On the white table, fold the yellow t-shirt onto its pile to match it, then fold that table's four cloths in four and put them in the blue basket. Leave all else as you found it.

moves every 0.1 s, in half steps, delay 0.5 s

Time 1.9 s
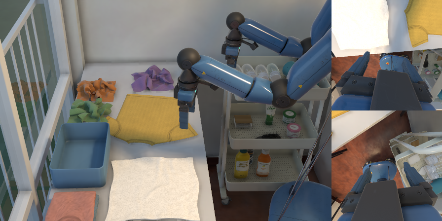C534 R570733664500600500527500596094e645698648 L519723564500600500527500596094e594687549

hold
B501500500
B504501500
L500500500 B508502500
B511504500
B515505500
B518505500
B521506500
B524507500
B527508500
B530509500
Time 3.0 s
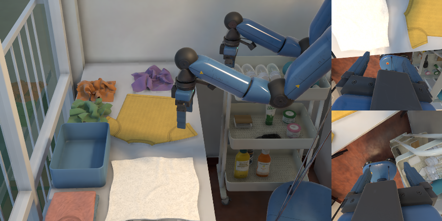C534 R567732664500600500527500596094e642698648 L516722564500600500527500596094e591687549

B532509500
B533509500
B534510500
B535511500
B535511500
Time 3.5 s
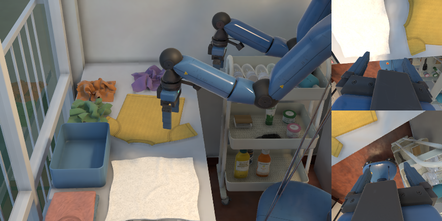C534 R554732664500600500526500596094e629698648 L503723564500600500527500596094e578687548

B535510500
B535510500
B535510500
B534510500
B532510500
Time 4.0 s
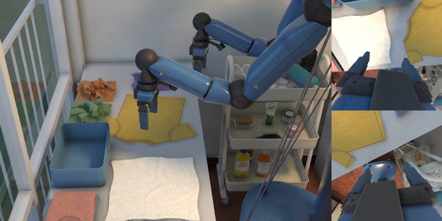C534 R535733663500600500527500596094e609698647 L484723564500600500527500596094e558687548

B530509500
B528508500
B526508500
B523507500
B520506500
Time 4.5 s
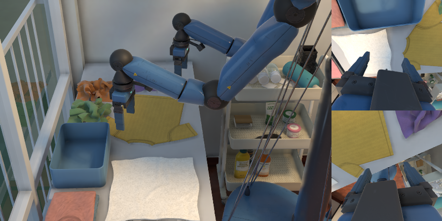C534 R515733663500600500526500596094e589698647 L463723563500600500527500596094e538687548

B516505500
B513504500
B509502500
B506501500
hold
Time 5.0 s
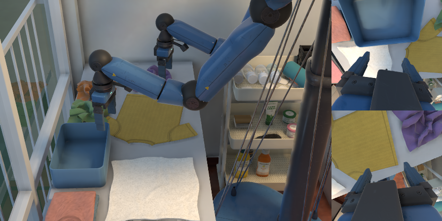C534 R499733663500600500527500596094e574698647 L448723563500600500527500596094e523687547

hold
hold
hold
hold
hold
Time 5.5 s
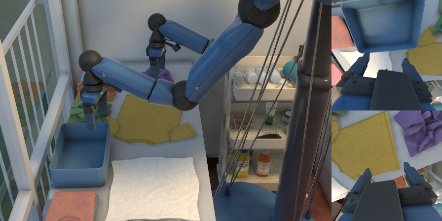C534 R492733663500600500526500596094e567698647 L441723563500600500527500596094e516687547

R506506501500492500497 L514506508500508500497
R513510501500482500491 L531512518500516500491
R519514502500474500500 L546518525500524500500
R523518504500468500486 L557524530500528500485
R524522504500464500500 L562526533500530500500
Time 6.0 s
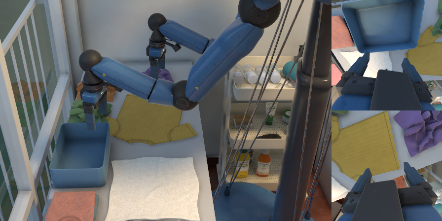C534 R492733663500600500526500596094e567698647 L441723563500600500527500596094e516687547

R523522502500464500494 L559526534500532500479
R521520503500466500500 L559528534500532500500
R523520504500466500494 L560528532500532500473
R521520503500464500500 L561526530500532500500
R521520503500464500494 L563526531501532498494
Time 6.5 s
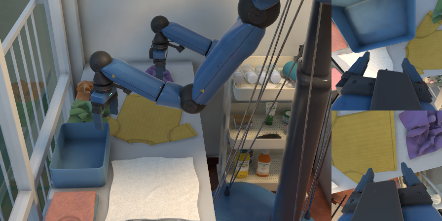C534 R496736663500600500508500600079e571699646 L450727568500600500542500591094e524691548

R519518502500466500500 L562526533501532498500
R519518502500466500495 L560526532500530500495
R519520502500464500500 L561526530500530500500
R519518502500464500495 L563524531500532500495
R519516502500466500500 L568524533501532498500
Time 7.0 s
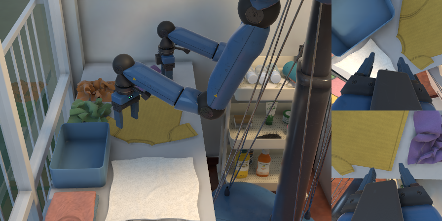C534 R502742664500600500474500596067e577700645 L467734577500600500568501573067e538697548

R518514504500466500496 L572522535501530498496
R519512502500466500500 L577520535500528500500
R519512502500466500496 L578518535502528501496
R516510503500466500500 L578518535503528499500
R517510501500468500495 L577518535501528498495
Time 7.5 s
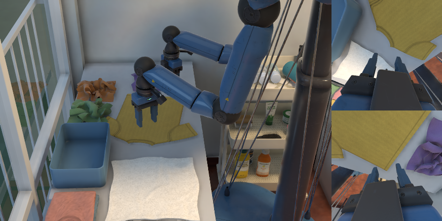C534 R507747665500600500443500582051e583701644 L484742586500600499587501549051e551700545

R517512501500466500500 L573520533501530498500
R514514502500466500496 L570524530501530498496
R512518503500466500500 L560526527500530500500
R511522500500466500496 L549530522500528500496
R508530501500468500500 L533540515501526498500
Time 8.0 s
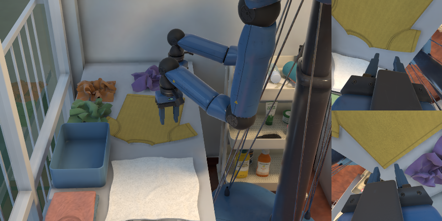C534 R512751665500600500419500559043e588702643 L505747596500600500597500523043e561702540

R504536502502472501500 L519546506501524498500
R502538501502484501500 L507544503501514498500
R501536498 L502538501
R500522500 L500520500502500501500
R500506500
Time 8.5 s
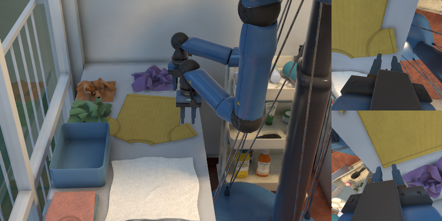C534 R516756666500600500404501529030e591702642 L523754604499600499600501495030e565702536

L500500500
hold
R500500500
R500502500 L500502500
L500504500
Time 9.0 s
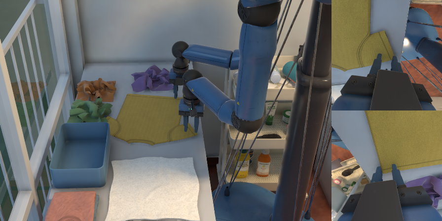C534 R516765666500600500401500516030e592702641 L525765605500600500599500484030e565702536

R500502500 L500504500
R500502500 L500504500
R500502500 L500504500
R500502500 L500504500
R500502500
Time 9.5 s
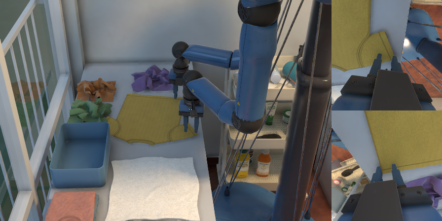C534 R516765666500600500401500517030e592702641 L525765605500600500599500484030e565702536

R500502500
L500502500
R501502498
L500502500
R500502500 L500502500
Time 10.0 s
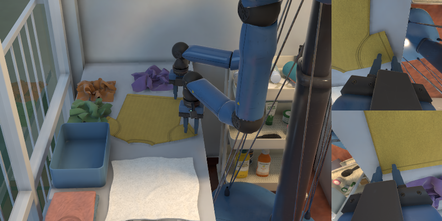C534 R516766666500600500401500517030e592702641 L525766605500600500599500484030e565702536

hold
hold
hold
R500500500500500500495 L501500498500500500495
R500502500 L501502498
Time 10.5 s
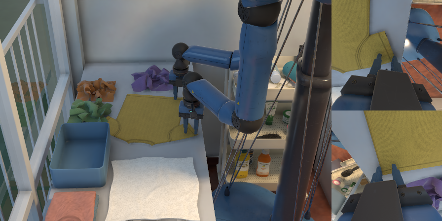C534 R516766666500600500401500517030e592702641 L525767605500600500599500484030e565702536

L500504500
R500502500
hold
R500502500 L502502501
R500502500500500500495 L502504501500500500495
R500502500 L500504500
hold
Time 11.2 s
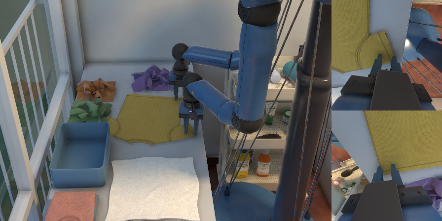C534 R516767666500600500401500517025e592702641 L525768605500600500599500484025e565702536

R502502501 L500502500
R502502501500500500495 L500504500500500500493
R501502498 L500506500
R501502498
R500502500 L500504500
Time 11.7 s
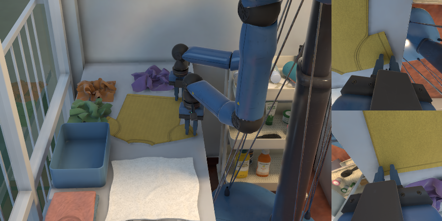C534 R516768666500600500401500517020e592702641 L525769605500600500599500484020e565702536

R500502500500500500495 L500504500500500500496
R500502500
R500504500 L501504498
hold
R500500500500500500497 L501504498500500500497
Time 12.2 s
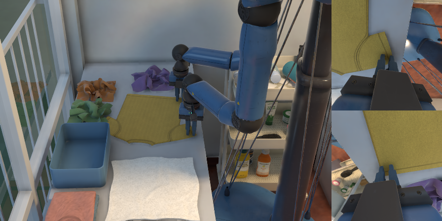C534 R516768666500600500401500517015e592702641 L525769605500600500599500484013e565702536

R500502500500500500497
L501506498498500499506
R500502500
R500504500500500500495 L501504498
hold
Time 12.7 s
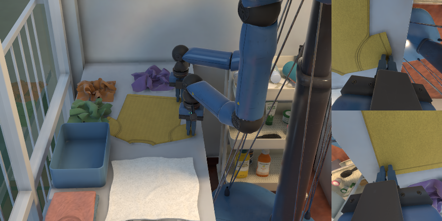C534 R516769666500600500401500517005e592702641 L525769605500600501599500484002e565702536

R500504500 L500504500500500500495
hold
hold
hold
hold
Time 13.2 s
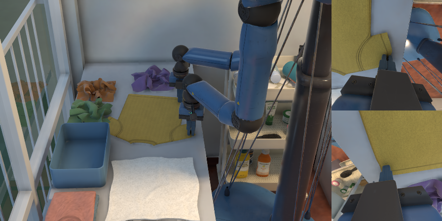C534 R516769666500600500401500517000e592702641 L525769605500600500599500484005e565702536

R500506500
hold
R500504500 L501506498
hold
L501504498
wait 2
R500500500 L498498499
R499494502 L498492499
R499488502 L498484499
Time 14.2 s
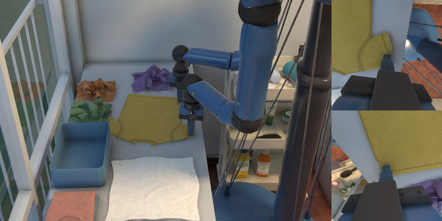C534 R516769666500600500401500517000e592702641 L525769605500600500599500484000e565702536

R497482501 L498478499
R500484500 L498480499
R498490499 L498486499
R500496500 L497492501
L499498502
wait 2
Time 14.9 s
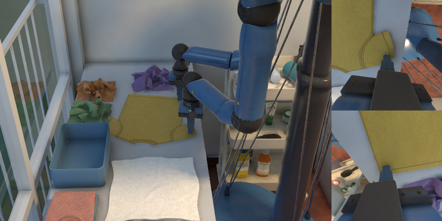C534 R516767666500600500401500517000e592702641 L525766605500600500599500484000e565702536

R500500500500500500522 L494500504500500500522
R501500503500500500540 L488502508500500500540
R500500504500500500540 L488506508500500500540
R499504502498500499540 L491508505500500500540
R500512500500500500535 L497516501500500500540
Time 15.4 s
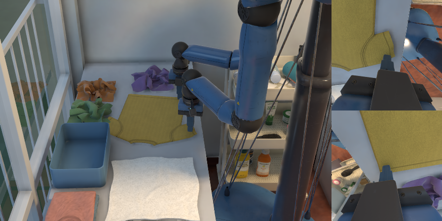C534 R516765666500600500401500517000e592702641 L525764605500600500599500484000e565702536

R500516500 L500520500500500500529
R500510500 L500514500
R500502500 L500504500
hold
hold
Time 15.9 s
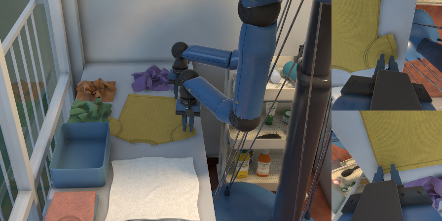C534 R516766667500600500401500517031e591702642 L522766606500600500599500484022e564702538

R500500500
R500502500 L500502500
R500506500 L500504500
R500506500 L500504500
R500506500 L500504500
L500504500
hold
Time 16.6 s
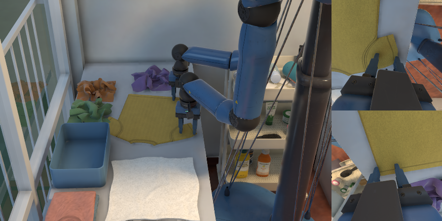C534 R516768667500600500401500517044e591702642 L522768606500600500599500484044e564702538

R500506500 L500504500
hold
hold
L500506500
hold
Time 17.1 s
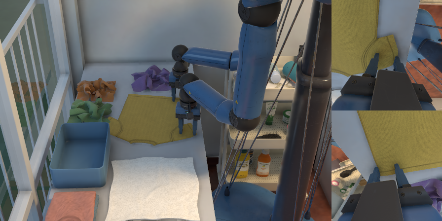C534 R516769667500600500401500517044e591702642 L522769606500600500599500484044e564702539

hold
R500506500498500499493 L500504500500500500493
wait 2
L501506498
hold
R503504499
R503504499499500497495 L500504500500500500495
R503506499
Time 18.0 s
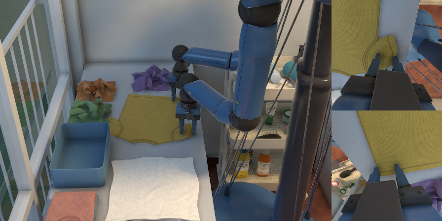C534 R516769667499600500401499517044e591702642 L522769606500600500599500484037e564702538

L501506498
hold
R502506501500500500494 L501506498498500499494
hold
L500504500
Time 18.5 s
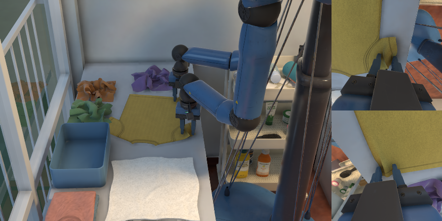C534 R516769667500600500401500517032e591702642 L522769606500600501599500484032e564702538

hold
R503504499499500497494 L500506500500500500494
R503506499
hold
hold
R501506498500500500495 L501504498500500500494
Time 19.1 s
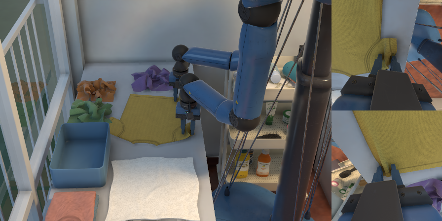C534 R516769667499600500401499517026e591702642 L522769606500600500599500484026e564702539

hold
R503504499
L499506497
R502506501499500497494 L499506497498500499495
hold
L500506500
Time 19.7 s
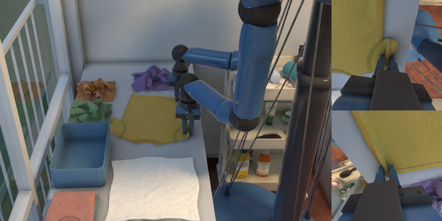C534 R516769667499600500401499517016e591702642 L522769606500600501599500484015e564702538

hold
R502506501500500500496 L501506498499500502497
hold
L501506498500500500503
R500506500498500499503
R500506500499500497495 L501506498498500499495
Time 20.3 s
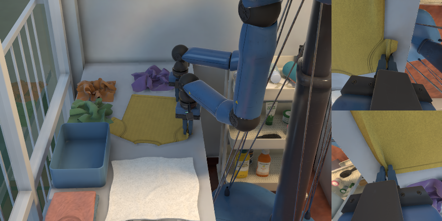C534 R516769667500600500401500517011e591702642 L522769606500600500599500484010e564702539

hold
R500506500500500500500
hold
R503506499
hold
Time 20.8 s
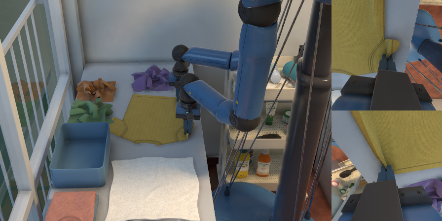C534 R516769667499600500401499516005e591702642 L522769606500600501599500484006e564702538

hold
hold
hold
hold
R502500501 L496496498
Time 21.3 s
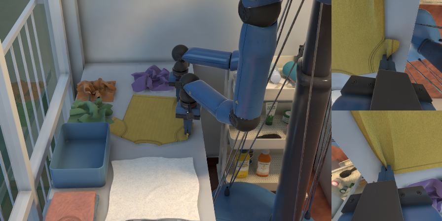C534 R516769667499600500401499516004e591702642 L522769606500600500599500484004e564702538

R500494500 L493484501
R498488499 L486470502
R497482501 L481462503
R497480501499500497500 L476462505501500498500
R496482500498500495500 L472464505499500497500
R493484501499500493500 L467468505499500497500
R493486501499498493500 L464472506500500496500
R491488500499498493500 L462476507498500495500
R491490500499500493500 L459480508497500497500
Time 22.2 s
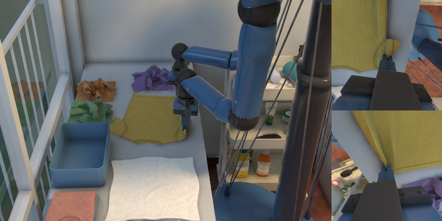C534 R515767667500600500401500516004e591702642 L519763607500600500599500484004e563702539

R493494501500500491500 L459488508498500495500
R490496502499500488500 L460496506498500490500
R490500502497500488500 L458504505498500486500
R490504502497500488500 L458510505498500486500
R493506501499500487500 L462514507498500486500
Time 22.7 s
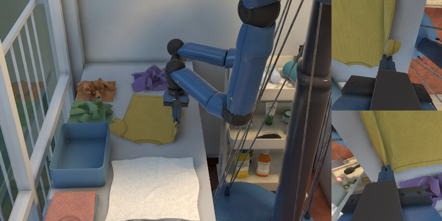C534 R514762667506600499401506516004e586702643 L510755608504600500599496484004e558701546

R493506501499500487500 L464518508498500484500
R493506501498500486500 L466522507497500481500
R493508501498500486500 L469526506496500480500
R496512500498500486500 L473532505496500479500
R496512500498500486500 L479534504496500479500
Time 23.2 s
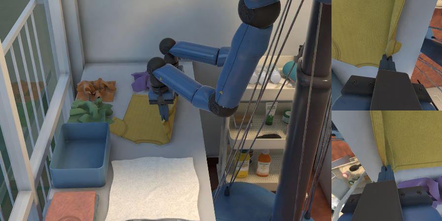C534 R511762667516599497403516516003e578700646 L499755610514599498598486484004e547698555

R496510500498500490500 L486528502498500484500
R499506502498500495500 L491518500498500490500
R502502501 L498508499
R501500498501500498500
R501500498
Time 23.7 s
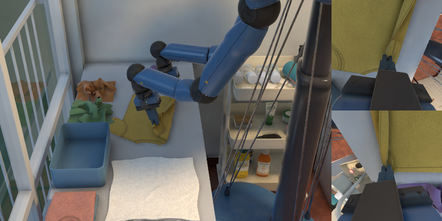C534 R509764668529596495406529515003e569698648 L490762612532595494593468485004e531691565

hold
hold
L500500500501500498500
hold
R500496500
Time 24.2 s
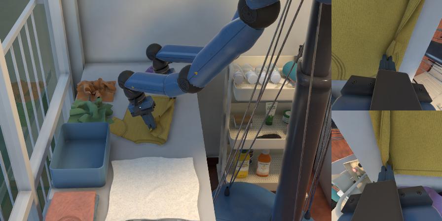C534 R509766668534594494407535515003e564697649 L487766612540591493590459485004e523685570

R500490500499500502500
R497482501501500503500
R495474502502500505500
R488478503499500502500
R480492504497502492500
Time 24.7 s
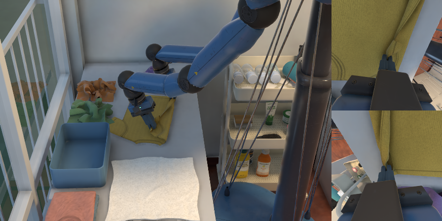C534 R509766668535594494408535515003e564697649 L487766612541591493590459485004e523685570

R479504504498502486500
R484508502499500487500
R490506502
R497502501499500497500
hold
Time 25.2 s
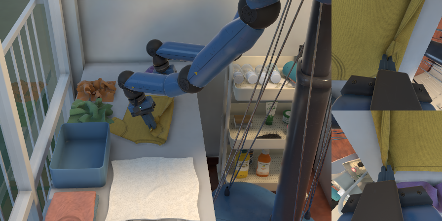C534 R507761668532595495407532515003e565697649 L488766612540591493590459485004e523685570

hold
hold
R500500500500500500510
R501500498500500500522
R503500499
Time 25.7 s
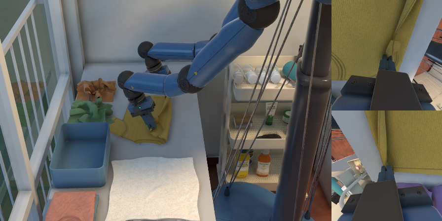C534 R503763669540591493410541515003e555693652 L487766612541591493590459485004e523685570

R505500498500498500539
R505498498
R505498498502500501519
hold
R503500499
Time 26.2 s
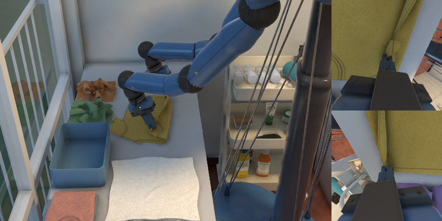C534 R504763669540591493410540515003e556693652 L487766612540591493590459485004e523685570

hold
hold
hold
hold
hold
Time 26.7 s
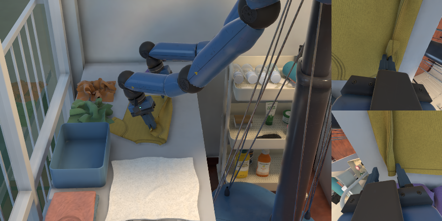C534 R505762668540592494410540515050e557694651 L487766612540591493590459485004e523685570

hold
hold
hold
hold
R500500500
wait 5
R499494502501500507500
R497490503503500517500
R497490503504500526500
R497490503505498533497
R497492503506498536500
R494496504504500535500
R494498504504502535492
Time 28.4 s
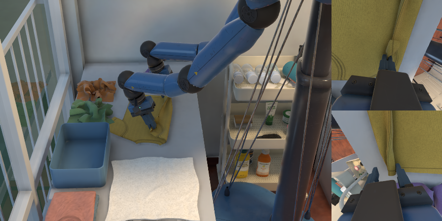C534 R505762669536593494408536515050e559694651 L487766612541591493590459485004e523685570

R497498503507500534493
R499498502505500527500
R499500502503500519500
R497500501501500512500
R500500500
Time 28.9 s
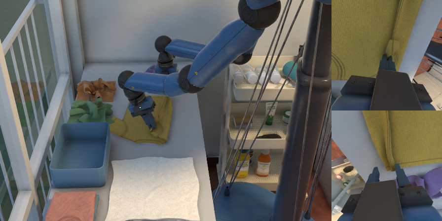C534 R503760670505600499401506516042e575700647 L488766612540591493590459485004e523685570

hold
hold
R500502500
R500502500501500498496
R498504499
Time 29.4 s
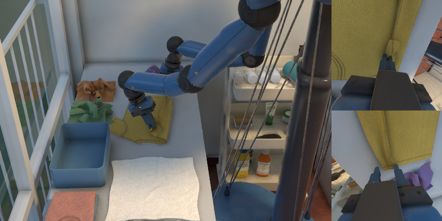C534 R503760670486599502402486516040e586701643 L488766612540591493590459485004e523685570

R496506498500500500484
R496504500
R496502500499500497468
R496502500500500496500
R495502502500500496460
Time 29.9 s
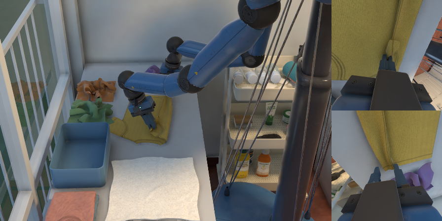C534 R503760670487599502402487516040e586701643 L487766612540591493590459485004e523685570

R496500500
R497500501499500497500
hold
R500498500
hold
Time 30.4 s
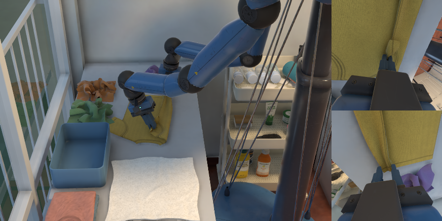C534 R501761670489599502402489516020e584701644 L487766612540591493590459485004e523685570

hold
hold
hold
R498496499499500493512
R494492499497500483534
R491490500496500474500
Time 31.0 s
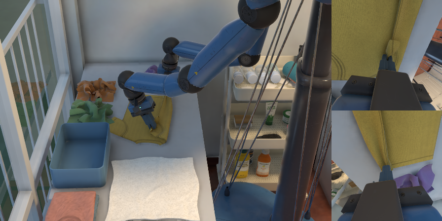C534 R501761670491600502402490516000e582701644 L487766612540591493590459485004e523685570

R489492500495500467540
R490494498494502464500
R492498499494502464500
R494504499493500466500
R495508498493500466500
R498514499496500474500
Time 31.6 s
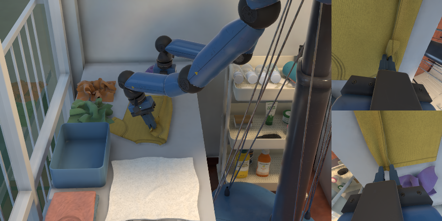C534 R499760670505600499401505516025e575700647 L488766612540591493590459485004e523685570

R501518498498500484500
R503516499498500490500
R502510501
R502506501
hold
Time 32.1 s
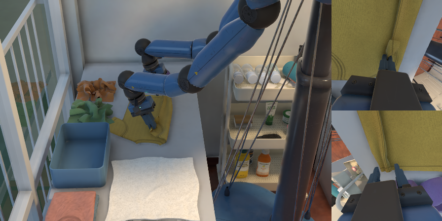C534 R497761670537593494409538515043e553692652 L487766612540591493590459485004e523685570

hold
hold
R500500500500500500494
R502500501500500500480
R504502502
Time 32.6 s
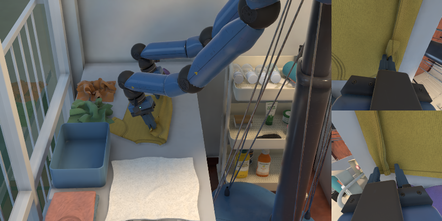C534 R498765670543590493411544515043e546688654 L487766612540591493590459485004e523685570

R505502502501498498465
R504502500
R501502498500500500500
R500502500500500500493
hold
R500500500500500500495
hold
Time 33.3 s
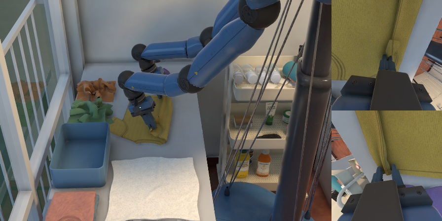C534 R499765670544590493411544514021e546688654 L487766612540591493590459485004e523685570

hold
hold
hold
hold
hold
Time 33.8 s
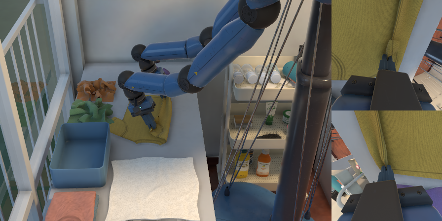C534 R499766670544590493411544514003e546688654 L487766612540591493590459485004e523685570

hold
R504492500500500504500
R509482500502500510500
R514476498503500512500
R517470497502500514500
R518470495502500516500
R519472493503500519500
R521472492503500519500
R522472490503500517500
R524478491503500519500
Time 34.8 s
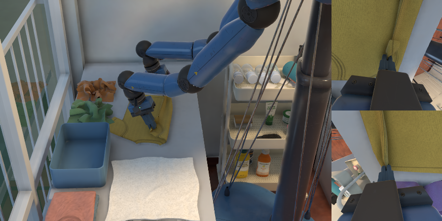C534 R501762670536593495408537515003e554692652 L487766612541591493590459485004e523685570

R526486490502500521500
R528500491503500519500
R527512493503500517500
R522516495503500512500
R515514496501502507500
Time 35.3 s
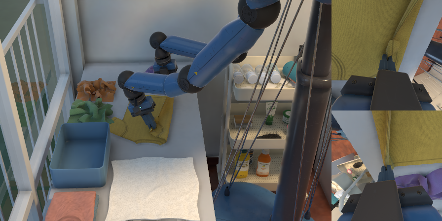C534 R506753668520598497403520516003e570699648 L487766612541591493590459485004e523685570

R505508498500502504500
hold
hold
hold
hold
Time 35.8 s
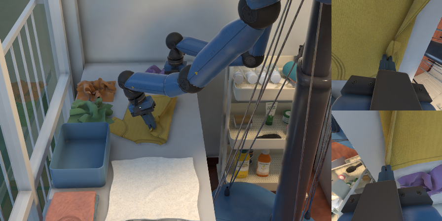C534 R513755665504600500401505516003e586701643 L488766612540591493590459485004e523685570

R502506501499498493500
R501514503497498483500
R498520504496500474500
R493520506494500469500
R483516508496500470500
R476510509496500474500
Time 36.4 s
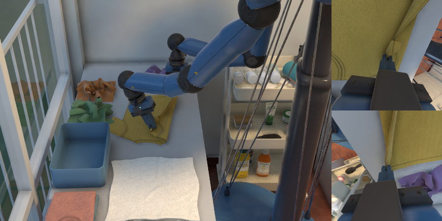C534 R513756665504600499401504517003e588702643 L487766612540591493590459485004e523685570

R474508508496500479500
R474508508497500481500
R473510507498500484500
R473514505498500486500
R480512504498500490500
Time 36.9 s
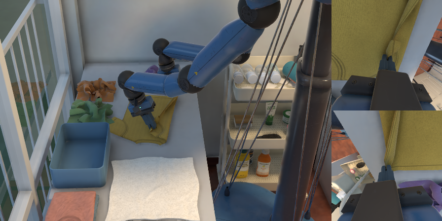C534 R511761667529596496406529515003e573699647 L487766612540591493590459485004e523685570

R488508503499500493500
R495504502
hold
hold
hold
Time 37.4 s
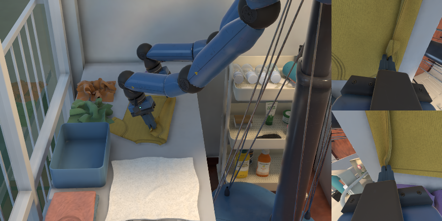C534 R504764669545589493412545514003e554692652 L487766612540591493590459485004e523685570

R498498499500500500510 L498496499500500500510
R497498501500500500517 L497494501500500500532
R496496500 L496492500
R496496500498500499523 L496488500500500500540
L496490500500500500536
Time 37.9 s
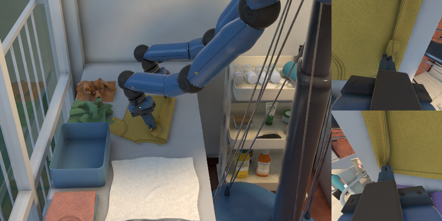C534 R503765669546588493413547514003e549690653 L488766612540591493590459485004e523685570

R499498502 L497494501
R500498500
hold
hold
hold
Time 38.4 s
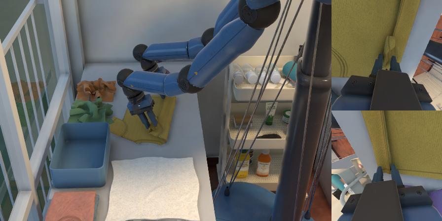C534 R502764669546588492413547514026e548689653 L486764612540591493590459485031e523685569

hold
R486496502502500505500 L484494502500500504500
R469490506503500512503 L467488505500500509500
R455482508503500517500 L450480508501500512500
R448476507504500521500 L441474509502500516493
R450466508505500524500 L439464508503500519500
R455460506505500522500 L445458506504500520488
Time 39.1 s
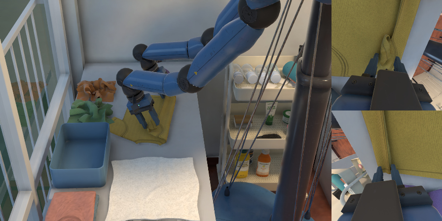C534 R501764669546588492413547514026e548689654 L486763612540591493590459485046e522685570

R460454506504500521500 L449452506504500520500
R461454504504500521500 L450452504503500519495
R460456506504500521500 L446454504502500521500
R457458507504500521500 L443458505502500521500
R455462508503500519500 L440464506504500515500
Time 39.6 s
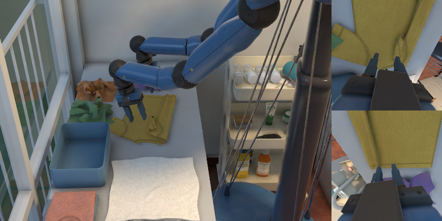C534 R489757672529596496406529515029e548689653 L471756614527596495595473484039e518681571

R453466507501500512500 L438470505503500512500
R450468508502500510500 L436474506502500510500
R453472507502500510500 L437478504500500509500
R464480506501500507500 L448484503501500507500
R476488505500500504500 L466490502502500505500
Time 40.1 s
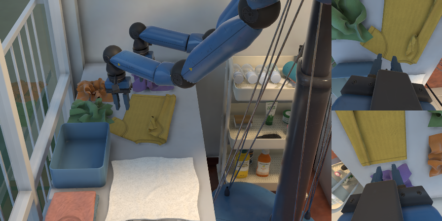C534 R477745673509600499402509516029e549690653 L456744616509600498598491484029e517681571

R488494501 L484494502
hold
hold
hold
hold
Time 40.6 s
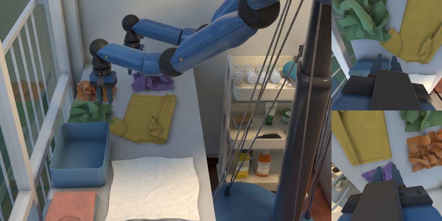C534 R465738675501600500401501516029e542685654 L440738617501600500599499484029e507671574

R505520502500500500497 L494520489
R509536504 L489536480
R505526502499500502500 L492524483
L498506495
R500500500
hold
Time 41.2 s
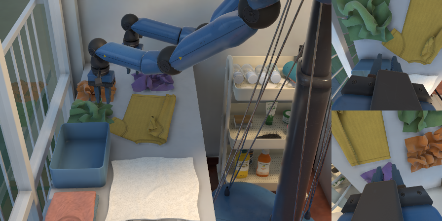C534 R464738675500600500401500516029e541684655 L439738617500600500599500484029e506670574

hold
hold
L500500500
R500508500e500508500 L500508500e499508502
R502524501e500524500 L500522500e499522502
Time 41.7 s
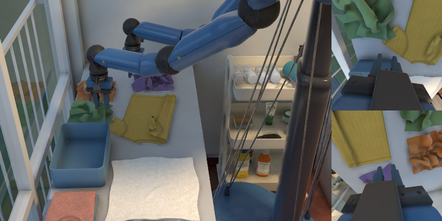C534 R465743676500600500401500516026e543685655 L437743614500600500599500484029e505669573

R502538501e500536500 L500538500e499534502
R500548500e500540500 L500548500e497536503
R500546500e498540499 L500548500e497536501
R501542498e500538500 L500542500e499538502
R501536498e500538500 L500534500e500538500
R500534500e500538500 L501534498e500540500
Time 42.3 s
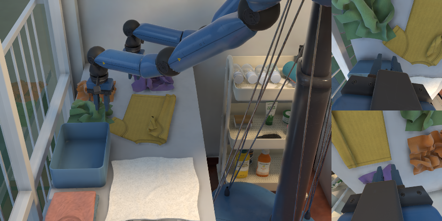C534 R465746676499600500401499516026e543688655 L438745614500600500599500484029e505671573

R500536500e498538499 L501536498e500540500
R500530500e500538500 L502532501e502542501
R500516500e500530500 L499516502e503534499
L500504500
hold
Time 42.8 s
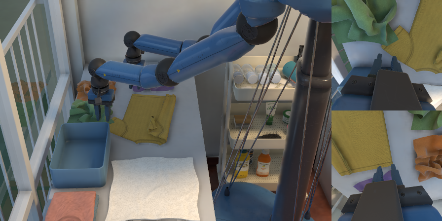C534 R465758676500600500401500516026e543698655 L437758614500600500599500484029e504681574

hold
hold
R500508500 L501508503
R503516499 L505516504
R503520499501502498500 L505518504
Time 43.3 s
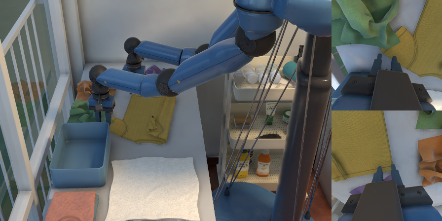C534 R465764676500600500401500516026e543707655 L437764614500600500599500484029e505691573

R503518499 L505516504
R500510500500500500500 L503510503
hold
hold
hold
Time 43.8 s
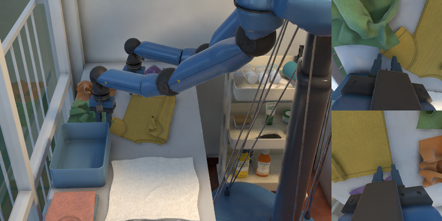C534 R465766676499600500401499516026e543707655 L438766614500600500599500484029e505690574

L501502498
R501504498 L500504500
R501506498 L500506500
R500508500 L500506500
R500508500 L500506500
L500506500
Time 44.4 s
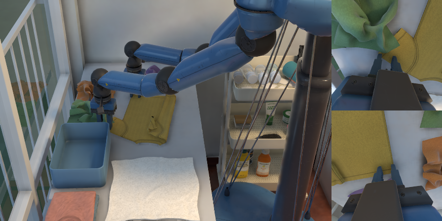C534 R466768676500600500401500517026e543706655 L438768615500600500599500484029e504689574

hold
R500508500
L500508500
hold
L500508500498500499497
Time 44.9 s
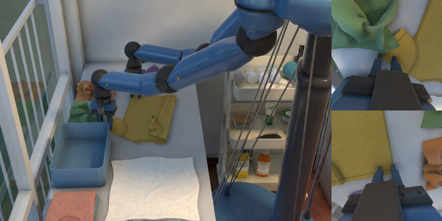C534 R466769676500600500401500517026e542706655 L438769615500600500599500484029e504688575

L500508500498500499490
L500508500500500500490
L501508498500500500505
L501508498500500500509
hold
hold
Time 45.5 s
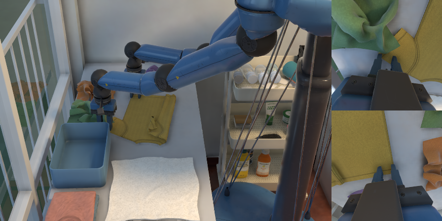C534 R466769676500600500401500517026e542706655 L438769615500600500599500484029e503687575

hold
hold
hold
hold
R502508501500500500493 L503508499498500499492
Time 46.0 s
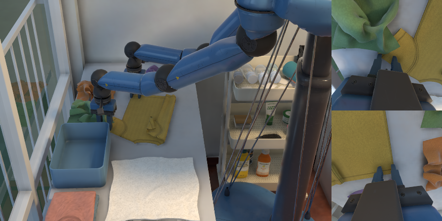C534 R466769676500600500401500517026e542706655 L438769615500600500599500484030e503687575

R504508500 L505508498
R504510500498500499490 L505508498500500500495
R507510499 L508508497
R507508499500500500490 L505508498498500499495
R507508499 L505508498
R504510500500500500496 L505510498500500500496
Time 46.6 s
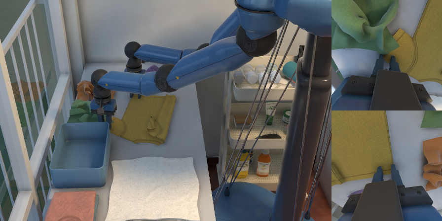C534 R466769676500600501401500517026e543706655 L438769615500600500599500484020e503687575

R505510498 L508510497
R507508499 L508508497
R507508499 L507510499
L507510499
R504508500499500497500
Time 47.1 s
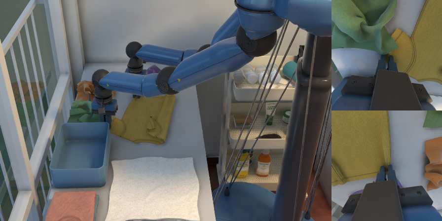C534 R467769675500600500401500517005e544707654 L439769615500600500599500484005e504689574

hold
hold
hold
hold
hold
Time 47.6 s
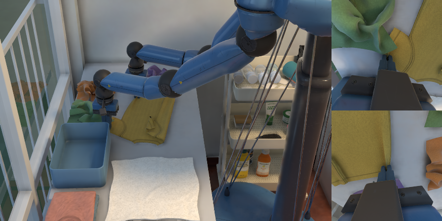C534 R468769675499600501401499517005e545708654 L440769615499600500599501484005e506692573

R503510499 L503508497
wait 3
L503510499
R504508500
hold
R502508501
hold
hold
R502508501500500500504 L503510499498500499504
hold
R502508501498500499495 L503510499498500499495
hold
L503508499
hold
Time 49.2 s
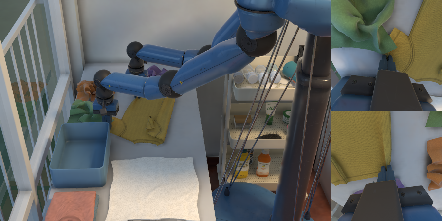C534 R468769675500600500401500517005e545708654 L441769615499600500599501484005e506692573

R500510500 L501510498
hold
hold
hold
R503502499501500503500 L505498498502500501500
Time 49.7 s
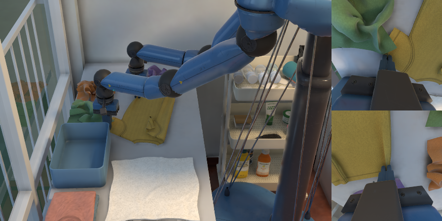C534 R468769675500600500401500517004e545708654 L441769615499600500599501484003e506692574

R503496499501500507500 L508484497500500504500
R503486497502500510500 L512466497500500509500
R505476498502500514500 L520454496501500512500
R508474497503498517500 L525452494502500514500
R508476497503498517500 L527456495503500517500
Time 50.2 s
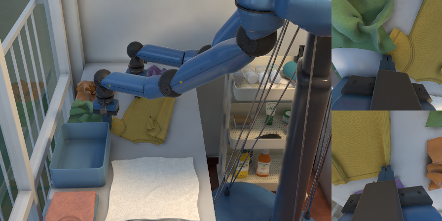C534 R468769675500600500401500517004e545708654 L441769615499600500599501484003e506691574

R505480498503500519500 L531460494503500517500
R507484499503500519500 L533464495503500517500
R510488498504500520500 L537470495503500519500
R512490497504500521500 L541474492504500521500
R515494496504500521500 L545478492504500521500
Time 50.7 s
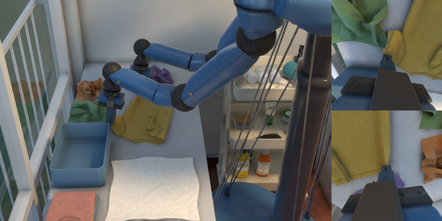C534 R469764675487599502402487516004e552713652 L445759614489599502598512484003e517703569

R514496498504500521500 L547484493503500519500
R514496498503500519500 L547490493503500519500
R513498499503500519500 L545494492504500520500
R513504499503500519500 L545504492503500519500
R514508498503500517500 L547512493503500519500
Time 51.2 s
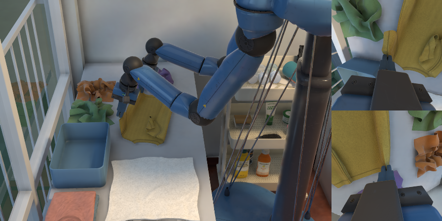C534 R472760674469595505406469515004e564718649 L455750612471595505594530484003e532713562

R512510497504500515500 L545518492503500517500
R512512499502500514500 L543522493503500517500
R511514500502500514500 L540526494504500515500
R509514500502500514500 L538530493502500514500
R509514500501500513500 L536534492501500512500
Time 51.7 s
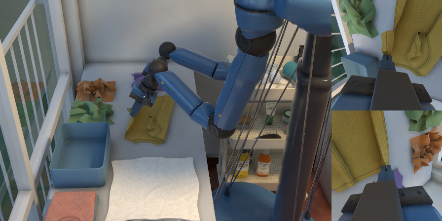C534 R476760674453588508413452514004e578721646 L468749610454588508587547485002e548720553

R509514500501500512500 L536536494502500510500
R507510499503500508500 L526530496503500508500
R504506500502500505500 L516520498502500505500
R502504501 L507510499
hold
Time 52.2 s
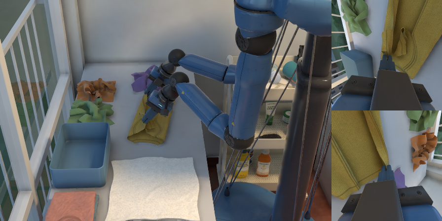C534 R479764673441580510421441513004e588723643 L480756608441580510579559487002e561723541

hold
L500500500
hold
L500500500499500502500
hold
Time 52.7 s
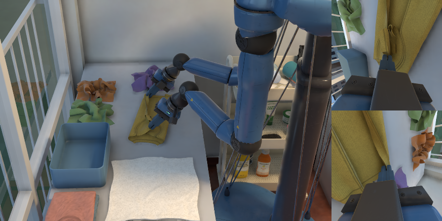C534 R480766673437577511424436512004e593723641 L485761607437577511576564488002e566723535

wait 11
R503494499499500502510 L502496501500500500513
R503490497499500502524 L504492500500500500528
R505490498 L504490500499500502500
R503490499 L504492500
R502494501
hold
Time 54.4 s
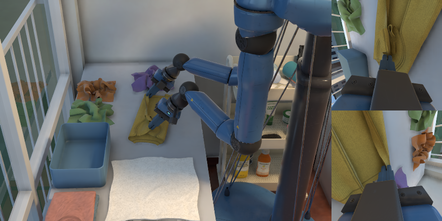C534 R480766673437577510424436512004e593723641 L485762607437577510576564488002e566723535

hold
hold
hold
hold
R507498499 L507498499501500498500
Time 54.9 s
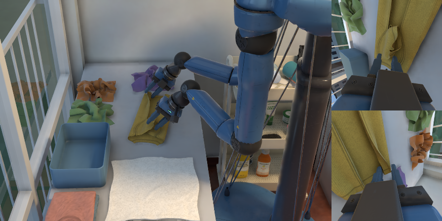C534 R481764673437577510424436512028e594723641 L486760607436576510575565487030e566723534

R515498496499500497500 L517498497500500496500
R524498495499500493500 L524498495499500493500
R528496495500500491500 L531498494499500493500
R530492496499502488500 L533494495498500490500
R528486495497502488500 L531492494499500488500
R524480495497500488500 L524486495499500488500
R520476496499500487500 L521484496499500488500
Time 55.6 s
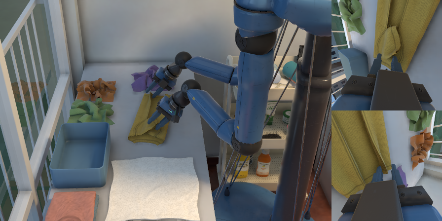C534 R482764673437577510424436513028e595723640 L487760607438577510576563487030e567723534

R514474498499500488500 L516480498498500490500
R512474499498500490500 L512480497499500493500
R509478500498500490500 L508484497498500495500
R505484498 L505490498
L502494501499500497500
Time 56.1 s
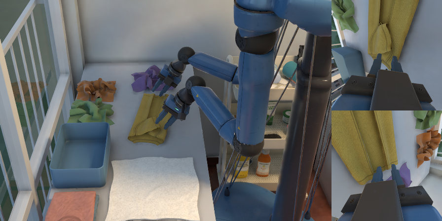C534 R490760671446583509418445514028e597723640 L496758605445583509582556487030e567723532

R500498500
hold
hold
R498500499
R497498497500498500500 B500500498
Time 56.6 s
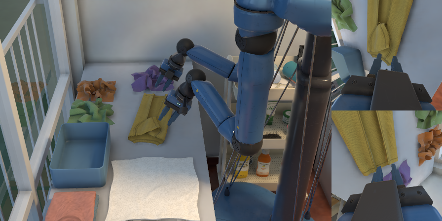C534 R493754671453588508413452515028e594723641 L499753605450586508585551486030e567723533

R494498493 B500500495
R492500490500496500500 B500500492
R489500486 B500500490
R486500483500496500500 B500500488
R483500479500494500500 B500500486
R482500477500494500500 B500500485
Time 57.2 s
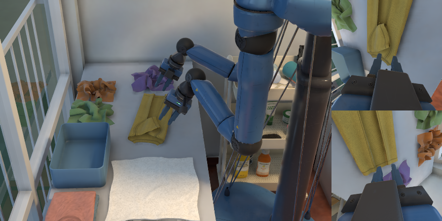C534 R493754671453588508413452515028e594723641 L499753605451587508586550485030e566723534

R480500476500492500500 B500500483
R477498472500492500500 B500500481
R476498470500492500500 B500500479
R476500470498492499500 B500500478
R475500469498492499500 B500500478
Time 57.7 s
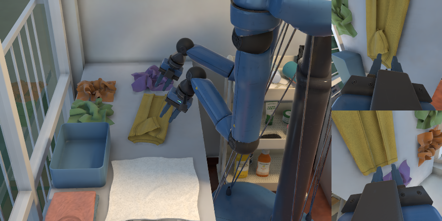C534 R493754671453588508413453515028e594723642 L500753610451587510585550481030e564723535

R473498468500490500500 B500500478
R474500466500490500500 B500500477
R474500466499492502500 B500500477
R475498469499492502500 B500500478
R476498470500490500500 B500500478
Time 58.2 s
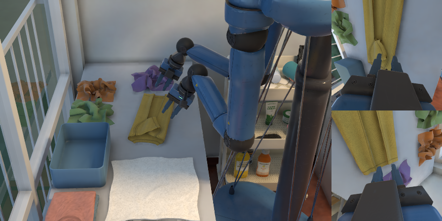C534 R493754671454588508413453515028e594723643 L502753617452587514583550475030e561723538

R476500470500490500500 B500500479
R476500471500492500500 B500500480
R478500475500494500500 B500500481
R480498476500494500500 B500500483
R483498479500494500500 B500500485
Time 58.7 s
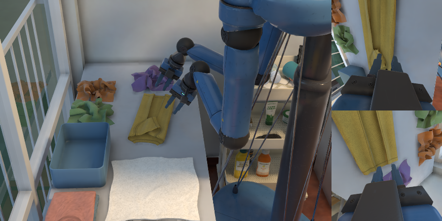C534 R494754671453588508413453515028e595722644 L506753626454587518581550468030e557723541

R487500481500494500500 B500500487
R488500483 B500500489
R490498489500496500500 B500500491
R493498492 B500500493
R496500494 B500500496
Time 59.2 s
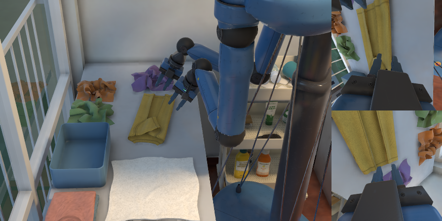C534 R494754672454588508413453515028e595722644 L509753632455587521578550462030e554723545

hold
R500500500
hold
hold
R505498498496508498500 L485496504497504497500
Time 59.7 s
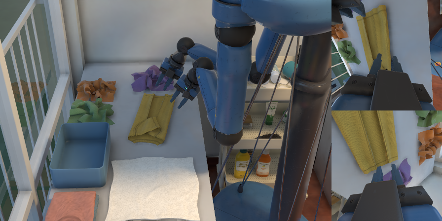C534 R494754672454588509413453515028e596721644 L511753635456587523577550459030e552723546

R510498498492516499500 L470494508493506492500
R512498497490522498500 L455492512489508486500
R515498496486526496503 L448490514486512483500
R515498496485528495500 L445490515485514484500
R515500496485530495500 L447490515485512484500
R513498495486530496500 L452492513486512483500
R513498495486530496500 L455492512486512483500
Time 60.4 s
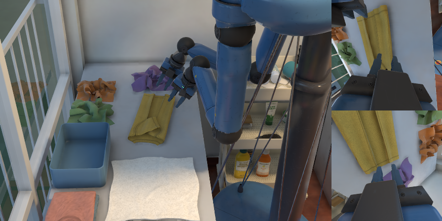C534 R495754672455589509414454522028e596721644 L507752636459589522577546456030e552723550

R511500494486530496500 L460494510485512484500
R509500495485530495500 L465496510485514484500
R508500497485530495500 L470498508487516485500
R508500497486530496500 L474498508489516486500
R506500496488528497500 L479500512492522488500
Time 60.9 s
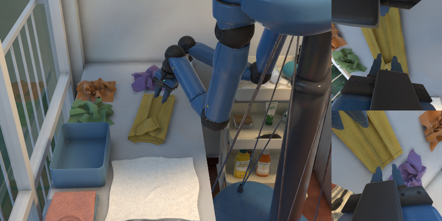C534 R499754671461592508422462550031e596722644 L493750640476596513577527442030e542721567

R506500496491528496500 L484500517496530489500
R505502498491528496500 L486502522500532491500
R505502498491528496500 L488504527501532492500
R505502498491530496500 L490506531501532492500
R505504498491530496500 L494508532500532491500
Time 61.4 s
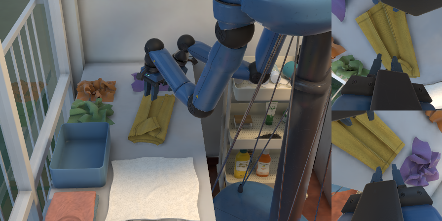C534 R502754669466594506440474575031e595721644 L483749643492600502570507429030e531716579

R505504498492528494500 L497510536499532493500
R503504497492528494500 L498510539501532494500
R503506499491528496500 L499510537501532492500
R503506499491528496500 L501512538500532491500
R503506497491530496500 L502514538500532491500
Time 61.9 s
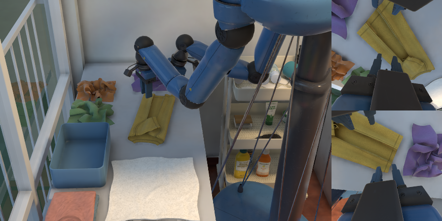C534 R503754669472596506462483591031e594721645 L480750650502600502546501411030e525711586

R502508496491528496500 L503516537501532492500
R501516498491528496500 L504522539503532493500
R500520500494526495500 L506526540504530495500
R500518500497520497500 L505522533503524497500
R501514498496514498500 L504516521503518497500
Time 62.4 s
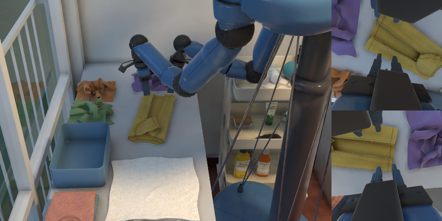C534 R504756668478597505488493599031e591721645 L479754660511599499517497401030e519704596

R501508498 L504508511
R500502500500502500500
L500498500
hold
L500500500
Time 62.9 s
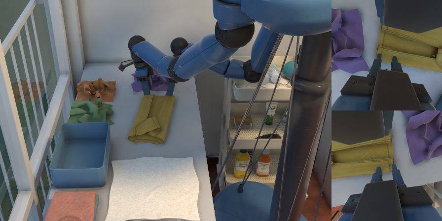C534 R504760668483598503513499599031e590720646 L480760670516599497488499401030e515694606

R500506500 L499506502
R500512500 L501514503
R500520500 L501520503
R500524500 L501524503
R502520501 L501520503
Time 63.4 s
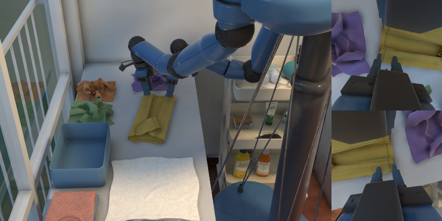C534 R504761668483599503516500599031e590720646 L481761672517598497484500401030e514692607

R502512501 L501512503
R500506500
L500502500
hold
hold
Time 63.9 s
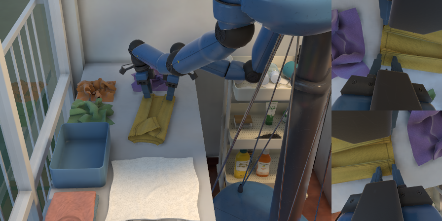C534 R504766668483599503516500599031e590720645 L481766672517598497484500401030e513690608

hold
R500502500 L501502498
L503504499
R500502500 L503506499
R500502500 L502508501
R498504499 L500508500
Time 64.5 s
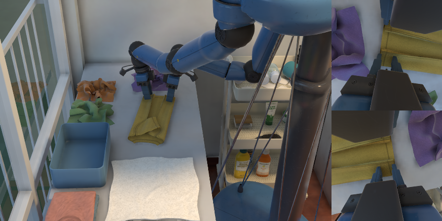C534 R504767668483598503516500599031e591720645 L481767673517599497484500401030e513689609

L501508498
hold
R499504502
hold
hold
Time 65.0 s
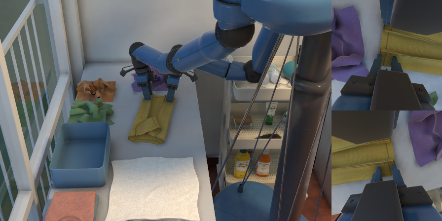C534 R504768668483598503516500599031e591720645 L481768673517599497484500401030e513689610

R500504500500500500492 L503508499500500500493
hold
hold
R499506502 L501508498
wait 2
R500506500500500500493 L501508498499500497492
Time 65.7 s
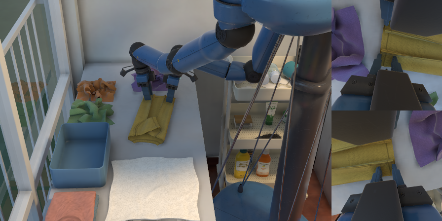C534 R504768668483598503516500599031e591720645 L481768673516599498484500401030e513689609

hold
hold
R499506502
R499506502500500500493 L501508498498500499494
hold
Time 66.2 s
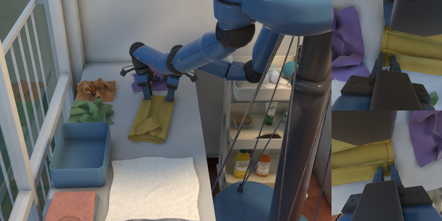C534 R504768668483598503516500599017e591720645 L481768673516599498484501401017e513690609

R500506500500500500495 L502508496500500500495
R500506500498500499495 L502508496500500500495
hold
L501510498
hold
L502508496
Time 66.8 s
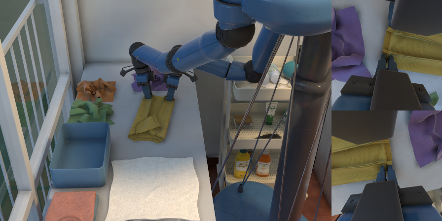C534 R504768668482598503516500599010e591720645 L481768673517599498484500401011e513689610

hold
hold
hold
hold
hold
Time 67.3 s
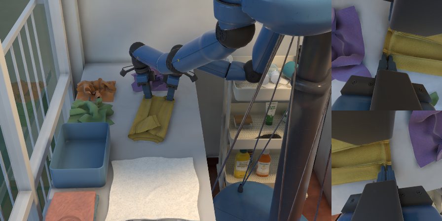C534 R504768668482598503516500599006e591720645 L481768673516599498484501401007e513689609

hold
L501510498
hold
hold
L502508496
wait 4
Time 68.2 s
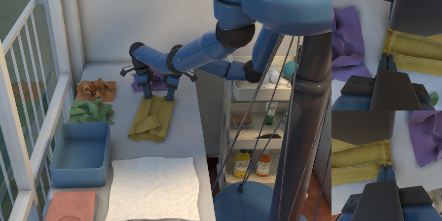C534 R504768668482598503516500599006e591720645 L481768673517599498484501401007e513689609

R500504500
R500506500 L501510498
R500506500
hold
L502508496
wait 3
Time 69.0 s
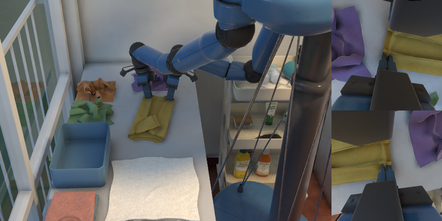C534 R504768668483598502516500599006e591720645 L481768673517599498484501401007e513689609

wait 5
L501510498
hold
L502508496
hold
hold
hold
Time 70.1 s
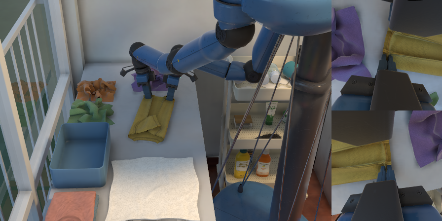C534 R504768668483598502516500599006e591720645 L481768673516599498484501401007e513690609

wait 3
L502510496
hold
hold
L501508498
hold
hold
L502510496
hold
L502508496
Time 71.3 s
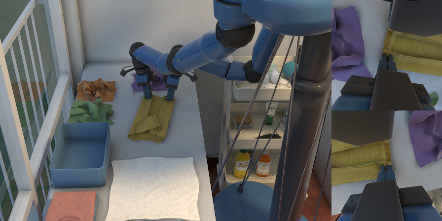C534 R504768668483598503516500599006e591720645 L481768673516599498484501401007e513690609

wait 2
R501494498503500499500 L501496494503500499500
R500480496504500500500 L500482491505500498500
R498466490504500502500 L497466488510500498500
R498456486505500502500 L495454482514500498500
R498452479506500501500 L496452474516498498500
R497456477504500500490 L496456474513498499500
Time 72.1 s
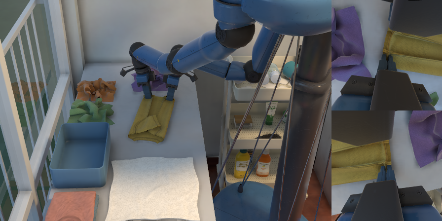C534 R504768668483598502516500599006e591720645 L481768673516599498484501401007e513690609

R498474486 L498474484509500500500
L498492495503500499500
hold
hold
R500500500
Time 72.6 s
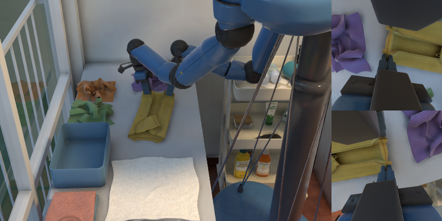C534 R504758665482598507516496599006e590720644 L480759669518598509485511402007e516701599

hold
hold
hold
hold
hold
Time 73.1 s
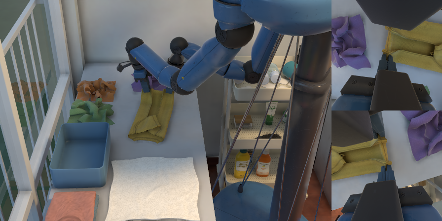C534 R503755663482598508516495599005e589720644 L480756667518598512485515402007e517703596

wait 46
R498482486503500499500 L498482486507500499500
R495464472 L495464472513498499500
R493460462504500500500 L494462464516498498500
R493466457505502498500 L496466461516500498500
R493470457503502499500 L494470455514500498500
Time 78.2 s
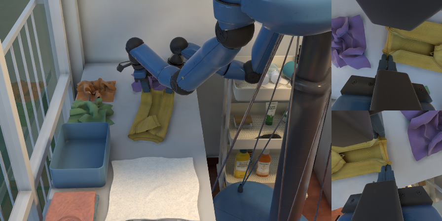C534 R503755663482598508516495599004e589720644 L480756666518598512485515402007e517703596

R494474455 L492476455512498497500
R493480453499498502500 L492480455512498497500
R491482452 L493482453512500497500
R491484452499500502500 L491484452512500497500
R492488450 L492488450512498499500
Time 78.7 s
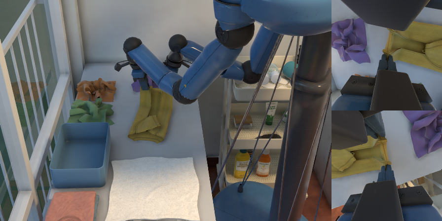C534 R502748655483598512517491598004e586719642 L479748659518595523486526405007e519709587

R493494448 L492492450512498499500
R492498450 L492496450512500497500
R492504450 L492504450511500496500
R492508450 L492510450510500498500
R494512451 L491512452510500498500
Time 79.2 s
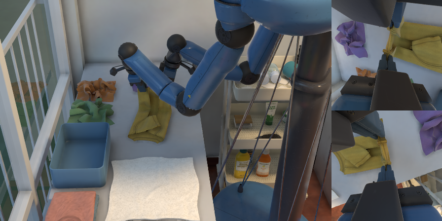C534 R500742643481598512517491598004e583718638 L476742646520591535488538408006e522714576

R493516453 L491516452510498498500
R493520453502500501500 L493520453510498498500
R493520453 L495522454510500498500
R494524455 L494526455509500500500
R492530459500500500500 L492530459509500500500
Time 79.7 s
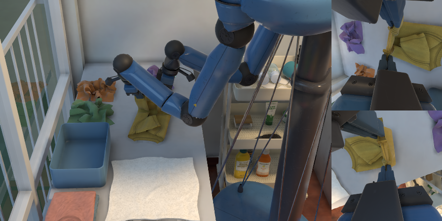C534 R498742628481598512517491598004e581717634 L474742632522586545489548413006e526718566

R493534462 L493534462507500499500
R494536464502500501500 L494536464507498499500
R495538467 L496540465507498499500
R496538470500500500500 L496540470507500499500
R497532477 L497532477
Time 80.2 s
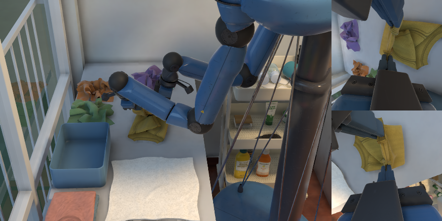C534 R496748615481597513517490598004e579716630 L472748619523581554491557418006e530720559

R498522486 L498522486503500499500
R501512494 L499512493503500499490
L501504498500500500500
hold
L500498500
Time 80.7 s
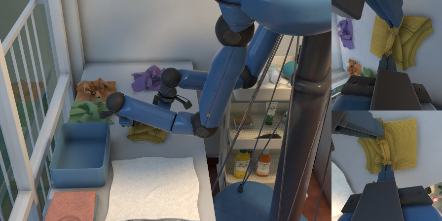C534 R494758606481597514517489598004e578716626 L470758610524577560492563423006e534721555

hold
hold
hold
hold
hold
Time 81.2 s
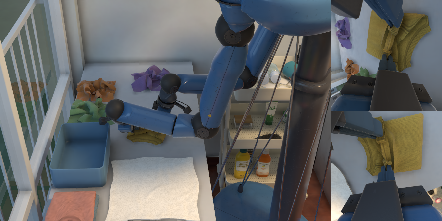C534 R494762604481597514517489598004e578715626 L470762608524576560492564423005e534721554

R495494496496500500500 L500494496496496498500
R493490490493500501510 L499490493492494499510
R495492491 L499492493494496499500
hold
hold
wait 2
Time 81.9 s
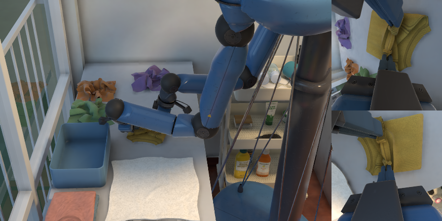C534 R494761603481597513517491598004e578715626 L470761607524576560494563423005e534721554

L500500500500500500497
hold
L500500500500500500509
hold
hold
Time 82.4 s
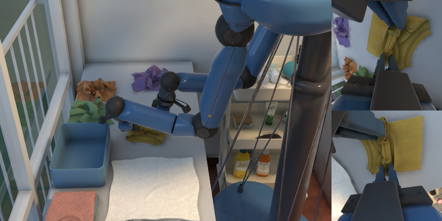C534 R493760602481598511517493598014e577715626 L470760606523578558495561421015e534721554

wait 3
R500500496495498502509 L501496498498498499509
R500498491490498502526 L501492494496496500519
R499498487486498502500 L500492489491494500500
R497496481483498503527 L498492486488492501500
R496496479486498502500 L498494484490492502500
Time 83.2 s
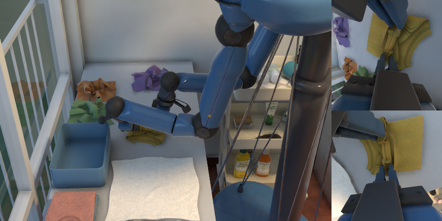C534 R493760602481598511517493598014e577715626 L470760606523578558495561421014e534721554

R496496479488500501500 L497496481491494505500
R496496479488500501500 L497498481491496505500
R497496481488498501500 L497498481489496504500
R498494484490498502500 L497496481489494504500
R499492487489500504500 L497494483489494506500
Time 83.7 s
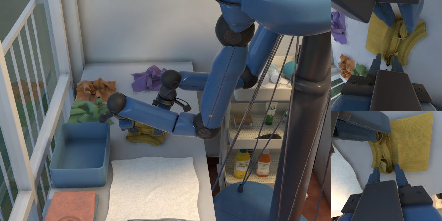C534 R492760599479598499515504599044e579716627 L469758604519582554499555417033e535721554

R500488491492500503500 L496492485489494504500
R500486496494500504500 L499486488493492501500
R499484497 L500484491496492500500
R499482497497500503500 L500486491495492502500
R499480497 L499484493495494502500
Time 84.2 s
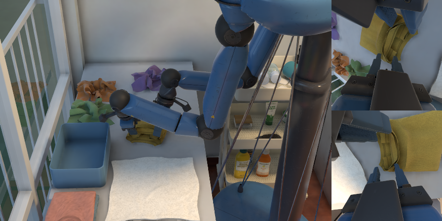C534 R492759594477597489514514598044e579716627 L469758598513587547501547412033e537722553

R501482498498498504500 L499484497496494500500
R501486498 L499488497
R500492500497500501500 L500492500499498502500
L500496500
R500498500
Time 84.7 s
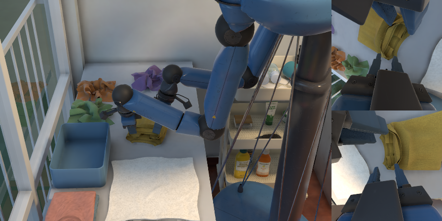C534 R491754592474595484514520597044e580716628 L468754595508590542507541409033e539722553

hold
hold
R504498515505494498500 L503500503496500500497
R510496531511486496500 L507500510490502502492
R513494548515480496500 L509498513486502507500
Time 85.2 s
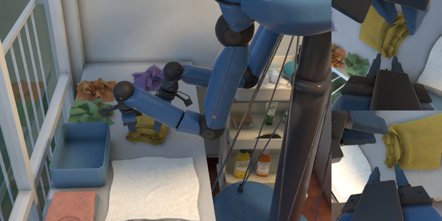C534 R491752592473595483513521597044e580717628 L468752595506591541509540409033e539722553

R517492558517476497500 L513500515483502508486
R517492560520474496500 L515500516483504508500
R517494560520474494500 L515500516482504510494
R516496556520474494500 L513500515482504510500
R515498555520472496500 L513502515483504508497
R514498552517472497500 L513502515482502505500
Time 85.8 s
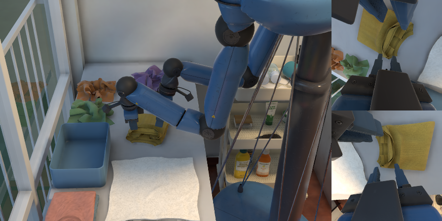C534 R494751600477597488502513599044e580717630 L470752597503594533507533406019e539722554

R513500550512470497500 L513500515482500505500
R506500549508468497500 L515502516483500503500
R505500548506468496500 L515506516483500503500
R503500547506468496500 L515508516483500503500
R501502547506468496500 L517508516484500502497
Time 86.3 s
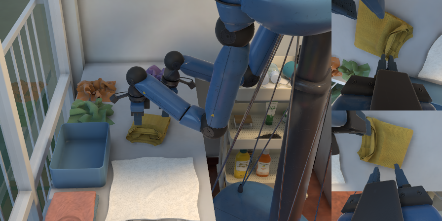C534 R498749616482598501476495597044e582718633 L473752601497599516502517401009e541722556

R499502546505468498500 L515508516484500502500
R496500542505468498500 L512510512483500503491
R496500538505468498500 L509512509483500503500
R495502535506466496500 L508514506486500502500
R493502530504466495500 L505512504490500502500
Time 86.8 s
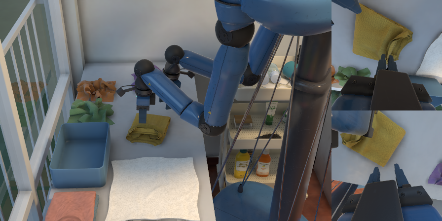C534 R500750630485599503447490584044e583718636 L478754606493600500501500400009e541722559

R492502527503468497500 L502510501493500501500
R491502525503468497500 L502512501
R491502525503468497500 L502516501498500499500
R490502522503468497500 L502518501498500499500
R489502519503468497500 L502518501497500501500
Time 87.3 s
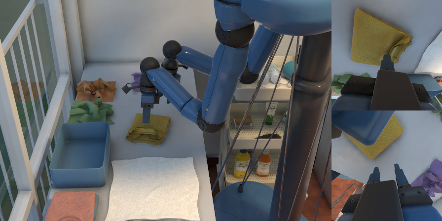C534 R499750641487599503423488563044e582718639 L480757608491598485502485401000e540721562

R492502514503474497500 L500516500
R495502506503484499500 L500512500
R497500503502492501500
hold
hold
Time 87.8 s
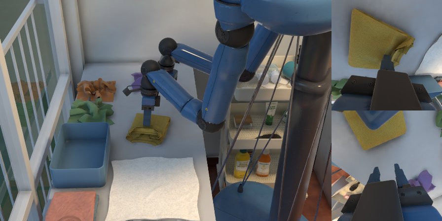C534 R496751647489599502407489536044e579717641 L481761609491598481502481402000e539721563

L499498493
L498498486
L496498479
L495498473
L495498472499498502500
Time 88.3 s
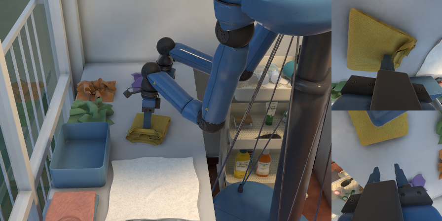C534 R495751649489599502404489525044e577716642 L481763609490598481502481402000e540721563

L495498472
L495498473500500500500
L495498472503500499500
L497498472503500499500
L496496474504500500500
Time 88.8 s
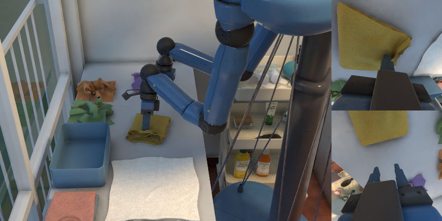C534 R495751649489599502404489525044e577716642 L480763603490598481502481402000e541722560

L494492475506492501500
L493488477509484500500
L492482483511480500500
L492478488510478502500
L492476490508480501500
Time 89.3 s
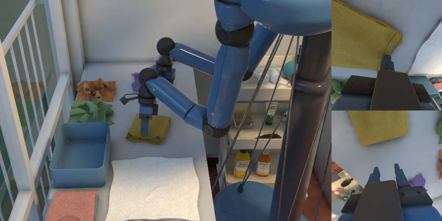C534 R495751649489599502404489525044e577716642 L478762596490598483503483402000e544722557

L491476491509484500500
L493480497506488501500
L496484500504490502500
hold
hold
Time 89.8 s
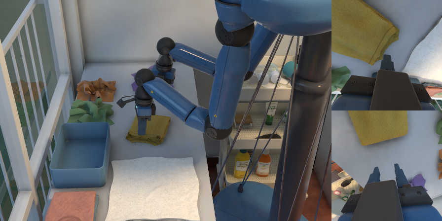C534 R495751649489599502404489525044e577716642 L476758591492599490519492402000e545723554

hold
R494500493498500499500 L497500501503494499510
R484500486496498498497 L494500504505484498511
R477500479496498498500 L492500507510478498500
R472500474495498498500 L491500509512474497518
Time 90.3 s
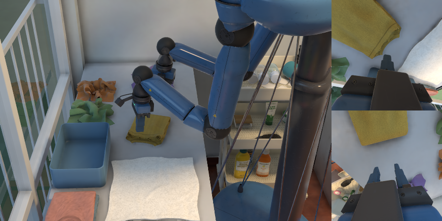C534 R495751649489599502404489525044e577716642 L475754590492599494528496404000e544723555

R472502474494498499500 L491500509511470496500
R472500474494498499500 L491500509511470496508
R474502475494498499496 L491500511512470497500
R476502476494498499494 L491502511512470499507
R478502477494498499500 L492502512512470499500
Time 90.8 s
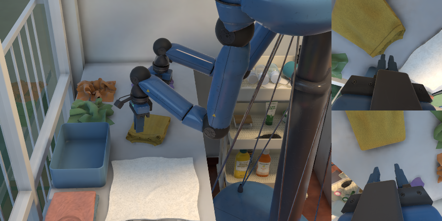C534 R491752645491600500403491524044e574715642 L474754591494600498540501408017e543722555

R479502478494498499500 L492502512511470496500
R480504480495500498500 L493502510509470495500
R482506481495500498500 L495502511505470494500
R483506479494500499500 L494504513504470491500
R485508480495500498500 L496504514504470491500
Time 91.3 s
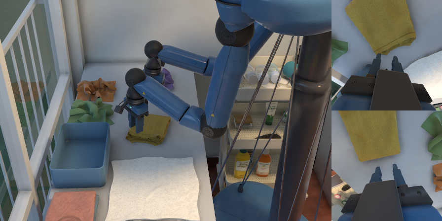C534 R484752638492599494403494523035e567711641 L471754594496600508564509424033e541722556

R486510483495500498500 L497504512502470490500
R486510483 L496506514502470490500
R488512483496500498500 L496508514504470491500
R487510485495498498500 L498508514504470491500
R490508489 L499506513503476493500
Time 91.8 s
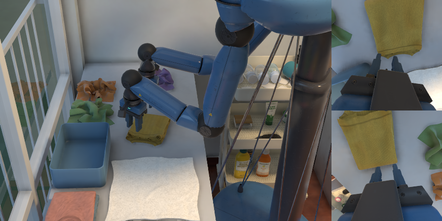C534 R478754633494599488403497523035e561708640 L469755598499599513584508447033e539722556

R495508491497500501500 L499504508502486496500
L498500504501494498500
hold
hold
hold
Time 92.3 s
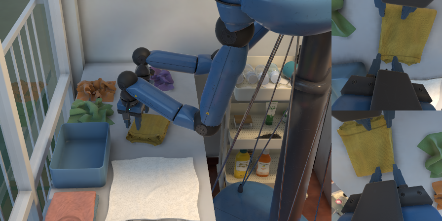C534 R475757628497599484402500522035e557705639 L468757601504599516596501473033e535721558

R501504503 L504506500500500500503
R505510504500500500503 L506514501499500502505
R505518502 L508520501
R505524502 L506524501
R504526502 L502526501
R502524501 L500524500
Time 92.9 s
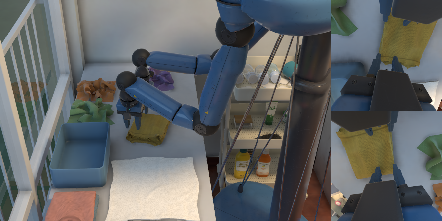C534 R474758627496598483402500522035e556704639 L468758602504598517597500477033e535721558

R500520500 L500520500
R500514500 L500514500
hold
R500502500
hold
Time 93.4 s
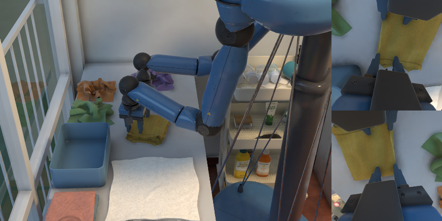C534 R475763628496598483402500522038e557705639 L469764602504599517597500477038e537722557

hold
hold
R500504500 L500502500
L500506500
R501504498 L502506501
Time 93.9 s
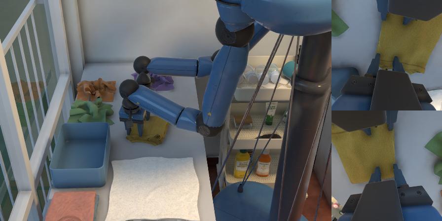C534 R475766628496598483402500522038e557705639 L469767602504598517597500477038e538722557

L501506503
R500506500 L499506502
R500506500
hold
L500506500
R500506500
hold
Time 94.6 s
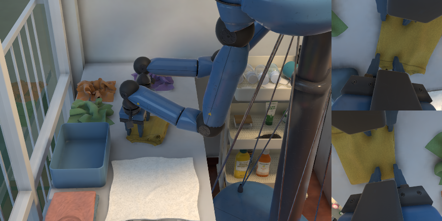C534 R475767628496598483402500522038e557705639 L470768603503599517597500477038e538722557

hold
R502506501499502497490 L500506500501498498490
R503506499499502497490
R501506498500500500490
hold
R502508501
L502508501
R500508500499500497490 L502506501498500499490
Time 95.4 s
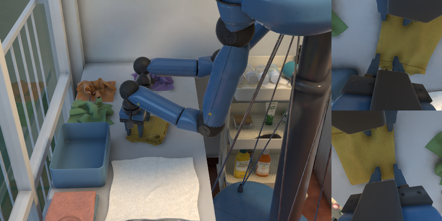C534 R475767628496598483403500523038e557705639 L469768603503598517598500478036e538722557

R500508500499500497490 L500506500
hold
L500508500
R503508499500500500491 L500506500500502500490
L500506500
R502508501501500498495 L500508500501500498495
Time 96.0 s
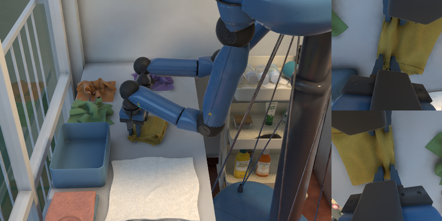C534 R475767628496598483403500523019e557705639 L470768603503599517598500478020e538722557

R502510501501500498495 L500508500501500498495
hold
R500508500
hold
R500508500498500499490
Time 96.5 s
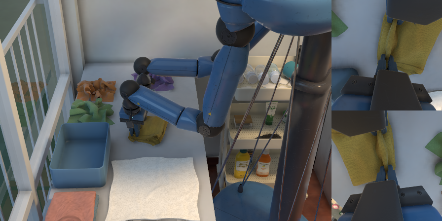C534 R475767628496598483403500523011e557705639 L469768603503599517597501478011e538722557

hold
hold
L500506500
hold
hold
hold
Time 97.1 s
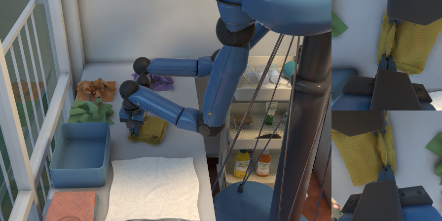C534 R475767628496598483403500523005e557705639 L469768603503598517597501478007e538722557

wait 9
R503502499502500501500 L503500499500500500500
R504494500501500503500 L503490497501498503500
R505484498500500504500 L503480497502498505500
R507474499501500507500 L505472498501500507500
R507468499503500508500 L507468499501500507500
R507470499501500507500 L507468499502500505500
R504476500502500505500 L505476498500500504500
R504486500501500503500 L501486498500500504500
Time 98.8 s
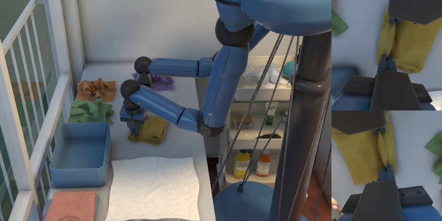C534 R476766628495598483403499523005e558706639 L470766602502598517598502479007e539722557

R501492498 L500492500
hold
hold
hold
R497506501 L498506499501500498500
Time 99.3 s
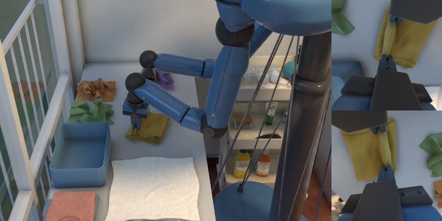C534 R477759627489598485403492523005e563709638 L471759602496598518597508479007e541722555

R497514503499500497500 L496514500500500496500
R495520502498500495500 L495522502498500495500
R493524501499500493500 L492526503498500495500
R494526504499500493500 L493528501499500493500
R494524504498500495500 L493526501499500493500
R497518503500500496500 L496520500500502496500
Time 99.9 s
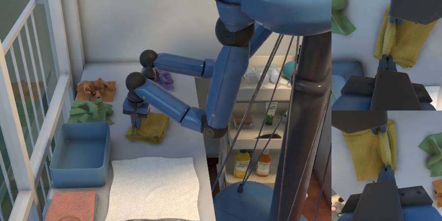C534 R477759627488598485403492523005e563709638 L471758602496598519597508479007e542722555

R497512501 L497512501499502497500
L498506499
R500504500
R500504500498498499500
hold
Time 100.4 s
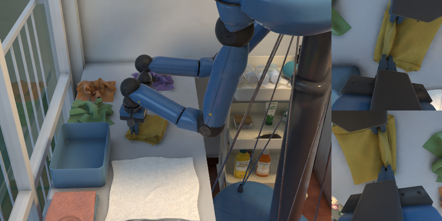C534 R475765628494598483403498523005e559706639 L469765603502598517598501479007e538722557

hold
R502502501500500500512 L500502500500500500509
hold
hold
R500502500
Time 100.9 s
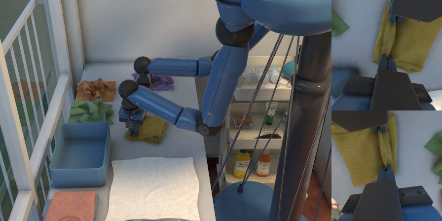C534 R475767628495598483402499522005e557705639 L469767603504598517597500478007e537722557

hold
hold
hold
hold
hold
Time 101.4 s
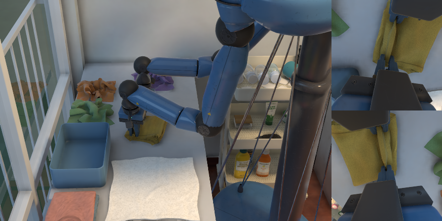C534 R475767628495598483402499522009e557705639 L469767603504598517597500478016e537722557

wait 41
R500502500501502498512 L500500500500500500512
hold
R501502498500500500500
hold
R502502501
hold
R502502501500500500512 L500500500500500500513
hold
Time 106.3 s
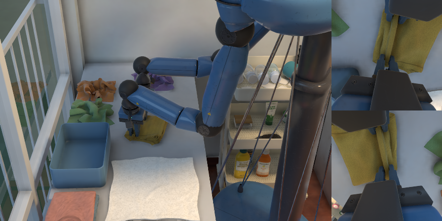C534 R475767628496599483403500523017e557705639 L469767603504598517597500478016e537722557

hold
hold
hold
hold
hold
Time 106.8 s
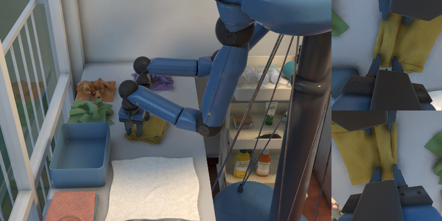C534 R475767628496598483403500522040e557705639 L469767603504598517597500478040e537722557

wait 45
R501492498 L500490500
R501482498501500503500 L500482500501498503500
R498474499502500505500 L500474500500498504500
R498468499502500505500 L500466500500500504500
R501464498500500504500 L500464500502500505500
R501466498500500504500 L500466500502500505500
R500474500500500504500 L500474500500500504500
R500482500 L499480502
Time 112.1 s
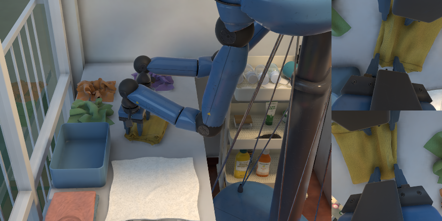C534 R475765628495599484403499522040e558706639 L469765603503598517598501478041e537722557

R500492500
hold
hold
R500498500
hold
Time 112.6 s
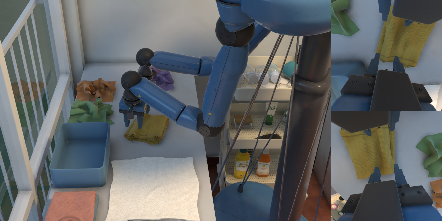C534 R475757628490598484403494522040e560707639 L469757603498598518597506479041e538722557

R503498508501502503500 L504498502499508502500
R506496516 L506498505496516505500
R511492525500504500500 L509496509491524505500
R515490531500506500500 L512496512489532504497
R516492532502506501500 L511498514489534504500
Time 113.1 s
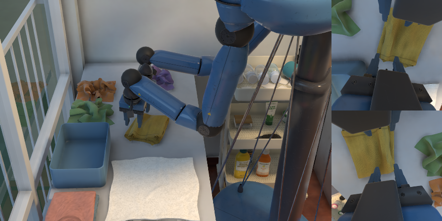C534 R475755628490598484403494522040e560707639 L469755603498598518597506479041e538722557

R516494532 L511498514490534507500
R516492532500504500500 L513498515490534507500
R518492532501506498500 L513498515490534507500
R521494531503506499500 L512498517489534506500
R521496531502504501500 L511498518489534504500
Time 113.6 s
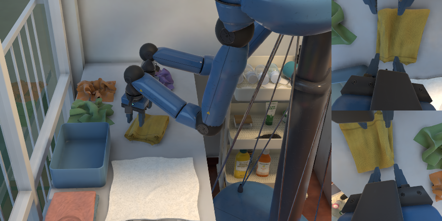C534 R478754634488598485404493526040e563709640 L471755605497599512590507458039e537721558

R521496531502504501500 L511498518491532505500
R519496531502504501500 L511500518490532507500
R521498531502506501500 L513500519489534504500
R524500530502506501500 L513500519490534502497
R523500532504508502500 L514500522492534499500
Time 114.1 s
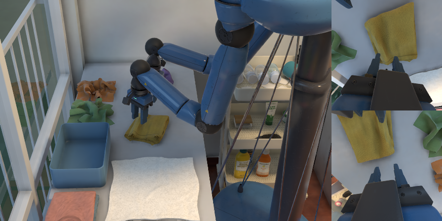C534 R483752643488598487405492530040e567711643 L474755609494600503571507430038e538721561

R523500532504508500500 L516500523494534495500
R524500530504508500500 L516502523494534495500
R526500529506508501500 L515504524494534495496
R530500531506508501500 L514504526494534495500
R530498531505508502500 L516504527494534495500
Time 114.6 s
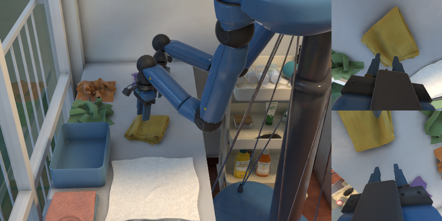C534 R488751652486598489407490535040e573714646 L478755615491600497545501411038e538721563

R531500529505508502500 L516504527494536495500
R531500529506508501500 L516506527494534495500
R532500530506508501500 L516506527494534493500
R531500527505508502500 L516506527494534493500
R525500522504506502500 L513504524495526496500
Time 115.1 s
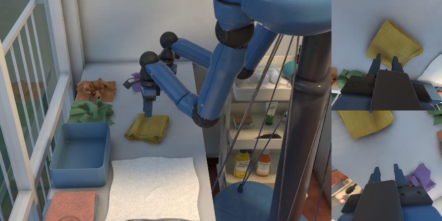C534 R496751660484599495410488542040e579717647 L482755622494600492513493401034e536720568

R518500515503504499500 L510504516496518498500
R508500506 L503502508
R504500502502502501500
hold
R500500500500500500500
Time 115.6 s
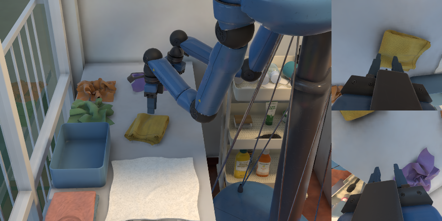C534 R504752668482598502414483548040e587719646 L486757629496599488480487403034e534718573

hold
L500506500
L500514500498500499504
L500520500
L499524502501502498500
L500528500
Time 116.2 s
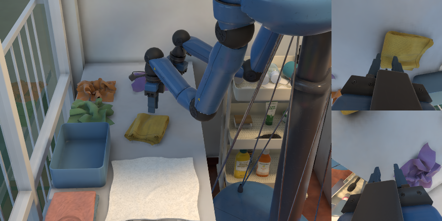C534 R506752670482598503415483549040e589720646 L487758631496599487475486404034e534718575

L498526499500500500500
L500520500
L500514500
hold
hold
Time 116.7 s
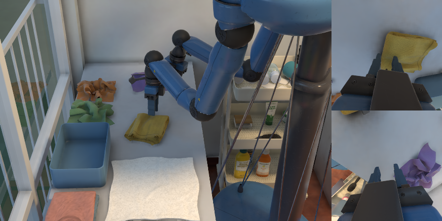C534 R506752670482598503415483549040e589720646 L487762631497599486474486404034e534718575

hold
hold
L500502500
L501504498
L501504498
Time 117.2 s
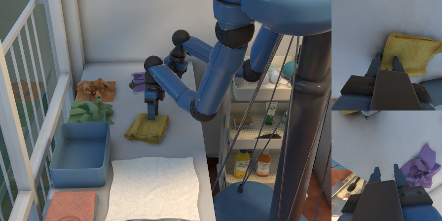C534 R506752670482598503415483549040e589720646 L486767631497599486474486404038e534718574

L500504500
L500506500
hold
L501504498
L501504498
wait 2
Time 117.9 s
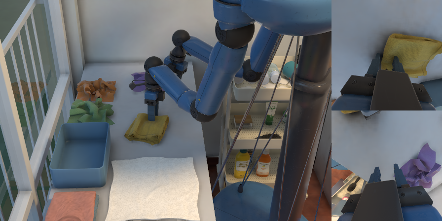C534 R506752670482598503415483549040e589720646 L487768631497599486474486404038e534718574

L500504500
L500506500
hold
hold
L501506498
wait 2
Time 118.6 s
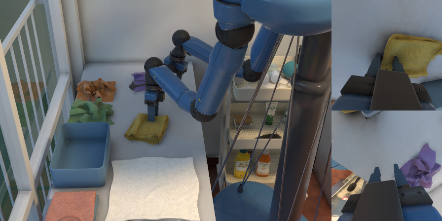C534 R506752670482598503415483549040e589720646 L486768631497599486474486404038e534718574

hold
L501506498500500500491
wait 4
L500506500503500499500
L500506500503500499490
hold
hold
hold
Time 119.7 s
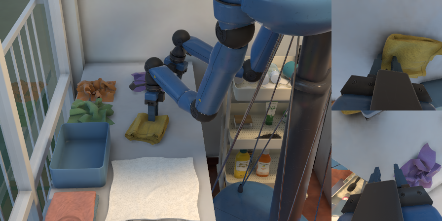C534 R506752670482598503415483549040e589720646 L486768631496599486474485404029e535718574

L502506501501500498490
hold
hold
hold
L501508498500500500495
L501506498500500500495
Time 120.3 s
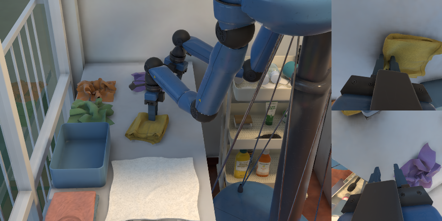C534 R506752670482598503415483549040e589720646 L486768630496599486475486404020e535718574

hold
L502508501
hold
L501506498501500498490
hold
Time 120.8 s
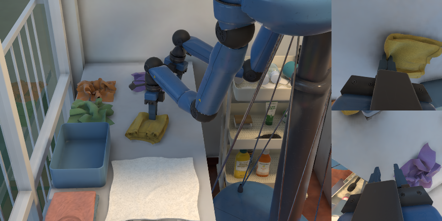C534 R506752670482598503415483549040e589720646 L486768631496599486475486404006e534718574

hold
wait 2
L499496497503500499500
L501492494505500498500
L499486488507500499500
L497476488507500499500
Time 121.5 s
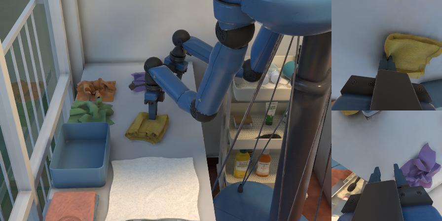C534 R506752670482598503415483549040e589720646 L486768631497599486475486404005e534718574

R501498498 L497470488510500498500
L497472488508500497500
L498478490505500498500
L498484495505500498500
L499492497
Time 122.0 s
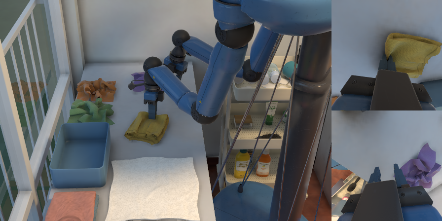C534 R506752670482598503415483549040e589720646 L486766629497600490475490404005e535719572

hold
hold
hold
R500496500 L500496500
R500488500e500488500 L500488500e500488500
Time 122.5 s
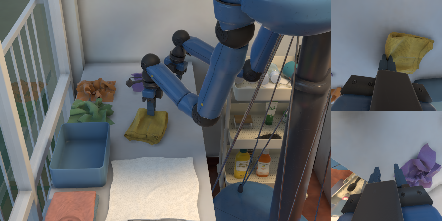C534 R506752670482598503415483549040e589720646 L485760626499600497474497403005e536720569

R500476500e500474500 L500476500e500474500
R500464500e500464500 L500464500e500464500
R500454500e497460501 L500454500e500460500
R500448500e497458501 L500448500e499458502
R500454500e498458499 L500452500e500458500
R500458500e500458500 L500456500e500458500
R500458500e500458500 L500458500e500458500
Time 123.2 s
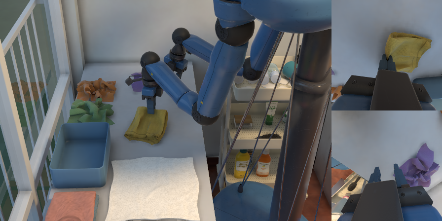C534 R506749670482598503415483549040e589717646 L485757626500600497474497403005e536717569

R500458500e500458500 L502458501e500460500
R500458500e500460500 L502458501e500460500
R500458500e500460500 L500458500e501460498
R500460500e500460500 L500460500e501460498
R501462498e500460500 L500462500e501460498
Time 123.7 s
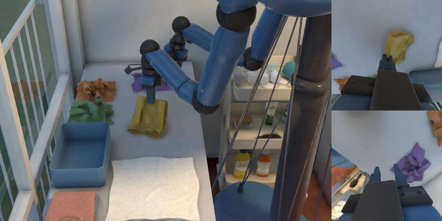C534 R506736670482598503415483549040e588706646 L485744626500600497474497403005e535705569

R501462498e500460500 L501462498e501460498
R500460500e500460500 L501460498e501460498
R500460500e500460500 L500460500e500460500
R500464500e502460501 L500462500e500460500
R500472500e504462500 L500470500e503460497
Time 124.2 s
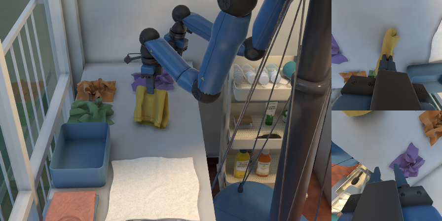C534 R506724670482598503415483549040e588694647 L485732627499600497474497403005e535694569

R502484501e504474500 L500484500e503474497
hold
hold
hold
hold
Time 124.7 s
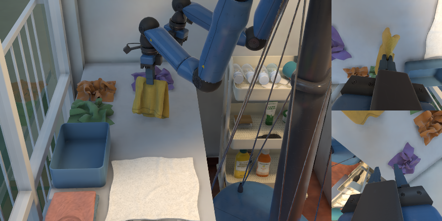C534 R506714670482598503415483549040e588683646 L485722626500600497474497403005e535683569

hold
hold
hold
hold
hold
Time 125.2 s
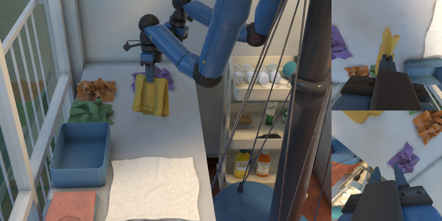C534 R506712670482598503415483549040e589680646 L485720626500600497474497403005e536680569

hold
hold
hold
hold
hold
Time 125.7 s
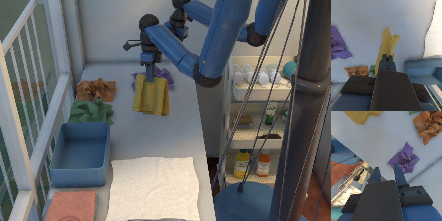C534 R506712670482598503415483549040e589680646 L485720626500600497474497403005e536680569

L500498491502494501500
L496496480501484503500
L494496471501476503500
R501498498 L492496465503470503500
L491496463503466503500
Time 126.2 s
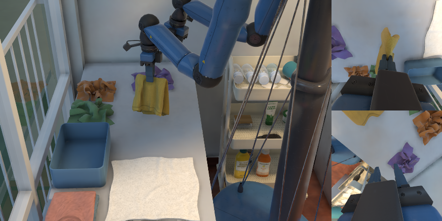C534 R506712670482598503415483549040e589680646 L485720626500600497474497403005e536680569

L492496459501466503500
L490496458501468503500
L490496458503468503500
L492496459503466503500
L493498457503466503500
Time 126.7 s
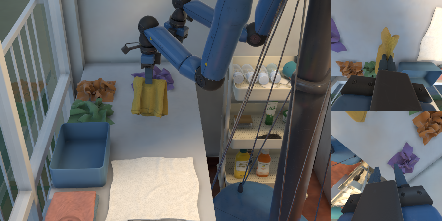C534 R506712670482598503415483549040e589680646 L484719621498600498491498400005e538681565

L492496455503466503500
L492496455501468503500
L492498455501468503500
L493498453501466503500
L493498453501466503500
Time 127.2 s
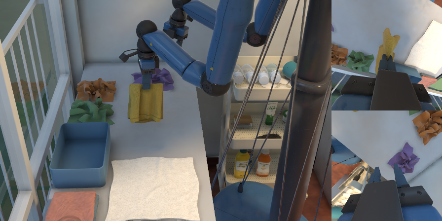C534 R506712670482598503415483549040e589680646 L481718609496600500523501403004e542682559

L494498451504468502500
L494498451504468502500
L494496449502466501500
L494496449502466501500
L497498448502468501500
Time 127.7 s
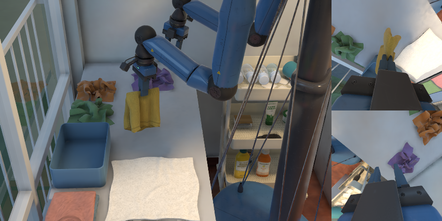C534 R506712670482598503415483549040e589680646 L479718597493600500552504415004e546683554

L498500446501468503500
L495498447503466503500
L496498446502466501500
L494498445502468501500
L492498444502468501500
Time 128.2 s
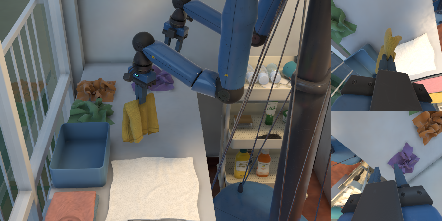C534 R506712670482598503415483549040e589680646 L477717583492600501576507436004e551683550

L491498443502466501500
L491496443502466501500
L489496442502468501500
L487496441502468501500
L488498440500466500500
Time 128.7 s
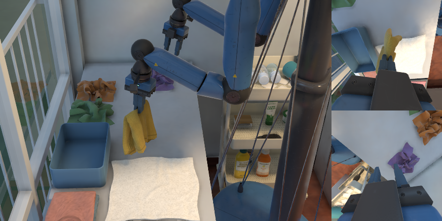C534 R506712670482598503415483549040e589680646 L476717568490600501592509463004e556683549

L488498440500466500500
L486496439500466500500
L487494437502466501500
L487496437502468501500
L485496436500468500500
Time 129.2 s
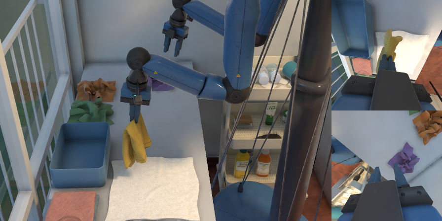C534 R506712670482598503415483549040e589680646 L473716552489599500599511494004e555683550

L485496436500466500500
L485496436502466501500
L485496436502466501500
L483496435501466498500
L483496435501468498500
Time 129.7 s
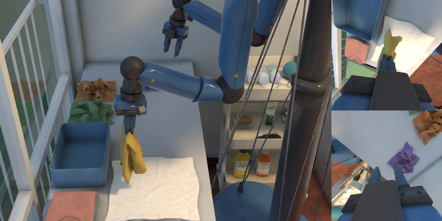C534 R506712670482598503415483549040e589680646 L470715534490599499596510526004e550683550

L481498436500468500500
L478498437498466499500
L475498438498466499500
L471498438498468499500
L464496438496468498500
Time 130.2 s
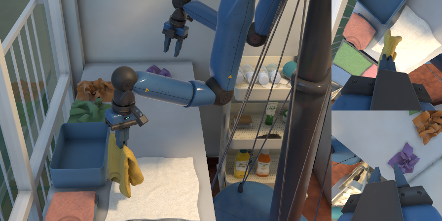C534 R506712670482598503415483549040e589680646 L465714517491600497583509555004e541682546

L459496440496466498500
L456498443498466499500
L453498444498466499500
L452498445498468499500
L451498447498468499500
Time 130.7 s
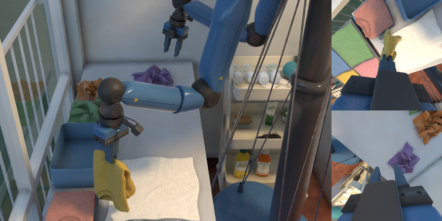C534 R506712670482598503415483549040e589680646 L459714499493600494562509578004e530680538

L451498449496468500500
L445498451493468501500
L438500457492470503500
L436502462491474505500
L447502472492480503500
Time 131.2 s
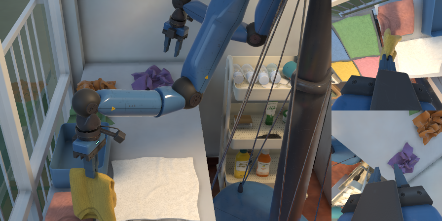C534 R506712670482598503415483549040e589680646 L446714483498600491534509593004e515672528

L462502483494486504500
L482500492
L496498498499498502500
hold
hold
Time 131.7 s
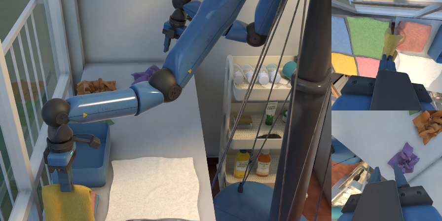C534 R506712670482598503415483549040e589680646 L431715470500599485506515599004e499660519

hold
hold
hold
L500500500
hold
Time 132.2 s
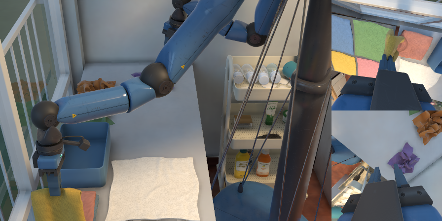C534 R506712670482598503415483549040e589680646 L425715467500599483499517599004e495655517

hold
hold
hold
hold
hold
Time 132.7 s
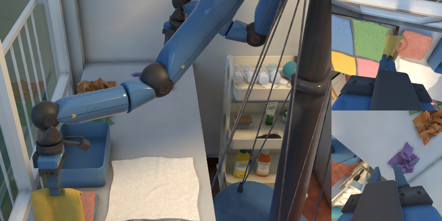C534 R506712670482598503415483549040e589680646 L425715467500599483499517599004e495655517

hold
hold
hold
hold
hold
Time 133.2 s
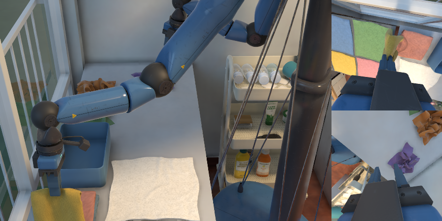C534 R506712670482598503415483549040e589680646 L425715467500599483499517599004e495655517

hold
hold
hold
hold
hold
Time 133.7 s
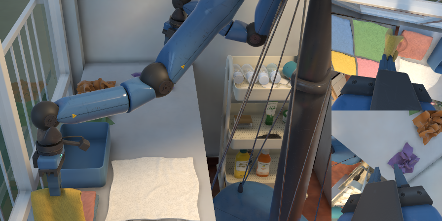C534 R506712670482598503415483549040e589680646 L425715467500599483499517599004e495655517

hold
hold
hold
hold
hold
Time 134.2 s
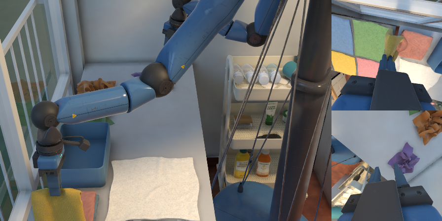C534 R506712670482598503415483549040e589680646 L425715467500599483499517599004e495655517

hold
L499508502498500499500
L501518503496500500500
L499526506496498500500
L500532511494498499500
L500534515492500499500
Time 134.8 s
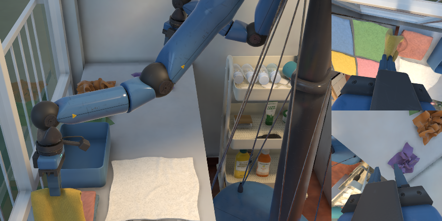C534 R506712670482598503415483549040e589680646 L425715467500599483499517599004e495655517

L500530520491500500500
L499520526491500500500
L500514533491500500500
L501510536491498500500
L501508538491500500500
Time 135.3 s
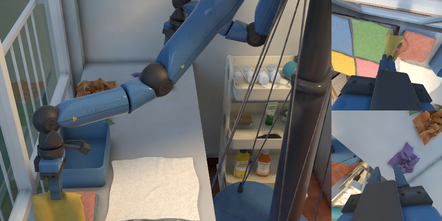C534 R506712670482598503415483549040e589680646 L425721469500598479499521598004e495656519

L499508537491500500500
L501512536492500499500
L500514535494500499500
L500516533493500501500
L500516533493500501500
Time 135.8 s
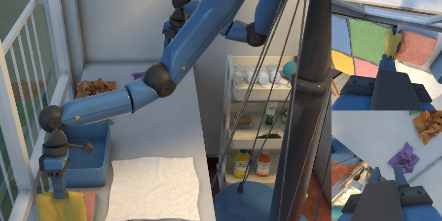C534 R506712670482598503415483549040e589680646 L425727476501596471499529596004e497661526

L500518533494500499500
L499522530494500499500
L499522530494500499500
L502522529496500500500
L499524530497500501500
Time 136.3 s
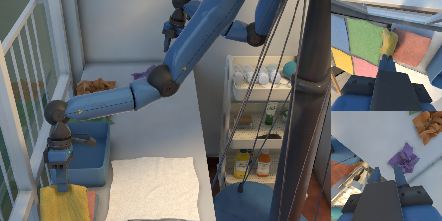C534 R506712670482598503415483549040e589680646 L425730486501593464499536593004e500665533

L500526529
L500526529
L501526527
L499526526497500501500
L500522520
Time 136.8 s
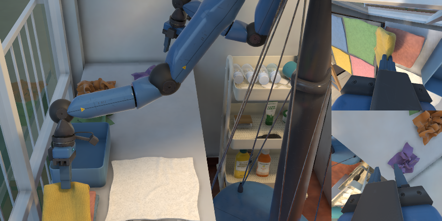C534 R506712670482598503415483549040e589680646 L425736495501591459499541591004e501666538

L501514513
L499506506
hold
hold
hold
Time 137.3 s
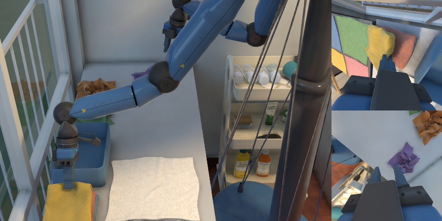C534 R506712670482598503415483549040e589680646 L425744503501591458499542591004e499666541

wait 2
L502504505
L501508512
L500512515
L501514518
L500516520
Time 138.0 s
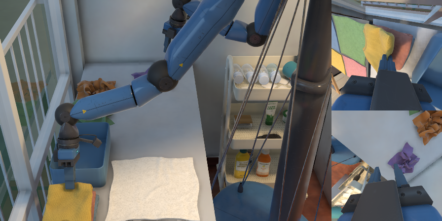C534 R506712670482598503415483549040e589680646 L425746504500591458499542591004e499666541

L501520518
L500520515503500499500
L501520513
L500516511502500501500
L501512507502500501500
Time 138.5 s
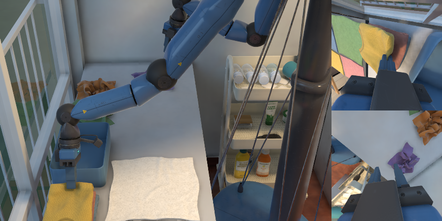C534 R506712670482598503415483549040e589680646 L425749508500590457499543590004e498665543

hold
hold
hold
hold
L500504509504500500500
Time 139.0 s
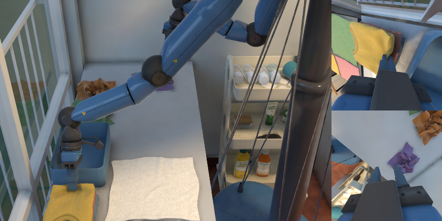C534 R506712670482598503415483549040e589680646 L425754512501591459499541591004e495663544

L500508515508498501500
hold
hold
hold
hold
L499500502500500500522
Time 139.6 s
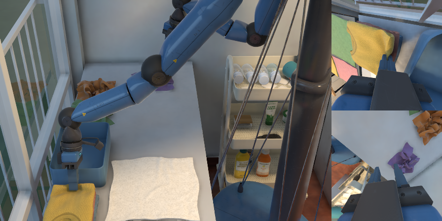C534 R506712670482598503415483549040e589680646 L425755513501592461499539592004e494662544

hold
hold
hold
hold
hold
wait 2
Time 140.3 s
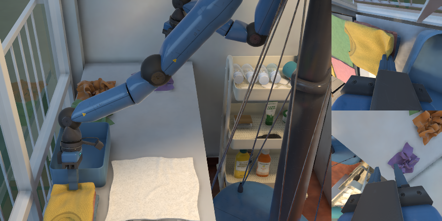C534 R506712670482598503415483549040e589680646 L425756514500593462498538593004e494662544

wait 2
L502494505503502499504
L501488512504502500508
L502482516507500499500
L503476519507500499500
L501472518509500500500
L502472514511500500500
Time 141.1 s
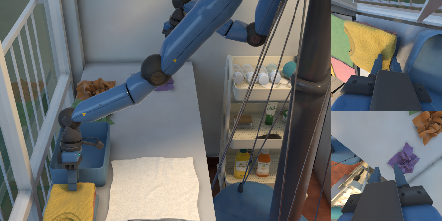C534 R506712670482598503415483549040e589680646 L425756514500593462498538593026e494662544

L503470508511500500500
L505470504510500498500
L509470500509500500500
L514472498509500500500
L519474497509500500500
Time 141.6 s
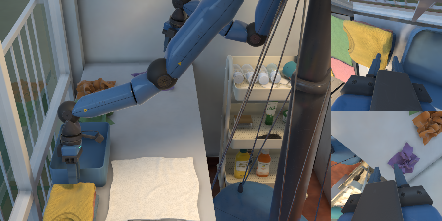C534 R506712670482598503415483549040e589680646 L425750518501595469499531595034e499666545

L517476497509500500500
L517484497
L511488496504500500500
L505494498
hold
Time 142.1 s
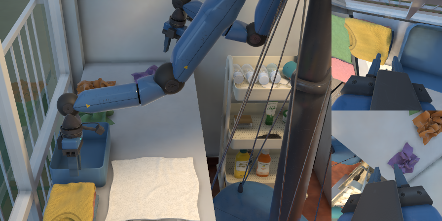C534 R506712670482598503415483549040e589680646 L427742519500597478499522597034e504670543

L502500501
hold
R500500500
R500504500 L500498500
R500514500e500514500 Le500514500
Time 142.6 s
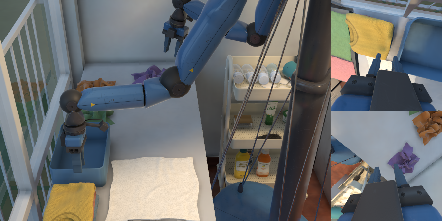C534 R506712670482598503415483549040e589680646 L430738519500599483500517599034e508672542

R500524500e499526502 Le500528500
R500528500e497534501 L500498500e502534501
R500530500e497532501 Le500534500
R500530500e500532500 L500500500e498532499
R500526500e500528500 Le498528499
R500520500e500522500 Le498522499
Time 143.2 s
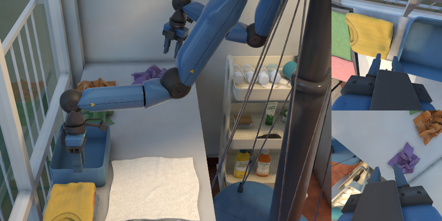C534 R506714670482598503415483549040e589681646 L430738519500599483500517599034e509673543

R500512500e500512500 L500500500
hold
hold
hold
hold
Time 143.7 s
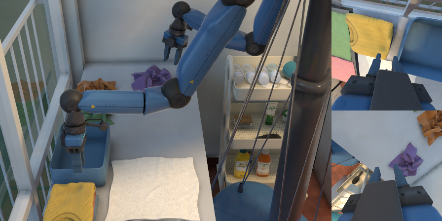C534 R506722670482598503415483549040e589690646 L430738519500599483500517599034e509682543

L499500502
L499500506 B500500502
L499500508 B500501503
L499500513500502500500 B500501504
L497500516 B500502506
L496500518500504500500 B500502507
L495500522 B500502508
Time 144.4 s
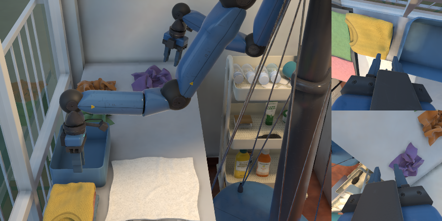C534 R506723670482598503415483549040e589691646 L430738519500599483500517599034e509683543

L495498526500504500500 B500502509
R502500501 L495498531500504500500 B500503510
L494500532500504500500 B500503512
L492500536500506500500 B500504513
L492500538500506500500 B500504514
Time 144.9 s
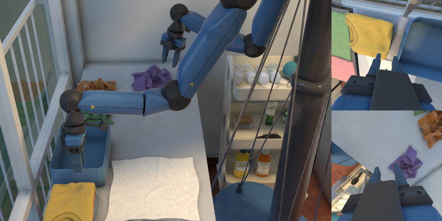C534 R503723667482598503413483547040e587691646 L430738519500599483500517599034e509683542

L492500542500506500500 B500504515
L493500545500506500500 B500504516
L492498547502506501500 B500505516
L490498550502508501500 B500505517
L489500552500508500500 B501505519
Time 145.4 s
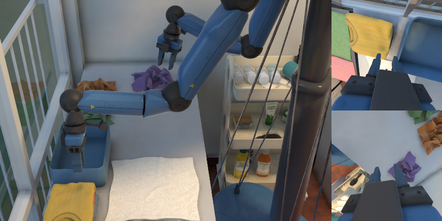C534 R499723661482598502411483543040e584691644 L430738519500598482500518598034e509683540

L489502554500508500500 B501505520
L490500557500508500500 B500505520
L491500559501508498500 B500505521
L490498561500510500500 B500506522
L490498561502510501500 B500506522
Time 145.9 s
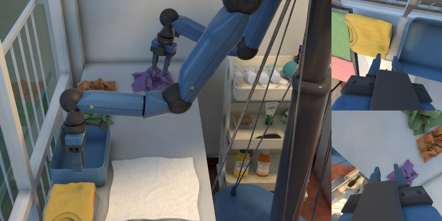C534 R493723653482598501409483538040e579691641 L430738520500598483500517598034e509683537

L487500562502508501500 B500506522
L486500564500508500500 B500506523
L487500567500510500500 B500507524
L489500568500510500500 B500507524
L489500568500510500500 B500506524
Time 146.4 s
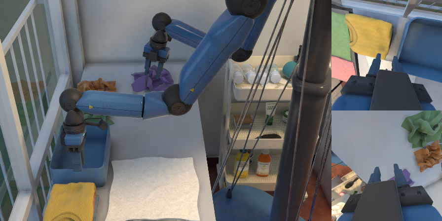C534 R486723641482598499406483530040e572691636 L430738520500598482500518598034e509682533

L487498569502510501500 B500506524
L488498569502510501500 B500507524
L488500569500510500500 B500507524
L487500567500510500500 B500506525
L487498567500510500500 B500506525
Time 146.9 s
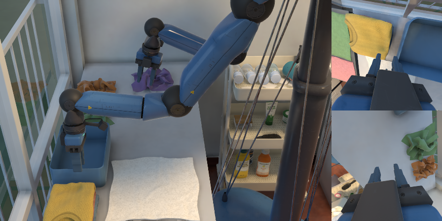C534 R479723628482598498404483521040e566691631 L430738520501598482500518598034e509680529

L489500568500510500500 B500507524
L487498569502510501500 B500507523
L487498567502510501500 B500506524
L488500565500510500500 B500506524
L488500565500508500500 B500506523
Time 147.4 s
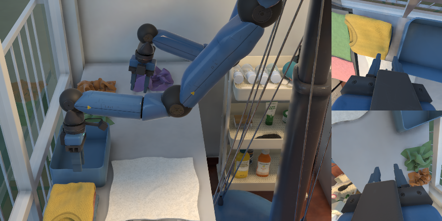C534 R473723613482598496402483512040e560691625 L430738520500598482500518598034e509678525

L489498563502508501500 B500506522
L490498561502510501500 B501506521
L491500559500510500500 B501506521
L490500557500508500500 B500505521
L490498555500508500500 B500505520
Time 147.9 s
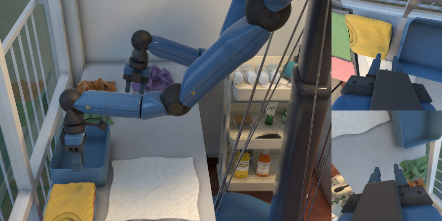C534 R469723599483598494402483503040e554691618 L430738520500598482500518598034e509674522

L491498553500508500500 B500505519
L490498550500506500500 B500505518
L491500549502506501500 B500505517
L492498547502508501500 B500505516
L492500542500506500500 B500504515
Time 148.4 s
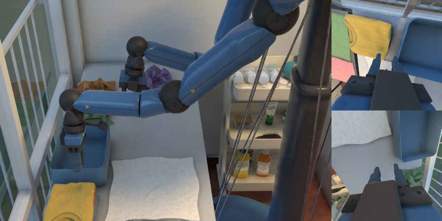C534 R467723586483598493402483495040e550691612 L430738520500598483500517598034e508670519

L492498538500506500500 B500503514
L493498539500506500500 B500503514
L495498535500504500500 B500504513
L495500531500504500500 B500503511
L495500526500504500500 B500503509
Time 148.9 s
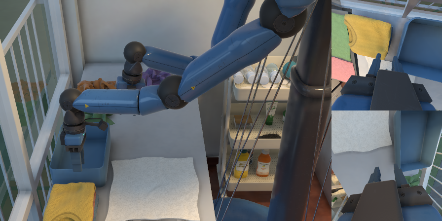C534 R465723574484598492402483488040e546691606 L430738520500599483500517599034e507665517

L496500524500504500500 B500502508
L495498522 B500502507
L497498516500502500500 B500501507
L498498514 B500501505
L500500511502502501500 B500501504
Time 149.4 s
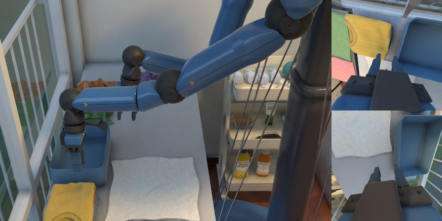C534 R465723567484598491403483484040e544691602 L430738520500598482500518598034e506660516

L499500506
hold
hold
hold
R509502500 L515500496503508499500
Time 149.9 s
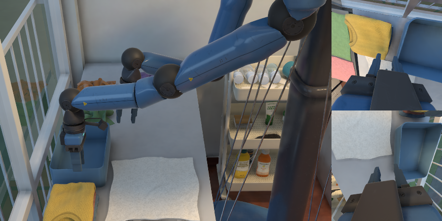C534 R465723563484598491403483481040e543691600 L430738520500598482500518598034e504656516

R520506500503502499496 L531500490505518498497
R530512501503504497500 L549500483505528498500
R538516499504504495493 L562498480506534496500
R539518500504504495500 L571500479508536497497
R539518500503504497497 L571500479508536497500
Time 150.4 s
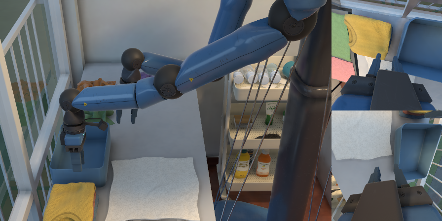C534 R465723562484598491403483481040e543691599 L430738520500599483501517599034e505656516

R541520501503504497500 L571500479508536497500
R541522501504504495500 L570500481509536495497
R542524499504504495500 L571500479507536494500
R542524499503504497496 L573500480506536496500
R545526498503504497500 L574502481506536496500
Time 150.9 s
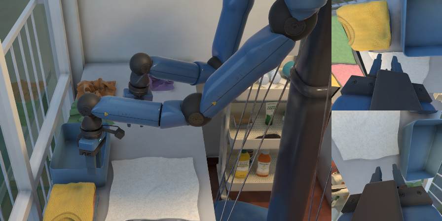C534 R474727562487599495402486484030e549693601 L445738515498600490530510595030e523676510

R547526499502504495500 L576504482506536496500
R547528499500504496500 L575506479503536497500
R547530499500506496500 L578512478501538498500
R548530500 L577520480500538500500
R548532500500504496500 L578526478498536499500
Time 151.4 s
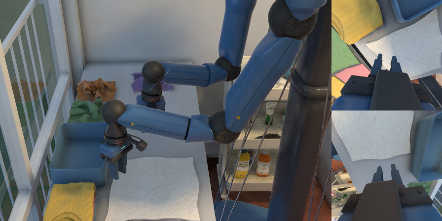C534 R486734562490599499401490487026e557694604 L465738510499600498561502580027e543687505

R549534498500506496500 L580530479498536499500
R549536498500504496500 L582534480500536500500
R551538499500504496500 L582540478500536500500
R554540498500504496500 L584542479500538500500
R554540498500504496500 L584544479500538500500
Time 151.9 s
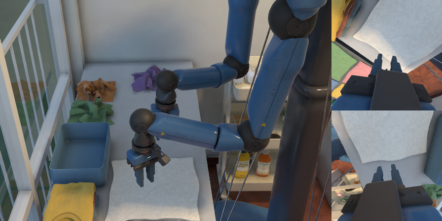C534 R499742562494600500401494491026e565694609 L486741504500600500585500553027e563693502

R551538499499504497500 L581546482498534499500
R541532501499504497500 L566536486498528499500
R527522499 L544524489500520500500
R513510499 L522512495
hold
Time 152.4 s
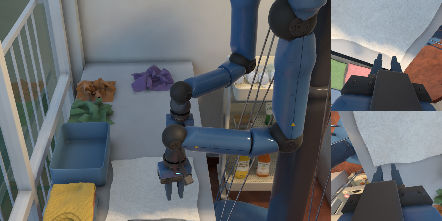C534 R513753562498600500400498496026e572694616 L509752499500600500598500520027e587694502

hold
hold
R500518500 L500518500
R501536498499502497500 L500536500
R499540497 L498540499
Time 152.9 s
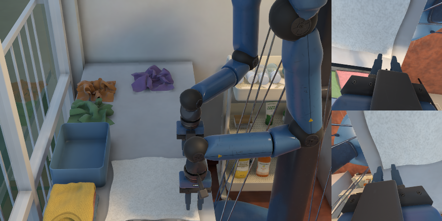C534 R521759562499600500400499498026e575693620 L522759496500600500600500501027e601691505

R498536499 L498538499
R500522500 L500524500
hold
L500498500500500500497
hold
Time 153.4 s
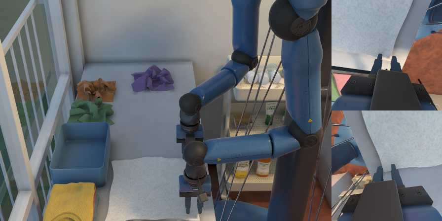C534 R521764562501600500400501499026e575693620 L522764496500600500600500502027e600691504

hold
L500500500500500500509
hold
hold
hold
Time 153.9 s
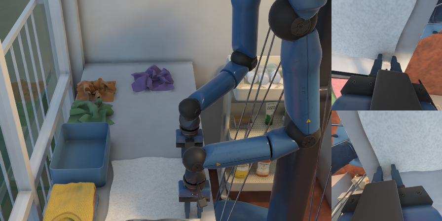C534 R521768561501600500400501499026e574693619 L522768496500600500600500502027e599692504

hold
hold
hold
R500502500 L500502500
R500504500 L500504500
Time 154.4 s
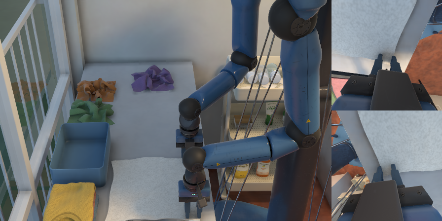C534 R521768561501600500400501499026e574693619 L522768496500600500600500502026e599692504

R500504500 L500504500
R500506500 L502506501
L502508501
hold
hold
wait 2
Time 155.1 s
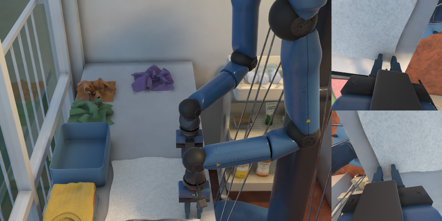C534 R521769561501600500400501499026e574693619 L522769496500600500600500502026e599692504

hold
R500504500500500500490 L502506501501500498490
R500506500500500500490 L500506500501500498490
R500506500500500500490 L500506500500500500490
R500504500
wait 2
R502506501501500498493 L502506501501500498494
hold
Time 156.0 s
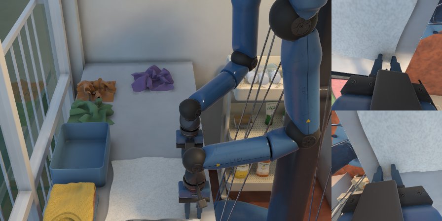C534 R521769561500600500400500499026e574693619 L522769496500600500600500502026e599692504

L502506501500502500494
hold
R502506501500500500495 L502506501499500497495
R502506501500500500495 L502506501499500497495
L501506498500500500500
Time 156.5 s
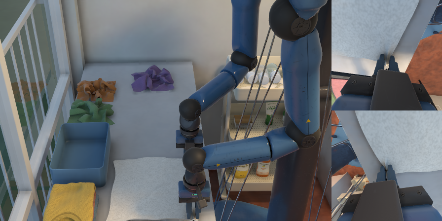C534 R521769561500600500400500499009e574693619 L522769496500600500600500502015e599692504

hold
hold
R504506502501500498490 L500506500501500498490
hold
R501506503
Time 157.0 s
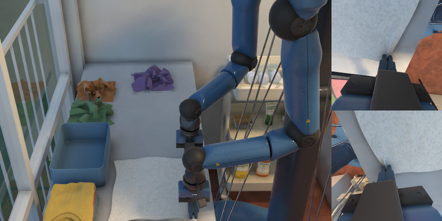C534 R521769561499600500400499499004e574693619 L522769496500600499600500501005e599692504

hold
hold
hold
hold
R505490502500500500500 L507490499499500502500
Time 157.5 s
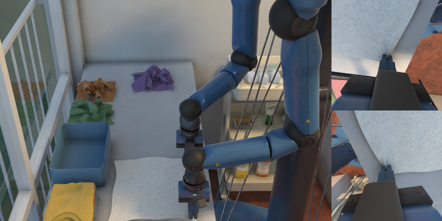C534 R521769561500600500400500499004e574693619 L522769496500600500600500501004e599692504

R510474502501500503500 L512472499
R511454500500498504500 L512452499500500504500
R511440500500498504500 L511438500499500506500
R508434501500500504500 L509434500499500506500
R504434500500500504500 L503434499
R500434500 L498432499
R496436500 L496434500
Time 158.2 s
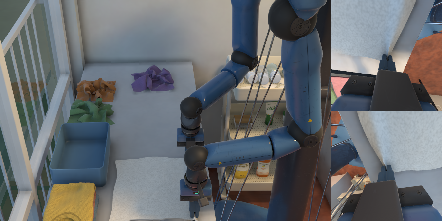C534 R522766562499600500400499499004e575693621 L523766496499600500600501501004e601691505

R489446500502500495500 L491446500500500496500
R481458498502500490500 L483460499500500491500
R462478496501500487500 L461478498501500487500
R446496498499500487500 L444496497500500485500
R450504499500500489500 L449502497500500489500
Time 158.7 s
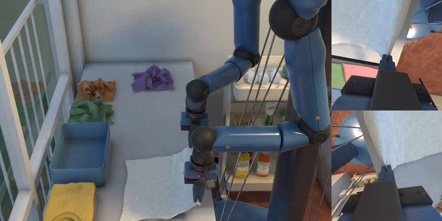C534 R524748562495600499400495498004e577692624 L524748496495600500600505501004e607690505

R463504499501500494500 L465502500501500494500
R485500500 L485500500
R499498502501500498500
hold
L502500501
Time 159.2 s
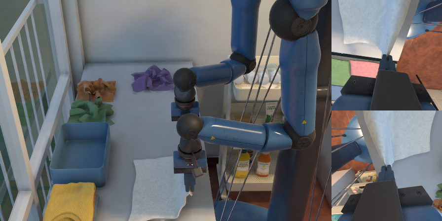C534 R516739561504600500400504498004e571694615 L517739495504600500600496501004e593693503

L500502500499500497500
hold
hold
L500498500
hold
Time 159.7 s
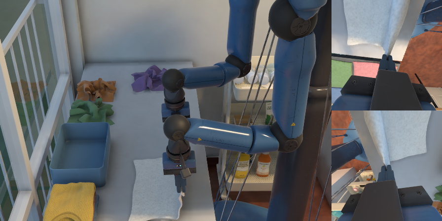C534 R511739561508600500400508499004e567694611 L512739495506600500600494501004e586694503

R498500499 L497500501
R486504498499500497500 L487504501501500498500
R472508498501500494500 L472508498501500494500
R460512497500500491500 L458514496500500489500
R449516497500500491500 L449520497499500488500
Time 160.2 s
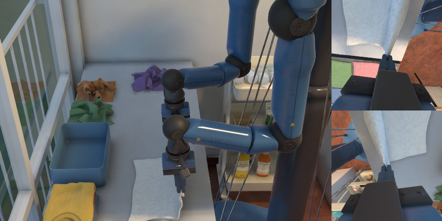C534 R511739561508600500400508499004e567694611 L512739495507600500600493501004e586694503

R446522498500500489500 L446522498499500488500
R449524497500500489500 L448524498500498489500
R451526496500500489500 L452528498500498489500
R455530497500500489500 L455532497501500487500
R457534498499500488500 L457534498501500487500
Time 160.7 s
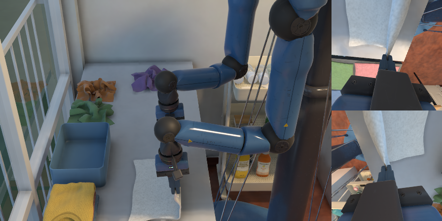C534 R505741561512599500401512498004e562694607 L506741495512599500599488501004e578694502

R457538498499500488500 L457538498499500488500
R461542500500500489500 L460542497499500488500
R465544500500500489500 L464542497500500489500
R468546499500500489500 L468544499500500489500
R470544498500500489500 L472546498500500491500
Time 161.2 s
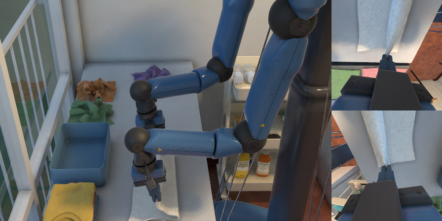C534 R491748560522597501403522499004e548692599 L492749494523597500597477502004e558692500

R479536497499500493500 L480538500501500494500
R487524499500502496500 L489524500500500496500
L496510500
R502502501
hold
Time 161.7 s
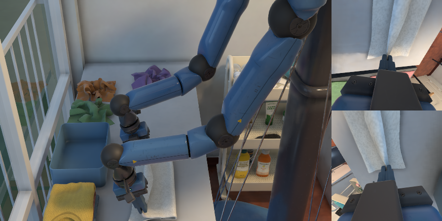C534 R481761559534594501406534498004e531686593 L482761493535594500594465502004e539685499

hold
hold
hold
R500500500 L496500500
R500500500500498500526 L490500498502502501526
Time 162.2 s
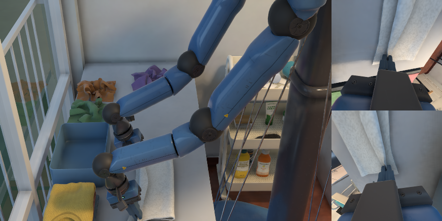C534 R478766559537593500407537499004e523682590 L478767493538593500593462502004e529680498

L492500499
R497500501 L496500500
hold
hold
hold
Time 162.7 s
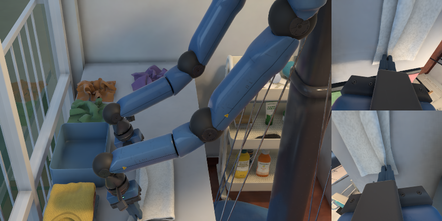C534 R478767559537593500407537499004e523682590 L478767493538593500593462502004e529680498

R498500499501500503500 L496498498499500502500
R481496498501498513500 L480496500500498511500
R466490498498496523500 L462490501499494522500
R472472498498488528500 L470472504498488523500
R488456497497480525500 L488456508498480523500
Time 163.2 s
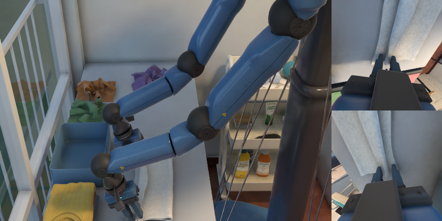C534 R477766559537593501407537498030e523682590 L477767493538593501593462501029e527679498

R498458495495476520500 L502458510500476520500
R501468494495472515500 L506468511500472515500
R500478489496470509500 L509478515500468511500
R500484485494468504500 L514484517500468509500
R500486480492466503500 L520488520500468509500
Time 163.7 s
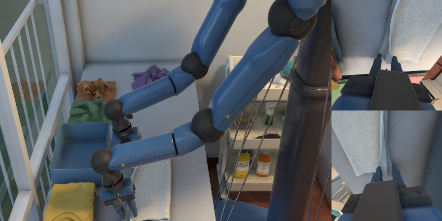C534 R472763559523597501403523494030e528685591 L471764493525597501597474506030e532682498

R503488479492468503500 L526488520500466509500
R504488477494468504500 L529488522500466509500
R504488476494468504500 L531488523501468507500
R504490476494468504500 L533492524501468507500
R503494475493468501500 L530494525500466509500
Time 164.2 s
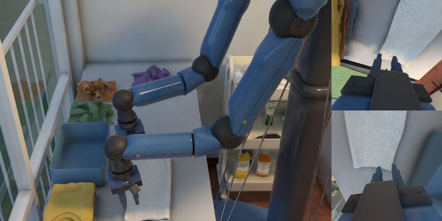C534 R472755556510599501406510467030e536688593 L473755497510599505594489532030e546689500

R503496473493468501500 L530496527500466509500
R503498473495466502500 L528498526501468507500
R504500476496466500500 L528502526500468504500
R506502476496468498500 L527502528500466504500
R507504475497466497500 L527504528503466503500
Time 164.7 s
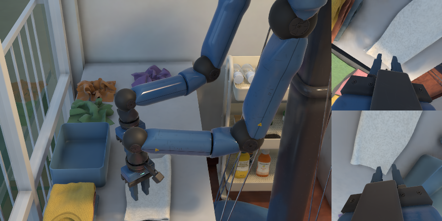C534 R473752550507600497421504439030e537688592 L480752503500600507580496560030e560693501

R508504473498466495500 L526506529503466503500
R508506473500466496500 L525508531503466503500
R506508472499466497500 L527508532503466503500
R507510470497466497500 L527510532501466503500
R507512470498468495500 L529512533500466504500
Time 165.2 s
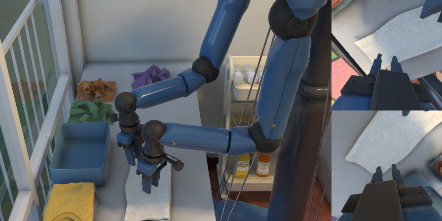C534 R474752543509599495444500417030e535687590 L488752511491599505556501583030e573694502

R507512470500468496500 L528514535502468505500
R507514470499468497500 L526516534503468503500
R506512476496474498500 L521512527503474503500
R505508485498482499500 L515510520502482501500
R501504492500492500500 L508504510
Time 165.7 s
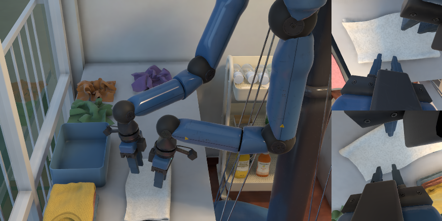C534 R476754535514599497475501403030e531684584 L496754519487599503526501597030e582694501

L503500503500498500500
hold
hold
R496510500 L496510500
R491522500 L489522500
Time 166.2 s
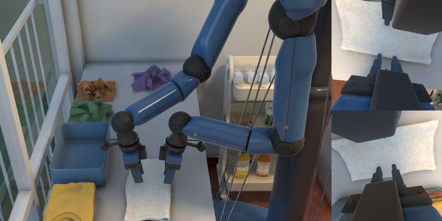C534 R477758528517599500501500400030e527680577 L502758527483599500500500600030e586694499

R487532501498502499500 L485532500500502500500
R483536499 L483536499
R486530498500502500500 L487530499
R492520499 L491520500501502503500
R497510501 L496510498
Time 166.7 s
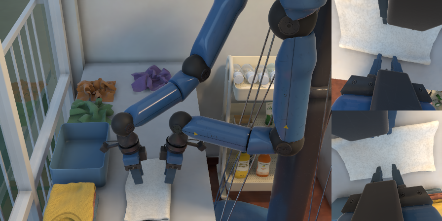C534 R477759527517599500501500400030e526679577 L502759528483599500499500600030e586694499

L501502498500500500500
hold
L500502500
hold
R500504500 L500502500
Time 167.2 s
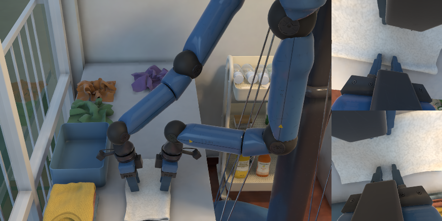C534 R474767527518598500500500400030e519673572 L498767528482598500500500600030e582694500

R500506500 L500502500
R502508501 L500504500
hold
hold
hold
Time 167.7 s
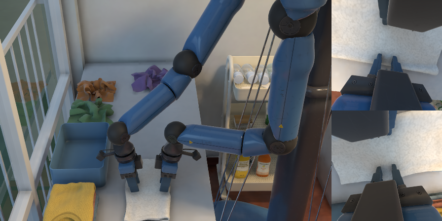C534 R473767527518598500500500400030e519673572 L498767527482598500500500600030e582694500

L500504500
hold
hold
R502506501501500498492 L500504500500500500492
hold
hold
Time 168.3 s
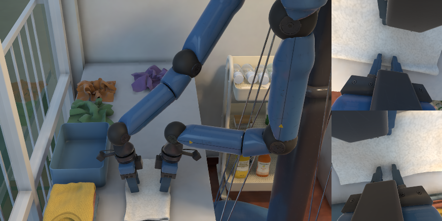C534 R474768527517599500500500400030e518672572 L498767527482598500500500600030e582694500

L500506500
hold
hold
R502506501500500500493 L498504499501500498494
hold
R501508503500500500494 L500504500500500500493
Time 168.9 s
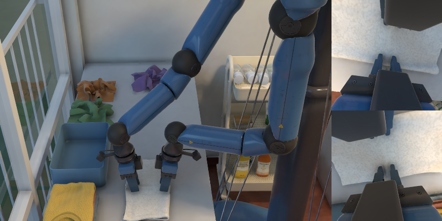C534 R474768527518598500500500400022e518672571 L498768527482598500501500600022e582694500

hold
R501506503501500498494 L500504500500500500495
R501506503501500498494 L501506498500500500495
hold
hold
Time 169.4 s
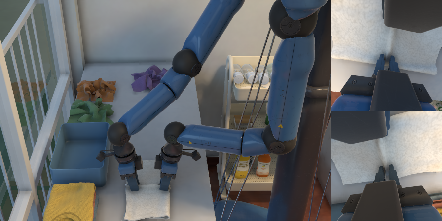C534 R473768527517599500500500400012e518672571 L498768527483598500501500600011e581694501

R501492503500502500500 L501490498
R501476503 L501474498501502498500
R500458504500504500500 L501456498501504498500
R500442504500506500500 L501442498498506499500
R499436506497510501500 L503438499496510500500
R499436506495514502500 L500438500496512500500
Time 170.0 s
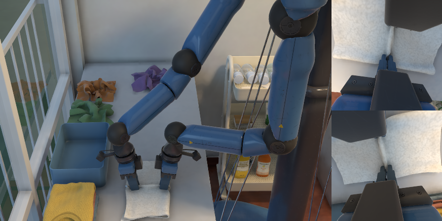C534 R473768527518598500500500400008e518672571 L498768528482598500501500600007e582694500

R498440510493518501500 L498438499493516501500
R497440512491520500500 L496440498490520502500
R498440514490520502500 L494442499488522501500
R496440518490522502500 L492442499489522500500
R495442520490522502500 L492442499491522500500
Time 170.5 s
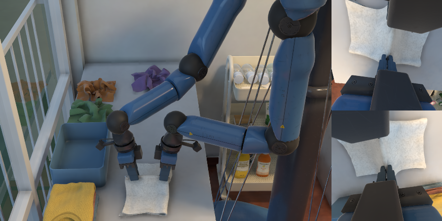C534 R474755528517599498495499400008e525679578 L498755527483598500505501600007e583694500

R497446521491520500500 L493446501490520502500
R498456519493516501500 L493458501490516502500
R498470514496512500500 L496472500494512499500
R497486507 L498486499498506499500
R499496502498502499500
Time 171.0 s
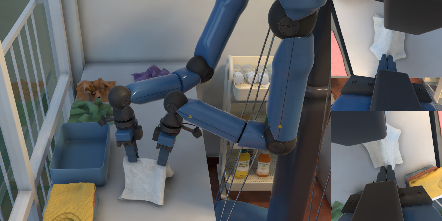C534 R473739532514598487476490403007e531684585 L497738527481598495524509597007e581694500

hold
hold
L502500501
hold
hold
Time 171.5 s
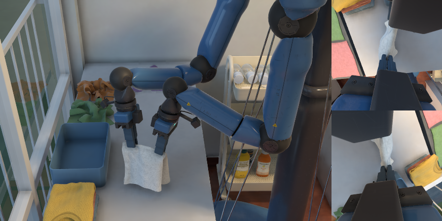C534 R472729536511597480464485408007e533686589 L495728527479597492536515592006e578694502

hold
hold
hold
hold
hold
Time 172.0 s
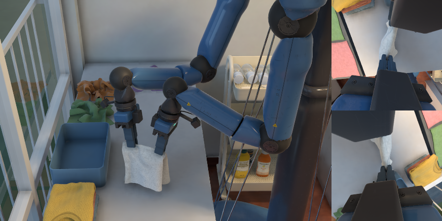C534 R473729536511597479464484408007e533686590 L495728527479597492536515592006e578694502

hold
hold
hold
hold
hold
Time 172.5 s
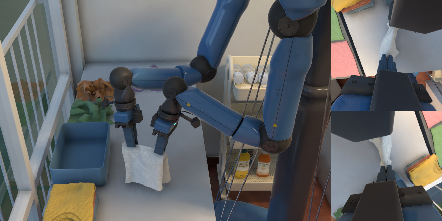C534 R473729536511597479464484408007e533686590 L495729527479597492536515592006e578694502

hold
hold
hold
hold
hold
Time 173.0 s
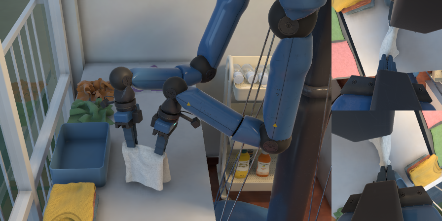C534 R473729536511597479464484408007e533686590 L495729527479597492536515592006e578694502

hold
hold
hold
hold
hold
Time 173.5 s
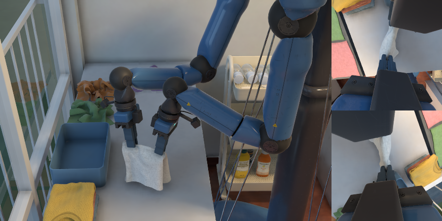C534 R473729536511597479464484408007e533686590 L495729527479597492536515592006e578694502

hold
hold
hold
hold
hold
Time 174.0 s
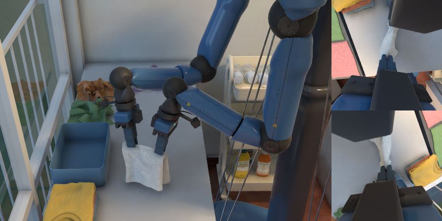C534 R473729536511597479464484408007e533686590 L495729527479597492536515592006e578694502

R500488509498508504500 L499488502497508501500
R501474518496516505500 L498476505494516504500
R500462529492522507500 L496464509490524507500
R500456535491528509500 L491456511490528508500
R497456536490532508500 L485456513490530508500
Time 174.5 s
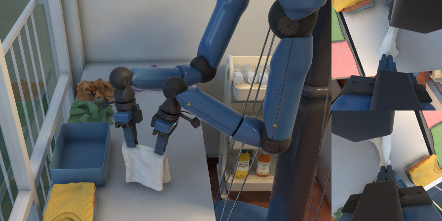C534 R473729536511597479464484408007e533686590 L495729527479597492536515592006e578694502

R493458534490532508500 L481458513490532508500
R491462533490530508500 L476462513490530507500
R487464534491532509500 L472466514490530508500
R485468533491532509500 L469470515488532508500
R483472532490530508500 L465474515488532508500
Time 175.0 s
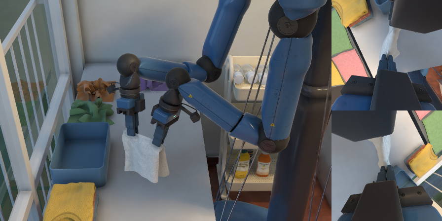C534 R473720543501596472448476418007e538689594 L493720529471595491552524582006e577694502

R480478530492530507500 L463478514490530508500
R478482529492532507500 L458482514491532509500
R470484532494532508500 L445486515494532508500
R458486536496532509500 L433486518496530509500
R450490537499530508500 L427488522497530507500
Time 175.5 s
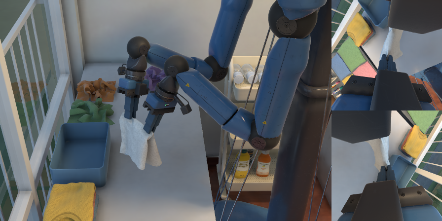C534 R470710551483592465430464439007e545692600 L485710533462592491571535561006e571694505

R447492535499528508500 L422492522497528507500
R443492534499528508500 L419492523499526508500
R444492532499526508500 L421492524499526508500
R444494527499526506500 L422494522497526507500
R441496524499524506500 L422496522497524507500
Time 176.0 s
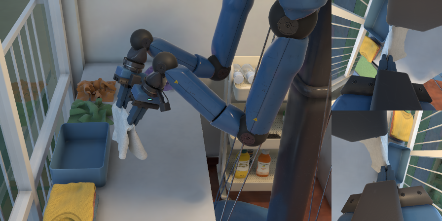C534 R461706560466588467418455464006e547692603 L471706538453588499582545536006e563693509

R436498519499518506500 L421500519499518506500
R433500516500512504500 L419502514500510504500
R432504513498508504500 L418504511501508503500
R429506512498508504500 L419506509501508503500
R426506508501508503500 L420506503500508504500
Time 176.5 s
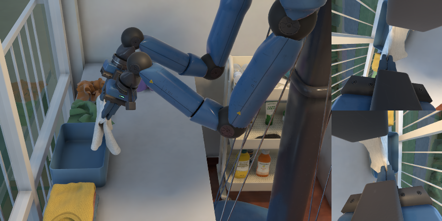C534 R445704569454585475415450486006e542691602 L449704545448585509585550513006e549689513

R429508505501508503500 L425508501500506504500
R444508503501506503500 L439508499499504502500
R461504500501504503500 L459506499499504502500
R480500500499502502500 L478502499
hold
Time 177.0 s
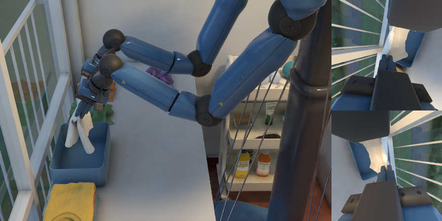C534 R426705573448583480416447496006e530687601 L427706548447584515585553504006e532681516

hold
hold
hold
hold
hold
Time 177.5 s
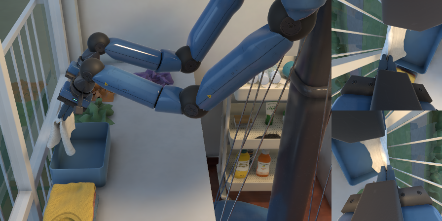C534 R414707573447583482416446499006e520682600 L415708549446583517584554501006e522674518

hold
hold
hold
hold
hold
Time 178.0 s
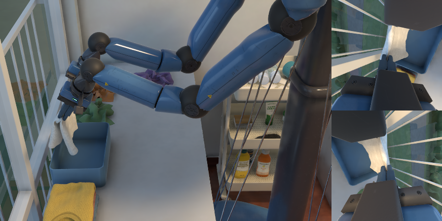C534 R414707573446582482416445499006e520682600 L415708549446583517584554501006e522674518

hold
hold
hold
hold
L501498498
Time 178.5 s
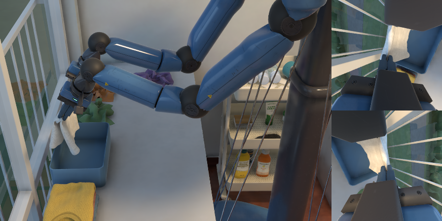C534 R414707573446582482416445499006e520682600 L415708549446583517584554501006e522674518

Re498508499 L500496500e498508499
Re495516498 Le497516501
Re492520499 Le496522500
R500496500e490522498 Le495524502
Re488526497 Le493528501
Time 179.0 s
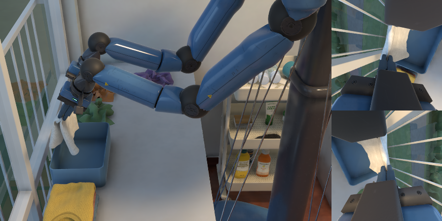C534 R414707573446582482416445499006e520682600 L415708549446583517584554501006e522674518

Re488530497 Le493530501
Re486530496 Le490532502
Re484530497 Le490532502
Re484530497 Le490530502
Re486528498 Le490528502
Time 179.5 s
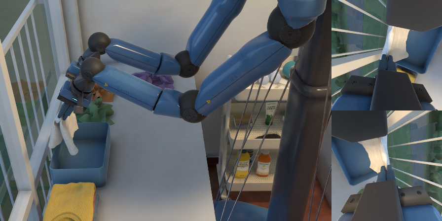C534 R414707573446582482416445499006e519687599 L415707549446583517584554501006e521678518

Re486524496 L501500498e490526502
R500500500e488522497 Le492522503
Re490518498 Le493518501
Re492514499 Le495514502
L500500500
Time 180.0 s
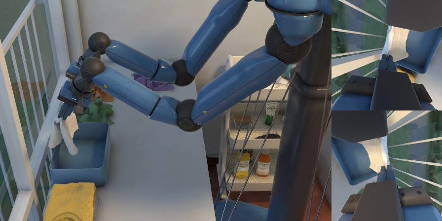C534 R414707573446582482416445499006e515695598 L415707549446583517584554501006e518686519

hold
hold
hold
hold
hold
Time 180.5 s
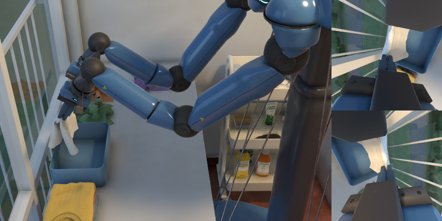C534 R414707573446582482416445499006e512701598 L415707548446583517584554501006e516692519

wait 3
R508506501 L510504498
R517514501 L516512498
R517524501 L517522497
R515530500 L515530496
R508538501 L508536497499500502500
R501540503501502503500 L501538498
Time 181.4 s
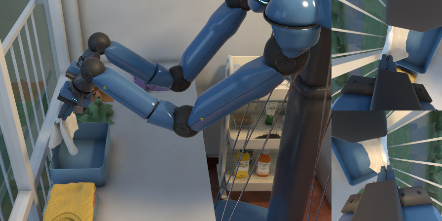C534 R414707573446582482416445499006e512701598 L415707549446583517584554501006e516692519

R497540503 L496540498501500503500
R495540502 L495542498500500504500
R484536502501500503500 L486536498
R475530502500500504500 L477532498498500504500
R469526501 L469526497
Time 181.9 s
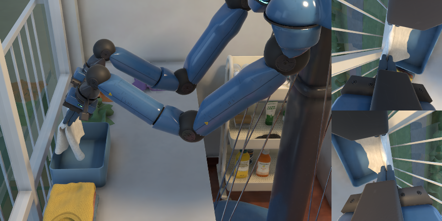C534 R418714573447582482416445499006e518705599 L418714548446582517584555501006e521697518

R466524502500502504500 L466524498498500504500
R472526503 L472526498
R486528502 L484528497
R508520501500500500500 L508520497500500500500
R530516502499500497500 L529516498499500497500
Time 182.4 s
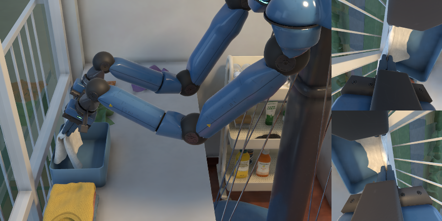C534 R415725573445581482418443499006e520706599 L415725548444581517582557501006e522698517

R540516503501500494500 L540518498500498496500
R541518501501502492500 L541520497500498491500
R539524502501502487500 L538524498499500487500
R534528502500500485500 L536528499498500484500
R534532502500500485500 L534532498498500484500
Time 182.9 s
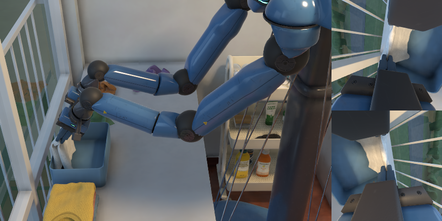C534 R410732573444581482418443499006e519706599 L410732548443581517582557501006e520696518

R533530504500500485500 L533530500500500485490
R525522503499500487500 L527524499499500487500
R517516501500502489490 L518518499500500491500
R508510501 L508510497500500496500
hold
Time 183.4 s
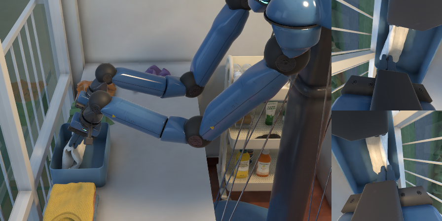C534 R420738573451586482413450499006e524709600 L421738548451586517587550501006e525700517

R501500503
hold
hold
hold
hold
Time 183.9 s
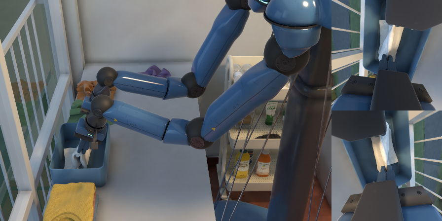C534 R426744573460590482409459499006e526709600 L427744548459590517591541501005e527701516

R502486501501500503500 L501484498
R504470502 L505470498499500502500
R510456502500500504500 L510456498498500505500
R515446500501500507500 L514446498499500506500
R520444500501500507500 L519444497499500506500
R522444501501500507500 L523446497499500508500
R526446501501500507500 L525446498499500508500
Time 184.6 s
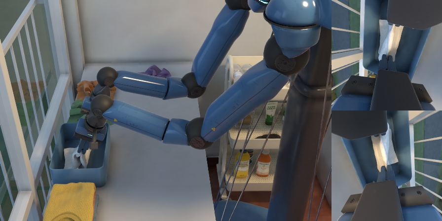C534 R426743573459590482409459499005e526709600 L427743548459590517591541501005e527701516

R530450501500500509500 L529450498499500508500
R535454500500500509500 L534454498499498508500
R539456500500500511500 L540458498500498509500
R543462502500502511500 L544460500500500511500
R546466501500502509500 L547466499498500510500
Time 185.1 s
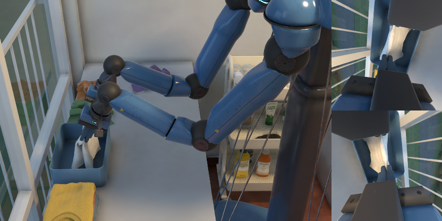C534 R431729573454587482412453498005e529711600 L431729548454587517588547501005e531704516

R549470503502500510500 L549470498499500508500
R551474503502500510500 L550474501500500509500
R552482502500500509500 L553482500500500509500
R555490501500500509500 L555492499499500508500
R554506502 L555506499
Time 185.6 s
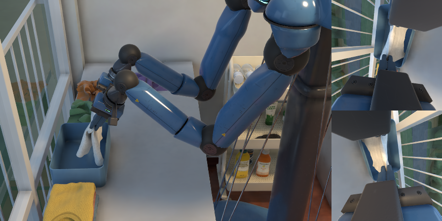C534 R441717573447583482416446499005e536713601 L441717548447583517584554501005e538708516

R552520502 L553520500
R546532501 L546532501
R537542501 L536540499
R517548501500500496500 L516548498501500498500
R497552503499500493500 L496554498501500494500
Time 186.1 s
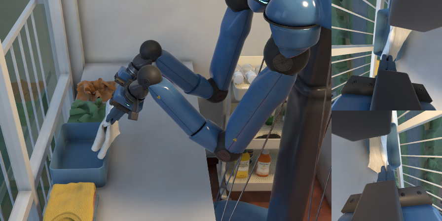C534 R455712573440578482421439499005e548717603 L455712548440579516580560501005e549713514

R478552501501500494500 L478554499500500491500
R467548500501500492500 L468548499499500493500
R460540502501500492500 L460540497499500493500
R455534502501500494500 L455534497499500493500
R451528502501500494500 L451528497501500494500
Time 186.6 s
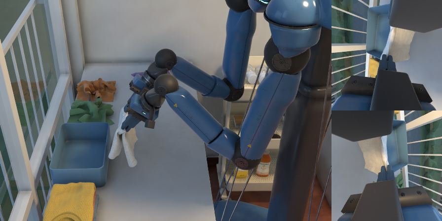C534 R466721573441578482420439499005e563718608 L466721548440579516580560501005e562717509

R447524500501502494500 L448522498501500494500
R445522501501502494500 L446520498500500496500
R446522502501500494500 L446522498498498495500
R449524501500500496500 L446524498500498496500
R449526501 L449526497500500496500
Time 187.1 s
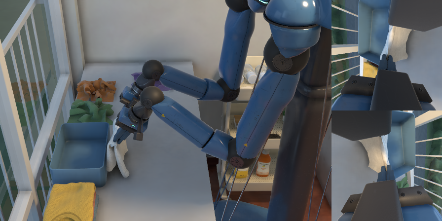C534 R457733573446583482416445498005e557718606 L457733548447583516584554500005e556715511

R449526501501500498500 L449528497
R448528503502500496500 L449528497
R448530503 L451530497499500497500
R449530501499500497500 L451530497
R451530502 L451530497499498497500
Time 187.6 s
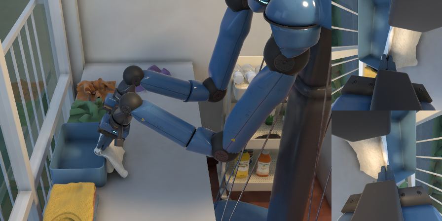C534 R442740573451585482413450498005e544716603 L443740548451586516587550501005e544711513

R451530502501502498500 L451530497
R451530502 L451530496
R453530503 L451530496500500500500
R453532503 L453532496
R455532502 L455532497
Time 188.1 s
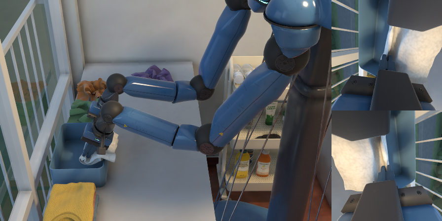C534 R428749573453587482412452498005e533712601 L429749548453587516588548501005e533705515

R464526501 L462526496
R475516502 L475516497
R488506503 L488506497
hold
hold
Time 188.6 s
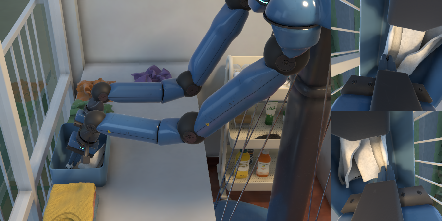C534 R415758572454587482412453499005e521707600 L416758548454587516588547501005e520696518

hold
hold
hold
hold
hold
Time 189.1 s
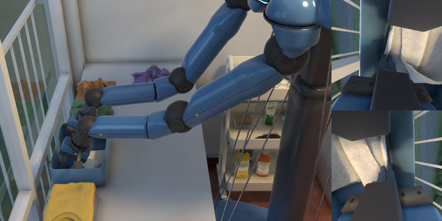C534 R410762572454587482412453499005e515703599 L410762548454587516588547501005e512688519

hold
hold
hold
hold
hold
R503484503 L503486497
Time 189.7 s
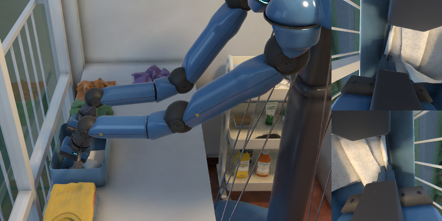C534 R410762572454587482412453499005e515703599 L410762548454587516588547501005e512688519

R508466501 L510468498
R516450503 L517452497
R522440501 L521440496
R523436502 L525436498
R525438503 L525438498
R527438503500500500500 L526438496500500500500
R528438502 L528438497
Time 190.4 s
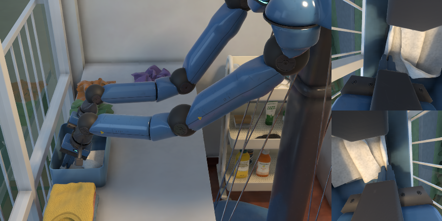C534 R411757572454587482412453499005e516704599 L412758548454587516588547501005e514691518

R528438502499500502500 L528438497499500502500
R528436502500500504500 L528438497500500504500
R530438502 L529438498500500504500
R530438502501500503500 L531440499498500504500
R534442502500502504500 L536442499498500504500
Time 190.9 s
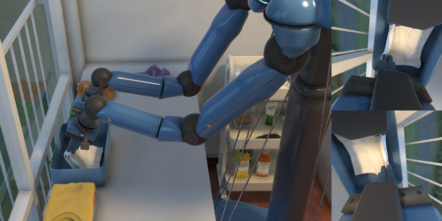C534 R418741572453587482412452499005e522707600 L419741548453587517588548501005e522698517

R540446503500502504500 L540446498498500504500
R548454502501500507500 L547452499499500506500
R554460502500500509500 L554460498499500508500
R558466502501500507500 L558466498499500508500
R560470503501500507500 L562470499500498509500
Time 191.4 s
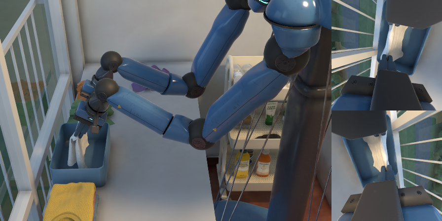C534 R426724572450585482414449499005e525709600 L427724548449585517586551501005e528702516

R561476501500500509500 L562478499500498509500
R563482502500500509500 L562484499499500506500
R565494503 L564494498498500504500
R563508502 L564508498
R558526502501502498500 L557526500
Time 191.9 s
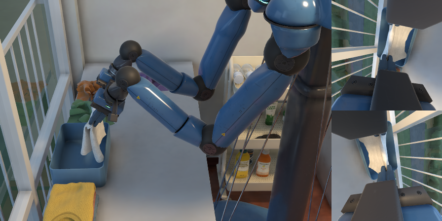C534 R441713573444581482418443499005e534713600 L441713548444581517582557501005e537707516

R549538503 L549538498499500497500
R537536501501500498500 L536536499500500496500
R523526502501500498500 L522526499
R510514502 L512514499
hold
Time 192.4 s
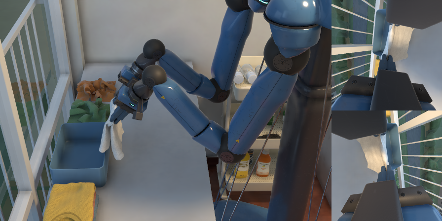C534 R458712573441579482420440499005e549717603 L458712548440579517580560501005e550713513

hold
hold
R501498503500500500500
hold
hold
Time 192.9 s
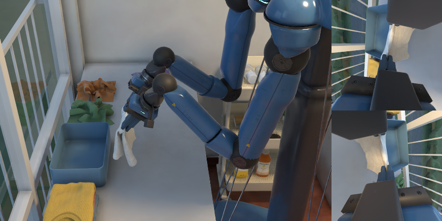C534 R465719573442580482419441499005e560718607 L466719548442580517581558501005e560716510

R499500502
hold
hold
hold
hold
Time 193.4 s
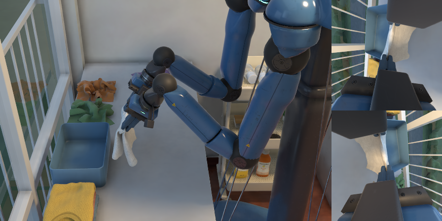C534 R465719573443580482419441499005e560718607 L466719548442580517581558501005e560716510

hold
hold
hold
hold
hold
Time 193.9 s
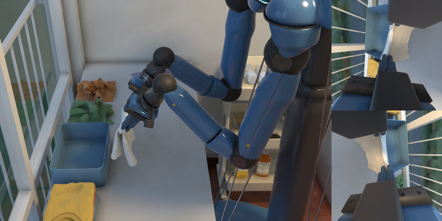C534 R465719573443580482419441499005e560718607 L466719548442580517581558501005e560716510

hold
hold
hold
hold
hold
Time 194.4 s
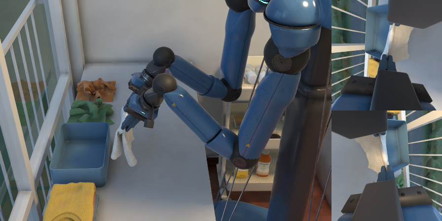C534 R465719573443580482419441499005e560718607 L466719548442580517581558501005e560716510

hold
hold
hold
hold
R493508501501500498500 L494508499
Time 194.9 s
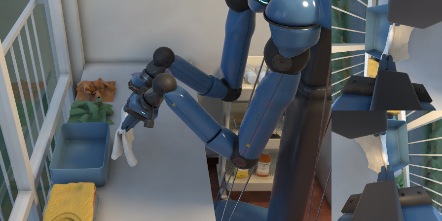C534 R465719573443580482419441499005e560718607 L466719548442580517581558501005e560716510

R487518501 L486518498499500497500
R479526502500502496500 L477528498500500496500
R472532503501502494500 L472532498500500496500
R468532503501500494500 L468532499500498496500
R466530502501500494500 L466530498499498493500
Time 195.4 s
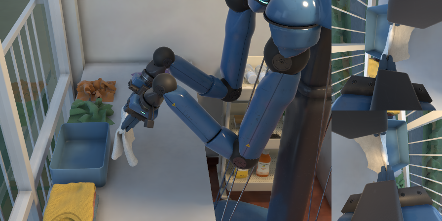C534 R465719573443580482419442499005e560718607 L466719548442580517581558501005e560716510

R464526501501500494500 L461526498499500493500
R462524502 L460522497500500496500
R458520501500502496500 L460518497500500496500
R458516501501502494500 L459518499500500496500
R457514503501500494500 L457516498500500496500
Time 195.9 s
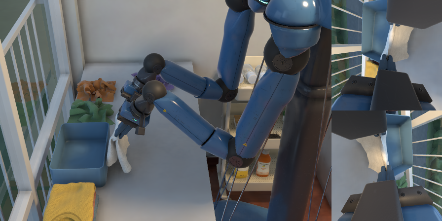C534 R458727573447583482416446499005e556718606 L459728548446582517584555501005e557716511

R455514502500500496500 L455512497500498496500
R455512502500500496500 L455512497499498493500
R455512502502500496500 L455512497
R455512502502500496500 L455510497499500497500
R455510502 L455510497499500497500
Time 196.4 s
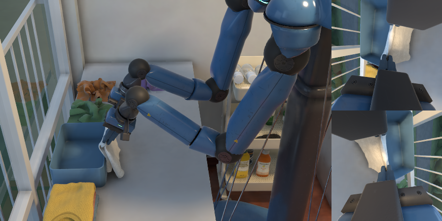C534 R448733573451585482413450499005e547717604 L448734548450585517586550501005e548713513

R453506501501502498500 L453508496499500497500
R453506501501502498500 L453506496501500498500
R453508501499500497500 L453508496501500498500
R455512502500500496500 L455510497499500497500
R456514504 L457514498
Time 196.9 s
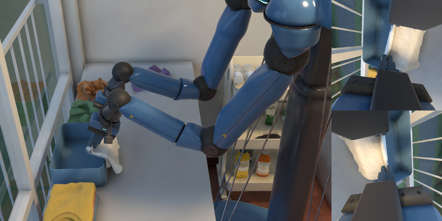C534 R436737573455587482411454499005e536714602 L436737548454587517588547501005e537708515

R459518503 L460518497
R462524502 L462524496
R464528501 L465528495
R471534502 L469532497
R473536501 L473536497
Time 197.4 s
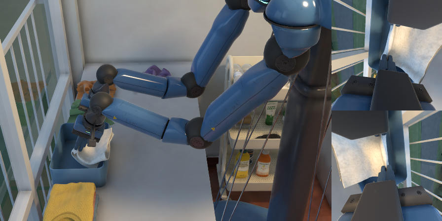C534 R423741572457589482410456499005e525709600 L423740548456588517590545501005e526701516

R477538503 L477538496
R479538502 L479538497
R483540503501500503500 L481540498
R486540502 L486540498499500502500
R492534503 L490532498
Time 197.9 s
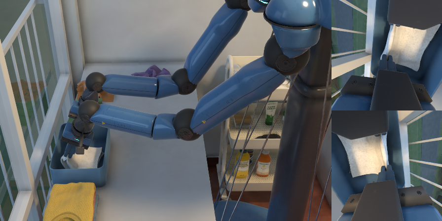C534 R414749572457589482410456499005e517705599 L414749548456588517590544501005e518694518

R495522502 L495522496
R498510504 L499510497500498500500
hold
R501502503
hold
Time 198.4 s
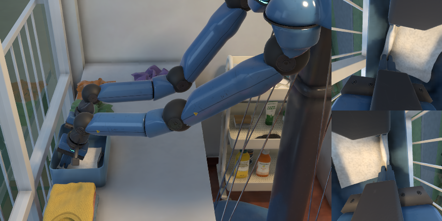C534 R409760572456588482410455499005e513702599 L409760548455588517589545501005e510686519

hold
R498502504500500500500 L500500500500500500500
hold
hold
R501500503
R501500503502502501521 L501502498500500500521
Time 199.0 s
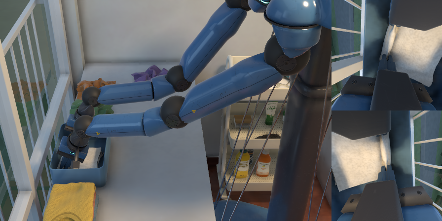C534 R409762572456588482411455499005e512701599 L409762548455588517589546501005e508684519

hold
R499502502501500498500
hold
hold
hold
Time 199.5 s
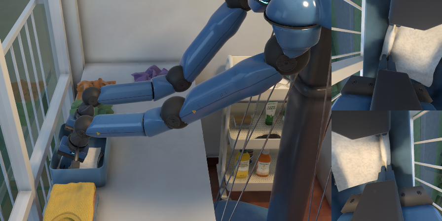C534 R409762572455588482411454499005e513702599 L409761548454587517589546501005e509684519

L500498500
hold
hold
L500502500
R498500499 L499502497499500497500
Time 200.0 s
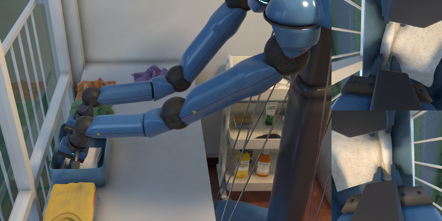C534 R408762573456588482411455499025e513701599 L409762548454587517589546501026e509685519

R501494498 L502496496
R504484500 L505486498
R511468500501500498500 L512470499499500497500
R516450498 L518452499500500496500
R525446498502500496500 L524444500500498496500
R530448501501498494500 L530446501500496496500
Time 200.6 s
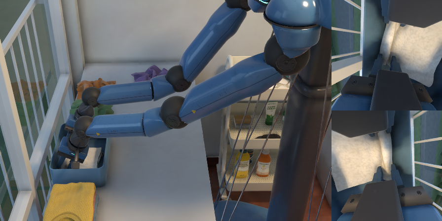C534 R408762573456588482411455499026e512701599 L409762547455588517589545501026e508683519

R535450500501496494500 L535450500498496495500
R539454500501496494500 L538454498498496495500
R539458502501496494500 L543458497499494493500
R538462504502496495500 L548462500499494493500
R533472504503490493500 L548472500497488492500
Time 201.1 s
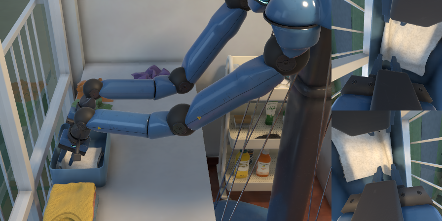C534 R412753572457589483410456499026e516703599 L412753547457589516590543501026e514691518

R526480505507484490500 L546482501492480488500
R522486510509484489500 L547488504491478487500
R520490514509482491500 L546488505491476487500
R518492513507482490500 L547492508491476485500
R516492514507482490500 L547492508491476487500
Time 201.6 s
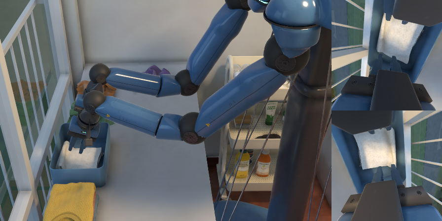C534 R422740573463591483408461495026e520706600 L424740547461591513592538505026e522698517

R511494514508486493500 L539494507492480490500
R508498510507490494500 L528498506495486491500
R503500503503494497500 L516500503498492495500
R500500500
hold
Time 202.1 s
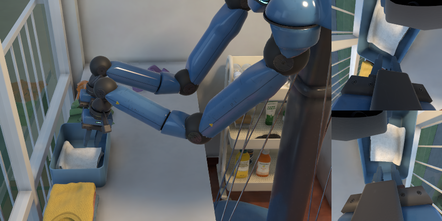C534 R429736576474595484407471478026e519706600 L437736548471596499593529522026e526700521

hold
R495504496497504501496 L486504498501506503496
R491510491494510504487 L469510497504514506487
R484516486493514506500 L454518495509520509500
R481524483492516507481 L446522493510524511487
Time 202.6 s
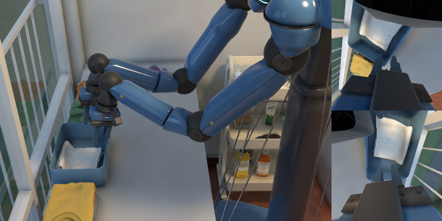C534 R430736578479597486408476469026e517705600 L443736549477597492592524532026e527700523

R479528484490518507500 L446528493512526512500
R480532486490520507495 L451532496512526512495
R480538491493518506500 L457538498508522510500
R481544494494512504500 L460544502506518507500
R478548495495508502500 L464548501505512502500
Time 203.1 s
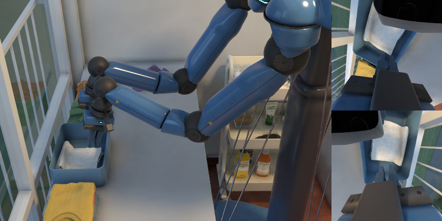C534 R428738576475595484407472477007e518705600 L436739548472596499594527522006e526699522

R479552497498508499500 L471552500504508500500
R481554498 L475556502503506499500
R481554498500504500500 L478556501500506500500
R487544501498504499500 L486544502500506500500
R490528502 L493530501
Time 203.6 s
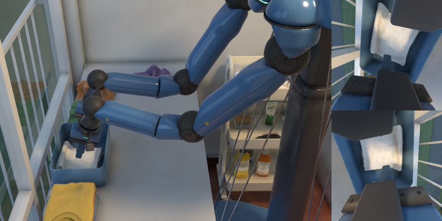C534 R422749573468593481406467494000e519705599 L423749547466593513594533506000e521696518

R497512501 L497514501
R500504500
hold
R500500500500502500500
hold
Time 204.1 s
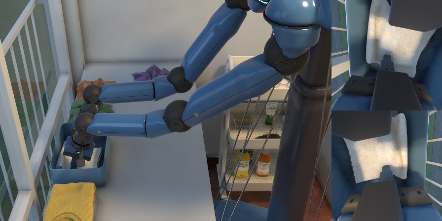C534 R417763572469593482405468498000e514703599 L417763548468593516595532501000e511687519

hold
hold
hold
R500502500
hold
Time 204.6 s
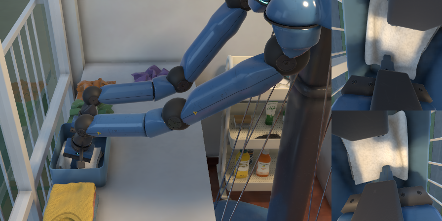C534 R417764572468593482405468499000e513702599 L417764548468593516595533501000e510685519

hold
L500502500
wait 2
R500502500
R503502499501500498500 L502502501501500498500
R507502499500500496500 L506502501502500496500
R511502500501500494500 L511502500501500494500
R515504500501498494500 L515504500501500494500
R515504500501498494500 L517504501501500492500
R515504500501500492500 L518504499501500492500
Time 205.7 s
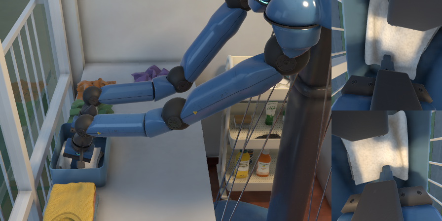C534 R417764572468593482405468499000e513702599 L417764548468593516595533501000e510685519

R513502499501500494500 L513504499501500494500
R509502500500500496500 L511506500500500496500
R506504501
hold
hold
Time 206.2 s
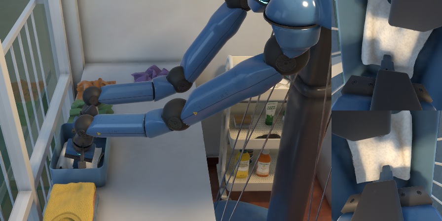C534 R419765572473595482404472498000e514702599 L420765548473595517596528501000e510686519

hold
R502492501500500496510 L503492499500500500510
R499482502501500494513 L501480498499500502513
R495474502499500493500 L497470497499500506500
R489466504499500493520 L493460497500500511522
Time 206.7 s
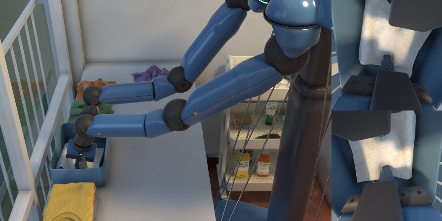C534 R421765572476595482403475498000e514702599 L421765548475595518597525501000e510686519

R485468504500500491500 L481462498499498513500
R479476504501500492506 L470468499500498515509
R474482504501500494500 L461474500500500515500
R475488502500500496500 L459482499500500511500
R479492502500500496500 L467488500500500509500
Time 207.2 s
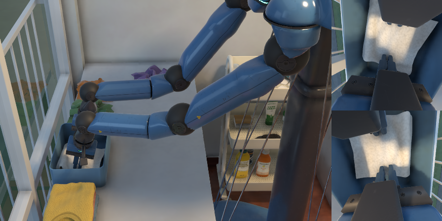C534 R421761573480596482402480499020e512701598 L421760547472594517596528501013e513690518

R486496502 L478494501
L488496501
R498498499500500500503 L497496501499500502503
hold
hold
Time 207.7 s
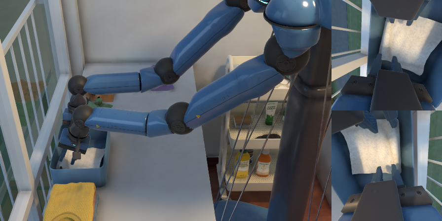C534 R415756574486597482401486499028e502693598 L412753547461590517592540502030e512689518

hold
hold
hold
R505506498 L505506498502500496500
R508512497499500497500 L512516497501500494500
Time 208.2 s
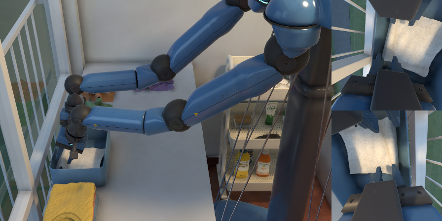C534 R413756574487598482401487499031e499690598 L410753547459590516591541501033e510686519

R511518496500500496500 L519524497500500491500
R513522495500500496500 L523530497500500489500
R517526492501500494500 L524530495501500487500
R516524494501500494500 L524530495501502487500
R511518494 L520522496500502489500
R509514495501500498500 L515516496499500493497
R505506498501500498497 L507508499500500496496
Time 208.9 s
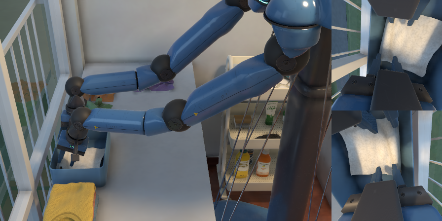C534 R415758573489598482401489499031e499690597 L412756547463591517593537502033e510686519

L504504500501500498509
hold
R502502501500500500496
hold
R500500500500500500503 L500500500
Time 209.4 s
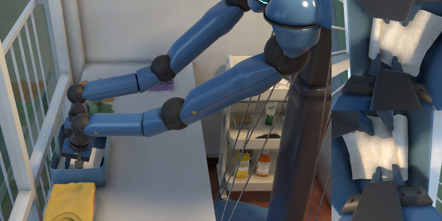C534 R418764572493598483400493499031e499689596 L418763546472594517596528501033e509684518

hold
hold
hold
R500502500 L500502500
R500504500 L500504500
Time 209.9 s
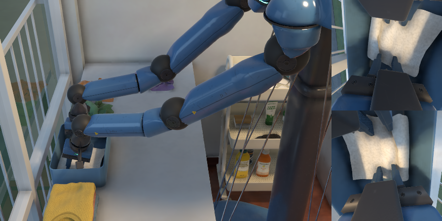C534 R418764572493598483400493498027e499689596 L418763546473595518596528501031e508684518

R500504500
L499502502
hold
R500504500 L500502500
L500504500
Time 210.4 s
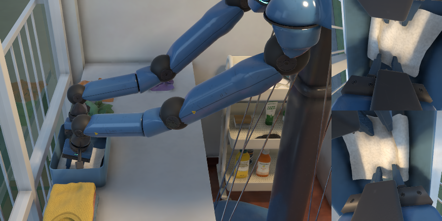C534 R418765572493598483400493498030e499689596 L418763546473595518596528501031e508684518

hold
hold
R498504499500500500492 L500502500500500500490
L499504502500500500490
L499504502500500500490
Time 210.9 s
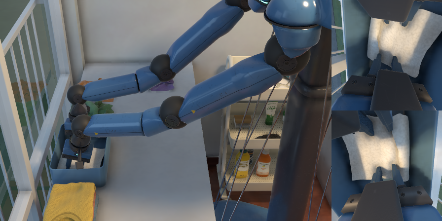C534 R418765572493598483400493498030e499689596 L418764546473595518596528501031e508683518

R501504498
L498502499500500500503
hold
R500504500500500500493 L498504499500500500490
R500506500 L500504500500500500490
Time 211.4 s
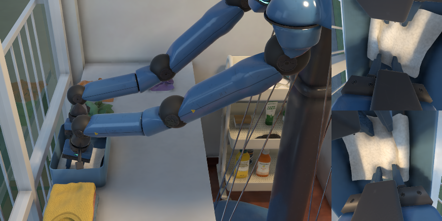C534 R418765571493598483400493498030e498689596 L418764546473595518596527501026e507683518

L500504500500500500490
hold
L496502500499500502503
hold
R498506499500500500494 L497504501500500500491
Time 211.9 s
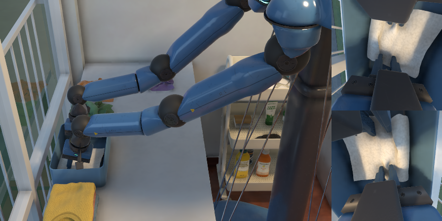C534 R418765571493598483400493498016e499689596 L418764546473595518596527501025e507682519

L497504501500500500491
R501506498500500500494 L497504501500500500491
hold
R500506500
hold
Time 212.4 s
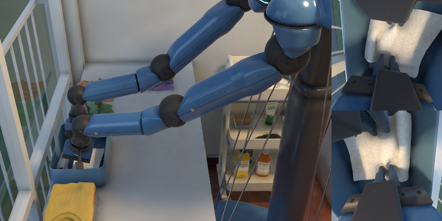C534 R418765571493598483400493498016e498689596 L418764546473595517596527501018e507682519

R501506498499500497494 L498502499502500501495
R501506498499500497494
R500506500500500500494 L497504501
hold
hold
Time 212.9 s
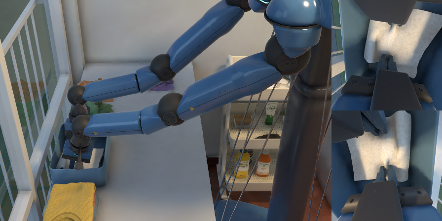C534 R418765571493598483400492498011e498689596 L418765546473595517596527501008e506681519

hold
L497504501
R501508498
hold
L497504501
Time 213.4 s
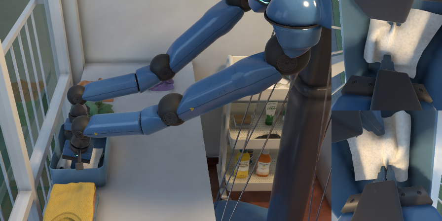C534 R418765571493598483400492499007e498688596 L418765546473595518596527501000e506681519

hold
hold
hold
hold
hold
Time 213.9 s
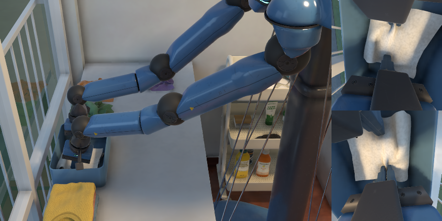C534 R418765571493598483400492499007e498688596 L418765546473595518596527501000e506681519

L497506501
hold
hold
L498504499
hold
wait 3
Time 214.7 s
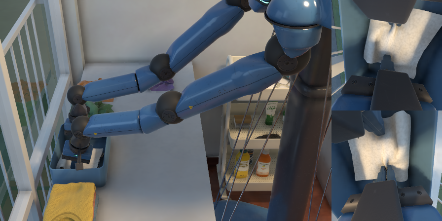C534 R418765571493598483400492499007e498688596 L418765546473595518596527501000e505680519

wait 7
L499506502
hold
hold
L500504500
hold
R503508499
L499506502
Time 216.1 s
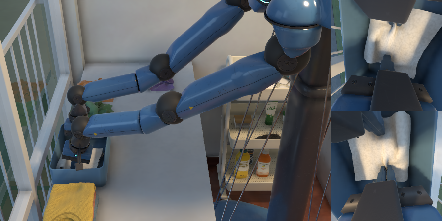C534 R418765571493598483400492499007e498688596 L417765546473595518596527501000e505680519

hold
hold
hold
hold
hold
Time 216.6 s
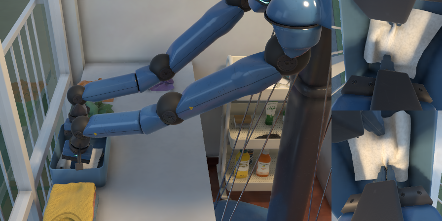C534 R418765571493598483400492499007e498688596 L417765546473595518596527501000e505680519

hold
L500504500500500500500
hold
L499506502
hold
R503510499
hold
R503508499
hold
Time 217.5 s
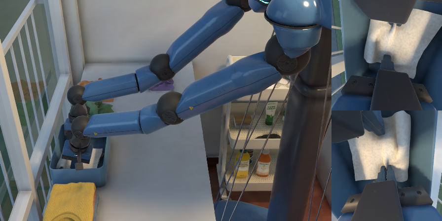C534 R418765571493598483400492499007e498688596 L417765546473595517596528501000e505680519

hold
R503506499 L500498500500500500516
R503504499 L503488499500500500532
R503502499 L504484500
R503500499 L504482500
R503500499 L503486499
hold
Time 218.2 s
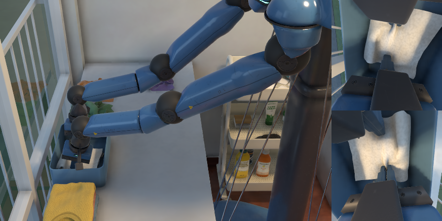C534 R418765571493598483400492499007e498688596 L417765546473595517596527501000e505680519

hold
hold
hold
hold
hold
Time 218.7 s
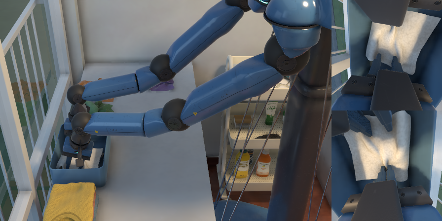C534 R418765571493598483400493499006e498689596 L418761546473595517596528501032e509686518

Re502508501 Le504510500
R500500500e504518502 L500498500e507522499
Re505528502 Le507530499
Re506534501 Le507534499
Re506538501 Le507540499
Re504540500 Le507542499
Re504542502 Le504544500
Re502542501 Le503542499
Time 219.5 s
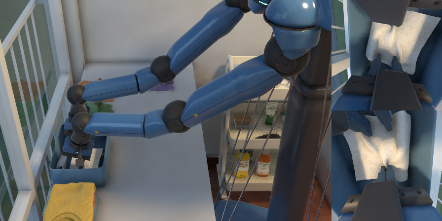C534 R418765571493598483400493499006e499691596 L418761546473595517596528501032e510688518

Re502540501 Le502542501
Re500538500 Le502540501
Re500536500 Le500536500
Re498530499 L500500500e499530502
R502502501e498524499 Le499524502
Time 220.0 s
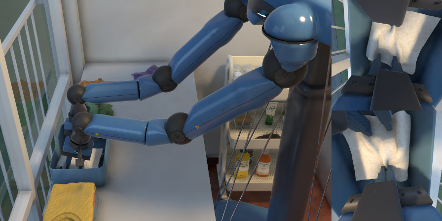C534 R418765571493598483400493499006e500701597 L418761546473595517596528501032e512699518

Re498518499 L500502500e499518502
Le499514502
R500502500
hold
hold
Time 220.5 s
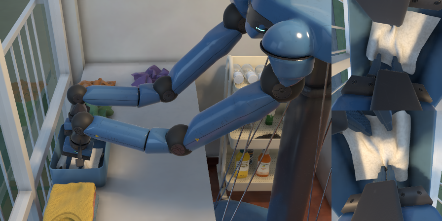C534 R418765571493598483400493499006e501712597 L418761546473595517596528501032e512709517

hold
L500504500500498496500
L500506500500498491500
L500506500499500487500
L502510501498500484500
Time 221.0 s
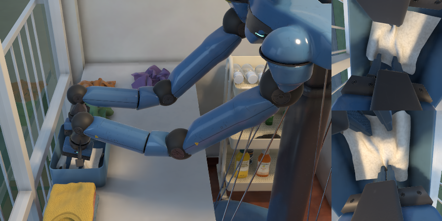C534 R418765571493598483400493499006e500715597 L418761546473595517596528501032e512712518

L499510502499500482500
L500508500501500483500
L500504500501500487500
L502504501500500491500
hold
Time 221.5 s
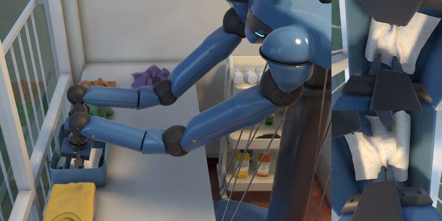C534 R418765571493598483400493499006e500715597 L418762546479596517598521502032e509709518

L500502500499500497500
hold
L500500500
hold
L500504500
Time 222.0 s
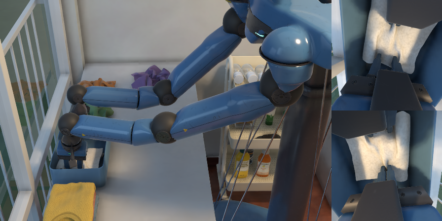C534 R418765571493598483400493499006e500715597 L418764546492598517600508502032e501697519

hold
L500504500
L502504501
L502504501
L499506502
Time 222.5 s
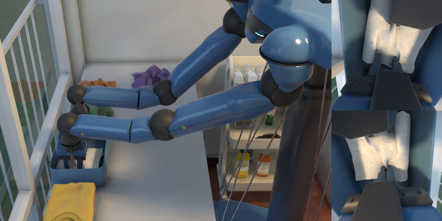C534 R418765571493598483400493499006e500715597 L418764546493598517600507502032e500695519

hold
hold
hold
L502506501502500501490
L502506501502500501490
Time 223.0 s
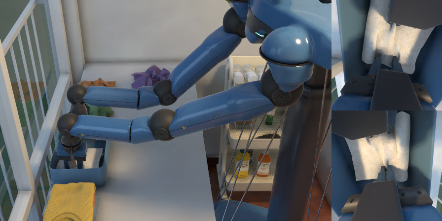C534 R418765571493598483400493499006e500715597 L418765546493598517600507502032e500695519

L500506500500500500490
hold
L499506502
L499506502
L499506502500500500493
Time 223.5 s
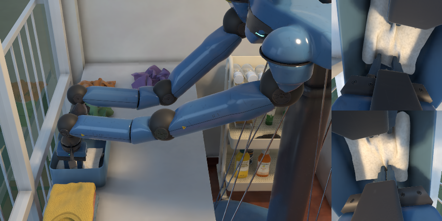C534 R418765571493598483400493499006e500715597 L418765546492598517600507502032e500695519

L499508502
hold
L500506500
L500506500500500500492
hold
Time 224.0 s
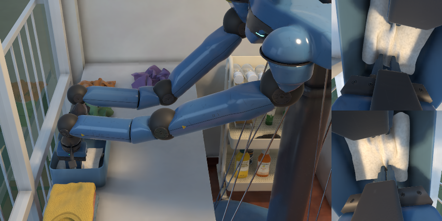C534 R418765571493598483400493499006e500715597 L418765546493598517600507502017e499695519

L500508500
hold
L500508500500500500495
L500508500500500500495
hold
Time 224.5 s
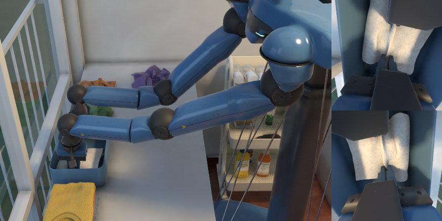C534 R418765571493598483400493499006e500715597 L418765547493598517600507502011e499695519

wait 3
R501500498 L500506500
R501492498e500490500 L500498500e500490500
R500482500e500476500 L500486500e500478500
R500470500e500464500 L500472500e500466500
R500458500e500458500 L502458501e501462498
R500446500e498456499 L502448501e503462499
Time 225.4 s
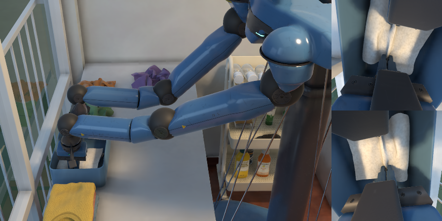C534 R418765571493598483400493499006e500715597 L418765547493598516600507502008e499695520

R500446500e498456499 L500446500e503464499
R500454500e500460500 L500454500e501462498
R500458500e500460500 L500460500e500460500
R500460500e500460500 L500460500e500460500
R500462500e500460500 L500460500e500460500
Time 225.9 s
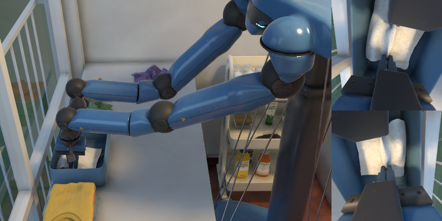C534 R418757571493598483400493499006e500708597 L418758547493598517600507502007e500688520

R500460500e500460500 L500460500e500460500
R500460500e500460500 L500460500e500460500
R500460500e500460500 L500460500e501462498
R502462501e500462500 L502462501e500462500
R502462501500500500490e500460500 L502462501e500460500
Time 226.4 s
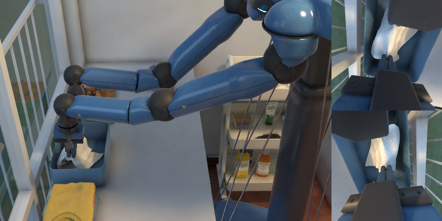C534 R418744571493598483400493499006e500697597 L418745547493598517600507502007e500677519

R500460500e500458500 L500460500e500460500
R500460500e500460500 L500460500e501460498
R501462498e500460500 L501462498e501462498
R501462498e500460500 L501462498e501460498
R502460501e500460500 L500460500e500460500
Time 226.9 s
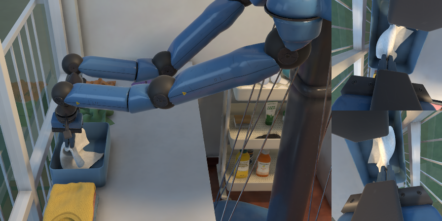C534 R418733571493598483400493499006e500686597 L418735547493598517600507502007e500666519

R502464501e500462500 L500464500e500458500
R500472500e502462501 L502472501e497456501
R500484500e500476500 L502484501e498472499
hold
hold
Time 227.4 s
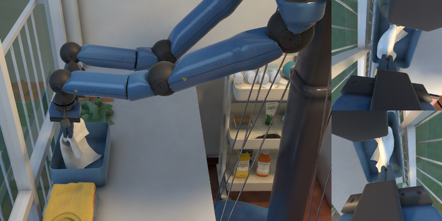C534 R418722571493598483400493499005e500675596 L418724546493598517600507502007e500655519

R500498500
hold
hold
hold
hold
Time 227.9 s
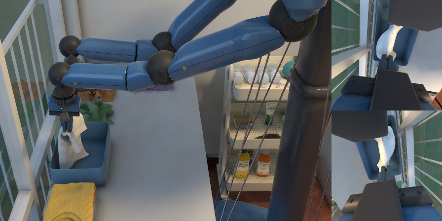C534 R418718571493598483400493499005e500667597 L418719547493598517600507502007e499647520

hold
hold
R502496501 L500496500
R506484501500500504500 L504482500502500505500
R513468501500500511500 L511466500501500512500
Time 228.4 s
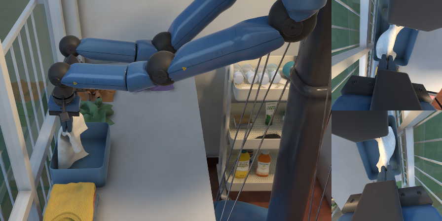C534 R418718571493598483400493499005e500667597 L418719547493598517600507502007e499647520

R520456500500500515500 L522452501500500515500
R526446501501500518500 L528442502500500520500
R532444501499500522500 L535440500501500522500
R541448501499500526500 L544444500499500526500
R554460502501500527500 L555456501499500526500
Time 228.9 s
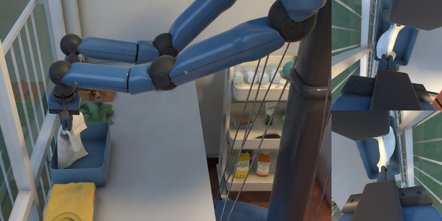C534 R419716571491598483400490499005e501669597 L419717547490598517600510502007e501651519

R567474502500500524500 L567472502500502524500
R572486502500500520500 L572484500500500520500
R574492501499500517500 L577490500502500516500
R577494500500500515500 L577494500500500515500
R577496500500500515500 L579496501500500515500
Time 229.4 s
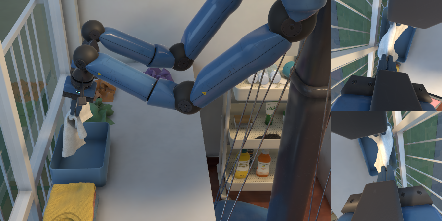C534 R428702572471594482405470499005e514679598 L428702547470594517595530502007e517670518

R577500500501500513500 L579498501499500513500
R579504501 L578502502499500508500
R576516502 L574516501499500502500
R567536502500500496500 L570536501500500496500
R562550499500500491500 L561552501501500492500
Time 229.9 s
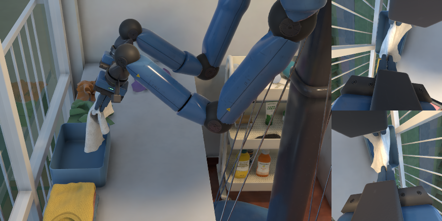C534 R448698572454587482412453499005e537690601 L448698547454587517588547501007e539686515

R557558500500500491500 L556560501500500491500
R555560501501498494500 L555560501500500491500
R555560501501500492500 L556560501501500492500
R559558500500500491500 L559556500501500492500
R564554500499500488500 L564554500500500489500
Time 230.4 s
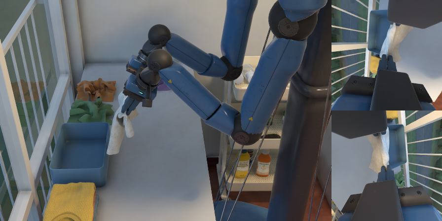C534 R469703572452586482413451499005e558695607 L469703547451586517587549501007e559693510

R568550500499500487500 L567550502499500487500
R568550500500500485500 L568548500500500485500
R568548500500500485500 L568548500500502485500
R570546501500500485500 L570548501500502485500
R572544502500500485500 L572546502500500485500
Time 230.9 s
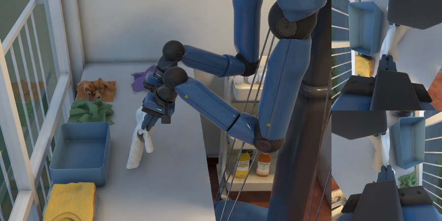C534 R485720572459590482409459499005e575694614 L485720548459589517591542502007e574695504

R572542500498500484500 L570542501500500485500
R572542500498498484500 L572540502501500483500
R574540501499498482500 L574538501501500483500
R565532501501500483500 L566534499500500485500
R550522501499500487500 L550524501499500487500
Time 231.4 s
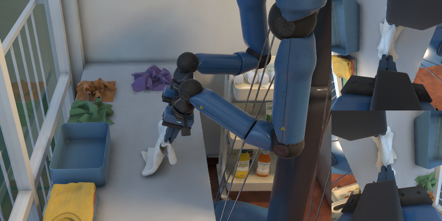C534 R504733573472594483404471499005e587691622 L504734548471594517596529501006e586695497

R530512501500500491500 L530512501500500491500
R513506499
R503502499 L502502501501500498500
hold
hold
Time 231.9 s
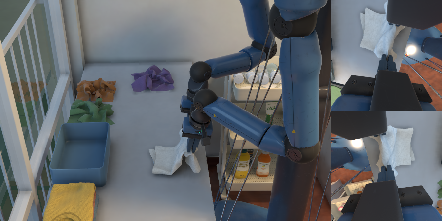C534 R523744573486597483401485499005e594687631 L523744548485597517599515502006e594693489

hold
hold
hold
hold
hold
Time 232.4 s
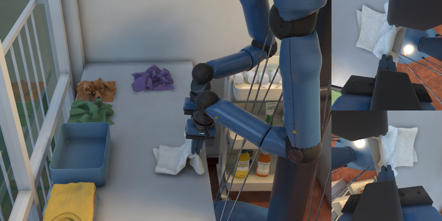C534 R525745573488598483401488499005e595687633 L526745548488598518599512501006e595692488

hold
hold
hold
hold
hold
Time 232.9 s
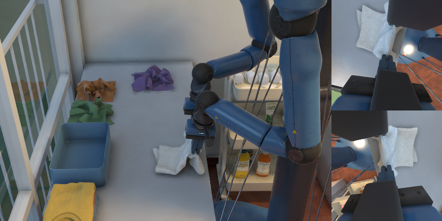C534 R525745573488598483401488499005e595687633 L526745548488598518599512501006e595692488

hold
hold
hold
hold
hold
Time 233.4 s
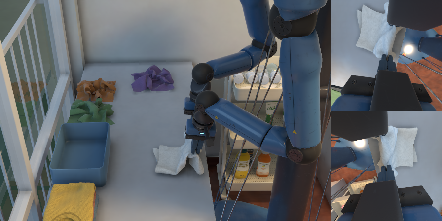C534 R525745573488598483401488499005e595687633 L526745548488598518599512501006e595692488

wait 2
R496506500499500497500 L496506500499500497500
R493514501500500496500 L492514499500500496500
R486522502501500494500 L487520499501500494500
R481524503501500494500 L482524501501500494500
R476522500501500494500 L476522500499500493500
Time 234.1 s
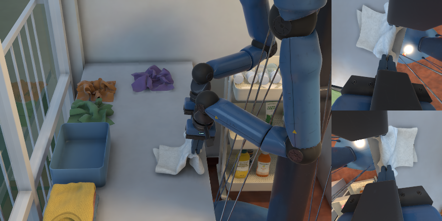C534 R525745573488598483401488499005e595687633 L526745548488598518599512501006e595692488

R474520499499500493500 L474520499499500493500
R471520500499500493500 L472518498501500494500
R471518500501500494500 L472518498501500494500
R474520499502500495500 L474520499501500494500
R476522500500500496500 L476522500500500496500
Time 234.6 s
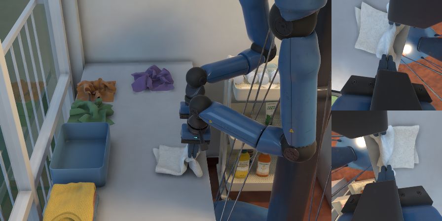C534 R522750573493598482400492499005e593688628 L522750548492598518600508501006e593693491

R476524500499500497500 L476524500
R478526501501500498500 L476526500498500499500
R480526500501500498500 L478526499499500497500
R480526500 L480526500
R485522500 L485522500
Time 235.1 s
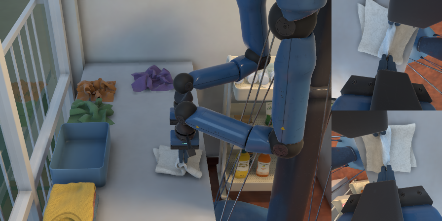C534 R514756573498598482400498499005e587692621 L515756548498598518600501501006e586695497

R491514500501500498500 L492516499
R496506500 L496510498
hold
hold
R500502500500500500517 L500502500
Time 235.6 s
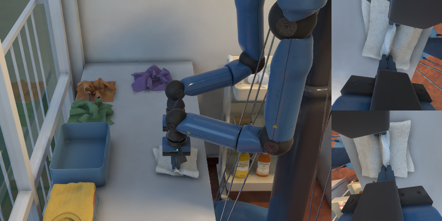C534 R508763573500598482400500499005e581693616 L509763548500598517600500501006e579695501

R500500500 L500500500
hold
R499500502502500501500
R498490504 L500502500
R498478505504500502500
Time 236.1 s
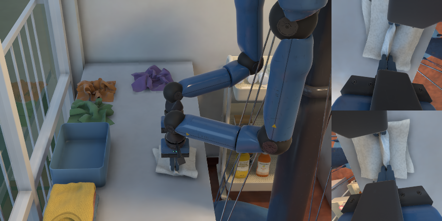C534 R508764573501598482400500499005e579694615 L508764548500598518600500501006e578695502

R491468511504500500500
R484466517504500500500 L500502500
R476480524506500501500
R471496531509500500500
R469506534509500500500
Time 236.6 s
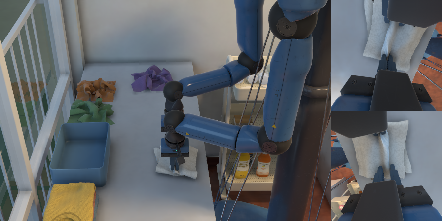C534 R507762573500599483400500499022e579694616 L508763548500598517600500501006e578695502

R472510533509500500500
R478510525
R485506518
R493504510502500501500
hold
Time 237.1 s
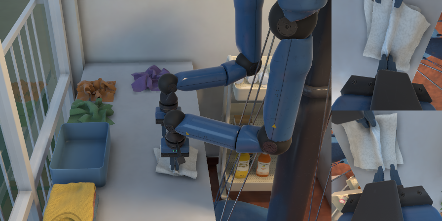C534 R502757580500599489400500499022e577694614 L508763548500598517600500501006e578695502

hold
hold
R500500496 L501502498
R499500493 L501502494 B500499498
R499500488500498500500 L501502487500498500500 B500497495
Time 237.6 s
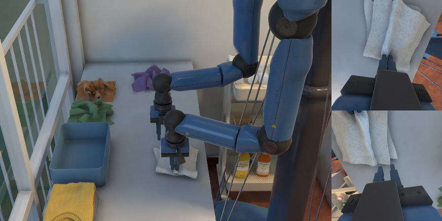C534 R497759585500600493400500499022e574695612 L508763548500598517600500501006e578695502

R499500482500496500500 L503502484500496500500 B500496493
R499500478500496500500 L505502480500496500500 B501494491
R497500472500496500500 L506502472500496500500 B501493488
R498500466500494500500 L506502468498494499500 B501492486
R499500462500494500500 L507502466498494499500 B501491484
R498498460500494500500 L509504460499494502500 B501490482
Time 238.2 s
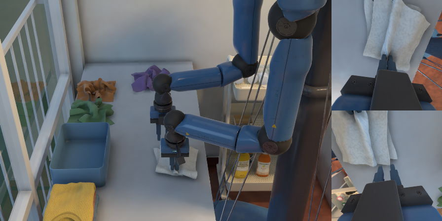C534 R497759585500600493400500499022e574695612 L508763548500598518600500501006e579695502

R498498455498492499500 L508502458499492502500 B501489481
R498500451498492499500 L510502454500492500500 B501488480
R496500450500492500500 L511502452500492500500 B501488479
R497500448500492500500 L510502450500490500500 B501487478
R498500446498490499500 L511502448500490500500 B501487477
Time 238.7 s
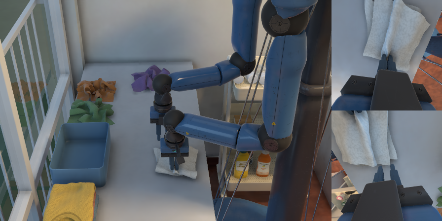C534 R497759584499600494400499499022e572695617 L508763548501598517600499501006e579695505

R498500446498490499500 L511502448498492499500 B501487477
R499498445500492500500 L511502448497492501500 B501487477
R499498445500492500500 L510502450499490502500 B501486477
R497500448500492500500 L509502451500490500500 B501487477
R498500451498492499500 L511502452498492499500 B501488478
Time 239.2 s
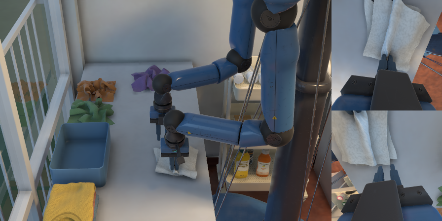C534 R497759585500600494400499499022e569695623 L508763548500598518600500501006e582694510

R497500453498492499500 L510502454498492499500 B501488480
R498500455500492500500 L509504456500492500500 B501489481
R499498458499494502500 L509502460500494500500 B501490482
R499498462499494502500 L508502464500494500500 B501491484
R498500466500494500500 L508502468500494500500 B500492486
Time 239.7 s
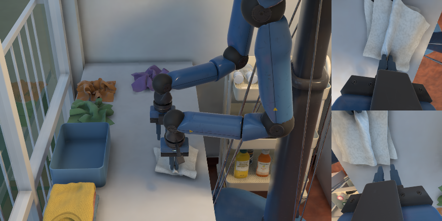C534 R497759585500600494400500500022e567695628 L507763549500598518600500501006e584693520

R497500472 L505502474497494501500 B500493488
R499500478498496499500 L505502478 B501494491
R499498482 L505502485500498500500 B501496493
R499500488500498500500 L502504490 B500497495
L501504494
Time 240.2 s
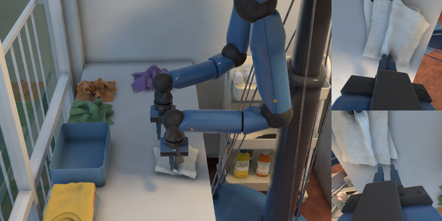C534 R497759586499600493400499500022e566694631 L507763549501598518600499500006e585692530

L502502496
L503502499
hold
hold
R501508498503500499500 L500500500
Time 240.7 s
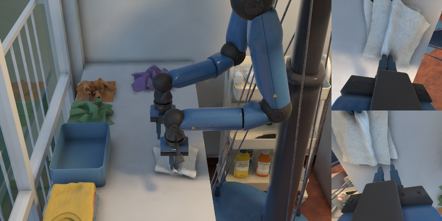C534 R497759586499600493400499500022e565693632 L507763549500598517600500500006e586691535

R503518497504500500500
R504528495509498500500
R504534495511498500500
R504528495509498500500
R503518497
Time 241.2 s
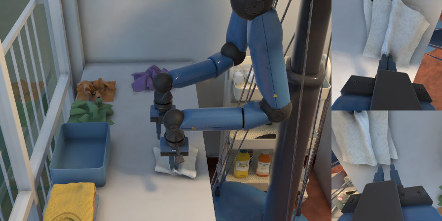C534 R497759586499600493400499500022e565693632 L507763549500598518600500500006e586691535

R503508499503500499500
hold
R500500500
hold
hold
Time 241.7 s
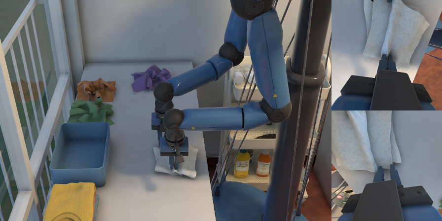C534 R499767585500600501400500499022e563693630 L507763549500598518600500500006e586691535

R500502500
R500504500
hold
R498502499
R500504500
R500504500
hold
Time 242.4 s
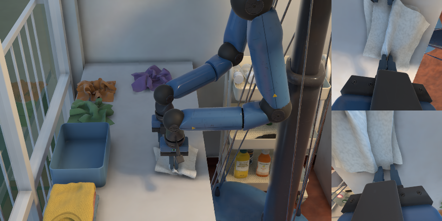C534 R499768585500600502400500499022e563692629 L507763549500598518600500500006e586691535

R500504500
hold
hold
R500504500500500500493
hold
hold
R502506501500500500504
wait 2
R501506503501500498494
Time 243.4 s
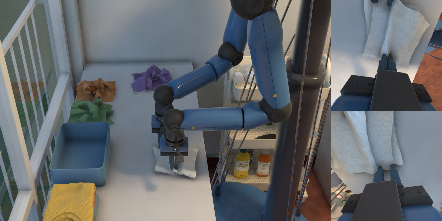C534 R499769585500600502400500499022e562692629 L507763549500598518600500500006e586691535

hold
hold
hold
R502504501
hold
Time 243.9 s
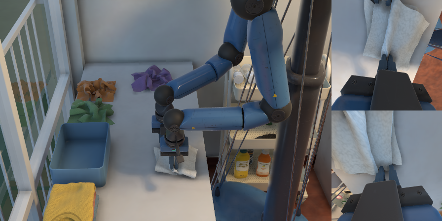C534 R499769585500600501400500499015e562692629 L507763549500598518600500500006e586691535

R502506501502500501495
R502506501502500501495
hold
hold
hold
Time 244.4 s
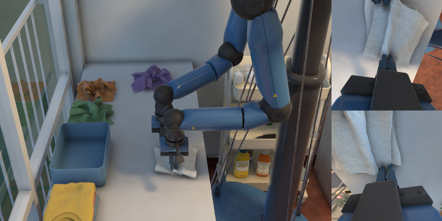C534 R499769585500600501400500499009e562692629 L507763549500598518600500500006e586691535

R502506501501500498490
hold
hold
R503492503498502499500
R507480508496506498500
R511468509496510500500
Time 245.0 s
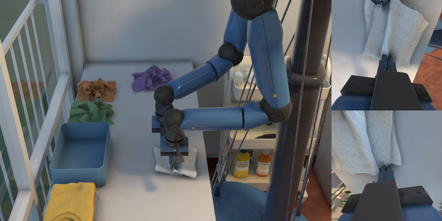C534 R499769585499600502400499499004e562692629 L507763549500598518600500500006e586691535

R515458511493512501500
R520458514491514500500
R525466518491516500500
R531478523491520500500
R538488528494526499500
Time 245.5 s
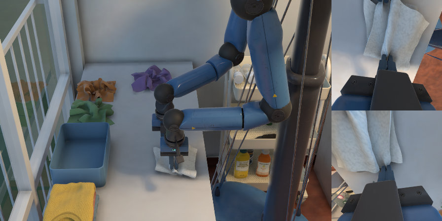C534 R499767585500600500400500501003e564693630 L507763549500598518600500500006e586691535

R540494529496526500500
R540498527495524502500
R542498528495522502500
R540498527497520501500
R532498521498514499500
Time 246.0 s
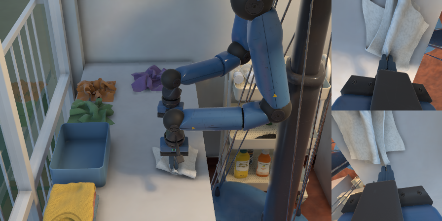C534 R506757590499600492401500515003e574695637 L507763549500598518600500500006e586691535

R522500514498510499500
R510500507
hold
hold
hold
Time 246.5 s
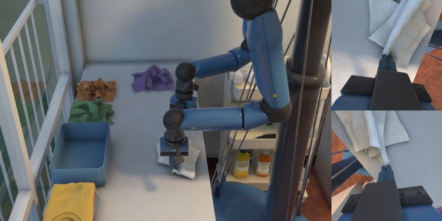C534 R517756597495599488407500537003e588695646 L507763549500598518600500500006e586691535

hold
L500498500500500500520
L498498499500498500500
hold
L500498500
L498488499
L496476500500498500500
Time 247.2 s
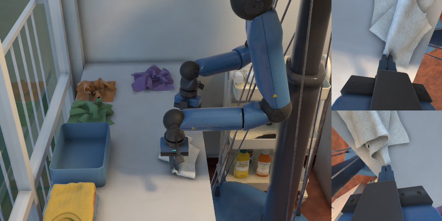C534 R520756599495599487409501541003e591694648 L507763549500598517600500500006e586691535

L490466507
L484460510
L475466517497500501500
L469478525
L467490533496500498500
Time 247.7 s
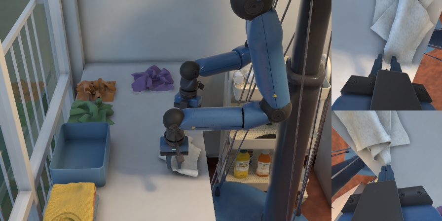C534 R520756599495599487409501541003e591694648 L507762549500598517600500501026e586691535

L470498537496500498500
L473502540496500500500
L474504543496500500500
L473506545497500501500
L477508542497500501500
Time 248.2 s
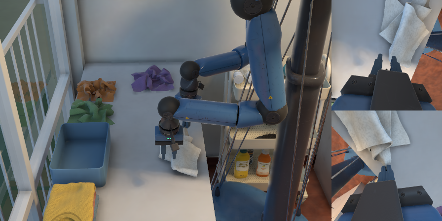C534 R520756599495599487409501541003e591694648 L502753553499599516600501502026e582692534

L483506532
L488504521
L492502512500500500500
L498500504
hold
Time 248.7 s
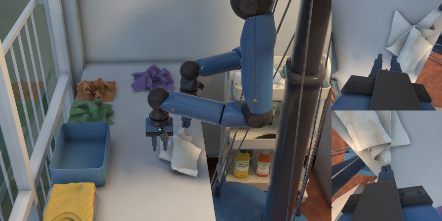C534 R520756599495599488409501541003e591694648 L494754564500599512600500502026e570694533

hold
R500500500498502505500 L505500509
R502500501494502513500 L510502522498502499500
R503498503490502517500 L516506533
R503498503488502521500 L518508539497500501497
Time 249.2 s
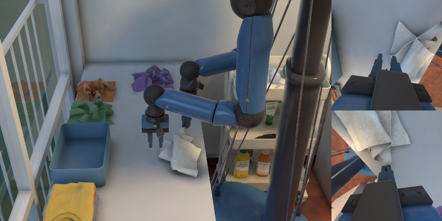C534 R520756599495599487409501541003e591694648 L491755569500599510600500502026e565695534

R502498501487502525500 L519512541497500501497
R502498501487500525500 L517516541498500499500
R502496501489500524500 L516522538498500499497
R500498500492502523500 L515526535498500499500
R500500500496504518500 L513532530498500499500
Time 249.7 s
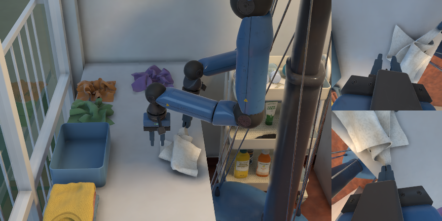C534 R520756599487598483409495542003e596694651 L493756574500600510600500501026e565695533

R502500501498502514500 L511534525498500499500
R500500500499500513500 L507528519
R500500500499500508500 L503520512500500500500
L502510505
hold
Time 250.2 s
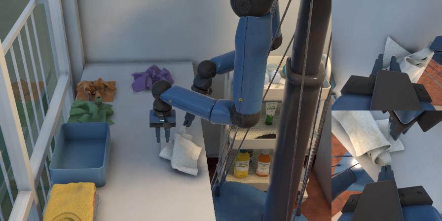C534 R520755600466590474412480544003e606690659 L498761584500600507600500501023e562695534

hold
L500502500
hold
L500502500
L500502500
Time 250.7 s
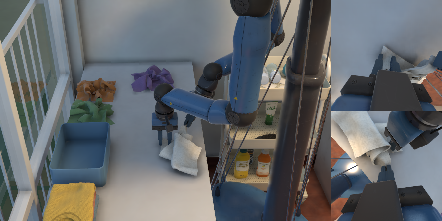C534 R520755600458587473415473545003e608689662 L499768589500600505600500501023e560695536

L500504500
hold
hold
L500504500
hold
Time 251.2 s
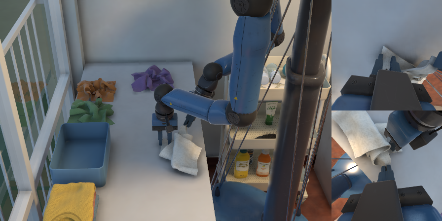C534 R520755600458587473415473545003e608689662 L499769589500600506600500501023e560695536

hold
hold
L500504500500500500492
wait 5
L500504500500500500494
hold
L501504498500500500495
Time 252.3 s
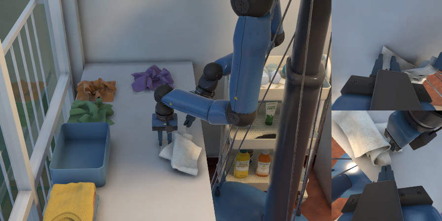C534 R521755600458587473415473545003e608689662 L499769589500600505600500501018e559695536

L501504498500500500495
hold
hold
hold
L500506500500500500490
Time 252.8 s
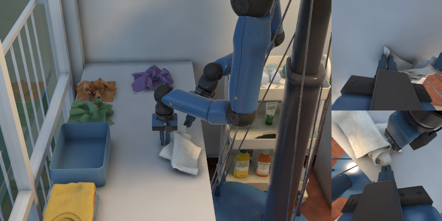C534 R521755600458587473415473545003e608689662 L499769589500600505600500501005e559695536

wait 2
R499492502502502501500 L498496499502492501500
R499484506 L496486500501482503500
R500478511504500500500 L491476500502472505500
R499474513505500498500 L489468500502466505500
R498470514505502498500 L487464499503464503500
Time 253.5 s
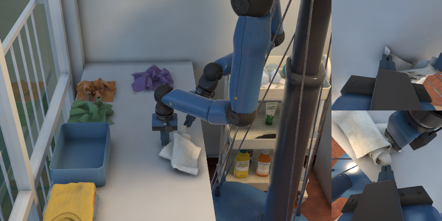C534 R521755600458587473415473545003e608689662 L499769589500600505600500501004e559695536

R497472516507502499500 L487464501505462504500
R495472515 L487464501504462506500
R493470515504502500500 L486464502502464505500
R494472517507502499500 L486464502503464503500
R494472519507500499500 L486464502505464504500
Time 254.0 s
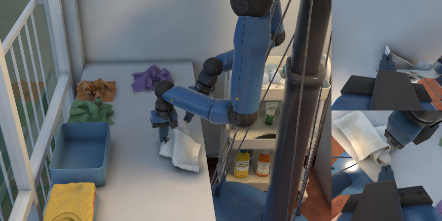C534 R520750602459588476415472545003e609688662 L497763589495600507597503524004e561695535

R491472520506498501500 L488464503506464505500
R490470522505498502500 L488464503508464506500
R487470523505498504500 L488462503511464505500
R485472524505498504500 L488462503511464505500
R484472526505498502500 L488464503509464504500
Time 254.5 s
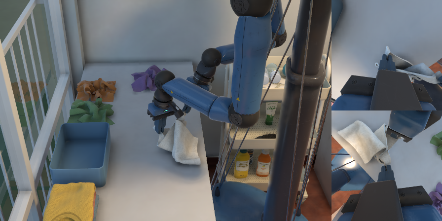C534 R519742607459589481415471544003e610688661 L493753589489599507583506556004e562695534

R481472527507498503500 L486464502509464504500
R479470528507498503500 L485464504511464505500
R478472529505498502500 L485464504511464505500
R478470529505496504500 L486464502508464506500
R478472529506496505500 L488464503508464506500
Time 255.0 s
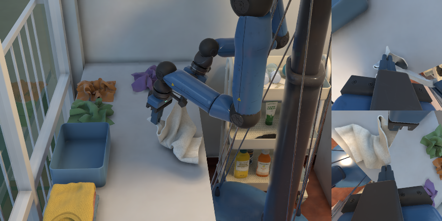C534 R516734613458589484415467541003e612688658 L490743590481598511559503581004e562695534

R475470530507498503500 L488464503511464505500
R476470529505498502500 L486464502511464505500
R476472529505498502500 L486464502509464504500
R474472528507498503500 L486464502509466504500
R474470528506496505500 L486464502513466506500
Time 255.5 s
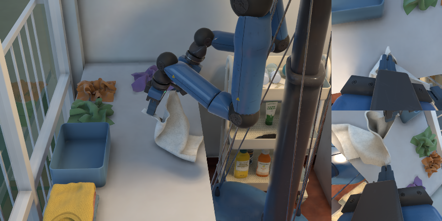C534 R510726621456589487415463536003e611689652 L486733591472595511527497596004e562695534

R474468528506496505500 L488466501515466505500
R474468528508494506500 L488464501517466506500
R472466529508494506500 L488464503517468506500
R472466529508494506500 L488464503517468506500
R470468528507494508500 L487464501517468506500
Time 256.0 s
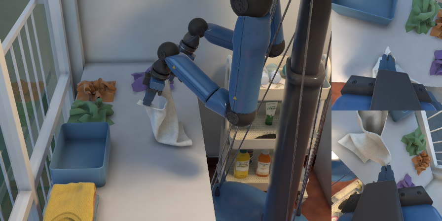C534 R503718629453588491415458532003e606692646 L482723592464593510495487599004e559695536

R467466529507496508500 L487464501517468506500
R469466530508496506500 L487464499517468506500
R470468528508494506500 L487464499519468506500
R468468527508494506500 L487466499520468505500
R466470526508494506500 L487468499518468504500
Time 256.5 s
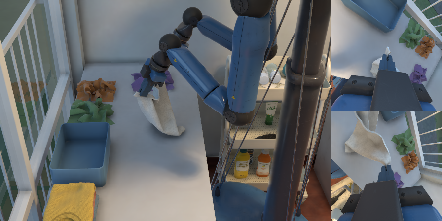C534 R495709637449586495416452524003e598694643 L478713592456589512465471589004e558695537

R466472526508494506500 L486470498517466506500
R466476526508494506500 L486472498517466506500
R465478524506494507500 L486474498517468506500
R465480524506494507500 L487478499520470505500
R465482524506494507500 L486480498523472502500
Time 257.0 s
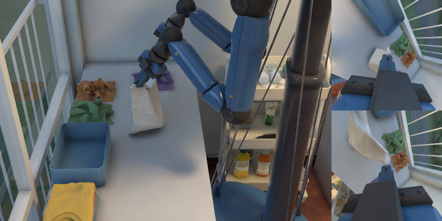C534 R486700645444583498418445516003e587695642 L475703592448585512443455568004e556695539

R466484522506494507500 L485480495525472503500
R465484519506494505500 L485482495525472503500
R464486521506494505500 L485484495525472503500
R465488519504494506500 L483484494525474503500
R472490514504496506500 L485488493519480502500
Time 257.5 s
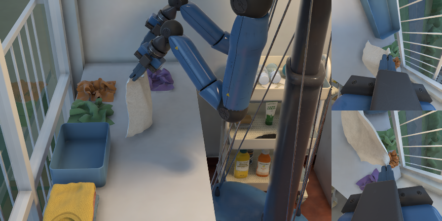C534 R477694652440580500420440508003e576695643 L471696592441580510428442539004e554695541

R480492511503496503500 L491492496513486501500
R491498505502498501500 L496496498506492501500
hold
R502498501
hold
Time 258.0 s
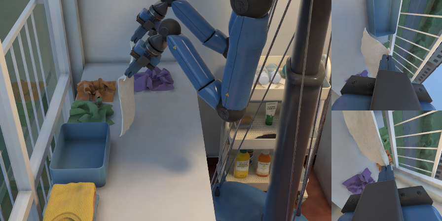C534 R467690657436577499423436501003e567694645 L466692590437576513424436506004e553695542

hold
hold
hold
hold
hold
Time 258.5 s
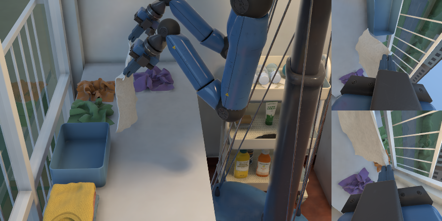C534 R465690658435576499424435499003e565694645 L466691590436576513424435499004e552695542

hold
hold
hold
hold
hold
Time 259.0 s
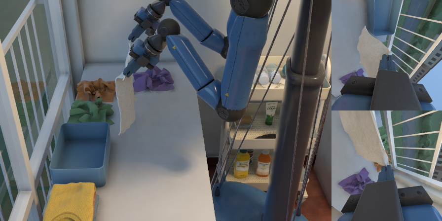C534 R465690658435576500424435499003e565694645 L466691590436576513424435500004e552695542

hold
hold
hold
hold
hold
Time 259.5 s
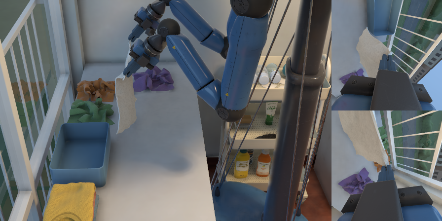C534 R465690658435576500424435499003e565694645 L466691590436576513424435500004e552695542

hold
hold
hold
hold
hold
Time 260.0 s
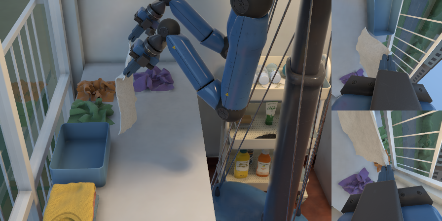C534 R465690658435576500424435499003e565694645 L466691590436576513424435500004e552695542

hold
hold
hold
hold
hold
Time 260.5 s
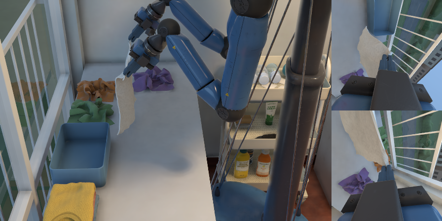C534 R465690658435576500424435499003e565694645 L466691590436576513424435500004e552695542

hold
hold
hold
hold
hold
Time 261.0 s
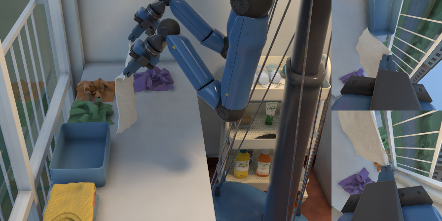C534 R465690658435576500424435499003e565694645 L466691590436576513424435500004e552695542

R500502500 L501502498
R504516502501500498500 L503512497502498496500
R507532503501500494500 L508526497501498492500
R515546505500500489500 L518542495500500489500
R525554507500500485500 L527552493499500487500
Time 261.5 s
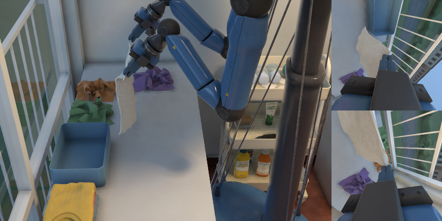C534 R465690658435576500424435499003e565694645 L466691590436576513424435500004e552695542

R540552505500500485500 L540550494500500485500
R549546503501500487500 L552544497500498485500
R556540503501500487500 L556540497499498487500
R557538504501500487500 L558538498499500487500
R557538504501502487500 L557540500499500487500
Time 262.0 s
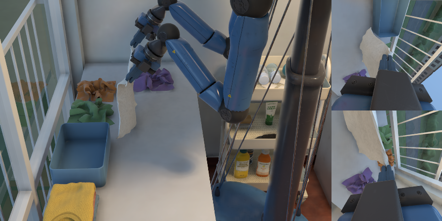C534 R467698659440580499420440499003e568694645 L468698589441579513420440499004e554695540

R556540503502502486500 L557540500499500487500
R556540503502500486500 L556540497499500487500
R557540504501500487500 L556540497499500487500
R557538504501500487500 L558540498499500487500
R558538502500500485500 L560538499500500485500
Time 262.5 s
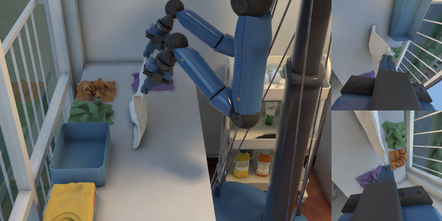C534 R481710659450587499413450499003e578695643 L482710589451586514413451499004e562695533

R556538501500502485500 L558538498500500485500
R557538504502502486500 L558540498498500486500
R557536504501500487500 L560538499498500486500
R558536502501500487500 L560536499499500487500
R558536502502500486500 L560536499500500485500
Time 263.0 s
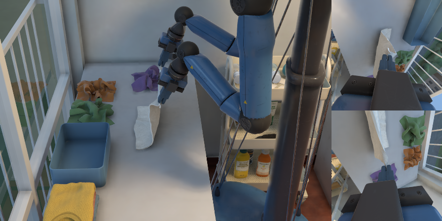C534 R496721659461592499408461498003e590695639 L497721590461591514408461499004e569694525

R556536503502500486500 L555536499500500485500
R539532502502500481500 L538534498500500480500
R517528501502500477500 L517528497500500476500
R481518503501500478500 L483520499499500478500
R453510503499502482500 L455512497499500482500
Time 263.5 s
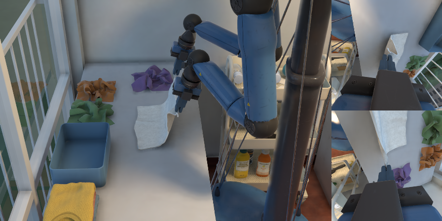C534 R512731659472596499404472499003e601693635 L513731590473595514404473499004e572692517

R453504503499502487500 L453504496499500488500
R466500502501500492500 L468500499499500493500
R484498502 L486500496
L498498495498500499500
R502498501
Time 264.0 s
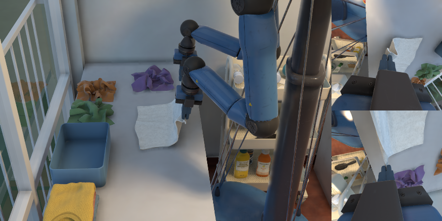C534 R516738659489599500401489498003e599693636 L517738590490598515401490499004e572692518

L501500498
hold
hold
hold
hold
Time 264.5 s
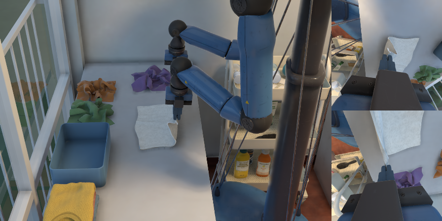C534 R510738659494600500400494499003e589695640 L511738590494599515400494499004e570694525

hold
R489504500502500496500 L493504497500500496500
R475508497501500494500 L480508495499498493500
R462512496500498489500 L468514494498498490500
R454516495501498487500 L459518494497498488500
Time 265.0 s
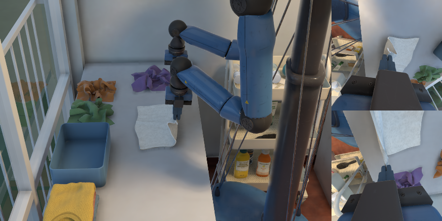C534 R509739659494600500400494499003e589695640 L510738590494599515400495499004e570694526

R451520496501498487500 L459520494498496486500
R452522494501496487500 L459522493499496487500
R454522495501496487500 L461524493499498487500
R455524493501498487500 L464526492499498488500
R457528494500498489500 L466530493498498490500
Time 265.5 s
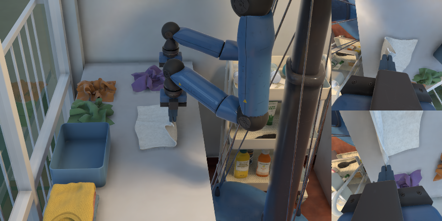C534 R504741658500600500400500498003e582695642 L505741589500599514400500497004e567694529

R456530495500496489500 L466532493496498489500
R458534496500496491500 L468532494496498489500
R460536495501498492500 L469534495498496490500
R462538496501498492500 L472538494498496490500
R464538497501498492500 L472540494495498491500
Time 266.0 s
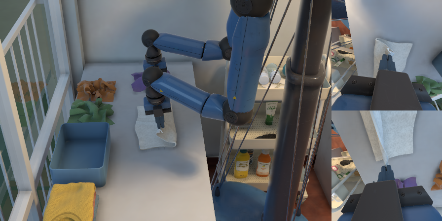C534 R491747657512599501401512495003e564694644 L495748588511598514401512495004e557695537

R469542497502498490500 L474542495495500491500
R472542498501498492500 L476544496496500489500
R478534499501498494500 L482536496497500492500
R487524501500500496500 L488524497497500497500
R494510499501500498500
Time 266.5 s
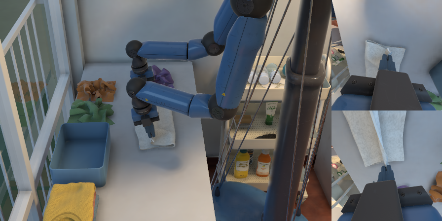C534 R480758655521598502403521492003e548689646 L486758586521597512403522492004e546694543

hold
L501502498
hold
hold
R499500502 L500500500500500500500
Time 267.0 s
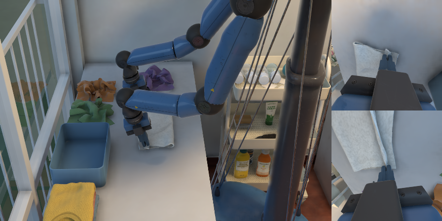C534 R474767655528596502404528492003e533681646 L481767586527596509404528491004e536692547

hold
hold
hold
R499500502501500498527 L500502500500500500526
L500502500499500497500
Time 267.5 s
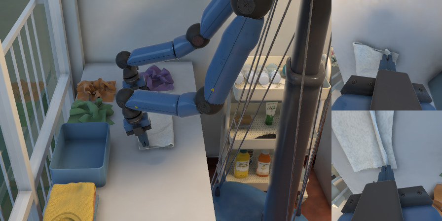C534 R474767654527596502404527492003e532681646 L481767586527596509404527491004e536691547

L501502498
hold
L500502500
R496496498499498502500 L497498501501502503514
R491486496499500508500 L487488501500506509500
R488478497499502513500 L480478500501512513500
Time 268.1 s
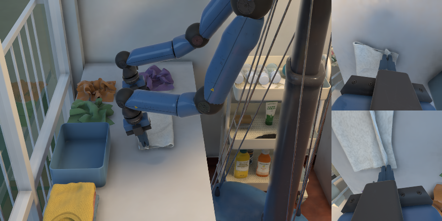C534 R474767655528596503404528492011e532681646 L481767586527596509404528491004e535691547

R490474498499502513500 L482472501501518513500
R494474499499502513504 L488472501501524512503
R496474498500502511500 L490474502503528512500
R498474499500504511506 L493476501501530512500
R499476497500504511500 L495476502501530512500
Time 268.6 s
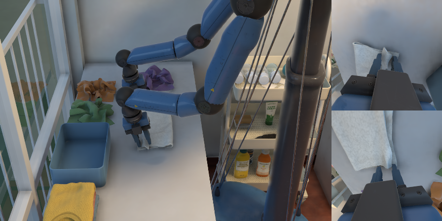C534 R473765654524597502403524491030e533682646 L479765586523597508403524494031e536692547

R501478498500502511500 L495476502501528512500
R500484500499502508500 L497482501502520510500
R500490500 L499490502501514507503
R500494500499500502500 L499496502
L500498500500502500500
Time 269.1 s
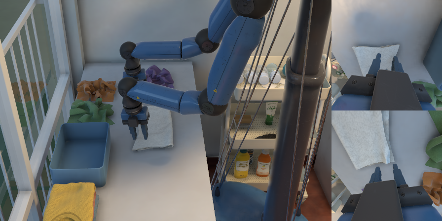C534 R471758654513599501401513494036e542686646 L476758586514599505403512519034e538692547

hold
L500500500
hold
hold
R501494498500504500500 L499494502499518502500
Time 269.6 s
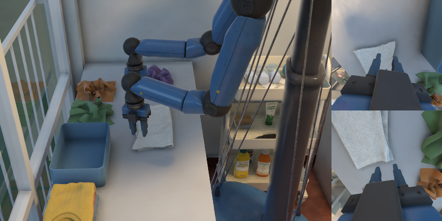C534 R471754654508600500400508495036e546688646 L475755586508600505406506533036e541693546

R504488495499510502500 L497488501501538503500
R508484493498514504500 L497482503501556503500
R510480492498516504500 L498478505500568504500
R509478489498518504500 L497476507502572505500
R509480489498520504500 L494478508502574505500
R509482489498518504500 L494482508500574504500
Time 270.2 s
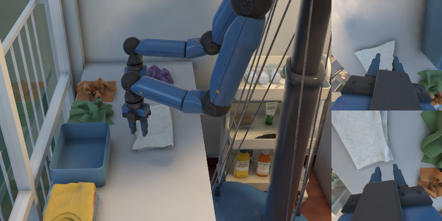C534 R471753654507600500400507497036e546688646 L475754587507600504409505542037e541693546

R510482487496518505500 L494482508500574504500
R511484485496518505500 L493484510500576504500
R510488487498518504500 L493486510500574504500
R510490487498518504500 L493488510500574504500
R511490485497520503500 L492490512502574505500
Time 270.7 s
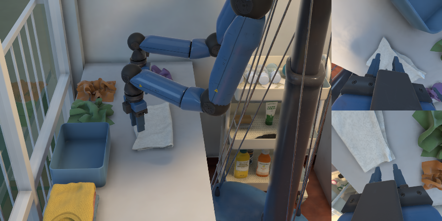C534 R474748651503600497401504514036e551690645 L474748588505600501454501589037e540693547

R510492483497522503500 L494492513503574503500
R512494483497524503500 L494492513502574501500
R512494483497524503500 L492494512502574501500
R513494482497524501500 L492494514504576500500
R514494480497524501500 L493494515504576500500
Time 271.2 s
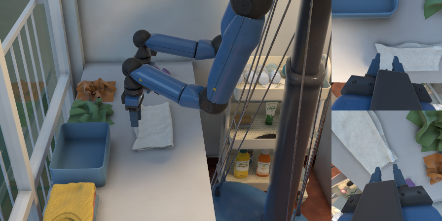C534 R477744647498600494405500531036e557692644 L472744591500600500524500597037e539692549

R512494479497524501500 L493494515504574502500
R512496479497524503500 L493496516504574502500
R513498477497524503500 L490496517504574502500
R513498477497524501500 L489496519504574502500
R510498478497526501500 L491498520504574502500
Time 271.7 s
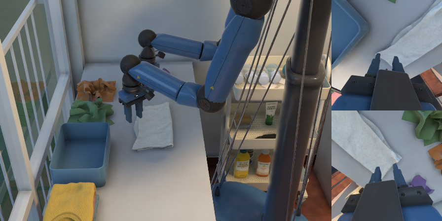C534 R480743642495600492415499552036e562693643 L470742595500600503582498557037e537692550

R508498477497526503500 L491498525504574500500
R509500475498528504500 L491498529505576498500
R509500475499528502500 L490500533506574496500
R507500475497528503503 L489502539507574494500
R507502475497530503500 L488502545507574494500
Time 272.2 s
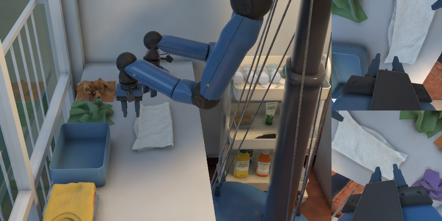C534 R483742636491599492429499571036e568694642 L467742600502600506599498489037e533690553

R507504475499530502500 L486502544507570494500
R505502480499522502500 L490500537506556496500
R502502486499514502503 L494500528505540498500
R501500492499508502500 L496500514503520499500
R502500496
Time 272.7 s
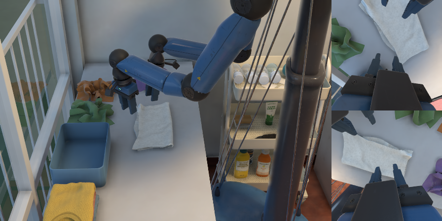C534 R486742629486599493451500587036e572695641 L464742609511599507567498426037e525686559

hold
hold
hold
hold
B500500495
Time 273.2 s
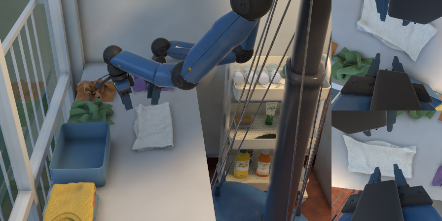C534 R486742625483598495466499594039e574695641 L462742616517598506534500406037e517680566

B500500482
L502498501 B500500465
B500500451
B500500443
B500500441
B500500447
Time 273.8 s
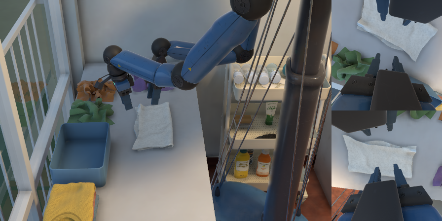C534 R487743626483598495466499594039e575695641 L462742617516598506534500406037e517680567

B500500458
B500500474
hold
hold
hold
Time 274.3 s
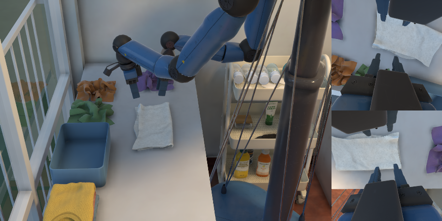C534 R496743644483598498484499599039e585695643 L470742640517598503516500401037e515680580

hold
hold
hold
R500506500e500508500 L500506500e500508500
R500522500e500522500 L500522500e500522500
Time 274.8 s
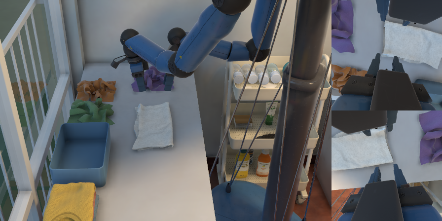C534 R501742652482598499493499600039e590695643 L476742650517599501508500400037e515680586

R500538500e500536500 L500538500e500536500
R500548500e502542501 L500546500e500542500
R500550500e502542501 L500550500e500542500
R500544500e500540500 L500546500e500540500
R500534500e500540500 L500534500e500540500
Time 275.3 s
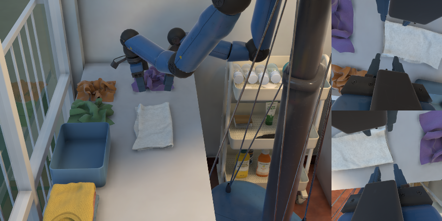C534 R501743652482598499492499600039e590696643 L476743650517599501508500400037e515680586

R501518498e500534500 L500518500e501534498
hold
hold
hold
hold
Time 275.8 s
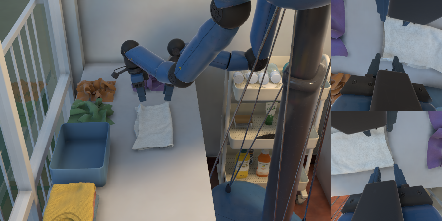C534 R501756652482598499492499600039e590706643 L475755650517598501508500400037e515691586

R500502500 L500502500
R497510501 L499510497
R496520500500498500500 L496520494500498500500
R496530500500496500500 L496532489500496500500
R494534499498494499500 L496538489500494500500
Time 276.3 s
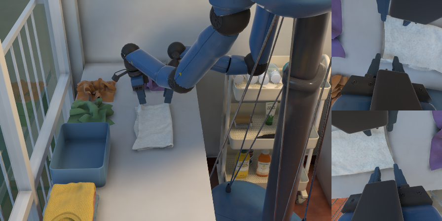C534 R501758651482598499492499600039e590711643 L475758650517598501508500400037e515695586

R494528499 L497532492
R496520500500498500500 L496520494500498500500
R498510499500498500497 L499510497
R500502500500500500496
R502502501500500500508
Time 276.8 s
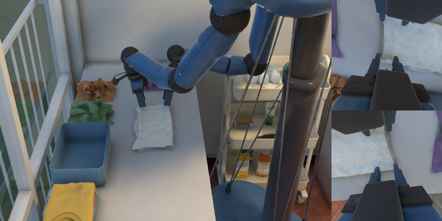C534 R500762652483598499491499600039e590710643 L475762648517598502509500400037e515695586

R500502500
hold
hold
hold
hold
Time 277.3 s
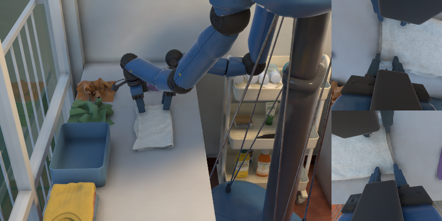C534 R499767651483599498489500599039e589710643 L474767647517598502512500401037e514695586

R500500500 L500502500
R500504500 L500504500
R500506500 L500504500
R500506500 L500504500
hold
R498504499 L500504500
hold
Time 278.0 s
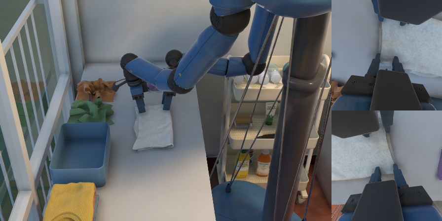C534 R499767651483599498488500599037e589710643 L474767647517598502512500401037e514695586

R500504500 L500506500
hold
hold
R500506500500500500492 L503504499500500500492
hold
L500506500
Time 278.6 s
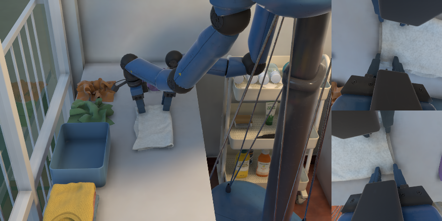C534 R499768651483599498488500599037e588710643 L474768647517599502512500401037e514695586

L500506500
hold
hold
R500506500500500500494 L500506500501500498494
hold
R500506500500500500492 L500506500500500500492
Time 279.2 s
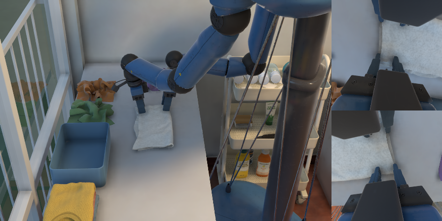C534 R499768651483598498488500599030e589710643 L474768647517599502512500401035e514695586

hold
R500506500500500500493 L501506498500500500493
hold
R500508500498500499495 L502506501500500500494
R500508500499500497495 L502508501500500500494
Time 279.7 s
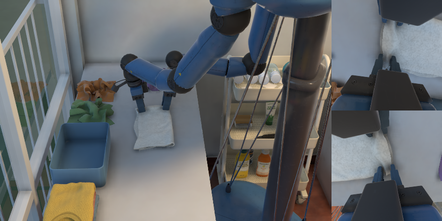C534 R499768651482598498488500599017e589710643 L474768647517598502512500401017e514695586

R500506500
R500506500500500500500 L501506498
L501506498499500497500
hold
hold
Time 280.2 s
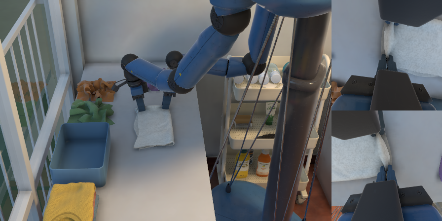C534 R499768651482598498488500599009e589710643 L474768647516599502512500401008e514695586

R501490498503498499500 L500490496503498499500
R501470494504496500500 L500472491506496501500
R497448488508494501500 L497452488508494501500
R496430485510492502500 L497436483511490500500
R496426485513488501500 L496432480513488501500
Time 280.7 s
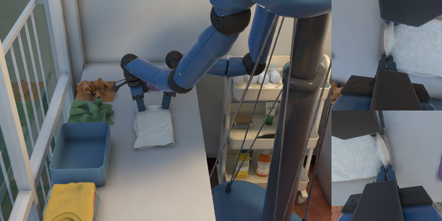C534 R499768651483598498488500599009e588710643 L474768647517599502512500401008e514695586

R495426487516486503500 L496430479514486504500
R491428487517482506500 L494430475517482506500
R489430486517480506500 L493432473517480506500
R486430487517480506500 L491432472517480506500
R483430488519480506500 L491432472519480506500
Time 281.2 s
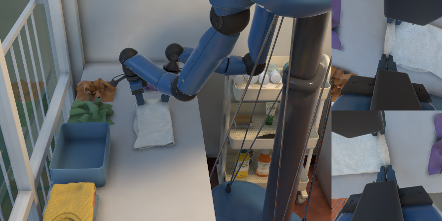C534 R498755649481598503483493598008e588710643 L474756644516598510518507402008e517699580

R484430493519478506500 L491432472520478505500
R483430494519478506500 L490432474519478506500
R480432500518478508500 L490434478518476508500
R480434504517476510500 L489436482518476508500
R477436507517476510500 L486438487517476510500
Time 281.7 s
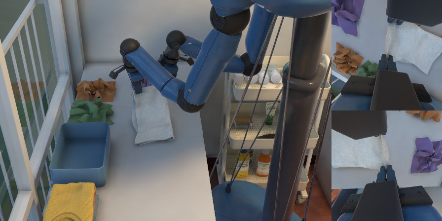C534 R495735645474595516467476591008e585710641 L472737637507596528533524409008e523705569

R474440508517476512500 L485440489517476512500
R472440509516476514500 L485442489516476514500
R470442508517476512500 L484442491514474513500
R470440508517476512500 L485440495515474511500
R471436511514476513500 L484438497517476512500
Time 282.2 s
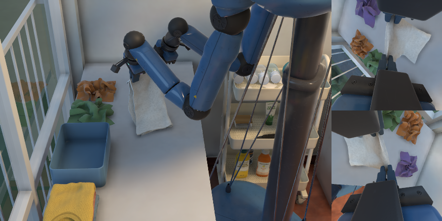C534 R490716645462589525451458576008e578709640 L469719630492589544549542423008e527707562

R471432511513480515500 L484434502515478516500
R472428514513482515500 L485430504512480517500
R476426515513484515500 L487426505513484515500
R477430516510484516500 L488428508511486514500
R483444514508488512500 L490444508508488512500
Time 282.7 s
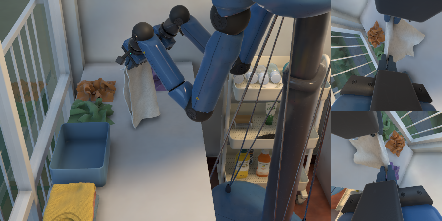C534 R482700647446580527441442556008e572707639 L465702628471580552558558444007e529708561

R489460510507492508500 L495462506507490508500
R496480505505496504500 L497480503
hold
hold
R500500500 L501500498
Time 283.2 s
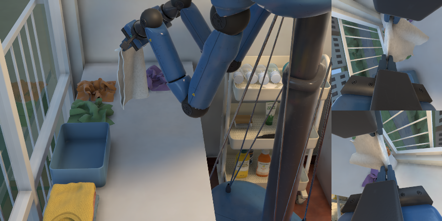C534 R475680651432568525442428539008e564705639 L461683630451568554557572461007e526706565

hold
hold
B500500503
B500500512
B500500526
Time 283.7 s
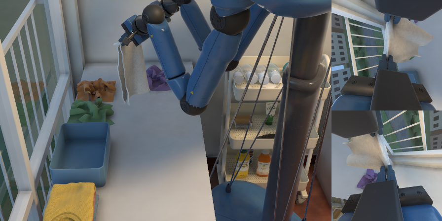C534 R474677652429566525443426536008e561703640 L460679630448566554557574464007e525706567

B500500539
B500500550
B500500560
B500500567
B500500571
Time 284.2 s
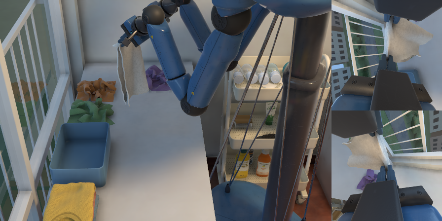C534 R472677649428566523443426535008e560703640 L459679627447566553558574465007e525706566

B500500573
B500500572
B500500568
B501500561
B501500553
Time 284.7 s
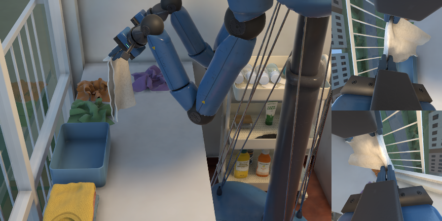C534 R461677622425566507436426521008e550703632 L453679597437566540564574479007e530706553

B500500542
B500500529
B500500516
hold
hold
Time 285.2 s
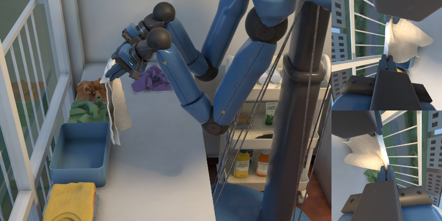C534 R456677587426566488433426504007e539703620 L454679562428566523567574496007e540706539

hold
hold
hold
hold
hold
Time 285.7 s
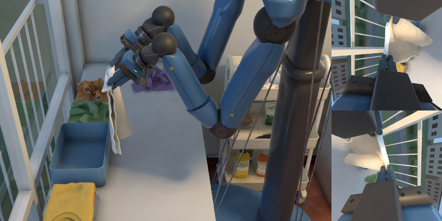C534 R456677577427566482433426499007e535703615 L457679552427566517567574501007e545706534

R487496499 L487496499
R470492498 L470492498
R453492496501500498500 L453492496501500498500
R443492494 L442492493
R439494494499500497500 L439492494499498497500
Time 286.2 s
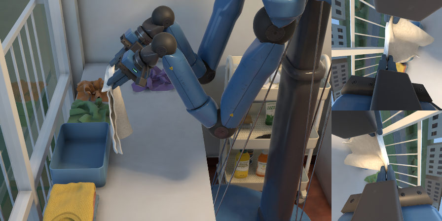C534 R456677577427566482433426499007e535704615 L457679552427566517567574501007e545706534

R441494495500500496500 L441494495499498497500
R441494495 L441496495
R441498495 L441498495501500498500
R441502495499498497500 L440502497500500496500
R440504497500498496500 L440504497
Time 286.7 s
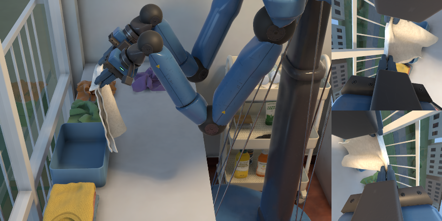C534 R445675576428567482432427499007e529700613 L445677551428567517568573501007e537703535

R439508499 L440508497501498498500
R444512499501500498500 L443510496502498496500
R457510498499500497500 L455508497
R471506500 L472506498
R487502501 L489504500500500500500
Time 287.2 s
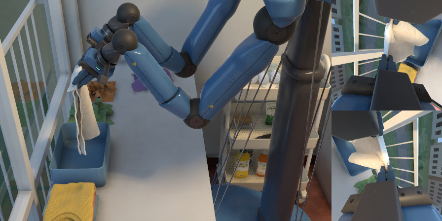C534 R428675575430569482430429499007e518694611 L428677550430569517570571500007e525696535

L498500499
hold
hold
R500500500501500498500
hold
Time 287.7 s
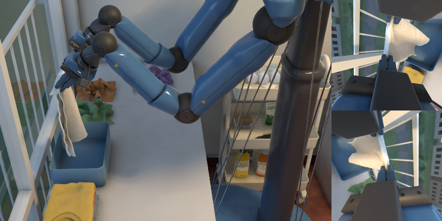C534 R416678575432571481428430499007e510689611 L416680549431571517572570501007e517690534

hold
hold
hold
hold
hold
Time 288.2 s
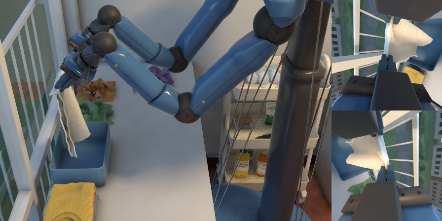C534 R415677574432571482428431499007e510688611 L416680549431570517572570501007e517690534

hold
hold
hold
hold
hold
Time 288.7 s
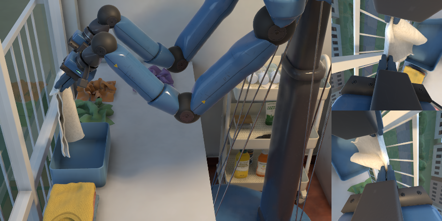C534 R415677574432571482428431499007e510688611 L416680549431570517572570501007e517690534

hold
hold
hold
hold
hold
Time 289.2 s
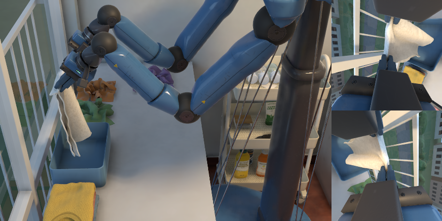C534 R415677574432571482428431499007e510688611 L416680549431570517572570501007e517690534

hold
hold
hold
hold
hold
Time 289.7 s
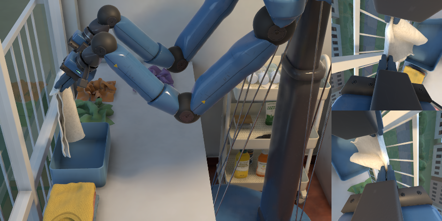C534 R415677574432571482428431499007e510688611 L416680549431570517572570501007e517690534

hold
hold
hold
hold
hold
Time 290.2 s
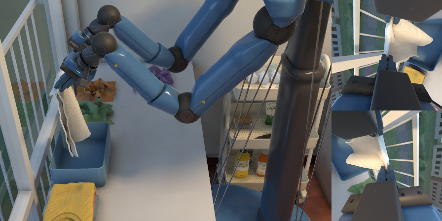C534 R415677574432571482428431499007e510688611 L416680549431570517572570501007e517690534

R491506500500496500500 L493506501498496499500
R480516500500492500500 L487514501498490499500
R471524502500488500500 L480520500501486498500
R464530501500486500500 L478528501501484498500
R461534500501484498500 L478530501500482500500
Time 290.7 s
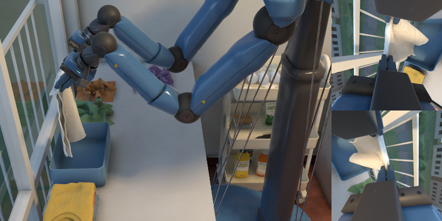C534 R415677574432571482428431499007e510688611 L416680549431570517572570501007e517690534

R462534501501482498500 L478532501500482500500
R463534499500480500500 L479532502501482498500
R465534500500482500500 L482532501501480498500
R470538499501482498500 L487536501501482498500
R478542499502484496500 L491538500501484498500
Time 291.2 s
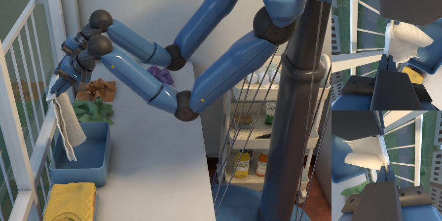C534 R408684574434571475428431492007e508688613 L411685549430571509572569508007e517690536

R487536499501490498500 L496534500502488496500
R494526499501494498500 L498524499
L500510500500498500500
R500502500
hold
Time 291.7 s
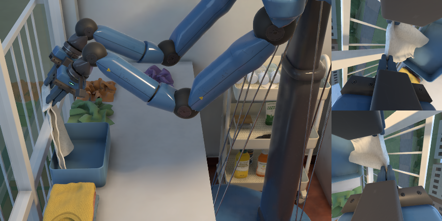C534 R399694574441573465429432479007e503684617 L406695550431572498571568521007e517689539

hold
hold
hold
hold
L501498498
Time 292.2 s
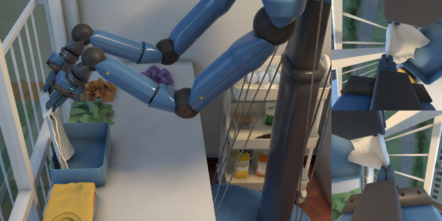C534 R397699574443574463429433476007e502684618 L405700550432573495570567524007e517689540

hold
hold
hold
hold
R501498503502500496500 L500498500502500495500
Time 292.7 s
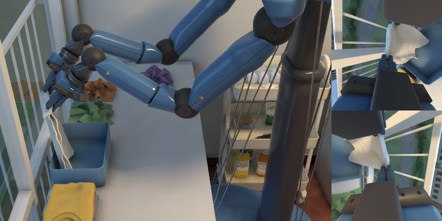C534 R397699574443574463429433476007e502684618 L405700550432573495570567524007e517689540

R501498503503502493500 L500498500502502490500
R500500500504504486500 L498500499504504486500
R500500500506504483500 L496500498505504485500
R500498500506504483500 L496500498506504483500
R502498501506504483500 L496500498506504483500
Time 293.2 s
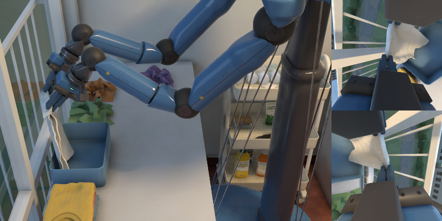C534 R397699574444574463429434476007e502684618 L405700550432574495571566524007e517689540

R502498501506506483500 L496498498506504483500
R502498501506506483500 L498498499506506481500
R502498501504504482500 L498500499505506480500
R501498503503504484500 L498500499504504482500
R501500503504504486500 L498498499504504486500
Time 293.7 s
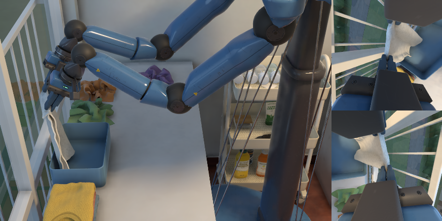C534 R397699574453582468420445476007e497678616 L404700550443582501580555523007e511684539

R502500501504504491500 L498498499504504491500
hold
R502498501501500498500
hold
hold
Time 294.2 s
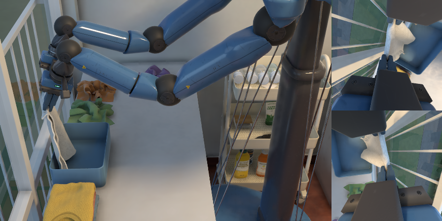C534 R397699574465590473411459478007e491669613 L403700549458590507589540522007e503676537

hold
hold
hold
R503498499499496502500 L503498499500504500500
R506496501498490504500 L504496500499510502500
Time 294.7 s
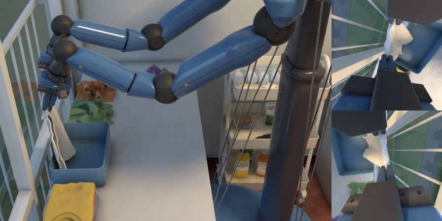C534 R397699574468591475410462479007e490667613 L403700549460591509590537521007e501673537

R508496501498486505500 L504496500499516506500
R511496500498482505500 L504496500499520506500
R513496501498480505500 L506498501499522506500
R511496500497480507500 L506496501501524507500
R511496500497482507500 L504496500500522509500
R511494500495482506500 L504496500499522508500
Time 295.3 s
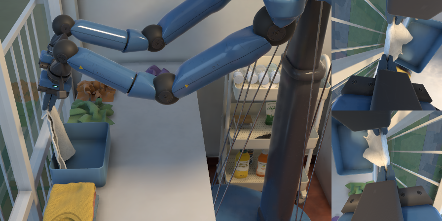C534 R398698574467590472412460475007e490668613 L403699549459591511591539516007e502674536

R513496501496480505500 L506496501499522506500
R513498501498480505500 L506494501499522506500
R511496500497480507500 L506496501500522509500
R511494500497482507500 L507496499500522509500
R511496500498486505500 L505498498499518506500
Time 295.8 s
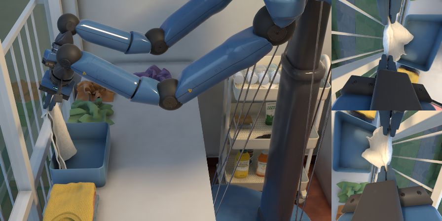C534 R401697574467587464420454461007e493672616 L405699550456587520589546497007e504677534

R509498500498490504500 L503498499498512504500
R504498502499494502500
hold
L501498498500500500500
hold
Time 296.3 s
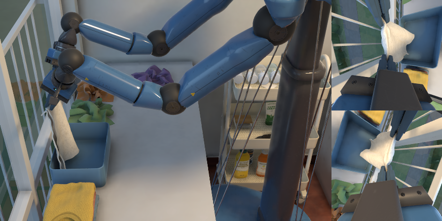C534 R404697574469584455431448449007e494676619 L406698550455584529583552480007e506680531

hold
hold
hold
hold
hold
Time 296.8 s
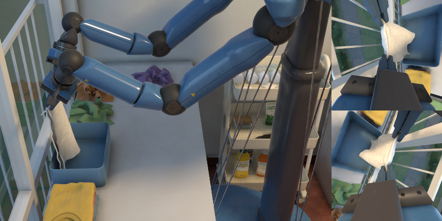C534 R405697574470583453434447447007e495676619 L406698550455584531582553476007e506680531

hold
hold
hold
hold
hold
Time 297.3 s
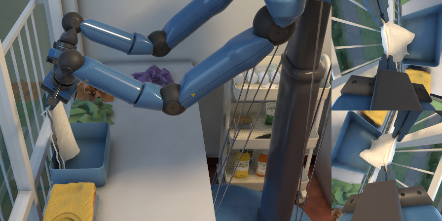C534 R405697574470583453434447447007e495676619 L406698550455584531582553476007e506680530

hold
hold
hold
hold
hold
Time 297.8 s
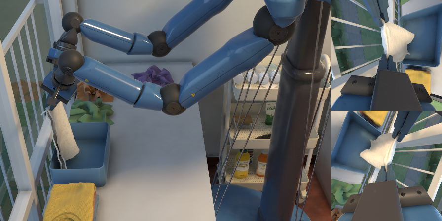C534 R405697574470583453434447447007e495676619 L406698550455584531582553476007e506680530

R499492502499506502500 L500494500501498503500
R499486502498512504500 L501486498500496504500
R504478502499518508500 L503480497501492507500
R508474501498522510500 L507476499500490509500
R511472500496526509500 L509474500501490512500
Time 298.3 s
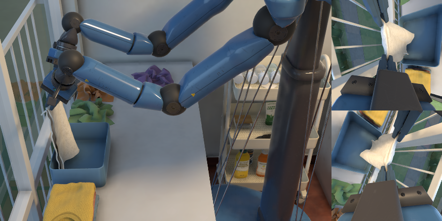C534 R405697574470583453434447447007e495676619 L406698550455584531582553476007e506680530

R513472501496526509500 L512474499501492512500
R517474501496524509500 L514474498502490510500
R520474500496524509500 L516476498502490510500
R522474501498526510500 L518474499502490510500
R523472502498526510500 L522474501502490510500
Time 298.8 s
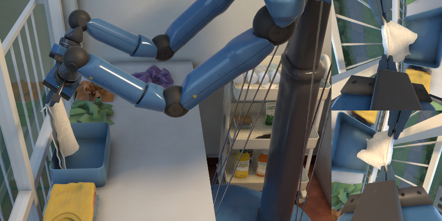C534 R405692574459580457430442459007e498680619 L407693550448581529580558482007e508682531

R530472502496524509500 L527472499501490512500
R535470500496522509500 L531474499500490511500
R544470500499520508500 L539472500500490509500
R550472501501516507500 L548472502501490507500
R552474502501514507500 L554478502501490507500
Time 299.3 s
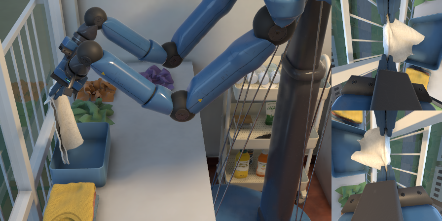C534 R411684574442574467428434479006e505686616 L411686549438575525575565491007e513687532

R554480502499514506500 L556482503501492507500
R554488502499508506500 L556488503499492506500
R554496502 L557496504498490504500
R554500502500496500500 L559500505500490500500
R554504502500492500500 L559502505500492500500
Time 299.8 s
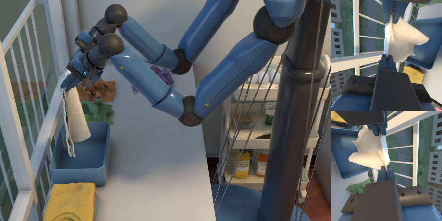C534 R422676575431569477431428493006e513692613 L422679549430569519570572498007e520693533

R550506505500492500500 L557504504500492500500
R546510505500490500500 L557508504500490500500
R538524504500488496500 L550522505502486496500
R528538506501488492500 L541536507501486492500
R517550506502488490500 L528548506502488490500
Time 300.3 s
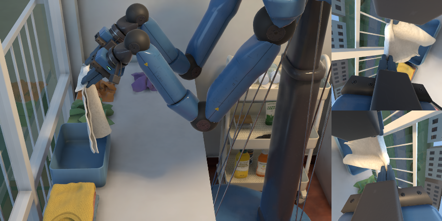C534 R437674575428566479433426496006e522697613 L438677550426566513567574504007e531699535

R509560504500488489500 L518556504502488490500
R505562502500492489500 L512560503502492490500
R506560501503496488500 L508558501501496487500
R509560500503500488490 L511556500502500486500
R515556500503504488500 L518554499504504486500
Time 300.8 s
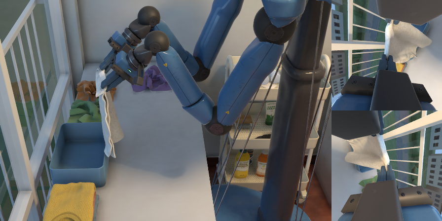C534 R448681577433569472431428488006e530702618 L452683552427569505569572511007e542705537

R535540500503508488500 L529540498503508488500
R550526501502510490500 L542526499501510492500
R558522502501512492500 L548522500501512492500
R558524502500512489500 L549524498500510489500
R555528501501510487500 L547528499501508487500
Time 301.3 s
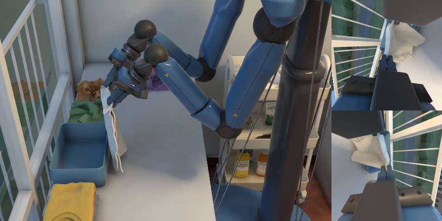C534 R450698577442576470425436484006e537705623 L455699553436576504576563515007e550707536

R550534501501506487500 L547534499501508487500
R550538501501506487500 L547538499501508487500
R550540501500506485500 L548538502502506486500
R550538501500506485500 L548536500500504485500
R549538503500506485500 L548538500500506485500
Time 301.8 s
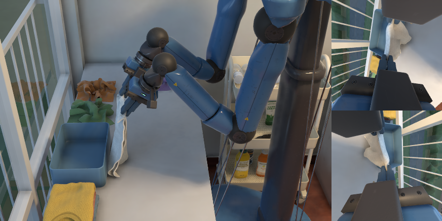C534 R464706578447582477418444491005e546708625 L467707552443582511582556509007e560709533

R548540502500504485500 L546540501500506485500
R548540500500504485500 L547540499500504485500
R550542501500504485500 L548540500500502485500
R549540503500502485500 L548538500500502485500
R548540502501502483500 L550538501498502484500
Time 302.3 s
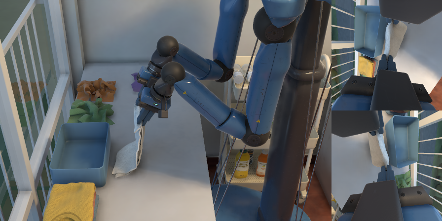C534 R478717578456588481411455495005e555710630 L480718552455588515589545505006e571711530

R548540500501502483500 L551538499499502482500
R548540500501500483500 L551540499501502483500
R548538502501500483500 L548538500500500485500
R539530502499500487500 L539528500499500487500
R526520501500500491500 L529518500500500489500
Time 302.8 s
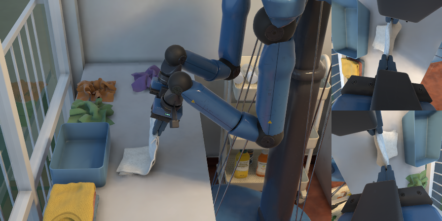C534 R491728578469593482405468498005e562711635 L493729552468593517595532502006e581711528

R513508501 L513510499
R504502502
hold
hold
hold
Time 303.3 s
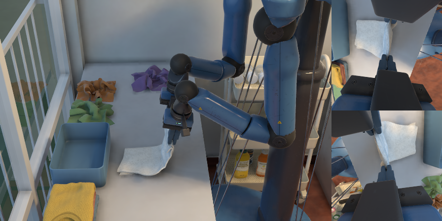C534 R503738578482597483402481498005e567711640 L506738553481597517598519501006e589709526

R489500500500500496500 L487498499499500497500
R475502497 L474500499498500495500
R462504496501502494500 L460502497499500493500
R454506495500502491500 L451506496499500493500
R451510496500500491500 L447510496500500491500
R453516496500500491500 L449516497500500491500
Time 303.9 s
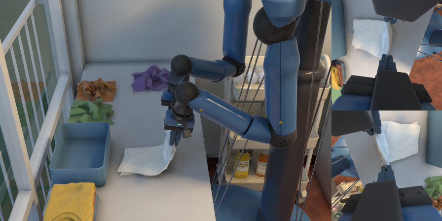C534 R504739578483597483402482498005e568711640 L507739553482597517598518501006e590709526

R458522496499500493500 L453522496501500494500
R460528495501500494500 L458528496501500494500
R462532496501500494500 L460532495499500493500
R462534496499500493500 L460534495500500491500
R464534497500500491500 L460534495500498491500
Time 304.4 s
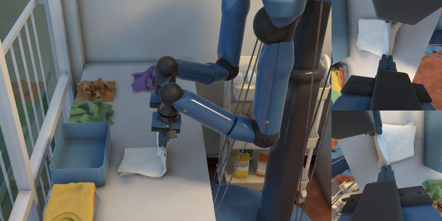C534 R494741577489598483401489499004e560711633 L496741552489598517599511501006e576711529

R465534495500500489500 L460534495500498491500
R467536496500500489500 L463536494500500491500
R469538497500500491500 L465538495500500491500
R470540498 L467538496501500494500
R470538498501502498500 L469538497500500496500
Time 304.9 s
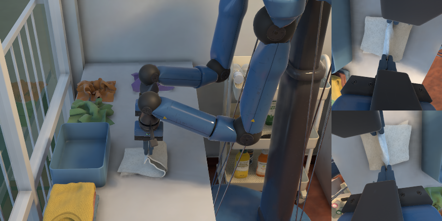C534 R482749576496598482400496499004e550709628 L484749551496598517600504501006e563710531

R479530497501502498500 L475530497
R486520498501500498500 L483520499
R494510499 L492510499
hold
hold
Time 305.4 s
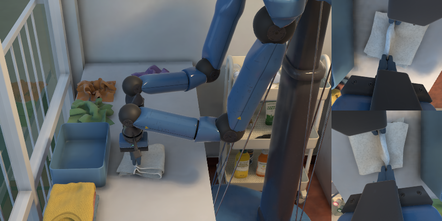C534 R473760575505598482400504498004e540707624 L473759549504598517600495501006e550707532

R497502501 L494502499
R493504501499500502510 L489502500500500500505
R491502500498500504504 L485500500501500503500
R493500501500500504522 L485498500500500504520
R497498501501500507500 L489496500499500506500
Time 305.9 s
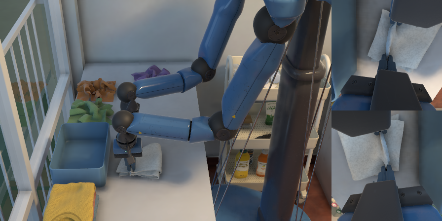C534 R469764574506598483400506499004e536705622 L469764549505598517600495502006e546706532

R500496500499500506538 L493494501499500506535
R500492500 L497492501500500504500
R500492500499500502540 L500492500501500503515
R500494500502500501527 L500494500
R500496500 L502496501
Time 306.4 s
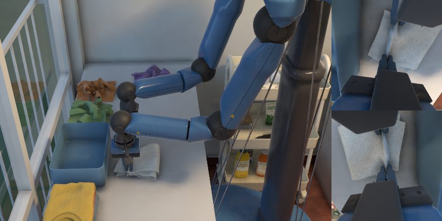C534 R468764574503598482400503499008e536705622 L466764549503598517600496502010e544705532

R500496500500500500500
hold
L500498500
hold
hold
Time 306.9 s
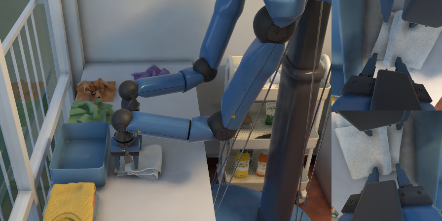C534 R468763574500598483400500499054e538706623 L465763549500598518600500501054e545706532

hold
R501502498500500500497 L500502500
R502506496501500498495 L502506501499500497496
R502508495499500497500 L503508499
R503508493499500497500 L503510499499502497494
R503510493500500496497 L504512502500500496500
R502510495 L504510502
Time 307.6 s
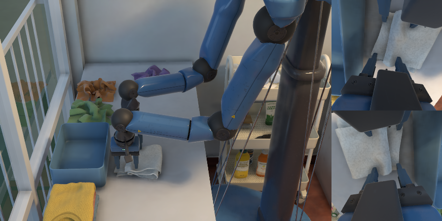C534 R468763574500598483400500499054e538706623 L466762549500598518600500501054e545706532

R502508496501500498500 L502508501501500498500
R503506497 L502506501
L500502500501500498497
hold
hold
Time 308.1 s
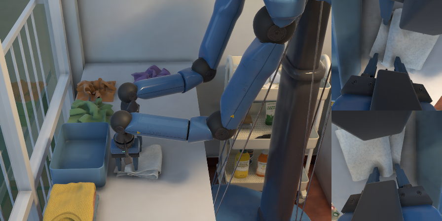C534 R468765573503598482400503499046e537705622 L466765549503599517600497501048e544705532

hold
hold
hold
hold
L502502501
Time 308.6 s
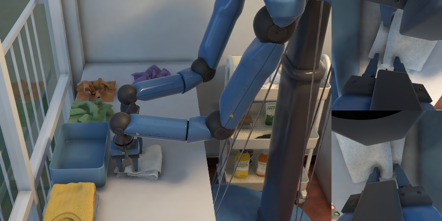C534 R469766572504598483400504499046e536705621 L466766549504598518600495501045e543705532

hold
L500502500
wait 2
R503500499500500500490 L503500499499500502490
R504498500500500500490 L506498501499500502490
R507498499500500500490 L508498501500500500490
R507498499500500500490 L507498499
R506498501500500500490 L507498499500500500490
R504500500498500499490 L504500500500500500490
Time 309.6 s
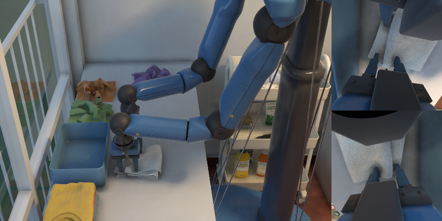C534 R469766572504598483400504499046e536705621 L467766549504598518600495501045e544705532

R502500501498500499490 L502500501500500500490
R500500500500500500490 L500500500500500500490
L500500500500500500491
R500502500500500500493 L500500500500500500492
R500502500500500500493 L500500500500500500494
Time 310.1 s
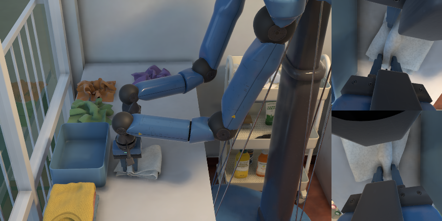C534 R471765572504598483400504499027e538706622 L468766549504598517600496501028e546706532

R500500500500500500494 L500500500500500500495
R500500500500500500494
R500502500500500500495
hold
hold
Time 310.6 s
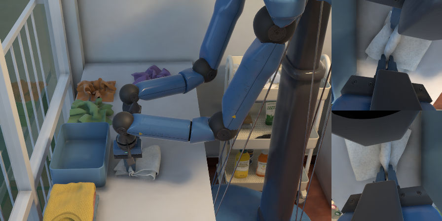C534 R471765572504598482400504499011e538706622 L469766549504598517600496501010e546706532

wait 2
R502496501 L502496501499500502500
R504488502501500503500 L504490500
R506482501502500505500 L506484501500500504500
R509478500501500507500 L509478500501500507500
R509478500499500506500 L511476500499498506500
R508478501499500506500 L509478500499498506500
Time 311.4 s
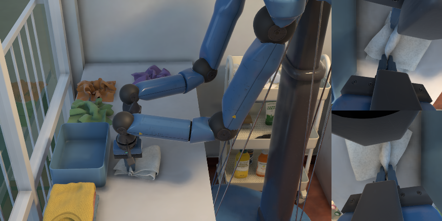C534 R471765572504598482400504498011e538706622 L469765549504598517600496501007e546706532

R506482501500500504500 L506484501500500504500
R504488500501500503500 L504490500501500503500
hold
R500498500 L500498500499500502500
L500498500
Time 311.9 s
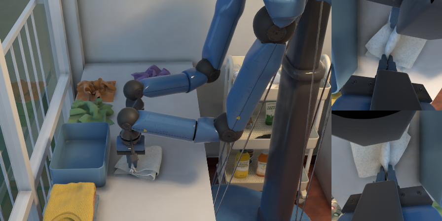C534 R472761572500598483400499499010e541707623 L471761549499599517600500501007e551708532

hold
hold
R500500500499500502510
R500500500499500502507
hold
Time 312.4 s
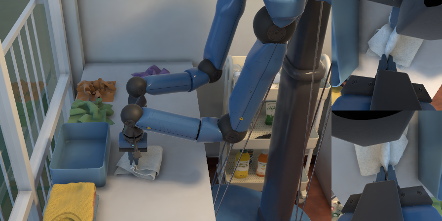C534 R474758573498599483400497499010e543707624 L472758549497598517600503501007e553708532

hold
hold
R500498500500500500497
hold
hold
R500500500
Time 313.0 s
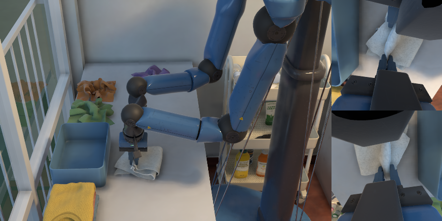C534 R473758573497598483400497499020e543707624 L472758549496598517600504501007e553708532

hold
hold
R500500500500500500507
hold
hold
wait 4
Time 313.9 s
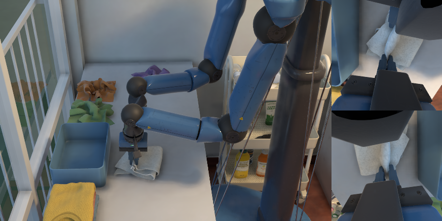C534 R473758573497598483400497499016e543707624 L472758549496598517600504501007e553708532

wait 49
R500498500500500500507
hold
hold
hold
hold
hold
hold
hold
hold
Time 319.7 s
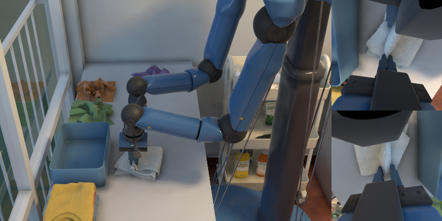C534 R473758573497598483400497499029e543707624 L472758549496598517600504501007e553708532

hold
hold
hold
R500504500500500500493
R501508498500500500471
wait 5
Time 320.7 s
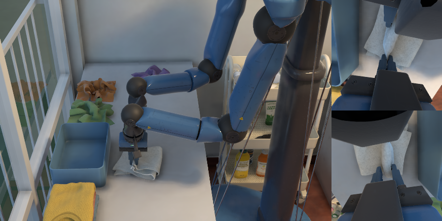C534 R473759572497598483400497499030e543707624 L472758549496598517600504501007e553708532

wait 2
R497498501501504503500 L496500500499502502500
R494498504501506503500 L490500502501506503500
R491498505500510504500 L487500505502510505500
R489498506499512506500 L483500503501512507500
R489500506501514507500 L482502505499512506500
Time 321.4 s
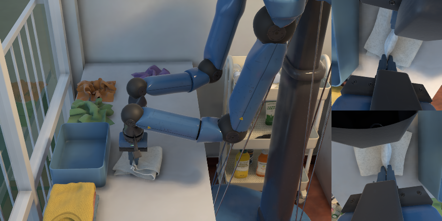C534 R473759572497598483400497499006e543707624 L472758549496598517600504501007e553708532

R489502506501514507500 L480504506499512506500
R489506506501512507500 L480506506501512507500
R486508507500510504500 L481508507502512505500
R489508504501508503500 L485506504500508504500
R492504503501506503500 L489504504499506502500
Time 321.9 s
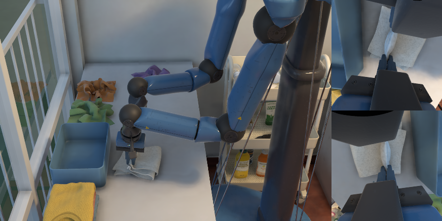C534 R471759573492598483400493507006e544708625 L468758550494598518599508493007e552708532

L495502502
R501500503499502502500
R502500501
R500500500
hold
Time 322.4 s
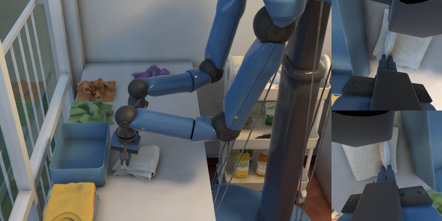C534 R468760575486598485402488516006e544708625 L463760552491598519598512484007e548707532

L500500500
R500500500500500500518 L500500500500500500517
hold
hold
hold
hold
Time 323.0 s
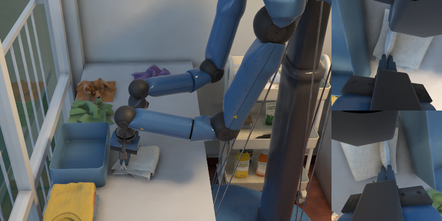C534 R468761575485598485402488517006e545708625 L463761552492598519598512483007e547707532

hold
R500498500500502500520 L500500500500500500520
L502498501
R502496501500500500516 L503496499500500500516
R502494501 L501494498
R502492501 L501494498
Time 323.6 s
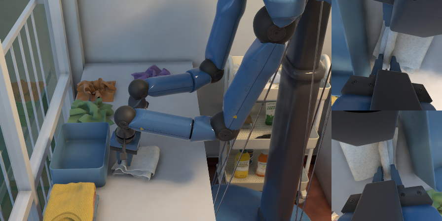C534 R468761575485598485402488517024e545708625 L463761552492598519598512483024e547707532

L500494500
L500498500
hold
hold
hold
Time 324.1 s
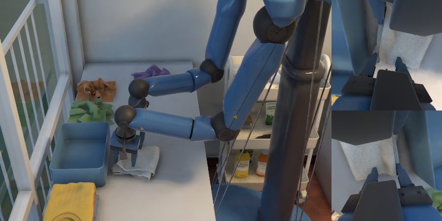C534 R468760575485598485402488518054e545708625 L463760552492598519598512483054e548707532

R494500499500500500518 L497498503501500503518
R488500501 L492498503
hold
hold
hold
hold
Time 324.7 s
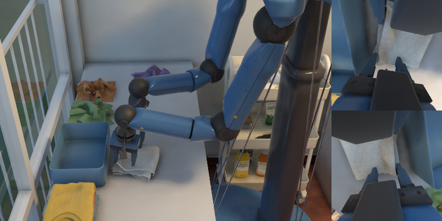C534 R468759575485598485402488518054e545708625 L463759552491598519598512483054e547707532

hold
hold
hold
R506500501499502497493 L505502504499502497493
R513504501498504495480 L508504506499506493480
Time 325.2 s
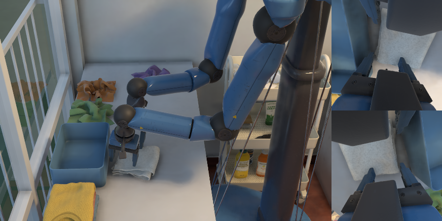C534 R466759575485598485402488518072e544708625 L462759552491598520598513483072e547706532

R515508500497506492500 L510508507498508490500
R515512500498506490500 L513512506498508490500
R511520500500504491500 L512520503497506492500
R507524499 L506524501498502495500
R504518500499500497500 L502520501
R502512501 L500512500
R500506500 L502506501
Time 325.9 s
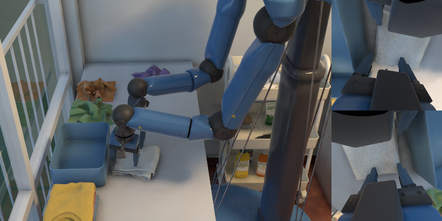C534 R469760575488598484403492521052e544708625 L464760553496598519597508479071e545706533

hold
hold
L500502500501500498500
hold
hold
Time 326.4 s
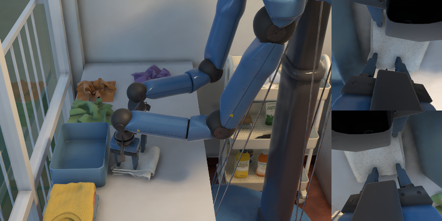C534 R470765575493598484403496522052e544708625 L465765553500598518597504477052e544705533

hold
R500504500
L500504500
R500504500
L500504500
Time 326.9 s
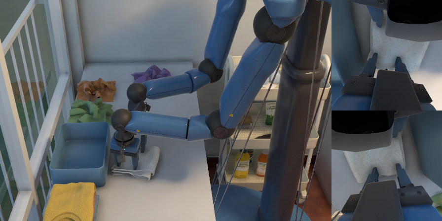C534 R470765575493598484403496522052e544708625 L465766554501598518597503477052e544705533

R500506500
L500504500
L500506500
hold
hold
hold
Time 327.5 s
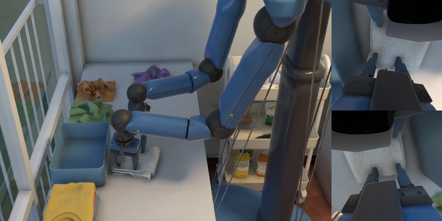C534 R470766575493598484403496522052e544708625 L465766554501598518597503477052e544705533

R500504500500500500490 L502504501500500500490
R500506500500500500490 L502504501500500500490
R500506500500500500490 L500506500500500500490
hold
L500504500500500500503
R500506500500500500503
R500506500500500500495 L500506500500500500495
hold
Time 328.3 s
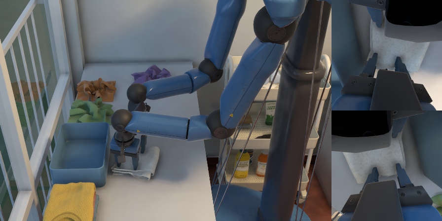C534 R470766575492598484403496522052e544708625 L465766554501598518597503477048e544705533

hold
L500506500
hold
L500506500
R502506501501500498491 L500506500500500500492
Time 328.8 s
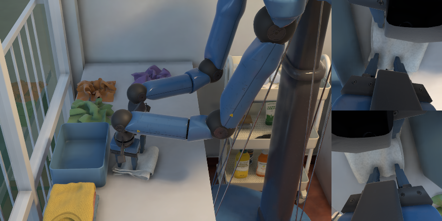C534 R470766575492598484403496522045e544708625 L465766554501598518597504477045e544705533

hold
R500506500
hold
R500506500500500500493 L500506500500500500492
hold
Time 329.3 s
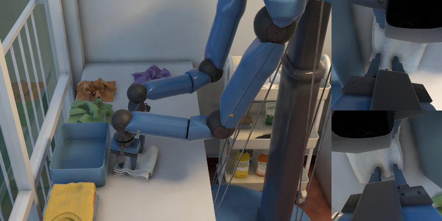C534 R470766575492598484403496522031e544708625 L465766554501598518597504477031e544705533

R500506500500500500492 L500506500500500500492
hold
R501506503501500498491 L500508500501500498491
hold
R500508500500500500492 L501506498500500500492
R500508500500500500492 L501506498500500500492
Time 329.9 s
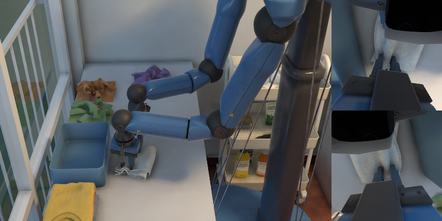C534 R470766575492598484403496522024e544708625 L465766554500598518597504477024e544705533

R501506503501500498493 L501506498498500499492
R501506503501500498493 L500506500498500499492
R502508501500500500493 L500506500500500500492
hold
hold
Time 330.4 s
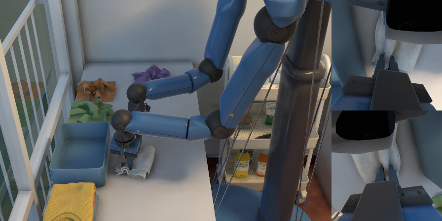C534 R470766575492598483403496522014e544708625 L465766554500598518597504477015e544705533

hold
hold
hold
hold
hold
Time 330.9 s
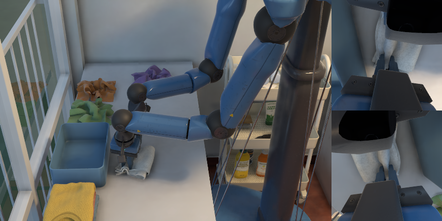C534 R470766575492598483403496522014e544708625 L465766554500598518597504477015e544705533

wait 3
R504492502503502499500 L505492498
R507476503504502502500 L508474497501498503500
R505458502504500506500 L506454496502498505500
R503440503503500508500 L503438497501498507500
R498432504504498511500 L499430497502496510500
R495432502504496511500 L495430498503496512500
R490432502503496512500 L493430497502496514500
R487432501505494513500 L491432496502494514500
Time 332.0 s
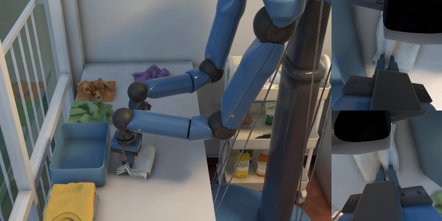C534 R471763575491598484403495523013e545708625 L466764554499598518597505477015e546706533

R482434501505494513500 L487432494502494514500
R476434500504494515500 L482434496501494513500
R469436501502494514500 L473436497501494513500
R461442500503494512500 L464440497501492512500
R450450499503494512500 L456448495503492512500
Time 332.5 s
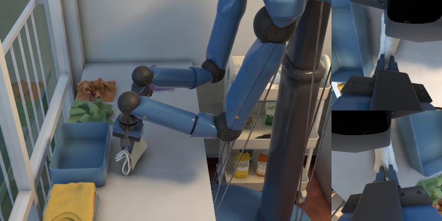C534 R470745575482597486403485520013e546708625 L466745553489597520597515480014e549707532

R443460500502494514500 L447458496502492514500
R436476500503492512500 L441476495501492513500
R432490500502492510500 L438490496500492511500
R429496501500494509500 L434496494500492509500
R430498499500494509500 L434496494500492509500
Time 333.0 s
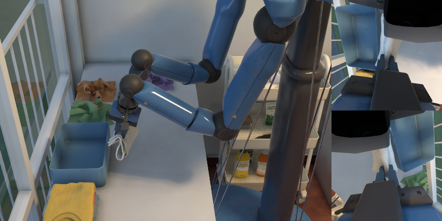C534 R463728575471595487405473514013e541706622 L460728553477595521595527486014e546706533

R428500498501492507500 L434498494499492506500
R430504499502492505500 L436502495499492506500
R436516500501494503500 L441514495500492504500
R443530500501494503500 L448530494500492500500
R453544501500494500500 L459544494500492500500
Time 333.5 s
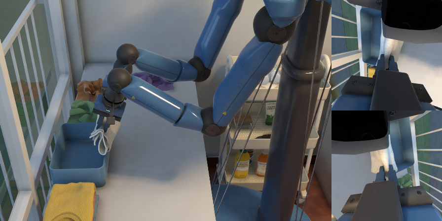C534 R446722574463592486407464508013e530702618 L444723552466592520593536493014e536702533

R465556500501494498500 L469554495500494500500
R479562502501496498500 L482562496499496497500
R492562503502498496500 L490562498500498496500
R498552504 L496550498
R499536502501500498500 L499534497499498497500
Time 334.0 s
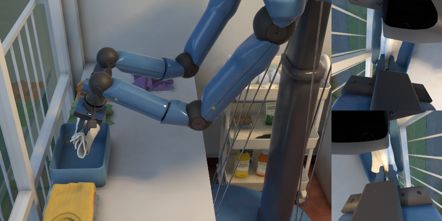C534 R428726573462591484408461502013e519696616 L428726551463591518592538499014e526696534

R501518503 L502518496
hold
hold
hold
hold
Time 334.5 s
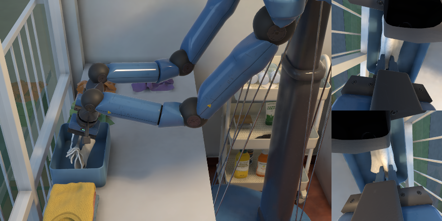C534 R422742573465592483407464499013e516694615 L423742551465592518593536501013e523694534

hold
hold
hold
hold
hold
hold
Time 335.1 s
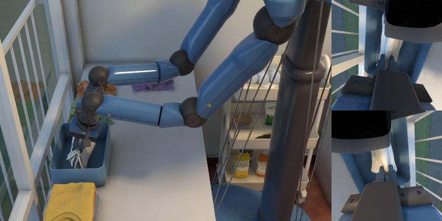C534 R422744573466592483406465500013e516694616 L423744551466592517594535501013e523694534

R510500502500498500500 L512500499
R521500503 L523500497
R533502504 L534500498499498502500
R540502505501498503500 L540500498
R541510506 L541508497
R533518504 L534516498500498500500
R512526503502498501500 L512524497499498502500
R488528501501498503500 L489526495500498504500
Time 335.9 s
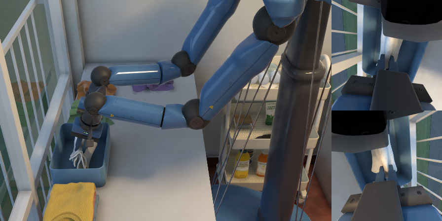C534 R425744573466592482406465499013e518695616 L426744551465592517594535501013e525696534

R471524502500500504500 L469524495500498504500
R462520502502500505500 L460518495500498504500
R459518503502500505500 L460516495498498505500
R459516503502500505500 L460516495498498505500
R462518502502500505500 L460516497499498506500
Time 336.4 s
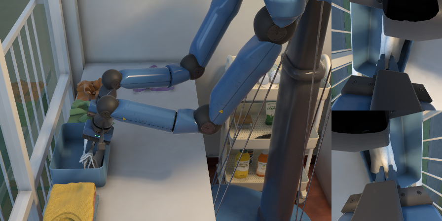C534 R432748573464592482407463498013e525700618 L433748551464592517593537501013e534701533

R466522502500500504500 L465520495
R483530503500500500500 L482530496501498498500
R500536504501500494500 L499536497499500493500
R509532504501500492500 L510530498499500493500
R512520503502500495500 L512518497501498494500
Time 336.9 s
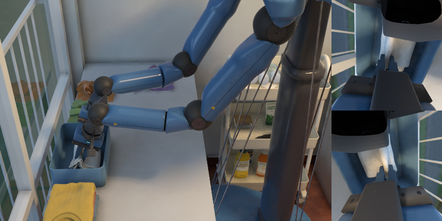C534 R422754573461590482408460498013e519696617 L423754551460590517592540501013e527697534

R507510503 L509510495
R505506502
hold
hold
R500500500500500500500 L500500500500500500500
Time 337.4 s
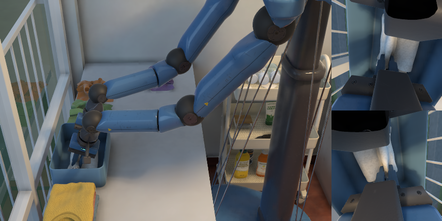C534 R420762573464591482407463499013e513692615 L420762551463591517593537501013e520692534

hold
hold
hold
R500500500500500500500 L500500500500500500500
hold
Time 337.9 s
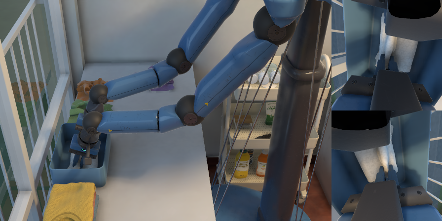C534 R420762573464591482407463499013e513692615 L421762551464591518593537502013e520692534

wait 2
R500500500500500500507 L501500498500500500506
R502502501501498498500 L502502496499498497500
R503506503502498495517 L502504495498498495516
R503504503502498495500 L502502496498498495500
R502500501502500495519 L501498498498498495519
R500496500 L500494500
R500492500500500496519 L500492500499500497520
R500488500 L500488500499502497500
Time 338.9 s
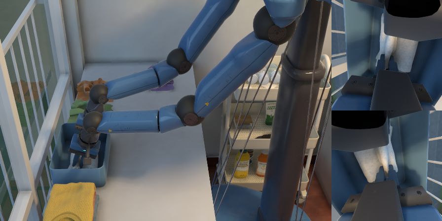C534 R420762573464591481407463499014e513692615 L421762551464591518593537501015e520692534

R500484500501500498503 L500484500499500497503
R500480500 L500480500
R500478500 L499478502
R500482500 L500482500
R498488499 L500488500
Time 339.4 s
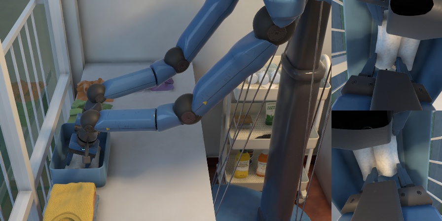C534 R420762573468593483405467498062e511690614 L421761550467593516594533502062e518691534

R500494500
hold
hold
hold
R503502499498500499494 L504502502502502501494
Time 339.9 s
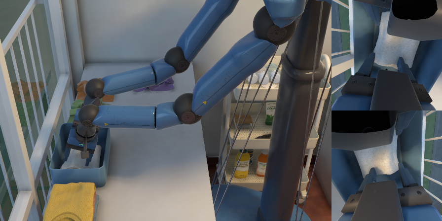C534 R420757573469593483405468498065e511691615 L421756550468593516595532502065e518691534

R505506498497500501481 L507506503502502501481
R507512499 L508512501
R509514500 L505516502502502501500
R506518501 L505520502
R502520501 L503520499
R498514499 L500514500
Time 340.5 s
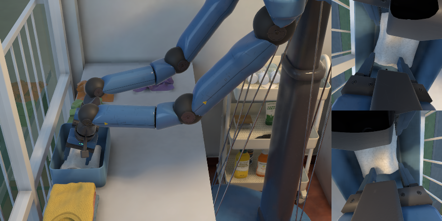C534 R420756573469594482405468498065e512691615 L421756550468593516595532501065e519691534

R500510500 L500508500
L500504500
hold
hold
hold
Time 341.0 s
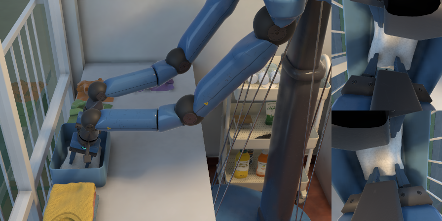C534 R422761573469593482405468498046e513692615 L422761551468593518595532501046e519692534

R500502500
L499502502
hold
R500502500
hold
L500502500
hold
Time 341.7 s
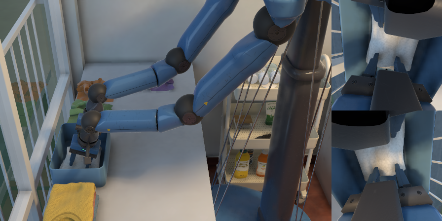C534 R422762573469593482405468498046e512691615 L422762551468593518595532501046e519692534

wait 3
R500500500500500500509 L500502500500500500509
L500500500
R500500500500500500518 L500498500500500500518
R500498500 L500498500
R502498501500500500518 L503498499500500500509
hold
R504502502500500500509 L504498500500500500509
R504500502
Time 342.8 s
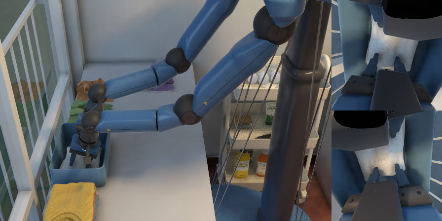C534 R422762573469593482405468498046e512691615 L422762551468593518595532501052e519692534

R504502502500500500509 L503498499500500500509
hold
R504504500501500498500 L503500499
hold
hold
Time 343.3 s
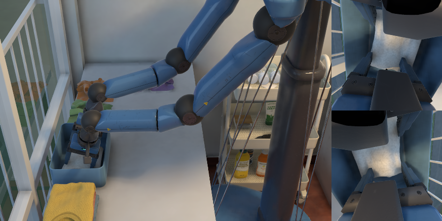C534 R421761573468593482406467499081e512692615 L422761551468593518594533501081e519692534

hold
R504496502501500498494 L500494500499500497494
R504490500500500496480 L500488500500498496480
R504488500500500491500 L500484500500498491500
R506484501501500487471 L502484501499500487478
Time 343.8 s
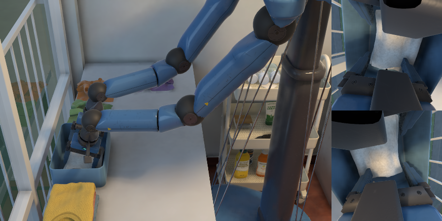C534 R422761573468593482405467499090e513692615 L422761551468593518594533501090e520692534

R513490501501500483500 L510490502498500484500
R518496499500500480476 L517496501499500482491
R522500501500500480500 L524500500500500480500
R524502500500500480500 L524502500500500480500
R524510500500500480500 L523510502500500480500
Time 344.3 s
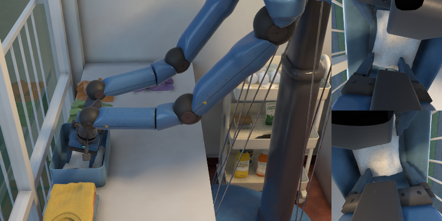C534 R423759573473595482404472499083e512691615 L423758551472595517596528502063e518691534

R520516500501500483500 L520516500501500483500
R511520500501500487500 L512522499501500487500
R506524501500500491497 L506524501500500491497
R504520500 L503518499
R502514501 L503512499499500497500
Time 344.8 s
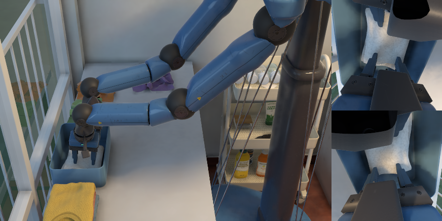C534 R428759573490598483401490498052e507687614 L428759551490598517599510502052e513687535

R504510502501500498500 L503508499
hold
hold
hold
hold
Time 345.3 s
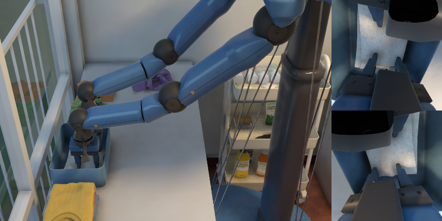C534 R430764573499598482400498498049e501681612 L430764551498599517600501502051e507680535

hold
hold
L500506500
hold
hold
L501506498
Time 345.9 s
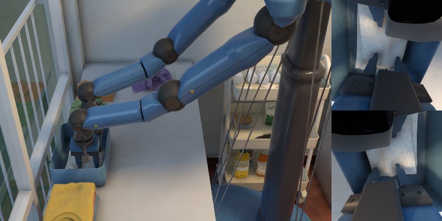C534 R430764573499598482400499499049e501680612 L431764551499599517600501502049e506679535

hold
hold
R504506502
hold
hold
R502508501501500498492 L500506500500500500492
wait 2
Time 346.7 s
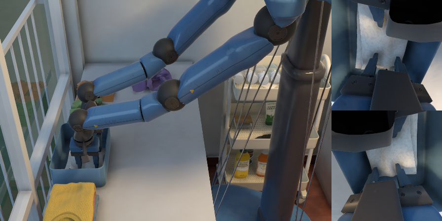C534 R430764573499598482400499498049e501680612 L430764551499599517600501502049e506679535

hold
L503506499501500498490
hold
L503506499499500497509
hold
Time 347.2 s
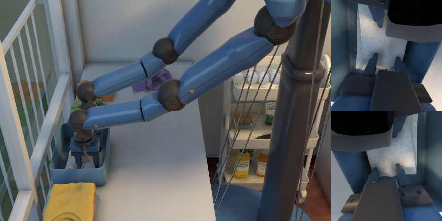C534 R430764573499598483400499499047e501680612 L430764551498598517600501501049e506679535

R504508502501500498503
hold
R504506502501500498494 L501504498500500500492
R504508502
hold
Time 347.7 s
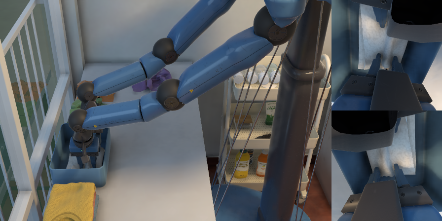C534 R430764573499598483400499499042e501680612 L430764551499598517600501501034e505679535

L500506500
hold
hold
R504508500501500498492 L504506500501500498494
hold
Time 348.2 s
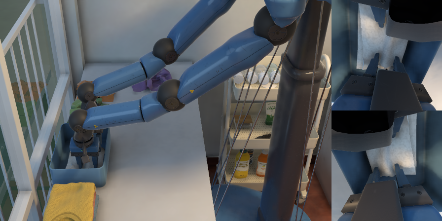C534 R430764573499598483400499499045e501680612 L430764551499598517600501501042e506679535

R504508502501500498493 L503506499498500499492
hold
R504506502499500497492 L503506499501500498494
hold
R502508501500500500493 L503506499500500500492
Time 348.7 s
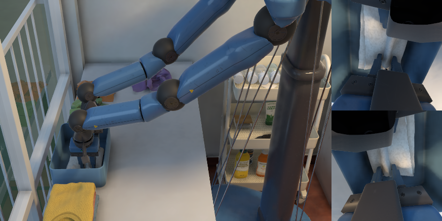C534 R430764573499599483400499499029e501680611 L430764551499598518600501501030e505679535

hold
R504506502501500498493 L503506499498500499494
R504508502501500498493 L501506498499500497494
R502508501501500498495 L500506500501500498495
R502506501501500498495 L501506498500500500495
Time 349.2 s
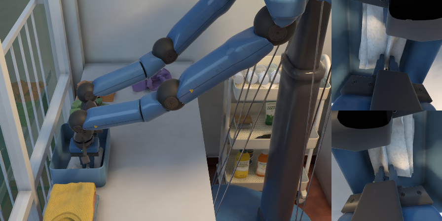C534 R430764573499598482400499499013e500680612 L430765551499598518600501501012e505679535

R502506501500500500495
hold
hold
hold
hold
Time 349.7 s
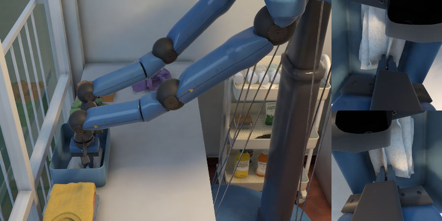C534 R430764573499598482400499499010e500680611 L430765551499598518600501501009e505678535

hold
R504506502503498499510 L501504498498500499510
R504506502503498499508 L501504498498500499509
R502506501501500498500
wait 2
L500506500
hold
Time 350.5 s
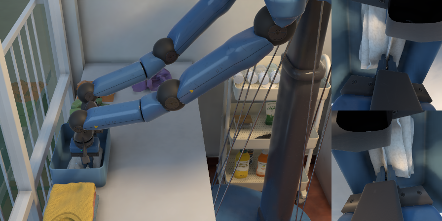C534 R430764573499598483400499499010e501680612 L430765551499598517600501501009e506679535

hold
R501506503500500500509 L501504498500500500509
hold
hold
L500504500
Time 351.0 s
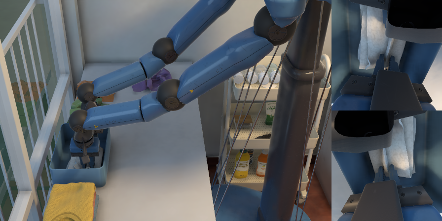C534 R430764573500598483400499499018e500680611 L430765551499599517600501501018e505679535

R500506500
hold
R500506500500500500509 L500506500500500500510
hold
R501506503
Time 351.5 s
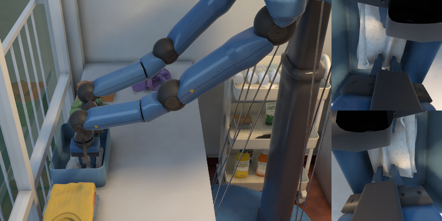C534 R431764573499598482400499499027e501680612 L431765551499598517600501501026e506679535

hold
R502506501501500498510 L501504498501500498509
hold
L500506500
hold
R502504501500500500509 L500504500498500499509
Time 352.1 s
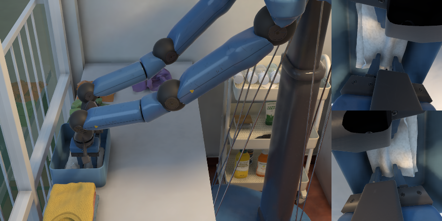C534 R430764573499598482400499499035e501680612 L430765551498598517600501501036e506679535

hold
R501506503
hold
R502506501
hold
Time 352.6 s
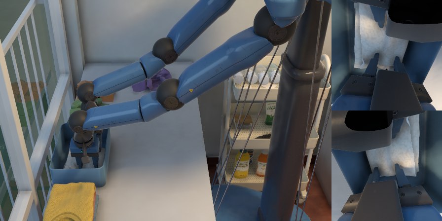C534 R430764573499598482400499499052e500680612 L430765551499598518600501501051e505678535

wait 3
R502500501503500499500 L500498500
R502492501503500499503 L498490499501498503504
R497484501 L497482497
R494478499501498503507 L495474498501500503507
R487476501500498504500 L487472499500500504500
R483480499500500504500 L483480499500500504508
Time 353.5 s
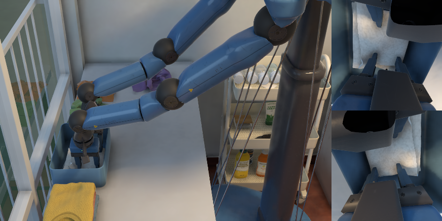C534 R430764573499598482400499499054e501680612 L430765551499599517600501501053e505678535

R480484500 L482486501500500504500
R487492501501500503500 L487492501
R491496500
L498498499
hold
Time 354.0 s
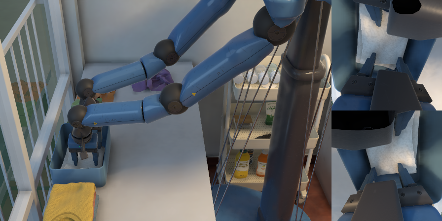C534 R428759574497599483400497498061e502682612 L428759551496598518600504502062e508682535

L500498500
hold
R500498500
Re505516502 Le506516501
Re507528503 L502498501e509528500
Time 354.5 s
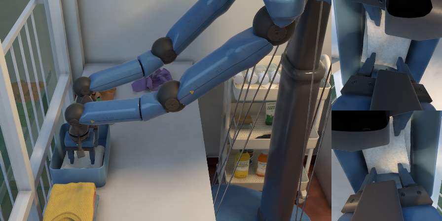C534 R425758573496599484400495498061e500679612 L426758551495598518600505502062e506680535

Re507534503 Le509534500
Re505534502 Le506534501
Re505540502 Le506540501
Re505542502 Le504542500
Re504544502 Le504544500
Re504544502 Le503542499
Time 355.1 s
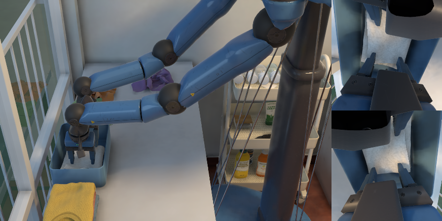C534 R426758574496599484400495498061e501683612 L426758551495598518600505502062e507683535

Re502542501 Le500542500
Re500538500 Le500538500
Re498536499 Le498536499
Re498532499 Le497532501
Re498526499 L500500500e497526501
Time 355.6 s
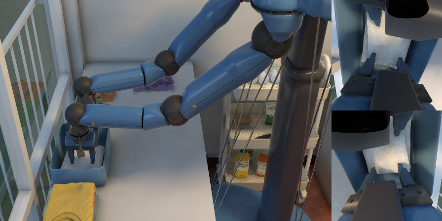C534 R426758573495599484400495498061e502694612 L426758551495598518600505502062e509694534

R501500498e498520499 Le497520501
Re498516499 L500500500e498516499
Le500510500
hold
hold
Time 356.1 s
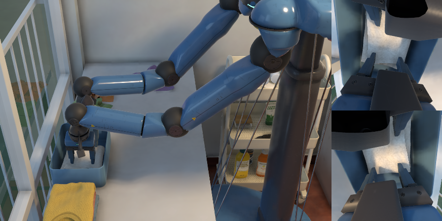C534 R426758573496599484400495498061e503705613 L426757551495598518600505502062e509705534

hold
L494500499499500502500
L486496498
L477496498498500504500
L470498498500500504497
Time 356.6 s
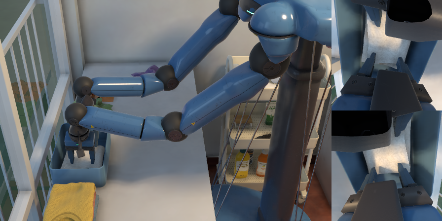C534 R426758573496599484400495498061e502708612 L426757551495598518600505502062e508708534

L469498497500502504500
L469502495
L473508497
L477514498
L487522499
L496526498
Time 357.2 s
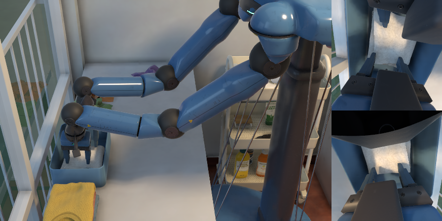C534 R426758573496599484400495498061e502708612 L421757550492598517600507502062e505705534

L500522500
L500514500
L502508501
L502502501501500498500
hold
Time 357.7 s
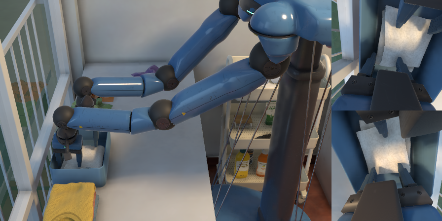C534 R426758573496599484400495498061e502708612 L414760549492598517600508501059e499696534

hold
L500504500500500500490
L500504500499500502490
L500504500499500502490
hold
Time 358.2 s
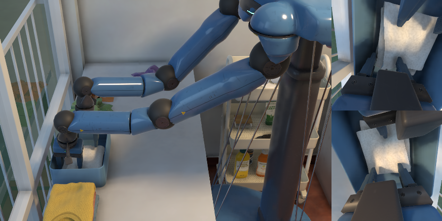C534 R426758573496599484400495498061e502708612 L414764549492598517600508501059e498695534

L497502501500500500490
L497502501500500500490
L497502501500500500490
hold
L500502500499500502497
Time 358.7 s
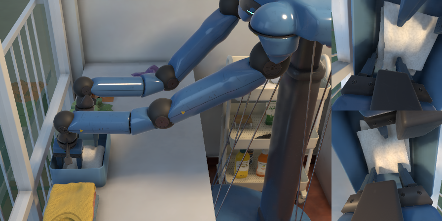C534 R426758573496599484400495498061e502708612 L415764549492598517600508501049e498695534

hold
hold
hold
L500502500500498500490
L500502500500498500490
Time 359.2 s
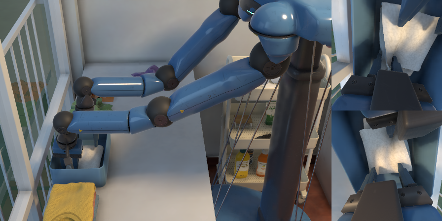C534 R426758573496599484400495498061e502708612 L414765550493598517600507501030e497694534

hold
hold
L498502499502500501490
L498500499502500501490
L500500500500500500490
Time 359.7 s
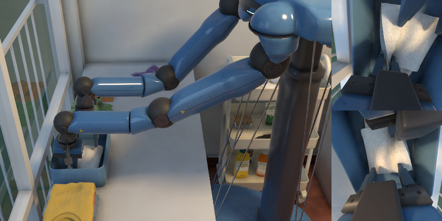C534 R426758573496599484400495498061e502708612 L414765550492598517600508501019e498695535

L500502500500500500491
L498502499500500500492
L498502499500500500492
L500502500499500502492
hold
hold
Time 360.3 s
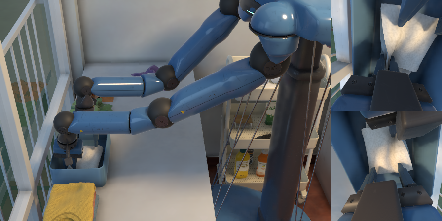C534 R426758573496599484400495498061e502708612 L415765550492598517600508502016e498695534

hold
hold
hold
L500494500
L500488500499500502500
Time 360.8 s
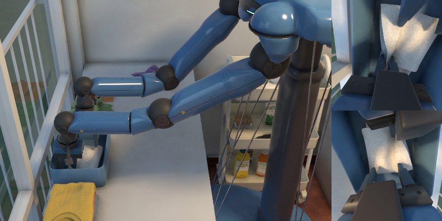C534 R426758573496599484400495498061e502708612 L414765550491598517600508502015e498695534

L503482499500500504500
L507478499500502504500
L509476500500502504500
L513476501501500507500
L515478500500500509500
L516480498500500511500
L518482499500500511500
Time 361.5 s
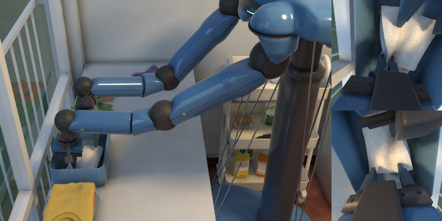C534 R426758573496599484400495498061e502708612 L415763550490598517599510502015e500698534

L519484502500500511500
L515488500500500509500
L511494500
L506498501501500503500
hold
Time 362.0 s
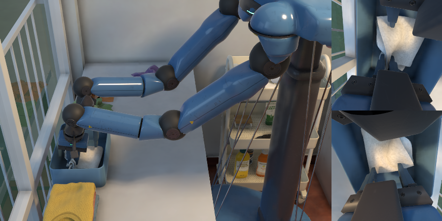C534 R426758573496599484400495498061e502708612 L418756549483597517598518501014e508708534

hold
hold
R501492503498500504500 L500498500500500504500
R500482504499500508500 L498498499500500511500
R500472504500500511500 L498498499500500515500
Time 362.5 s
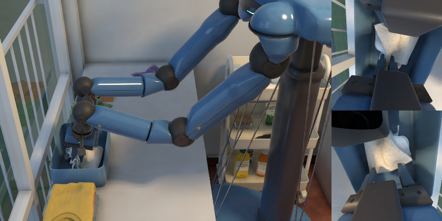C534 R426758573496599484400495498061e502708612 L422754550476596517597524501014e514714534

R500466504499500513500 L497496501500500520500
R500464504500500515500 L497496501499500522500
R502464505499502517500 L496498500499500522500
R502464505500502515500 L496498500500500520500
R502464505500500515500 L496498500501500518500
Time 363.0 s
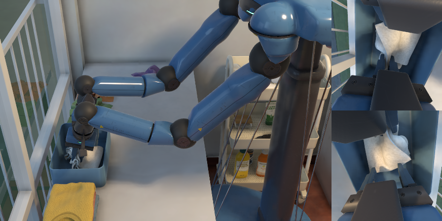C534 R426756574493598483400492498061e504710613 L421754549473595517596528501014e516715534

R504464506500498515500 L496502500501500518500
R505466509500500515500 L496502500501500518500
R504474506499500513500 L496500500501500513500
R503482503500500509500 L497498501500500509500
L498500499499500506500
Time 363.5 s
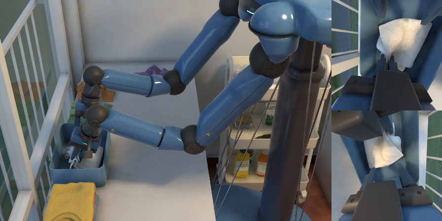C534 R426746575479596482402478499061e509715614 L420753549455588517589545501014e524721534

R500496500
hold
hold
L502498501
L502498501500500500525
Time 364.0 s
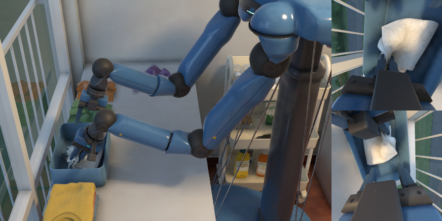C534 R427738577467592482406466499061e513718615 L419753549444581517583556501013e529725533

hold
hold
hold
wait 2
L500500500500500500524
hold
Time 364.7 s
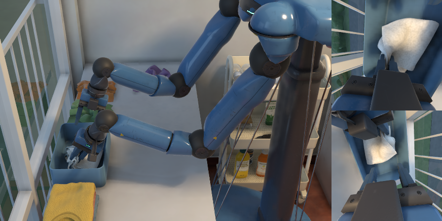C534 R427738577466592482406466499061e513718615 L419753549443581517582557501013e530725533

hold
hold
L500498500500500500510
L503496499
L504496500
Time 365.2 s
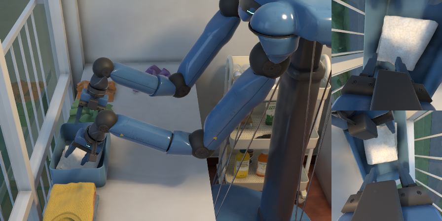C534 R427738577466592482406466499061e513718615 L419754549443581517582557501060e530725533

hold
hold
hold
R502496501 L500494500
R502482501e500484500 L500482500e498482499
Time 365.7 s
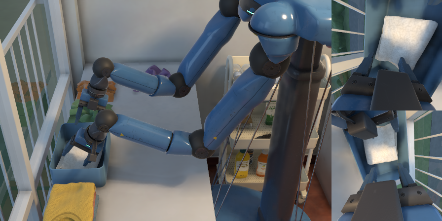C534 R427738577466592482406466499061e513718615 L419753549443581517582557501072e530725533

R500466500e500466500 L500466500e500464500
R500452500e498456499 L500452500e497456501
R502448501e496456498 L502446501e497458501
R500452500e498458499 L500452500e497458501
R500460500e500458500 L500460500e500458500
R500462500e502460501 L500462500e500458500
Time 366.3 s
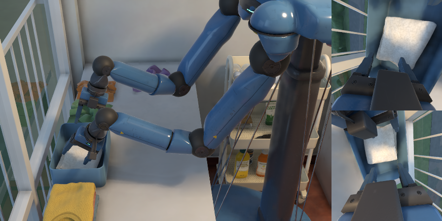C534 R427735577466592482406466499061e513717615 L419750549443581517582557501072e530724533

R500468500e504462502 L500468500e502460501
R500484500e504476502 L502484501e503474499
hold
L500500500
hold
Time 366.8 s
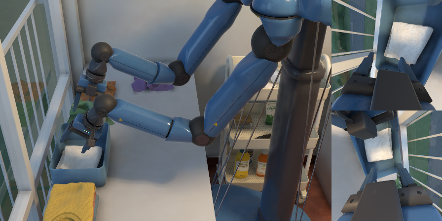C534 R427722577466592482406466499061e512705615 L419737549443581517582557501072e530712533

hold
hold
B500500493
B500500477
B500500460
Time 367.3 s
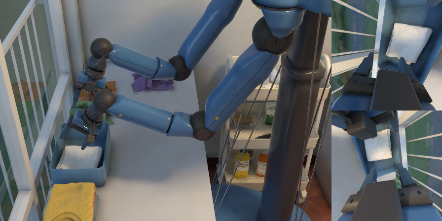C534 R427719577466592482406466499061e513700615 L419734549443581517582557501072e530707533

B500500448
B500499441
R502498501 B500499439
B500500446
B499500457
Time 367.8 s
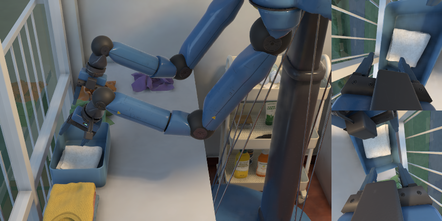C534 R427719584466592484406466503061e514700618 L418734557444581520582558497072e528707535

B500500472
hold
hold
hold
hold
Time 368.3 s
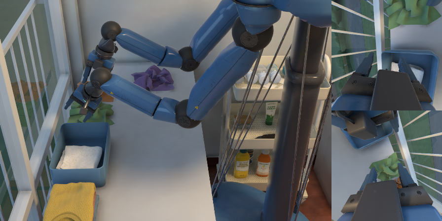C534 R430719620463592491409466523061e522700633 L416734595449581531579557480072e519707549

hold
R504506515501498498497 L509500509498498495495
R507514532500496496500 L518502515497496492486
R512524547499496493500 L525504522495494487500
R515530555501494492500 L533508528495492482477
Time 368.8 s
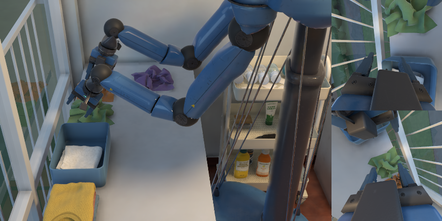C534 R431719624463592492410466526061e525700636 L416734600451581532579557477072e517707553

R516536558502494490485 L538510533495492482500
R514540557500494489479 L540512533494492480487
R514544552500494489500 L543516535495492478500
R513546550500496489495 L543520535493494477494
R512550545499496488500 L543528535493496477500
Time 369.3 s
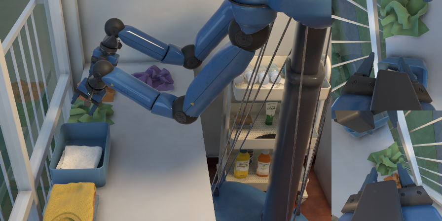C534 R433723632467594492408469523058e526700639 L421735604456585529584550479061e517706555

R511554543497496488496 L545534536495496476494
R511556538499498488500 L546542534495496476500
R510552531498498490500 L543544531495498478497
R509542524499498493500 L532536526497498483500
R504528515500498496500 L521522516499498488500
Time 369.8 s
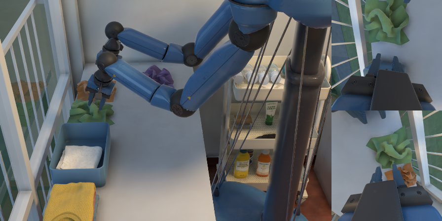C534 R437735647477597490404479518032e527701646 L432740613472594521593531482035e516703561

R503514508 L514512508498500495500
R502502501501500498497
R501498498500500500497 L500498500500500500500
hold
hold
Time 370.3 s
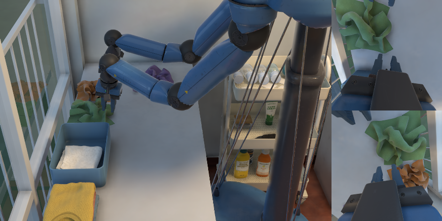C534 R439749655487598488402489516028e526700650 L443751622490598516598512484026e514700567

hold
hold
hold
R500506504501504498500 L502504501498496499500
R500512509502506496500 L501510503497490497497
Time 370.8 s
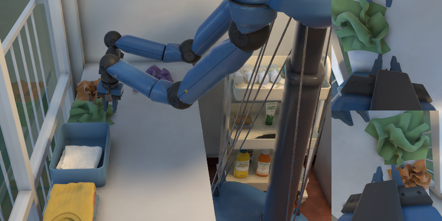C534 R439750656487598488402489515025e526700651 L444751622492598515598510484026e514700568

R500518511502508495500 L499516506495484496500
R500526509502510495497 L500522509495482496500
R499530506503512493500 L501526507495482496500
R498530505505512494500 L498526504495480496500
R498530505504512495500 L497528503494480495500
R497532503502512495500 L497530501494482493500
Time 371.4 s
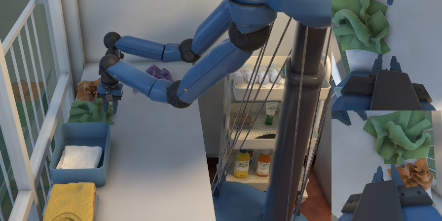C534 R439752657489599489402491519025e525699651 L444753623493599513599509489026e513699569

R496534500502508495500 L496532500497484497500
R496532498502506496500 L494532499497486497500
R499526497501504498500 L494526499
R499516497 L493516501500498500500
hold
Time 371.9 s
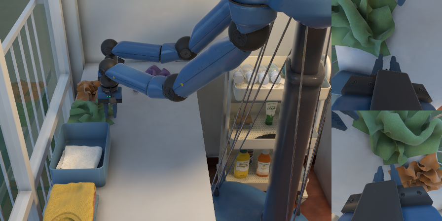C534 R439761659494600493404496529022e522697651 L443761624496600507600504507023e510695573

L498500499
hold
hold
R500502500
R500504500 L502502501
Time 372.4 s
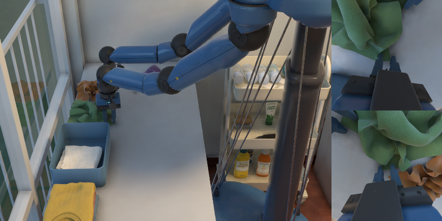C534 R438768659496600494406498533022e518693651 L442768624498600505599501515023e505689576

R500504500 L502504501
R500506500
R500508500 L500502500
R501506498 L500504500
R501508498
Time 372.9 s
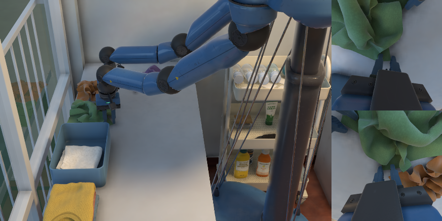C534 R438768659496600494406498533022e518693651 L441768624498600505599501515023e505689576

L500502500
L500504500
hold
L497502501500500500497
L498502499500500500496
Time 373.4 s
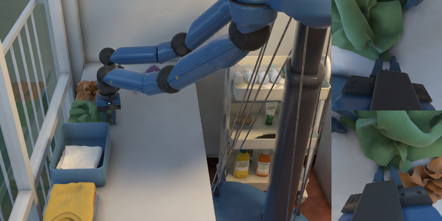C534 R438769658496600494406498533022e517693651 L442769624498600505599502515023e505689576

L500502500500500500509
hold
hold
hold
hold
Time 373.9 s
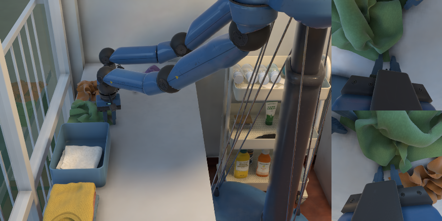C534 R438769658496600494406498533022e517692651 L442769624498600505599502515023e505689576

hold
L498504499
L498506499
hold
hold
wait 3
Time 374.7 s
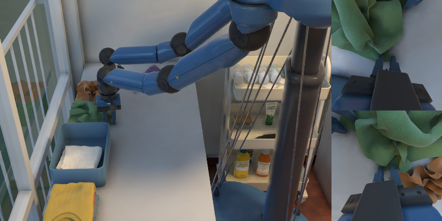C534 R438769658496600494406498533022e517692651 L442769624498600505599502515022e505689576

R501506498500500500492 L498506499500500500493
R501508498
hold
L500506500
R500508500
hold
R500508500500500500496 L500506500500500500495
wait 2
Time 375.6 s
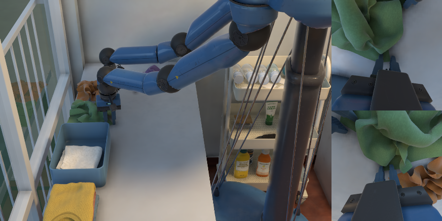C534 R438769658496600494406498533014e517693651 L442769624497600505599502515016e505688576

hold
R500508500500500500495 L500508500501500498495
R500508500500500500495 L500508500501500498495
L500508500500500500495
L500506500
hold
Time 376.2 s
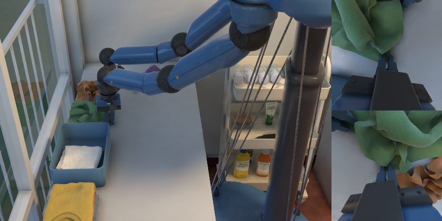C534 R438769658496600494406498533011e517693651 L442769624497600505599502515011e505689576

hold
hold
L500508500
hold
L500506500
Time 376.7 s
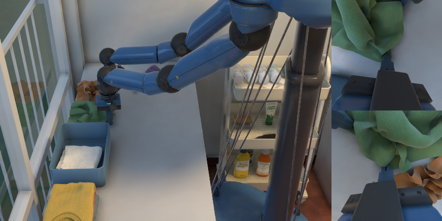C534 R438769658496600494406498533002e517693651 L442769624497600505599502515000e505689576

hold
R502510501
hold
R502508501 L500508500
hold
hold
L500506500
R500510500
hold
R502508501
hold
L500508500
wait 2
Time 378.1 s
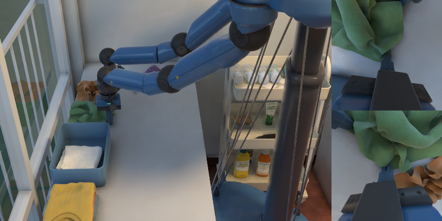C534 R438769658496600494406498533002e517693651 L442769624497600505599502515000e505689576

R500510500 L500506500
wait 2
R502508501
L500508500
hold
R502510501
L500506500
hold
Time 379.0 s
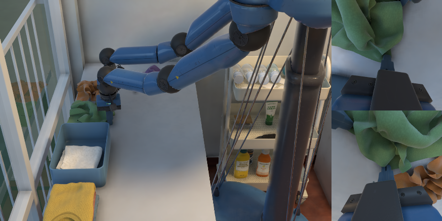C534 R438769658496600494406498533002e517693651 L442769624497600505599502515000e505689576

hold
L500508500
R502508501
hold
L500506500
R502510501
hold
hold
hold
L500508500
hold
R502508501
hold
R502510501 L500506500
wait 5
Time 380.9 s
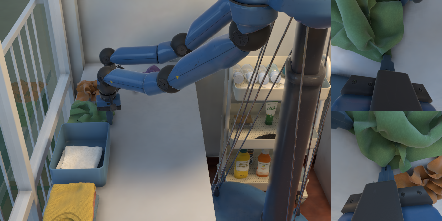C534 R438769658495600494406498533002e517693651 L442769624497600505599502515000e505689576

L500500500
L500498500501500498510
L499492502501498498506
L499484502501498498519
L502484501500498500500
L502486501500496500517
L502490501500496500500
L500494500
L499500502500498500500
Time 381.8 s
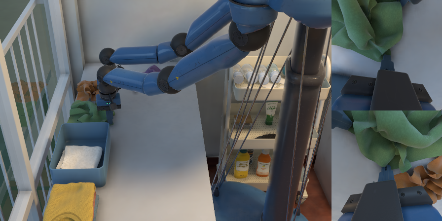C534 R438769658496600494406498533002e517693651 L442768624498600505599501516002e505689576

hold
hold
hold
hold
hold
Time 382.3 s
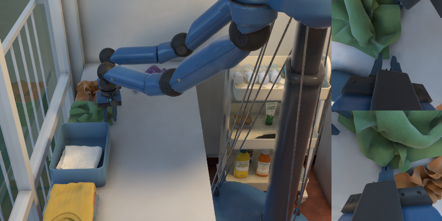C534 R438769658496600494406498533002e517693651 L443765624498600505598501519026e507691575

hold
L497500501
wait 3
L495502498499496497500
L491502496499490497497
L486502496501484498500
L486504496501480498500
L488510497499484497500
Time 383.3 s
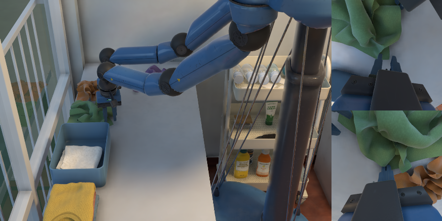C534 R438769658496600494406498533002e517693651 L442765625498600505598501519026e507691575

L489516500500490500500
L494516499500494500500
L498514499501496498500
hold
hold
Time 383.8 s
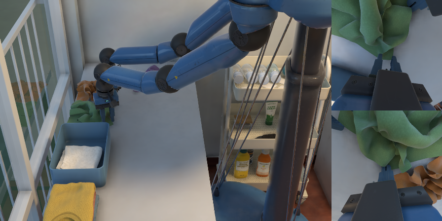C534 R438769658496600494406498533002e517693651 L440766623499600505595499531023e504688576

hold
L499504502
L497506501
L497506501
hold
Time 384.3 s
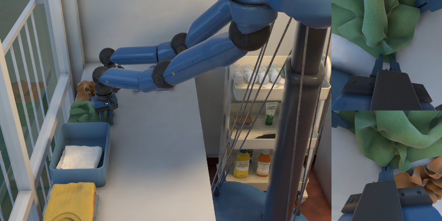C534 R438769658496600494406498533002e517693651 L439769623499600505593499535023e501685577

L500506500
hold
L500508500
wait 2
L500508500500500500492
L500506500
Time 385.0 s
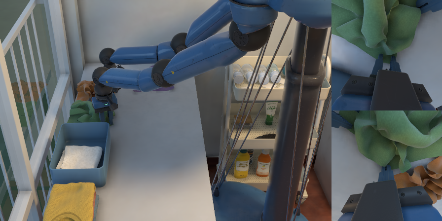C534 R438769658495600494406498533002e517693651 L439769623499600505593499535023e500683577

hold
L500508500
hold
hold
L502508501501500498495
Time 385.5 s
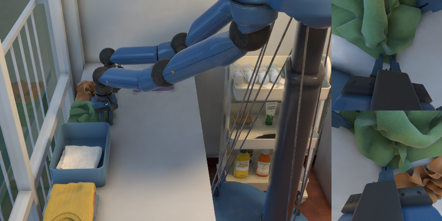C534 R438769658495600494406497533002e517693651 L439769623499600505593499536023e500683577

hold
L501506498500500500495
L503508499500500500495
L502508501
hold
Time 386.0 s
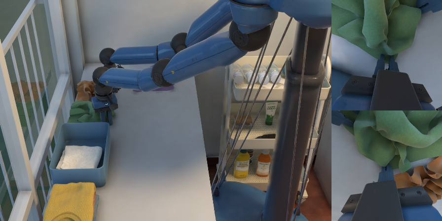C534 R438769658495600494406497533002e517693651 L438769623499600505593499535011e500683577

hold
hold
hold
hold
hold
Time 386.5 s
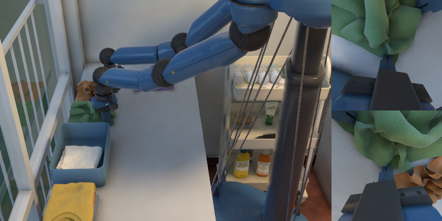C534 R438769658495600494406498533002e517693651 L438769623499600505593499535003e500684577

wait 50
R502510501501500498497 L502508501499500497497
hold
L502508501500500500500
hold
hold
L501508498
hold
hold
R502502501 L503500499500500500500
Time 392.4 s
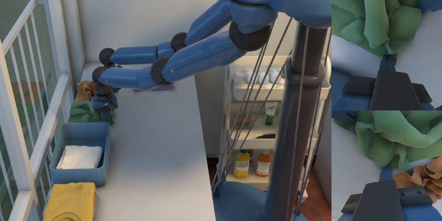C534 R438769658496600495406498533000e517693651 L438769623499600505593499535001e500683578

R504494502499498502500 L503492497499502502500
R504482500 L503480499498504505500
R504472500500498504500 L505472498499504508500
R504474500 L506476496499504506500
R504484500 L505484498
R500492500
hold
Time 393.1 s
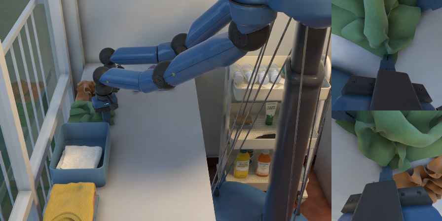C534 R438769659495600495405497532000e518694651 L439769623498600505594500535001e502686576

hold
L500498500499500502500
hold
hold
hold
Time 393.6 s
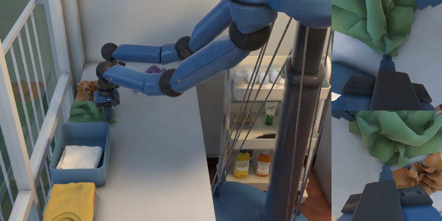C534 R439764658493600495405495532000e521697650 L440764623494600504594504533001e507691574

hold
R497498501502500496517 L501498494502504501500
R497496501504500495534 L501494487504510502500
R497496501505502494500 L502494486504510502500
R497498501505502494500 L502494486504510502500
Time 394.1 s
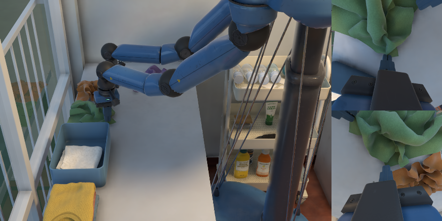C534 R439764658494600495405496532000e521697650 L440763623494600503594505533001e507691574

R497498501502500495500
R500498500501500498500
hold
hold
hold
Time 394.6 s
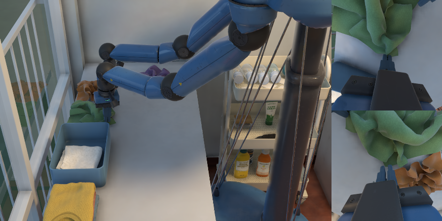C534 R438763659497600497405498532016e519694650 L440763621493600506596505528001e509694572

hold
hold
hold
L501498498
hold
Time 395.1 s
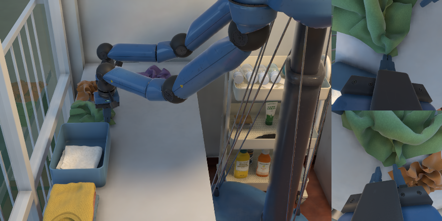C534 R438763659499600498405500532034e517693650 L440762620493600507597505525001e509695571

hold
R500500500
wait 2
R496502498500496500500
R493506497500492500496
R489508495501486498500
R487512494501484498500
R489516495500488500500
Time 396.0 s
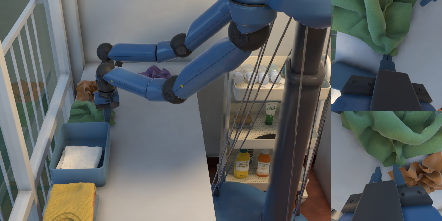C534 R438763659499600498405499532034e517693650 L440762619493600507597505525001e510696570

R493518497500492500500
R496514498
R500508500500498500500
R500504500
hold
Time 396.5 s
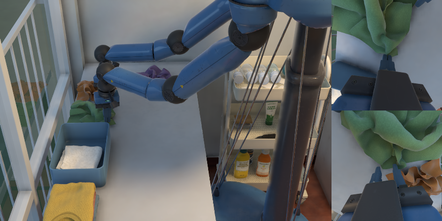C534 R436765658500600498403500523034e513689650 L440762620493600507597505525001e510696570

hold
hold
hold
R500502500
R500504500
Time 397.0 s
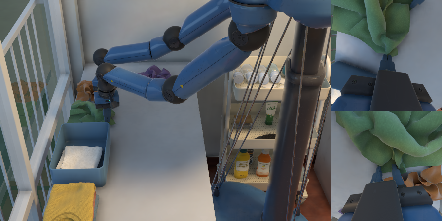C534 R435769658500600498402501519030e510685650 L440762620493600507597505525001e510696570

R500506500
R500508500
R503510499
hold
R503508499501500498500 L499502502
hold
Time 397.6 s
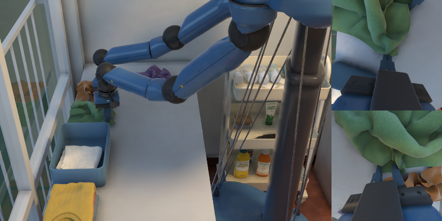C534 R434769658500600498402501519030e509684650 L440762620493600507597505525001e510696570

hold
hold
hold
hold
hold
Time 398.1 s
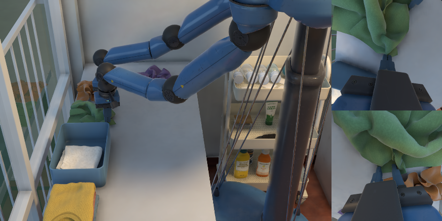C534 R434769658500600499402500520030e509684650 L440762620493599507597505525001e510696570

R502508501500500500500
R502508501499500502500
R503508499
hold
hold
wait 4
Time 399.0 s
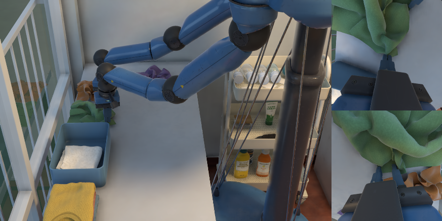C534 R434769658499600499402499520030e510685650 L440762620493599507597505525001e510696570

R503508499500500500491
hold
R503510499
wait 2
R502508501
R502508501498500499492
hold
R503510499500500500500
hold
R503508499500500500496
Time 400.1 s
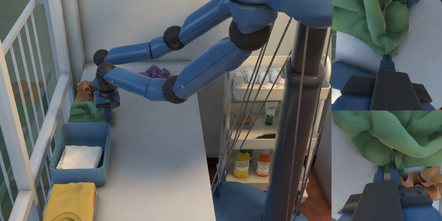C534 R434769658499600499402499519022e510685650 L440762620493599507597505525001e510696570

hold
hold
hold
R503510499500500500496
hold
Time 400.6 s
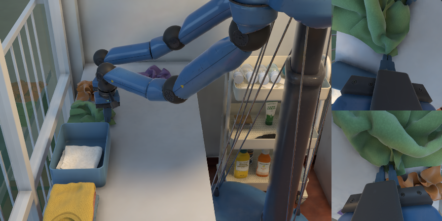C534 R434769658499600499402499519014e510685650 L440762620493599507597505525001e510696570

R503508499498500499497
hold
hold
R503510499
hold
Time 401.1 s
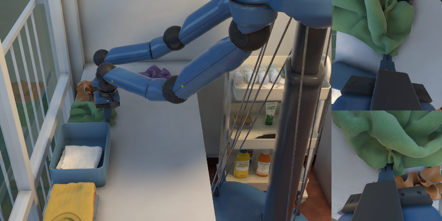C534 R434769658499600500402499519003e510685650 L440762620493599507597505525001e510696570

hold
R503508499
R503500499e500492500 L497492501e500490500
R503486499e500476500 L498476499e500476500
R502466501500500500500e502464501 L500460500e500464500
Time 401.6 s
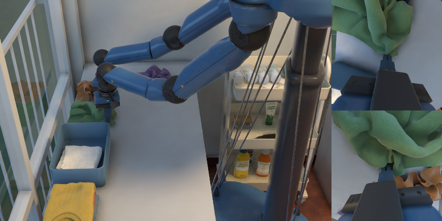C534 R434769658499600499402499520002e510685650 L440762620493599507597505525001e510696570

R502448501e505466498 L503450499e501460498
R503446499e507468499 L503448499e500460500
R503456499e503462499 L502456501e500460500
R500460500e500458500 L500460500e500458500
R498460499e498458499 L498460499e500458500
R500460500e498458499 L500460500e498460499
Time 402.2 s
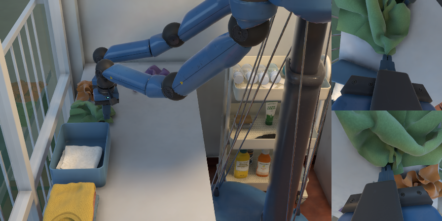C534 R434766658500600499402500519002e510680650 L440757620493600507597505525001e510691570

R500466500e496454500 L502466501e500458500
R500478500e493456501 L502480501e497464501
hold
hold
hold
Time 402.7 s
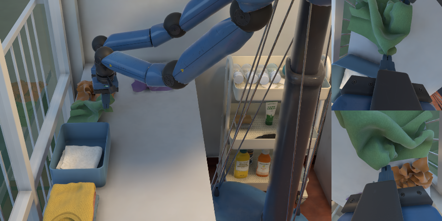C534 R434753658500600499402500519002e511670650 L440744620493600507597505525001e510680570

hold
hold
hold
B496499500
L500498500 B485497500
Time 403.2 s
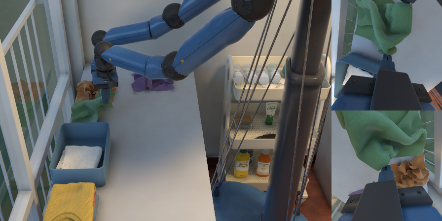C534 R435748657499600499402500519002e510662650 L440740620493600507597505525001e510673571

B470494500
B459492500
B455491500
R509490500 B461492500
B474495500
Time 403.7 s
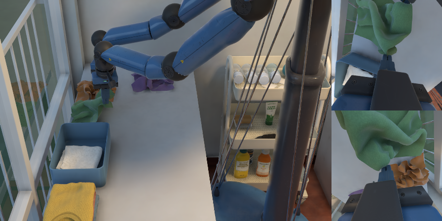C534 R435748658500600499402500519002e510662650 L440740620493600507597505525001e510673571

hold
hold
hold
hold
L509492500
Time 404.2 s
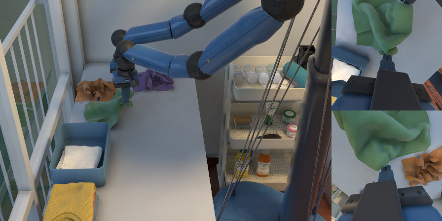C534 R457747658499600499402499519002e531662650 L462739620492599507597506525001e531673571

hold
hold
hold
hold
hold
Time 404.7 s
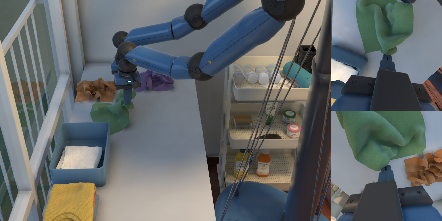C534 R456749657500600499402501519002e533662650 L462741620493600507597505525001e533673570

hold
hold
hold
hold
R500500500 L499500497
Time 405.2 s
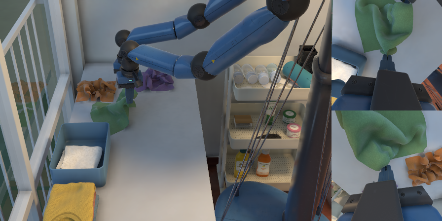C534 R458748658500600499402500519002e533662650 L463740620493600507597505525001e533673570

R506488501500498504500 L502494490498502504500
R515472500502494510500 L508488482495506506500
R527458499503492512500 L516480474493510510500
R534450498502490514500 L518474469492510512500
R537446497503488519500 L523470464491510511500
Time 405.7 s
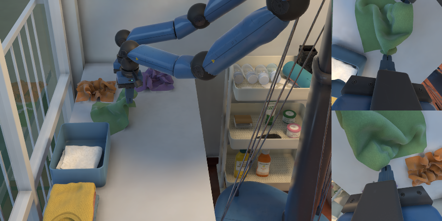C534 R458748658499600499402500519002e533662650 L464739620493599507597505525001e533673570

R538444498504488520500 L526466461490512513500
R540442498504488520500 L529464460491512516500
R543442497502490521500 L533460462493512516500
R546442496500492520500 L538454465494510517500
R546444496501492518500 L542452466498508519500
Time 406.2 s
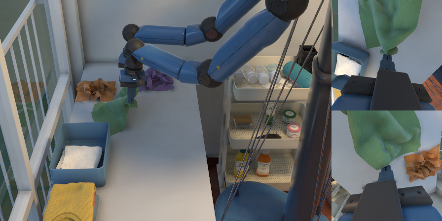C534 R463740658490600500401490514002e548677648 L466736614486599503597513519001e540679566

R543448497501494518500 L543452467498506519500
R541454497501494518500 L544452470498506519500
R535462496500494515500 L538456475498506514500
R525472498500496511500 L528468482498504510500
R513484499501498507500 L516482490499502506500
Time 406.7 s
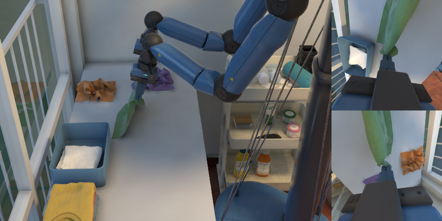C534 R474724657471596501404471504002e568689647 L475725604472596498596528507001e553688558

R505494502501500503500 L507494494
hold
hold
R498500504
hold
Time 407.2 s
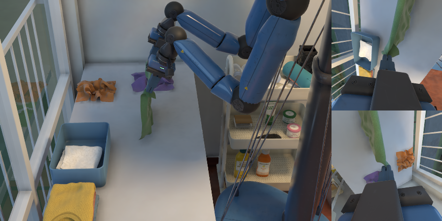C534 R485712656457590499410457499002e581693645 L485712597457590500590543502001e566693550

hold
hold
hold
hold
hold
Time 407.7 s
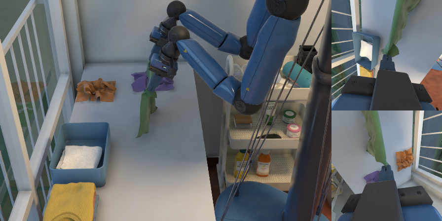C534 R486712655456590499410456498002e583693645 L486712596456590500590544501001e567694550

hold
hold
hold
hold
hold
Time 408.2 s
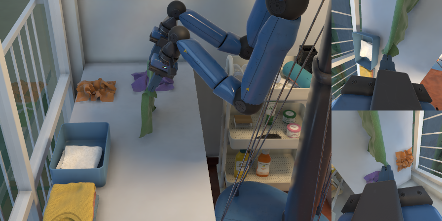C534 R486712655456590499410456498002e583693645 L486712596456590500590544501001e567694550

hold
hold
hold
hold
hold
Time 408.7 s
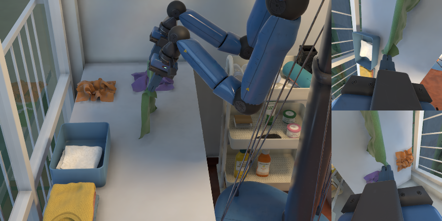C534 R486712655456590499410456498002e583693645 L486711596456590500590544501001e567694550

hold
hold
hold
hold
hold
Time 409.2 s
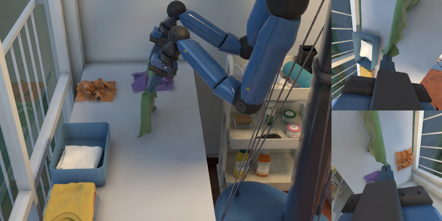C534 R486712655456590499410456498002e583693645 L486711596456590500590544501001e567694550

hold
hold
hold
hold
hold
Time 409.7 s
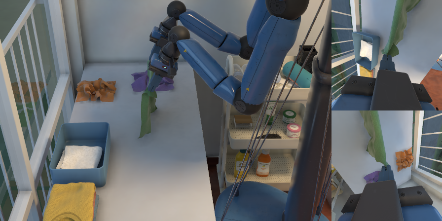C534 R486712655456590499410456498002e583693645 L486711596456590500590544501001e567694550

hold
hold
hold
hold
R510492502501500503500 L510498498498500504500
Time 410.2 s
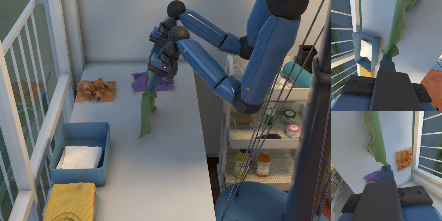C534 R486712655456590499410456498002e583693645 L486711596456590500590544501001e567694550

R524484500501502507500 L525494498498500505500
R540476498500502509500 L541490497499498508500
R552472497501500512500 L552490497500498511500
R556474497501500512500 L557490500499500513500
R558478498501502512500 L557492500497500512500
R559484500500502511500 L559496500498500510500
R556488501500500511500 L557498500500500511500
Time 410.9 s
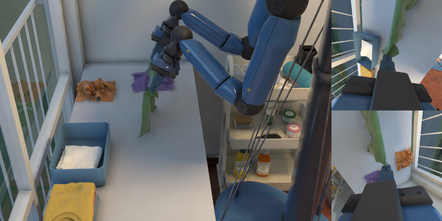C534 R488710655454589499411454499002e586694645 L489711596454589500589546501001e569694548

R545490503500500509500 L546500501500498509500
R530494502 L530500501500498504500
R514498502501500503500 L515500500499500502500
L503502499
hold
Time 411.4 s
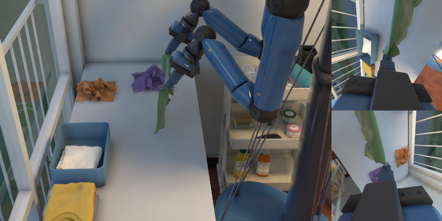C534 R504704654445584500416445499002e603696642 L504708596445584499584555501001e580696540

hold
hold
hold
hold
L500502500
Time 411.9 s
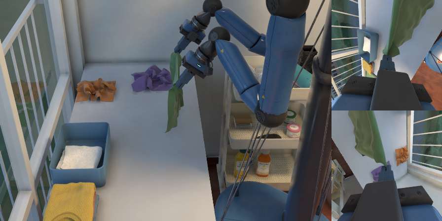C534 R511702654441581500419441499002e613695640 L512708596441581499581559501001e583696535

hold
hold
hold
hold
hold
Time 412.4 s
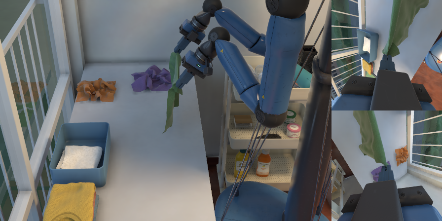C534 R511702654441581500419441499002e613695640 L512708596441581499581559501001e583696535

hold
hold
hold
hold
hold
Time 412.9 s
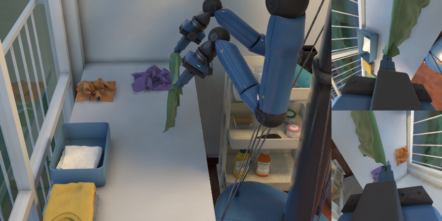C534 R511702654441581500419441499002e613695640 L512708596441581499581559501001e583696535

hold
hold
hold
hold
hold
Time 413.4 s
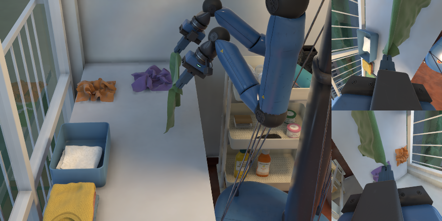C534 R511702654441581500419441499002e613695640 L512708596441581499581559501001e583696535

hold
hold
R496510500 L496514500
R491520500499500497500 L491528500499500497500
R484530502500500496500 L485538500500500496500
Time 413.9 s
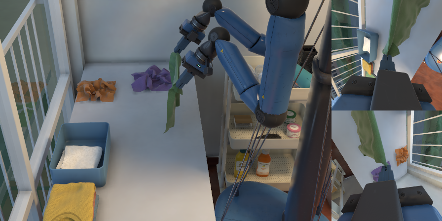C534 R511702654441581500419441499002e613695640 L512708596441581499581559501001e583696535

R473534501500500496500 L476542500501500494500
R462530501501500494500 L465538500500500491500
R456524500500500489500 L456530500500498489500
R453520501500500489500 L452522498500498489500
R451516502500502489500 L451518497499500488500
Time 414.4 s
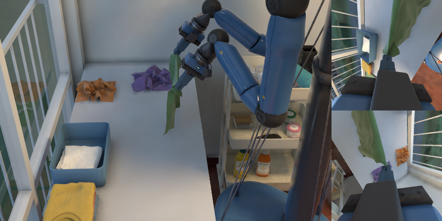C534 R510705654442581499419442499002e613695640 L511711596442581499581558501001e583696535

R452514500499502487500 L450518499499500487500
R452514500499500487500 L450518499499500487500
R451516502501500487500 L451518497499500487500
R453518503501500487500 L452520498499500487500
R456524500500500485500 L455526497499500487500
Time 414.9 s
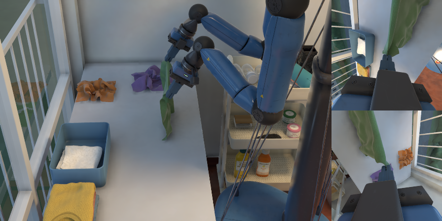C534 R500712654448586499414448499002e602696642 L501719596449586499586551502001e580696539

R461528500501500487500 L460528497499500487500
R471524502501500492500 L470524499500498489500
R481516503501500494500 L480518500501498494500
R491508500 L490510498
R497502501
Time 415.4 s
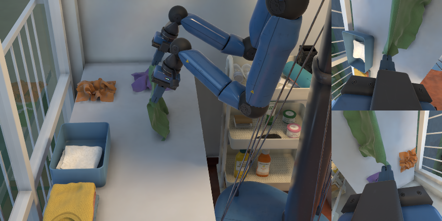C534 R487717654459591499409459499002e584694645 L488724596460592499592540501001e570694547

L501500498498500499500
hold
hold
hold
hold
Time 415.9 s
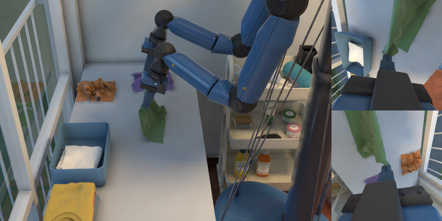C534 R480723654467594499406467499002e575691645 L481730596467594500594533502001e563693550

R493508501500500496500 L490510498500500496500
R485518500501500492500 L482522496500500491500
R477528498500500489500 L471532496500500489500
R473538497501500487500 L466538493501500487500
R471542496502500486500 L464540492500500485500
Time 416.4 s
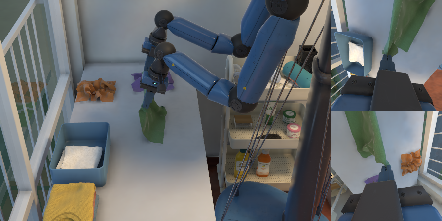C534 R480723654467594499406467499002e575691645 L481729596467594499594533501001e563693551

R471542496500502485500 L464540492498500484500
R474540495499502482500 L464540492499500482500
R478540495501500478500 L468538492501498478500
R495538496501500474500 L484534493501498474500
R515536496501500470500 L502528495501500470500
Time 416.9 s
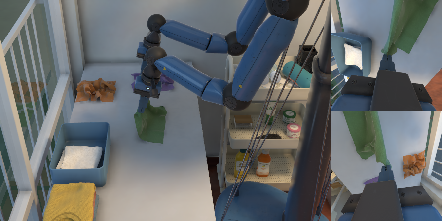C534 R475729653475597500403475498002e568689646 L475735595474597500597526501001e557691553

R535532496501500470500 L522522495499500469500
R549526494502500472500 L536518494500500471500
R553528495501500474500 L540518494501500474500
R550530496499500478500 L539520496500500476500
R538524498501500483500 L529516498499500482500
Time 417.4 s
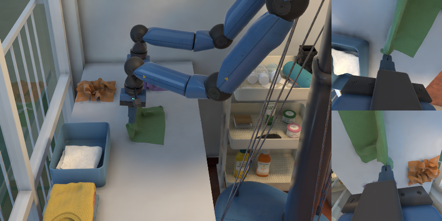C534 R470741652494600500400494499002e553681646 L468746593493600500600507502001e543684557

R524516500500500489500 L521512498500500489500
R513508501501500494500 L512506499501500494500
hold
hold
R500498500
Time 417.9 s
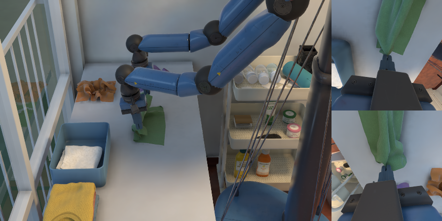C534 R482749650519598500402519499002e549678645 L476752592519598500598481501001e536680559

hold
hold
hold
L500500500
hold
hold
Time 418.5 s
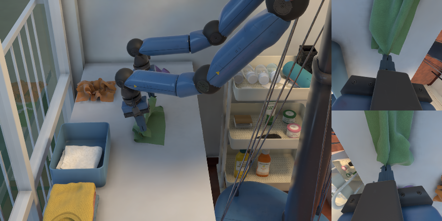C534 R485752650525597501403525499002e549678645 L479754592525597500597475501001e535679559

R496494500499500502500 L496496500498500504500
R487486501499500506500 L489492500499500506500
R475478502500500511500 L481488498500500511500
R466474502501500513500 L475488497500500515500
R459478503500500515500 L469490497499500517500
R452484505500498520500 L465494495499500517500
R449490506500498520500 L464498492500500520500
R449494506500500520500 L465502491499500522500
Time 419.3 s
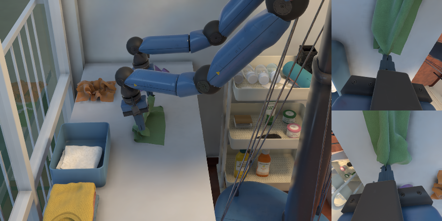C534 R483750650521598500402521499002e549678645 L477753592521598500598479501001e535679559

R458496505501500518500 L471504491499500517500
R470498504501500513500 L479504493499500513500
R483498503500500509500 L490504493
R494498504
hold
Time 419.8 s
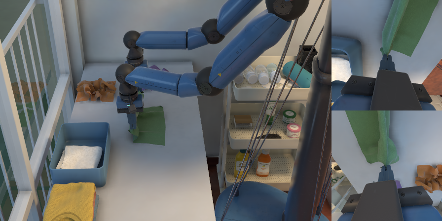C534 R470745651505600500400505498002e547676646 L468751591504600500600496501001e537681558

hold
hold
hold
hold
hold
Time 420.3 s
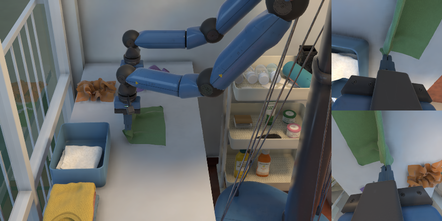C534 R465745651496600499400496498002e546675646 L464751591497600501600503501001e538681557

R500498504
Re500506500 L501500494e503508499
Re502516501 Le503518497
Re502526501 Le505526498
Re502532501 Le505532498
Re502536501 Le503536499
Re500536500 Le503538499
Re500534500 Le500536500
Re499530502 Le500532500
Re497524501 L502502496e500526500
R500498504e497518501 Le500518500
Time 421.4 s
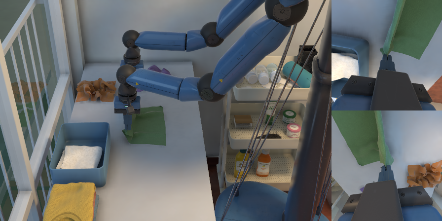C534 R465745651496600499400496498002e546681646 L464751591496600501600504501001e538686557

hold
hold
hold
L501502494
hold
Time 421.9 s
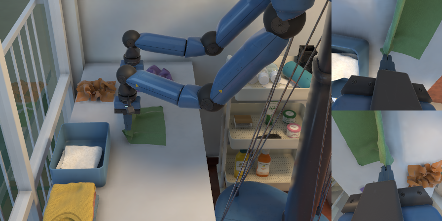C534 R465745651496600499400496498002e547690646 L464752591496600501600504501001e539696557

hold
R507500503502500496500 L504502495497498497500
R519502502503500488500 L512502497498498490500
R529504498503502479500 L521502498498500479500
R537508495502502472500 L528502497497500472500
R542514495502500470500 L530502496498500471500
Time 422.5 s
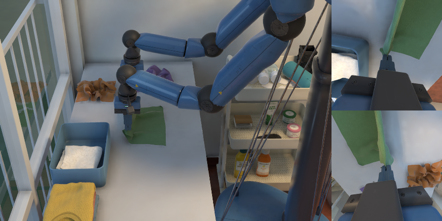C534 R465745651496600499400496498002e547691646 L464751591497600501600503501001e538697557

R543520497502500472500 L534504498500500471500
R540524498501500474500 L533506500499500473500
R538528499501500474500 L531510499498500475500
R533530500500500476500 L531510499500500476500
R531530499499500478500 L532510497502500477500
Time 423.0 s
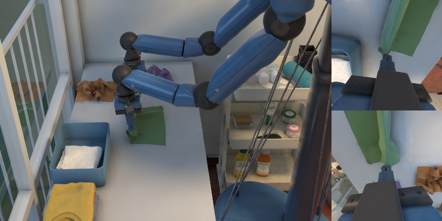C534 R472747650513599500401513499002e544689645 L469752591512599500599488502001e535694558

R529530498501500478500 L529510498501500478500
R529530498501500478500 L529510498499500478500
R524524500501500483500 L527510499500500480500
R515516500500500489500 L518506499501500487500
R509508500 L512504499499500493500
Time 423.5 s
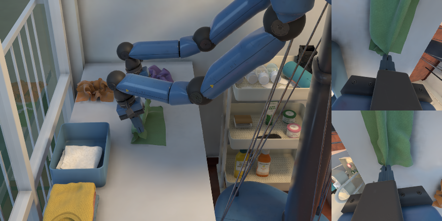C534 R482754649537593501407537499002e539684645 L478754591536593500593464502001e530690559

R504500500
hold
hold
hold
hold
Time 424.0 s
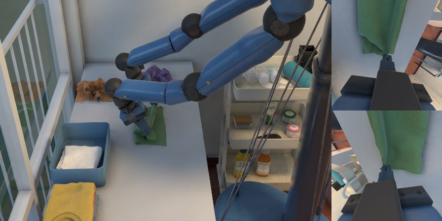C534 R488761649550586501414550500002e528670645 L484757591551586500586449502001e526687560

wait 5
L505498498501500498510
L508498497503500499525
L508496497502500501500
L508496497501500503540
L505494498500500504540
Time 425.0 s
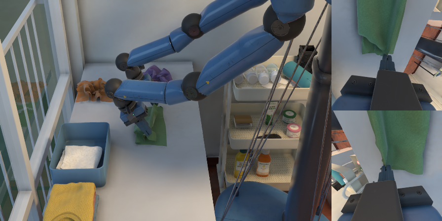C534 R488761649550586501414550500002e528670645 L484757591551586500586449502001e526686560

L505494498500500504537
L504494500500500504500
L502494501500500504500
hold
hold
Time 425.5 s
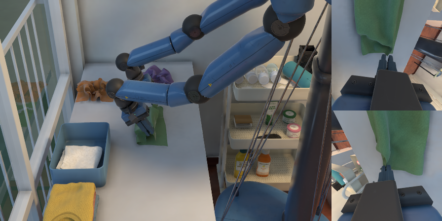C534 R488761649550586501414550500002e529672645 L486756590550586501586450501015e528689559

hold
hold
hold
hold
hold
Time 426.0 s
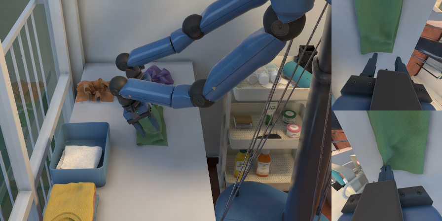C534 R488761649550586501414550500002e529672645 L486755590547588501588453501052e532692558

R498500505499500502500
R495500511498498504519
R496498509497498507500
R498496504498500510540
R499494502501502512500
R500490500501500513532
R501488498500500511500
R500490500499500506500
hold
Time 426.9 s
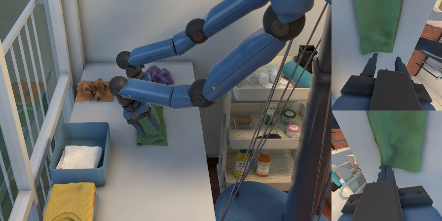C534 R487761651547588500412547498012e532676646 L486755590547588501588453501052e532692558

R500498500
hold
hold
hold
hold
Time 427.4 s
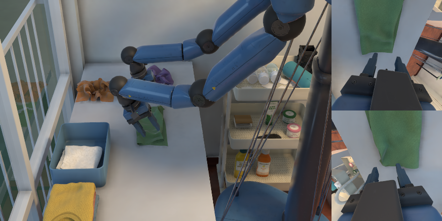C534 R487758651538593500408538498051e542687646 L487755590547588501588453501052e532692558

hold
hold
hold
R502500501
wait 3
R509494495500508504500 L502494510501508503500
R519488491501518507497 L504488521504516506497
R529484489502526510500 L507484532505522509500
R533480486501530512500 L509480537506526511500
R533482484501532513500 L509480539508528512500
R532482484499534513497 L507484538508528512500
R530484483500534511500 L506488536508528512497
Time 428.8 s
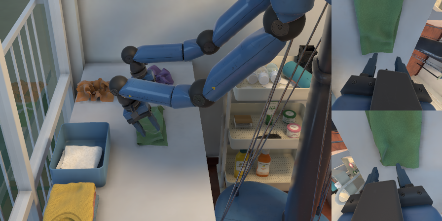C534 R487758650537593499407537501051e544689646 L486755591547589500589454499052e532692559

R525488483501532512500 L504490535508528512495
R523490484501532512500 L503492532508528512500
R521492483499534513496 L502492529508528512500
R518496484501534513500 L501496527508530512500
R516498485501532512500 L502498525508530510496
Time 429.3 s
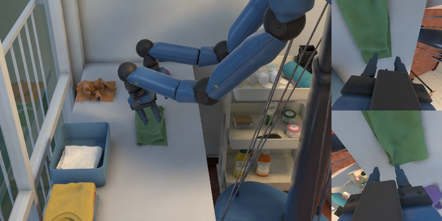C534 R496753647524597491407526528045e561700646 L488750601536593496590464475049e536693563

R514500484502532510500 L501500522508530506500
R513502482503532508496 L498502523510532502500
R511504481503532508500 L496504523513534501500
R509504480501532507500 L496506523513534501496
R508504477501532507500 L497508521510534502500
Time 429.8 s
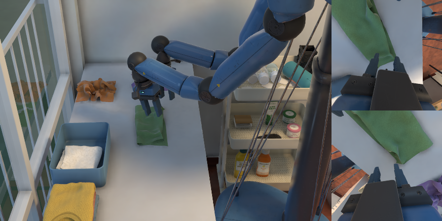C534 R502750642509599487419515556041e575706644 L489748609523597494582477448044e540694566

R507506475503532508496 L495510520512534503500
R505508474503532508500 L492512518513534501500
R503510473503532508500 L490514517511534500495
R502512472503532508500 L488516517510534502500
R499514473503532508497 L490518513512532503500
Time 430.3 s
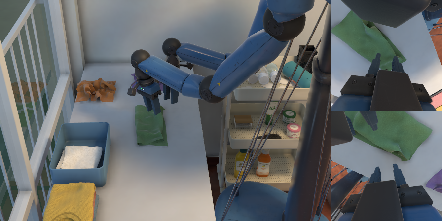C534 R505751637497599488439507579037e585709642 L488749616519598497563486423036e541694568

R498510479502524505500 L491514509510524502500
R498508484501516503500 L495510506506516501500
R499504493501508503500 L497506503502510501500
hold
L502500501500500500500
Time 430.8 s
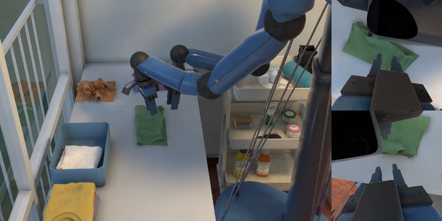C534 R506753630486599494466501594033e593710641 L486753621517598502534495406031e539692571

hold
hold
hold
B501500498
B507502491
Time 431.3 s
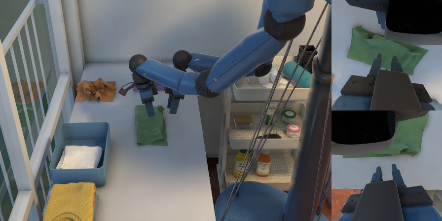C534 R506755627482598498479499598030e594710641 L485755622517599504520500402031e538691571

B515505481
B523507473
B528507467
B531508464
B530508465
B526507468
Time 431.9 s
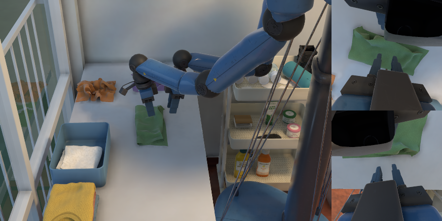C534 R506755628482598498480499598030e594710641 L485755624517599504519501402031e537691572

B520506474
B514504482
R503498497
hold
hold
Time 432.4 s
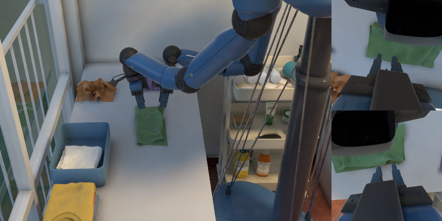C534 R495756640482598500492499600030e585710642 L474756639517598502507500400031e520691581

hold
hold
hold
hold
hold
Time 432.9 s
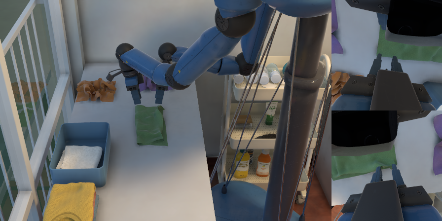C534 R492756646482598501498499600030e582710643 L471756646517598501501500400031e513691585

hold
R500508500 L500508500
R497518501 L498518504
R497528501 L498528505
R496534500498502499500 L498534505
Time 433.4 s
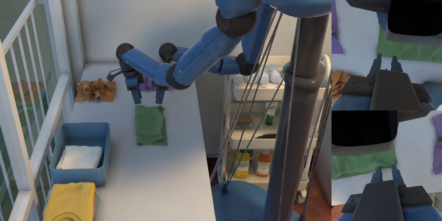C534 R492755646482598501498499600030e582710643 L471756646517598501501500400031e513691585

R500538500 L501536503502500501500
R500534500 L502534501
R503528499 L503528499
R503518499 L500518500
R503510499
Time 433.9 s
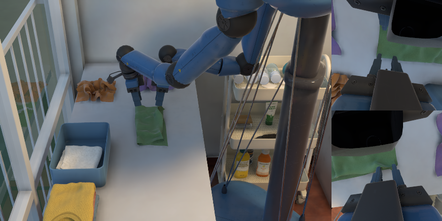C534 R492759646482598501498499600030e582710643 L471759646517598501501500400031e513690586

R500502500 L500502500
hold
hold
L500498500
hold
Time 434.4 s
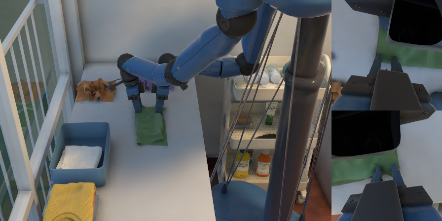C534 R492768646483598500499499600030e582710643 L471768646517598501501501400031e511688588

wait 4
R498500499 L499500502
hold
hold
L500498500
hold
hold
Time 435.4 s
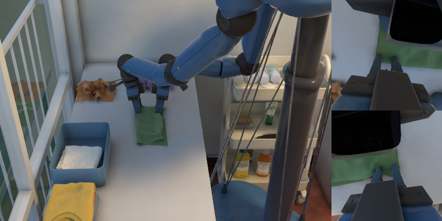C534 R492768646483598500499499600030e582710643 L471768647517599501501501400031e511688588

hold
R500502500 L500504500
R500504500 L502506501
R500504500 L502506501
R500504500 L503506499
L501504498500500500497
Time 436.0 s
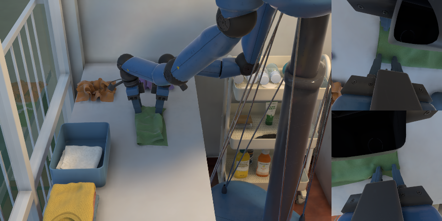C534 R492768646483598500499499600030e582710643 L471768647517599501501501400031e511688588

L501504498500500500496
R498504499 L501506498500500500490
hold
R500506500 L503508499499500497505
L503506499499500497509
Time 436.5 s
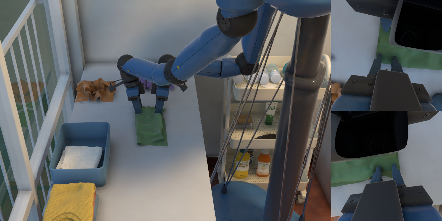C534 R492769646482598500499499600030e582710643 L471769647517599501501501400030e511688588

hold
hold
hold
hold
hold
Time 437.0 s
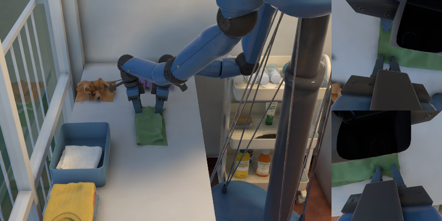C534 R492769646482598500499499600030e582710643 L471769647517599501501501400021e511687589

hold
L501508498
R500506500496500498500 L501508498498500499500
R500506500496498500500
hold
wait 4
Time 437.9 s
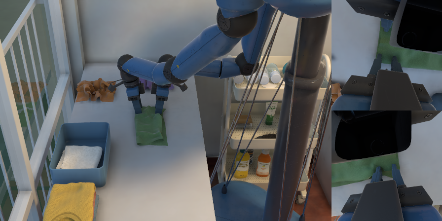C534 R492769646483599499499500600030e581710643 L471769647517599501501500400030e511687589

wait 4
R500508500498500499500
R500508500496500498500
R500508500494500499500
hold
R500506500
hold
R499508502
hold
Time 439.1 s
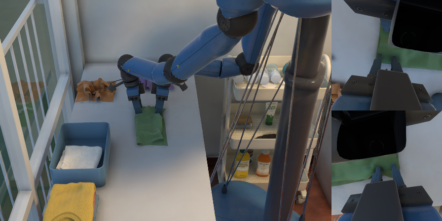C534 R492769646483598498498502600030e581710643 L471769647517599501501500400030e511687589

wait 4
R500506500500500500500
R500506500503500499500
R500508500504500500500
hold
hold
hold
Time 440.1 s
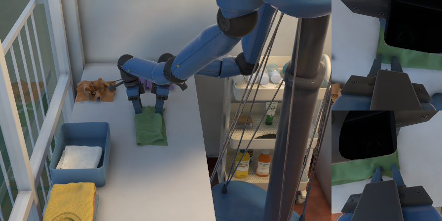C534 R492768646482598496498503600030e581710643 L471769647517599501501501400030e511687589

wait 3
R499508502
hold
R500508500
hold
hold
R500508500498500499491 L501510498498500499491
L501508498
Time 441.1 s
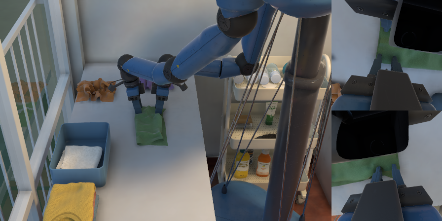C534 R491769646482598499498501600030e582710643 L471769647517599501501500400030e511687589

R500506500
hold
R500508500 L502506496498500499490
hold
R500506500500500500493 L502508496499500497503
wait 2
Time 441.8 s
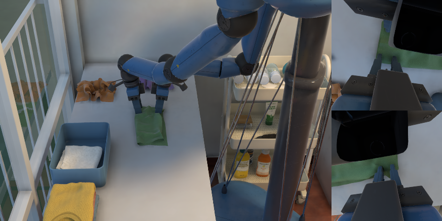C534 R492769646483598499498501600022e581710643 L471769647517599501501500400023e511687589

hold
hold
hold
hold
hold
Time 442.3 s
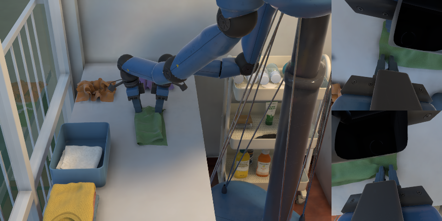C534 R491769646482598499499501600015e581710643 L471769647517598501501500400013e510687589

R500508500498500499495 L502508496498500499493
hold
R501506498500500500495 L501506498500500500493
hold
L502508496498500499500
hold
R500508500498500499496 L502508496498500499496
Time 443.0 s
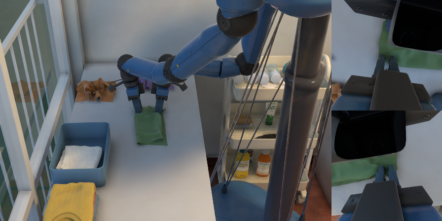C534 R491769646482598499499501600015e581710643 L471769647517599500501500400016e510687589

hold
R500506500 L502506496
L502508496498500499497
R500508500500500500497
hold
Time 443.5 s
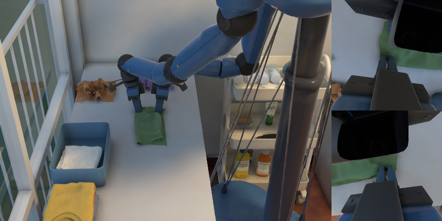C534 R491769646482598499499501600010e582710643 L471769647517599500501500400009e511687589

R502506501
hold
L502506496
R502508501
hold
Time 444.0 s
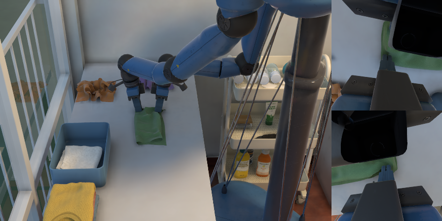C534 R491769646482598498499502600002e581710643 L471769647517599500501500400002e511687589

hold
R503498499502500496500 L500498496501500498500
R503488499503500497500 L500486496
R502474496505498498500 L499470493503498499500
R505464494507496499500 L500462491505498498500
R503460493509494500500 L500460489507496499500
R503462493509494500500 L501460487507492499500
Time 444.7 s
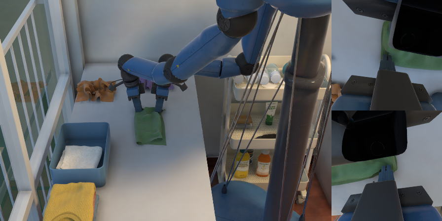C534 R491768646482598498499501600002e582710643 L471769647517599500501500400002e511687589

R502462490508492501500 L502462486507490499500
R502464490508490501500 L503464484509492500500
R503466488509492500500 L504464482508492501500
R502466490509492500500 L504466482508492501500
R502472490506494501500 L503476484506494501500
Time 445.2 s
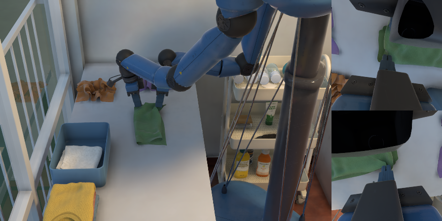C534 R492760644483598504495495600002e582710643 L471760645518598505504504400002e513692584

R501482494504496500500 L503484488504496500500
R500492496 L502492495
hold
L500500500
hold
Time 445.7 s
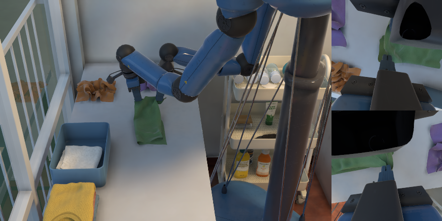C534 R493750642482598511488487598002e581710642 L472750640516598514512512401002e518698576

hold
L500500500
hold
hold
R502488496504494502500 L501486494503494499500
R501472492507488503500 L503472484506488501500
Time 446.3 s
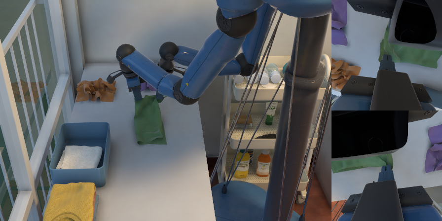C534 R493749641482598512486486598002e581710642 L472749639516597516513514402002e519699574

R503458488509484504500 L504460476511482505500
R503448484514480504500 L505450469513478506500
R503446484515478505500 L505446469515478505500
R502448486515476505500 L507448470515478505500
R501450487514476504500 L507450470514476504500
R501452487513476506500 L508452473514476504500
R500454489513476506500 L507456475514476504500
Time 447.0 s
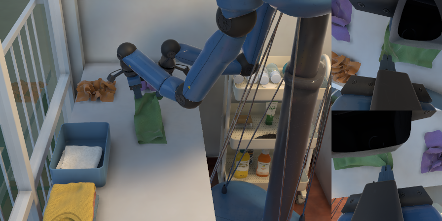C534 R493743639479597514479481596002e581710641 L472743636513597521521519404002e522702570

R500458491513476506500 L509458475513476506500
R497460492510476507500 L509460475510474507500
R497462492509474509500 L507462475510474507500
R497464492509474509500 L506464476507474508500
R497464492507474508500 L510464478507474508500
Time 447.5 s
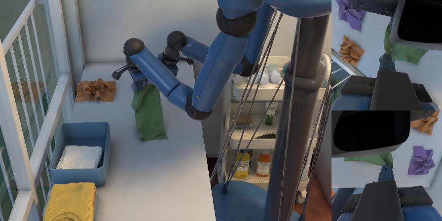C534 R494729635470593522460467585002e581710640 L474729628501593536540533414002e530707560

R499466493508474506500 L511466476507474508500
R499468493508474506500 L510468478508474506500
R499470493507474508500 L510470483508474506500
R498470495507474508500 L512472483507474508500
R497472497507474508500 L511472485506474507500
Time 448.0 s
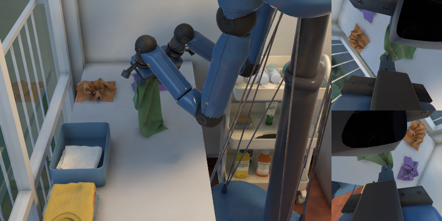C534 R493718633458588522444456570002e582710640 L476718621485589544557544431002e538709553

R496474498506472507500 L510474487504472506500
R494476499504472506500 L510476487504472506500
R492476499501472507500 L510476487503472508500
R493476497501472507500 L511476490503472508500
R494480499504474506500 L511480490502474505500
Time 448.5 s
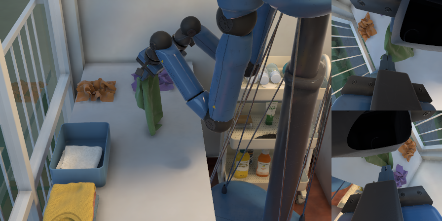C534 R493709631447583516432447550002e583710640 L479709615468584545569553450002e545710548

R494484499504480506500 L508486493501480503500
R495488498501486503500 L506490496501486503500
L503494497501492503500
R500498500500498500500
R500500500 L500500500
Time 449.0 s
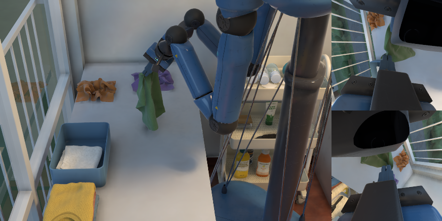C534 R491702630439579504425441529002e584710641 L482702611451579537575559472002e548711546

hold
hold
hold
hold
hold
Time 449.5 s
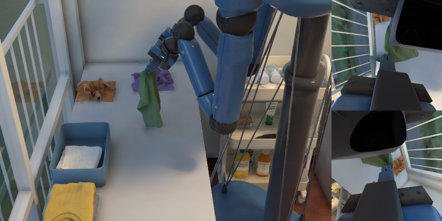C534 R490700630437578498423439519002e583710641 L484700610445578531577561481002e548711546

hold
hold
hold
hold
hold
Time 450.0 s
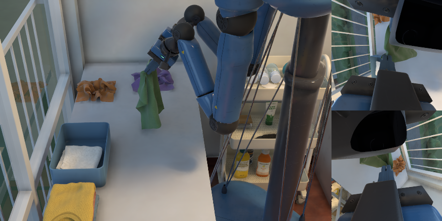C534 R490700630437578498423439519002e583710641 L484700610445578531577561481002e548711546

hold
hold
hold
hold
hold
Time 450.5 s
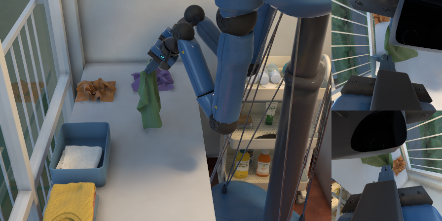C534 R490700630437578498423439519002e583710641 L484700610445578531577561481002e548711546

hold
hold
L500498500500500500510
L501498498500500500530
L501500494501502498500
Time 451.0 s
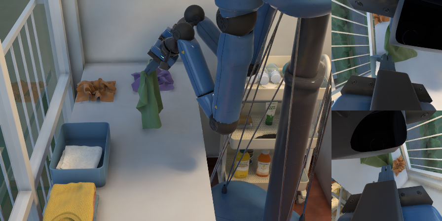C534 R490700630437578498423439519002e583710641 L484700610445578531577561481002e548711546

L502502486502504495539
L501506478501502494500
L498506484500500496500
hold
hold
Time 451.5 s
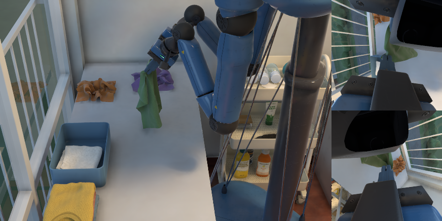C534 R490700630437578498423439520002e583710641 L484699610446578532577561481002e548711546

hold
hold
hold
hold
hold
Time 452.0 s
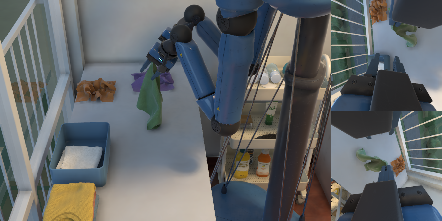C534 R490700630437578498423439519002e583710641 L484701607449580533579558480041e549711544

hold
hold
hold
hold
hold
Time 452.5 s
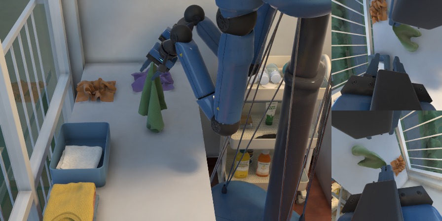C534 R490700630437578498423439519002e583710641 L484701607449580533579558480041e549711544

hold
hold
hold
hold
hold
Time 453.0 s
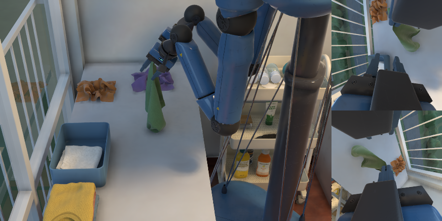C534 R490700630437578498423439519002e583710641 L484701607449580533579558480041e549711544

hold
hold
hold
hold
hold
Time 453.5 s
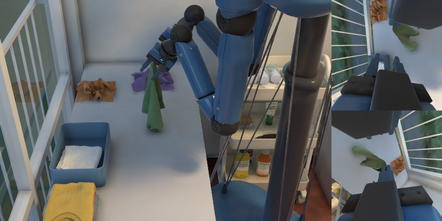C534 R490700630437578498423439519002e583710641 L484701607449580533579558480041e549711544

hold
hold
hold
hold
hold
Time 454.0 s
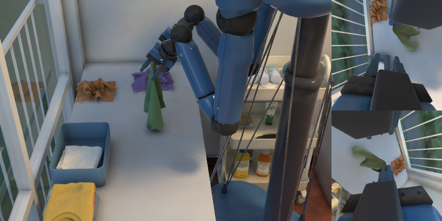C534 R490700630437578498423439519002e583710641 L484701607449580533579558480041e549711544

hold
hold
hold
hold
hold
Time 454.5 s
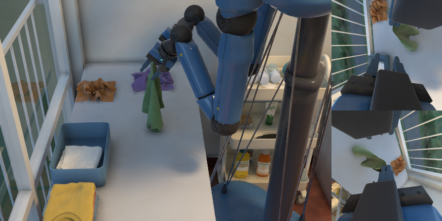C534 R490700630437578498423439519002e583710641 L484701607449580533579558480041e549711544

hold
hold
hold
hold
hold
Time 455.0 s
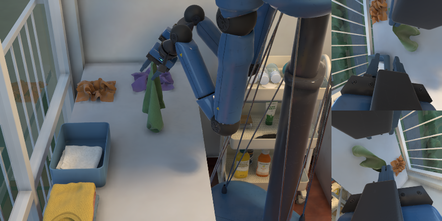C534 R490700630437578498423439519002e583710641 L484701607449580533579558480041e549711544

hold
R500498500 L502498501
R500486500e502488501 L502486501e501488498
R500470500e504470500 L500470500e501470498
R500456500e502458501 L500456500e500458500
R503452499e498456499 L501452498e497456503
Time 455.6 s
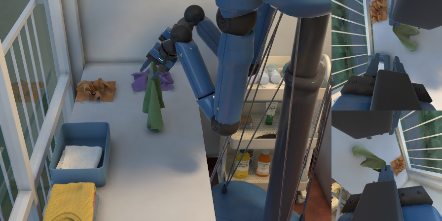C534 R490700630437578498423439519002e583710641 L484701607449580533579558480041e549711544

R503452499e496458498 L500452500e496458505
R500458500e502460501 L500458500e500460500
R500472500e510464502 L500472500e506464492
R500490500
hold
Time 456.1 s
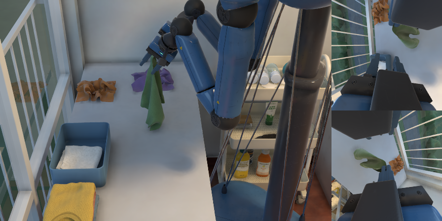C534 R490692630437578498424439519002e582705641 L484693607449580533579559480041e549705545

hold
hold
hold
hold
hold
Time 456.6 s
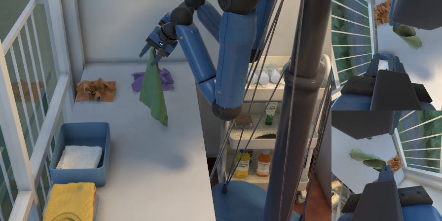C534 R490685630437578498423439519002e583695641 L484686607449580533579558480041e550695544

B494498507
B482494523
B469490539
R512494497501500503500 B460487549
B459486550
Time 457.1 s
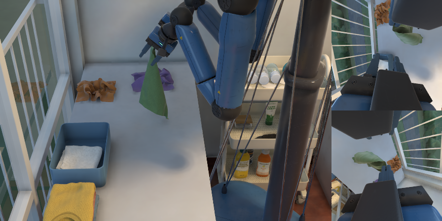C534 R490685630437578498423439519002e583695641 L484686607449580533579558480041e549696544

B466488542
B480493526
hold
hold
hold
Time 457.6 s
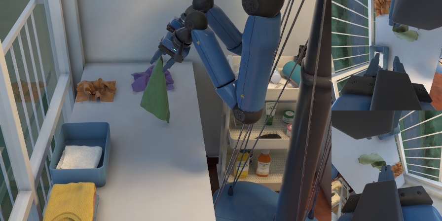C534 R500685617438578490422439510002e590695640 L497686593446580526581558490041e566696540

hold
hold
hold
hold
hold
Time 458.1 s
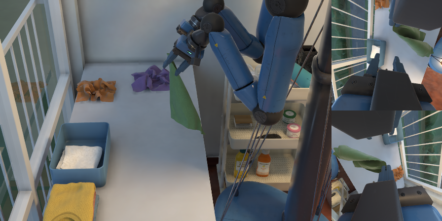C534 R505685611439578486421439505002e596695639 L503686587444580523581558495041e581696538

hold
hold
hold
hold
hold
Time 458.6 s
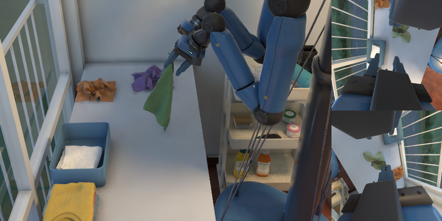C534 R507684611438577486422438505002e596695639 L505685586444579523581559495041e581696537

hold
hold
hold
hold
hold
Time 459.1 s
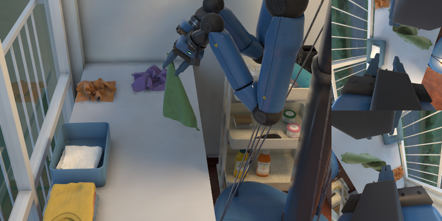C534 R506685611438577486421438505002e595695639 L504685586444580523581559495041e580696538

R495496506496506498500 L496504498503502499507
R486496516492514499500 L487512494506502496509
R479494523490520498500 L480520491510504493500
R472492527489524495500 L478524490510506492511
R472492529487526494500 L477526492510506492500
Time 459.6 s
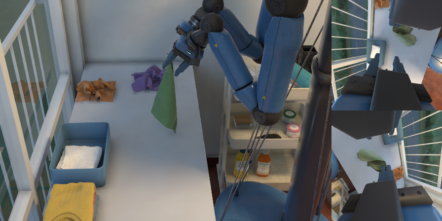C534 R506685611438578486421438505002e596695639 L504686586444580523581558495041e580696538

R474492528486526496500 L478524495510506492500
R474492528486526496500 L480526495512506492500
R476492529486526496500 L481526498512506492503
R477492527485528495500 L480526500510506492500
R478494525485528495500 L479526502510506492500
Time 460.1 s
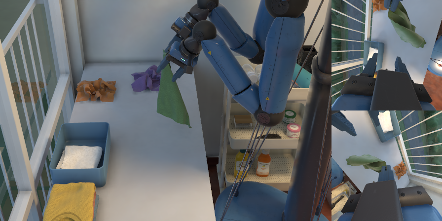C534 R501683616439578489422442523002e591695638 L500690585449581531584554496052e581696537

R478494525486526496500 L480526504512506492500
R478494525486526496500 L484526506513506491500
R480494524486526498500 L485526509515506491500
R480494524484526497500 L484528510517504492503
R481494522483526499500 L486528511518504490500
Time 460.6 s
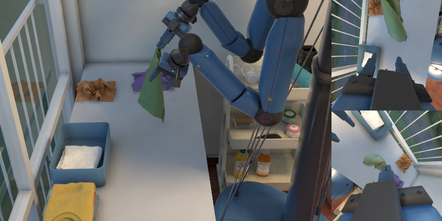C534 R494681624440580494429451550002e583693638 L494698584458580542588548497055e581696537

R481494522483526499500 L485528513518504490500
R481494522483524499500 L484528515518504490500
R483494523483524499500 L487528518518504490500
R484494521486526498500 L487528518519504491500
R484496521486526498500 L488528521519504491500
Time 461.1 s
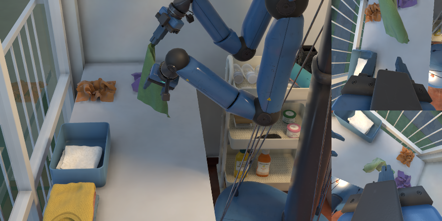C534 R488680630442581497443462573002e576692639 L489706586467577555592540498055e579696537

R485496519483526499500 L490528522518504490500
R485496519483526499500 L489528524518504490503
R485496519483524499500 L488530526518504490500
R485496519483524499500 L489530528518504490500
R486496520484526497500 L491530529518504490500
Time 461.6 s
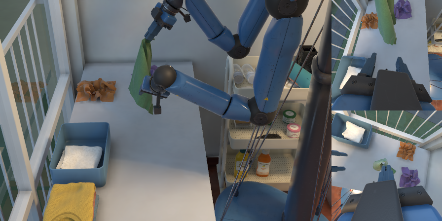C534 R483678637442582498462475589002e571690640 L485714591477568570595531501058e575695537

R488496517486524498500 L493530530517504492500
R492498514487520499500 L496522524514502493500
R493498510491514500500 L497514516509502495500
L499508508505500498500
hold
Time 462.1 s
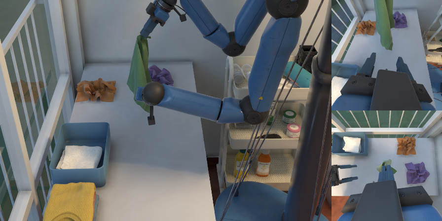C534 R479678642443582499485492599002e567688642 L482722599486557581598522502061e570695538

R503498499500500500500
hold
hold
hold
hold
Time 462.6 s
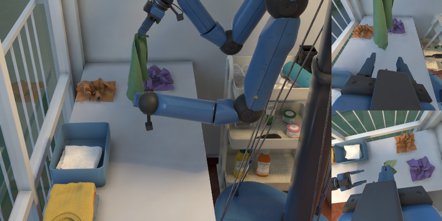C534 R477677645444583499498500600002e564687643 L481727604490549587599517502061e566694539

hold
hold
hold
hold
hold
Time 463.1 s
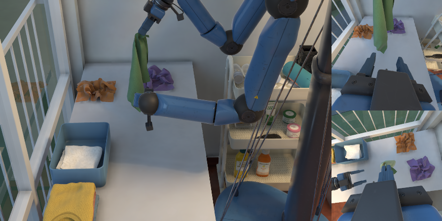C534 R477677645444583499498500600002e564687643 L481727603490549587598517502061e566694539

hold
hold
hold
L502500501
hold
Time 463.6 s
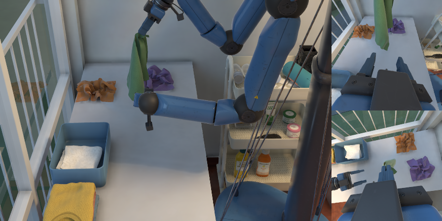C534 R477677645444583499498500600002e564687643 L481727603490549587598517502061e566694539

hold
hold
hold
hold
hold
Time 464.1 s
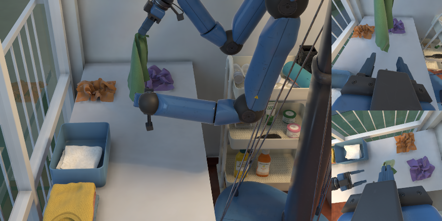C534 R477677645444583499498500600002e564687643 L481727604490549587598517502061e566694539

hold
hold
hold
hold
hold
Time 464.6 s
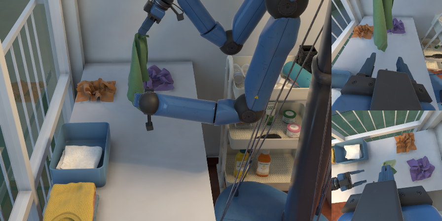C534 R477677645444583499498500600002e564687643 L481727604490549587598517502061e566694539

hold
hold
hold
hold
hold
hold
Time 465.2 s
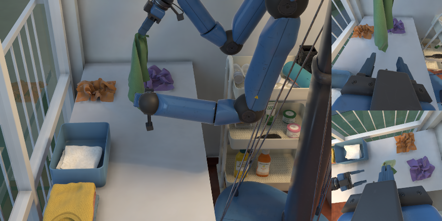C534 R477677645444583499498500600002e564687643 L481727604490549587598517502061e566694539

hold
hold
hold
hold
hold
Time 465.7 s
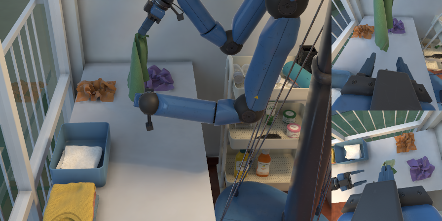C534 R477677645444583499498500600002e564687643 L481727604490549587598517502061e566694539

hold
hold
hold
hold
hold
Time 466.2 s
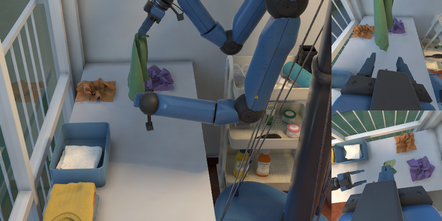C534 R477677645444583499498500600002e564687643 L481727604490549587598517502061e566694539

hold
hold
hold
R500500500500502500500 L504498500500494500500
R498500499500506500500 L510496502501488498500
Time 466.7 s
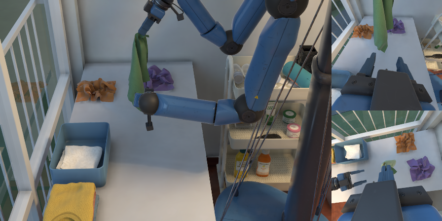C534 R477677645444583499498500600002e564687643 L481727604490549587598517502061e566694539

R495498496500508500500 L516496503502482496500
R494498495500510500500 L518494504503476497497
R494500493500510500500 L517494506504474495500
R493500492500510500500 L515496507504474495500
R491500491500510500500 L513496510504474495500
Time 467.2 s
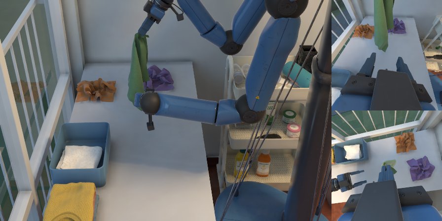C534 R477677645444583500499500600002e564687643 L482727604487549586598517505061e567694539

R491500491500510500500 L511496509502472496500
R491498491500510500500 L509496509502472496500
R493498492500510500500 L508496510503474497500
R491500491500512500500 L505496513504474495500
R490500489500512500500 L503498512504474495497
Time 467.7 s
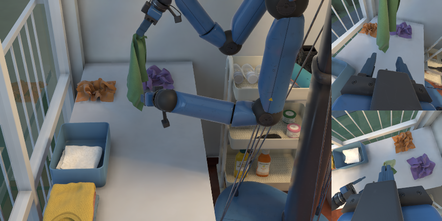C534 R475677643444583505509500600002e563686641 L486726605470548583595512528058e580696537

R492500490500512500500 L501498513503474497500
R490498489499514502500 L500496515504474500500
R490498489499516502500 L499496517504474502500
R491500487500516500500 L499498517504474500500
R489500486500516500500 L498498519504474500500
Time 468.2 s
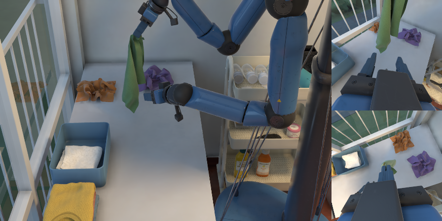C534 R472677640445583511519500598002e561685639 L488725608451547573585507552058e589695533

R487500485500516500500 L497498521504474500500
R488500483500516500500 L495498522504472500500
R488500483500516500500 L492498523504472500497
R488500483500516500500 L491496525504474500500
R488500483500516500500 L491496525504474500500
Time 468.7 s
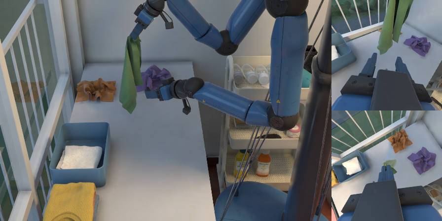C534 R469677637447583518533500595002e558684636 L488724613434545561570505572055e591695530

R491500485500512500500 L492498518504478500500
R493498490500508500500 L494498513503486499500
R498498495500506500500 L498500505
R501500498500502500500 L499498502500498500500
hold
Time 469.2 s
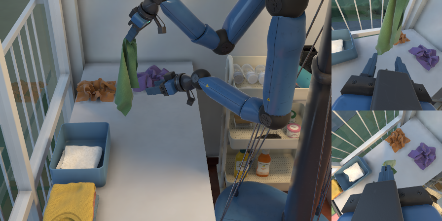C534 R466678633451583526547500588002e554681631 L486723619421543544549502587052e585696532

hold
hold
hold
hold
hold
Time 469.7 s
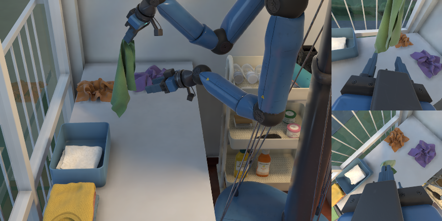C534 R464678631452583529552500586002e552679629 L485723622417542537541500591052e582696537

hold
hold
hold
hold
hold
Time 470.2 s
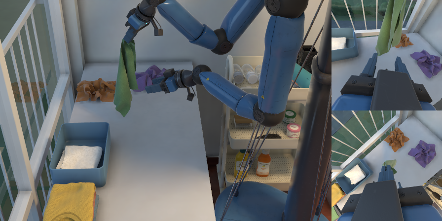C534 R464678631452583529552500586002e553679629 L485723622417542537541500591052e582696537

hold
hold
hold
hold
hold
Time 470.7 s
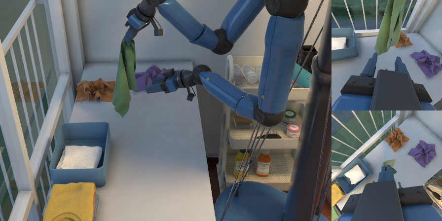C534 R464678631452583529552500586002e553679629 L485723622417542537541500591052e582696537

hold
hold
hold
hold
hold
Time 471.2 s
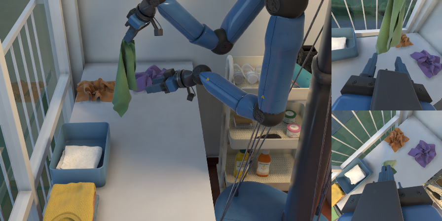C534 R464678631452583529552500586002e553679629 L485723622417542537541500591052e582696537

hold
hold
hold
hold
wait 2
L494504504500500500497
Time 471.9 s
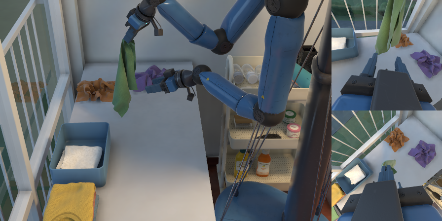C534 R464678631452583529552500586002e553679629 L485723622417542537541500591052e582696537

L485506509
L479508512
L474512514500500500491
L472514514
L474512514500500500491
L474512514
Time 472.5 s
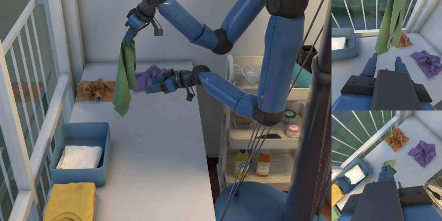C534 R464678631452583529552500586002e553679629 L484724622417542537541500591052e582696537

L474512514500500500495
L480510511
L486506507
L494504504
hold
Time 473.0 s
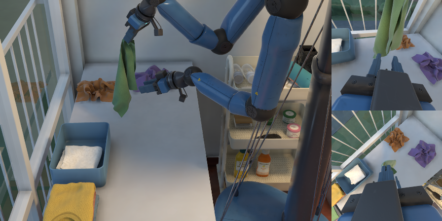C534 R464678631452583529552500586002e553679629 L476727626417542537541500591033e577695543

hold
hold
hold
L489504504
L478510510
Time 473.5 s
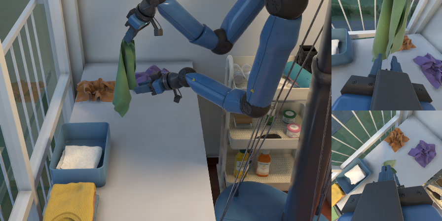C534 R464678631452583529552500586002e553679629 L472729628417542537541500591028e573695547

L477512512
L481510509
L489504504
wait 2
L501500498500500500491
hold
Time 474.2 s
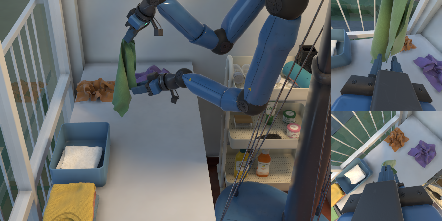C534 R464678631452583529552500586002e553679629 L469731630417542537541500591028e570694550

L500500500
L500500500500500500491
hold
L500498500500500500496
hold
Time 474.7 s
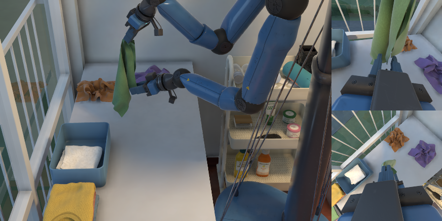C534 R464678631452583529552500586002e553679629 L467732631417542537541500591028e569694551

L500498500500500500497
hold
hold
hold
hold
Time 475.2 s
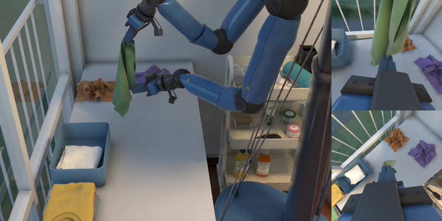C534 R464678631452583529552500586002e553679629 L467732631417542537541500591002e569694551

hold
hold
hold
hold
hold
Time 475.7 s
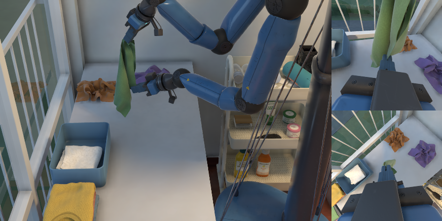C534 R464678631452583529552500586002e553679629 L467732631417542537541500591002e569694551

hold
hold
hold
hold
hold
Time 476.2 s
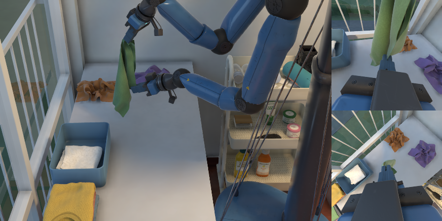C534 R464678631452583529552500586002e553679629 L467732631417542537541500591002e569694551

R504500506500498500500 L500498489496504498500
R505500513500496500500 L501496478492510494500
R509504519500492500500 L501492468488518492500
R512506523500490500500 L502488461484522491500
R511504525500490500500 L504484462483522490500
R512506523500492500500 L507486466483522490500
R512508523500492500500 L507486470483522490500
R512508521500490500500 L508484473480522491500
R513508519500488500500 L511484472477520492500
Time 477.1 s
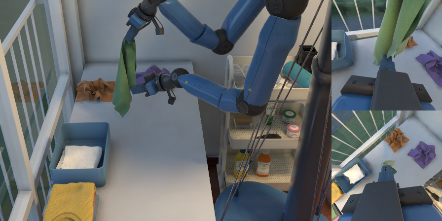C534 R465678633451583527549500587002e554681631 L467731626422548541548504588002e570694547

R514508517500488500500 L512482473476518494500
R514512517500490500500 L512482473476518496500
R513512515500490500500 L512482473476518496500
R515512516501488498500 L512480474476518496500
R516512514501488498500 L513478475476516496500
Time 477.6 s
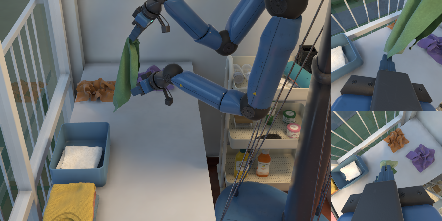C534 R469680640449583522540500591002e558684635 L469727617437562546566512574002e572695544

R516514514498488499500 L517478477474516495500
R518516515498488499500 L520478480474518495500
R518516513500488500500 L520476485476516496500
R518516513500490500500 L522474486475516497500
R522520510501490498500 L524472487472514498500
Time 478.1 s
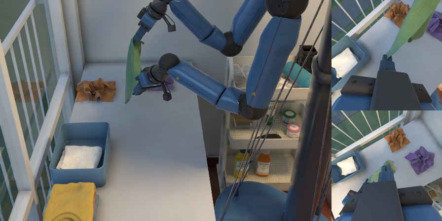C534 R472683644447583517530500595002e564687639 L473722609448575541578524557002e570694544

R524522511500488500500 L524470487471510502500
R525524507500488500500 L526466486472508503500
R529524509500488500500 L529464485472508503500
R532526506500488500500 L531464485472508505500
R535526505500488500500 L534466487472508505500
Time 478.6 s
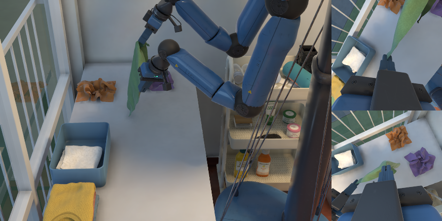C534 R477688648446584510519500598002e570690642 L478715604456585529587532537002e566694546

R539522507500488500500 L537468486473508507500
R541522506499490502500 L540472485476506509500
R547520504501494503500 L547476488483504514500
R552516502501496503500 L552478493487502518500
R555512501 L554480496489502519500
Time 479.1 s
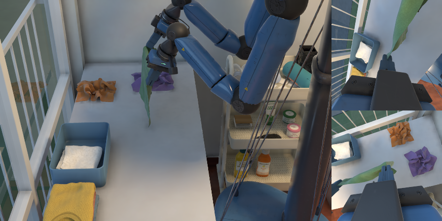C534 R485695650446584504508500600002e581693643 L486706600456589510589542519002e565693550

R553512500499498502500 L553484500491502516500
R541510501501498503500 L541488501492500512500
R528506502 L527494499494500508500
R513502501 L512498499
R503502499500500500500
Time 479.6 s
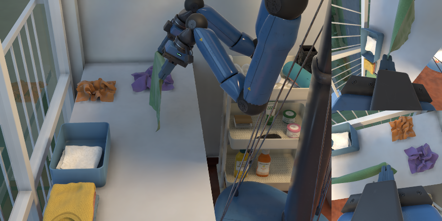C534 R497700652444583500500500600002e596695643 L498698597446584495584555506002e572694549

hold
hold
hold
hold
hold
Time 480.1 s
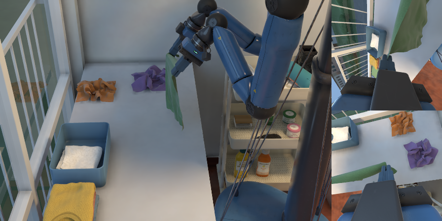C534 R507702652443582499499500600002e608696641 L508696597437577490578563501002e577695545

hold
hold
hold
hold
hold
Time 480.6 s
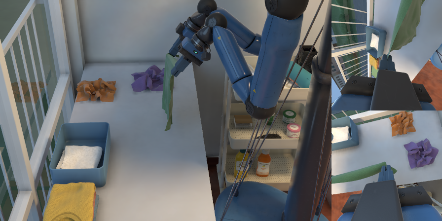C534 R507703651443582499499500600002e608696641 L507696597438578490578563501002e577695545

hold
hold
hold
hold
hold
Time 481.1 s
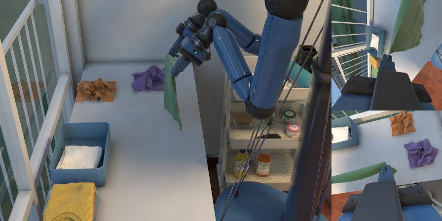C534 R506703651443582499499500600002e608696641 L507696597438578490578563501002e577695545

hold
hold
hold
hold
hold
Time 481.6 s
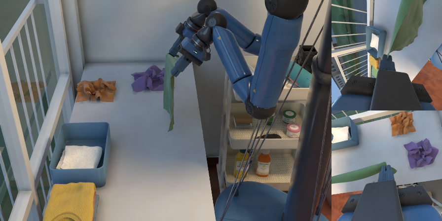C534 R506703651443582499499500600002e608696641 L507696597438578490578563501002e577695545

hold
hold
hold
hold
hold
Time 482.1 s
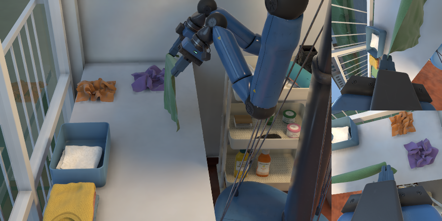C534 R506703651443582499499500600002e608696641 L507696597438578490578563501002e577695545

hold
hold
hold
hold
hold
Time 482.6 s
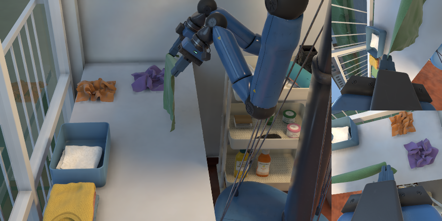C534 R507703651443582499499500600002e608696641 L507696597438578490578563501002e577695545

hold
hold
hold
hold
hold
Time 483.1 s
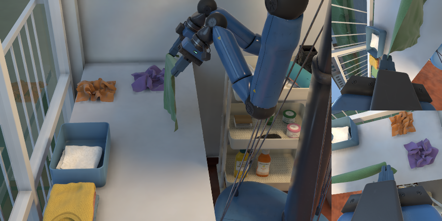C534 R507703651443582499499500600002e608696641 L507696597438578490578563501002e577695545

hold
hold
hold
hold
hold
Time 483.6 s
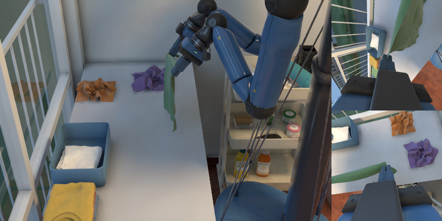C534 R507703651443582499499500600002e608696641 L507696597438578490578563501002e577695545

hold
hold
hold
hold
R501512503 L503512499
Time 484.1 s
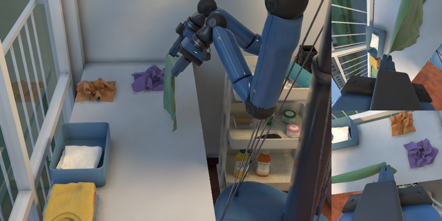C534 R507703651443582499499500600002e608696641 L507696597438578490578563501002e577695545

R500524504499500497500 L503528499499500497500
R500536504500500496500 L501544498498498495500
R496544505501500494500 L497552497497498492500
R488546503500500491500 L487550494497498488500
R475540502500500489500 L476544496498498486500
R462532502501500487500 L462532496499500488500
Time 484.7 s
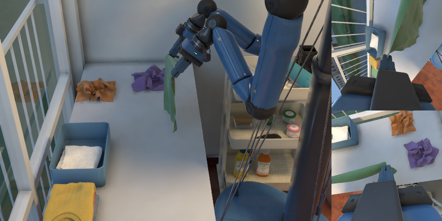C534 R507705652443582499499500600002e609695641 L508698597438578490578563501002e577695545

R451522502501500487500 L452522498499500488500
R449518501501500487500 L448518498499500487500
R449516501502500486500 L449516497499500487500
R449518501502502486500 L451518497500500485500
R451520502502502486500 L452520498500500485500
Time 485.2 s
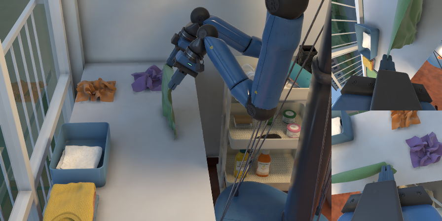C534 R503716652450587498498501600002e606696641 L504710596446583487584555502002e577695544

R453524501500500485500 L453524496500500485500
R458526501500500485500 L457528498500500485500
R468524503501500487500 L468524499501500487500
R479516504501500492500 L479516497500500491500
R490506502 L490508498
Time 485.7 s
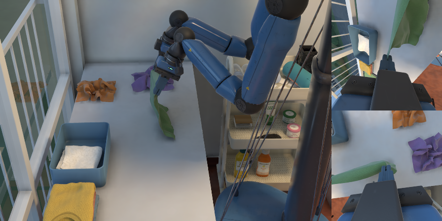C534 R489722652462592499498500600002e588694644 L490716596458590487590543501002e568693550

hold
hold
hold
R499500502
hold
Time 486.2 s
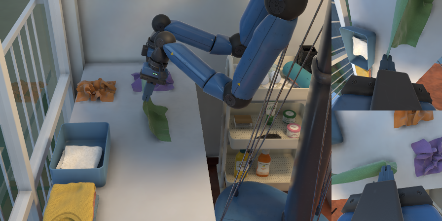C534 R480728652473596498498501600002e574691645 L481722596468594487594533502002e559691555

hold
hold
hold
hold
R491508500502502496500 L493508497500500496500
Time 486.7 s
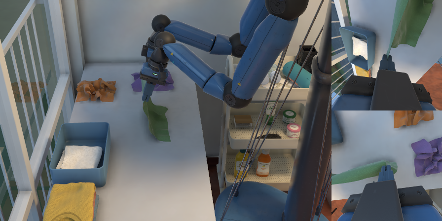C534 R480728652472596499498501600002e574691645 L481722596467594487594533502002e559691555

R480518500501502492500 L482518496500500491500
R472528498503502488500 L474528495499500487500
R468536499502502486500 L468538494499500482500
R467540500503500484500 L468540494500500480500
R470540499501500483500 L469540495500500480500
R472540498502502481500 L469542495500500480500
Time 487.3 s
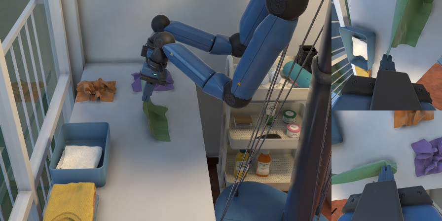C534 R479729652473596499498501600002e572690645 L480723596469594487595532502002e558690555

R474538499502500481500 L472540494500500480500
R479530502502500486500 L477530496500500485500
R486520502502500490500 L486520498500500489500
R495508502 L495510498
R499500502
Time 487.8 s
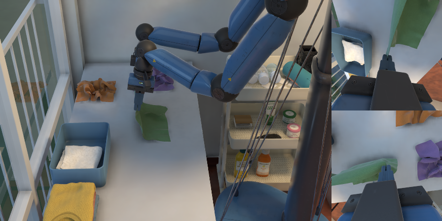C534 R471739651488599500499500600002e558684645 L472733595484598487599516502002e548686559

R501498503500502500500
hold
hold
hold
hold
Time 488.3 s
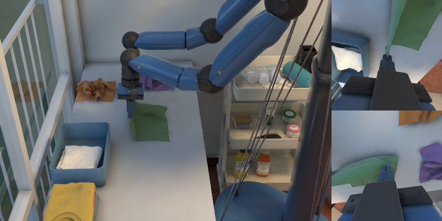C534 R466746650500600500498500600002e546675645 L467741595496599488600504502002e539680561

hold
R487496499501500503500 L487498494
R474496495502500505500 L474496490499500502500
R468498492502498505500 L469496490498500504500
R472498494 L471498491
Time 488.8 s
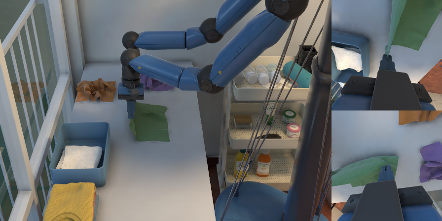C534 R467746650500600500499500600002e546675646 L467741595496599488600504502002e539681561

R481496498501500503500 L481498494499500502500
hold
hold
R502498501
hold
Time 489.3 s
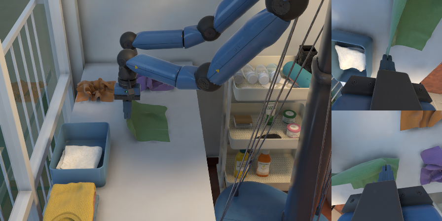C534 R462746649498600500498500600002e542672645 L463741593495599488600505502002e536679562

hold
hold
R511498500502500496500 L512496497500500496500
R522496499501500494500 L528494497500502491500
R536496499500500489500 L541496497501502487500
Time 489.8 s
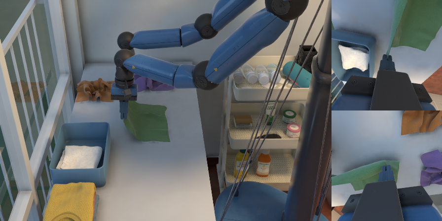C534 R460746649497600500498500600002e540671645 L460740593494599487600506502002e534678562

R544496500500500485500 L550498496501500483500
R547502499501502483500 L554504496500500480500
R545508498501502483500 L552512497500500480500
R544512500500500485500 L550518496499500482500
R542516499501500487500 L549522498499500482500
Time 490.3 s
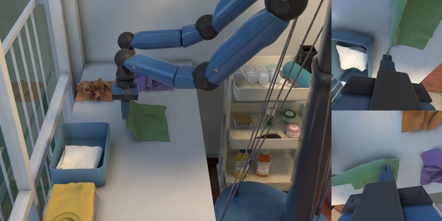C534 R462746648499600500498500600002e542672645 L463740593497599488600503501002e535678562

R540520498501500487500 L547526497499500482500
R538522499501500487500 L543528497500500485500
R533524500500500489500 L541532497499500487500
R531524499501500492500 L538534498499500487500
R529526498501500492500 L536536499500500485500
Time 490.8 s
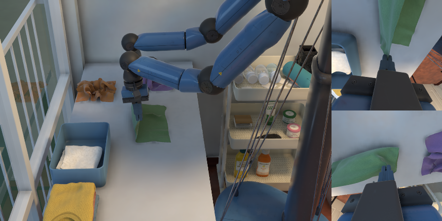C534 R474747648513599500499500600002e545675644 L477742592513599488599487501002e539681560

R527526499501500494500 L534536498499500487500
R520520500500500496500 L525528498500500491500
R515516500 L516518498501500494500
L507508499
hold
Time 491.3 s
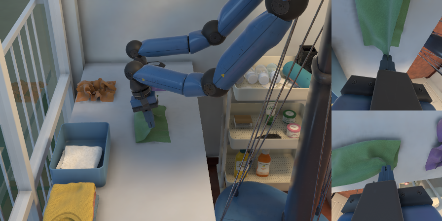C534 R484754647523597500499500600002e548677644 L488751592526596488597474501002e541683559

L503500499
hold
hold
hold
R502502501 L501502498499500506500
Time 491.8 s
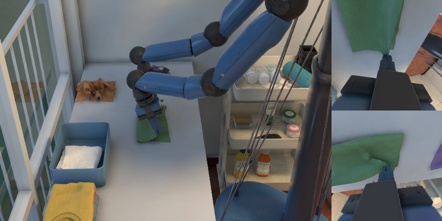C534 R489759647527596500499500600002e550678644 L494757592534593488594466501002e541682560

R502504501 L503506499499500513500
R502504501501498503500 L507508499500500520500
R500504500500498504500 L509508500499500526500
R503506499500500504500 L509508500498500528500
R503506499500500504500 L507508499498500528500
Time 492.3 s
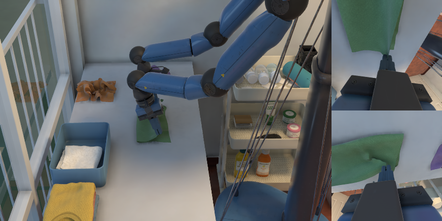C534 R489759647527596500499500600002e550678644 L494757592533594489594467501002e541683560

R501508498500500504500 L506510496500500529500
R500508500500500504500 L507510499500500529500
R500506500500500504500 L507508499500500529500
R500504500502500505500 L507508499500500529500
R500506500502498505500 L505508498498500528500
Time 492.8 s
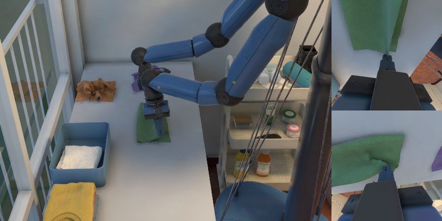C534 R490760647524597500498500600002e551680644 L496760592512598488599488501002e553689555

R502506501500498504500 L505508498498500528500
R502506501500500504500 L506508501500500529500
R500506500500500504500 L506508501500500529500
R500506500500500504500 L507508499500500529500
R500506500500500504500 L505508498498500528500
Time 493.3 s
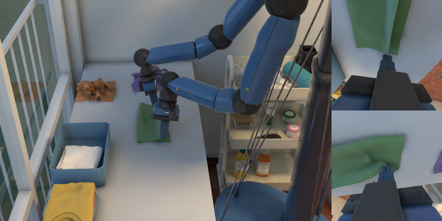C534 R489762647520598501498500600002e554681644 L497762591485598488599515502002e566693549

R500504500500500504500 L504508500499500522500
R499502502 L504506500500500515500
R499502502
hold
L499500497500500500500
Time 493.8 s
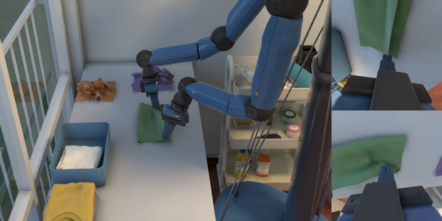C534 R490764646516599500498500600002e557683644 L499764591460591487591541502002e576695543

hold
hold
hold
L501500498498500499510
L501500498497500501529
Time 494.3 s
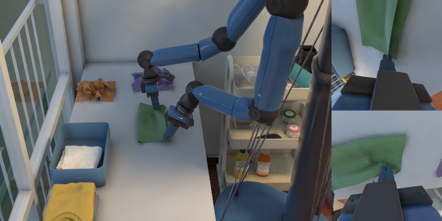C534 R490765647515599500498500600002e558684644 L499765592451586487587549501002e579696540

R498500499501502503500
R500498500 L501498498500498500540
R503498503 L503488499499498497527
R506500507500500500514 L504480500500500496517
R506500507 L504476502502502495500
R506498507500500500532 L504476502503502493500
R502496505 L503476503506502492500
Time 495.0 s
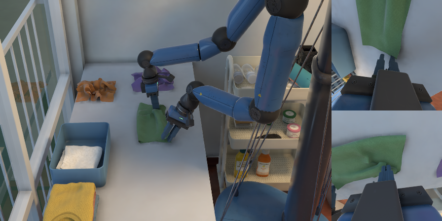C534 R489765647514599500498500600002e558684644 L499765591451586487587550501024e579696540

R501492503501500503530 L501476503507502490500
R499484502500500504500 L499478502505502489500
R500480500500500504510 L498480504504502491500
R500482500 L498486505503502493500
R500486500499500502500 L498492504
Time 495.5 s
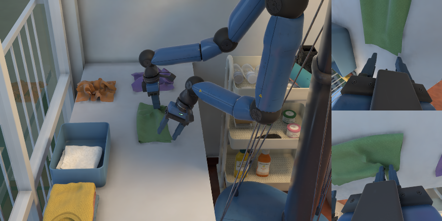C534 R491764648513599500499500600022e560685644 L500760591454588488589546501055e579696539

R500492500
hold
hold
hold
hold
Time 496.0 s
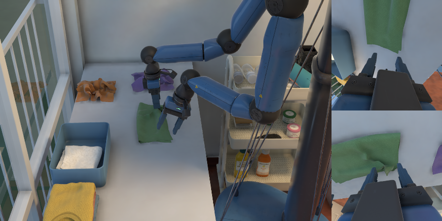C534 R490761649510599501499499600058e563686644 L500755592462592493592538501055e579696540

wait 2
R504500495501504503497
R511502490500510504500
R517506486501516507500
R517508486500520509500
R517514486500522509500
R514518489500522509491
R510524493499516506500
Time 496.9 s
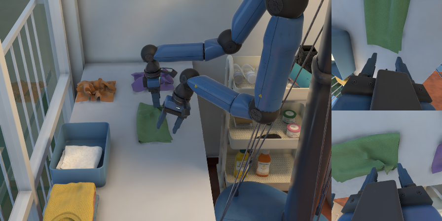C534 R491760648509600500500500600058e564687644 L500754592462592494593538501055e579696540

R506526496501510503494
R503522499502506501500
R503514499
R500506500499502502500
R500502500
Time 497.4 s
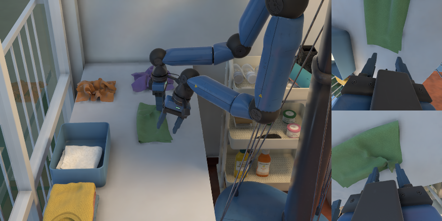C534 R495763645502600500519500598046e573691643 L500754592462592494593538501055e579696540

hold
hold
hold
R500502500
R500504500
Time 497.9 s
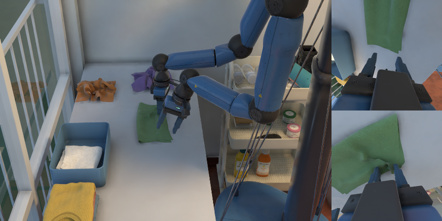C534 R496768644500600500524500597040e574691642 L500754592462592494593538501055e579696540

R500506500
R500506500
R500504500
R502504501
R502506501
hold
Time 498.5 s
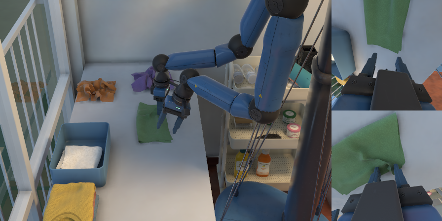C534 R496769644500600500525500597040e574691643 L500754592462592494593538501055e579696540

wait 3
R502504501500500500508
R502504505
R503504508501500498516
R504506511
R506506511500500500524
R505504509
R505504509501500498508
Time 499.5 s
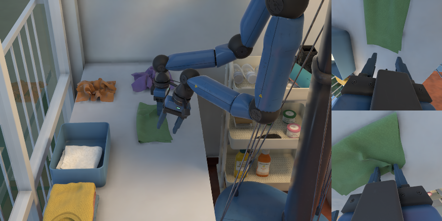C534 R496769644499600500524500597040e574691643 L500754592462592494593538501055e579696540

R505506509
R503506508
R504504506500500500500
hold
hold
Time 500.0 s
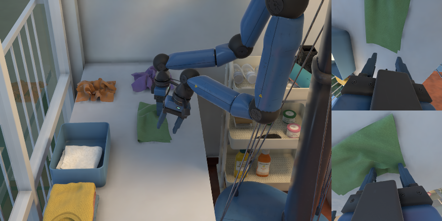C534 R496769647499600500524500597070e574691643 L500754592462592494593538501055e579696540

hold
R503498499 L497496501502506496500
R503490499 L492492503503514493500
R502480501500498500500 L491488505505522489500
R502474501 L491488505508528486500
R501474498501498498500 L491488505508528486500
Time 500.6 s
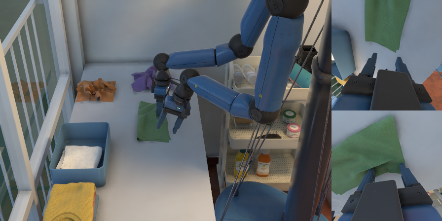C534 R497769648499600500524500597072e574691644 L500754592462592494593538501055e579696540

R501476498501498498500 L491490505506528487500
R501478498501494503500 L491496505503530488500
R504480495500490504500 L489498504503532488503
R509482491499488506500 L491496505500532489500
R513484486501488507497 L491498505500532491500
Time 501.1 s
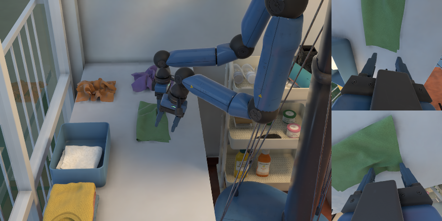C534 R497765648500600500523500597072e576692644 L498752593469595503594531488055e577695540

R515484482501488507500 L489498504500532491500
R516484479499488506500 L490498502500530489500
R520486476499488506500 L491498505499530488500
R520486474499488506500 L489498504498532490500
R522488471499488506500 L492498503500532491500
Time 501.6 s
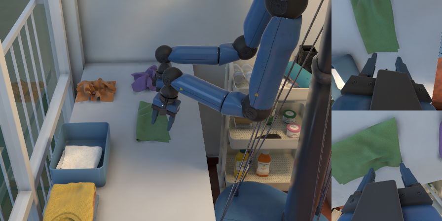C534 R498760647497600500517500599072e579693643 L496751595483598513590521461055e572695543

R523490469501488507500 L495498502500530489500
R524490467501488507500 L495498502500530489500
R523492464500488504497 L495498502500532489500
R522496462500488504500 L497500501500532491500
R517498457499488506497 L497500501500532491500
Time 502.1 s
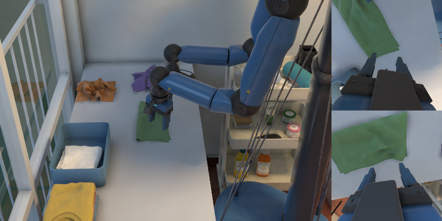C534 R503755641490600500505500600069e589695642 L493750596497599516576512436058e564693547

R516502446499486506500 L501504507497530492500
R513504433499484506500 L504508515496528494503
R510506425500484504500 L507514523497526497500
R506506424498486504497 L506514525497524497500
R504506438498488504500 L504512520496518498500
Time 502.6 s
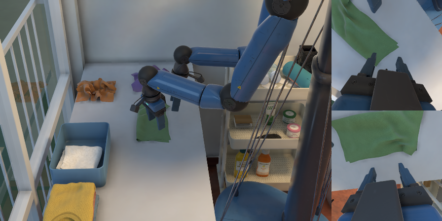C534 R509753631485599499493500600066e598695641 L491750596512598515554506416058e555690550

R503506460499492502500 L505508513498512499500
R500502480 L504504506
R501500494 L501500503500502500500
hold
hold
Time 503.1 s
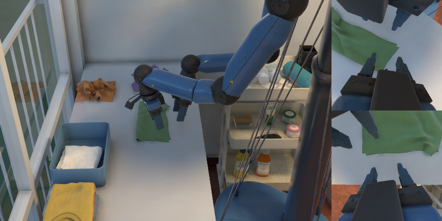C534 R512754613480598497479499598060e600696641 L493753601520598508530501405061e549687556

hold
hold
B502501497
B508503490
B516505479
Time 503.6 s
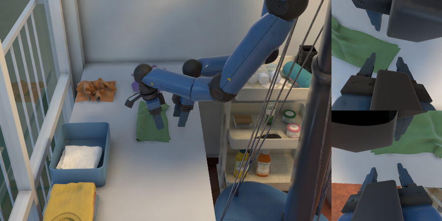C534 R513755607479598496476499597060e599696640 L493754603521598505524500403061e548686558

B523507470
B528508464
B531509462
B530508463
B525507468
B517505476
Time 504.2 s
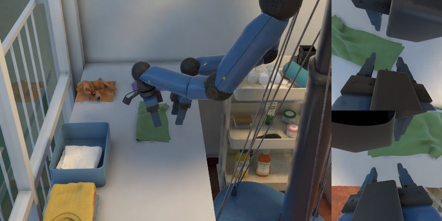C534 R510755611478598497481499598060e597696640 L490754607521598505519500402061e543686559

B509503487
hold
hold
hold
hold
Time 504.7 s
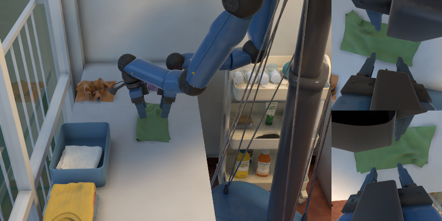C534 R497755624479598500494499600060e589696641 L477755623522598502506500400061e524686568

hold
R497508503500502500500 L498510505500502500500
R496516505500504500500 L499518508500504500500
R495526506498506499500 L498528510500506500500
R495534506497508501500 L498536510500508500500
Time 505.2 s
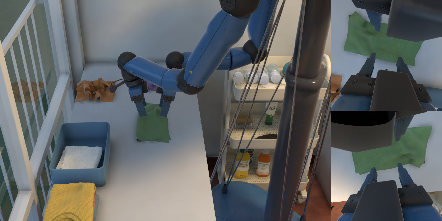C534 R497755625478598500495499600060e588696641 L477754624522598501505500400061e522686570

R498538505 L499542506500506500500
R499538502500502500500 L498540504
R500530500500502500500 L500532500499502502500
R500520500 L500520500
R502510501 L501510498500500500497
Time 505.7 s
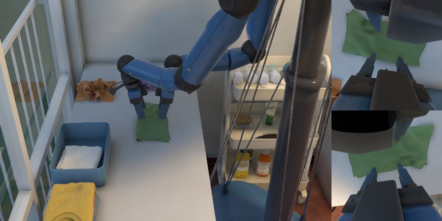C534 R495760626479598500499500600060e586695641 L476759626522598500501500400061e520685572

hold
hold
R500500500 L500500500500500500508
hold
hold
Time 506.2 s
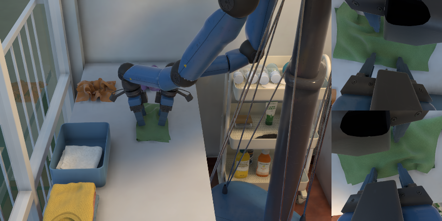C534 R495768627479598500501500600060e585695641 L476768627522598499499500400061e517682575

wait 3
R500502500 L500502500
R498504499 L500504500
R498504499 L502506501
R500506500 L502508501
L503510499
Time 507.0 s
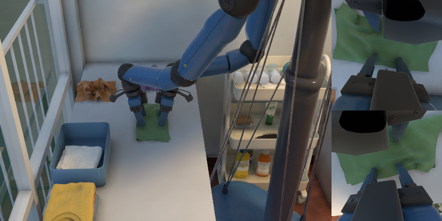C534 R495768627478598500501500600060e585695641 L476768627522598499499500400059e517682575

R500506500
L503508499
hold
R500508500
hold
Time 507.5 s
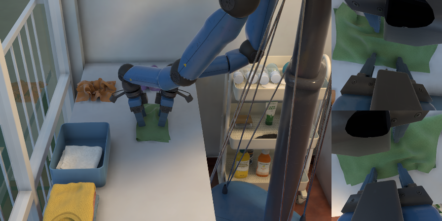C534 R495768627478598500501500600060e585695641 L476769627522598500499500400059e516682576

L501506498
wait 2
R500506500500500500491 L503506499500500500492
L503508499
hold
R500508500
hold
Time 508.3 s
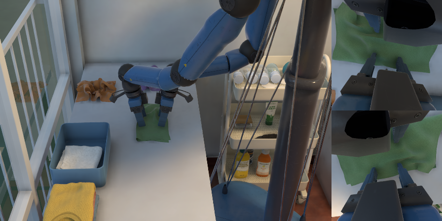C534 R495768627478598500501500600060e585695641 L476769627522598500499500400059e516682576

hold
R500506500500500500493 L501508498499500497493
hold
R499508502
hold
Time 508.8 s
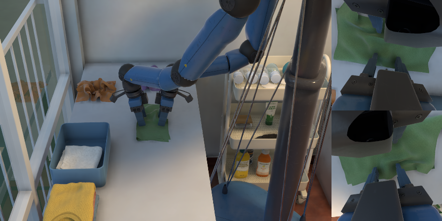C534 R495768626478598500501500600051e585695641 L476769627521598500499500400051e517682575

R501508503498500499493 L502506496500500500492
L501508498
R500508500501500498500
L503508499
hold
hold
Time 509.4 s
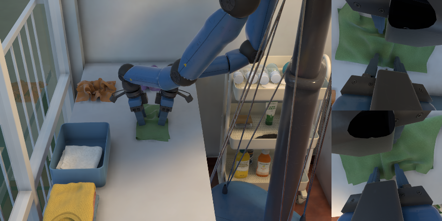C534 R495768626478598500501500600044e585695641 L476769627522598500499500400045e516682576

R502508501500500500493 L501508498499500497494
hold
L501508498500500500494
hold
L501506498
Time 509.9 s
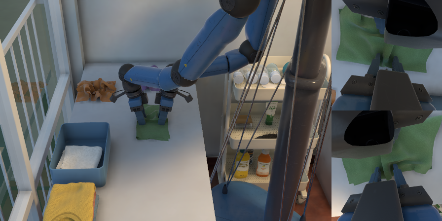C534 R495768627479598500501500600037e584695641 L476769627521598500499500400037e517682575

hold
R502508501500500500493 L503508499499500497492
hold
hold
L502506496
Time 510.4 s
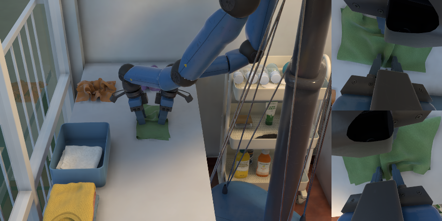C534 R495768626478598500501500600030e585695641 L476769627521598500499500400031e517682575

R501508503499500497492 L502506496500500500493
L501508498
R500508500500500500500
hold
R502508501500500500493 L501506498498500499493
hold
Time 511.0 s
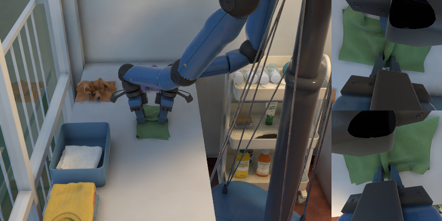C534 R495768626478598500501500600024e585695641 L476769627522598500499500400023e516682576

R500508500500500500494 L501508498
hold
R502508501501500498497 L501506498501500498496
hold
L501508498498500499497
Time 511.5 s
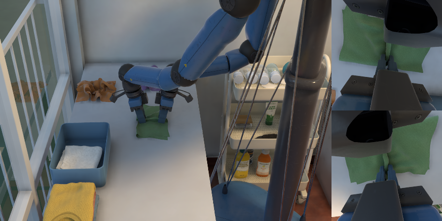C534 R495768627478598500501500600011e585695641 L476769627521598499499500400011e517682576

hold
hold
hold
R502508501498500499500 L502506496
hold
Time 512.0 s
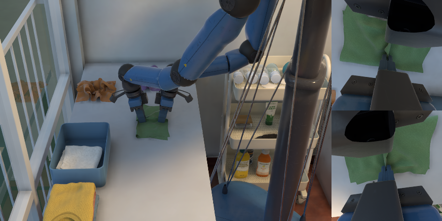C534 R495768626478598500501500600003e584695641 L476769627522598500499500400004e516682576

hold
hold
R502500501 L501498498
R502490501 L501490498500500500500
R500478500503500499500 L498476499
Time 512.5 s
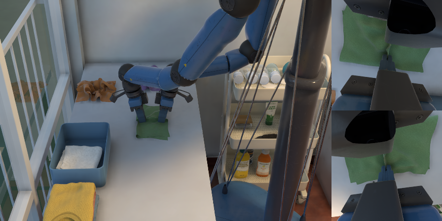C534 R495768626478598500501501600003e585695641 L476769627522598499499500400003e517682576

R500470500 L501468498503500499500
R502466501 L500466500
R502466501 L500466500
R500468500502502501500 L500466500
R500470500 L498468499
R502476501 L498474499
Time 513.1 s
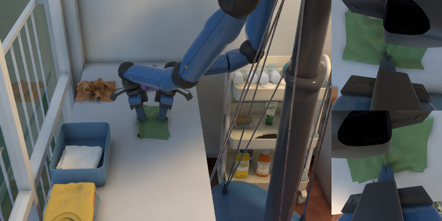C534 R495765627479598501501500600003e585695641 L476765627522598500499500400003e518683574

R502484501501500498500 L500482500502502501500
R502492501 L500492500
L498498499500500500500
hold
hold
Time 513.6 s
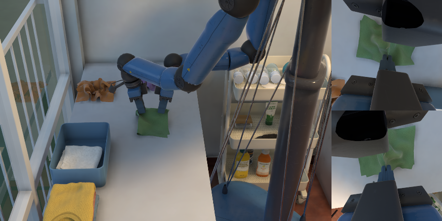C534 R495756627478598502502499600003e586695641 L476756627522598501499501400003e520685572

hold
R501486498502498501500 L500486500502498501500
R501470498 L500470500
R501456498503496499500 L500454500504496500500
R498446499504494500500 L498444499504494500500
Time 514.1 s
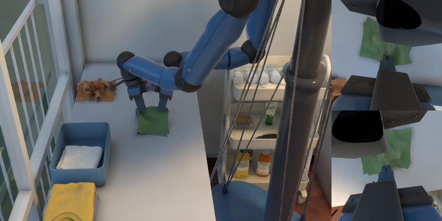C534 R495755627479598502502498600003e586695641 L476754626522598501498502400003e520685571

R497440501506494501500 L497442497504494500500
R497440501506492501500 L497442497505492498500
R493448501506484501500 L495446496507484499500
R490454502508478501500 L494452495508478501500
R487458505508474501500 L491458491508474501500
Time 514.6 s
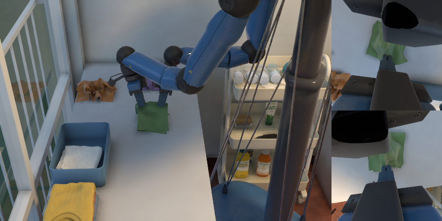C534 R495747627478598503499496600003e586695641 L476747626522598504501504400003e522686570

R484460506508472501500 L488462488508472501500
R481464507510470502500 L486466487508472501500
R477466507509470504500 L483468488508472501500
R477472507507472503500 L484472486508470501500
R475476506508472501500 L484476486507470503500
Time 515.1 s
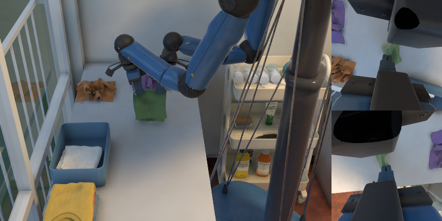C534 R493732627476597506485490598003e583695640 L475732625520597514516511402003e523688567

R475478506509472504500 L483478488507472503500
R476482505506472505500 L485482489507472503500
R476484505505470504500 L485486489506470505500
R474484504505470504500 L485486489504470506500
R473486501506472507500 L486486487504472506500
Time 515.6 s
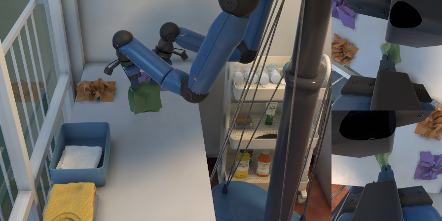C534 R487723629472596506459482589003e578695639 L470723622512596526542519411002e525690562

R473488501506472507500 L483486488506472505500
R471488500505470504500 L483488488505470504500
R470490499505470504500 L484490486505470504500
R470492499505472504500 L486492487504472506500
R470492499504472506500 L485494489504472506500
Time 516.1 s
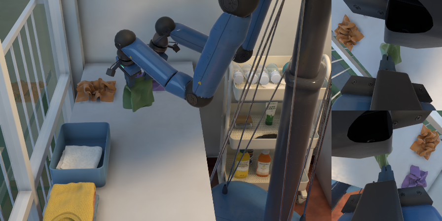C534 R480718630466594503437475573003e573694639 L466718618500594533564526427002e528691558

R477496498504478506500 L489496491505478504500
R485498500503486503500 L492498494503484503500
R491498500502492501500
L500500500500498500500
hold
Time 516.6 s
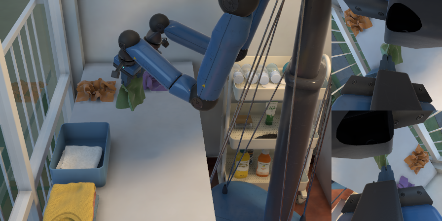C534 R472716630462592497420468552003e568693639 L462716615485592535579532448002e532693555

hold
hold
hold
hold
hold
hold
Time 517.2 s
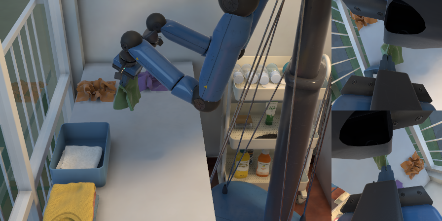C534 R469715630460592495416466543003e566692640 L460715614480592535584534457002e533693554

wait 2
B500500507
B500500519
B500500534
R501500498 B500500547
B501500557
B501499564
B501499569
B500500571
B501500569
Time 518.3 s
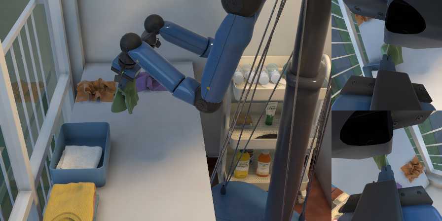C534 R466715623460592493414466538003e563692638 L459715607478592534586534462002e535693550

B501500562
L501498498 B501500553
B500500542
B500499529
B500500514
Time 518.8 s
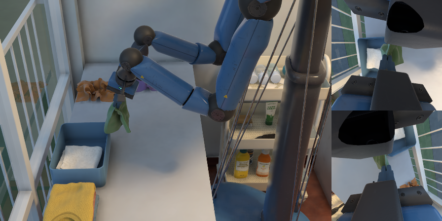C534 R460716592463592483407466516003e550692630 L457716574471592528593534484002e545693538

hold
hold
hold
hold
hold
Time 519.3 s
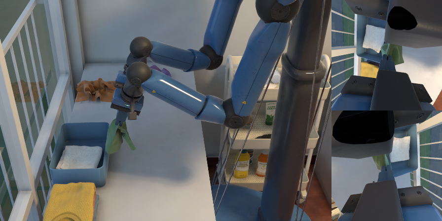C534 R461716568467592477406466498003e542692622 L461715549466592522594534502002e554693531

hold
R490492502 L490492502
R476486505 L476486505
R463482505501500503500 L463482505499500502500
R452480505 L454482505501502503500
R447486507501500503500 L447486505500502504500
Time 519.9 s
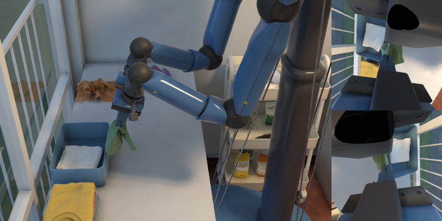C534 R461716567467592477406466498003e542692622 L461715549466592522594534502002e555693531

R447494507498500504500 L446492504500500504500
R447498505500500504500 L446498504500498504500
R446498504500500504500 L446498504500498504500
R444500503500500504500 L446500502500500504500
R446500502500500504500 L445500501500500504500
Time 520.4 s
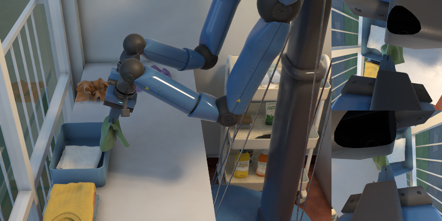C534 R453712568466591477406465498003e536690620 L454712550465591522594535501002e547691531

R446502502499500506500 L445502501500500504500
R446506502499500506500 L447506500499500506500
R452518500499500506500 L452516500499500506500
R456528500501500507500 L457528498499500506500
R461534500501500507500 L461534500500500509500
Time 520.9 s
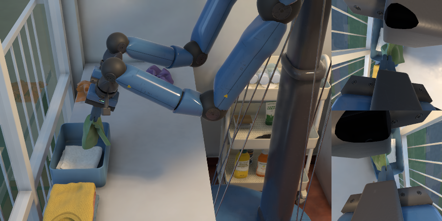C534 R438711569463590477408462498003e526686617 L439711551462590522592538502002e535686532

R461534500499500508500 L461534500500498509500
R459534499500500511500 L459534499500498509500
R456530500500500511500 L454532499500500511500
R452526498500500511500 L452526498499500513500
R450520499501500513500 L450520499499500513500
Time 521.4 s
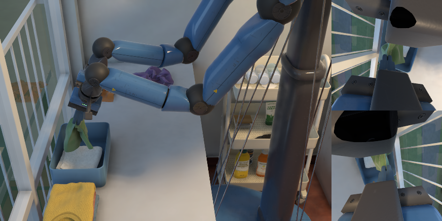C534 R424716569459588477410457498003e519681616 L424715551458588522591542501002e526681533

R447516500501500513500 L448516498501500513500
R447510500499500513500 L448510498501500513500
R459504499500500511500 L459504499500498511500
R472502498 L472500498499498506500
R487500501500500504500 L487498499
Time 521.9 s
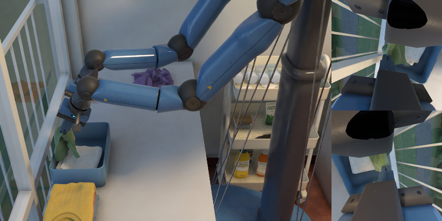C534 R412724569452584476414450498003e513677615 L412724551451584522586550501002e521677533

hold
hold
hold
L500500500
hold
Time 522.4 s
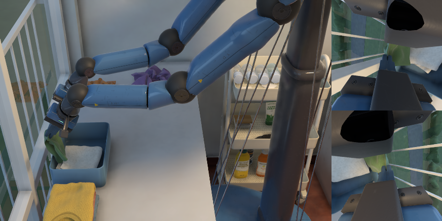C534 R399727569444579476418442498003e506671613 L400727550443579521581558502002e512670533

hold
hold
hold
hold
R500498500
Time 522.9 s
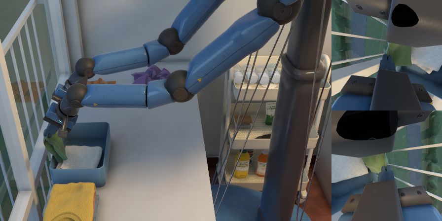C534 R399727569443579476419441498003e506671613 L399727550443579521581558502002e512670533

R498498499 L499500497
hold
L500498500
L500498500499500502500
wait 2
R513490499502502496500 L513490499501500498500
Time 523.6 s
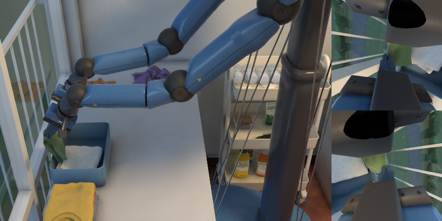C534 R398727569443579476419441498003e506671613 L399727550443579521581558502002e512670533

R529480500501502492500 L529480500501500494500
R541470501500500489500 L542472499500500489500
R550464501499500487500 L552464502499502487500
R555464501499500487500 L556464501499500488500
R556466501500500489500 L556466501500500489500
R556466501500500489500 L556468501500500489500
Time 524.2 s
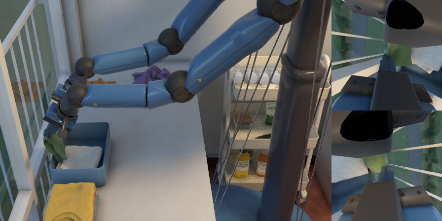C534 R400726569444579477419442499003e506671613 L400726550443579521581558501002e513671533

R556468501500500489500 L556468501500500489500
R559474500500500489500 L561474501500500489500
R564480500500500489500 L564482500499500487500
R565488501500500489500 L565490501501500487500
R567498502500500489500 L567498502500502489500
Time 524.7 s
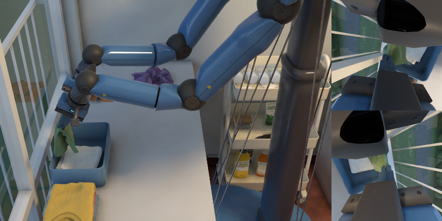C534 R413717569453585477413451499003e514678614 L414717550451584522587550501002e522678533

R566502499500500489500 L567502502500500491500
R566502499500500489500 L567502502500500489500
R567502502500500489500 L567504502500500489500
R567504502500500489500 L567506502500500489500
R565508501500500489500 L567510502500500489500
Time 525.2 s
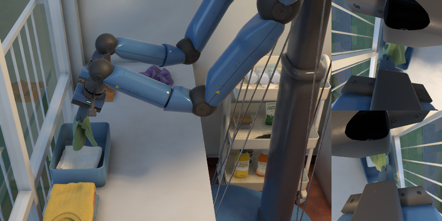C534 R430711569461589477409460499003e522683616 L430711551460589522591541502002e530683532

R564514500500500489500 L564516500500500489500
R557528500500500489500 L557528500500500489500
R548542500500498491500 L548540500500500491500
R530552501500498491500 L529552500500500491500
R511558500500500491500 L511560500500502491500
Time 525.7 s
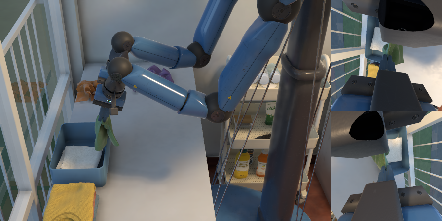C534 R449712569469592477405468499003e531688619 L449712551468592522594533502002e541689532

R491560500501500494500 L491562500499500493500
R476556500501500494500 L477556498501500494500
R461540500 L459540499
R447526500 L444524499
R439516499 L439516499
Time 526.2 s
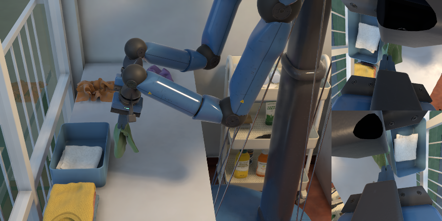C534 R463721570478595477403477498003e540691622 L463721551476594522597524502002e552692531

R436514500 L439512499
R438514501501500503500 L438514501498500504500
R438518501500500504500 L438516501
R438520501499500506500 L439520499499498506500
R443522500499500506500 L442520498499498506500
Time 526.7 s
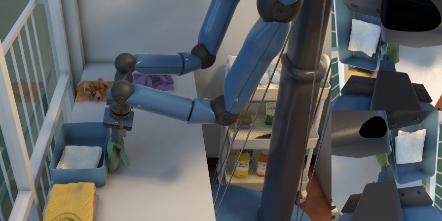C534 R455734569482596478402482499003e534689620 L455734551481595523598519501002e545690532

R456518500499500506500 L454518499499500506500
R470512499500500504500 L470512499
R485504500 L487506501
L496498500
hold
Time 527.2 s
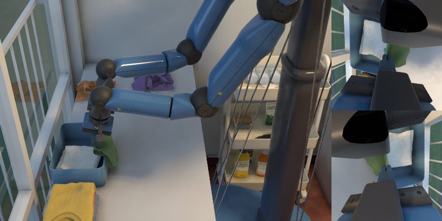C534 R437739569480595477402479498003e521683616 L437739551479595522598522501002e530683532

hold
hold
hold
hold
R496506500499500502500 L496504498499500502500
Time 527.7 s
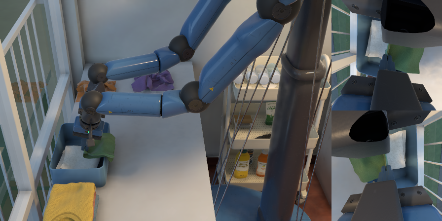C534 R429742569477595477403477499003e516679615 L430742551476595522597524501002e523679533

R489510500500500504500 L492510499501500503500
R483514499500500504500 L483514499500500504500
R478518499500500504500 L478518499500500504500
R476520500499500506500 L476518500500498504500
R474518499499500506500 L474516499499498506500
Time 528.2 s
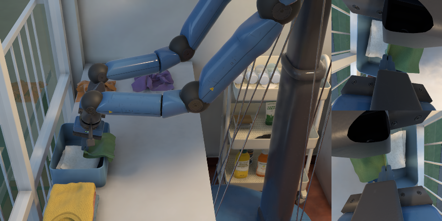C534 R430742569477595477403476499003e516679615 L430742551476595522597524501002e523679533

R473514501499500506500 L473512501499500506500
R473512501500500509500 L474514499501500507500
R471512500500500509500 L472512498500500509500
R471510500501500507500 L472510498499500508500
R478506501499500506500 L478506501499500506500
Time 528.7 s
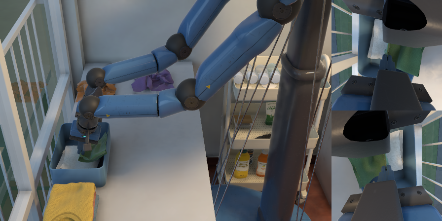C534 R425747569473594477404472499003e512677614 L425747550473594522596528502002e520676533

R487504501 L485504500
R494502499 L492502499
L498498499
hold
hold
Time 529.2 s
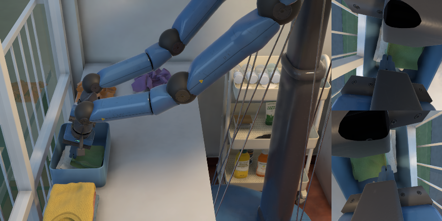C534 R417750569467592477406466498003e506671612 L417751550466592522594534502002e512670533

R502500501
hold
hold
hold
R491502500502500505500 L491504500499500506500
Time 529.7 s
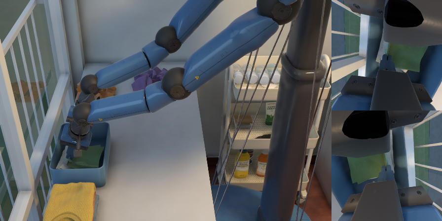C534 R415751569466591477407464499003e504669611 L415751550465591522593536502002e510668533

R485506500502498510500 L485506500500500509500
L489504500
L496500500499498502500
hold
hold
hold
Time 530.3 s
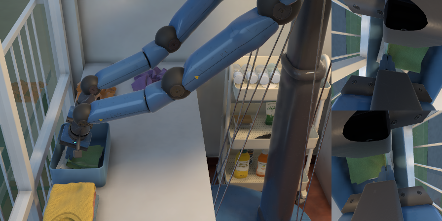C534 R414752569463590477408462498003e503668611 L414752550463590522592538501002e509667533

hold
R497500501500502500510 L501500498500502500510
R497498501498502499529 L501498498500502500530
R497490501 L500492500
R499484502500500500536 L500484500501500498536
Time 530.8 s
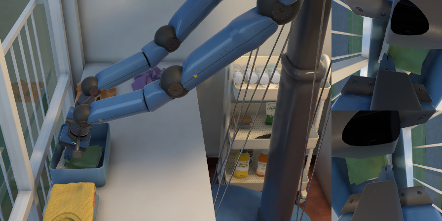C534 R413752569462590477408461498003e503667611 L413752550461590521592539502002e508666533

R500478500 L500476500
R501474498501500498526 L501472498500500500519
R503472499 L503472499500500500500
R504472502 L505474498501500498500
R507474503 L505472498
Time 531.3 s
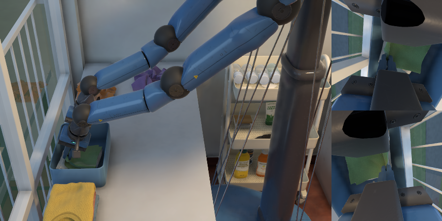C534 R412751569462590477408461499007e503667611 L413751550461590522592539501014e509667533

R507474503499500497500 L508474497
R505478502 L507480499
R505486502500500500503 L505486498501500498503
hold
hold
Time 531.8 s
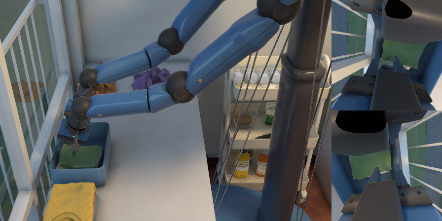C534 R413744569463590477408462499041e506671612 L413744550462590522592538501040e512670533

R500498500
R500498500
hold
hold
hold
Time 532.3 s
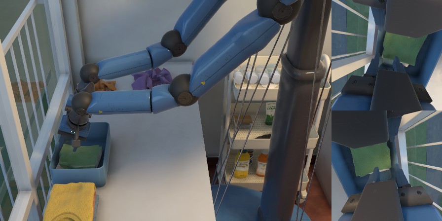C534 R414740570464590477407462499044e508673613 L415740549463590523593537502041e515673532

hold
R519490491501504494497 L515490482496502494497
R543482482504510486500 L528480462494502489500
R565474472505514480500 L542474442492504483500
R580468464504516476500 L553468427490506478500
R585464462507518475491 L557464423490506474500
R587466463508520473500 L557464423490504474500
R587466463506520472496 L555464422487504475500
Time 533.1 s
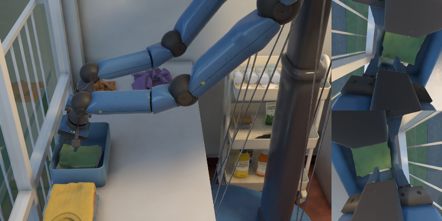C534 R416739569465591477407464500044e509674613 L416739548465591522593536501043e516673532

R583466463505518474494 L554466425489506475491
R566472471504514477500 L544472441492504479500
R547480479503510484500 L532480459494504484497
R525488489 L514488480
L503496493
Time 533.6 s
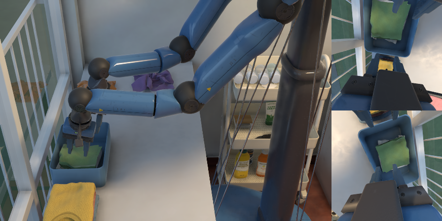C534 R437730560482598487402484514034e516677608 L430730529484598515598517495040e518675525

hold
R499500502501500498500
R500500500
hold
hold
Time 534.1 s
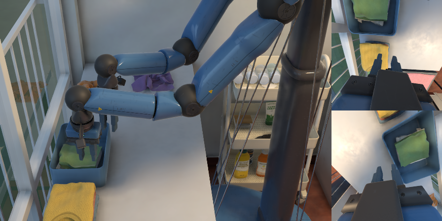C534 R452724553497600492403499525028e518677604 L440724515500600509600501490028e518675521

B500500496
B500500488
B499501479
B499501471
B499502463
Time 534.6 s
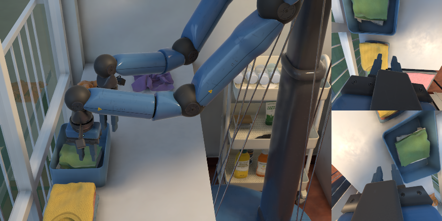C534 R452724553498600492403500525028e518676604 L440724515501600509600500490028e518675521

B499502455
B499502448
B499502441
B498503436
B498503431
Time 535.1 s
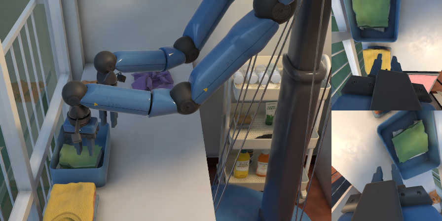C534 R451724561498600492405500531028e519676608 L436724524501600509599500484028e515675525

B499503426
B499503423
B498503421
B498503420
B498504420
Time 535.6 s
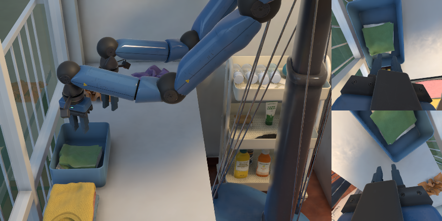C534 R449724589496600493413500550028e526676621 L427724556503600508593500464028e505675541

B498504421
B498503421
B498503424
B498503428
B499503431
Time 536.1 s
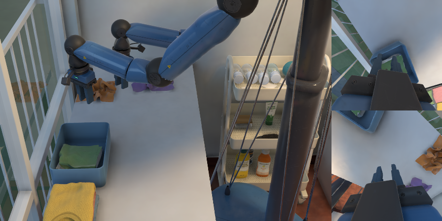C534 R458724629494600494432500573028e541676636 L427724603505600507578500438028e496675566

B499503437
B499502443
B499502449
B499502456
B499502464
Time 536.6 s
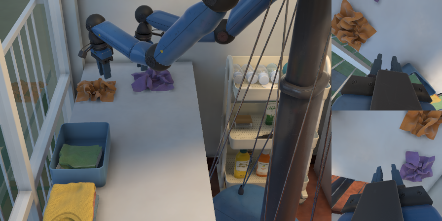C534 R478724663493600496456500590028e559676646 L441724648507600505557500418028e496675592

B499501473
B499500481
B500500490
hold
hold
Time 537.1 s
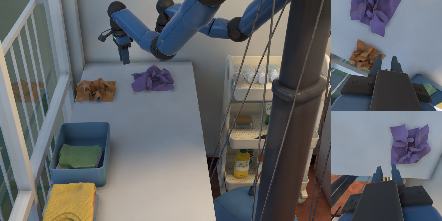C534 R497724684492600498476500597028e573676650 L458724677508600503538500408028e500675611

hold
hold
hold
hold
R500506500e500508500 L500506500e500508500
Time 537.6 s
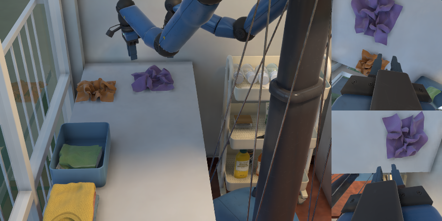C534 R504724689492600498483500598028e578676651 L464724685508600503532500405028e502675616

R500520500e500520500 L500520500e500520500
R500534500e500534500 L500534500e500534500
R500546500e500542500 L500546500e500542500
R500554500e501544498 L500554500e501544498
R500548500e501542498 L500546500e500542500
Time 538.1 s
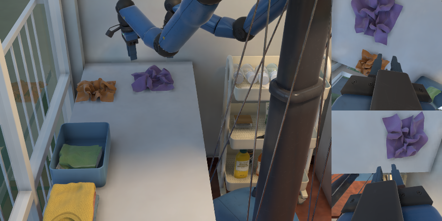C534 R504724689492600498482500598028e577676651 L464724685508600503532500405028e502675616

R501542498e500542500 L500540500e500540500
R501538498e500542500 L500538500e500542500
R500540500e500542500 L501540498e500542500
R500538500e500540500 L501538498e500542500
R500538500e500540500 L500540500e500540500
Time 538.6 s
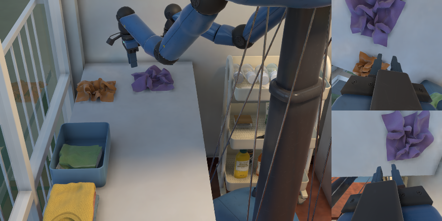C534 R504735689492600498482500598028e578685651 L464735685508600503532500405028e502684616

R500534500e500540500 L500536500e500540500
R502524501e499536502 L500522500e499536502
L500508500
hold
hold
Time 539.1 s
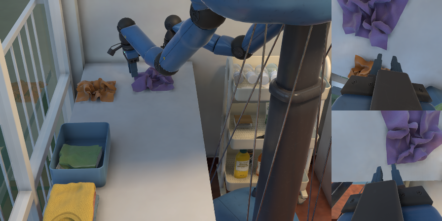C534 R504746689492600498482500598028e578697650 L464746685508600503532500405028e502695616

R501502498
hold
R500502500 L500502500
R501508503501502498500 L500508504499498502500
R502518505501504498500 L500516509
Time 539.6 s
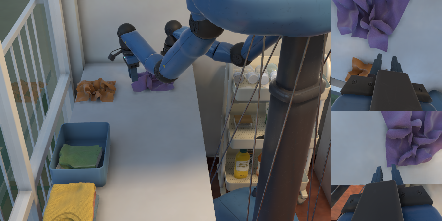C534 R504751689492600498482500598028e577704651 L464751685508600503532500405028e502702616

R502526510500506496500 L501524513498498504500
R503530512501508494500 L502532516498496505500
R503532512501508494500 L501534518498494505500
R501532512500506496500 L499530517498496505500
R500524509502506496500 L501522513498496505500
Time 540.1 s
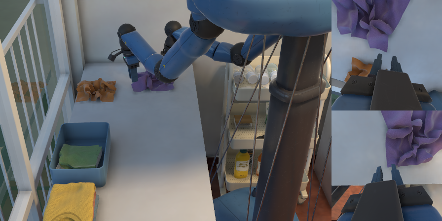C534 R504752689492600499483500599028e577704651 L464752685508600503533500406028e502702616

R502516505 L501516507
L501508503
R500500500500500500500
hold
hold
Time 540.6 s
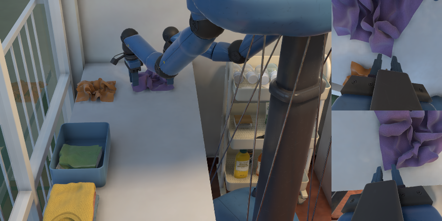C534 R505761693497600499489501599028e575701653 L464760689503600501536499407028e502699620

hold
hold
R502500501
L501498503
hold
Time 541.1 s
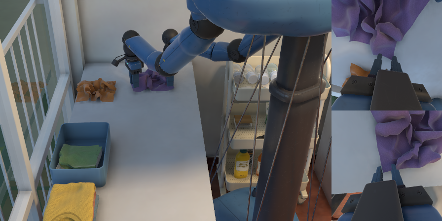C534 R505763693498600500491500600028e575701653 L464763690502600500537499407028e503698621

hold
L501502498
R500502500500502500500 L501504498
R499506502 L500506500
R499510502501502498500 L501510503501500503500
R499512502499502497500 L501514503
R500514500 L502516501
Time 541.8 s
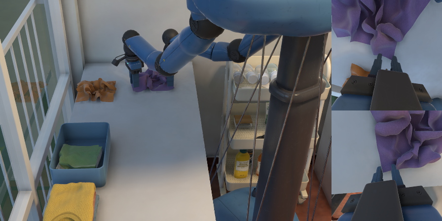C534 R505763693498600500491500600028e575701653 L464763691502600500537499407028e503698622

R500514500500502500500 L500514500
R501512498 L500510500
R500508500 L500508500
hold
hold
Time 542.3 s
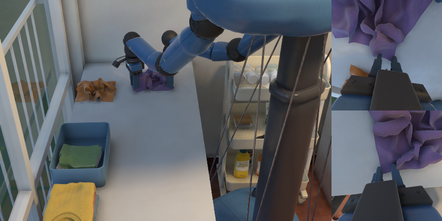C534 R505765694499600499493501600028e574700654 L464765691501600500537500407028e503698622

hold
R501502498 L501502498
R501504498 L501504498
R500506500 L500506500
R500506500 L500508500
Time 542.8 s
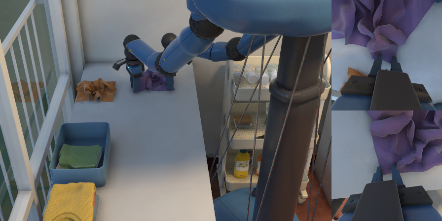C534 R505768694499600499493501600028e573699654 L464768691501600500537500407028e503698622

R500506500 L500508500
R500508500 L500506500
R500510500 L501508498
hold
hold
L500510500
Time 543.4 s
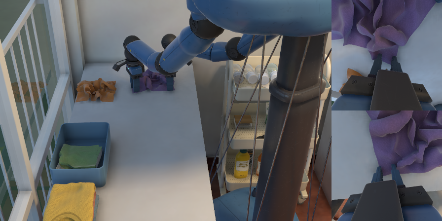C534 R505769694499600499493501600028e573699654 L464769691501600501537500407028e503698622

hold
hold
hold
hold
hold
R500508500500500500500
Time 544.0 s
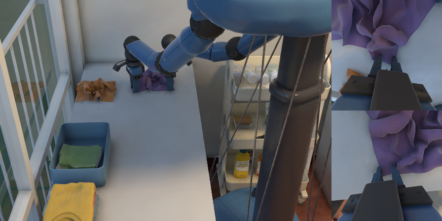C534 R505769694499600500494500600027e573699654 L464769691501600501537501407028e502697622

R500508500500500500493 L500508500498500499493
hold
R500510500497500501493
R500510500497500501490
R503510499498500499494 L501510498500500500494
hold
R501508498
L501508498
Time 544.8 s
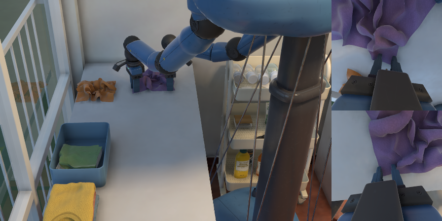C534 R505769694499600501494499600022e573699654 L464769691501600501537500407022e502697623

R501510498498498499495 L501508498498500499494
hold
L501510498
hold
hold
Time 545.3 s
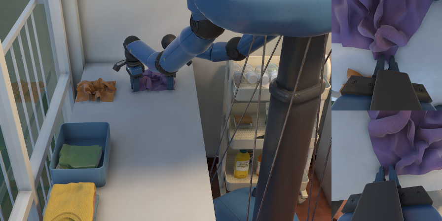C534 R504769694499600501494499600015e573699654 L464769691501600501538501407016e502697622

hold
R501510498497500501496 L501508498498500499496
hold
R503510499498502499497 L501510498498500499496
hold
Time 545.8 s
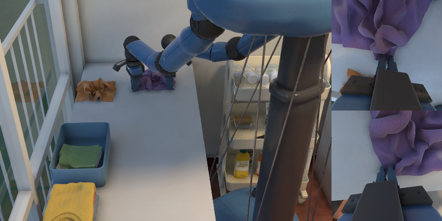C534 R504769694499600501493499600010e573699654 L464769691501600501538501407010e502697622

L499510497498500499497
hold
L501508498
L501508498499500502500
L501510498499500502497
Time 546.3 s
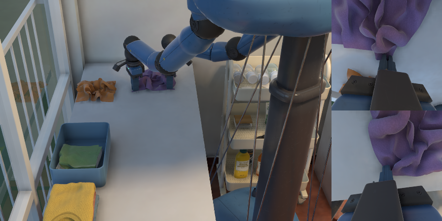C534 R504769694499600501494499600000e573699654 L464769691501600501538500407003e502697623

hold
hold
R502506496498498499500 L499504497498502499500
R502500495 L500498496
R502492495499498502500 L500490496498502499500
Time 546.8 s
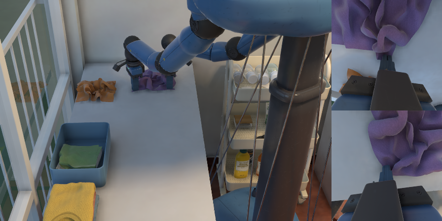C534 R504769694499600501494499600000e573699654 L464769691500600501538501407001e502697622

R502484496 L499480497
R502478496497498501500 L499476497501504498500
R502482496 L502482496
L501492498
R500500500
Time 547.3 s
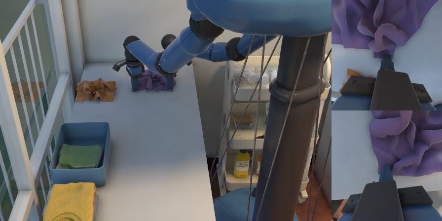C534 R505769694500600500493500600000e573699654 L464769691501600500537500407000e503698622

R500500500 L500500500500500500510
R500496496500506500500 L500498500500500500506
R498494490500516500510 L498494499500502500508
R497490488501524498507 L496488500500504500500
R496488485501530498508 L496488500500504500505
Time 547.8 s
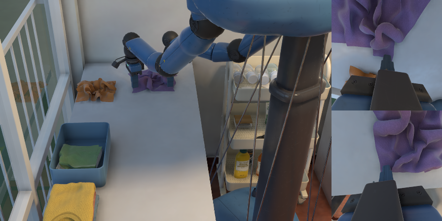C534 R505765693499600499492501600000e575701653 L464765690502600500535500406000e503699621

R495490487501536498500 L496490500500504500500
R495492491501536498511 L496492500500504500504
R497494497500534500500 L497494501
R499498497500534500504 L500496500500502500504
R498500499500536500500
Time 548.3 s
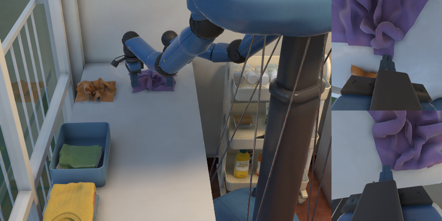C534 R504764691499600500505501600000e574701652 L464763690502600500533500406006e502698621

R498500499500536500505 L500498500500502500503
R498500499500536500500
R498500499500534500505 L500498500500500500504
R497500501500534500500 L500498500
R497500501500534500505 L499498502499502502504
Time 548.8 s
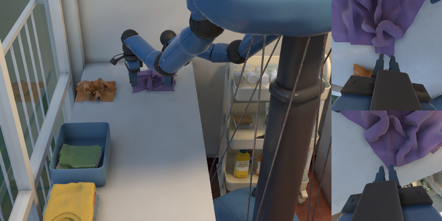C534 R503762689500600500539500592015e574701651 L463762691502600500530500405019e502698621

R498500499500534500500 L499498502
R500500500500536500505 L501498503500502500504
R500500500500536500500
R498500499500534500505 L500498500502500501504
R498500499500534500500 L500498500
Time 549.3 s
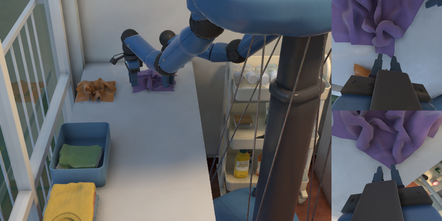C534 R503762689500600500567500574030e573700651 L463761691502600500530500404030e502698622

R497500501500536500504 L500498500500502500504
R497500501500536500500
R499500502500534500503 L501500503
R499504502500534500500 L501504503
R500510504500534500500 L500506500
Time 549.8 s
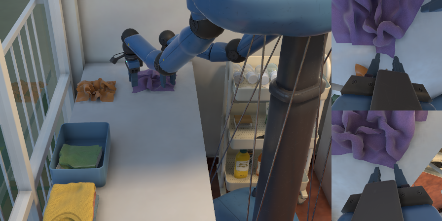C534 R502763689500600500588500547040e573700651 L463761691501600501529500404038e502698622

R500512504500528500500 L500506500
R500510504500520500500 L500506500
R501506503500512500500
hold
R500500500
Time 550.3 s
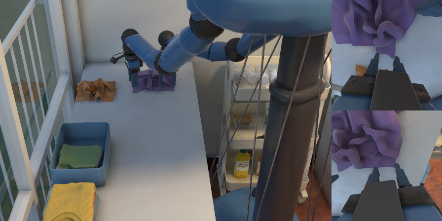C534 R502763690500600500599500515047e572699652 L463762692501600500528500404042e502697622

hold
L500500500
R500500500500498500500 L502504501
R498502499502496501500 L503506503500498500500
R498504499501494503500 L503508503500496500500
R498506499499492502500 L503512503499496502500
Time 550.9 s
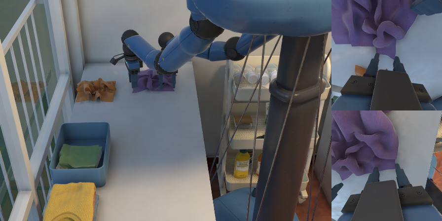C534 R502765691500600500600500501047e571698653 L463763692501600500528500404042e502697622

R498506499500494500500 L503516503
R498506499 L501514503500498500500
R500506500 L500512500
R500504500 L500510500
hold
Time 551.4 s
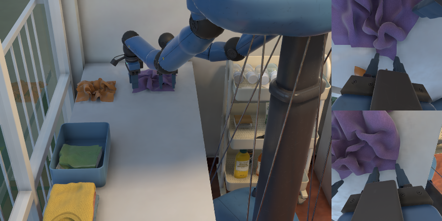C534 R502766691499600500600501505047e572699652 L463764692501600500529500404042e502697623

L501500498
hold
hold
hold
R500502500 L500502500
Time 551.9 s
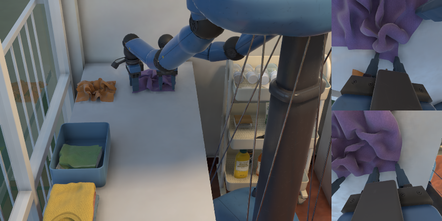C534 R501768691500600500600500507047e571698653 L463768693501600500531500405042e502695624

R500506500 L500506500
R500508500 L500506500
R500508500 L500506500
R501508498 L500506500
R501510498 L500508500
R501512498
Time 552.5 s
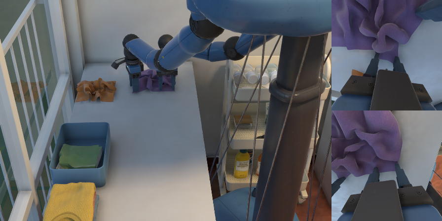C534 R501768691500600500600500507047e571698653 L463768693501600500531500405042e502696624

hold
hold
hold
hold
L500510500500500500500
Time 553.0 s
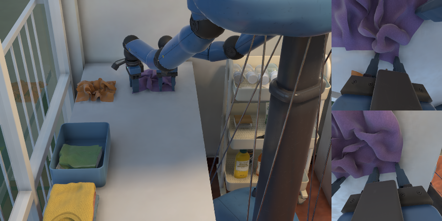C534 R501769691500600501600500507047e570697653 L463769693500600501531500405042e501695624

hold
L500508500500500500500
R501510498
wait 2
R503512499
hold
L500510500
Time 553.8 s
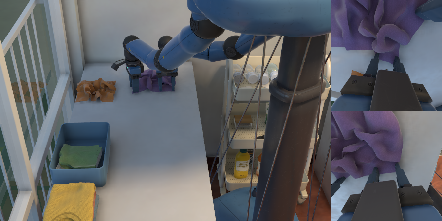C534 R501769691500600501600500507047e570697653 L463769693500600501531501405042e501695624

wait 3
R501512498499498497500 L500508500
R501512498499498497492 L500508500500500500492
hold
R503510499 L500510500
hold
R503512499
hold
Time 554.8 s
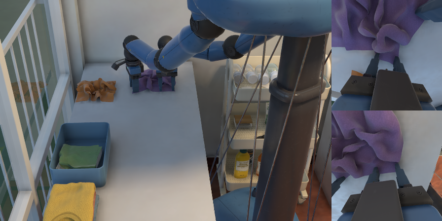C534 R501769691500600500600500508047e570697653 L463769693500600501531501405042e501695624

R503512499501500498492 L501508498500500500494
hold
L500510500
hold
R503512499498500499493 L500510500500500500493
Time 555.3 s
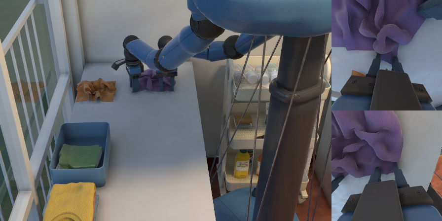C534 R501769691500600500600500508039e570697653 L463769693500600501531501405034e501695624

hold
L501510498
hold
R502512501501502498491 L501510498498500499494
hold
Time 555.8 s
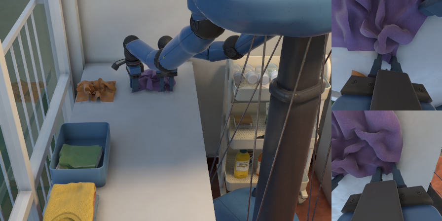C534 R501769691500600501600500508025e570697653 L463769693500600501531501405022e502695624

hold
hold
R504510500498500499493 L501510498500500500494
hold
R502512501 L501512498
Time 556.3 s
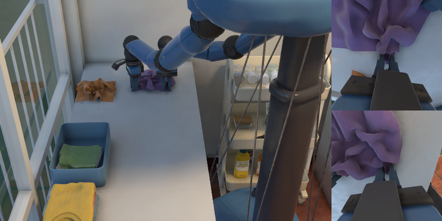C534 R501769691500600501600500507016e570697653 L463769693500600501531501405016e502695624

hold
R502512501501500498496 L501510498498500499496
hold
R503512499500500500497 L500510500498500499497
hold
L501512498
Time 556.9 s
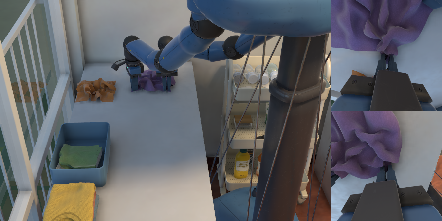C534 R501769691500600500600500507009e570697653 L463769693500600502531502405011e502696624

R503510499499500497500 L501510498
R502512501
hold
hold
hold
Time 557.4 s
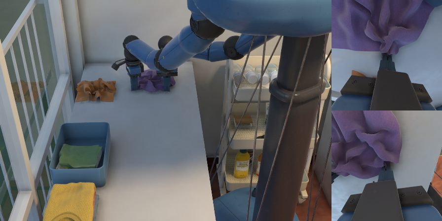C534 R501769691499600501600500507002e570697653 L463769693500600502531501405002e502695624

R503498499 L499496493498502499500
R505482498 L498482490497504501500
R506460501502500501500 L499460488499506502500
R511446500506498501500 L502446486504504502500
R516440503509494500500 L506444483508500501500
R518442504511492500500 L507446485510500502500
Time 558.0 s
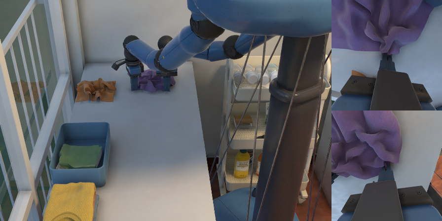C534 R501769691500600501600500507002e570697653 L463769693500600502531502405002e502696624

R520444509511492500500 L508452486510500502500
R524448511511492500500 L510456487510498502500
R520460509509492500500 L509468489508498501500
R515474505 L508478493505500502500
R507486503503498499500
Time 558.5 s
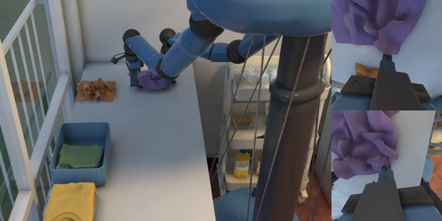C534 R503758691500600504600500509002e574701651 L463759690499600504528504404002e504702618

L503498499
hold
hold
R501500498
hold
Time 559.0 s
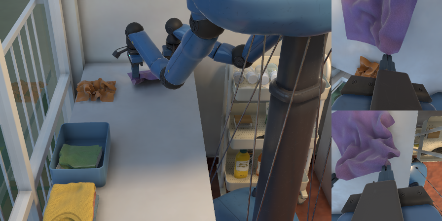C534 R509746693498599513599500516002e578705648 L466748686496599513528513405002e508707612

R501496498 L500496500
R500486500e500486500 L500486500e500486500
R500472500e500470500 L500470500e500470500
R500458500e500460500 L500458500e500460500
R501448498e499458502 L501448498e499458502
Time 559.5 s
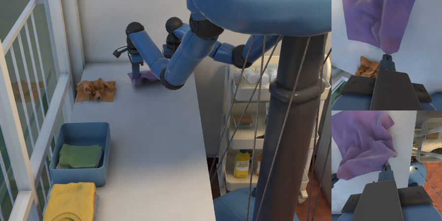C534 R509746693498599513599499516002e578705648 L466748686496599513528513405002e508707611

R500448500e499458502 L501448498e499458502
R500458500e500460500 L500458500e500460500
R500464500e503462499 L500464500e500460500
R500462500e501460498 L500462500e500460500
R500460500e500460500 L500460500e500460500
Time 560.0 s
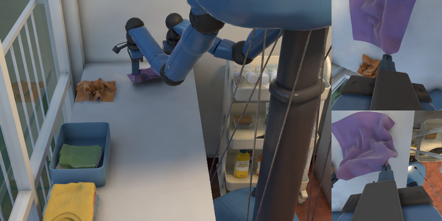C534 R509740693498599513599499516002e578700648 L466742686496599513528513405002e508702612

R500460500e500460500 L500460500e500460500
R500460500e501462498 L501460498e500460500
R500466500e503462499 L500466500e501462498
R500480500e503470497 L500480500e502470496
hold
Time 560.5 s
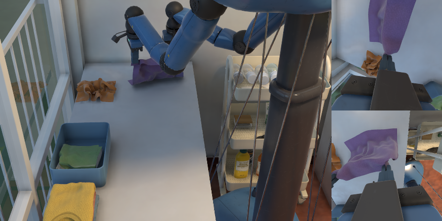C534 R509727693498599513599499516002e578688648 L466730686496599513528513405002e508690612

hold
hold
L500498500
hold
hold
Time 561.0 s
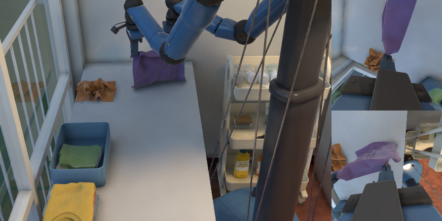C534 R509718693498599513599499516002e578678648 L466720686496599513528513405002e508680612

R510484502504496502500 L509486495504498502500
R519468506507490503500 L517474492508494501500
R528454511512486503500 L527462488512492503500
R533444515515482505500 L537452486515492505500
R538442517517480506500 L543448487517492506500
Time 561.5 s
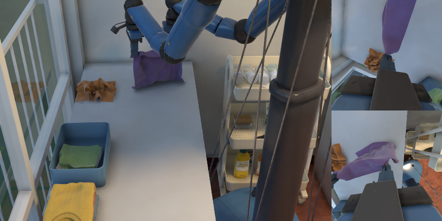C534 R509718693498599513599499516002e578678648 L466721686496599513528513405002e508680611

R540442518518480504500 L545450488517492506500
R542446519518480504500 L547454488516490507500
R542452519519480506500 L551458490518486508500
R544456520518480508500 L554460492518484508500
R544458520517482510500 L556460492518482508500
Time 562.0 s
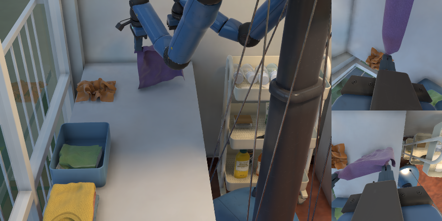C534 R514709696493597521596501526002e583681647 L472713684492597521533523408002e512684606

R543462517517482510500 L558464493517482510500
R543468517518482508500 L556468492516482509500
R534478513515486507500 L544476496513486506500
R523486508509492504500 L531486499509490504500
R511492505504496502500 L515494500
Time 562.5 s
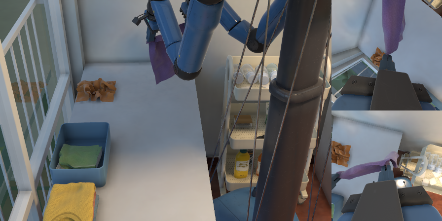C534 R526695701482592536589501545002e592686645 L485700681482592536541540418002e521690598

L504498500502500501500
R497500501500500500500
hold
hold
hold
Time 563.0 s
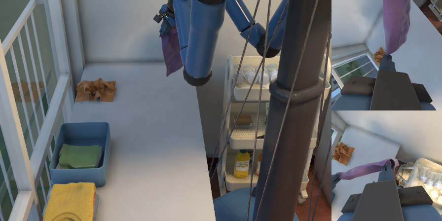C534 R536687705469584544582500557002e601690642 L499692679469584544548554431002e529692592

hold
hold
hold
hold
hold
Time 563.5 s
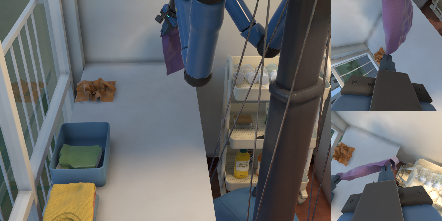C534 R536687705469584545582500557002e601690642 L499692680469584545548554431002e529692591

hold
hold
hold
B500500503
B498499510
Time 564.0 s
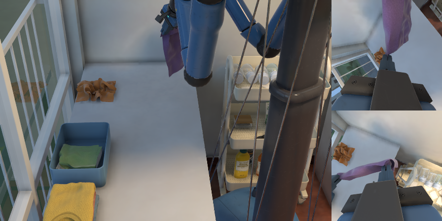C534 R536687705469584544582500557002e601690642 L499692680469584545548554431002e529692591

B497497521
B495495532
L501498498 B494493542
B493492551
B492491560
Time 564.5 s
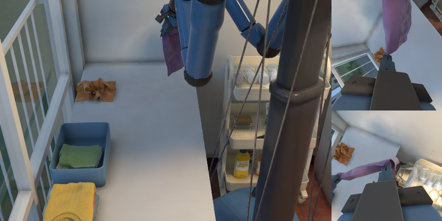C534 R536687705469584544582500558002e601690642 L499692679469584545548554432002e529692591

B491490566
B490489571
B490489574
B490488577
B490488577
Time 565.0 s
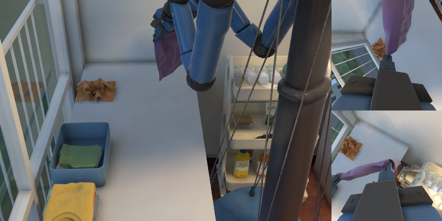C534 R523687696463584540573500568002e596690642 L490692665463584540557554439002e532692582

B490488576
B490489573
B491490569
B492491562
B493492554
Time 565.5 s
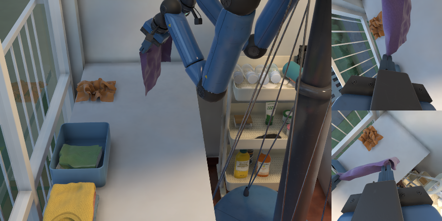C534 R501687672454584528552500586002e587690641 L478692633453584528572554457002e541692565

B493493546
B495494537
B496496526
B498498515
hold
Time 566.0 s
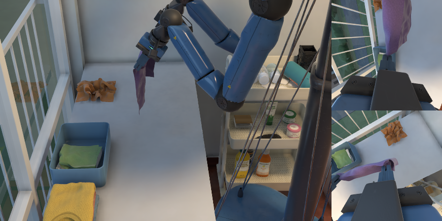C534 R487687644448584515527500596002e578690636 L475692600448584515581555478002e554692551

hold
hold
hold
hold
hold
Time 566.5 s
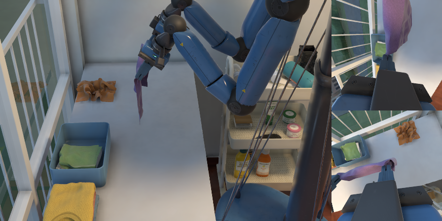C534 R483687630446584508515500599002e574690634 L477692585446584508583555488002e561692546

hold
hold
hold
hold
hold
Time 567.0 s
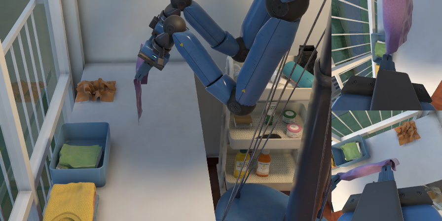C534 R483687630446584508514500599002e574690634 L476692585446584508583554488002e561692546

hold
hold
hold
hold
hold
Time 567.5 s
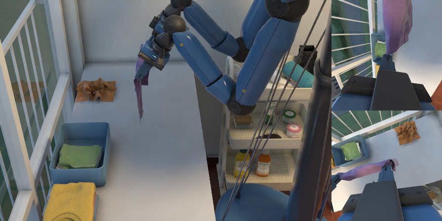C534 R483687630446584508515500599002e574690634 L476692585446584508583554488002e561692546

hold
hold
hold
hold
hold
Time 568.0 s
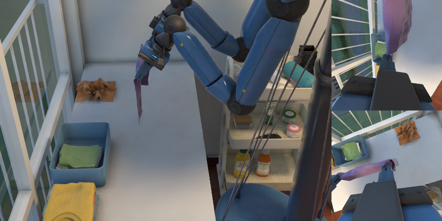C534 R483687630446584508515500599002e574690634 L476692585446584508583555488002e561692546

hold
hold
hold
hold
hold
hold
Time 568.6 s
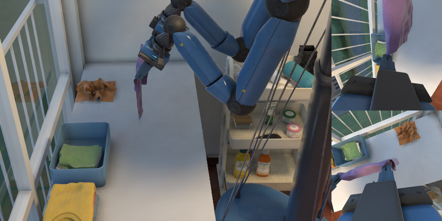C534 R483687630446584508515500599002e574690634 L476692585446584508583555488002e561692546

hold
hold
R510502507500498500500 L511502505500498500500
R520506514500496500500 L525506509501496498500
R529510522501494498500 L539510516501496498500
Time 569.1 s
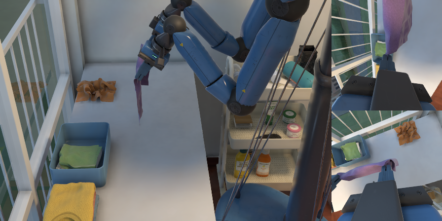C534 R483687630446584508515500599002e574690634 L476692585446584508583555488002e561692546

R534512526499494497500 L546514519499494497500
R538514528499494497500 L548514520499492497500
R538514528501494498500 L548514520499494497500
R536514527501494498500 L549514518499494497500
R538514528499494497500 L549514518501492498500
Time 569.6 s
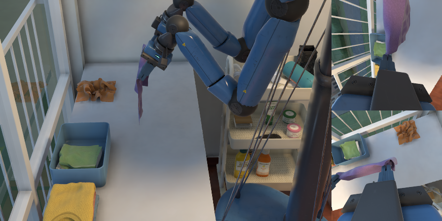C534 R486688632446584507512500599002e576691635 L480693586447584507584554490002e562693546

R538514528499492497500 L548514520501492498500
R538514528502492496500 L548514520500494496500
R538514528502494496500 L549514518500494496500
R536514527501494498500 L546514519501494498500
R528510521 L535512514501494498500
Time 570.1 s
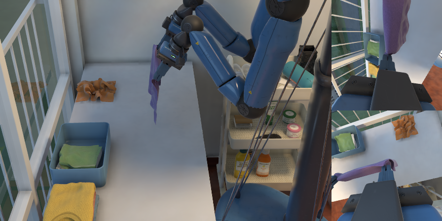C534 R496692639448585503506500600002e586694638 L493697592448585503585552495002e569694545

R520508514499496497500 L525508509
L514504504
R501502503500500500500
R500500500
hold
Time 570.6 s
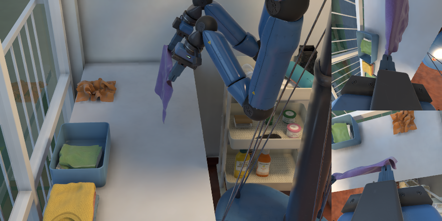C534 R506696647449586500500500600002e596695639 L506701597449586500586551500002e574695543

hold
hold
hold
hold
hold
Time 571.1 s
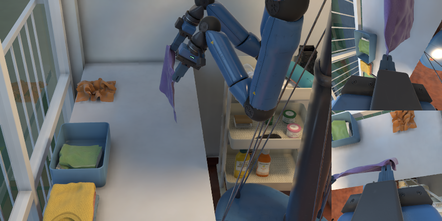C534 R508696648450587499499500600002e599695639 L509702598450587500587550501002e575695543

hold
hold
hold
hold
hold
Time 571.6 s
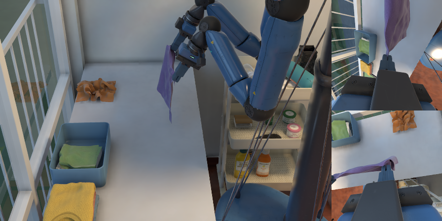C534 R508696648450587499499500600002e599695639 L509702598450586500586550501002e575695543

hold
hold
hold
hold
hold
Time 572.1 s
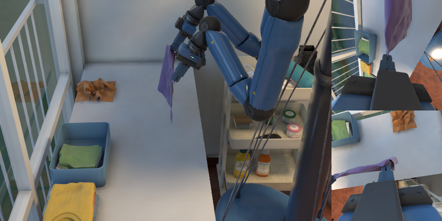C534 R508696648450587499499500600002e599695639 L509702598450586500586550501002e575695543

hold
hold
hold
hold
hold
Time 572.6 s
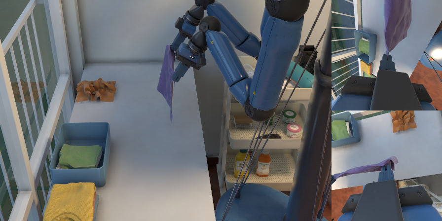C534 R508696648450587499499500600002e599695639 L509702598450586500586550501002e575695543

hold
hold
hold
hold
R500506500503496499500
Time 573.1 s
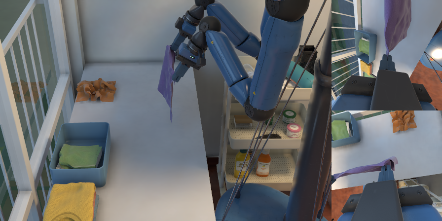C534 R508696648450587499499500600002e599695639 L509702598450586500586550501002e575695543

R499512502504490495500 L500500500499498497500
R499518502506486492500 L498502499
R499522502509482491500 L499504497
R499524502510482492500 L499504497499500497500
R501524503510482492500 L499504497
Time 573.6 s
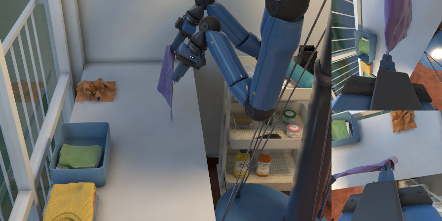C534 R508696648450587499499500600002e599695639 L509702598450586500586550501002e575695543

R501524503509482491500 L501504498501500498500
R499524502508482493500 L502504496501500498500
R499518502507486494500 L501502498499500497500
R501512503504490495500
R499506502
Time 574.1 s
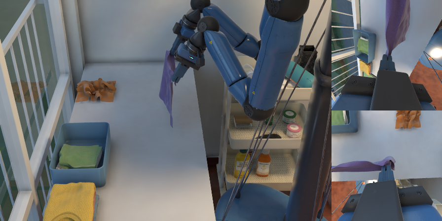C534 R508702649457590499483493598002e598695639 L508703597452588499588548501002e575695543

hold
L501500498
hold
hold
hold
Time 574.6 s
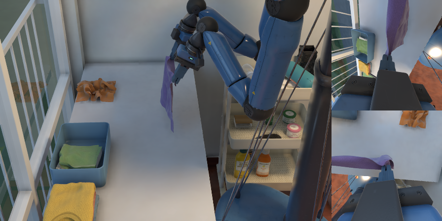C534 R508708649462593499470489595002e597695640 L508703597453588499588547501002e575695543

hold
hold
R500510500501500498500 L496510498501500498500
R498522499502500496500 L495522498502500496500
R493530501502500495500 L488530497500500496500
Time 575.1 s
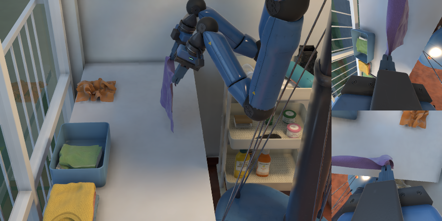C534 R508708649462593499470489595002e597695640 L508703597453588499588547501002e575695543

R488534501502500495500 L479534497501500494500
R479532502501500494500 L471534500501500494500
R471528500501500494500 L465528500500500496500
R467524500501500494500 L461524498500500496500
R464522501500500496500 L461520500501500494500
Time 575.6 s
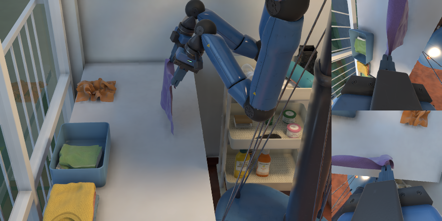C534 R507711649464593500470489595002e597695640 L507707597455589499589545501002e575695542

R464518501501500494500 L459516499501500494500
R465516500501500494500 L459516499499500493500
R463516499501500494500 L457516498499500493500
R462516501501500492500 L459516499501500494500
R464518501501500492500 L461518500501500492500
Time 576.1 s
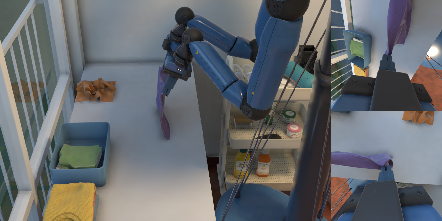C534 R500719649470595500469490595002e592695640 L499715597460592500592540501002e573695543

R467520500501500494500 L461522498500500491500
R467522500501500494500 L463524499500500491500
R467524500500500491500 L463524499499500493500
R469526501500500491500 L466528498499500493500
R469528501501500492500 L468530499499500493500
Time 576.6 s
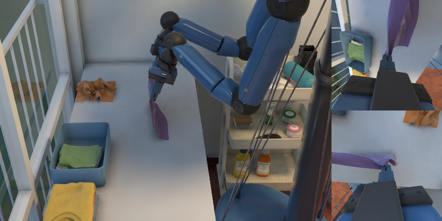C534 R490724649477597500469492595002e580692641 L487720597467594500594533501002e565693548

R471528500501500494500 L468530499501500494500
R474530499501500494500 L470532499501500492500
R474532499501500492500 L470532498500500491500
R475532502501500492500 L471532500499500493500
R475532502501500494500 L472534498499500493500
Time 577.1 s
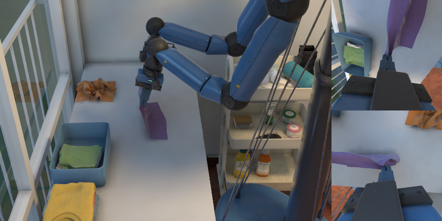C534 R481731649485599500468495595002e569688642 L478728596474597500597526501002e557690551

R476532500499500493500 L472532498501500494500
R482524501501500494500 L478526499501500494500
R490516502502500496500 L487518499500500496500
R497508501 L494508499
hold
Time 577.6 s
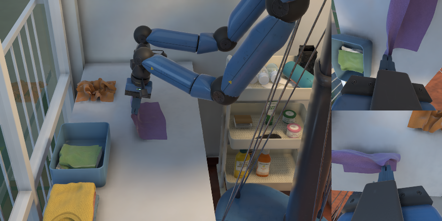C534 R473740649492600501468497595002e558683642 L470737596482598500598518501002e549687554

hold
hold
hold
hold
R510500502499502497500 L512500499500500496500
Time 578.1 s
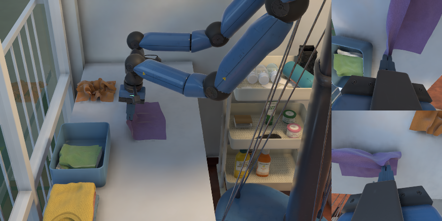C534 R470745649497600501468498595002e551678642 L465743596486599500599514502002e543684556

R521500503499504497500 L524502500499500488500
R534502502499506497500 L537506501498500484500
R540504503500510496500 L543510502500500480500
R542510504501510494500 L545518503500500480500
R538514504501508494500 L541524501500500480500
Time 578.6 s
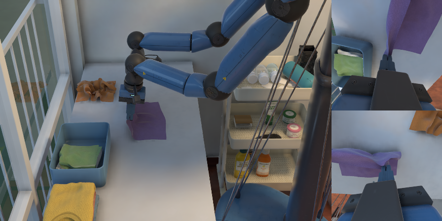C534 R470745649497600501468498595002e551678642 L466743596486599500599514502002e543684556

R534522502499508493500 L537528501499500482500
R530530502499508493500 L532530501498500484500
R527532503501508494500 L530534501500500485500
R525534503502508495500 L528536502500500485500
R523536502502508496500 L523536502500500485500
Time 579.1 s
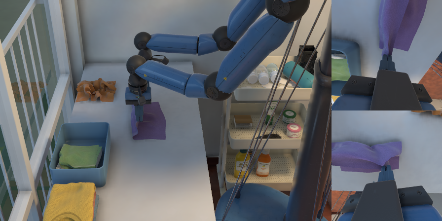C534 R479747650501600500475500597002e558682643 L476746597502600500600498501002e543684556

R519536502502508496500 L520536500499500487500
R514528502502508496500 L515530500500500489500
R508520501501506498500 L509520500501500494500
R504510500 L503508499
L501502498
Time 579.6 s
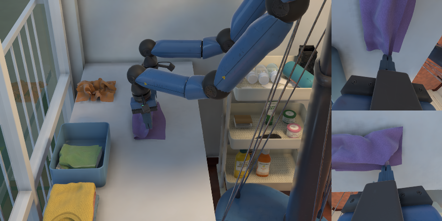C534 R487756650506600500483501599002e562685643 L485756598517598500598483501002e542683557

R500498500500500500500
hold
L500500500499500497500
R499500502 L500500500498500499500
R500504500 L500504500500500504500
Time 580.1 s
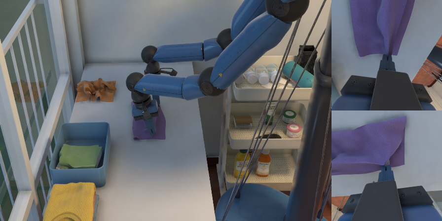C534 R490762650509600500488501599002e563685643 L487761598524597500597476501002e539681558

R502510501501504503500 L502510501500500509500
R504516500502506505500 L504518500499500513500
R505518498501506507500 L502520501500500515500
R503516497499506506500 L504516502501500513500
R503512499500504504500 L502510501500500511500
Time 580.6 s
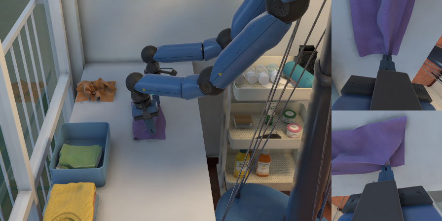C534 R490762650509600500488501599002e562685643 L487762598524597500597476502002e539681559

L500506500
hold
hold
R501500503500500500510 L504500500501500503510
R502500505500502500517 L508500501501500503516
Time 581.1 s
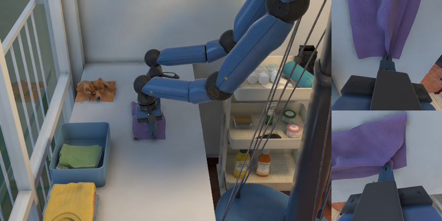C534 R491766650504600500493500600002e565686642 L488766598512599500599488502002e545684557

R501500507 L511500500501500503500
R500500509500500500526 L511498500501500503524
R500500509 L509498500
R500500511500500500523 L509500500499502502507
R500500511 L509500500
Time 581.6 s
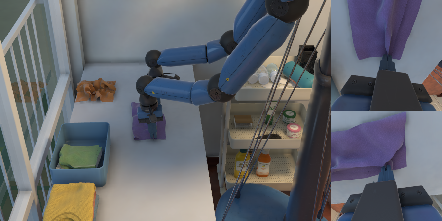C534 R491767650503600500493500600002e565687642 L489767598510600500599490502002e546685556

R500498509500500500507 L509498500499500502507
R500498509 L509498500
R500498509 L507500499
L504500500
hold
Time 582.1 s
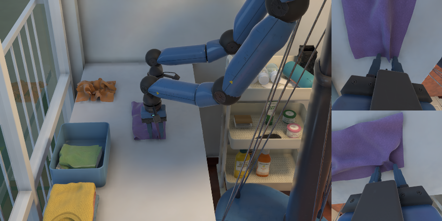C534 R491767653504600500494500600037e565686643 L491767598508600500600492501033e550687555

hold
hold
R499488502499498502503 L500488500501500503503
R501476503499496502506 L502476501500500504508
R502466501499494502500 L503466499499500508500
R502462501500494504508 L503462499500498509510
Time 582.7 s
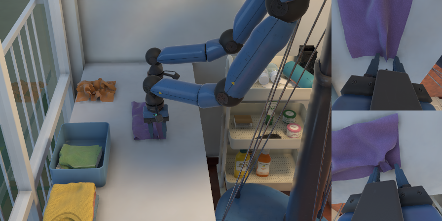C534 R491766655504600500494500600044e565686644 L493766598507600500600493501040e552688554

R499466502500496504500 L503468499501498507500
R500476500499496502500 L503478499500500504500
R500488500500498500500 L500488500
hold
hold
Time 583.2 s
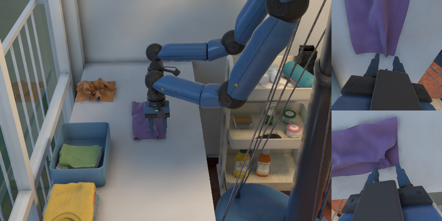C534 R491761655502600500490500600052e567687644 L493761598503600500600497501047e555689552

hold
R498502495500502500495 L497500512500498500496
R496504489500504500491 L494502524499496502491
R496508485500508500500 L488506532499494502500
R495514482500510500491 L485514537500492500500
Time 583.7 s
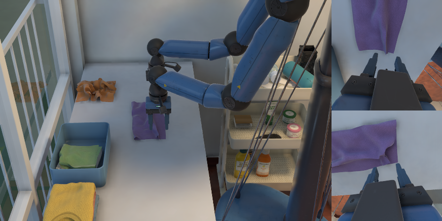C534 R491757656500600500488500599052e569688644 L493757598500600500600500502050e558691551

R495522482500510500500 L481520537500490500500
R494524484499508502492 L481524533500490500491
R497520488499506502500 L486522522500494500500
R499514493500504500500 L492516512
R501508498 L498508505
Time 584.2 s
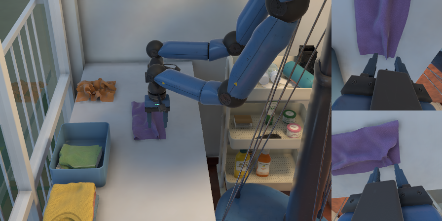C534 R490758653500600500493500600036e568688643 L491758603499600500600501505048e555689554

L500502500
L501500498
L500500500500498500497
hold
hold
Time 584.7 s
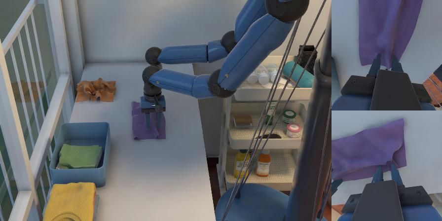C534 R489764650500600500499500600026e567687642 L487763610500600499599500511032e548684561

R500502500 L501502498
R501506498 L501506498
R499510497 L500510500
R500512496 L498512499
R501512494 L500512500
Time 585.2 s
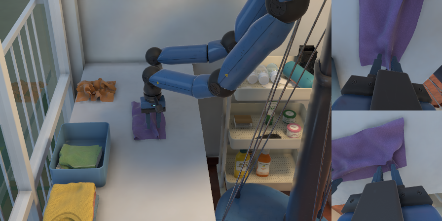C534 R489764650500600500499500600026e567687642 L487764610500600500599500512029e547684561

R501512492 L500510500
R499508493 L500508500
R500504496 L500504500
R502502496
hold
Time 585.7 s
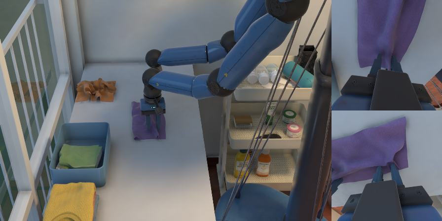C534 R489766649500600500499500600026e566687642 L487766610500600499599500512029e547684562

hold
hold
hold
R500502500
R500504500 L500502500
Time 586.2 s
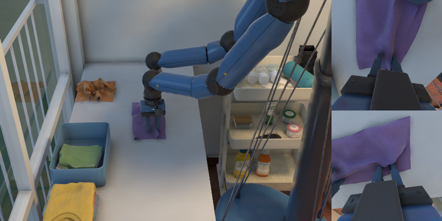C534 R489768648500600500499500600026e566687642 L487768610500600500599500512029e546683562

R500504500 L500504500
R500504500
R500504500 L500500500
R500506500 L500502500
R500506500
R502506501 L500502500
hold
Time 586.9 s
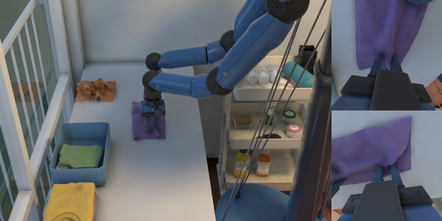C534 R489769648500600500499500600026e565687642 L487768610500600500599500512029e546683562

L500502500
hold
hold
hold
R501506503500500500507 L500500500500500500507
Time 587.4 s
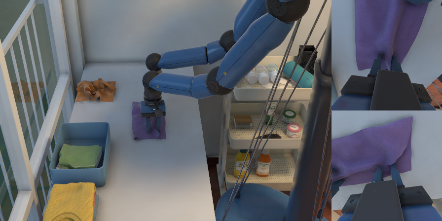C534 R489769648500600500499500600026e565686642 L487769610500600500599501512029e546683563

R500506504 L504502500
R501506507500500500513 L506506501500500500513
R502506510 L505506502
R503506508500500500507 L506506501500500500515
R501506507 L506506501
R501506507501500498506 L509506500500500500506
R502506510 L509504500
hold
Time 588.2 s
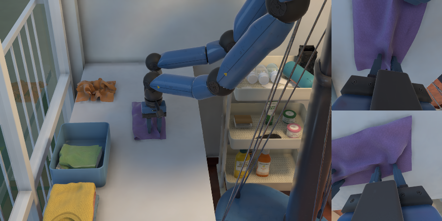C534 R489769648499600500499500600038e565686642 L488769610499600500599501512032e546683562

R502508505500500500500 L503506499
hold
R501506503
R501506503
hold
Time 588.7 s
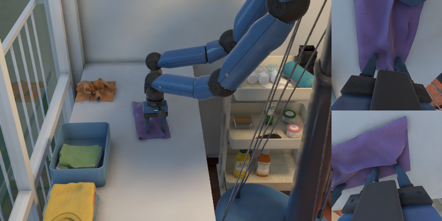C534 R489769650500600500499500600051e565686643 L490769610499600500599501512052e548684562

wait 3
L503506499499500497500
hold
R501508503 L503506499500500500505
L505506498
L507508499500502500510
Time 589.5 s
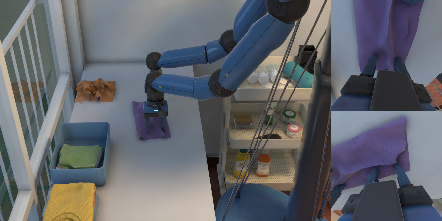C534 R489769650500600500499500600051e565686643 L490769610499600500599501512052e548684562

R501506503 L507508499
L507506499498500499515
L509506500
R501508503 L509508500500500500515
L507506499
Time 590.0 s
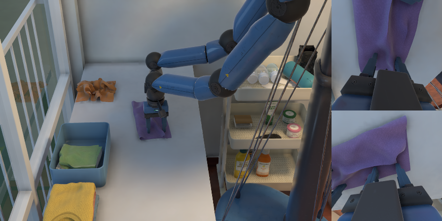C534 R489769650500600500499500600050e564686643 L491769610500600501599500512052e548684562

L507506499
R501506503
hold
hold
L503508499
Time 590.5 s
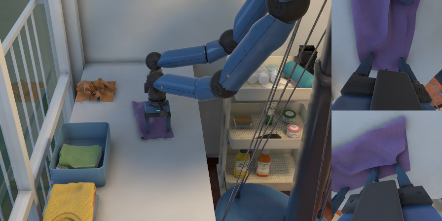C534 R489769651500600500499500600050e564686643 L492769611500600501599500512072e549685561

hold
R501508503
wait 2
R501490503 L503490499498504499500
R502472501 L503472497498508499497
R501462498499498502500 L500462500502516501500
R504464495500496504503 L501464498504524500500
R509470491499496506500 L499470497507530499500
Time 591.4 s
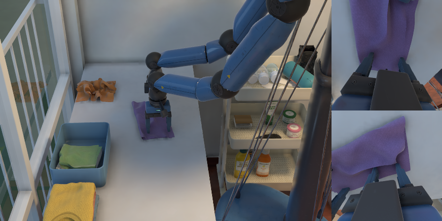C534 R489769651500600500499500600050e564686643 L492769611500600501599500512072e549685561

R514478489499494506500 L500478496507534499500
R517484488499494506500 L498482495507534499500
R520488485499494506500 L498486495508532497500
R522488481499494506500 L498488495508532497500
R524490480499494506500 L500490496507534499497
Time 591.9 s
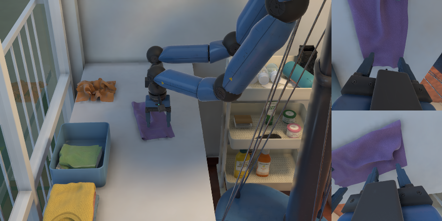C534 R489761650498600500497500600051e568688642 L493762610501600502600499497069e552687559

R524492480499494506500 L498492495507534499500
R525496478499494506503 L498494495508534497500
R524498476499494506500 L498496495506534496500
R523498473499492506504 L498498495503532497500
R524498471499490506500 L496500494503532497500
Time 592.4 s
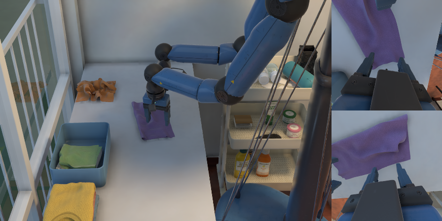C534 R495757646491600499491500600054e578692641 L492757609505600509594499465069e553688556

R526500466498488505500 L495500496503534497497
R527500460498488504500 L493498497503534497500
R525500454498488504500 L493498497502534496500
R521500453498490505500 L495500496502534496500
R519500449498490505503 L497500497503534499500
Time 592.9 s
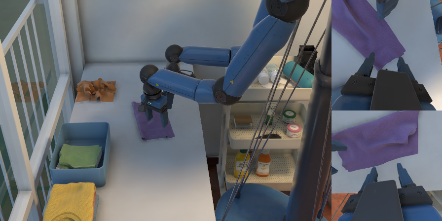C534 R501756639485599498484500599058e589694639 L492756607511599512578499437066e551687555

R510500439498488504500 L501498498501532498500
R505500432499490502500 L503498499501528498497
R501500444499494502500 L503500499501522498500
R499500462500496500500 L503502497500514500500
R498500479 L503500499500506500500
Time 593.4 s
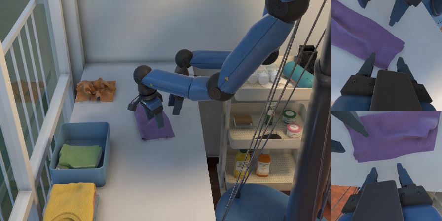C534 R508756627481598495474500596058e598695638 L490756606518598510553499415063e546685557

R501500494498498499500
hold
hold
hold
hold
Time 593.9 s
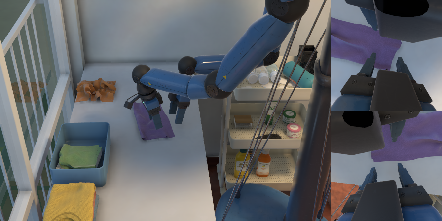C534 R509756613480598493467500594061e599695637 L491756606520598507534500406060e544684558

B502501498
B508503491
B516505482
L496502500 B524508474
B529510468
B530510466
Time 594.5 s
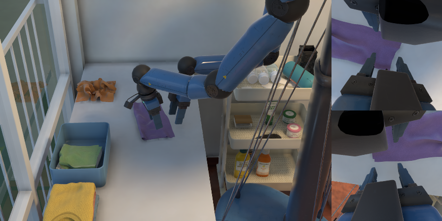C534 R509756613480598492466501594061e598695637 L491756606520598507534499406060e544684558

B529509467
R502498501 B526508470
B520507476
B512504486
hold
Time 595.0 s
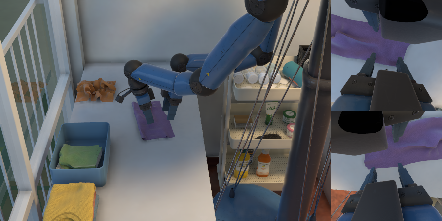C534 R500756621480598494475501597061e592695637 L481756616521598505525500403060e532684563

hold
hold
hold
hold
hold
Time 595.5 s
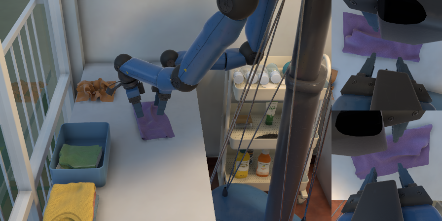C534 R492756630479598496483501599061e585695637 L473757626522598503517499401060e518683570

R498506504 L499506506
R502514505500500500503 L501514512500500500503
R503522508 L502522514
R502528510 L501528513502502501504
R499532506 L500532511
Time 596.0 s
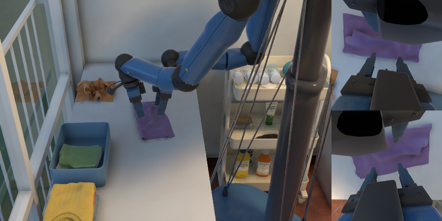C534 R493756630479598496483501599061e585695637 L474756626521598503517499401060e518684570

R499534502502500501500 L499532506
R500526500 L500526500
R501518498 L500518500
hold
hold
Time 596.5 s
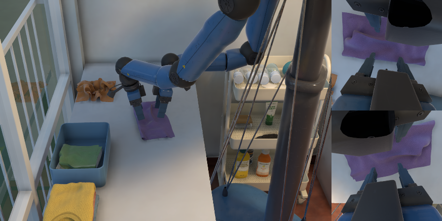C534 R493762632479598496483501599063e585695638 L474762629521598503516500401064e516681573

hold
hold
R500500500
R500504500 L500504500
R500506500 L503508499
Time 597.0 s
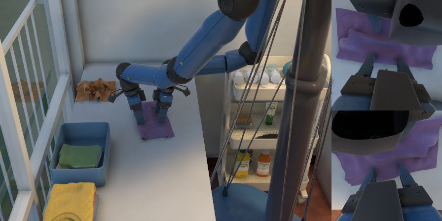C534 R493767631479598497483500599064e584695638 L474767629521598504516500401064e513679575

R498506499 L502508501
R498506499 L502506501
R498506499 L502506501
R500508500
L503508499
hold
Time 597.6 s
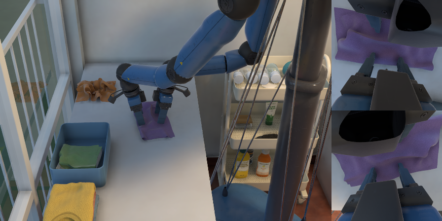C534 R493768631479598497483500599064e584695638 L474768629521598504516500401064e513679575

hold
R500510500
hold
L501506498
R499508502
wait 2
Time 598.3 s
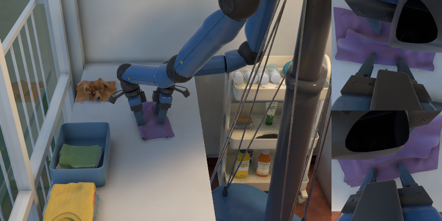C534 R492768631479598497483500599064e583695637 L474769630521598503516500401064e513678576

R502508501
hold
hold
R502510501500500500491 L503508499499500497491
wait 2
L501506498
R502508501 L501508498
hold
R502510501500500500493 L501508498500500500493
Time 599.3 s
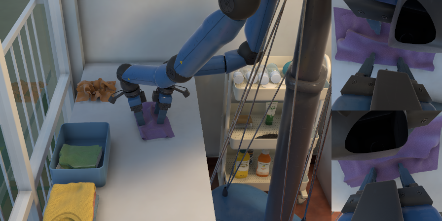C534 R492768631479598497483500599064e583695637 L474769630521598503516500401064e513678576

hold
R502510501 L501506498498500499500
L501508498
R502510501501500498493 L501508498500500500493
hold
hold
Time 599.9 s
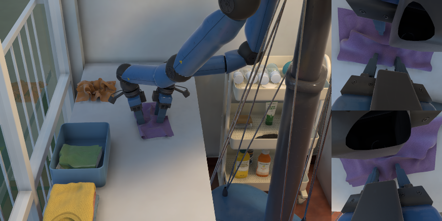C534 R492768631478598496483500599048e583695637 L474769630521598504516500401048e512678576

hold
R502510501498500499492 L503508497499500497493
hold
hold
hold
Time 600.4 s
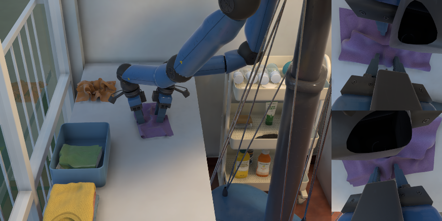C534 R492768631478598497483500599042e583695637 L474769630521598504516500401041e513678576

R502510501501500498494 L501508498498500499492
hold
hold
hold
R502510501500500500493 L502508496500500500495
hold
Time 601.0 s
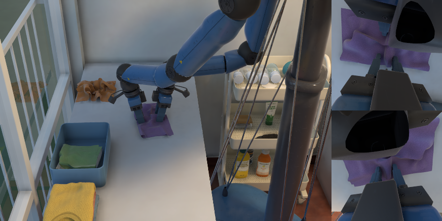C534 R492768631478598496484500599034e583695637 L474769630521598503516500401035e512678576

R504510500500500500494 L502508496498500499493
hold
R502510501499500497494 L503508499499500497494
hold
R502510501500500500496 L501508498500500500495
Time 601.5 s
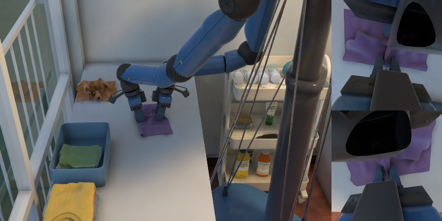C534 R492768631478598497484500599022e582695637 L474769630521598504516500401022e513678576

hold
R504510502500500500497 L503508499498500499497
hold
L501508498
hold
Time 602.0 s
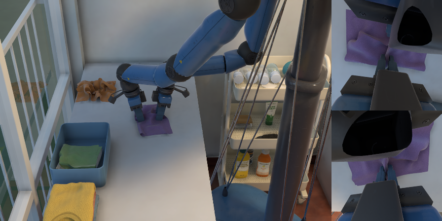C534 R492769631479598497484500599005e582695637 L474769630521598503516500401006e512678577

L501508498501500498497
hold
hold
R504498502499502497500 L503494499
R504482502 L503480499
R502462501501502498500 L500460500500502500500
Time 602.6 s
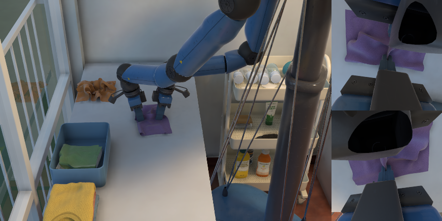C534 R492768631478597497484500599003e583695637 L474769630521598503516500401003e513678576

R502448501 L501448498
R500442500502502501500 L499442497
R500444500 L499442497503500499500
R498446499503500499500 L498442499
R497446501 L497446497
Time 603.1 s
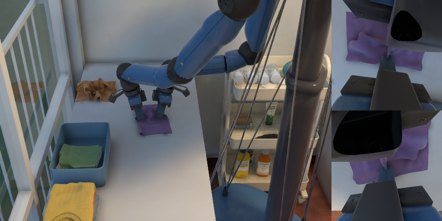C534 R492767631479598496484500599003e584695638 L474767630522598503516500401003e514680575

R496444500503500499500 L495444498503498499500
R496444498504498502500 L495444496504496500500
R495450498504488502500 L494450493504488500500
R490458498506478501500 L493458490506480501500
R486462498508472501500 L490462484505474502500
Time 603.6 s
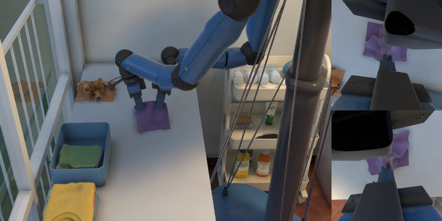C534 R492752631478598498486499599003e585695637 L474751629521598505515501401003e518683571

R481466498507470503500 L488464479505470502500
R477468498505470502500 L487468476508470501500
R477472496506470501500 L487472476508470501500
R477476496507470503500 L488478477505470502500
R479480497507470503500 L488482477505470504500
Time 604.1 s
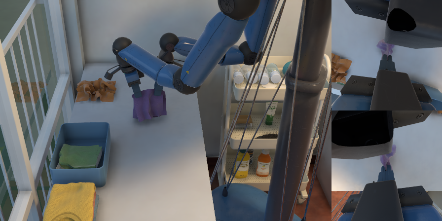C534 R490737631477597500477495597003e582695637 L472737627520597511524506403003e519685567

R479484497505470504500 L489484480505470504500
R478486495503470503500 L491484481505470504500
R478486495503470503500 L491486481503470503500
R478486495503470503500 L493488481503470503500
R478490495503470503500 L493488481503470503500
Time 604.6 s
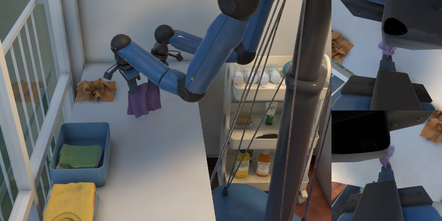C534 R484729630475597499450488586003e576694637 L469728621513597522550512414003e523688560

R478492495503470503500 L491490481503470503500
R476492496503470503500 L490492482503470503500
R476494494503470503500 L492496483503470503500
R483496494503476503500 L495496487503476503500
R488498497501484503500 L498498490501484503500
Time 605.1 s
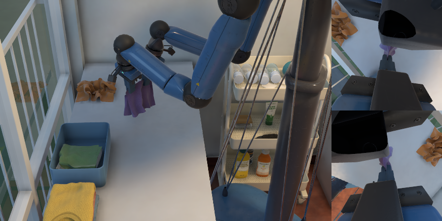C534 R478725629473596495428483567003e570693637 L466724616502596528572518433003e527691555

L498500495502492501500
R498498499500498500500
hold
L500498500
hold
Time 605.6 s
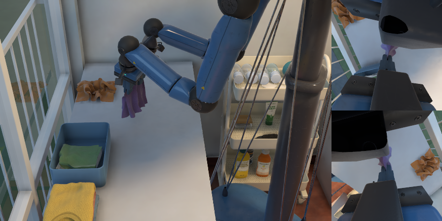C534 R472723628472595490413479545003e565692637 L464722611491595529587522455003e532693551

hold
B500500503
B500500513
B500500527
R500500500 B500500542
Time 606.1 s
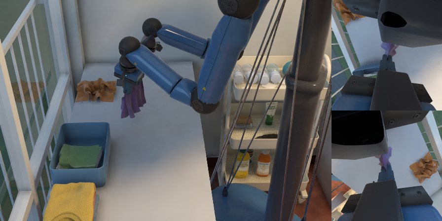C534 R471723627472595489412479542003e564691637 L464722610490595530588522458003e532693551

B500500553
B499500562
B499500568
B500500570
B500500568
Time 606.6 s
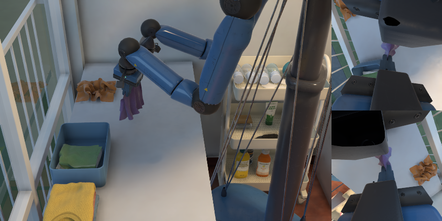C534 R470723623472595488410479538003e562691636 L463722605489595529590522462003e534693548

B500500562
B500500553
B500500541
B500500527
B500500512
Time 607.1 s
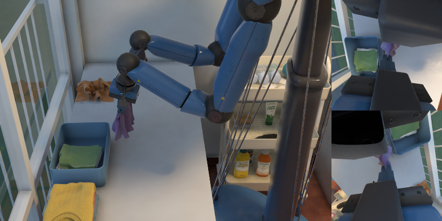C534 R463723593476595482404479516003e550691628 L461722574482595526596522485003e543693536

hold
hold
hold
hold
hold
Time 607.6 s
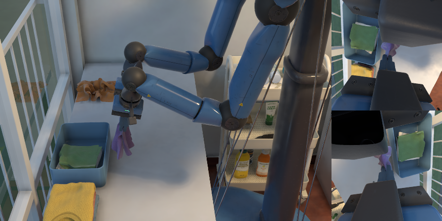C534 R463723569480595478402479498003e542691619 L464722551478595522597522502003e552693528

hold
hold
hold
hold
hold
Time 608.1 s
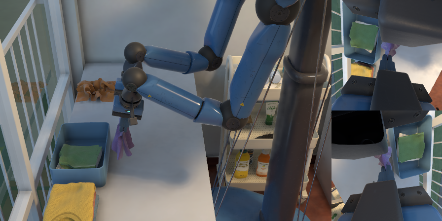C534 R463723569480595477402479498003e542691619 L464722551478595522597522503003e552693528

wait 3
R498508504 L498508504
R495518506 L493518506501500498500
R490526508499500497500 L488526508499500497500
R487530509 L482532510499502497500
R480528511501500498500 L478532510500502496500
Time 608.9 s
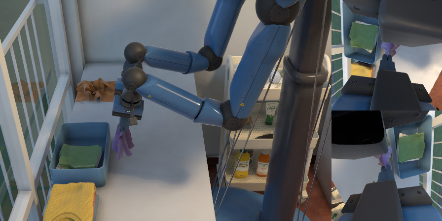C534 R463723569480595477402479498003e542691619 L464722551478595522597522503003e552693528

R474526510501502498500 L474526508
R468520507 L468520507
R466514507 L464516506
R463510505 L461510504
R461510504 L462508502
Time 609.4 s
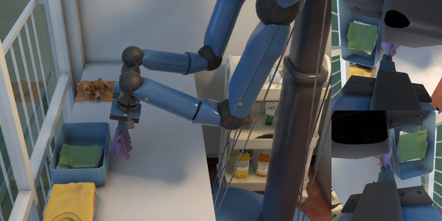C534 R461728571481595477402480498003e541691620 L461728552480595522598521502003e550692529

R459508503 L462508502
R462510502 L460510502
R462512502499500502500 L460510502
R460512502500500504500 L462512502500500504500
R460512502500500504500 L461512500
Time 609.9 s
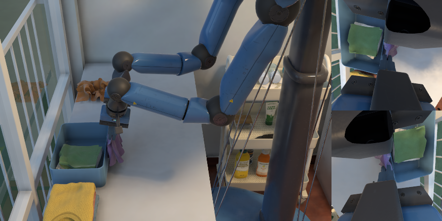C534 R452734573482596477402481499003e535689619 L452734554481596522598519501003e541690530

R461512500500500504500 L461512498500500504500
R461512500500500504500 L461512500499500506500
R461514500500500504500 L461514498
R461516500499500506500 L461516498499498506500
R462516501500500509500 L461516498500498509500
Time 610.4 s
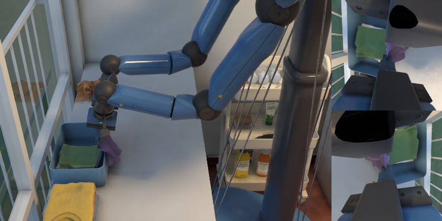C534 R441737573481595477402480499003e526685617 L441737555480595522598520501003e532685531

R465518500500500509500 L463518499500500509500
R465520500500500509500 L465520500499500508500
R462520501500500511500 L463520499500500511500
R465520500500500511500 L463520499500500511500
R471516500500500509500 L472516498500500509500
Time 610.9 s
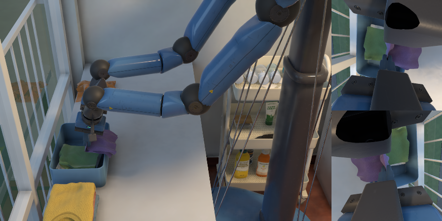C534 R430741573477595477403476499003e518680615 L430741555476595522597524501003e523680532

R480510500501500507500 L480508500500500509500
R491504500500500504500 L491504500
hold
hold
hold
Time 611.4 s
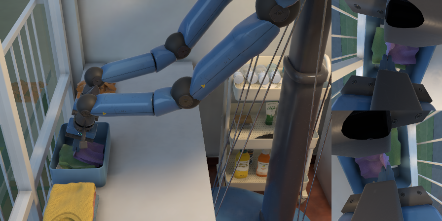C534 R420747573469592477405467499003e511675613 L420747554468592522595532501003e516674532

hold
R501500498 L499500497
hold
hold
hold
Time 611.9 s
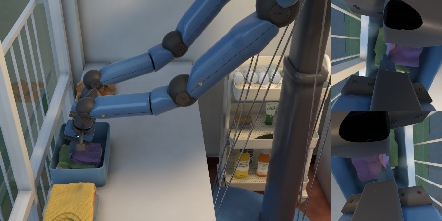C534 R417749573465591477407464499003e510674612 L417749554465591522593536501003e514673532

R498502499 L500502500
R496508500 L498506499
R494512499501498498500 L495510498499500497500
R494516499 L492510499
R494512499 L494508499501498498500
R497508501 L498506499
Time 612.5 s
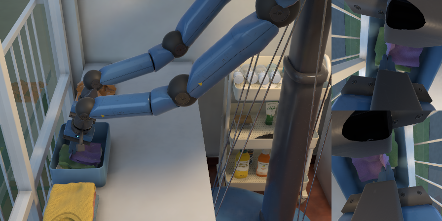C534 R417749573466591477407464499003e510674612 L417749554465591522593536501003e514673532

R499502502500500500500
L500498500500500500500
R502500501
hold
hold
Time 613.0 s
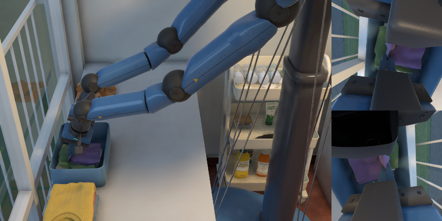C534 R415752572467591477406465498003e505669611 L416751554466592522594534502003e510669533

R498502499500500500510 L500502500500500500510
R497502501500500500527 L498502499500500500528
R491496500 L491496500
R485490500500500500528 L485492500499500502536
R487482501501500503500 L488486501
R495480502501500503504 L496482500501500503526
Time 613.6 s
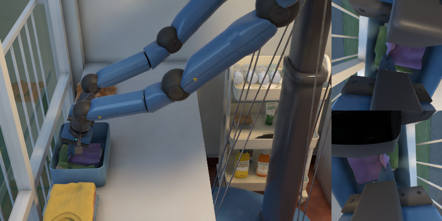C534 R415752572467591477406465498003e505669611 L415751554466592522594534502003e509668533

R500476500 L498478499
R501474498 L503478499500500500500
R503474499 L502478501
R503476499 L502480501
R504478500499500497500 L504478500
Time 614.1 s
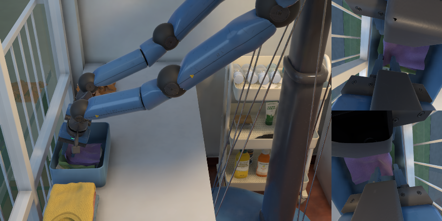C534 R412751573466591477406465498038e502666610 L413750554466591522594535501030e507665533

R506476501 L508478501499500497500
R511478500 L510478502
R511480500 L511478500501500498500
R509484500501500498500 L509482500
R506490501 L505488498
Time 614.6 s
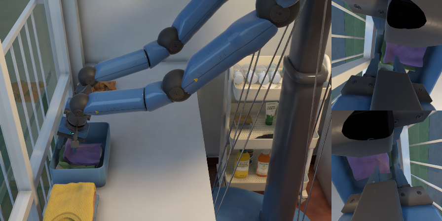C534 R413744572466591477407464498042e506670612 L413744554465591522593535502042e510669532

R503494499 L503496499
hold
hold
hold
R497504501499500502491 L498502499499500502491
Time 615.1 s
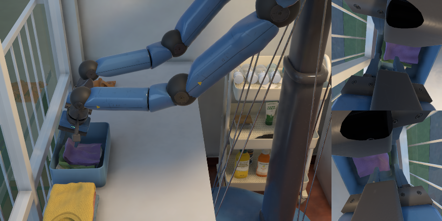C534 R415739573467592477406466498042e509673612 L415739554466592522594534502042e514672532

R496510500498500504500 L495510496
R493516501500500504500 L492516494500500504500
R488520501499502506500 L490520493501500507500
R487524499499502506491 L491520496499500506491
R489524500500500504500 L490518498500500504500
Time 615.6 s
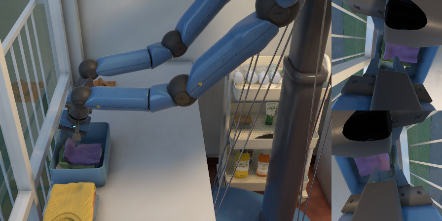C534 R415738572467592477406466498042e509673612 L416738554466592522594534502042e514673532

R491524500500500504491 L489514500500500504491
R491522500500500504500 L491512500
R493518501501500503493 L493510501499500502494
R496510500 L496506500499500502500
R500504500499500502497 L497502501501500503497
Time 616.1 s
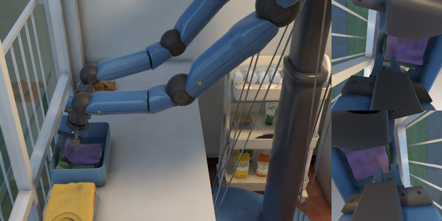C534 R413744572463590477408462499024e508672612 L413743553462590522592538501024e513672532

R502502501
hold
R500498500
hold
hold
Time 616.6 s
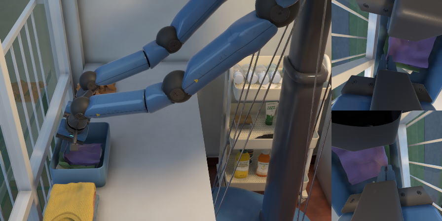C534 R410749572461589477409459499000e504668611 L411746553460589522591540501001e510669532

R500500500 L500500500
R500502500
L500502500
R500502500e500506500 L500504500e500506500
R500504500e502510501 L500504500e502510501
R502506501e502508501 L502506501e502508501
R502506501e500506500 L500504500e500506500
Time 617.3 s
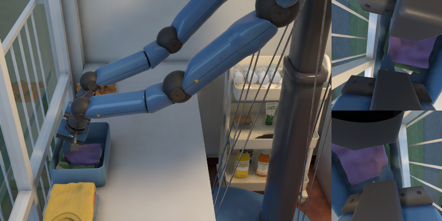C534 R411749573460589477409459499000e505669611 L411746553460589522591541502000e510669532

R500506500e500506500 L500506500e500508500
R500506500e498508499 L500506500e500508500
R500506500e500508500 L500506500e500508500
R502508501e500508500 L500508500e500508500
R502510501e500510500 L502508501e500510500
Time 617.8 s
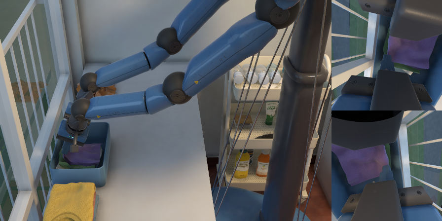C534 R411750573460589477409459499000e505670611 L411748553460589522591541502000e510671532

R500508500e498510499 L502508501e500510500
R500508500e498510499 L500510500e500510500
R500508500e500510500 L500510500e500510500
R500510500e500510500 L500508500e500512500
R501510498e500510500 L500508500e500512500
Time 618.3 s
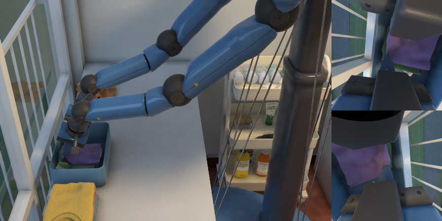C534 R411752573460589477409459499000e505672611 L411750553460589522591541502000e510673532

R501508498e500510500 L500510500e500510500
R500508500e500510500 L500510500e500510500
R502510501e500510500 L500508500e500510500
R502510501e500510500 L500508500e500510500
R500510500e500510500 L502508501e500510500
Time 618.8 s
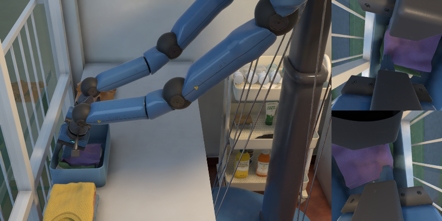C534 R411755573460589477409459499000e505675611 L411752553460589522591541502000e510676532

R500508500e498508499 L502508501e500510500
R500506500e500508500 L500508500e500508500
R500506500e500508500 L501508498e500508500
R502508501e500508500 L500506500e500508500
R502506501e500508500 L500506500e500506500
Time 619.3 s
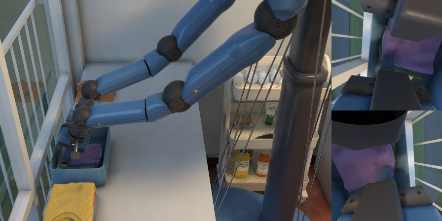C534 R411758573460589477409459499000e505678611 L411755553460589522591541502000e510678532

R500506500e500506500 L500506500e500506500
R500506500e498504499 L500506500e500506500
R500504500e498504499 L500504500e500504500
R500504500e500504500 L500502500e500504500
L502502501
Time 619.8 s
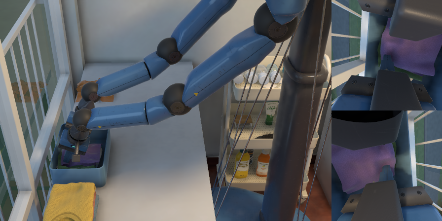C534 R411760573460589477409459499000e505680611 L411757553460589522591541502000e510681532

R502502501
L500502500
hold
hold
hold
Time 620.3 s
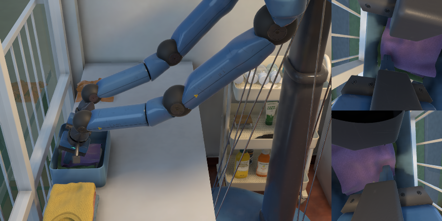C534 R411761573460589477409459499000e505681611 L411759553460589522591541502000e510682532

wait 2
R503486499501500498500 L503486499
R504468500 L505470498499500497500
R508450501502498496500 L510456498
R510440502502498496507 L512446499500500496507
R511434505502498496500 L519442497498498495500
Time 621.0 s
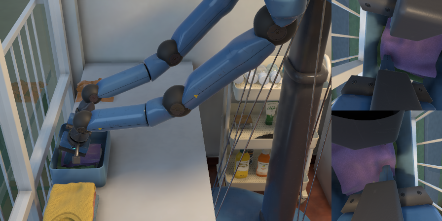C534 R411762573460589477409459499000e505682611 L411759553460589522591541502000e510682532

R513438510503496493511 L521442496496494494511
R513442519505496494500 L522448501496490494500
R519448526505494494507 L518458504495488491507
R528462530510494493500 L513472506496482489500
R534476531511496494507 L506484507497476492507
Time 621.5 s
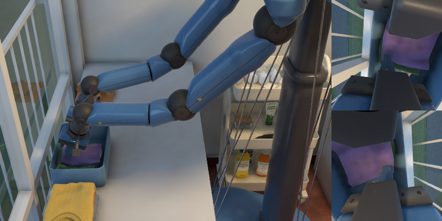C534 R412752573462590477408461498000e509686613 L413750552462590522592539501000e514686531

R543484531513496495500 L504490511497474492500
R551488532513494495505 L504492511497474492505
R558490533513494495500 L501494512497474492500
R558492533513496495506 L503496512499476493506
R558494531511496496500 L501496513498478495500
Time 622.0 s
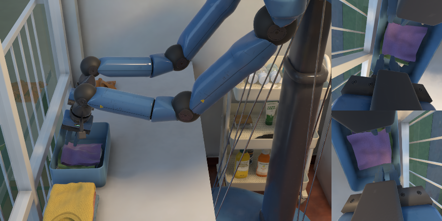C534 R418737579469593481406467492018e512689615 L418737552466593514594533510018e517688533

R559496529511496496504 L501500513496480494504
R560498532511496496500 L499498513499482493500
R557498528508496497500 L499498513498484495500
R545498522507498499500 L500498511499488497500
R531500514505498498500 L499498508499492497500
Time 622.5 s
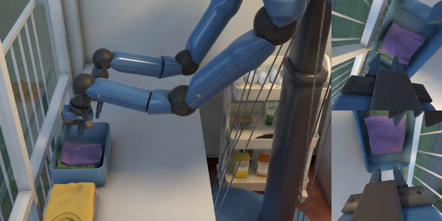C534 R432734588473596491405472484036e521696618 L418735555471595504591526533036e514685537

R516500507
R505502502501500498503 L498500499500498500503
hold
hold
L502498501
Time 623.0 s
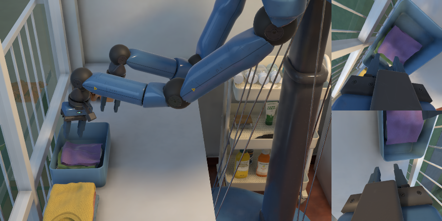C534 R447733596475597498405475479040e533702621 L418735559475597498586523547040e510681541

R500498500 L502498501500500500503
hold
hold
hold
B500500498
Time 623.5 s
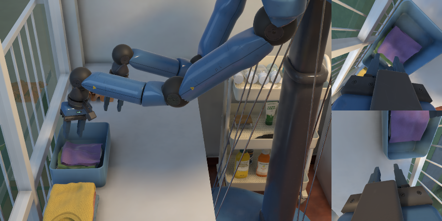C534 R449733597476597499405477478043e534702622 L418736559476597497585522549040e510680541

B500500489
B500500475
B500500462
B500501452
B500501442
B500500435
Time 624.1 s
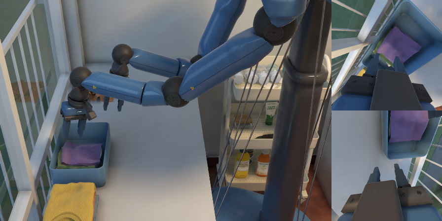C534 R449733597476597499405477479043e534702622 L418735560476597497585522548043e510680542

B500500430
B500501426
B500501426
B500501428
B500500432
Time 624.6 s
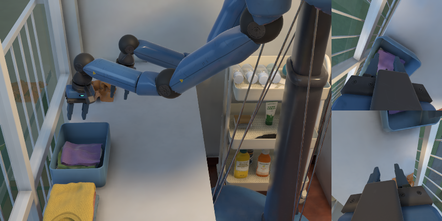C534 R454733622477597504403477496043e541702630 L417735591476597502592522532043e504680554

B500500439
B500500448
B500501459
B500501471
B500500484
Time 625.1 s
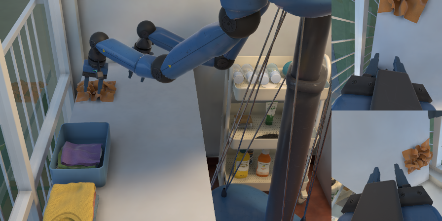C534 R471733657479597510405477523043e557702641 L427735638477597508597522506043e501680578

hold
hold
hold
hold
hold
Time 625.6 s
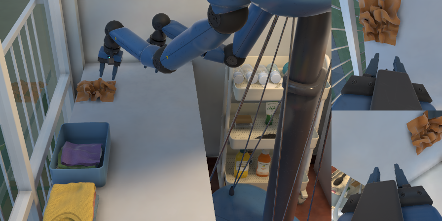C534 R485733675480597513410477538043e568702646 L438735663479597511597522490043e502680594

R497500497 L498500495 B500500498
R496500494500498500500 L495500491500498500500 B500500496
R493498492 L494498489 B500500495
R492498490500498500500 L491498485500498500500 B500500494
R489500486500496500500 L491500481500496500500 B500500492
R485500484500494500500 L488500477500494500500 B500500489
R484498482500494500500 L487500475500494500500 B500500488
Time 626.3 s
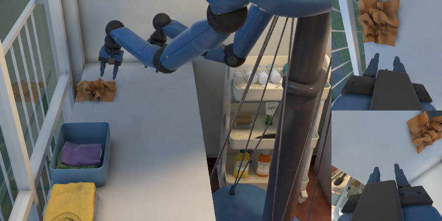C534 R485733676481597513411477538043e569702646 L438735664479597512597522489043e502680595

R482500481500496500500 L485498471500496500500 B500500487
R481500478500494500500 L482500468500494500500 B500500485
R478498475500492500500 L481500465500492500500 B500500483
R477498474500494500500 L480500462500492500500 B500500482
R476500471499494502500 L481498460500494500500 B499500481
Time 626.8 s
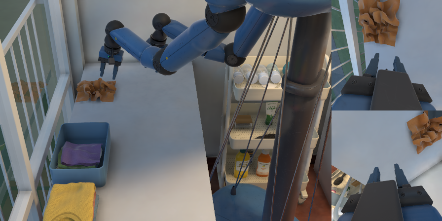C534 R485733676481597513410477538043e569701646 L438735663479597512597522490043e502682595

R474500471499492502500 L478500457500492500500 B499500480
R475498469500490500500 L477500454499492502500 B500501480
R473498468500490500500 L475498454499492502500 B500501479
R468500468500492500500 L473502453498490499500 B500500477
R469500466500492500500 L474500451498490499500 B500500477
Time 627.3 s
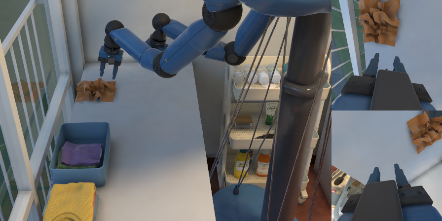C534 R485733676481597513411477538043e569700646 L438735664479597512597522490043e502685595

R471500467500490500500 L476498452500490500500 B500500477
R470498464500490500500 L475500449500490500500 B500500476
R470498464499490502500 L473498448500492500500 B500500476
R470500464499490502500 L472500450500492500500 B500500477
R468500464500490500500 L472500450500490500500 B500500476
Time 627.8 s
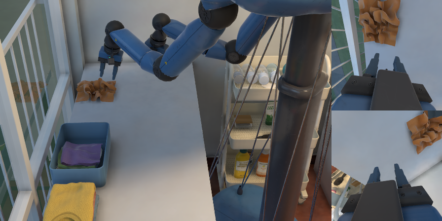C534 R485733675481597513411477538043e570698645 L438735663479597512597522490043e502688596

R469498466500490500500 L474500451500490500500 B500500476
R471498467500492500500 L476500452500490500500 B499500477
R471498467500492500500 L476500452500490500500 B499500478
R473498468500490500500 L476498452499492502500 B500500478
R473500468500492500500 L477500454497492501500 B500500479
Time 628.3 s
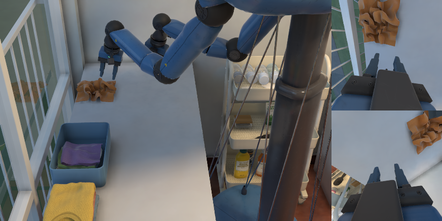C534 R485733675480597513410477538043e571696645 L438735663479597512597522490043e502692597

R474500471499492502500 L477500459498492499500 B500500480
R475500473499492502500 L478500461500492500500 B500500481
R477498474500492500500 L480498462500492500500 B500500482
R478498475500494500500 L481500465500494500500 B500501484
R481500478500494500500 L484498468500494500500 B500501485
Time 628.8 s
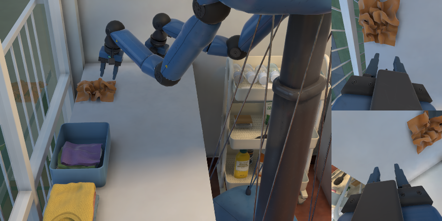C534 R485733675481597513410477538043e571693644 L438735663479597512597523490043e503695598

R483500479500494500500 L485500471500494500500 B500500486
R484498482500496500500 L487500475500496500500 B500500488
R487498485500496500500 L490500478500496500500 B500500490
R488500488500496500500 L490500482500496500500 B500500491
R492500490 L491498485 B500500493
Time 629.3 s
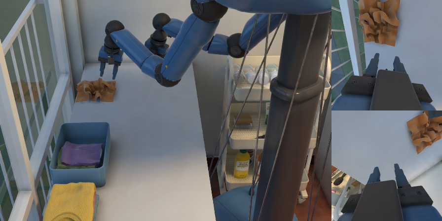C534 R485733675480597513410477538043e571690643 L438735663479597512597522490043e503696599

R494500493500498500500 L492498488500498500500 B500500495
R495498496 L495500491 B500500496
R497498497
hold
hold
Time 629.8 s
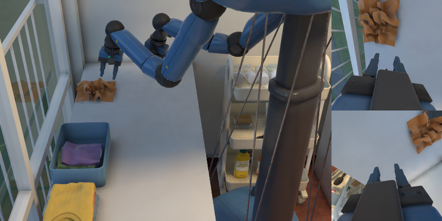C534 R485733676481597513410477538043e571689642 L438735664479597512597522489043e504698600

hold
R500504500 L500504500
R500518500e500518500 L500518500e500518500
R500536500e500536500 L501536498e500536500
R500546500e500544500 L501546498e501544498
R500546500e500542500 L499546502e500542500
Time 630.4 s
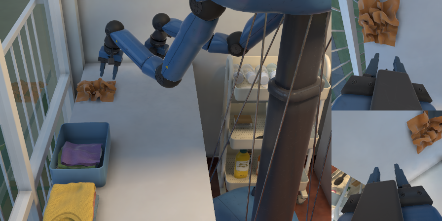C534 R485733675481597513410477538043e571688642 L438735663479597512597522489043e504698600

R500542500e500542500 L500542500e500540500
R501528498e500538500 L501528498e499538502
hold
hold
hold
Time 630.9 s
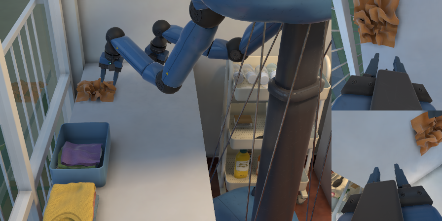C534 R485741675481597513410477538043e571694642 L438744663479597512597522489043e504704600

R502502501
hold
L499502502
L495506506499498497500
L490510513496498494500
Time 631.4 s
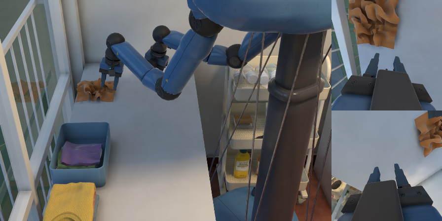C534 R485746675481597513411477538043e571702642 L438749663479597512597522489043e504711600

L485518518494498489500
L484526521493496486500
L485530519493496486500
L488530517491496485500
L492532512491496485500
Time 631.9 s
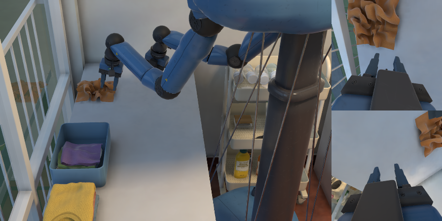C534 R485746675481597513411477538043e571702642 L437750664481597511597521490043e503711601

L497534507493496486500
L499538502495496491500
L500536500
L500528500500500500500
L500518500
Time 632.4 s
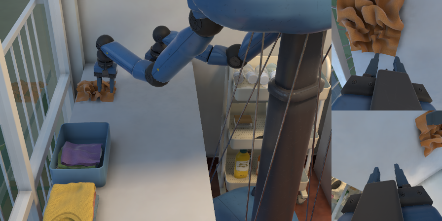C534 R485746675481597513411477538043e571702642 L433758669494600503599506492043e494702609

L500508500
hold
hold
L501500498
hold
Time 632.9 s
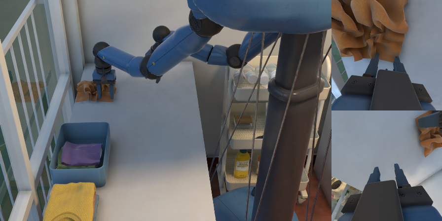C534 R485746675481597513410477538043e571702642 L433767670500600500600500494043e489697614

hold
L503500499
hold
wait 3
L500500500
L500504500
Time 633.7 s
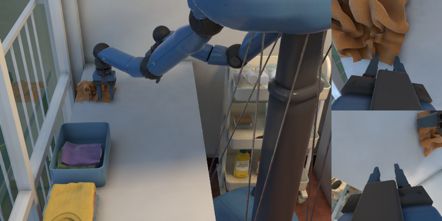C534 R485746675481597513411477538043e571702642 L433768670499600500600501494043e489697613

L500506500
L500506500500500500497
L500506500
L500506500
L500506500
hold
L501508498
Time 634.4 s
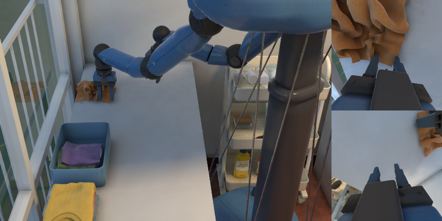C534 R485746675481597513411477538043e571702642 L433769670499600500600501494043e489697614

hold
L501508498500500500503
hold
hold
hold
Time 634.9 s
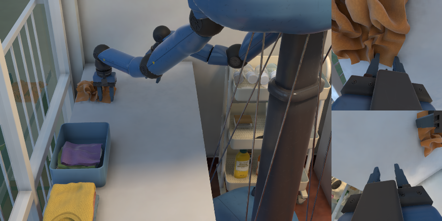C534 R485746675481597513411477538043e571701642 L433769670499600500600501494040e488696614

L503508499500500500497
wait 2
L500500500500500500496
L501500498498500499500
L498500499
L496498498500502500497
L493498497
L493498497500502500500
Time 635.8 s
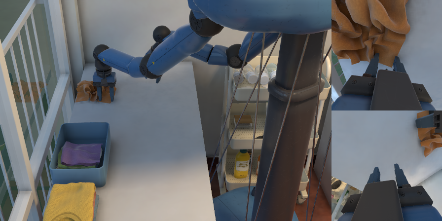C534 R485746675481597513411477538043e571702642 L433769670500600501600500494040e488696614

hold
hold
hold
L500500500500500500503
L500500500500500500503
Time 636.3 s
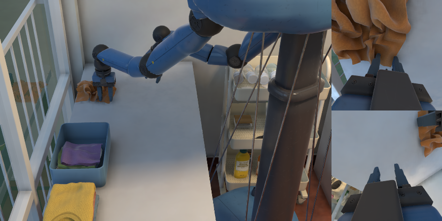C534 R485746675481597513411477538043e571702642 L432769670500600500600500493036e488696614

L500502500500500500503
L500506500500500500503
L500508500500500500497
hold
hold
hold
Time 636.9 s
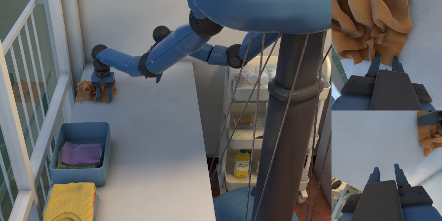C534 R485746675481597513411477538043e571702642 L432769669500600500600500492036e487695614

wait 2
L503510499500500500503
hold
L501508498
hold
L501508498500500500503
L503508499500500500497
hold
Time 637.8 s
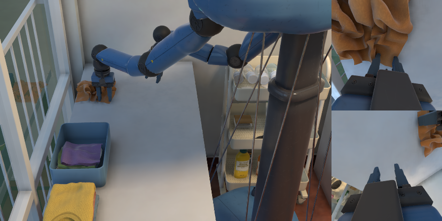C534 R485746675481597513411477538043e571702642 L432769670500600500600500493036e487695615

hold
L503508499500500500496
hold
L501508498498500499503
hold
hold
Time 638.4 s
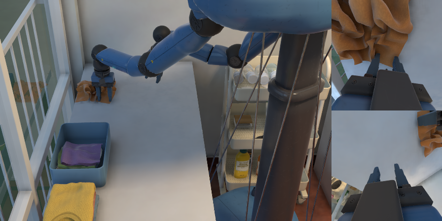C534 R485746675481597513411477538043e571702642 L431769670500600500600500493039e487695614

L503508499500500500491
hold
hold
hold
L501510498500500500492
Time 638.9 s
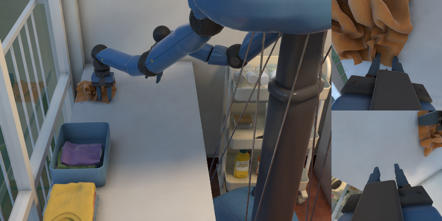C534 R485746675481597513411477538043e571702642 L432769670500600500600500492038e487694615

hold
L502508496
hold
L501510498500500500495
hold
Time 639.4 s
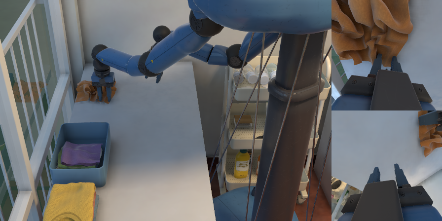C534 R485746675481597513411477538043e571702642 L432769670500600500600500492029e487694615

L502508496498500499494
hold
L501508498500500500496
L501510498
L501510498500500500497
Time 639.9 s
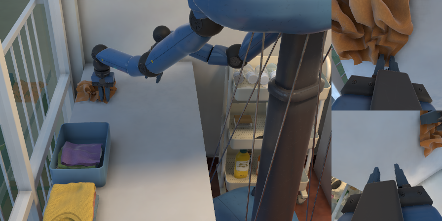C534 R485746675481597513411477538043e571701642 L432769670500600500600500492016e487695614

L501508498
hold
hold
hold
hold
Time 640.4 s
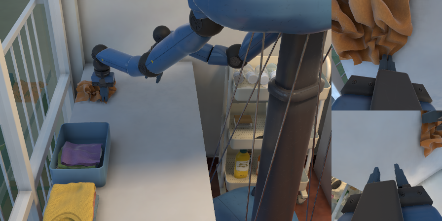C534 R485746675481597513411477538043e571701642 L432769670500600500600500492003e487695614

L504494495
L510488487501500503500
L518484475502500505500
L529486465502500505500
L533488460502500505500
L532494458503498503500
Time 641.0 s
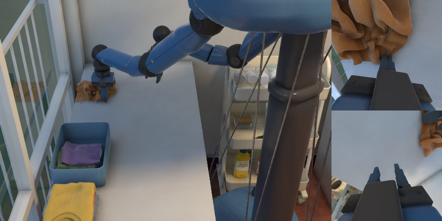C534 R485746675481597513411477538043e571702642 L432769670500600500600500492002e487695614

L532498458503498503500
L532498459502500505500
L533498460502500505500
L534498458
L532498458501498503500
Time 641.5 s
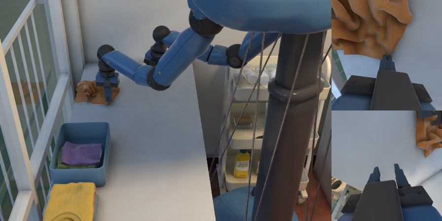C534 R485746675481597513411477538043e571702642 L437766663496600502600505492002e497706605

L532500459502498505500
L533500460504500506500
L533500460504500506500
L532500459504498506500
L532498459504498506500
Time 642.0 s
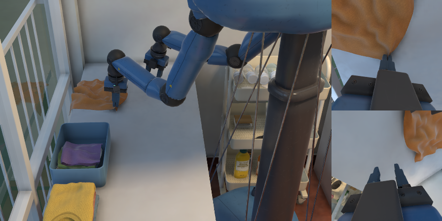C534 R485746675481597513410477538043e571701642 L446765651492600504599509493002e508715593

L532498459504500506500
L532500459504500506500
L532500459504498506500
L532498459504498506500
L532498459504500506500
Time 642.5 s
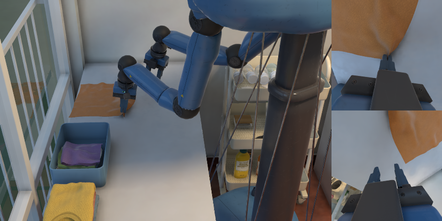C534 R485746675481597513410477538043e571701642 L455765640486599508599514495002e521720581

L531500461501500507500
L525500470502500505500
L516500479503500503500
L508500488
hold
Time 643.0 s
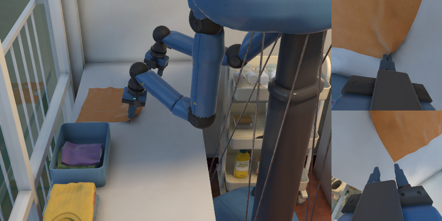C534 R485746675481597513410477538043e571701642 L464765629480597511598520497002e533722568

hold
hold
hold
L501500503
R502500501 B500500501
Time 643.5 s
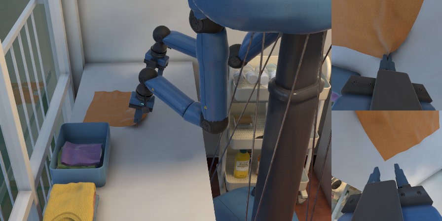C534 R485746675481597513411477538043e571701642 L470764621476596513597525497002e542721560

R503500503 L500500504 B500500502
R504500506500502500500 L499500506 B499499504
R505498509 L500500509500502500500 B499499505
R507498510500502500500 L502498510500504500500 B499499506
R507500510500504500500 L503498512 B499499507
R508500512500504500500 L502500514500502500500 B499499508
R509500515500504500500 L502500516500504500500 B499499509
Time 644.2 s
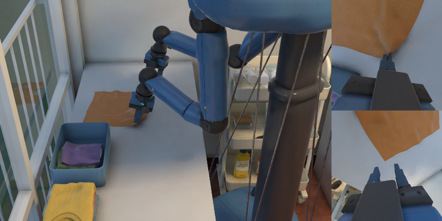C534 R485746675481597513410477538043e571702642 L470765621476596513597524497002e542721560

R510500516500504500500 L501500518500506500500 B498499510
R511500518500504500500 L502500521 B498498512
R513500519500504500500 L504498521500504500500 B498498513
R513500519500506500500 L505498524500506500500 B498498513
R514500522500506500500 L504500526500506500500 B497498514
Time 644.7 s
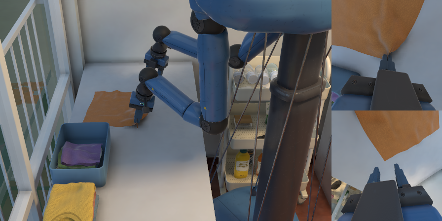C534 R485746676481597513411477538043e571702643 L470765622476596513597524498002e542721560

R515498524500506500500 L503500528502506501500 B497498516
R514498526500506500500 L503498528502506501500 B497498516
R514498526500508500500 L504498530500508500500 B498498517
R518500528500508500500 L505500533500508500500 B497497518
R519500531500508500500 L504500535500508500500 B497497519
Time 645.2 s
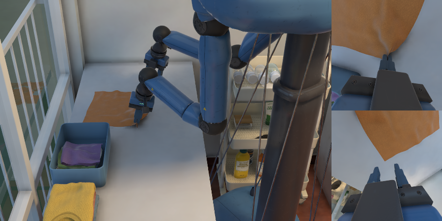C534 R485746675481597513411477538043e571703643 L470765621476596513597524497002e541722559

R519500531500508500500 L504498535500508500500 B497497520
R519500531501508498500 L504498535500508500500 B497497520
R519500531501508498500 L503500537500508500500 B496497521
R520498533500508500500 L505500537500508500500 B496497522
R522498534500508500500 L507498538502508501500 B497497522
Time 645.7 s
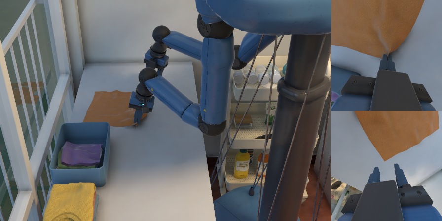C534 R485746675480597513411477538043e571704644 L470765621476596513597525497002e540722559

R524500535500508500500 L506498540502508501500 B497497522
R523500537502510501500 L503500541500510500500 B496497523
R521500536502510501500 L505500542501510498500 B496497523
R523500537500510500500 L505498542501510498500 B496497524
R523500537500508500500 L505498542500510500500 B496497524
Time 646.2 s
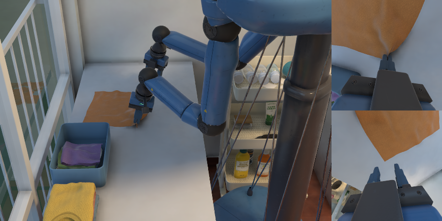C534 R485746675481597513410477538043e571705645 L470765621476596513597525497002e540722558

R523498537500508500500 L505500542500510500500 B496496524
R523498537500510500500 L507500543500508500500 B497496524
R524500539500510500500 L506498545502508501500 B496497525
R524500539501510498500 L504500544502510501500 B496497525
R523500537501510498500 L504498544500510500500 B496496524
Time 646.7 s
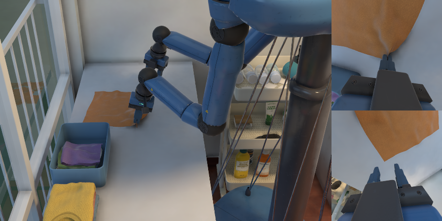C534 R485746675481597513411477538043e571707645 L470765621476596513597524497002e540721558

R523500537500510500500 L505498542500510500500 B496496524
R525500538500510500500 L507500543500510500500 B496497525
R525498538500510500500 L505500542500510500500 B496497524
R521500536500510500500 L503498541502510501500 B496497523
R521500536500510500500 L505498542502510501500 B496497524
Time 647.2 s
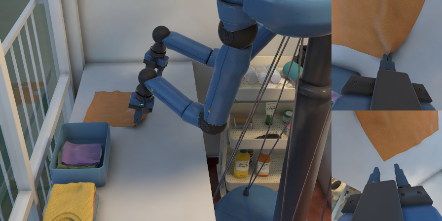C534 R485746675481597513410477538043e571708646 L470765621476596513597524498002e541720558

R522498534500508500500 L505498542500508500500 B497496524
R521500536500508500500 L504500539500508500500 B497496522
R521500536500508500500 L504500539500510500500 B496497522
R522500534500508500500 L504500539500508500500 B496497522
R521498531502508501500 L506498536500508500500 B497497521
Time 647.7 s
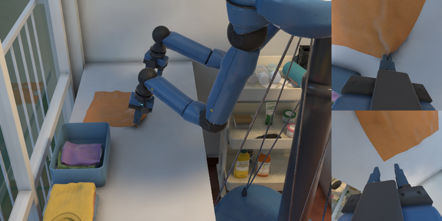C534 R484746675481597513410477538043e571709646 L469765620476596513597524498002e542718559

R519500531503510499500 L506498536502508501500 B497497520
R517500530501508498500 L504500535502508501500 B497498520
R517500530500508500500 L504498535500508500500 B497497519
R518498528500508500500 L503498532500508500500 B497497518
R518500528500506500500 L504500530500506500500 B497498518
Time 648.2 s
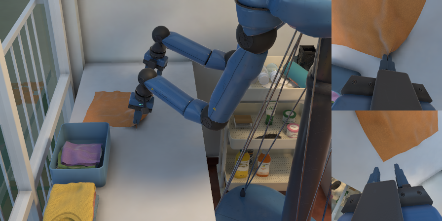C534 R484746674480597513410477537043e570711647 L469765620476596513597524498002e543716559

R515500524500506500500 L505498528500506500500 B497498517
R513500524500506500500 L504498526500506500500 B497498515
R513498524500506500500 L502500525500506500500 B498498515
R514498522500506500500 L502500525500506500500 B498498514
R511500520500506500500 L503500523500504500500 B498498513
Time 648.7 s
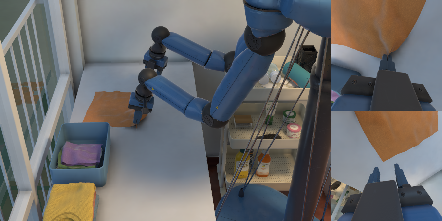C534 R484746674481597513410477538043e570712647 L469765620476596513597525498002e544714560

R510500518500504500500 L504498521502504501500 B498498511
R510498516500504500500 L503498519502504501500 B498498510
R510500516 L502500516500504500500 B498499510
R508500512500502500500 L502498514500504500500 B499499509
R507500510500504500500 L501500512 B499499507
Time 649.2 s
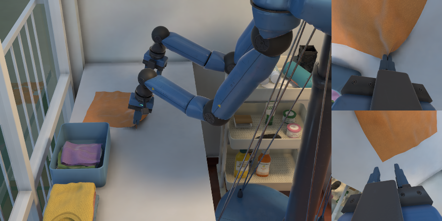C534 R484746674480597513410477537043e570712647 L469765619476596513597524498002e544712561

R505500509 L500500511500502500500 B499499506
R505500509 L500498509 B499500505
R504498506 L501498507 B500500504
R503498503500502500500 L501500503500502500500 B500499503
L499500502
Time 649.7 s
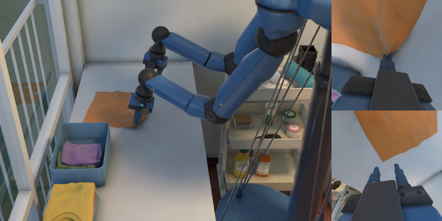C534 R484746674480597513410477537043e569713647 L470765619476596513597524498002e545711561

hold
R502500501
hold
hold
hold
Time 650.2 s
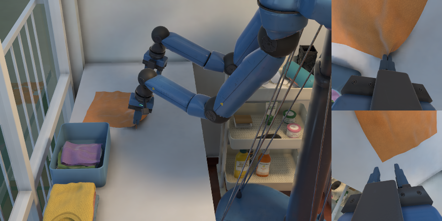C534 R484746673480597513410477537043e569713647 L469765619476596513597524499002e545710561

hold
R499508502499496497500
R497516501498492495497
R493524501497490492500
R493530501495488491500
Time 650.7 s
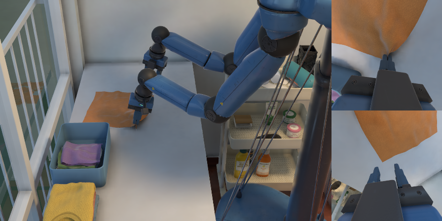C534 R484746674480597513410477537043e569713647 L469765619476596513597524498002e545710561

R493532501493486490500
R493534501494486489500
R492532503494486489500
R492532503496486489500
R495532502496486489500
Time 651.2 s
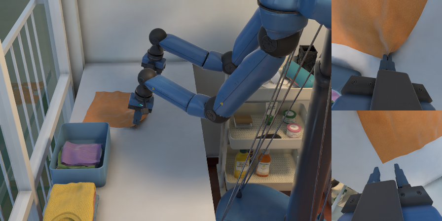C534 R483751674485598510407482532040e567712648 L469765619476596513597524498002e545710561

R495530502495486491500
R495522502496490494500
R497516501496492494500
hold
hold
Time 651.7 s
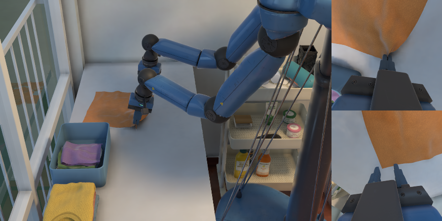C534 R481760675495600503402494519040e561708651 L469765619476596513597524498002e545710561

hold
R500500500
hold
R498502499
R498506499
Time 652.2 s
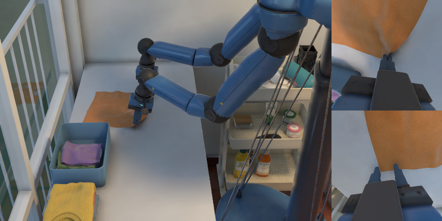C534 R480765675500600500401500512040e557705653 L469765619476596513597524498002e545710561

R498510499
R500512500
R500508500502500501500
R500506500
hold
hold
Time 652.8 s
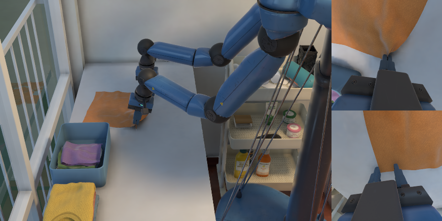C534 R479766675500600500401500512040e556705653 L469765619476596513597524498002e545710561

R500500500
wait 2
R500502500
R500506500
R500506500
R500506500
R500508500500500500497
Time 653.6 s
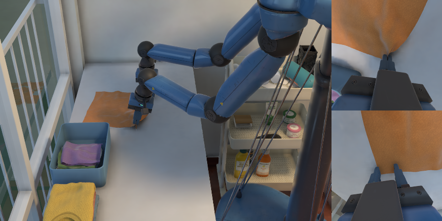C534 R479768675499600501401499512040e556705652 L469765619476596513597524498002e545710561

R500510500
hold
R500508500500500500496
hold
R503508499500500500503
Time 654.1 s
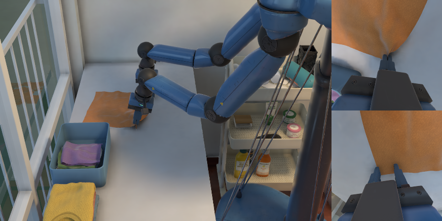C534 R479769675499600501401499512040e556705653 L469765619476596513597524498002e545710561

hold
hold
hold
hold
hold
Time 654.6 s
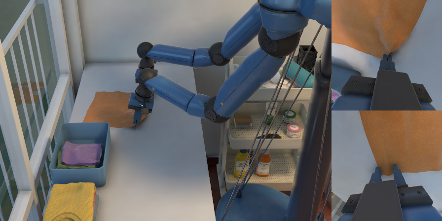C534 R479769675500600500401500512035e555704653 L469765619476596513597524498002e545710561

hold
hold
R503510499500500500491
hold
hold
R502508501
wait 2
R502510501500500500492
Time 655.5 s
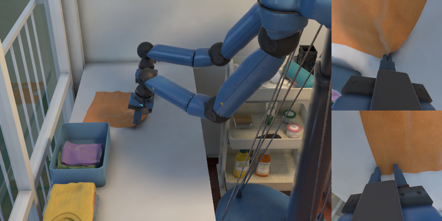C534 R479769675500600501401499512038e556704653 L469765619476596513597524498002e545710561

hold
R503508499
hold
R502508501500500500494
R502510501
hold
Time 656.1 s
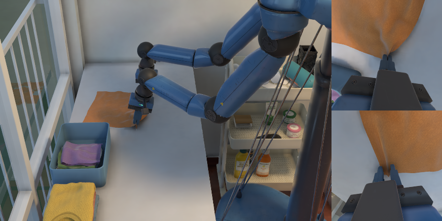C534 R479769675500600500401500512022e556704653 L469764619476596513597524498002e545710561

R503508499
R503508499501500498494
hold
R500510500
hold
R502508501500500500496
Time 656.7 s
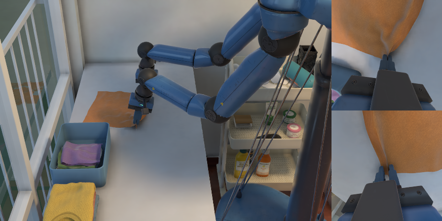C534 R479769675499600500401499512016e556705653 L469764619476596513597524498002e545710561

hold
R503510499498502499497
hold
R503508499500500500500
hold
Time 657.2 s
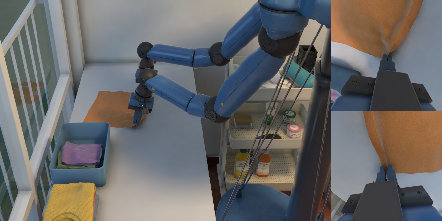C534 R479769675500600501401500512010e555704653 L469764619476596513597524498002e545710561

R503510499
hold
hold
hold
R502498501499498502500 L499494502498502499500
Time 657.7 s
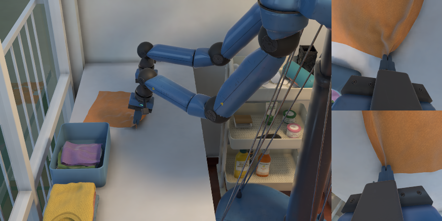C534 R479769675499600500401499512002e556704653 L469765619476596513597524498002e545710561

R504484502500498504500 L502488501496502500500
R504466502500498509500 L506478501496504500500
R505452498500498511500 L512472499496504500500
R509448495499498513500 L513466495496504500500
R511450496499498513500 L517462492496502500500
R511454496499498513500 L519460491496502500500
R513456495499498513500 L524460491496502500500
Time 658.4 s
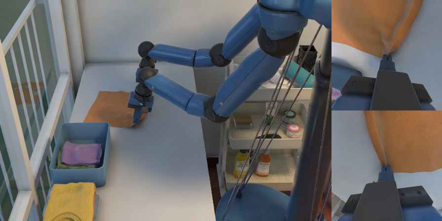C534 R479768675498600500401498512002e557706652 L469763620476596512597524497002e545710562

R516458494499500513500 L526458492496502500500
R516462494500500511500 L526460490496502500500
R513472495500498509500 L519470491
R509482495499498506500 L512480492497500501500
R503492497 L506490496
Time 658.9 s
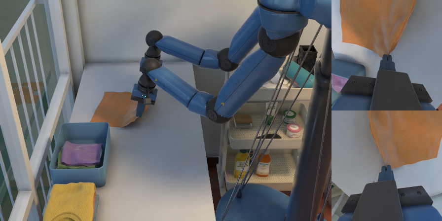C534 R481754674486599499401486510002e565710651 L473754618476597509597524493002e547711562

hold
R500500500
hold
L500498500
hold
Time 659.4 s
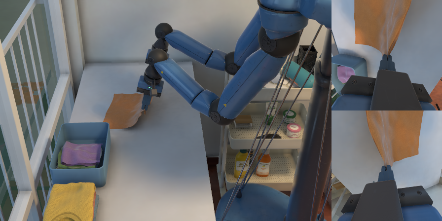C534 R485746673476597499403476509002e571714650 L479745616476597506597525491002e550712561

L500498500
L499498502
hold
L500498500
hold
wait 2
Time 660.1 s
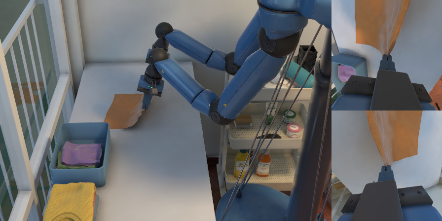C534 R485745673476597499403477509002e571714650 L479744616476597506597525491002e550712561

hold
R500492500e500492500 L500492500e500492500
R500478500e500480500 L500478500e500478500
R500464500e500466500 L500464500e497464501
R500452500e500458500 L501452498e497458501
R500446500e497456501 L501446498e497456503
R501452498e500458500 L500454500e497458501
R501458498e500460500 L500460500e499458502
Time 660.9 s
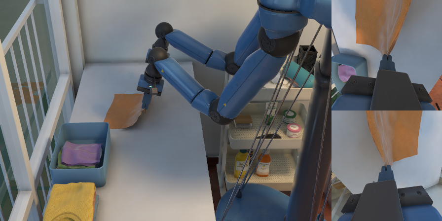C534 R485745673476597499403477509002e571713650 L479743616476597506597524491002e549711561

R500460500e500460500 L502460501e500458500
R500460500e500460500 L502460501e500460500
R502460501e500460500 L501460498e500460500
R502460501e502460501 L501462498e500460500
R500468500e503460499 L500468500e501460498
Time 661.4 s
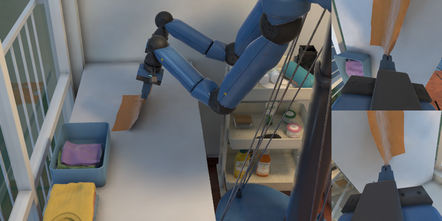C534 R485732673476597499403476509002e570702650 L479731616476597506597525491002e549700562

R500484500e503472497 L500484500e501472498
hold
hold
hold
hold
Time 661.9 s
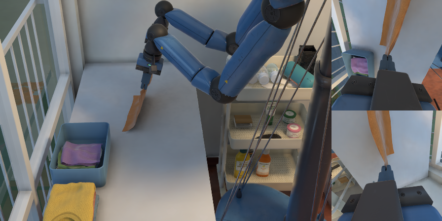C534 R485721673476597499403477509002e571691650 L479720616476597506597525491002e549689561

hold
hold
R506490496501500503500 L509490495
R513482491499498506500 L519484491500500504500
R522476486499498508500 L528480486501498507500
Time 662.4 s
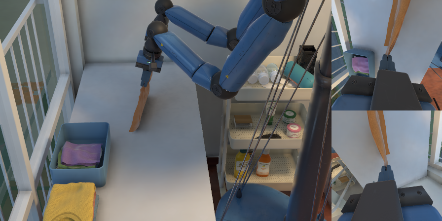C534 R485719673476597499403477509002e571687650 L479718616476597506597524491002e549686561

R527472484500496509500 L534476483502496510500
R529470485500496511500 L537472482502496510500
R528472482500496511500 L538474480502498510500
R528474482500496511500 L536476479500498509500
R528476482500496511500 L536478479500496509500
R528476482500496509500 L537478482500496509500
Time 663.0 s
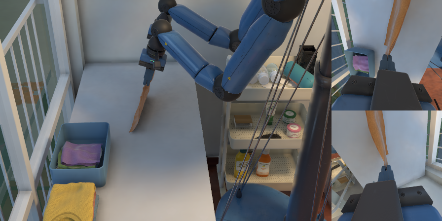C534 R488716671473596498404473508002e574689649 L483715614473596506596527492002e553688559

R529478480500496509500 L538480480500496509500
R530480478499496508500 L539480478500496509500
R530480476499496508500 L537480477500496509500
R530482476500496511500 L537482477500496509500
R530484478500496511500 L537484477500496509500
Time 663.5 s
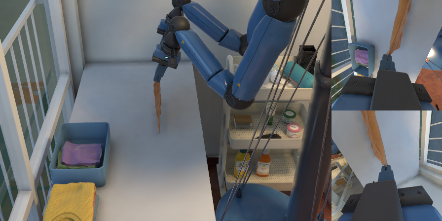C534 R496708667463593497407463504002e584692646 L493708609464593507593536495002e562692553

R523488482501496507500 L530486483499496508500
R515492487500498504500 L520492489499498506500
R507496494 L509496495
hold
hold
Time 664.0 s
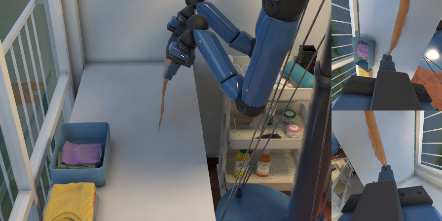C534 R504703661455589495411455501002e594694642 L503703603456589506590545499002e570694546

L500500500
hold
hold
hold
R500498500 L502500501
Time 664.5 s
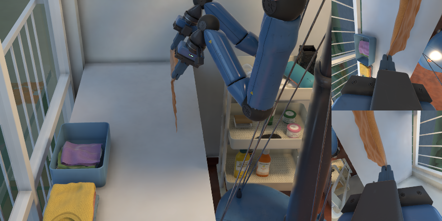C534 R508701658451587494413451500002e599695640 L508700600452587505587549500002e573695543

hold
hold
hold
hold
hold
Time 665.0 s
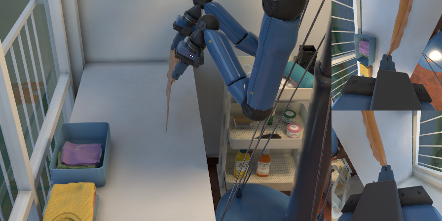C534 R508701658452587494413451500002e599695640 L508701600452587505587548500002e573695543

hold
L500500500
hold
hold
hold
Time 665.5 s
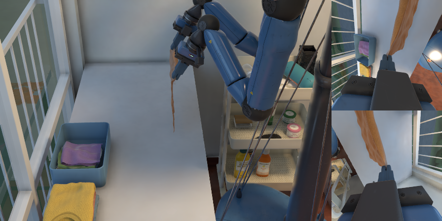C534 R508701658452587494413451500002e599695640 L508701600452587505587548500002e574695543

hold
hold
hold
hold
R500510500501500498500 L499510497499498497500
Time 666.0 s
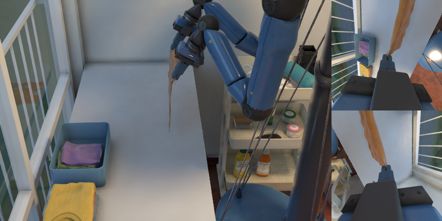C534 R508701658452587494413451500002e599695640 L508701600452587505587548500002e574695543

R499522502502500496500 L496524498500498496500
R495534502502500495500 L492534499498498495500
R487540501503500493500 L488540497499498493500
R478538501501500494500 L479538497499500493500
R471532500501500494500 L471534500499500493500
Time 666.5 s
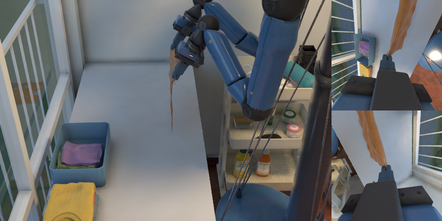C534 R508701658452587494413451500002e599695640 L508701600452587505587548500002e574695543

R465528500501500494500 L465528500
R461522500501500494500 L461522500500500496500
R461518500501500494500 L461520500501500494500
R461518500501500494500 L459518499501500492500
R461518500501500494500 L459516499501500492500
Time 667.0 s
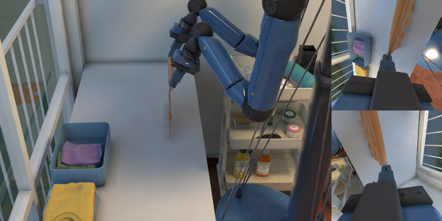C534 R505710658456590496410456499002e598695640 L505710599457590503590543501002e573695542

R459516499499500493500 L461516500499500493500
R461518500500500491500 L463520499499500493500
R462522501501500492500 L463522499501500492500
R465526500501500492500 L463526499501500492500
R467528500500500491500 L465528500500500491500
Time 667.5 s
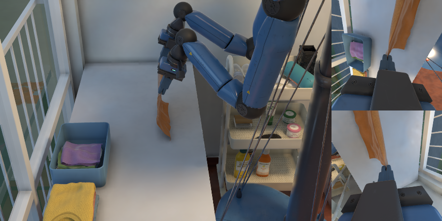C534 R494717658463593496407463499002e588693642 L495717599463593503593537501002e568694545

R468528499499500493500 L468528499500500491500
R468530499501500494500 L470530499501500492500
R470532499501500492500 L470532499501500494500
R471532500501500492500 L471534500499500493500
R473534501501500494500 L473534501499500493500
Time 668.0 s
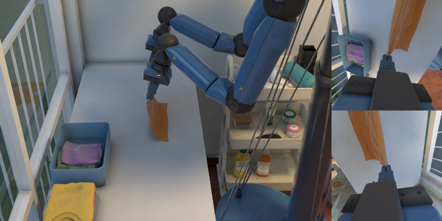C534 R483723658470595497405470499002e576690644 L484723599470595503595530501002e560692549

R474534499499500493500 L474534499501500492500
R476536500500500491500 L475536497501500492500
R478534501501500492500 L477534498501500494500
R483528499500500496500 L483528499501500494500
R487518499499500497500 L488518501500500496500
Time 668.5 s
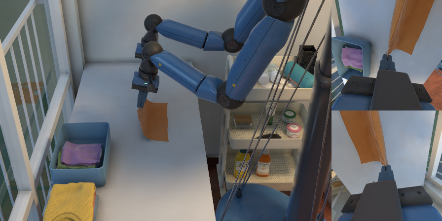C534 R474732658478598497402478499002e565685645 L475732599478598503598522501002e552689552

R496508500 L496508500
hold
hold
R501498498501500498500
R500500500
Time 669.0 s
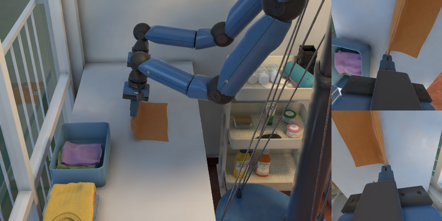C534 R468741658485599496401485499002e556679646 L468742599485599504599515501002e545686555

hold
L500500500
hold
L500500500
hold
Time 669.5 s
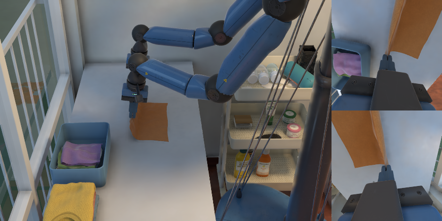C534 R467742658486599496401486499002e554678647 L468743599486599503599514501002e544686555

hold
R512500499500500496500 L511500500500500496500
R523502497502500490500 L522500499499500488500
R534506498502500486500 L533504500498500484500
R540508498502500481500 L542508499498500479500
R543514497501500478500 L545514498498500479500
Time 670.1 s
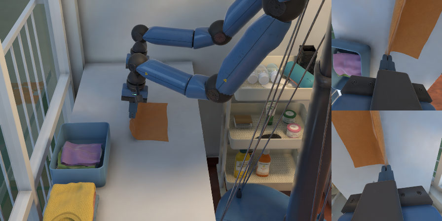C534 R467743658486599497401486499002e554678647 L468743599486599503599514501002e544685555

R540520498501500478500 L541518501498500479500
R535524500500500480500 L537524501500500480500
R532526501501500483500 L532526501501500483500
R530528501500500485500 L529530498500500485500
R529530500500500485500 L529530500500500485500
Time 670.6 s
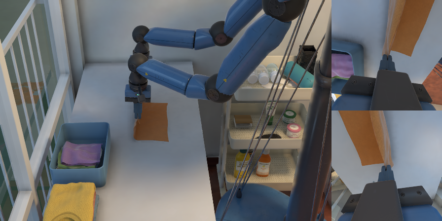C534 R474744657496600498400496499002e555679646 L475744599497600502600503501002e544685555

R527532499500500485500 L526532501500500485500
R524532500499500487500 L524534500499500487500
R522534501500500489500 L522534499500500489500
R517534501501500492500 L520532500500500491500
R512526499 L511526500
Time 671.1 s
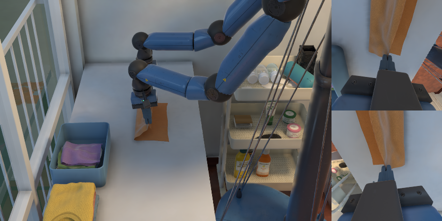C534 R484751657514599498401514498002e553678646 L484751599514599502599486501002e544685556

R507518499 L506518501
R504510500 L504510500
hold
hold
hold
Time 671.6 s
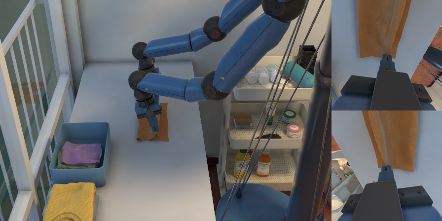C534 R490760657526597499403526499002e548674647 L491760599526597502597474501002e542684557

hold
R498502499499500502500 L498502499501500503500
R498506499500500504500 L498506499500500504500
R500512500501502507500 L499512497499500508500
R500514500500502511500 L499514497500500511500
R498512499500500515500 L498512499500500515500
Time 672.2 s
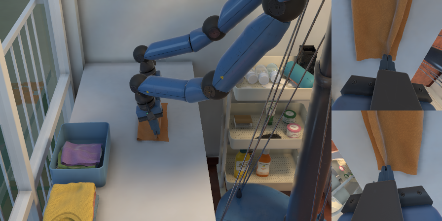C534 R491763657526597499403526499002e548673647 L492763599526597502597474501002e541684557

R496510498502500521500 L497510501500500520500
R498508499502500521500 L498508499499500522500
R500506500502500521500 L498506499499500522500
R497504501501500518500 L500508500499500517500
R498504499500500511500 L500506500500500511500
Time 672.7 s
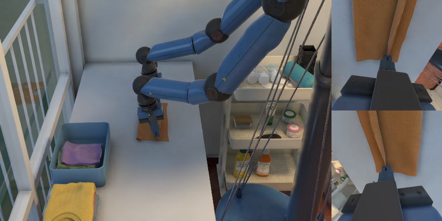C534 R491766657519598499402519499002e551676647 L491766599519598501598481501002e544685556

R498502499500500504500 L501506498
hold
hold
hold
hold
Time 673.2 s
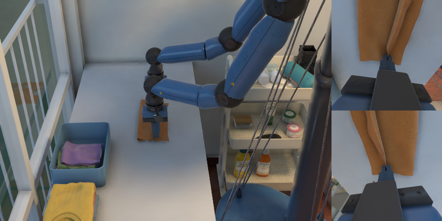C534 R490767657501600500400501499002e564684645 L491767599501600501600499501002e552689553

hold
R500502500
L503504499
R500504500
R500504500
R500504500
R500504500
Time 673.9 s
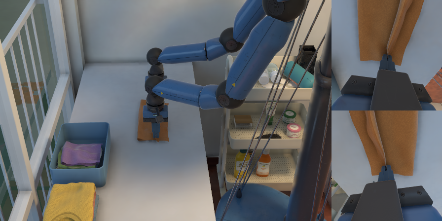C534 R490768657500600500400500499002e565685645 L490767599500600501600500501002e553689553

R500504500 L501504498
hold
hold
R500504500
hold
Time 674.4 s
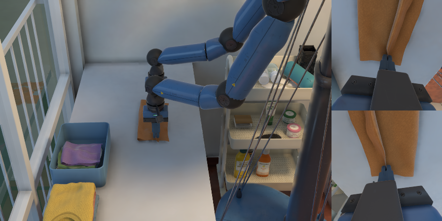C534 R490769657500600500400500499002e565685645 L490767599500600501600500501002e553689553

hold
hold
R500506500
hold
hold
R500504500500500500510 L500504500500500500510
hold
hold
L501502498
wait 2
R504504500 L504500502
R509504500 L506502501
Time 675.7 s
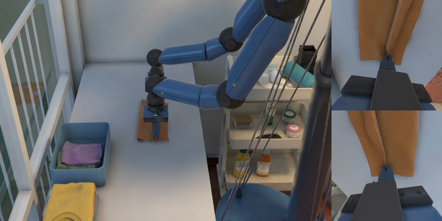C534 R490769657500600500400500500002e564685645 L490767599500600501600500501002e553690553

R509504500 L506502501
hold
R506504501498500499507 L502502501500500500506
R509506500 L504502500
R512506499500500500514 L509502500500500500512
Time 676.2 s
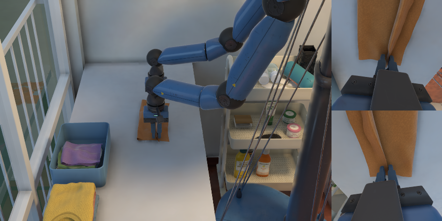C534 R490769657500600500400500499012e565685645 L491767599500600501600500501012e554690552

R513504499 L509502500
R515504500500500500506 L506502501500500500510
R513506501 L506500501
R511506500498500499507 L508500501500500500506
R513506499 L508502501
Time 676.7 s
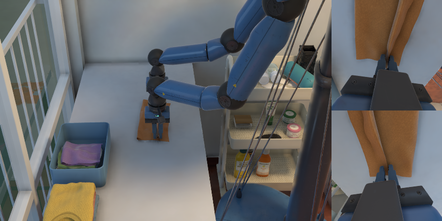C534 R491769657500600500400500500020e566686645 L492768599500600501600500501013e554690552

L506504501
L503504499
R504504500 L500504500
L500504500
hold
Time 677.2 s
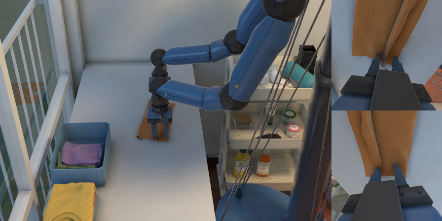C534 R494769657500600500400500500038e569687644 L495768599500600501600500501036e556691551

hold
hold
hold
R504506500501500498500 L500502500
R504508500500500496500 L500504500
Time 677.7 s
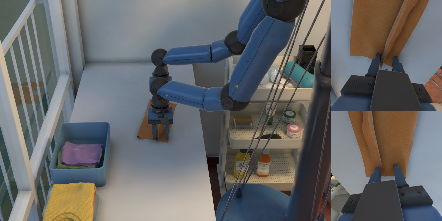C534 R495769657500600499400500500038e570688644 L495769599500600501600500501036e557691551

L500506500
hold
hold
hold
hold
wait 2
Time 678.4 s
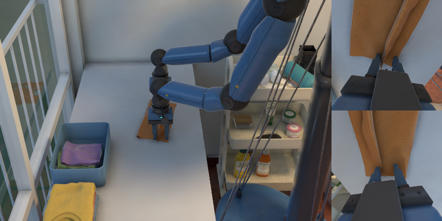C534 R495769657501600500400501500038e569687644 L495769599499600501600501501036e556691551

R504508500500500500507
R508508501 L500508500
R511508500500500500514
R511508500 L500506500
R509508500
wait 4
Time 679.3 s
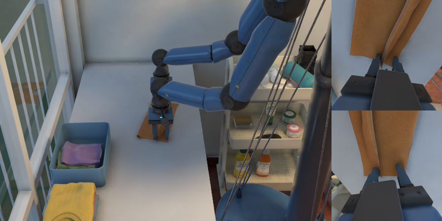C534 R496769657501600500400501500052e570688644 L495769599499600501600501501036e556691551

hold
R504502500 L502498501
R504496500498498499500 L503490499499500497500
R500484500 L502482501
R500476500499498502495 L502474501
R503472499 L504470500
R505472498500500500493 L504470502
R505472498 L503472503
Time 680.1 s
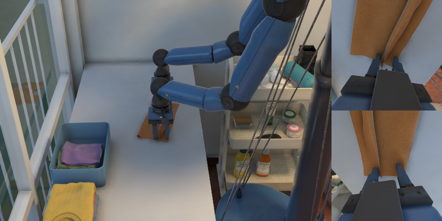C534 R497769657501600500400501499052e572688644 L495769599500600501600500501036e557691551

R506474496 L502474505498500499500
R506480496 L500480504
R505488498 L499486502
R503494499 L502494501
hold
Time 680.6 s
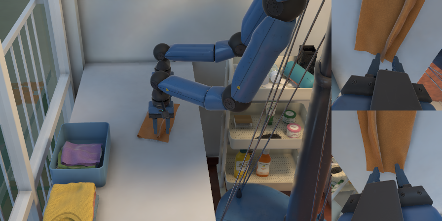C534 R498762657501600499400501498045e574689644 L496762599501600500600499501036e558691550

L500500500
hold
hold
hold
R502500490500502500497 L498500505502502501500
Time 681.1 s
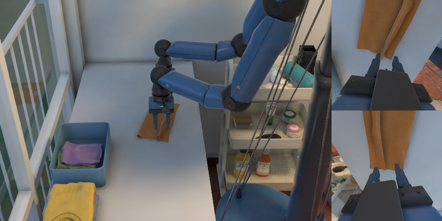C534 R499758656501600499400501498045e576690643 L496758600501600500600499501036e558691550

R503500479 L496500514502506501497
R502500470497502501500 L494500519502510501500
R503500464496504500500 L492500523503512499500
R504502462496504500493 L493502525504514500500
R502502461497504501500 L493502525504516500497
R503504464496504500496 L494504524504518500500
R504506467496504500492 L493506521504520500500
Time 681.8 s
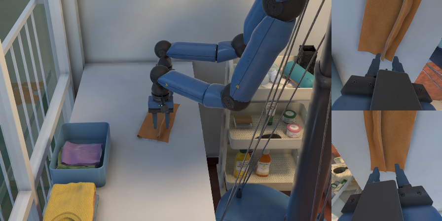C534 R499758653501600499400501499045e577690642 L495758602500600500600500498036e557691551

R502508477496506500500 L495510515504522500500
R500510485496506500500 L498512510504518500500
R501514494 L498514505504510500500
R501516498 L499514502503504499497
L500508500
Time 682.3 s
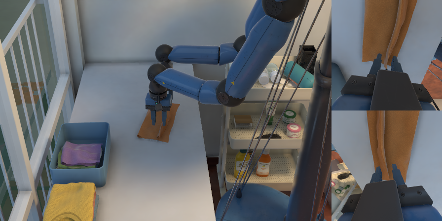C534 R500759643500600495400500503028e579691640 L493759608501600504598499483030e554689555

R500502500
hold
hold
hold
hold
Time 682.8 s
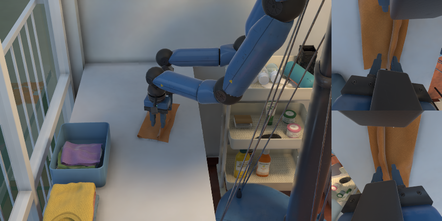C534 R500763640500600493400501506028e579691639 L493762610503600507596500472030e552688556

R502502501 L501504498
R502506501 L503508499
R504508502 L502510501
R502510501 L500510500
R502512501 L500510500
R500512500 L500512500
R500512500 L499512502
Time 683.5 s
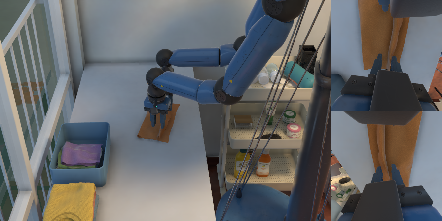C534 R500763640500600493400500506028e579691640 L493763610503600507596500472027e552688556

R500510500 L497512501
R500508500 L498510499
R500506500 L498506499
hold
hold
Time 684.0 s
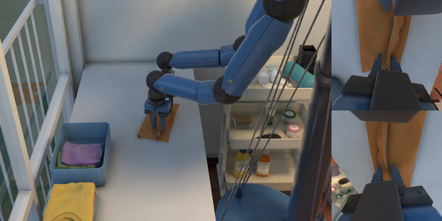C534 R500766641500600493400501506028e578691640 L493766610503600507596500472027e551688557

hold
R501502498 L500502500
R501506498 L500504500
R500508500 L500504500
R498508499 L500504500
R500508500 L502506501
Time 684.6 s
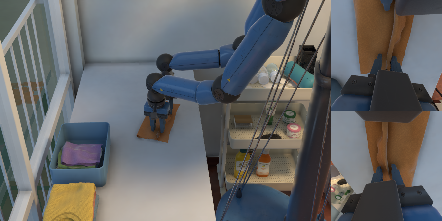C534 R500768641500600493400501506028e578691640 L492768610503600507596500472027e550687558

L500506500
L500506500498500499500
L499508502
L500508500500500500500
hold
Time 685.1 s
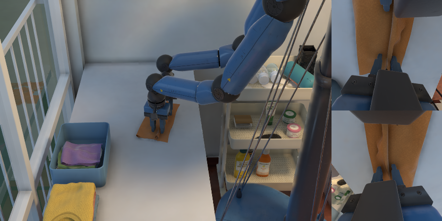C534 R500769640500600493400500506028e577690640 L492769610502600507596500472027e550687558

hold
hold
hold
hold
hold
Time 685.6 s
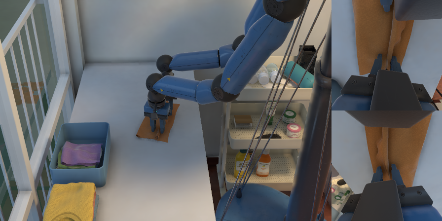C534 R500769640500600494400500506028e577690640 L492769610502600506596500472027e550687558

R503508499499500497500 L502508501499500497500
hold
hold
L501510498
hold
L503508499
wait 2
R502510501 L501510498
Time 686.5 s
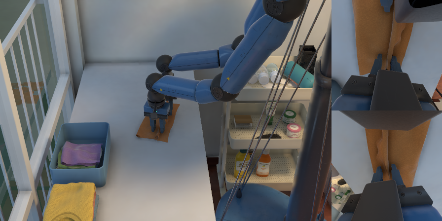C534 R500769640501600494400501506028e577690640 L492769611503600506596499472027e549686559

hold
hold
R503510499499500497504 L503510499501500498505
R504508500 L505510498
R507508499499500497508 L506510496499500497509
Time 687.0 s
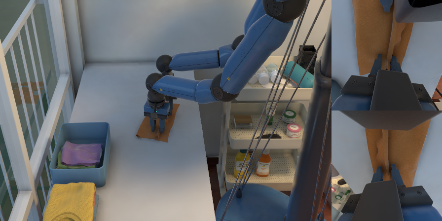C534 R500769640500600494400501506028e577690640 L492769611502600506596499472027e549686559

L508510497
R509510500499500497512 L508508497501500498504
R506508501
R506508501498500499504 L505510498499500497504
R507508499 L506510496
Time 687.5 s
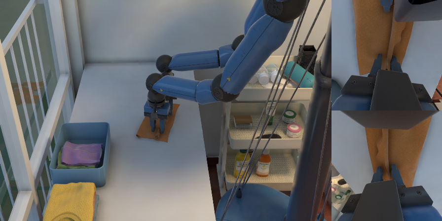C534 R500769640501600494400501506028e577690640 L493769611503600506596499472035e549687558

R507508499499500497500 L506510496
R506510501
hold
hold
hold
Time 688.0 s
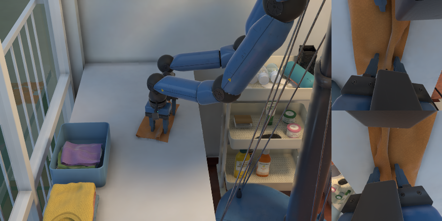C534 R501769640500600493400501506044e578691640 L494769610503600506596499472044e550687558

hold
L506510496501500498504
L508510497
R506508501499500497503 L509510495499498497509
L509510495
R507510499499500497506 L509510495499500497514
L508510497
R504510500 L508508497501500498504
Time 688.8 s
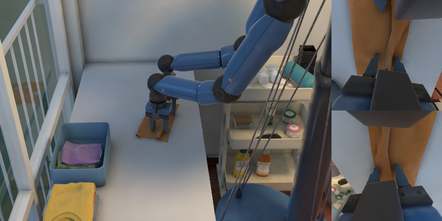C534 R502769640500600493400501506044e579691639 L494769610502600506596500472044e551687557

L508510497
hold
R504508500 L503510497499500497500
hold
R504510500
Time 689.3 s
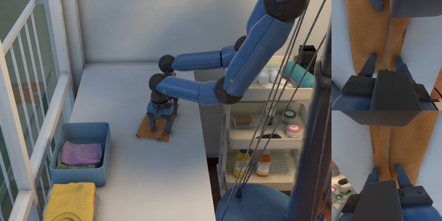C534 R502769640500600494400501506050e579691639 L495769610502600506596499472058e552688557

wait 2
R502502501499500497491
R504498502498500495490
R503486503497500497490
R500470509
R500468524501504498500
R502476540501508498500
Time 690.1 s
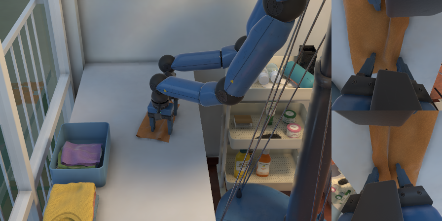C534 R502769640500600494400501506050e579691639 L496769610502600506596499472062e553688556

R503486547500508500500
R505492548500506500500
R504498539501504498494
R503500528500504500500
R502500514500502500500
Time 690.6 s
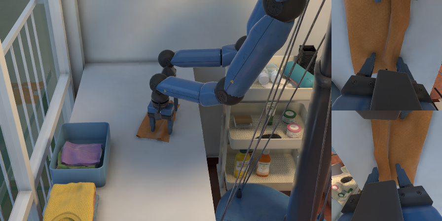C534 R503764643502600493400503507050e580691640 L496769610502600506596499472062e553688556

hold
hold
hold
hold
hold
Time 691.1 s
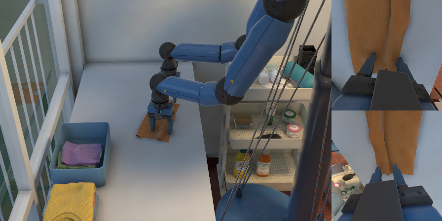C534 R504762654502600492401503513034e581691643 L496769610503600506596499472061e553688556

hold
R496502500
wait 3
R500510504500502500497
R501520507502502501500
R499524506501502503500
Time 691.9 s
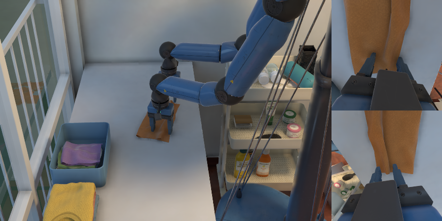C534 R504762655502600492401503513034e580691643 L496769610502600506596499472062e553688556

R499524506
R500514504
R499504502500500500497
hold
hold
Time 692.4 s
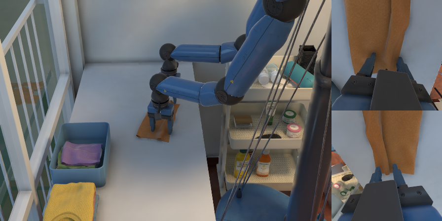C534 R504765655502600493401503514034e580691643 L496769610503600506596499472061e553688556

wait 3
R500504500
R500510500
R500514500
R498512499
R498510499
R501512498
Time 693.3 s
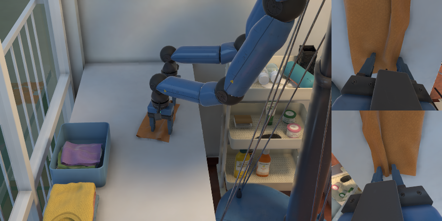C534 R504767656501600493401502514028e580691644 L496769610503600506596499472062e553688556

R503510499 L503510497
hold
hold
hold
hold
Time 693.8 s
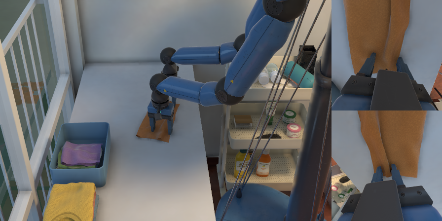C534 R504769656501600493401502514028e579691644 L496769610502600506596499472062e553688556

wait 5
R503510499499500497504
R504510500
R505510498498500499508
R507510499
R507510499499500497504
R508510497
R507510499499500497504
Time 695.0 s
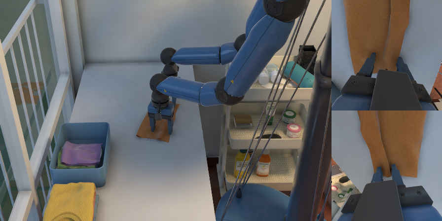C534 R504769656500600493401501514028e579691644 L496769610503600506596499472062e553688556

R510510498
R510510498499500497504
R510512498
R507512499497500497504
R510512498
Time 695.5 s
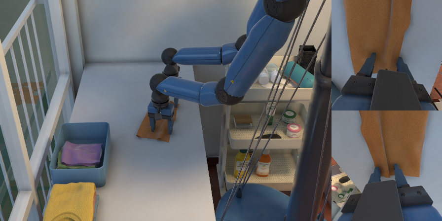C534 R505769656500600494401501514044e581691643 L496769610503600506596499472062e553688556

hold
R507512499
hold
hold
hold
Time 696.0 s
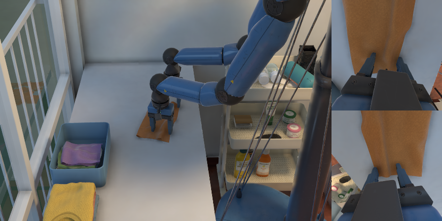C534 R506769656499600493401500514052e582692643 L496769610502600506596499472062e553688556

hold
R507510499500502496491 L503506497499500497491
R507506499498502495490 L503502497
R507496499498500495490 L503492499500500496500
R505484498498504495504 L501480498502500496510
R503466488496516498500 L497464501503510499500
R505454478497526503513 L497456501504520502510
R510462474498532504500 L499464502504526500500
R511476470497534501508 L502478501503528499500
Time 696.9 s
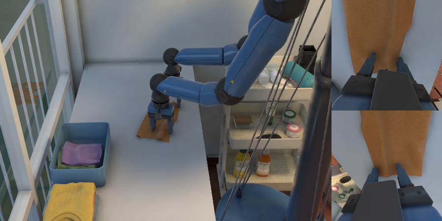C534 R507769656500600493401501515050e583692643 L496769609503600506596499472062e553689556

R511488466497532503500 L501486503503528497500
R511492466497532503500 L501490503503528497500
R514492465495534502500 L502492501503528497500
R515492463497534503503 L503492499503528497500
R516494461497532503500 L503494499503528497500
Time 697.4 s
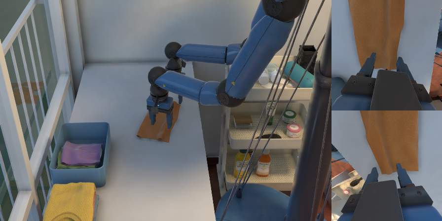C534 R508761652498600491405501532055e587693642 L496761610505600508591498459068e554689555

R516494461497532503500 L504494500503528497500
R513496462497532503500 L504496500504530495500
R512498464497532501500 L502498501504530495500
R511498466497534501500 L502498501503530497500
R511500466497534503503 L504498502503530499500
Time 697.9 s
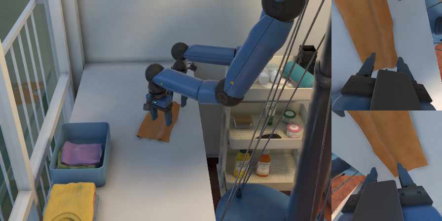C534 R512758642493599490420501560059e595695639 L496757610510599509577498436062e553689555

R511500466498532504500 L505500502501530498500
R510500467499532502500 L507500503502532496500
R508498468499534502500 L506500505502532496500
R509498467500534504500 L506500507501532498500
R510500469500532504500 L506500507501532498500
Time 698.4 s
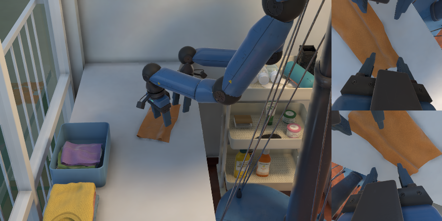C534 R515757632488599490443501582059e603695638 L497756610516598509556499417062e551688556

R510500469499532502500 L507498510502532496500
R508500468499534502500 L508498510502532496500
R508500468498532504500 L508500510501530498500
R504500476499524502500 L506500507501524498500
R503498484499516502500 L502498505501516498500
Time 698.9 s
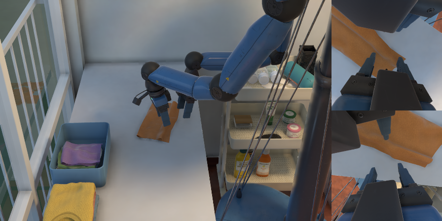C534 R518756622482598495472500596062e608695638 L499757611520598505528499404062e548686559

R502498490499508502500 L503500503500508500500
R501500498
hold
hold
hold
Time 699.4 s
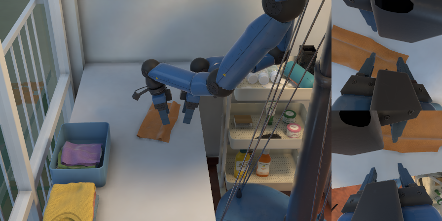C534 R520756614479598500501500600062e609695638 L501756614524597500499500400062e546684562

B505502495
B513504487
B521506480
B526508474
B530510470
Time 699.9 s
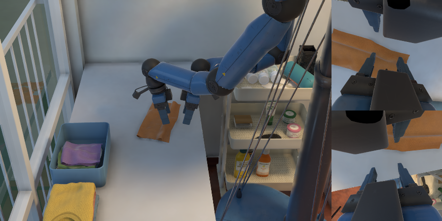C534 R520756613478598501505500600062e609695638 L501756614524597499496500400062e546684563

B531510469
B528508472
B523507476
R504498500500502500500 B516505483
B507502492
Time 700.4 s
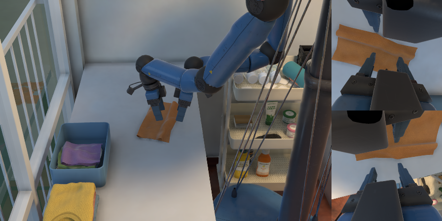C534 R513756619478598502512500599062e604695638 L493756621523597497489500401062e537684566

R503498499500500500500
hold
hold
hold
hold
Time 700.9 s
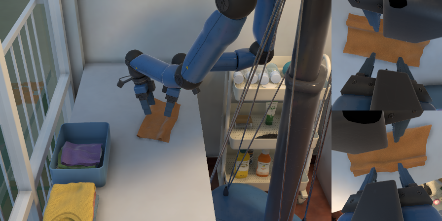C534 R503757628479598504521500598062e595695638 L484757632523597495480500402062e521684574

hold
hold
R503498499
hold
R500500500
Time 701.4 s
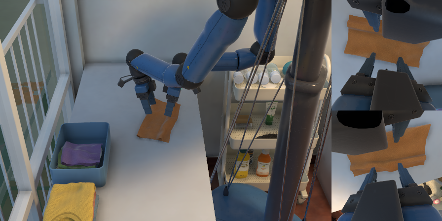C534 R503756628479598504521500598062e594695638 L485756631523597495480500402062e521684574

R498510499 L498508499
R497520497501500503500 L499520497500502500500
R500532496 L499532497
R502540496 L501540498501502503500
R501536498 L500536500501502503500
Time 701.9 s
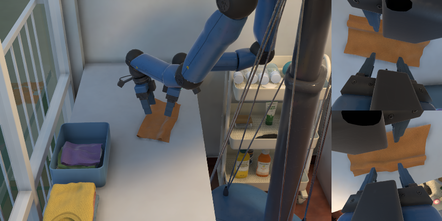C534 R503756628479598504521500598062e594695638 L484756631523597495480500402062e521684574

R499526497 L500526500
R498514499 L500512500
R500504500 L501504498
hold
hold
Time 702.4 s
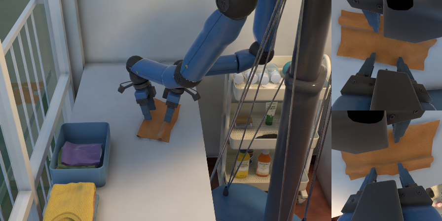C534 R503764627478597505521500598062e594695638 L484764631522597495479500402062e520683575

L500500500
hold
hold
R500504500 L500502500
R498506499 L503506499
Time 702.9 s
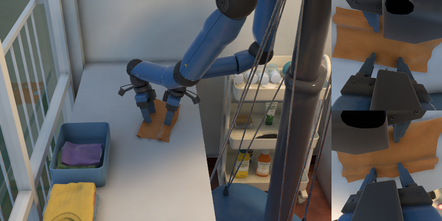C534 R503767627478597505521500598062e593696638 L484767631522597495479500402062e519682576

R497506501 L503506499
R497506501 L502506501
R500506500 L502504501
R500506500 L503504499
R500508500 L500504500
L500504500
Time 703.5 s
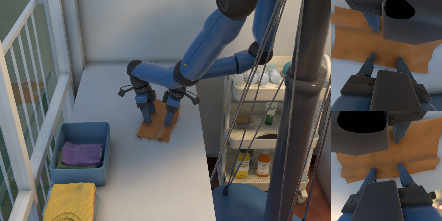C534 R503768627478597505521500598062e593696638 L484768631522597495479500402062e519682576

L500506500
hold
R500506500500502500503
R500506500500502500503 L501506498
R502506501500500500500
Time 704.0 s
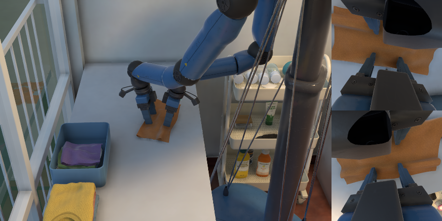C534 R502768627478597505521500598062e592695638 L485769631522597495479500402062e519682576

hold
R502506501500500500497
hold
hold
hold
R502508501501500498494 L501506498500500500492
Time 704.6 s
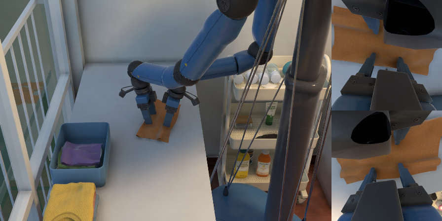C534 R502768627477597505522500598065e592695638 L485769631522597495479500402062e519682576

hold
hold
L500506500499500497504
hold
L501506498
R502508501500500500492 L501506498500500500494
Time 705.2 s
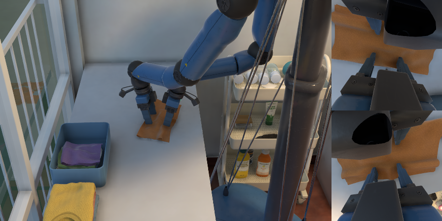C534 R502768627477597505522500598056e592695638 L485769631521598495479500402062e519682576

hold
hold
hold
R502508501501500498490
hold
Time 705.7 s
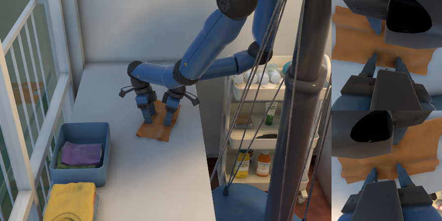C534 R502768627477597505522500598056e592695638 L485769631522597495479500402055e519682577

R501508503500500500509
hold
hold
hold
hold
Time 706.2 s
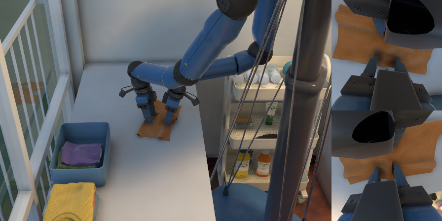C534 R502768627477597505522500598041e592695638 L485769631522597495479500402049e519682577

hold
R502506501501500498491 L501506498500500500492
hold
R502508501
hold
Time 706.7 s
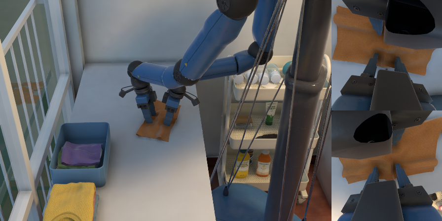C534 R502768627477597505522500598049e593695638 L485769631522597495479500402049e519682577

L501506498499500497504
hold
R504508502500500500494 L501506498500500500493
hold
hold
hold
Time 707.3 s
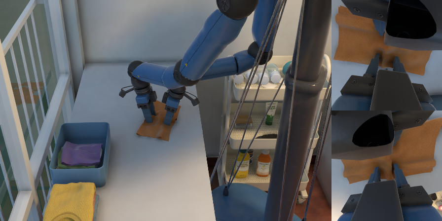C534 R502768627477597505522500598041e592695638 L485769631521598495479500402041e519682576

hold
hold
R502508501499500497492 L501508498499500497493
hold
L501506498500500500500
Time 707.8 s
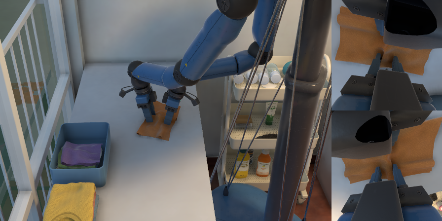C534 R502768627477597505522500598035e593696638 L485769631522598495478500402034e519682576

hold
hold
R504508502
R504508502500500500494 L501506498498500499494
hold
hold
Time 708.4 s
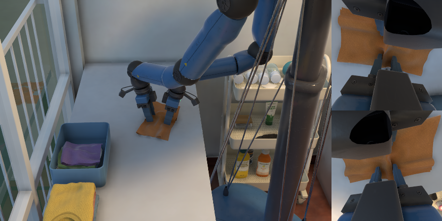C534 R502768627477597505522500598035e592695638 L485769631522597495479500402028e519682576

hold
hold
hold
R502508501501500498494 L501508498500500500493
hold
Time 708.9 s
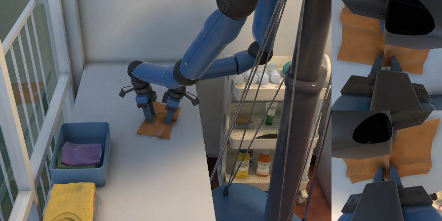C534 R502768627477597505522500598022e593695638 L485769631522597495478500402028e519682577

L501506498
hold
hold
hold
R504508502500500500493 L501506498499500497494
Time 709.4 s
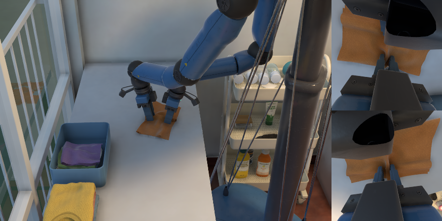C534 R502768627477597505522500598022e592695638 L485769631521598495478500402016e519682577

hold
hold
R500500500 L499500502500500500500
hold
R497502501500500500500
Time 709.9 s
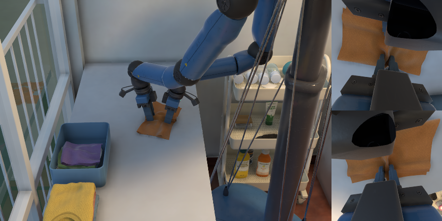C534 R502768627477597505522500598011e592696638 L485769631522598495478500402016e519682577

R500502500500500500504
hold
L498502499500500500504
R500502500500500500496 L498502499500500500496
L501502498
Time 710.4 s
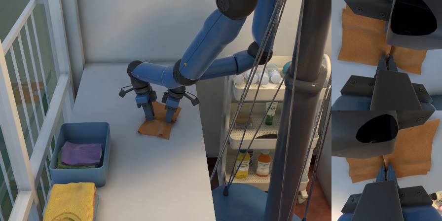C534 R502768627477597505522500598010e592696638 L485769631522597495478500402010e519682577

R500502500500500500494 L503504499500500500494
R500504500500500500497
R500504500500500500497
L501506498500500500497
hold
L501506498500500500497
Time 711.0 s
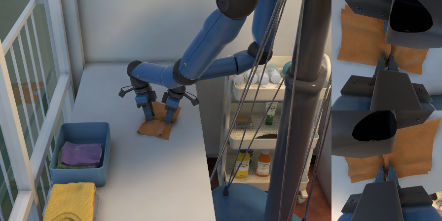C534 R502768627477597505522500598007e592695638 L485769631522597495478500402014e519682577

R500506500
hold
R500504500 L500504500
hold
hold
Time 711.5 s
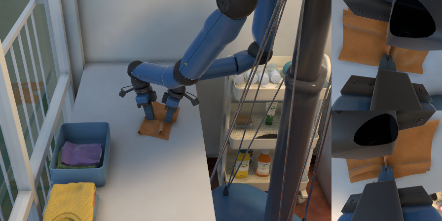C534 R502768627477597505522500598003e592695638 L485769631522597495478500402004e519682577

L501506498
hold
hold
R500500500 L500500500
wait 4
L500500500
hold
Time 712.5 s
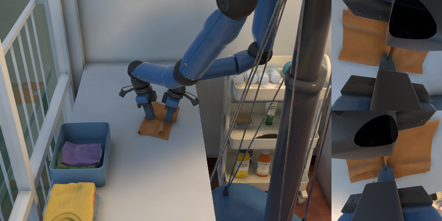C534 R502768627477597505522500598003e592696638 L485769631522597495478500402002e519682577

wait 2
R500502500500500500540 L500502500500500500540
R500504500500500500528 L499502497500500500528
R501500503 L499500497
R501496503500502500507 L498496499498502499500
R500492500 L500490500498502499491
R500488500500500500497 L500486500500502500491
R500482500500500500497 L501482498500500500493
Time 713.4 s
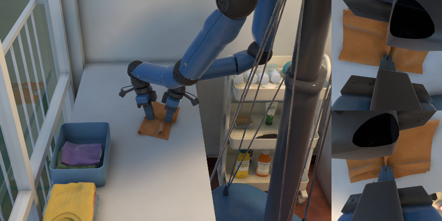C534 R502768627477597505522500598003e592695638 L485769631522597495478500402002e519682577

R500474500 L501474498500500500494
R502470501 L500470500
R500468500500498500500 L498468499500498500491
R500468500 L498468499
R500468500 L500470500501498498497
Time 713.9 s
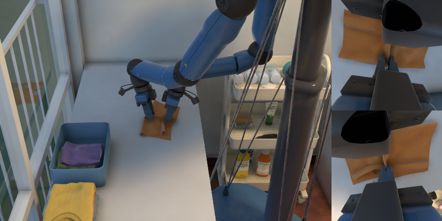C534 R502766627477597505523500597003e593696638 L484766631522597494477500403014e519682576

R500474500 L500476500
R502484501 L500482500498500499495
R502492501
L499498502500500500495
L500500500500500500497
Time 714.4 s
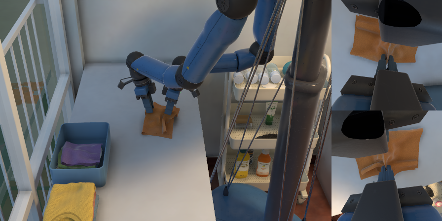C534 R502758627477597505522500598003e594695638 L484758631522597495478500402013e521684574

L500500500500500500497
hold
hold
hold
hold
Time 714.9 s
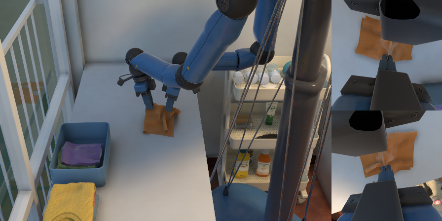C534 R502755627477597505522500598003e594695639 L484755631523597495479500402005e521684573

hold
hold
hold
hold
R501498498
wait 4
R500490500 L501488498
R500478500 L501476498
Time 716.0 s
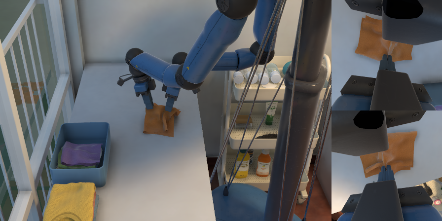C534 R502755627477597505522500598003e594695639 L484755631523597495479500402002e521684573

R500468500 L500468500
R500460500501498498500 L502460501
R500456500 L502456501
R500458500500498500500 L500458500502498501500
R496460500503490499500 L495460498503490499500
R490460502505482498500 L490460493505482498500
R484462502504480500500 L484462491505480498500
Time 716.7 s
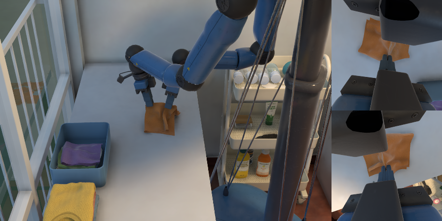C534 R502750627477597505522500598003e594695639 L484750631523597495479500402002e522685573

R481466503504482500500 L479468488504482500500
R483474503504486500500 L482474492503486499500
R488484503503490499500 L487482494503490499500
R495492502
L499498497
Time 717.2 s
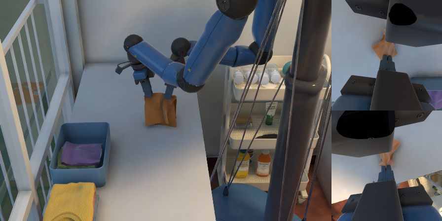C534 R501739627478597505514498599003e592696638 L483739630523597499486502401002e522686571

hold
hold
hold
hold
hold
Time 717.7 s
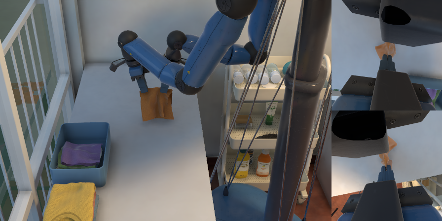C534 R498733628478597505502495600003e587695637 L479733628523597505497505400002e521686569

hold
R494496499502492501500 L495496498502492501500
R487494501504484502500 L488494492502484501500
R479492502504478502500 L482492487502478501500
R477490503504474500500 L476490485504474502500
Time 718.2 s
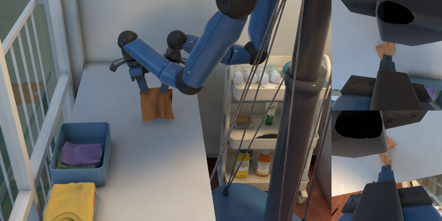C534 R498733628478597505502495600003e587695637 L479733628523597505497505400002e521686569

R476488505504472500500 L476490485504470502500
R476488505504472502500 L478490486504470502500
R476488505504470502500 L480488486504472502500
R476488505505470502500 L482488487504472502500
R479490504505472502500 L483490488504470502500
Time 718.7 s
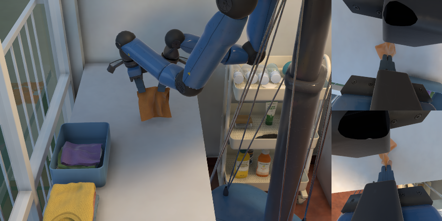C534 R494732628476597504489493599003e585695637 L476731626521597509510507401002e521686567

R479490504504472502500 L487490490505470502500
R478488505504472500500 L490490489505470502500
R480488504505470502500 L492490490504470502500
R480488504505470504500 L493490490504472502500
R480490504503472503500 L495490491503472503500
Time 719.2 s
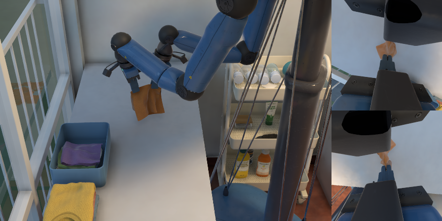C534 R488729630474597502462488592003e580695637 L470728622516597518537511408002e521688563

R480490506503472503500 L495490491503470503500
R480490506503470503500 L494490493503470503500
R480490504503470503500 L494490493503472503500
R482490505503472503500 L494490493503472503500
R482490505505472504500 L494490493503470503500
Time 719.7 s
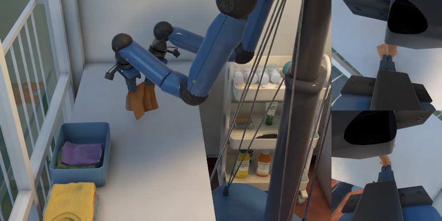C534 R482726631472596498439484577003e575694637 L468726620508596526561516422002e524690559

R482490505505472504500 L498490495505472504500
R487492505503478503500 L499492497503478503500
R492494503502484501500 L498496499501484503500
L498498499
R500498500500498500500
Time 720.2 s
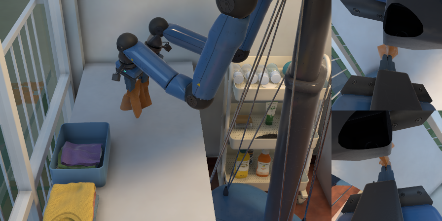C534 R476723632470595493420480557003e570693638 L466723618497596529580520443002e528692555

hold
hold
R500500500
hold
B500500503
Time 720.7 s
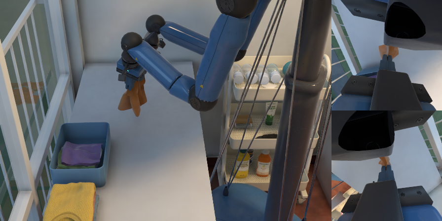C534 R474722633470595490413477544003e567692638 L465722617490595530587523456002e531693554

B500500513
B500500527
B500500541
B500500552
B499501562
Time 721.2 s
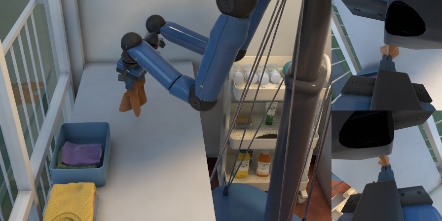C534 R474722633470595490413477544003e567692638 L465722617490595530587523456002e531693554

B499501568
B500500571
B500500569
B499500565
B499500557
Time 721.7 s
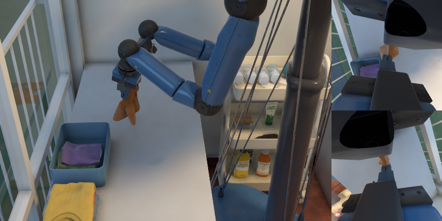C534 R467722616472595486408477531003e560692635 L461722599486595528592523469002e535693547

B500500547
B500501534
B500500519
hold
hold
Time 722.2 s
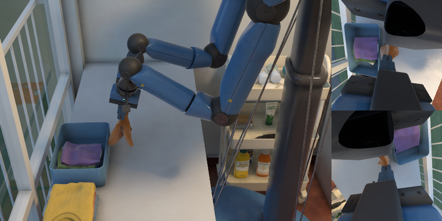C534 R463722583477595479403477506003e547692625 L461722565479595523597523494002e546693533

hold
hold
hold
hold
hold
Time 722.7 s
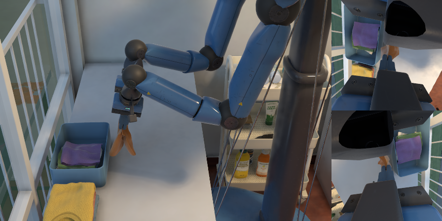C534 R463722572478595477403477497003e543692621 L463722553477595522597523502002e551693529

hold
hold
hold
hold
hold
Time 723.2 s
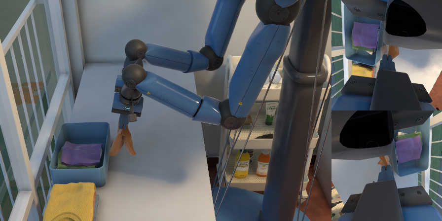C534 R463722572478595477403477497003e543692621 L463722554477595522597523502002e551693529

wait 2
R499508502 L497508501
R497518501501500498500 L496518500501500498500
R491528500499502497500 L494528499502502496500
R487534501500502496500 L487534499
R482532501500502496500 L480532500499500497500
R477528503 L476528500500500496500
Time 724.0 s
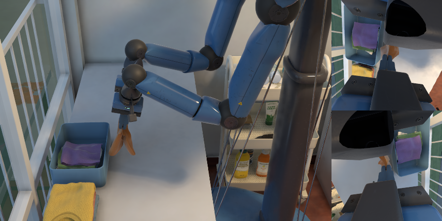C534 R463722572478595477403477497003e543692621 L463722554477595521597523502002e551693529

R471522502 L469522501
R467516500 L465516500
R465510500500500500500 L463510499
R462508501 L463508499
R461508500 L463508499
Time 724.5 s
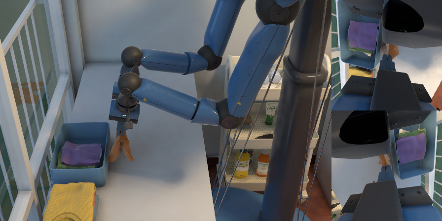C534 R460729572481596477402480499003e541691620 L460729554480595522598520502002e549692529

R462508501 L462508501
R462510501 L462510501499500502500
R462510501501500503500 L462510501
R461510500 L463510499500500504500
R461510498500500504500 L461510498
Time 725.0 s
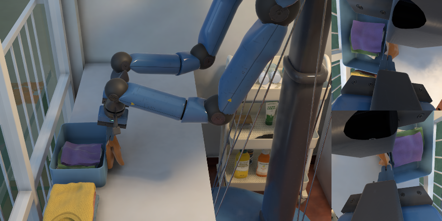C534 R451734572481596477402481499003e534689618 L451734554482596522598519501002e540689530

R463510499499500506500 L461510498500500504500
R463512499 L461510498499500506500
R463512499500500504500 L463512499499500506500
R463512499499500506500 L463514499499500506500
R463516499499500506500 L463514499501500507500
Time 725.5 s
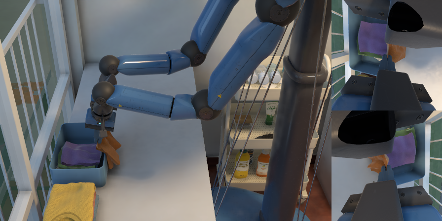C534 R440737572481596478402480499003e525684616 L440737554480595522598520501002e531685531

R465516500500500509500 L466514498501500507500
R473512501 L472514498499498506500
R482508501500500504500 L480508500
R491502500 L491504500499500502500
R498500499 L498500499
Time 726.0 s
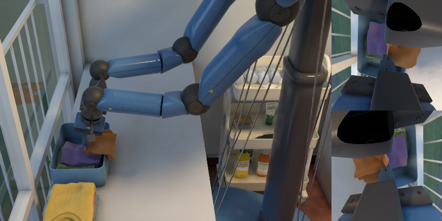C534 R429741572476594477403475499003e518680614 L430741553476594522597525501002e523680531

hold
hold
hold
hold
R496500500499500502500 L496500500501500503500
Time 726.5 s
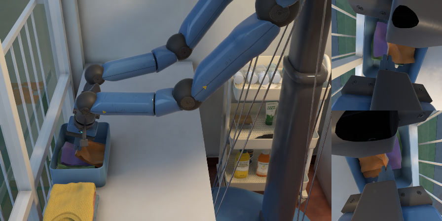C534 R423744572472593477404471499003e513676613 L423744553472593522596529501002e518676531

R489502500500500504500 L488502501500500504500
R482506501499500506500 L482506501499500506500
R478510499499500506500 L478508499499500508500
R478512499501500507500 L478512499500500509500
R478514499501500507500 L478514499501500507500
R482518501 L482516501500500504500
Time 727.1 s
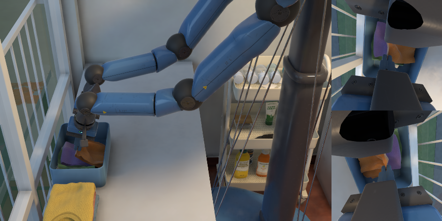C534 R422744571471593477404470499003e513676613 L423744553471593523596530501002e518676531

R487516501499500502500 L485516500
R491514500 L491514500
R496508500 L496508500
R499504502 L500504500
R500500500 L500500500
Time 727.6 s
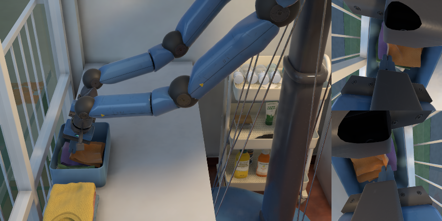C534 R417747571466591477406465499003e509673612 L417747553465591522594535501002e514673531

hold
hold
hold
R500498500e504510502 L500498500e503508499
Re509524504 Le507522499
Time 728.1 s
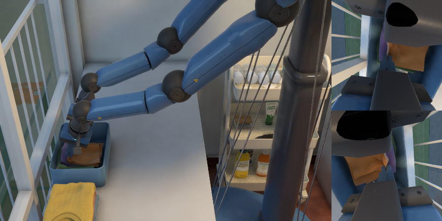C534 R414751571465591477407464499003e505669611 L415750553465591522593536501002e510669532

Re511536505 Le512536499
Re512542503 Le513542499
Re512544503 Le512544499
Re509542504 Le509542500
R500500500e505534502 L500500500e506534501
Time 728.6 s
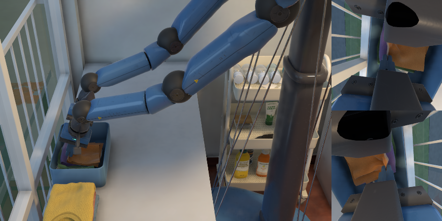C534 R414750571465591477407464499003e505670611 L414750553465591522593536501002e510670532

Re504524502 Le504524500
hold
hold
hold
hold
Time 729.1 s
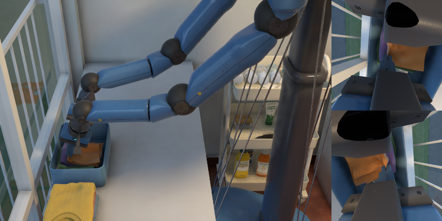C534 R414750571465591477407464499003e508681612 L415750553464591522593536501002e513681532

hold
R498502499 L497504501500498500500
R496506500500498500500 L497506501
R495508502 L497506501500498500500
R495508502500496500500 L497508501500496500500
R493506501 L496508500500496500500
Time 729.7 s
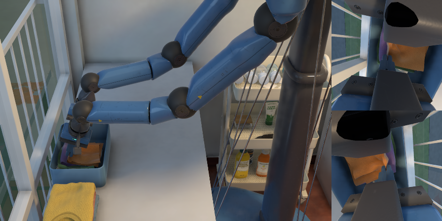C534 R414751571465591477407464499003e509684612 L415750553465591522593536501002e514684531

R493506501499496502500 L496506500500496500500
R493506501500496500500 L495506502500496500500
R491504500500494500500 L493506501500494500500
R490504502502494501500 L493504501500494500500
R490504502502494501500 L495504502500494500500
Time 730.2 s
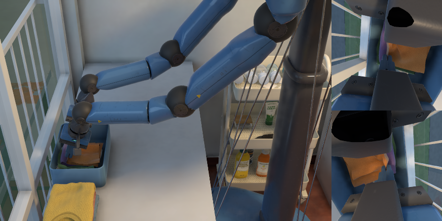C534 R413752571466591477407464497003e507682612 L414752553464591522593536503002e513683532

R491502500500494500500 L495502502499494502500
R493502501500496500500 L496502500499496502500
R493502501500496500500 L497502501500496500500
L497500501
hold
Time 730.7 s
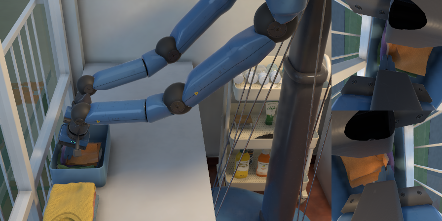C534 R411754572467591475407464493003e503678611 L412754553464591520593536507002e510680533

hold
hold
R500498500499500502511 L500500500500500500512
hold
R500500500500500500500
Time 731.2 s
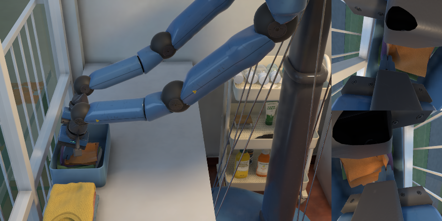C534 R409755572468591474407464489003e499674611 L411755554462591518593536511002e509679533

hold
hold
hold
hold
hold
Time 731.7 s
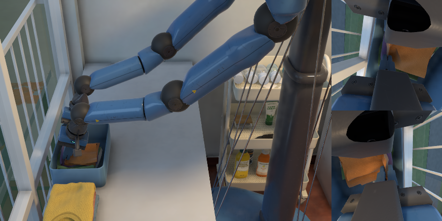C534 R409755572467591474407464490014e500675611 L411755554463591518593536510002e509679533

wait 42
R500500500500500500506 L502498501500500500506
hold
R500498500 L500500500
hold
hold
hold
hold
hold
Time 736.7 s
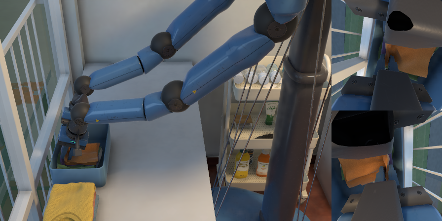C534 R409755572467591474407464490016e499674611 L411755554463591518593536511014e509679533

R502500501500500500503
R502498501 L503498499
R503496499 L503496499
R503490499 L503492499
R503486499 L504488500
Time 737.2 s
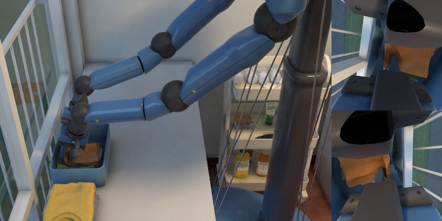C534 R409755572468591474407464490020e499674611 L411755554463591518593536511020e509679533

R502484501 L504484500
R502484501 L500482500
R500482500 L498482499
R500484500 L498484499
R500484500 L500484500
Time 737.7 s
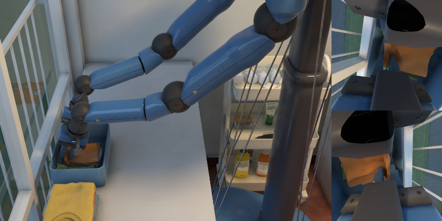C534 R409754572467591474407464490023e500675611 L411754554463591518593536511020e510680533

R500482500 L500482500
R500482500 L500482500
R499482502 L501482498
R499484502 L501486498
R500490500 L500490500
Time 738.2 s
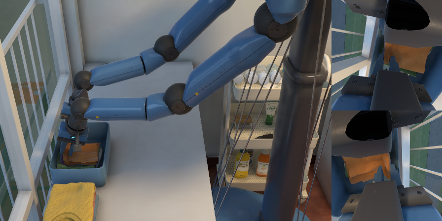C534 R409749572467591474407464490023e502678612 L411749553462591518593536511020e511681533

R500494500 L500494500
L500496500
hold
hold
R500502500500498500493 L500502500500498500496
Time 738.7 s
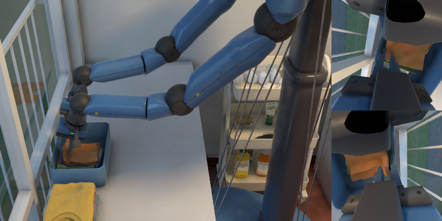C534 R409745572467591474407464490023e503679612 L411745553463591518593536511020e512682533

R499506502499496502500 L500506500500496500491
R497510503499494502491 L500508500500494500500
R497512503499494502492 L500510500499494502500
R497508503499494502494 L502510501499496502500
R499506502500496500496 L502506501502496501495
R500502500500498500497
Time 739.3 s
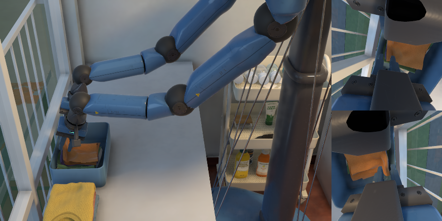C534 R409744572468591474407464489023e503678612 L411744553462591518593536511020e512682533

R500500500 L500500500500500500497
hold
hold
hold
R500500500
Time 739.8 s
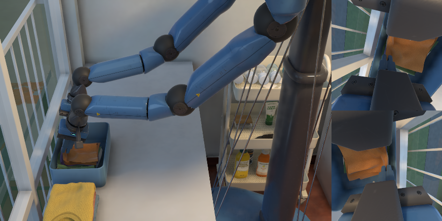C534 R408747573468590471408463485003e502677613 L411747553461591516592537516003e513682533

L503500499
R500502500 L503502499
Re503508499 L500504500e502508501
R500504500 L500504500e500508500
R502504501 L500504500e502508501
R500504500 L500504500e500506500
R502506501 L500504500e500506500
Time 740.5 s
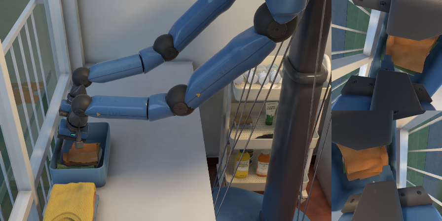C534 R408747573468590471409463484000e501677613 L411747553461591516592537516000e513682533

R500504500 L500504500e500506500
R500506500 L500506500e502508501
R501508498 L500508500e502508501
R501508498 L500508500e502508501
R500508500 L500508500e502508501
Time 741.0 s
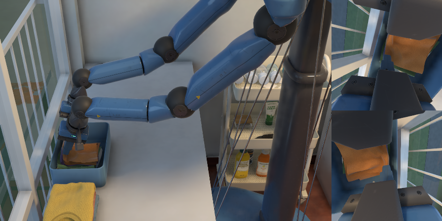C534 R408749573468590471409463484000e502679613 L411749553461591516592537516000e513684533

R500508500 L500508500e502510501
R502510501 L502510501e502510501
R502510501 L502510501e502510501
R500508500 L500510500e500510500
R500508500 L500510500e500510500
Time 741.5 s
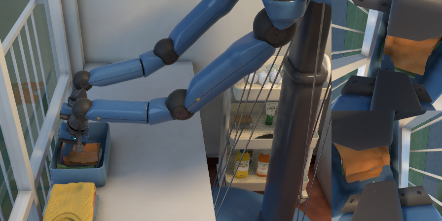C534 R408751573468590471409463484000e502681613 L411751553461591516592537516000e513686533

R500510500 L500508500e500510500
R500510500 L500508500e502510501
R500508500 L500510500e502510501
R500508500 L500508500e502510501
R502510501 L500508500e502510501
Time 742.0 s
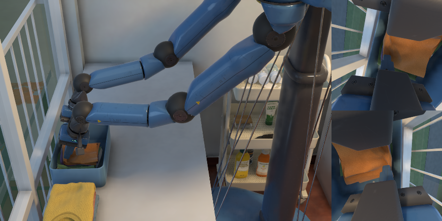C534 R408754573468590471409463484000e502684613 L411754553461591516592537516000e513689533

R502508501 L502508501e502510501
R500508500 L502508501e502508501
R500508500 L500508500e500506500
R500508500 L500508500e500506500
R500506500 L500506500e500508500
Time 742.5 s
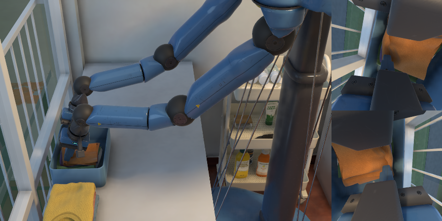C534 R408756573468590471409463484000e502687613 L411756553461591516592537516000e513692533

R500504500 L500506500
R500506500 L500506500
L500506500
R500504500e502508501 Le502508501
L500504500
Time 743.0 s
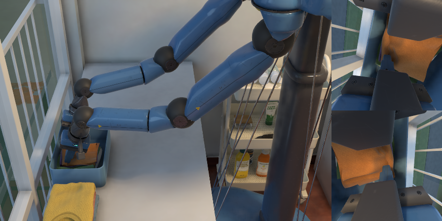C534 R408759573468590471409463484000e502689613 L411758553461591516592537516000e513694533

hold
R500500500
L500502500
hold
hold
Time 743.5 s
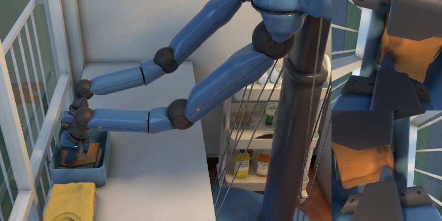C534 R408760573468590471409463484000e502690613 L411760553461591516592537516000e513695533

hold
L500500500
R500492500e500492500 L500492500e500492500
R500476500e500478500 L500478500e500478500
R500462500e500464500 L500462500e500464500
R500450500e502460501 L500450500e502460501
R502448501e503462499 L500448500e502462501
R502456501e502462501 L502456501e502462501
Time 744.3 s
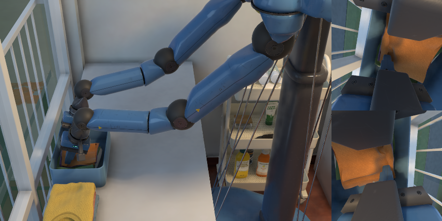C534 R408760573468590471409463484000e502691613 L411760553461591516592537516000e513696533

R500460500e500460500 L502462501e502462501
R498464499e498460499 L500464500e500460500
R500462500e500460500 L500462500e500462500
R500460500e500462500 L500462500e500460500
R500466500e498460499 L500468500e500460500
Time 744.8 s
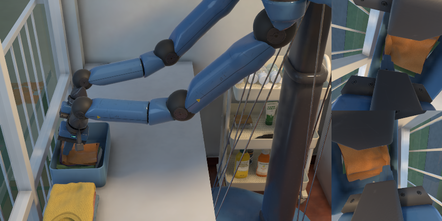C534 R408748573468590471409463484000e502682613 L411748553461591516592537516000e513687533

R503482499e498466499 L500480500e500468500
hold
R500502500 L500500500
hold
hold
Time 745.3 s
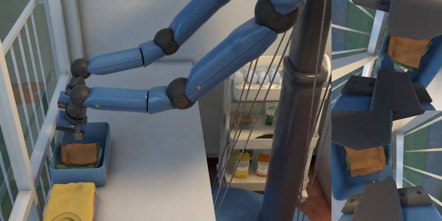C534 R408738573468590471409463484000e502671613 L411738553461591516592537516000e513676533

R504496502500500500510 L503496499500500500510
R516486503500502500500 L516486498
R531476503501504498528 L530476496500502500528
R549466504502504496500 L547468493499506497500
R559460509502506495537 L559462491500506496540
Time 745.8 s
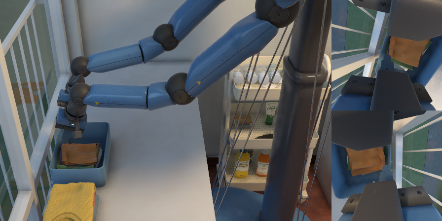C534 R408737573468590471409463484000e502667613 L411737553461591516592537516000e513672533

R566462514503506493500 L566462490499504493528
R569466518503506493522 L567466488499504493528
R570470521503506493500 L566470486497504492500
R569472522503506493515 L568472487497504492515
R570474525503504493500 L568474487498504490500
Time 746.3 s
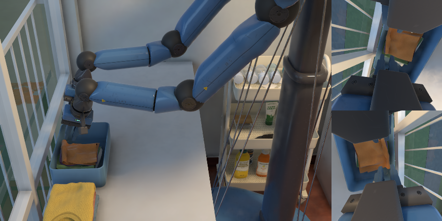C534 R416731574469591473407464487028e509674614 L419731552462591517593536513022e519678532

R572476526504504491514 L568476485498504490514
R571480528506506492500 L569480483497502492500
R571482528505506494500 L572484482497502492503
R570486530505504494500 L570486481497502492500
R571488532505502494505 L570486481496502494500
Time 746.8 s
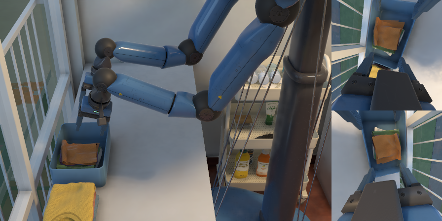C534 R435722580473594478405470491072e523684618 L438722549469594517595530509072e532686530

R570488534505502494500 L571488479494500493500
R569488536505502494503 L572490478494500493505
R569492536505502494500 L570492477494500493500
R565494536505502494500 L567494478496500494500
R552496530504502495500 L554496483496500494500
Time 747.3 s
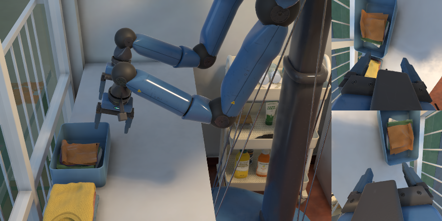C534 R455717588477596483403476494090e536691622 L457717544475596515597524506088e543691528

R535500520503502497500 L536498488
R517502510 L518500495
R504500502501500498500
hold
L498500499
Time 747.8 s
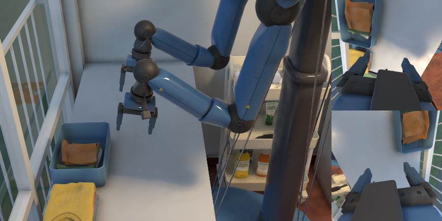C534 R473714597482598488402481496093e549695627 L476714538480597510598519505093e557694527

hold
hold
hold
hold
hold
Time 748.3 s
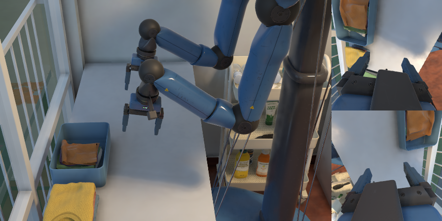C534 R477714599483598489402482496093e553695628 L479714537482598510598518505093e560695526

hold
hold
hold
hold
hold
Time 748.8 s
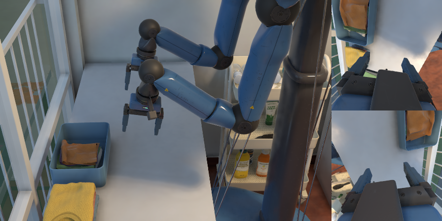C534 R477714599483598489402482496093e553695628 L479714537482598510598518505093e560695526

hold
hold
hold
hold
hold
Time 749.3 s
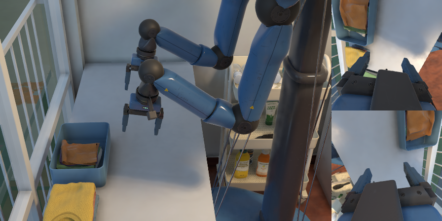C534 R477714599483598489402482496093e553695628 L479714537482598510598518505093e560695526

done
